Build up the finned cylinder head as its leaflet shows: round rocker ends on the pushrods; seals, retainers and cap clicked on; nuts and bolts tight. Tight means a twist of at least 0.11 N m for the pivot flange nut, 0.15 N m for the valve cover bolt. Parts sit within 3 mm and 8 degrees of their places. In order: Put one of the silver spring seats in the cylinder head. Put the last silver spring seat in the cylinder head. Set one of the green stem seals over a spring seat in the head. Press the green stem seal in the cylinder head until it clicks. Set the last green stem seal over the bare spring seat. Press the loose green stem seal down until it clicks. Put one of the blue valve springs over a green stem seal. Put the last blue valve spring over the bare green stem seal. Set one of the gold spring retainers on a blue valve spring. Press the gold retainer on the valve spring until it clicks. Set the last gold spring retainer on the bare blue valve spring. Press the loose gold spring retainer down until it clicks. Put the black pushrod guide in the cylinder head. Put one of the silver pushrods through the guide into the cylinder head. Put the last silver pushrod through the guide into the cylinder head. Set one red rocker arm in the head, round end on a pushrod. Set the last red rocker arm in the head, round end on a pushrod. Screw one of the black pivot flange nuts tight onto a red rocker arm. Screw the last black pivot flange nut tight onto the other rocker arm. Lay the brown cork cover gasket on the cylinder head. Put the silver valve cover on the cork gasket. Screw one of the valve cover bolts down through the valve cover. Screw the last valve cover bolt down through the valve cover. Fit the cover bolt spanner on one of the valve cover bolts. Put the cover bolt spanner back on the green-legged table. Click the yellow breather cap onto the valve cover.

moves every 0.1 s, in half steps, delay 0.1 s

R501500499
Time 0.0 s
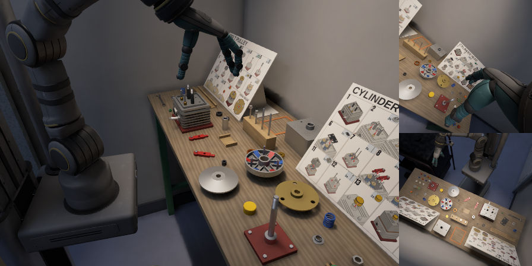C532 R501542372500600500598500519080t513490603i518589604m503590605e415531396

R510492501
R521480504
R550472510
R582474517
R606488521
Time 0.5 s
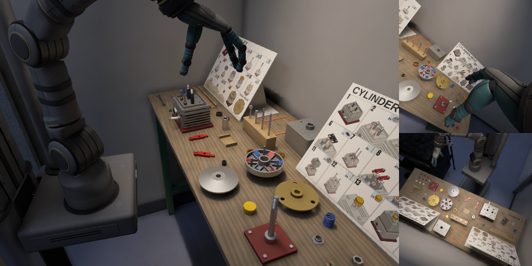C532 R505539373500600500598500519080t513490603i518589604m503590605e421531393

R618504523
R601518521
R572526515
R540524508
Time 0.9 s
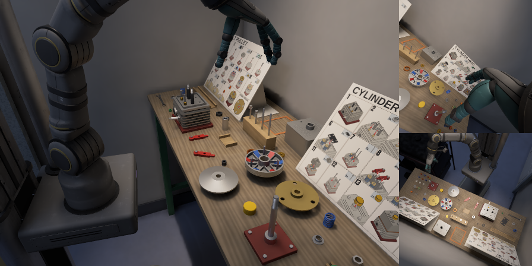C532 R522539376499600500598501519080t513490603i518589604m503590605e435533388

R517516503
hold
hold
hold
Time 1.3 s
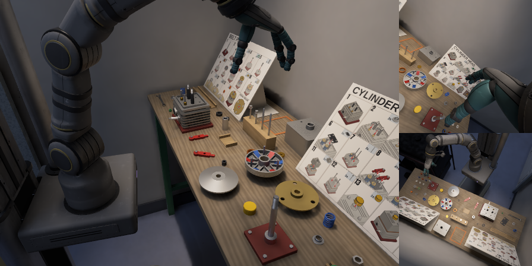C532 R526542377500600500598500519080t513490603i518589604m503590605e435533388

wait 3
Ri499500500m500493500
Ri497500500m500474495
Ri496500500m501455478
Ri496500500m502457461
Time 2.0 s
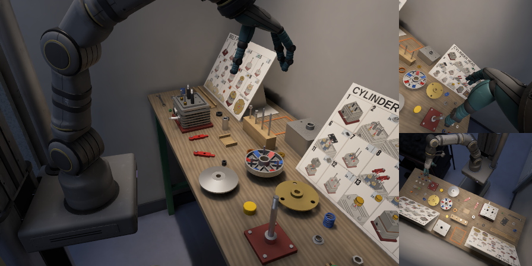C532 R526542377500600500598500519078t513490603i516589604m504571603e435533388

Rm500475465
Rm500492482
Rm501498494
Rm501499496
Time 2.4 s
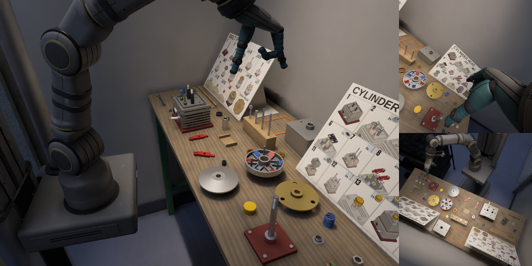C532 R526542377500600500598500519060t513490603i513588604m504537566e435533388

B501501501
Rm500500498 B510504510
B524510523
B538517536
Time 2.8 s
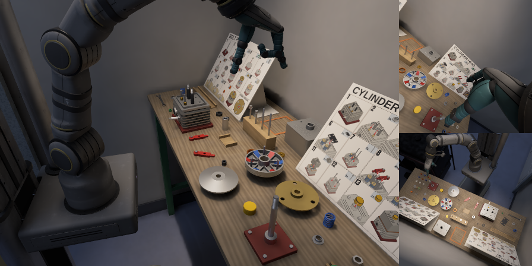C532 R527542379500600500598500521060t513489603i513588604m505536562e439533391

B545520542
B542519541
B531514531
B516507516
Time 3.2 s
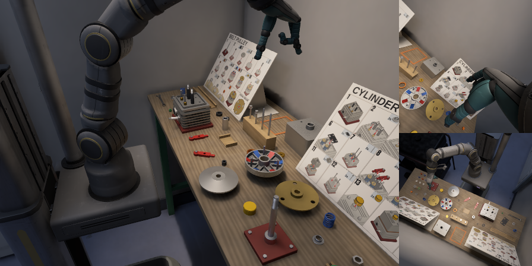C532 R544542405500600500595500531060t513489603i513588604m505536562e453533405

hold
hold
R500498497
hold
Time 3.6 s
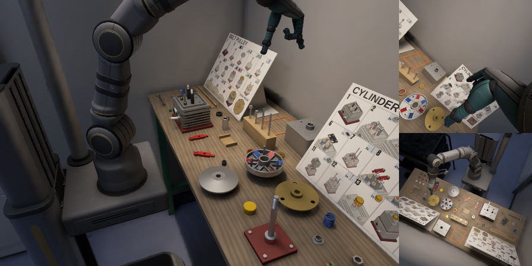C532 R545542407500600500594500533060t513489603i513588604m505536562e454533406

hold
hold
hold
R499498516500496500500t500505501i500494501
R495498537501492501500t500509500i500489495
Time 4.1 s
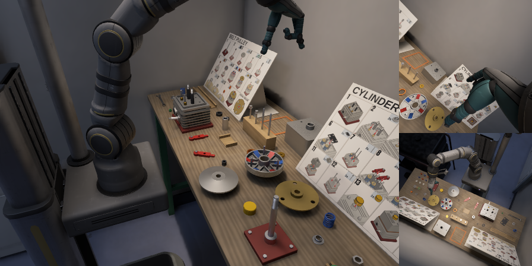C532 R545542408500600500594500533060t513490603i513587604m505536562e454533406

R485512575504486501500t500511495i500488491
R478530608506480503500t500513489i500491488
R470548636506476503500t500512487i500492489
R464558650506472503500t500511491i500491494
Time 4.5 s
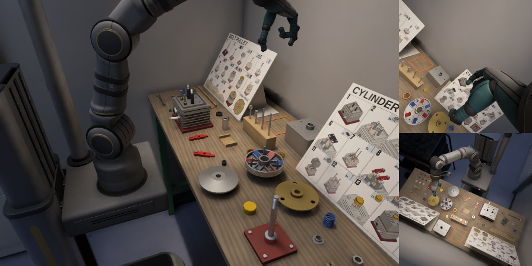C532 R543544420499600502592500540036t513505597i513572596m505536562e449532409

R458564656506472503500t500502499i500498499
R456566656507472504500t500509498i501491497m500500498
R451568654507474504500t500504498i500497499m500501500
R450568653507474504500t501512496i502490497m500500499
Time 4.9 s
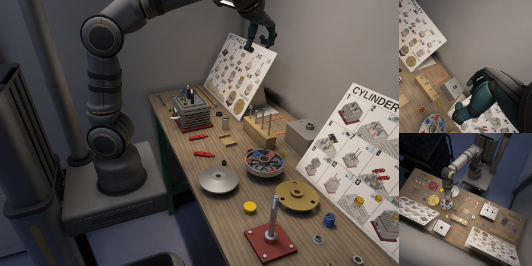C532 R536555445497600504584500554023t513514592i514562591m505536561e444531412

R446570652507474504500t500500499i499502501m500500501
R441570650506474506500i499503501
R437570649504474504500
R433570647504476504500
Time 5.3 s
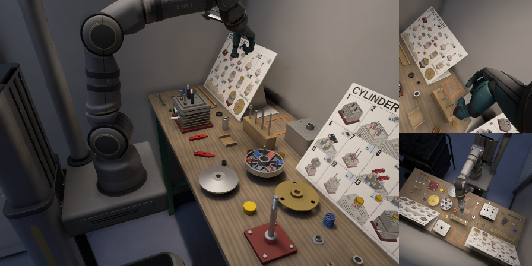C532 R527566470494600507576500565020t513517590i514562591m505537562e443531414

R430570645504476504500i500501500
R426570643506476506500
R424570642506476506500
R422572639506474506500
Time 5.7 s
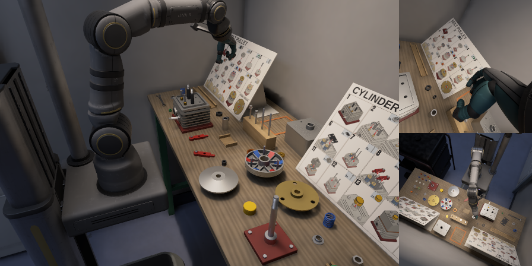C532 R516577494490599507566501575022t513516590i513564591m505537562e448532417

R419574636506474506500
R416574633504474504500
R413576631504476504500
R410576631504476504500
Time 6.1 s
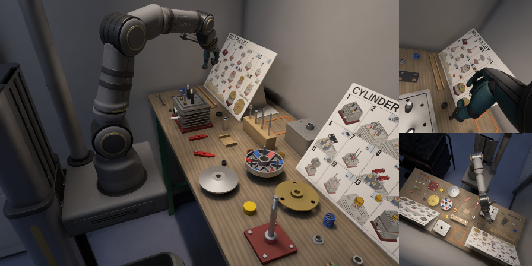C532 R503589516486599508555501584022t513516590i513564591m505537562e456536425

R407580628506476506500
R406582624506474506500
R404584619506474506500
R404586616504474507500
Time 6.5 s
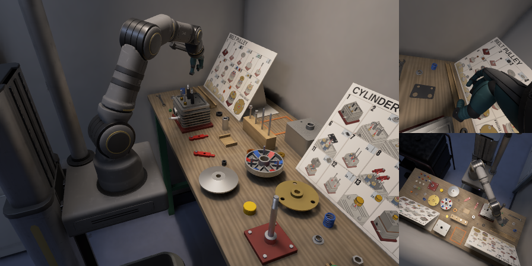C532 R488602537482598508542501591022t513516590i514564591m505537562e462543438

R404592614504474507500
R406596609503474506500
R411598598503474506500
R421596585503478506500
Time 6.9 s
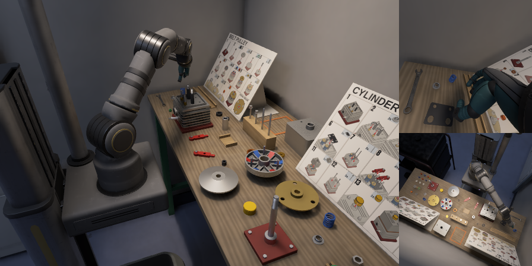C532 R472617556477597506528501596022t513516590i514564591m505537562e464557454

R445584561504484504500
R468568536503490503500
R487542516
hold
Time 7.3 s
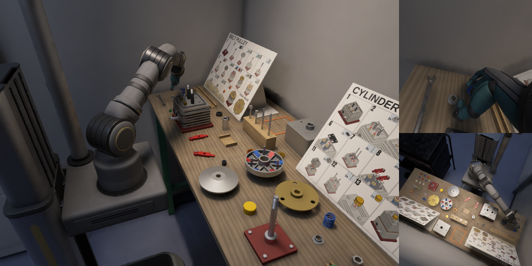C532 R462631566474597504519501598022t513516590i514564591m505537562e463567462

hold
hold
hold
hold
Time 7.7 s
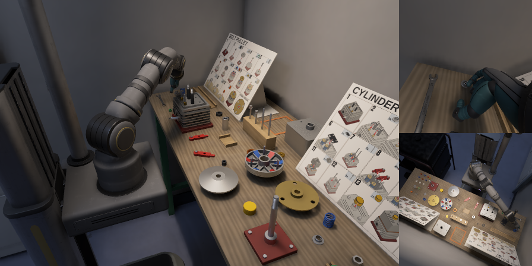C532 R462632566474597505519500598022t513516590i514564591m505537562e463568462

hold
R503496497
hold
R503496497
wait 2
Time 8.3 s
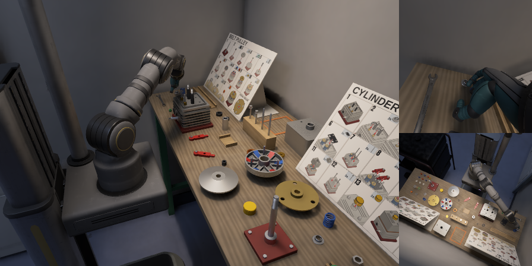C532 R462632566474597505519500598022t513516590i514564591m505537562e464568462

R506476494500502500500
R514452486500508500500
R537424463500520500500
R562412437500534500500
R586414410500546500500
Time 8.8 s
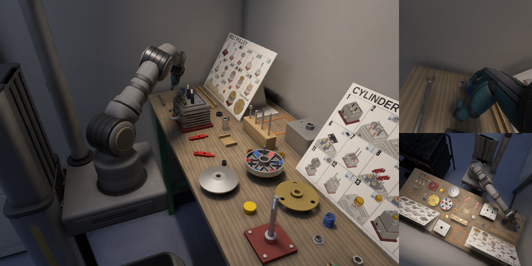C532 R465625563475597506525500597022t513516590i514564591m505537562e463560457

R604424392500554500500
R611438379500558500500
R614448374500558500500
R614458368499556501500
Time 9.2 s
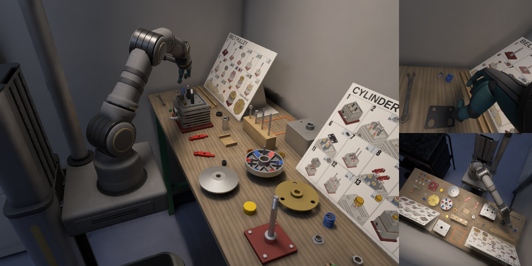C532 R481613547478596514552499586022t513516590i514564591m505537562e459544442

R614466365497556500500
R611472362497554500500
R610476361499554499500
R605480357500552500500
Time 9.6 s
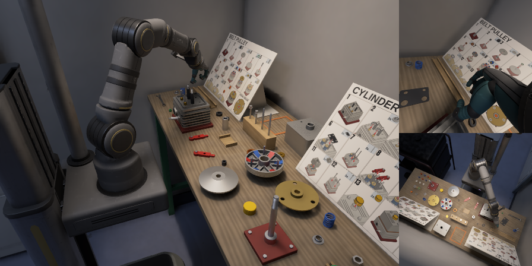C532 R499607526483597520575500566022t513516590i514564591m505537562e453536430

R604484355500552500500
R600486354499552501500
R595488352497552500500
R593490350497550500500
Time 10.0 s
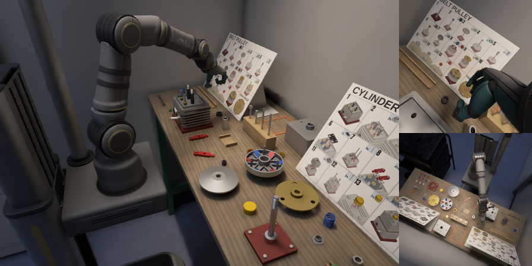C532 R515604503489596524591500541022t513516590i514564591m505537562e448533421

R590492347497550500500
R587494344500550500500
R581496344500550500500
R578498344500550500500
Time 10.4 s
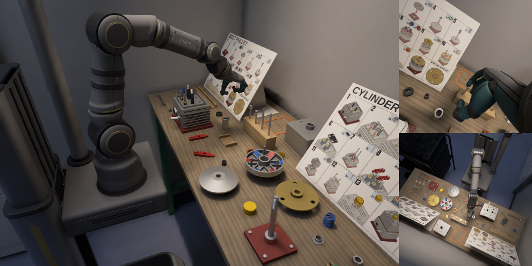C532 R529603478496596526599500515022t513516590i514564591m505537562e445532416

R574502343497548500500
R571504340497548500500
R567506338497550500500
R564506336500550500500
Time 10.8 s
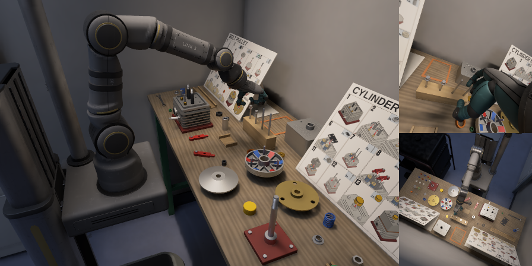C532 R541603452503597526599500487022t513516590i514564591m505537562e445532413

R561508336500550500500
R557510334500550500500
R553514333499552499500
R549518331499552499500
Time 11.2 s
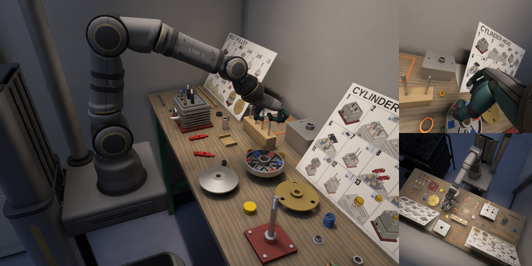C532 R551605426510596524592500460022t513516590i514564591m505537562e449532412

R544522333499554499500
R542526333500554500500
R537532334500554500500
R534540334500556500500
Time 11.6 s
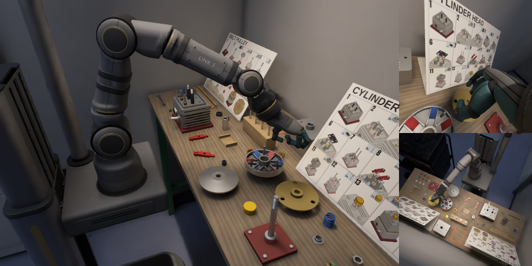C532 R558608399517596520576501435022t513516590i514564591m505537562e457535412

R532550337497556500500
R527564344497556500500
R523580354497554500500e590554488
R518598377499546499500
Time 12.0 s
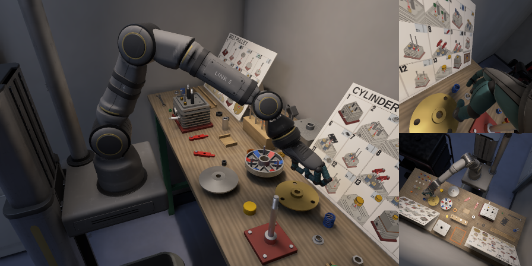C532 R562617372521597514552501415022t513516590i514564591m505537562e471541411

R514610404499538499500
R508602441499524499500
R504582470
R501550490
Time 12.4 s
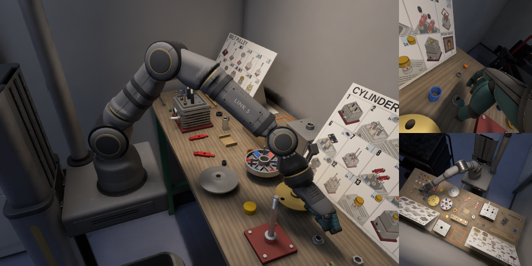C532 R564633357524597509534500406022t513516590i514564591m505537562e482550409

hold
hold
hold
hold
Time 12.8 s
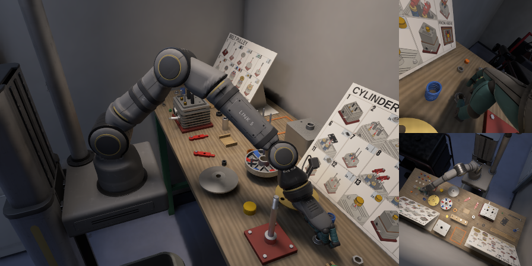C532 R564638356524597509533500406022t513516590i514564591m505537562e484552409

hold
hold
R500500503
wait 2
R500500500
hold
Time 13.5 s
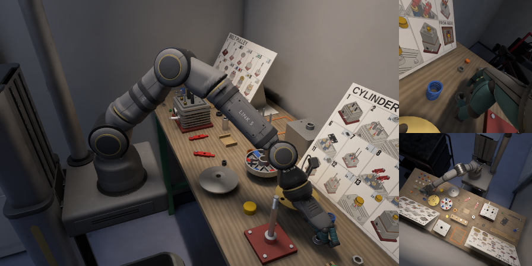C532 R564638356524597509533500406022t513516590i514564591m505537562e484552410

hold
R500504500
R500508500
R500512500
R501512499
R500512497
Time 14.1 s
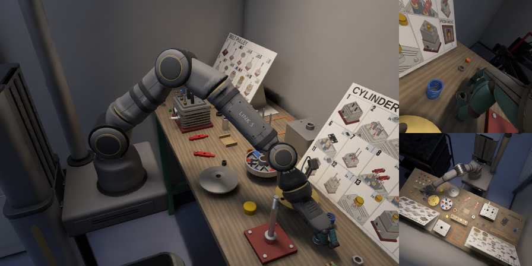C532 R564639356524597509533500406022t513516590i514564591m505537562e485553410

R501514499
R500514500
R500512500
R500510500
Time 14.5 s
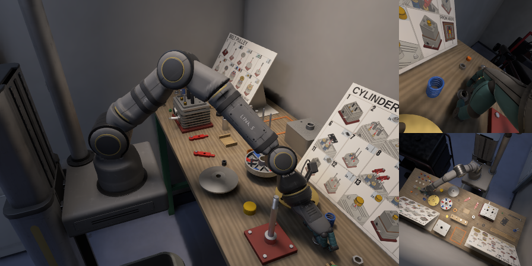C532 R564642356524597509533500406022t513516590i514564591m505537562e486554410

R500508500
R500506500
R500504500
R500506500
R500508500
R500500500t501499501
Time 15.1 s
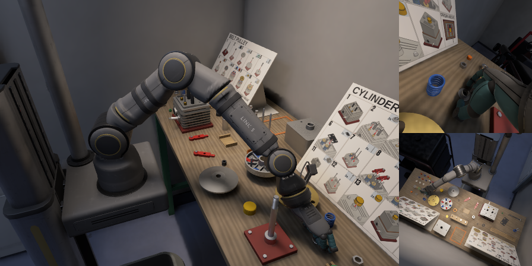C532 R564643356525597508533500406022t513516590i514564591m505537562e486554410

hold
Rt500499501
hold
Ri500500501
hold
Rt500502501i500497501
Rt500504500i500495500
hold
Rt501504500i501495500
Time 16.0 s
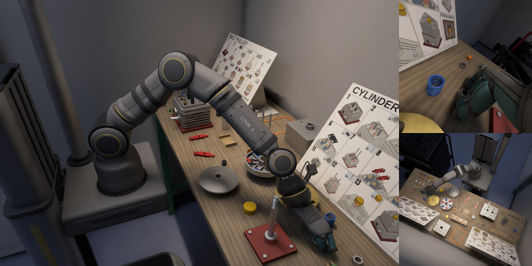C532 R564642356524597509533500406018t514517591i514560592m505537562e486554410

Ri501495500
Ri500495500
Rt500503500i500495500
Rt500503500i501495500
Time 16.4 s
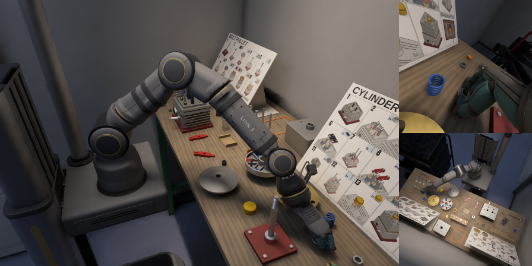C532 R564643356524597509533500406012t515520591i514555592m505537562e486554410

R501502501i501495500
Rt499501499i500498499
R501502501t500503498i501496497m500500497
hold
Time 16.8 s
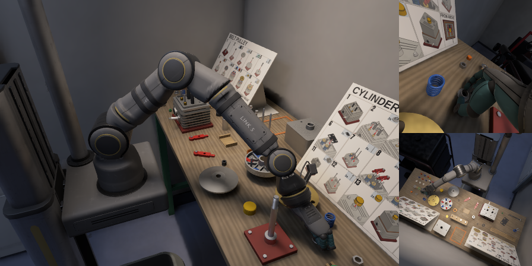C532 R564642356525597509533500406011t514521591i515554592m505537562e486554410

Ri501496498
Rm500500497
hold
hold
R500492500m500500497
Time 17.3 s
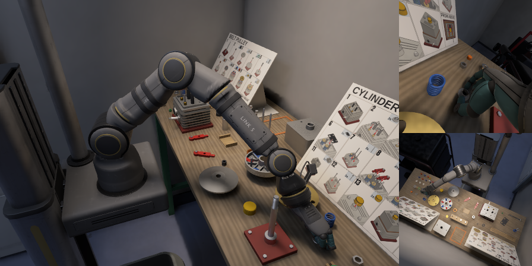C532 R564643356524597509533500406011t515522591i515554592m505537557e486554410

R500482500
R499464501
R494448509503494500500
R482436530510476504500
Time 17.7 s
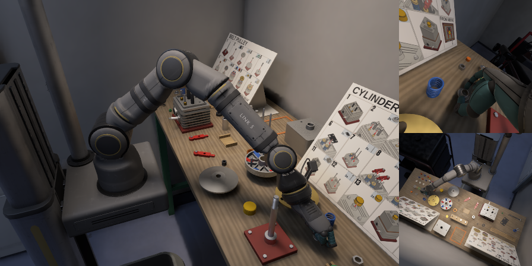C532 R564638357524597509534500406011t515522591i515554592m505537555e484552410

R466430557516456507500
R450428585521436513500
R441428605521422515500
R436434616520414517500
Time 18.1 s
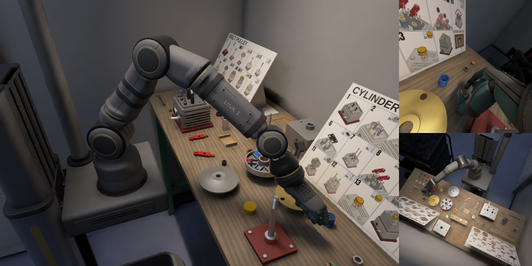C532 R557628368514596524558511420011t515522591i515554592m505537555e470541401

R434438623518410518500
R433444628516410518500
R431448632514408520500
R430452633510408518500
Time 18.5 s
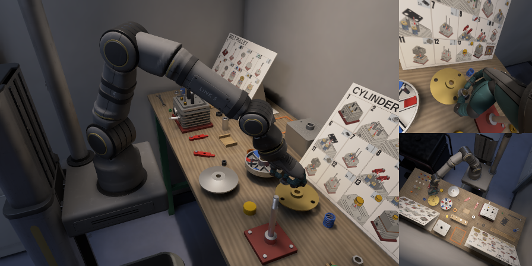C532 R546618389491594533587524458011t515522591i515554592m505537555e457535400

R429456635507408518500
R427458636504408516500
R426460640503408514500
R423462643503406511500
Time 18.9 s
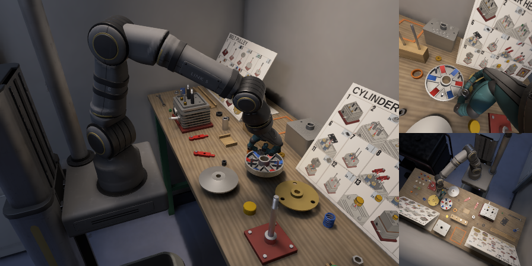C532 R533611410467591524595532506011t515522591i515554592m505537555e451533404

R422462645501406510500
R420464646501406507500
R419464648501408504500
R415466649503408500500
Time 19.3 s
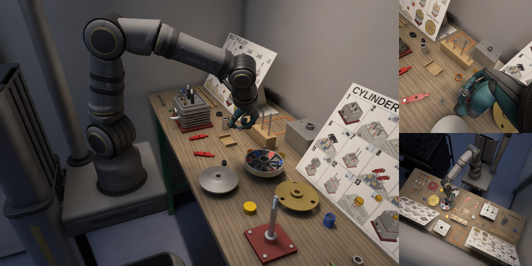C532 R520605433456590504578536551011t515522591i515554592m505537555e447532409

R415468649504408499500
R412472649507408496500
R412474649510408496500
R409476649514408494500
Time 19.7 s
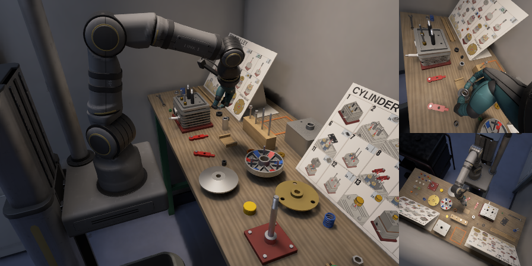C532 R507601456462591484544533584011t515522591i515554592m505537555e445532413

R410478648518410496500
R410482648523410497500
R410488648525412500500e572518510
R412496646530412504500
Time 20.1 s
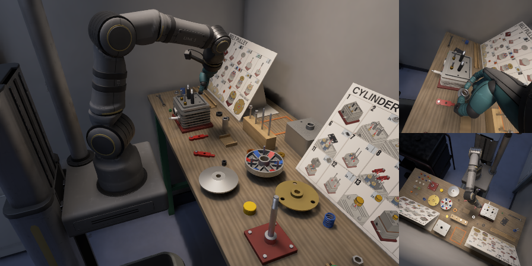C532 R493598480474594477497523597011t515522591i515554592m505537555e451533414

R413504642533416507500
R422520631533422510500
R431536615528434511500
R452546579521454510500
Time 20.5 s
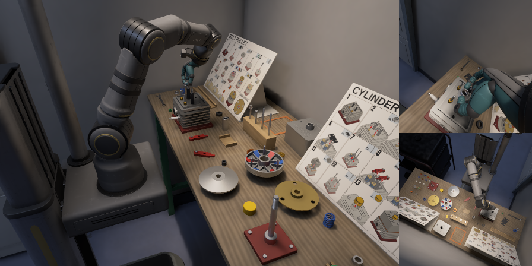C532 R480600502480596482454506589011t515522591i515554592m505537555e468540420

R473548547513474507500
R489536520
R497520506t500501499i500496498m500501499
Ri500497499m500501500
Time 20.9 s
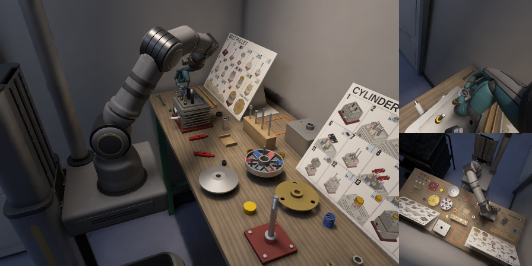C532 R477606508479597485444500583011t515522591i515554592m505537555e474545425

Rm500500501
Rm500499502
hold
hold
hold
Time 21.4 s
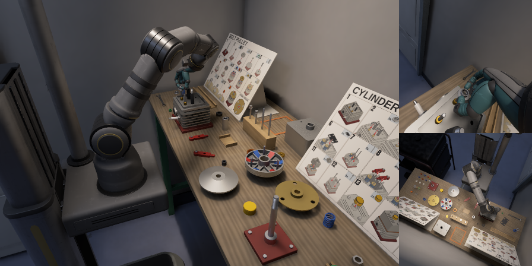C532 R477606508479597485444500583011t515522590i515554592m505536556e474545424

R501498496
hold
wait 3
R501500499500498503500
R503502500497498509500
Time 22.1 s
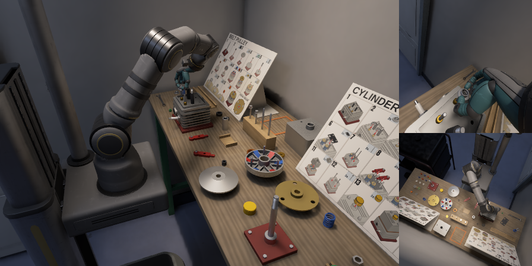C532 R477606508479597485444500583011t515522590i515554592m505536556e474545424

R503504500496498513500
R503506500496500516500
R501506501496500513500
R500510500
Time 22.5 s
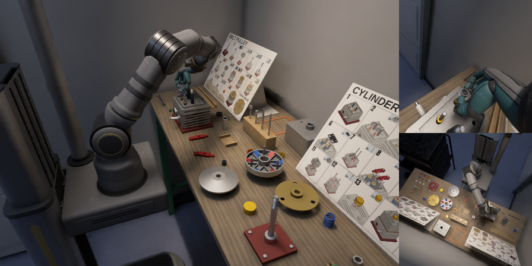C532 R477607508472594483444498583011t515522590i515554592m505536556e477548426

R500512500
R501514499
R501514499
R501514499
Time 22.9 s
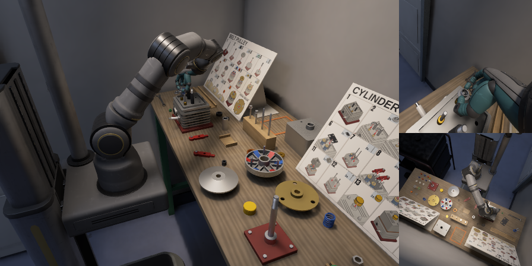C532 R477609508470594482444498583011t515522590i515554592m505536556e478549426

R500514497
R500514497t499500500i500496498m500500501
R500514497
R501514499
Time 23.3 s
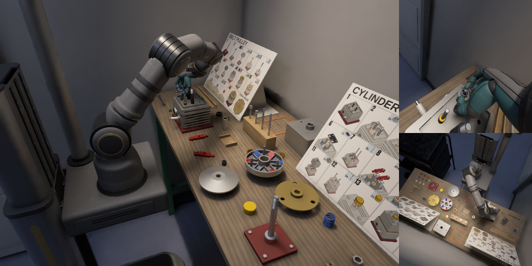C532 R477612508470594482444498583011t515521591i515554592m505536557e479550426

R501514499
R501514499
R501514499
R501512499
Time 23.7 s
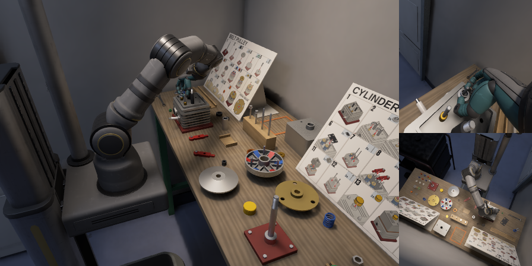C532 R477614508470594482444498582011t515521591i515553591m505536557e480550427

R501512499
R501512499
R501512499t500502499
R503496500t500504499i500496499
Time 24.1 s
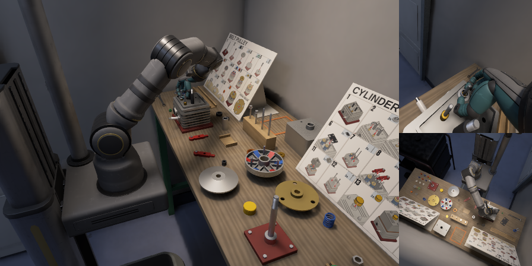C532 R476616508471594483443498582012t515521591i515553591m505537556e480551427

Rm500500499
Ri501496498
Rt500503498
hold
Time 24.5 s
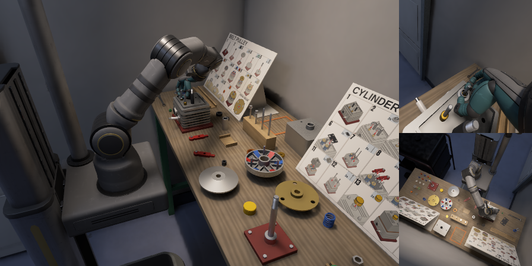C532 R477615508471594482443498582011t515521592i515554592m506537556e480551427

hold
R503496497t500503498i501495498m500500499
R503494497
R503492497
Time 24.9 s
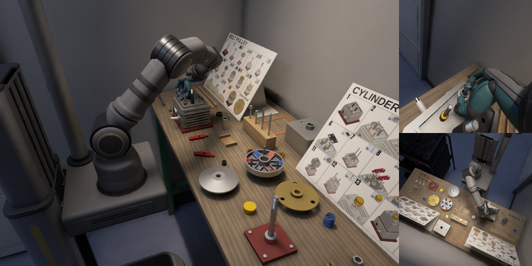C532 R477615508471594482443498582011t515522591i515554592m506537555e480551427

Rm500500499
R501494499
hold
hold
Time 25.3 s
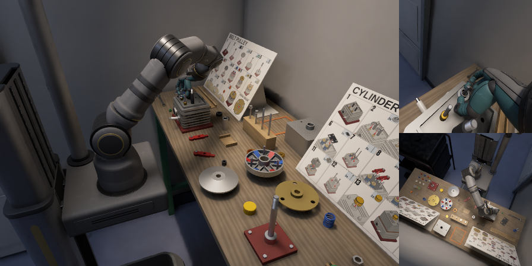C532 R477614508470594483444498583011t515522591i515554592m506537555e479550426

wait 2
R501498501497500497500
R501500501491500494500
R501502501
R501506499
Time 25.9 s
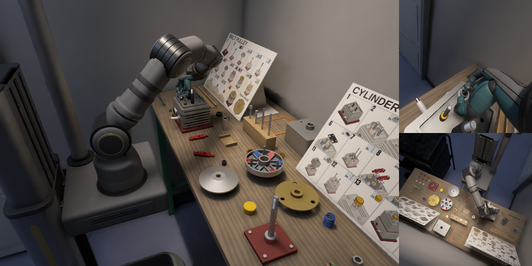C532 R477614508472594481444500583011t515522591i515554592m506537555e479550428

R500510497
R500512497i500495499
R501512499
R501512499
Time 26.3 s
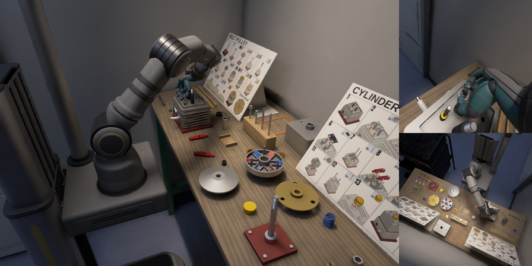C532 R477616508473594479444502583011t515522591i515554592m506538554e479551428

R501498499i501495498
hold
Ri501495497
hold
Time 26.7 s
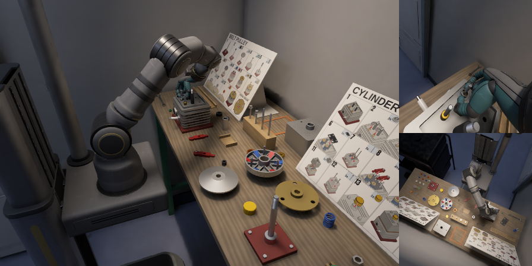C532 R477616508473594479444502582011t515522591i515554593m506538554e479551428

hold
hold
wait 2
R501496499
R501494499
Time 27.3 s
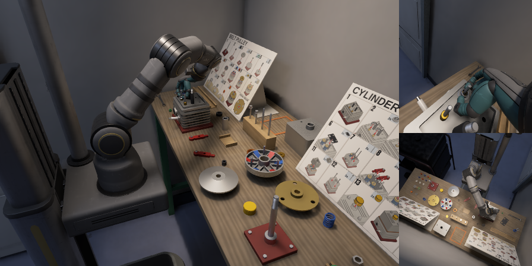C532 R477616508473594479444502583011t515522591i515554592m506538555e479551428

R501492499
hold
R501496499
Ri501495498
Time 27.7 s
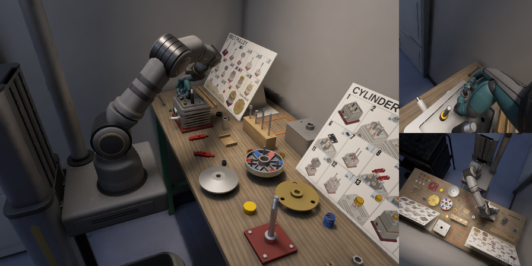C532 R477615508473594479444502583011t515522591i515554592m506538555e479550428

Rt499502498i501496498m500500501
hold
Ri500496499m500499502
R501500499500500497500
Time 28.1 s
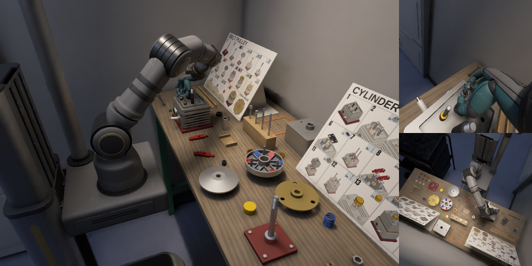C532 R477615508473594479444502583011t515522591i515554592m506537556e479550428

R501500499499500493500
R503504500500500492500
R503506500
R501510499500500497500i501495497
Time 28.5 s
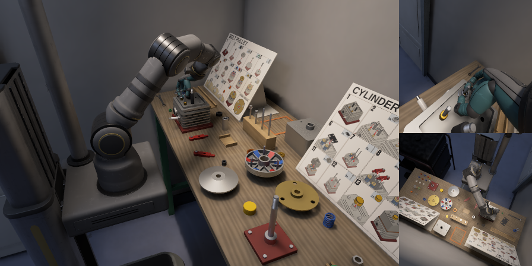C532 R477616508476595479444504583011t515522591i514554593m506537556e478550428

R501498499500500500500
hold
Rm500500499
hold
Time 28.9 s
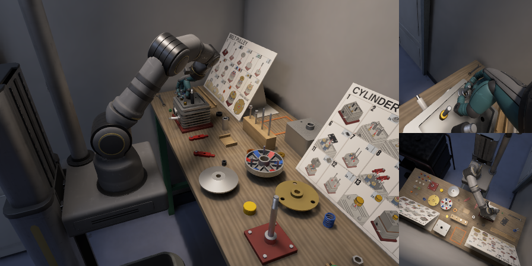C532 R477616508476595479444505583011t515522591i515554592m506537556e478550428

hold
hold
R501498499
R501496499
R501494499
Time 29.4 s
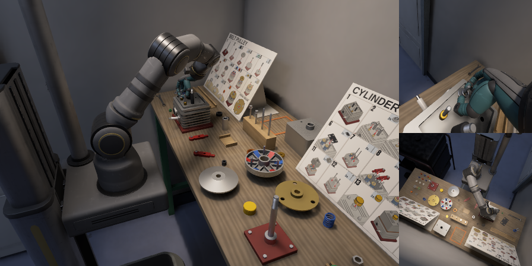C532 R477616508476595479444504583011t515522591i515554592m506537556e478550428

R501492499
Rt499501499i501496498m500500501
R501496499
hold
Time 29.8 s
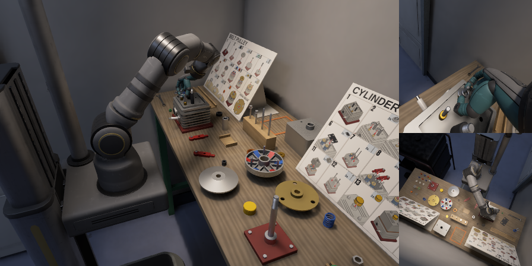C532 R477615508476595479444504583011t515522591i515554592m506537556e478549428

hold
R500500497503500497500
R499500496507500493500
R497502494508500491500
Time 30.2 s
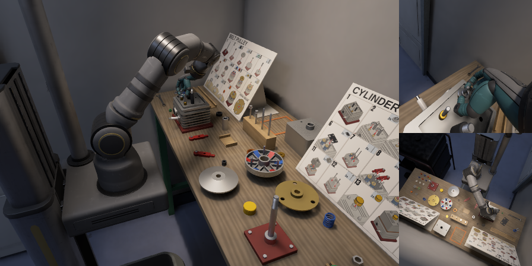C532 R477615508477595480444504583011t515522591i515554592m506537556e477549428

R499504496
R500506497
R501508499
R501510499
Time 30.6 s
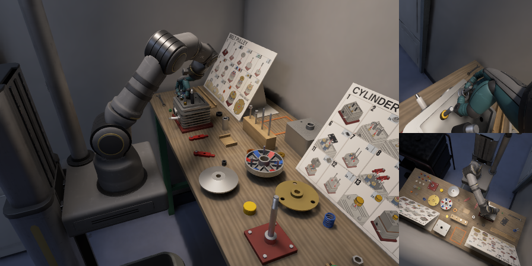C532 R477616508480596482444504583011t515522591i515554592m506537556e476548426

R501512499
R501512499
R501510499
R501508499
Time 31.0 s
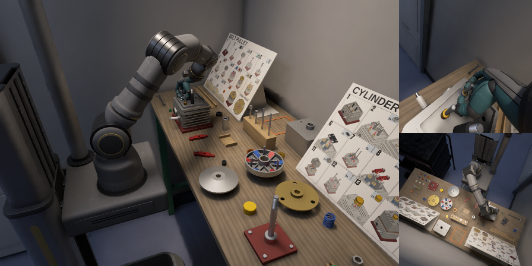C532 R477617508480596482444503583011t515522591i515554592m506537556e477548427

R501498499
hold
hold
hold
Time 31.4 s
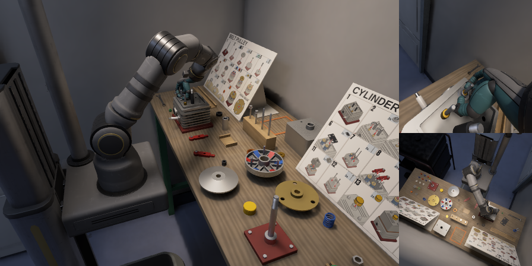C532 R477617508480596482444503583011t515521591i515554592m506537556e477548426

hold
hold
Ri500498500
Rt500499500i500499500
Ri500501500
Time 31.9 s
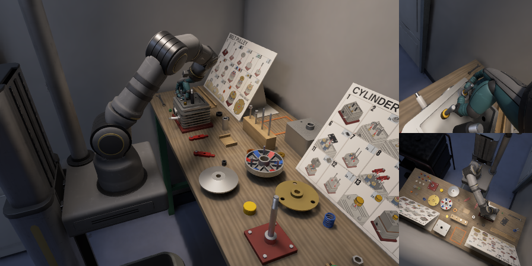C532 R477617508480596482444504583011t515522591i515554592m506537556e477548427

Rt500498500i500502499
Rt500497500i500503500
Rt500497500i500504500
Rt500497500i500504500
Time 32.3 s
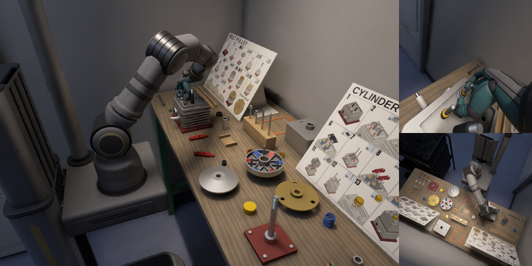C532 R477617508480596482444504583016t515518591i515557592m506537556e477548427

hold
Rt499500500i499503500m500500502
Rm500500504
Rm500500504
hold
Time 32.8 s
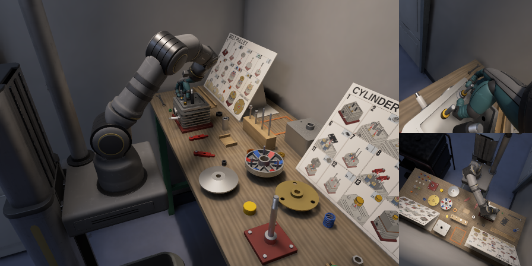C532 R477617508480596482444504583018t514517591i514560591m506537559e477548427

R501490499
R501472499
R506444506500504500500
R511414517501510501500m500500501
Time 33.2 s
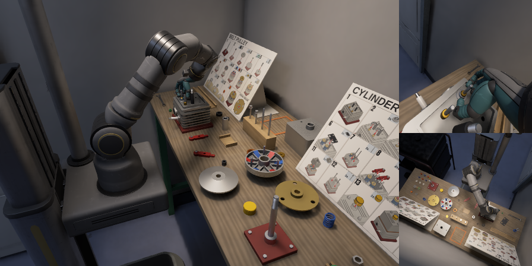C532 R477615508480596482444504583019t514518591i514561592m506537561e476547426

R523404534501518501500
R536412552501528501500
R550442569500538500500
R558480580501544499500m500500501
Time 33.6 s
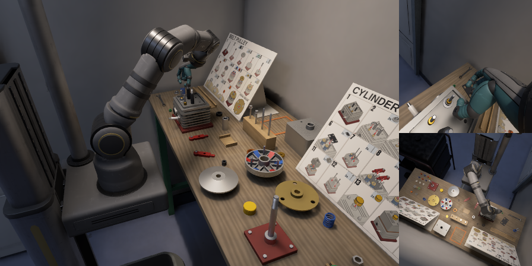C532 R481601514478596485453503588019t514518591i514561592m506537562e474547429

R556518580503544500500
R548554570503538500500
R537570551503528500500
R523568531501518499500
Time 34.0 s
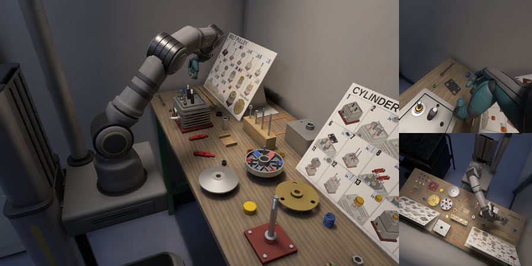C532 R489604527475596491474503597019t514518591i514561592m506537562e477553436

R513552513
hold
hold
R501502499
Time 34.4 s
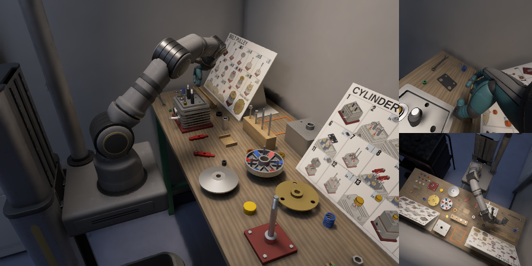C532 R491612530475596492480502598019t514518591i514561592m506537563e478555438

hold
hold
B498504500
B491514500
B481528500
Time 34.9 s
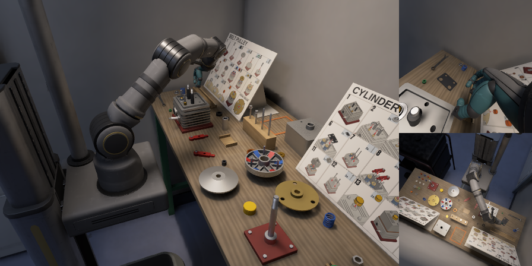C532 R491612530475597493480502598019t514518591i514561592m506537563e477555439

B474539500
B471543500
B474540499
B480530499
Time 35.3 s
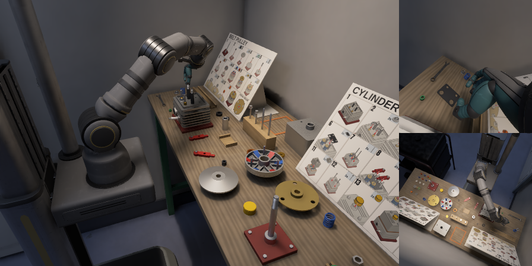C532 R476612541475597493480502598019t514518591i514561592m506537563e462555450

B490516500
hold
hold
hold
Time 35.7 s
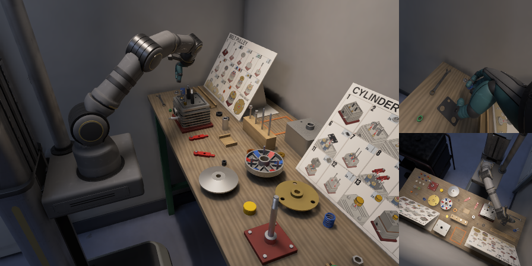C532 R471612545475597493480502598019t514518591i514561592m506537563e458555453

hold
hold
hold
R500494508500508500500t500498500i500502500
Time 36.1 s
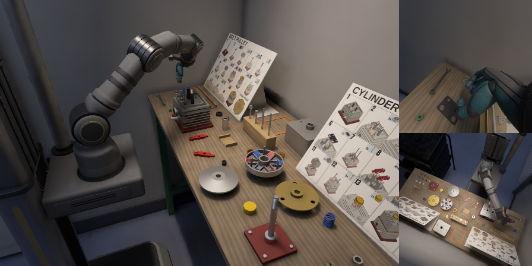C532 R471612545475597493480502598019t514518591i514561592m506537563e458555453

R496492521500518500500
R490500547500536500500
R486514568503552500500t500499500
R484536591503566500500
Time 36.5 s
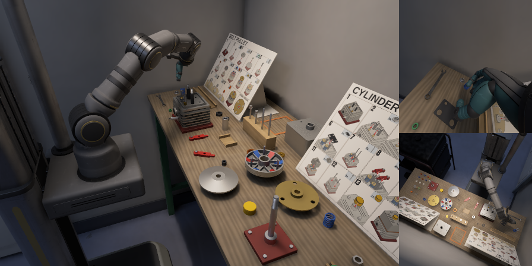C532 R470612551474596496496503600021t514516591i514563592m506537563e455554456

R481552605503576500500
R479568612501582499500
R478578613503584497500
R479586603504578496500
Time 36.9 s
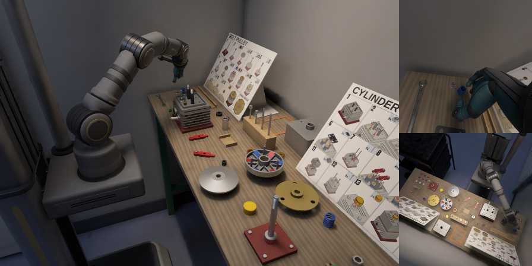C532 R467622569475596507538503592022t514515591i514563592m506537563e447558468

R482588589504566496500
R488578561504546496500
R492562534503526497500
R496540513503512497500
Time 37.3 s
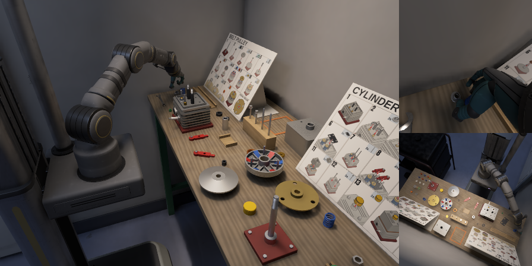C532 R465635581479597516564501577022t514515591i514563592m506537563e436567481

hold
hold
hold
hold
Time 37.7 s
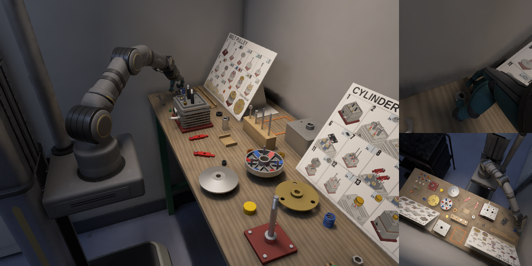C532 R465638582481597517565500576022t514515591i514563592m506537563e435568482

hold
R501500499
R501504499
R503508500
R503510500
R501512499
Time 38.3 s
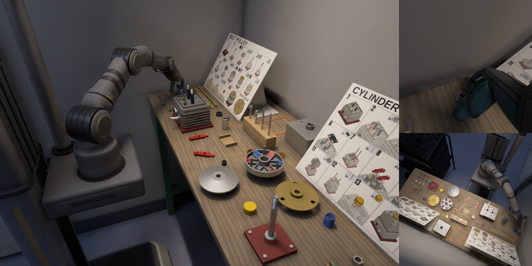C532 R465639582481597517565500576022t514515591i514563592m506537563e435569482

R501512499
R501512499
R501510499
R501508499
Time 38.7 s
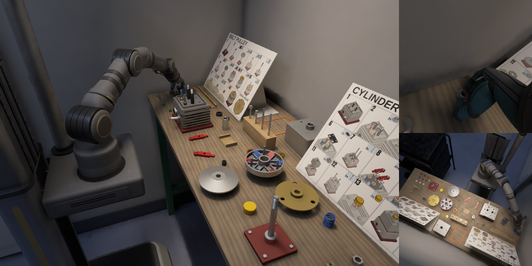C532 R465641582481597517565500576022t514515591i514563592m506537563e436570482

R500506497
R500506497
R501506499
hold
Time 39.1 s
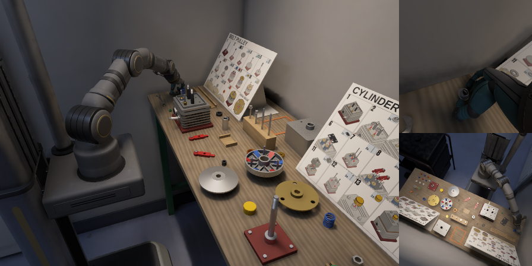C532 R465642582481597517565500576022t514515591i514563592m506537563e436570482

R501506499i499501500
R501498499t499500500
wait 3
Rt500499500
hold
Rt501504500i501495500
R500500500
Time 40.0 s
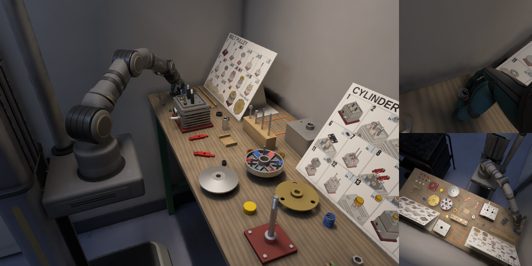C532 R465642582481597517565500576023t513515590i513564591m506537563e436571482

Ri501495500
Rt500503500i500495500
Ri500495500
Rt500502500i500495500
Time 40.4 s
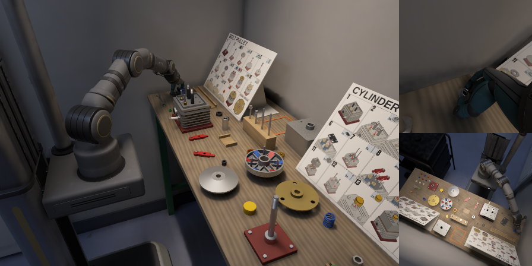C532 R465642582481597517565500576014t514520590i514557591m506537563e436571483

Rt500503500i500495500
Rt501504500i501495500
Rt500500499i500499500
Rt500503499i501497498m500500498
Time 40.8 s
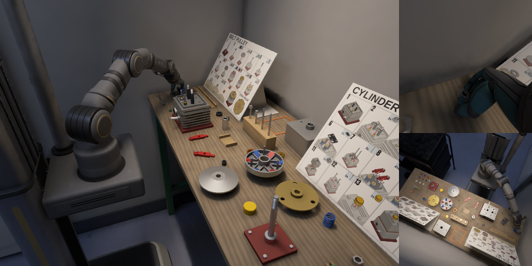C532 R465642582481597517565500576012t514521591i515553592m506537563e436571483

Rm500500497
Rt500504499i501495498
Rm500500497
R501502499m500500497
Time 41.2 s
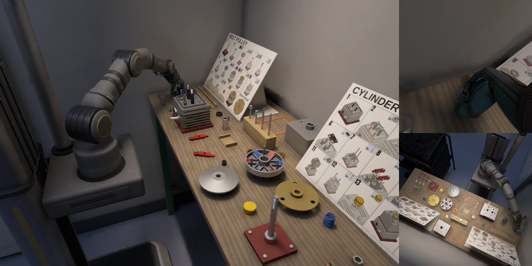C532 R465642582481597517565500576011t514522591i515554592m506537559e436571483

hold
Rm500500497
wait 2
R501492499
R501482499m500501499
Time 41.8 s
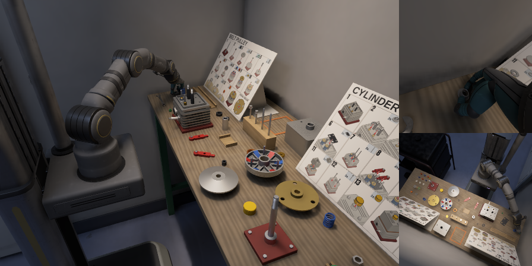C532 R465642582481597517565500576011t514522591i515554592m506537555e436571483

R501460493497502503500
R504438484494506506500
R511412458486516514500
R518392431480528523500t500502498i500496498
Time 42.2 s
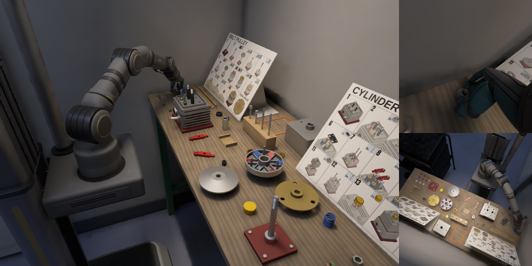C532 R465636581479597516566502575011t514522591i515554592m506538555e435566481

R526386399476542530500m500499501
R530388381475552534500
R533398364478560534500i501495498
R535406354483566531500
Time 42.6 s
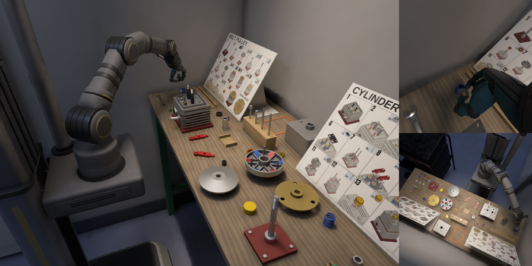C532 R468619566467594510580522557011t515522591i514554592m506537555e434553471

R535416346489572523500t499503499
R533424341493576516500m500501499
R533434339496582504500i501494498
R530442339497584494500t500503498
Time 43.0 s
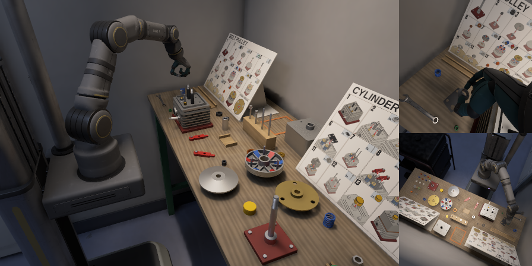C532 R473605542461590520591535521011t514522591i515554592m506537555e428539455

R527452341496586484500
R525464347491586475500
R523478357487584468500
R523494368481580462500
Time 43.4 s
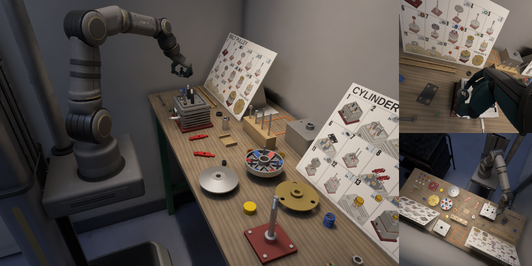C532 R477598517482593533593527476011t514522591i515554592m506538554e421532438

R519516390480570463500
R516536412479558468500
R511550443483540477500
R507552467489524486500
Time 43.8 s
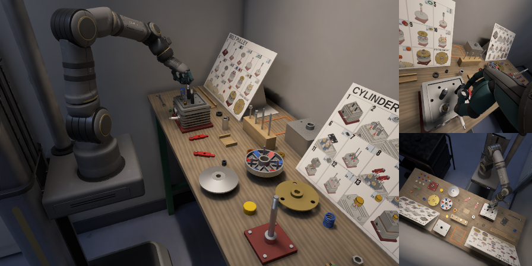C532 R481600500511596524580506440011t514522591i515554593m506538554e420532435

R504538484i501495497
Rt499501499i500496498m500499501
hold
Rm500499502
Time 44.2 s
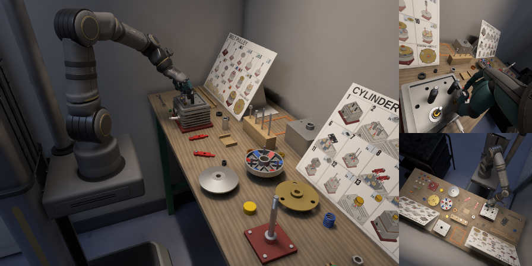C532 R482606497517597520576500435011t514522591i514554592m506537555e420532437

Ri501496498
hold
R501500499501500499500
R501502499504500493500
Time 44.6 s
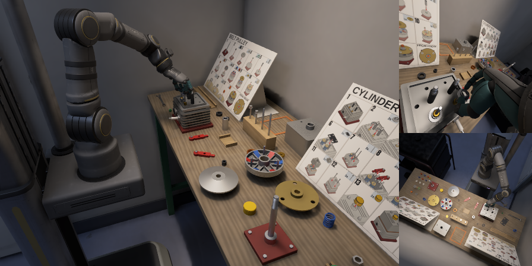C532 R482606497517597520576500435011t514522591i515554592m506537557e420532437

R501504499508500489500
R500504497510500487500
R500506497508500489500
R500510497
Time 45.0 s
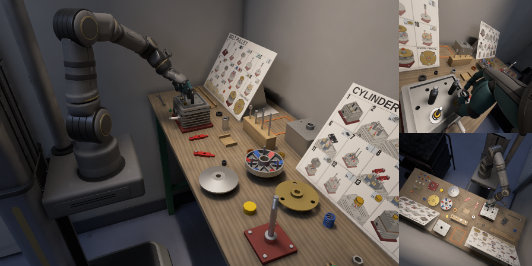C532 R482607497522595523576498435011t514522591i515554592m506537557e419532436

R501512499
R501514499
R501514499
R501516499
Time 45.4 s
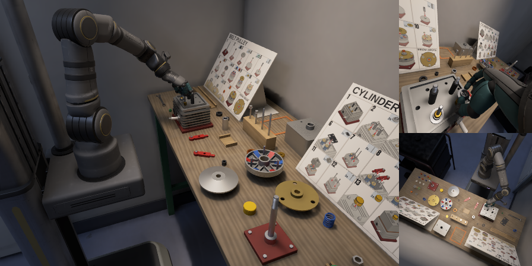C532 R482609497524594525576498435011t514522591i515554592m506537557e420532436

R501516499
R501516499
R501514499
R501514499
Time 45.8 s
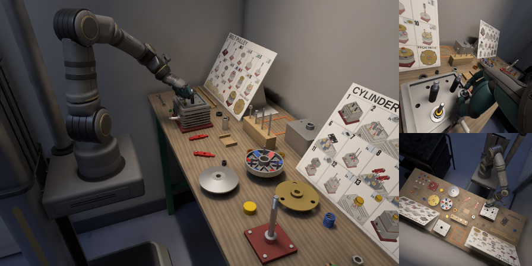C532 R482611497524594525576498435011t514522591i515554592m506537557e420532438

R501514499
R501514499
R501514499
R501514499
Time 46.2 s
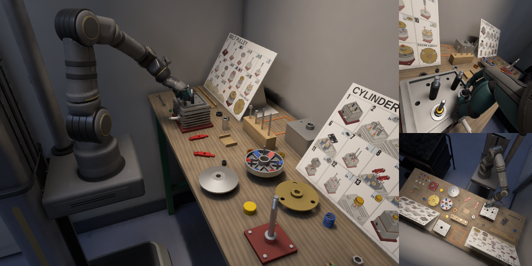C532 R482614497524594525576498435011t514522591i515554592m506537557e420532439

R503512500
R503512500
R501510499
R501512499
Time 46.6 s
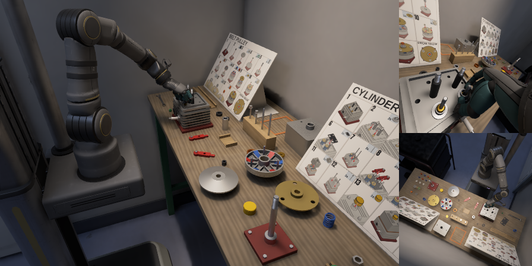C532 R482616497524594525576498435011t514522591i515554592m506537557e420533440

R501510499
R501510499
R501500499
hold
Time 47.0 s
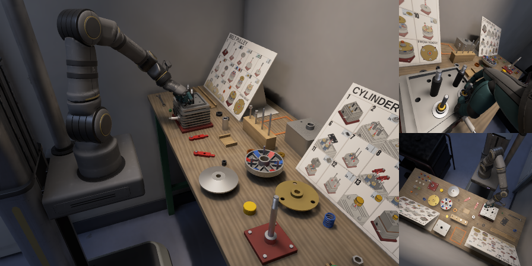C532 R482617497524594525576498435011t514522591i515554592m506537557e420533440

hold
hold
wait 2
Rt500501499i500497499
Ri500499500
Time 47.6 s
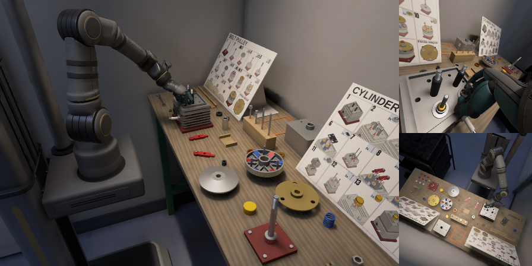C532 R482617497524594525576498435011t514522591i515554592m506537557e420533440

Rt500499500i500501500
hold
Rt500497500i500502499
Ri500503500
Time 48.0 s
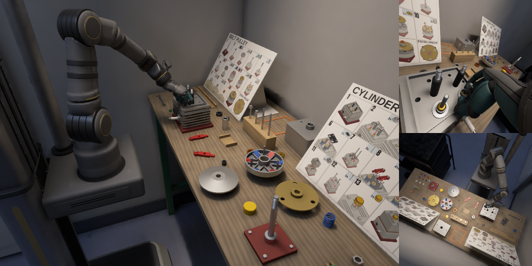C532 R482617497524594525576498435012t514521591i515555592m506537557e420533440

Rt499494501i499506500
Rm500500503
Rt498495500m500500504
Rm500500504
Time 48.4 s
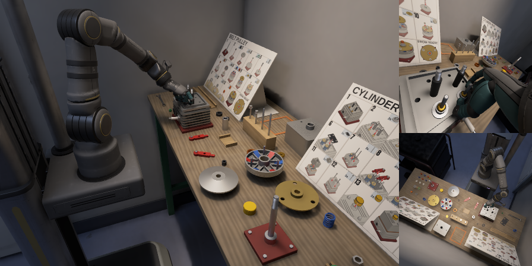C532 R482617497524594525576498435019t515517591i514560592m506536558e420533440

Rm500500503
hold
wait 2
R500478500500498500500t499502500i500496499
R497454503499496501500t500504500
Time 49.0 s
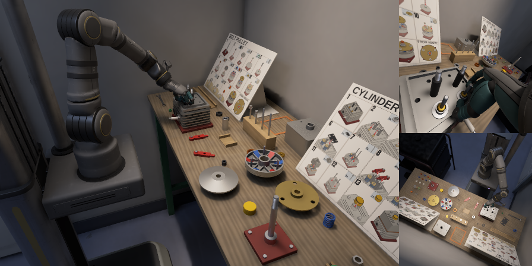C532 R482617497524594525576498435021t514515590i514561592m506536562e420533440

R492420514497484503500
R483402531494472506500t501504500i500498500
R472410551489452509500t501503500
R462434567482438510500t500499500
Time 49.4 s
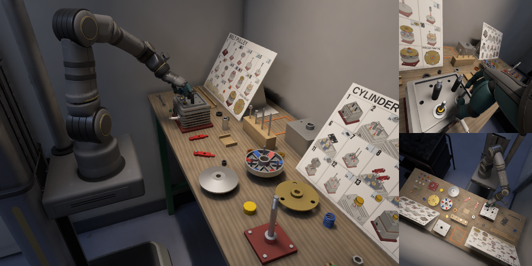C532 R480605500520595525582498442014t514520590i514557591m506536562e419532434

R455474579477426511500t500504499i501494498m500500499
R450510588473420510500t499500500i500499500m500500501
R448548592473416507500t500504499i500497499m500500499
R445578592473416504500t500500501i499503501m500500501
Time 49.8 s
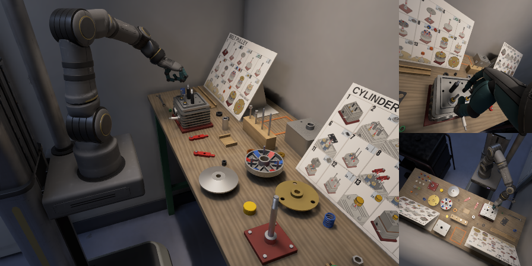C532 R472601512505598517598498479011t514522590i515554591m506536562e419532438

R450608585476422502500
R455630574477432500500
R465642555484448499500
R476640538490464499500
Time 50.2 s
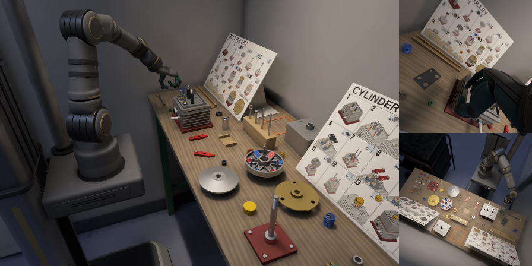C532 R464618526500600503598500521011t514522591i514556591m506536562e420536450

R486616520494480500500
R496586507
R500550500
hold
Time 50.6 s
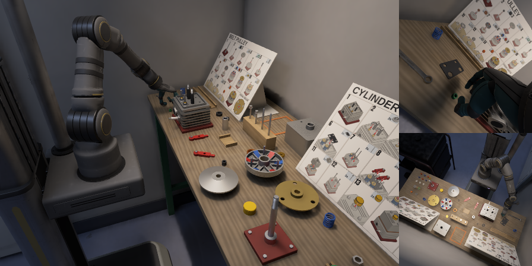C532 R461636530500600499594500533012t514522591i514556591m506536562e421541460

hold
hold
R501500499
hold
R501502499
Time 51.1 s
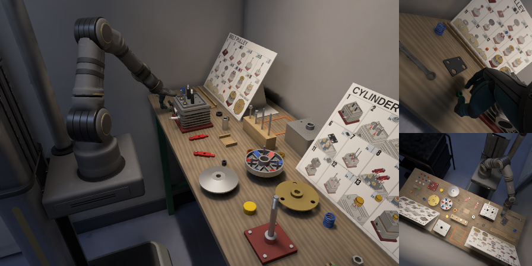C532 R461638530500600500594500533012t514522591i514556591m506536562e421541460

R501506499
R501510499
R501510499
R501510499
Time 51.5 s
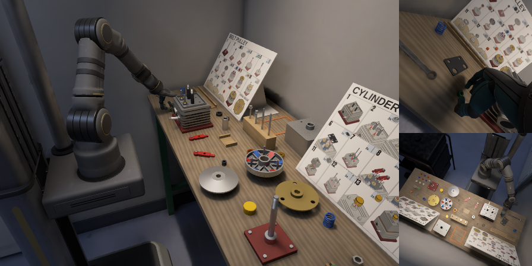C532 R461639530500600500594500533012t514522591i514556591m506536562e421541461

R501512499
R501512499
R501512499
R501510499
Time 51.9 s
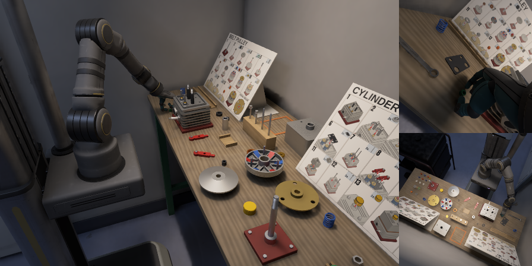C532 R461641530500600500594500533012t514522591i514556591m506536562e421542462

R501508499
R501506499
R501504499
R501504499
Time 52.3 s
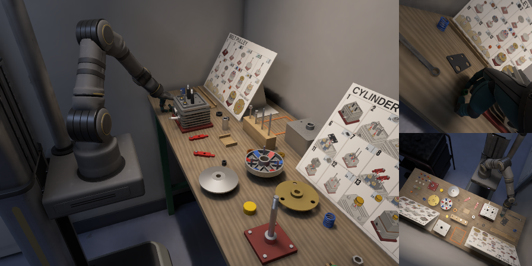C532 R461643530500600500594500533012t514522591i514556591m506536562e421543463

R501506499
R501500499
Ri500501501
hold
Rt501500500
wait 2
Rt500503500i500499501
Rt500505500i500496501
Ri501495501
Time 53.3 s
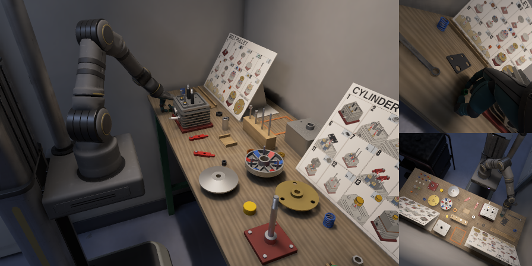C532 R461642530500600500594500533009t515524591i514555592m506536562e421543463

Rt500503500i501495500
Ri501495500
Rt500501500i500495500
Rt500502500i500495500
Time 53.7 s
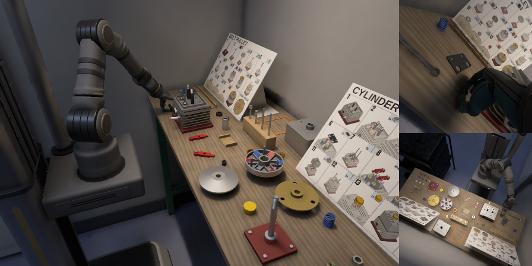C532 R461642530500600500594500533003t515527591i516549592m506536562e421543463

Rt500499499i500499499
Rt500502498i500498498m500500498
Rt500503498m500500497
Rt501505498i501496499
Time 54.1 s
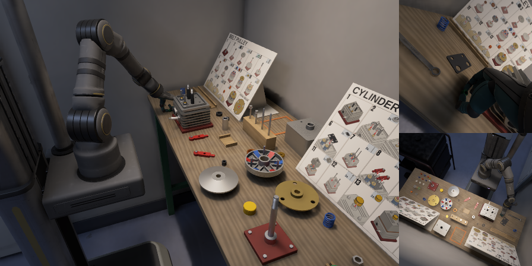C532 R461643530500600500594500533002t515527590i515548591m506536561e421543463

Rm500500497
R503500497m500500497
Ri500496499
Rm500500497
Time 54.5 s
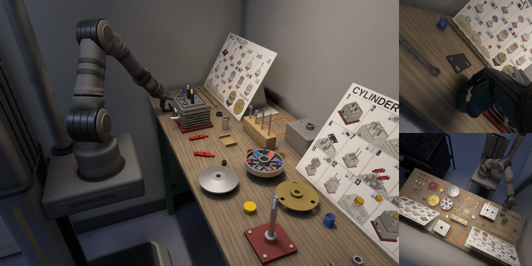C532 R461643530500600500594500533002t515527590i516548591m506536557e421543463

hold
hold
Ri501496498m500500498
hold
hold
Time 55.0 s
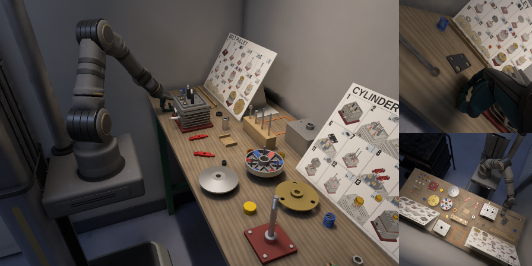C532 R461643530500600500594500533002t515527590i516547591m506536554e421543463

R501492499m500501499
R501480499
R503458494500502500500
R507434490501504499500
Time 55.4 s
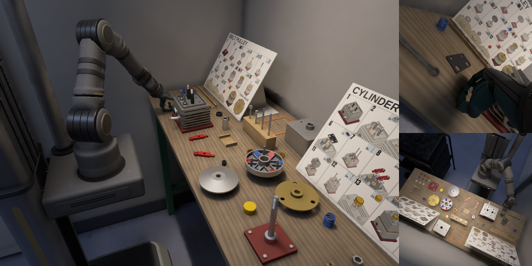C532 R461641530500600500594500533002t515527590i516547591m506537553e421542461

R517402477500514500500
R528374463500524500500
R541358447501536501500
R549354433500544500500
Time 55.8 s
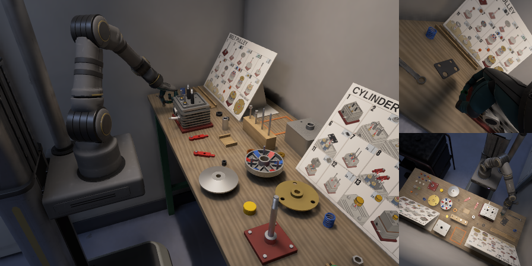C532 R464625526500600500597500525002t515527590i516547591m506537553e421536451

R558366425500552500500
R559384420499554501500
R556424426499550501500
R546466439499542501500
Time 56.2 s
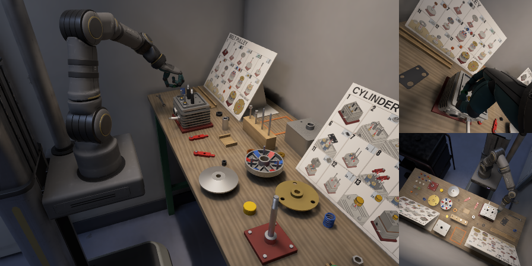C532 R473605514500600501600500498002t515527590i516547591m506537553e420533441

R531508460497528500500
R520532477499516499500
R508532489
R504518496500502500500
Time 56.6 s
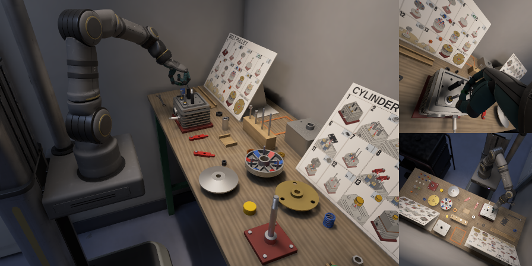C532 R477605508500600500598500482002t515527590i516547591m506537553e421533442

R501506499
hold
hold
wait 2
R501502499497500497500
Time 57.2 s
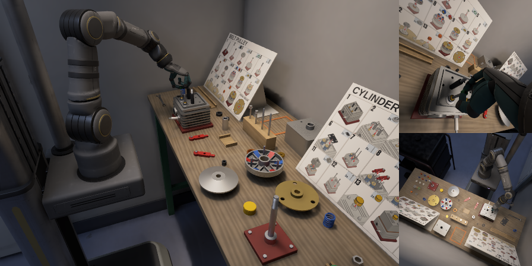C532 R478606508500600500598500482002t515527590i516547591m506537553e421533442

R500504497496500496500
R500506497
R501508499
R503508497
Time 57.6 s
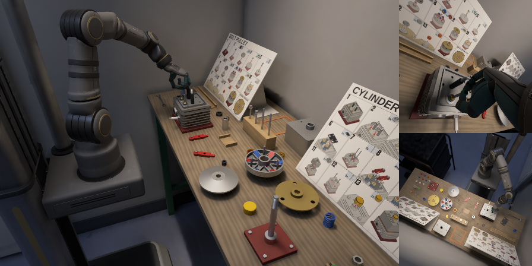C532 R477607507502600498598498482002t515527590i516547591m506537553e421533443

R501510499
R501510499
R501510499
R501512499
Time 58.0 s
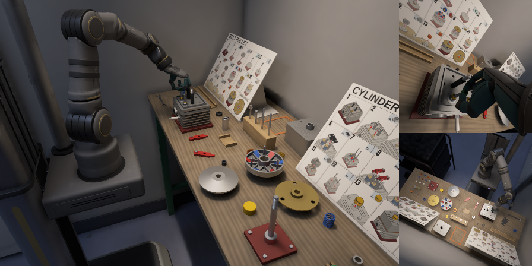C532 R477609507502600498598498482002t515527590i516547591m506537553e421534443

R503512497
R501514499
R501514499
R501516499
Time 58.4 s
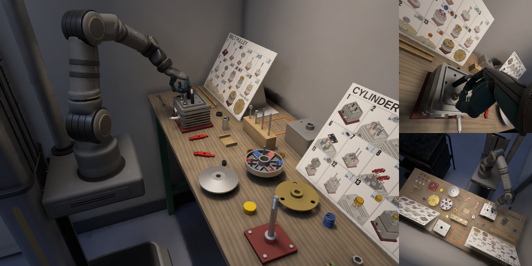C532 R477611507502600498598498482002t515527590i516547591m506537553e421534444

R501516499
R501516499
R501514499
R501510499
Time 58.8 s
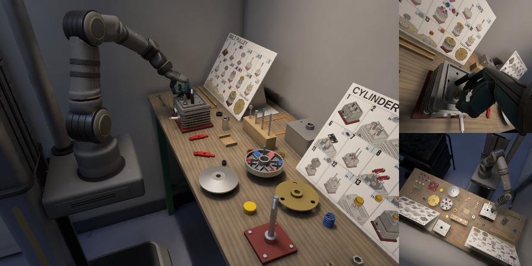C532 R477614507502600498598498482002t515527590i516547591m506537553e422534445

R501508499
R501506499
R501506499
hold
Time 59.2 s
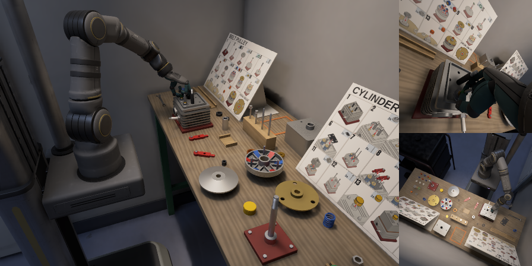C532 R477615507502600498598498482002t515527590i516547591m506537553e422534446

hold
hold
Rt500503499
Rt500501500i500499500
Rt500499500i500501500
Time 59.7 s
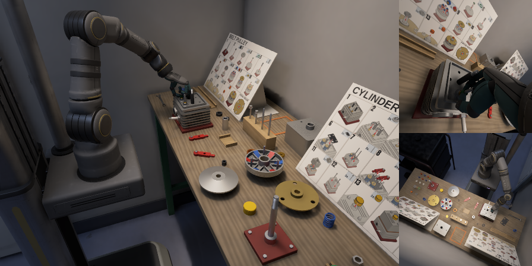C532 R477616507502600498598498482003t515527590i516547591m506537553e422534446

Rt500499500
Rt500498500i500502500
Rt500497500i500503500
Rt500497500i500503500
hold
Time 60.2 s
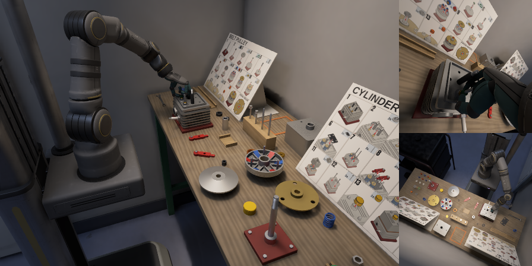C532 R477616507502600498598498482007t515524590i516550591m506537553e422534446

Rt500501500
Rt500501500
R501498499
R501490499
R501482499
R501478501501500501500i499502500m500499503
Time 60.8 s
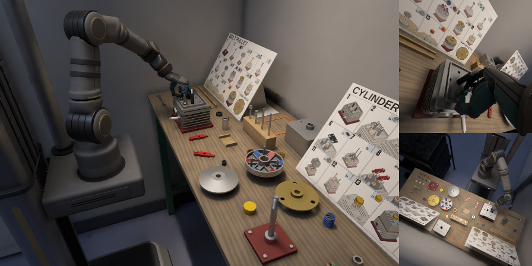C532 R477615507502600498598498482008t515524590i516552591m506537553e422534445

R500480503504500504500m500500505
R500486503i499502500m500500505
Rm500500505
R500498500m499500504
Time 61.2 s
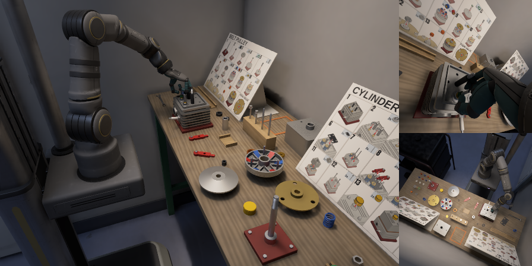C532 R477612508500600500598500482009t515524590i515554591m506537559e422534444

Rm499500503
Rm500500502
hold
Rt500505500i501495500m500500501
hold
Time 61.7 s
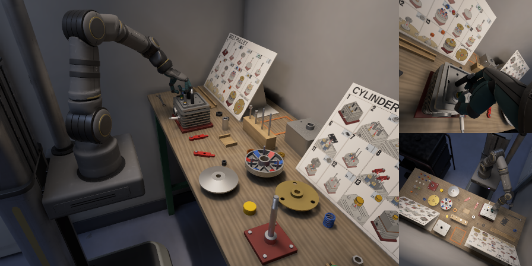C532 R477612508500600500598500482007t515525590i515553592m505537562e422534444

R501500499501500499500
Ri500498500
R501500499
R501502499t500497500i500499500
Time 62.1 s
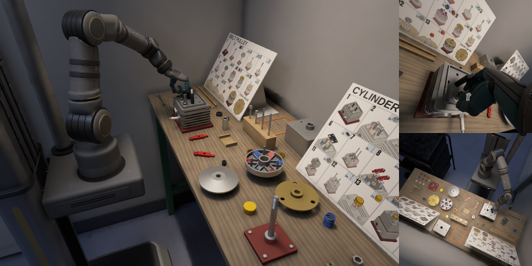C532 R477612508501600500598499482001t515529590i515550592m505537562e421534444

R501504499t500502498i501495497m500500499
R501506499t500499500i500499500m501500500
R501508499t500504499i500497499m500500499
R501508499t500501501i500502501m500500501
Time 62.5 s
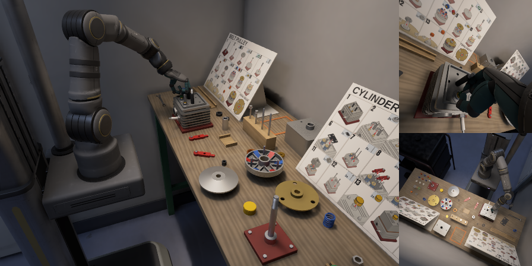C532 R477613508501600500598499482000t515529590i516547591m506537562e422534444

R501508499i500502501
R501508499
R501510499t500499501i499503501
R501512499i499503502
R501514499t500498502
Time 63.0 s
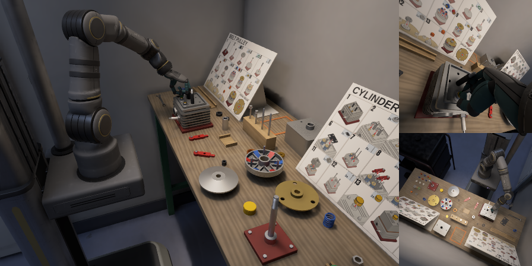C532 R477613508501600501598499482000t515531589i516548590m505537563e422534445

R501516499i499503503
R501518499
R503522497t500497503
R503522497t500499502i500501502
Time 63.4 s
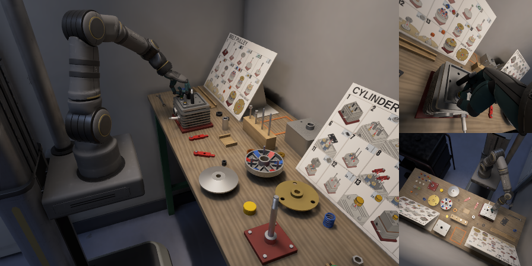C532 R477614508501600501598499482000t515531589i516548590m505537563e422534445

R503524497t500502500i500498500m500500498
R501526499t501504499i501496499m500500497
R501528499t501506498i501494498
R501528499t501508498i501493498m500500497
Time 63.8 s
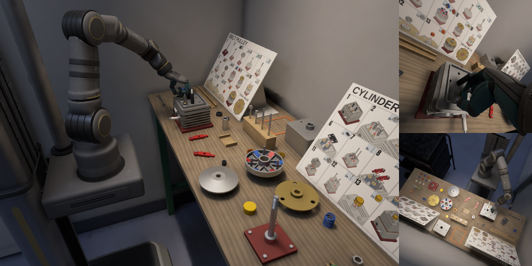C532 R477614508501600501598499482000t515532587i516548588m505537561e422534445

R503500500499500501500t501510497i501491497
Rm500500497
hold
Ri502491496m500500497
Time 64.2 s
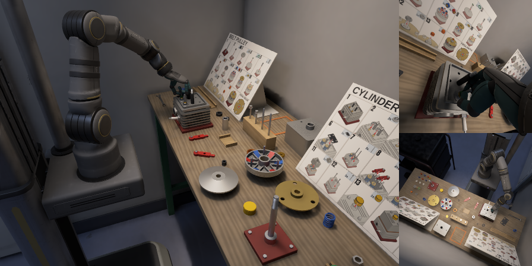C532 R477614508501600501598499481000t515532588i516547589m505537558e422534445

hold
Rt501511495i501490495m500500498
R503500503t500509496i499492496m500500498
hold
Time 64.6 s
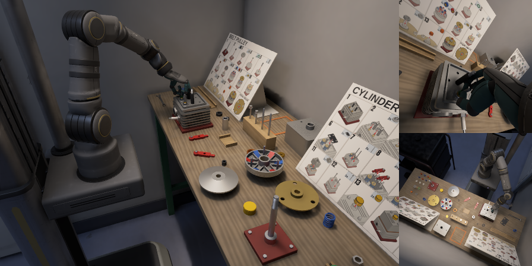C532 R477614507501600501598500480000t516532589i518546590m505537555e422534444

hold
Rt502510495m500501498
hold
R501500499500500500500
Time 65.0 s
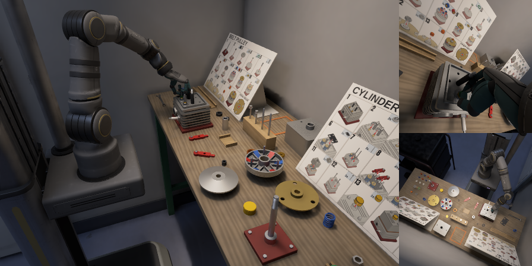C532 R477614508501600501598499482000t515532589i516547590m505538552e422534444

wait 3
Rt501506497i501495497
Rt500501499i500499499
Rt500499500i500501500
Rt500498500i500502500
Rt500497500i500502500
Rt500497500i500503500
Rt500496500
hold
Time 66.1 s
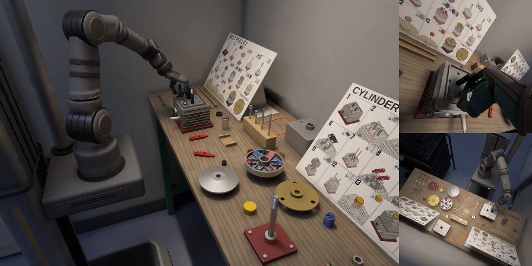C532 R477614508501600501598499481002t515529589i516550590m505538552e422534444

Ri499501500m500500501
Rt500499501i499502501m500499504
Rm500500505
Rt500499501m500500505
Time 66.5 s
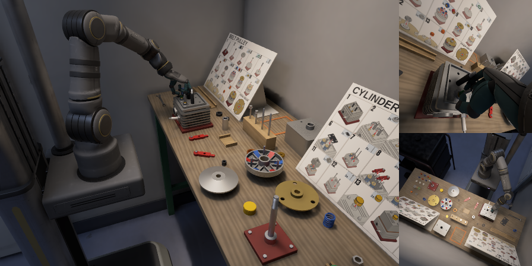C532 R477614508501600501598499481005t515527589i515552591m505537555e422534444

R501496499m500500505
R501490499m500500503
R500484500499500501500m500500503
hold
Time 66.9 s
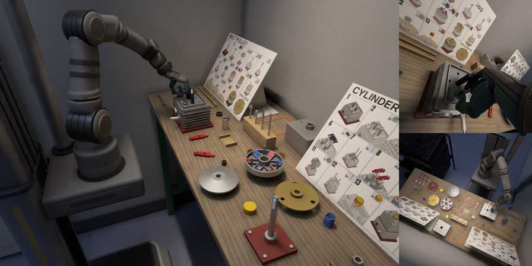C532 R477613508501600501598499481006t515526590i515552591m505537560e422534444

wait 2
Ri500501500m500499501
hold
Rt500499500i500502500
R504482496t500496500i500504500
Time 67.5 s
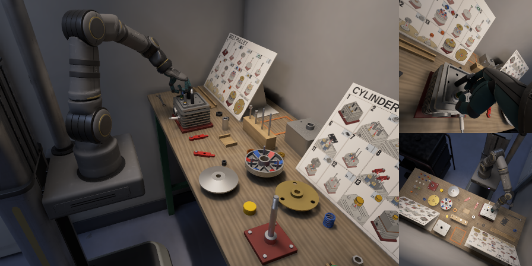C532 R477612508500600500598500481007t514525590i515554591m505536562e422534444

R508460491499498501500
R522436474493496501500
R542422452486492503500
R570428420475488503500
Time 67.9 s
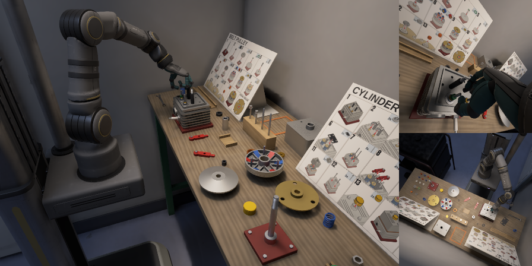C532 R479604505500600497599500483012t514522590i515557591m505536562e421533440

R590448395467484504500
R604476378463482503500
R610502369460480503500
R610520369459480502500
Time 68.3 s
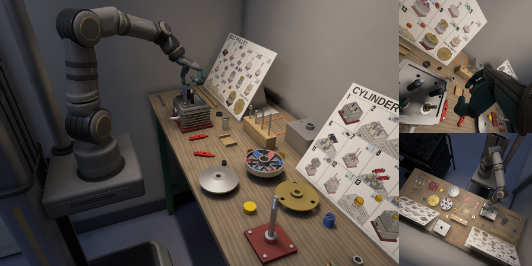C532 R494598486499598478600500493012t514522590i515557591m505536562e422532435

R611536371459480502500
R608548374459480499500
R605558374460480497500
R603566376462480496500
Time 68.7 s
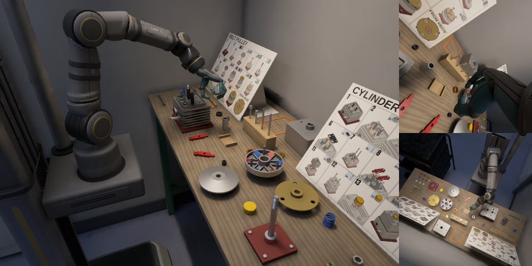C532 R512604465501590457600500504012t514522590i515557591m505536562e426533437

R600576379462482496500
R597586382465482496500
R591598388466482495500
R581608401470484493500e570550569
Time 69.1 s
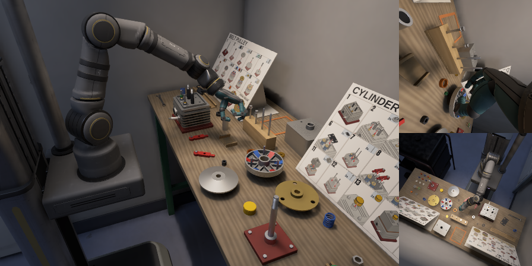C532 R528617445508579440599501513012t514522590i515557591m505536562e436537444

R569616416475486494500
R549608442482490496500
R528590466
R513560484497496497500
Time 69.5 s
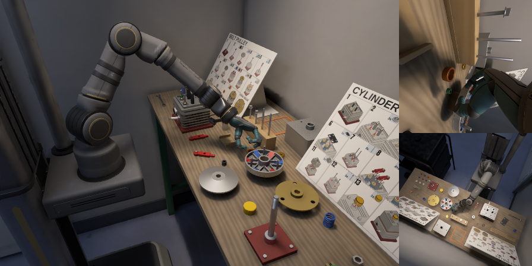C532 R537634433513571431598501519012t514522590i515557591m505536562e446547455

hold
hold
hold
hold
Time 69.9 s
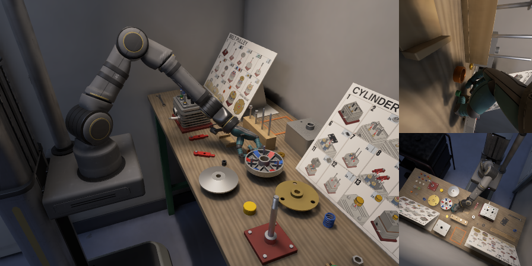C532 R537638432514571431598500520012t514522590i515557591m505536562e448549457

hold
hold
R501500501
hold
hold
R500500500
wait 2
R500514497
R501526493
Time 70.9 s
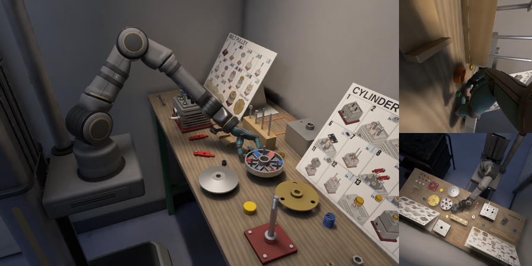C532 R537638433515571431598500520012t514522590i515557591m505536562e448549458

R506528483
R510518476
R508506477
hold
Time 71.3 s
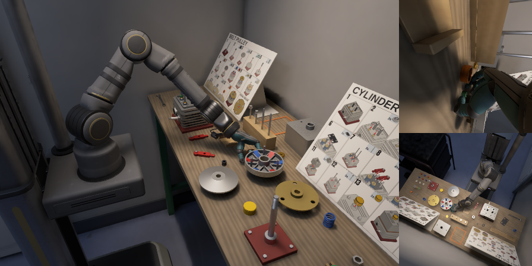C532 R538642430515571431598500520012t514522590i515557591m505536562e450552459

Rt500500501i499500501
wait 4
R503502497
R503504497
R503506497
R501508499
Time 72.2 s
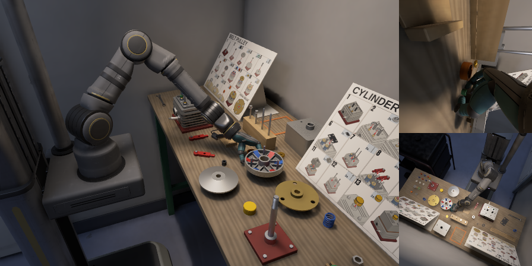C532 R539642429515571431598500520012t514522590i514557592m505536562e450552459

R501500499
Rt501500501
hold
hold
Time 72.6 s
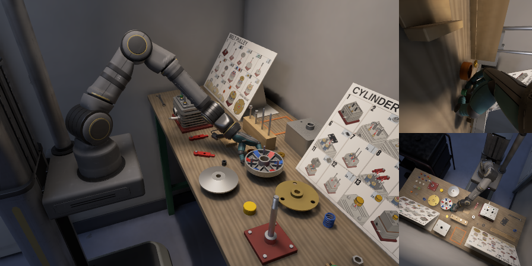C532 R539641429514571431598500520012t514522591i514557592m505536562e450552459

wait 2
Rt501503500i500496500
Rt501505500i501495500
Ri501494500
Ri501494500
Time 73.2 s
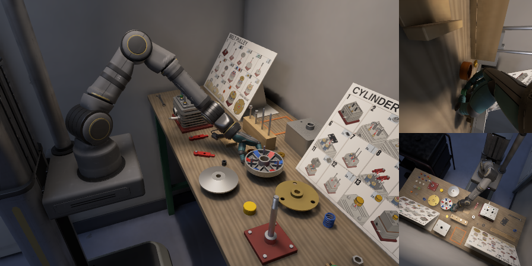C532 R539641429514571431598500520006t514526591i515553592m505536562e450552459

Ri500495500
Rt500501500i500494500
Rt500498500i500499500
Rt500500499i500498498
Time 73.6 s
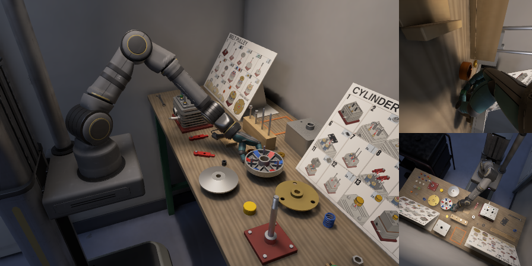C532 R539641429515571431598500520004t514526591i515549593m505536562e450552459

Rt501503498i501496497m500500498
R500500500m500500497
Rt501504499i501496499
R501500499t500502500i500498500m500500497
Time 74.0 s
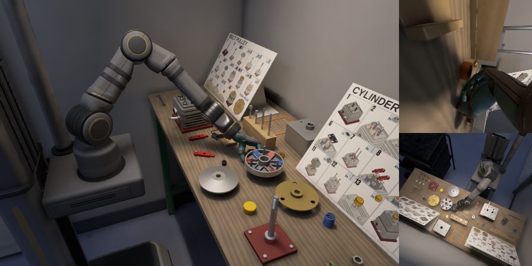C532 R539641429514571431598500520002t514527590i516547591m506536559e450552459

hold
Rm500500498
hold
hold
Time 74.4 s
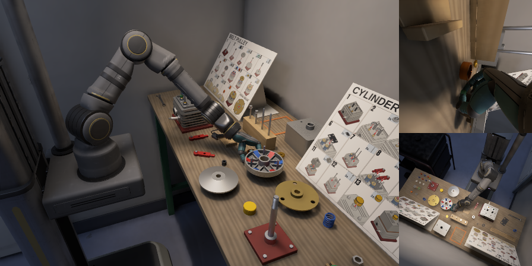C532 R539641429515571431598500520002t514527590i515547591m506536557e450552459

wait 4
Rt501503498i500497499m500501499
hold
Rm500501498
Rt501501500i500499500m500500499
Rm500500501
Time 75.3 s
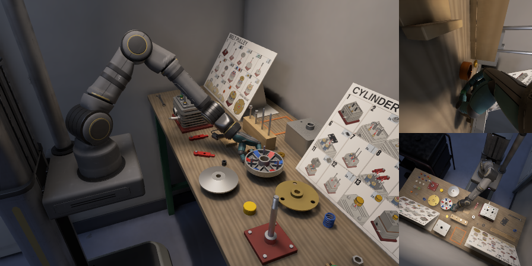C532 R539641429515571431598500520003t515527590i515547591m506537555e450552459

hold
Rt500503499i500498499
hold
Rt501504499i501497499m500500499
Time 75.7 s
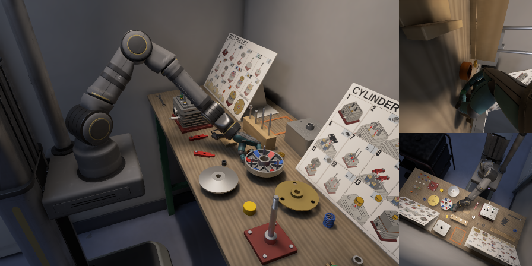C532 R539641429514571431598500520003t515527590i515547591m506537556e450552459

Rt501503499m500500498
hold
Rt500504498
R500502500i500496498m500500499
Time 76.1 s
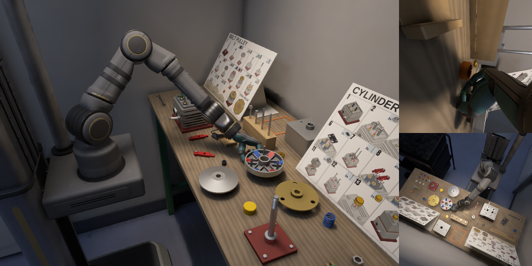C532 R539641429515571431598500520003t515527590i516547591m506537555e450552459

Rt500505498i500495498m500500498
hold
hold
R496498510
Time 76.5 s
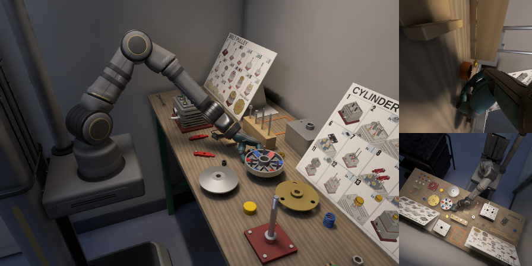C532 R539641429515571431598500520002t514527590i515547591m506537553e450552459

R493496518
R492490523
R493486518t501503499i500497499
R497486511t501502499i500498499m500500502
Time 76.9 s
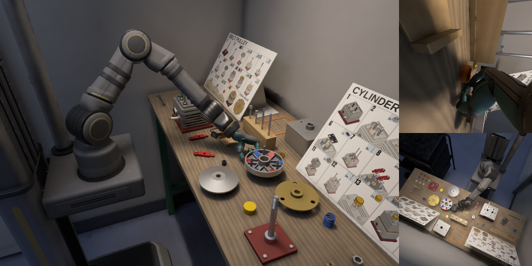C532 R538641432514571431598500520002t514527590i515547592m506537553e449551459

Rm500500503
Rm500500503
R500500500m500500502
hold
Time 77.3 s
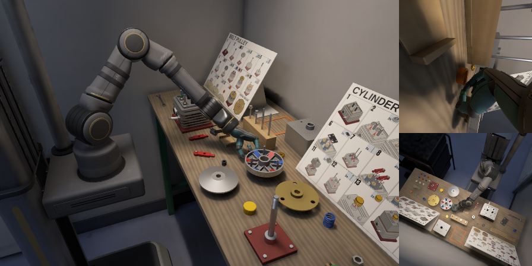C532 R537639433515571431598500520003t515527590i515547592m506537556e448550458

hold
R501490499
R499480501
R494468517
R485462538
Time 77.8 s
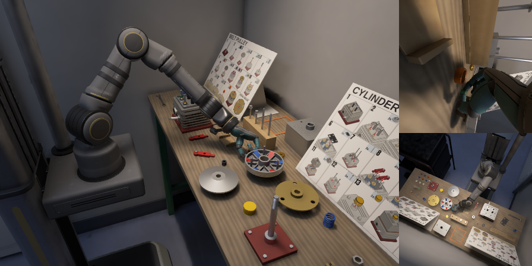C532 R537637433515571431598500520003t515527590i515547592m506537556e447549457

R475472568500502500500
R468488586
R471512575499504501500
R482526550
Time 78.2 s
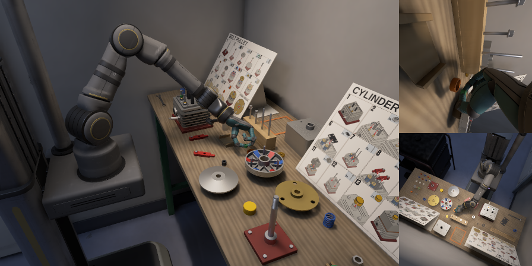C532 R533634445514571431598500520003t515527590i515547592m506537556e444547458

R490524521
R497514506
hold
hold
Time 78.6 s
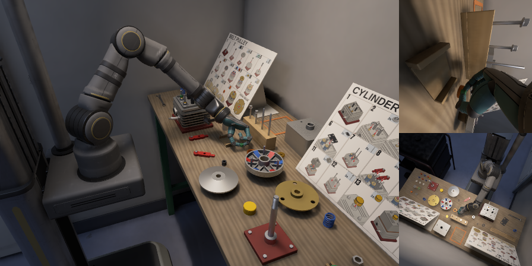C532 R532637448513570430598500519003t515527590i515547592m506537556e444548460

R501500499
hold
R501502499
R501506499
R501512499
R501514499
R501514499
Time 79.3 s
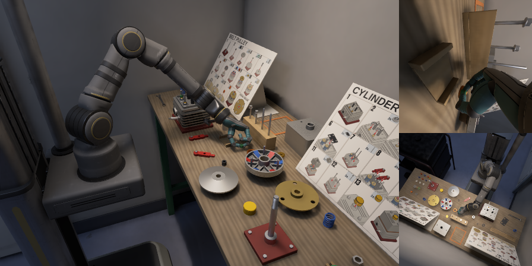C532 R532639448513570430598500519003t515527590i515547592m506537556e445549461

R501514499
R500512500
R500510500
R500510500
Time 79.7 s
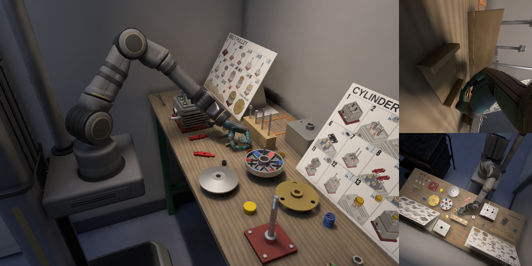C532 R532641448513570430598500519003t515527590i515547592m506537556e445551462

R501508499
R501510499
R501510499
R500500500i500497499
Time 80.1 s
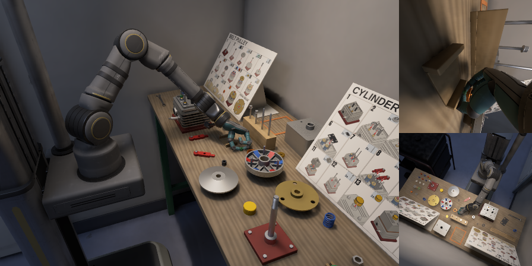C532 R532641448513570430598500518003t515527590i516547591m506537556e446551462

Rt500503500
hold
hold
hold
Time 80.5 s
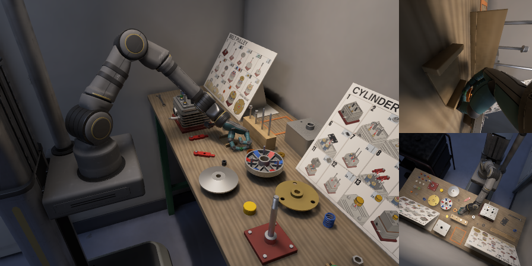C532 R532641448513571430598500519003t514527591i515547592m506537556e446551462

R501500499
Rt500502499i500498499
Rt500501500i500499500
Rt500499500i500501500
Rt500498500i500502500
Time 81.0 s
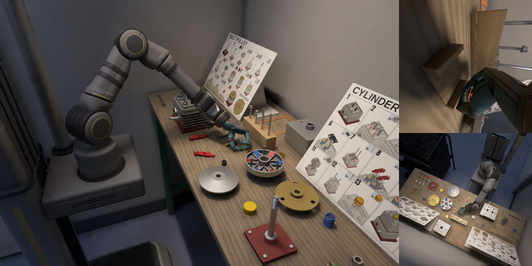C532 R532641448513571430598500519003t514526591i515547592m506537556e446551462

Rt500498500i500503500
Rt500497500i499503500
Rt500496500i499507500m500500502
Ri499507500m500499504
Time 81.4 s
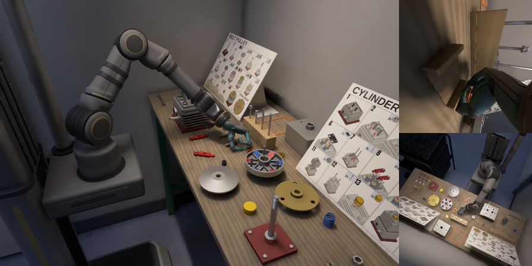C532 R532641448513571430598500519009t514523591i515552592m506537557e446551462

Ri499504500m500500504
Ri500501500m500500504
hold
hold
R500498497t500501500
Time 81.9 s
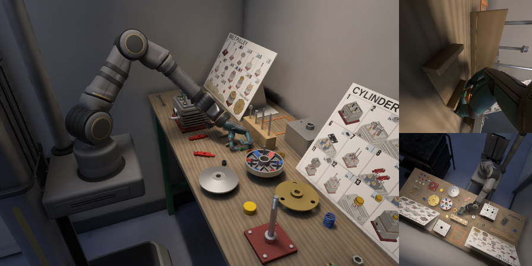C532 R532641448513571430598500519012t514521591i515556592m506537562e446551462

R500492497
R500488497
R500488500t501502500
R500494500
hold
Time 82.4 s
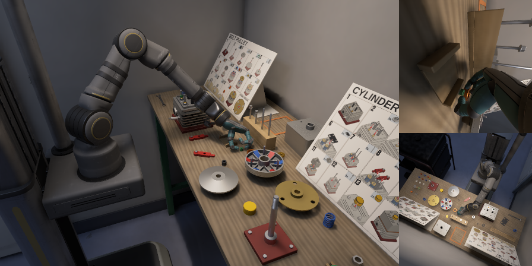C532 R532640448513571430598500519011t514522591i515556592m506537562e445550461

hold
R501494499504504507500t500499500i500501500
R504490499510508518500
R506484497519512535500
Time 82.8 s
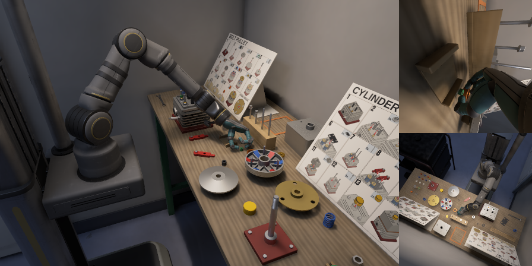C532 R532639448510572431598503517011t515523591i515556592m506537562e446549460

R507484499527512549500
R504484499538504558500
R503486500550490558500
R501486499560474542500
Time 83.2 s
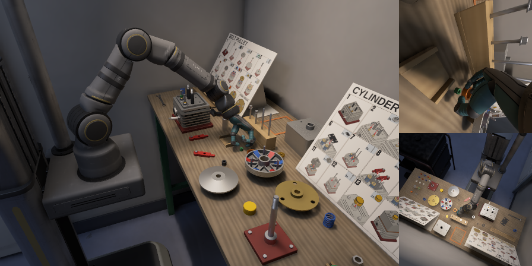C532 R531638449485582445595528516012t515522591i515557592m506537562e452547447

R500488500568462522500
R497490497574460500500
R496494496572464484500
R497496492562472477500
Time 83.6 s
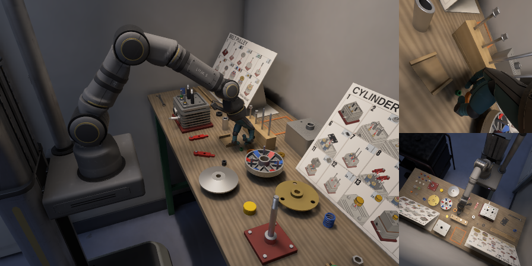C532 R531637450487596477586523546012t515522591i515557592m506537562e453543429

R499498493551480477500
R500504494534488483500
R500510497521494490500
hold
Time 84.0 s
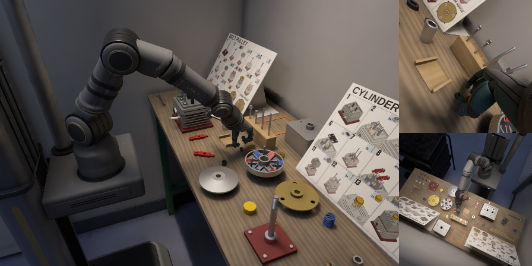C532 R531637450499600498583502556012t515522591i515557592m506537562e452543413

R500508500504500499500
hold
hold
hold
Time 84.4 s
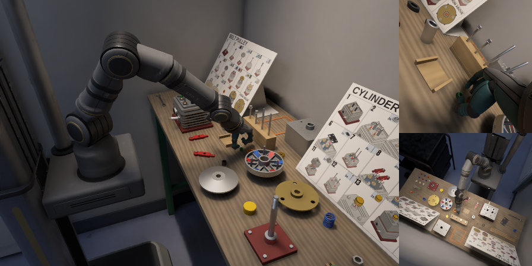C532 R531638450500600500583500556012t515522591i515557592m506537562e452544411

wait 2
R500502500
R501506499
R500510497
R500512497
R500512497
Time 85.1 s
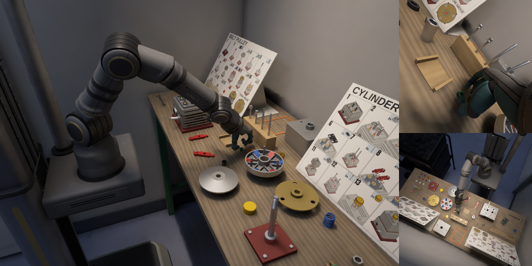C532 R531639449500600500583500556012t515522591i515557592m506537562e453545411

R500514500
R500514500
R501512501
R501510499
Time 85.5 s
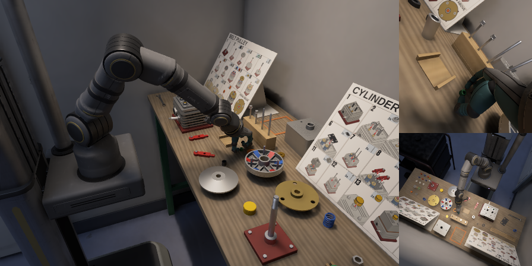C532 R531642449500600500583500556012t515522591i515557592m506537562e454546411

hold
R500506500
R500506500
R500506500
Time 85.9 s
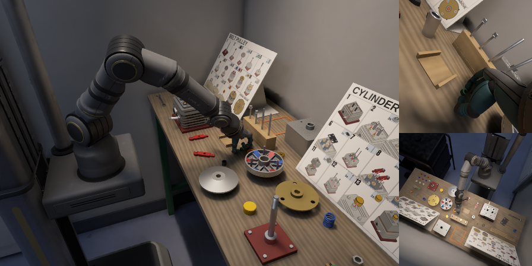C532 R531642449500600500583500556012t515522591i515556591m506537562e455546410

R500500500
hold
hold
Rt499500500i499501501
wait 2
Rt501502500i500498501
Rt501505500i501495500
hold
Ri500495500
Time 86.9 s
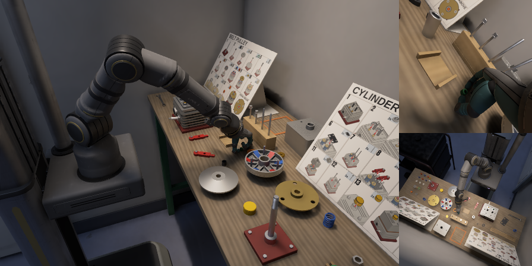C532 R531642449500600500583500556007t515525591i515554592m506537562e455546410

R500500500i500495500
Rt500501500i501495500
Rt500498500i500499500
Rt500500499i500499499
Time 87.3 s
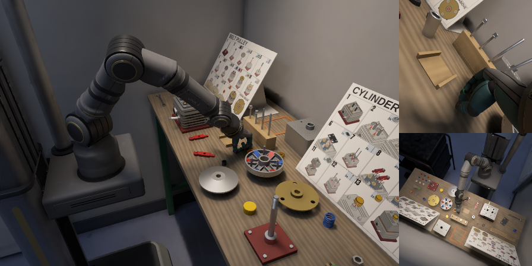C532 R531642449500600500583500556003t515527591i515549592m506537562e454546410

Rt500503498i500497498m500500497
hold
R500502500t501505498i501496498
Ri501496499m500500497
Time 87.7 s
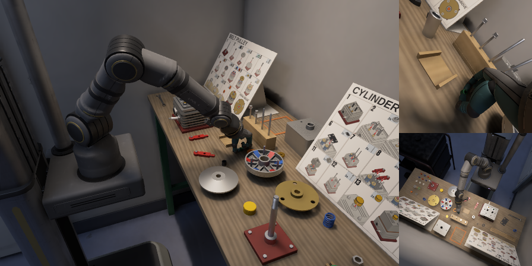C532 R531642449500600500583500556003t515527590i515548591m506537560e455546410

R500504500
Rt500504499m500500497
Rm500500497
R500502500
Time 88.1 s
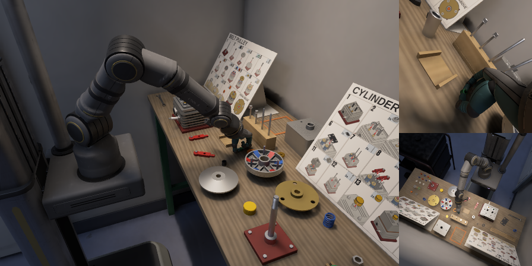C532 R531643449500600500583500556002t515528590i516548591m506537556e455546410

hold
Rm500501498
hold
hold
R500492500
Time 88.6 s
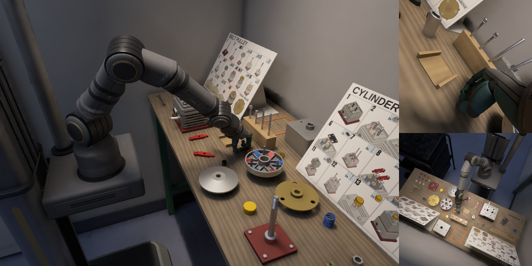C532 R531643449500600500583500556003t515528590i516548591m506538553e455546410

R499482501499498501500
R494462509494492506500
R485442518492482511500
R466422540482466521500
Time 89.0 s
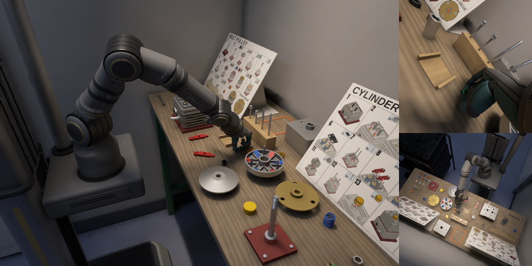C532 R531639450499600499581502558002t515528590i516548592m506538553e452544413

R447408560473450530500t501505499i501495498
R428400575466434531500
R417398584463424528500
R406400590468418519500
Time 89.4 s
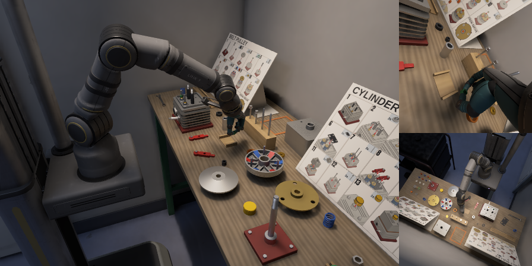C532 R522625459487598483561522576002t515528591i516548592m506538553e448540420

R400404595475414511500
R396408597486410506500
R396414594499410504500
R396424591514410503500
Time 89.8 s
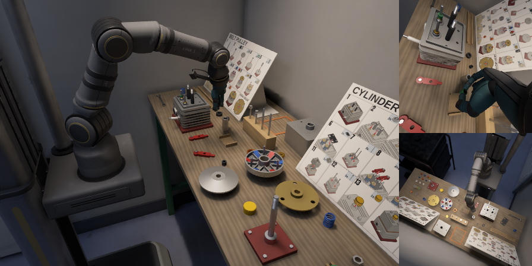C532 R506609474494593464518536591002t515528591i516548592m506538553e442537426

R400436587525412506500
R406452581537416508500
R414470575543422514500
R428496561543434517500
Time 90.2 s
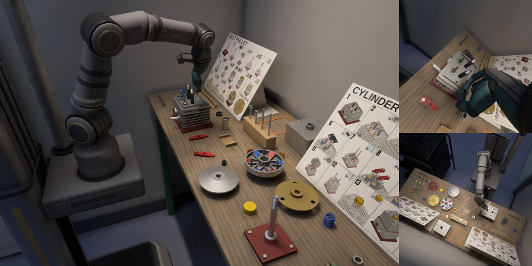C532 R491600488507597477472524593002t515528591i516548592m506538553e438535426

R442520550537448520500
R462540533527466515500
R479546519517480511500
R493536507
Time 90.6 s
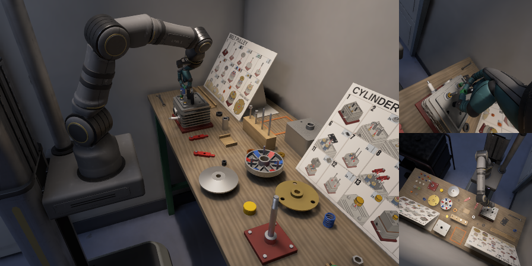C532 R482603497501600498445503584002t515528591i516548592m506538553e444538424

hold
hold
hold
R501500499
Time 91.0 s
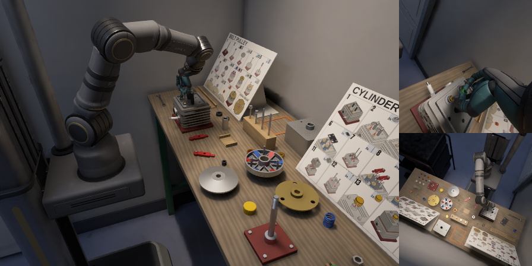C532 R481606497500600500443500582002t515528591i516548592m506538553e446538424

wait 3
R503502500506500503500
R506502500511500506500
R506506500511500506500
R504506499
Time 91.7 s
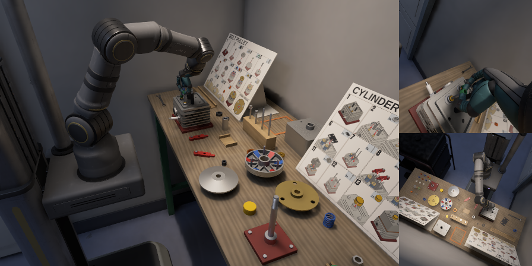C532 R482607498498600504444495582002t515528591i516548592m506538553e447539423

R501508499
R501508499e508506491
R501510499e510506493
R501510499
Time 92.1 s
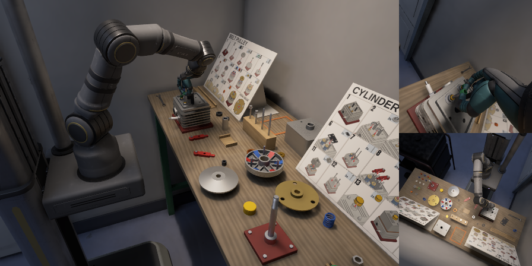C532 R482608498497600505443494582002t515528591i516548592m506538553e448540422

R501512499
R500514500
R500514500
R501514499
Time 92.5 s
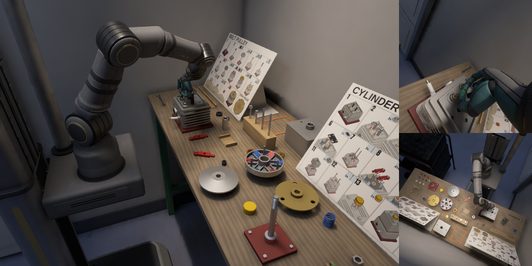C532 R482610498497600505443494582002t515528591i516548592m506538553e449540421

R501514499
R501516499
R500516500
R500514500
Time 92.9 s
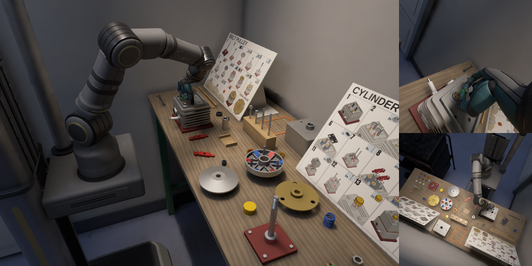C532 R482613498497600505444494582002t515528591i516548592m506538553e450541421

R500512500
R501510499
R501508499
hold
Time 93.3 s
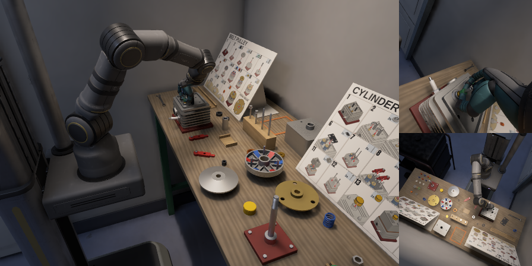C532 R482615498497600505443494582002t515528591i516548592m506538553e451542421

hold
hold
Rt501504499
Rt501501499i500498499
Rt500499500i500501500
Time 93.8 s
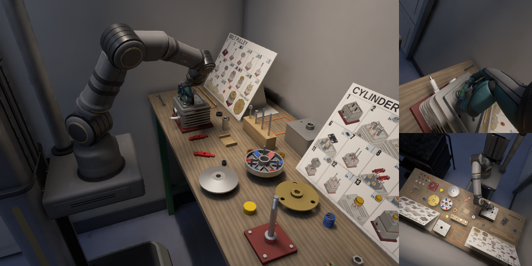C532 R482615498497600505443494582002t516528591i516548592m506538553e451542421

hold
Rt499498500i500502500
Rt500498500i500502500
Rt500496501i500504500
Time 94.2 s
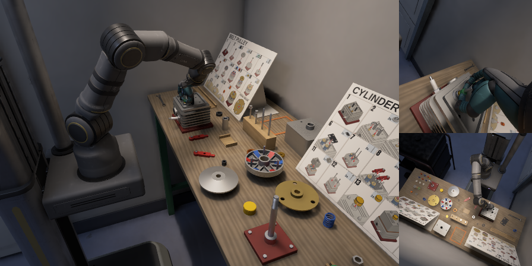C532 R482615498497600505443494582005t515526591i516550592m506538553e451542421

Rt500498500i500505500m500499502
Rt499500500i499503500m500499505
Rt499501499
Rm500500505
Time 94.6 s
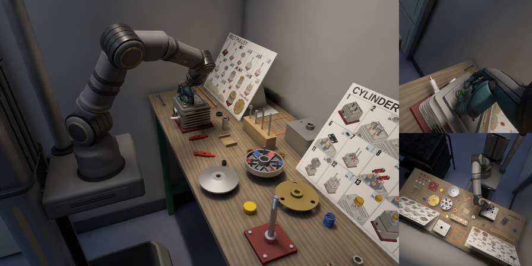C532 R482615498497600505443494582009t515524591i516554592m506537556e451542421

Ri499500499m500500505
hold
R500490500
R500480500
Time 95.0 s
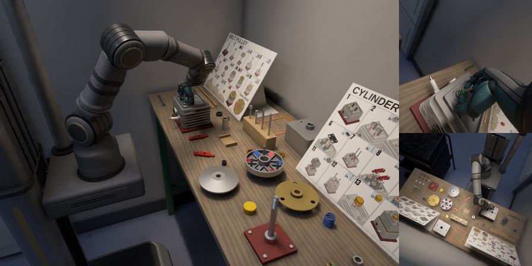C532 R482615498497600505443494582008t515524590i515554591m506537562e451542421

R499478496494500497500
R497482494489500494500
R496490493
hold
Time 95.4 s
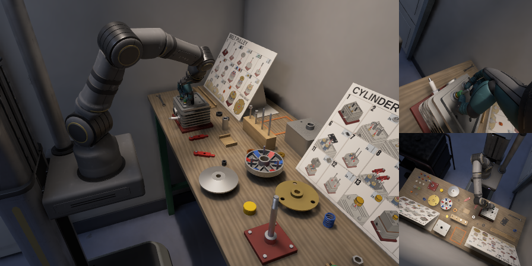C532 R481612497499600502443498582008t515524590i515554591m506537562e448540422

hold
R501500499
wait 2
Rt500505500i500495500
hold
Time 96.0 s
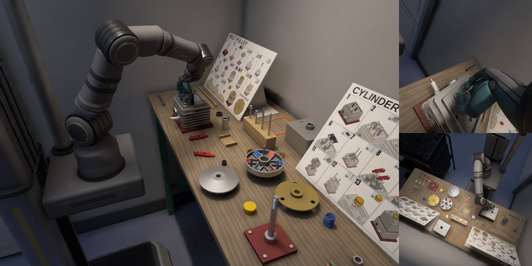C532 R481612497500600500443500582008t515525590i515554591m506537562e448540423

R501500499
hold
hold
R501502499t500500499i500496499
R501506499t500499500i500500501
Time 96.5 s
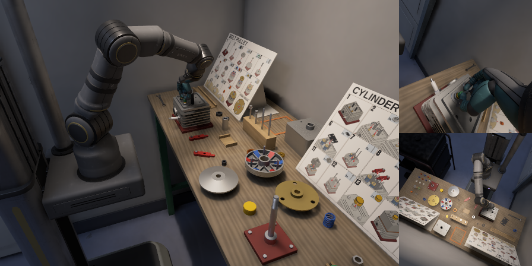C532 R481612497500600500443500582001t515529590i515549591m506537562e448540423

R501508499t500502499i500498499
R501508499t500500501i500502501
R500506500i500501500
R500506500m499500501
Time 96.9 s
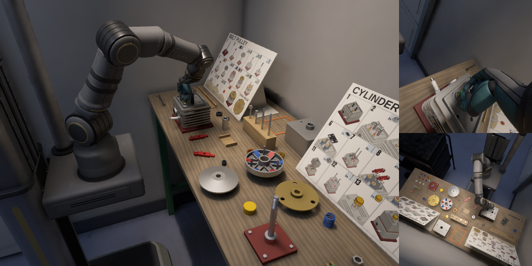C532 R481613497500600500443500582000t515530590i515548591m506537562e449540423

R500508500
R501512499
R501512499i499502501
R501514499
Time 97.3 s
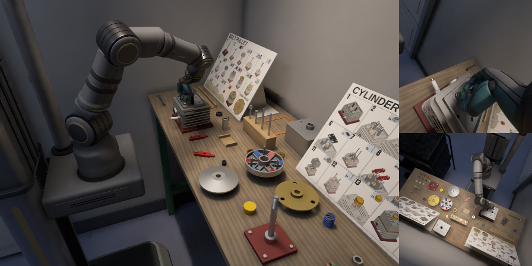C532 R481613497500600501443499582000t515530589i516548590m505537563e449540423

R501516499
R501518499t500501500i500499500m500500499
R501520499t501504499i501496499m500500497
R500520500t501507498i501493498
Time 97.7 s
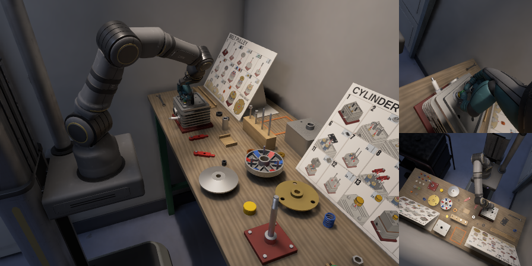C532 R481614497500600501443499583000t514530588i516548589m505537562e449540423

R501522499t501509498i501492498m500500497
R501522499m500500497
R501526499
R503500500m500500497
hold
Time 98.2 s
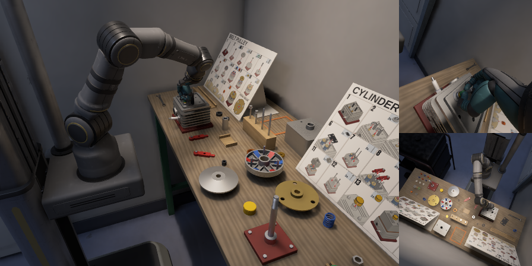C532 R481614497500600501444499583000t514531587i516547589m505537558e450540423

hold
Rt502509496i502492496m500500498
hold
Ri501491496m500500498
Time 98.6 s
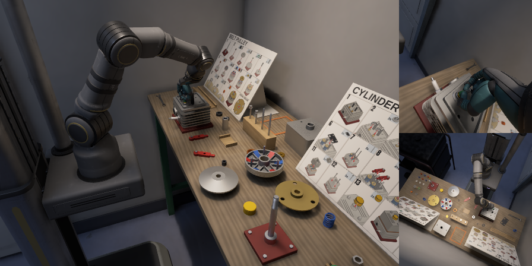C532 R481614497500600500443500582000t516532589i518547590m505537555e449540423

R500500500t500508497i499493497m500500498
hold
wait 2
Rt501505497i500495497
Rt500501499i500499499
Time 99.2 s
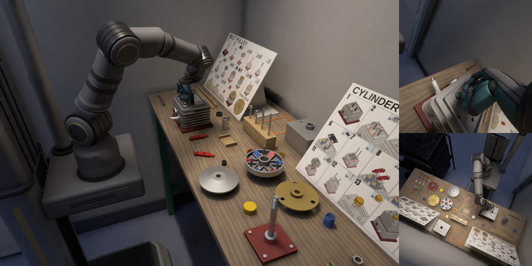C532 R481614497500600500443499582000t514532590i516546591m505537554e449540423

Rt500499500i500501500
Rt500498500i500502500
Rt500498500i500503500
Rt500497500i500503500
R501500499t499496501i500504501
Rt499496501
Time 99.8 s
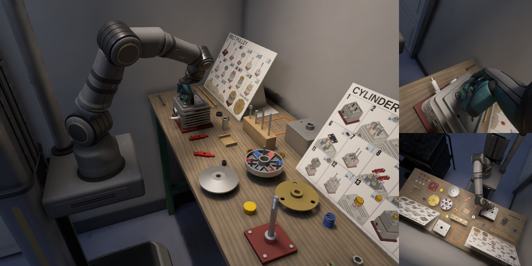C532 R481614497500600500443500582001t515530589i516550590m505537554e449540423

Rt499496501
Rt500498500m500500502
Rt501499500i499501500m500500505
Rm500500505
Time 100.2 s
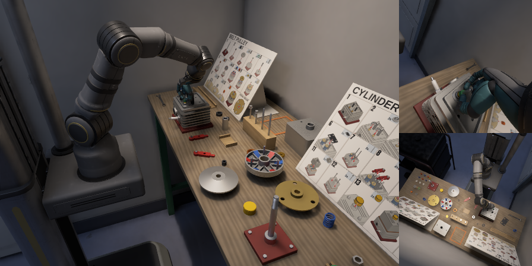C532 R481614497500600500443500582006t514526590i516552591m505537555e449540423

R501496499t501500501m500500505
R501488499t500500501m500499504
R500474497m500500502
R499458499m500500502
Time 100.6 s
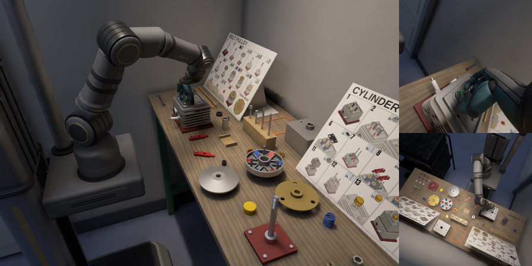C532 R481613497500600500443500582006t515526590i515553591m505537561e448540423

R499448499i499500501
R500452500
R500464500
R501480499
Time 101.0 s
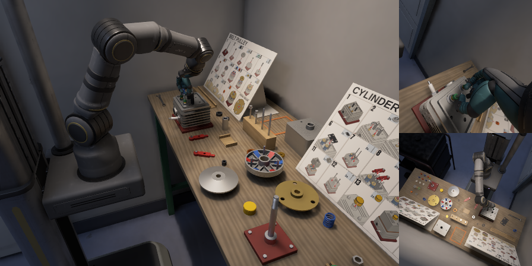C532 R481605497500600500443500582006t515526591i515553592m505537562e445538423

hold
R501496499500500500500
hold
hold
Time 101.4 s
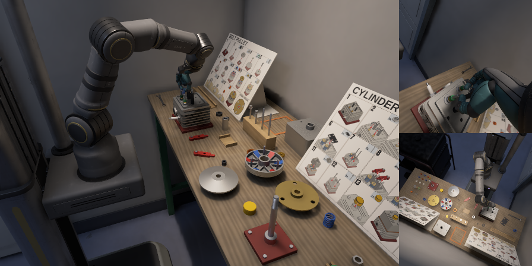C532 R481604497500600500443500582007t515526591i515553592m505537562e445538423

Ri500501500
Rt500496505i500506506m500500506
Rt500485512i500517512m499503521
Rt501474513i502528512m499524538
Rt499472508i503528505m500544535
Rt499479502i503515501m501545521
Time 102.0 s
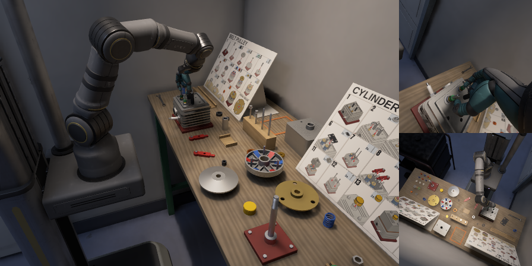C532 R481604497500600500443500582043t515506604i515577606m504547594e445538423

Rt498489498i504507498m501532505
Rt499494498m501516500
Rt499497499
hold
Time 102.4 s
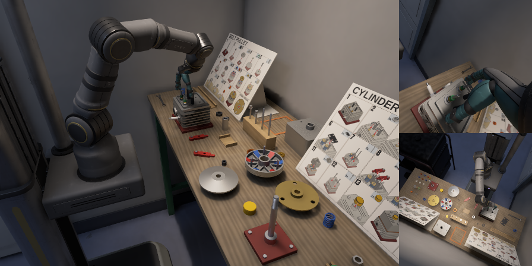C532 R481604497500600500443500582080t513490603i519586605m505588605e445538423

hold
R494488509499508501500t500504501i500501500m500499500
R486476520497518503500t500512502i500495500m500493500
R471472547497538506500t500516501i500490500m500488500
R459480572496556510500t500514501i500490500m500488500
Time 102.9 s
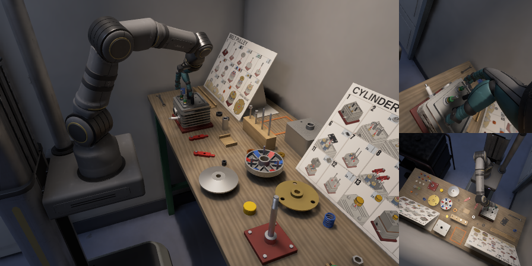C532 R480602499499600499448500585074t513496605i520582606m505585605e442537424

R454496603496570513500t500511500i500491500m500488500
R457510626496580516500t500505500i500490500m500488500
R465520643499582516500t500505500i500491500m500490500
R475528653501580516500t500504500i500498500m500495500
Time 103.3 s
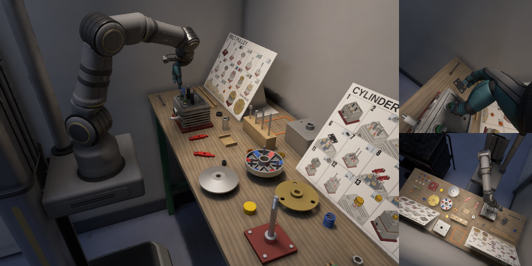C532 R473601515492600498484501599048t513509605i520569606m505570605e439536431

R484536658503576514500i500498500m500497500
R491542660504570513500i500497499
R499548660506566511500t500509499i500492499m500494499
R504554658507562510500t500502500i500498500m500498500
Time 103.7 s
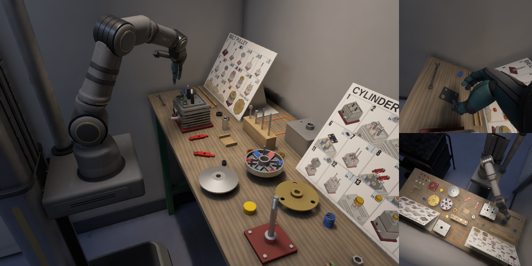C532 R470607540483599503525501597040t513513605i520565605m505565605e444541446

R511562654506556508500t500499500i500502500m500501500
R512570647507552507500
R513582631506544506500t500498500
R512590607506536503500
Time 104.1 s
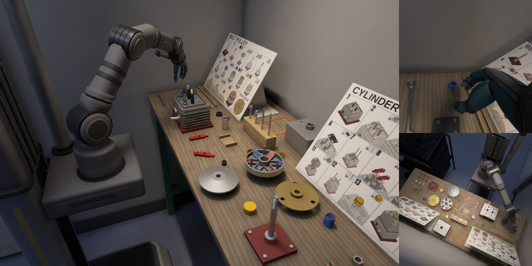C532 R472616565479597512554501584038t513514605i520565605m505565605e444554467

R510584572504524501500
R507568538504514499500
R504542516
R503522503
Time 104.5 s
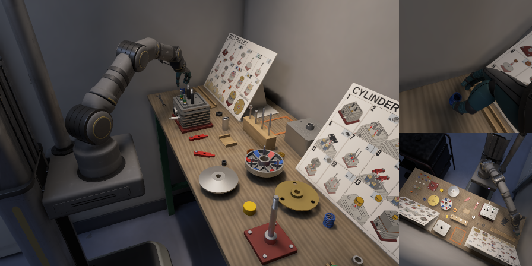C532 R473629577480597516565501576039t513514605i520565605m506565605e442564476

hold
hold
hold
hold
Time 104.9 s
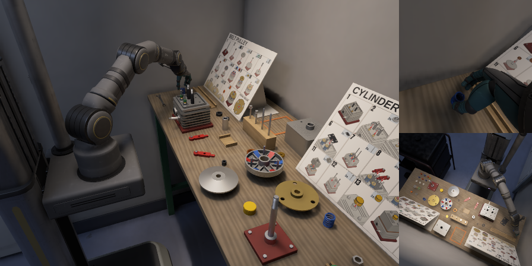C532 R473631578481597517565500576039t513514605i520565605m506565605e442565477

hold
hold
R501498496
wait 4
R503506497t500506500i500495500m500495500
R503514497
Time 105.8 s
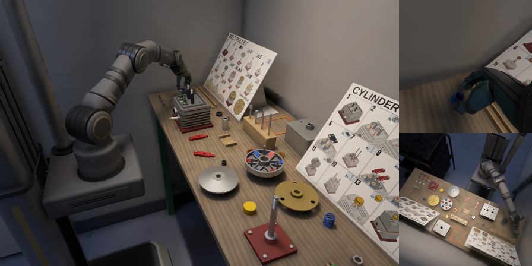C532 R474631577481597517565500576039t513514605i520565605m506565605e442564476

R503522497m500495500
R501522499t500505500i500495500m500495500
R500516500t500505500m500495500
R500510500t500505500i500495500m500495500
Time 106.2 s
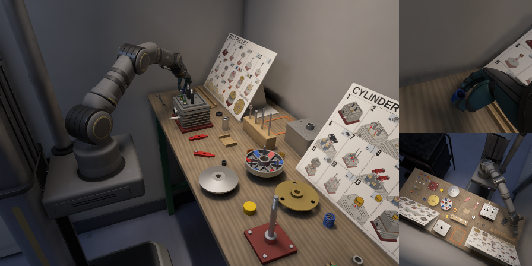C532 R474634577480597517565500576025t513520605i520559605m505558605e443566477

Rt500505500i500495500m500495500
R501502499t500500499i500495500m500495500
Rt500504498i500499499m500499499
Rt501509497i500498499m500498498
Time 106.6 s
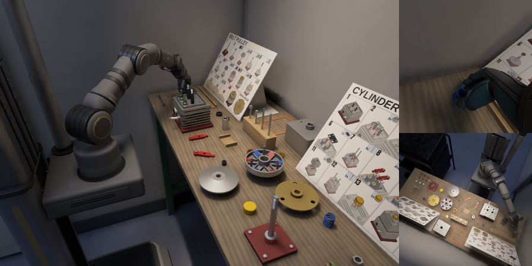C532 R474635577481597517565500576020t513521604i520555605m506554606e443566477

Rt501513497i500497499m500497498
hold
Rt501510498
Ri499495499
R501488496
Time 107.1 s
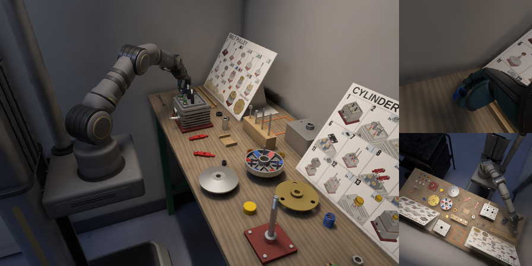C532 R474635577481597517565500576019t513524604i520556605m506555605e443566477

R501468490500496500500
R503438472500486500500
R507410442500468500500
R508398409499452501500
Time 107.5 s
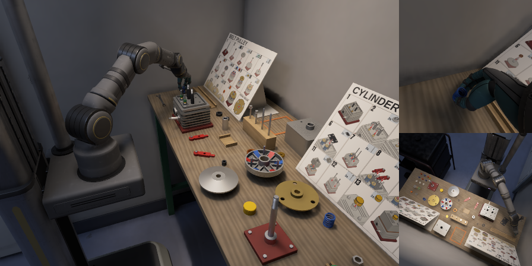C532 R474630575480597516562500578019t513524604i520556605m506555605e444561473

R511394384499436501500
R509398366499426501500
R511406356500420500500
R510414347501416501500
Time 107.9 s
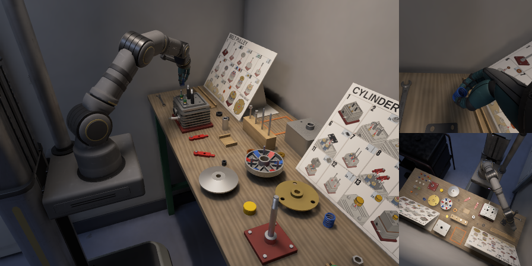C532 R475614557476597508533500594018t513524604i520556605m506555605e453551453

R510424344500412503500
R512434340500410503500
R512444337500408503500
R510464344500414503500
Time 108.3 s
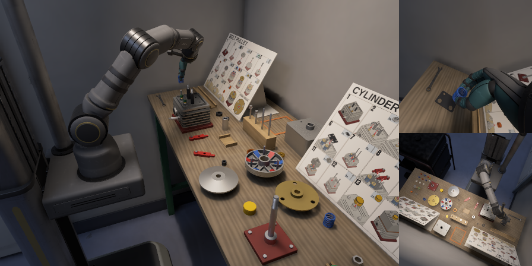C532 R476602532475597497486500599018t513524604i520556605m506555605e458548438

R509488363500424503500
R507514397497442503500
R505534435497462503500
R503536466
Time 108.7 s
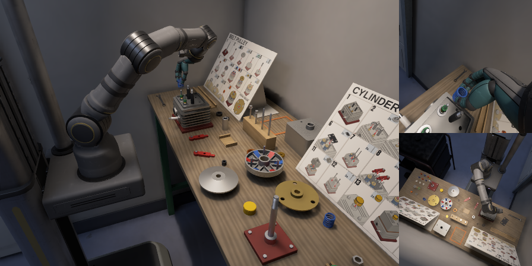C532 R478600511478597487449500586018t513524604i520556605m506555605e461549431

R500526486499492501500
R500512494
hold
hold
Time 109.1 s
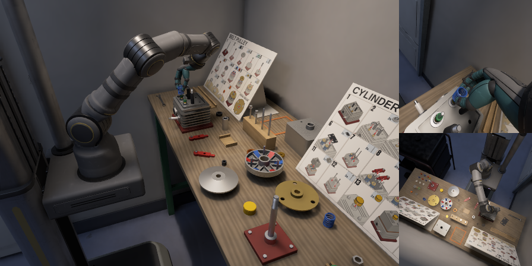C532 R478605508478597485444500583018t513524604i520556605m506555605e462550430

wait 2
R503502500499500501500
R504506501497500503500
R504510501
R503514500
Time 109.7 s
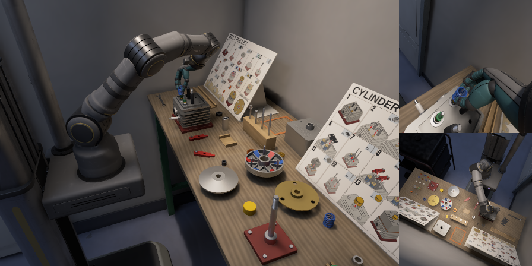C532 R478605508478596485444500583018t513524604i520556605m506555605e463551431

R501514499
R500514497
R501512499e508508494
R501512499i499494498e508508494
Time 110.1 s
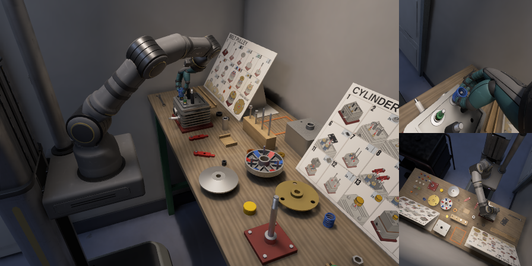C532 R478608508477596484444500583018t513524604i520556605m506555605e463552431

R501512499e507508496
R500510500
R499510499
R501498499
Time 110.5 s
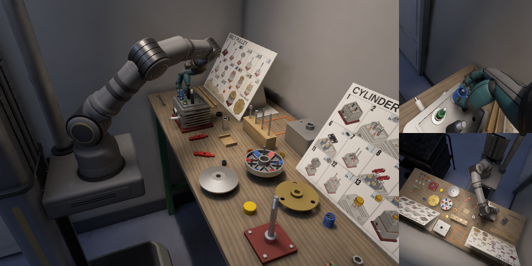C532 R478609508477596484444500583018t513524604i520555605m506555605e464553431

R501498499
hold
hold
hold
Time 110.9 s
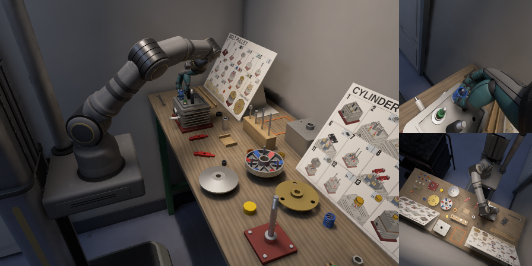C532 R478609508477596484444500583018t513524604i520555605m506555605e464553431

hold
Rt500509498i499495499
Rt500504499i500498499m500499499
R499500499t500499500i500501500m500501500
hold
Rt500498500i500502500m500502500
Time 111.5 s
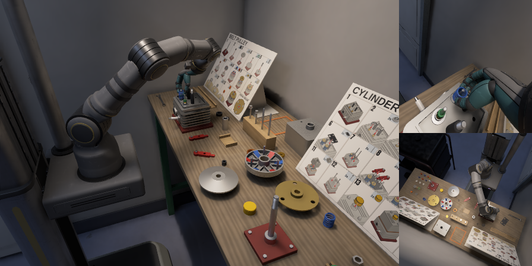C532 R478609508477596484444500583021t513522605i520557605m506556605e464553431

Rt500498500i500502500m500502500
Rt500497500i500503500m500503500
Rt500497500m500503500
hold
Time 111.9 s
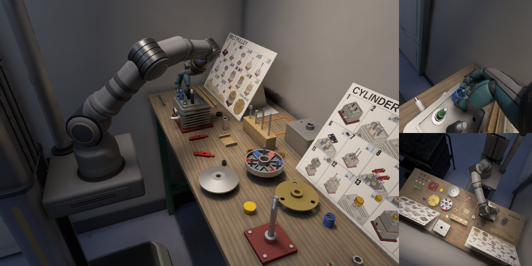C532 R478609508477596484444500583027t513519604i520560605m506559605e464553430

Rm500502500
Rt500499500
hold
hold
Ri500501500
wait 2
R503476497500502500500t500499500
R508454489500506500500
R522424469501522501500
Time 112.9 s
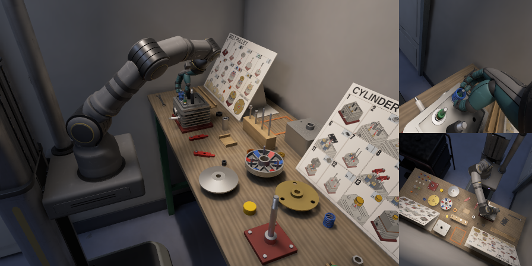C532 R478608508477596484444500583030t513518604i520561605m506561605e463552430

R541412442500538503500
R560416411499560504500
R577432388497574506500
R586456374499584507500
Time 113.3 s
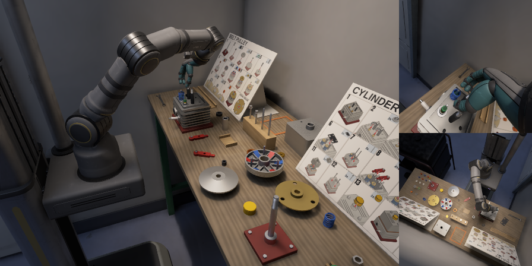C532 R484595499473596490464500593030t513518604i520561605m506561605e455544421

R591474368499588507500
R590490367499590507500
R590500367499590507500
R588508365501590507500
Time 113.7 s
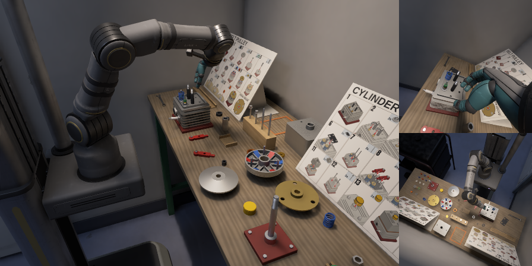C532 R498590478468595504512500599030t513518604i520561605m506561605e443538413

R590514367501590507500
R587518367503590506500
R587522367501588504500
R586526368503588503500
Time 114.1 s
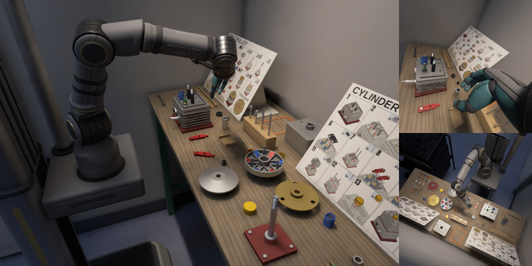C532 R512593457471593522559500581030t513518604i520561605m506561605e437536411

R586530368504588504500
R586532368506590503500
R586536368506590503500e506508475
R587538369504590501500
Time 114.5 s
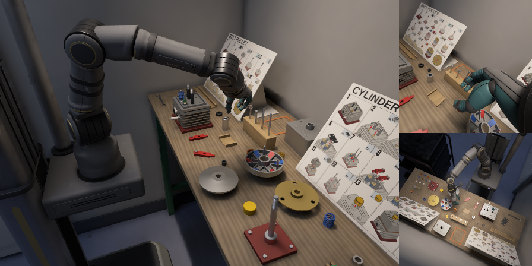C532 R526597436483592536590500543031t513518604i520561605m506561605e436537408

R586540371504590501500
R586542371504590499500
R584546372504590499500
R584548375506590497500
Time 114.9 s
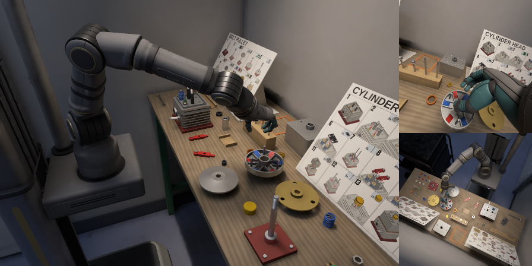C532 R540604415502590543600501494031t513517604i520561605m506561605e440539405

R586552376504590496500
R586554376504590496500
R586558376504590496500
R587562378503590494500
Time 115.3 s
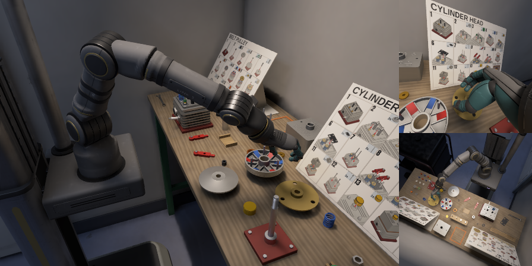C532 R554612394524589540584501446031t513517604i520561605m506561605e451544407

R586564382501590496500
R580564393500582494500
R570562409497570494500
R552556439497550494500
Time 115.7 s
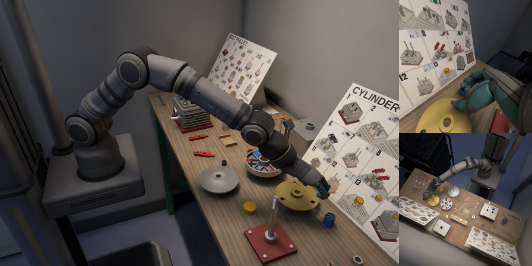C532 R567623373542587526549502413031t513517604i520561605m506561605e468558415

R532548467496530496500
R517532491
hold
R503506503
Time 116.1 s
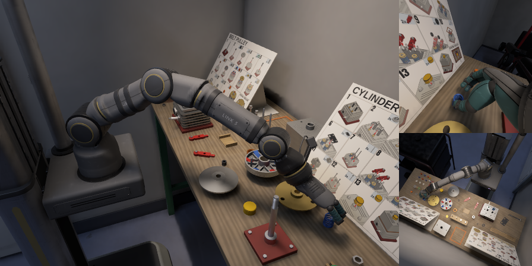C532 R573630366547586517533500406031t513517604i520561605m506561605e473567417

R501502501
hold
hold
hold
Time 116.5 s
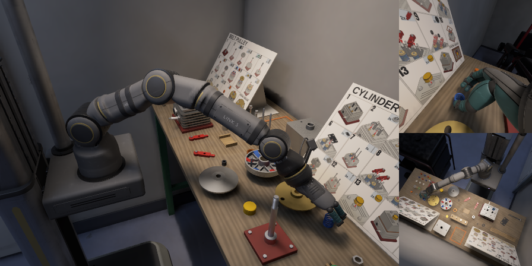C532 R573630367547587516533500406031t513517604i520561605m506561605e474567418

hold
R499500501
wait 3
R500510500
R500520500
R500528500
R500526500
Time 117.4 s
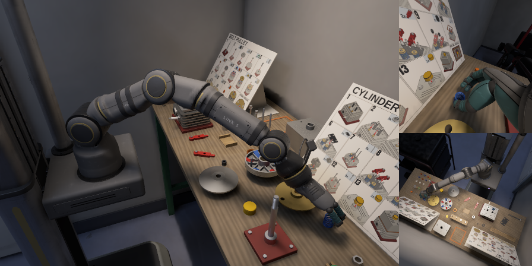C532 R573632367547586516533500406031t513517604i520561605m506561605e474568418

R500518500
hold
hold
hold
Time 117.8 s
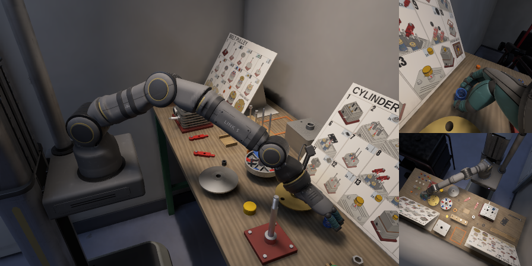C532 R573635367547586516533500406031t513517604i520561605m506561605e475569418

hold
Rt500505500i500496500m500496500
hold
Rt500505500i500496500m500496500
Rt500504500i500496500m500496500
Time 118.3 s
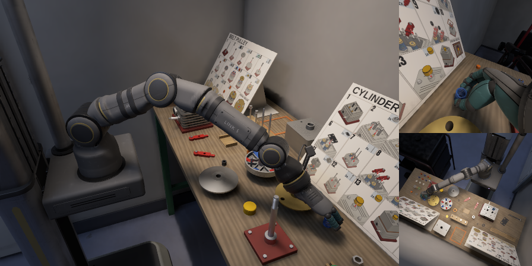C532 R573635367547587516533500406023t513522604i520557605m506557605e475569418

Rt500504500i500496500m500496500
Rt500499500i500501500m500496500
Rt500504499i499499500m499500500
Rt501508498i499497499m499499499
Rt501509498
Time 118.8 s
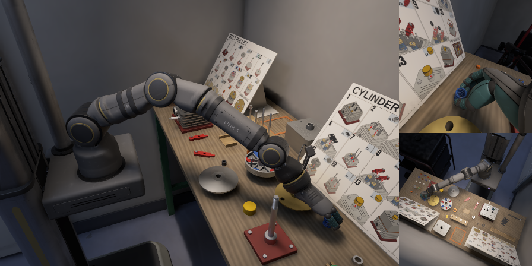C532 R573635367547586516533500406020t513523604i520556605m505555605e475569418

Rt500506498i500497499m500498499
Rt500506498m500497499
hold
Rt500507499i499496499
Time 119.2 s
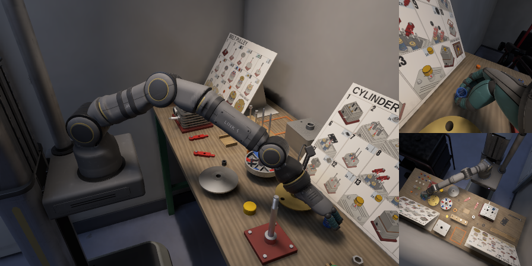C532 R573635367547587516533500406019t513524604i520556605m505555605e475569418

hold
Rm500496499
Rt501508498
Ri500495499
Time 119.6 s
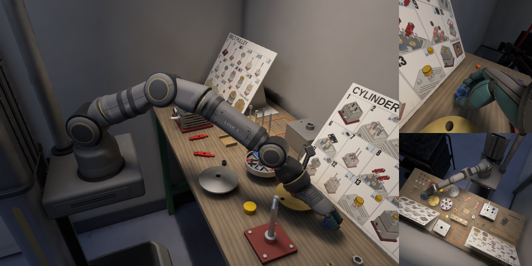C532 R573635367547587516533500406019t512524604i520556605m505555605e475569418

Rt501509498
R500496500
R499478501
R496456504500496500500
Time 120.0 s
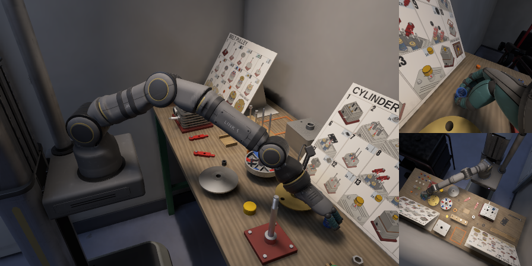C532 R573635367547587516533500406019t512524604i520556605m505555605e474569418

R480436526500484500500t501509497i499495499m500495498
R462424550501470501500
R438422582501450501500t501510497
R423424606501436501500
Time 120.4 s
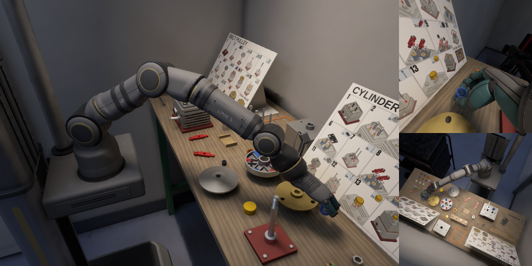C532 R568624373545587523545500411018t513524604i520556605m505555605e467557417

R412428624500426500500
R409430635500420500500
R407436639500418500500
R407440639500416500500
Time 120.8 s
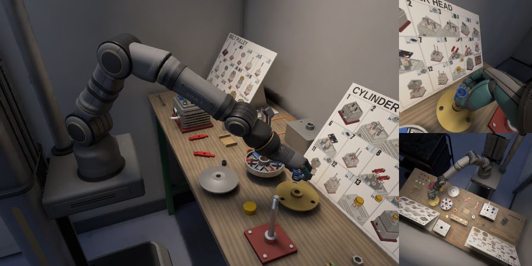C532 R553613394532587538577500436018t513524604i520556605m505555605e448542409

R405446639500416500500
R405450639501416501500
R403454641501416501500
R405458642501414501500e451482513
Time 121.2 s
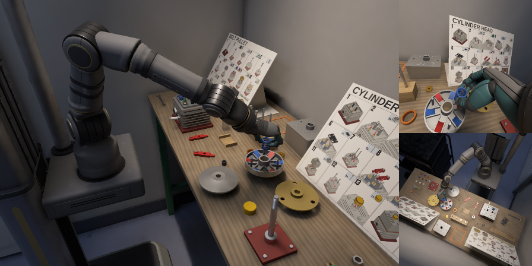C532 R538605417512587548597500476018t513524604i520556605m505555605e434536408

R405462642501414501500
R405464642504414501500
R403466643504416501500
R403468646504416501500
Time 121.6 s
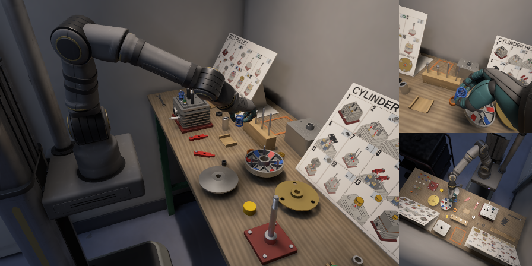C532 R522599440489587548597500523018t513524604i520556605m505555605e429534412

R403470646501414501500
R402474648501414501500
R400480646501414501500
R399484648501414501500
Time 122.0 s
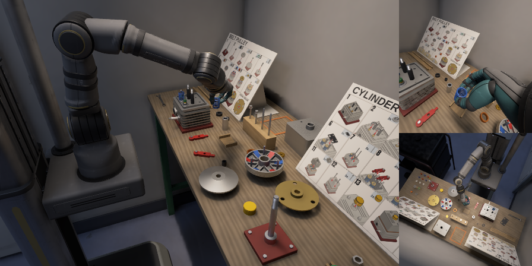C532 R506595463468587537576500564018t513524604i520556605m505555605e428533417

R398492649503414503500
R399502648503416503500
R409520635501422501500
R421538616501434501500
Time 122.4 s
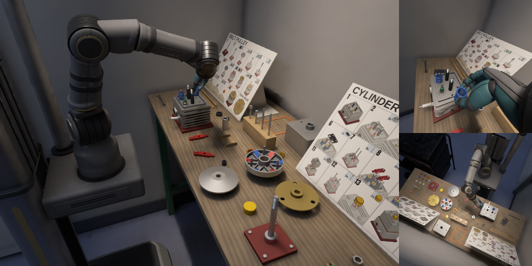C532 R489595486454587519539500592018t513524604i520556605m505555605e438536414

R445550581501454501500
R468550547501474501500
R486536520
hold
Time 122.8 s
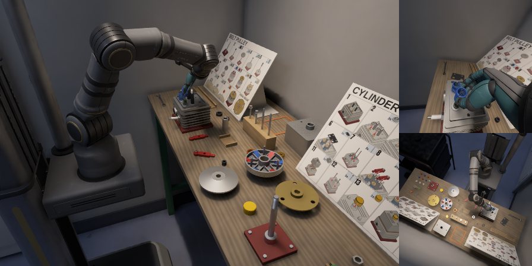C532 R482603497450586509519500598018t513524604i520556605m505555605e448541415

hold
hold
R501500499
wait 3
R503498497
hold
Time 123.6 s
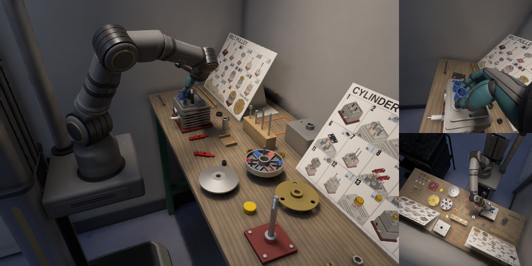C532 R482604497450586509519500598018t513524604i520556605m505555605e449541415

Ri499494498
hold
hold
R501502499501500499500
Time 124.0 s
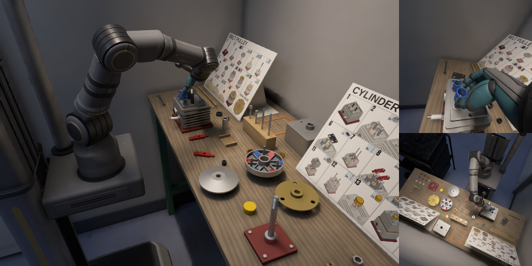C532 R482604497450586509519500598018t513524604i520555605m505555605e449541415

R500506497503500494500
R500510497504500493500
R499512499
R500514500
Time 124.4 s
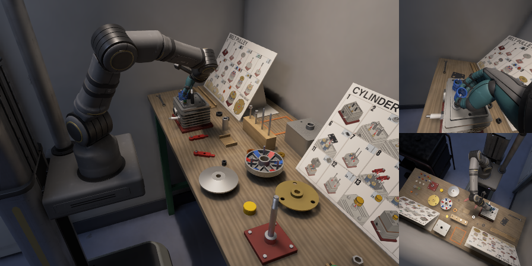C532 R482605496453588511519498598018t513524604i520555605m505555605e448541414

R500514500
R501514499
R501512499
R501512499
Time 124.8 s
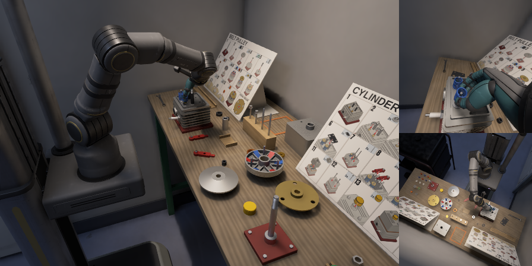C532 R482608496453588511519498598018t513524604i520555605m505555605e449541414

R501512499
R501510499
R501510499
R500508500
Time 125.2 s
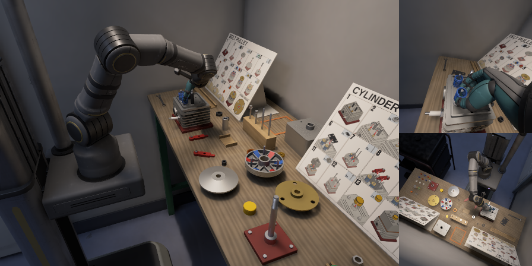C532 R482610496453588511519498598018t513524604i520555605m505555605e450542414

R500508500
R500508500
hold
R500504500
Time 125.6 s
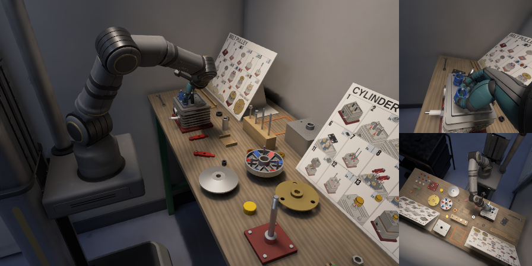C532 R482611496453588511519498598018t513524604i520555605m505555605e450542414

hold
Rt500509498
R501500499
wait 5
Rt500506498i499496499m500497499
Rt500502500i500499500m500499500
Rt500499500i500501500m500501500
Rt500499500i500502500m500502500
Rt500498500i500502500m500502500
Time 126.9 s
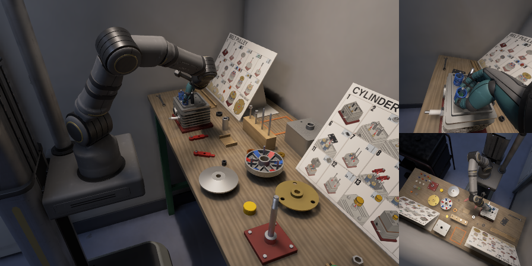C532 R482611496453588511519498598023t513522604i520557605m505556605e450542413

Rt500498500i500503500m500503500
Rt500497500
R500498500i500501500m500503500
Ri500501500
hold
Rt500499500
hold
R501496499
R501482499
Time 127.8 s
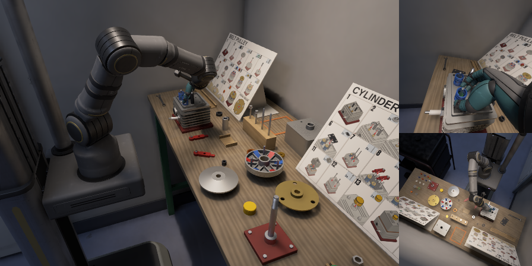C532 R482611496453588511519498598029t512518604i520560605m505560605e450542414

R501466499
R500446500
R500438500
R500442500
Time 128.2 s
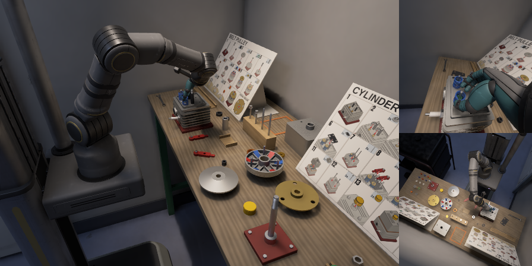C532 R482605496453588511519498598029t512518604i520560605m505560605e447540414

R500458500
R501476499
hold
hold
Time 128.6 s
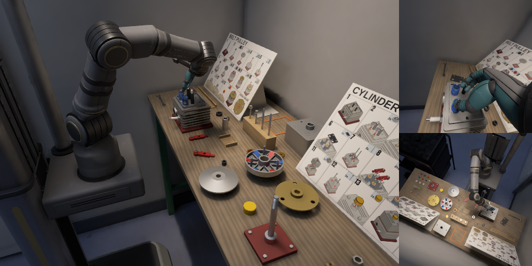C532 R482599496454588511519498598029t512518604i520560605m505560605e445539415

hold
Rm500501501
Rt500498501i499503501m500499500
Rt500491501i498511502m499489493
Rt500481501i496521501m499479479
Rt500476499i494523498m500481467
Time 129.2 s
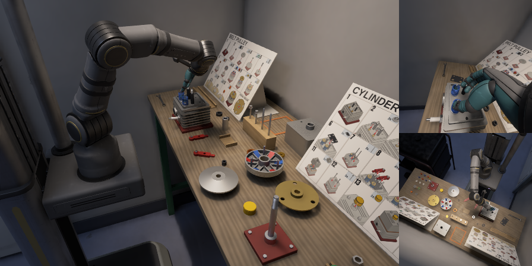C532 R482599496453588511519498598038t512510606i518572607m504548596e445539415

Rt501480498i495517497m501488470
Rm501496481
Rm500499491
Rm500499495
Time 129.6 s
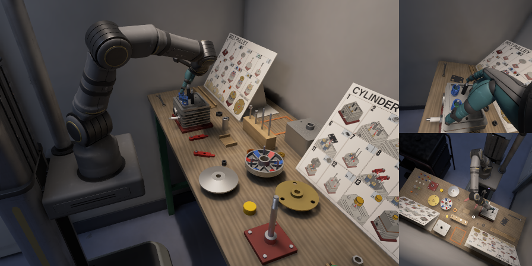C532 R482599496453588511519498598059t513491604i513589604m505537566e445539415

R501498499t500503501i500499500m500500497
R508486494496500499500t500508499i500494501
R523472486489504497500t500512495i500489497
R551458469477512497500t499513489i499485489
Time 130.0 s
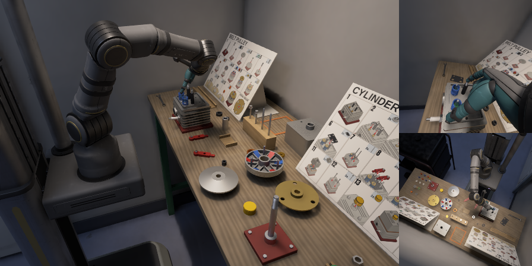C532 R483597496454588509519500598048t513498603i513582605m505537563e444539416

R582452449465522496500t500512488i500487487
R611456427456532496500t500511491i500491490
R628462416452540495500t500502498i500501500
R637474407455548495500t500507499i500495500m500500498
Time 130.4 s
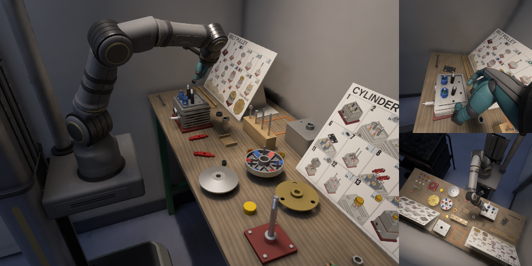C532 R498590485456590497533519592028t513512592i513568593m505537563e447539419

R641484403460554495500t500503499i500497499m500500499
R642498402466560492500i500498497
R642508402473562487500i500498499m500500501
R639520402480564483500t500503498i501493498m500499500
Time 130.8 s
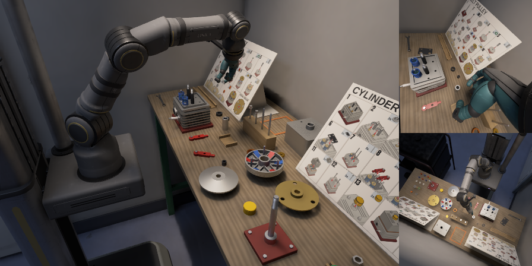C532 R520588470457590493561535572024t513515591i513565591m505537562e455545421

R637532402486566477500t501510497i502487496m500500498
R632546403489566469500t500499500i500501500m500500501
R628562407491564463500t500497501m500500501
R620580413491560458500i499507502
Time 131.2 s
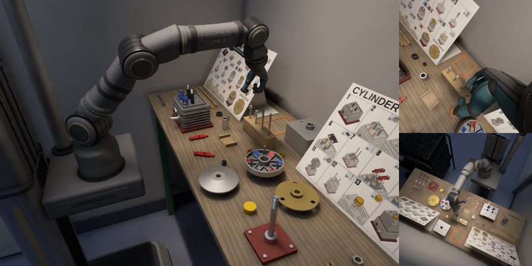C532 R542595454469595500586529542019t513517590i514561591m505536562e460549420

R608600422493554456500
R590622432493546459500
R573640446493538462500e518518498
R552650462496526470500
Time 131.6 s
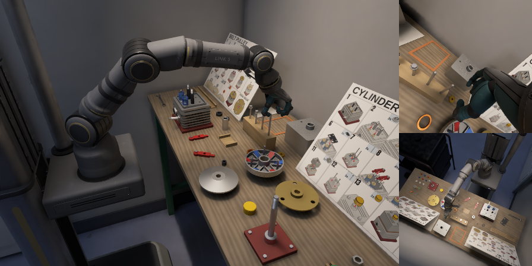C532 R558612442490599501598510515022t513515591i514564591m505536562e462551419

R532650476496516479500
R517630489499508487500
R506600494
R501564499
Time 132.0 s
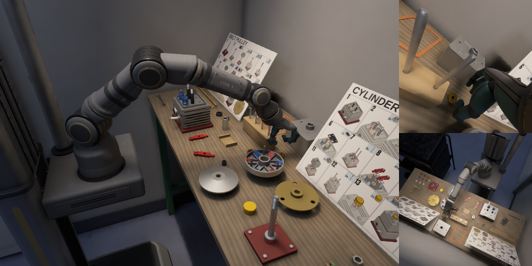C532 R563634439499600500600501508022t513515591i514564591m505536562e467556421

R499532499
hold
hold
hold
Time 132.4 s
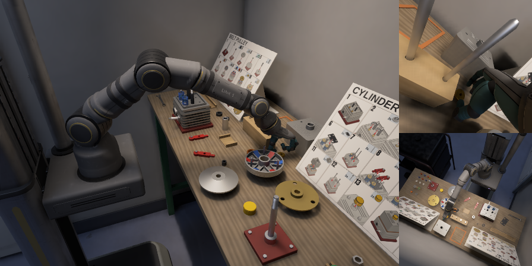C532 R563638439500600500600500508022t513515591i514564591m505536562e468557421

hold
R500502500
R501506499
R501510499
R501512499
R500512500
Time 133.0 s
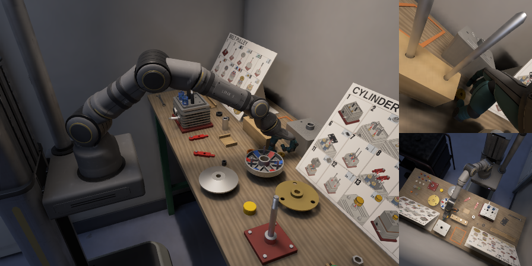C532 R563639439500600500600500508022t513515591i514564591m505536562e468558421

R500512500
R500512500
R500512500
R500510500
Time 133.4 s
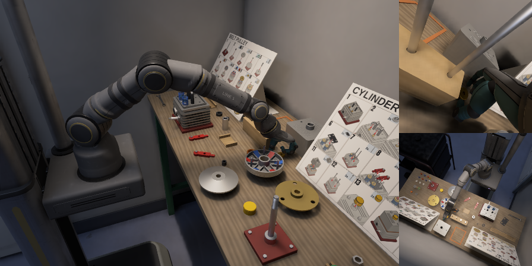C532 R563641439500600500600500508022t513515591i514564591m505536562e469559421

R500508500
R500506500
R501506499
R500506500
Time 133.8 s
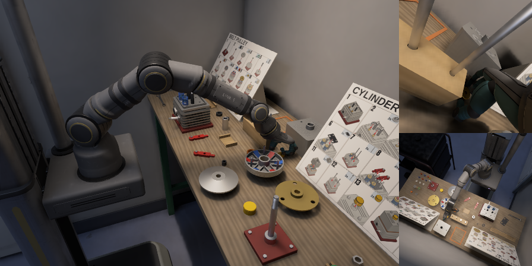C532 R563643439500600500600500508022t513515590i514563591m505536562e469559422

R500508500
R500500500
hold
hold
Ri499500501
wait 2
Rt500504500i500497501
Rt501505500i501495500
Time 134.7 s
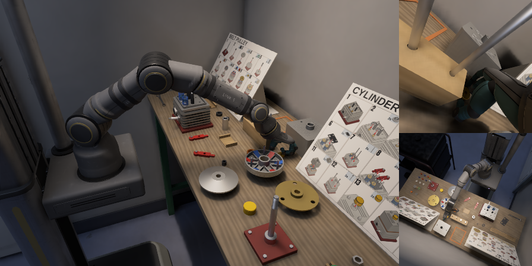C532 R563642439500600500600500508022t513515591i513563591m505536562e469559422

hold
Ri501495500
R499500499t500502500i500495500
hold
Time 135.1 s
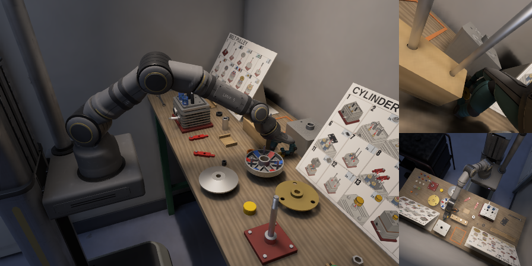C532 R563642439500600500600500508014t514520591i514558591m505536562e469559422

Rt500502500i500496501
Rt500503500
Rt500500499i500499499
R500502500t500502498i500497498m500500498
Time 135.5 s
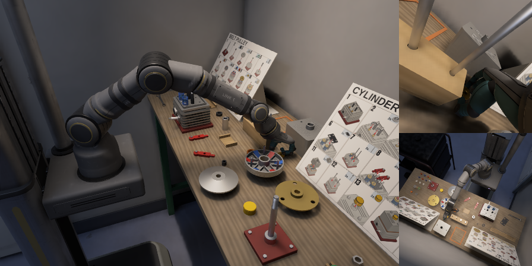C532 R563642439500600500600500508011t514522591i514555592m505536562e469559421

Rt500504498i501495497m500500497
hold
Rt501504499i501495499m500500497
Rt501504499
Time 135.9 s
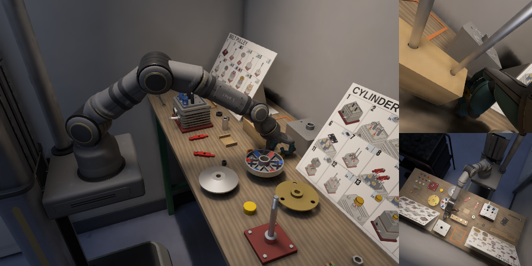C532 R563643439500600500600500508010t514523590i515554591m505536559e469559422

Rm500500497
hold
hold
R500492500m500500497
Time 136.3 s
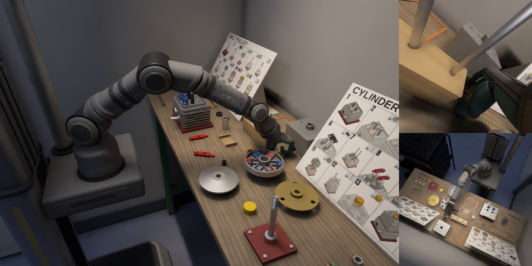C532 R563643439500600500600500508010t515523590i515554591m505536556e469559422

R500480500
R500456500
R500432500
R496394504500502500500i501494497m500501499
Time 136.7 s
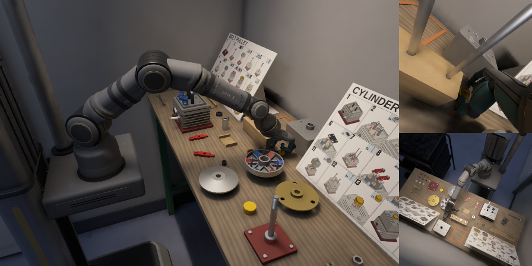C532 R563637439500600500600500508009t515523590i515554592m505536554e468557421

R487366510
R475344520500504500500
R458340531500506500500
R441346546500510500500
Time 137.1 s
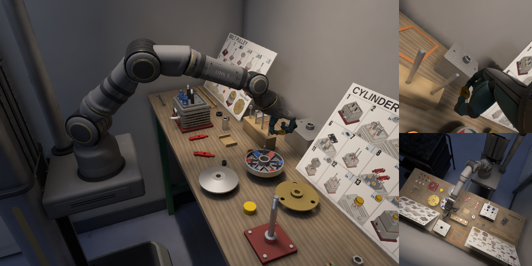C532 R560615442500600500600500506010t515523590i515554591m505537553e459548422

R423358561500514500500
R406378575500516500500
R390400585500520503500
R379424594500522503500
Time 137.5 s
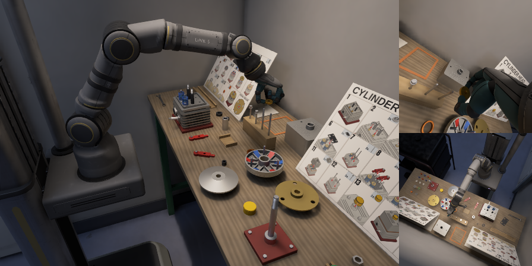C532 R546594453501600500600499498010t515523590i515554591m505537553e445538428

R370444600500524503500
R365466605500524500500
R363484607500524500500
R362500608500524500500
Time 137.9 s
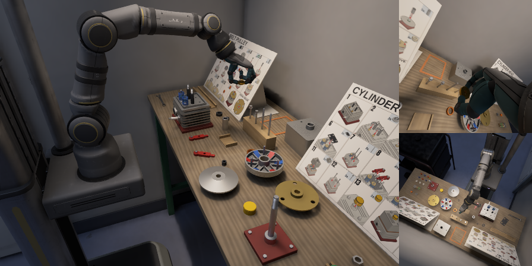C532 R525586470501600500599499484010t515523590i515554591m505537553e431533431

R363512607500524503500
R363524607500524503500
R365536605500524503500
R366546604499524501500
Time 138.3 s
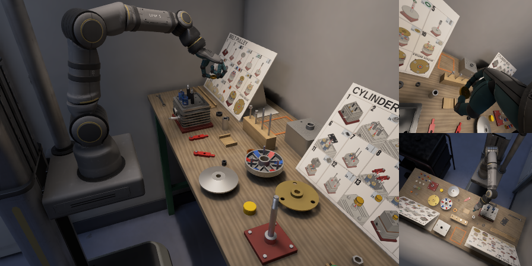C532 R503589487500600500596500471010t515523590i515554591m505537553e425532434

R370556600499522501500
R380564593500520500500
R394570581500518500500e538518549
R425566558
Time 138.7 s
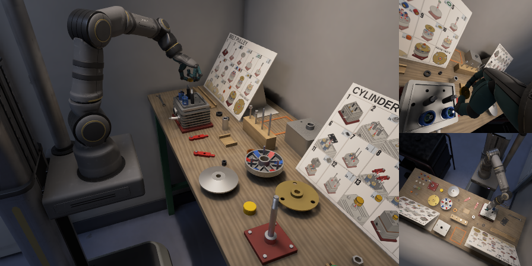C532 R483599503501600500592499460010t515523590i515554591m505537553e429534440

R455556534500508503500
R480536514501504501500
R493518504
hold
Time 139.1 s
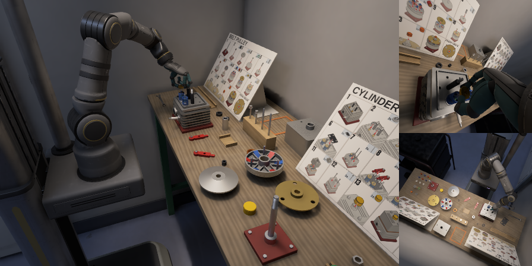C532 R477606508500600500590500457010t515523590i515554591m505537553e433536444

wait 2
R503500497499500501500
R500502497496500501500
R500506497494500500500
R500508497
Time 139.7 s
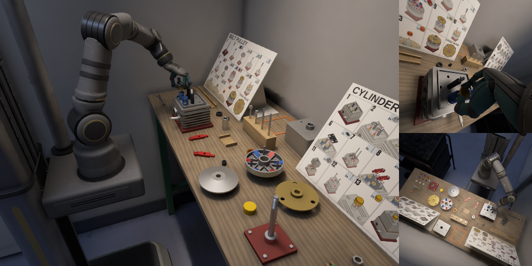C532 R477607508500600499590500457010t515523590i515554591m505537553e433536445

R501508499
R501508499
R501508499
R501508499
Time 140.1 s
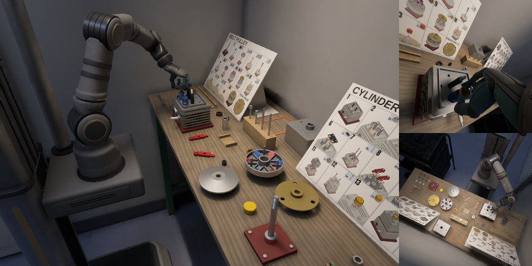C532 R477608508500600498590499457010t515523590i515554591m505537553e434537446

R501508499
R501508499
R501508499
R501508499
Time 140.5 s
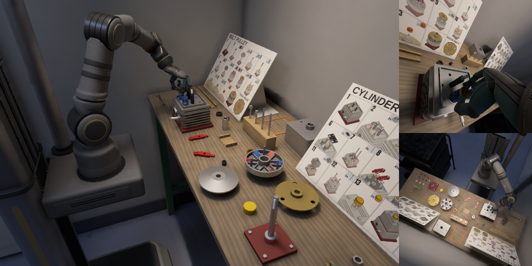C532 R477610508500600498590499457010t515523590i515554591m505537553e434537446

R501506499
R501504499
hold
R501500499
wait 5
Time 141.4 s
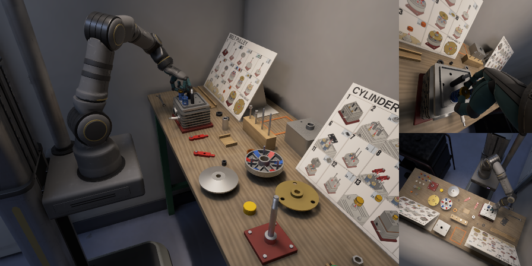C532 R477610508500600498590499457010t515523590i515554591m505537553e434537446

Rt499503499i500496499
Rt500501500i500499500
Rt500499500i500501500
Rt500498500
Rt500497500i500501499
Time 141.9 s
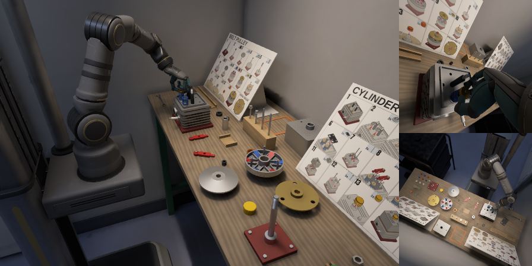C532 R477610508500600498590499457011t515523590i515556592m505537553e434537446

Rt500497500i500502499
Rt499493500i499507500m500500502
Rt499495500m500500505
R501498499t499497500
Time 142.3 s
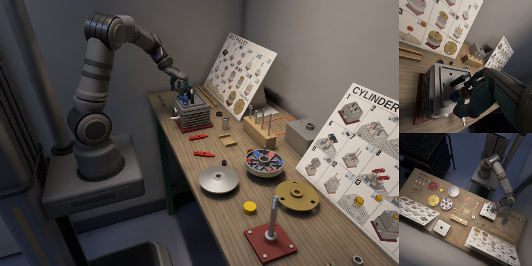C532 R477610508500600498590499457019t514517590i514560591m505537554e434537446

Rm500500505
Rm500500505
Rm500499504
R501496499
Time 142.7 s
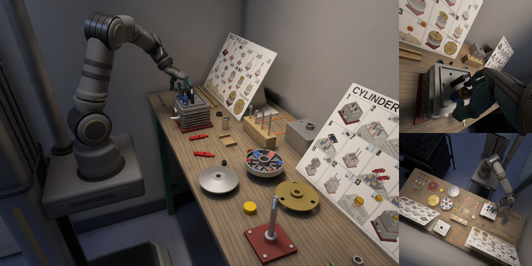C532 R477610508500600498590499457021t514516590i514563591m505537561e434537446

R501488499m500500501
R501478499
R501474499503500500500
R501476501506500500500
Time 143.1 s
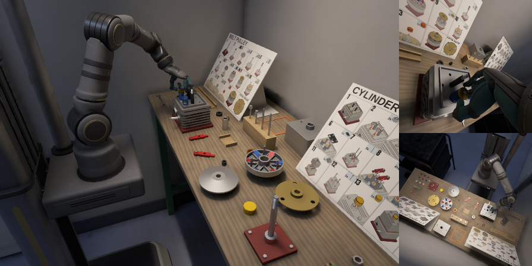C532 R477608508500600498590499457021t514516590i514563591m505537562e434536445

R501484501
hold
R501496499
hold
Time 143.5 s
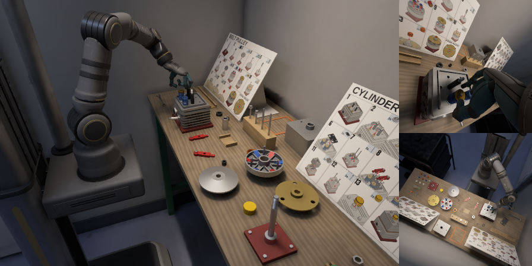C532 R477606508500600500590500457021t514516590i514563591m505537562e433536444

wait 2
Rt501506500i501494500
Rt501512500i501489500
Ri501489500
Rt500508500i500495500
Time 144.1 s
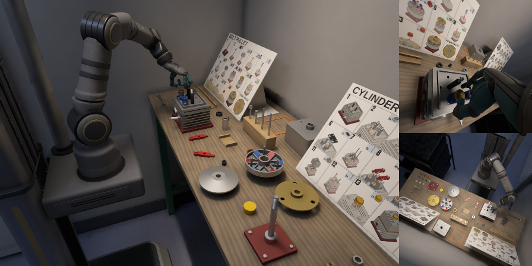C532 R477606508500600500590500457010t514523590i515555591m505537562e433536444

Rt500500501i500499500
Rt500499499i501495498m500500499
Rt500496500i500498500m500500501
Rt500502500m500500501
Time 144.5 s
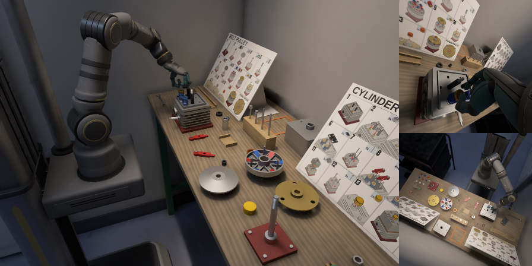C532 R477606508500600500590500457005t514526590i515550591m505537562e433536444

Rt501506497i501495498m500500499
Rt502514493i503488493m500500497
Rt500499500i500501500m499500500
R501502499t500497503i499506503m500500501
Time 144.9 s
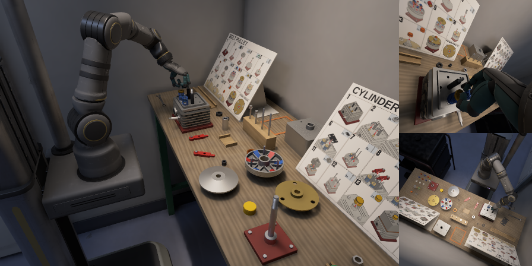C532 R477606508500600500590500457000t515533587i517543587m505536560e433536444

R501504499t499496503m500500502
R501508499
R501508499
R501508499t500499500
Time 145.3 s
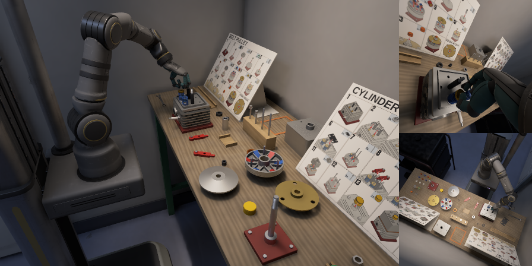C532 R477607508500600500590500457002t515529590i515550591m505536562e433536445

R501506499
R501506499
R501506499
R501508499
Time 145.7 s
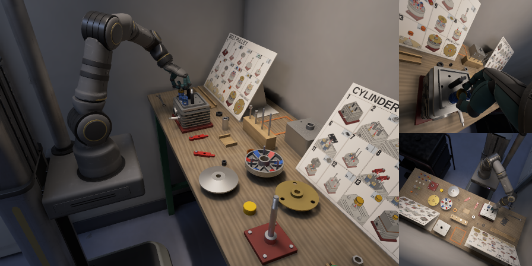C532 R477608508500600500590500457002t515528590i515551591m505536562e433536445

R501508499
R501508499
R501508499
R501510499t500500501
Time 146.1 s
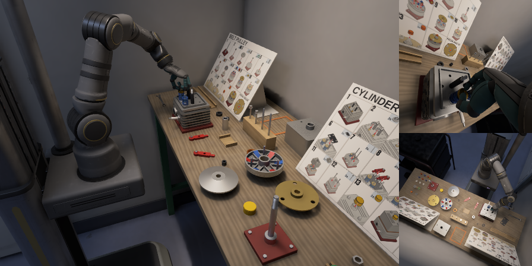C532 R477609508501600500590499457002t515528590i515550591m505536562e433536445

R501512499
R501514499t500503500i500498500m500500499
R501516499t501505499i501496499m500500497
R501518499t501507498i501494498
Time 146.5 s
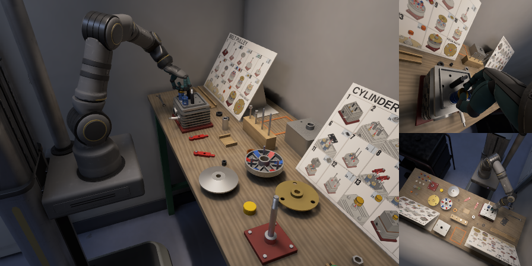C532 R477609508501600500590499457000t515530589i516549590m505536561e433536445

R501520499m500500497
R501520499m500500497
R501522499t500503500i500498501
R501524499t501502500i500499501m500500497
hold
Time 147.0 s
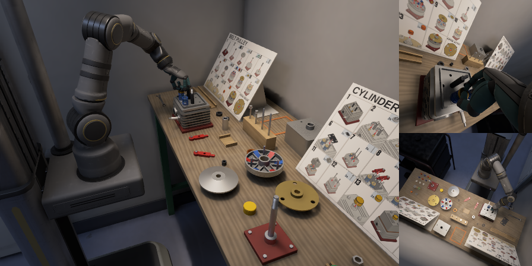C532 R477610508501600501590499457000t515531587i516547588m505537555e434536445

R501524499t500501501m500500497
hold
Rt500502501
Rm500501499
Rm500501499
R503500500500500500500m500501499
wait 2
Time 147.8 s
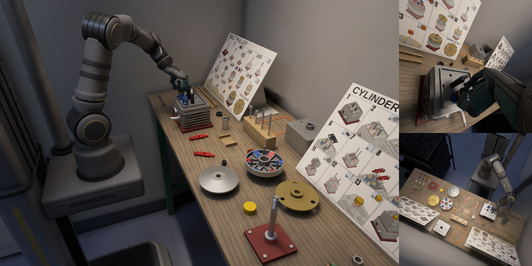C532 R477609508501600501590499457000t515531588i516547589m505538553e433536445

Rt501504499i500498500
R503504500t501504499i500497500
R501500499
hold
Rt501505499
Ri501497499
R501500499
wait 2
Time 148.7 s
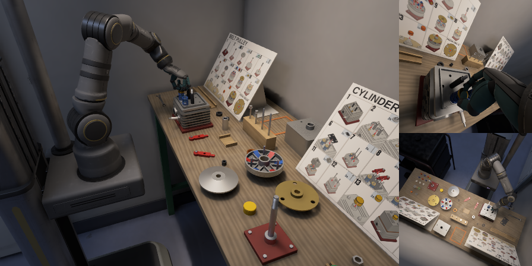C532 R477609508501600501590499457000t514532590i516547590m505538553e433536445

Rt501505498i500496498
Rt500504498
Rt500502499i500499499
Rt500499500i501500500
Ri500501500
Rt500498500i500503500
Rt500497500i500504500
Rt500494501i500506500m500500501
Rt500493501i499505501m500499504
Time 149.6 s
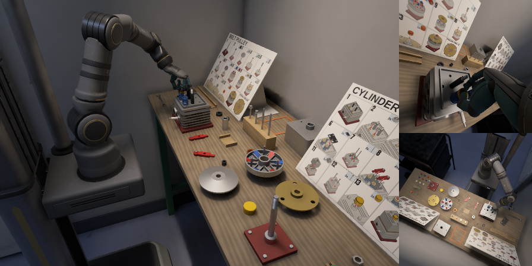C532 R477609508501600501590499457002t514529589i516551590m505538553e433536445

Rt501493501m500500505
Rt501494501m500500505
R501500499t500495501i499501501m500500505
Rt500497501m500499504
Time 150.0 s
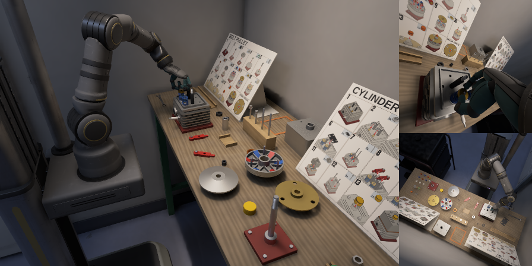C532 R477609508501600501590499457010t515523590i515553591m505537559e433536445

Rm500499503
R501508499t500504499i500497499m500500501
R500514497499500504500t500508498i501494498m500500498
R500516497t500510497i501493497m500500497
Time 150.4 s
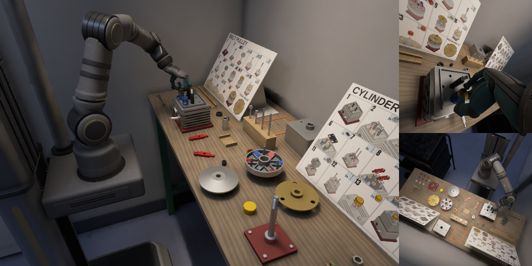C532 R477609508501600501590499457008t515523590i515552590m505536561e433536445

Rt500508497i501495499
Rt500506498i500498501m500500497
Rt500504499i500499502
Rt500503499i500500502m500500497
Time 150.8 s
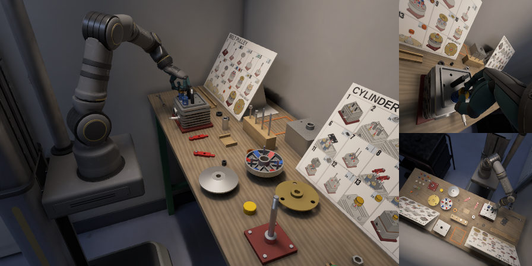C532 R477609508500600500590500457005t515525590i516549588m505536557e433536445

Rt499501499i499501502
R504502496t499500500i499502502
R504484493t499497501i499506503m500500502
R507460473499498507500t499492501i498512503m500500505
R511434441501492516500t499491500i498513502m500500505
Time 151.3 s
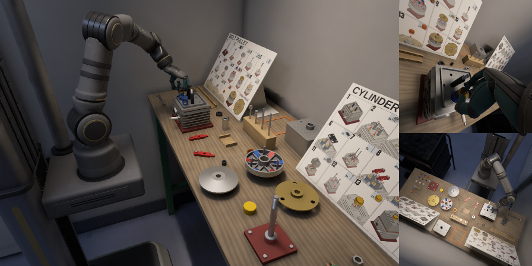C532 R477609508500600500590500457009t515523590i515553590m505536557e433536444

R518422402502488527500t499493500m500500505
R525424370500482534500
R533434350499480535500
R539444339496480535500
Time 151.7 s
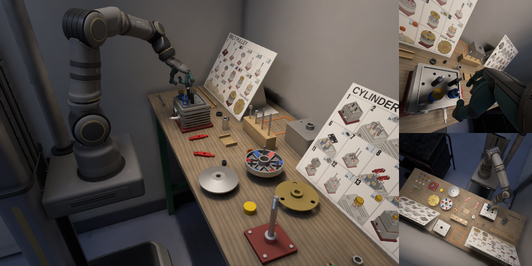C532 R479597493486599500592513463022t514515591i514563591m505536562e419531432

R543452334495480531500
R544460333492480528500
R547468333490480524500
R547474333489480520500
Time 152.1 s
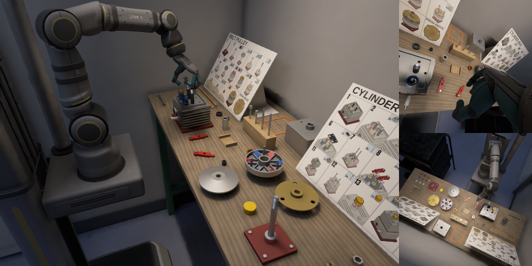C532 R485589466469595495592528473022t513515591i514563591m505536563e410531427

R549478331487480516500
R549482331486480511500
R549486331486482509500
R549490331486480506500
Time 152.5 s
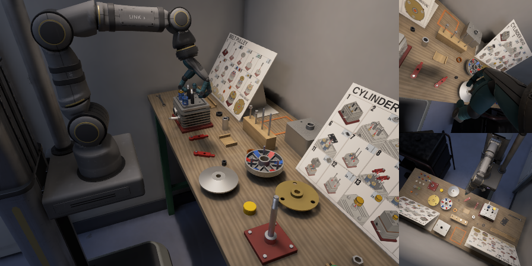C532 R492586439462591486592535481022t513515591i514563591m505536563e411531426

R549494331484480501500
R549500331484478499500
R550504330484478496500
R549510331484478493500
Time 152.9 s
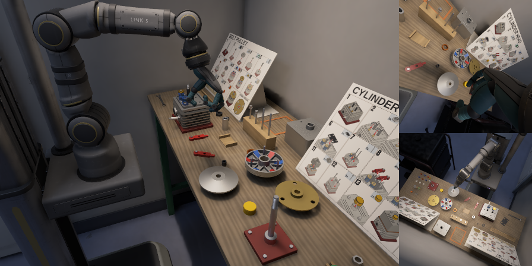C532 R499585411463589475593535489022t513515591i514563591m505536563e415531425

R549514331484476490500
R549520334486476486500
R550528336486474483500
R551538337487472479500
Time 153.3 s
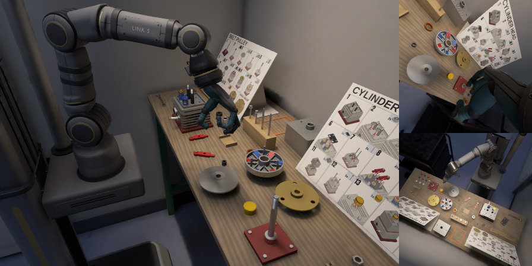C532 R507587383471589464595530498022t513515591i513563591m505536563e423531423

R551548340487470476500
R551560343490470473500
R553576350490470473500
R552594360491470472500
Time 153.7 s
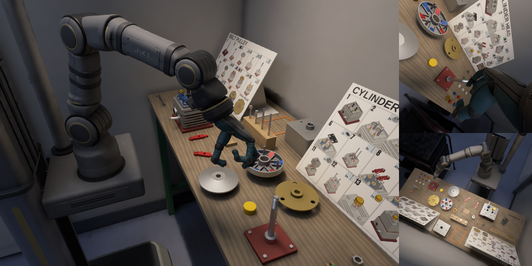C532 R515595358488589456597519513022t513515591i513563591m505536563e435535416

R549614377493472473500
R543632394496474473500
R536644418497480477500
R527650442498484482500
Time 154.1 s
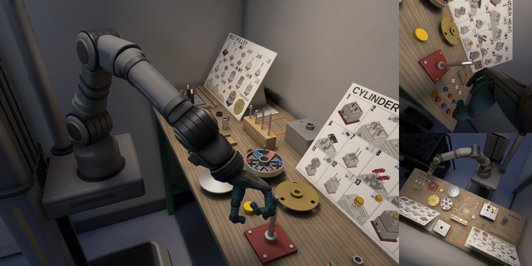C532 R523613337508588452596507527022t513515591i513563591m505536563e445543401

R518638467
R511612486501494493500
R507576499
R504542501
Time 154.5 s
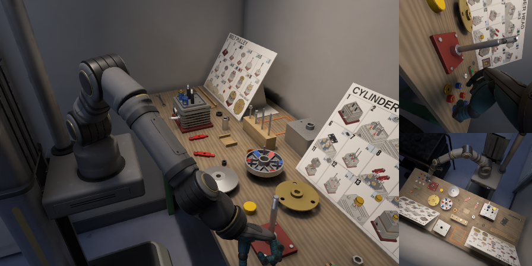C532 R526634331515587453595501533022t513515591i513563591m505536563e447552389

hold
hold
hold
hold
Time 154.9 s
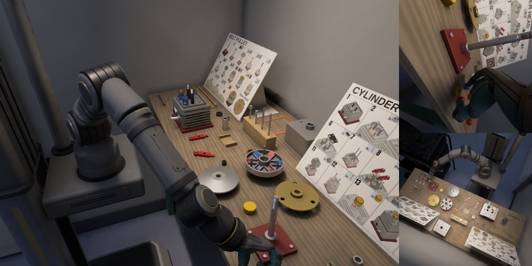C532 R526638331516587453594500533022t513515591i513563591m505536563e447553388

hold
R501498504
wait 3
R501500501
hold
hold
R501502501
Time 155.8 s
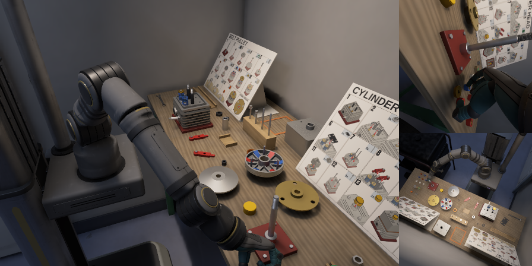C532 R526638331516587453594500533022t513515591i513563591m505536563e447553388

R501504501
R503508500
R503510500
R501512499
R500514500
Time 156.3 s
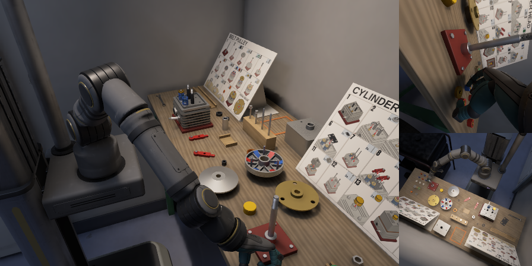C532 R527639331516587453594500533022t513515591i513563591m505536563e447554387

R500514500
R501512501
R501510501
R501508501
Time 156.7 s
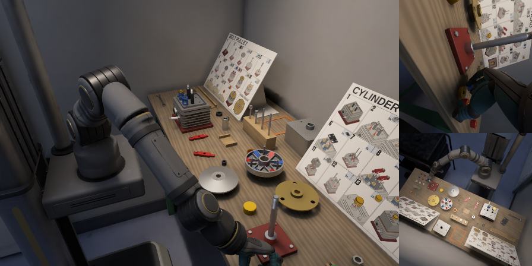C532 R527641331516587453594500533022t513515591i513563591m505536563e447555386

R500506500
R500506500
R500506500
R501500501
Ri500500501
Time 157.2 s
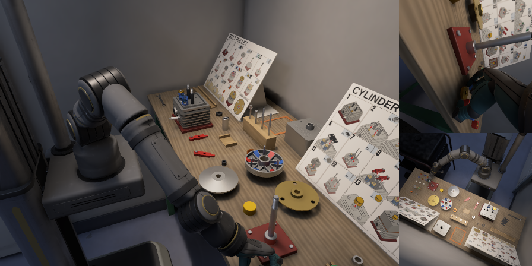C532 R527642331516587453594500533022t513515590i513564591m505536563e447555386

hold
R500500500
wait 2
Rt500501500i500499500
Rt501505500i501495500
hold
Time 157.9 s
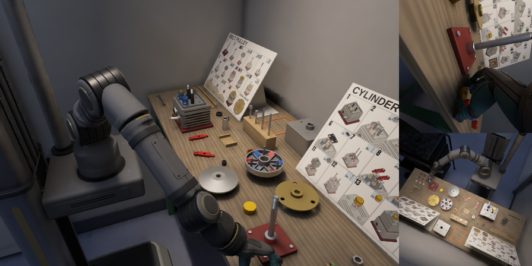C532 R527642331516587453594500533020t513516591i514562591m505536563e447555386

Rt501504500i501495500
Ri500495500
Rt500502500i500495500
Rt500502500i500495500
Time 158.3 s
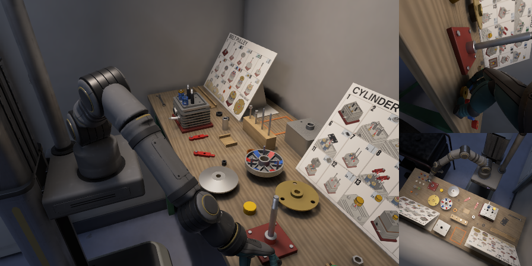C532 R527642331516587453594500533013t514520590i514556591m505536563e447555386

Rt500503500i500495500
Rt501500500i500499500
Rt500501499i500498499m500500499
R500500500t500504498i501496498m500500497
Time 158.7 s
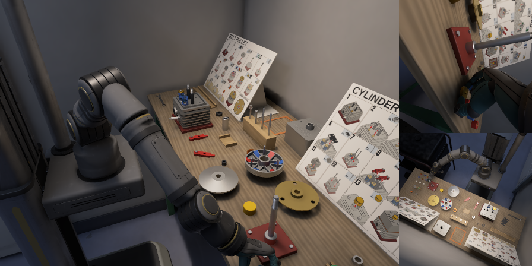C532 R527642331516587453594500533012t514521591i515555591m505536563e447555386

hold
Rt500504499i501495499m500500497
R501500501t500502500i500496499m500500497
Rt500501500i500497499
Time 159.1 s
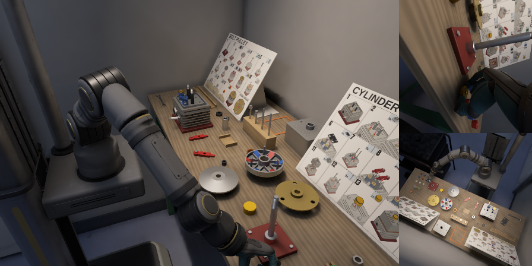C532 R526642331516587453594500533010t514523590i515554591m505536559e447555386

Rm500500498
Rm500501498
Rm500501499
Ri501496499
Rt500502499
Rt500503499m500500499
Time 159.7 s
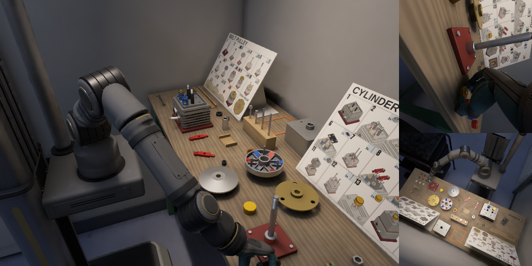C532 R526642331516587453594500533011t514523591i515554592m505537556e447555386

R501498501i501494498m500500498
R500490500t500504498
R500478500m500500498
R500454500t500502499i500496498
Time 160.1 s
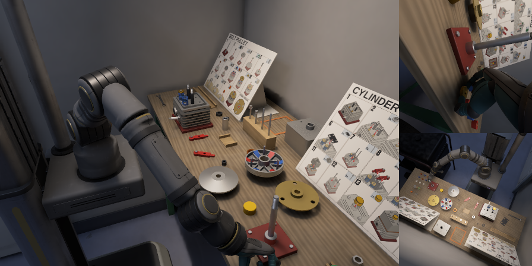C532 R526641331516587453594500533010t514523590i515554592m505537554e447555386

R501426504499498501500t500500499i500497499m500500501
R501392510497496503500
R503362520496490507500m500500502
R506346537493484513500t500501500
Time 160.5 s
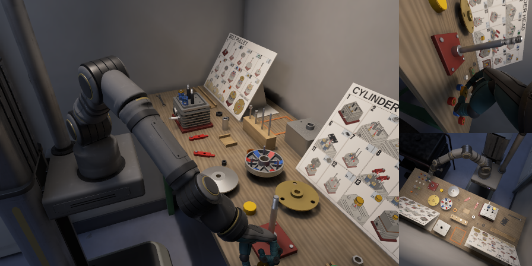C532 R527626332516586452594502535011t515522590i514554592m505537555e446549393

R506344557490476518500t500502500i501496498
R509356585489468523500
R509376610485462524500t500503499i501495498m500500499
R512400636483456523500t500504498m500500498
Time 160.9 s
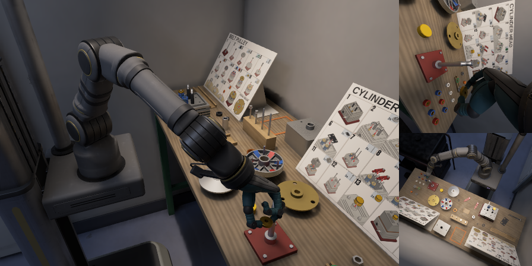C532 R528602344515585450586514549011t515522591i515554592m505537556e444541404

R509424653483452520500i501494497
R507446664486450517500m500501498
R502462668487450513500
R498474673490450510500
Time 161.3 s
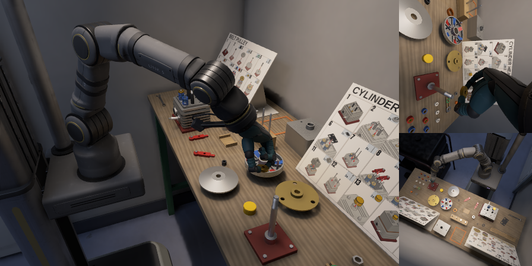C532 R529591368521582447569527568010t515523590i515554591m505538553e438536414

R494482674492450506500
R485488674493452504500
R480492671494452503500
R473498670497452503500
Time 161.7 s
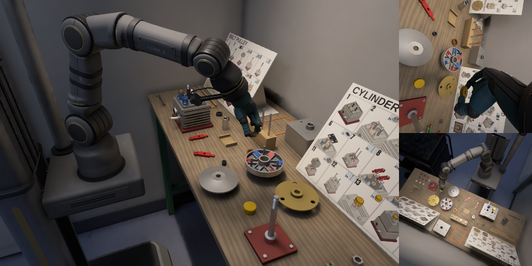C532 R528589396533580450547532582010t515523590i515554591m505538553e429532421

R468500668501452501500
R463504666503452500500
R458506664504450501500
R453510661504448501500
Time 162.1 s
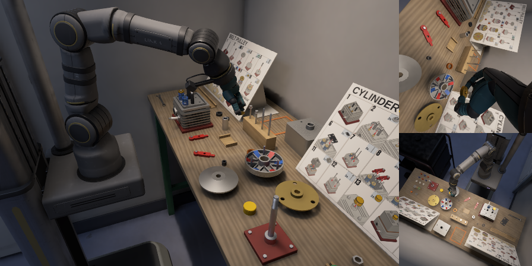C532 R523589424545580460524532592010t515523590i515554591m505538553e422531425

R447512659507448501500
R440514657510448501500
R433516653513446504500
R429518649514444506500
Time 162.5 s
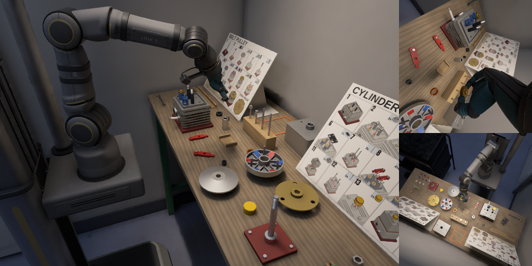C532 R515591451553582478496529596011t515523590i515554591m505538553e417531427

R424522645516442507500
R419524642517440508500
R413528636518436510500
R406532629521432513500
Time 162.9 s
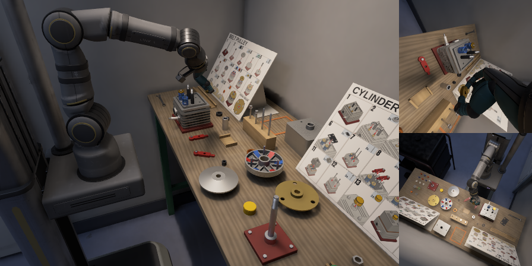C532 R502595475553585503464520591011t515523590i515554591m505538553e416531428

R404536619523432517500
R407540602523434517500
R421540582520442517500
R445538553514458514500
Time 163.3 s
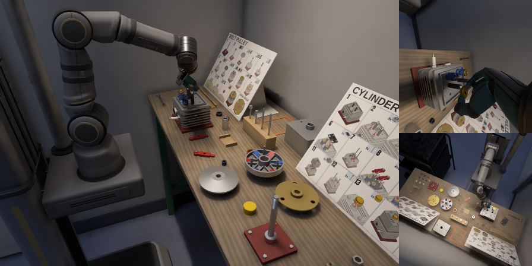C532 R486602494540587530432506573011t515523590i515554591m505538553e422531429

R469532528510476510500
R486522511t499502499i501495498
Rt499500500i500497499m500499501
Rm500499502
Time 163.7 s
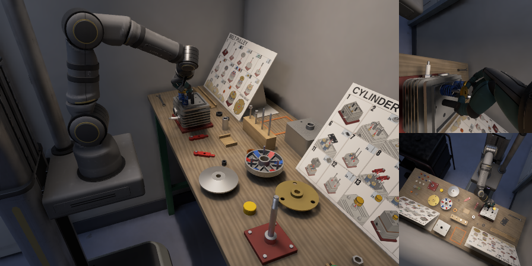C532 R482606498533587538424500566011t514523590i515554592m505538553e426532430

Rm500499503
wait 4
R503498497
hold
hold
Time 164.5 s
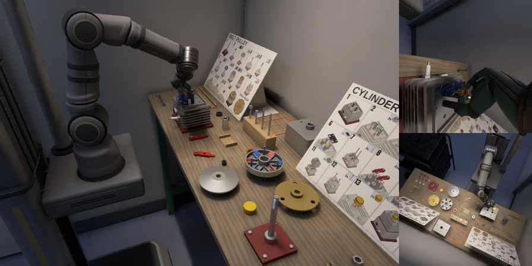C532 R482606498533587538424500566011t514522591i515554592m505537556e426532430

hold
R501500499
R501502499
R503504500500498500500
R503506500
R503506500
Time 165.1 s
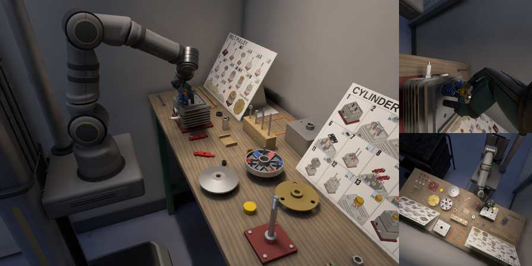C532 R482606498533587538424500565011t514522591i515554592m505537556e427532430

R500508500
R500508500
R500508500
R501500499m500500501
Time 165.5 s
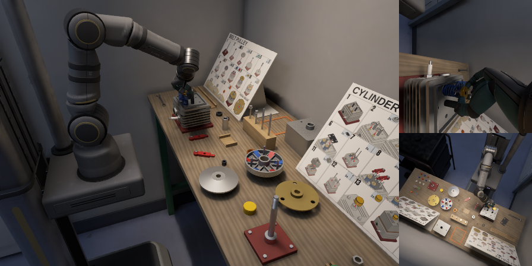C532 R482607498532587538424500565011t514522591i515554591m505537556e427532431

Rt500502499i501496498
Rm500500499
Rm500500499
hold
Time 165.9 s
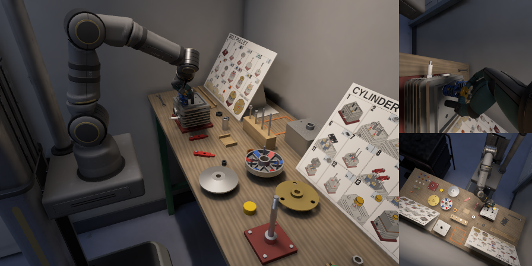C532 R482607498532587538424500565010t514522591i515554591m505537556e427532431

hold
Ri500496499
Rt500501500i500498500
Rt500499500i501500500
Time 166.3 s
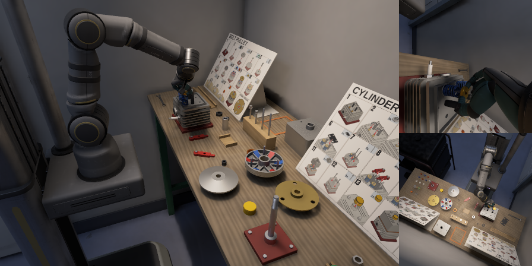C532 R482607498532587538424500565010t514523591i515554591m505537556e427532431

Ri500501500
Rt500498500i500502500
Rt500497500i500502499
Rt500496500i500503499
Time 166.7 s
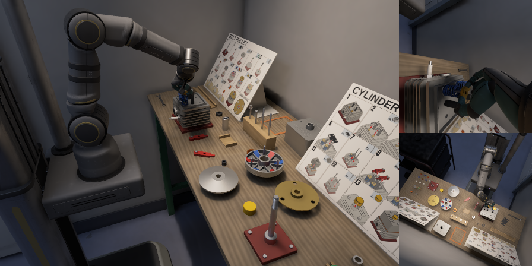C532 R482607498532587538424500565013t514521591i515556592m505537556e427532431

Rt499496500i499506500m500500503
Rt500497500m500500504
Rm500500505
hold
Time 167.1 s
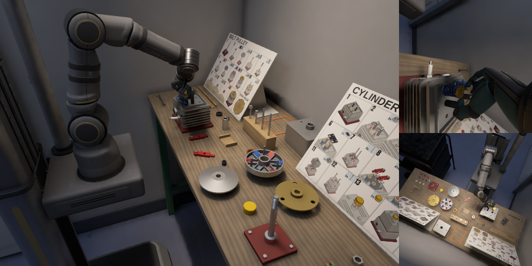C532 R482607498532587538424500565020t513516591i514562592m505537559e427532431

Rm500500502
Rm500500501
R501494499496500504500m500500501
R501490499489500509500
R501488499482500516500
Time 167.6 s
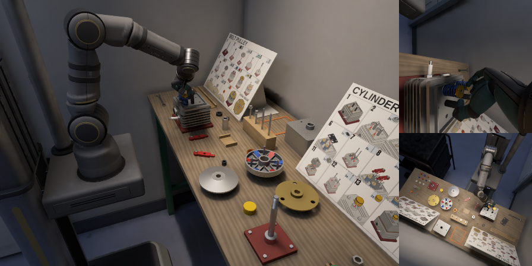C532 R482607498532587537424500565021t514516591i514562592m505537562e427532431

R501490501473500521500
R503494500469500526500
R503496500468500527500
R503498497468500527500
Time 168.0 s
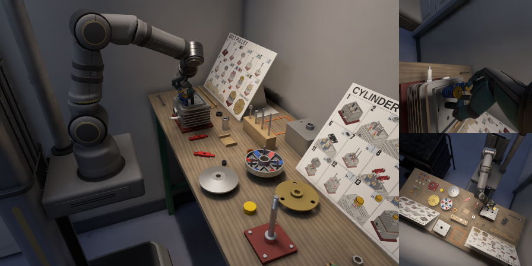C532 R482606498521595524424500565021t514516591i514562592m505537562e433534433

R501498499468502527500
R501500499469500526500
R503500500472500523500
R503500500479500519500
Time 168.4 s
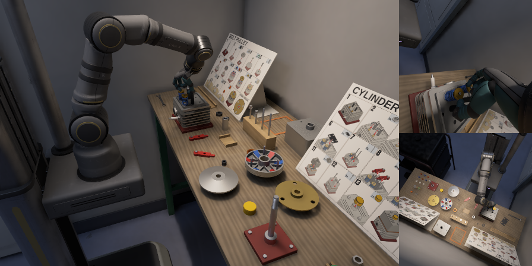C532 R481606497506600507424500565021t514516591i514562592m505537562e440537436

hold
hold
hold
hold
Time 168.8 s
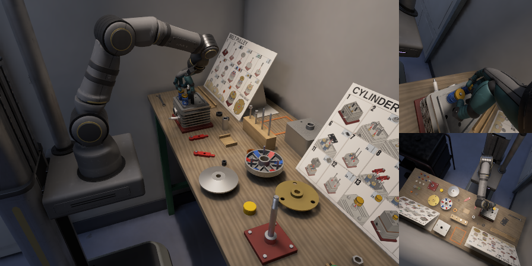C532 R481606497500600500424500565021t514516591i514562592m505537562e443538437

hold
Rt500501500i500499500
Rt501507500i501494500
Rt501512500i501488500
Rt500503499i500497499
Rt500509496i501492496m500500498
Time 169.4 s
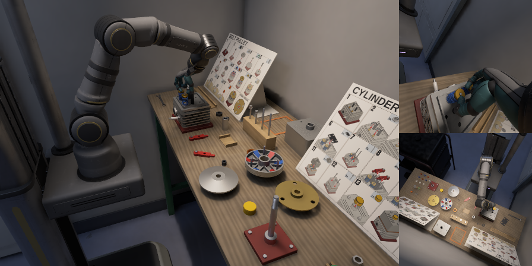C532 R481606497500600500424500565009t514524591i515554592m505537562e443538437

Rt500499500i500496500m500500501
Rt500499501m500500501
Rt500499501i500499502
Rt500503500
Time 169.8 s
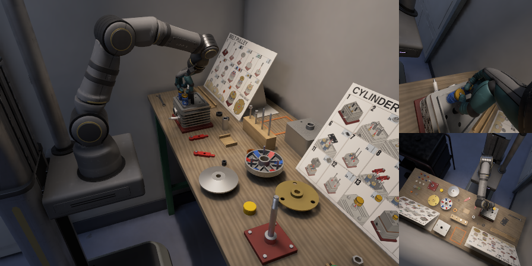C532 R481606497500600500424500565006t514525590i515551592m505537562e443538437

Rt501503499i501497499
Rt501510496i502490495m500500498
Rt500502500i500501500m499500500
Rm500500501
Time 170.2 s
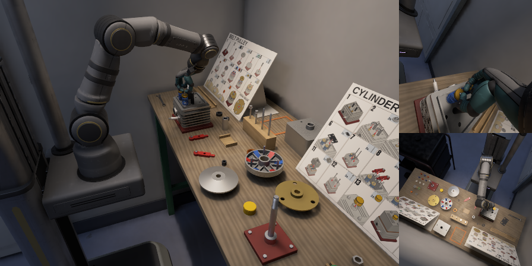C532 R481606497500600500424500565000t515532588i516545589m505537562e443538437

Rm500500501
Rt500498501i499502501
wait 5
R501502499
R501504499
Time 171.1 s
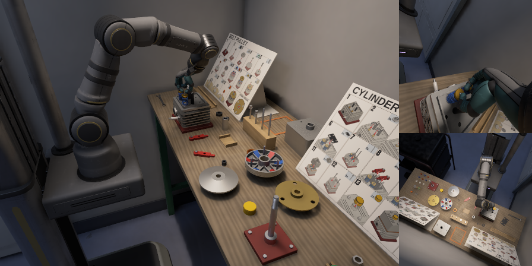C532 R481606497500600500424500565002t515529590i515551592m505537563e443538437

R501508499
R501508499
R500508500
R500506500
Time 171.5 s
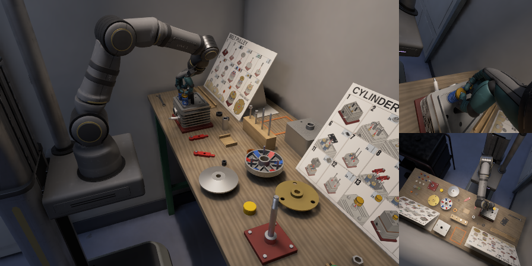C532 R481607497500600500424500565002t515529590i515551592m505537563e443538437

R499506499
R500506497
R500508497
R501508499
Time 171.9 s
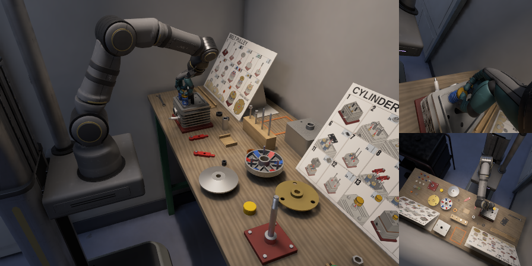C532 R481608497500600500424500565002t515529590i515551592m505537563e443538438

R501508499
R501510499
R501512499
R501514499
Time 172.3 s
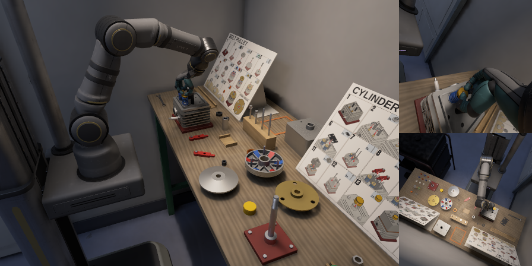C532 R481609497500600500424500565002t515528590i515550590m505537563e444538438

R503516497i500500502
R503518497
R503520497t500502500i500500501
R504520499t500504499i500498499m500500498
R503522500t501507498i501496498m500500497
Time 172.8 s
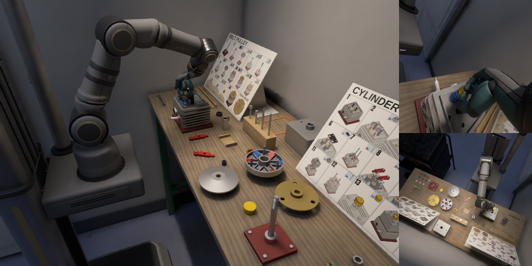C532 R481609497500600500424500565002t515528589i515550590m505537563e444538438

R503522500t501508498i501494499
R503524497t501509497i501492498m500500497
R503524497
Rm500500497
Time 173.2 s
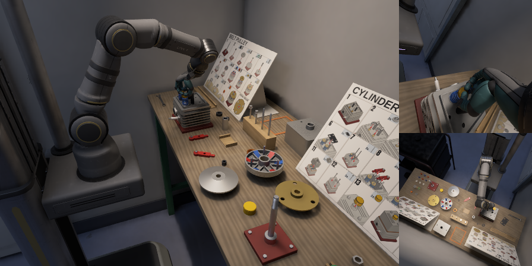C532 R481610497500600500424500565000t514532587i516548588m505537559e444538438

hold
Rt502507499i501494500m500500497
Ri501495500
Rt501506499m500500498
R503500500500500500500t501505499m500500498
hold
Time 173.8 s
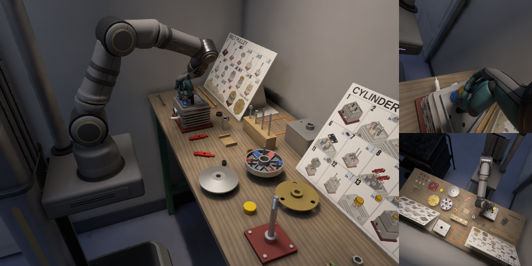C532 R481610497500600500424500565000t515532587i516548588m505537554e444539438

Ri500496500m500501498
Rt501506498i500495499
R503504500
R501500499
Rt501507497i501494498
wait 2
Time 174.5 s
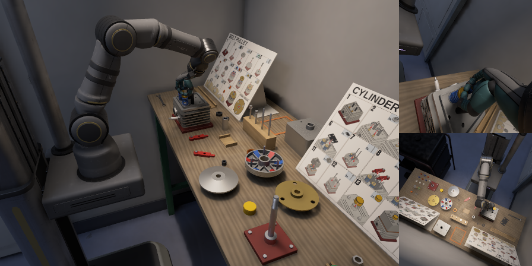C532 R481609497500600500424500565000t515532589i516547590m505538552e443538437

R501500499
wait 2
Rt501508496i501493497
Rt501507497i501494497
Rt500503499i500498499
Rt500499500i500501500
Rt500498500
Rt500497500i500502500
Rt500497500i500503500
Rt500495500i499505500
Rt500495500i499505500
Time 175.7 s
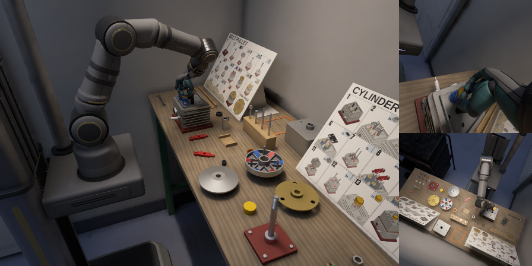C532 R481609497500600500424500565002t515529589i516550590m505538552e443538437

Ri499503500
Rt500499500i500501500
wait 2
R500498500
R503490500
R507478504499504501500
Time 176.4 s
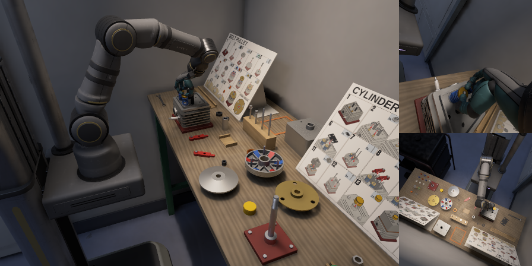C532 R481609497500600500424500565006t514526589i515553590m505538552e443538437

R521452524499520501500t500499501i500500501m500499504
R540428548500540500500i500501501m500498506
R558430577500562500500m500499507
R573452594500576500500t500499501i499501501m500500505
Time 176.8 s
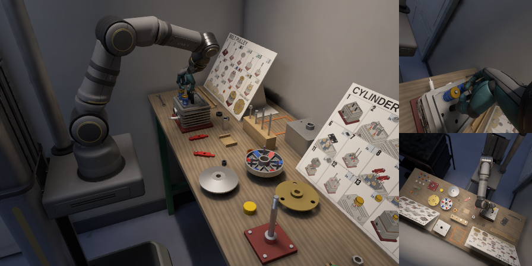C532 R485601501500600500433500574006t514526590i515553591m505536557e444539439

R573496597500578500500m500501504
R567534586501570499500
R547558561501550499500m500500502
R528562534501530499500
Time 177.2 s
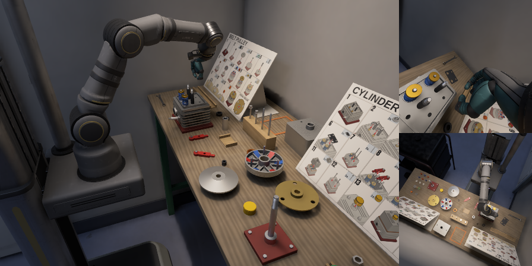C532 R496600516499600499468501595008t514525591i515554592m505537562e448543444

R514546514
hold
hold
hold
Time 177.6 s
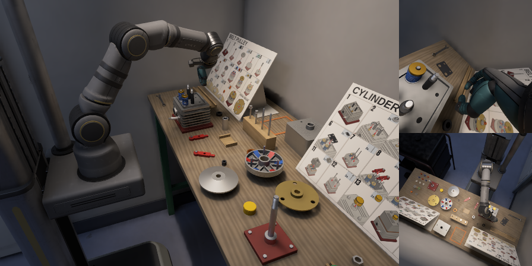C532 R499607519500600500477500597008t514525591i515554592m505536562e450544445

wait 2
Ri500501501
Rt501495506i499507508
Rt500483513i498520513
Rt500474513i498527511
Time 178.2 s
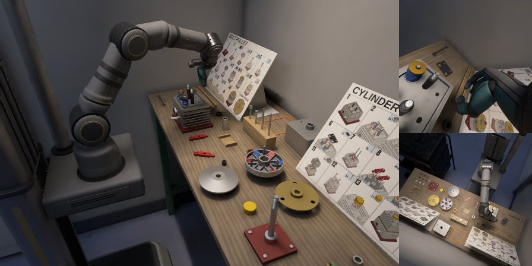C532 R499608519500600500477500597018t515519597i513563600m505536562e450544445

Rt499472506i500523504
Rt498481501i501515499
hold
Rt499496499i500503499
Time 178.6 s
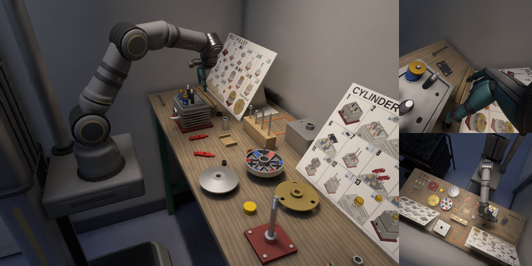C532 R499608519500600500477500597059t513491604i513589604m505536562e450544445

hold
B499503500
Rt500499500 B494514500
B488529499
B482543499
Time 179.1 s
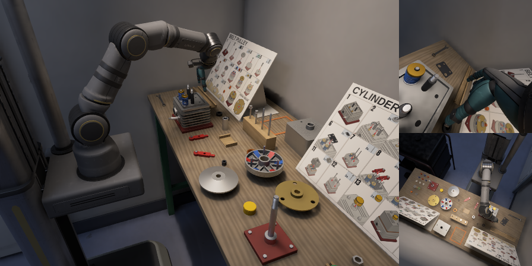C532 R496608522500600500477500597061t513489603i513589604m505536562e446544449

B480549499
B481546499
B485536499
B492520499
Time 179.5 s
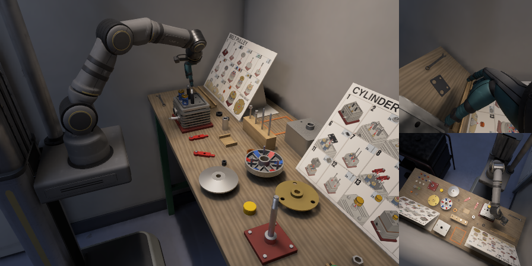C532 R482608538500600499477501597061t513489603i513589604m505536562e434544463

hold
hold
hold
hold
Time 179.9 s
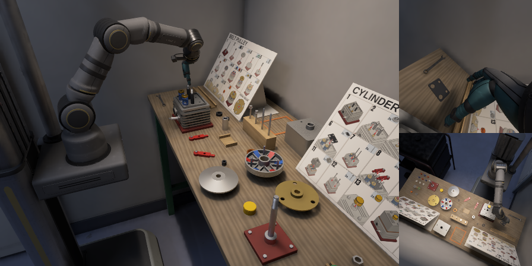C532 R482608538500600500477500597061t513489603i513589604m505536562e432544464

R499500501
hold
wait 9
R501496499t500505501i500490501
R500496500500502500500
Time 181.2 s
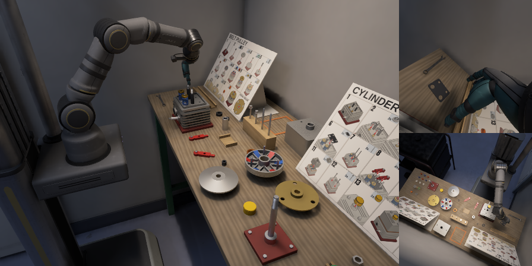C532 R482608539500600500477500597059t513490603i513586604m505536562e432544465

R500496500500504500500t500506501i500491501
R499498501500506500500i500493501
R496500501500508500500i500493500
R496502504500510500500t500502500
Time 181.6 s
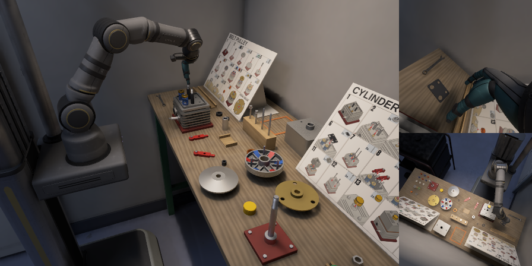C532 R482607539500600500480500598047t513496605i513574605m505536562e432543464

R494506503500512500500t500502500i500496500
R493508504500514500500t500502499i500494500
R494512506500518500500t500503499
R493514507500520500500t500504500i500495500
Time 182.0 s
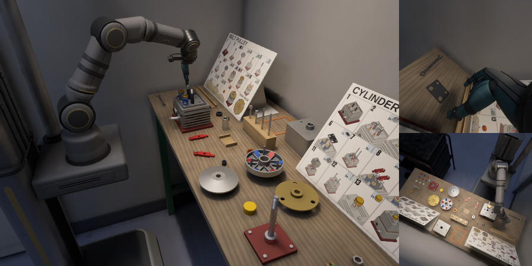C532 R480609540500600499487501599040t513499605i513568605m505536562e430542464

R492516509500522500500t500505500i500495500
R490518507500522500500t500505500i500495500
R489522509500524500500t500504500i500495500
R489524509501524499500t500504500i500495500
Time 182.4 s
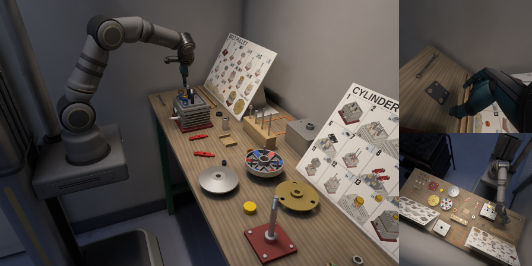C532 R479612541500600499500501600031t513505604i513562605m505536562e428541464

R490526510501526499500t500505500i500496500
R489528511501526499500t500505500i500496500
R489530511500526500500t500505500i500495500
R487532510500526500500t500505500
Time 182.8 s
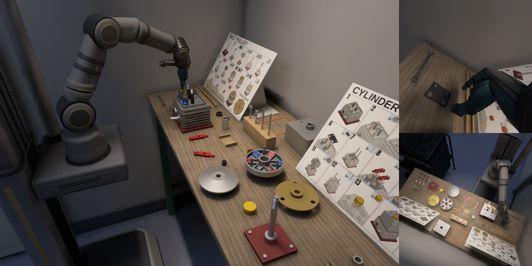C532 R477616543500600500514500599024t513510605i513557605m505536562e425540465

R489532509500526500500t500505500i500495500
R489534509500526500500t500505500i500495500
R489536509500526500500t499505500i500495500
R490538510500526500500t499505500i500495500
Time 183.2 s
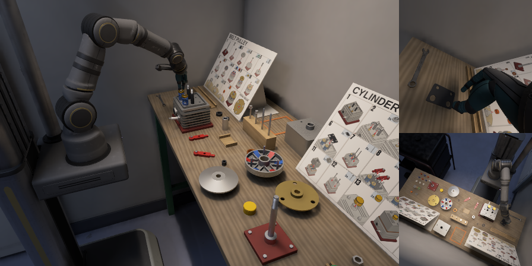C532 R475622545500600500529500596015t513516605i513551605m505536562e424540467

R492540509501522499500t500505500i501495500
R493538507501520499500t500505500i501495500
R493534504500516500500t500506500i501495500
R494532503500512500500t500506500i500495500
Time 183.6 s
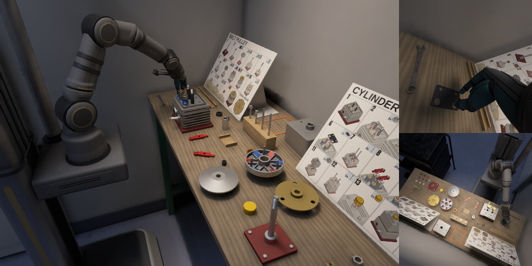C532 R474628547500600500540500592006t513522605i514546606m505536562e423541470

R496528501500508500500t500506500
R499524501t500506500
R500520500t500506500
R500516500t500506500
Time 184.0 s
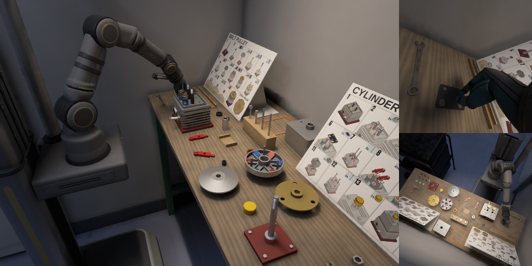C532 R473633547500600500543500590000t513529605i514540605m505536562e424542472

R501512499t500506500
R501508499t500506500
Rt500504499i500499500
Rt500504498i500497499m500500498
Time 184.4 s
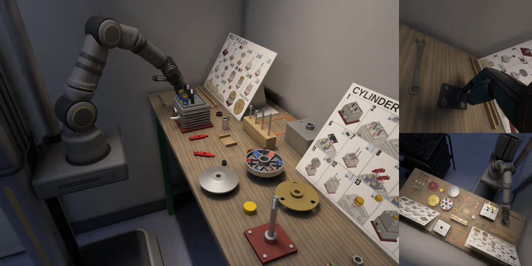C532 R473634547500600500543500590000t513532605i514542605m505536562e425542472

hold
Rt501505498i501495498m500500497
hold
Rm500500498
Rm500500498
hold
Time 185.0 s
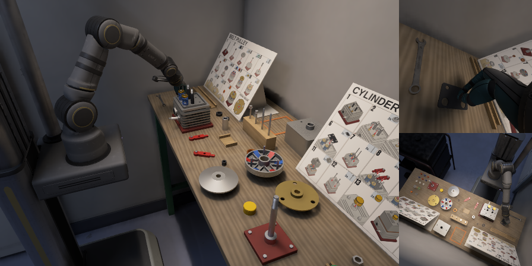C532 R473634547500600500543500590000t513533604i514542605m505537558e425542472

Rt500504499i500497499
hold
Ri501497499
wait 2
R500502500
R500506500
R501510499
R501514499501502501500
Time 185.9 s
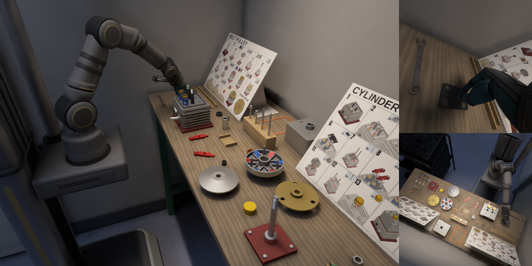C532 R473635547500600500543500590000t512533604i515542605m505537558e425543472

R501514499
R501514499
R501510499
R500508497t500503499
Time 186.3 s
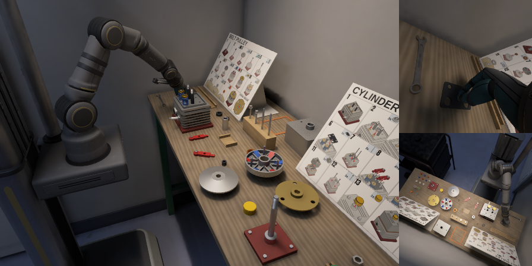C532 R473638547500600501544500590000t512533604i515542605m505537558e426544472

R500506497
R501506499
R501506499
R501500499t501505498i501495498
Rt501509496i501491496m500500499
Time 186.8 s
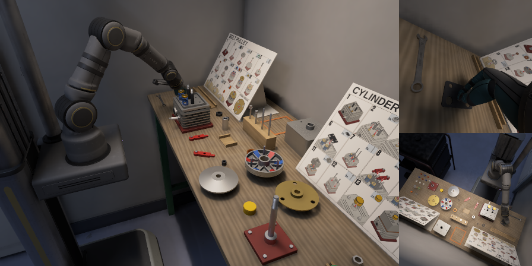C532 R473638547500600501544500590000t512533604i515542605m505537558e427544472

Rt501510496i501490496m500500498
Rt501509496i501491496m500500497
R501498499
Rt501508496i502492496m500500498
R500498500m500501498
R499500507t502509497i501492497
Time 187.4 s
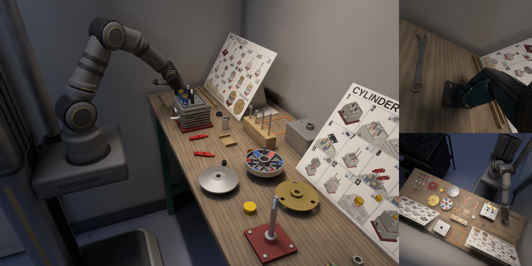C532 R473638547500600501544500590000t512534603i516541604m505537554e427544472

R494500514i500491497
R490502521
R490502524i500490496
R489504526t502510497
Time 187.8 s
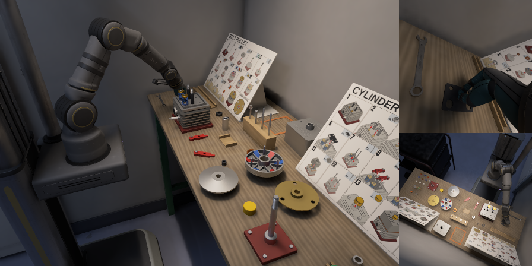C532 R472638550500600501544500590000t512534603i517540605m505538553e426544475

R489504526t502507498i499494497m500501499
R489502526t501502499i498500499m500501500
R487502527t502505498i499497498m500499502
R487504527t503510497i501493497m500499502
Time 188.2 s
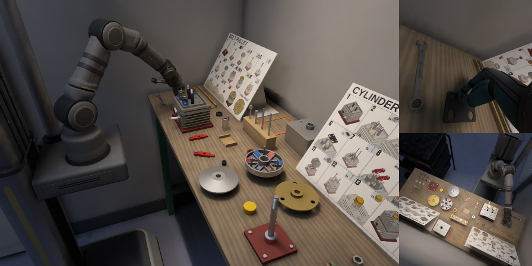C532 R470638554500600501544500590000t510532604i516539604m505538553e424546478

R489502526m500500501
R489502526t502508497i500497498m500501498
R490498524500500500500t502502499i499502500m500500499
R492498517m500499501
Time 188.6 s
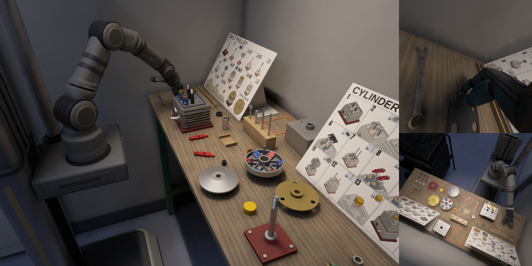C532 R468639558499600500544500590000t511534603i517540604m505538553e423547481

Rm500499503
hold
Rm500500502
Rt501499501i499503501m500500507
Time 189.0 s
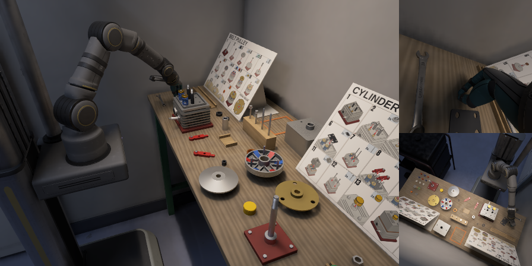C532 R467639560499600500544500590000t511533603i516541605m505537556e422547482

hold
R501496499t501500501i499502501
R501492499t500502500i499500500
R501486499t500503500
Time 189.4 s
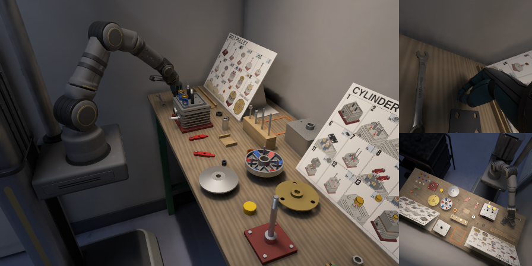C532 R468639560500600500544500590000t512532604i515544606m505537562e422547482

R501476499
R500474497t501502499i500496499m500500499
Rt501506497i501491497m500500497
Rt502510496i502488495
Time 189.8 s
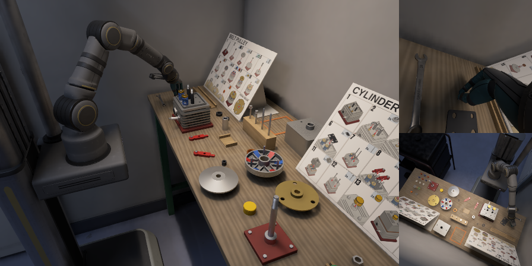C532 R468635560500600500544500590000t512534604i514544606m505537562e421546481

Rt501502499i501496498m500500497
R501498499i500498499m500500497
hold
R501496499
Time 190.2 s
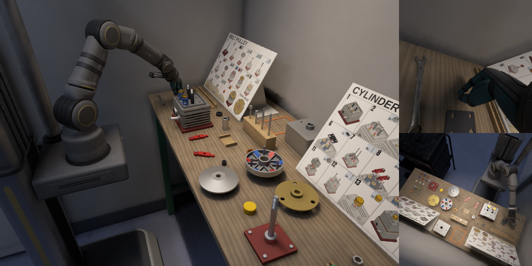C532 R467635560500600500544500590000t512534604i515542605m505537558e421546481

R503480503500498500500
R501458510501496501500
R504424527503492506500
R504398544503486508500
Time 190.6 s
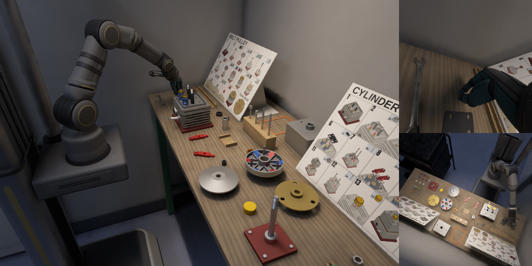C532 R468631561499600500543500591000t512534604i515543605m505537557e420545480

R506388557503482511500
R505396561504480513500
R503426551504482510500
R502454538504486507500
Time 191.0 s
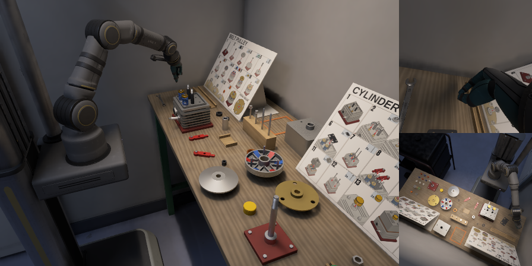C532 R468614570493600502534501594000t512534604i515543605m505537557e422547482

R502480521
hold
R501498501501500501500
hold
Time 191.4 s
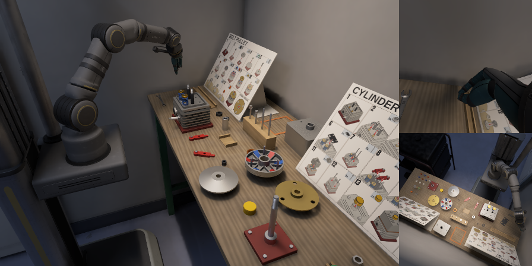C532 R468611574491600503529500596000t512534604i515543605m505537557e424549483

hold
R501498499
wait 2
Rt501501500i500499500
Rt500492502i499511503m500500501
Rt500476503i498528503m500500502
Rt500465501i498538499m500500504
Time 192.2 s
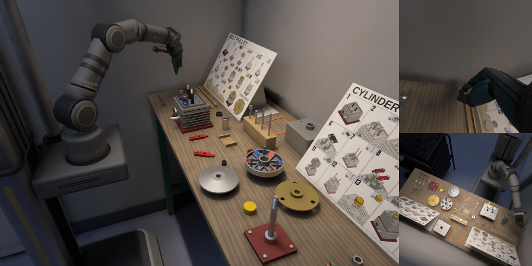C532 R468611574491600503530500596007t512526606i514554608m505537558e424549483

Rt500465498i499535496m500500504
Rt501476497m500500503
hold
hold
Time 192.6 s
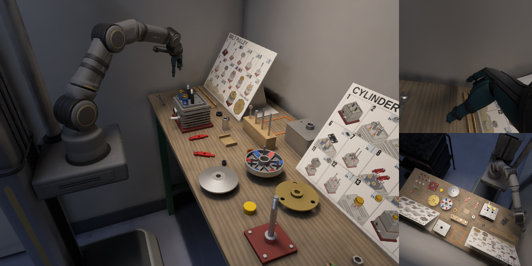C532 R468611574491600503530500596058t513492604i513588604m505537562e424549483

hold
B501498500
B505490500
B510478500
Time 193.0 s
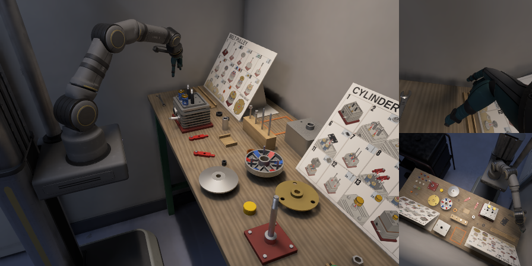C532 R469611573491600503530500596060t513490603i513589604m505537562e425549482

B516465500
B520454501
B524445501
B527439501
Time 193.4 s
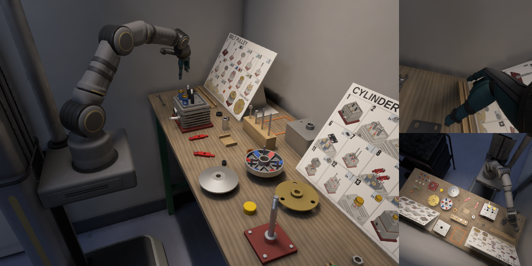C532 R481611560491600503529500596060t513490603i513589604m505537562e437549469

B529437500
B528438501
B526442501
B523448501
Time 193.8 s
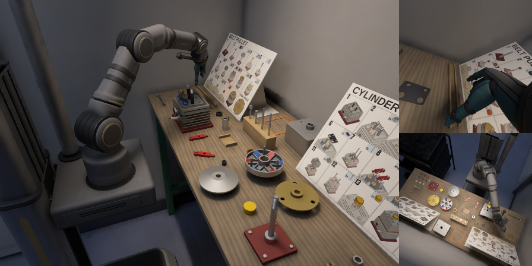C532 R499611540491600503529500596060t513490603i513589604m505537562e455549449

B519457500
B514468500
B508482500
hold
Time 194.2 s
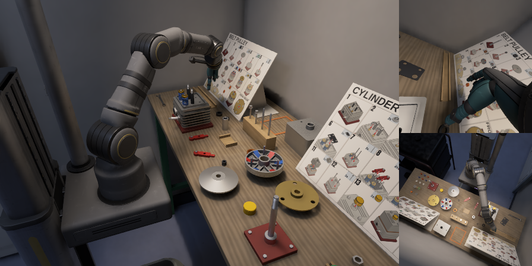C532 R510610529490599503529500596060t513490603i513589604m505537562e465549438

hold
hold
hold
hold
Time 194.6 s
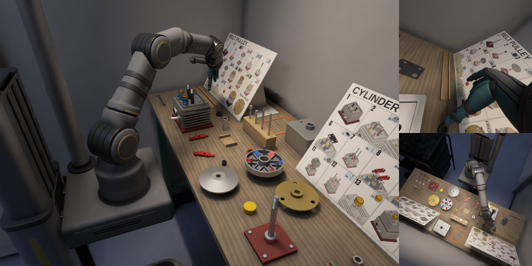C532 R509611529491600503529500596060t513490603i513589604m505537562e465549438

hold
R493486501501498501500t500506501i500498501
R483474506500496503500t500509499i500493502
R459472519501488507500t500513494i500489497
R434480530503482511500t500513488i500488493
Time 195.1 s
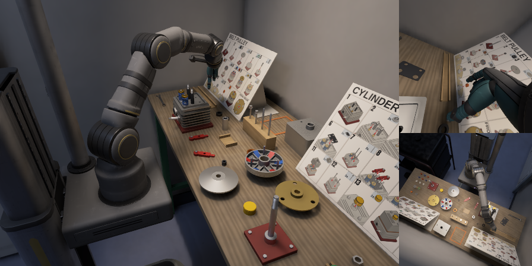C532 R507608530489599503527500596047t513500603i513581605m505537562e465549438

R410502543504474516500t500507492i500489487
R394524550504470518500t500503494i500497494
R389548553503468520500i500498496
R390566552503468520500t500505498i500498501
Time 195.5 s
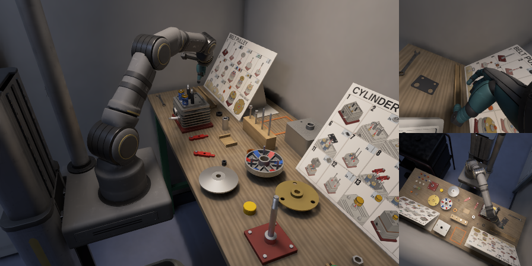C532 R491610538480598502512500599034t513508593i513572595m505537562e465552442

R400584547502472518500t500500499i500499498
R413598540501476516500t500503500i500497499
R434604530500482511500t500498500i500500498
R453602519500488508500
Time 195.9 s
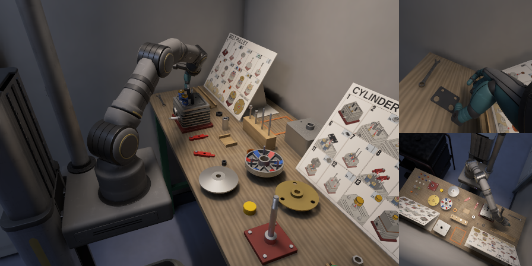C532 R476625546471596499497500600031t513510593i513569594m505537562e466561449

R476584510t500498499
R489562503500496503500
R497534500
hold
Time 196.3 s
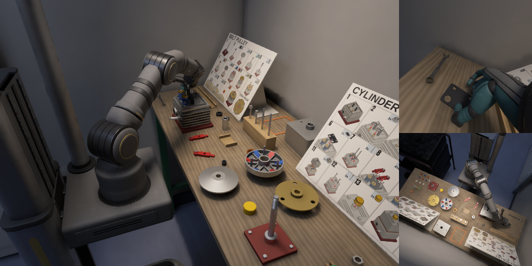C532 R472637547469595498494500600033t513508592i513570593m505537562e468566452

R501504499
R501500499
hold
hold
R501500499
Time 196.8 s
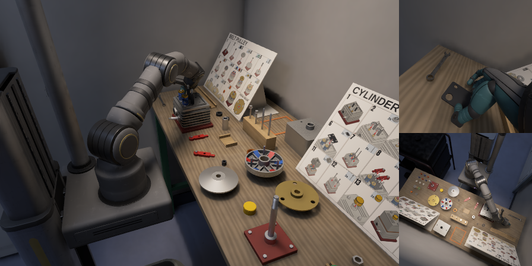C532 R472638547469595498494500600033t513508592i513570593m505537562e468567452

R501504499
R501508499
R501510499
R501510499
R501512499
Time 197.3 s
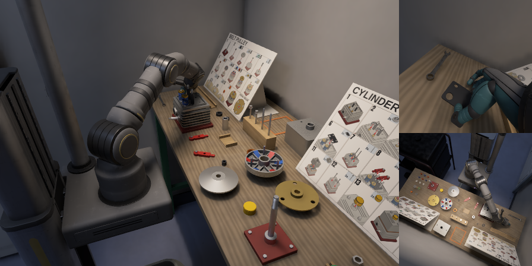C532 R472639547469595498494500600033t513508592i513570593m505537562e468568452

R500512497
R500512497
R500508497
R501506499
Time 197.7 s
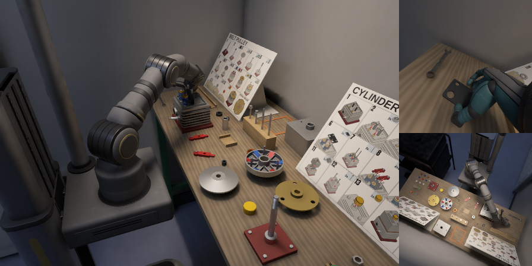C532 R472641547469595498494500600033t513508592i513570593m505537562e469569453

R501506499
hold
R501506499
R501506499i499501500
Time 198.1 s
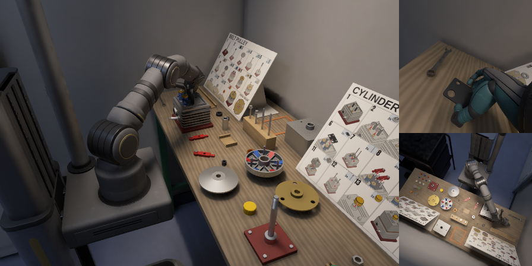C532 R472642547469595498494500600033t513508591i513570593m505537562e469569453

R501508499
R501498499t499500501i499501500
hold
hold
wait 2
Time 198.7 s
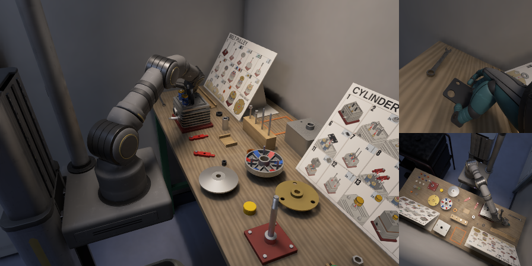C532 R472642547469595498494500600033t513508592i512571593m505537562e469569453

hold
Rt500504499i501496499
Rt500505498i501495499
hold
Rt500503499i500495500
R500500497i500497499
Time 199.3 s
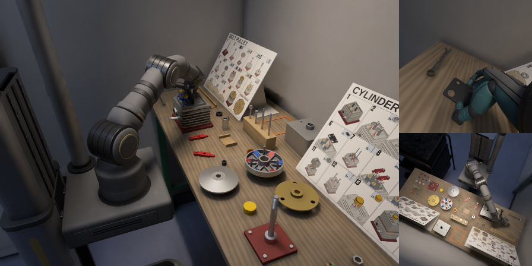C532 R472642547469595498494500600028t513511591i513568592m505537562e469569453

Rt500505499i501495498m500500498
R500504497t500507499i501492498m500500497
R499504499
Rm500500497
hold
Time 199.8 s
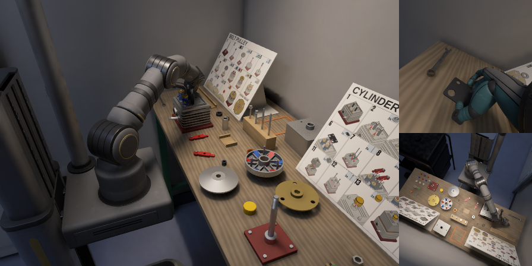C532 R472642547469595498494500600028t513512591i513568591m505537558e469569453

Rm500500497
hold
hold
Rm500500498
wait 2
R501498499m500501498
R500496497
R499492499
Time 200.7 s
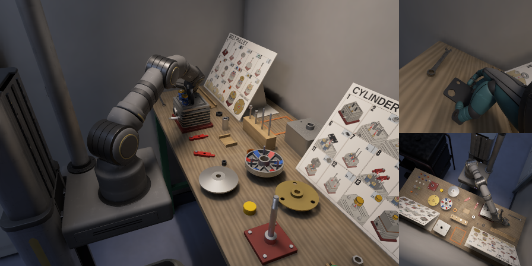C532 R472642547469595498494500600028t513512591i513568592m505538553e469569453

R500488497
R501480499
R501476499
R501472499
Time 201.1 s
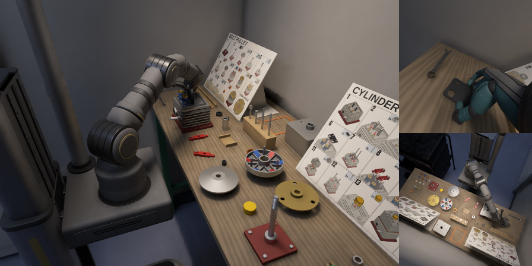C532 R472640547469595498494500600029t513512591i513568592m505538553e468568452

R500472497
R501478499
hold
hold
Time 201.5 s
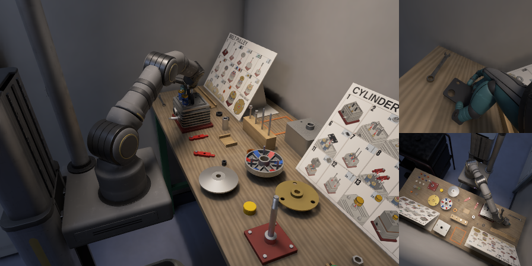C532 R472636547469595498494500600029t513512591i513568592m505538553e468566452

hold
hold
R500476497
R500452497
R501416496501502501500
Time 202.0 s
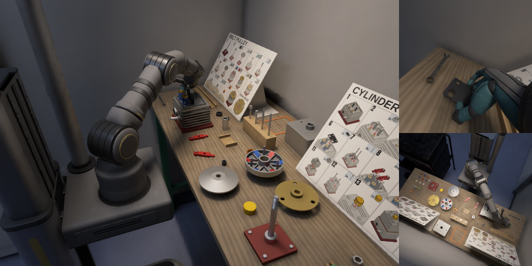C532 R472634547469595498494500600029t513512591i513568592m505538553e467565451

R503392491501506501500
R510378476501520501500
R518376456500536500500
R525390438500552500500
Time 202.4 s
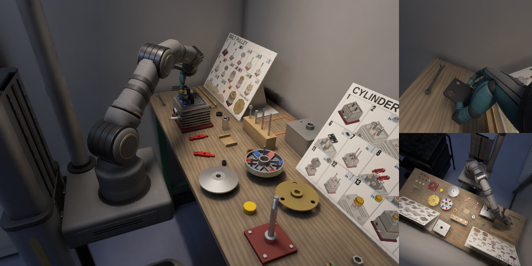C532 R473616544469595501503500600029t513512591i513568592m505538553e464555445

R529406428500562500500
R531428423500566503500
R532442422500568503500
R534454421500568503500
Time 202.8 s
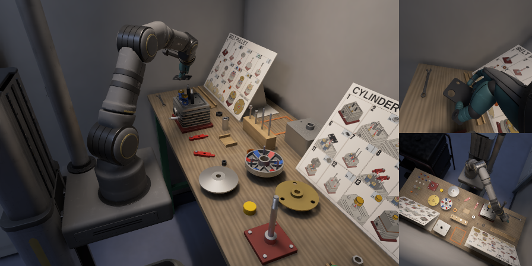C532 R478603533470595512537500593029t513512591i513568592m505538553e455541432

R532460422499568501500
R532468422500568500500
R534474423500568500500
R534484423500568500500
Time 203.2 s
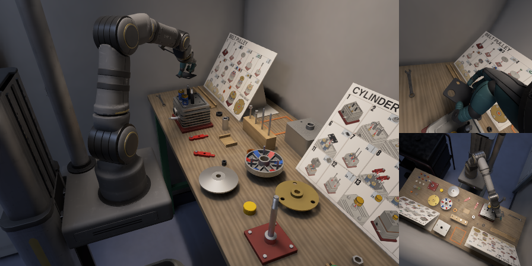C532 R483597521476594523569500572029t513512591i513568592m505538553e447534420

R532492425499566501500
R529504431499562501500
R525514440500554500500
R518526456500540500500
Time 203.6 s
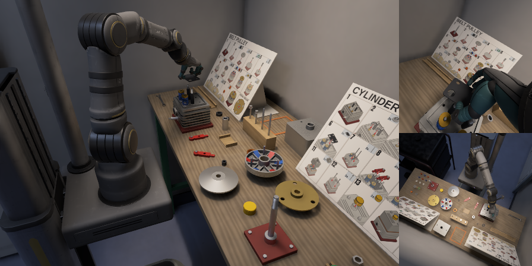C532 R487597510485594530590501544029t513512591i513568592m505538553e443532412

R513532473499524499500
R507528487499512499500
hold
hold
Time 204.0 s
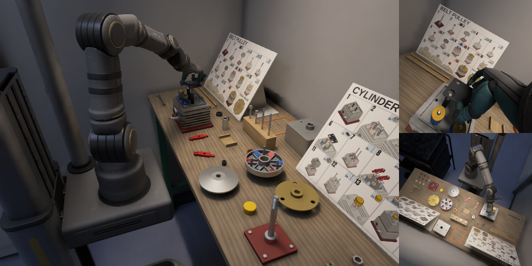C532 R489601507489594531594500534029t513512591i513568592m505538553e443532412

hold
hold
R501500499497500500500
R501504499494500500500
R501506499492500500500
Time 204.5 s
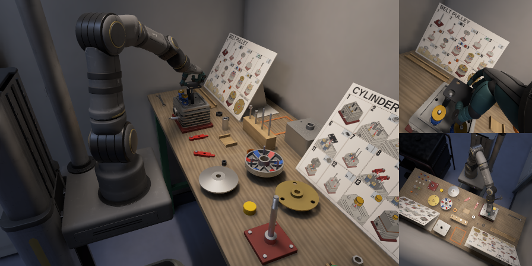C532 R489602507489595530594500534029t513512591i513568592m505538553e443532412

R501508499494500500500
R501510499
R503512497
R503514497
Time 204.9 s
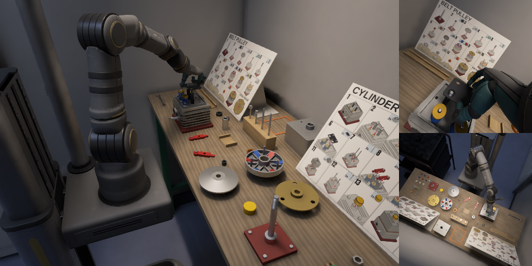C532 R489604506489595528594501534029t513512591i513568592m505538553e443532413

R503514497
R501514499
R501514499
R501512499
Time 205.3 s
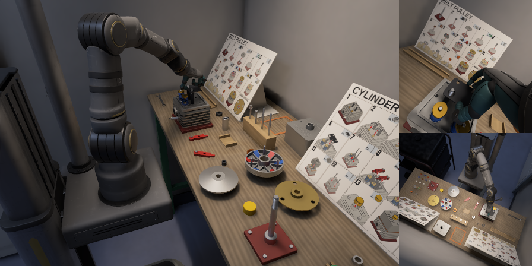C532 R489606506489595528594501534029t513512591i513568592m505538553e443532414

R501510499
R501510499
R501510499
R501498499
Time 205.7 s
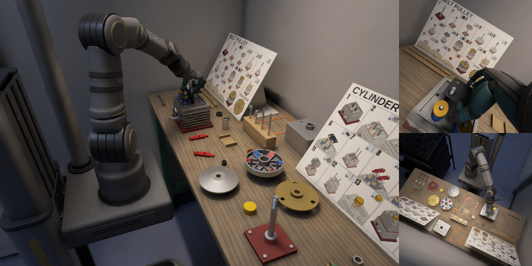C532 R489607506489595528594501534029t514512591i513568592m505538553e443532415

hold
hold
hold
Rt498507498
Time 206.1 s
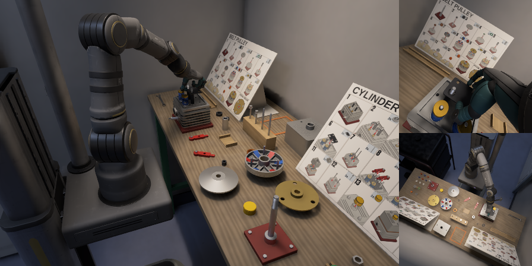C532 R489607506489595528594501534029t514512591i513568592m505538553e443532415

hold
R504500499
R506502500
R506504500497500497500
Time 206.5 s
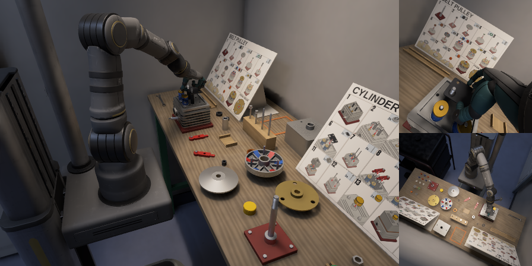C532 R489607507489595528594501534028t512512591i513568592m505538553e443532415

R503506500493502496500
R501508499487500493500
R501498499501500501500
hold
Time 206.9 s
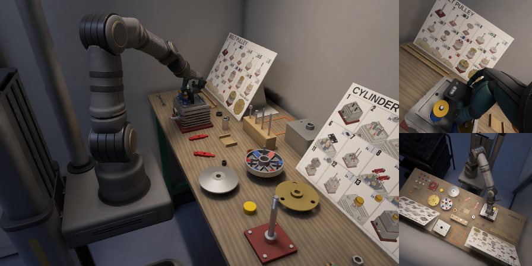C532 R489608507491597523594501533028t513512591i513568592m505538553e443533417

hold
R503496497
hold
hold
hold
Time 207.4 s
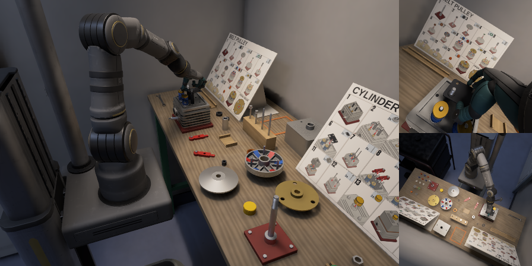C532 R489607507489596527594501534028t513512591i513568592m505538553e443533415

R503500497
R504502499499500499500
R504504499494500497500
R503506500490500496500
R503506500486500494500
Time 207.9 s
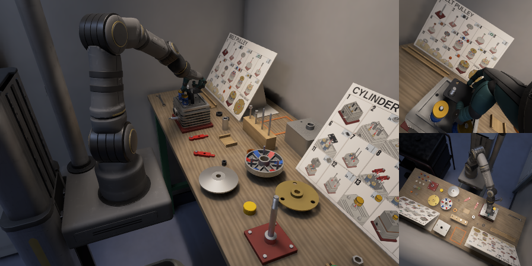C532 R489608507491596525594501534028t513512591i513568592m505538553e443533416

R503508500482500493500
R503508500479500493500
R503510500477500492500
R503510500480500492500
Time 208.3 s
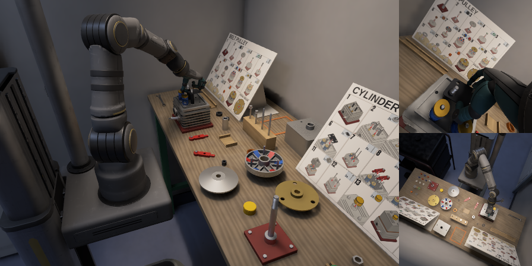C532 R489609507494599514594501533028t513512591i513568592m505538553e443534420

R503510500482500493500
R503510500
R503514500
R503514500
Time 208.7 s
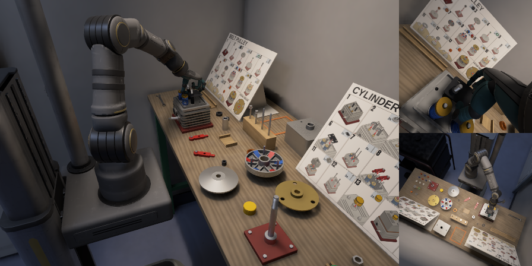C532 R489611507497600506594501533028t513512591i513568592m505538553e443535423

R504514499
R504514499
R504516499
R504516499
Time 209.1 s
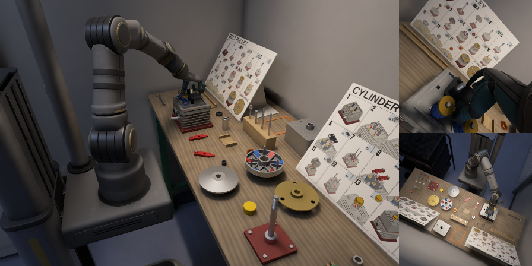C532 R489614507497600506594501533028t513512591i513568592m505538553e443535424

R504514499
R503512497
R503510497
R504510499
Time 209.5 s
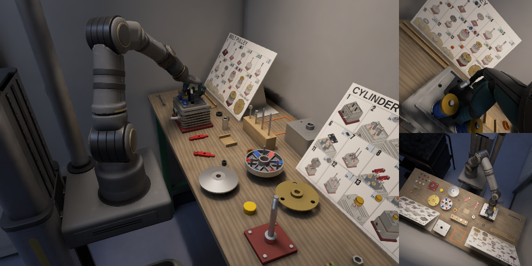C532 R489616507497600506594501533028t513512591i513568592m505538553e443536425

R503508500
R503508500
R501498499
hold
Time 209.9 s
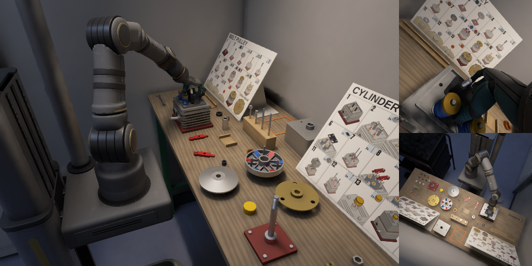C532 R489617507497600506594500533028t513512591i513568592m505538553e443536426

hold
hold
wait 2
Rt500506499
R504500499t500503499i501496499
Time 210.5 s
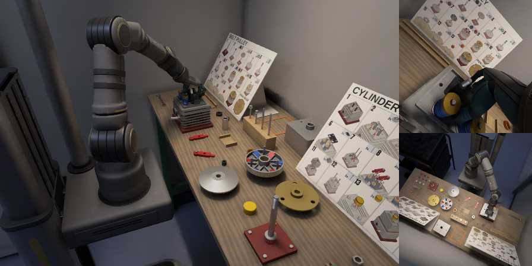C532 R489617507497600506594501533028t513512591i513568592m505538553e443536425

Rt500499500i500501500
Rt499499500
Rt499498500i499503500
R501500499t500497501i500504502
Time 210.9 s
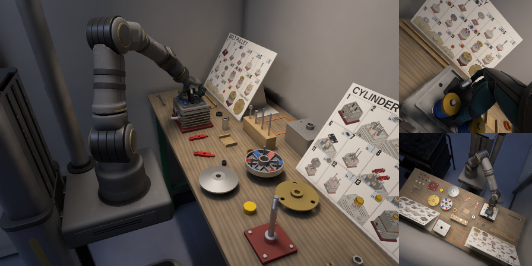C532 R489617507497600506594501533029t512511591i513568592m505538553e443536426

Rt500498501
hold
Ri499504501
Ri499504501
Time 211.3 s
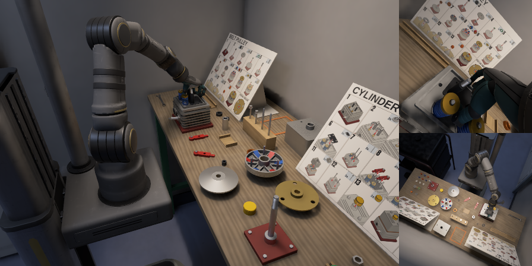C532 R489616507497600506594500533032t512509592i512569593m505538553e443536425

hold
Ri499505501
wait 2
R504482499t501503498i500500499m500499509
R506458497t501508498i501493499
R517424489500498500500t502511499i502489499
R532402476499496499500t501512499i501490499
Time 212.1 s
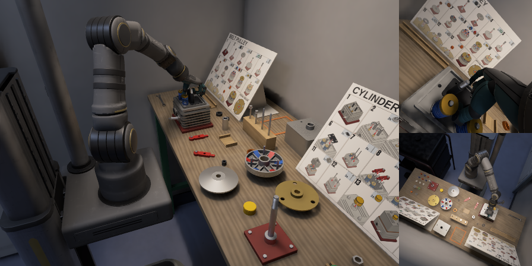C532 R490613507497600506594501533025t513513591i513566592m506537561e443535423

R563400456497492500500t501509500m500500501
R589410439497490500500i501495500
R611436422496486499500t500496500i501497499
R624458412497486497500t500501498i502490496m500500498
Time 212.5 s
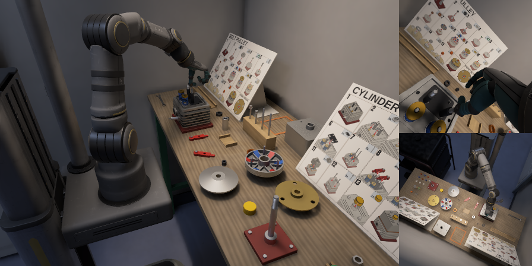C532 R499598500497600505593501537011t514524591i514557592m505537562e445533415

R631482407497484497500t500499500i500498500m499500500
R634498405497484497500t500502500m500500501
R634512405496484499500t500505499i500497500m500499500
R634520405496484496500t500501500i499501501m500500501
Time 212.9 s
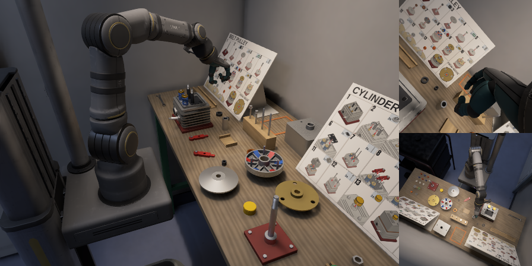C532 R520595485498600503589500545010t514523590i515554591m505537562e448532412

R632530406496486496500
R630536409496486496500
R616542417497488497500i500501500
R597546430497488497500
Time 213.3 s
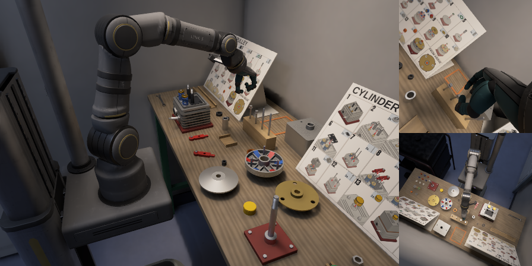C532 R540599470499600500585501552009t514524590i515554592m505537563e456534415

R565544452
R538538473
R515526487
hold
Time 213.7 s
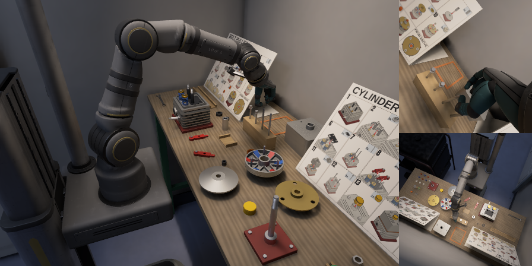C532 R551606462500600500583500556009t514524590i515554592m505537563e462537417

hold
R500500500
hold
hold
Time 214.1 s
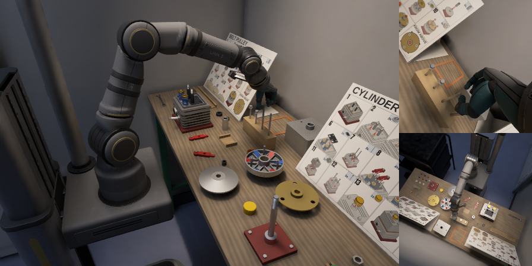C532 R551607462500600499583500556009t514524590i515554592m505537563e462537417

hold
R499508499t500502500i500497500
R499516499t500505500i500495500
R497522500
R500522500i501495500
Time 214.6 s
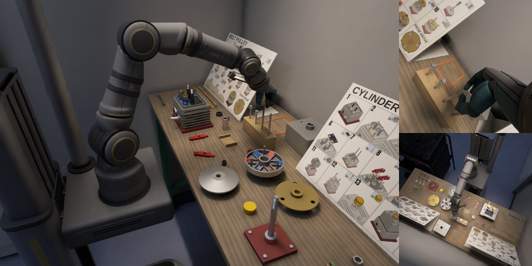C532 R551609462500600499583500556004t514527590i515551592m505537563e462537417

R500516500i501495500
R500512500i501495500
Rt500502500i500495500
Rt500503500i500496499
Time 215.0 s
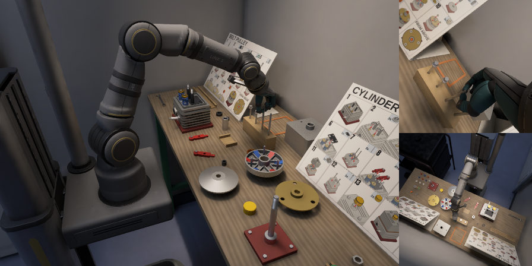C532 R551612462500600499583500556000t514529590i516545592m505537563e463537417

Rt501501499i500499499m500500499
Rt501502498i501498498m500500497
hold
Rt500503499i500496499m500500497
Ri500497499m500500497
hold
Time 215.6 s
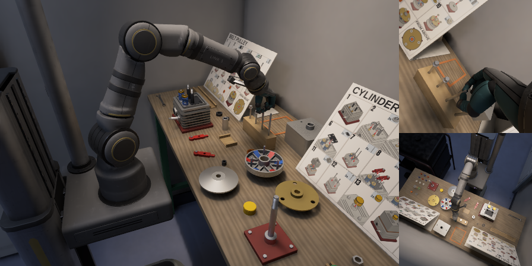C532 R551612462500600499583500556000t514529590i516544592m505537559e463537417

R501488499m500500497
R500468497
R500438500500498500500
R497408500
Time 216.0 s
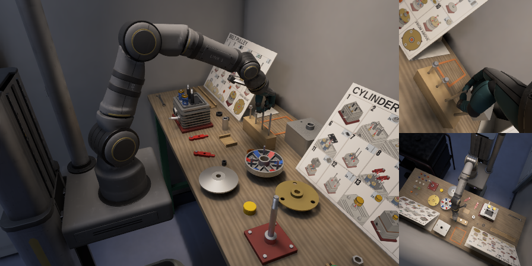C532 R551609462500600499583500556000t514529590i516544592m505537556e462537417

R485388513500488500500
R465380530500474500500
R437388553500454500500
R414404573500436500500
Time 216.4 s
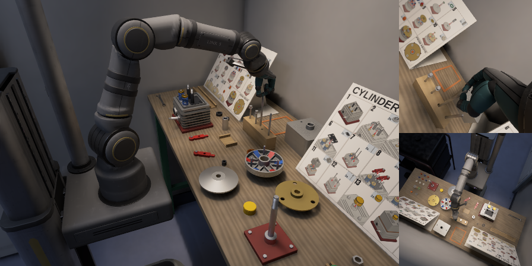C532 R548592465501600499578500563000t514529590i516544592m505537556e458535414

R397424587500422500500
R387440597500414500500
R383454601500412503500
R382466602500412503500
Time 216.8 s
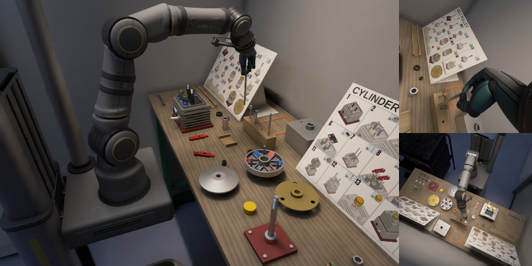C532 R532580479501600499546500589000t514529590i516544592m505537556e455534413

R382478602500412503500
R383488601501410501500
R383498601501410501500e522522555
R383508601500410503500
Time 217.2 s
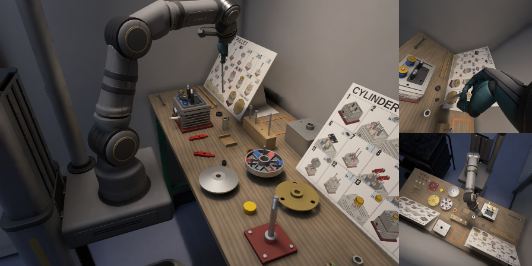C532 R513576495501600499498501600000t514529590i516544592m505537556e458536419

R389524595500416503500
R399542585500424503500
R423552564501442501500
R452554540501464501500
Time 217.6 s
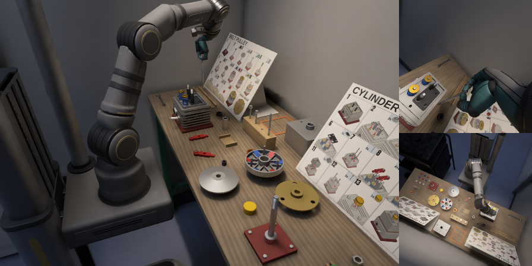C532 R495580511501600499453501589000t514529590i516544592m505537556e462542429

R477544517
R493526504500494500500
hold
hold
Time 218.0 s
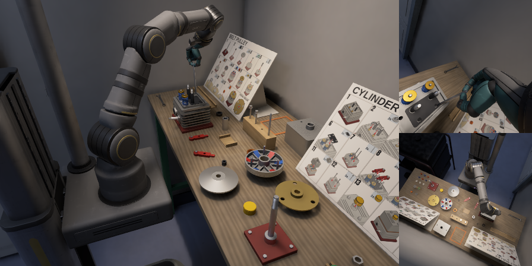C532 R491587515500600500444501583000t514529590i516544592m505537556e463543431

hold
hold
hold
hold
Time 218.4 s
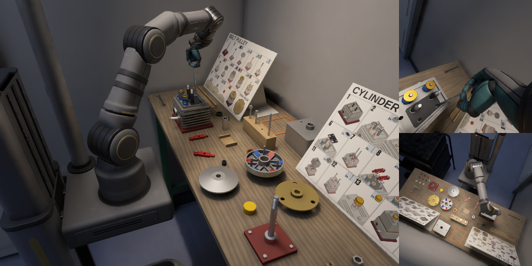C532 R491587515501600499443501582000t514529590i516544592m505537556e463543431

R503498497
hold
hold
R506492497504500504500
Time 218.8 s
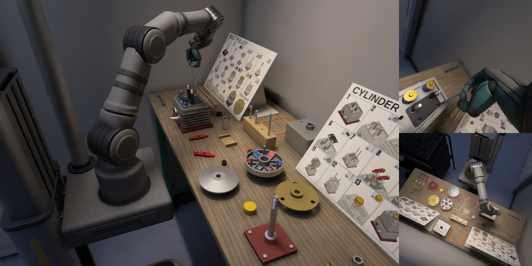C532 R491587515501600499444501583000t514529590i516544592m505537556e463543431

R508488494507500507500
R508494494
R506502494503500506500
hold
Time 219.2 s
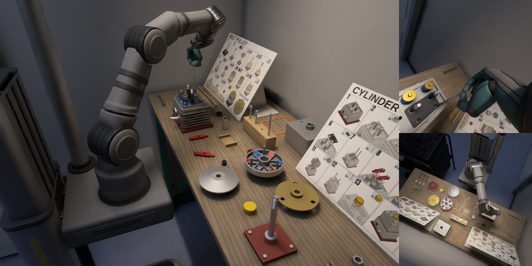C532 R492586514498600502444497583000t514529590i516544592m505537556e464543431

R501504499
hold
R500500497
hold
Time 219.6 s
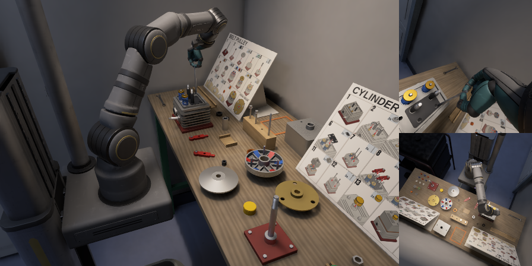C532 R492587514497600502444497583000t514529590i516544592m505537556e464543431

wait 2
R501502499
R501506499
R501510499501500501500
R501510499
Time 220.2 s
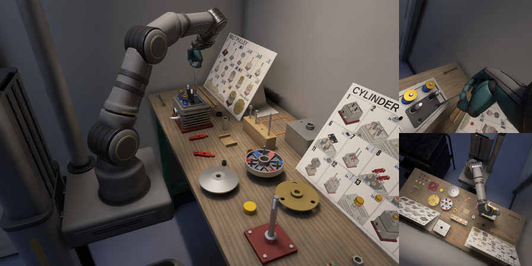C532 R492588514497600502444496583000t514529590i516544592m505537556e464543431

R501510499
R501508499
R501508499
R501508499
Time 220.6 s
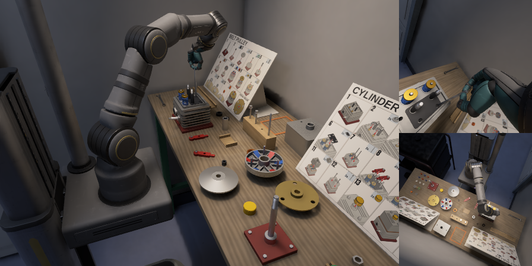C532 R492589514496600503444496583000t514529590i516544592m505537556e464543430

R501510499
R501510499
R501510499
R501510499
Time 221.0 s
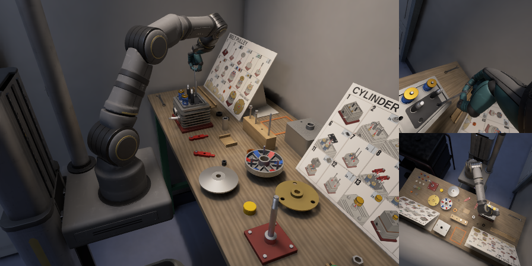C532 R492591514496600503444496582000t514529590i516544592m505537556e464543431

R501508499
hold
hold
hold
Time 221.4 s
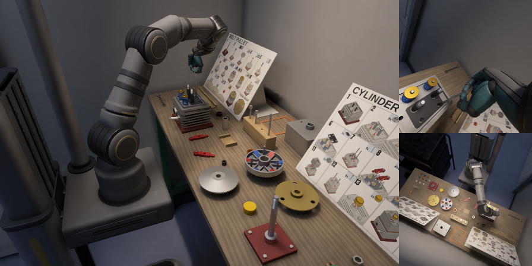C532 R492593514496600503444496583000t514529590i516544592m505537556e464543431

R500516497
R500534497
R500554497
R503562497
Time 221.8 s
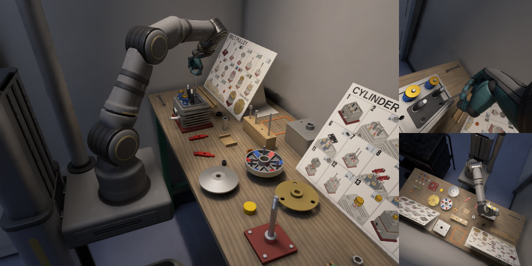C532 R492597514496600503444496582000t514529590i516544592m505537556e464543431

R503566497
R503566497
R501560499
R501548499
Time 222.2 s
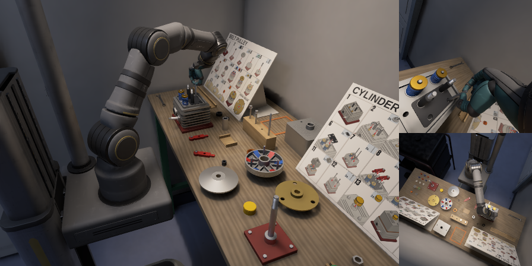C532 R492608514496600503444496582000t514529590i516544592m505537556e466545432

R501530499
hold
hold
hold
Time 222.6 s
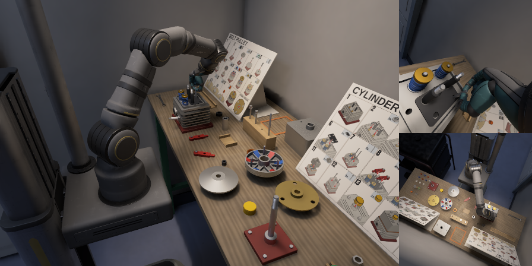C532 R492612514496600503444496582000t514529590i516545592m505537556e466545432

hold
Rt500502499i500499499
Rt500500501i500499500
Rt500499500i500501500
Rt500498500i500502500
Rt500497500i500503500
Rt500497500i500503500
Rt500496500i499507500m500500503
Rt500498500m500500504
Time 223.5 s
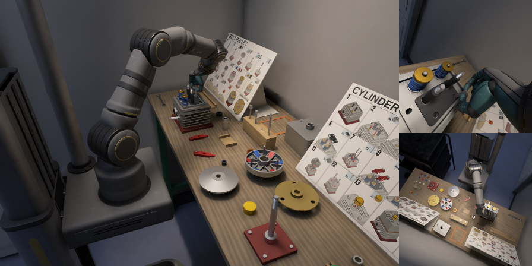C532 R492612514496600503444496582005t514526590i516549592m505537556e466545432

Rm500500505
Rt501500500
hold
Rm500500502
hold
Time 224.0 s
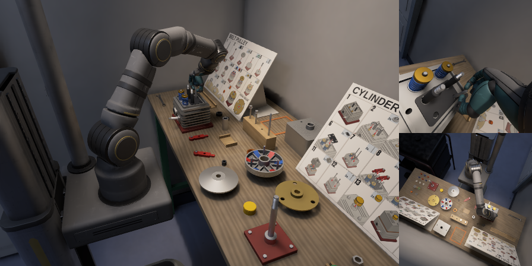C532 R492612514496600503444496582008t515525590i515554592m505536562e466545432

hold
R506480491500502500500t500499500i500501499
R515462482500506500500
R542442457500516500500i500501500
R569436433499524499500
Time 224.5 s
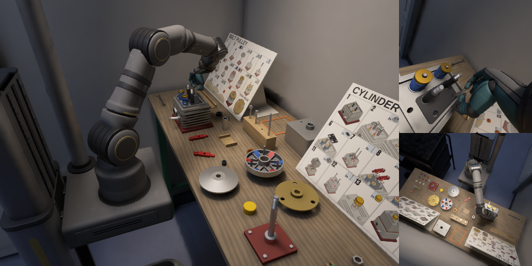C532 R494607512496600503446496584009t515524590i515555591m505537562e466544430

R594440410499532499500
R607448395499536499500
R614460388499540499500
R617470385499542499500
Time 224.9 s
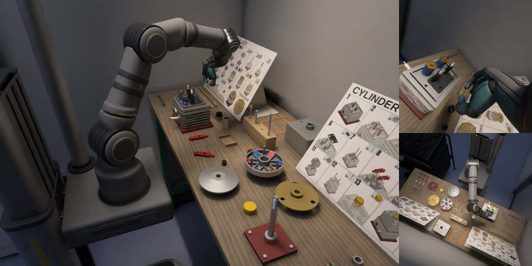C532 R510598497498600503463497593009t515524590i515555592m505537563e465540422

R618480383497542500500e506492472
R620486385496542499500
R621494383496542499500
R620500385497542497500
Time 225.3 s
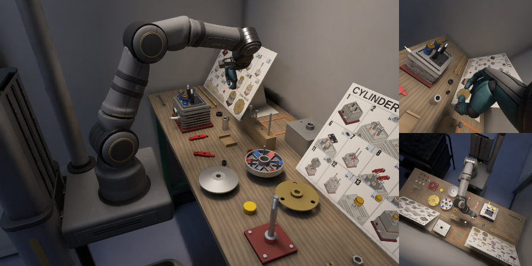C532 R528596478499600502486498599009t515524590i515555592m505537563e466539417

R620510382499542499500
R615520386499540499500
R606538396497538500500
R589550413497532497500
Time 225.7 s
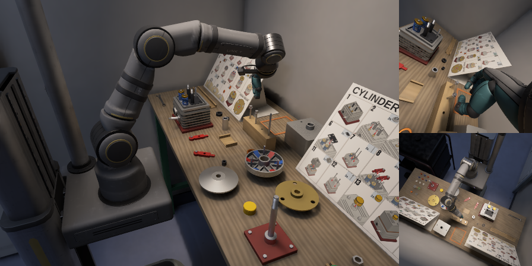C532 R547598459499600501509499600009t515524590i515555592m505537563e473541414

R560556442497522497500
R534552466499512499500
R514536486
hold
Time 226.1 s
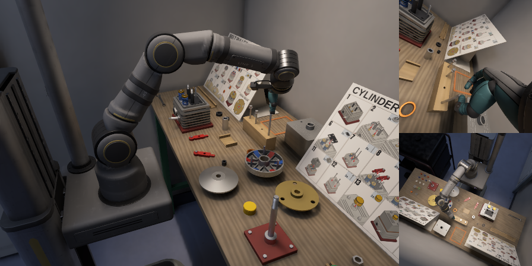C532 R555607452500600500518500598009t515524590i515555592m505537563e477544414

hold
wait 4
R499500501
hold
hold
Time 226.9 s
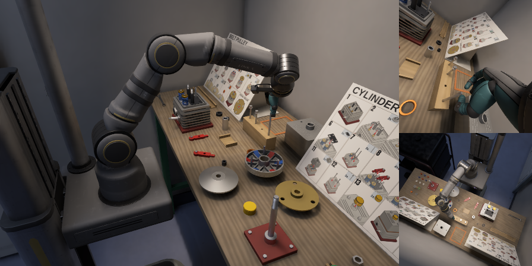C532 R555608452500600500519500598009t515524590i515555592m505537563e477544414

hold
hold
R499508499t500505500i500495500
R499514496
R499522496i501495500
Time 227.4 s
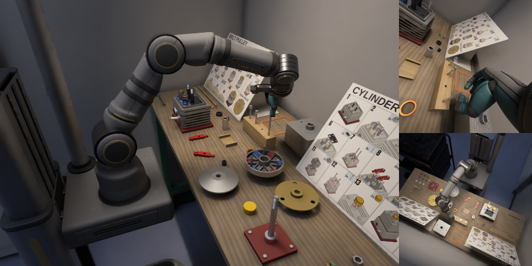C532 R554609452500600500518500598004t515527590i515552592m505537563e477544414

R499522496i501495500
R499518499501500499500i501495500
R499512499t500501500i500495500
Rt500503500i500495499
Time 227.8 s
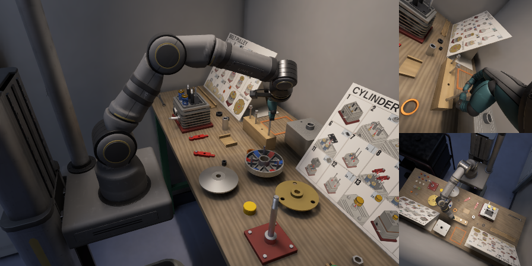C532 R554612452500600500519500598000t515529590i516546592m505537563e478544414

R501502499t500504500
Rt500501499i500498499m500500499
Rt500501498m500500498
Ri501497498m500500497
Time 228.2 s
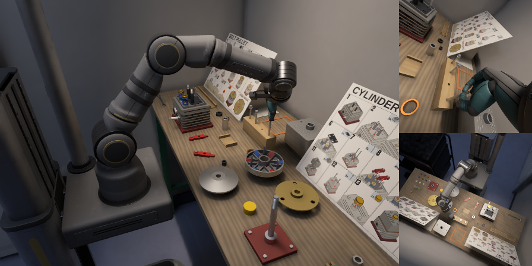C532 R554612452500600501519499598000t515530590i516545592m505536562e478544414

Rt500503499i501496498m500500497
Rm500500497
Ri500497499m500500497
Rt500502499i500499499m500500499
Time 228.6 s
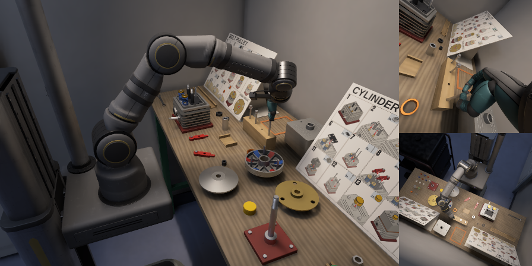C532 R554612452500600501519499598000t515530590i516544592m505537558e478544414

Rt500500499i500500499m500500502
Rt500499500i500501500m500500502
Rt500498500i500502500
Rt500497500i500502500
Rt500496500i500503500
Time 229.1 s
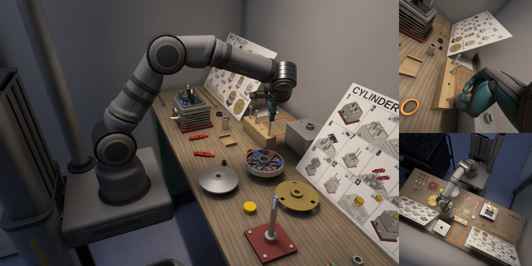C532 R554612452500600500519499598001t515528590i516546592m505537559e478544414

Ri499506500m500500501
Rt500500501m500500502
Rm500500503
Rt500501500m500500502
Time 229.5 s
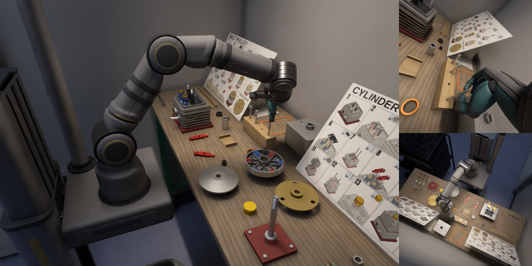C532 R554612452500600500519499598006t515526590i515552592m505537561e478544414

hold
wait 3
R501500499
R504500499
hold
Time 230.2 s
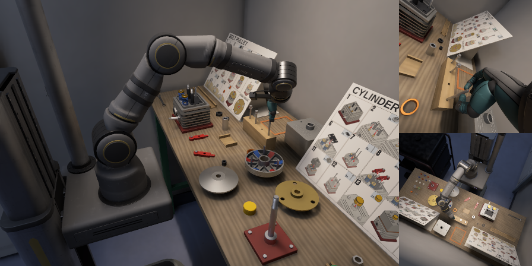C532 R554612452500600500519499598006t514526590i515553592m505537562e478544414

hold
hold
hold
Rt500504500i500495500
hold
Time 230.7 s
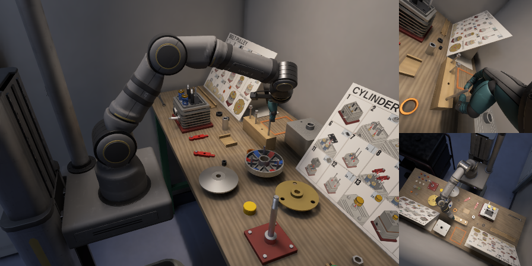C532 R555612452500600500519499598004t515527590i515552592m505536562e478545414

Rt500504500i501495500
Rt500503500i501495500
Ri501495500
Rt500498500i500499500
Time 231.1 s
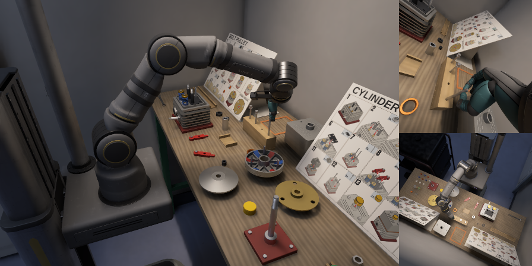C532 R555612452500600500519499598000t514531591i516546592m505537562e478545414

Rt500500499i500498498m500500499
Rt501502499m500500498
Rt500504499i500497499m500500497
hold
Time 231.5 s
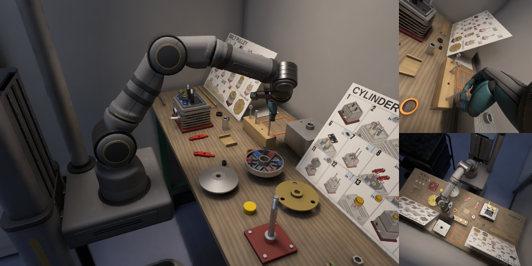C532 R555612451500600500519499598000t515530590i516545591m505537560e478545414

Rt500503499m500500497
hold
Ri501497498m500500498
Rm500500498
Rt501503498
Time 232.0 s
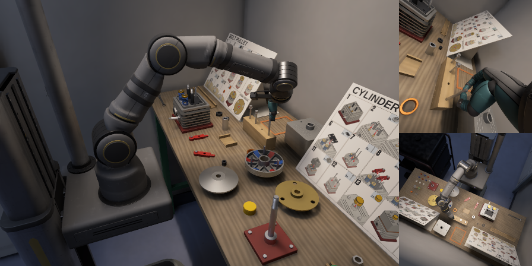C532 R555612452500600500519499598000t514531590i516545592m506537557e478545414

hold
hold
hold
hold
hold
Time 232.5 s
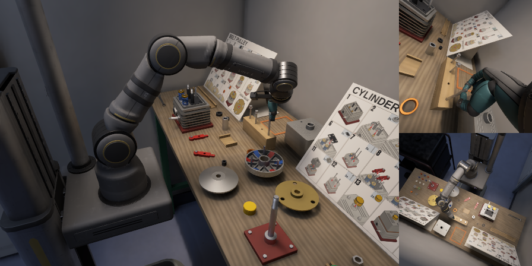C532 R555612452500600500519499598000t515531590i516545592m506537556e478545414

Rt500502499i500498499
Rt499500500i500499500
Rt500499500i500501500
Rt500498500i500502500
Rt501498500i500503500
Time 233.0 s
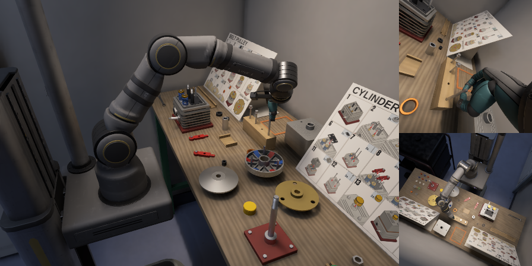C532 R555612451500600500519499598000t514529590i516546592m506537556e478545414

Rt500497500i500503500
Rt500496500i499506500m500500503
Rt500498500m500500504
Rm500500505
hold
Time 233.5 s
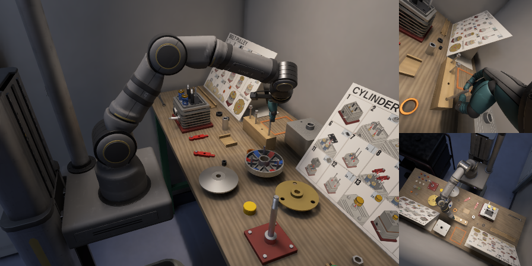C532 R555612451500600500519499598006t515526590i515552592m506536559e478545414

Rm500500502
hold
Rm500500501
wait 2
R499498499
R497498500
hold
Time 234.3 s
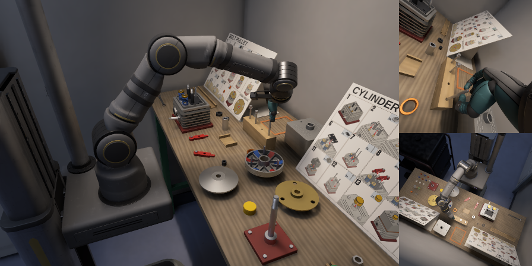C532 R554612451500600500519499598006t515526590i515553592m506536562e478544414

hold
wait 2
Rt500504501i500495500
hold
Rt500504500i501495500
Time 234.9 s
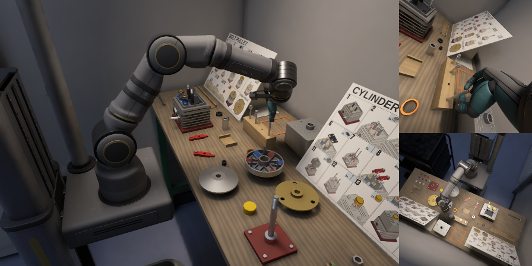C532 R554612452500600500519499598003t515527591i515551592m506536562e478544414

Rt500503500i501495500
Rt500503500i501495500
Rt500498500i500499500
Rt500501498i500498498m500500499
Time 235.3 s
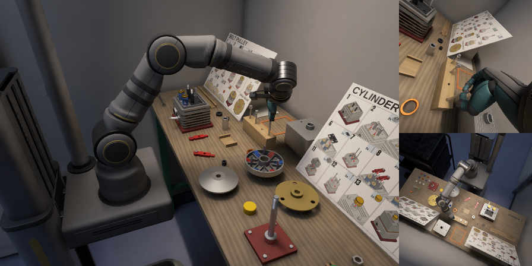C532 R554612452500600500519499598000t515530591i516546593m506536562e478544414

Rm500500498
Rt500504498i500497498m500500497
hold
Rm500500497
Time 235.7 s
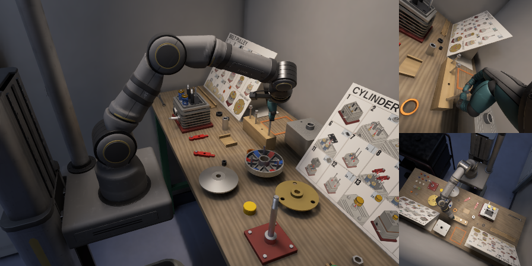C532 R554612452500600500519499598000t515530590i516545591m506537560e478544414

hold
Rt500502499i500498499
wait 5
Rt500501500i500499500
Rt501500500i500499500
Rt500499500i500501500
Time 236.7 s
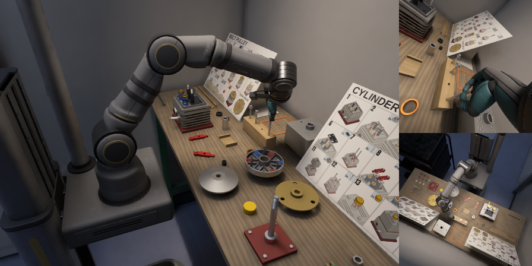C532 R554612452500600500519499598000t514530590i516546592m506537557e478544414

Rt500498500i500502500
Rt500497500i500503500
Rt500497500i500503500
Ri499505500m500500502
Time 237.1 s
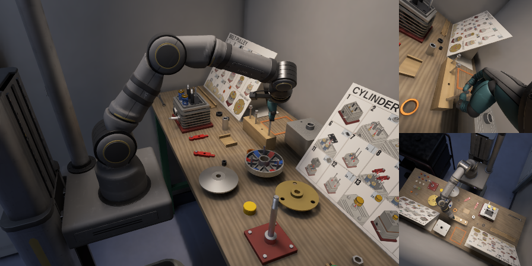C532 R554612452500600500519499598002t515528590i516548592m506537557e478544414

Rt500499500m500500503
Rm500500504
hold
hold
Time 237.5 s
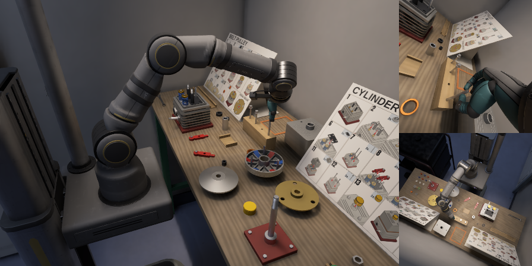C532 R554612452500600500519499598005t515526590i515552592m506536561e478544414

hold
Rm500500501
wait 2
R501500499
R504500499
hold
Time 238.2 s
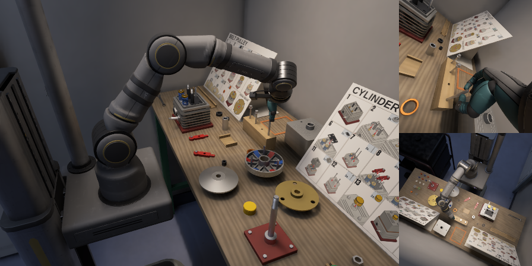C532 R554612452500600500519499598006t515526590i515552592m506536562e478544414

hold
hold
hold
Rt500505500i501495500
hold
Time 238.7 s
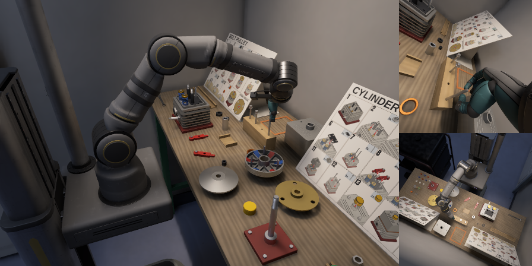C532 R555612452500600500519499598004t515527590i515552592m506536562e478545414

Ri501494500
Rt500502500i500494499
Rt500502500i500495499
Rt500499499i500499499
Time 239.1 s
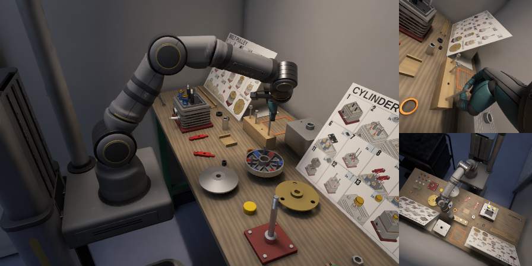C532 R555612452500600500519499598000t515530591i516545592m506536562e478545414

Rt500501498i500499498m500500498
Rm500500497
Rt501503499i501497499
Rm500500497
hold
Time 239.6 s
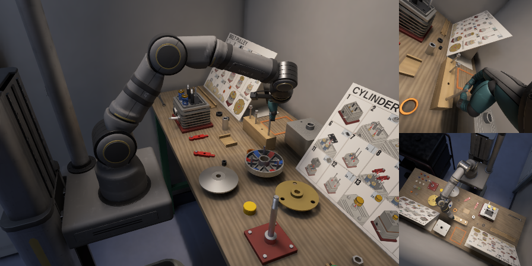C532 R555612452500600500519499598000t515530590i516545591m506536559e478545414

Rt500503499i500497499m500500498
Rm500500498
hold
hold
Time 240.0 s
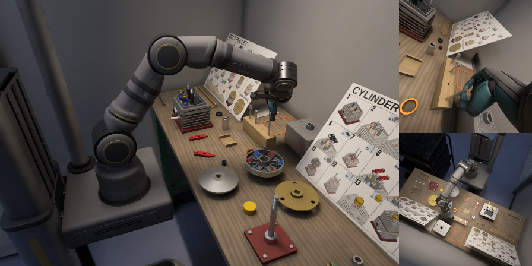C532 R555612452500600500519499598000t515530590i516545592m506537557e478545414

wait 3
Rt500501499i500499499
Rt501500500i500499500
Rt500499500i500501500
Rt500498500i500502500
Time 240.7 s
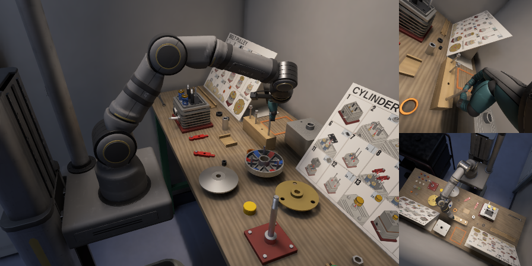C532 R555612452500600500519499598000t515530590i516545592m506537556e478545414

Rt500498500i500503500
Rt500497500i500503500
Rt500497500i499506500m500500502
Rt500498500m500500504
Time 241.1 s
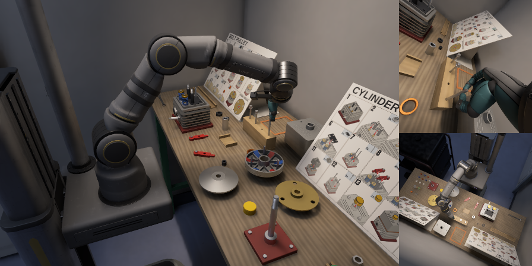C532 R555612452500600500519499598003t515527590i516548592m506537556e478545414

Rm499500505
hold
hold
Rm500500501
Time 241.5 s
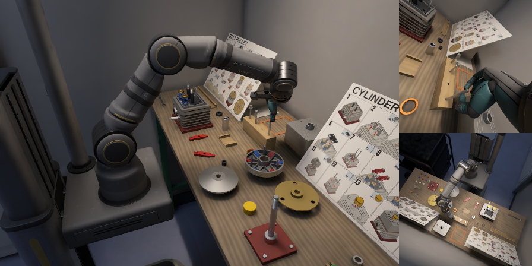C532 R555612452500600500519499598006t515526590i515553592m505536561e478545414

hold
Rm500500501
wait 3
R499500499
hold
hold
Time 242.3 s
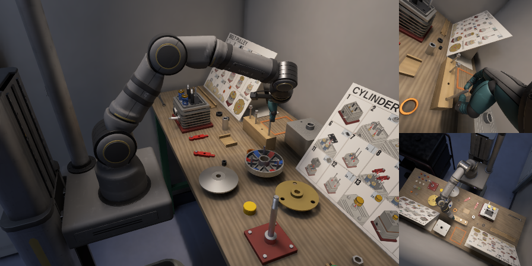C532 R555612451500600500519499598006t515526590i515553592m505536562e478545414

R500498500
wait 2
Rt500504501i501495500
hold
Rt500504500i501494499
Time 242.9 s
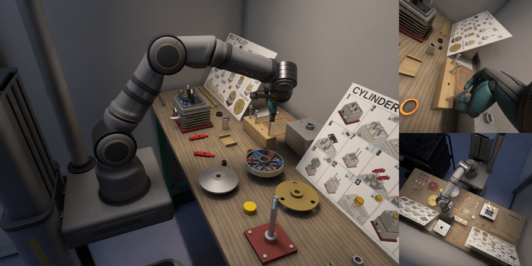C532 R555612452500600500519499598002t515528591i515550592m505536562e478545414

Rt500503500i500494500
Ri500495500
Rt500499499i500500499
Rt500501498i500498498m500500499
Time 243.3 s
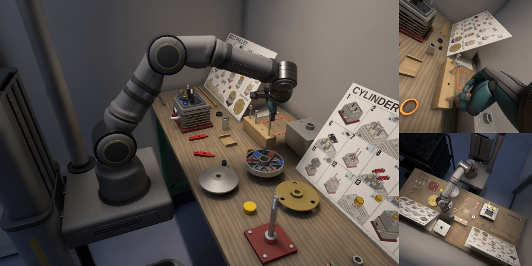C532 R554612452500600500519499598000t515529591i515546592m505536562e478544414

Rm500500497
Rt500503499i500497499
Rm500500497
Rm500500497
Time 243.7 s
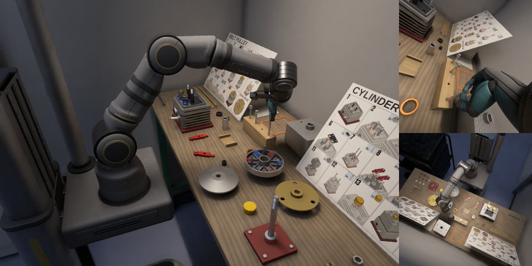C532 R555612452500600500519499598000t514530590i516545591m505536559e478545414

Rt501503499i501497499
Rm500500498
Rm500501498
hold
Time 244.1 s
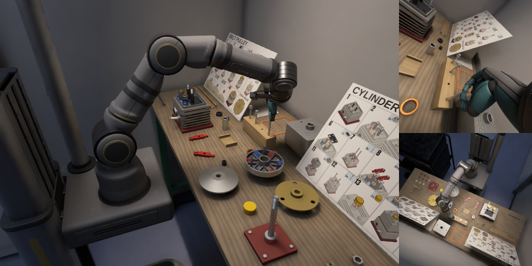C532 R555612452500600500519499598000t515530590i516545592m505537556e478545414

hold
R500476497
R499450499
R500422500
R492412506500498500500
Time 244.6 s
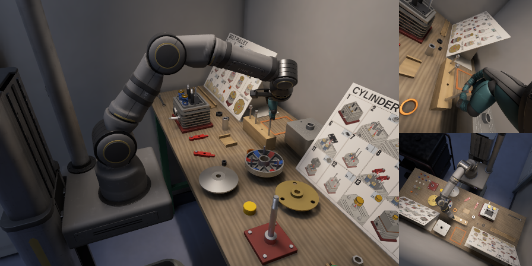C532 R554608451501600500519499598000t515530590i516545592m505537555e477543413

R472412526500490500500
R445420547499478501500
R413430574499466501500
R390438591499458501500
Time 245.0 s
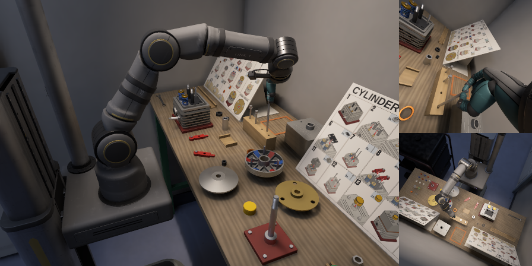C532 R549594456501600500512500599000t515530590i516545592m505537555e472541413

R375446604500454500500
R368454611501450501500
R366464612501450501500
R366470612500448503500
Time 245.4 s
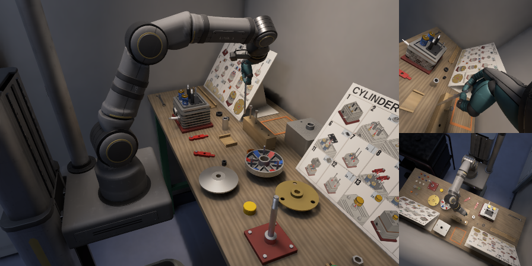C532 R530586473501600500486500599000t515530590i516545592m505537555e465537415

R366478612499448501500
R368484611500448500500
R375498604500452500500e486508540
R390510591501458501500e489512540
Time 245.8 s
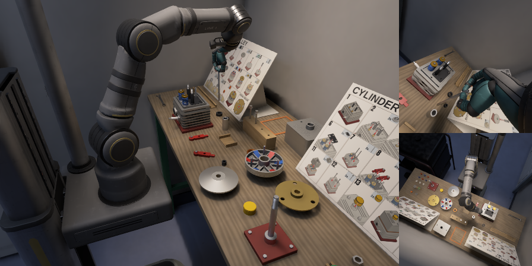C532 R508582492501600499459501591000t515530590i516545592m505537555e462537420

R421524563501470501500
R454532538
R480526514
R493516504500498500500
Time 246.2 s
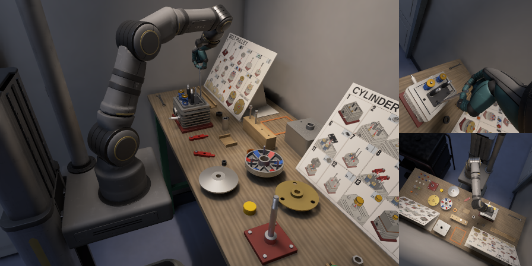C532 R496586502500600500444500583000t515530590i516545592m505537555e461539424

R500504500
hold
hold
hold
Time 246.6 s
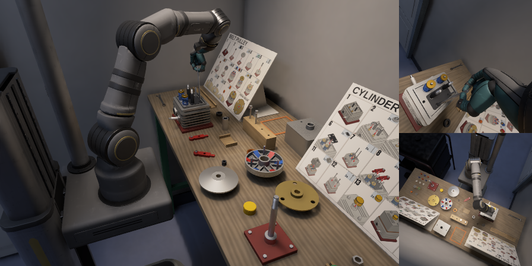C532 R495587503500600500444500583000t515530590i516545592m505537555e461539424

hold
hold
R504498496
hold
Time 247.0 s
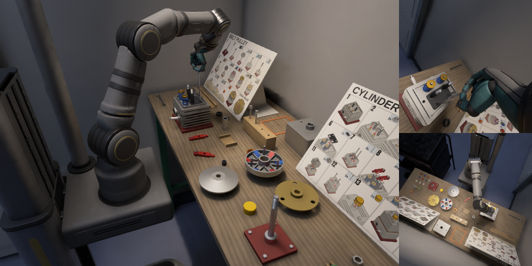C532 R495587503500600500444500583000t515530590i516545592m505537555e461539424

hold
hold
hold
R501502499503500503500
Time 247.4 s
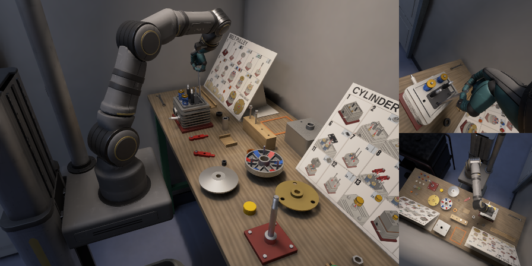C532 R495587503500600500444500583000t515530590i516545592m505537555e461539424

R503506497506500503500
R503510497510500504500
R501510496511500506500
R501510496510500504500
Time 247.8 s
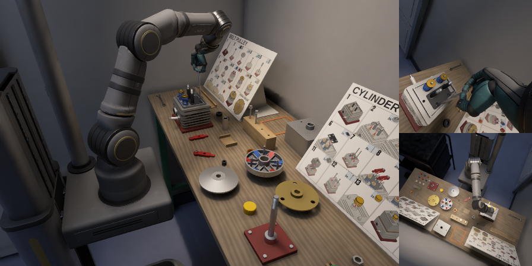C532 R496588503499600503444497583000t515530590i516545592m505537555e461539423

R503508497
R503508497
R501508499
R501508499
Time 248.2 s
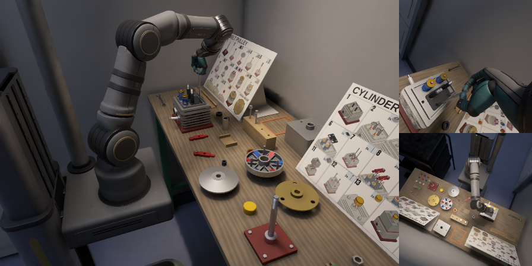C532 R496590502497600506444493583000t515530590i516545592m505537555e461538423

R501510499
R501510499
R501512499
hold
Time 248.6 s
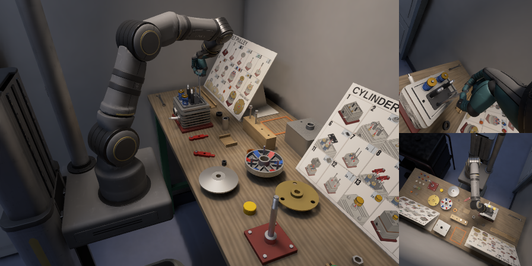C532 R496592502497600506444493583000t515530590i516545592m505537555e461538423

R500506497
hold
hold
hold
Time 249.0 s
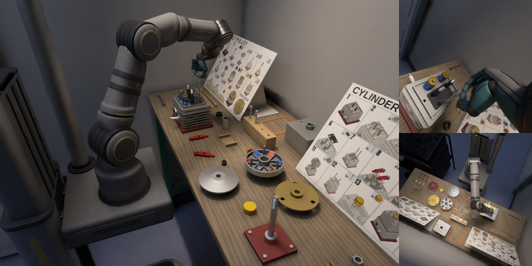C532 R496593502497600506444493583000t515530590i516545592m505537555e461538423

R501514499
R501532499
R500552500
R500562500
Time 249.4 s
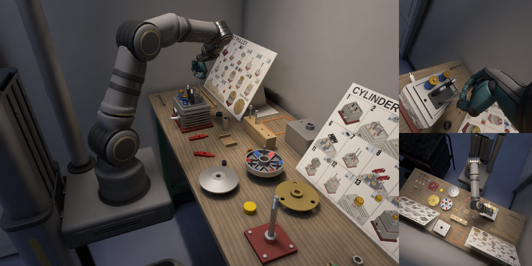C532 R496596502497600506444493583000t515530590i516545592m505537555e462539423

R501568499
R501568499
R501560499
R501548499
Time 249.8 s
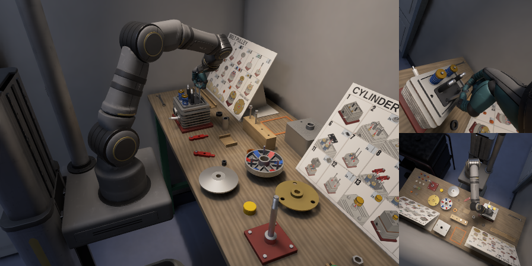C532 R496607503497600506444493583000t515530590i516545592m505537555e464540425

R501528499
R500514497
hold
hold
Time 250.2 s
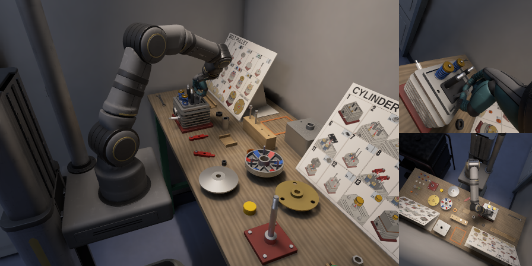C532 R496612503497600506444493583000t515530590i516545592m505537555e464541425

hold
Rt501502499
Rt500501500i500499500
Rt500499500i500501500
Rt500498500
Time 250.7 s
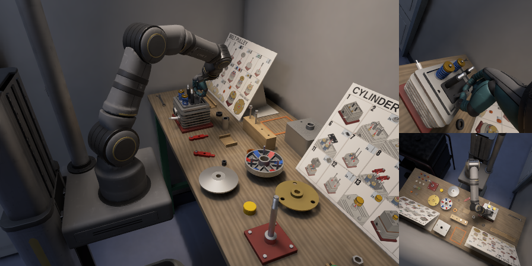C532 R496612503497600506444493583000t515530590i516545592m505537555e464541425

Rt500498500i500502500
Rt500497500i500503500
Rt500495500i500507500m500500501
Rt500497500i499506500m500499504
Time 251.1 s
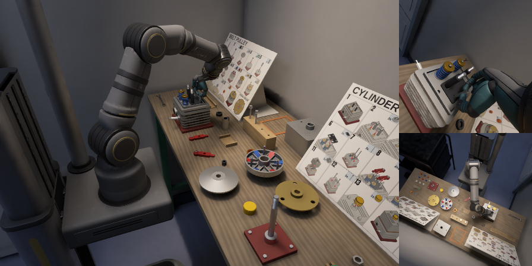C532 R495612503497600506444493583003t515527590i516548592m505537555e464541425

Rt500499500m500500505
Rm500500505
Rm500500503
Ri499501499
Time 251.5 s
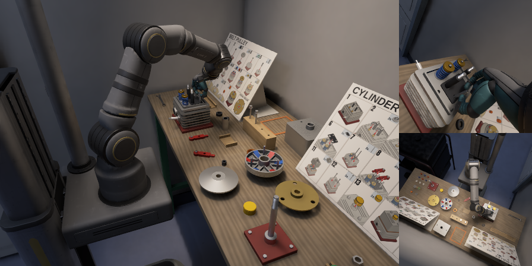C532 R496612503497600506444493583007t515525590i515553592m505537561e464541425

R501496499m500500501
R507476501
R516452504
R541428513
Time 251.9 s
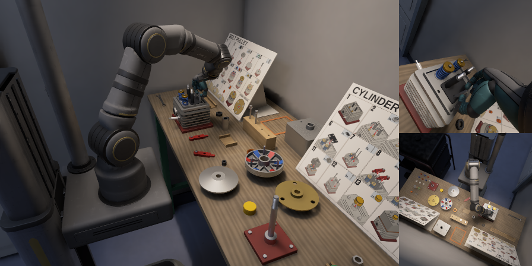C532 R496610503498600506444493583008t515525590i515554591m505537562e464541425

R561420518
R567438521
R554464517
R533488510
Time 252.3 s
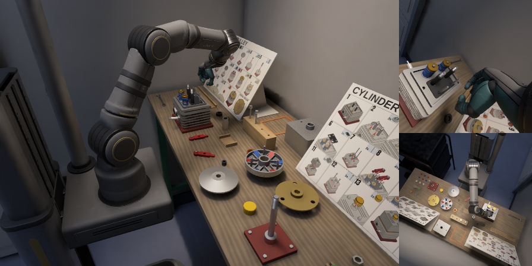C532 R504599506497600506444493583008t515525590i515554591m505537562e469545428

hold
hold
hold
hold
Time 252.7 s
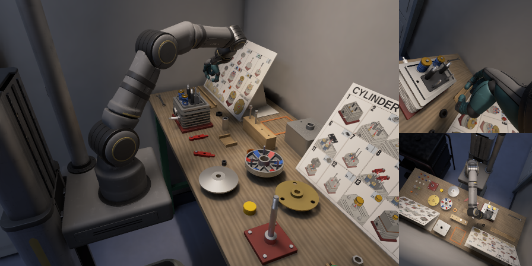C532 R507598507497600506444493583008t515525590i515554591m505537562e470546429

Rt500499501i500501502
Rt500494507i498508509
Rt500482513i498521513
Rt500473512i499529510
Rt500473506i500524503
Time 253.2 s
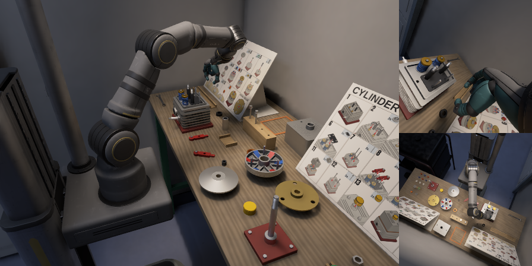C532 R507598507497600506444493583035t515508603i512576605m505537562e470546429

Rt499482501i501513499
Rt498491499
Rt498496499
hold
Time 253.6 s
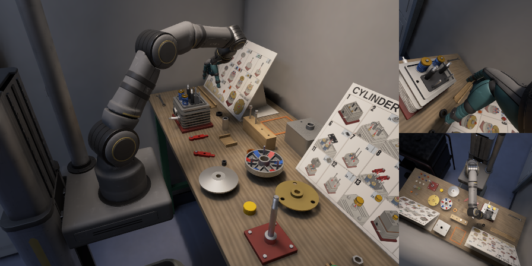C532 R507598507497600506444493583060t513490603i513588604m505537562e470546429

hold
B498504500
B493513500
B486525500
B479537500
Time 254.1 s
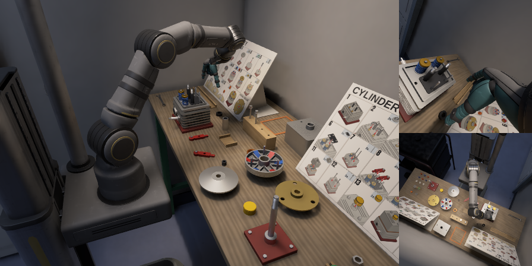C532 R504598510497600507444493583060t513489603i513588604m505537562e466546433

B473546500
B469554500
B466558500
B466560499
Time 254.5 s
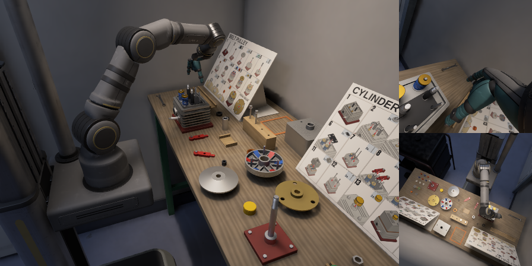C532 R486598525497600506444493583060t513489603i513588604m505537562e449546448

B467558499
B470553500
B473546500
B479536500
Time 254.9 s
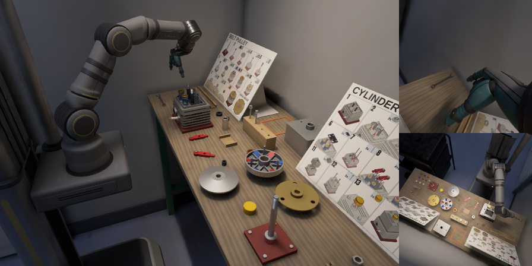C532 R467598542498600506444493583060t513489603i513588604m505537562e431546464

B485525500
B493513500
hold
hold
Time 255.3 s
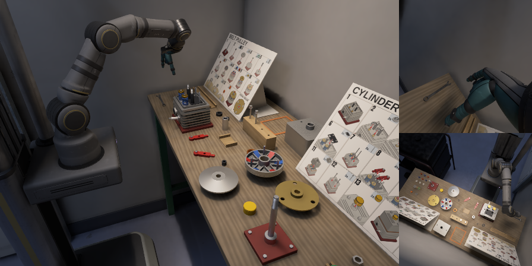C532 R462598547498600506444493583060t513489603i513588604m505537562e425546469

hold
hold
hold
hold
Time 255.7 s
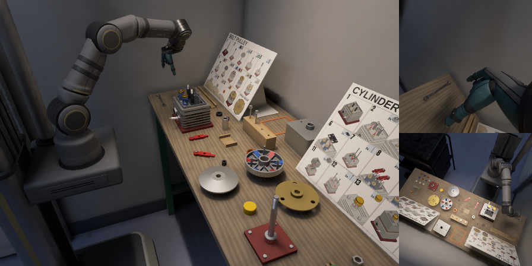C532 R462598547497600506444493583060t513489603i513588604m505537562e425546469

R506484489t500501500i500498500
R510470476500502500500t500507501i499493501
R522456449499506499500t500512501i499489501
R534452421499510499500t500515501i500486501
R545454392497514500500t500513500i500487500
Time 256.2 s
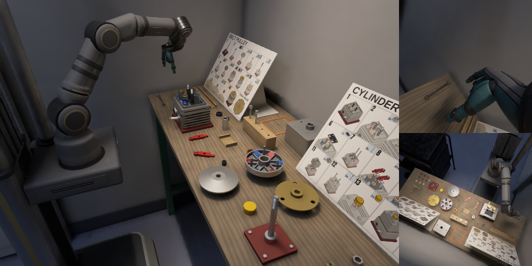C532 R464594542498600506445494584047t513498604i512579605m505537562e424543466

R553462375497516500500t500512500i500489500
R556474367497516500500t500513500i500489500
R559486364496516499500t500505500i500496500
R557500363496516499500t501516497i502485497m500500498
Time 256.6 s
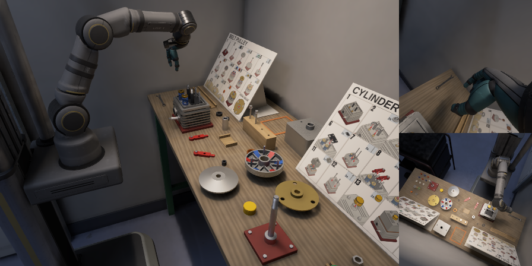C532 R472588523499600505453495588024t513514605i513564605m505537562e421538457

R559510361494516500500t500501500i500496500m500500501
R557526365494516500500t500502500m500500501
R557540368496516501500t500508499i500492499m500499500
R553558375497516500500t500500501i500501500m500500501
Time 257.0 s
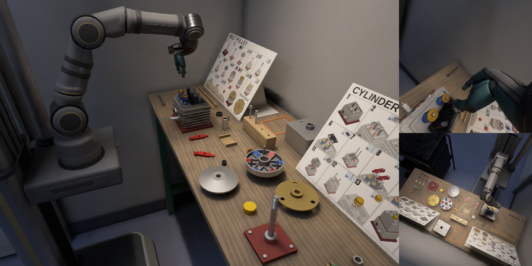C532 R481590501500600503461497592016t513519604i513559605m505537562e421537451

R552574382497514500500m500500501
R545592395496514499500t500496501m500501500
R539608409496512499500t500498500
R531622426496510499500
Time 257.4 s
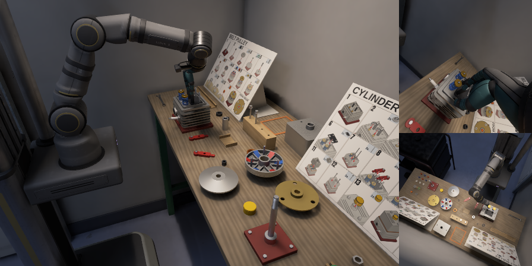C532 R489602482500600502469498595016t513520605i513559605m505537562e425539448

R522632443e547530504
R515630462497504500500
R508618477
R506592489
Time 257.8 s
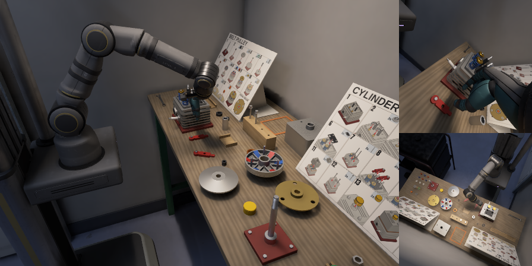C532 R492623473500600500472499596017t513519605i513560605m505537562e433544448

R503568494
R501538499
R500518500
hold
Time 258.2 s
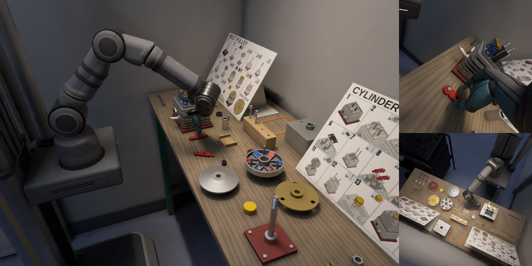C532 R493634472500600500473500596017t513519605i513560605m505537562e436547448

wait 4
R500500500
R499500501
hold
hold
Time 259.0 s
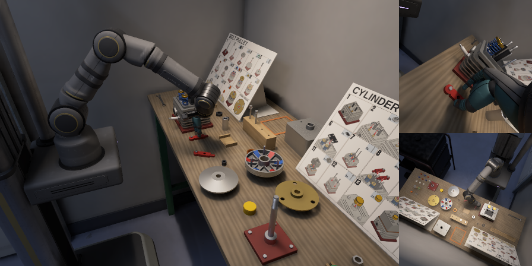C532 R492635472500600500473500596017t513519605i513560605m505537562e436547448

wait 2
R501502499
R501506499
R501510499
R501512499501502501500
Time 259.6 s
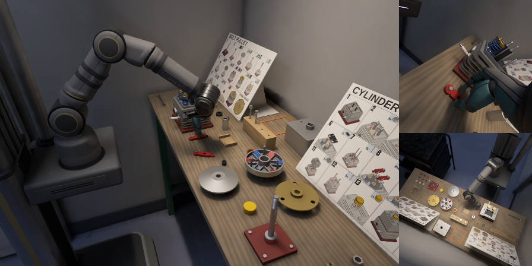C532 R492635472500600500473500596017t513519605i513560605m505537562e437547448

R501512499
R501512499
R501512499500500500500
R501512499
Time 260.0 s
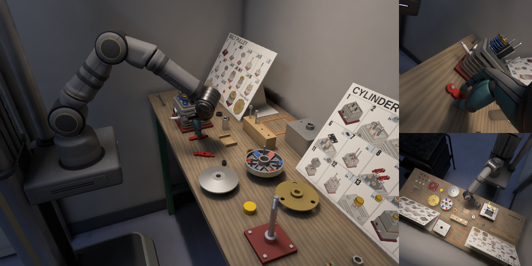C532 R493637472499600500473499596017t513519605i513560605m505537562e438548448

R501510499
R501508499
R500506500
R500506500
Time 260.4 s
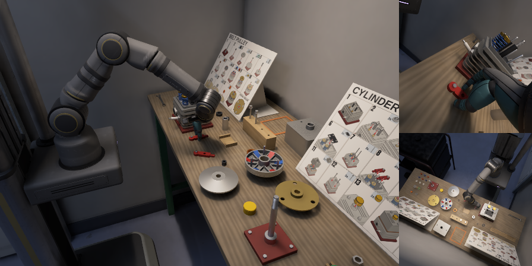C532 R493639472500600500473500596017t513519605i513560605m505537562e438548448

R500508500
R500500500
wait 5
Rt500506500i500496500
hold
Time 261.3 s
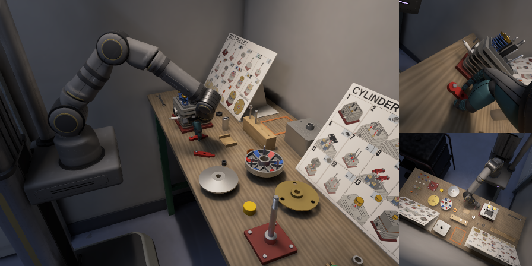C532 R493639472500600500473500596016t513519605i513559605m505537562e438548448

Rt500506500i500496500
R500500500t500505500i500496500
Rt500505500i500496500
Rt500506500i500496500
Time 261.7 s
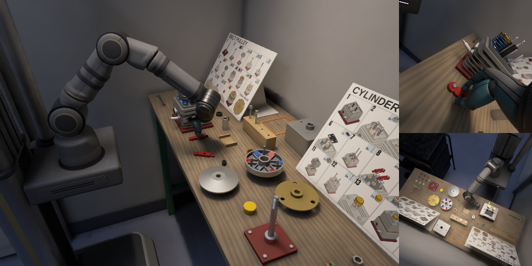C532 R493639472500600500473500596008t513525605i513554605m505537562e438548448

Rt500501499
Rt500505498i500497499
Rt501509497i501493498m500499498
Rt501513496i501490496m500500497
Rt501511497
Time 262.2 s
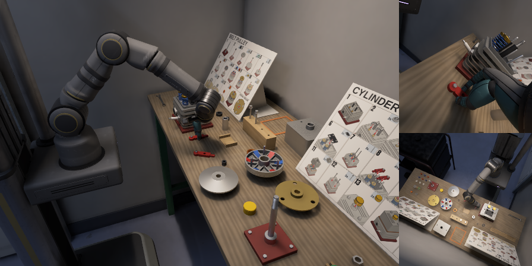C532 R493639472499600500473500596006t513527604i513553605m505537561e438548448

Rt501511497m500500497
R500502500
Rm500500497
R500500500
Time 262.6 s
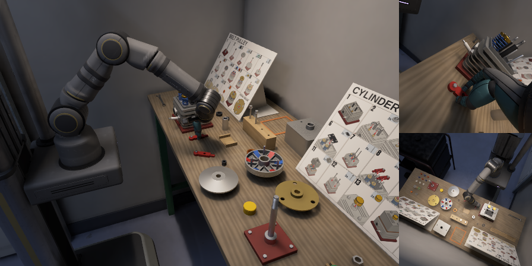C532 R493639472500600500473500596005t513527604i513553605m505537557e438548448

hold
Rm500500498
R501502499
hold
Rm500500498
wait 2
R500492500
R500480500
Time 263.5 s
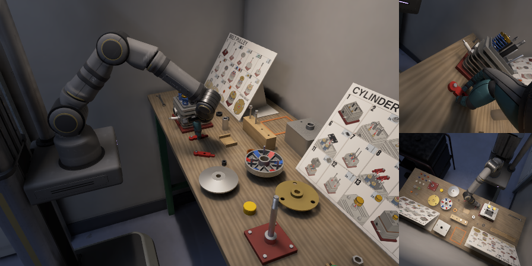C532 R493639472500600500473500596005t513527604i513553605m506537553e438548448

R500456500500502500500
R501432501500508500500
R504400507500526500500
R503378514500544500500
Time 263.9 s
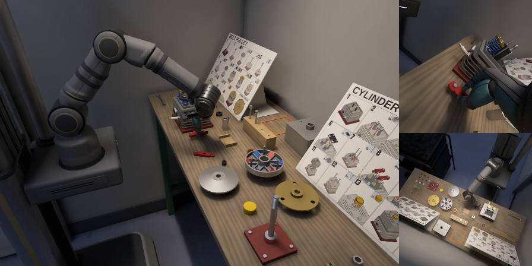C532 R493632472500600500476500597005t513527604i513553605m506537553e434545448

R504374521500566500500
R504384527500580500500
R504406530501590501500
R503424531501592501500
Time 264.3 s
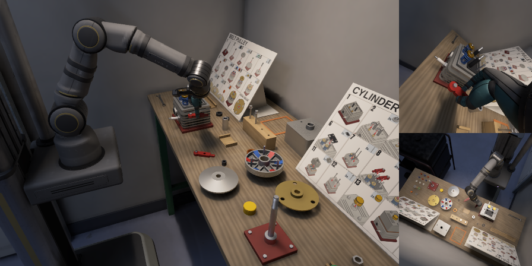C532 R493613475500600500511500599005t513527604i513553605m506537553e419536446

R502440533501594501500
R502450533500594500500
R502458533500594500500
R500462531500592500500
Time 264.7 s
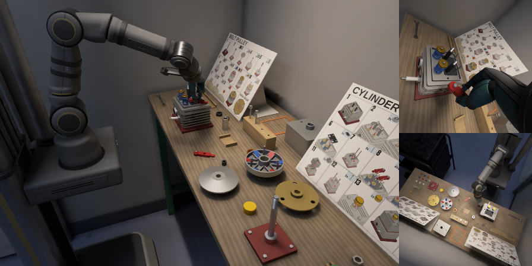C532 R494603481499600500560501580005t513527604i513553605m506537553e406532444

R499466533501592499500
R497470534501594499500
R497476534501594499500
R499480533500594500500
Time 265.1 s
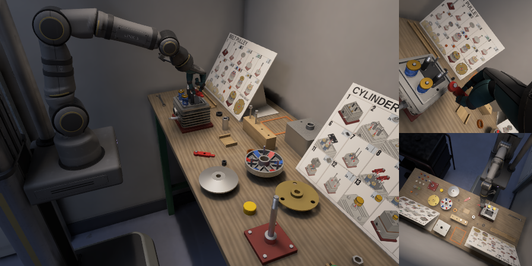C532 R493598486499600500591501541005t513527604i513553605m506537553e401531443

R499482530499596499500
R499484530499596499500t500510497i502489497m500501500
R496486527500596497500
R496490527500596497500
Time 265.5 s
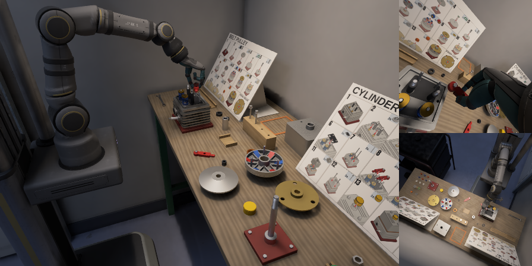C532 R492595491499600500599501489005t512527604i513553605m506538553e404532448

R493494527499594499500
R492498526499594499500
R492502526499594501500
R490504524500594500500
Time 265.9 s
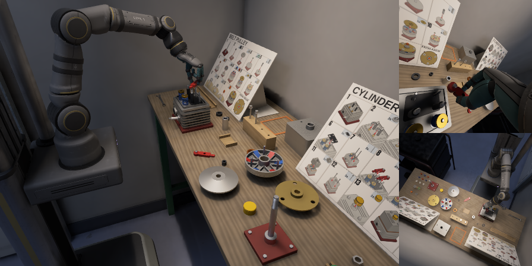C532 R491594496500600501581500441005t512527604i513553605m506538553e412536457

R490508521499588501500
R490514518500576500500
R493520513499556501500
R496524507500536500500
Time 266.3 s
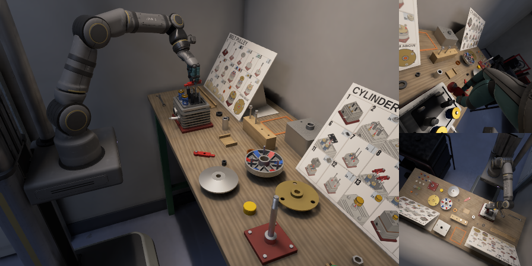C532 R490595499500600500544500410005t512527604i513553605m506538553e420543467

R499518501
R501510499500508500500
hold
R501500499
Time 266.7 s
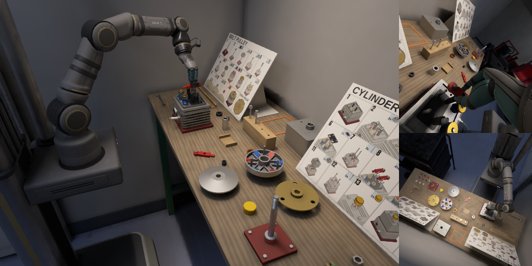C532 R489598500500600500533500406005t512527604i513553605m506538553e422544469

hold
hold
R500502497499502499500
R497504497497506494500
R497506497496508493500
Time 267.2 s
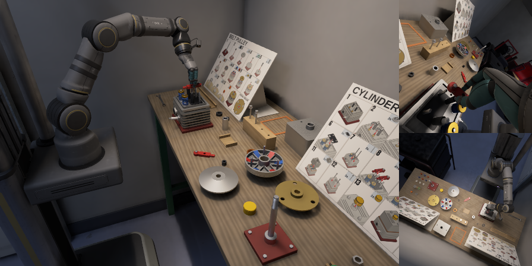C532 R489599500501600499532499405005t512527604i513553605m506538553e422545469

R499506499
R499506499497504497500
R501510499
R501512499
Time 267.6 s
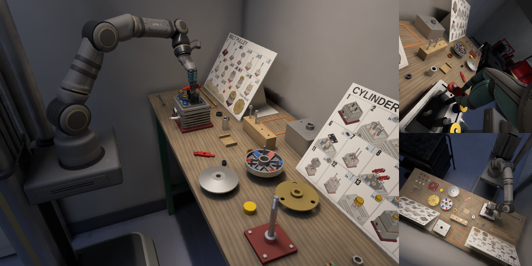C532 R489600500503600498529497404005t512527604i513553605m506538553e422545470

R501514499
R501514499
R500514500t502510497
R500514500
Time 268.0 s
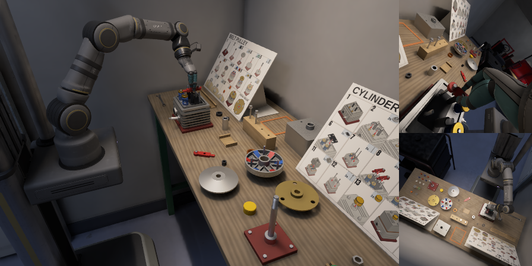C532 R489602500503600497529496404005t512527604i513553605m506538553e422545471

R501514499
R500512497
R500510497
R500506497
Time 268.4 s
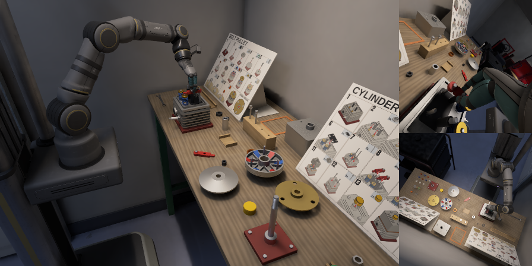C532 R489604500504600497529497404006t513527604i513553605m506538553e422545471

hold
R501498499
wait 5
Rt501506498i501494498
Rt500501500i500499500
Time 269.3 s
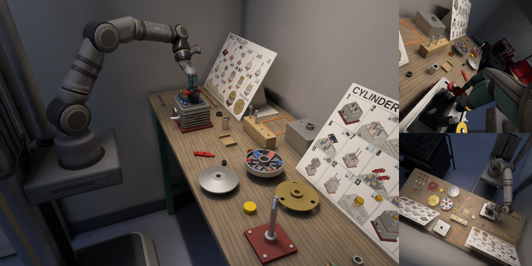C532 R489604500503600497529497404006t513527604i513553605m506538553e422545471

Rt500499500i500501500
Rt500499500i500501500
Rt500498500i500502500
Rt500498500i500502500
Rt500496500i500504500
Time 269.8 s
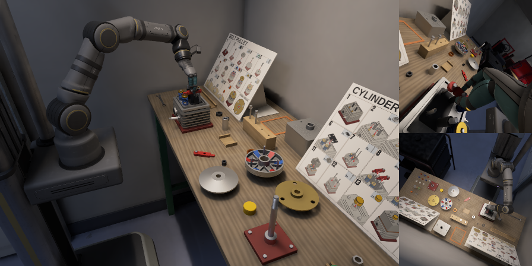C532 R489604500503600497529497404009t513525604i513555605m506538553e422545471

Rt500495500i500503500m500499503
Rm500499506
Rm500499506
Rm500500505
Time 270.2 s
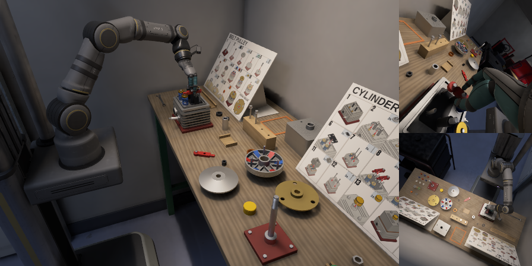C532 R489604500503600497529497404015t513520604i513558605m506537557e422545471

Rm500500504
hold
hold
hold
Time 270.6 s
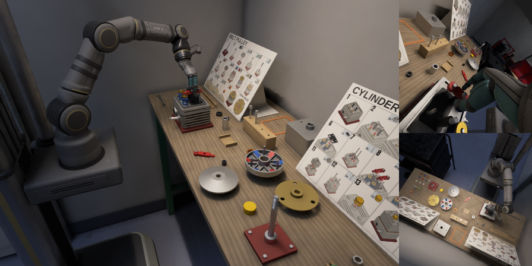C532 R489604500503600497529497404015t512520604i513559605m506537562e422545471

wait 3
R501482493500502500500i499501500
R503464486500504500500
R507450465501510501500
R511454441501518501500
R516476407501528501500
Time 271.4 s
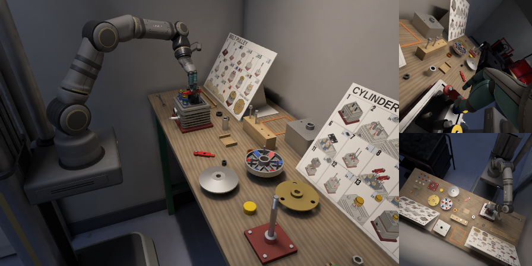C532 R489599497503600498526497404016t513520604i512559605m506537562e422544469

R521506380501536501500
R523536363501540501500
R523558357503542503500
R522576361503542503500
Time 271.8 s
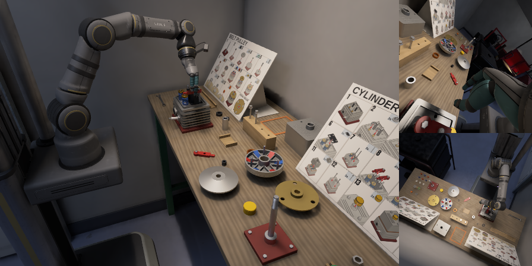C532 R492600479502600498507498400016t513520604i512559605m506537562e422541462

R520586366503540503500
R519598375501538501500
R519604384501534501500
R515610402501528501500
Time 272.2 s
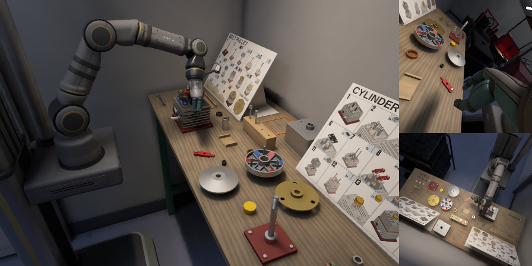C532 R495614457500600500485500401016t513520604i512559605m506537562e427543459

R512608419501524501500
R507592448
R506570472
R501540490
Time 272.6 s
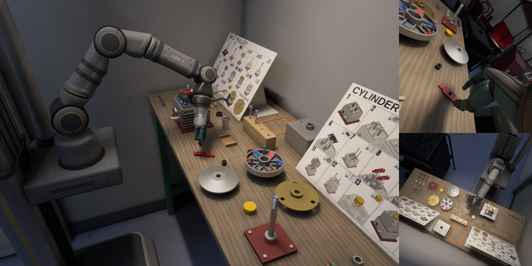C532 R497631445499600500472500404016t513520604i512559605m506537562e434548459

hold
hold
R500500500
hold
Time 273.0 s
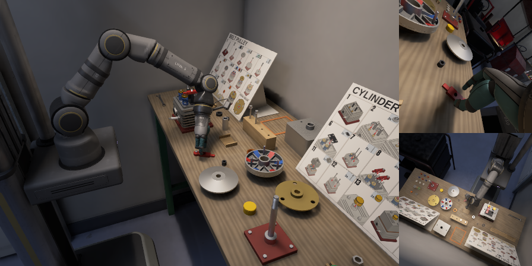C532 R497635444500600500472500404016t513520604i512559605m506537562e435549459

hold
R501502499
R501506499500502500500
R501510499
R501512499
R500512500
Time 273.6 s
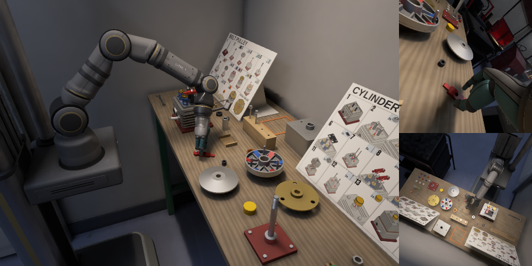C532 R497636444500600500471500404016t513520604i512559605m506537562e436549459

R500512500
R500512500
R500512500
R501510499
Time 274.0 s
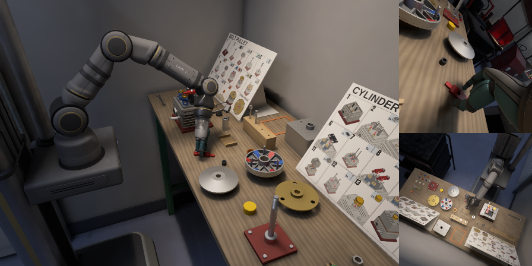C532 R497638444499600500471500404016t513520604i512559605m506537562e436550460

R501508499
R501506499
R500506500
R501500499t500499500
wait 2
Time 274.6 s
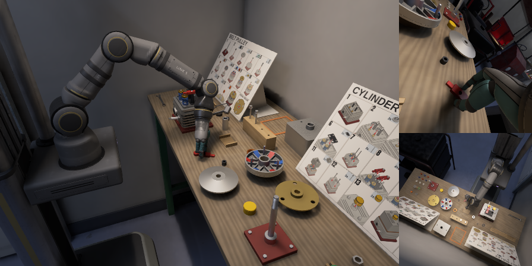C532 R497639444500600500471500404016t512519604i512559605m506537562e437550460

Ri501500500
R500500500
hold
Rt500502500i500499500
Rt500505500i499496500
hold
R500502500t500505500i500495500
Rt500504500i500495500
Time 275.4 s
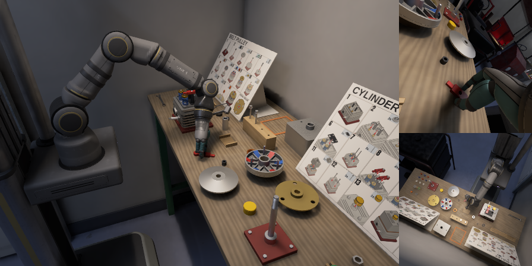C532 R497639444500600500471500404011t513523604i512557605m506537562e437550460

Rt500504500i500495500
Rt500504500i501494500
Rt500499500i501493500
R500502500501500499500t500503499i501494498
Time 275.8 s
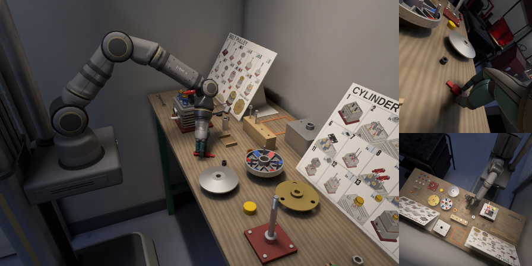C532 R497639444500600500471500404007t513526605i513554606m506537562e437550460

Rt501508498i502491497m500500498
Rt501513496i502489496m500500497
hold
R503500500m500500497
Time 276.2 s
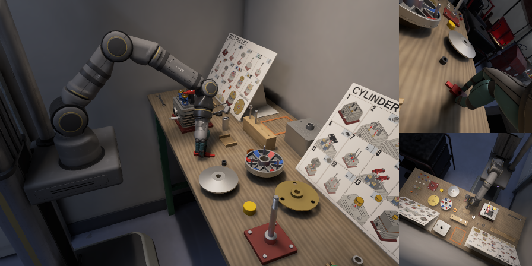C532 R497639444500600500471500404005t513527604i513552606m506537560e436550460

hold
Rm500500497
hold
hold
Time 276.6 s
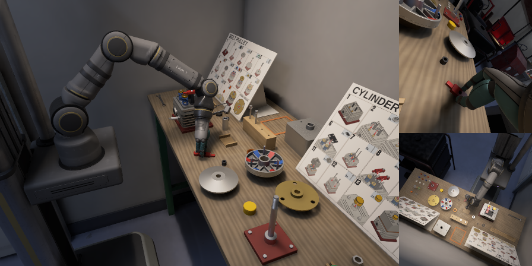C532 R497639444500600500471500404005t513527604i513552606m506537556e436550460

R500492500i501489496m500500498
R500480500
R500460503500496500500
R500438506500488500500t502511497m500500498
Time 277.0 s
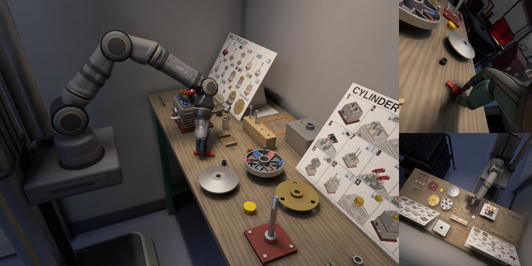C532 R497636444500600500472500404005t513527604i513552605m506537555e435549459

R503416520500468500500
R503400534500446500500
R504400547500428500500
R502408555500416500500
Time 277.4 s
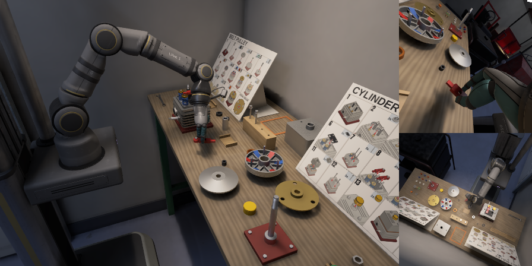C532 R498622449500600501496501400005t513527604i513552605m506537553e427542457

R503424557500412500500
R502434558499410499500
R502444558499410499500
R499448558499410499500
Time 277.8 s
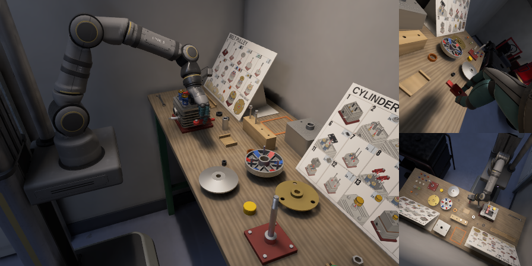C532 R498610458501600500544500410005t514527604i513552605m506537553e416536453

R497454557500410500500
R497456557500410500500
R496460558500410500500
R495464557500410500500
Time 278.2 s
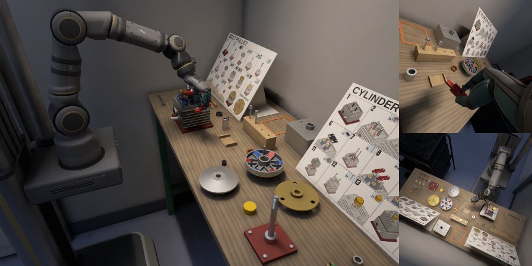C532 R498603468500600500582500443005t514527604i513552605m506537553e407533448

R495466557500410500500
R493468555500410500500
R492470554500410500500
R492472554500410500500
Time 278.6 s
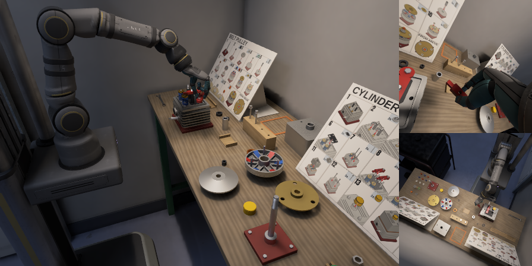C532 R496598477500600500599500490005t514527604i513552605m506537553e402532444

R492474554501410499500
R492476554503410500500
R489478554503410500500
R486480554501410501500
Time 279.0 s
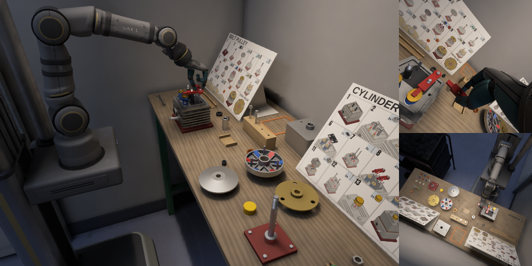C532 R495594486500600500592500539005t514527604i513552605m506537553e401531443

R486482554500410500500t500512497i502489497m500501500
R483484554501408501500
R485486552501408501500
R482490552501408501500
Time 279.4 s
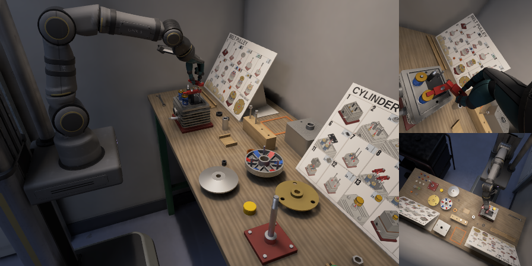C532 R492591495500600499562500579005t513527605i513553606m506538553e406532446

R482494552501408501500
R479498552501410501500
R479502550501410501500
R478508548501410501500
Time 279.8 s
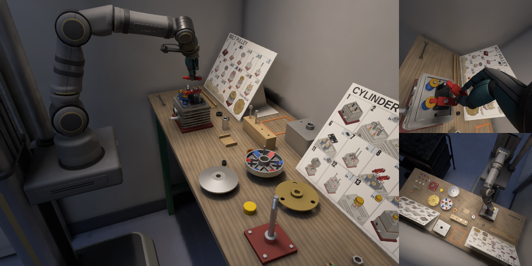C532 R489591503500600499516501599005t513527605i513553606m506538553e415535450

R479516544501418501500
R482524538501428501500
R487534527501448501500
R492538517500468500500
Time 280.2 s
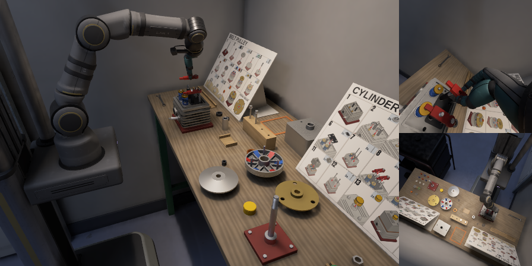C532 R486594510500600500473500596005t513527605i513553606m506538553e424540455

R497530506500484500500
hold
hold
hold
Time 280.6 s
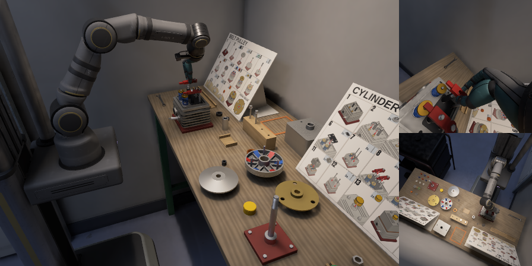C532 R485598511500600500467500594005t513527605i513553606m506538553e426541456

hold
R500500500501502499500
R501504499501504496500
R501506499
R503506497
R501506499
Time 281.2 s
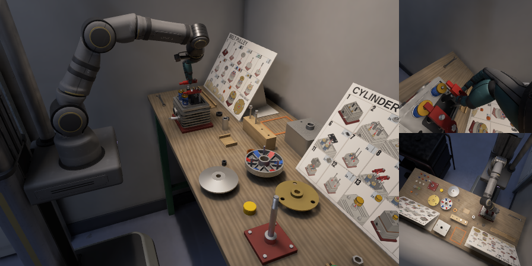C532 R486599511502600500468500595005t513527605i513553606m506538553e425541455

R501508499
R501512499
R500514497
R500516497
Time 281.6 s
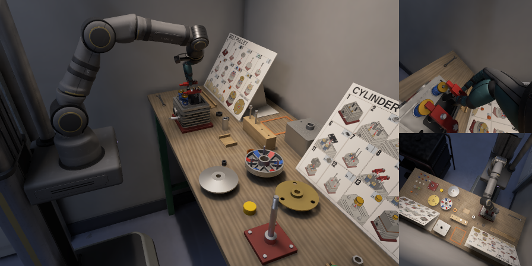C532 R486600511502600500468500595005t513527605i513553606m506538553e426541456

R501516499
R500514500
R501512499
R500510500
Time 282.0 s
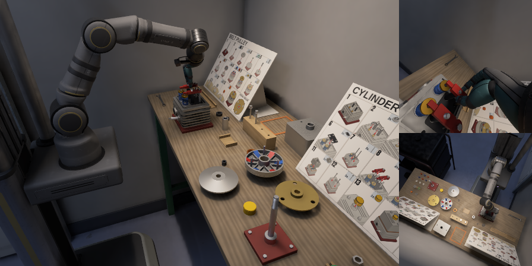C532 R486603511502600500468500595005t513528605i513553606m506538553e426541456

R501510499
R501508499t502511496
hold
R501500499
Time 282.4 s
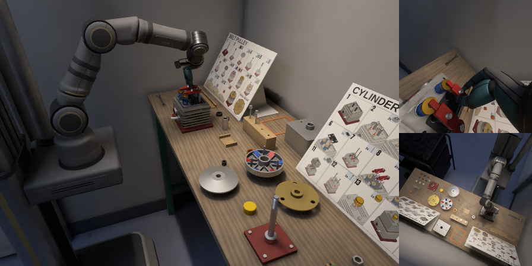C532 R486604511502600501468500595005t513528604i513553606m506538553e426541456

hold
hold
hold
hold
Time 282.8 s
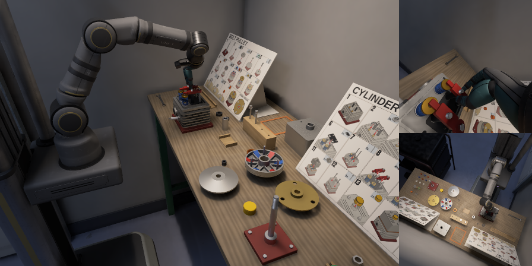C532 R486604511502600500468500595005t514528604i513553606m506538553e426541456

hold
Rt501510497
Rt500505499i500495499
Rt500499500i500501500
hold
Rt500498500i500501500
Rt500498500i500502500
Rt500497500i500503500
Rt500495500i500505500m500499504
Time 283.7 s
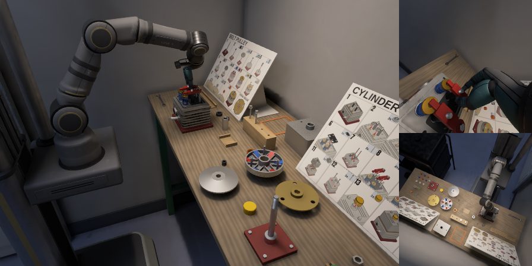C532 R486604511502600500468500595009t513525604i513556606m506538553e426541456

Ri500503500m500499506
Rm500499506
Rm499500505
hold
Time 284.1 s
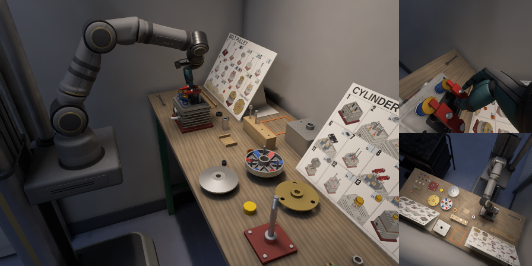C532 R486604511502600500468500595015t513521604i513559606m506537559e426541456

hold
Rm500500502
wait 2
R503478497501502499500t500497500i500502499
R508458497500506500500
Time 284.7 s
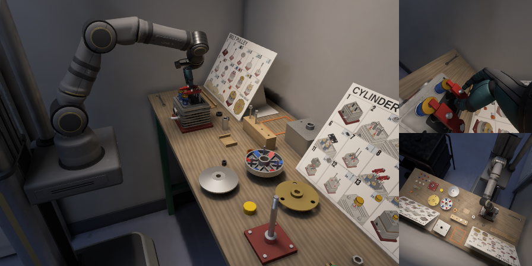C532 R486604511502600500468500595015t513520604i513560606m505537563e426541456

R528442494500516500500
R552448493500528500500
R583478487501544501500
R610514482501560501500
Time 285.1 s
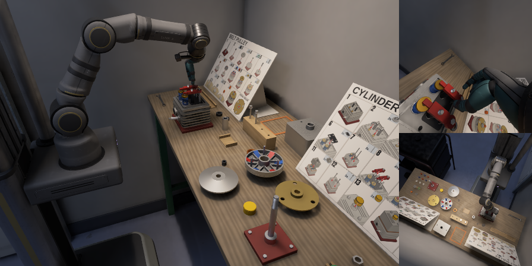C532 R491596510502600500478500597019t513518604i513561605m505537563e427542456

R624556480500568503500
R626586481501568501500
R616612482500562500500
R603628484500556500500
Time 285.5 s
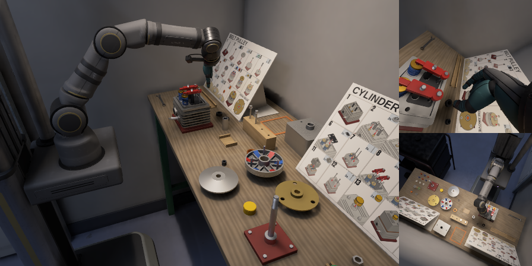C532 R509605507500600500513500599019t513517604i513562605m505537563e436549458

R579636485500546500500
R559634488501534499500
R535612493501520499500
R518584496
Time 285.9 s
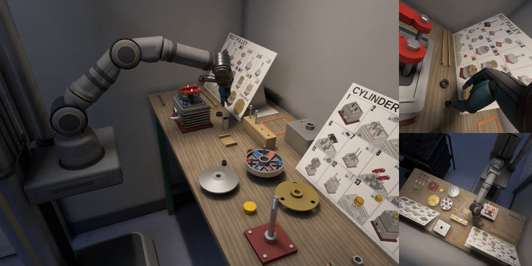C532 R522626505499600500537500593019t513517604i513562605m505537563e444558459

R506548497
hold
hold
R500500500
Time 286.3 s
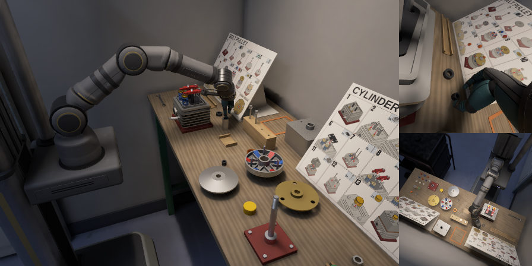C532 R524634505500600500539500592019t513517604i513562605m505537563e446560459

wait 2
R499508499500502500500t500505500i500497500
R499514499
R499520499t500505500i500497500
R501520499500502500500t500504500i500497500
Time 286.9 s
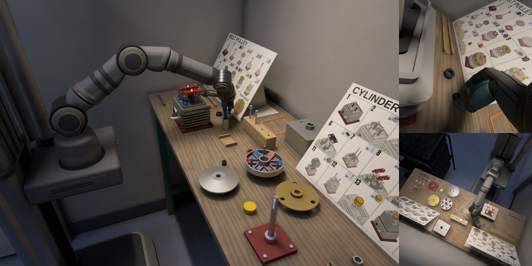C532 R523635505500600500540500592014t513521604i513559605m505537563e446560459

R501518499t500504500i500497500
R501514499t499504500i499497500
Rt499504500i499497500
Rt500504500i500496500
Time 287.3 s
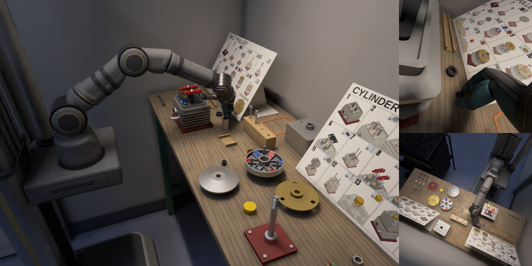C532 R524638505500600500541500591008t513526604i513556605m505537563e446561459

Rt500504500i500496500
Rt500504500i500496500
Rt500501500i500499500
Rt501505498i501495498m500500499
Rt501509497i502491497m500500497
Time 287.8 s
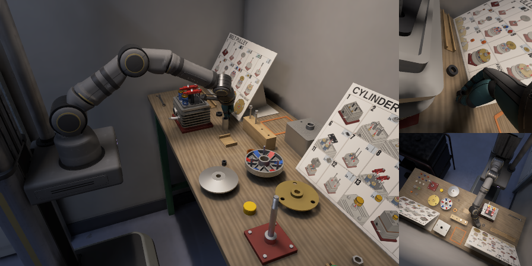C532 R524639505500600500541500591003t513529605i513553605m505537563e446561459

Rt501510496i502490497
Rt501510496m500500497
Rt501510497m500500497
hold
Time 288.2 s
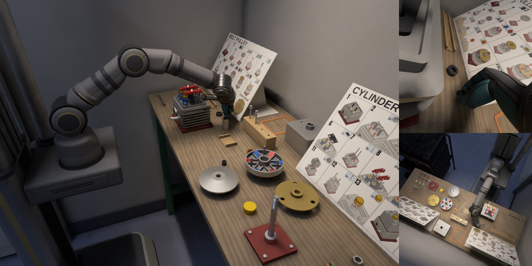C532 R524639505500600500541500591002t513530604i514553605m505537559e446561459

Rm500500497
hold
hold
R499474499t501509497m500500498
R497446497500498500500
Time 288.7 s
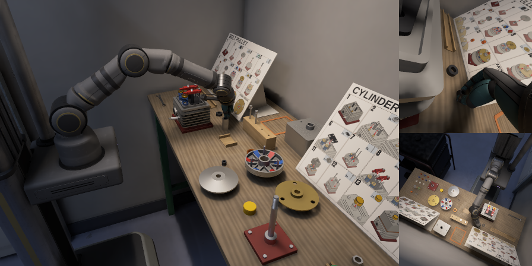C532 R524639505500600500541500591002t513530604i514553605m505537556e446561459

R491402497500494500500e473464502
R482370496500486500500m500501498
R463348495500472500500
R445342490500456500500
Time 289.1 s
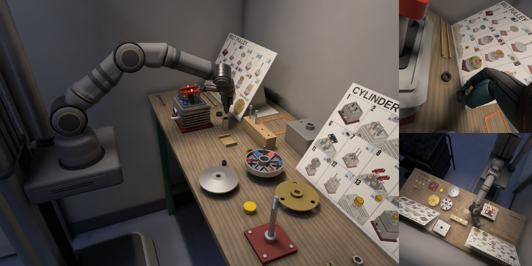C532 R522623504500600500537500593002t513530604i514553605m505538554e441555459

R422354485501436499500
R404372481501422501500
R391404479501410501500
R387432478501408501500
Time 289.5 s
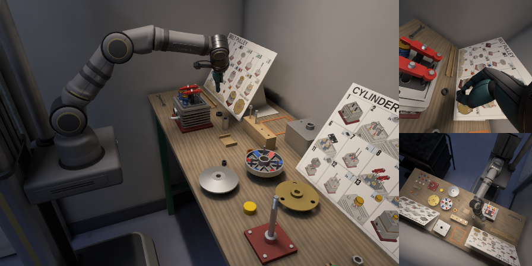C532 R510600502501600501503499600003t513530604i514553605m505538553e436547455

R392466481503412503500
R405492482503422503500
R431514488501442504500
R458526492500464503500
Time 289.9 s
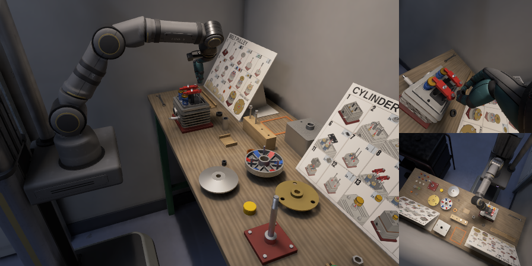C532 R493595500500600502458498591003t513530604i514553605m505538553e432544453

R479524496500482503500
hold
hold
hold
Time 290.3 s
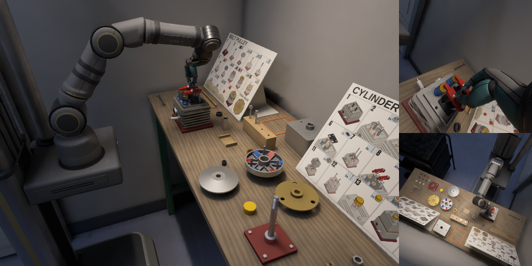C532 R489598499499600502448497585003t513530604i514553605m505538553e432544453

R501500499
hold
R501502499
R501504499
R501506499
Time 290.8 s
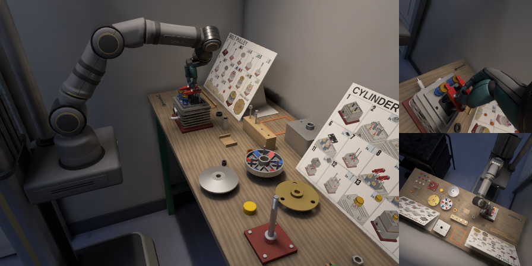C532 R489598499499600502447497585003t513530604i514553605m505538553e432544453

R501506499
R501506499
R501508499
R500508500
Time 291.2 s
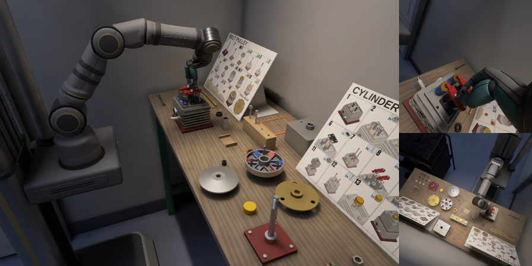C532 R489599499499600502447497585003t513530604i514553605m505538553e433545453

R500510500
R500508500
R501506499499500499500
R501504499
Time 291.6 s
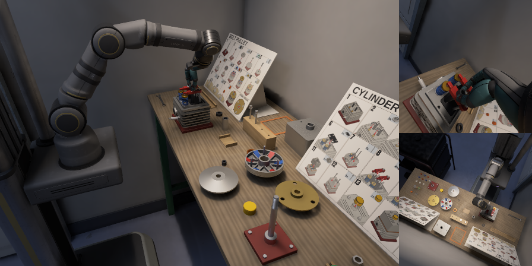C532 R489601499499600502447497585003t513530604i514553605m505538553e433545453

R501500499500500500500
hold
hold
hold
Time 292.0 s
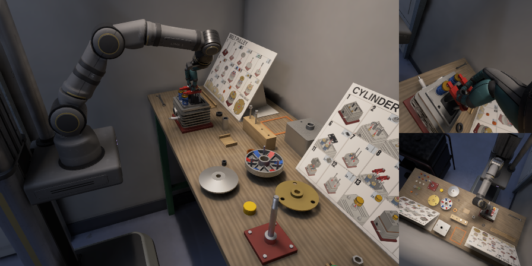C532 R489601499499600502447497585002t513530604i514553605m505538553e433545453

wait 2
Rt501508497
R501498499499500499500t501504499i500496499
R501498496t500499500i500501500
R503496494t500499500
R503496491499500499500t500498500i500501500
R504496490t500498500i500501500
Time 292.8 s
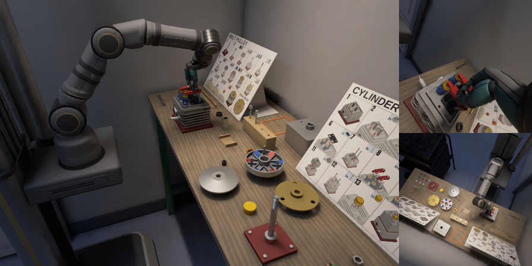C532 R489601499499600502447498585005t514529604i513555605m505538553e432544453

R504496490497500497500t500496500i500503500
R506496491t499488500i500509499m500499504
R510498490t499487500i500510499m500500505
R517498489i500509499m500500505
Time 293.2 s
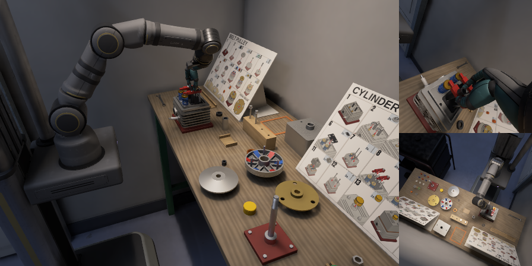C532 R490600497501600500447500585016t513521604i513563605m505537555e432544453

R523500489t500495500i500502500m500500505
R523500491i499497500m500499504
R520500489m500499503
R515500484i500494500m500500502
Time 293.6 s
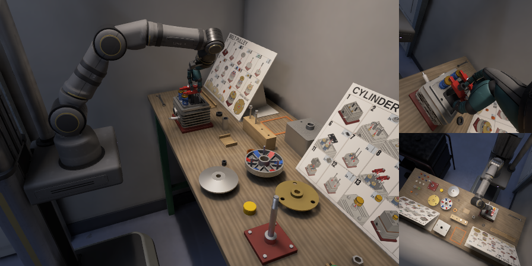C532 R493600496501600500447500585026t513514604i512568605m505537561e435546453

R508500477i501495500m500500501
R501500476i501494500
R491500475
R484498479i501495500
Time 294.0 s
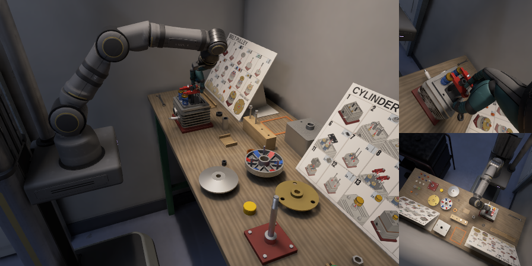C532 R494600493501600500448500585024t513514604i511565605m505537562e435546451

R476500487i502497500
R475500497
R479500507i501501501
R483500514i500503501
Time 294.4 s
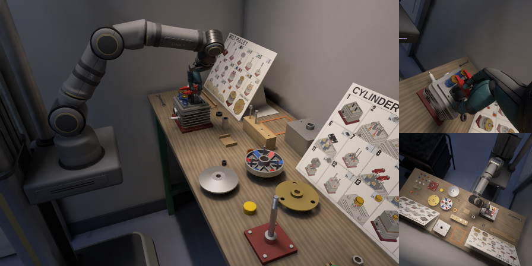C532 R491600491501600500448500585021t513514604i513560605m505537562e432544450

R492500520i500505501
R499500521i499505500
R506500520i499505500
R511500517i498507500
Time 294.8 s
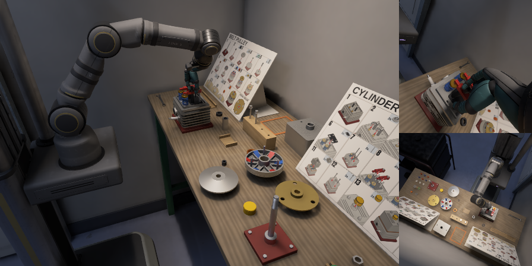C532 R489600493500600500447500585021t513514604i515559605m505537562e431543451

R517500517i498509501
R523500514i496508500
R523500506i497502500
R521500496i498499499
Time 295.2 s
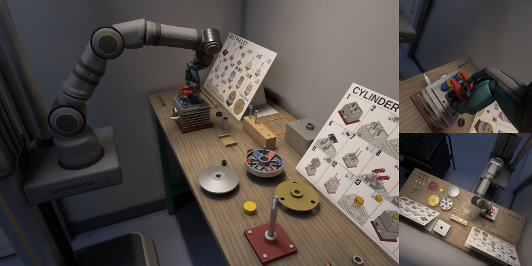C532 R491600496500600500447500585026t513514604i513569606m505537562e434545452

R517498489i500497500
R515500484i500496500
R510500479i501494500
R501500476i501494500
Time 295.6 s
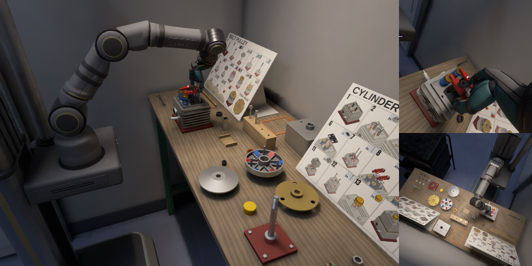C532 R494600495501600500447500585026t513514604i511568605m505537562e436547452

R491500477
R483500480i502495499
R476500487
R475500497i502500500
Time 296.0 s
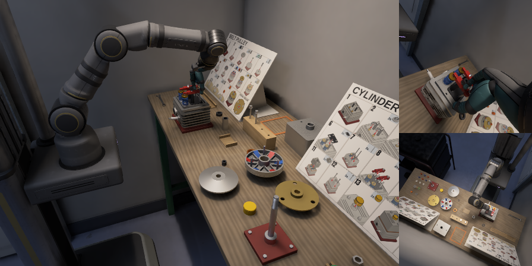C532 R493600491501600500448500585022t513514604i512561605m505536562e434545451

R477500509i501503501
R483500514
R490500518i500505501
R496500521i499506501
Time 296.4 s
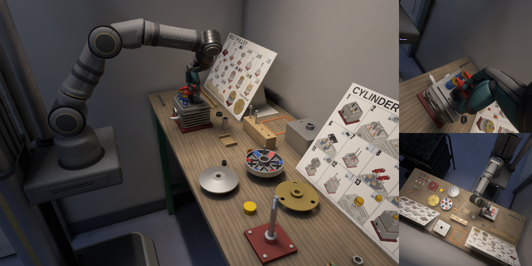C532 R490600492501600500448500585021t513514604i514559605m505537562e431543451

R504500521i499507501
R510500518i498507500
R517500517i498508500
R521500513i497506500
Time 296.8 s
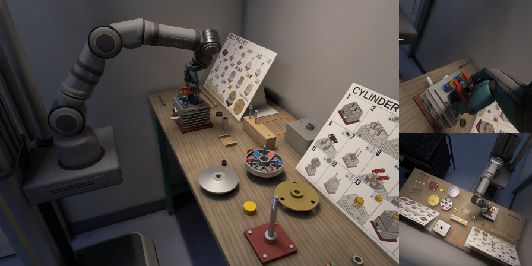C532 R489600495500600500447500585024t513514604i515566606m505537562e432544452

R521500504
R520500497i498498500
R518500490i500496500
R515500484i501495500
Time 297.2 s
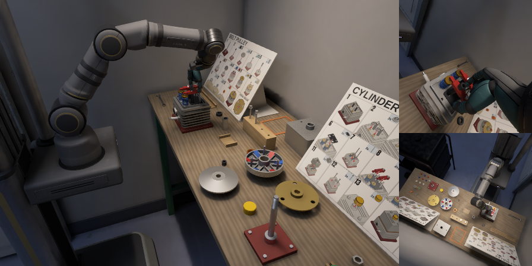C532 R493601496500600500447500585026t513514604i512569606m505537562e435546452

R508500477i501494500
R500500475
R490500476i501495499
R483500480i502496499
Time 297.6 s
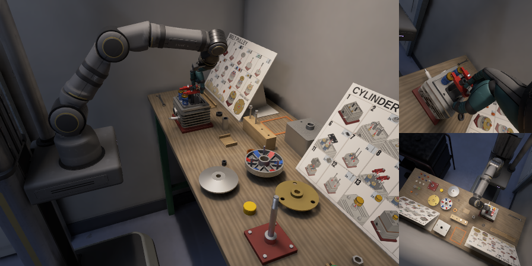C532 R494601493501600500448500585025t513514604i511566605m505537562e435546451

R476498487i502497500
R475500497
R477500509i501502501
R483500514i500503500
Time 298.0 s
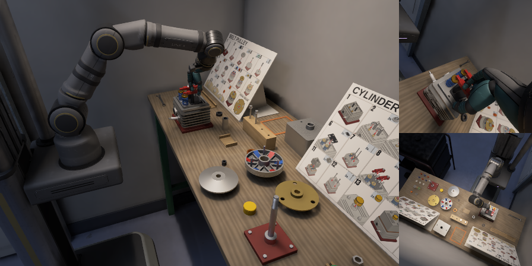C532 R491601491501600500448500585022t513514604i513560605m505537562e432544450

R492500520i500505500
R499500521i499506500
R504500521i499507501
R510500518i498508501
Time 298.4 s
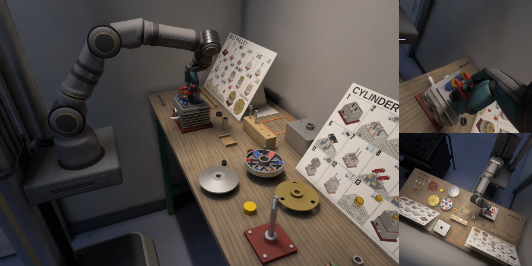C532 R489601493500600500447500585021t513514604i515560605m505537562e432543451

R516500518i498509501
R521500513i497507500
R521502504
R521500496i498499500
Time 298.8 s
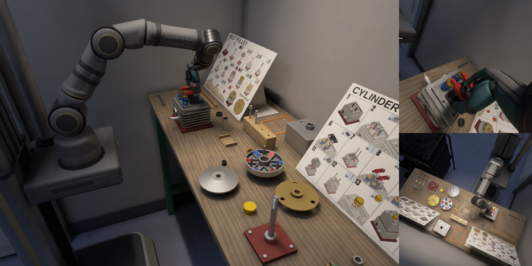C532 R491601496500600500447500585026t513514604i513569606m505537562e434545452

R518500490i500496500
R515500484i500495500
R510498479i501494500
R501500476i501494500
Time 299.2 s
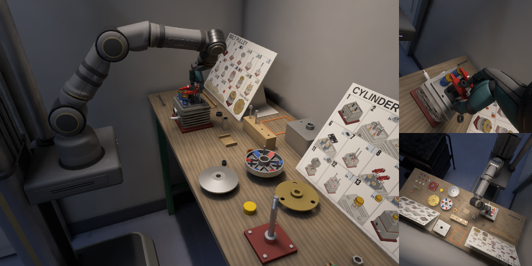C532 R494601495501600500447500585026t513514604i512568605m505537562e436547452

R490500476
R483500480i502495499
R476500487
R475500497
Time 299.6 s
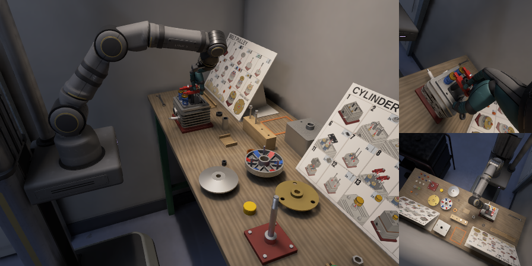C532 R493601491501600500448500585022t513514604i513561605m505537562e434545450

R479500507i500502501
R483500514i500503501
R490498518i500505501
R497500523i499506501
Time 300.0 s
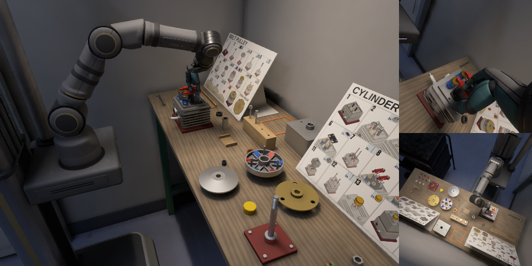C532 R490601492501600500447500585021t513514604i514559605m505537562e431543450

R502500527i499508501
R503500528
R504500527i498509500
Ri498506500
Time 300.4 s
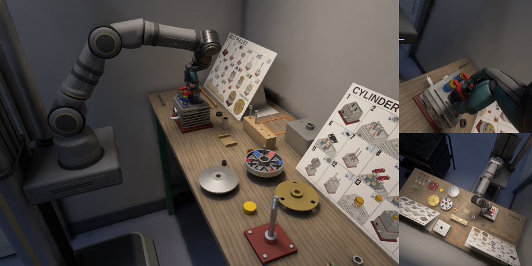C532 R489601496500600500447500585024t513514604i514565606m505537562e432544452

Ri498501500
Ri499497500
Ri500496500
hold
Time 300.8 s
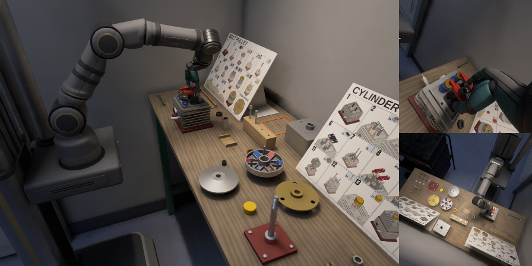C532 R489601497501600500447500585025t513514604i512566606m505537562e432544452

R503500497
R507500496499500501500
R511500494
R514500491
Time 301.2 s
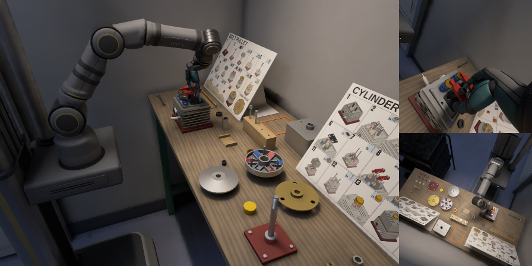C532 R490601497500600500447500585024t513514604i513565606m505537562e433545452

R514498491
R514498491
R517498494i500497499
R517500491i500495499
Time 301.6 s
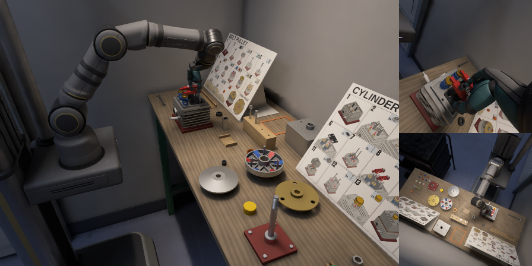C532 R492601496500600500447500585026t513514604i512569606m505537562e435546452

R514500489i500494499
R511500486i501493499
R507500484i501493500
R503498483
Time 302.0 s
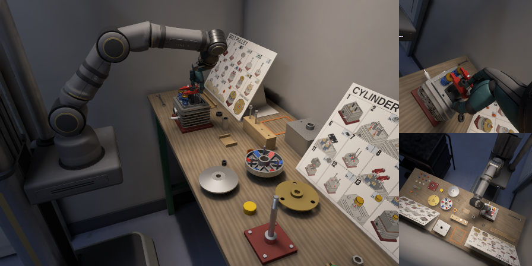C532 R494601495500600500448500585025t513514604i512566605m505537562e436547452

R498498482i501494500
R496498482
R490500484i502497500
R487500487i501500500
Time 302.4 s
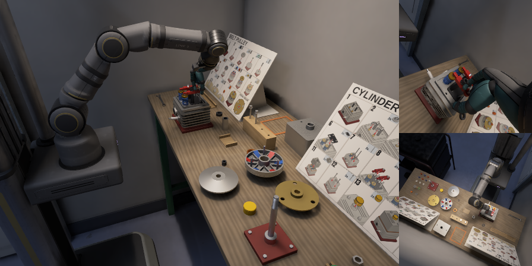C532 R494601492500600500448500585022t513514604i513560605m505537562e435546451

R486500492i501502500
R487498496i500503500
R487500499i499504500
R486500503i499505501
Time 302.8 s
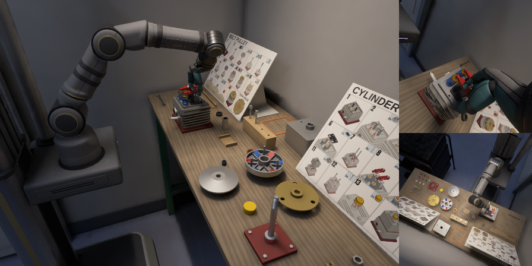C532 R492601491500600500448500585022t513514604i514560605m505537562e433545450

R486500506i499506501
R487500510i499506501
R492500514i499505500
R496498516i499505500
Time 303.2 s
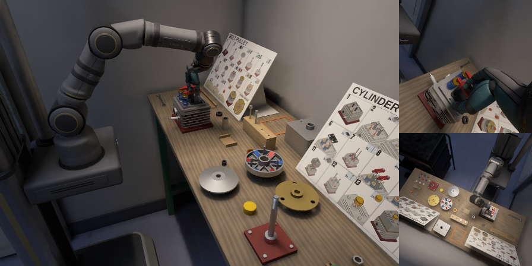C532 R489601492500600500447500585023t513514604i513563605m505537562e432543450

R500500517i499506500
R503500517
R506500517
R510500516i498504500
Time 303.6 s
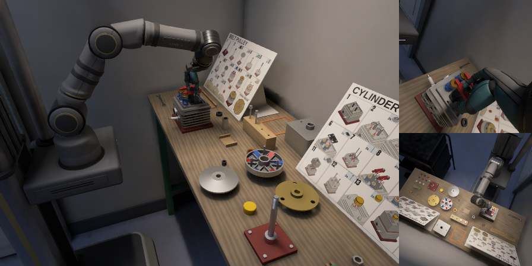C532 R489601494500600499447500585025t513514604i514567606m505537562e432544451

R514498511i498502500
R517500508i498499500
R517500503i499497500
R516500501i500496499
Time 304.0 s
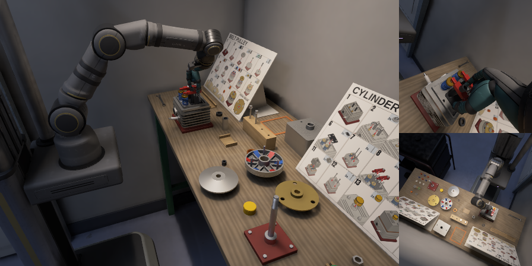C532 R491601496500600500447500585026t513514604i511569606m505537562e434545452

R516500496
R514500491i501495500
R513498487
R508498486i501495500
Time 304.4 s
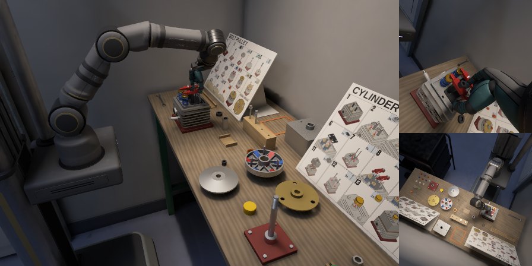C532 R494601495500600500447500585025t513514604i511567605m505537562e436547452

R504498484i501495500
R501500484i502495500
R498500482i502495500
R494500483
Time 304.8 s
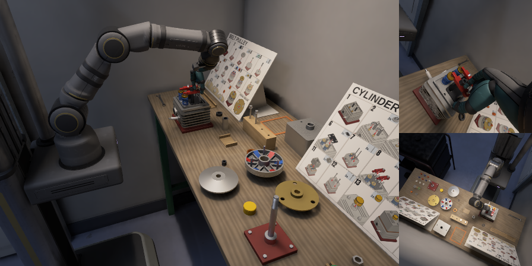C532 R494601493500600500448500585023t513514604i512564605m505537562e436547451

R490500484
R486500489
R486500492i501502500
R486500497i500503500
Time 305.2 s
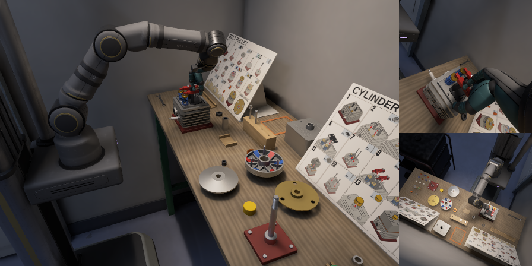C532 R493601491500600500448500585022t513514604i513561605m505537562e434545450

R486500500i500503500
R486498503i500504500
R487498507
R489500511i499506501
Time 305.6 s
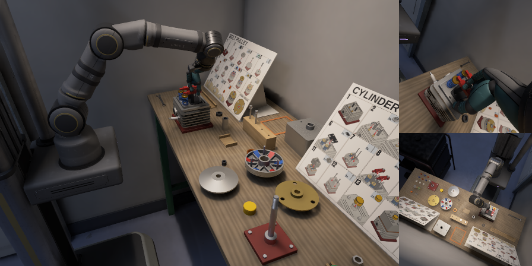C532 R490601491500600500447500585022t513514604i514561605m505537562e432544450

R492500514
R494500514i499504500
R499498516
R503500517i498505500
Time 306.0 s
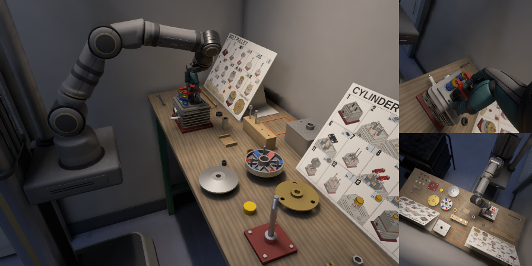C532 R489601493500600500447500585023t513514604i514564605m505537562e432543450

R507500516
R513500513
R516500510
R517500506i499499500
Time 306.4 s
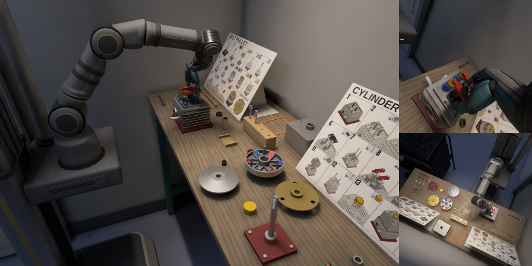C532 R490601496500600500447500585026t513514604i512570605m505537562e433545451

R516500501i499497500
R516498499i500496500
R516500496i500496500
R514500491i501495500
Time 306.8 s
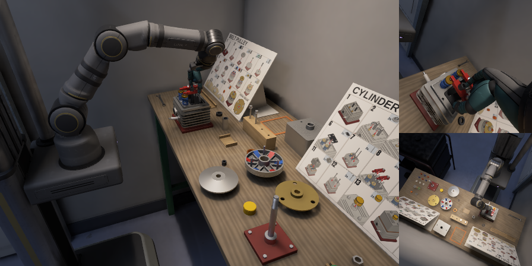C532 R493601496500600500447500585026t513514604i511569605m505537562e435546452

R513500487i501494500
R508500486i501495500
R504498484e500500503
R500498483i502496499
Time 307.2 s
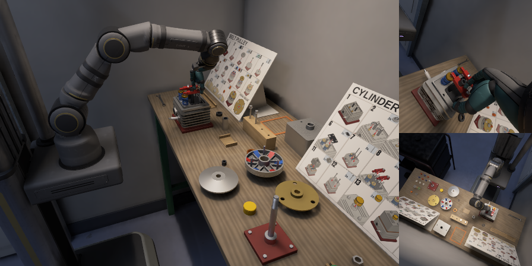C532 R494601494500600500448500585024t513514604i511566606m505537562e436547451

R497498483i502496499
R493500484
R489500486
R486500489i501500501
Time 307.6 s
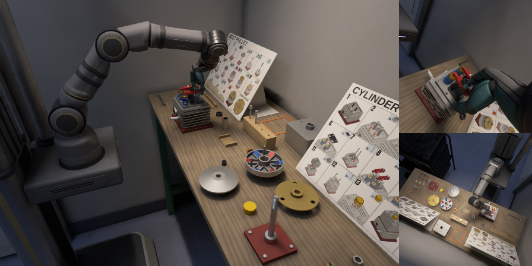C532 R494601492500600500448500585022t513514604i513561604m505537562e435546451

R486500492i501502501
R484500496i501503501
R486500500i500504501
R486500503i500504500
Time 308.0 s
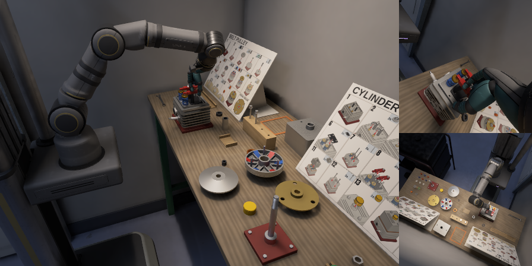C532 R491601491500600500447500585022t513514604i514562605m505537562e433544451

R487500507i499504500
R489500511
R492498514i499505500
R497498517i498505500
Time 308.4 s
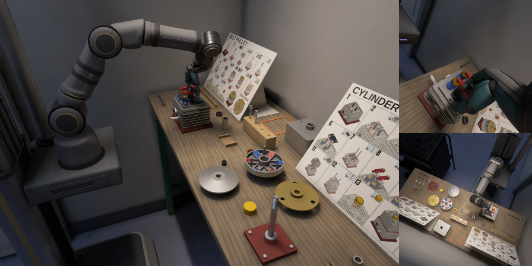C532 R489601492500600500447500585023t513514604i514563605m505537562e432543451

R501498516
R504500516
R509500514
R513500513
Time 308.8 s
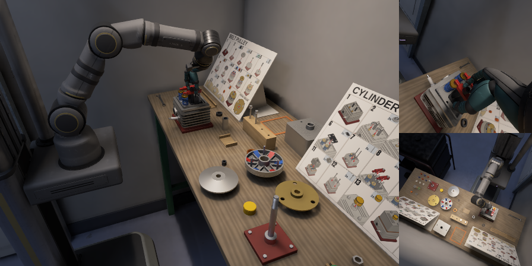C532 R489601494500600499447500585025t513514604i513567605m505537562e432544452

R516500510i498501500
R518500507i498498500
R517500503i499497500
R516500499i500496500
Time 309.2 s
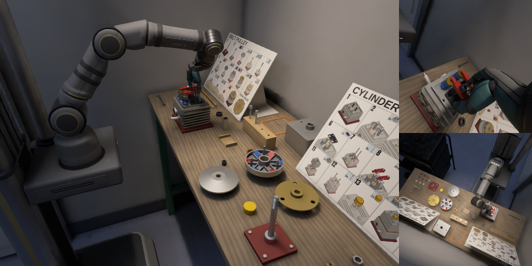C532 R492601496500600500447500585026t513514604i511569605m505537562e434546452

R516500493i501496500
R513500490i501495500
R510498487
R507500484i501496500
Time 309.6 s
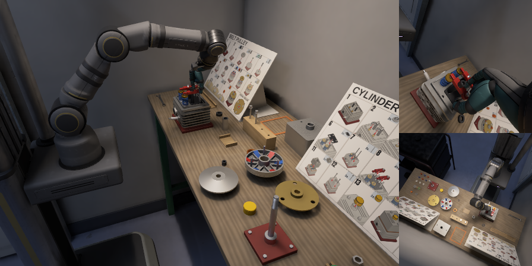C532 R494601495500600500447500585025t513514604i511567605m505537562e436547452

R504498484i501495499
R501500482i502494499
R498498482
R493498482i503493500
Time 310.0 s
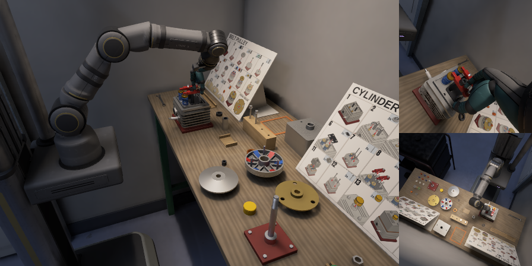C532 R494601494500600500448500585026t513514604i511568605m505537562e436547452

R500498500500500500500i503492500
R499498504i503492500
hold
Ri501499500
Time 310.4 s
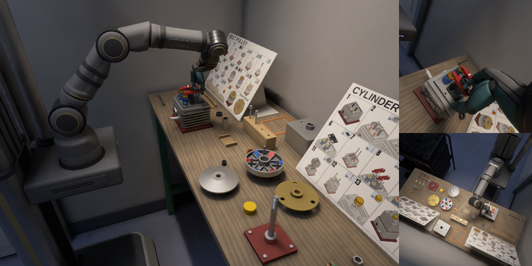C532 R494601493500600500448500586022t513514604i514560605m505537562e436547452

Ri499504500
Ri499505500
Ri499506500
R503500497i499506501
R504500496i499506501
R506498497i499506501
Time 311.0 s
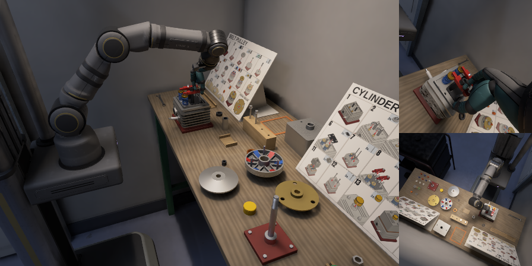C532 R495601493500600500448500585023t513514604i513563605m505537562e436547452

R506494497
R504488499
R501484499i500502500
R501484499i501498499
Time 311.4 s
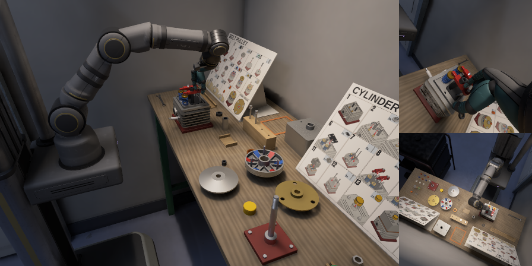C532 R495600493500600500448500585025t513514604i512567606m505537562e437548452

R500486497
hold
Ri500499500
R500498500
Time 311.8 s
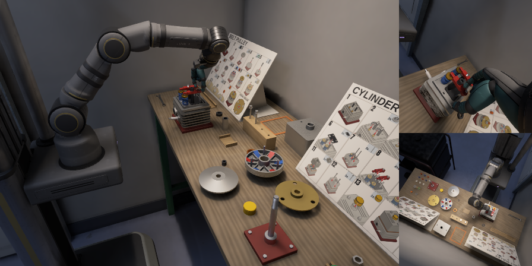C532 R495598493500600500448500585024t513514604i513565605m505537562e436547452

hold
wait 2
R500488500500502500500t500502500i500498500
R497480503500506500500t500505500i500496500
R489478509500518500500i500496500
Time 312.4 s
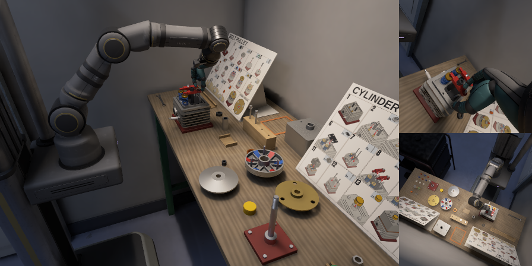C532 R495597493500600500449500586021t513516604i513563605m505537562e436547452

R479486516500532500500t500504500i500496500
R470498524500548500500
R465508530501556501500t501514497i502486497m500500498
R469516526503550500500t500501500i500498500m500500501
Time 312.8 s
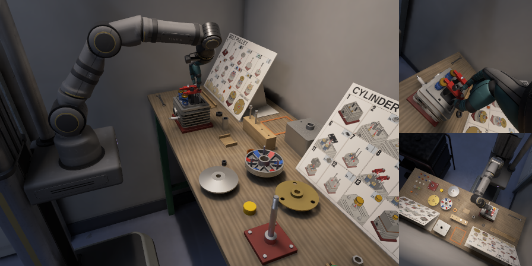C532 R491596497500600500469500595012t513522604i513557605m505537562e428541451

R476520519501538499500t501511497i501489497m500500499
R487516510500522500500t500495501i499505501m500500501
Ri499505501
Rt499493502
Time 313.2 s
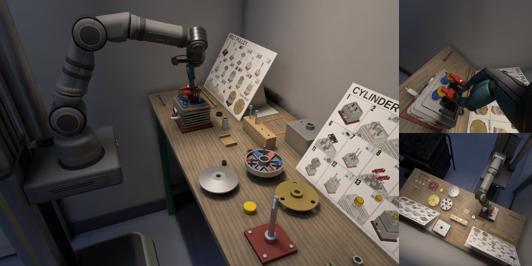C532 R488599499500600500485500599009t513524604i513555604m505536562e422538450

hold
hold
R500506500
R500512500
R500518500
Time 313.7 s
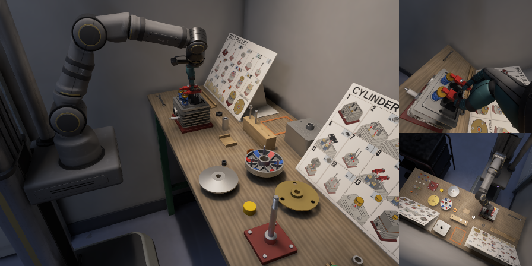C532 R488599499500600500485500599014t513520605i513558605m505537562e422538450

R501516499
R501512499
hold
hold
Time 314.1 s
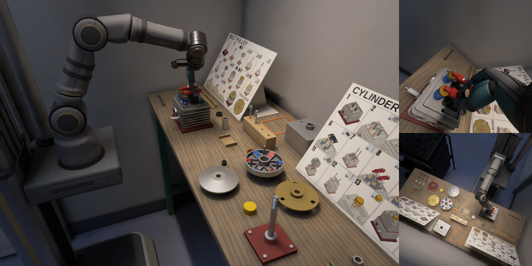C532 R488602499500600500485500599014t513520605i513558605m505537562e423538450

hold
Rt500505500i500498501
Rt500507500i500496501
Rt500507500i500495500
Rt500506500i500493500
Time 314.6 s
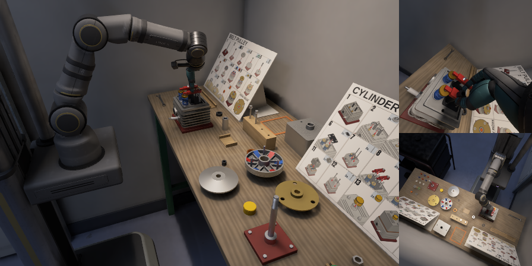C532 R488602499500600500485500599007t513526605i513555606m505536562e423538450

Ri501493500
Rt500500499i501493500
Rt500508497i501492497
Rt502521492i503481491m500500498
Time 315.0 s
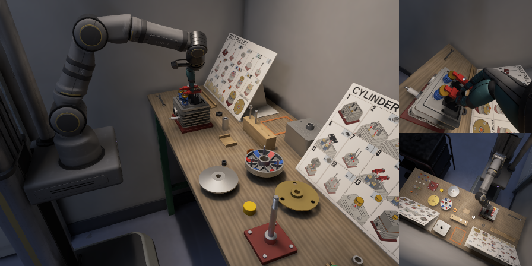C532 R488602500500600500485500599004t513526605i513550606m505537562e423538450

Rt504532485i506472484m500500497
Rt505534483i507470482
Rm500500497
hold
Rm500500497
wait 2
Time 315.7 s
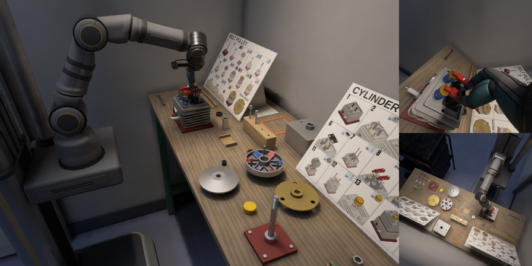C532 R488602499500600500485500599002t512528604i513549605m506537556e423538450

Rm500500498
hold
hold
Rm500500498
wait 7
R501498499501512499500
R501498499501524499500
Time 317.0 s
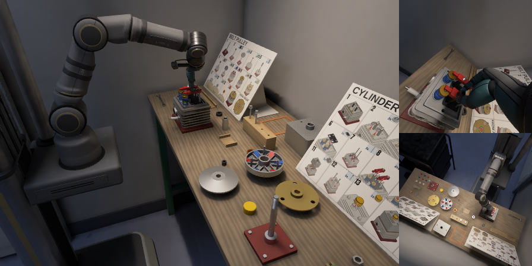C532 R488602499500600500486500599002t512528604i513549605m506537553e423538450

R501498499500534500500
R501498499500536500500
R501498499500538500500
R501498499500538500500
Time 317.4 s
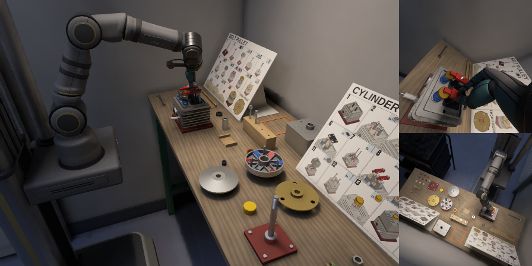C532 R488602499500600500505500600002t510528604i513549605m506537553e418536449

R501498499500538500500t509533483m500501499
R501498499500536500500
R503498497500538500500
R503498497500538500500
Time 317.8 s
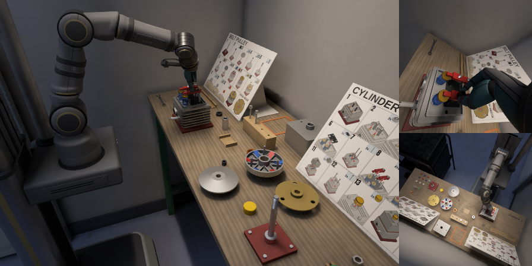C532 R488602500500600500526500597002t509529604i514549605m506538552e413534448

R503498497500538500500
R503498497500538500500
R503498497500538500500t512533483i506471484
R503498497500538500500
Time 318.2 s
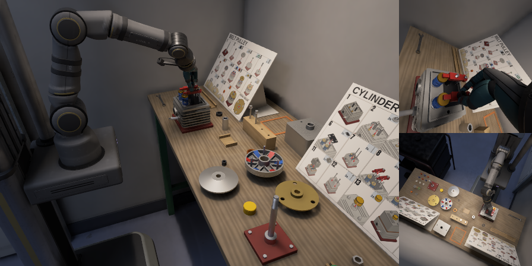C532 R488602500500600500546500589002t507529604i514548605m506538552e409533447

R503498497500538500500
R503498497500538500500t514533482
R503498497500538500500
R503498497500538500500
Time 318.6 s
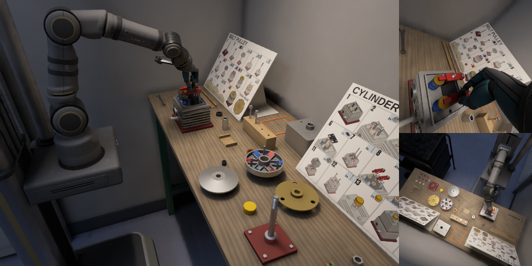C532 R488602500500600500563500578001t506529604i514548605m506538552e406532446

R503498497500538500500t517533482
R503498497499538499500
R504498496499538499500
R503498497499536499500
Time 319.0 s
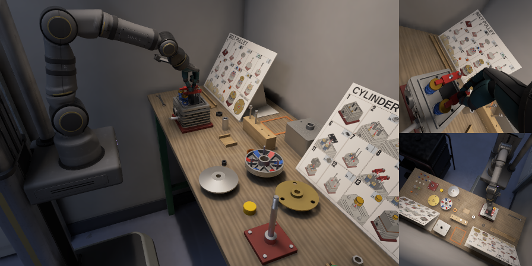C532 R488602500500600500578500563001t504529603i515547605m506538552e404532446

R503498494500530500500t520533482
R503498494500524500500t522533481i505473484
R503496494500518500500
R503496494500514500500t524533481
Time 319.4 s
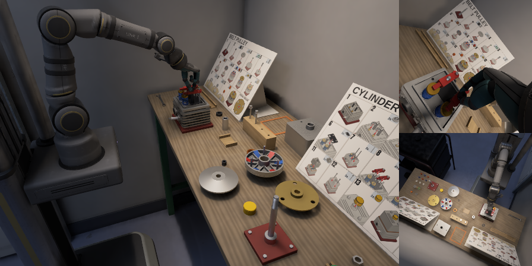C532 R488602500500600501586499551000t503530603i515547605m506538552e403532446

R503498494500514500500
R503498494500514500500
R500498494499514501500
R500498494497514500500
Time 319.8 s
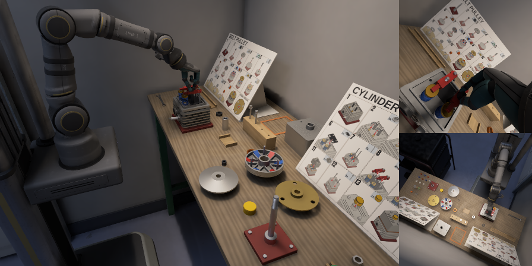C532 R488602500501600501589499545000t504530603i515547605m506538552e402532446

R500498494497514500500
R500498494497514500500
R500498494499514501500
R503498494499514501500
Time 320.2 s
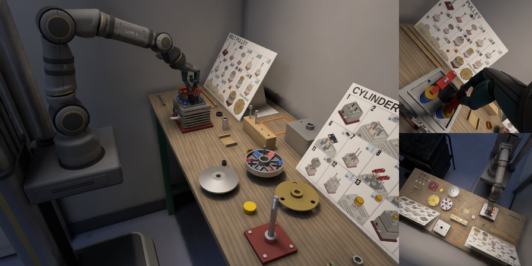C532 R488602500501600500592499539000t504530603i515547605m506538552e402532446

R501498493500514500500
R500498494500514500500
R500498494500514500500
R500498494499514501500
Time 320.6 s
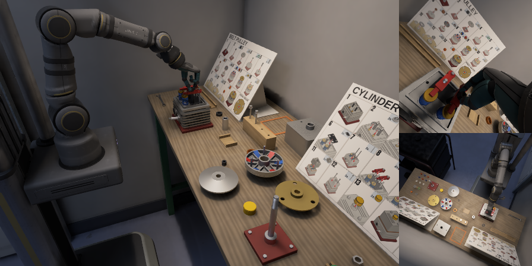C532 R488602500501600501595499532000t504530603i515547605m506538552e402532446

R500498494499514501500
R500498497500498500500
hold
hold
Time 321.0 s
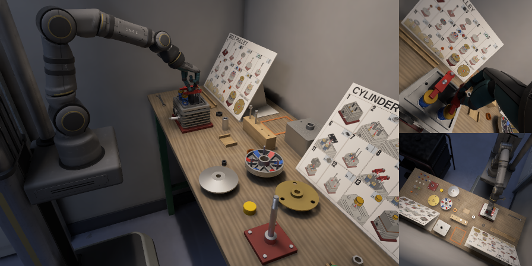C532 R488602500501600501595499531000t503530603i515547605m506538552e402532446

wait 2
Rt516526488i503478488
Rt507509498i500492497
Rt500499500i500501500
Rt501498500i500501500
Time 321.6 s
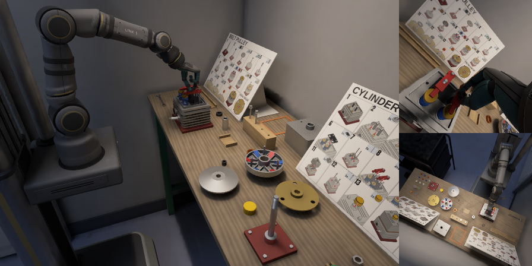C532 R488602500501600501595499532001t502529603i515548605m506538552e402532446

Rt502498500i500501500
Rt502498500i500502500
Rt503494501i499505500m500500502
Rt507492501i498509499m500499505
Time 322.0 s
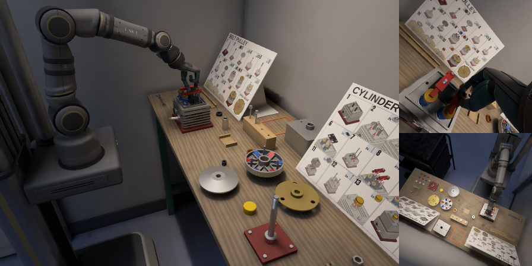C532 R488602500501600501595499532007t503526603i515552606m506538553e402532446

R501500499t508494501i498509499
Rt506498501i498504500m500500505
Ri499500501m500500505
Rt502501500
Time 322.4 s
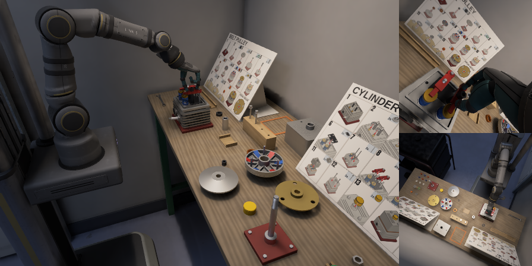C532 R488602500501600501595499532015t511520604i513559605m506537559e402532446

R501498499i500499500
R501490499i500499500m500500502
R501480499
R500480500
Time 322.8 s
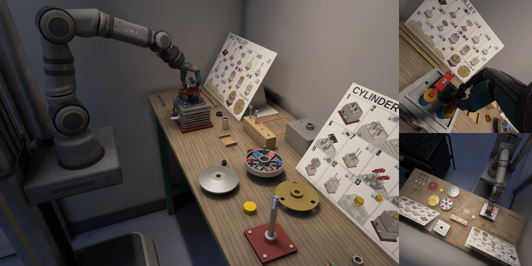C532 R488601500501600501595499532013t512521604i513558606m506537562e402531446

hold
hold
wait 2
R508490486500508500500t500496500i500504499
R515484467500518500500
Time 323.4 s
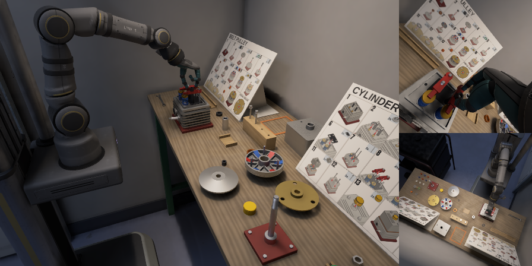C532 R488599500501600501595499532013t512521604i513558606m506537562e401531445

R528490432500536500500i500503500
R539508401500554500500
R549530374499568501500
R554544360499578501500
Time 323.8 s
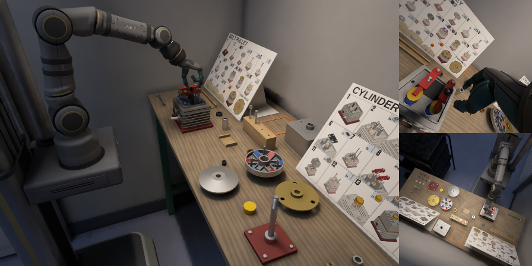C532 R492598489501600501599499512019t512517604i513561605m506537563e401531444

R557556354499582501500
R557562354500582500500
R557570354499580501500
R556574355497580500500
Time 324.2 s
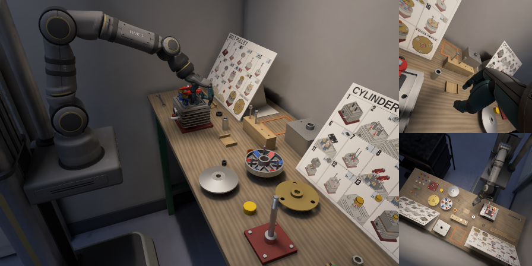C532 R501607466500600501594500467019t512517604i513561605m506537563e408532446

R554580357497578500500
R553584361497576500500
R550588372500570500500
R542590389500560500500
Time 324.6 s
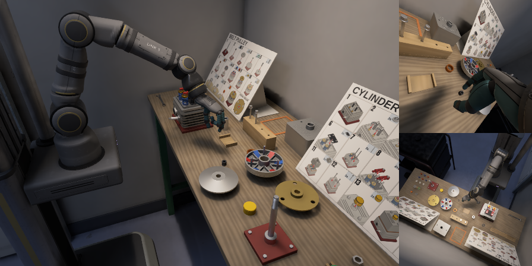C532 R509620443500600500572500431019t512517604i513561605m506537563e422537450

R529580422499542499500
R517566452499526499500
R508540480
R504520493
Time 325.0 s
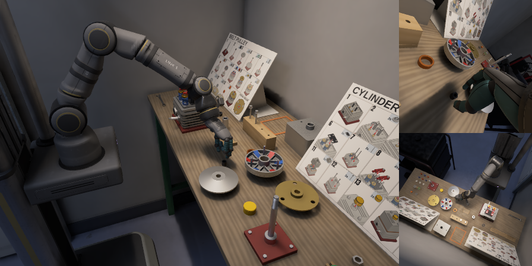C532 R514632431500600500553500415019t512517604i513561605m506537563e432544452

hold
hold
R500500500
hold
hold
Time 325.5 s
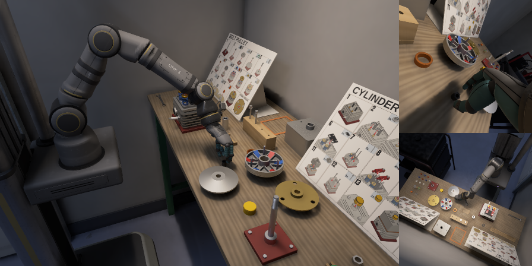C532 R514634430500600500553500415019t512517604i513561605m506537563e432544452

R500506500500502500500t501502500i500497500
R501514501500504500500t501505500i500495500
R501520501i500495500
R501522501500504500500t500504500i500494500
R500518500t500503500i500494500
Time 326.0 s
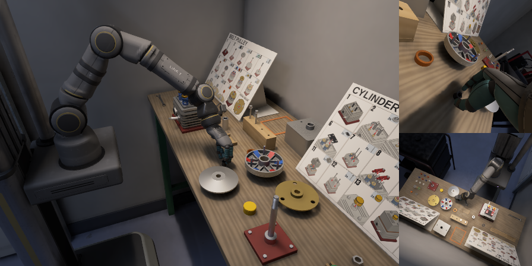C532 R514637430500600500551500414012t513522604i513556606m506537563e434545453

R500512500t500503500i501494500
R501506499t500503500i501494500
Rt500503500i501494500
Rt500504500
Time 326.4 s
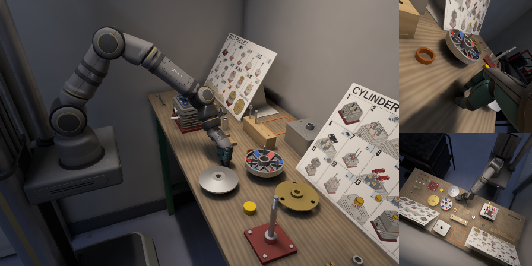C532 R514638430500600500550500414006t513524604i513549606m506537563e434546453

Rt500503499i500496498
Rt500507498i501493497m500500498
Rt501510497i502489496m500500497
Ri502490496
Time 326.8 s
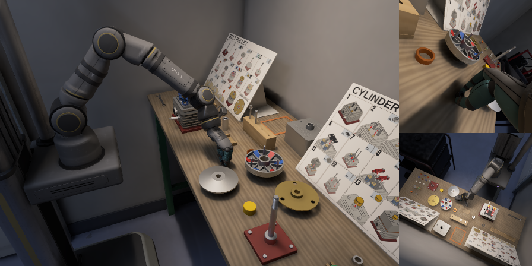C532 R514638430500600500550500414005t513525604i514548605m506537561e434546453

Rt501511497i502489496m500500497
R499488501
R497464506500498500500m500500497
R492432523500492500500
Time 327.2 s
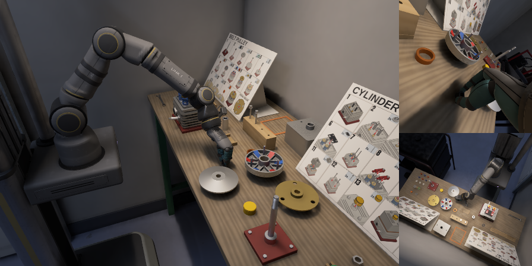C532 R514637431500600500551500414004t513525604i514548605m506537558e434545453

R482402550500484500500
R471386581501476501500m500500497
R460382606501468501500
R453388622500464503500
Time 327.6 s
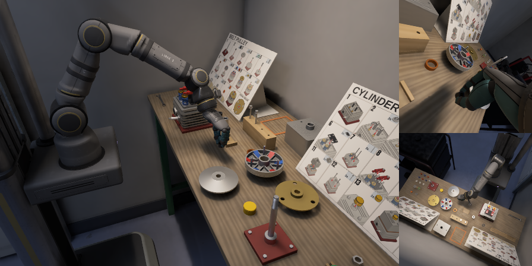C532 R510620441500600500560500420004t513525604i514548605m506537555e423538451

R448398635500460503500t502511497m500501498
R446408643500458503500
R446416649501456501500
R443424652501454501500
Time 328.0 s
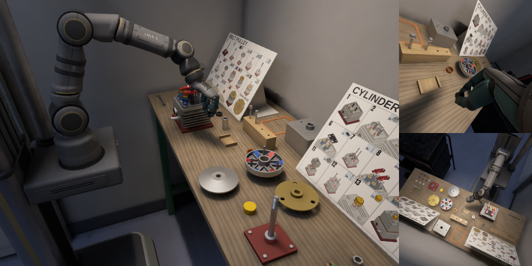C532 R502604464500600500577500436005t513525604i514548605m506538553e411534450

R443430654501454501500
R440440657501452501500
R440450660501452501500
R443468652501454501500
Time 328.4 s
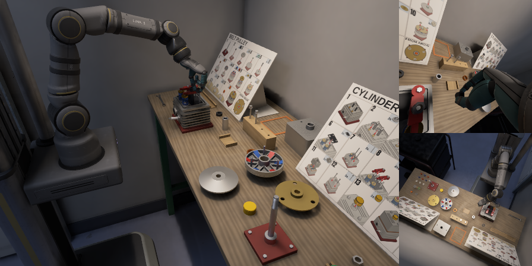C532 R493594489499600500591501458005t513525604i514548605m506538553e407533450

R448490637501458501500
R460514606501468501500
R475532568500478500500
R489536534
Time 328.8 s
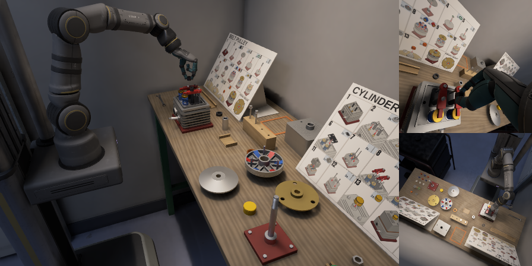C532 R485594509499600500597501477005t513525604i514548605m506538553e408534454

hold
R500512503
hold
R501500499501500501500
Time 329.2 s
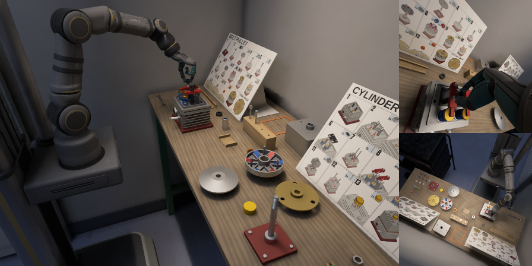C532 R485597510499600500598501479005t513525604i514548605m506538553e408534455

Rt502511497i500490497
hold
hold
hold
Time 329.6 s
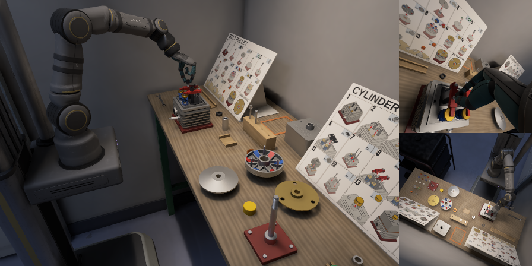C532 R485598510498600500598502479005t514526604i513548606m506538553e408534455

R500502497501500499500
R500504497501498499500
R500506497
R501506499
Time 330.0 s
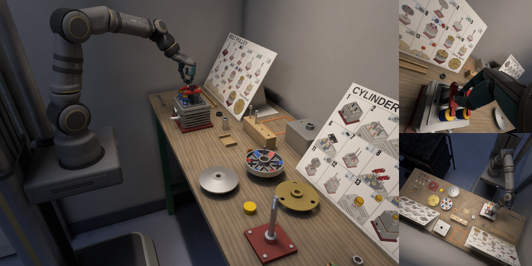C532 R485598510499600501598501479005t514526604i513548606m506538553e408534455

R501508499
R501510499
R501510499
R501508499
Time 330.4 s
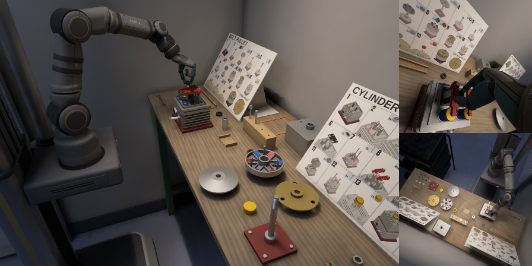C532 R485600510499600501598501480005t514526604i513548606m506538553e408534455

R501508499
R501506499
hold
hold
R501502499t500508498i502492497
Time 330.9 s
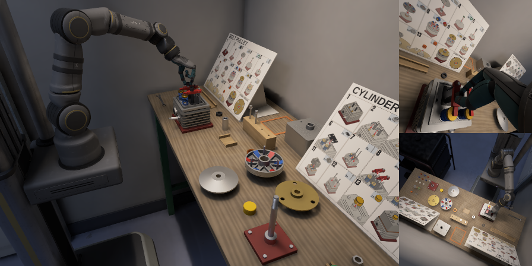C532 R485600510499600501598501480005t514525604i514548606m506538553e408534455

R499502499t500503499i501497499
R494500500t500499500i500501500
R490500501499500499500t500499500i499501500
R489498503t500498500i499501500
R487496504t500497500i500501499
R487496504t500494500i500505499m500500501
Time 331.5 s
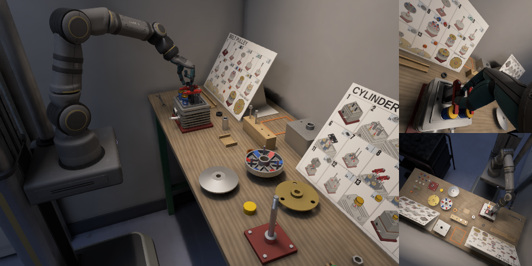C532 R483600511500600500598500480010t514523604i512554606m506538553e408534455

R487496501t499489500i500511498m500501503
R483498497t499490500i500512498m500500504
R479498493t499494500i501510498m500500505
R479500490t499499500i500503500m499500505
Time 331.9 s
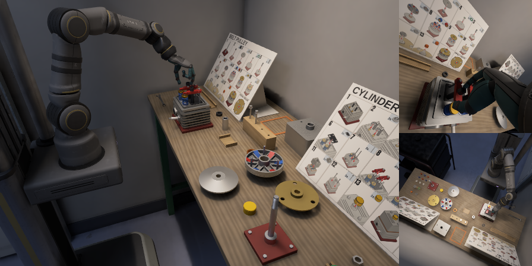C532 R481600511500600500598500480026t513513604i513567604m506538557e406533454

R480498489t500501500i500498501m499499504
R482500493m500499503
R479498499i500494501m500499502
R480500509i501495500m500499502
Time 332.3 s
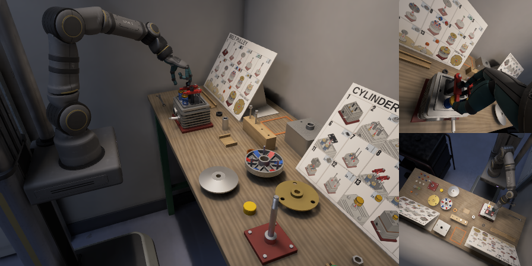C532 R477600509500600500598500480026t513514604i512568605m505537561e404533452

R483500514i501494500
R490500521i502493500
R500500525
R511500525
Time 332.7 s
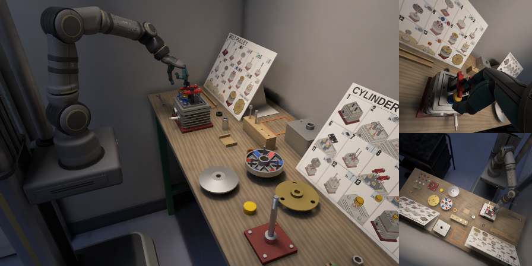C532 R475600512500600500598500479022t513514604i513561605m505536562e404533453

R518502518
R523500508i500502500
R523500500i499503500
R523500491i499504500
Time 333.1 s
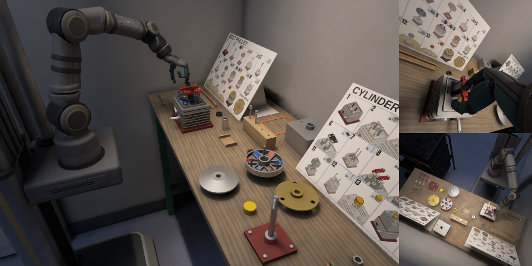C532 R478600515500600500598500480022t513514604i514561605m505536563e407534456

R517500486i499504500
R513500482
R508500477i498506500
R503500475
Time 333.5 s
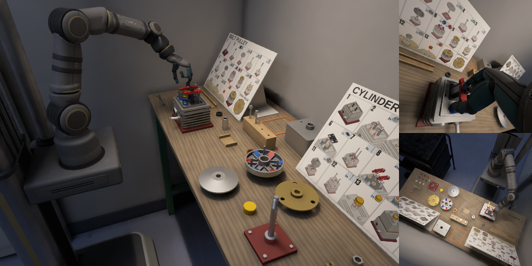C532 R480600514500600500598500480022t513514604i514562605m505536563e407534455

R497500472i497506500
R490498479
R486500486i499498500
R483500494i500497500
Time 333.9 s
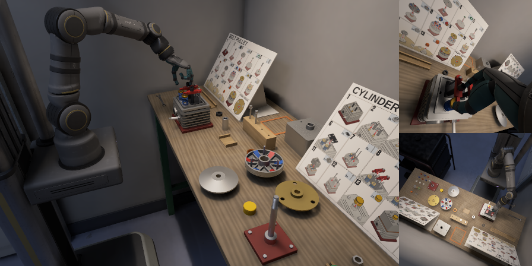C532 R479600510500600500598500480025t513514604i512569605m505536563e405533453

R482500499i501496500
R480500506
R482498516i502495500
R489500523i502495500
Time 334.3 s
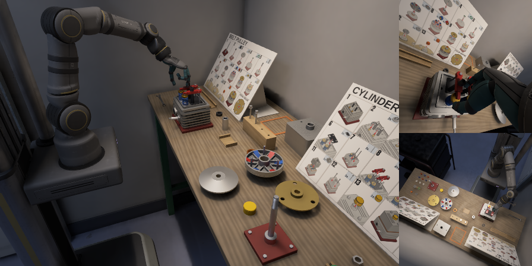C532 R476600510500600500598500479024t513514604i512566605m505536563e404533452

R500500525
R510500527i502496500
R520500520
R523500508i501502500
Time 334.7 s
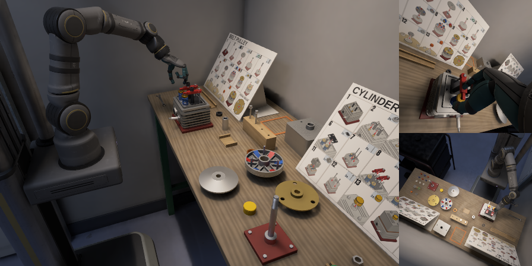C532 R476600514500600500598500480022t513514604i513561605m505536562e406533455

R523500500i500503500
R521500493
R520502486i499506501
R513500482i499505500
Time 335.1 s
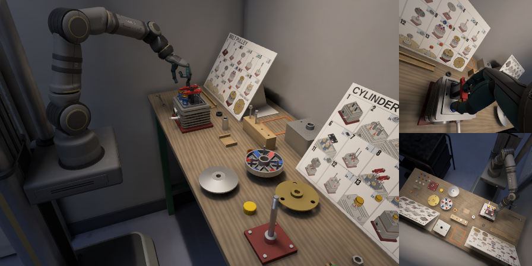C532 R479600514500600500598500480022t513514604i514562605m505536563e407534456

R507500479i498505500
R501500476i498505500
R497500475
R491500480i498499500
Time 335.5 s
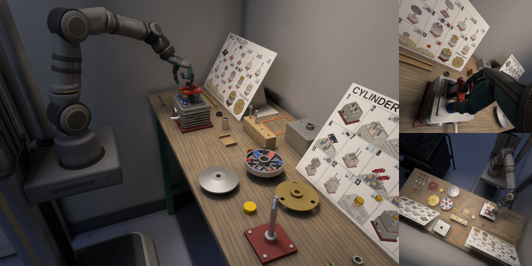C532 R480600511500600500598500480026t513514604i513569605m505536563e406533454

R486500486i498497500
R482500493i499497500
R480498500i500496500
R482500507
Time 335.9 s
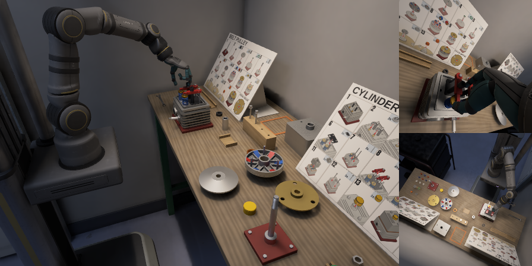C532 R477600509500600500598500480025t513514604i511568605m505536563e404533452

R485500516i501495500
R490500521
R497500525i502496500
R509500528i502496500
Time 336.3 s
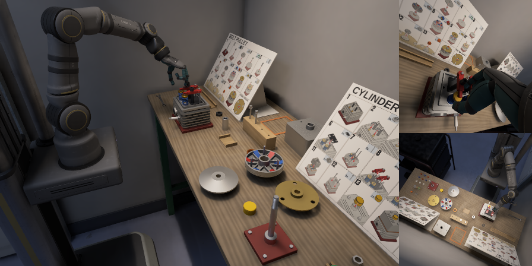C532 R475600512500600500598500479023t513514604i512563605m505536562e404533453

R519502521
R524502510
R524500498i500502500
R523500491i500504500
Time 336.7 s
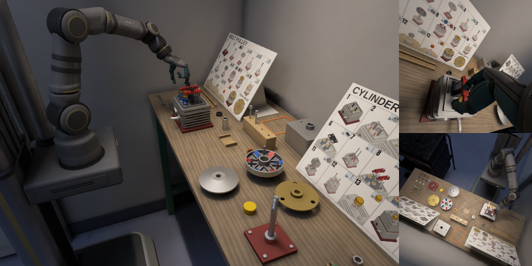C532 R478600515500600500598500480021t513514604i513560605m505536562e407534456

R520500486i500506500
R514500480i499507501
R508500477i499507501
R503500475i498507500
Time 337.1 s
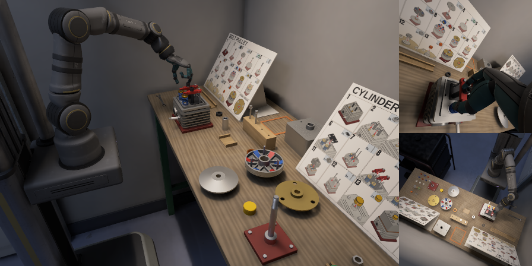C532 R480600513500600500598500480023t513514604i515563606m505536563e407534455

R497500475i498505500
R491500480i498501500
R486500486i498498500
R484500493i499497500
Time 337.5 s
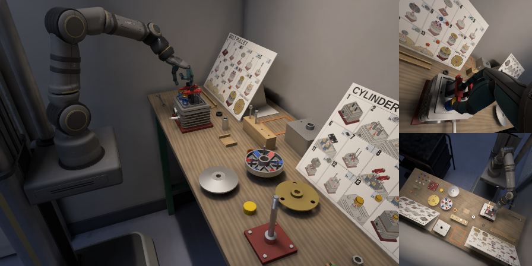C532 R479601510500600500598500480026t513514604i512570606m505536563e405533453

R482500499i499496500
R482500507i500495500
R483500514i501494499
R490500521i502494499
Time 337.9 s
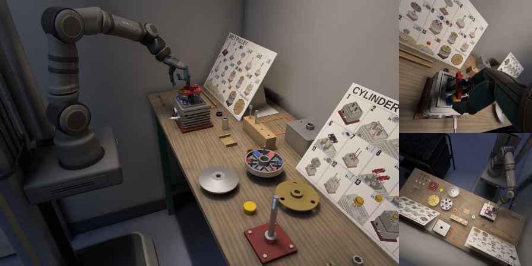C532 R476601510500600500598500479025t513514604i511568605m505536563e404533452

R499500527
R509500528i502495500
R517502523
R524502510i501502501
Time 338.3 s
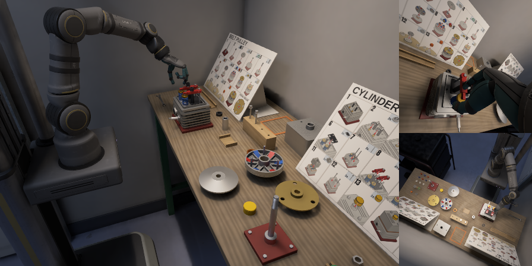C532 R476601514500600500598500479021t513514604i513560605m505536562e406533455

R523500500
R523498491i500503501
R520500486i499505501
R521500479i499506501
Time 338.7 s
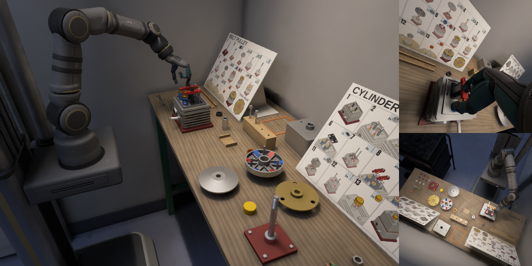C532 R479601514500600500598500480021t513514604i514560605m505536562e407534456

R521500476i498507500
R517500477i498507500
Ri498505500
Ri499500500
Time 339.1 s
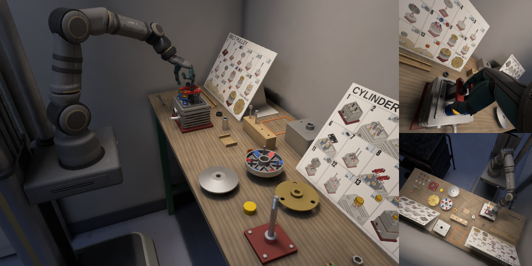C532 R482601511500600500598500480025t513514604i512567606m505536563e407534455

Ri500498500
R501500499
Ri501498500
R499500499
R494500497
R491500494
R487498493
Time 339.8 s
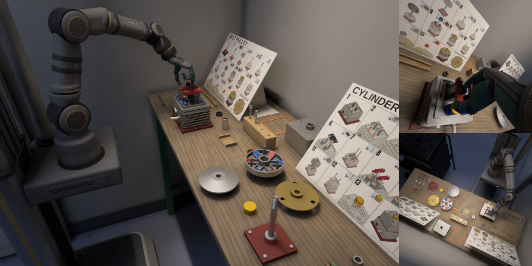C532 R481601511500600500598500480024t513514604i513565606m505536563e407534455

R487498493
R486498492
R486500492i500497499
R486500492i500495499
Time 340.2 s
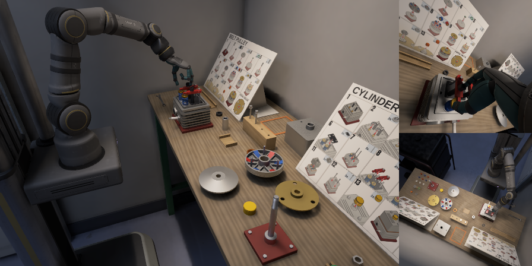C532 R479601510500600500598500480025t513514604i513569606m505536563e405533453

R484500496i500494499
R486498500i500493499
R486498506i500493500
R489498509i501493500
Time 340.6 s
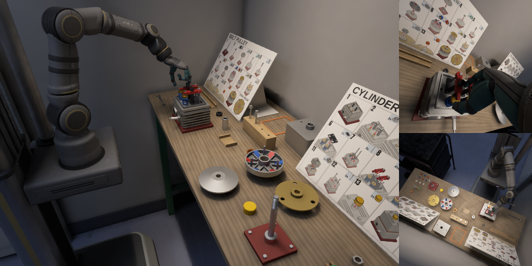C532 R477601509500600500598500479024t513514604i512567605m505536563e404533452

R490500513i501494500
R492500514
R497500517i501497500
R501500516
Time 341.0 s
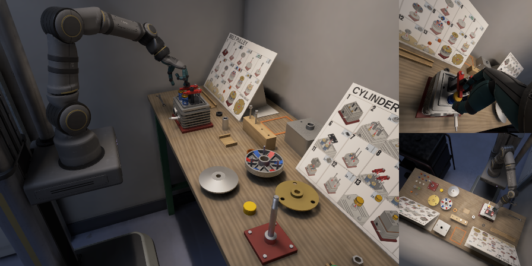C532 R475601511500600500598500479021t513514604i512560605m505536562e404533453

R506500514i501502500
R509500511i500504500
R510500510
R514500508i499505501
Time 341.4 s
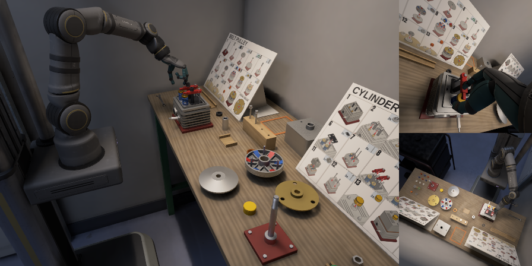C532 R476601514500600500598500480021t513514604i513561605m505536562e406533455

R516502504
R518500498i499506501
R517500494
R517500491
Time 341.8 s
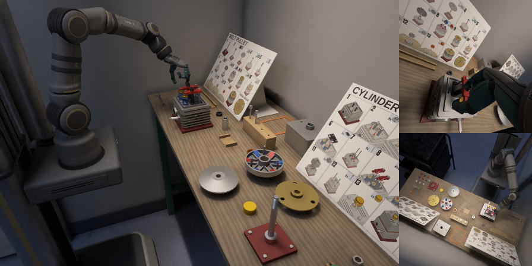C532 R478601515500600500598500480023t513514604i513563606m505536563e407534456

R515500487i499505500
R513500484
R510500482
R506500480
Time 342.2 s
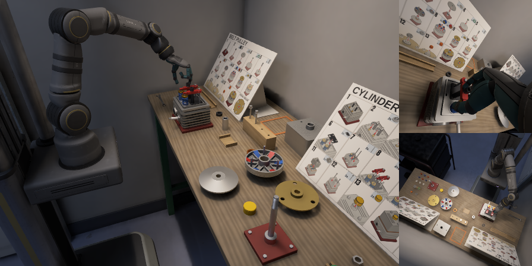C532 R480601514500600500598500480024t513514604i513566606m505536563e407534455

R501500479
R497498480i499499499
R494498483i499497499
R491498486i499495499
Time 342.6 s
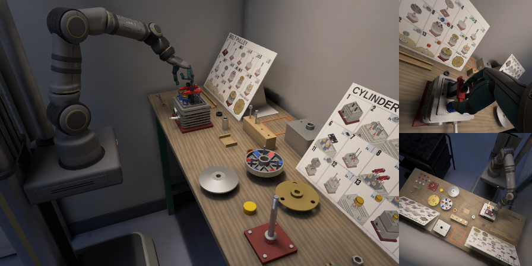C532 R480601511500600500598500480026t513514604i512570605m505536563e406533454

R490500490
R487500493i500495500
R486500497i501495500
R484500501i501494500
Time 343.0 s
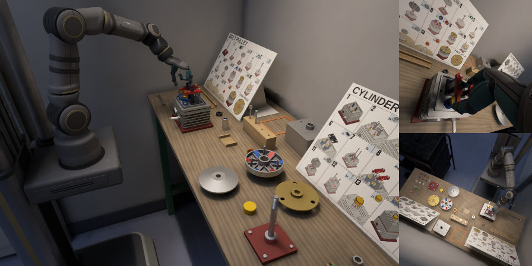C532 R478601509500600500598500480025t513514604i511567605m505536563e405533452

R487500507
R489500509i501497500
R492498511
R494500514
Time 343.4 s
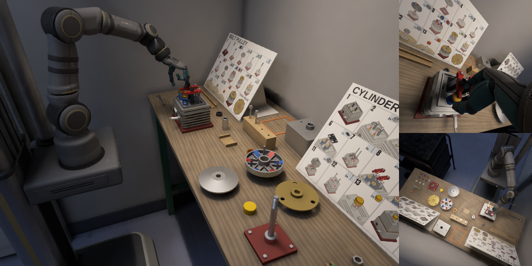C532 R476601510500600500598500479023t513514604i512564605m505536562e404533452

R499500516i502498500
R503500517i502500501
R504500516
R509502514i501503501
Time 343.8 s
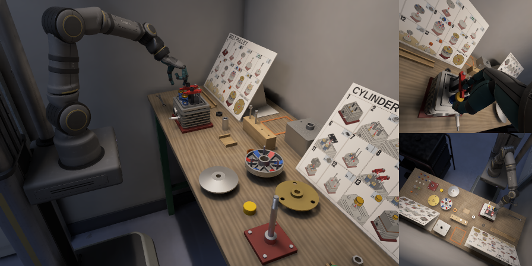C532 R475601513500600500598500479021t513514604i513560605m505536562e405533454

R513502510i500503500
R516500507i499503500
R516500501i499503500
R516500499i499504500
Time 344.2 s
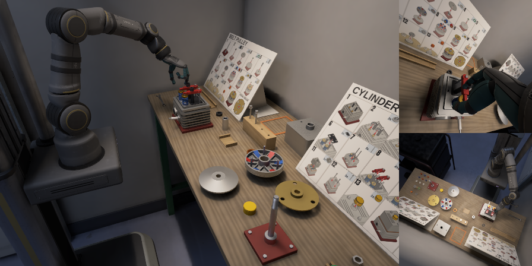C532 R477601515500600500598500480022t513514604i514562605m505536563e406534455

R517500494i499505500
R517500491
R515500487i499506500
R513500484i498506500
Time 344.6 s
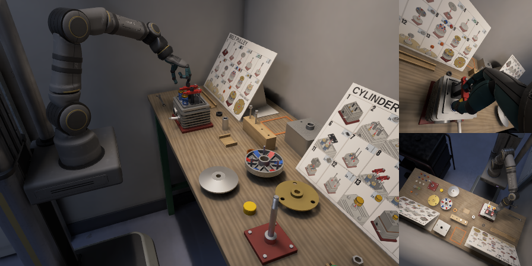C532 R479601515500600500598500480022t513514604i514562605m505536563e407534456

R510500482i498506500
R507500479
R503500477
R497498480i498500500
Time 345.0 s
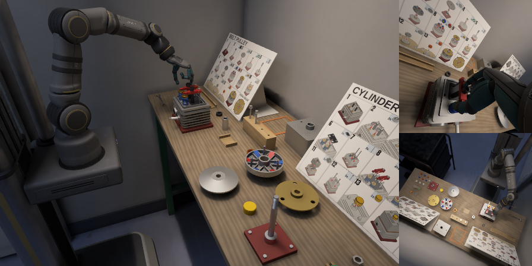C532 R480601512500600500598500480026t513514604i513569605m505536563e407534455

R493498484i499497500
R490498487i500497500
R489500492i501496500
R486500494i501495500
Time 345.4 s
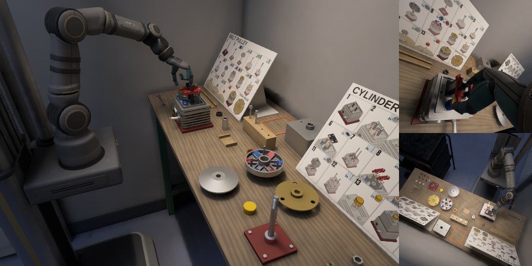C532 R479601510500600500598500480026t513514604i511569605m505536563e405533453

R484500499i501494500
R486498503
R489500506i502495500
R490500510
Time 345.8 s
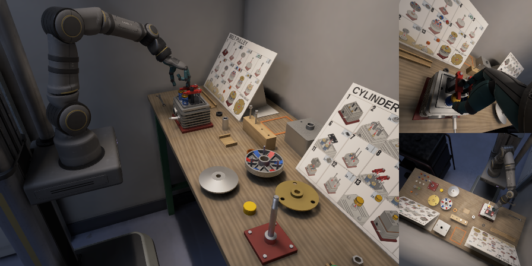C532 R477601509500600500598500479024t513514604i512566605m505536563e404533452

R490500513
R493500516i502496499
R500500517i501498500
R504500516
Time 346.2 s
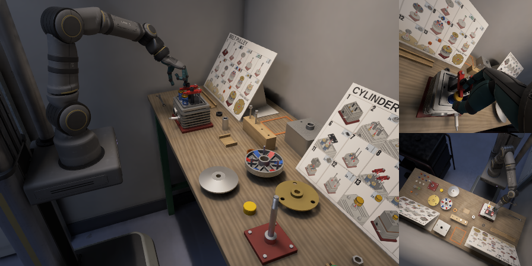C532 R475601511500600500598500479022t513514604i513561605m505536563e404533453

R507500513i500502500
R509500511i500503500
R511500508
R516500507i499504500
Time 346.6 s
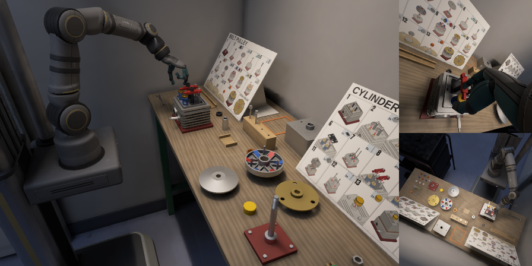C532 R476601514500600500598500480022t513514604i514561605m505536563e406533455

R517500503
R517500497i499505501
R517500494i499505501
R516500490
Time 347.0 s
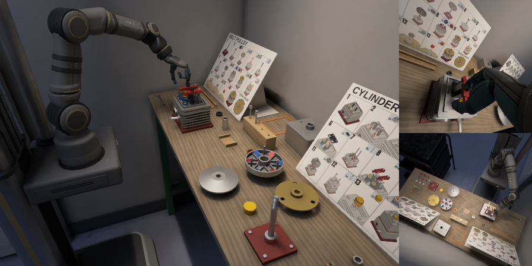C532 R478601515500600500598500480022t513514604i513563605m505536563e407534456

R514500486
R511500483i499505500
R507500482i498504500
R504500479
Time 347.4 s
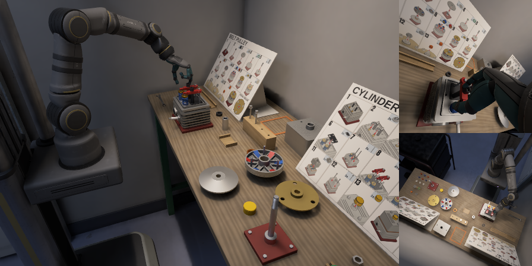C532 R480601514500600500598500480024t513514604i514566606m505536563e407534455

R500500480
R497500480i498498499
R491498486i500496499
R490500487
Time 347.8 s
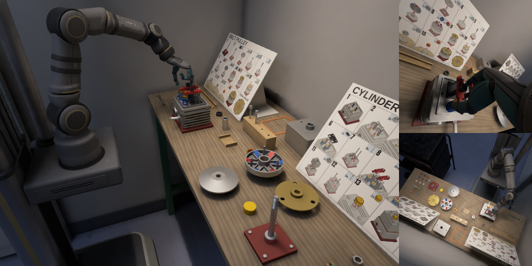C532 R480601511500600500598500480026t513514604i511569605m505536563e406533454

R489500492i501496500
R484500496i501495500
R486498500i501495500
R486498503i501495500
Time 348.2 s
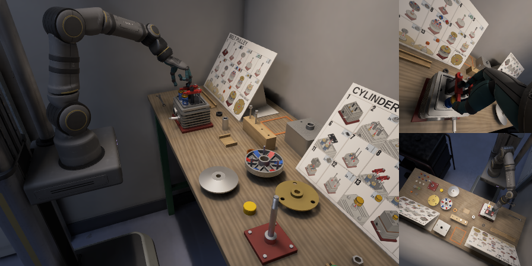C532 R478601509500600500598500479025t513514604i512567605m505536563e404533452

R487500507
R489500511i501495500
R492500514i502494500
R494500517i502494500
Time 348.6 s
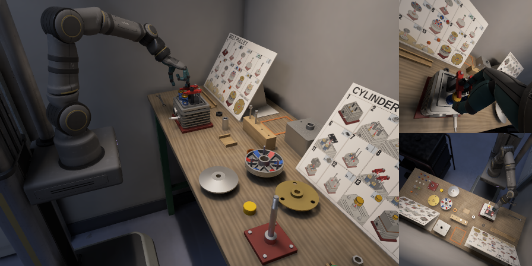C532 R475601510500600500598500479023t513514604i512564605m505536562e404533452

R501500516
R504500516i501500500
R507500513i501502500
R509500511i500503500
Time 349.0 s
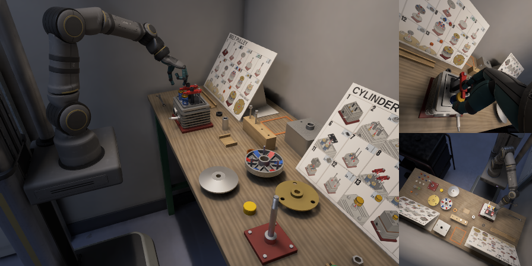C532 R475601513500600500598500480021t513514604i514560605m505536562e405533454

R511500508i499503500
R514500506i499504500
R517500500
R517500497i499505500
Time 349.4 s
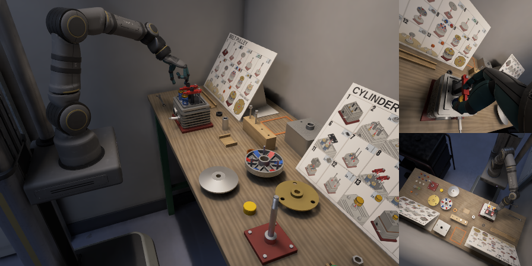C532 R477601515500600500598500480022t513514604i513562605m505536563e407534455

R517500494
R516500490i499505501
R514500486i498505501
R514500483i498506501
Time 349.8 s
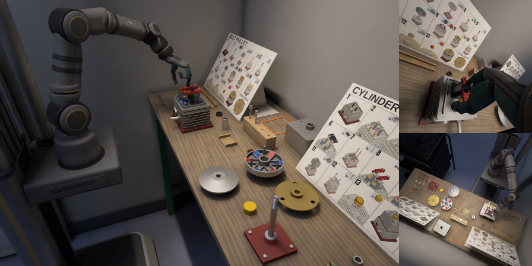C532 R479601515500600500598500480022t513514604i514562605m505536563e407534456

R515500482i498508500
R500500497
Ri497511500
Ri496512500
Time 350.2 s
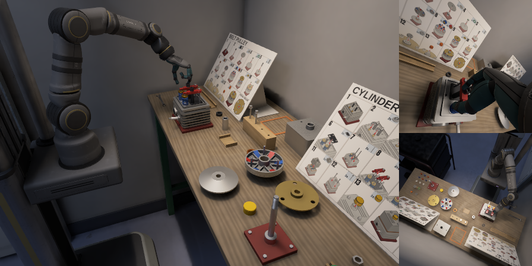C532 R479601514500600500598500481021t513514604i514560605m505536563e407534456

Ri497511500
hold
Ri497509500
R503500494
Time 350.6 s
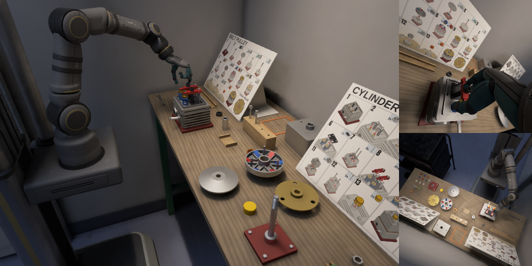C532 R479601515500600500598500480025t513514604i512568606m505536563e407534456

R500500497i498504500
R499500504i500499500
R497498509i501497500
R499494507i501495500
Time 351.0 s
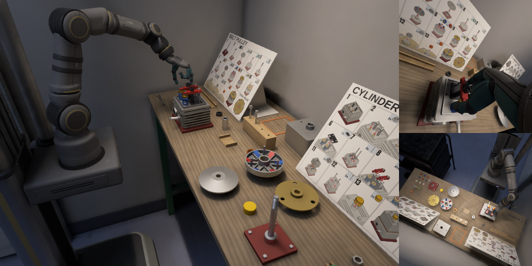C532 R479601515500600500598500480027t513514604i511573605m505536563e408534456

R499488504i501494500
R500484500i501494500
R501484499i501496500
R501488499
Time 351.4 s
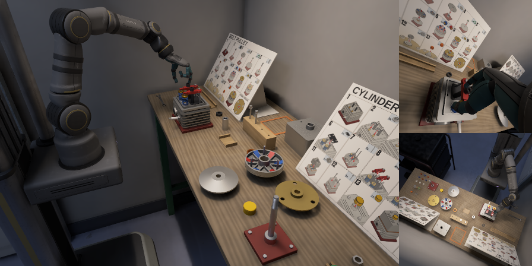C532 R479599516500600500598500480024t513514604i512566605m505536563e407534456

R501492499
hold
hold
hold
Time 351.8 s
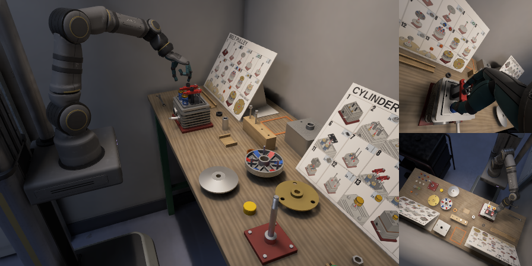C532 R479598516500600500598500480024t513514604i512565605m505536563e407534456

R503488497500498500500t500501500i500498500
R506480497500492500500t500504500i500495500
R511478491500478500500i500494500
R518486484500462500500t500504500i500495500
R525498477500446500500t500501500i500499500
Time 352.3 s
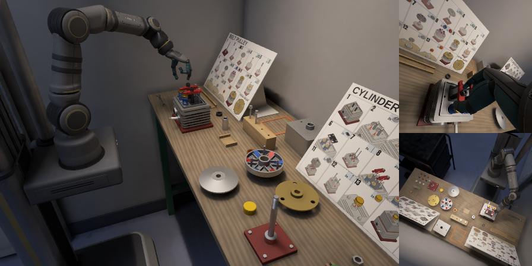C532 R479596515500600500599500486018t513517604i513560606m505536562e406533454

R530508473500436500500t500507499i501492498m500500499
R527516476500442500500t500501500i500499500m500501500
R521518481501454499500t500503499i500495499
Rt500510498i501490498m500500498
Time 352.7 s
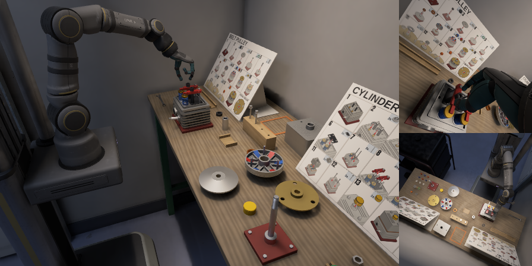C532 R483597511500600500598500518013t513521604i513556605m505537562e404532450

R506506494t500500501i500502500m500500501
R503502497500496500500m500500501
Rm500500501
hold
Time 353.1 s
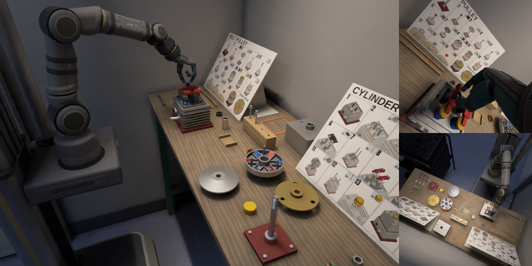C532 R484598510500600500596500526012t513522605i513557605m505537563e404532449

hold
R501506499
R500514500
R500518500
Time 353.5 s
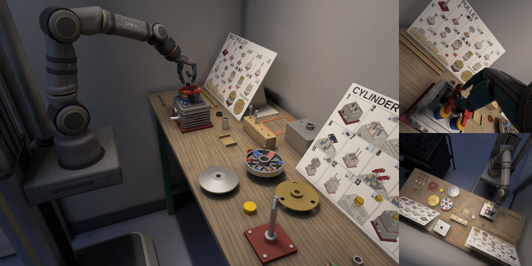C532 R484599510500600500596500527014t513521605i513558605m505537562e404532449

R500516500
R501510499
hold
hold
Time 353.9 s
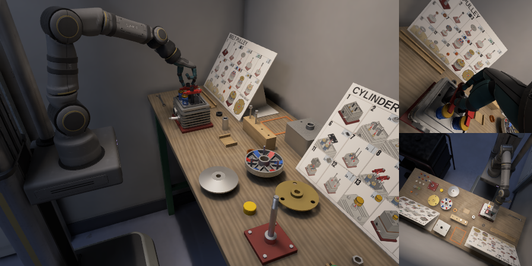C532 R484601511500600500596500527014t513521605i513558605m505537562e405532449

hold
Rt500505499i500499500
Rt500507499i500496500
Rt500506500
Rt500504500i500496500
R501500499t500498500i500496500
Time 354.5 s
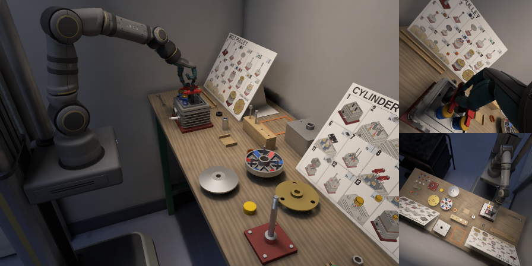C532 R484601511500600500596500527007t513526605i513555605m505537562e405532449

hold
Ri500496500
Ri500496500
Ri500498500
Rt501512497i502490496m500500499
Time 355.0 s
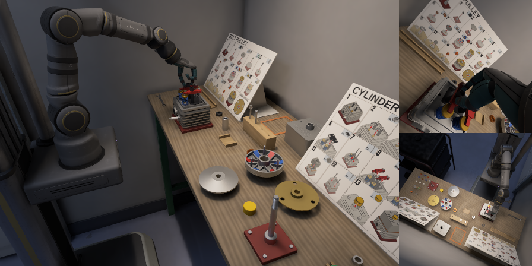C532 R484601511500600500596500527007t513524604i513551606m505537562e405532450

Rt502524491i504479490m500500497
Rt504531485i506471483
Rm500500497
Rm500500497
hold
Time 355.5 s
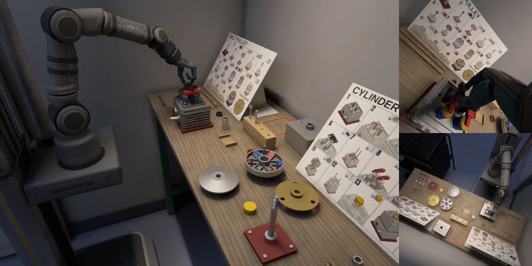C532 R484601510500600500596500527002t513528604i514549605m505537558e405532450

Rm500500497
hold
hold
Rm500500498
hold
hold
Rm500501498
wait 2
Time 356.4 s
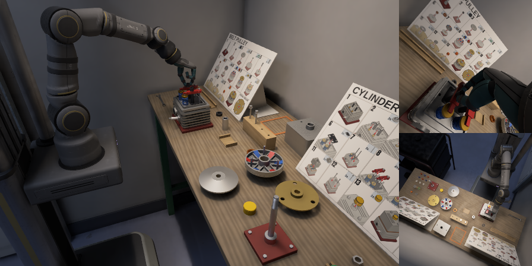C532 R484601510500600500596500527002t513528604i514549605m505538553e405532449

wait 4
R501498499500512500500
R501498499500524500500
R501498499500534500500
R501498499500536500500
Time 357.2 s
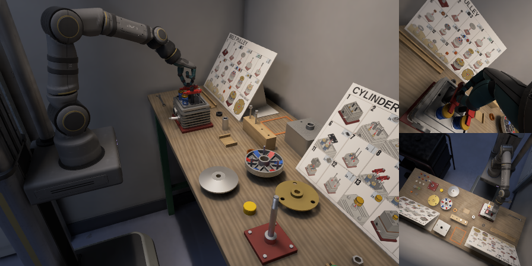C532 R484601511500600500598500520002t512528604i514549605m505538553e405532450

R501498499500536500500
R501500499500536500500
R500500497500538500500
R500498497500538500500
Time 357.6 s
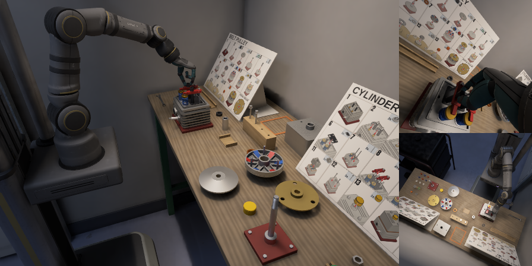C532 R484601511500600500600500500002t509529603i514549604m505538553e407533453

R500498497500538500500t509529485i505472484
R500498497500538500500
R501498496500538500500t511529486i505473485
R501498496500538500500
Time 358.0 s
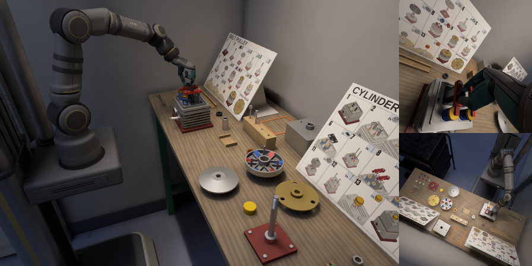C532 R484602511501600500598500479001t507529603i515549604m505538553e409534456

R500498497499538501500t513529486
R499498496499536501500
R499500496500530500500
R499498496500522500500t514529485
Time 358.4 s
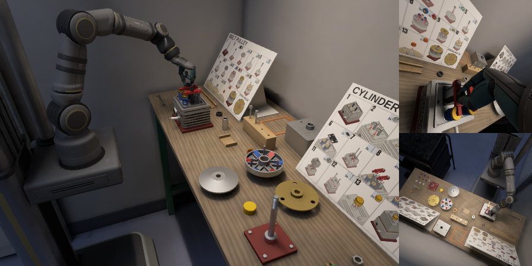C532 R485601511500600500591500459002t507529603i514548604m505538553e411536460

R499498496500516500500
R500498497501514501500
R499498496501514501500t515530484
R499498496501514501500
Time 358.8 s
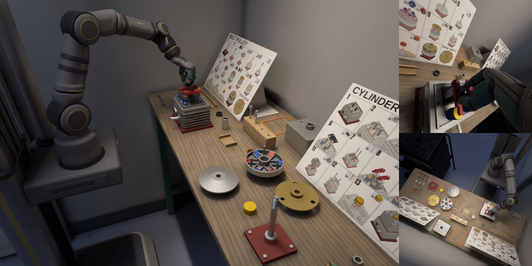C532 R485601511500600500587500450002t507529603i514548604m505538553e412537461

R499498496499512501500
R500498497499512501500
R500498497500512500500t516530484
R500498497500514500500
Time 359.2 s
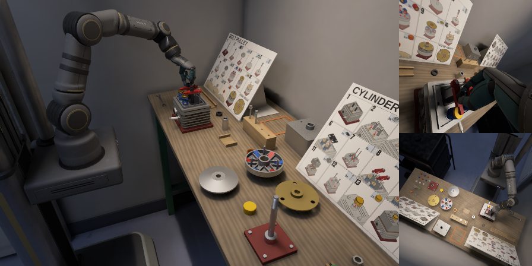C532 R485601511500600500583500445002t507529603i514548604m505538553e413538463

R500498497500514500500
R500498497500514500500
R500498497500496500500t518531484i505474486
hold
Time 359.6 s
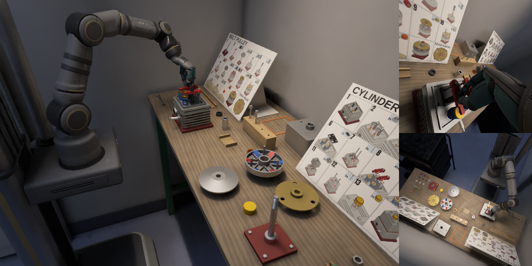C532 R485601511500600500579499439002t507528603i514548604m505538553e414538464

hold
hold
hold
Rt511518493i502485494
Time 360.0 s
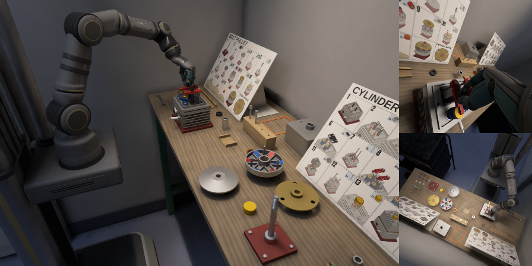C532 R485601511500600500582499443003t508527604i514549605m505538553e413538463

Rt501502500i500498500
Rt500499500i500501500
Rt501499500i500501500
Rt501498500i500502500
Rt501498500i500502500
Rt502494500i499506500m500499503
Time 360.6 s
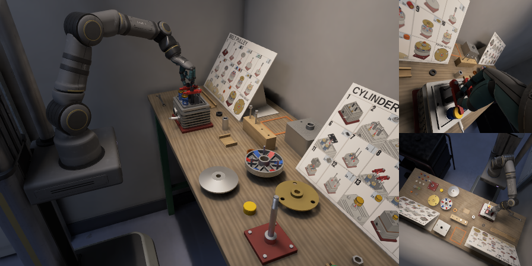C532 R484601510500600500582499442007t508525604i514552605m505538553e414538463

Rt504495501i499506500m500499506
R501500499t503497501i499504500m500498506
Rt502499500m500500505
Rt501500500m500500504
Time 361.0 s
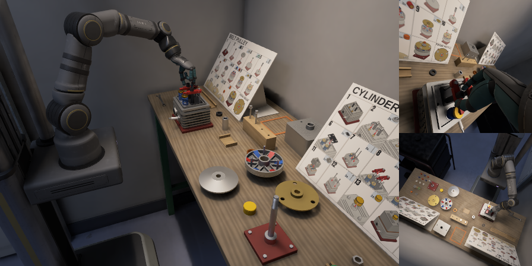C532 R484601511500600500582499442014t511520605i513558605m505536559e414538463

Rm500501503
R503490500t501500500m500500502
R510472501
R527464507
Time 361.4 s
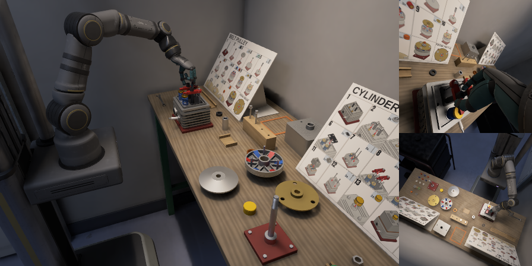C532 R485600511500600500582499442014t512520604i513558605m505536562e414538463

R554474517
R568498522
R564524521
R544532512
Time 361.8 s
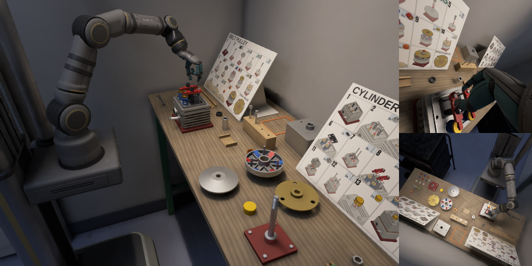C532 R494598514500600499582500442014t512521604i513558605m505536562e419542468

R523526506
hold
hold
hold
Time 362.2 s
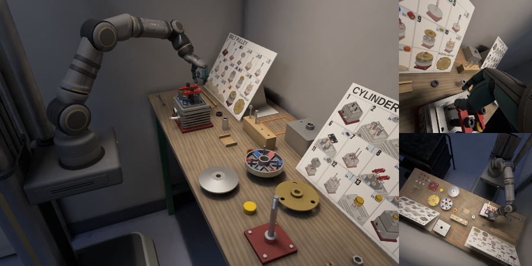C532 R496602515500600500582500442014t512521604i513558605m505536562e421544470

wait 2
Rt500498501i499504501
Rt500489502i499514502
Rt500478501i499523500
Rt501474498i501525497
Rt501479497i501518497
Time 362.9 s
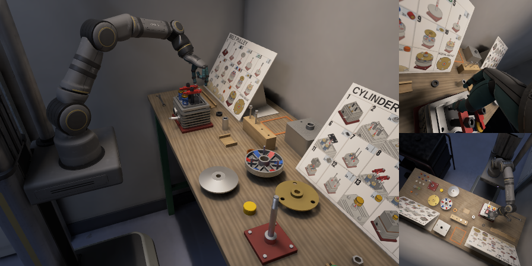C532 R496602515500600500582500442038t512506606i512576607m505536562e421544469

hold
hold
hold
hold
R501496499
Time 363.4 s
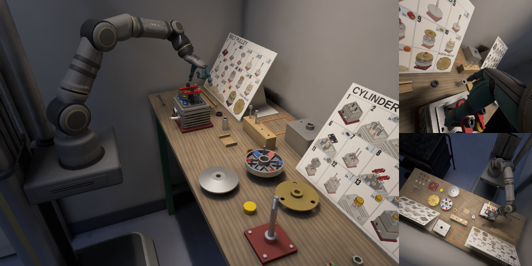C532 R496602515500600500582500442061t513490603i513589604m505536562e421544469

R501486499e500486500
R501468499e500468500
R500450497e500450500
R500436497e499442499
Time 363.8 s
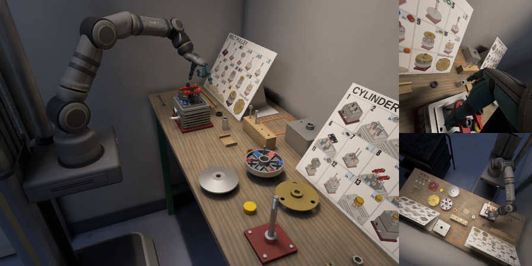C532 R496597515500600500582500442061t513490603i513589604m505536562e421540469

R500432497e499442499
R501436499e499444499
R501450499e500446500
R501470499e501460501
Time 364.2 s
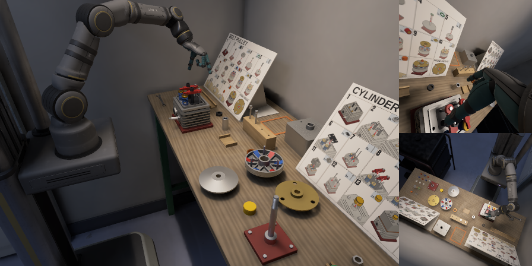C532 R496587515500600500582500442061t513490603i513589604m505536562e421531469

hold
hold
hold
hold
B502498500
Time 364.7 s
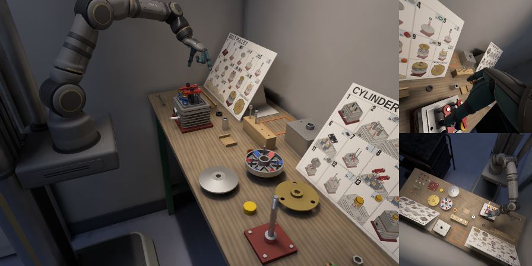C532 R496586515500600500582500442061t513490603i513589604m505536562e421528469

B509492500
B520482500
B530473500
B539465500
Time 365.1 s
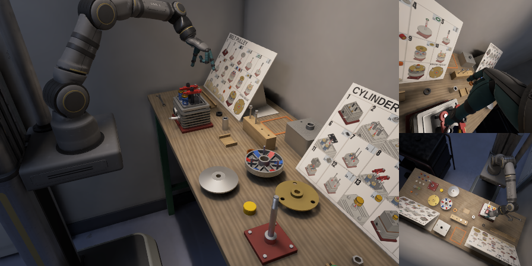C532 R504586511501600500582499442061t513490603i513589604m505536562e429528466

B545459499
B549455499
B550454499
B549456500
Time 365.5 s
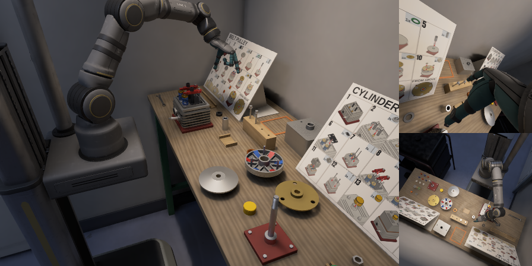C532 R528586500500600500582500442061t513490603i513589604m505536562e453528456

B546460500
B539465500
B530473500
B519482500
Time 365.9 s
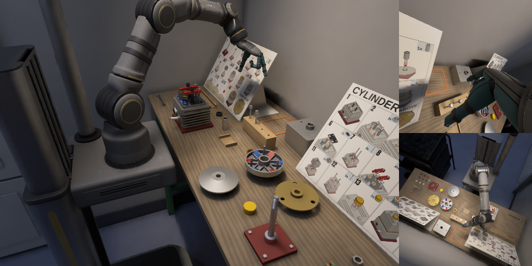C532 R548586492500600500582500442061t513490603i513589604m505536562e472528447

B509492500
hold
hold
hold
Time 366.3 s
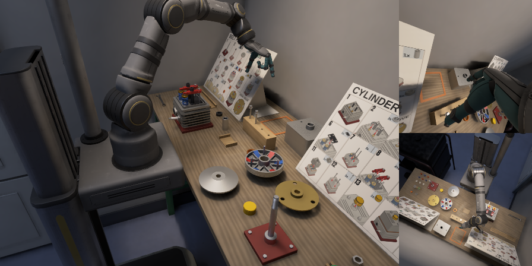C532 R550586491500600500582500442061t513490603i513589604m505536562e475528446

hold
R504496507503490506500t500502501i500492502
R506492517506480511500t500508501i500487495
R509494528507462521500t500510498i500485490
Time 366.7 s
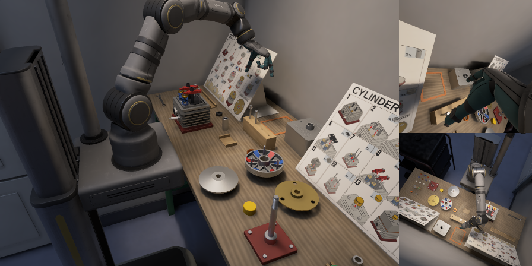C532 R550585492498600501584502446054t513491604i513581605m505536562e475528446

R509500534507446530500t500512494i500488487
R510510532506432534500i500490491
R510516527503424534500i501490496
R511522514499420533500t501500490i501490499
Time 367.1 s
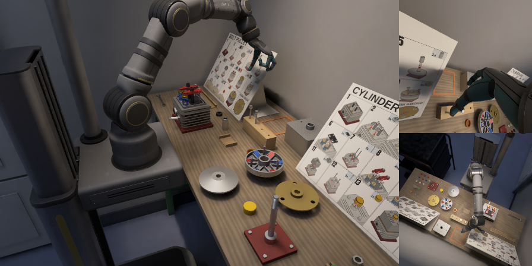C532 R551586498481598500595519476031t514507604i513565592m505536562e480530445

R514524503494416528500t499501488i501495500
R520530489490414524500t500508491i501495500
R528532480490412518500t500510494i500496500
R538536473489412511500t501510497
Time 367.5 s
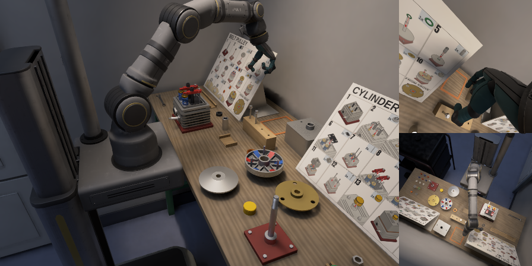C532 R554591497470594483592533520022t513512591i514558592m505536562e487534443

R547538470490412507500t501510499i500498500
R555542470492412500500t500502500i500498499
R562544474494412494500t500506498i502491496m500500498
R564548481500412489500t500501500i500500501m500500501
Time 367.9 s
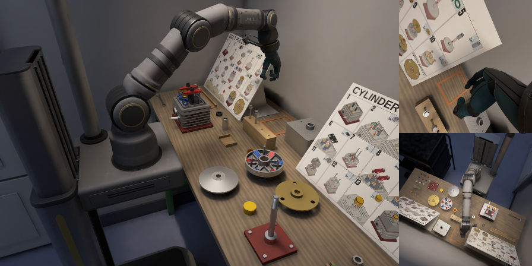C532 R562597492481592466572537559012t514520590i515553590m505536562e494539440

R564552490506412486500t501503500i500502501m500500501
R559554500513412484500
R552558507517414483500
R541564515521416484500
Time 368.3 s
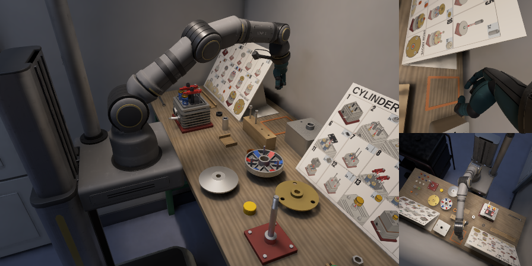C532 R572606491505594467537529588010t515523590i515555591m505536562e501546436

R528570520527416487500
R514580523531416491500
R502590521534420494500
R490604518534430497500
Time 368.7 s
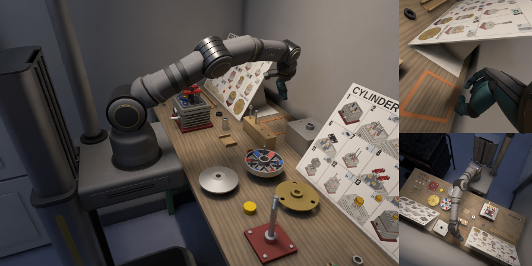C532 R576619495522597488494513599010t515523590i515555591m505536563e508557430

R485612513530442498500
R486602509520462500500
R492578503511478500500
R496546501
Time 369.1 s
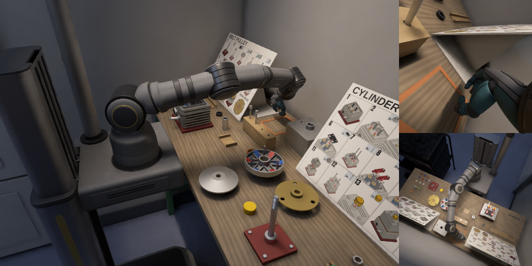C532 R574635498523597507468500595010t515523590i515555591m505536563e512571427

hold
R499506499
hold
hold
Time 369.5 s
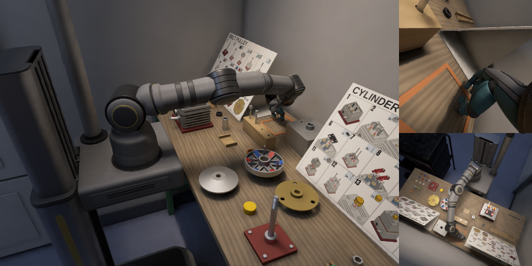C532 R574638498523597508467500594010t515523590i515555591m505536563e512572427

hold
R500510500
R500518503500502500500
R496520513
R492512523
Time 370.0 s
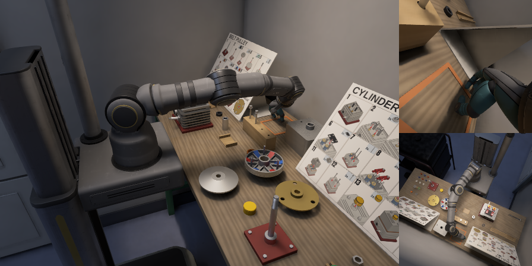C532 R574640498523597508468500595010t515523590i515555591m505536563e512574428

R489504528
R490500527
R494498517
hold
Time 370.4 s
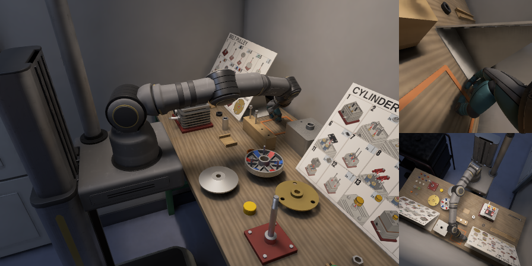C532 R573641503523597508468500595010t515523590i515555591m505536563e512574431

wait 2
R500500500
R500504500
R500506500
R500508500
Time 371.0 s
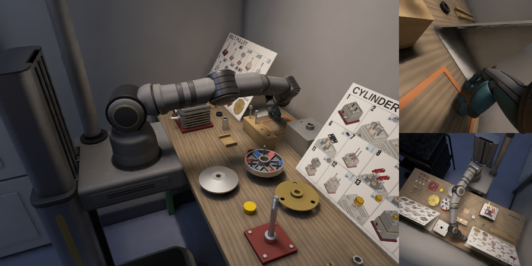C532 R572642503523597508468500595010t515523590i515555591m505536563e512575431

R499506499
R499506499
R500506497
R500508497
R500498500i499501501
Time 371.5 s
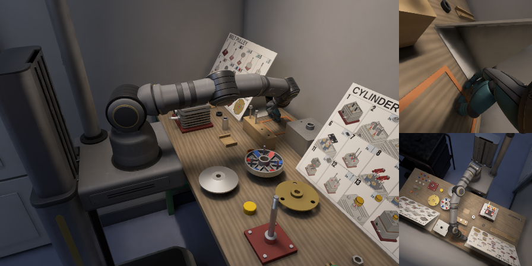C532 R572642503523597508468500595010t515523590i515555591m505536563e512575431

R501498499
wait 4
Rt500503500i500497500
Rt500505500i501495500
hold
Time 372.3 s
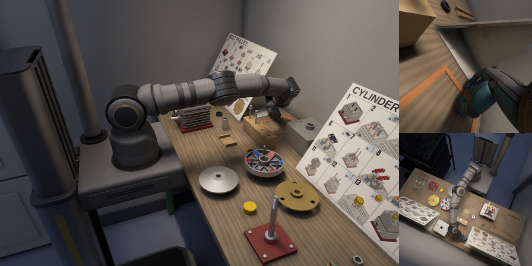C532 R572642503523597508468500595008t515524590i515555591m505536563e512575431

Ri501495500
Ri500495500
Rt500501500
Rt500502500i500496500
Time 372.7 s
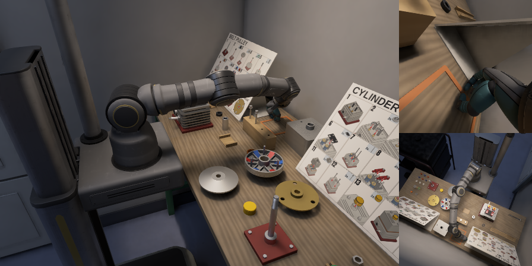C532 R573642503523597508468500595002t515528590i515548591m505536563e512575431

Rt500503500i501496500
Rt500504500i501496500
Rt500501499i500499499
Rt500503498i500497498m500500498
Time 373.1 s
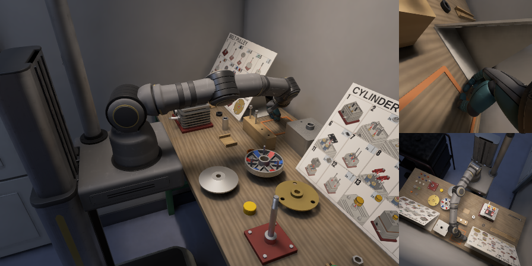C532 R573642503523597508468500595000t515529591i516546592m505536562e512575431

Rt500504497i500496497m500500497
hold
Rt501505498i501495498m500500497
Rm500500497
hold
Rm500500497
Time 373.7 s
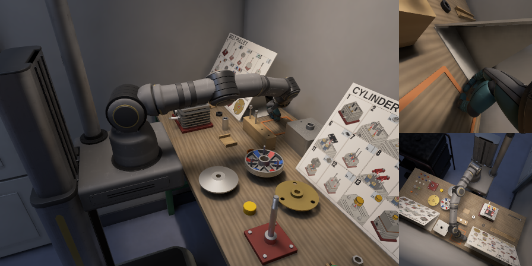C532 R573642503523597508468500595000t515529591i516546592m506536557e512575431

hold
hold
R497500497m500500498
R496500496500498503500
R491500492499498507500
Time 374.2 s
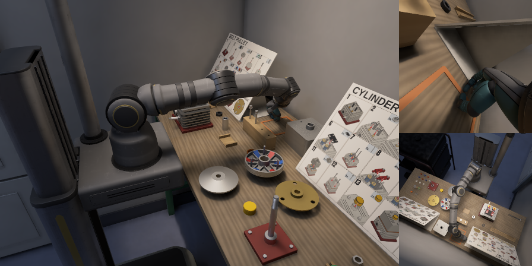C532 R572642503523597508468500595000t515529591i516546592m506537554e512575431

R489500489496500510500m500501499
R484500485494500514500
R482500482493500516500
R481500479493500518500
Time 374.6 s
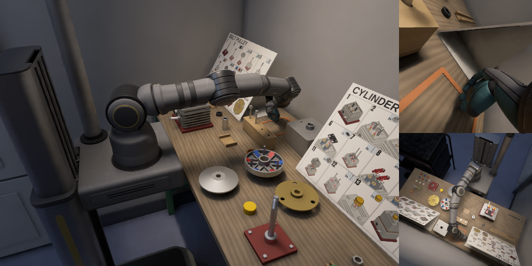C532 R570642501516599505468500595000t515529591i516546592m506537553e512575431

R479500479493500518500
R480500480493500518500
R482500482494500517500t500504498m500500499
R484498485496500516500t500503499i500498499
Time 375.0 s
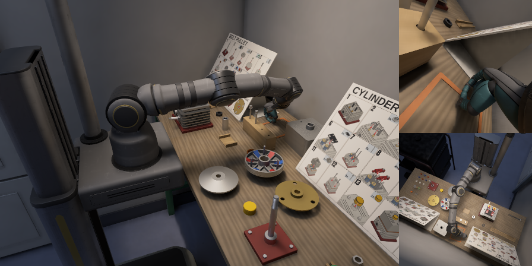C532 R566642498506600502468500595000t515533589i516542590m506537553e512575431

R487498487497500511500
R491496492497500509500
R494496494t500503499
R497492497i500497499
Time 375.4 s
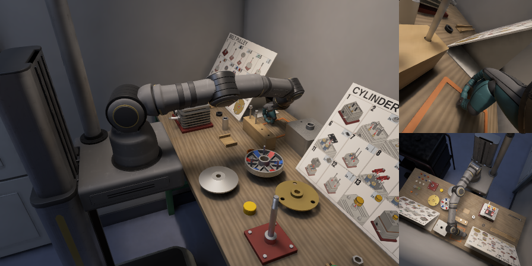C532 R564642496500600500468500595000t515533589i516542590m506537552e512576431

R499492499
hold
hold
hold
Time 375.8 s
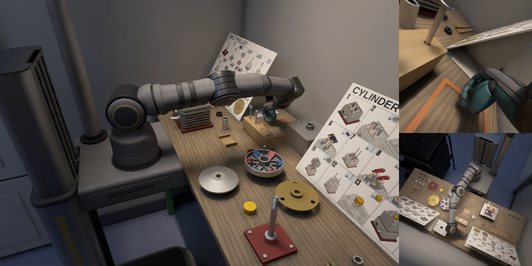C532 R564641496500600500468500595000t515533589i516542590m506537552e512575431

R501480499500504500500t500501500i500499500
R506462497500510500500t500498501i500504501m500500503
R516450496500526500500t500493501i499510501m500499504
R525452494500544500500t500490502i499512501m500500506
R537462494500566500500t500492500m500500505
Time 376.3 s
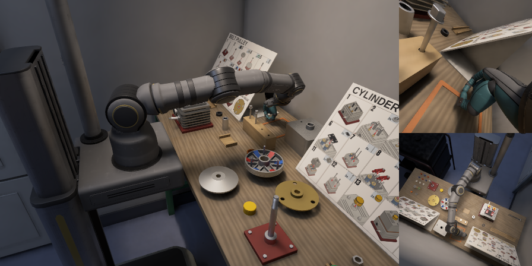C532 R565636496500600500475500597001t515529590i516548591m506537555e512569428

R544472493500580500500i499505500m500500505
R549482493500588500500m500500504
R551488491501592499500
R552496490501592499500
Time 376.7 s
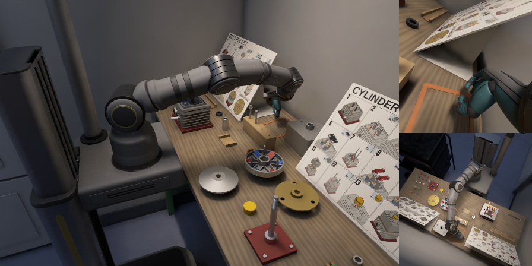C532 R572631495500600499518501598010t515523590i515555592m506537561e510560425

R552500490501592499500
R551508491500592500500
R551512491500590500500
R547516493499584499500
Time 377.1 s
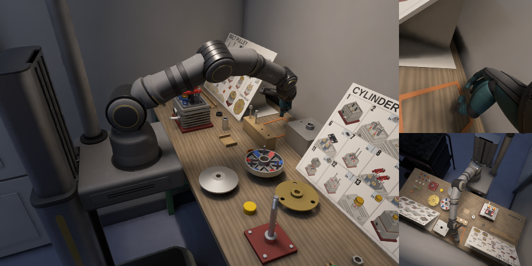C532 R581632493499600500564501576010t515523590i514556592m506537562e506554433

R542518494500572497500
R530524498500552497500
R517528500500532497500
R508522500
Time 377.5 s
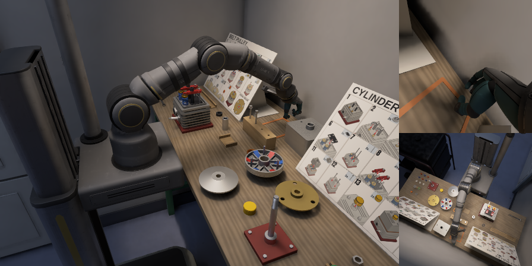C532 R587636492499600501588500547010t515523590i514556592m506537562e503556444

hold
hold
hold
hold
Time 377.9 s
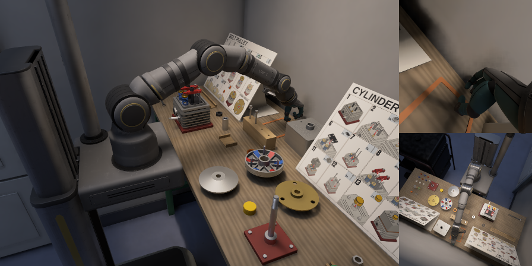C532 R588638493500600500590500543010t515523590i514556592m506537562e503557445

R499502499
R500506497
R501510499
R501510499
R500512500
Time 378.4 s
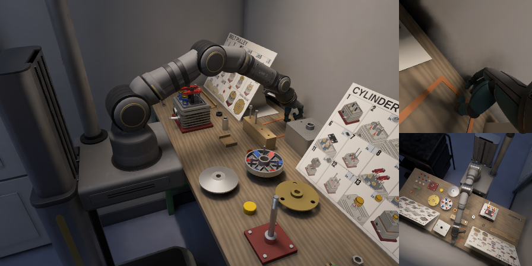C532 R588639492500600500590500543010t515523590i514556592m506537562e503558445

R499512499
R499514499
R501512499
R501508499
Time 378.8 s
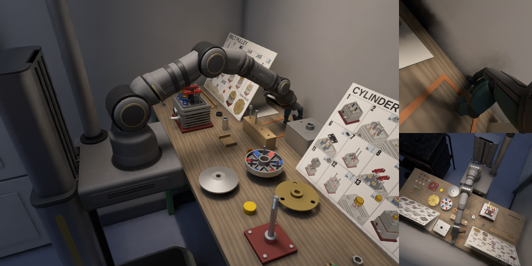C532 R588641492500600500590500543010t515523590i514556592m506537562e503559445

R501506499
R499506499
R499506499
R499506499
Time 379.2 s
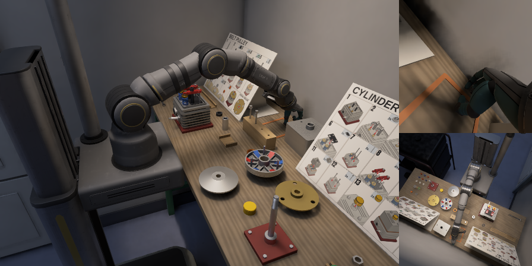C532 R588642493500600500590500543010t515523590i514556591m506537562e504560446

R499506499
R499508499
R500498500
hold
hold
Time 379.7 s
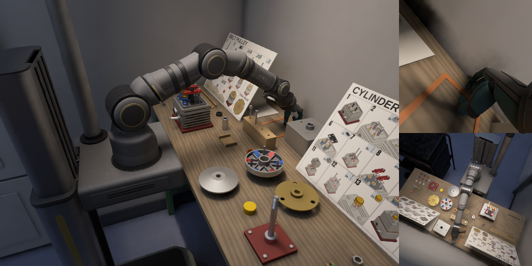C532 R588643493500600500590500543010t515523590i515556591m506537562e504560446

hold
R500500497i500501501
hold
R500500497t500504500i500497500
Rt500505500i500495500
hold
Ri501495500
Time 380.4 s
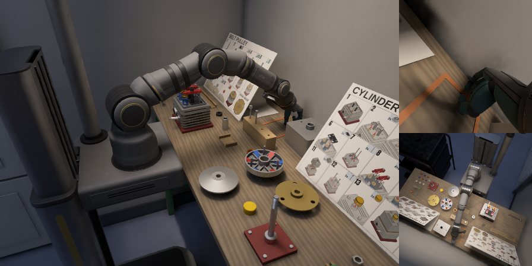C532 R588643492500600500590500543005t515527590i515552591m506537562e504560445

Ri501495500
Rt500501500i501495500
Rt500502500i500495500
Rt500503500i500496500
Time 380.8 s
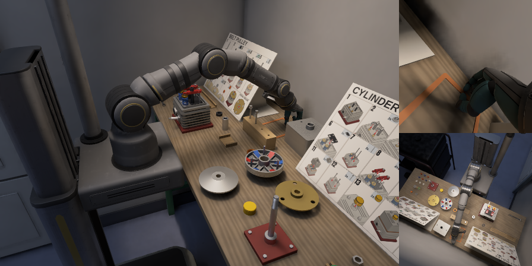C532 R588643492500600500590500543001t515529590i516547591m506537562e504560446

Rt500500499i500499500
Rt501502498i501498498m500500499
Rt501504497i501496497m500500497
hold
R500500500t500505498m500500497
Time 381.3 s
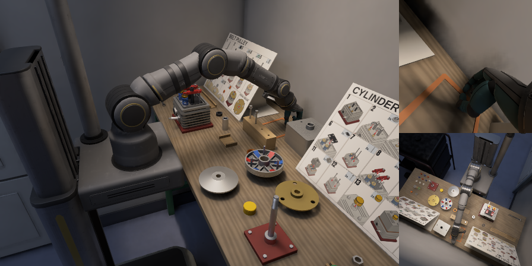C532 R588643492500600500590500543001t515528590i516546591m506537560e504560446

Rm500500497
hold
R500502500m500500497
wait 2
Rm500500498
R500500497
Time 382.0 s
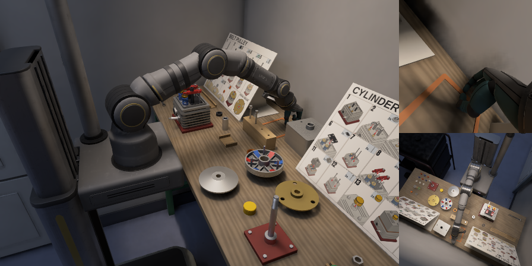C532 R588643492500600500590500543001t515528590i516546591m506537554e504560446

hold
Rm500501498
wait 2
R499498496500506500500
R497496492500510500500
R496496487500516500500
R496494484500520500500
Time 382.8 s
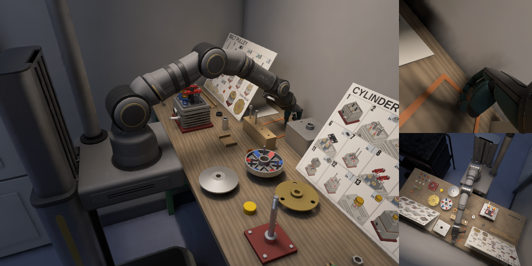C532 R587643492500600500592500540001t514528590i516546591m506538552e503559447

R496496482500522500500
R496496482500524500500
R496500482500524500500
R496498482500522500500
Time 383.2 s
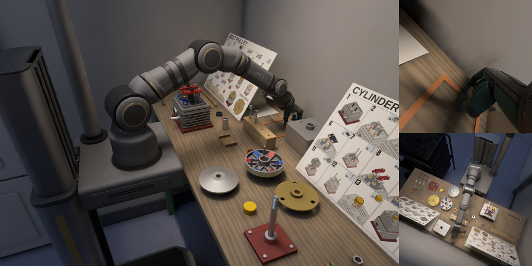C532 R586642489500600500596500529001t514528590i516546591m506538552e500557450

R496500484500520500500
R497502486500518500500
hold
hold
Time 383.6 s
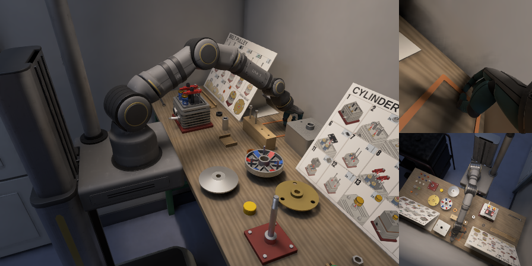C532 R586642487500600500598500518001t514528590i516546591m506538552e498556453

R500500497
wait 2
Rt500503499i500498499
Rt499500500i500499500
Rt500499500i500501500
Rt500498500i500502500
Rt501497500i500503500
Rt500496500i499504500
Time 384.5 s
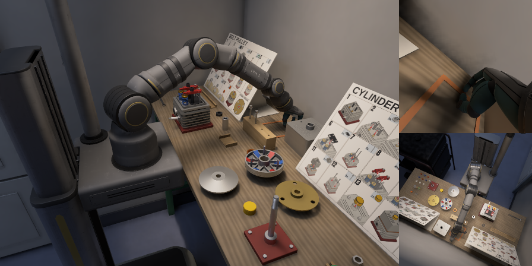C532 R586643486500600500599500516003t514527590i516547591m506538552e497556453

Rt500495500i499509500m500499504
Rt500497500i499510500m500498506
Rm500499507
Rm499500505
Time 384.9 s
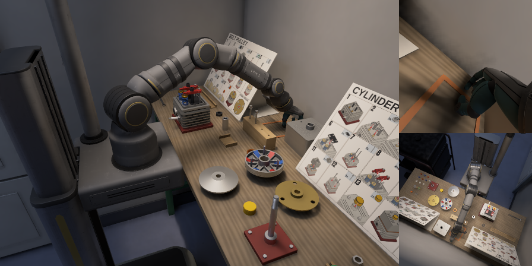C532 R586643486500600500599500516011t514523590i515556591m506536557e497556453

Ri499502501m499500504
Ri499501501
Ri499500501m500500502
hold
Ri500499501
hold
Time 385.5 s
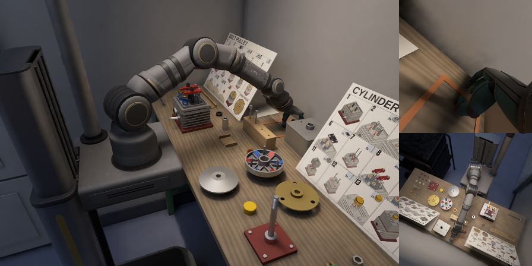C532 R586642486500600500599500516011t514522590i514557592m505536562e497556453

Ri500498500
hold
R499498499
R494486500500490500500
R492472503500478500500i500499500
R483462506500456500500
R476462510499438501500
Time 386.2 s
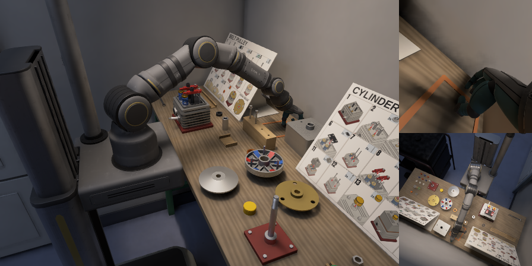C532 R585640487500600500597500523011t514523590i514556592m505536562e498553450

R468468516499420501500
R465472519500410500500
R463478520501404501500
R466480520503404500500
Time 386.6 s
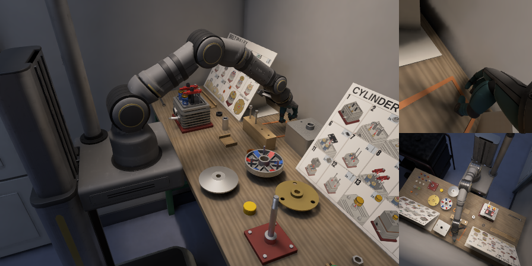C532 R579636489500600498579501561011t514523590i514556592m505536562e504550433

R466484520503404500500
R466488517503404500500
R465494516501404501500
R465502516503404503500
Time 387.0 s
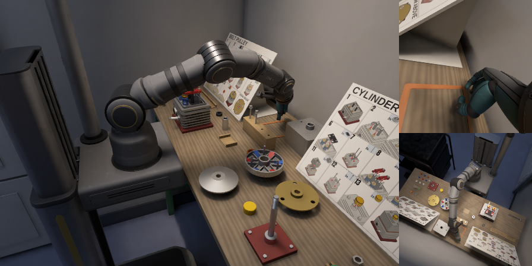C532 R574633493501600499537501593011t514523590i514556592m505536562e510559423

R466510517503410503500
R469516514503422503500
R477522511501444501500
R484528504500466500500
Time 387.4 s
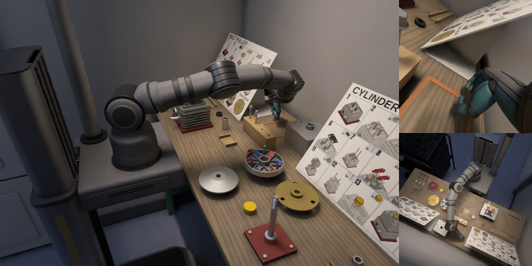C532 R569635496500600500489500599011t514523590i514556592m505536562e512570427

R493522501500484500500
hold
hold
hold
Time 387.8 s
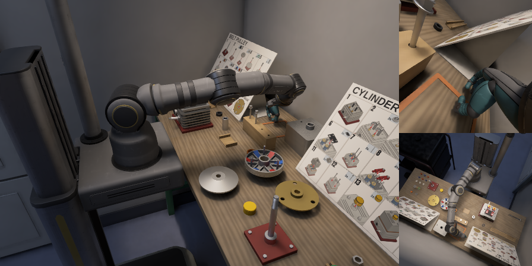C532 R567638496500600500478500598011t514523590i514556592m505536562e512574429

hold
R501502499
R501504499
R501508499
R501510499
R499512499
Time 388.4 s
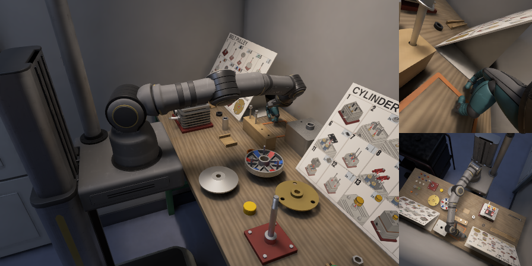C532 R567639496500600500479500598011t514523590i514556592m505536562e512575430

R499512499
R499512499
R501510499
R501510499
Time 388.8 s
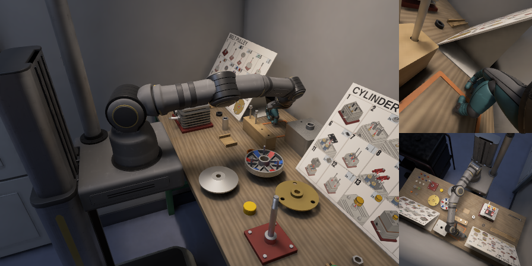C532 R567641496500600500479500598011t514523590i514556592m505536562e512576430

hold
R499506499
R500504500
R500506500
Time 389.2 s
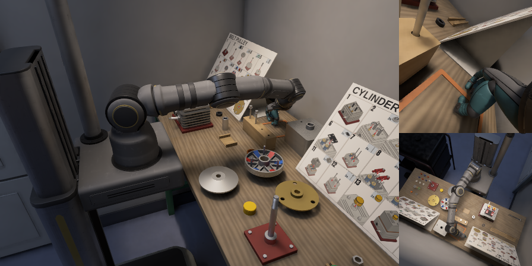C532 R567642496500600500479500598011t514523590i514556591m505536562e512576430

R500498500
Ri500501501
hold
hold
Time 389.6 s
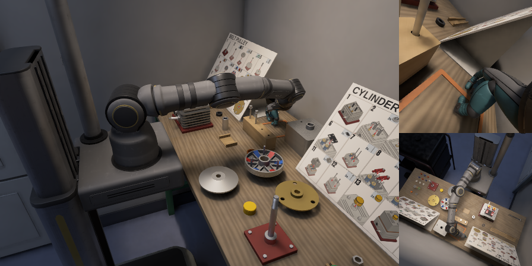C532 R568642496500600500479500598011t514523590i515556591m505536562e512576430

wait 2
Rt500502500i500498500
Rt500505500i500495500
hold
Ri500495500
Ri500495500
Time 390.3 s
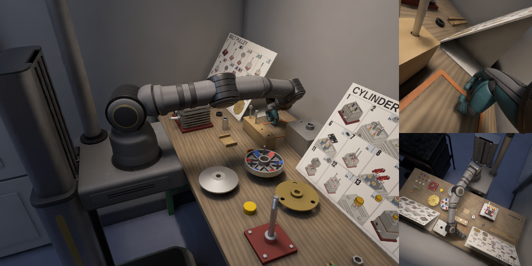C532 R567642496500600500479500598005t514527590i515552592m505536562e512576430

Rt500501500i500495500
Rt500502500i501495500
Rt500503500i501495500
Rt500504500i501495499
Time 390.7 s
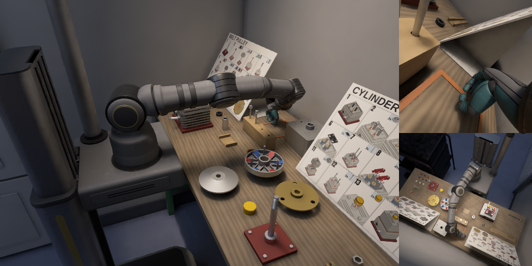C532 R567642496500600500479500598000t515528590i516546592m505536562e512576430

Rt500500499i500499499
R500502497t500503498i500497497m500500498
Rt501504497i501496497m500500497
hold
Rt501505498i501495498m500500497
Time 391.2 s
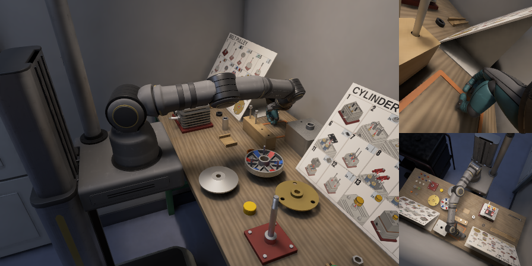C532 R567642496500600500479500598000t515528590i516546592m505537560e512576430

hold
Rm500500497
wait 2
R500498500m500500498
R500494500
R500490500
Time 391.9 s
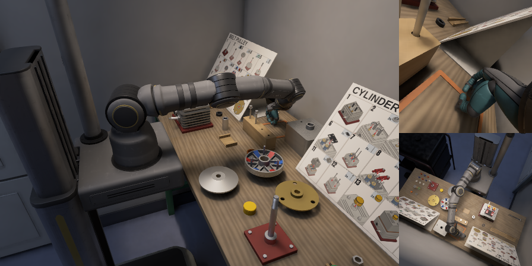C532 R567642496500600500479500598000t515528590i516545592m505537555e512576430

R500486500m500501498
R500482497
R500478497
R500472497
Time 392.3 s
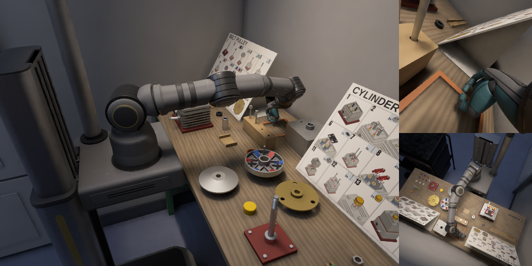C532 R567640496500600500479500598001t515528590i516545592m505538553e512575429

R500472500
R500478500
hold
hold
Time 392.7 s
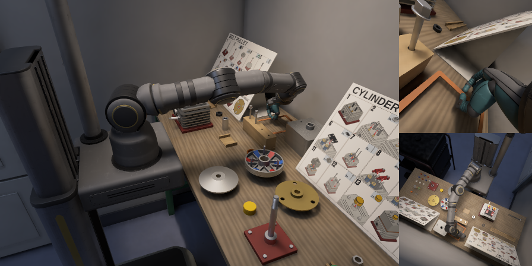C532 R567636496500600500479500598001t515528590i516545592m505538553e512573429

hold
R500482500
R500464500
R500438500
R500422497
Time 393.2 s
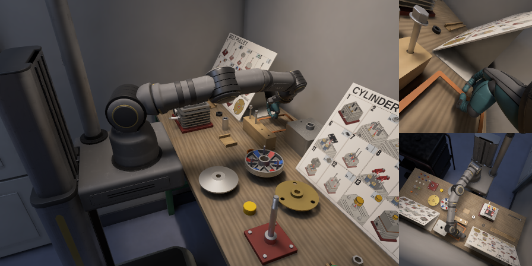C532 R567633496500600500479500598001t515528590i516545592m505538553e512570429

R499412499
R499406499
R500406500
R500404500
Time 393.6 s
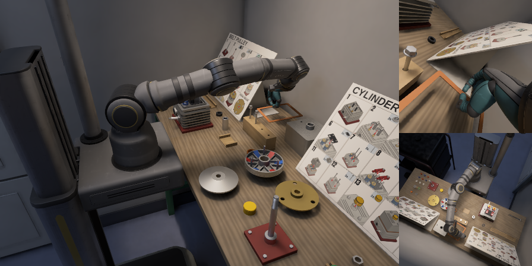C532 R567619496500600500479500598001t515528590i516545592m505538553e510564429

R497406500
R494406500500502500500
R490408501500506500500
R484408501500510500500
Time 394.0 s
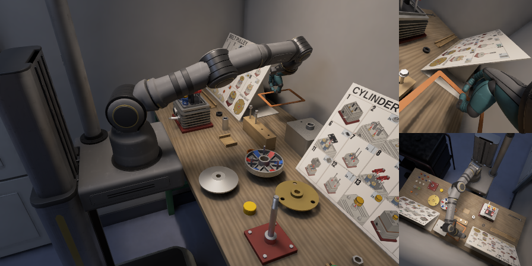C532 R567604496500600500479500598001t515528590i516545592m505538553e508558430

R477410503499514501500
R469412503499518501500
R460418506499524501500
R452424506501530501500
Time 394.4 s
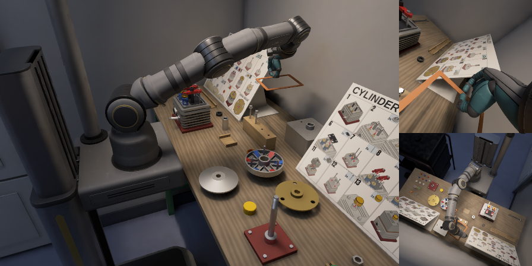C532 R563590497500600499487501599001t515528590i516545592m505538553e504548427

R446436509501534501500
R441448509501536501500
R439462510501536501500
R439472510501536501500
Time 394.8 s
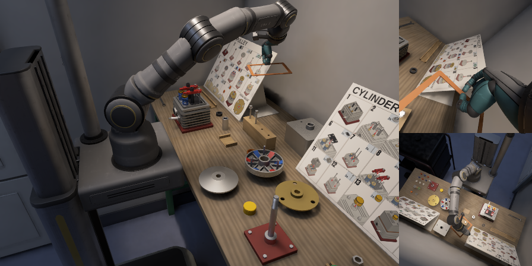C532 R555580499500600500506500600001t515528590i516545592m505538553e495535422

R441480509499538501500e433442482
R441486509499538501500
R441492509499538501500
R441496509501536501500
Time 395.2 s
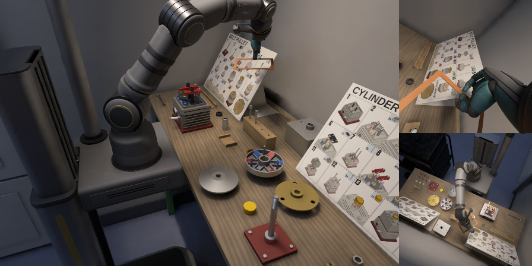C532 R545576501499600500527501596001t515528590i516545592m505538553e484526420

R441500509501536501500
R441504509500536500500
R441508509500538500500
R441510509500538500500
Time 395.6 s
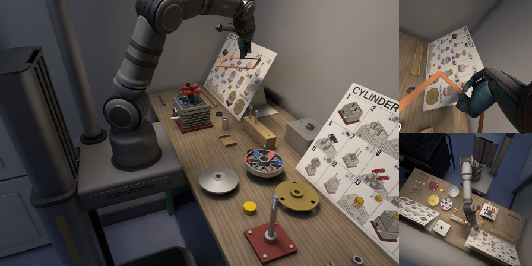C532 R535577502499600500546500589001t515528590i516545592m505538553e471520421

R441514509501538501500
R442516507501536501500
R441520509500536500500
R441522509500536500500
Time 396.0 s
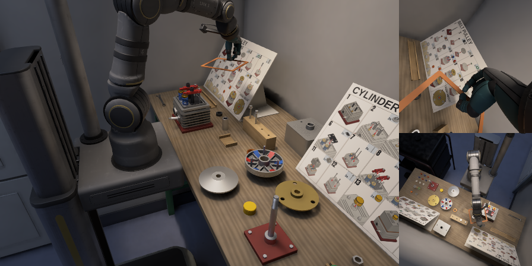C532 R525579504499600501564500577001t515528590i516545592m505538553e460516424

R441524509500538500500
R441528509500538503500
R441532509500538503500
R439534510500538503500
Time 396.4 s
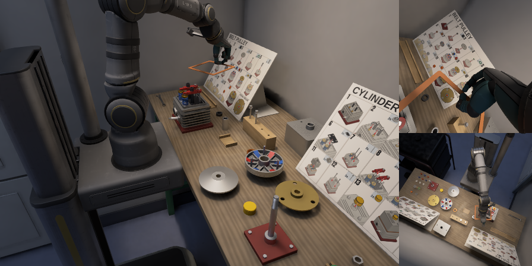C532 R515583506499600501578500562001t515528590i516545592m505538553e454516425

R441538509500538500500
R441542509500538500500
R445550507500536500500
R451554507503532500500
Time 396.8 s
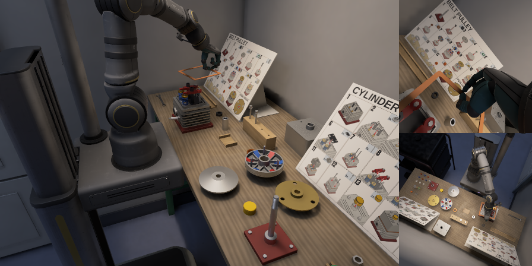C532 R506590508499600501590501545001t515528590i516545592m505538553e454516426

R465552504501524499500
R477544503
R492528500500506500500
hold
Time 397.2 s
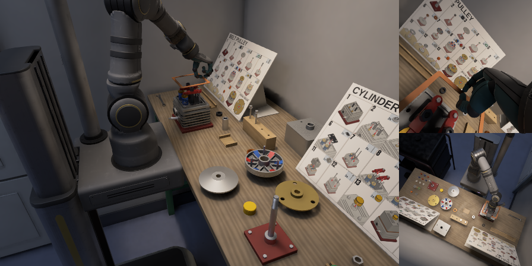C532 R500598509500600502594500533001t515528590i516545592m505538553e459517428

R501504499
hold
hold
hold
R500502497503502497500
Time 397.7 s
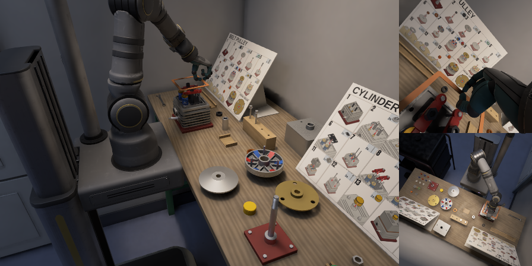C532 R499599509499600502595500533001t515528590i516545592m505538553e459517428

R500508497506502494500
R499524496
R500540497504500496500
R501552499
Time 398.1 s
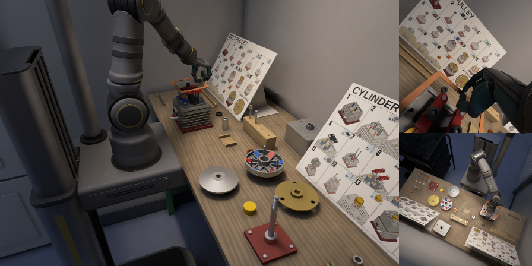C532 R499602509502600505595496532001t515528590i516545592m505538553e460517429

R501556499
R501554499
R501548499
R501532499
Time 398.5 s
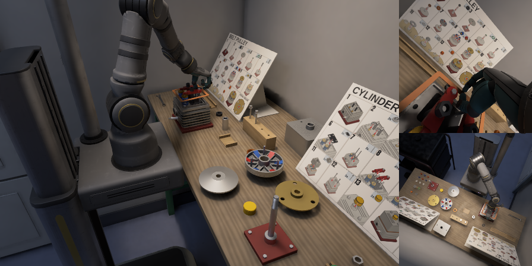C532 R499611509503600505595496532001t515528590i516545592m505538553e465519432

hold
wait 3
R501500499
R501502499
R501504499500502500500
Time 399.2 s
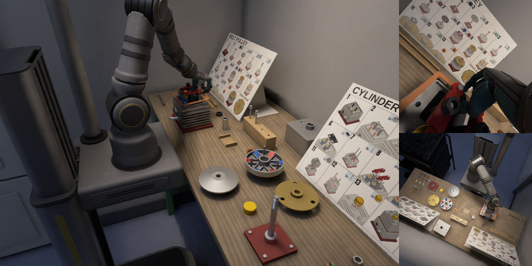C532 R499613509503600505595496532001t515528590i516545592m505538553e467520433

R501508499
R501510499
R501512499
R501510499
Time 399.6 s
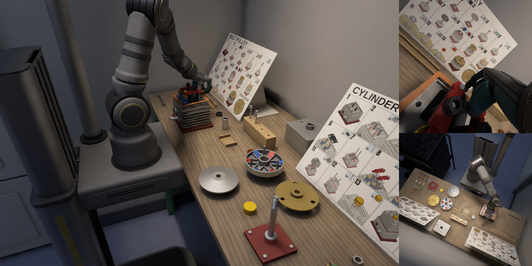C532 R499614509503600505595496531001t515528590i516545592m505538553e468520434

R501510499
R504510499
R504512499
R504510499
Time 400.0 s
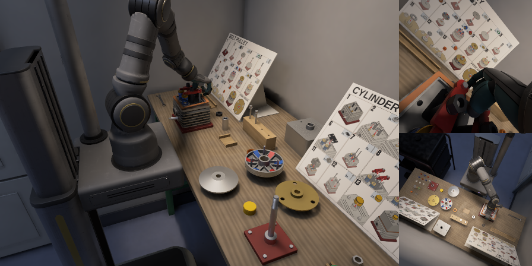C532 R499616509503600505595496531001t515528590i516545592m505538553e469521435

R501506499
R501498499
hold
hold
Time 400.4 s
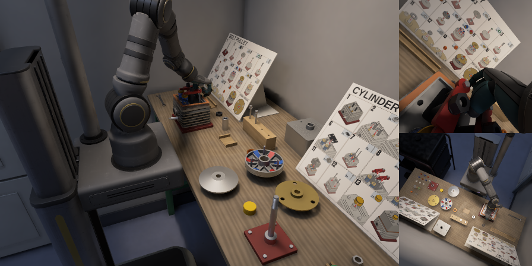C532 R499617509503600505595496531001t515528590i516546592m505538553e469521435

hold
hold
hold
Rt500503499i500497498
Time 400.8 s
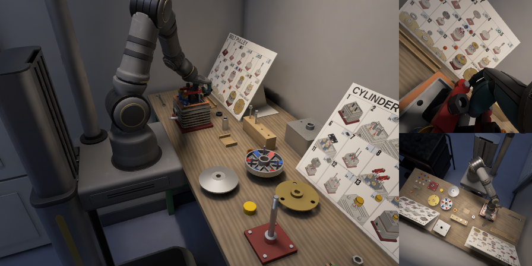C532 R499617509503600505595496531001t515528590i516546592m505538553e469521435

Rt500501500i500499500
Rt500499500i500501500
Rt500498500i500502500
Rt500497500i500503500
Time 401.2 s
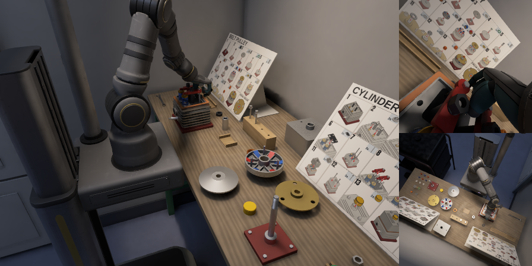C532 R499617509503600505595496531001t515528590i516546592m505538553e469521435

R501500499t500497500i500503500
Rt500496500i499507500m500499502
Ri499505499m500500505
Rt500497500m500499506
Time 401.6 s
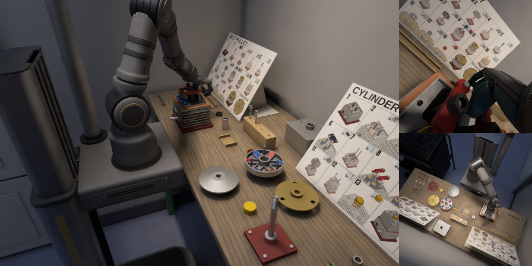C532 R499617509503600505595496531007t515524590i515551592m505537554e469521435

Rm500500505
Rm500500504
Rt500501500m500500502
R501494499m500500502
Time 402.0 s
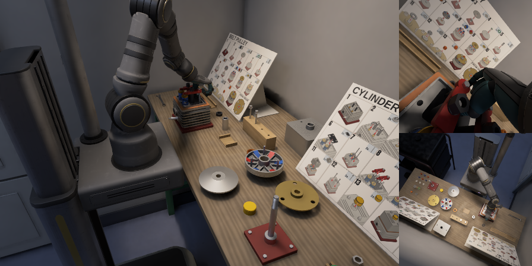C532 R499617509503600505595496531010t515523590i515553591m505537561e469521435

R501482499t500502500
R501466499t500502500
R501448499m500500501
R501438499
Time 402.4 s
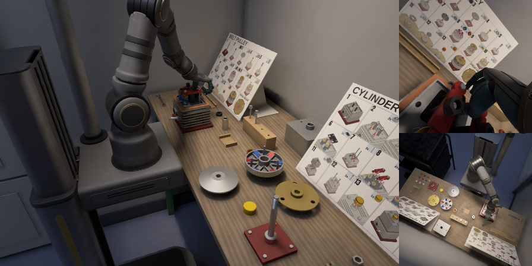C532 R499613509503600505595496531008t515525590i515553591m505536562e466520433

R501442499
R501456499
hold
hold
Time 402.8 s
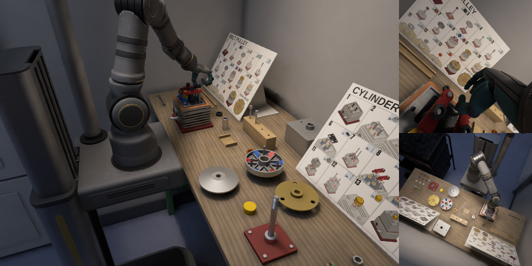C532 R499605509503600505595496531007t515525590i515553591m505536562e461518430

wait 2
Ri500500501
Rt500497504i499505507m500500505
Rt500486513i499517513m499504521
Rt501474514i501528512m498525538
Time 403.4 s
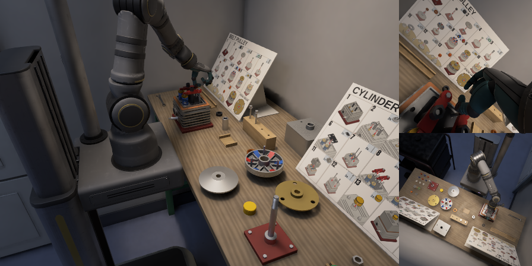C532 R499605509503600505595496531015t515521596i514560600m505536570e461518430

Rt500472508i503526505m498544535
Rt498478501i504515500m499544520
Ri503508499m500529506
Rt498494499m500516500
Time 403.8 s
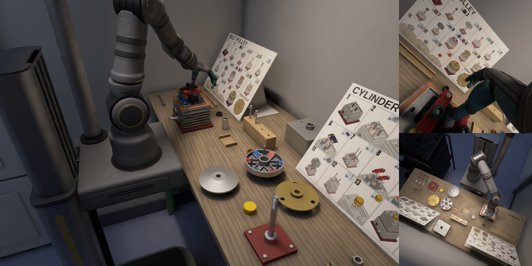C532 R499605509503600505595496531080t513492604i517587605m503582606e461518430

hold
hold
R504486499t500504501i500496500m500496500
R507474496t500509501i500491500m500489500
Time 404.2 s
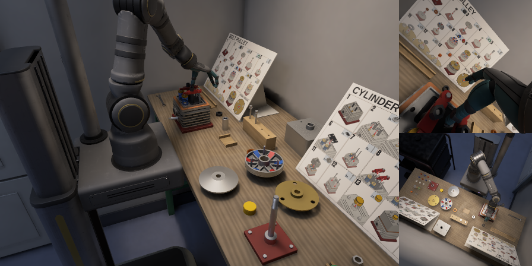C532 R499604509503600505595496531080t513491604i518586605m503588605e461518430

R520458489500504500500t500513501i500490500m500488500
R535450479500508500500t500513500i500493499m500488500
R558448467500514500500t500511500i500492499m500488500
R576452454500520500500t500512500i500489500m500488500
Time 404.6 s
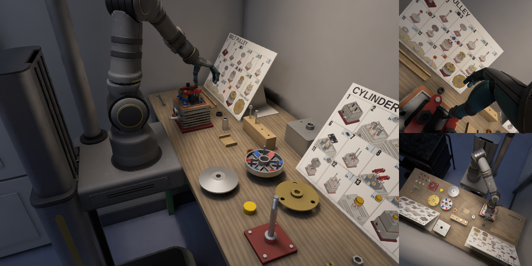C532 R504597506503600505596496528055t513506605i518574605m503573605e456516427

R590462449499522501500t500513500i500488500m500488500
R596472443499524501500t500511500i500488500m500488500
R600482441499524501500t500510500i500488500m500488500
R603488439497526500500t500510500i500487500m500488500
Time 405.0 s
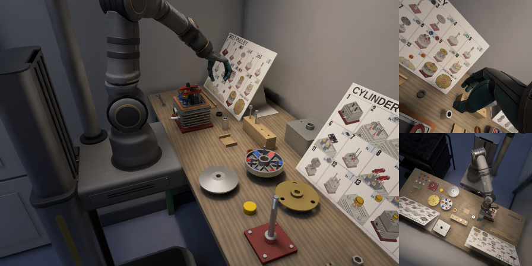C532 R518592498503600504599497515027t513519605i518559606m503558605e456516426

R603494439497526500500t500510500i500494500m500495500
R601498437497526500500t500504500i500495500m500495500
R601502437499526501500t500504500m500498500
R601506437499526501500t500505498i500494498m500497499
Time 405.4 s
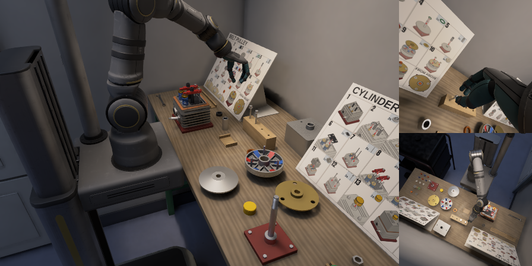C532 R534591488502600502600497501011t513527605i518551606m503550606e462517425

R601508437500526500500t500502500i500499500m500499500
R600510439500526500500
R600514439500526500500
R600516439499524501500e565526494
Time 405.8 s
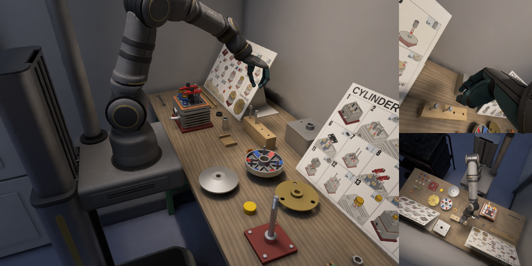C532 R551593477502600502599498486008t513529605i518550606m503549605e471520425

R600520439499524501500e568530494
R599522437499524501500e568534494
R597524439500526500500e565538497
R596528437499526499500
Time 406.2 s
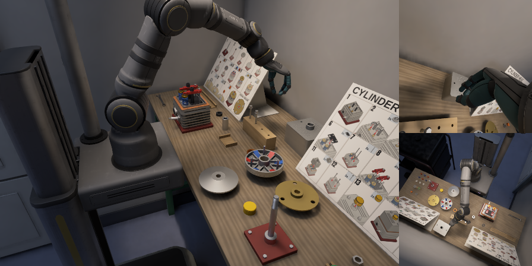C532 R566596467501600501596500473008t513529605i518550606m503549605e482525424

R594532439499524499500
R593538440497524500500
R590544443499522501500
R583550447500522500500
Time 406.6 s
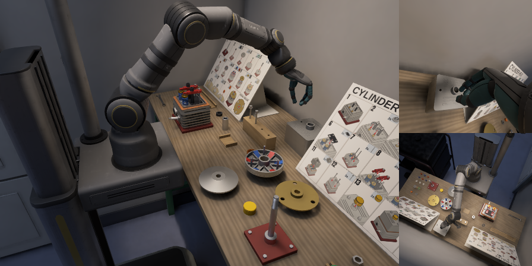C532 R581602458500600500592500460008t513529605i518550606m503549605e493533424

R568552457500518500500
R549554467500514500500
R530546481
R516536490
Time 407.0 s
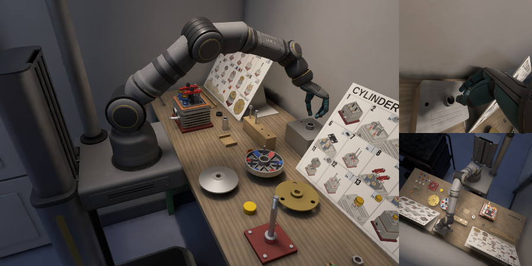C532 R591611451499600500588501452008t513529605i518550606m503549605e500542425

R506520497
hold
R499504499
hold
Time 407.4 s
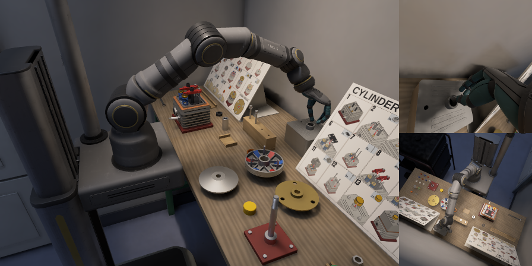C532 R591614451500600500587500452008t513529605i518550606m503549605e501543426

hold
hold
R501504499
R501512499
R501520499
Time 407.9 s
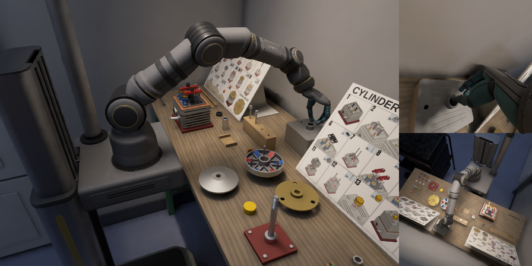C532 R591614451500600500587500451008t513529605i518550606m503549605e501543426

R500526500
R500528500501500499500
R500526500
R500518500
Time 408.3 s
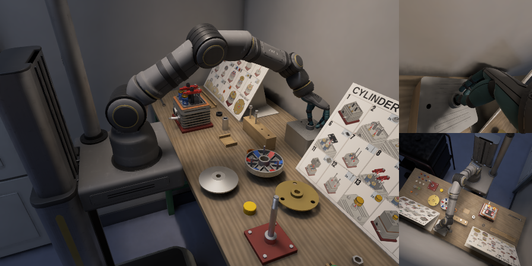C532 R592619451500600500587500451008t513529605i518550606m503549605e502545426

R500508500500500500500
hold
hold
Rt500504500i500496500m500497500
Rt500506500i500494500m500494500
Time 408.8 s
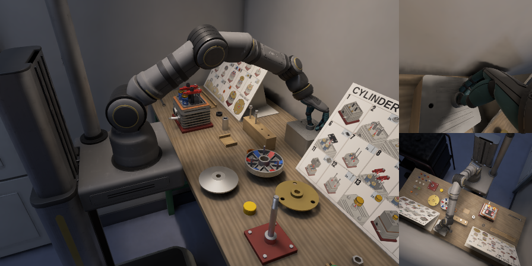C532 R592620451500600500587500451008t513529605i518550606m503549606e502545427

Rt500506500i500493500
Rt500502499m500498499
Rt501512495i499492496m501498498
Rt503525487i498484491m501494495
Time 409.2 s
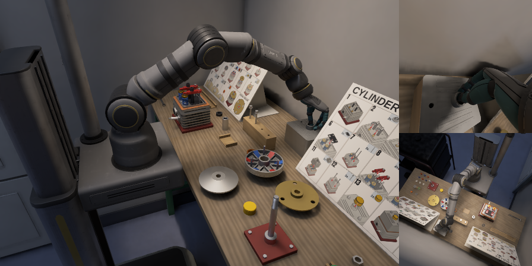C532 R591620451500600500587500451000t513532605i518544606m503544605e502545426

Rt506536478i498477486m501490494
hold
Rm500490495
Rt505533479
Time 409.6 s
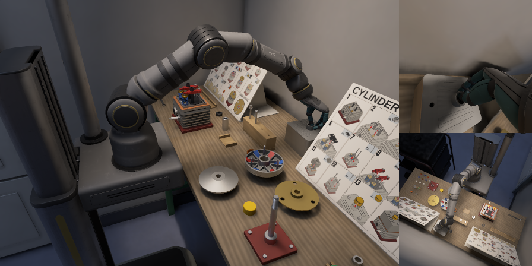C532 R591620451500600500587500451000t513535604i518543605m506544604e502545427

Rm498489493
hold
hold
R500498497
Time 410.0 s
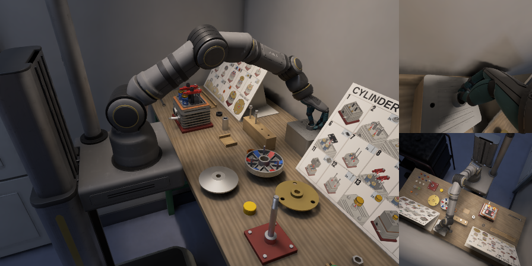C532 R592620451500600500587500451000t512535604i518543605m504543604e502545427

hold
R499496496
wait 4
R500494500
R500492500
R500488500
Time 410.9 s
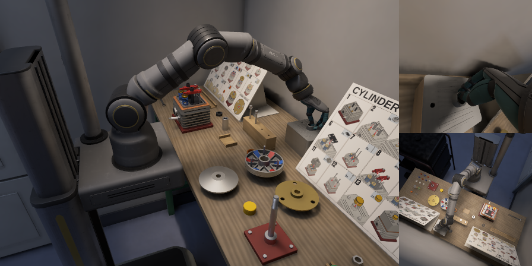C532 R591620451500600500587500451000t512535603i518543605m503543604e502545426

R499486499
R499482499
R499482499
R499478499t507532480
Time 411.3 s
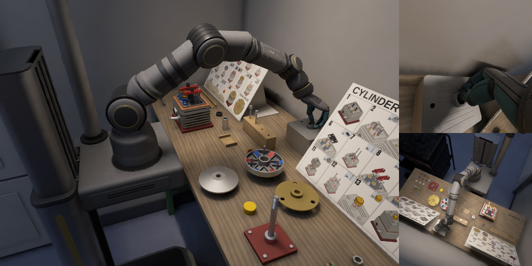C532 R591618451500600500587500451000t512535603i518543605m503543604e502544426

R499474499
R499474499
R500478500
hold
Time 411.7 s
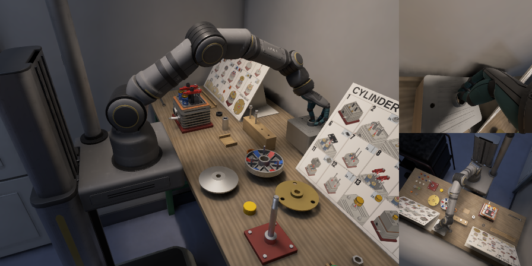C532 R591615451500600500587500451000t512535604i518543605m503543604e501543426

hold
hold
R499496499
hold
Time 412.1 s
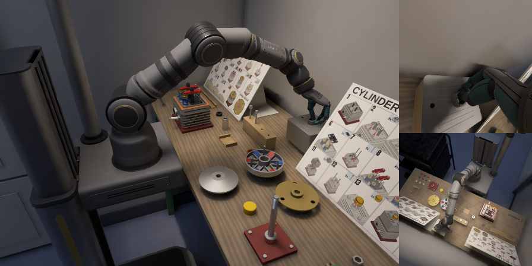C532 R592615451500600500587500451000t512535604i518543605m503543604e501543426

R499488499
R497472500
R492452503
R483438506e482474490
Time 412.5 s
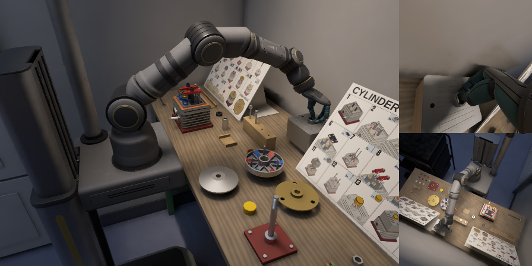C532 R591612451500600500587500451000t512535604i518543605m503543604e500542426

R472430511e476468490
R463428514
R458430520
R452434523m501488493
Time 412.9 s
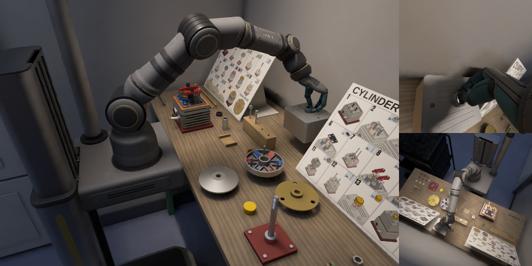C532 R586601454500600500587500451000t512535604i518543605m503543604e496536425

R446440526
R442444527
R441448529500498503500
R441450529
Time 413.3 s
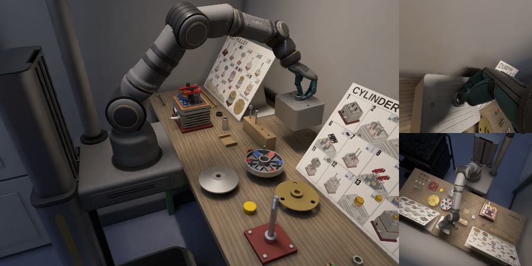C532 R578593458500600500588500452000t513535604i518543605m504543604e489530425

R438454529
R438456529
R435458531
R435460531501500501500
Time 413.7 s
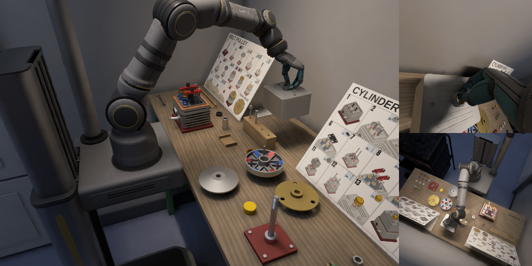C532 R568586463500600500588500452000t513535604i518543605m504543604e482525426

R435462531
R434464530
R432466531
R432466531
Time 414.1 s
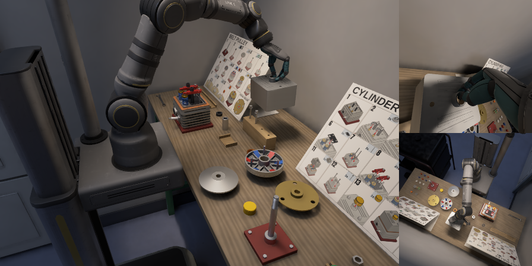C532 R557581469500600501588501452000t513535604i518543605m504543604e475522426

R432468531500498503500
R432470531
R434472533
R431472533t506532481m500488492
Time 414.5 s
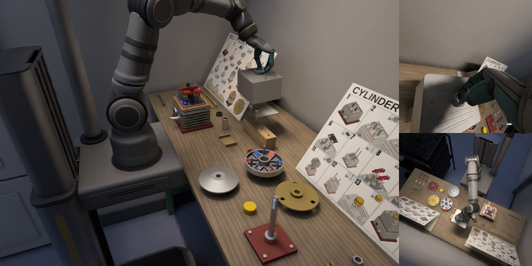C532 R546577474499600500588501453000t513535604i518543605m504543604e469519427

R431472533
R431474533
R431476533
R431478533501498501500
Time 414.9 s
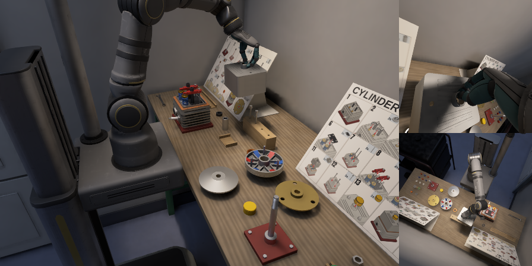C532 R535573480499600500588501453000t513535604i518543605m505543604e464518427

R431478533
R431480533
R431480533
R429482534
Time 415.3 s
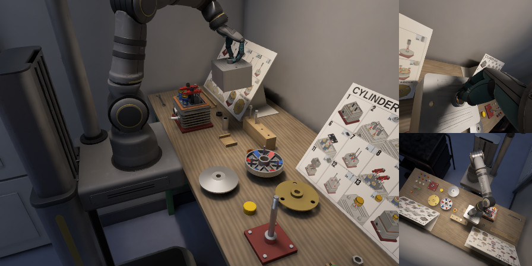C532 R523570486499600501589502454000t513535604i518543605m505543604e460517427

R429484534
R429486534500498503500m500487492
R431488533
R431488533
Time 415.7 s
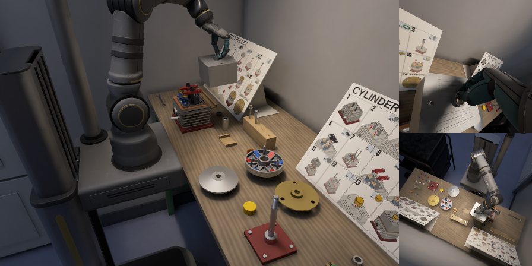C532 R512569492498600501589502454000t513535604i518543605m503542604e458517428

R429490534
R429494534
R429498534
R431504533
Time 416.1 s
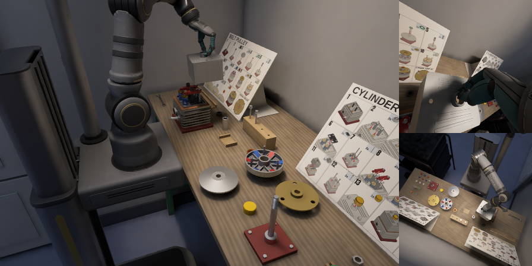C532 R500568498498600501589502455000t513535604i518543605m503542603e458517430

R435512531
R442522527501498501500e516506518
R456528519
R473530510
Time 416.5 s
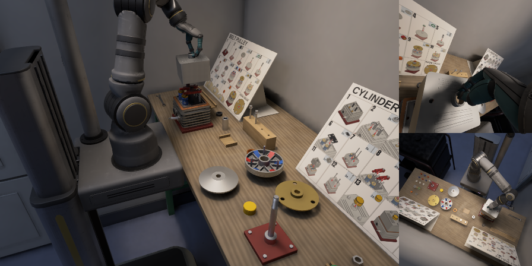C532 R490572503498600501589503455000t513535604i518543605m503541603e461518434

R489524503
hold
hold
hold
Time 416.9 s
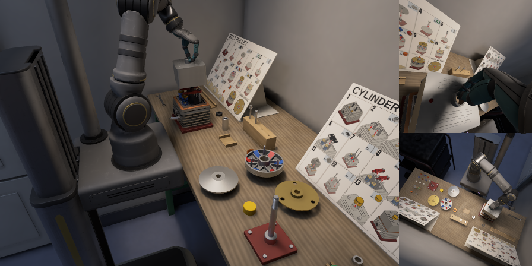C532 R489575504497600501589503455000t513535604i518543605m503541603e461519434

hold
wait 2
R504496499
hold
hold
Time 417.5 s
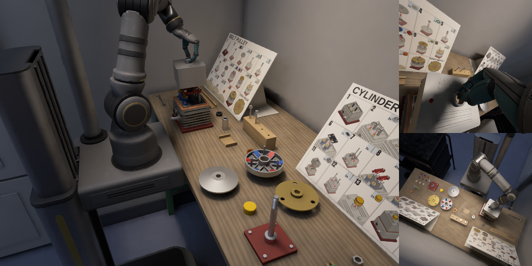C532 R489575504497600501589503455000t513535604i518543605m503541603e461519434

Rt504532481
hold
hold
hold
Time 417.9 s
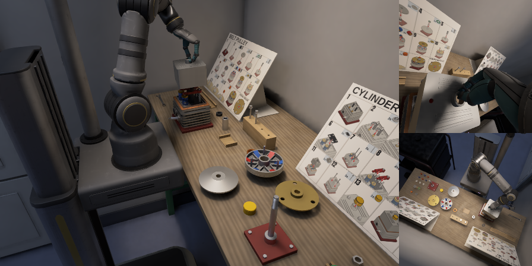C532 R489575504497600501589503455000t513535604i518543605m503542603e462519434

R501496499501498501500
R503496497501496501500
R501498496501494504500
hold
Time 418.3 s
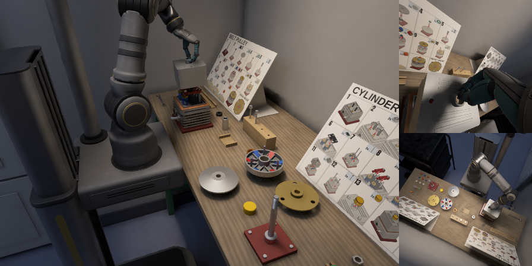C532 R489576504497600501590503456000t513535604i518543605m503542603e461519434

R501498496501494501500
R503496497501494501500
R503496497501494501500
R501496499501494501500
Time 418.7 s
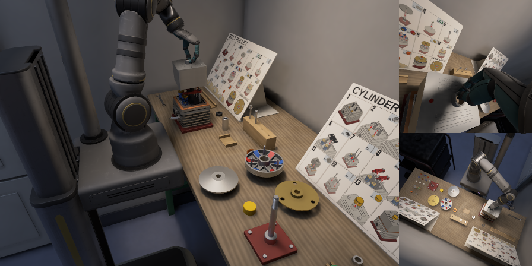C532 R489576504496600502591504459000t513535604i518543605m503542603e460518433

R501498499501496501500
R501498499501494501500
hold
R501498496501494504500
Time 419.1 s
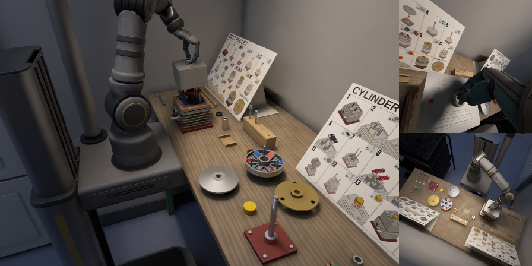C532 R489576504495600502592505462000t513535604i518543605m503542603e460518432

hold
R501498496500494503500
R503496497501494501500
R501498499501494501500
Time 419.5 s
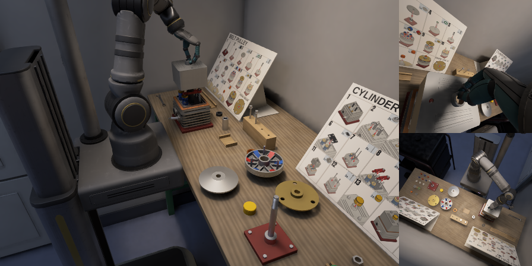C532 R489577504494600502593507465000t513535604i518543605m503542603e459517431

R501500499501494501500
R501510499
R503524497
R503536497
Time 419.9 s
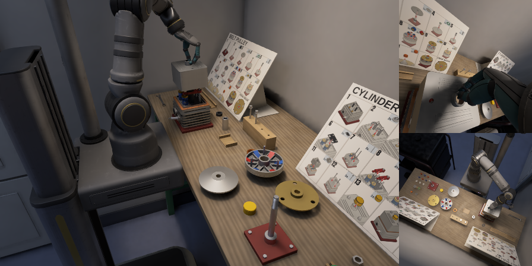C532 R489578504493600502594507468000t513535604i518543605m503542603e458517431

R501544496501500501500t503531481m501488491
R501546499
R501546499
R501542499
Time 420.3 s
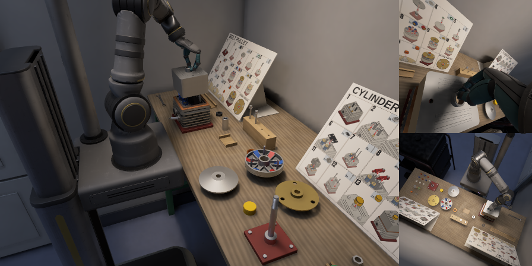C532 R489586504493600503594508468000t513535604i518543605m504542604e460518432

R501536496
R501522496
hold
hold
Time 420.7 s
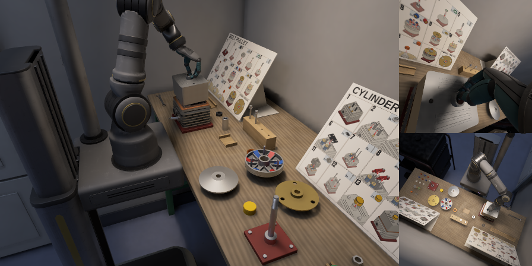C532 R489592504493600503594508468000t513534604i518543605m504542603e462518433

hold
hold
R501496499497500503500
R503500500492504503500
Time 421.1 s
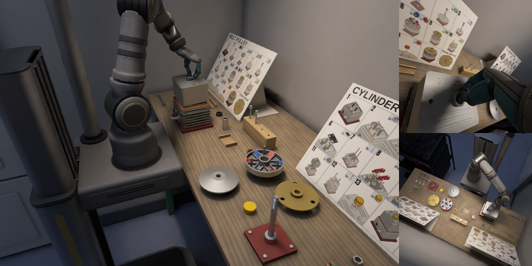C532 R489592504493600503594508468000t513534604i518543605m504542603e462519433

R503504500489504503500
R503506500490504501500
R501506499
R501504499
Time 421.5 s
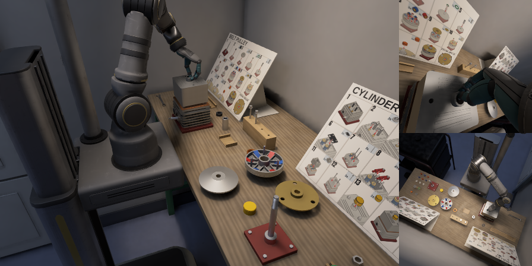C532 R489593504492600497594507466000t513534604i518543605m504542603e465520437

R500504497
R503504497
R501504499
R501502499
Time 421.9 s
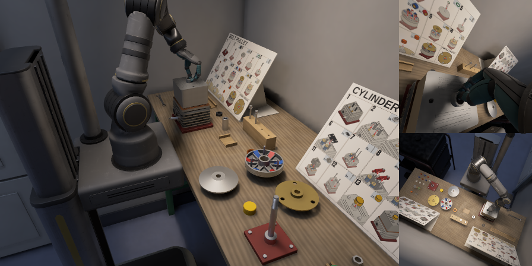C532 R489595504492600497594507466000t513534604i518543605m504542603e465520437

R501502499
R501502499
R503502497
R500502497
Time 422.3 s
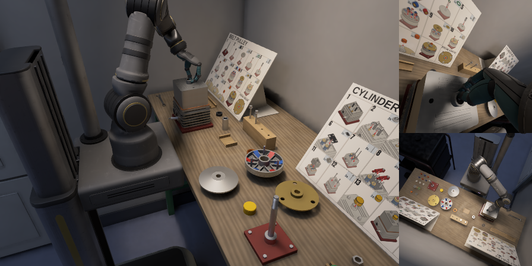C532 R489596504492600497594507465000t513534604i518543605m504542603e466521437

hold
R501496499
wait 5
R500500497t501525488i498483491m500490494
Rt500509497i499494498m500497498
Rt500499500i500501500m500501500
Rt500499500i500501500m500502500
Rt500498500i500501500m500502500
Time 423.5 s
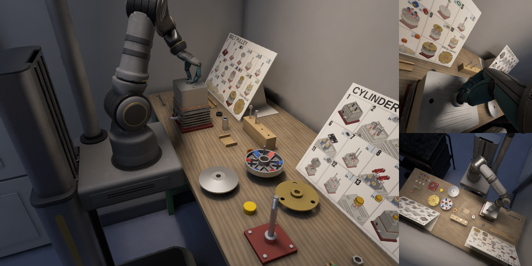C532 R489596504492600497594507466000t513533604i518545605m504543603e466521437

Rt500498500i500502500m500502500
Rt500498499i500502499m501503500
Ri500502499m501501500
Rt500499500
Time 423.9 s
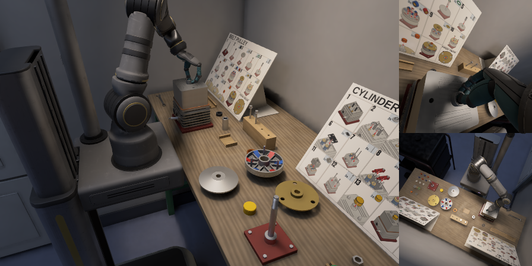C532 R489596504492600497594507466004t513530604i518547604m505546603e466521437

Ri500502500
R504494499t500499501m499502501
R507478499i500501501m499503502
R516460496
R545446488
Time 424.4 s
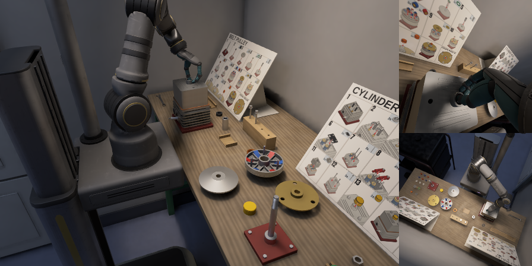C532 R490593504492600497594507466007t513529605i518549605m504548605e465520437

R579444483501500499500m499501500
R619456474
R645472470501500496500i500501500
R661492465m500501500
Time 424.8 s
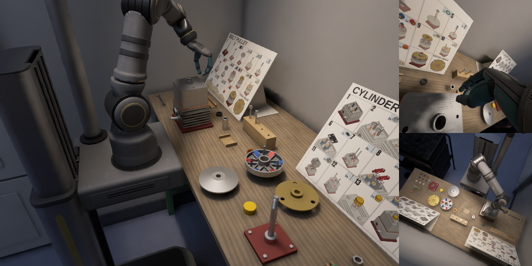C532 R505586500492600498594507466007t513529605i518549605m503549605e465519433

R665506464501500496500
R665516464501498496500
R664526465503498494500
R654534467e571534502
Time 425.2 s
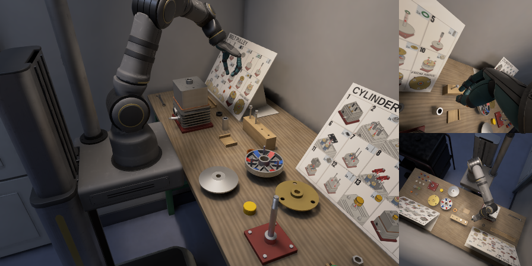C532 R531587495494600498594505466008t513529605i518550605m503550605e474522433

R641540468503500494500e571538502
R609540475501500496500
R575536484
R540524491
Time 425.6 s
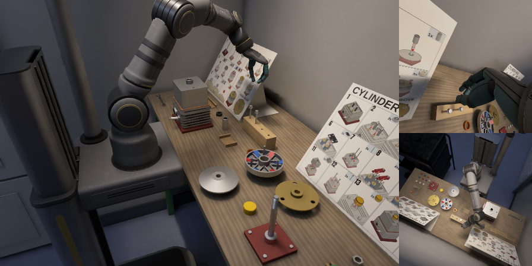C532 R551594490496600499594504466008t513529605i518550605m503550605e484528434

R517512497
hold
hold
hold
hold
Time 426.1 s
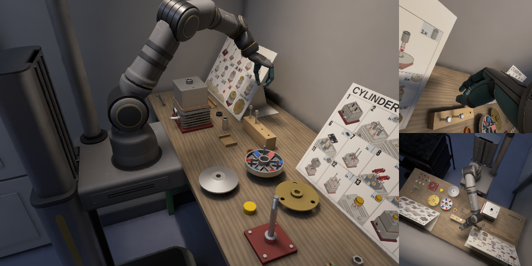C532 R553595490496600499594503466008t513529605i518550605m503550605e485529434

hold
R500500500
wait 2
Rt500499500i500502500
Rt499491501i499511502m500493494
Rt499477502i497525502m501485480
Rt500467500i497533499m502488467
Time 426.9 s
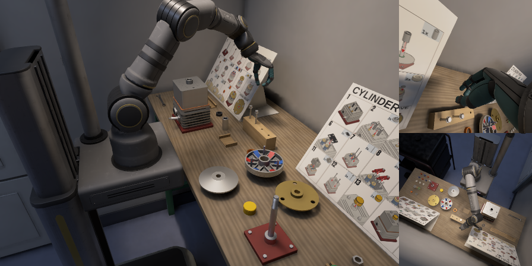C532 R553595490496600499594503466019t512520606i517562608m504542597e485529434

Rt501469497i496527496m501495467
Rm501500480
hold
Rm500500496
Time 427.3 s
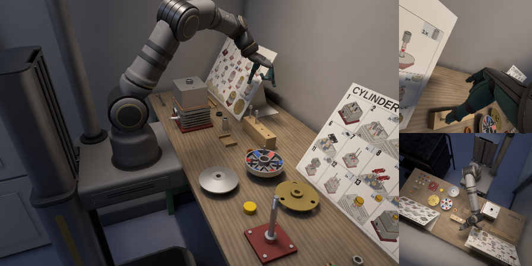C532 R553595490496600499594503466057t513491604i513585605m505536565e485529434

hold
hold
B495503500
B485510500
B471520499
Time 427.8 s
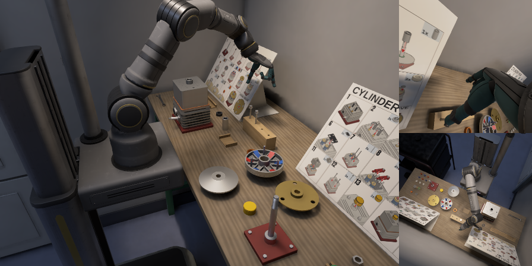C532 R552596490496600499594503466059t513489603i513585605m505536562e483529435

B460528499
B453532499
B453532499
B458529499
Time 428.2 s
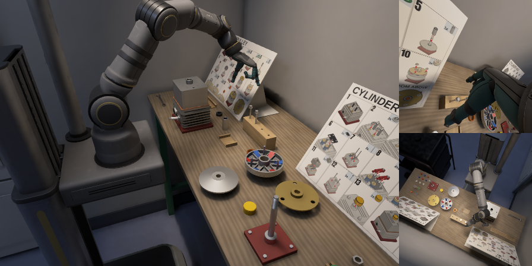C532 R533595495496600499594503466059t513489603i513586605m505536562e463529440

R501500499 B468522500
B481512500
hold
hold
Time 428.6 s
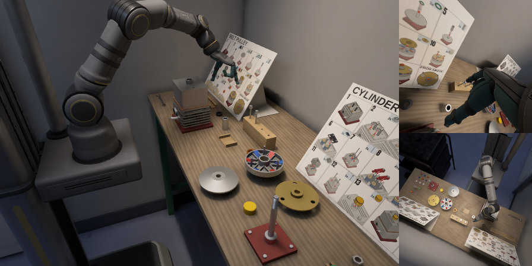C532 R520595499497600499594503466059t513489603i513586605m505536562e452529443

R504502499500500500500
hold
hold
hold
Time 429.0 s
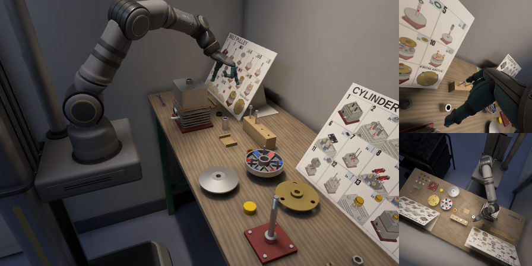C532 R520596499497600499594503466059t513489603i513586605m505536562e453529443

hold
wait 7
R501494499t500507502i500498501
R503492497t500513502i500492501
R507488493t500516501i500488501
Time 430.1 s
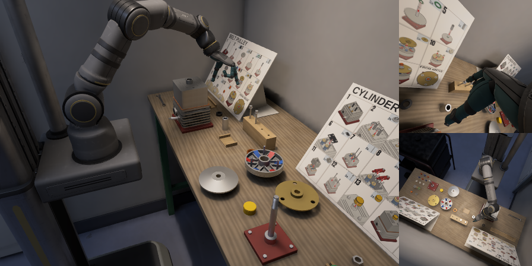C532 R521595499497600499594503466052t513495605i513583606m505536562e452529443

R513488490i500489500
R520490486t499509499i499491499
R524494481501500499500t499510500i499490500
R530498479t500513500i500489500
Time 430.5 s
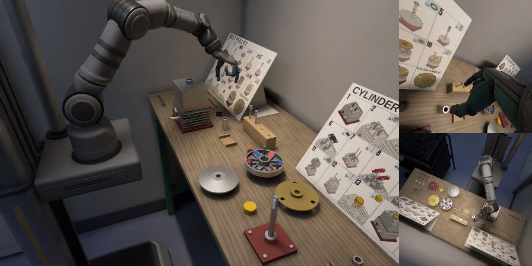C532 R523594497497600499594503466031t512510604i512569605m505536562e453529442

R534502474t500501500i500497500
R538506473t501510498i501490498m500500499
R542510469500500497500t500499500i500497500m500501500
R544514467t500503500i500496500
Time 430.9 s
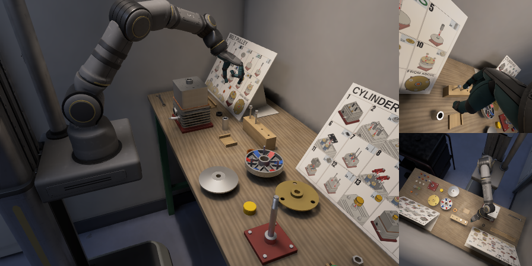C532 R529594493497600499594502466017t513518604i513560605m505536562e454530441

R545518466t500505500i500495500
R545524466501498499500t501521495i502480494m500500498
R545526469t500501500i500499500m500500501
R541530470503498497500i499506501m500500501
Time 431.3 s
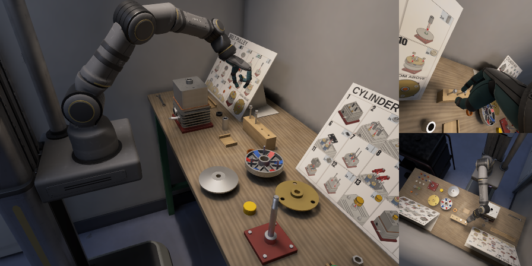C532 R536598487498600499594501467001t513529602i514548603m505537561e457532439

R538532473t499491502
R532534476
R527534479
R520532486
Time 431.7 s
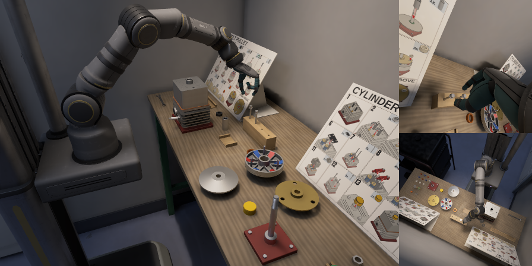C532 R541603483499600500594501467015t513520604i513559605m505537563e460534439

R513530490
R506528494
R503524497
R501518499
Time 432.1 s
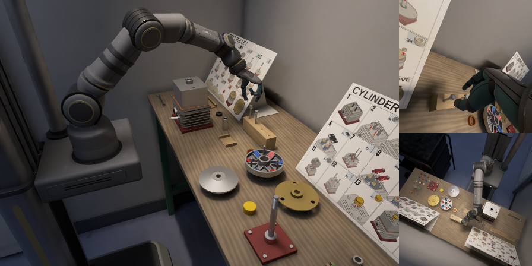C532 R543608482499600500594501467015t512520604i513559605m505537563e462536439

R501512499
hold
hold
hold
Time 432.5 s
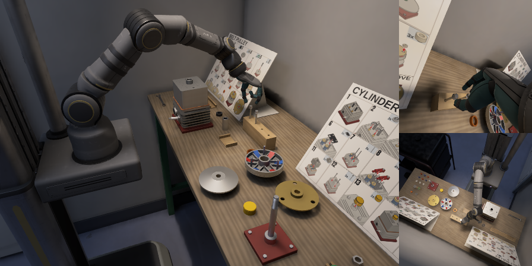C532 R543610482500600500594501467015t512520604i513559605m505537563e462536439

R501508499500494497500t500503500i500498500
R501516499500490497500t500505500i500496500
R501524499500488497500t500505500
R501524499t500504500i500496500
R500520500500494500500t500504500i500496500e507506493
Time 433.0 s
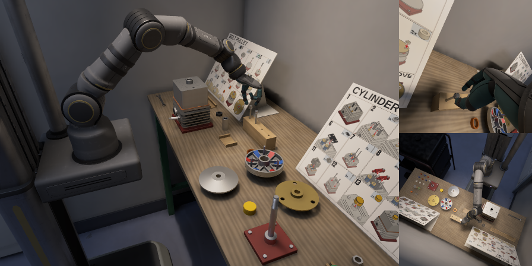C532 R543612482501600500596499472009t513524604i513555605m505537563e462536439

R500514500t500504500i500496500
Rt500504500i500496500
Rt500504500i500496500
Ri500499500
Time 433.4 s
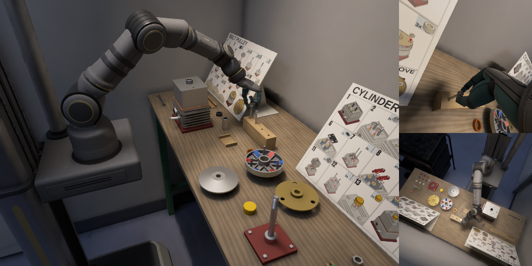C532 R543615482501600500596499473002t513529605i513551605m505537563e463537438

Rt501504499i501496499m500500499
Rt501506498i501494498m500500497
Rt500507498i501492498
Rm500500497
hold
Rt501507498m500500498
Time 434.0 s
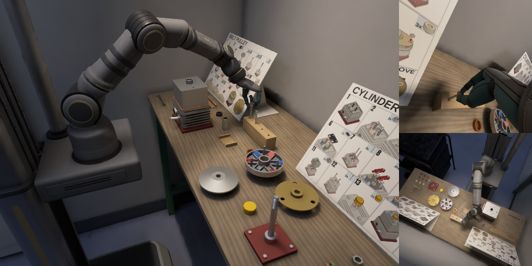C532 R543614482501600500596499473000t513530604i513549605m505537558e463537438

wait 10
R500480500
R500454500
R497414500
R492386503t501509497i501492497m500500499
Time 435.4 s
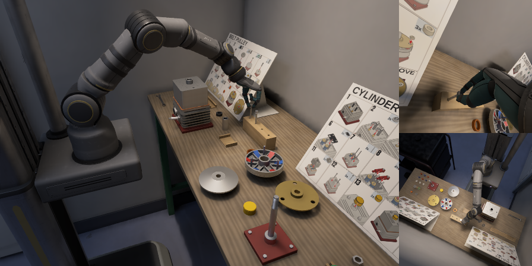C532 R543611483501600500596499473000t513530604i513549605m505537558e462535437

R469370514t501510497i501491497m500500498
R442366530500498500500t501511496i502490496
R411376547500496500500
R390390557500494500500t501513496i502488496m500500498
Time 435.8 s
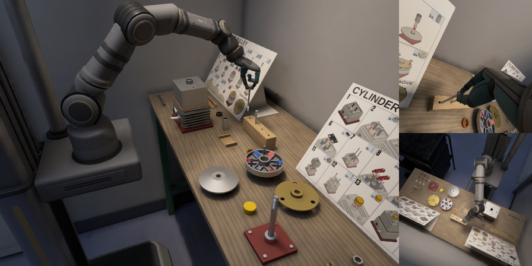C532 R538590485501600500596499474000t513531604i513549605m505537556e453528437

R376408566500494503500t502513495i502487495m500500498
R367420569500494503500
R363432573500494503500m500500498e443474506
R359442574499494501500
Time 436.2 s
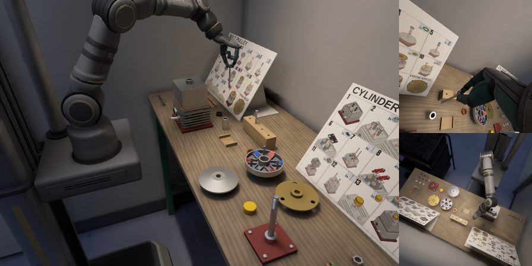C532 R518575496501600501597499477000t513531604i513549605m505537554e442521438

R356452574499494501500
R355464576499494501500
R366482570499494501500
R387500560
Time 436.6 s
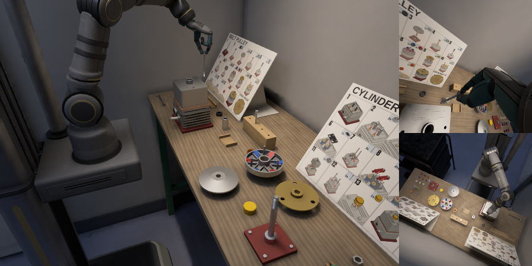C532 R495568509501600500598499480000t513531604i513549605m505537553e435519440

R422518541
R455528523501498501500
R480524509
hold
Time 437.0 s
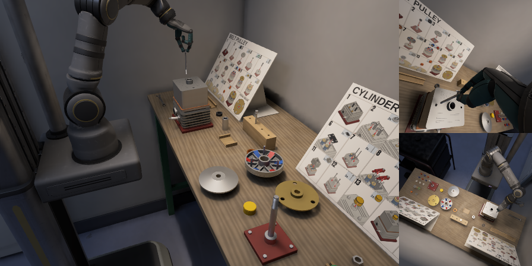C532 R482570516501600500598499482000t513531604i513549605m505537553e434520442

hold
hold
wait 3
R504498499
hold
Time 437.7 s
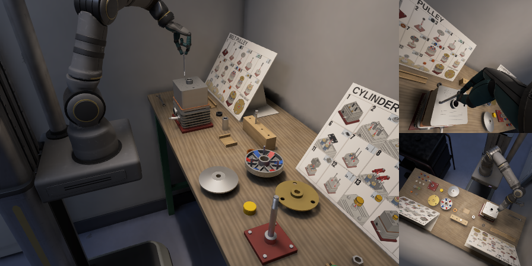C532 R482571516500600500598500482000t513531604i513549605m505537553e434520442

hold
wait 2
R500502497499500499500
R500506497497502497500
R500510497497502494500
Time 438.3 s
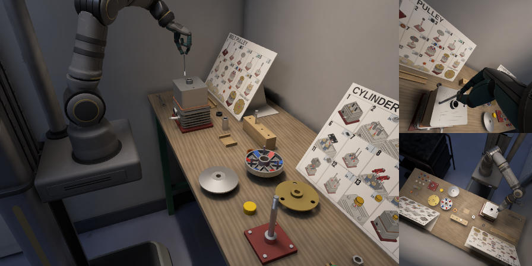C532 R482572516501600500598499482000t513531604i513549605m505537553e434520442

R500512500497504494500
R500510500
R501510499
R503510497
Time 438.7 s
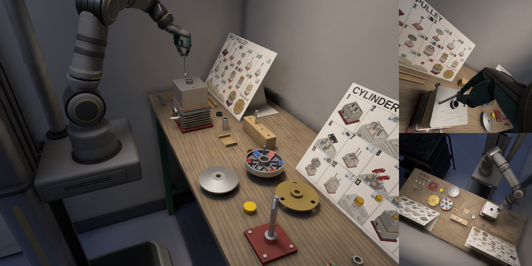C532 R482573516503600499598496481000t513531604i513549605m505537553e434520443

R503510497
R501508499
R501510499
R501510499
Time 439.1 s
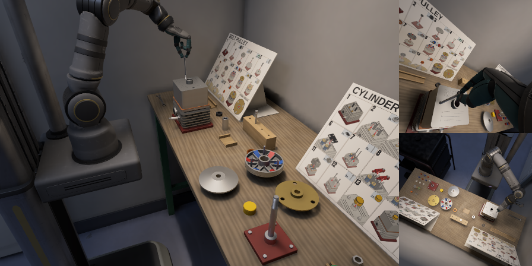C532 R482575516504600498598496481000t513531604i513549605m505537553e435520443

R501498499
hold
hold
hold
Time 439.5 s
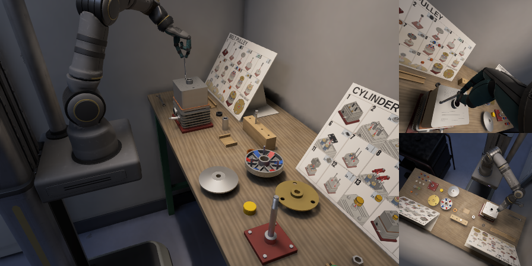C532 R482575516504600498598496481000t513531604i513548605m505537553e434520443

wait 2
R501498499
R501496499
R501494499
R501492499
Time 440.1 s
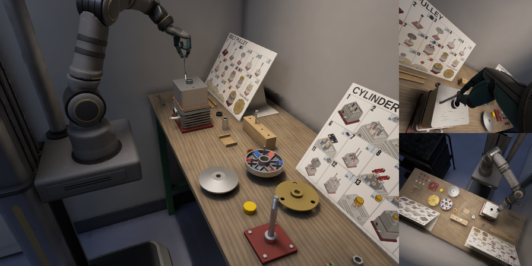C532 R482574516503600498598496481000t513531604i513548605m505537553e434520443

hold
hold
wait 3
R501502496501498499500
R501504496
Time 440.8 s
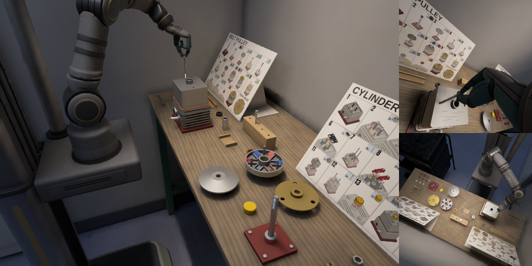C532 R482574516503600498598496481000t513531604i513548605m505537553e434520443

R501506496
R501508499
R501510499
R501512499
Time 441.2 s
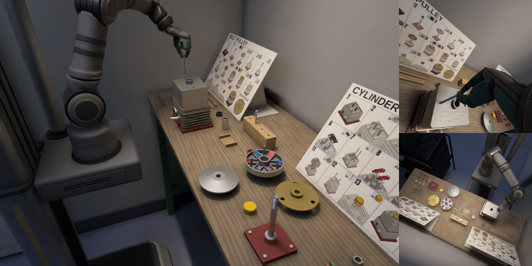C532 R482575516504600499598496482000t513531604i513548605m505537553e434520443

R501498499
hold
hold
hold
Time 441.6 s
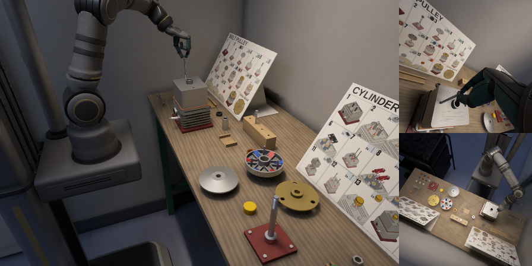C532 R482575516504600499598496481000t513531604i513548605m505537553e434520443

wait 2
R501498499
R501496499t500513496
R501494499
R501492499
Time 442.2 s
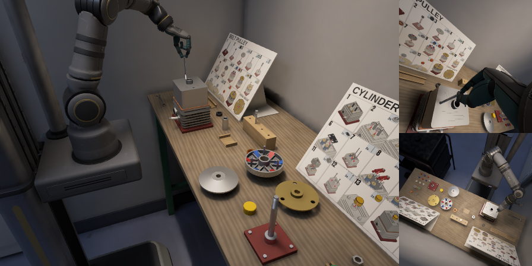C532 R482574516504600499598496481000t513531604i513548605m505537553e434520443

hold
hold
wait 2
R503500497501500501500
R503500497503500503500
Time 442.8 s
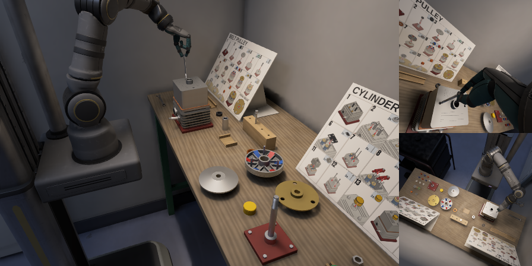C532 R482574516504600499598496481000t512531604i513548605m505537553e434520443

R504502499504500504500
R503506497t502513495
R503510497
R503512497
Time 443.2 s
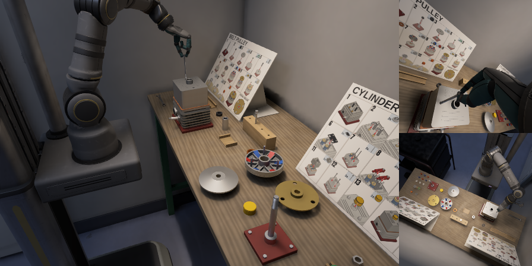C532 R482574516502600501598498481000t512531604i513548605m505537553e434520442

R501510499
R501510499
hold
R501504499
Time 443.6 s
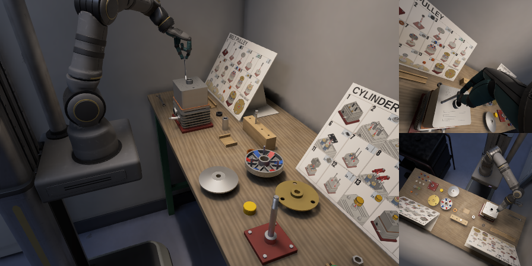C532 R482576516502600501598498481000t513531604i513548605m505537553e434520442

hold
hold
R501518499
R501538499
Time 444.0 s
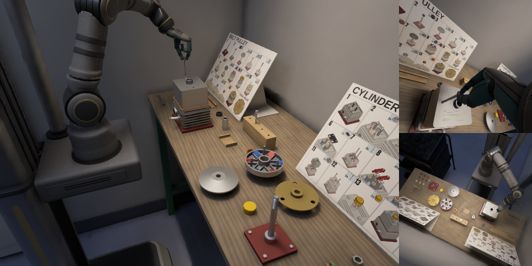C532 R482577516502600501598498481000t513531604i513548605m505537553e434520442

R501560499
R501570499
R501568499
R501558499
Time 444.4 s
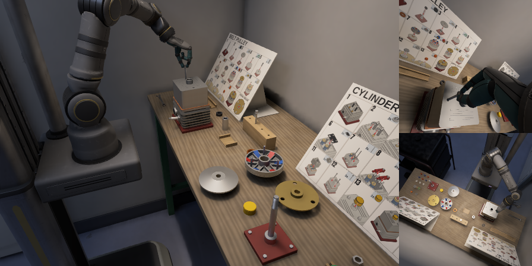C532 R482587516502600501598498481000t513531604i513548605m505537553e436521444

R501538499
hold
hold
hold
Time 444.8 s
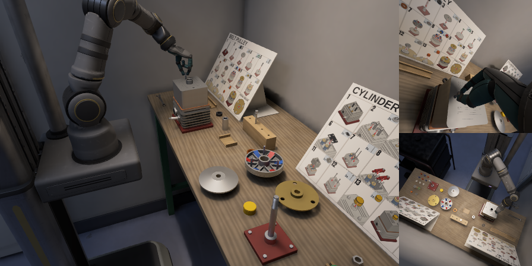C532 R482592516502600501598498481000t513531604i513548605m505537553e437522445

hold
R501500499
R501502499
R501506499t503513495
R501508499
R500508497
R500508497
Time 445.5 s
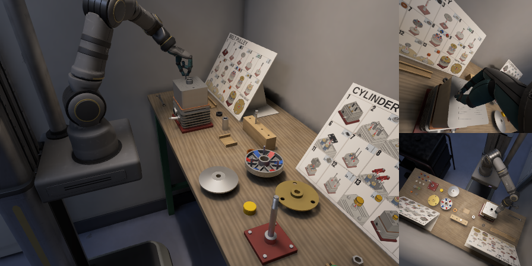C532 R482593516502600501598498481000t514531604i513548605m505537553e438522445

R501508499
R501508499
R501508499
R501508499
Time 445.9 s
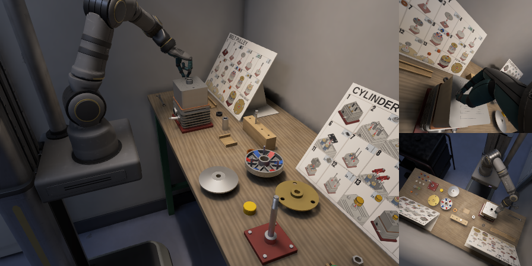C532 R482595516502600501598498481000t514531604i513548605m505537553e438522446

R501508499
R501508499
hold
R501498499
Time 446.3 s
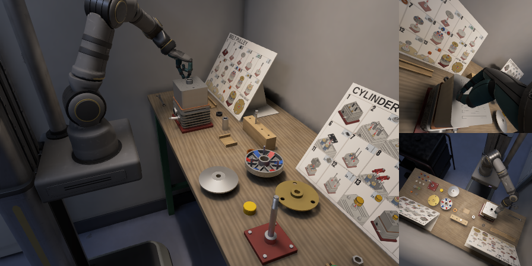C532 R482596516502600501598498481000t514531604i513548605m505537553e438522446

hold
Rt500513495
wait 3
R503498500499500501500t501510497i502490497
R503498500499500504500t500503499i500497499
Rt500499500i500501500
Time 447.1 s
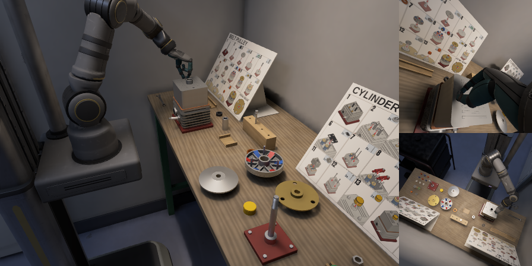C532 R482596516502600500598498481000t514530604i513549605m505537553e438522446

R503498500t500499500i500501500
R508498500t500499500i500502500
R513498504t500499500
R510500516
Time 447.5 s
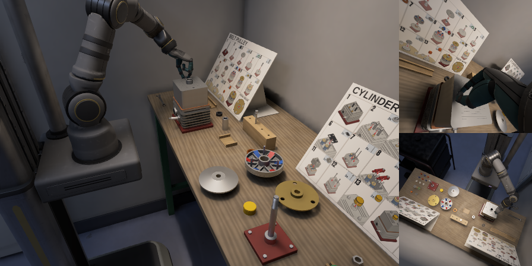C532 R483596516500600500598500481004t513527605i513551605m505537553e439523446

R502500524t501500499
R485500518
R473498502m500500501
R472498480t500499500i500501500m500498503
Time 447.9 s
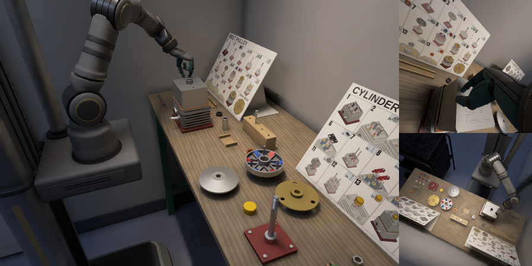C532 R481596519501600500598500481004t514527604i513551605m505537553e440524448

R483498463t499499501m500499506
R501500456m500500504
R517500455m500501504
R528500474i499493499
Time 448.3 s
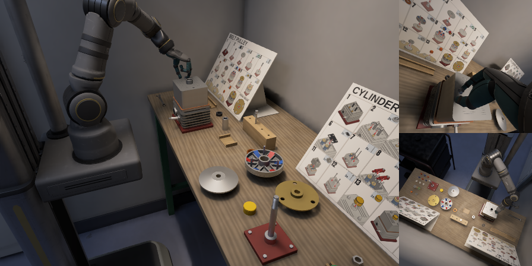C532 R480596514501600501598499482006t513526605i513554606m505536558e436521444

R538500498i499497499
R534500520i499500500m500500502
R521500532i500501500
R502498538m500500502
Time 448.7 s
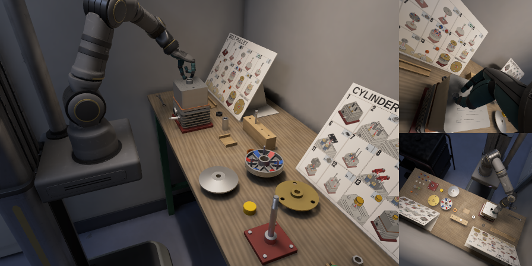C532 R485596515500600500598500482008t508524605i513552605m505537561e439522446

R486498537500500500500
R470500524t510504499
R466500503t509506499
R469500478t502501500
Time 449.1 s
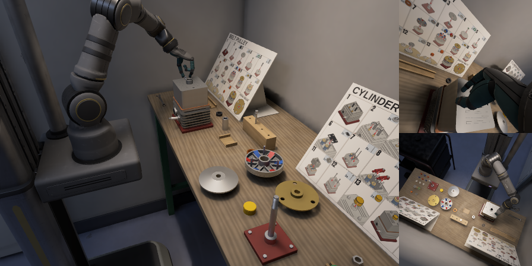C532 R481596520500600500598500482005t514527604i513553605m505537562e440524449

R481498462t499499500
R501498456t498499500
R517500455i499496499
R528498474i499493499
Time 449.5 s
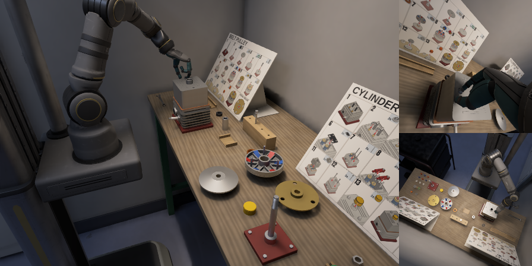C532 R480596514500600500598500482007t513526604i513554606m505537562e436521444

R538500498i500497499
R534500520i500499500
R523500534i500501500
R502498538
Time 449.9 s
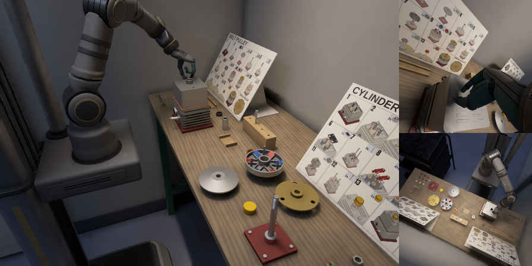C532 R485596515500600500598500481008t509523604i513552605m505537562e439522446

R485500538
R470500524t509505500
R465500502t508506500e494496497
R469498478t502502500
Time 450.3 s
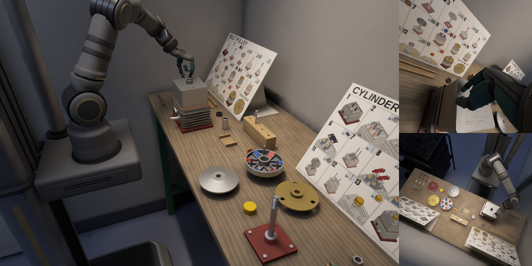C532 R481596520500600500598500482006t514526604i513552605m505537562e440524449

R481498462
R501498456t499499500
R515500456t499499500i499495499
R528498477i500493499
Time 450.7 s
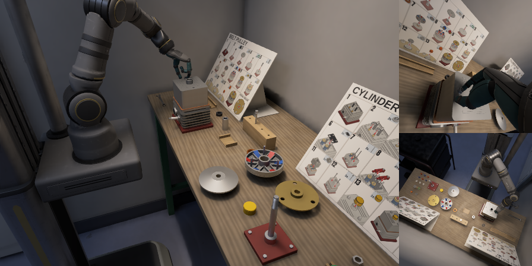C532 R480596514500600500598500482006t514526605i513554606m505537562e437521444

R538500498i500498500
R534500520
R521500532i500501500
R502498538
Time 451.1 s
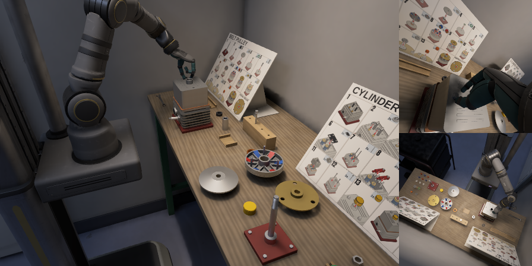C532 R485596515500600500598500481008t509523605i513552605m505537562e439523446

R486498537t504503500
R470500524t509505500
R465500502t508506499
R469498478t502502500
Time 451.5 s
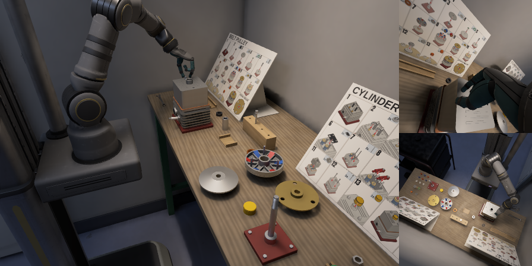C532 R481596520500600500598500482005t514526605i513552605m505537562e440524448

R481498462t499500500
R501500456t498499500
R515500456i499495499
R530498476i499493499
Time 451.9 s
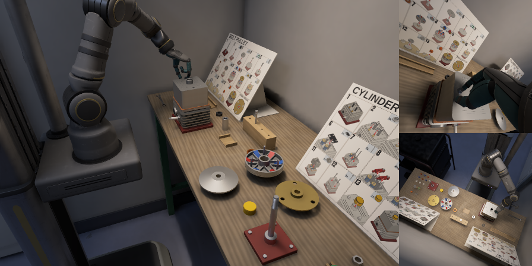C532 R480596514500600500598500482006t513526604i513554606m505537562e436521444

R540500500i500498499
R535500521
R521500535i500501500
R502498538
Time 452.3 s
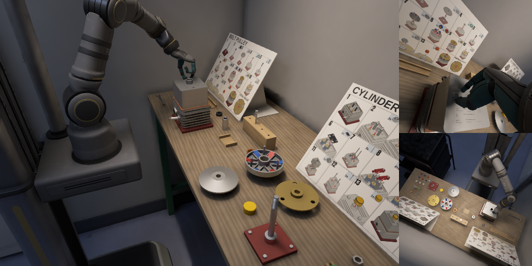C532 R485596515500600500598500482008t508524604i513552605m505537562e439523446

R485498535t505503500
R472500523t510505500
R465500502t508506499
R469500478t502502500
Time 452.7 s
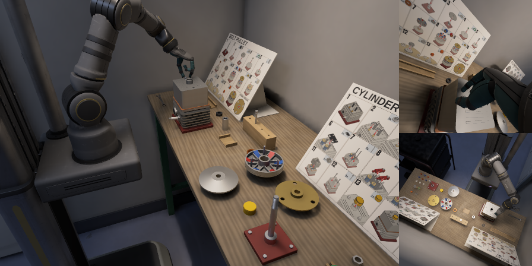C532 R482596520500600500598500482006t514526604i513553605m505537562e440524448

R480498463t499500500
R501500456
R515500456i499495499
R530498476i500493499
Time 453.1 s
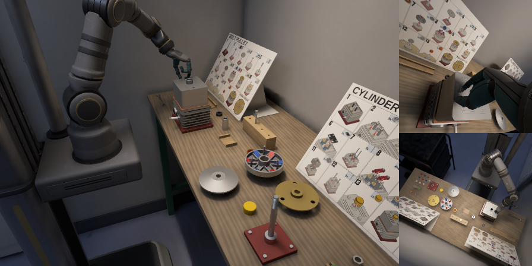C532 R480596514500600500598500482006t513527604i513554606m505537562e436521445

R538498498i500497499
R534500520i500499500
R521500532i500501500
R502500538e528520525
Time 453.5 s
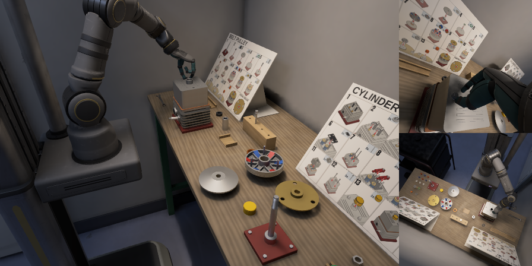C532 R485596515500600500598500482008t509524605i513552605m505537562e439522446

R486500537
R473500524t509504500
R466500503t507505499
R469498478t502502500
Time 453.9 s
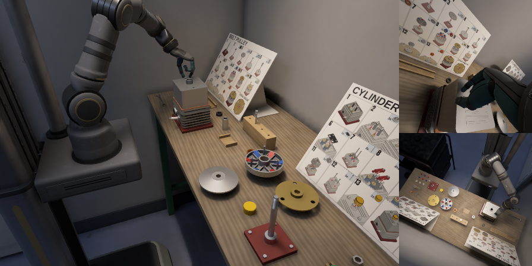C532 R482596520500600500598500481006t514526604i513552605m505537562e440524448

R479498462t499500500
R496500456
R507500453
R511498463i499493499
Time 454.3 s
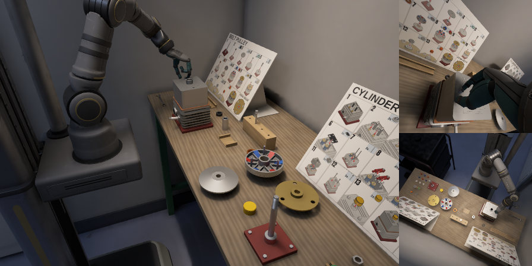C532 R479596514500600500598500482007t513526604i513555606m505537562e436521444

R515500479
R511500489i500499500
hold
hold
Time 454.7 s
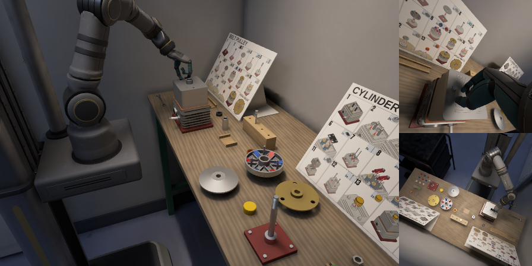C532 R481596511500600500598500482006t513526604i513552605m505537562e435520443

hold
R518500510500488500500
R530500521500478500500
R533500535500468500500
R517498542500464500500
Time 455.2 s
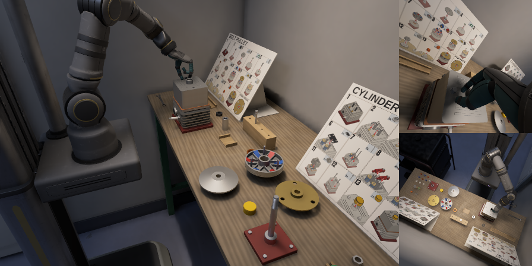C532 R484596513500600500599500488006t513526604i513552605m505537562e437521443

R493498541501462501500
R475498534503462500500
R465500513503462500500t508506500
R465500487501464499500
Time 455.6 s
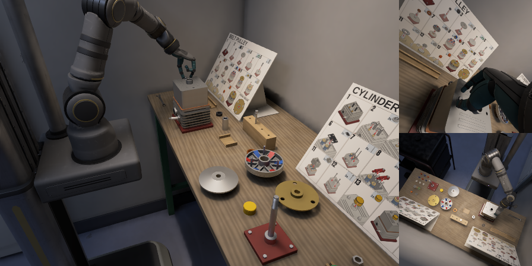C532 R483596519500600500600500509008t511524605i513552605m505537562e437520443

R477500466500474500500t501501500
R496498459
R517500460t499499500
R534502463
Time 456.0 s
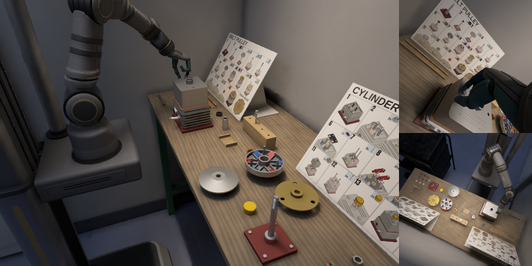C532 R479595517501600501597499524008t513526605i514557606m505537562e430517438

R539500480i499493499
R534500511i500497499
R523500534
R506500540
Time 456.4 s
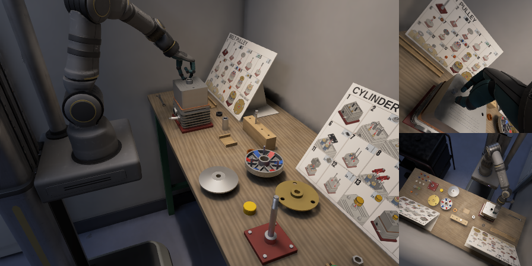C532 R484596514500600500597500523006t513526605i513552605m505537562e433518439

R486498534i500501500
R470498527
R462498510t509504500
R466500489t508506499
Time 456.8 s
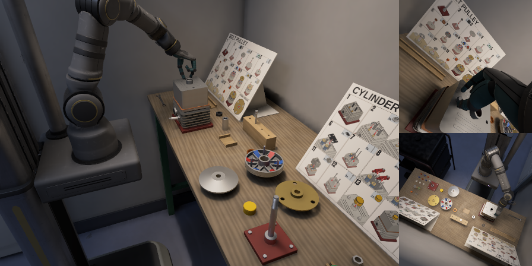C532 R482596519500600500597500523008t510524605i513552605m505537562e435519441

R480498466t502502499
R497500458t499500500
R518500462
R534500463
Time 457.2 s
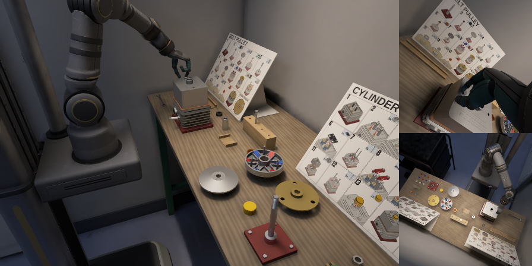C532 R479595517500600501597499524008t514526604i515557606m505537562e430517438

R541500481i499493499
R535498510i499496499
R523500534i500499500e545516517
R506500540
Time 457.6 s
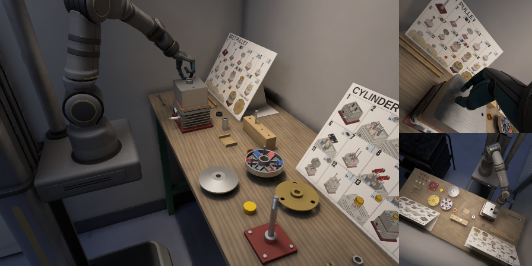C532 R485596514500600500597500523006t513526605i513552605m505537562e433518439

R486500534i500501500
R470500527
R462500510t509504500
R466500489t510505499
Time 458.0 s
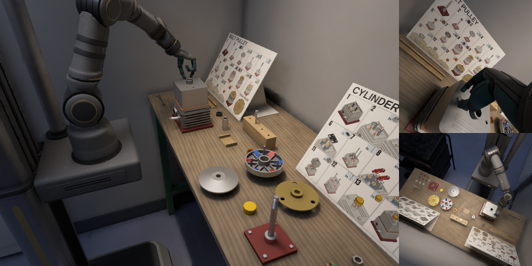C532 R482596519500600500597500523008t509524605i513553605m505537562e435520441

R480498466t503502500
R497498458t499500500
R518500462
R534502463i499497500
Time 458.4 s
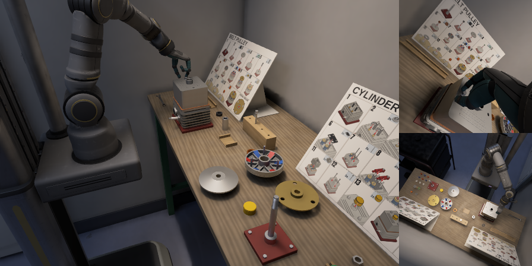C532 R479595517501600501597499524007t514527604i514556606m505537562e430517438

R541506481i499495500
R537502511
R521500532i500499500
R504500538
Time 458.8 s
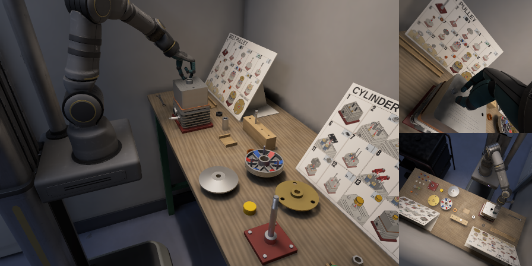C532 R485596514500600500597500523005t513526604i513552606m505537562e433519439

R485500535
R469500528
R462500510t510502501
R465500490t511504501
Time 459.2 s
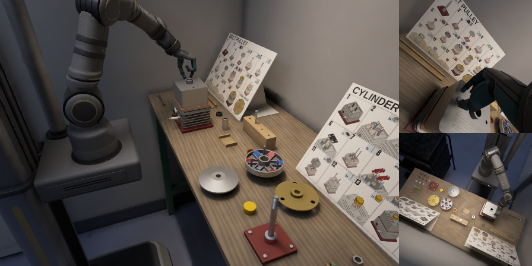C532 R482596519500600500597500523008t509524604i513552606m505537562e435520441

R481498468t503502500
R497498458t499500500
R520500460
R534500463i499498499
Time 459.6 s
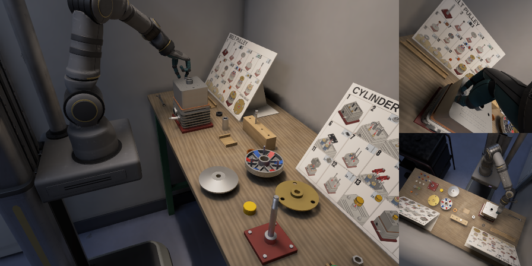C532 R479595517500600501597500524007t514526605i515556607m505537562e430518438

R541500479i498494498
R535498510
R523500534i500499500
R507500538
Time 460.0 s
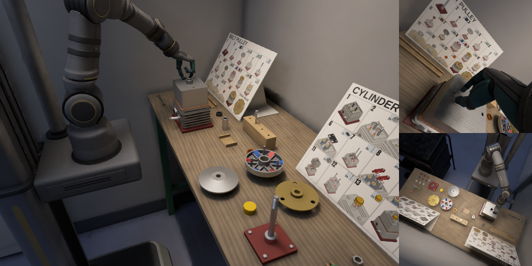C532 R485595514500600500597500523006t513526605i513552605m505537562e433519439

R486500534i500501500
R470500527
R462502510t509503500
R465502490t510504499
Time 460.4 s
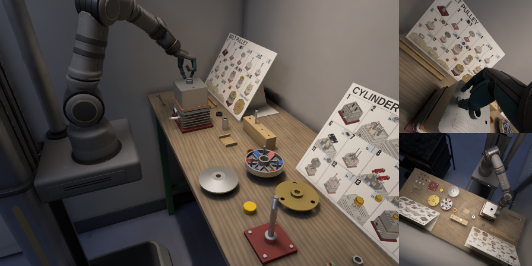C532 R483595519500600500597500523008t509524605i513553605m505537562e435520441

R480500466t503502499
R497498458t499500500
R514500460
R528500457i499497500
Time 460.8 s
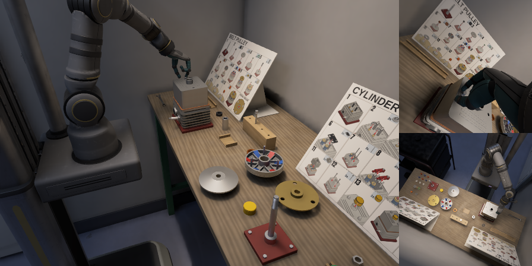C532 R479595517500600501597499524007t514527604i515556606m505537562e429517438

R531502460i497496499
R523502477i499495499
R513500496i500499500
hold
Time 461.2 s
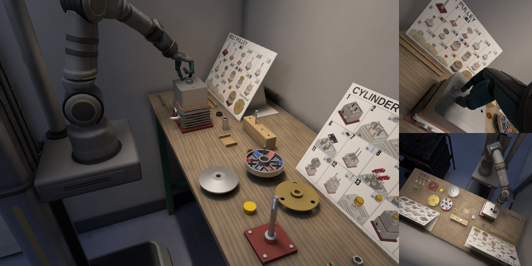C532 R483596511500600500597500523006t513526605i513552605m505537562e429517437

hold
hold
hold
R510500510500512500500
R519500524500522500500
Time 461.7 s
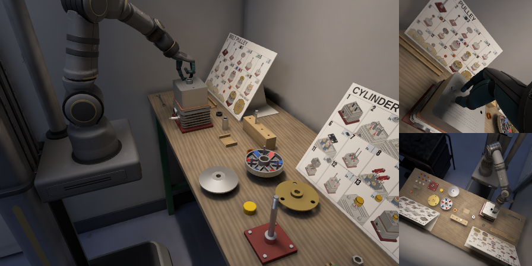C532 R483596512500600500597500523006t513526605i513553606m505537562e429517437

R517500537500532500500e561526535
R509500542500536500500
R492500537501538499500
R478500531501538499500t505502500
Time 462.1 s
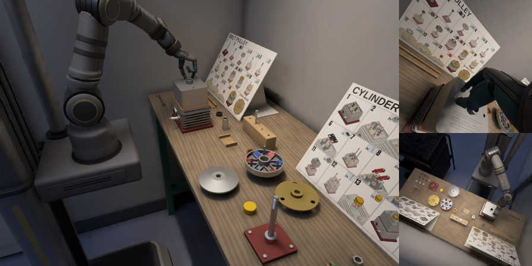C532 R485595516500600500600500506008t506524604i513552606m505537562e438521443

R468502519501538499500t510502501
R465506502500536500500t511501501
R472502478500526500500t504500500
R483498460t499500500
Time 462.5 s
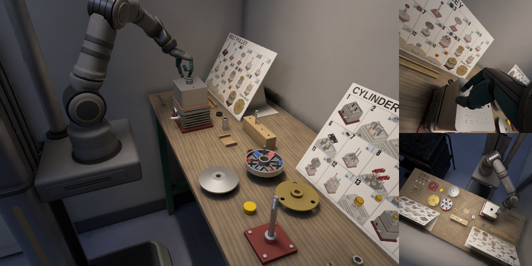C532 R481596519500600500599500485005t515527605i513552606m505537562e439523447

R503498458
R518500453
R531500460
R534498486i499496499
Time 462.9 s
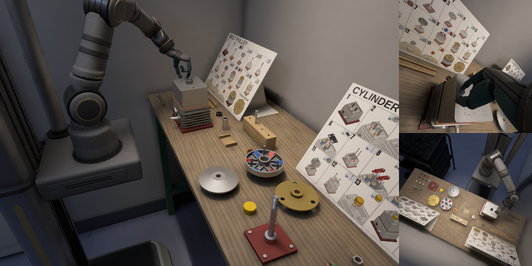C532 R481596514500600500598500482006t513526605i514554606m505537562e436521444

R533500521i499499500
R521500538
R502498538
R485500535t505502500
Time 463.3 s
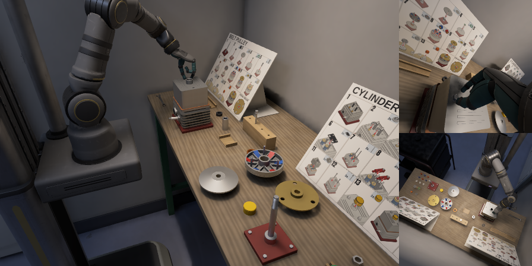C532 R485595516500600500598500481008t506524605i513552606m505537562e440523447

R470502524t510502500
R465504504t510502500
R470500479t503501500
R481498462t499500500
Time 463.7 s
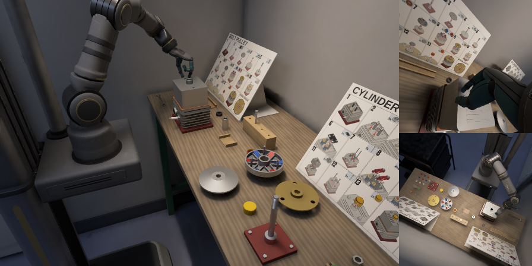C532 R481596519500600500598500481006t515526604i513552606m505537562e439523448

R503498458
R517500455i499497499
R528500466i499494498
R535500496
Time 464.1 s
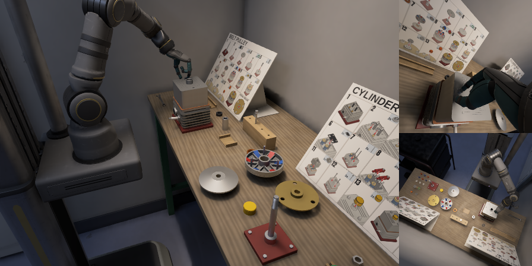C532 R481596513500600500598500482006t513526604i513553606m505537562e436521444

R533500521i500500499
R523500534i500501500
R502498538
R486500537e519514521
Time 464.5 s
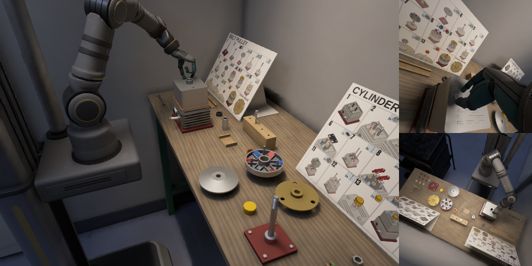C532 R485596516500600500598500481008t507523604i513552605m505537562e440523447

R470500524t510503500
R465504504t510504500
R469498478t503502500
R479498462t499500500
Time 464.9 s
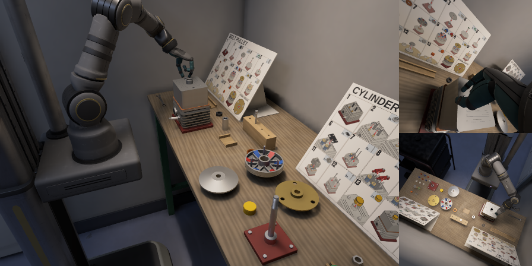C532 R481596519500600500598500481006t515526604i513553605m505537562e439523448

R497498458
R508500452
R512502453i498496500
R514500474i499496500
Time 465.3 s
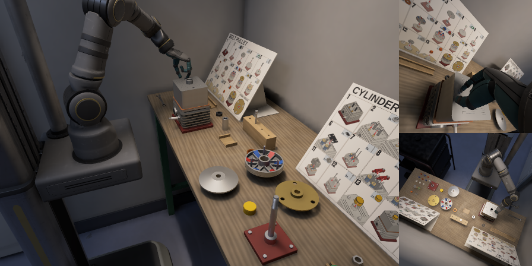C532 R480595513500600500598500482007t513526604i513554605m505537562e436520443

Ri499499500
hold
hold
hold
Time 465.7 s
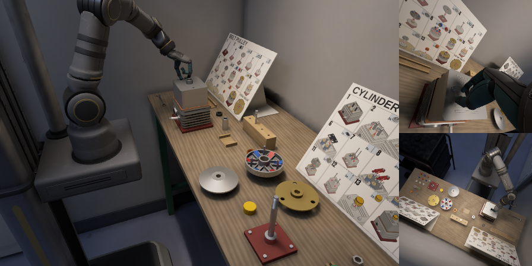C532 R481596511500600500598500481006t513526604i513552606m505537562e435520443

hold
R517500508500488500500
R530500521500476500500
R531500534500468500500
R517498542500464500500
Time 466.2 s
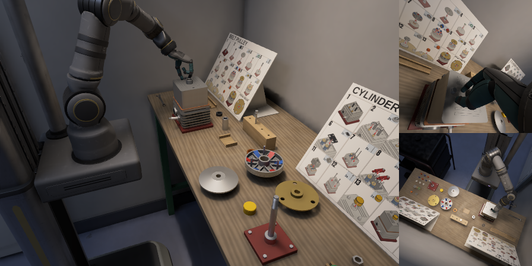C532 R484596513500600500599500489006t513526604i513552606m505537562e437521443

R493498541501464501500
R475500534503462500500
R463502514503462500500t508504500
R463502489500464500500t506504500
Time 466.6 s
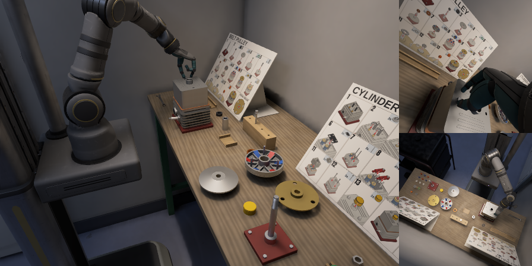C532 R483596519500600500600500509007t511525605i513552606m505537562e437521443

R477498466500474500500t501501500
R496498456
R517500460i500499499
R531502466i500495499
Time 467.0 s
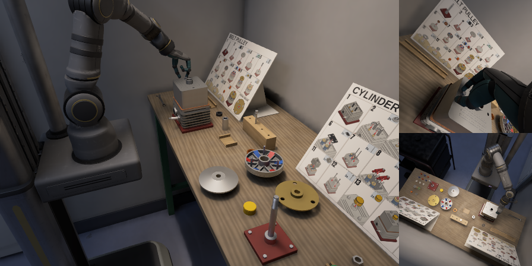C532 R479595516501600501597499523008t513527604i513557606m505537562e430517438

R537504488i500493499
R537500514i500497500
R523500531i500499500
R506500537i500501500
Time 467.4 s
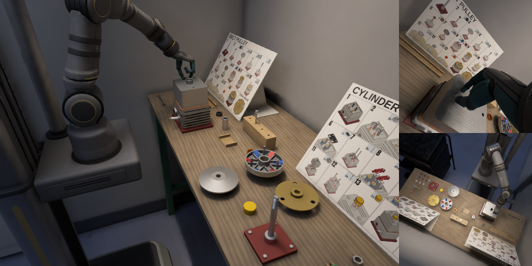C532 R485596514500600500597500523005t513526605i513552605m505537562e433519439

R485500535
R470500527
R465500510t507505500
R469500486
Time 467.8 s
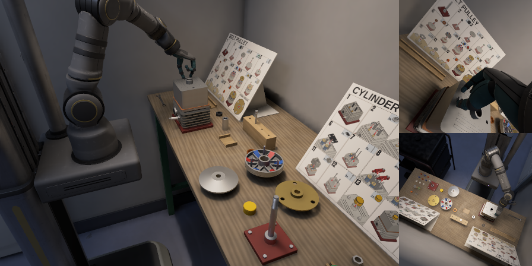C532 R482596519500600500597500523007t511524605i513552605m505537562e435520441

R480498466t501501500
R497500458
R517500460
R532502464i499495499
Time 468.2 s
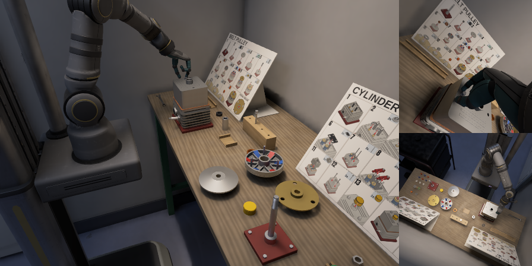C532 R479595516501600501597499523008t513527605i514557606m505537562e429517438

R537504486
R535500513
R521500532e545516517
R506500540i500501500
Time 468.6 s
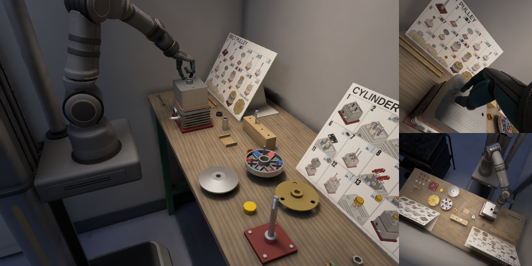C532 R485596514500600500597500523005t513526605i513552605m505537562e433518439

R486498534
R472500528
R465500510t507505499
R467502487
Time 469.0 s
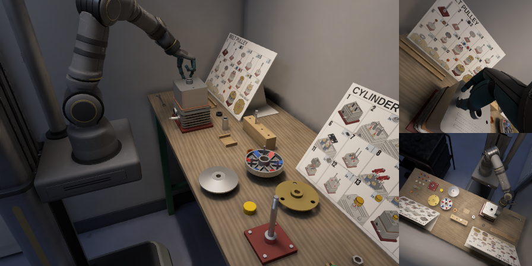C532 R482596519500600500597500523008t511524605i513553605m505537562e436520441

R480498466t501501500
R496498456
R513500459i500499500
R524502462t499500500i499494499
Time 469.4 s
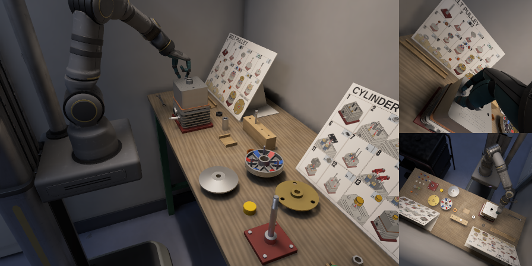C532 R479595516501600501597499523009t513526605i513558606m505537562e430517438

R524502473i500492499
R523500486i500496499
Ri500499500
Ri500501500
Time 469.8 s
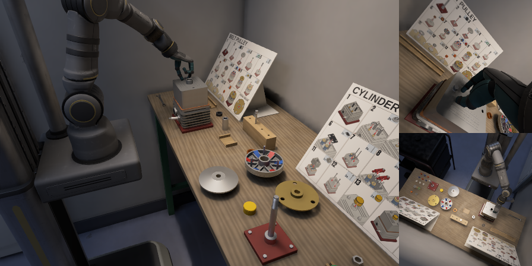C532 R483596512500600500597500523005t513526604i513551605m505537562e429517437

hold
hold
R507478496t500497500i500503500
R516458490500502500500t500494500i499507500
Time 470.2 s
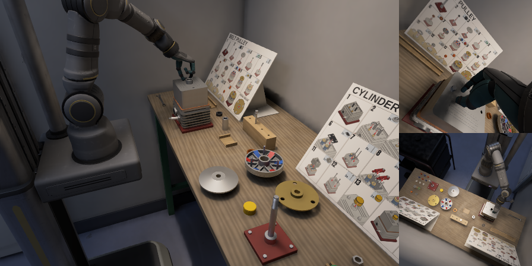C532 R483595511500600500597500523006t512526604i513553605m505537562e429517437

R544442473500508500500t500494500
R572442456500514500500i500504500
R607458434500520500500
R628480422500524500500
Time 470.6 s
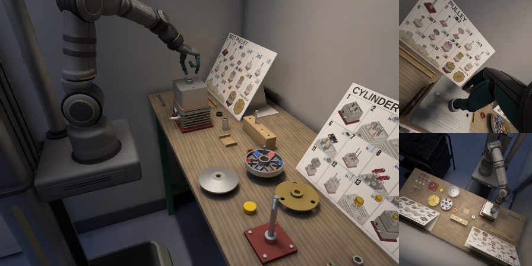C532 R492586506500600500599500517015t512520604i513558605m505537562e427516435

R642506413500526500500
R645522413500528500500
R644538412500528500500
R642546413500526500500
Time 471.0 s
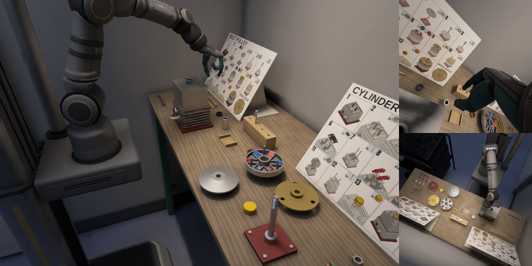C532 R515588492499600500600501502015t512520604i513559605m505537562e437519434

R638558414501526499500e590542491
R635564417500524497500
R624574423500524497500
R609578433499520499500
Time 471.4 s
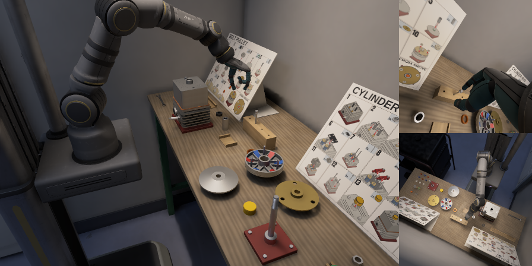C532 R537598478499600500599501488015t512520604i513559605m505537562e452526432

R575574453499514499500
R544562473
R518538490501504499500
R506520497
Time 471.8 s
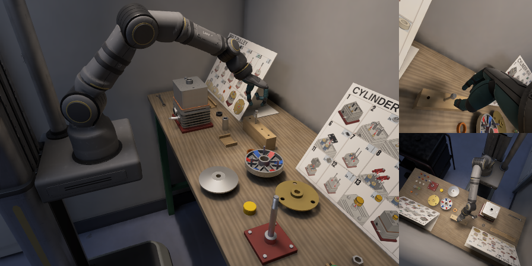C532 R546609472499600500598500482015t512520604i513559605m505537562e460533433

hold
hold
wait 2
R500498500
hold
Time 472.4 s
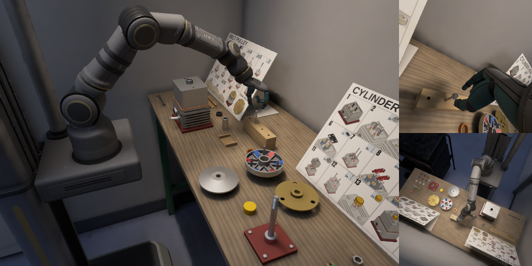C532 R547610472500600500598500481015t512520604i513559605m505537562e460533433

R499498501
hold
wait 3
R500506500t501506500i500495500
R500514500
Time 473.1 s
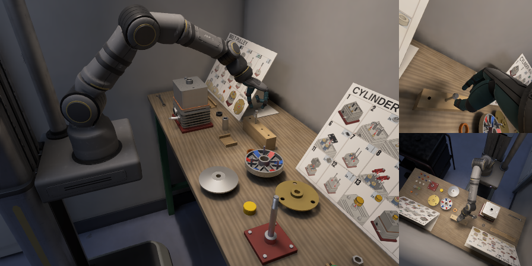C532 R546610472500600500598500481013t512521604i513558605m505537562e460533433

R500520500t500505500i500495500
R500522500t500504500i500495500
R500518500t500504500i500495500
R501514499t500504500i501495500
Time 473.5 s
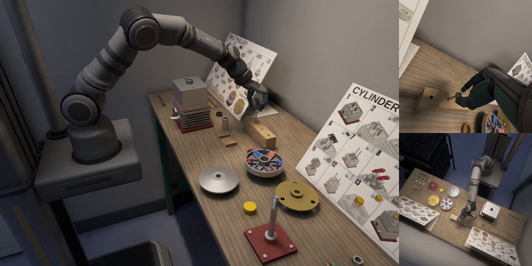C532 R546613472500600500598500481004t513527605i513551606m505537562e461534434

Rt500504500i501495500
Rt500505500
Rt500504498i500495498
R500500500500502500500t501509496i501491496m500500498
Rt501513495i502486494m500500497
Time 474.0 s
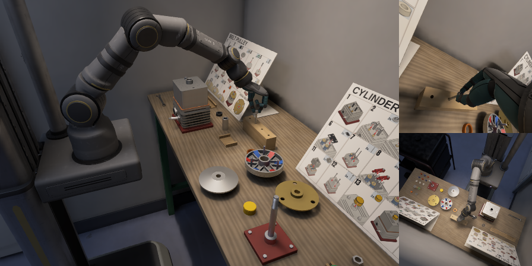C532 R547614472500600500598500481000t513529605i513548606m505537562e461534434

Ri502488495
Rm500500497
hold
R500488500m500500497
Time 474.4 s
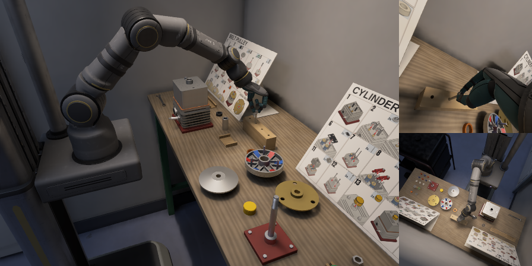C532 R547614472500600500598500480000t513530604i513547605m506537559e461534434

R500468500
R500442497
R500420497m500500498
R487408501500502500500
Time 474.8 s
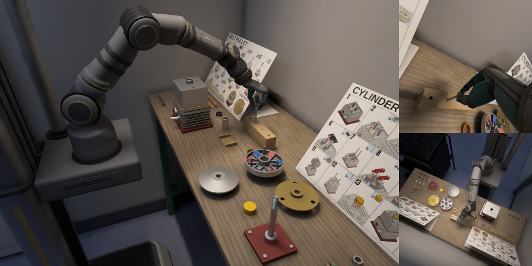C532 R546609472500600500598500480000t513530604i513547605m506537556e459532434

R466404511500508500500
R438404523500514500500t502513496m500500498
R410404534500522500500
R390404540500526500500
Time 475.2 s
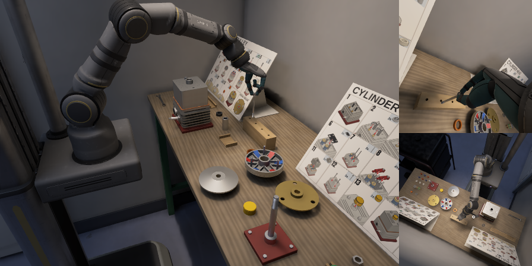C532 R541594475500600500597500476000t513530604i513548605m506537554e451526434

R376408543499530501500
R369414545499530501500
R366420547499532501500
R363428547499534501500
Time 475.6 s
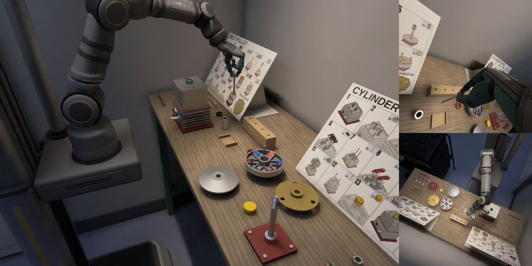C532 R521579482501600500592499461000t513530604i513548605m506537553e438520436

R362434549500534503500
R370450546500532503500
R384468540499528501500
R414492530499522501500
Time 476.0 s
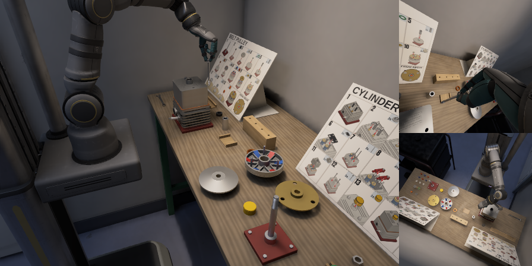C532 R499569490500600501583500445000t513530604i513548605m506537553e431518438

R446514517
R475522509
hold
hold
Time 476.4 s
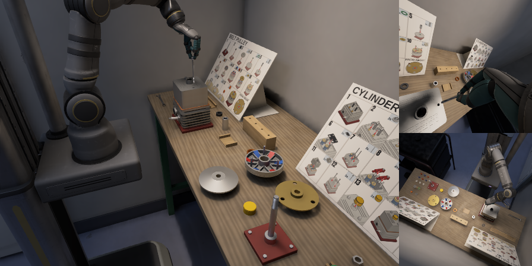C532 R490570493500600500579500439000t513530604i513548605m506537553e430518439

R501502499
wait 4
R503500497
hold
hold
hold
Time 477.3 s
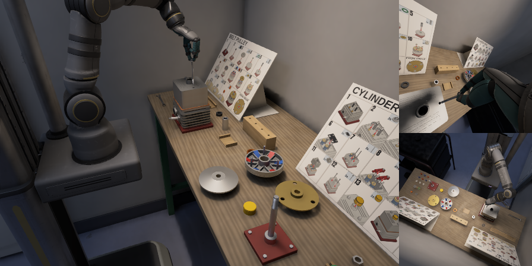C532 R490571493500600500579500439000t513530604i513548605m506537553e430518439

R501500499500502500500
R501504499
R501508499
R501512499497500500500
R501512499
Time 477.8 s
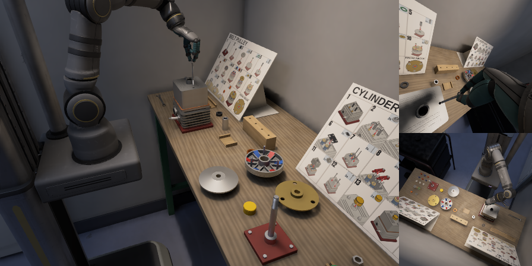C532 R490572493500600499578500438000t513530604i513548605m506537553e430518439

R501510499
R501508499e510502499
R503508497
R503510497
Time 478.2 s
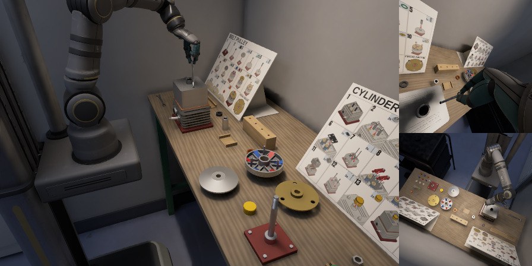C532 R490574493500600499578499438000t513530604i513548605m506537553e432518439

R503510497
R501510499
R501500499
hold
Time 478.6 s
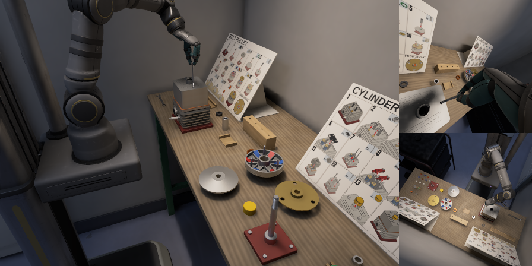C532 R490575493500600499579499438000t513530604i513548605m506537553e432518439

hold
hold
R501500499
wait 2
R501498499
R501496499
R501494499
R501494499
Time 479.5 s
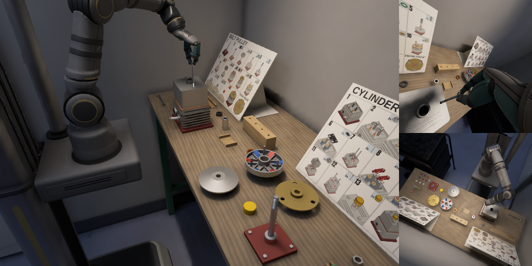C532 R490574493500600499579499438000t513530604i513548605m506537553e432518439

R501494499
hold
hold
hold
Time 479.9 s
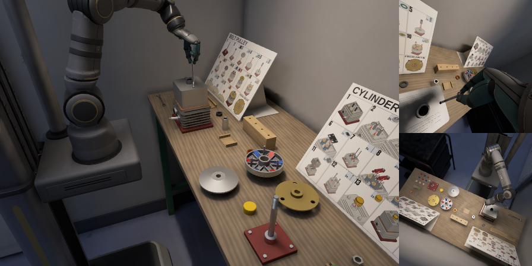C532 R490573493500600499579499438000t513530604i513548605m506537553e432518439

hold
R501500499
R501502499
R501504499
R501506499501498501500
R501510499
R501510499t503513495i502489496m500501499
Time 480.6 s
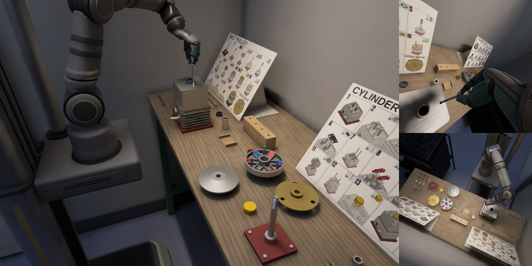C532 R490574493500600499579499438000t513530604i513548605m506537553e432518439

R501510499500500500500
R501510499
hold
hold
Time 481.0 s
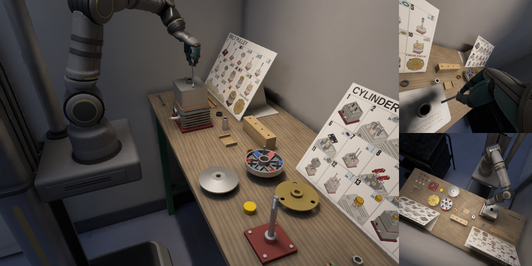C532 R490576493500600499579500439000t514531604i514548605m506538552e432518439

hold
hold
R501518499
R501538499t500512495i502488495
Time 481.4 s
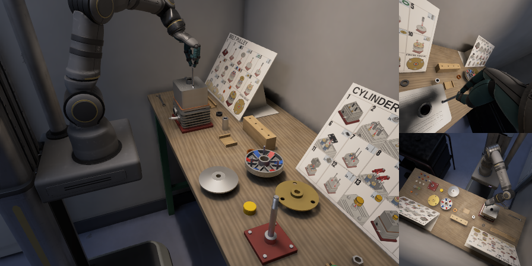C532 R490577493500600499579500439000t515531604i514548605m506538552e432518439

R501560499
R501568499
R501568499
R501558499
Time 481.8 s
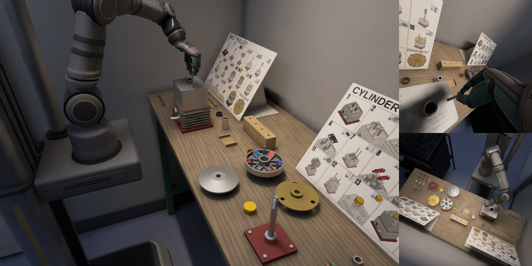C532 R490587493500600499579499439000t514531604i514548605m506538552e434519440

R501538499
hold
hold
hold
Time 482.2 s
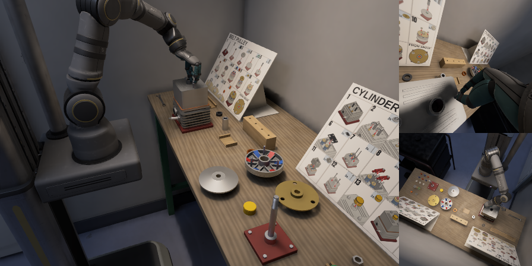C532 R490592493500600499579500439000t514531604i514548605m506538552e436520441

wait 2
R501502499
R501504499
R501508499
R501508499
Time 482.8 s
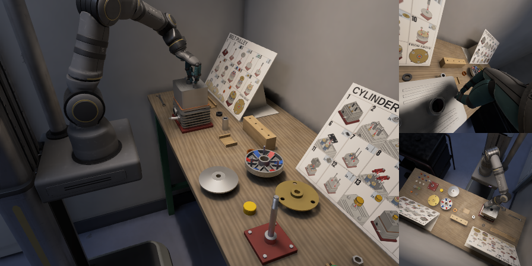C532 R490592493500600499579500439000t514531604i514548605m506538552e436520441

R501508499
R501508499
R501508499
R501510499
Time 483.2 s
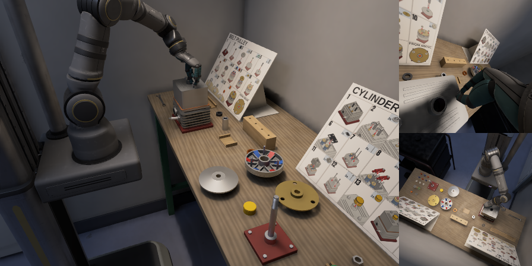C532 R490594493500600499579499439000t514531604i514548605m506538552e436520441

R501498499
R501498499
hold
hold
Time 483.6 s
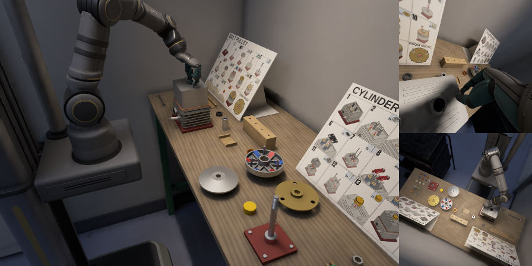C532 R490594493500600499579500439000t514531603i513549605m506538552e436520441

hold
Rt500511496i502487495
hold
R501498499
R501496499
R501494499
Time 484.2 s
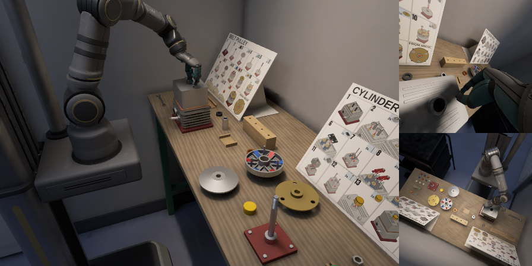C532 R490593493500600499579500439000t513531604i513548605m506538552e436520441

R501492499
hold
R501496499499500501500
hold
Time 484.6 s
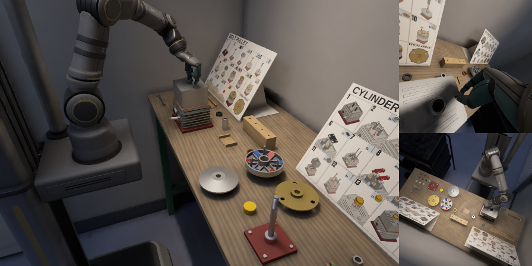C532 R490592493500600499579500439000t513531604i513548605m506538552e436520441

hold
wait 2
R500500497503500497500
R500500497503500494500
R500504497
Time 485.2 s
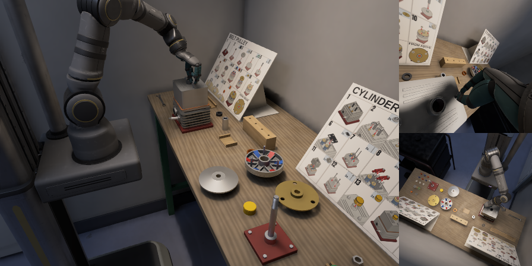C532 R490593493500600499579499439000t513531604i513548605m506538552e436520441

R500506500
R500508500
R501508499
R501508499
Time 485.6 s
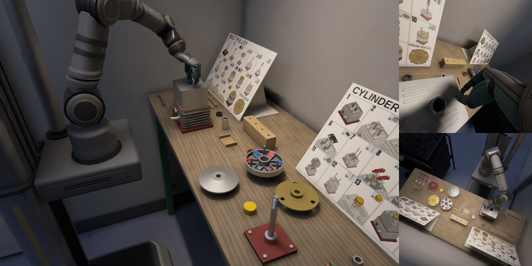C532 R490594493502600499579498439000t513531604i513548605m506538552e436520441

R501500499
hold
hold
hold
hold
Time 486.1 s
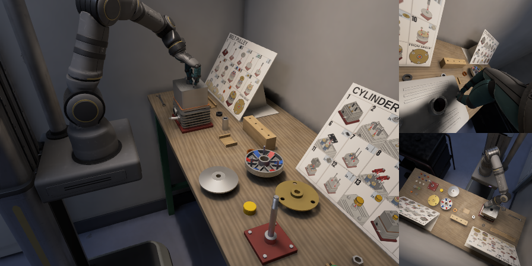C532 R490594493502600499579498439000t513531603i513548605m506538552e436520441

hold
R501498499
R501496499
R501494499
R501492499
Rt502511496
hold
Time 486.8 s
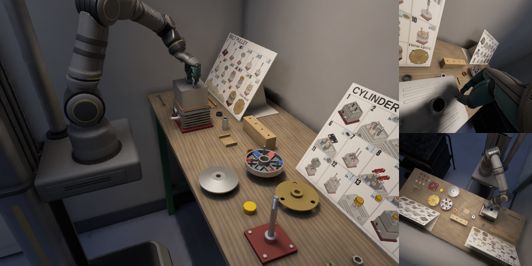C532 R490593493502600499579498439000t513531603i513548605m506538552e435520441

hold
R501498499
hold
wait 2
R501500499499500504500
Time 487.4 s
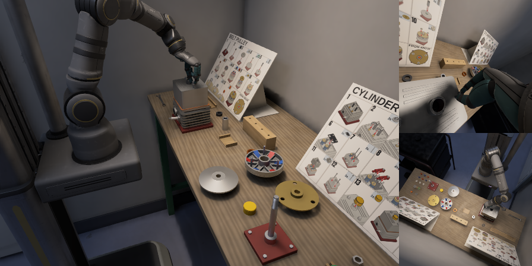C532 R490592493502600499579498439000t513531604i513548605m506538552e435520441

R504500499496500510500
R504504499497500511500
R504506499
R501508499
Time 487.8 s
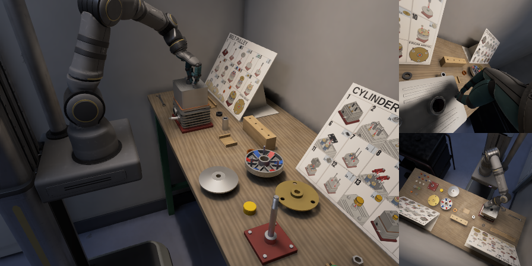C532 R490593493497600498579501439000t513531604i513548605m506538552e437520441

R501508499
R501508499
R501508499
R501498499
hold
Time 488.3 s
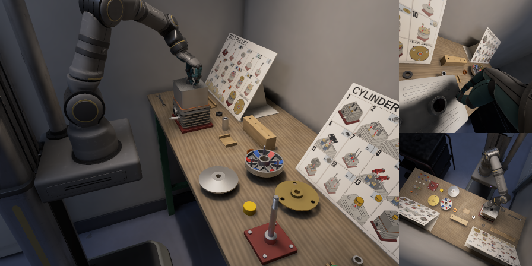C532 R490594493497600498579501439000t513531603i513548605m506538552e437521441

hold
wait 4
R501496499
R501494499
R501492499
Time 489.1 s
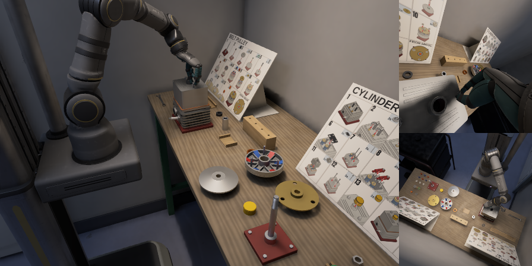C532 R490593493496600498579502439000t513531604i513548605m506538552e437520441

hold
hold
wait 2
R500500500499500499500
R500500500497500494500
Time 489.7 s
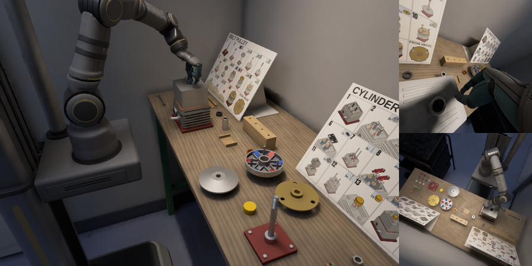C532 R490593493496600498579502439000t513531604i513548605m506538552e437520441

R499502499496500493500
R499504499
R500506500
R501508499
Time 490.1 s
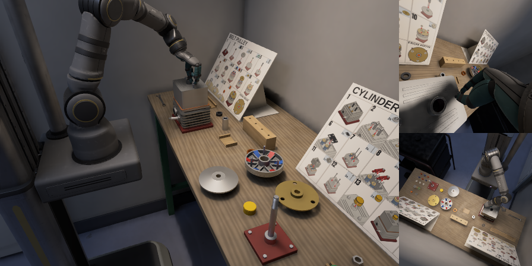C532 R490593493500600496579498439000t513531604i513548605m506538552e437521442

R501508499
R501508499
R501498499
hold
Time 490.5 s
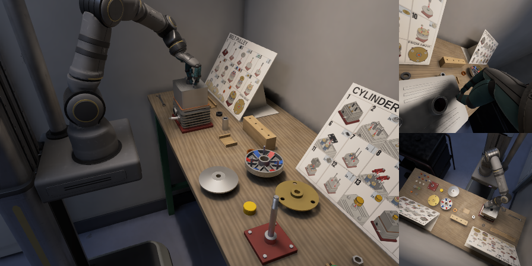C532 R490594493500600496579498439000t513531603i513548605m506538552e437521442

hold
R501500499
Rt500510497i502486495
hold
hold
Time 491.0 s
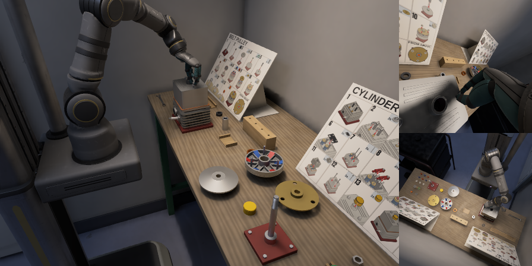C532 R490594493500600496579498439000t513530604i513548605m506538552e437521442

R501498499
R501496499t501512496i502488495
R501494499
R501492499
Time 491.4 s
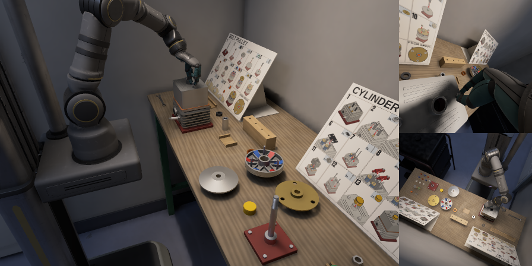C532 R490593493500600496579498439000t513530604i513547605m506538552e437521442

hold
hold
hold
hold
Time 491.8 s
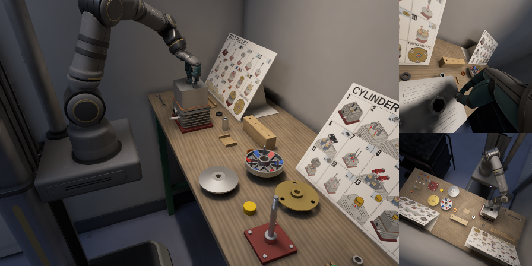C532 R490592493500600496579498439000t513530604i513547605m506538552e437521442

R503500497503500500500
R501500496510500501500
R501502496511500503500
R501504496
R501508499
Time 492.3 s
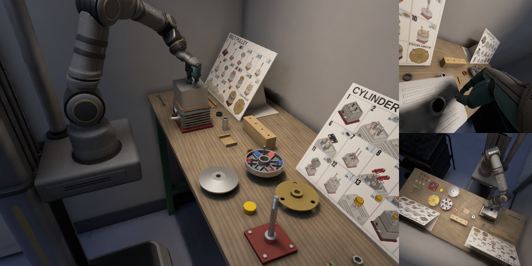C532 R490593493499600501579501439000t513530604i513547605m506538552e435520440

R501510499
R501510499
R501500499
hold
hold
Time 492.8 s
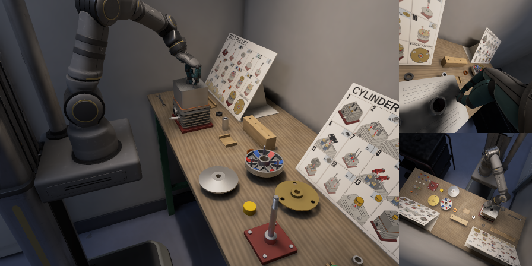C532 R490593493499600501579502439000t513530604i514547605m506538552e435520440

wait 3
R501500499t502513496
R501498499
R501496499
R501494499
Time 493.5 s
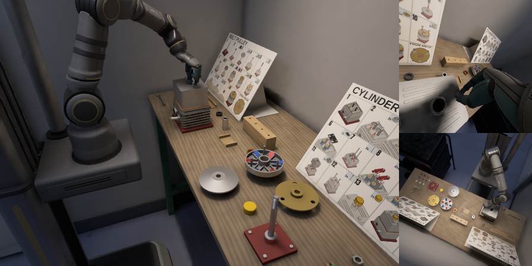C532 R490593493499600501579502439000t513530604i513547605m506538552e435520440

R501492499
hold
hold
hold
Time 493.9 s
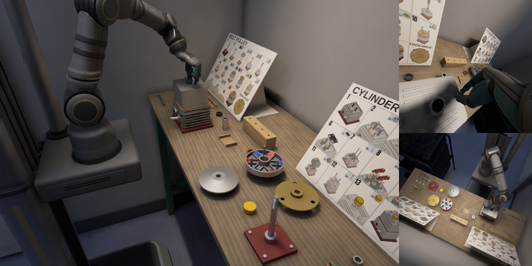C532 R490592493499600501579502439000t513530604i513547605m506538552e435520440

hold
R501500499499500499500
R500500500493500493500
R500502500491500492500
R500504500
R500506500
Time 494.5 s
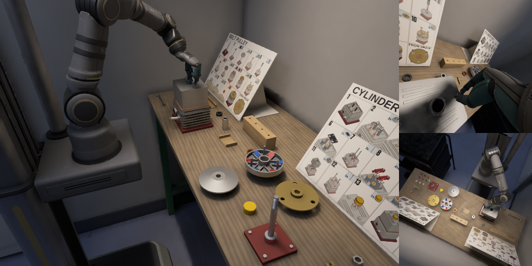C532 R490593493502600498579497439000t513530604i513547605m506538552e436520441

R501508499
R501508499
R501510499
R501498499
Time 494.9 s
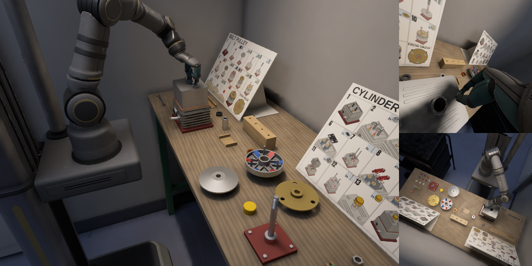C532 R490594493503600497579496439000t513530604i513547605m506538552e436520442

R501498499
hold
hold
hold
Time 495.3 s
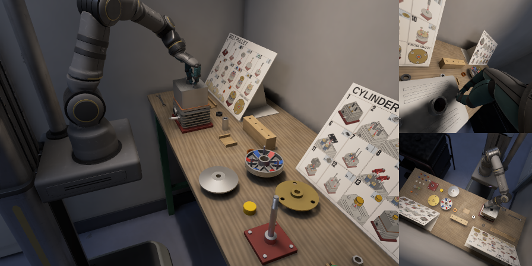C532 R490593493502600497579496439000t513530604i513547605m506538552e436520442

hold
R501498499
R501496499
R501494499
R501492499
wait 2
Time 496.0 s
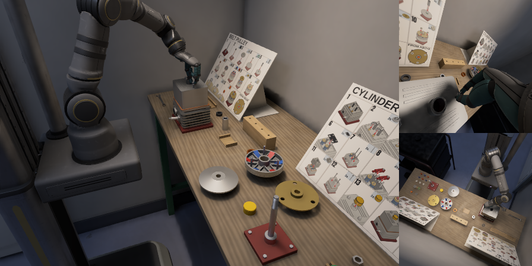C532 R490592493502600497579496439000t513530604i513547605m506538552e436520441

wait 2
R501500499501500504500
R503500497506500511500
R504502496506500514500
R504504496506500511500
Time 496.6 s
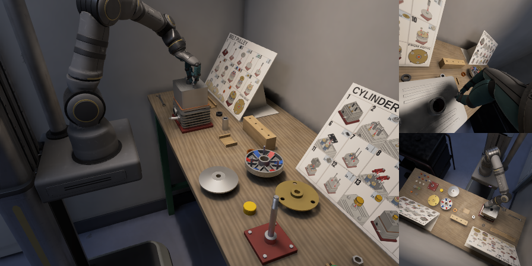C532 R490593493499600498579500439000t513530604i513547605m506538552e436520441

R503508497
R501508499
R501510499
R501510499
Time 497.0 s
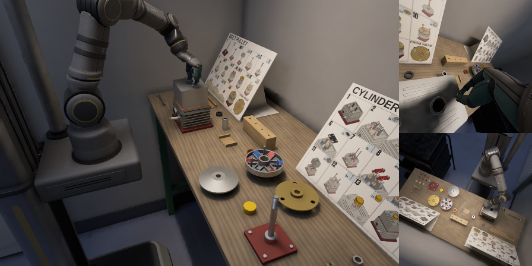C532 R490593493496600500579504439000t513530604i513547605m506538552e436520441

R501498499
R501498499
hold
Rt503513495i502489496
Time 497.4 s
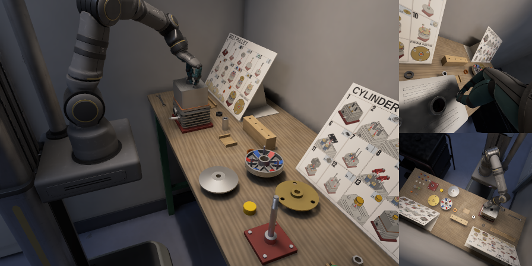C532 R490593493496600500579504439000t513530604i513547605m506538552e436520441

hold
hold
R501498499
R501496499
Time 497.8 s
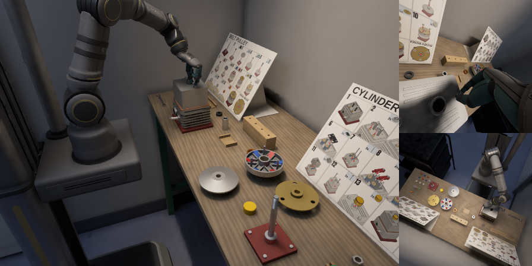C532 R490593493496600500579504439000t514531604i514548605m506538552e436520441

R501494499
R501492499
hold
hold
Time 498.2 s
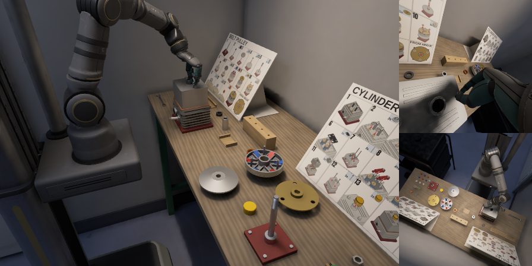C532 R490593493496600500579503439000t515531604i514548605m506538552e436520441

Rt500512496
hold
hold
R500500500500500497500
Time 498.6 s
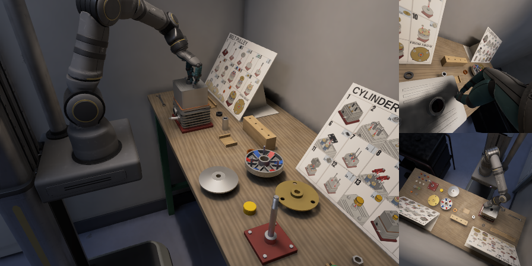C532 R490592493496600500579503439000t514531604i514548605m506538552e436520441

R499500499503500491500
R499502499504500490500
R499504496
R500508497
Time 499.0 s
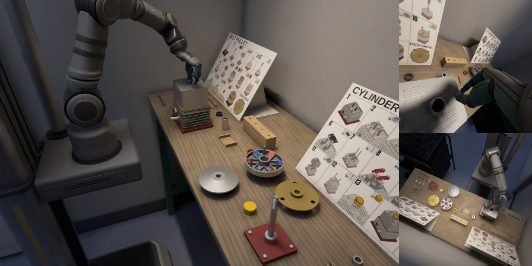C532 R490593493500600501579501439000t514531604i514548605m506538552e434519440

R501508499
R501510499
R501500499
hold
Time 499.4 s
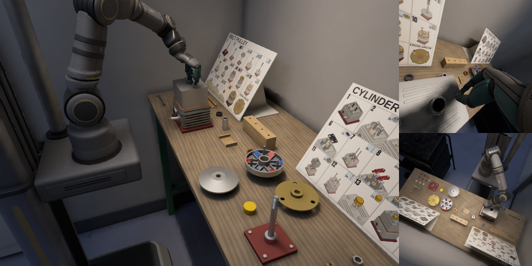C532 R490593493501600502579501439000t514531604i514548605m506538552e434519440

R501498499
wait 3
R501498499
R501496499
R501494499
R501492499
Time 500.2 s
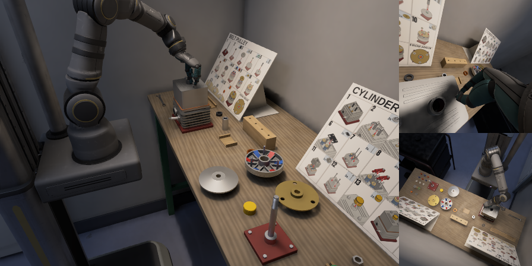C532 R490593493500600502579501439000t514531604i514548605m506538552e434519440

hold
hold
hold
hold
hold
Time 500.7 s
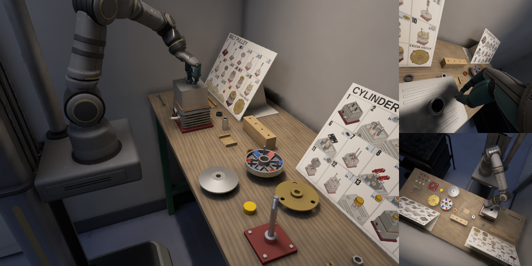C532 R490592493500600502579501439000t514531604i514548605m506538552e434519440

R501500501493500501500
R503502503487500504500
R503504503486500506500
R503506500
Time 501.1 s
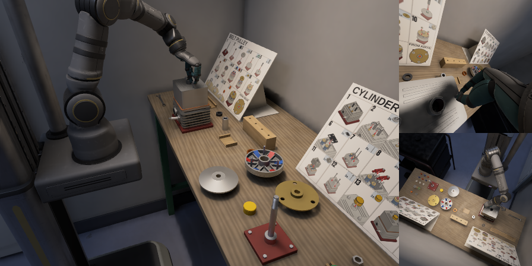C532 R490593493499600497579499439000t514531604i514548605m506538552e436520442

R501508499
R501508499
R501508499
R501498499
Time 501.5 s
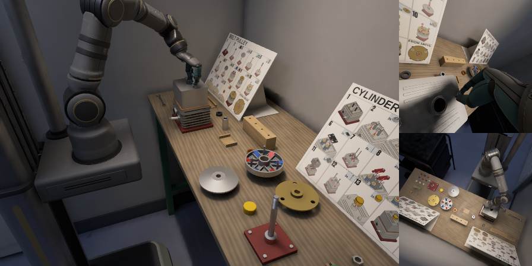C532 R490594493498600495579499439000t514531604i514548605m506538552e437521442

hold
hold
R501500499
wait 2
R501498499
R501496499
R501494499
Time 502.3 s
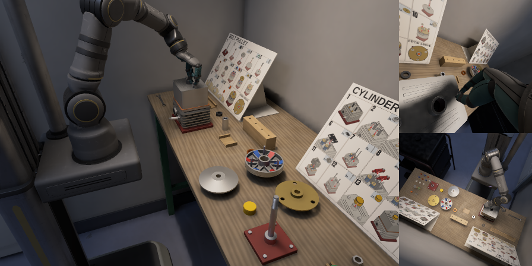C532 R490593493498600495579499439000t514531604i514548605m506538552e437521442

R501492499
hold
hold
hold
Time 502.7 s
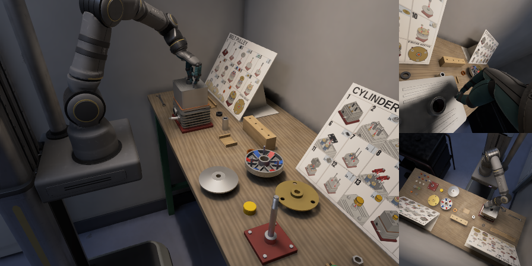C532 R490592493498600495579499439000t514531604i514548605m506538552e437521442

hold
R501500499499500499500i502487495
R500500500497500494500
R500502500496500493500
R499506499
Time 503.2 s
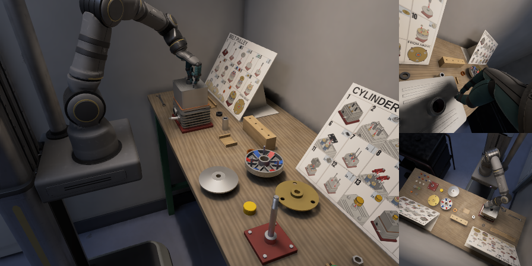C532 R490592493500600494579496439000t514531604i513548605m506538552e437521443

R499508499
R501508499
R501508499
R501510499
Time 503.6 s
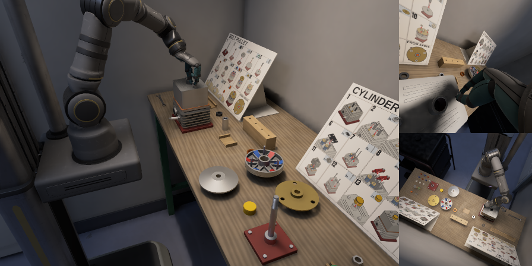C532 R490594493501600493579495439000t514531604i513548605m506538552e437521443

R501500499
hold
hold
hold
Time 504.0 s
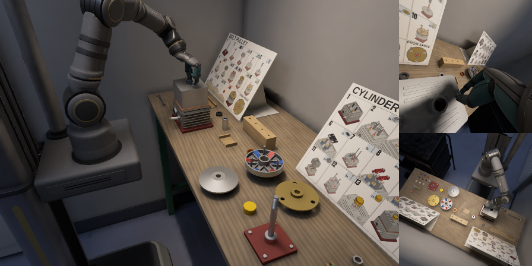C532 R490593493501600493579495439000t514531604i513548605m506538552e437521443

hold
R501500499
hold
R501498499
R501496499
R501494499t500512496
R501492499
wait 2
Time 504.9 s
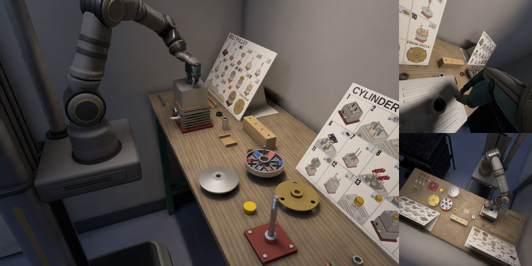C532 R490593493501600493579495439000t513531604i513548605m506538552e437521443

hold
hold
R500500497503500497500
R500502497506500494500
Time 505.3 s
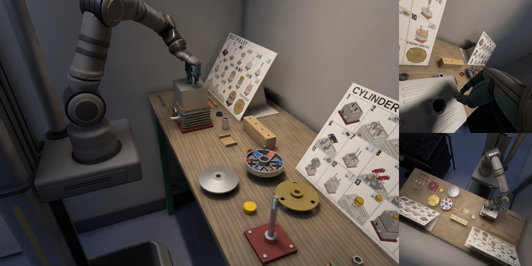C532 R490592493501600493579495439000t513531604i513548605m506538552e437521443

R500504497507500493500
R500506497
R501506499
R501508499
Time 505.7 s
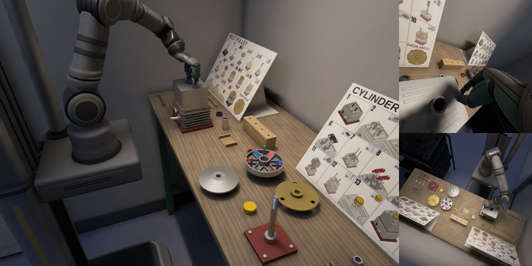C532 R490593493504600496579494439000t513531604i513548605m506538552e435520442

R501508499
R501500499
R501498499
hold
hold
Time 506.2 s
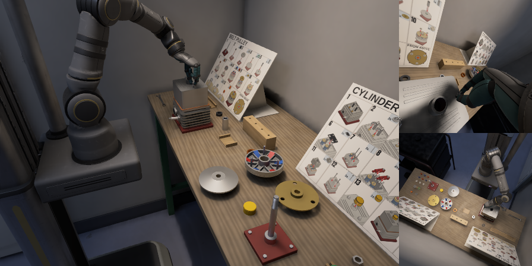C532 R490593493504600496579494439000t512531604i513548605m506538552e435520442

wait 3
R501498499
R501496499
R501494499
R501492499
hold
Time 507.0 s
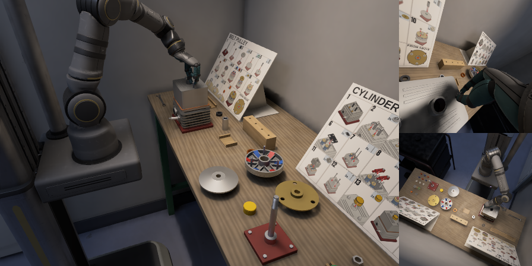C532 R490593493504600496579494439000t512531604i513548605m506538552e435520442

hold
hold
Rt502512496
hold
hold
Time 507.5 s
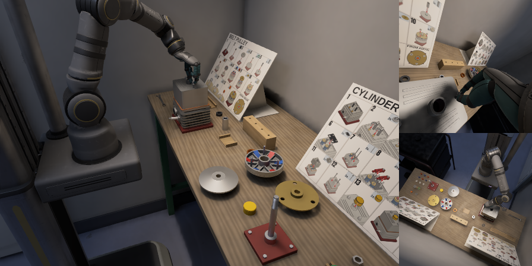C532 R490592493504600496579494439000t513531604i513548605m506538552e435520442

R500500497503500500500
R500500497506500500500
R501502496508500500500
R501506496
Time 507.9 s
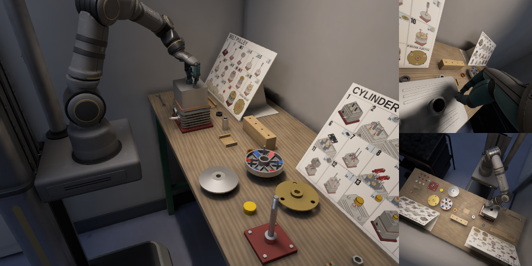C532 R490592493505600498579495439000t513531604i513548605m506538552e434520441

R503508497
R501508499
R500508500
R500510500
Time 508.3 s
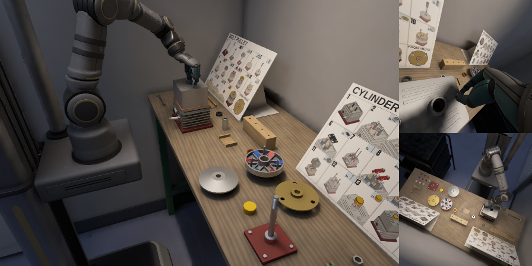C532 R490593493505600500579497438000t513531604i513548605m506538552e434519441

R501498499
hold
hold
hold
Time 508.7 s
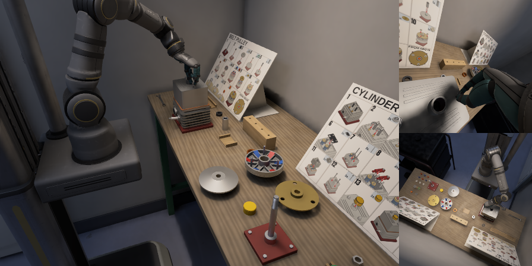C532 R490593493505600500579497438000t513531604i513548605m506538552e434519441

R501500499
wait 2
R501498499
R501496499
R501492499
hold
R501494499
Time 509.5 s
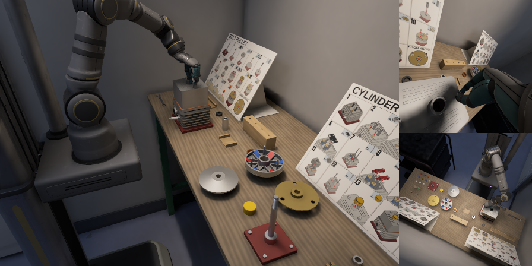C532 R490593493504600500579497438000t513530604i513548605m506538552e434519441

hold
hold
hold
R501500499501500501500
R501500499506500503500
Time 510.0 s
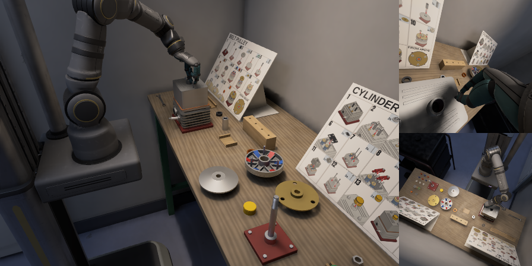C532 R490592493504600500579497438000t513530604i513548605m506538552e434519441

R503502497509500506500
R503504497
R503508497
R501510499
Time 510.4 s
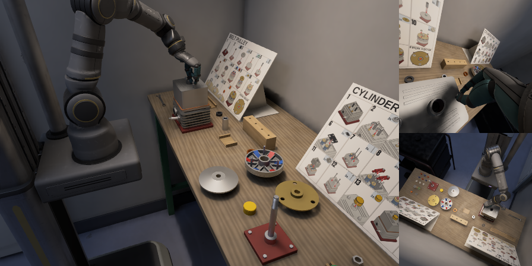C532 R490593493502600504579501438000t513530604i513548605m506538552e433519440

R501510499
R501508499
R501498499
hold
hold
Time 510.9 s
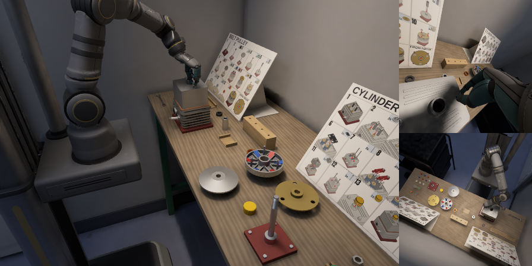C532 R490593493502600504579501438000t513531604i513548605m506538552e433519440

R501500499
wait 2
R501498499
R501496499
R501494499
R501492499
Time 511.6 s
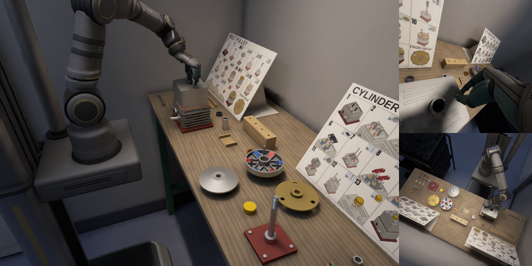C532 R490593493502600504579501438000t513530604i513548605m506538552e433519440

hold
hold
hold
hold
hold
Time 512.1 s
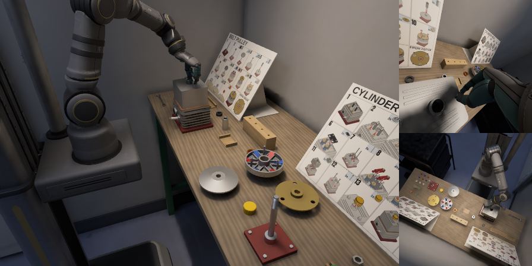C532 R490592493502600504579501438000t513530604i513548605m506538552e433519440

R501500499500500506500
R501502499500500508500
R504504499501500510500
R503506500
R501508499500500503500
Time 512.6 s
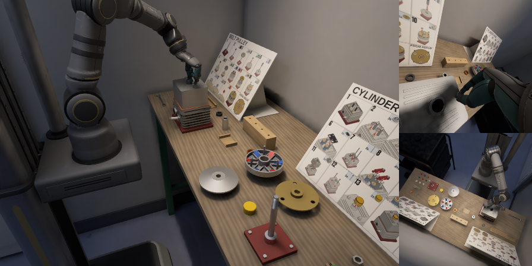C532 R490593493498600504579504438000t513530604i513548605m506538552e434519440

R501508499t503512495i502488495
R501508499
R501500499
hold
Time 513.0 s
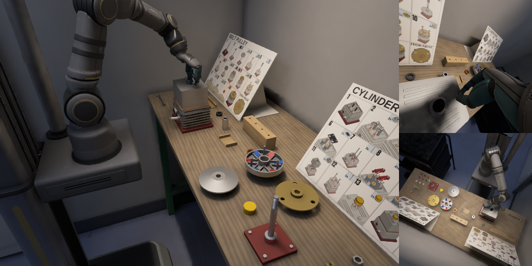C532 R491594493498600504579504438000t514530604i513548605m506538552e434519440

hold
hold
hold
hold
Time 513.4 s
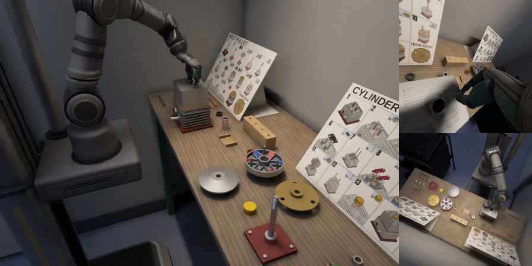C532 R490594493498600504579504438000t514530604i513548605m506538552e434519440

R501498499
R501496499
R501492499
R501492499t500512496
hold
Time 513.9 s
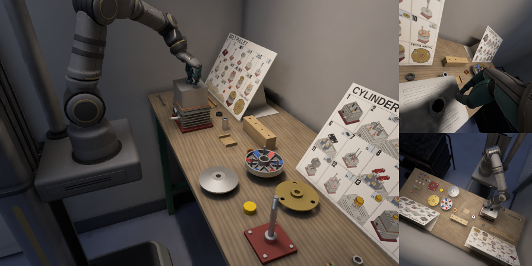C532 R490593493498600504579504438000t514530604i513548605m506538552e434519440

R501496499
hold
hold
R501500499499500501500
R503500500496498507500
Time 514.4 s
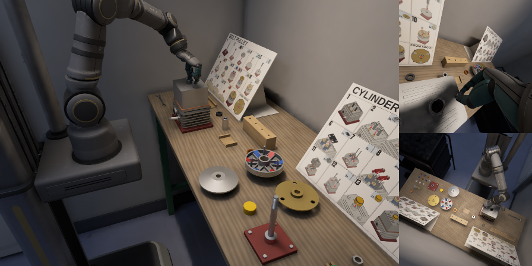C532 R490592493498600504579504438000t513530604i513548605m506538552e434519440

R503502500494498509500
R503504500
R501508499497500503500
R500508500
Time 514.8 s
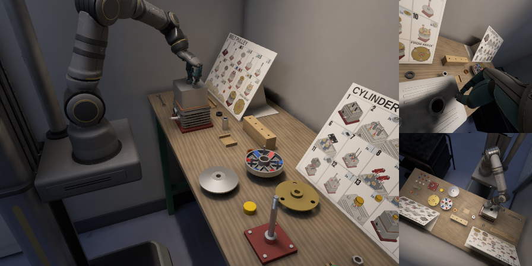C532 R491593493494600501579506439000t513530604i513548605m506538552e436520441

R501508499
R501508499
R501498499
hold
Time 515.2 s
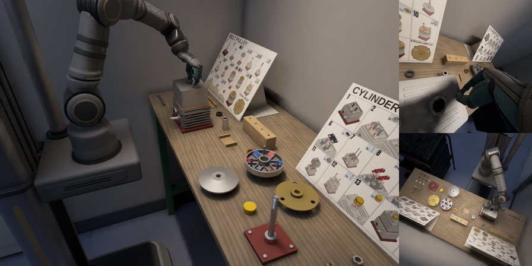C532 R491594493494600501579505439000t513530604i513548605m506538552e436520441

hold
R501500499
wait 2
R501498499
R501496499
R501494499
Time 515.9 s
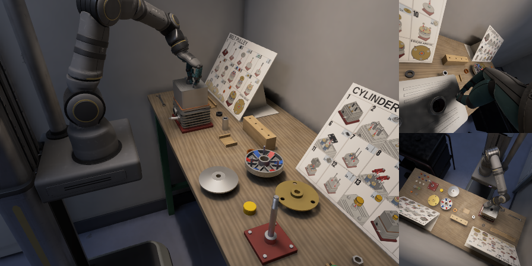C532 R490593493494600501579505439000t513530604i513548605m506538552e436520441

R501492499
hold
hold
hold
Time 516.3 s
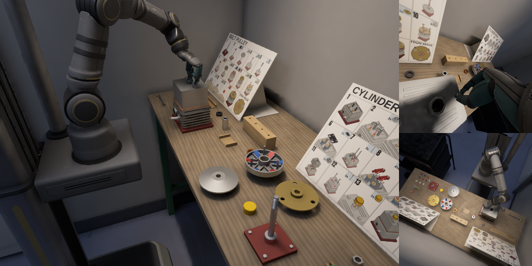C532 R491593493494600501579505439000t513530604i513548605m506538552e436520441

hold
R501500499497500500500
R500500500494500500500
R501502501492500500500
R501504501
R501508499
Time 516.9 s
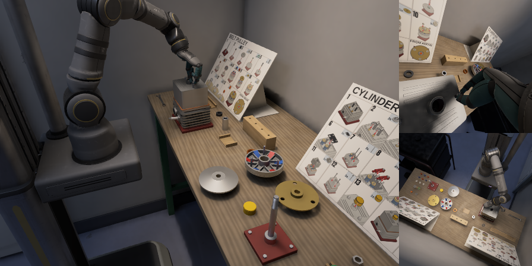C532 R491593493494600498579503439000t513530604i513548605m506538552e437521442

R501508499
R501508499
R501508499
R501498499
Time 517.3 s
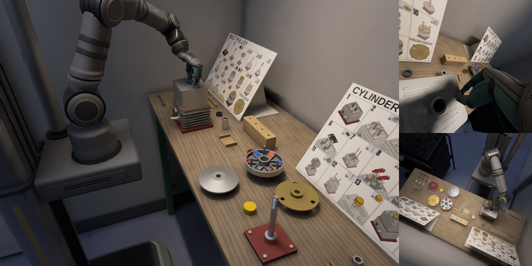C532 R491594493494600497579503439000t513530604i513548605m506538552e437521442

hold
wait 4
R501498499
R501496499
R501494499
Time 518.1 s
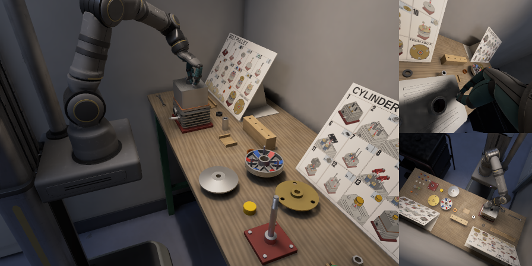C532 R491593493494600497579503439000t513530604i513548605m506538552e437521442

R500492500
hold
hold
R501498499
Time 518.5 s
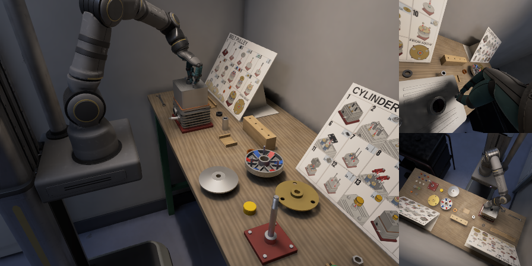C532 R490592493494600497579503439000t513530604i513548605m506538552e437521442

hold
hold
R501500499499500499500
R500500500494500494500
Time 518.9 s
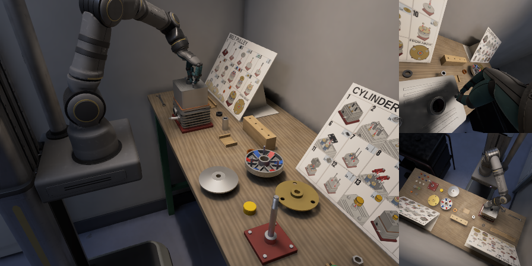C532 R491592493494600497579503439000t513530604i513548605m506538552e437521442

R500502500493500493500
R500506500
R500508497
R500508497
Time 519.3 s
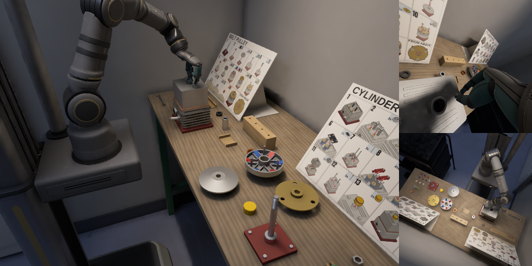C532 R490593494497600494579499439000t513530604i513548605m506538552e437521443

R501508499
R501508499
R501498499
hold
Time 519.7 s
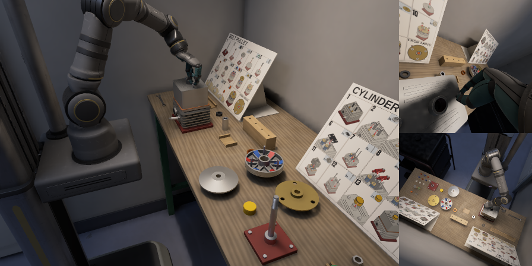C532 R490594493497600494579498439000t513530604i513548605m506538552e438521443

hold
R501500499
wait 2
R501498499
R501496499
R501494499
R501492499
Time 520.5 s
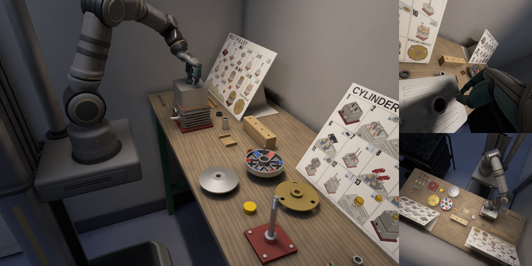C532 R490593493497600494579498439000t513530604i513548605m506538552e437521443

hold
hold
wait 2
R501498499499500499500
R501498499496500496500
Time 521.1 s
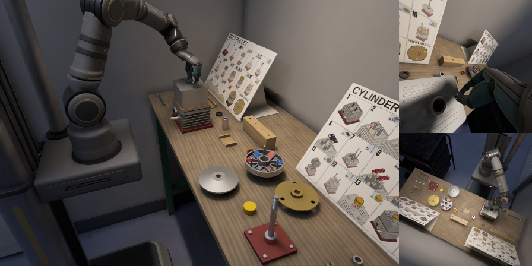C532 R490593493497600494579498439000t513530604i513548605m506538552e437521443

R499500499493500496500
R499500499493500496500
hold
hold
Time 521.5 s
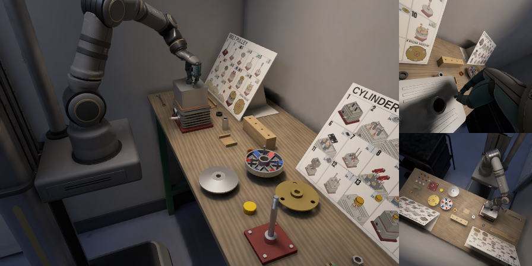C532 R490592493499600490579495439000t513530604i513548605m506538552e438521444

hold
R503498500
R501498501499500501500
hold
hold
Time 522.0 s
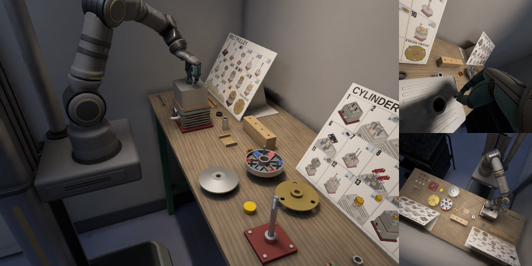C532 R490592494499599489579494439000t513530604i513548605m506538552e438522445

hold
R501500499496500501500
R503500500494500503500
R501500501492500503500
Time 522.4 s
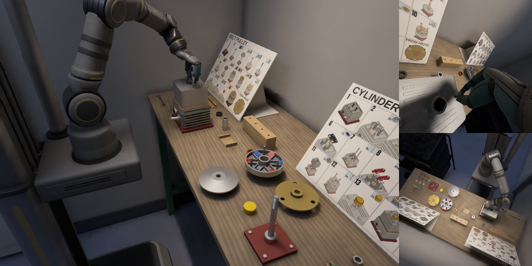C532 R490592494499599488579493439000t513530604i513548605m506538552e439522445

R501500501493500501500
hold
R501498499497500500500
R501498499
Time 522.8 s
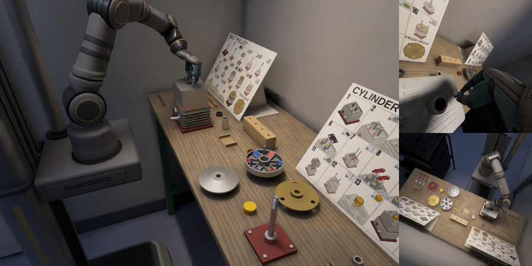C532 R490592494498599484579492439000t513530604i513548605m506538552e440523446

hold
hold
R503500500
R503502500
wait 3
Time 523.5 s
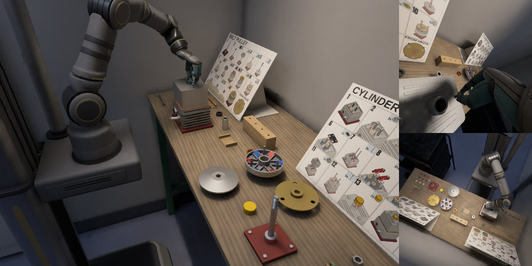C532 R490593494498599484579492439000t513530604i513548605m506538552e440523447

R500500500
R501502501
hold
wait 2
Rt503510497i502489496
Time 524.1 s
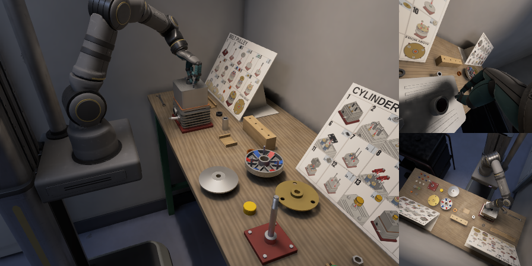C532 R491593494498599484579492439000t512531604i513548605m506538552e440523447

Rt503508498i501491498
Rt503506498i501493498
Rt502505499i501493498
Rt501504499i501494498m500500501
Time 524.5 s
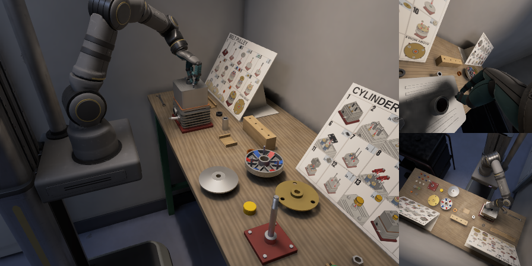C532 R491593494498599484579492439000t514531604i513549606m506538552e440523447

Rt501503499m500499502
Ri501495498
Rt501503499m500500502
Rm500500502
Rt501502500
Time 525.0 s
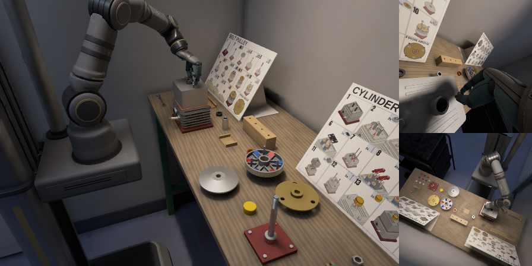C532 R491593494498599484579492439000t513530604i513549605m506537555e440523447

hold
Rm500500501
R501498499t501506498i501491497
Rt502511496i502487495m500500499
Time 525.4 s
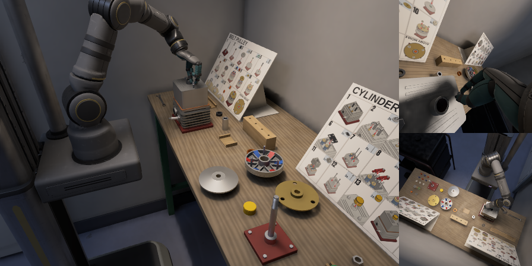C532 R491593494498599484579492439000t513530604i513549605m506537556e440523447

R500496497t502512496i503486495m500500498
hold
Ri502486495m500501498
hold
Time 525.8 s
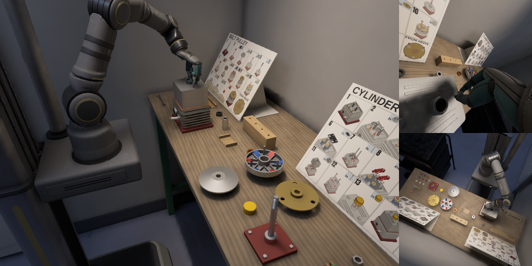C532 R490593494498599484579492439000t514531604i515548605m506537554e440523447

hold
R501494499
R501490499
R501484499
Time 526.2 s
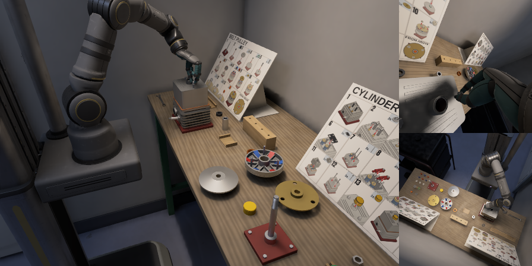C532 R490592494498599484579492439000t514531604i513548605m506538553e440523446

R501482499
R501474499
R501466499
R501458499
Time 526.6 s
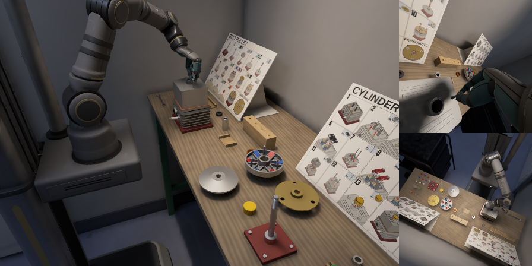C532 R490588494498599484579492439000t514531604i513548605m506538553e439523446

R501454499
R501452499
R501452499
R501452499
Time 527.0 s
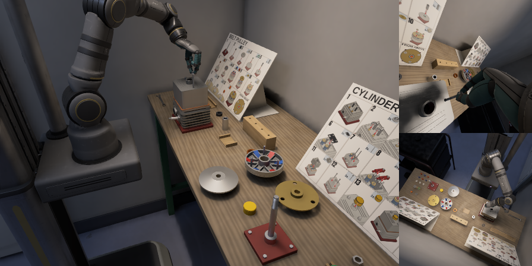C532 R490581494498599484579492439000t514531604i513548605m506538553e437522445

R501452499
R501456499
R501462499t500512496m500500499
R500474497
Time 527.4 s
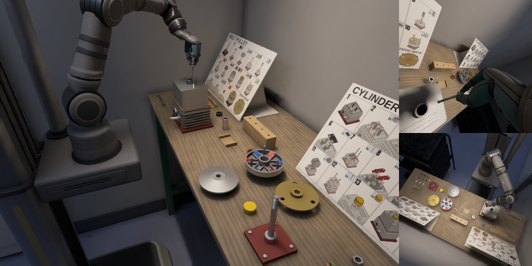C532 R490574494498599484579492439000t514531604i513548605m506538553e436521444

hold
hold
hold
hold
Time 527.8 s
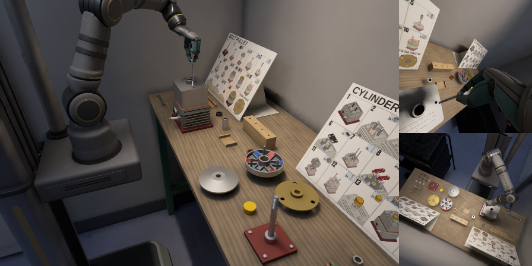C532 R490572494498599484579492439000t514530604i513548605m506538552e436521444

R503500497504500499500
R501502496508500497500
R500502494511500494500
R500502494511500494500
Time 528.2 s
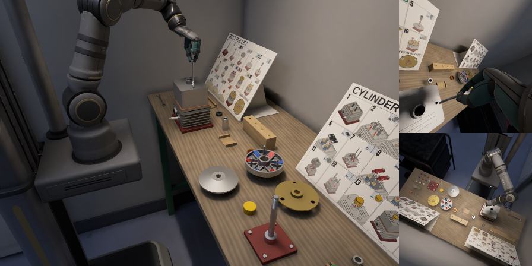C532 R490572494499599487579493439000t513530604i513548605m506538552e435520443

hold
R501500496504500499500
R501500499503500500500
hold
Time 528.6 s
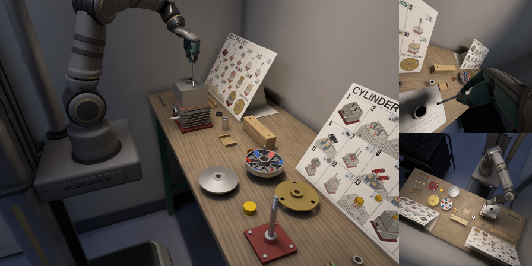C532 R490573494501600491579493439000t513530604i513548605m506538552e433519442

hold
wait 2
R501502496501498499500
R501504496
R501506496
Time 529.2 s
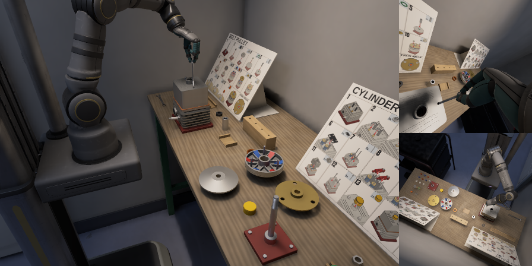C532 R490573494501600491579494439000t513530604i513548605m506538552e432519441

R501508499
R501508499
R501510499
R501510499
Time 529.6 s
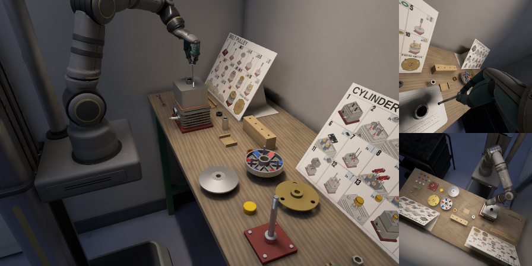C532 R490574493502600492579494439000t513530604i513548605m506538552e432519441

R501512499
R501512499
R501514499501498501500
R501514499
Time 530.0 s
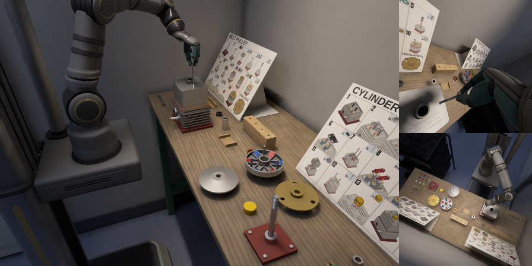C532 R490576493502600492579493439000t513530604i513548605m506538552e433519441

R501516499
R501514499500500500500
R501514499
R501514499
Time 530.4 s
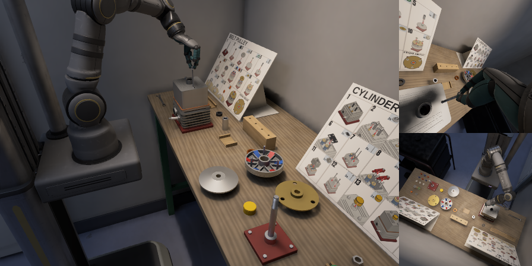C532 R490579493501600492580494440000t513530604i513548605m506538552e433519442

R501516499
R501516499
R501514499
R501514499
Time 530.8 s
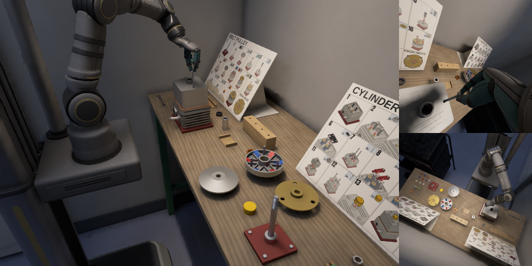C532 R490581494501600492580494440000t513530604i513548605m506538552e433519442

R501514499
R501514499
R501514499
hold
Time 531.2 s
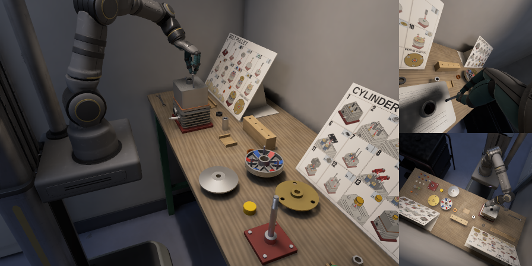C532 R490584494502600492580494440000t513530604i513548605m506538552e434520442

hold
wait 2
R501500499
R500504497
R500508497
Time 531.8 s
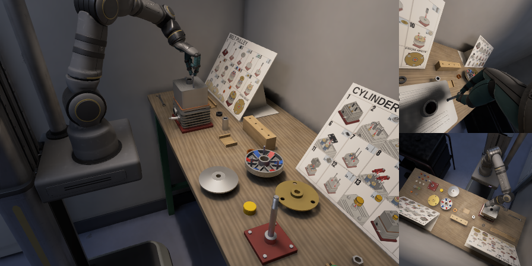C532 R490585494502600492580494440000t513530604i513548605m506538552e434520442

R500510497
R501512499
R501514499
R501516499
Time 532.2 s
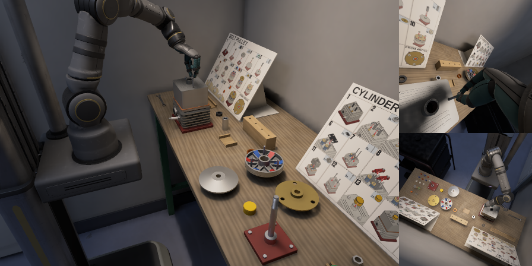C532 R490587493502600492580494440000t513530604i513548605m506538552e434520443

R501516499
R501514499
R501514499
R501514499t499512496
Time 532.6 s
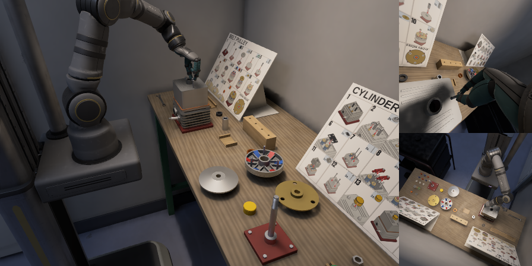C532 R490589493502600492580494440000t513530604i513548605m506538552e435520443

R501514499
R501514499
R501512499
R501510499t502512495
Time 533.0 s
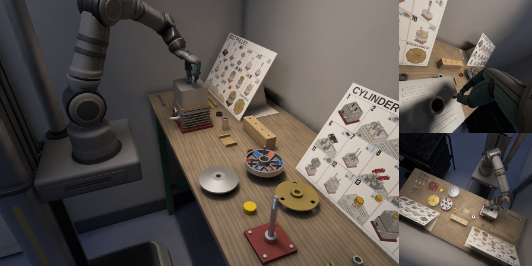C532 R490592493502600492580494440000t511530604i513548605m506538552e436521443

R501498499
hold
hold
hold
hold
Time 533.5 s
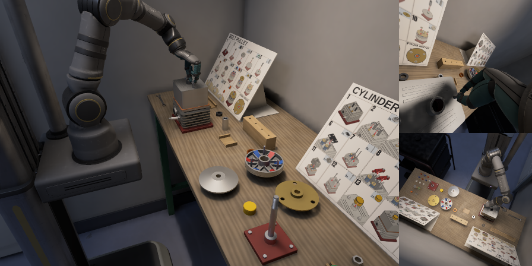C532 R490591493502600492580494440000t511530604i513547605m506538552e436521443

Rt503512496i502488495
hold
R501498499
R501492499
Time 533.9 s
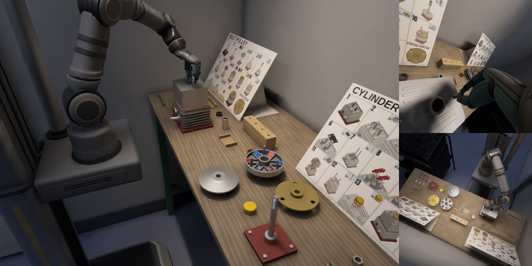C532 R490591493502600492580494440000t512530604i513547605m506538552e436521443

R501488499
R500482497
R500474497
R501462499
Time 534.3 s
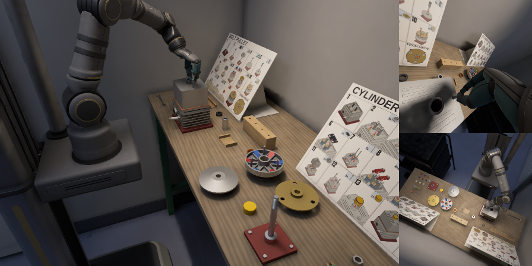C532 R490590493501600492580494440000t512530604i513547605m506538552e435520443

R501450499
R501444499
R501442499
R501442499
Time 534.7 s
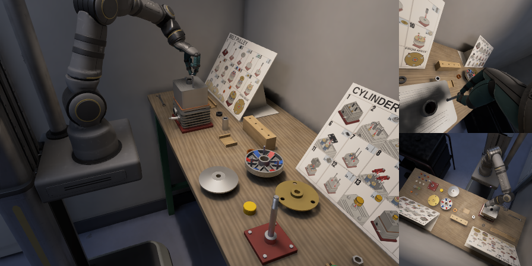C532 R490582493502600492580494440000t512530604i513547605m506538552e433519442

R501444499
R501452499
R501462499
hold
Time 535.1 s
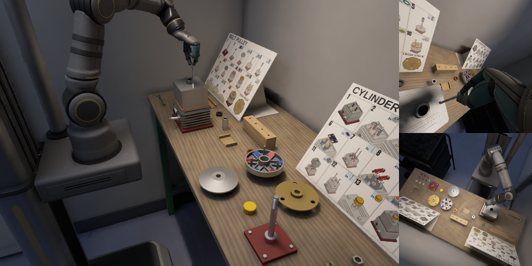C532 R490573493501600492580494440000t512530604i513547605m506538552e432519441

Rt503513496
hold
R501498499
hold
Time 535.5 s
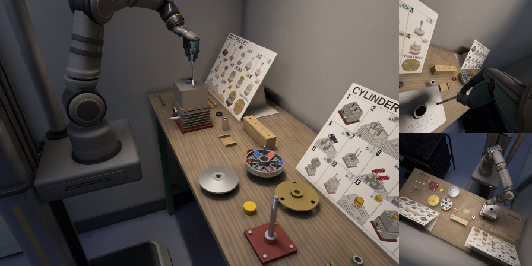C532 R490572493501600492580494440000t513530604i513547605m506538552e431519441

R503498497
R504488496
R504476493
R507474482
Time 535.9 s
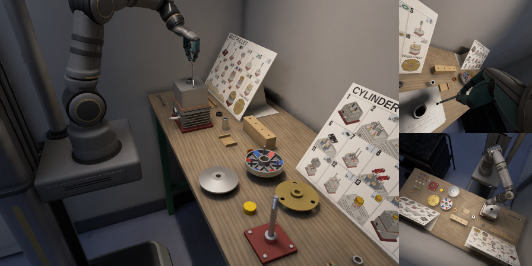C532 R490571493502600492580494440000t514530604i513547605m506538552e431519441

R510482467503500500500
R517504452504500501500
R519524440507500501500
R522544435
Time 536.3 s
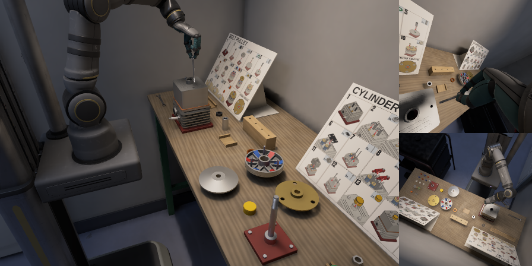C532 R492569488501600493580495440000t514530604i513547605m506538552e427517437

R521556436507500501500
R519564440
R518568445504500501500
R517572452504500501500
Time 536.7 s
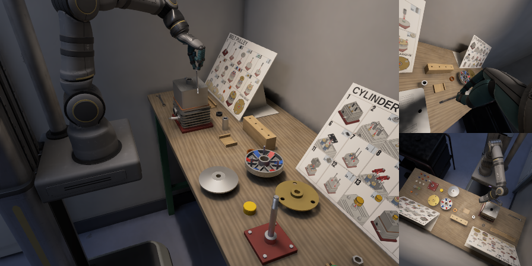C532 R495578479501600497580497440000t514530604i513547605m506538552e423516434

R515574456504500501500
R514578463
R511580466503500500500
R508582474503500500500
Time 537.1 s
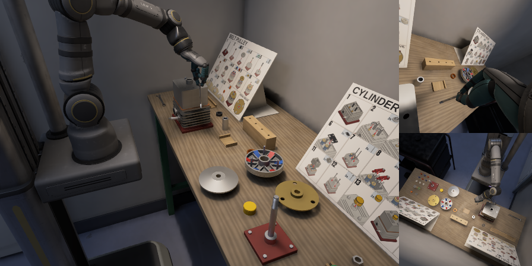C532 R497590472500600499580499440000t514530604i513547605m506538552e424516433

R507578479
R504566487
R504552493
R500532497
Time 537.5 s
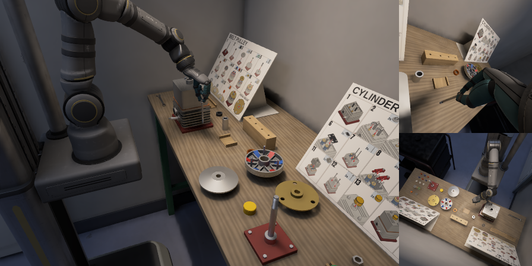C532 R498602469500600500580500439000t514530604i513547605m506538552e428517434

R501514499
hold
hold
R503484500
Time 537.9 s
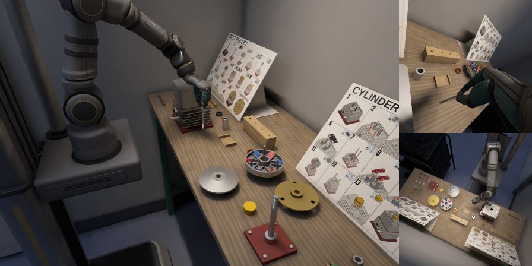C532 R498605469500600500580500440000t514530604i513547605m506538552e428517435

R501464501
R500436506
R496418513
R493406521499500501500
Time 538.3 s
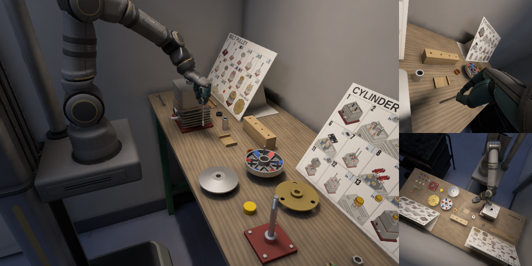C532 R498599469500600500580500440000t514530604i513547605m506538552e425516433

R490404533
R487404541497500500500
R486410548496500499500
R483414557494500500500
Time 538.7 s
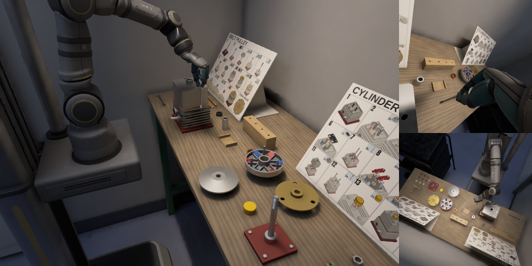C532 R496584474500600499580499439000t514530604i513547605m506538552e422516433

R482422564494500500500
R479432569494500500500
R479446572494500500500
R481468565
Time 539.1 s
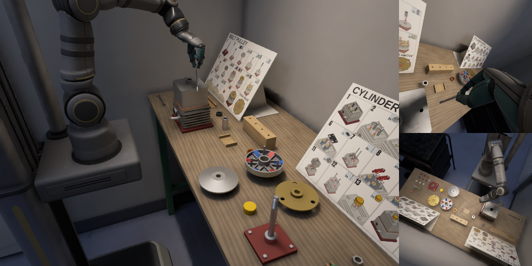C532 R493571485501600496580497440000t514530604i513547605m506538552e427517437

R485492552497500500500t500513495
R490514533
R494526517
R499522504
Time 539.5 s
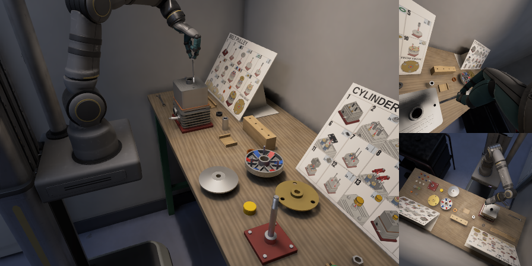C532 R491570493501600494580496440000t513530604i513548605m506538552e431518441

R500514500
hold
hold
hold
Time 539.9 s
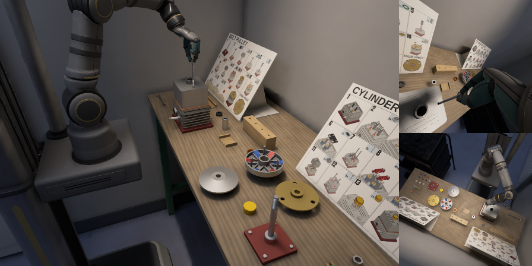C532 R490572494501600494580496440000t513530604i513548605m506538552e431519441

hold
R501502499
R503506497500502497500
R503508497
R501510496
R500510497
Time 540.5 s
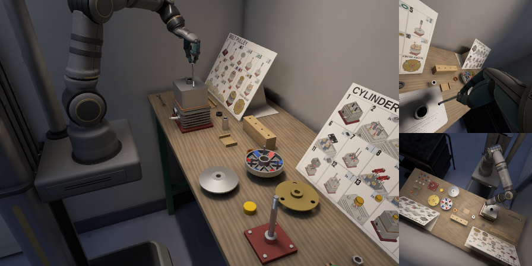C532 R490573493502600494579495439000t513530604i513548605m506538552e431519441

R501508499
R501508499
R501510499
R501512499
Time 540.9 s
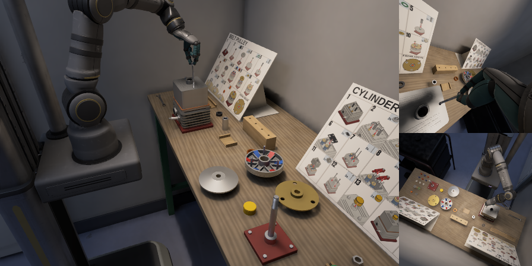C532 R490575493502600494579495439000t513530604i513548605m506538552e431519441

R501514499
R501514499
R501514499
R501514499
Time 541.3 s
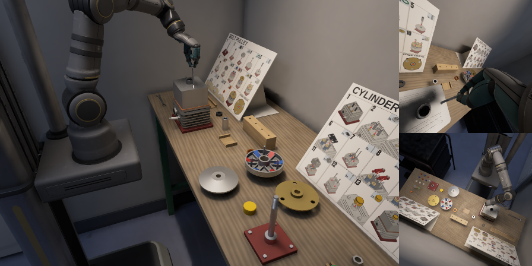C532 R490577493502600494579495439000t513530604i513548605m506538552e431519441

R501514499
R501516499
R501516499
R501516499
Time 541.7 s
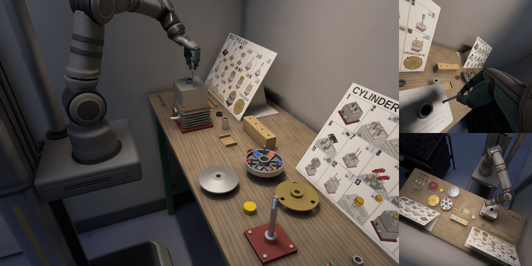C532 R490580493502600494579495439000t513530604i513548605m506538552e432519441

R501514499t502512496
R501514499
R501514499
R501514499
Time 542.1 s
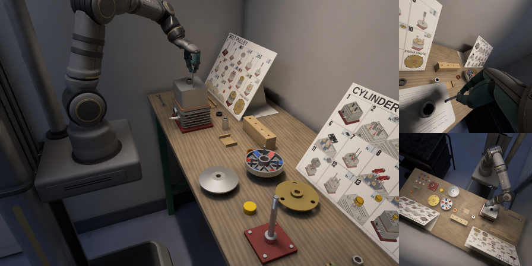C532 R490582493502600494579495439000t513530604i513547605m506538552e432519442

R501514499
R501514499
R501514499
R501514499
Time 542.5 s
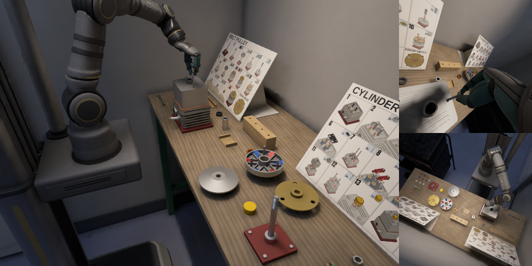C532 R490585494502600494579495439000t513530604i513547605m506538552e433519442

R501514499
R500514497
R500512497
hold
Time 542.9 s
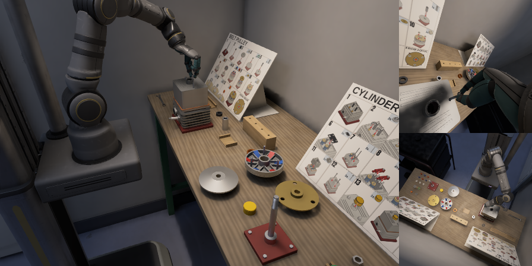C532 R490587493502600494579495439000t513530604i513547605m506538552e433520443

hold
hold
R503500500499500501500
R503502500496500501500
R503506500
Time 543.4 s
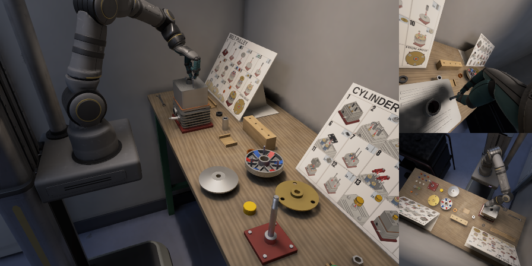C532 R490588493502600494579495439000t513530604i513547605m506538552e434520443

R501510499
R501510499
R501510499
hold
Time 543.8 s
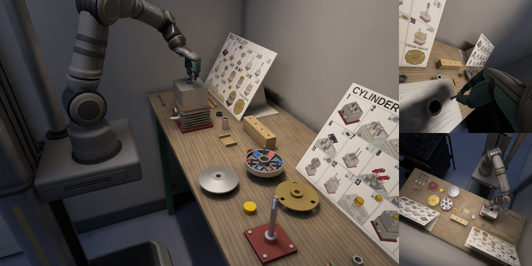C532 R490589493501600492579494439000t513530604i513547605m506538552e435520444

R501504499
R501502499
hold
hold
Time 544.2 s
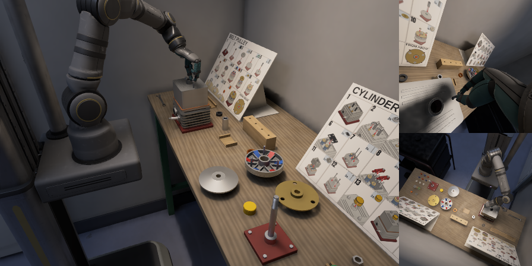C532 R490590494501600492579494439000t513530604i513547605m506538552e435520444

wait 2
R501498496503500500500
hold
R501500496
R500502497503500500500
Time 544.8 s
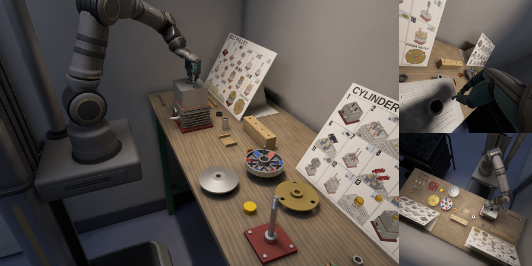C532 R490590493502600493579495439000t513530604i513547605m506538552e434520443

R501504499
R501504499
R501504499
R501504499
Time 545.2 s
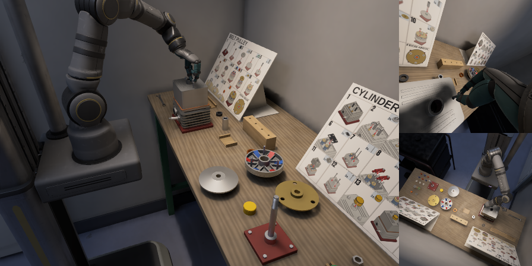C532 R490591493502600494579495439000t513530604i513547605m506538552e434520443

R501504499
hold
R501502499
R501502499
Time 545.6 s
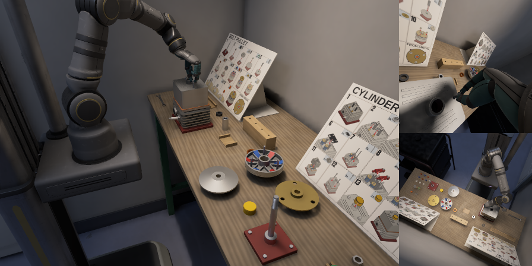C532 R490591493502600494579495439000t513530604i513547605m506538552e434520443

hold
R501502499
R501502499
R501504499
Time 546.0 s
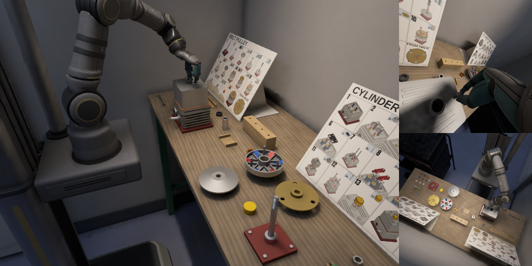C532 R490592493502600494579495439000t513530604i513547605m506538552e434520443

hold
R501504499
hold
R500504497
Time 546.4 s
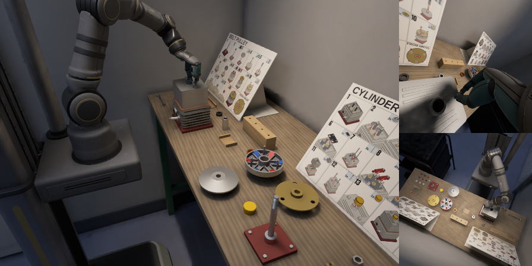C532 R490592493502600494579495439000t513530604i513547605m506538552e435520444

R500504497
R501504499
R501504499
R501506499
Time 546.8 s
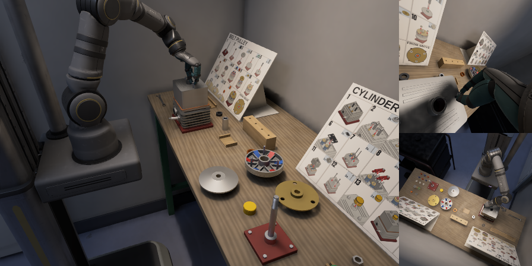C532 R490593493502600494579495439000t513530604i513547605m506538552e435520444

R501506499
R501506499
R501506499
R501506499
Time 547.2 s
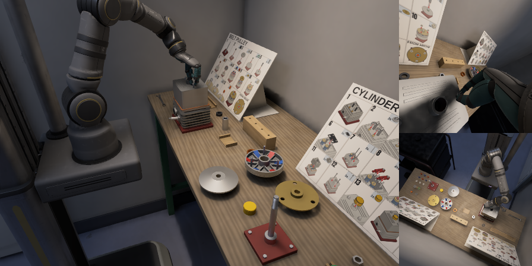C532 R490594493502600494579495439000t513530604i513547605m506538552e435521444

R501506499
R501506499e510502499
R501506499
hold
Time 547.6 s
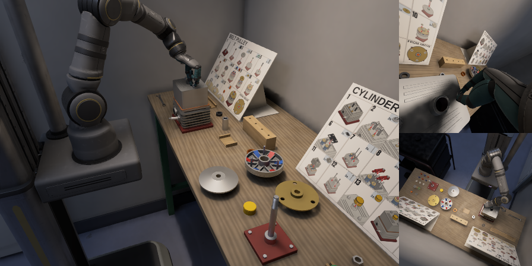C532 R490595493502600494579495439000t513530604i513547605m506538552e436521444

R501504499
hold
hold
R501500499
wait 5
R501500496506500503500t501509497i502492497
R501498496513500504500t500503499i500498499
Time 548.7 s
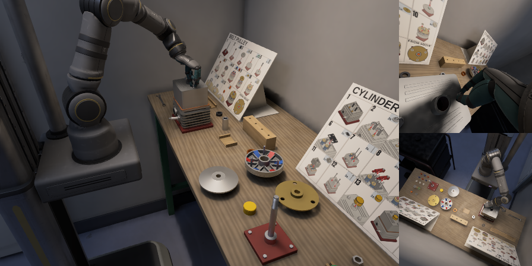C532 R490596493502600494579495439000t513530604i513547605m506538552e436521444

Rt500499500i500501500
Rt500499500
R507500496503500500500t500498500i500502500
R511500497
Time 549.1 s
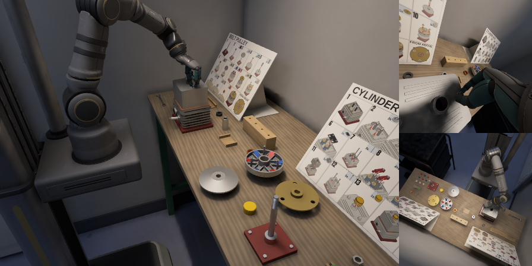C532 R490596493500600499579500439003t513528604i513549605m506538552e435520442

R516500510t500499500
R513500521
R497500525
R477500514m500500502
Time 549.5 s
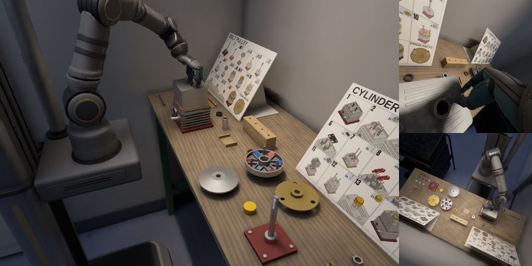C532 R492596495500600500579500439005t513526604i513550605m506538552e437521444

R467498496i500501500m500500503
R467498476i500502500m500497505
R481500462i499500500m499498506
R494500452m499500505
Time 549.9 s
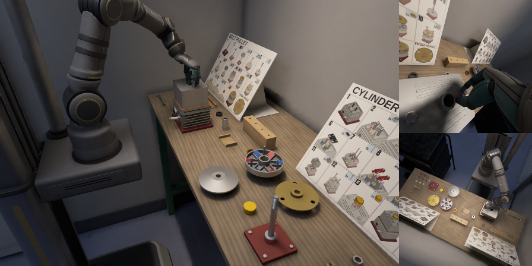C532 R489595495501600500579500439007t513527604i514556606m506536556e434519442

R514500463i499494499m500501503
R534500480t500499500
R541500504i500499500m500500502
R535500521
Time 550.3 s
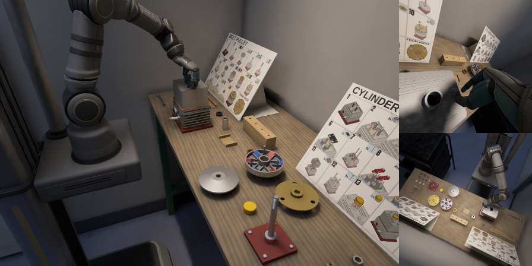C532 R490596490500600500579500439005t513526604i513552605m506537560e433519440

R520500534i500501500
R504500541t505503500
R486500534t510505500
R470500519t507506500
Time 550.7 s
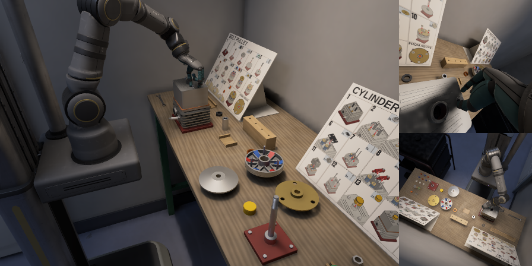C532 R493596495500600500579500439008t511523605i513553605m505537562e437521444

R463498495t501502500
R467498476t499500500
R483500463
R494500455i499496499
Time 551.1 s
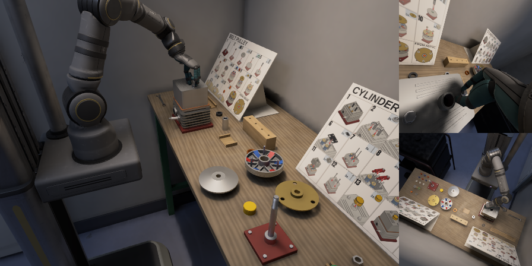C532 R489596495501600500579500439008t514527605i514557606m505537562e434519442

R514500463i499494499
R534500480
R541500501
R535500521i500501500
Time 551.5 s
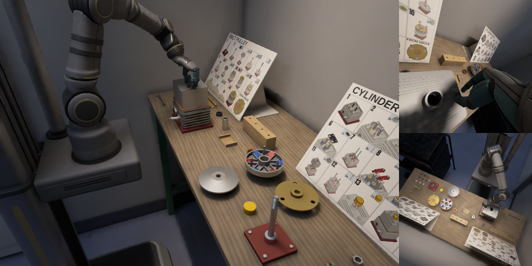C532 R490596490500600500579500439005t513526605i513552605m505537562e433519441

R520498534i500501500
R504500541
R487500535t510505500
R472502520t509506499
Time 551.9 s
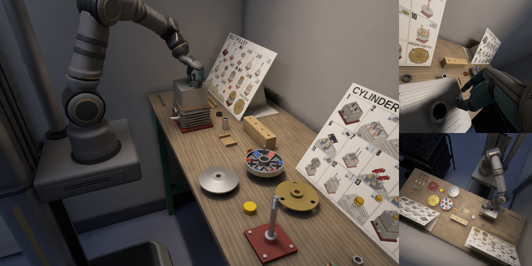C532 R493596495500600500579500439009t510523605i513553605m505537562e437521444

R463498495t502502500
R466498475t499500500
R481498462
R494500455i499496499
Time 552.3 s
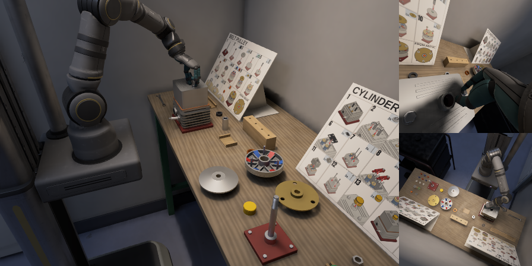C532 R489596495501600500579500439008t514527605i513557606m505537562e433519442

R515498467i500494499
R535500481
R541500504i500499500
R537500520
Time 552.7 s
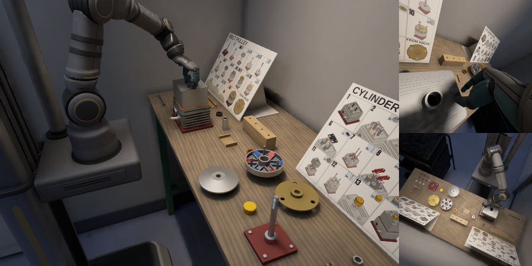C532 R490596490500600500579500439005t513526604i513552605m505537562e433519441

R520500534i500501500
R504500538
R486500534t510505500
R472500517t508506499
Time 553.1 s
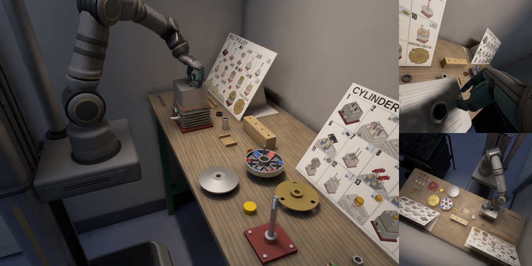C532 R493596495500600500579500439008t510524605i513552605m505537562e437521444

R463498495t502502500
R466498478t499500500
R483500463
R496500456i499496499
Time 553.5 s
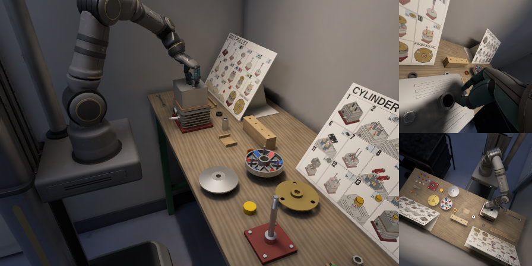C532 R488596495501600500579500439008t514527604i514558606m505537562e433519442

R517500466i499493499
R534500480i500497500
R540500503i500499500
R535500521i500501500
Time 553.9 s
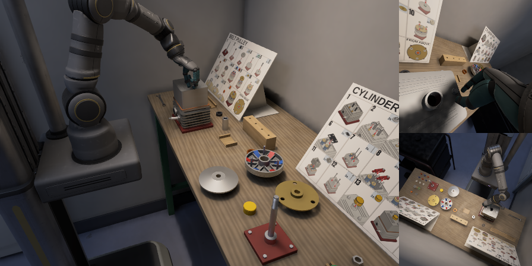C532 R490596490500600500579500439005t513526604i513552606m505537562e433519441

R519500535
R504500541
R486500534t510505500
R472500517t508506499
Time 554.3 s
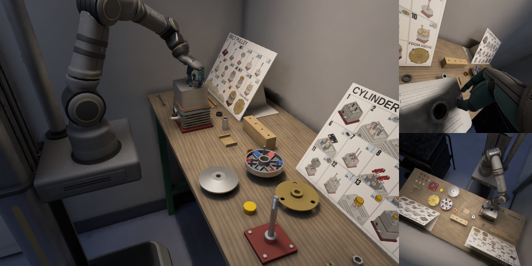C532 R493596495500600500579500439008t510524605i513552605m505537562e437521444

R463498495t502502500
R467498476t499500500
R483500463
R496500456i499495499
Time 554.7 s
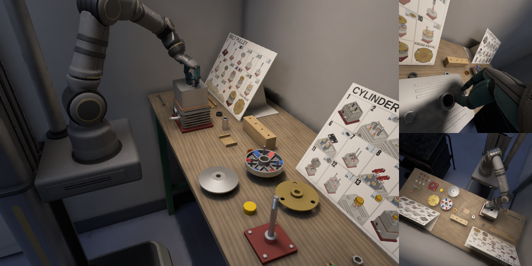C532 R488596495501600500579500439008t514527604i513558606m505537562e433519442

R515498465
R534500480
R540500503i500499500
R535500521i500501500e537514514
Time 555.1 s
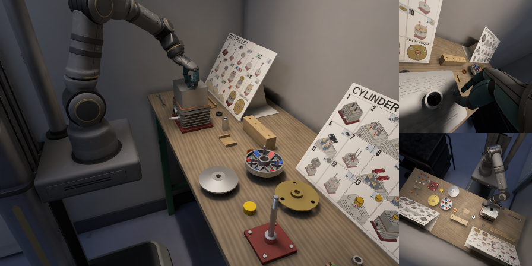C532 R490596490500600500579500439005t513526604i513552605m505537562e433519441

R520500534i500501500
R506500540
R486500534t510505500
R470500519t508506499
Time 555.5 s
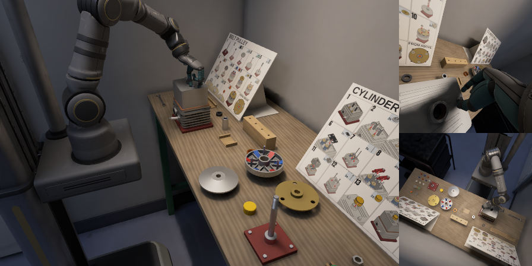C532 R493596495500600500579500439008t510524605i513553605m505537562e437521444

R463498495t502502500
R466498478t499500500
R479500465
R487500459i499495499
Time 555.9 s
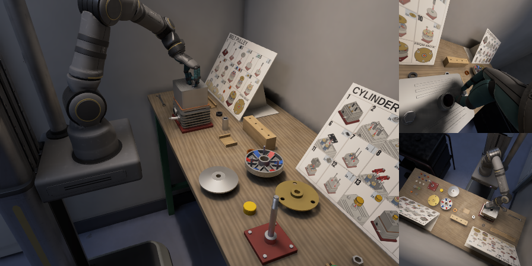C532 R488596495501600500579500439008t514527604i513558606m505537562e434519442

R496498465i500493499
R504500476i500497499
R504500484i500499500
R503500491i500501500
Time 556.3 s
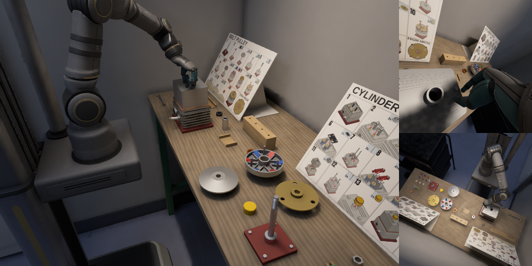C532 R487596490500600500579500439005t513526604i513551605m505537562e431518439

hold
hold
hold
R521500501501488501500
R538500507501478501500
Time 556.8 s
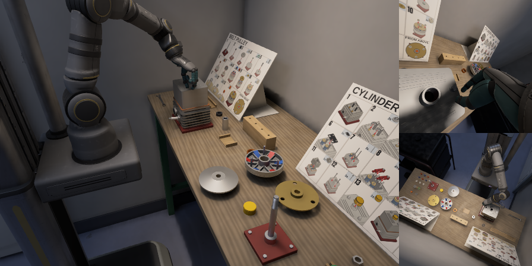C532 R487596489500600500579500439005t513526604i513552605m505537562e431518439

R545500517501468501500
R537500531500464500500
R514500540501462499500
R495500542501462499500
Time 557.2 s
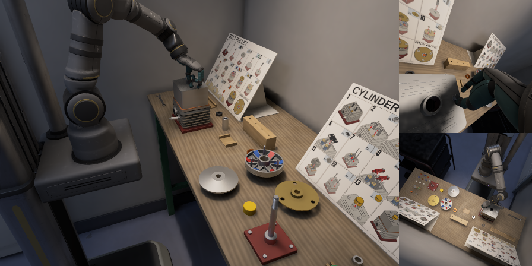C532 R493596492499600500588501453010t507522605i513552605m505537562e432518439

R476500527501462499500t509506500
R463500506500464500500
R466498480501474501500t501502500
R477498466t499500500
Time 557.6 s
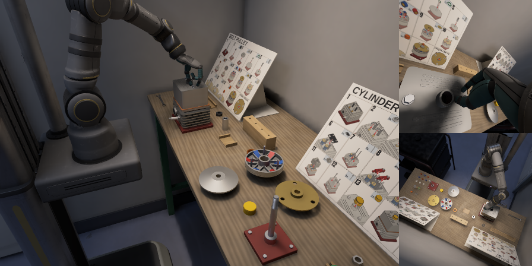C532 R489596496500600500596500473005t514527605i513552605m505537562e427517437

R500500458
R514500457t499499500i499495499
R527500473i499493499
R538500496i500497500
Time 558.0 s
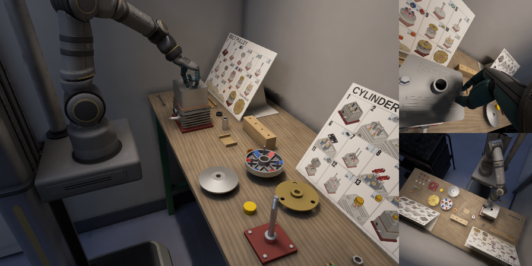C532 R489596491499600501597501477006t513526605i513553605m505537562e423516434

R537500517i500499500
R524500532i500501500
R503500537
R486500537
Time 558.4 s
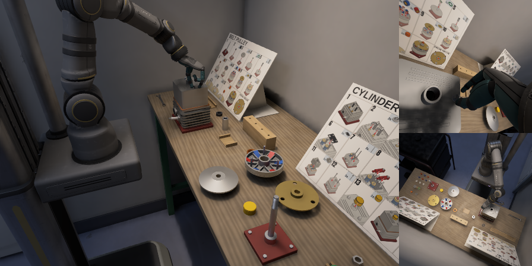C532 R493596492499600500597501476009t506523605i513552605m505537562e428517437

R473498527t510505500
R466500506t509506499
R469498480t502502500
R479500465t499500500
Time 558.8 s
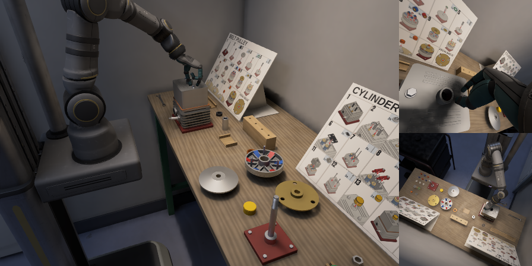C532 R489596496499600501597501476005t515527604i513552605m505537562e426517437

R498500459
R512500456i499495499
R527500473
R538500496
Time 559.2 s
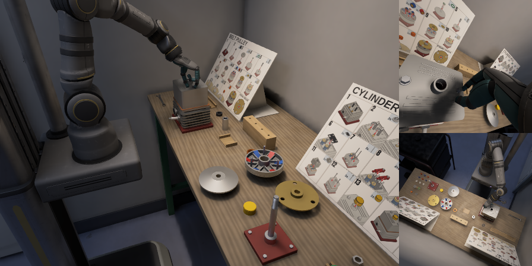C532 R488596490499600501597501476006t513526605i513553606m505537562e423516434

R535500518
R524500532i500501500
R504500538
R487500538
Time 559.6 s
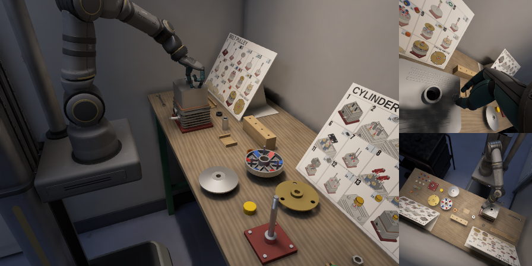C532 R493596492499600500597501476009t507523605i513552605m505537562e428517437

R473500527t509505500
R466500506t508506499
R469498480t502502500
R479498465t499500500
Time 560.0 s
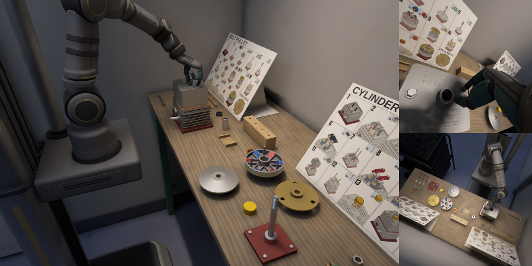C532 R489596496499600501597501476005t514527604i513553605m505537562e427517437

R500500458i500499500
R514500455i499495499
R528500472
R538500496
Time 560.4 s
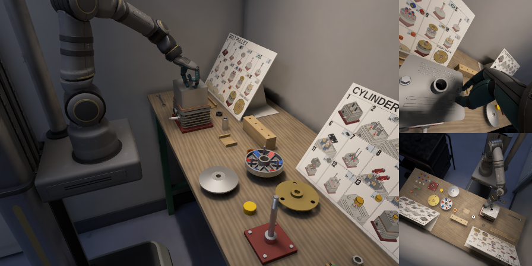C532 R489596490499600501597501476006t513526605i513553606m505537562e423516434

R535500518
R524500532i500501500
R504500538
R487500538t505503500
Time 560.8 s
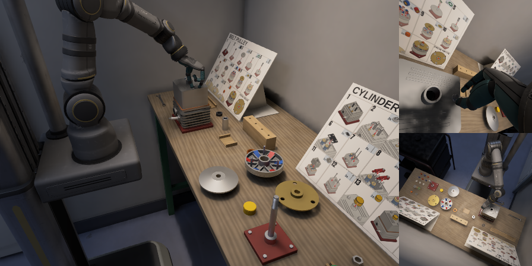C532 R493596492499600500597501476009t506523605i513552605m505537562e428517437

R473500527t510504500
R465500507t511506499
R467500482t503502499
R477498463t499500500
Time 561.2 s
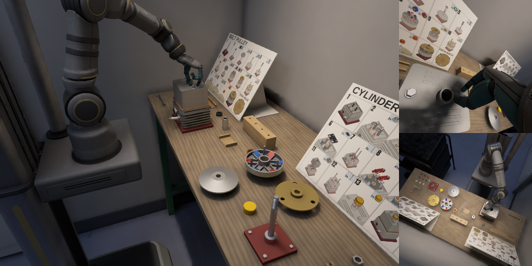C532 R489596496499600501597501476005t515527604i513553605m505537562e426517437

R500500458i500499500
R515502453
R527500470i499493498
R538500496i500497499
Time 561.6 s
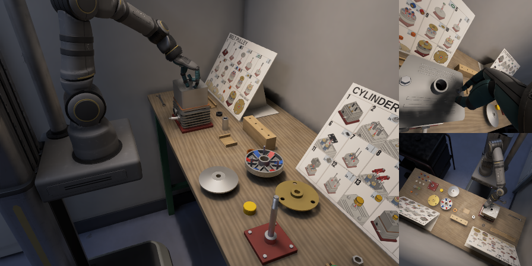C532 R489596490499600501597501476006t513526604i513554606m505537562e423516434

R535500518i500499500
R524500532
R502500538i500501500
R487500538
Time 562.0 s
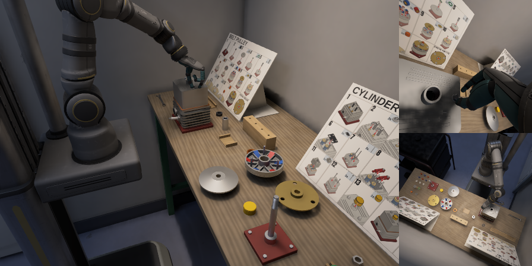C532 R493596492499600500597501476008t507523604i513552605m505537562e428517437

R473500527501500499500t510504500
R466502509t512504500
R469500480t503502500
R479498465t499500500
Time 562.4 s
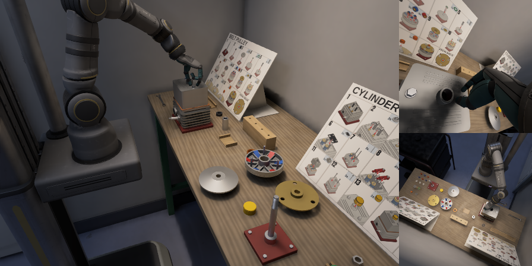C532 R489596496499600501597501476005t515527604i513553605m505537562e426517437

R498498459
R514500455i499497500
R527500467i498493499
R537500494t500504499i500495499
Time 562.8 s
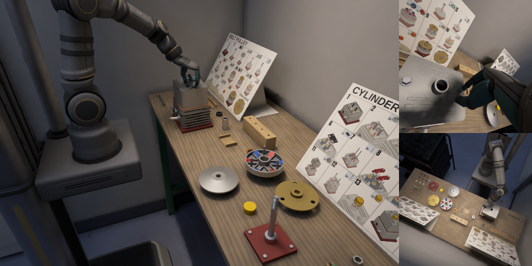C532 R489596490500600501597501476006t513527604i513554606m505537562e423516434

R537500520t500499500i500499500
R524500532
R504500538
R487500538
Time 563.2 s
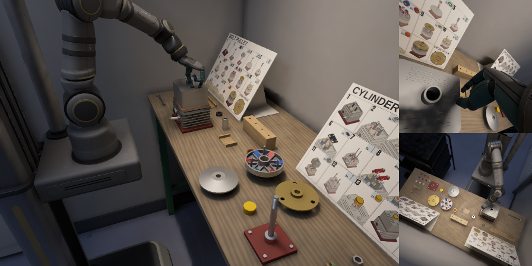C532 R493596492499600500597501476009t507523604i513552606m505537562e428517437

R473500527t509504500
R466502506t508505500
R469500480t502502500
R477500463t499500500
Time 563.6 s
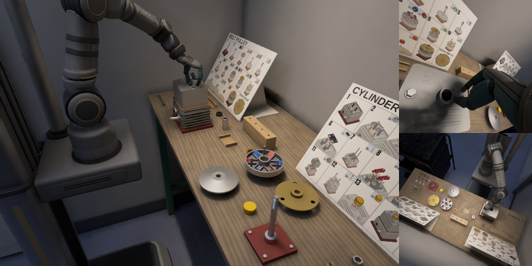C532 R489596496499600501597501476006t514526604i513552606m505537562e426517437

R494500458
R504500453i499496499
R508500463i499493498
R513500479i500497499
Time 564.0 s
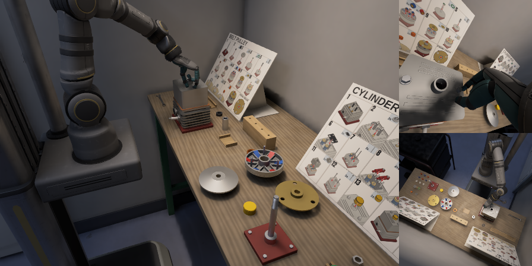C532 R488596490500600501597501476006t513526604i513553606m505537562e422516434

R510500490i500499500
Ri500501500
hold
hold
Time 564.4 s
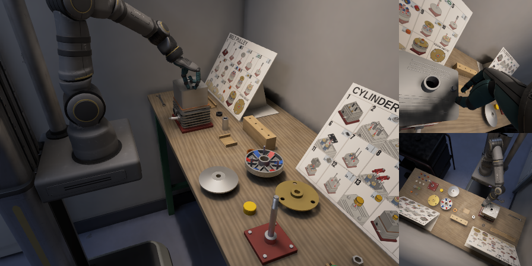C532 R489596488499600501597501476006t513526604i513552605m505537562e421516434

hold
R517500506500510500500
R530500515500522500500
R536500527500532500500
R528500534500536500500
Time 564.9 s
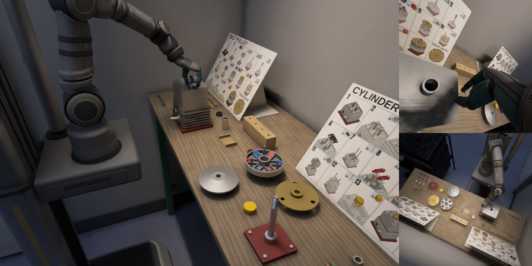C532 R491596490499600501595501470006t513526604i513552605m505537562e427517436

R509500537500536500500e560522536
R496500538500538500500t506503500
R482500533500538500500t511504500
R472504517499536499500t511505500
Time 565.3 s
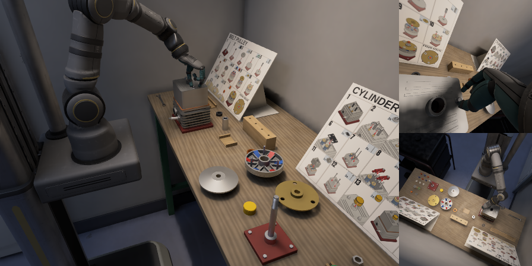C532 R493596495499600501587501451008t509524605i513552605m505537562e435520442

R465500493500526500500t503502500
R469498475t499500500
R484498462
R495500451i499499500
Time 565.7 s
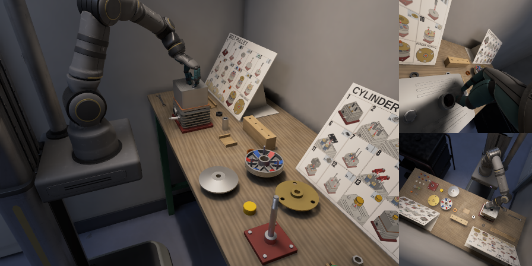C532 R489596496500600501580501440006t514527604i515554605m505537562e434520442

R510500453i497498500
R528500474
R540500505
R537500522
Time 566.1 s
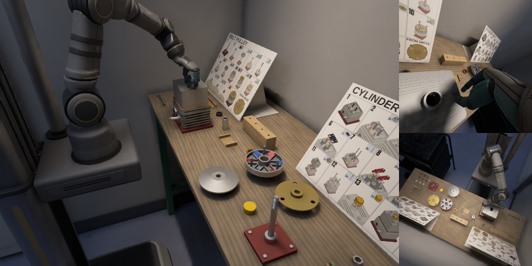C532 R490596490499600501579501439006t513526604i513552606m505537562e433519440

R520498534
R504500541
R486502534t510504501
R472504520t511504501
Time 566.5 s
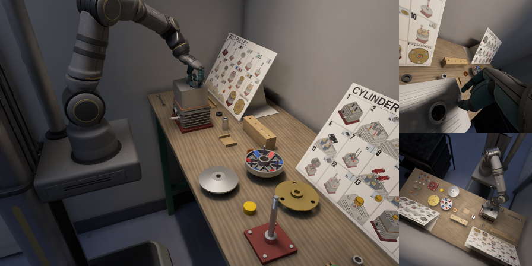C532 R493595495499600500579501439008t509524604i513552606m505537562e437521444

R463500495t503502500
R467498476t499500500
R483500463
R496500453i499498499
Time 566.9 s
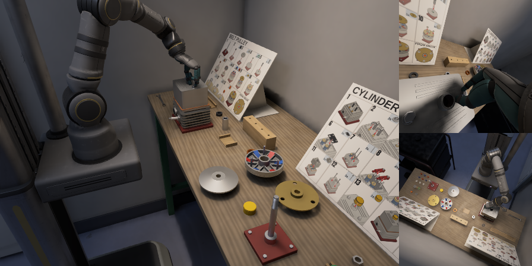C532 R489596496500600501580501440006t514527605i514555606m505537562e434519442

R510500459
R531500480i500498499
R541502504
R535500521
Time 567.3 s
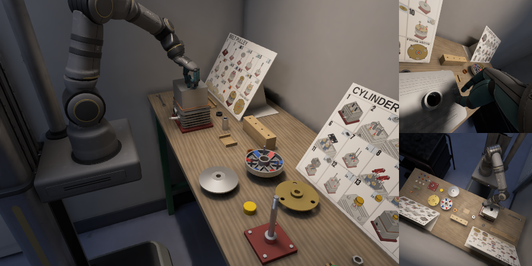C532 R490596490499600501579501439005t513526605i513552605m505537562e433519440

R520498534
R504498541t506503499
R486500534t511504500
R472504520t511505499
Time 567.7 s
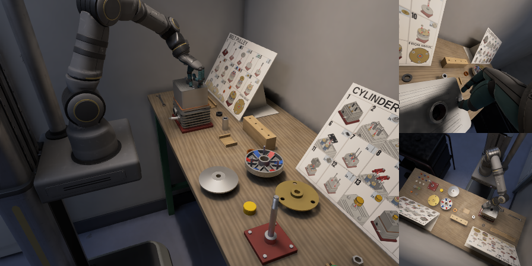C532 R493595495499600500579501439008t509524605i513552605m505537562e437521444

R463500495t503502500
R467498476t499500500
R479498465
R486500455t498499500i499498500
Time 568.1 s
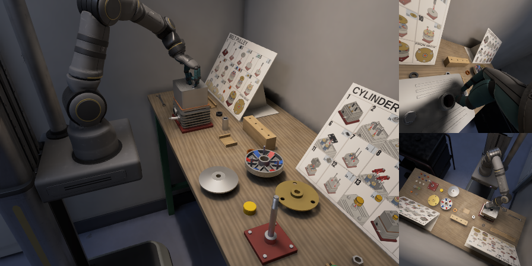C532 R489596496500600501580501440006t514527604i514555606m505537562e434519442

R491500458
R501500473
hold
R504500493
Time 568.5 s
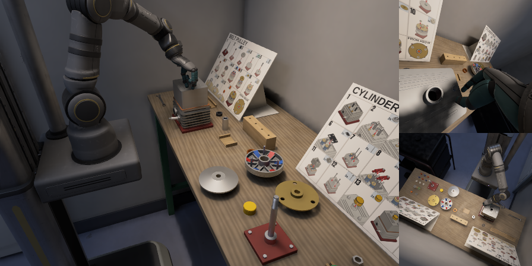C532 R487596490499600501579501439006t513526604i513553605m505537562e430518439

hold
hold
hold
R520498500500488500500
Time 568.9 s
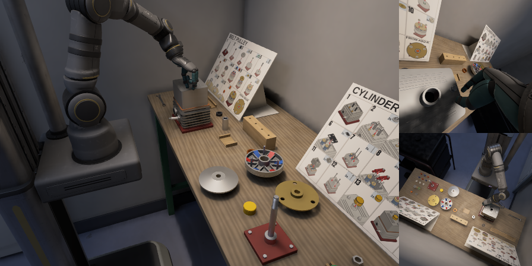C532 R487596489499600501579501439006t513526604i513552605m505537562e430518439

R537498505500476500500
R543498517500468500500
R534500531501464499500
R513500538501464499500
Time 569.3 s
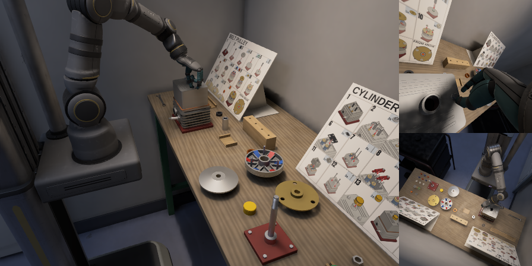C532 R492596491499600500587501451008t508524604i513552605m505537562e432518439

R495500542501462499500t505503500
R478500528501462499500t509504500
R466502509500464500500t508505500
R465500482t502501500
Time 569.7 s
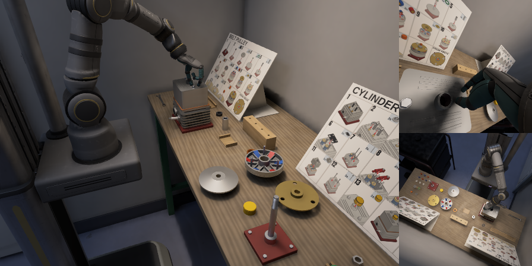C532 R490596496500600500596500471006t514526604i513552605m505537562e429517438

R476498465500486500500t499500500
R498500459
R514500457
R528500474i500494498
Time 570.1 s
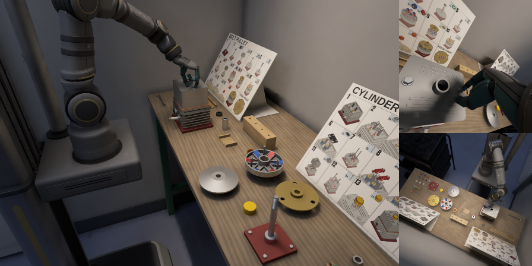C532 R488596491500600500597500477006t513526604i513554606m505537562e423516435

R538500496i500498499
R535500518
R524500532
R504500538
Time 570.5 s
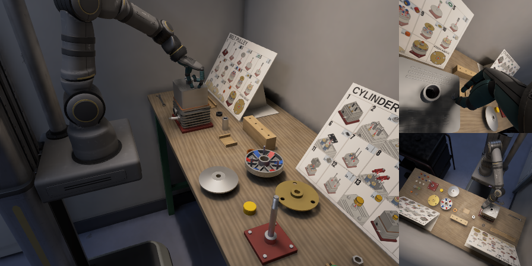C532 R493596492500600500597500477008t508523605i513552605m505537562e427517436

R487500538
R473500524t509505500
R466502503t507506500
R469498480t502502500
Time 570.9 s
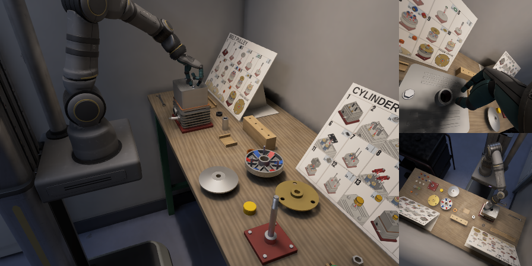C532 R490596496500600500597500477005t514526605i513552605m505537562e428517437

R479498465t499500500
R498500459i500499500
R514500457
R528500474i500494499
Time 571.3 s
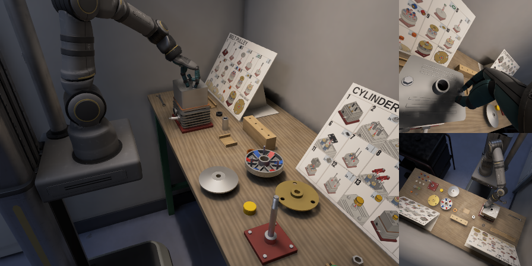C532 R488596491500600500597500477006t513527605i513554605m505537562e423516435

R538500496i500498500
R535500518
R524500532
R504500538
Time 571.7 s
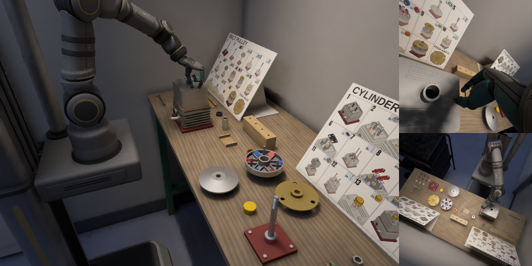C532 R493596492500600500597500476008t508523605i513552605m505537562e427517436

R487500538
R472500526t509506500
R465500504t508506499
R469498480t502502500
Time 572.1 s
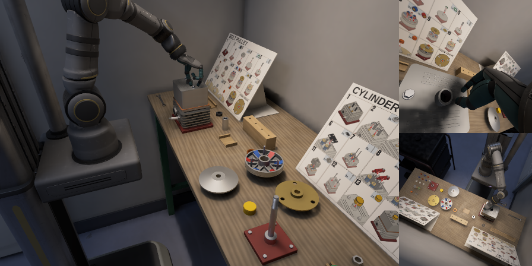C532 R490596496500600500597500476005t514526605i513552605m505537562e428517438

R479498465t499500500
R496500459t498499500
R504500456
R511500466i500494499
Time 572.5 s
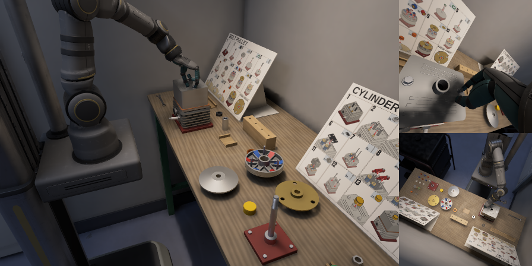C532 R488596491500600500597500477006t513526605i513554606m505537562e422516435

R514500477
Ri500499500
Ri500501500
hold
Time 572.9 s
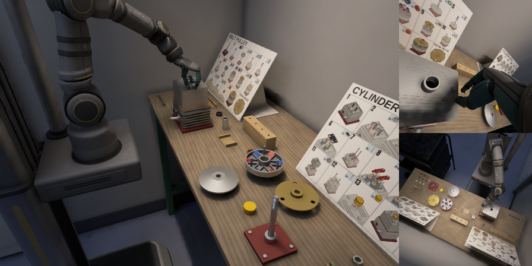C532 R489596488500600500597500477006t513526604i513552606m505537562e421516434

hold
R501496499
R501492499
hold
hold
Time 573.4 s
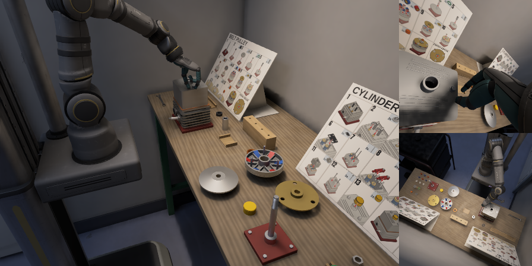C532 R489595488500600500597500477006t513526604i513553605m505537562e421516434

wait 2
Rt500499500i500502500
Rt500491502i499511502
Rt500479502i499524502
Rt500469500i500530499
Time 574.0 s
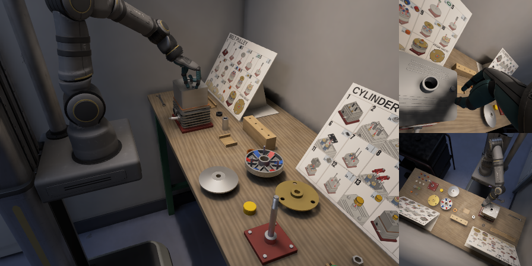C532 R489595488500600500597500477020t513517606i512564608m505537562e421516434

Rt500472497i501525496
hold
Ri500506498
hold
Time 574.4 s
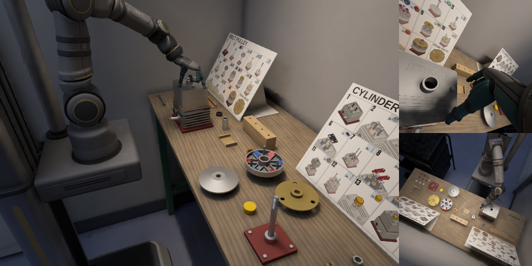C532 R489595488500600500597500477060t513490603i513589604m505537562e421516434

hold
R500484500501500501500t500508500i500495501
R500468503501500504500t500511497i500490499
R496446513503498508500t500512493i500485491
R489436526504494516500t500513487i500486486
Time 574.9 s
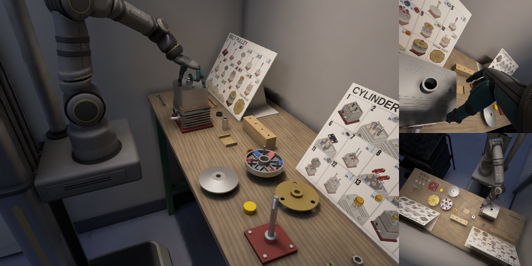C532 R489592489499600501597501477047t513499603i513580604m505537562e420515433

R476438547506488525500t500512489i500490489
R464450568506484534500t501511493i501491495
R452474588504478541500t501509497i501490499
R445494604504476541500t501510500i501491500
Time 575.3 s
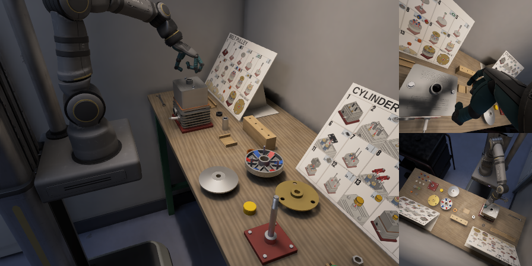C532 R484583497485599503597515483025t513513591i513565592m505537562e423516435

R441516611503474537500t500505499i501496498
R440530609503476528500t499497500i500498500e572528552
R438542608503476520500t500501500i500497500
R440550604503476511500t501500500
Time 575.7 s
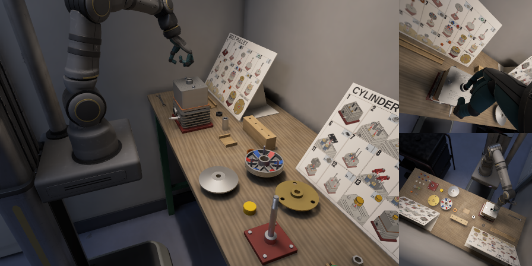C532 R474585514466594501594534496017t513518590i514558591m505537562e434520443

R440558604503476503500t501503500
R440564601501478496500t500504500
R441570596501478487500t500507498i501493497m500500499
R443574592503478483500t500501500i500500501m500500501
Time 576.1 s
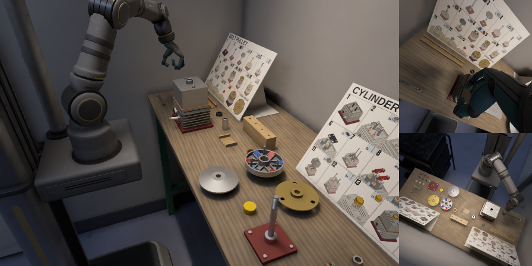C532 R465594531464593496593536509012t514522591i514556591m505537562e440526454

R444580588506480477500t500502499i500498499m500500501
R445586584507480473500t500499501i499503502
R448592578508482469500i500502501
R451598572510482467500
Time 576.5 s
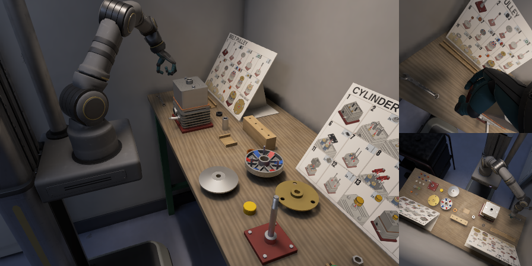C532 R456608546476597494595524520009t514524590i515554591m505536562e438534466

R457604564510484467500i500501500
R464608554511486469500
R473606541510490476500
R482596527508492483500
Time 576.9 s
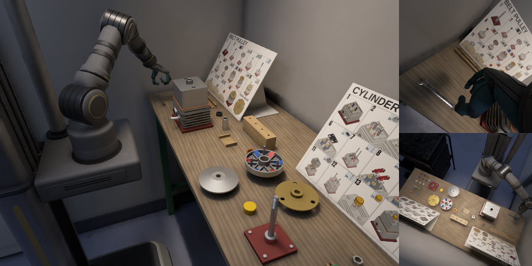C532 R449625557494600497595507529010t514523591i515556592m505537563e433543478

R492576514
R497554506e497530520
R500530500e504518510
R503514497501500499500
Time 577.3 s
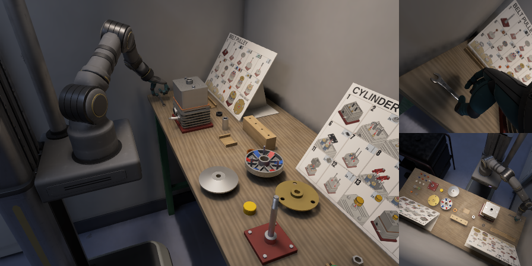C532 R448637559499600499595501532010t514523591i515556592m505537563e431549482

hold
hold
R501498499
hold
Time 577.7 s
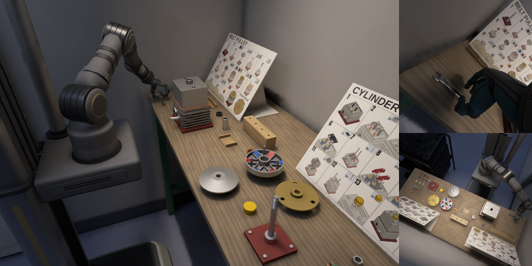C532 R448638559500600500595500532010t514523591i515556592m505537563e432549482

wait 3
R500498500
hold
hold
R500498497
hold
hold
R501500499
R503506500
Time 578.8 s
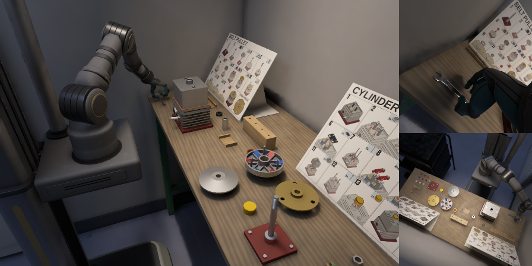C532 R448638559500600500595500532010t514523591i515556592m505537563e431549482

R503510500
R503512500500498500500
R503512500
R501512499
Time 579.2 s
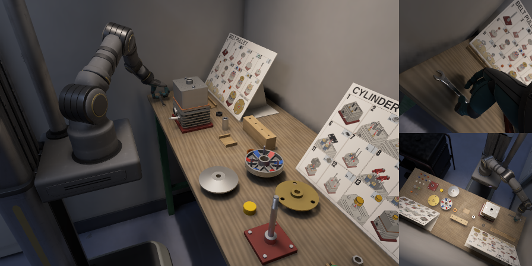C532 R448640560500600500595500532010t514523591i515556592m505537563e432550482

R501512499
R500510500
R500508500
R501506499
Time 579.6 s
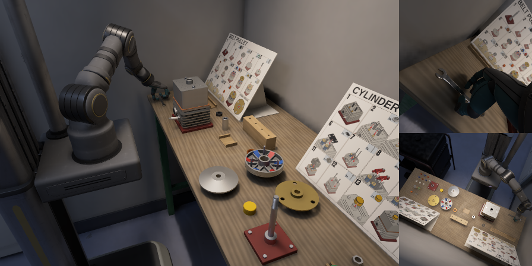C532 R448642560500600500595500532010t514523591i515556592m505537563e431552483

R501506499
R501506499
R501506499
R501506499
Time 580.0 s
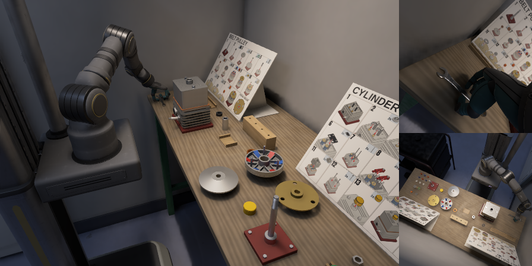C532 R448643560500600500595500532010t514523591i515556591m505537563e431552483

R501498499
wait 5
Rt500505500i500495500
hold
hold
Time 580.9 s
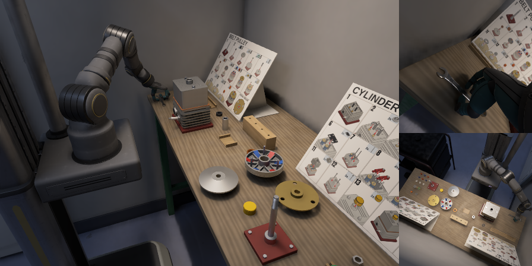C532 R448642560500600500595500532007t514525591i515554592m505537563e431552483

Ri501495500
Ri500495500
Rt500501500i500495500
R501500499t500498500i500499500
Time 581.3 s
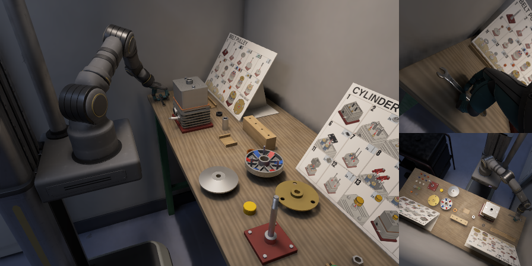C532 R448642560500600500595500532002t514528591i515548592m505537563e431552483

R500504497t501501499i501499499m500500499
Rt501502498i501498498m500500497
Rt501504499i501497499
R500504500t500503499m500500497
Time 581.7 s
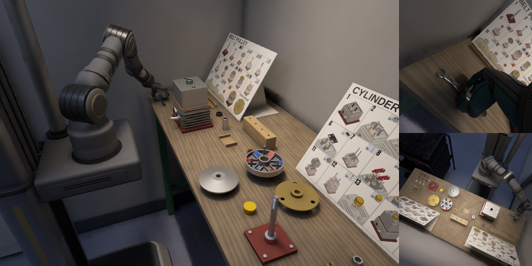C532 R448643560500600500595500532001t515528590i516548591m505537560e431552483

Ri500497500m500500497
R500506500
Rm500500498
Rm500500498
hold
R500504497
hold
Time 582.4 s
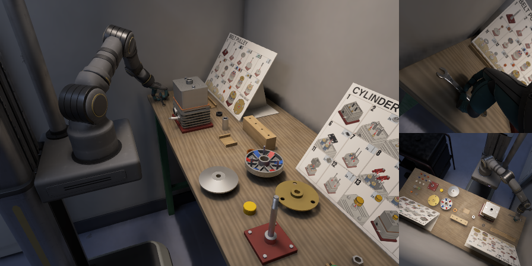C532 R448643560500600500595500532001t514528590i516547591m505537556e431552483

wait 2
R501498499
hold
R501494499
R500490497
R500484497
R501478499
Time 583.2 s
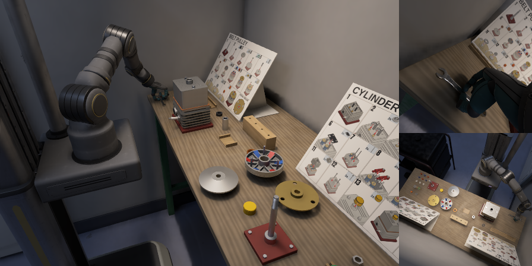C532 R448642560500600500595500532001t514528590i516547592m505537556e431551483

R501472499
R501470499
hold
R501488499
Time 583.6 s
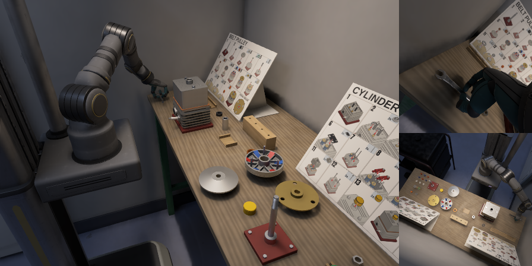C532 R448638560500600500595500532001t514528590i516547592m505537556e431549482

hold
hold
hold
R503482497t501503499i500497498
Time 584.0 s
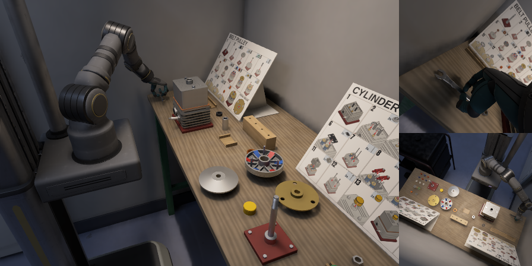C532 R448637560500600500595500532001t514528590i516547592m505537556e431549482

R503466497
R504446493500498500500
R507436490
R513428484500494500500
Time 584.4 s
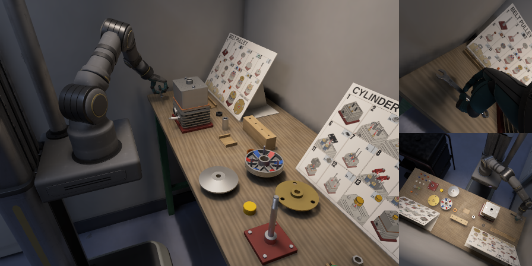C532 R448630559500600500594500533001t515528590i515547592m505537556e431545479

R518426482501494501500
R521428476501492501500
R525430472501490501500
R530434467500490500500
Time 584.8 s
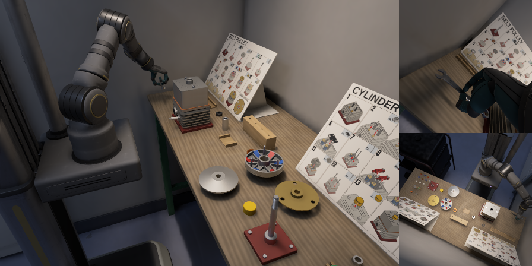C532 R451619556500600501593500537001t515528590i515547592m505537556e433537473

R532436464500488500500
R535438462500488500500
R537442457501486501500
R538444456501486501500
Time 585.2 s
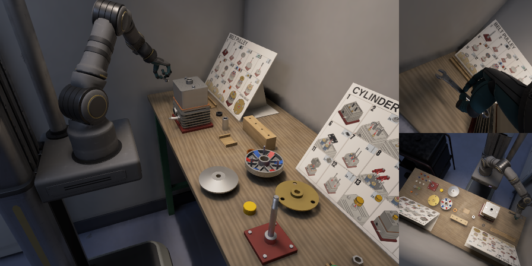C532 R456609550500600501590500543001t515528590i515547592m505537556e433530464

R539448455501484501500
R542450452500484500500
R544454450500484500500
R545456449500482500500
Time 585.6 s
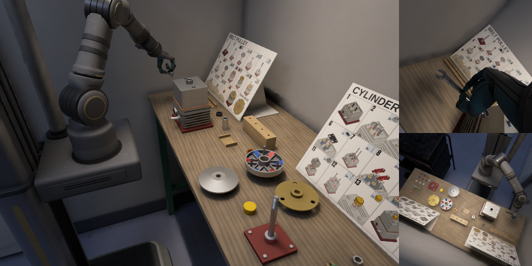C532 R463601543499600502586500551001t515528590i515547592m505537556e433524454

R545458449501482501500
R548462446501482501500
R548464446501482501500
R549466445501482501500
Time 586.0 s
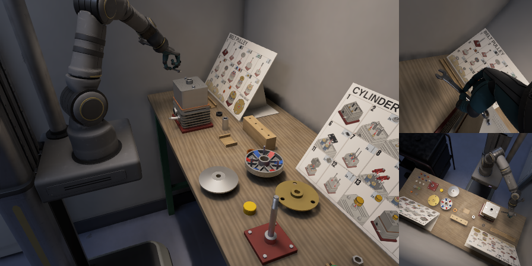C532 R470595534499600502580500560001t515528590i515547592m505537556e431519445

R551468446501482501500
R549470445501480501500
R552472445503480500500
R551474443503480500500
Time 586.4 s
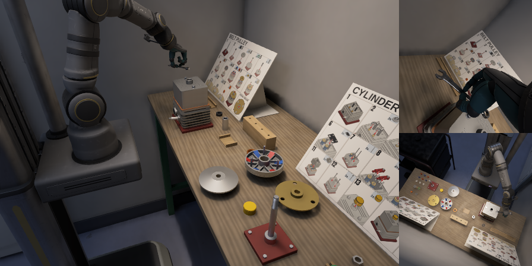C532 R477590526498600503573499568001t515528590i515547592m505537556e428517438

R552476442503480500500
R552478442501480501500
R552482442501480501500
R552484442501480501500
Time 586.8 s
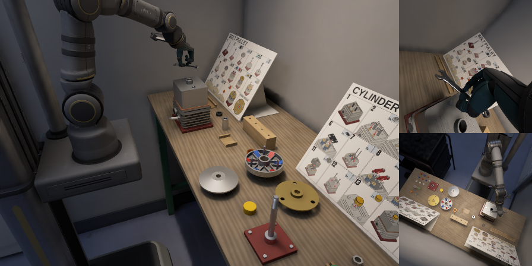C532 R485586516497600504565499576001t515528590i515547592m505537556e425516434

R552486442501478501500
R553488440501478501500
R553492440501478501500
R553498440501478501500
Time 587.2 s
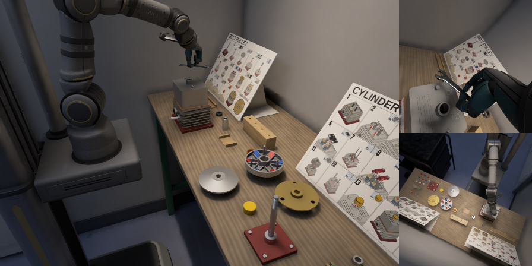C532 R493584507496600505556498583001t515528590i515547592m505537556e426516432

R553502440501478501500
R553506440501480501500
R553512440501480501500t499503500i501496498e544510481
R551520443501480501500e549512479
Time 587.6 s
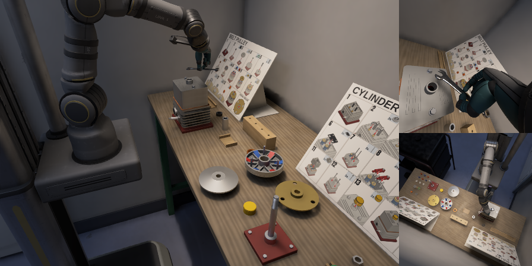C532 R502585497494600505546498589001t515528591i516547592m505537556e431517430

R548530446500482500500
R541540456500484500500
R531550466500488500500t501504498
R518548479
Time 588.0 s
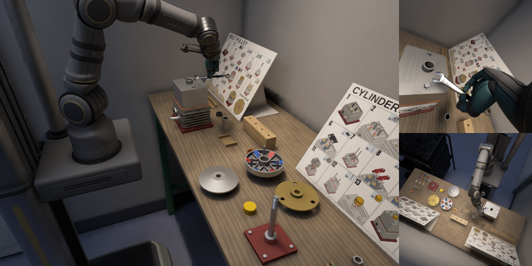C532 R508591490494600505537498593000t514528592i516545591m505537556e439519427

R510540487
R503524494
hold
hold
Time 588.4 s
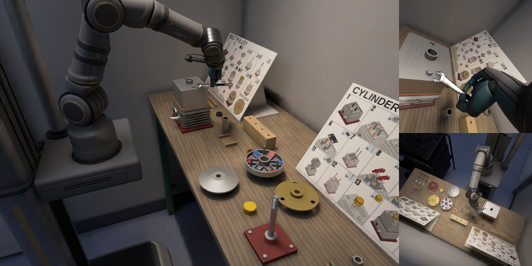C532 R509596488493600505536498593000t514528592i516545591m505537556e442521426

hold
hold
R503500500496500504500
R503502500489500509500
R503506503482500513500
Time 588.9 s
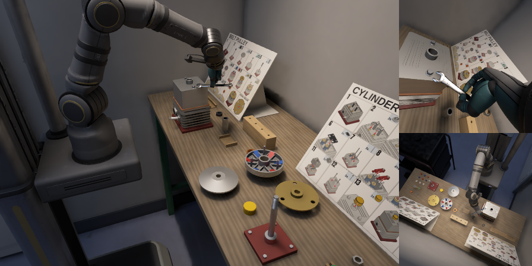C532 R509597488492600503536500593000t514528592i516545591m505537556e443521426

R503508503477500514500t501505497i500498500
R503508503476500516500
R501508501476500516500
R500508503476500519500
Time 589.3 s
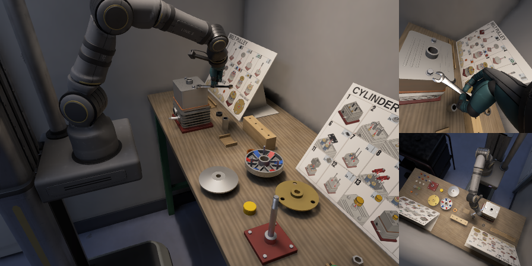C532 R509598488483598490535515592000t514528591i516546591m505537556e447523429

R500508503475500517500
R500508503477500517500
R497508503477500514500
R496506501483500511500
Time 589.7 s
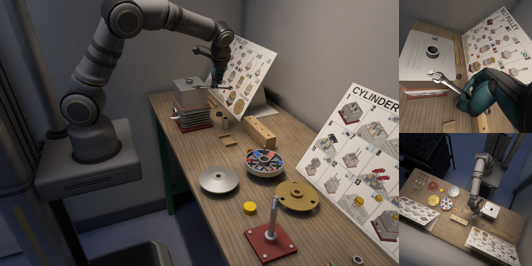C532 R509599488474594478533530589000t514528591i516546592m505537556e452527433

R493502501
R492500500
R490500499
R490498499
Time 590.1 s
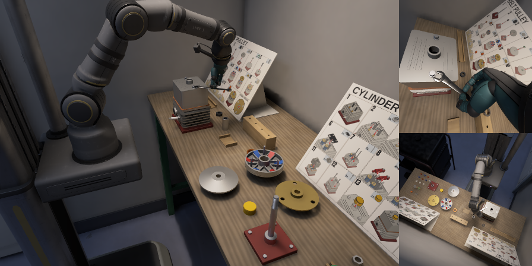C532 R508600488471592474532535588000t514528591i516546592m505537556e453527434

R501498499
R503498500
hold
hold
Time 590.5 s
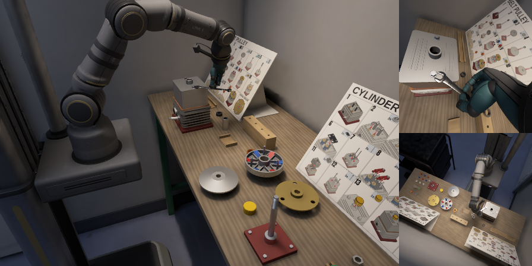C532 R508600489471592474532535588000t515528591i516546592m505537556e453527434

hold
hold
R507494499
R510490499
R511484497
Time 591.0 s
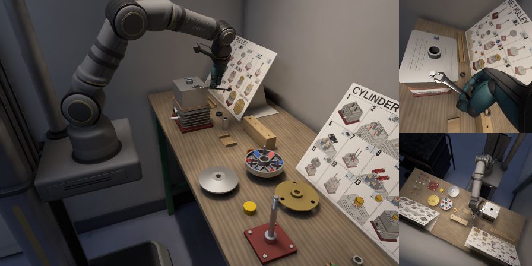C532 R509599489471592474532535588000t514529591i516546592m505537556e453527434

R507480499
hold
hold
R500496500
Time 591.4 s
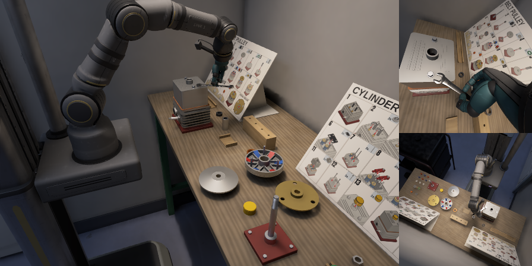C532 R509597488471592474532535588000t514529591i516546592m505537556e453528435

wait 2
R500500497500502500500
R499506496501506501500
R497510494503510503500
R496512493503512503500
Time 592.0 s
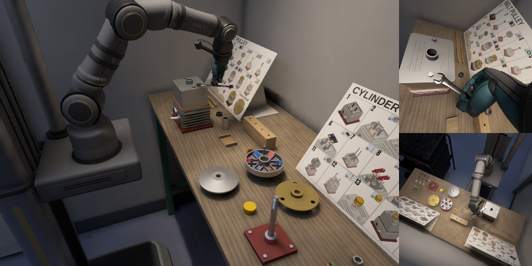C532 R509597488470592475534535587000t514529591i516546592m505537556e453527434

R493510493503512503500
R491508494501510501500
R489504497
R490502499
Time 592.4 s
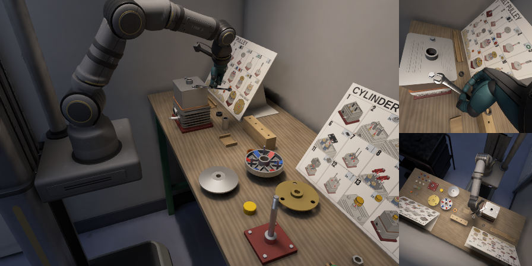C532 R508599488468592478539534586000t514529591i516546592m505537556e452526434

R492500500
R492500500
R492500500
R492500500
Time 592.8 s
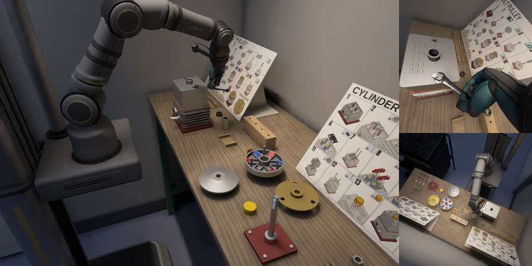C532 R506599488468592478539534585000t514529591i516546592m505537556e451525433

R492498500
R492498500
hold
R494500500
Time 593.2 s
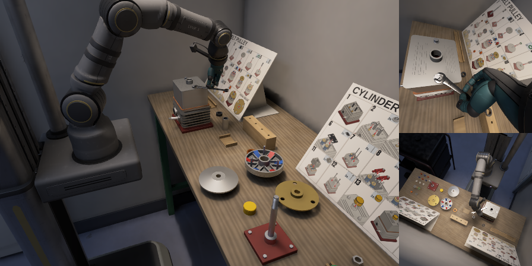C532 R505599488468592478539534585000t514529591i516546592m505537556e450525433

R501498499
hold
hold
hold
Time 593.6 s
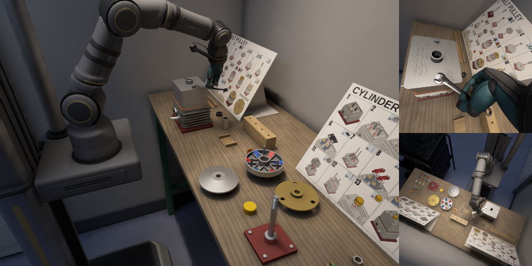C532 R505599488468592478539534585000t515529591i516546592m505537556e450525433

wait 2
R510500496
R518500496
R523496494
R523492494
R514484497503500500500
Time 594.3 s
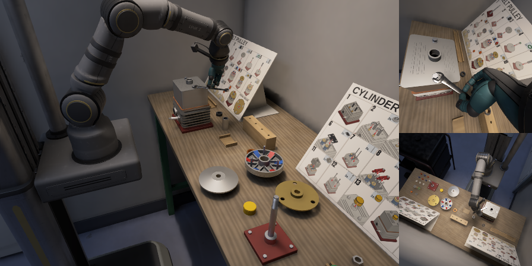C532 R507599488468592478539534585000t515528591i516546592m505537556e452526433

R507480499
hold
R501490499500500500500
hold
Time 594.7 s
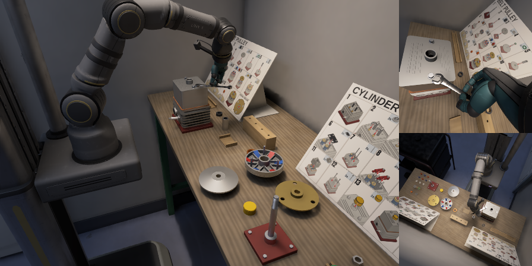C532 R508596487468592479539533586000t514529591i516546592m505537556e451526433

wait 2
R500500500
R501504501499498501500
R503508503499498504500
R504512504497496506500
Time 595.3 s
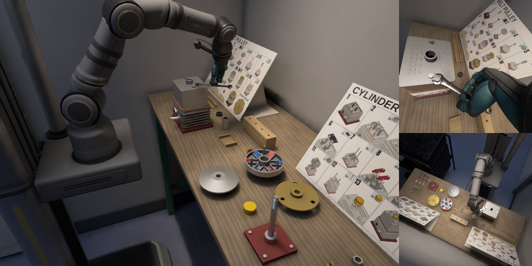C532 R509596487468592478539534586000t514529591i516546592m505537556e452527434

R500514506497496509500
R497514506496496507500
R494510503
R493504501
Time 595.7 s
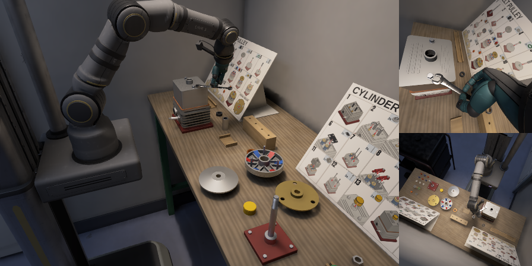C532 R508599488464590476535537586000t514529591i516546592m505537556e455529435

R492500500
R492498500
R492500500
R493500499
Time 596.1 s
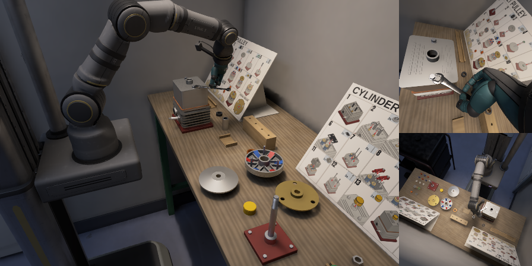C532 R507599489464590475535538586000t514529591i516546592m505537556e454528435

R493500499
R493498499
R493498499
R494498500
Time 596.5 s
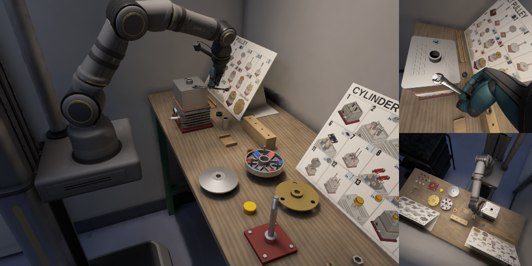C532 R506599489464590475535538586000t514529591i516546592m505537556e453527435

R496498499
hold
hold
hold
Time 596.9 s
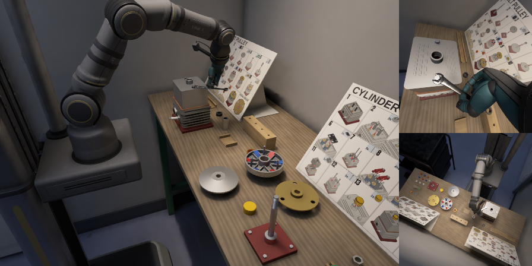C532 R505599489464590475535538586000t514529591i516546592m505537556e452527434

hold
R500500497501502501500
R499500496501508501500
R499500493500512500500
R499498490500516500500
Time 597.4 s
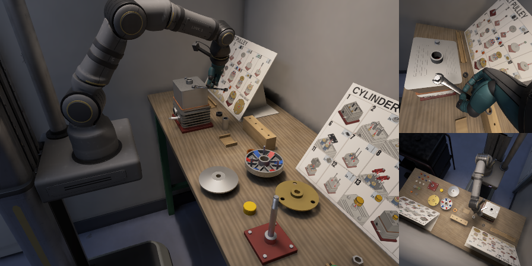C532 R505599488463590477538537585000t514529591i516546592m505537556e452526434

R499498490500516500500
R499498490500516500500
R497500489500514500500
R497500489500514500500
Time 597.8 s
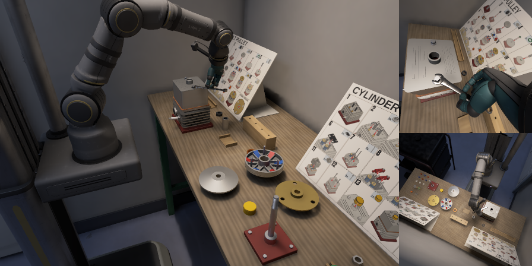C532 R504599487461590480545538581000t514529591i516547592m505537556e450525434

R497500489500516500500
R497498489500516500500
R497498489500516500500
R496500487500516500500
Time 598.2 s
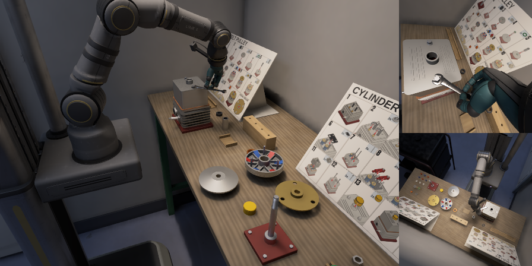C532 R504599486460590483552537577000t514529591i516547592m505537556e448524433

R496500487500516500500
R496500487500516500500
R496498490500514500500
R500498500500496500500
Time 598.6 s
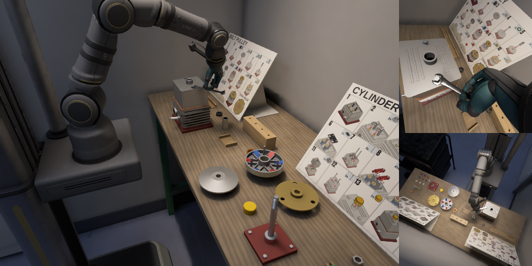C532 R503599485458590487558537572000t514529591i516547592m505537556e445522432

R501500501
hold
Ri501496498
hold
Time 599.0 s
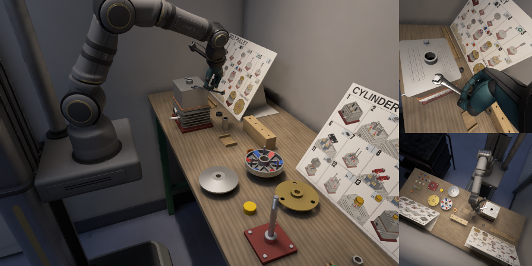C532 R503599485459590485556538574000t515533589i516546592m505537556e446523433

hold
Rt500500501i500497498
Rt500496501i500502499m500500503
Rt499492503i499507500m500500505
Rt499491502i499509500m500500503
Ri499508500m500500504
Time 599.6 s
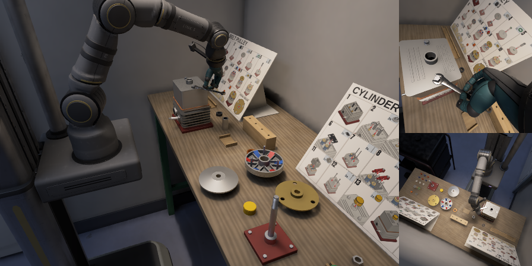C532 R503599485459590485555537574005t514526591i515552592m505536560e446523433

hold
Ri499501500
Rt500499500
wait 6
R501496499
R501490499
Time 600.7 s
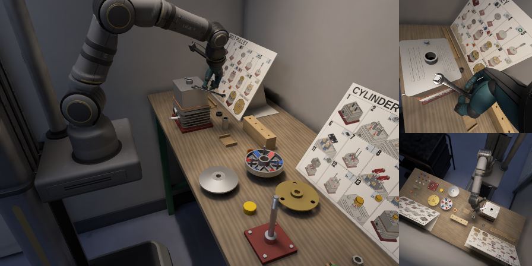C532 R503599485459590485556537574010t514523591i514556592m505536562e446523433

R501484499
R501480499
R500480500
hold
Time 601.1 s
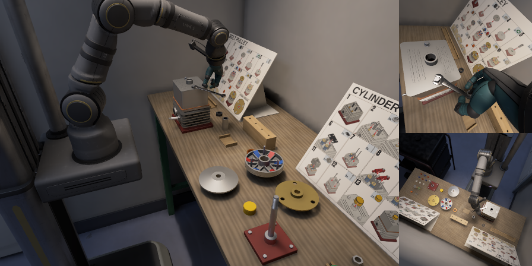C532 R503597485459590485556537574010t514523591i514556592m505536562e446523433

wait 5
R501500499
hold
hold
R501502499501498496500
R500502497504496490500
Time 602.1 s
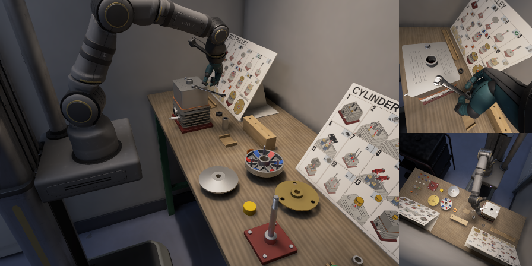C532 R503596485459590485556537574010t514523591i514556592m505536562e445522433

R499504499507494482500
R499504499508492477500
R499504499511492474500
R501506499511490474500
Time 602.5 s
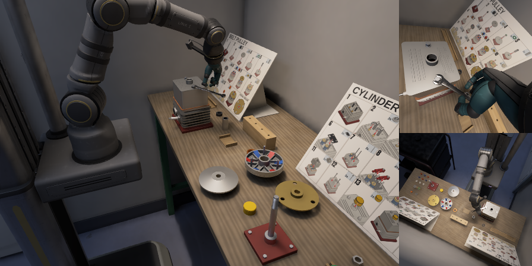C532 R504596485468594487556529577010t514523591i514556592m505536562e441520431

R501506499511490474500
R500506500511490474500
R499504499511492474500
R500506497513492476500
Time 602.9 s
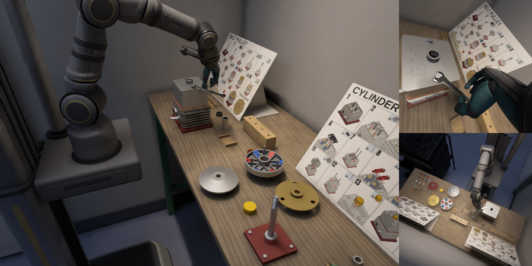C532 R504598486483598492555516582010t514523591i514556592m505536562e436518430

R500506497511492477500
R501506499511492477500
R501508499510492482500
R500510500507494487500
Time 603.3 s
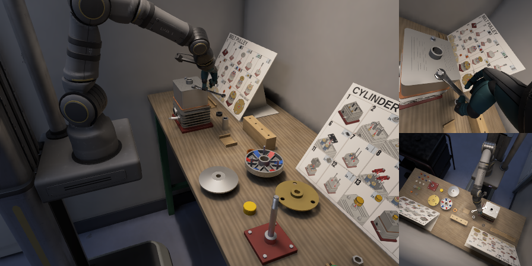C532 R504599486496600498552504585010t514523591i514556592m505536562e432517429

R501512499
R500512500
R501510499
R501508499
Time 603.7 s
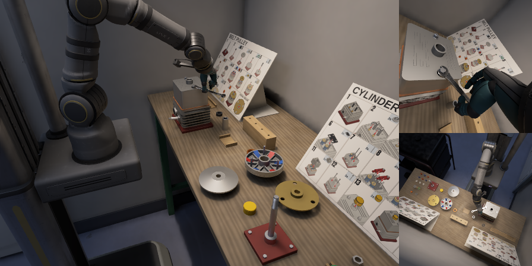C532 R504601486500600500551500586010t514523591i514556592m505536562e433517429

hold
hold
hold
R500500500t500502500i500497500
Rt501505500i501494500
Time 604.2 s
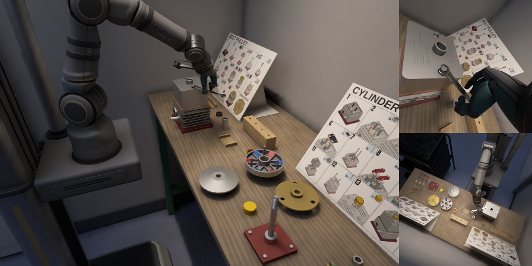C532 R504601486500600500551500586010t514523591i514555592m505536562e433517429

hold
Rt500503500i501494500
Ri501494500
Rt500501500i501494500
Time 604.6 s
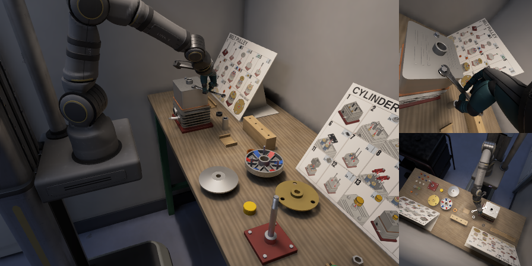C532 R504601486500600500551500586002t515528591i515549593m505536562e433517429

Rt500498499i500499498
Rt500501498i500498497m500500498
Rm500500497
Rt500503499i500497499
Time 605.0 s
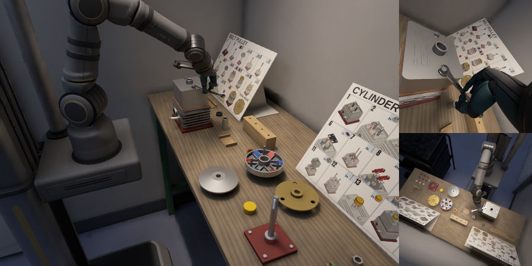C532 R504601486500600500551500586002t515527590i516547591m505536560e433517429

Rm500500497
hold
Rt500503499m500500497
Ri501497499
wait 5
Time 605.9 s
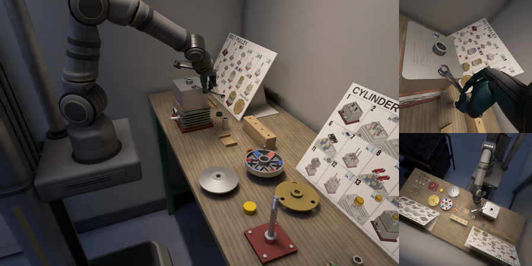C532 R504601486500600500551500586001t515528590i516547592m505536556e433517429

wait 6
R503500500500496500500
R503500503500490500500
R504500504500488500500
R506500503
R508500500
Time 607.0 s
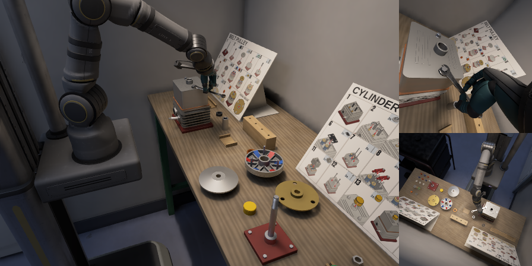C532 R505601486500600500546500589001t515528590i516546592m505536556e435518429

R511500497t501502500
R513500496
R514500494
R516498496t501504499i500497499
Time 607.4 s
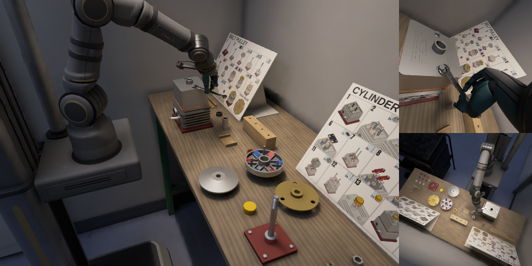C532 R506602486500600500546500589001t515527590i516546592m505536556e436518429

R517498494
R516500496
R513500496
R511500497
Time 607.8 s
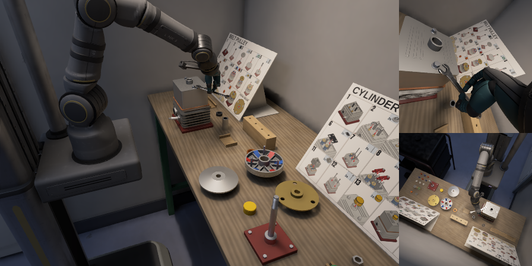C532 R509602485500600500546500589001t516528591i516546592m505536556e438519428

hold
hold
hold
hold
R501484499
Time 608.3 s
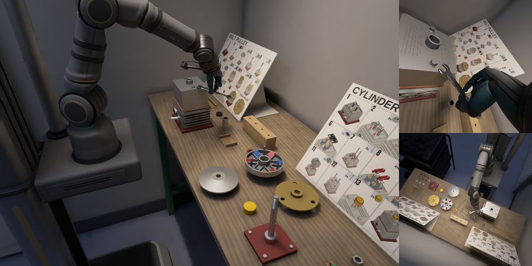C532 R509602485500600500546500589001t516528591i516546592m505536556e438519428

R501470499
R500458503500498500500
R497458509500494500500
R494462525499486499500
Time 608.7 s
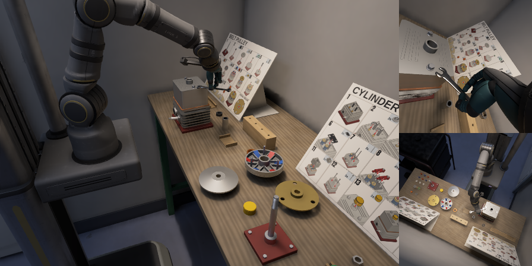C532 R509596486500600500545500589001t516528591i516546592m505536556e436518429

R492468542497476497500
R488476561496468496500
R485482569494462494500
R482488575494460494500
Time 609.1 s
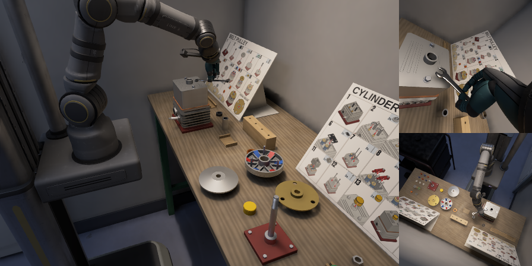C532 R508592494502600498531501595001t516528591i516546592m505536556e438519430

R483492576494458494500
R483496576496458493500
R483500576496458493500
R482504578496458493500
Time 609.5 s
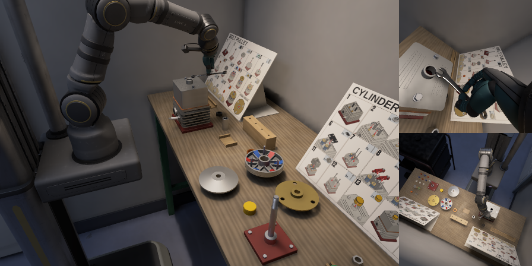C532 R505591506507600496508504600001t516528591i516546592m505536556e445522434

R482508575496458493500
R485516569497462492500
R486520559499466493500
R490524541500478494500t499503498i500496498
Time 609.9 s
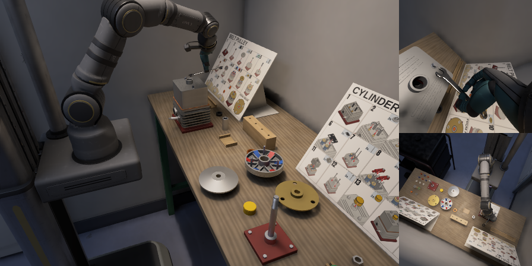C532 R503593518512599495486506599001t516528591i516546592m505536556e452527439

R493524524500486497500
hold
R500508503
hold
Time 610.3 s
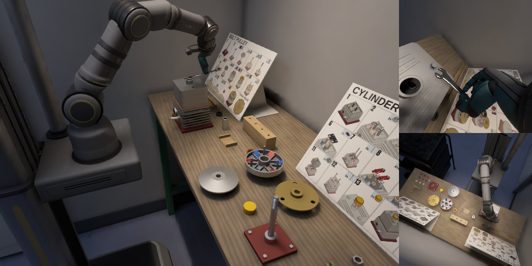C532 R502596521513599496480507598001t515528591i516546592m505536556e454529441

R501500499
hold
hold
R500500500500498503500
R499502504499494507500
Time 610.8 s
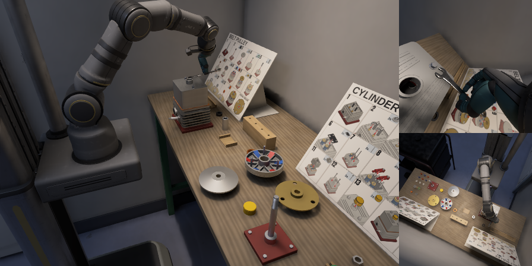C532 R502597521513599496480507598001t515528591i516546592m505536556e454529441

R499504507500490511500
R497506509500486514500
R496508510499486516500
R496508510499486516500
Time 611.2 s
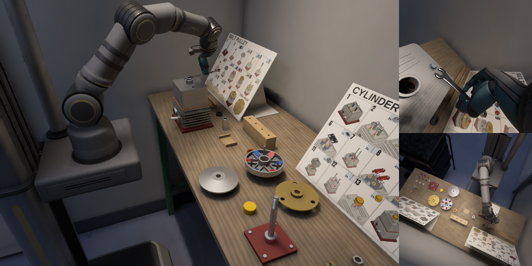C532 R501598523507600496473505596001t515528591i516546592m505536556e458533442

R494508509497486514500
R493508507497486514500
R492506503497488511500
R492504500
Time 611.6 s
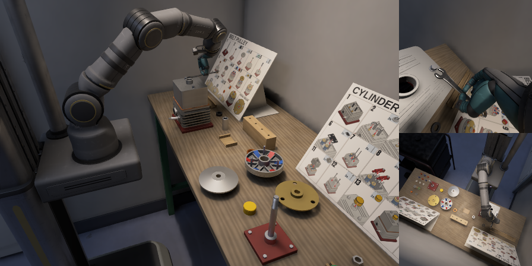C532 R500599524499600495466505594001t515528591i516546592m505536556e461538445

R491502497
R501498499500500500500
R501498499
hold
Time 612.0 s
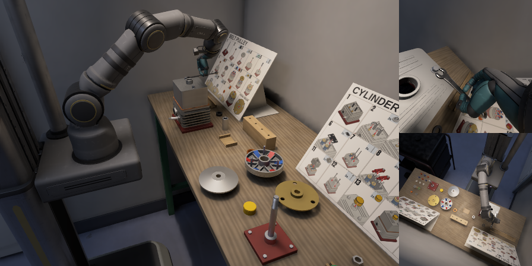C532 R500599524498600494465504593001t514527591i516546592m505536556e462538445

hold
R501498499
hold
R500498500501498501500
R503492503
R504486504503496503500
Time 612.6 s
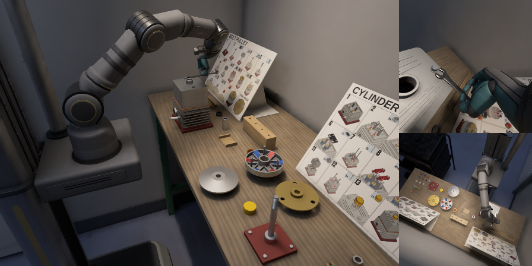C532 R500599525498600495464504593001t514527591i516546592m505536556e462538446

R504480504
R501480501
R500484500
hold
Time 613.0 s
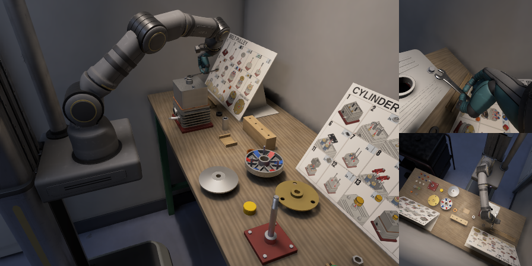C532 R500597525497600496463503593001t514527591i516546592m505536556e462539446

hold
hold
hold
R501502499499500501500
R500506497496498504500
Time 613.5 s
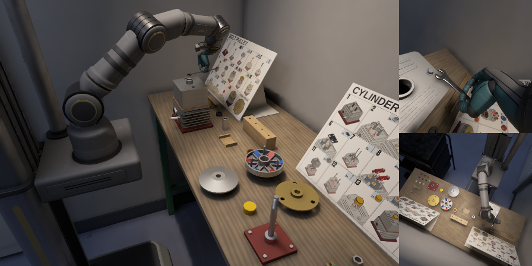C532 R500596525497600496463503593001t514527591i516546592m505536556e462539446

R499510499494498506500
R497512497493496507500
R496512499494496506500
R494512497494496506500
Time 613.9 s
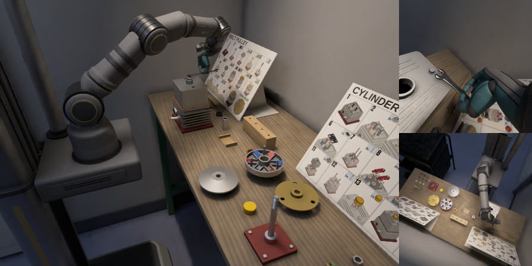C532 R500598525493599492461505592001t514527591i516546592m505536556e464541448

R494508494
R493504493
R493500493
R493498493
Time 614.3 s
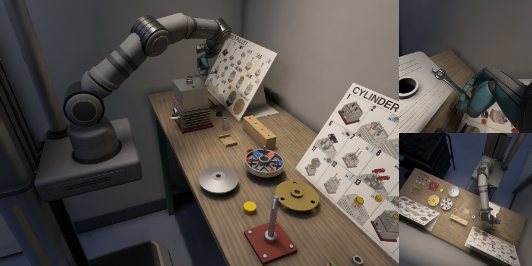C532 R498599524492599490460506592001t515527591i516546592m505536556e464542448

R493498493
R493498493
R493498493t501504498i500497499m500501500
R493498493
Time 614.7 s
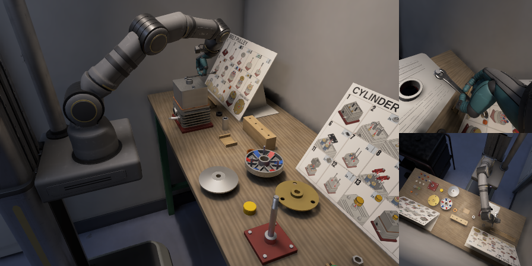C532 R497599524492599491460506592001t515527591i516546592m505537556e463540447

hold
R494498494
hold
hold
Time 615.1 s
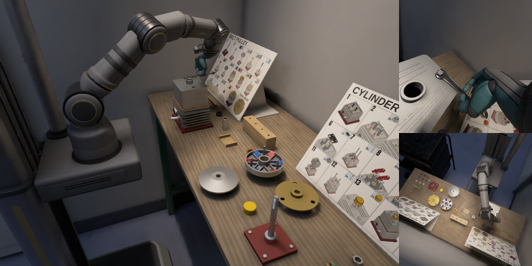C532 R496599523492599490460506592001t514527591i516546592m505537556e462539446

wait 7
R500498497500504500500
R503498494500508500500
R503498491500512500500
R504500490500514500500
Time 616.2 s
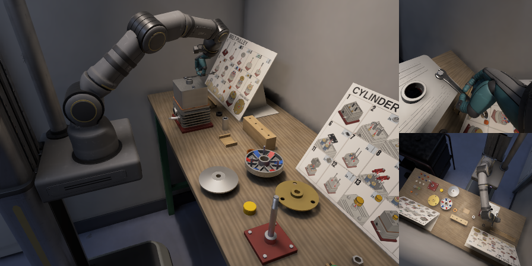C532 R497599523492599491462506592001t514527591i515546592m505537556e462538446

R504500490500516500500
R503498491500516500500
R503498489500516500500
R503498489500516500500
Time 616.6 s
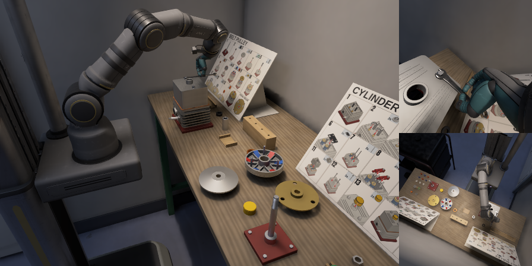C532 R497599522491599491471506595001t515527591i516546592m505537556e461536444

R503498489500516500500
R503498489500516500500
R503498489500514500500
R503498489500516500500
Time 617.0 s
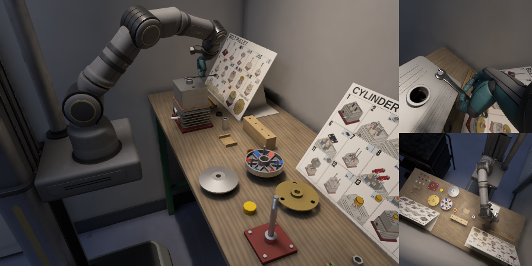C532 R497599520490599492479506598001t514528591i516546592m505537556e459534442

R503498489500516500500
R501498487500516500500
R501498487500516500500
R501498487500514500500
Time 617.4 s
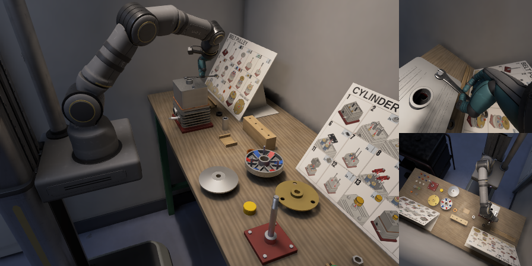C532 R498599519489599493488506599001t514528591i515546592m505537556e457532441

R500498489500514500500
R500498489500514500500
R500498489500516500500
R500498497500500500500
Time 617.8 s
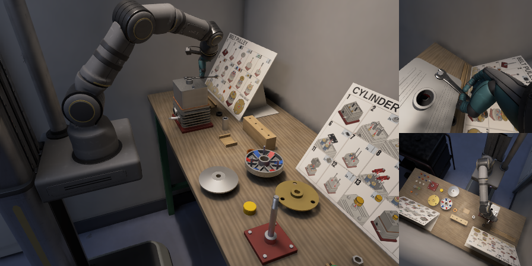C532 R498599518489599494496506600001t514528591i515546592m505537556e455530439

R500498500500494500500
hold
hold
hold
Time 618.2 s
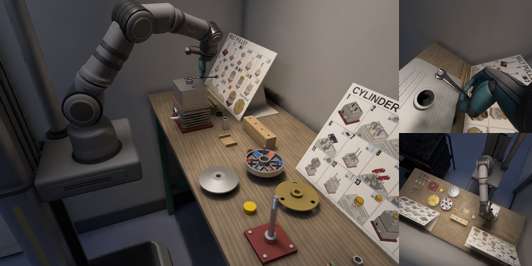C532 R498599518489599494495506600001t515528591i515546592m505537556e456530440

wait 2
R499500501500494500500
R499500504500488500500
R500500506500488500500
R503498506
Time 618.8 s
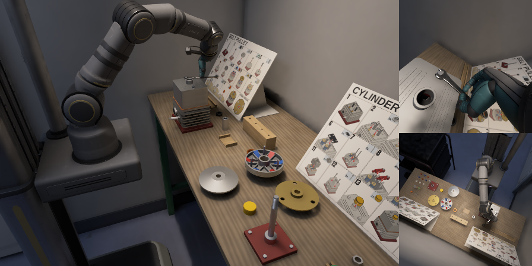C532 R498599518489599493491506599001t515528591i515546592m505537556e457531440

R506498503500496500500
R509498503
R511498503
R514498503
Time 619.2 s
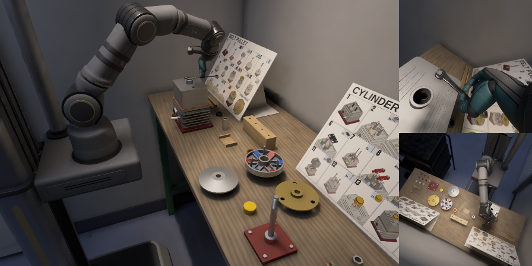C532 R498599519489599493488506599001t515528591i515546592m505537556e458533441

R516500504
R517500503
R516500504
R514498503
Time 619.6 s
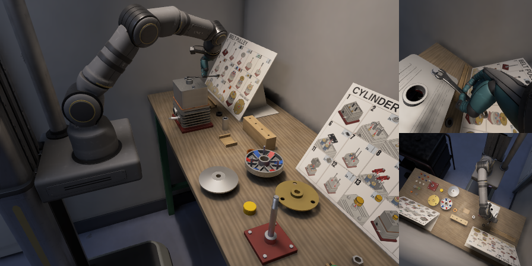C532 R501599520489599493488506599001t515528591i515546592m505537556e459534442

hold
R506498500
hold
hold
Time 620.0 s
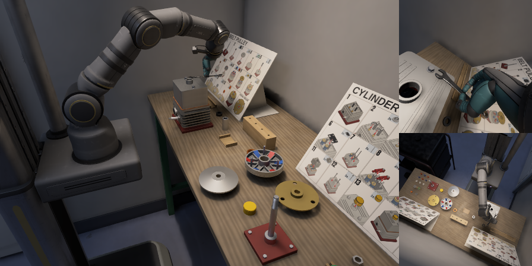C532 R502599520489599493488506599001t515528590i515546593m505537556e460535443

hold
R500484500
R500468500
R499456501500502500500
R493454504501506499500
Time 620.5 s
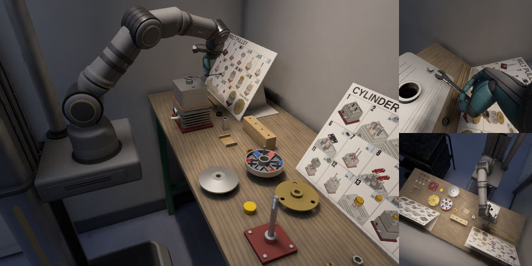C532 R502597520489599493488506599001t515528590i515546593m505537556e459535443

R479464513501516499500
R465474521501526499500
R452486531501534499500
R445494536503540497500
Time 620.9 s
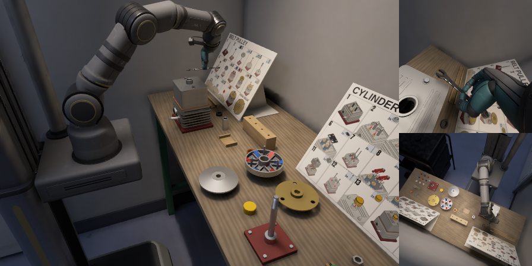C532 R499591523490599494497505600001t515529590i515546593m505537556e454530443

R441504540501542496500
R439508539501544496500
R438514540501544496500
R439516539501544496500
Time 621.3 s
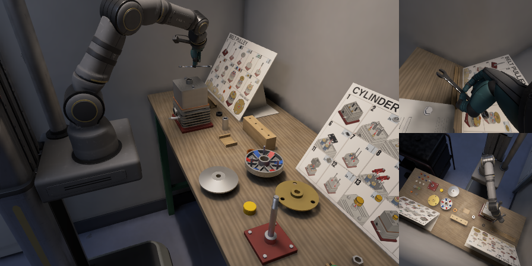C532 R489592530491600497521505598000t515529590i515546593m505537556e445524444

R439520541501542496500
R439522541501542496500
R441526540501542496500
R441528540501542496500
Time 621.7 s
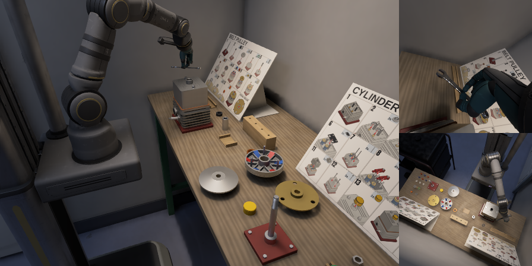C532 R480595537492600500544504590000t515529590i515546593m505537556e437522448

R442530538501542496500
R442532538500542497500t501502500i501496498
R444536537500542497500
R445538536499540496500
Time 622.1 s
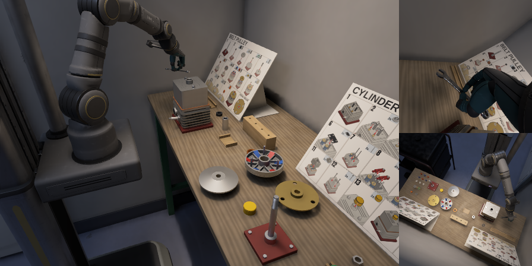C532 R470601543494600501563503577000t515529590i516546593m505537556e429523455

R446540537499540496500
R448542536499538496500
R449546534500538497500
R452550531500536497500
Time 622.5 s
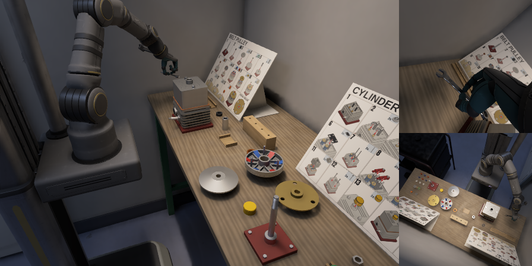C532 R461607550497600501579502562001t516528590i516546593m505537556e422527464

R455554531500534497500
R458556529499530496500
R462560527499528496500
R465562524500526497500
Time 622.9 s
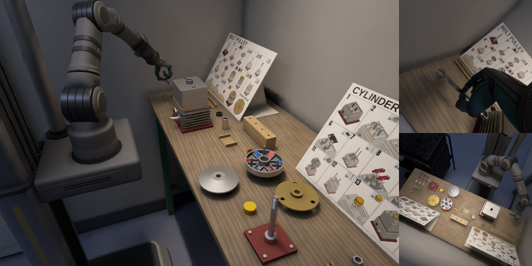C532 R454616555499600501589501546001t516528590i516546593m505537556e416534473

R469566520500522497500
R475568517500518500500
R480570511500514500500
R489568509500510500500
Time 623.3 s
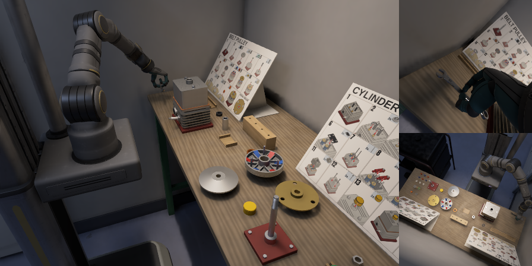C532 R449627559500600500594500535001t516528591i516546593m505537556e413543480

R493558504
R499544501
R500526500
hold
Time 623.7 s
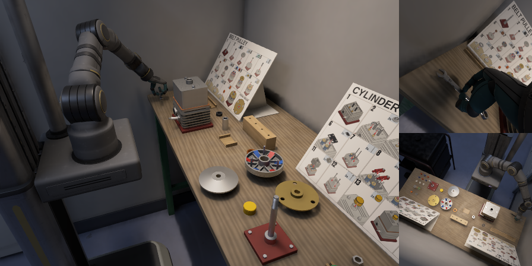C532 R448637560500600500595500532001t516528591i516546593m505537556e412548483

hold
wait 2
R503500497
R503506497
R503510497
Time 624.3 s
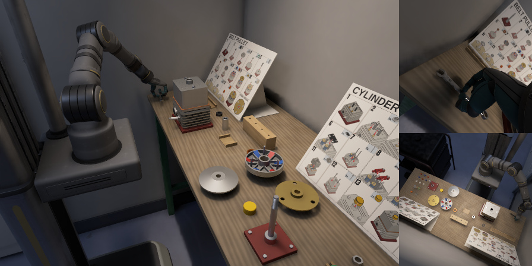C532 R448638560500600500595500532001t516528591i516546593m505537556e412548483

R501514499
R501512499
R501512499
R501510499
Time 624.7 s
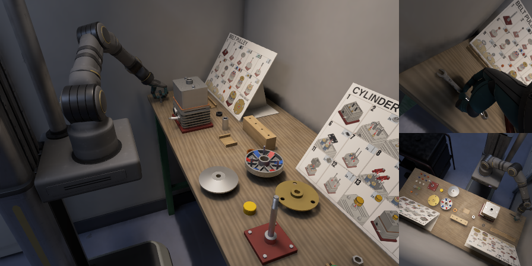C532 R448640559500600500595500532001t516528591i516546593m505537556e411549484

R501510499
R501508499
R501508499
R501508499t499503499i501496497
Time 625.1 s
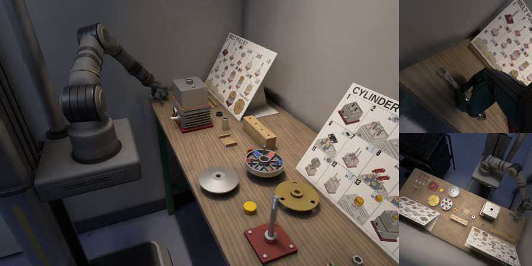C532 R448642559500600500595500532001t516528591i516545593m505537556e411550485

R501508499
R501498499
R501498499
hold
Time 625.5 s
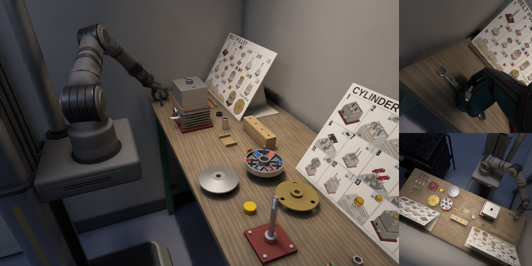C532 R448642559500600500595500532001t516528591i516545592m505537556e411551485

hold
hold
hold
hold
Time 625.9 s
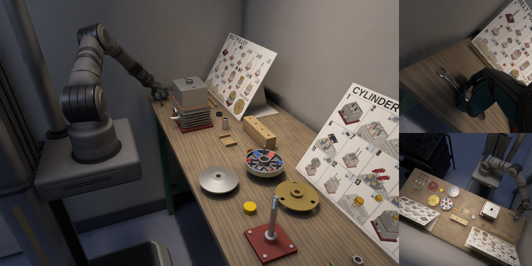C532 R448642559500600500595500532001t516528591i516545592m505537556e411551485

Rt500501499i500498499
Rt500499500i500501500
hold
Rt500498500i500502500
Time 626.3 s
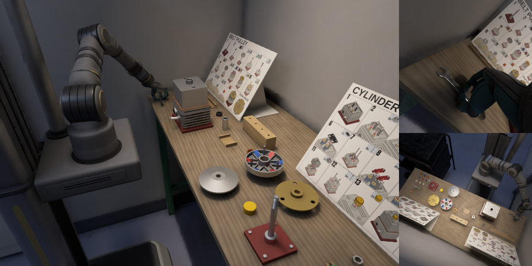C532 R448642559500600500595500532002t516527591i516546592m505537556e411551485

Rt500497500i500503500
Rt500496500i500504500
Rt499495501i499509500m500500503
Rt499498500m500499504
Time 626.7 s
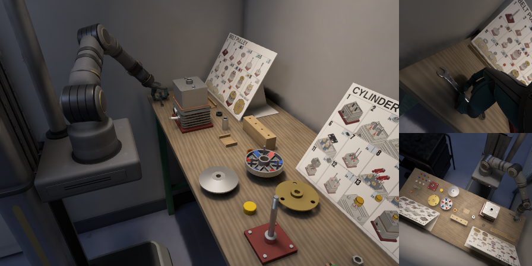C532 R448642559500600500595500532007t516524591i516550592m505537556e411551485

Ri498505500m500500504
Rm500500503
Rm500500502
Rm500500502
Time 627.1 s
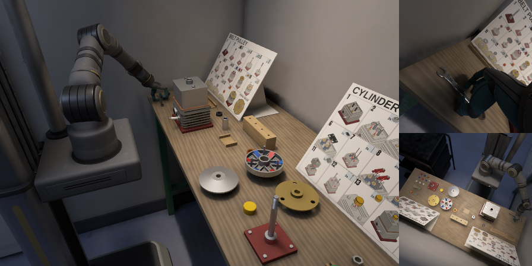C532 R448642559500600500595500532011t515523591i514556592m505537561e411551485

R501494499
R501488499
R501486499
hold
hold
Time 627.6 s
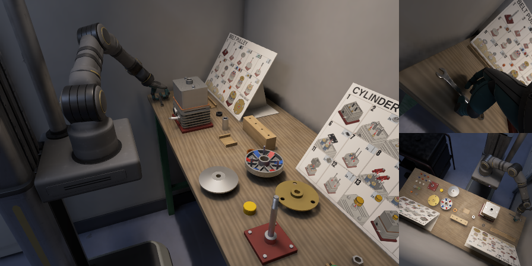C532 R448641559500600500595500532011t514523591i514556592m505537562e411550484

hold
R501476499t500497500i500503500
R503448497500502500500t499492500i499509499
R506408491t498490500i499512499
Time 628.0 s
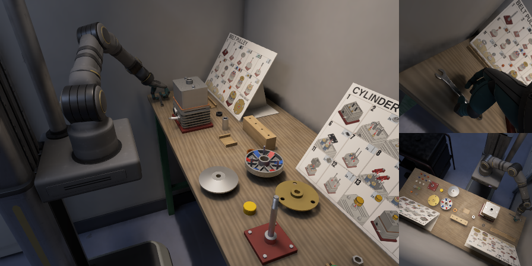C532 R448638559500600500595500532016t514520591i514559592m505537562e411548483

R513376484500504500500t498490500
R524356470497508500500t499494500
R538348453496512499500
R555358433494518500500
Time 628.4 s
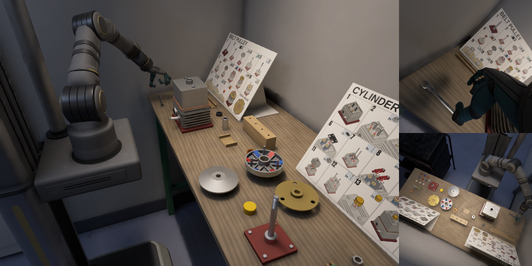C532 R450617556500600500596500528030t513510591i513569591m505537562e413537475

R572372413493520499500
R586396396493524499500
R594416382493526499500
R600436374493526499500
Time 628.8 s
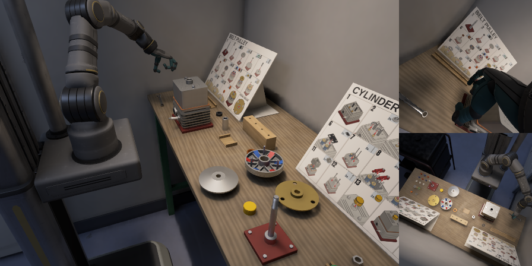C532 R462598541501600497599500517030t513510591i513569591m505537562e417526463

R604452366492528500500
R604466361492526500500
R601478358492526500500
R598486355492526500500
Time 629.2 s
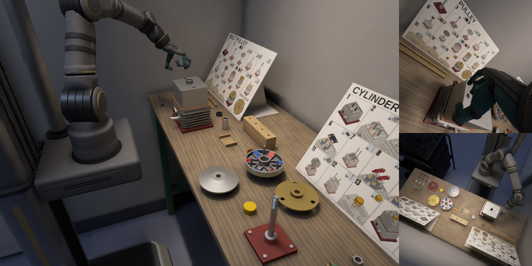C532 R478592519500600493600500502030t513510591i513569591m505537562e420520451

R597492354493526501500
R593498352493524501500
R588504351494524500500
R584510347494522500500
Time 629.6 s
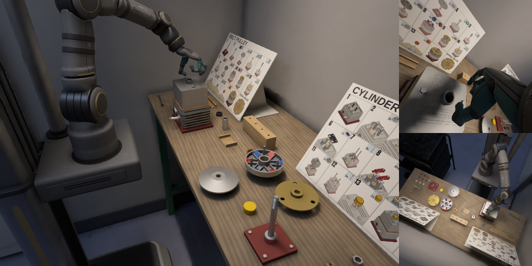C532 R493591495498599489599500488030t513510591i513569591m505537562e422517442

R580512345494524500500
R576516344493522501500
R573518344493522501500
R567524341493522501500
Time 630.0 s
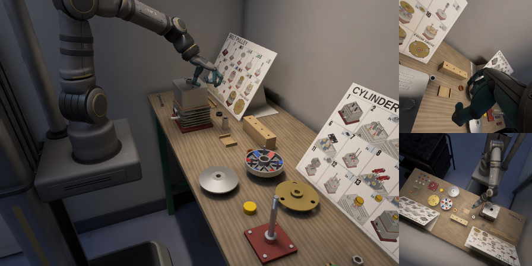C532 R505593470496599487597500476030t513510591i513569591m505537562e424516436

R563526340493522501500
R559530338493524501500
R556532338493524501500
R550538339494524500500
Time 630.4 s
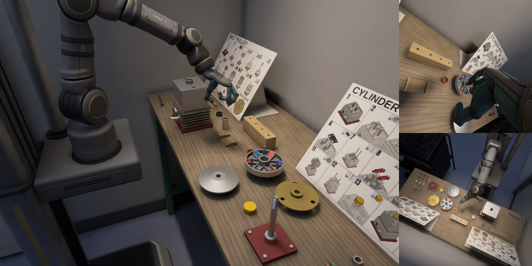C532 R515598444493598484593501464030t513510591i513569591m505537562e426516435

R547542339494522500500e541514529
R542548339496522501500
R537552340494522503500
R533558341494524503500
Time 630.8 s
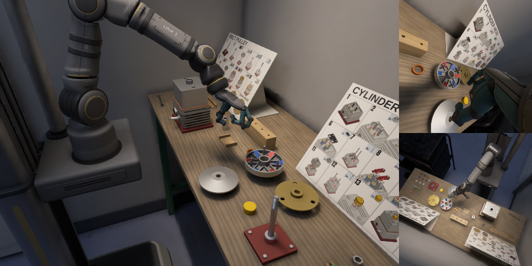C532 R521605418490598483588501452030t513510591i513569591m505537562e434519439

R529566343493524501500
R525578347493524501500
R520590357493522501500
R515604377496520501500
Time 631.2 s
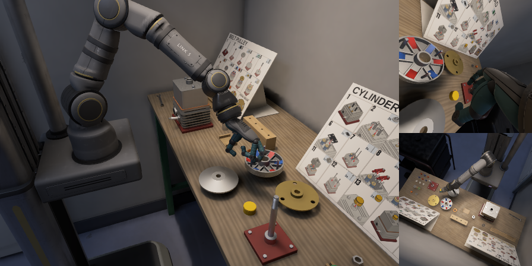C532 R525617393485597481580501441030t513510591i513569591m505537562e450526440

R512610402496516501500
R507600436
R505580466
R503548489
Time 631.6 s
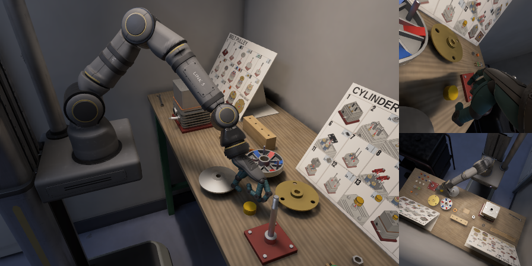C532 R526633379483596480576500435030t513510591i513569591m505537562e463537438

hold
R500508500
hold
hold
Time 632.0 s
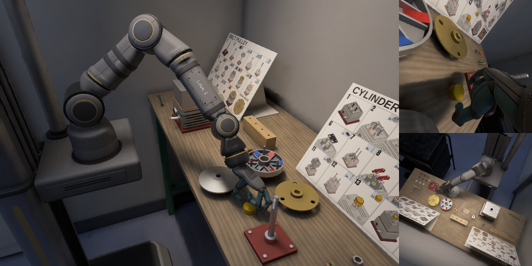C532 R526636379483597480576500435030t513510591i513569591m505537562e465539439

hold
R501508501t501505500i500495501
R503516503
R504522501i500495500
R503524500500502500500t501503500i501495500
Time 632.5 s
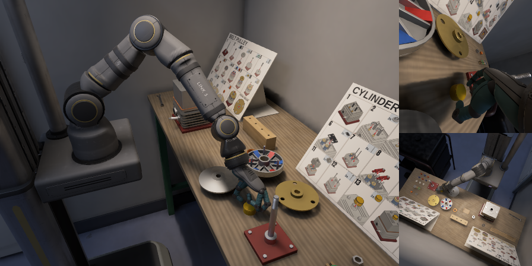C532 R526638379483597480576500435023t514514591i513564592m505537562e466540439

R501518499t500502500i501495500
R499514499t500502500i501495500
Rt500502500i501495500
Rt500499499i500498499
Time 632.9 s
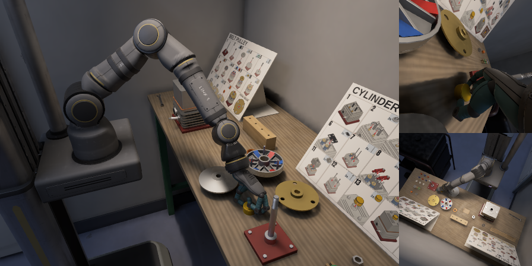C532 R526641379483597480575500434019t514516591i514559592m505537562e467542440

Rt500503499i500496498m500500498
Rt501507498i501493497m500500497
Rt500509498i501492497
R501500499t501509498i502490497m500500497
hold
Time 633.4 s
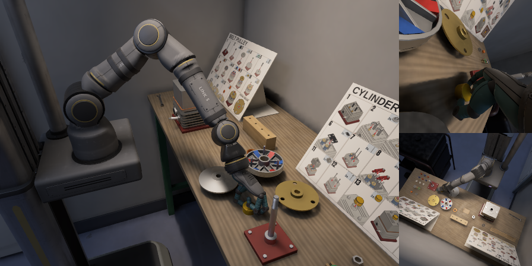C532 R526641379483597480575500434017t514518590i514558591m505537560e467542440

Rm500500497
R500490503501500501500
R497470511504498504500
R489444534509498508500m500500498
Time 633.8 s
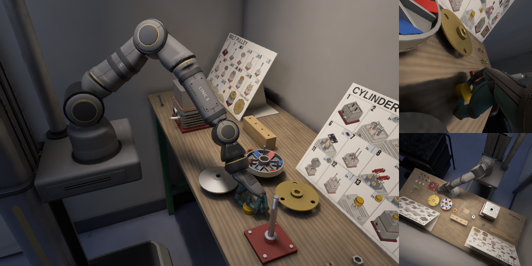C532 R526641379483597481575500434017t514518591i515558592m505537556e466541439

R479424567514496517500
R468414601519496524500
R461412625521494530500m500500498
R457416640521492530500
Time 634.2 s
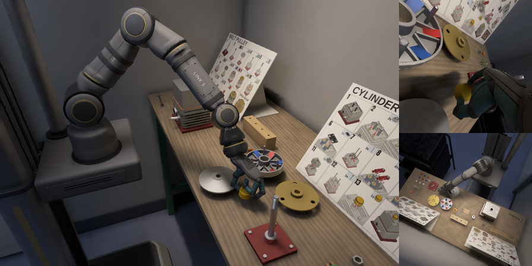C532 R523629390475596487576511436017t514518591i515558592m505537555e456530437

R454420646520490528500
R453426650516488524500
R451430654513488521500
R450434656510486518500
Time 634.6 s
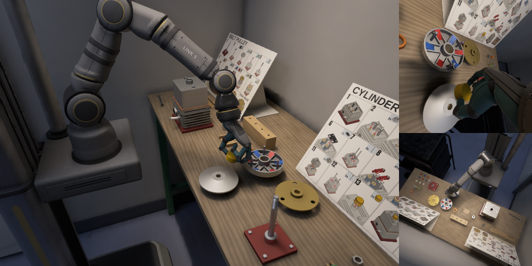C532 R515616414462592495577528443017t514518591i515558592m506537553e444522437

R449436657506486514500
R447438659504484510500
R447440659501482504500
R446442660500480497500
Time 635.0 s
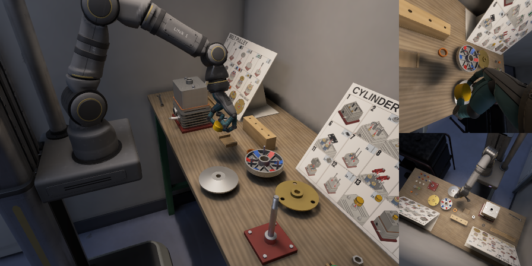C532 R507606439457590495579535450017t514518591i515558592m506537553e435519438

R446444660497478492500
R444448662494476486500
R444452662493474482500
R443454663493474476500
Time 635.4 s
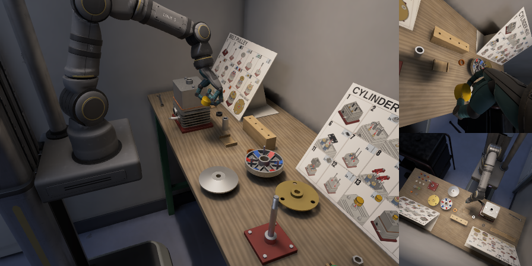C532 R499597465462592487587530460017t514518591i515558592m506537553e430518440

R441458664493472470500
R444468656491472466500
R447480642491472463500
R458496611494478469500
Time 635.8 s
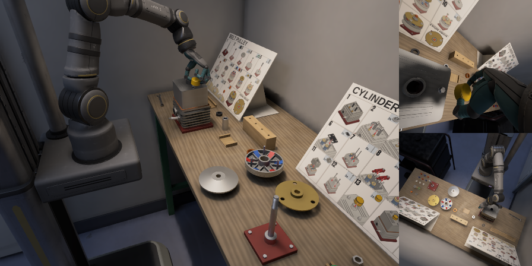C532 R490591491481596478595513473017t514518591i515558592m506537553e427520447

R472512571497484477500
R487518535
R496516513
hold
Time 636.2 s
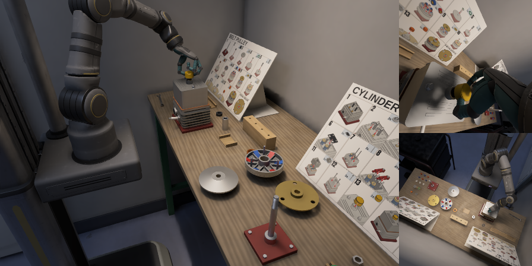C532 R486592503495597475598500481017t514518591i515558592m506537553e427521452

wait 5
R503498497
hold
hold
R503500497499500499500
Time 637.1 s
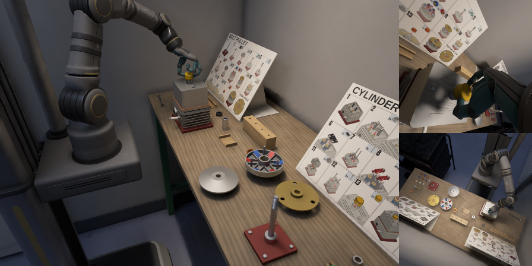C532 R486593503495597475598500481017t514518591i515558592m506537553e427521452

hold
R500502497497500497500
R500504497
R500506497
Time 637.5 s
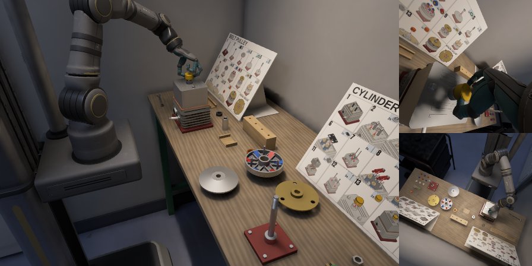C532 R486593503496596474598499481017t514518591i515558592m506537553e427521452

R501508499
R501508499
R501510499
R501512499
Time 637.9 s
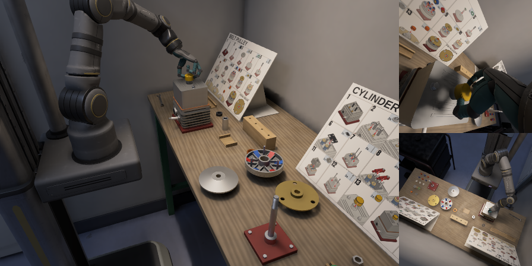C532 R486594503496596474598499481017t514518591i515559592m506537553e427521453

R501514499
R501498499
hold
hold
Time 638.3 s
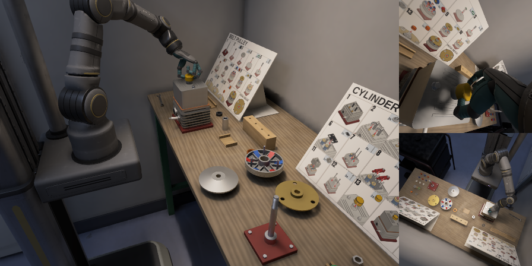C532 R486594503496596474598499481017t514518591i515559592m506537553e427521453

hold
hold
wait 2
R501496499
R501494499
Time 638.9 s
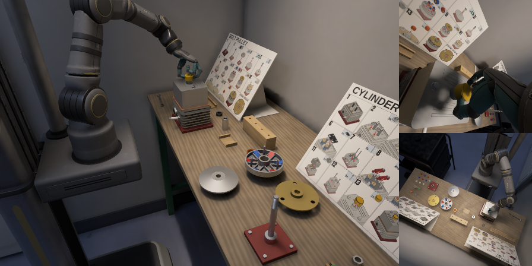C532 R486594503496596473598499481017t514518591i515558592m506537553e427521453

hold
R501494499
hold
hold
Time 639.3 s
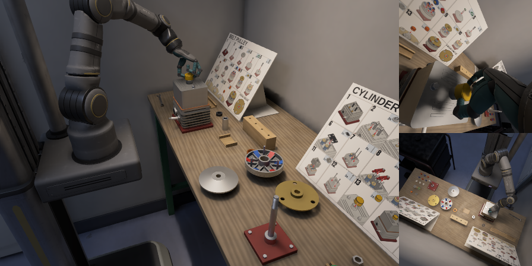C532 R486593503496596474598499481017t514518591i515558592m506537553e427521452

hold
R503500497
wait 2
R501502499
R501504499
R501506499
R501508499
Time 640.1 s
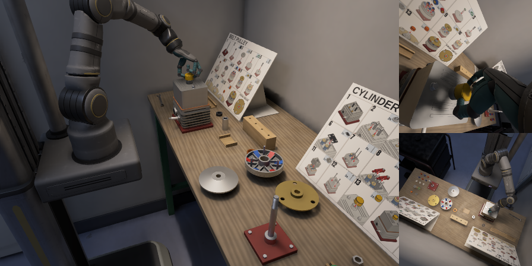C532 R486594503496596473598499481017t514518591i515558592m506537553e427521453

R501510499
R501512499
R501516499
R501498499
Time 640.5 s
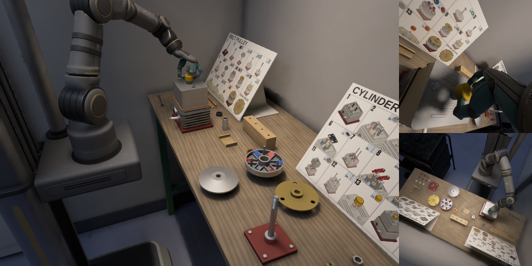C532 R486595503496596474598499481017t513518590i515559592m506537553e427522453

hold
hold
hold
hold
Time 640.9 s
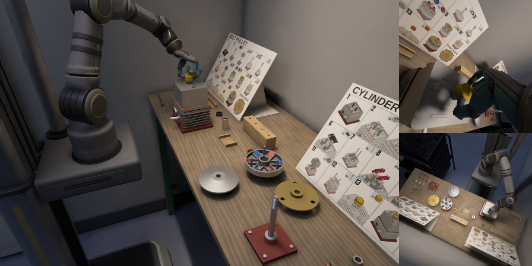C532 R486594503496596474598499481017t514518591i515559592m506537553e427522453

hold
R501498499
R501496499
R501494499
R501494499
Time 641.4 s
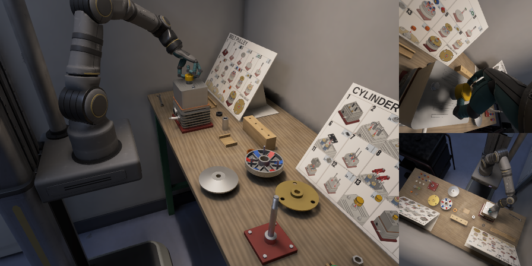C532 R486594503496596473598499481017t514518591i515558592m506537553e427521453

hold
hold
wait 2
R501500499500500497500
R501502499499500496500
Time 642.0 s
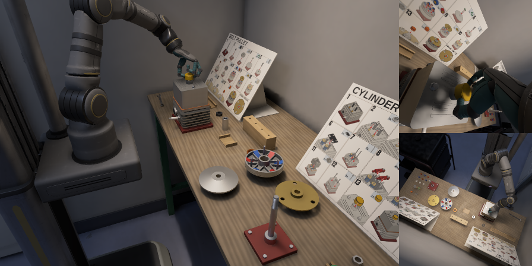C532 R486594503496596474598499481017t514518591i515558592m506537553e427521453

R501504499t502508497i501490496m500501499
R501508499
R503510497
R503512497
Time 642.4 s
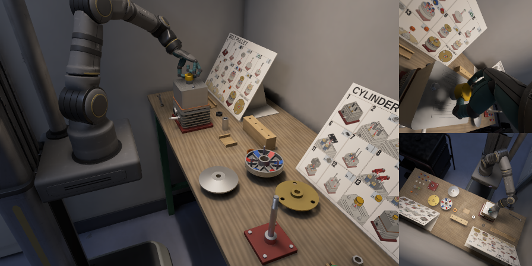C532 R486594503498596473598497481017t515518591i514558592m505538552e427522453

R503516497
R501498499
hold
hold
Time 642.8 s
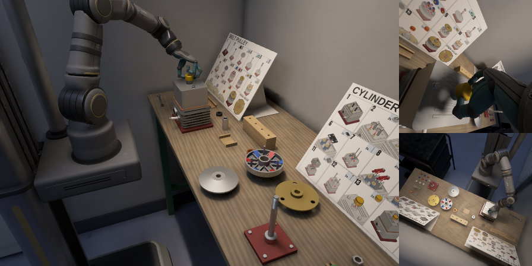C532 R486595503498596473598497481017t516518590i514559591m505538552e427522453

hold
hold
hold
R503498497t499508497
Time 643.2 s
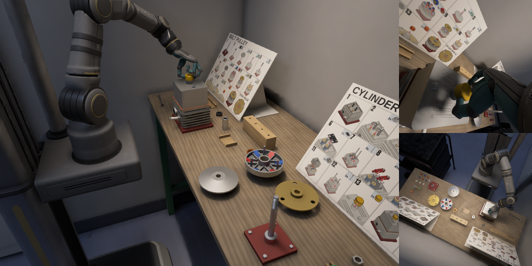C532 R486594503498596473598497481017t516518591i514558591m505538552e427522453

R503496497
R503494497
R501494499
hold
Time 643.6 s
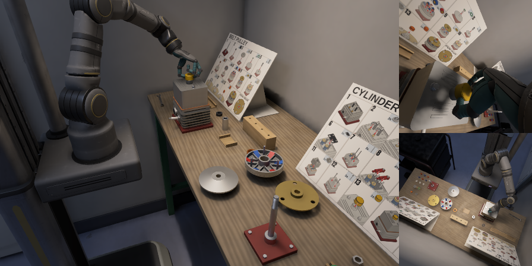C532 R487594503498596473598497481017t515518591i514558591m505538552e427521453

R501496499
hold
hold
hold
R501500499
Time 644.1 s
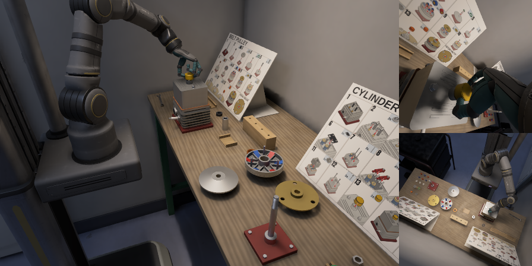C532 R487593503498596473598497481017t515518591i514558591m505538552e427521453

R500502497503500500500
R499504496506500500500
R499506496
R500508497
R500512497
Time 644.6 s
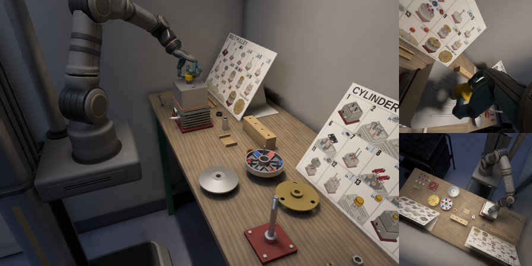C532 R486594503498597475598497481017t515518591i514558591m505538552e426521452

R501512499501500501500
R501514499
R501496499500500500500
Rt499508497
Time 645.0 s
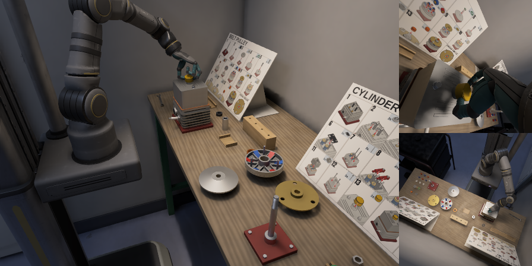C532 R486596503498597476598498481017t515518591i514558591m505538552e426521452

hold
hold
hold
hold
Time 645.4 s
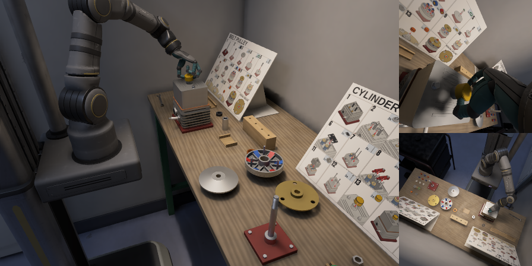C532 R486595503498597475598497481017t514518591i514559591m505538552e426521452

R501500499
hold
R501498499
R501496499
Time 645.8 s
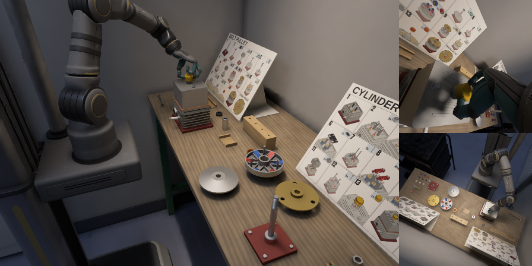C532 R486595503498597475598497481017t514518591i514559591m505538552e426521452

R501494499
R501494499
hold
hold
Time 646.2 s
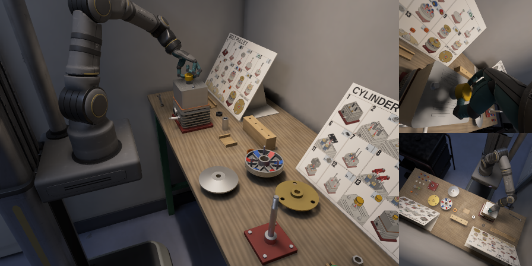C532 R486594503498597475598497481017t514518591i514559591m505538552e426521452

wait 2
R504500499496500501500
R504500499492500503500
R504504499492500503500
R503508500
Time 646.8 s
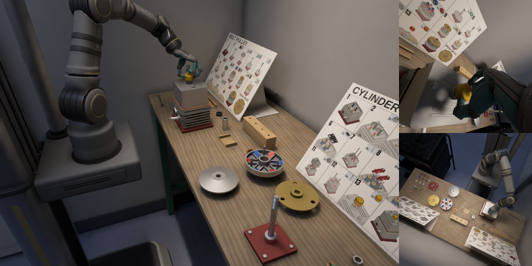C532 R486594503497596472598497481017t514518591i514559591m505538552e427522453

R501510499
R501512499
R500514497
R501498499
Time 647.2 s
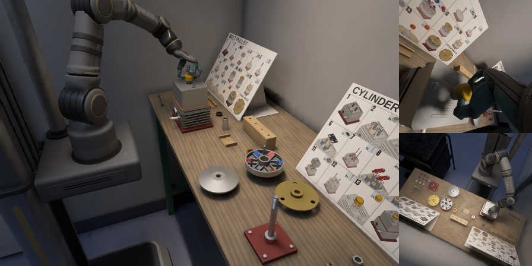C532 R486595503497596472598497481017t513519590i514559591m505538552e427522454

hold
R503496497
hold
hold
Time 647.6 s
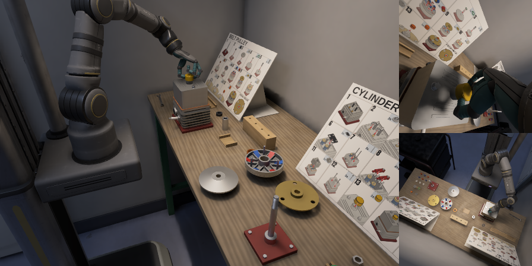C532 R486595503497596471598498481017t514519590i514559591m505538552e427522453

hold
R500498497
R500496497
R500494497
R501492499
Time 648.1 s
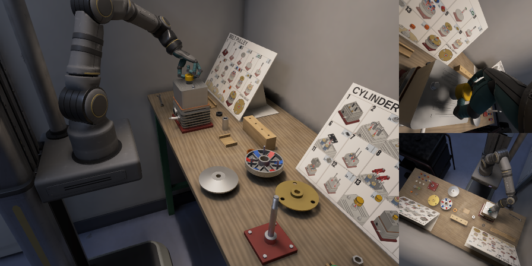C532 R486594503497596471598498481017t514519591i514559591m505538552e427522453

hold
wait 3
R501500499
R501502501503500500500
R500504503504500499500
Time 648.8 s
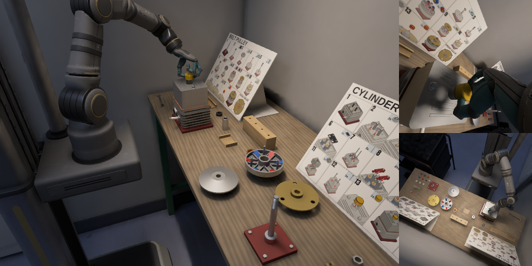C532 R486593503497596471598498481017t514519591i514559591m505538552e427522453

R500508503
R500510500
R501510499
R501512499
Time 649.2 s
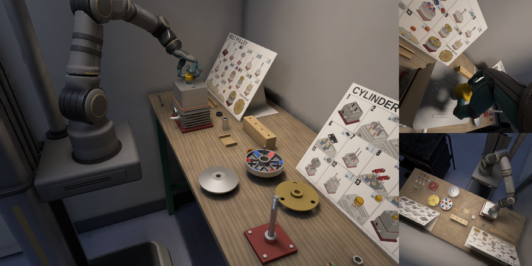C532 R486595504498596473598497481017t513519590i514559591m505538552e427522453

R501500499
hold
hold
hold
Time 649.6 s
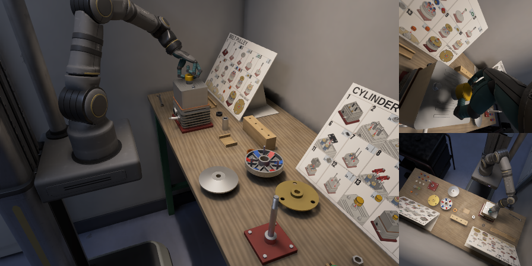C532 R486595504498596473598497481017t513519590i514559591m505538552e427522453

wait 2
R503496497
R503494497
R503492497
hold
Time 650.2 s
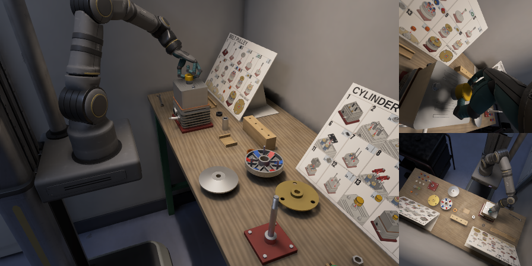C532 R486594503498596473598497481017t513519591i514559591m505538552e427522453

R501496499
hold
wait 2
R503500497501500496500
R504504499
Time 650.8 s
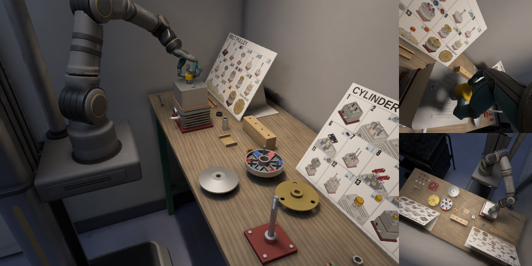C532 R486594503498596473598497481017t513519591i514559591m505538552e427522453

R504506499
R504508499501500499500
R503510497
R500512497
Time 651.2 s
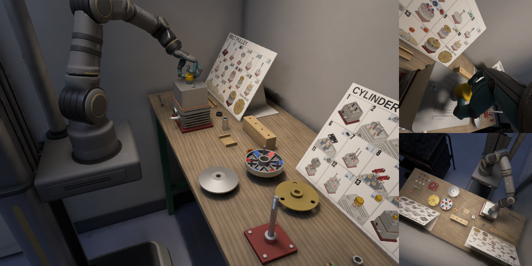C532 R487595504500596474598495481017t513519590i514559591m505538552e427522453

R501500499
hold
hold
hold
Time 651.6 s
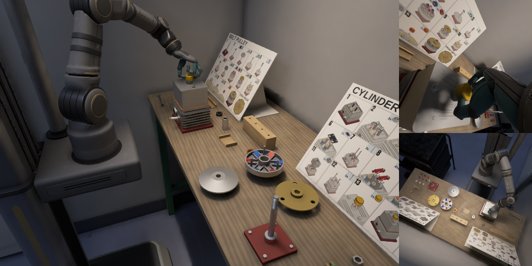C532 R487595504500597474598495481017t513519590i514559591m505538552e427522453

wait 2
R503498497
R503496497
R503494497
R500492497
hold
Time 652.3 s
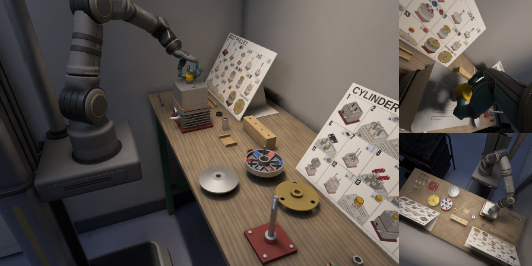C532 R487594503500597474598495481017t513519591i514559591m505538552e427521453

hold
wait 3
R497500497501500499500
R497504497
R497508497
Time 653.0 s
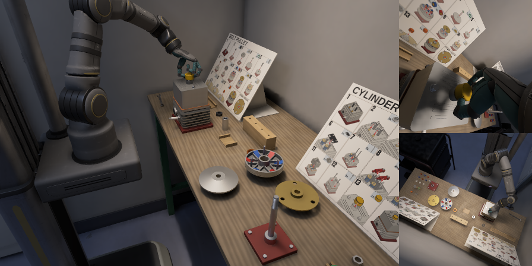C532 R486594503500597474598495481017t513519591i514559591m505538552e426521452

R500512497
R500512497
R501512499
R501512499
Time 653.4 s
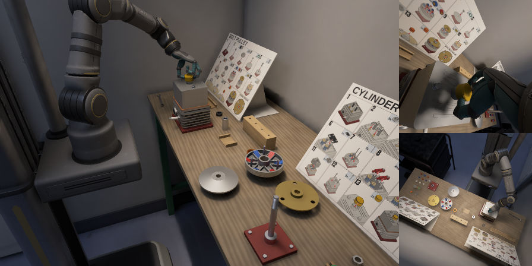C532 R486595503500597474598495481017t514519591i514559591m505538552e426521453

R501512499
R500510497
R500508497
hold
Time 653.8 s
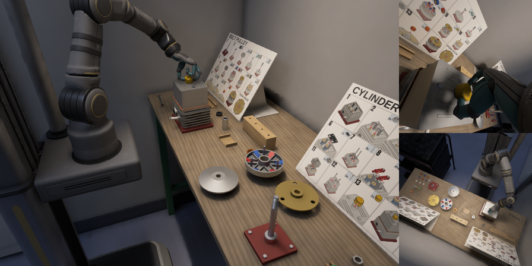C532 R486597503500597474598495481017t514519591i514559591m505538552e426522453

hold
hold
hold
Rt501514495i503484494m500500501
Rt502520491i504479489
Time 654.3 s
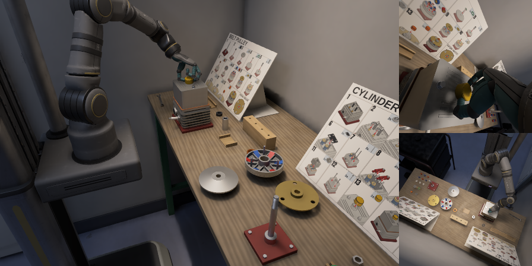C532 R486598503500597474598495481017t514519591i514559591m505538552e426522453

Ri504478489
Rt502522490i503477488
Ri504477488
hold
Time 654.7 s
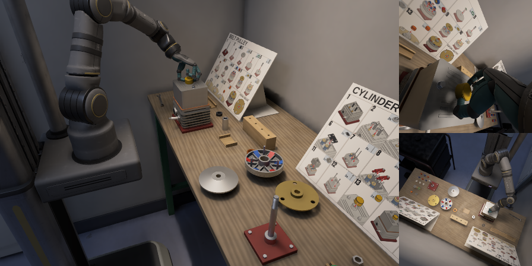C532 R486598503500597474598495481017t514519591i515559592m505538553e426522453

R501500499
R501502496
R501502496
R501504496
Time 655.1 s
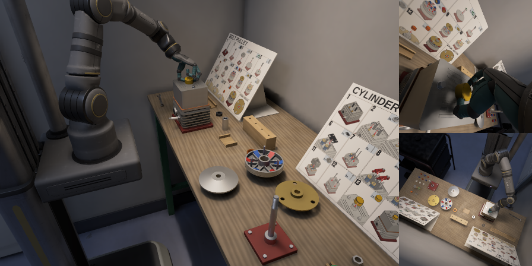C532 R486598503500597474598495481017t514519591i514559592m505538553e427522453

R501506496
hold
R501508496
R501510496
R501512496
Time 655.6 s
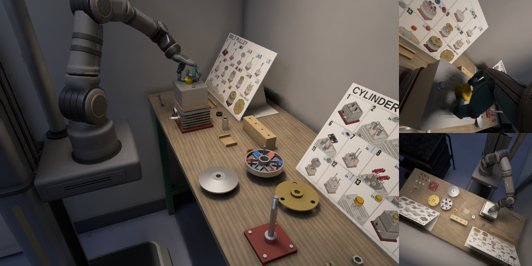C532 R486598503500597475598495481017t514519591i514559592m505538553e427522453

R501512496
R501514496
R501514496
R501516496
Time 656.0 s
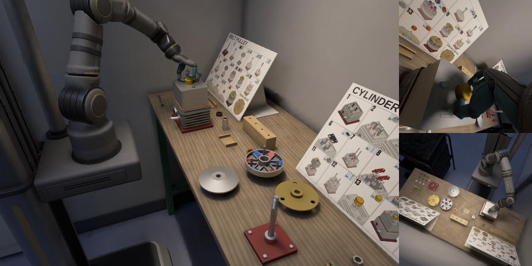C532 R486599503501597475598494481017t514519590i514559592m505538553e427522454

R501518496
R501520496
R501522496
R503524497
R503524497
R503526497t503521492i505476487m500500499
R504500499500500500500
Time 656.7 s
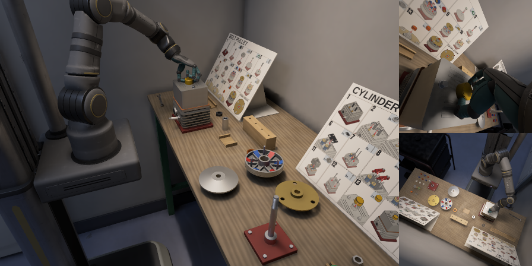C532 R486599503501597475598494481017t513519589i514560592m505538553e427522454

hold
hold
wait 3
R501502496499500501500t502517493i503482491
Rt501506498i501493498
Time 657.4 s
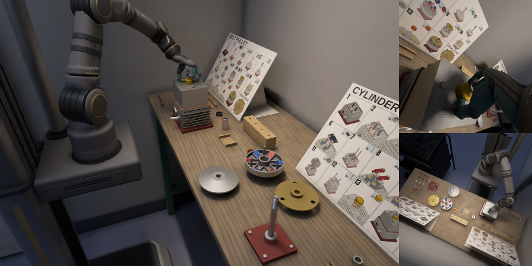C532 R486599503501597475598495481017t513519591i514559592m505538552e427522454

Rt500499500i500500501
Rt500498500i500501500
Rt500498500i500502500
Rt499497500i500502500
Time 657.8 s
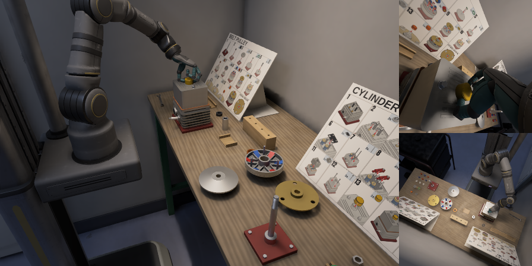C532 R486599503500597474598495481020t513517591i514561592m505538552e427522454

Rt499494500i499506500m500500502
Rt499493500i499508499m500499505
Rt499496500i499505499
Rt501499500m500500505
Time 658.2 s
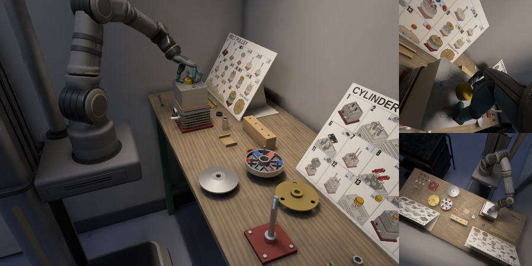C532 R486599503500597474598495481029t512511591i513568592m505537556e427522454

Rt501500500m500500505
hold
R501496499m500499503
R499480496
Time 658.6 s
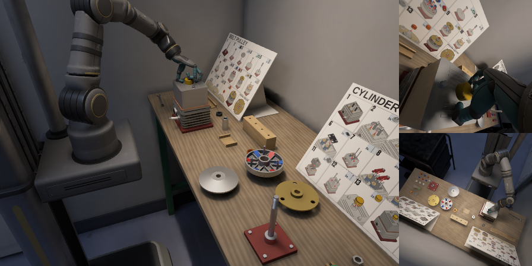C532 R486599503500597474598495481029t513511591i513568591m505537561e427522454

R494458492
R479432476
R462412459
R446414444
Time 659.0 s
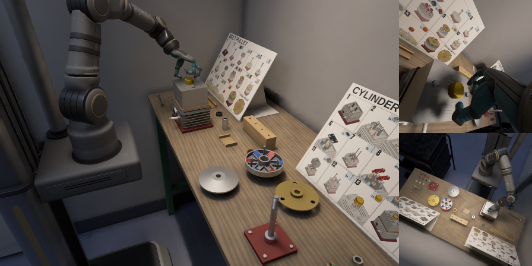C532 R483590501500597475598495481028t513511591i513568591m505536562e424519448

R442426440
R450458448
R466482461
R483498477
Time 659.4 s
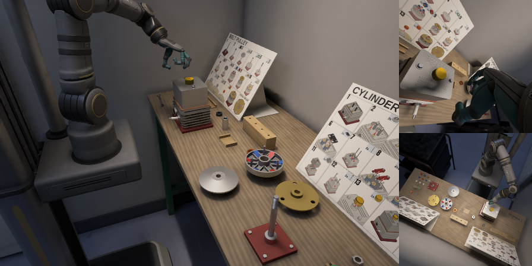C532 R474581492500597475598495481028t513511591i513568591m505536562e419516436

R493502490
hold
hold
hold
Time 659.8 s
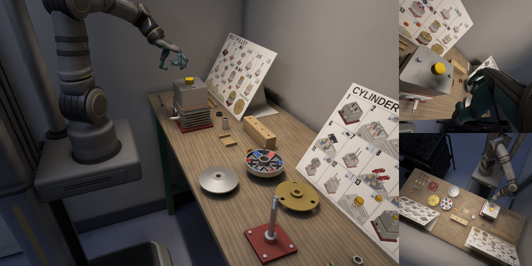C532 R473581491500597474598495481028t513511591i513568591m505536562e419516435

hold
hold
hold
hold
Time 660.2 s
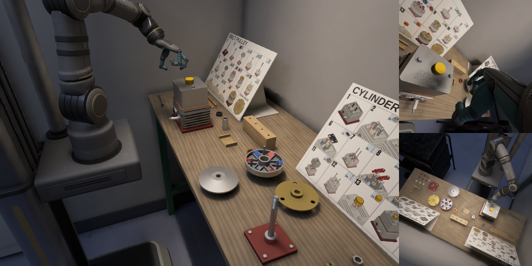C532 R473581491500597474598495481028t513511591i513568591m505536562e419516435

hold
hold
hold
hold
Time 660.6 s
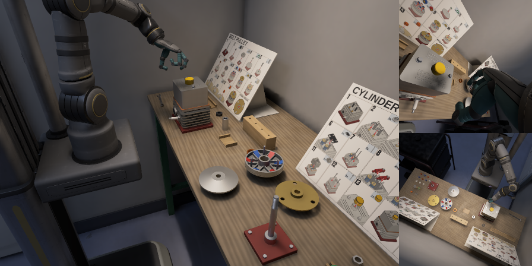C532 R473581491500597474598495481028t513511591i513568591m505536562e419516435

done
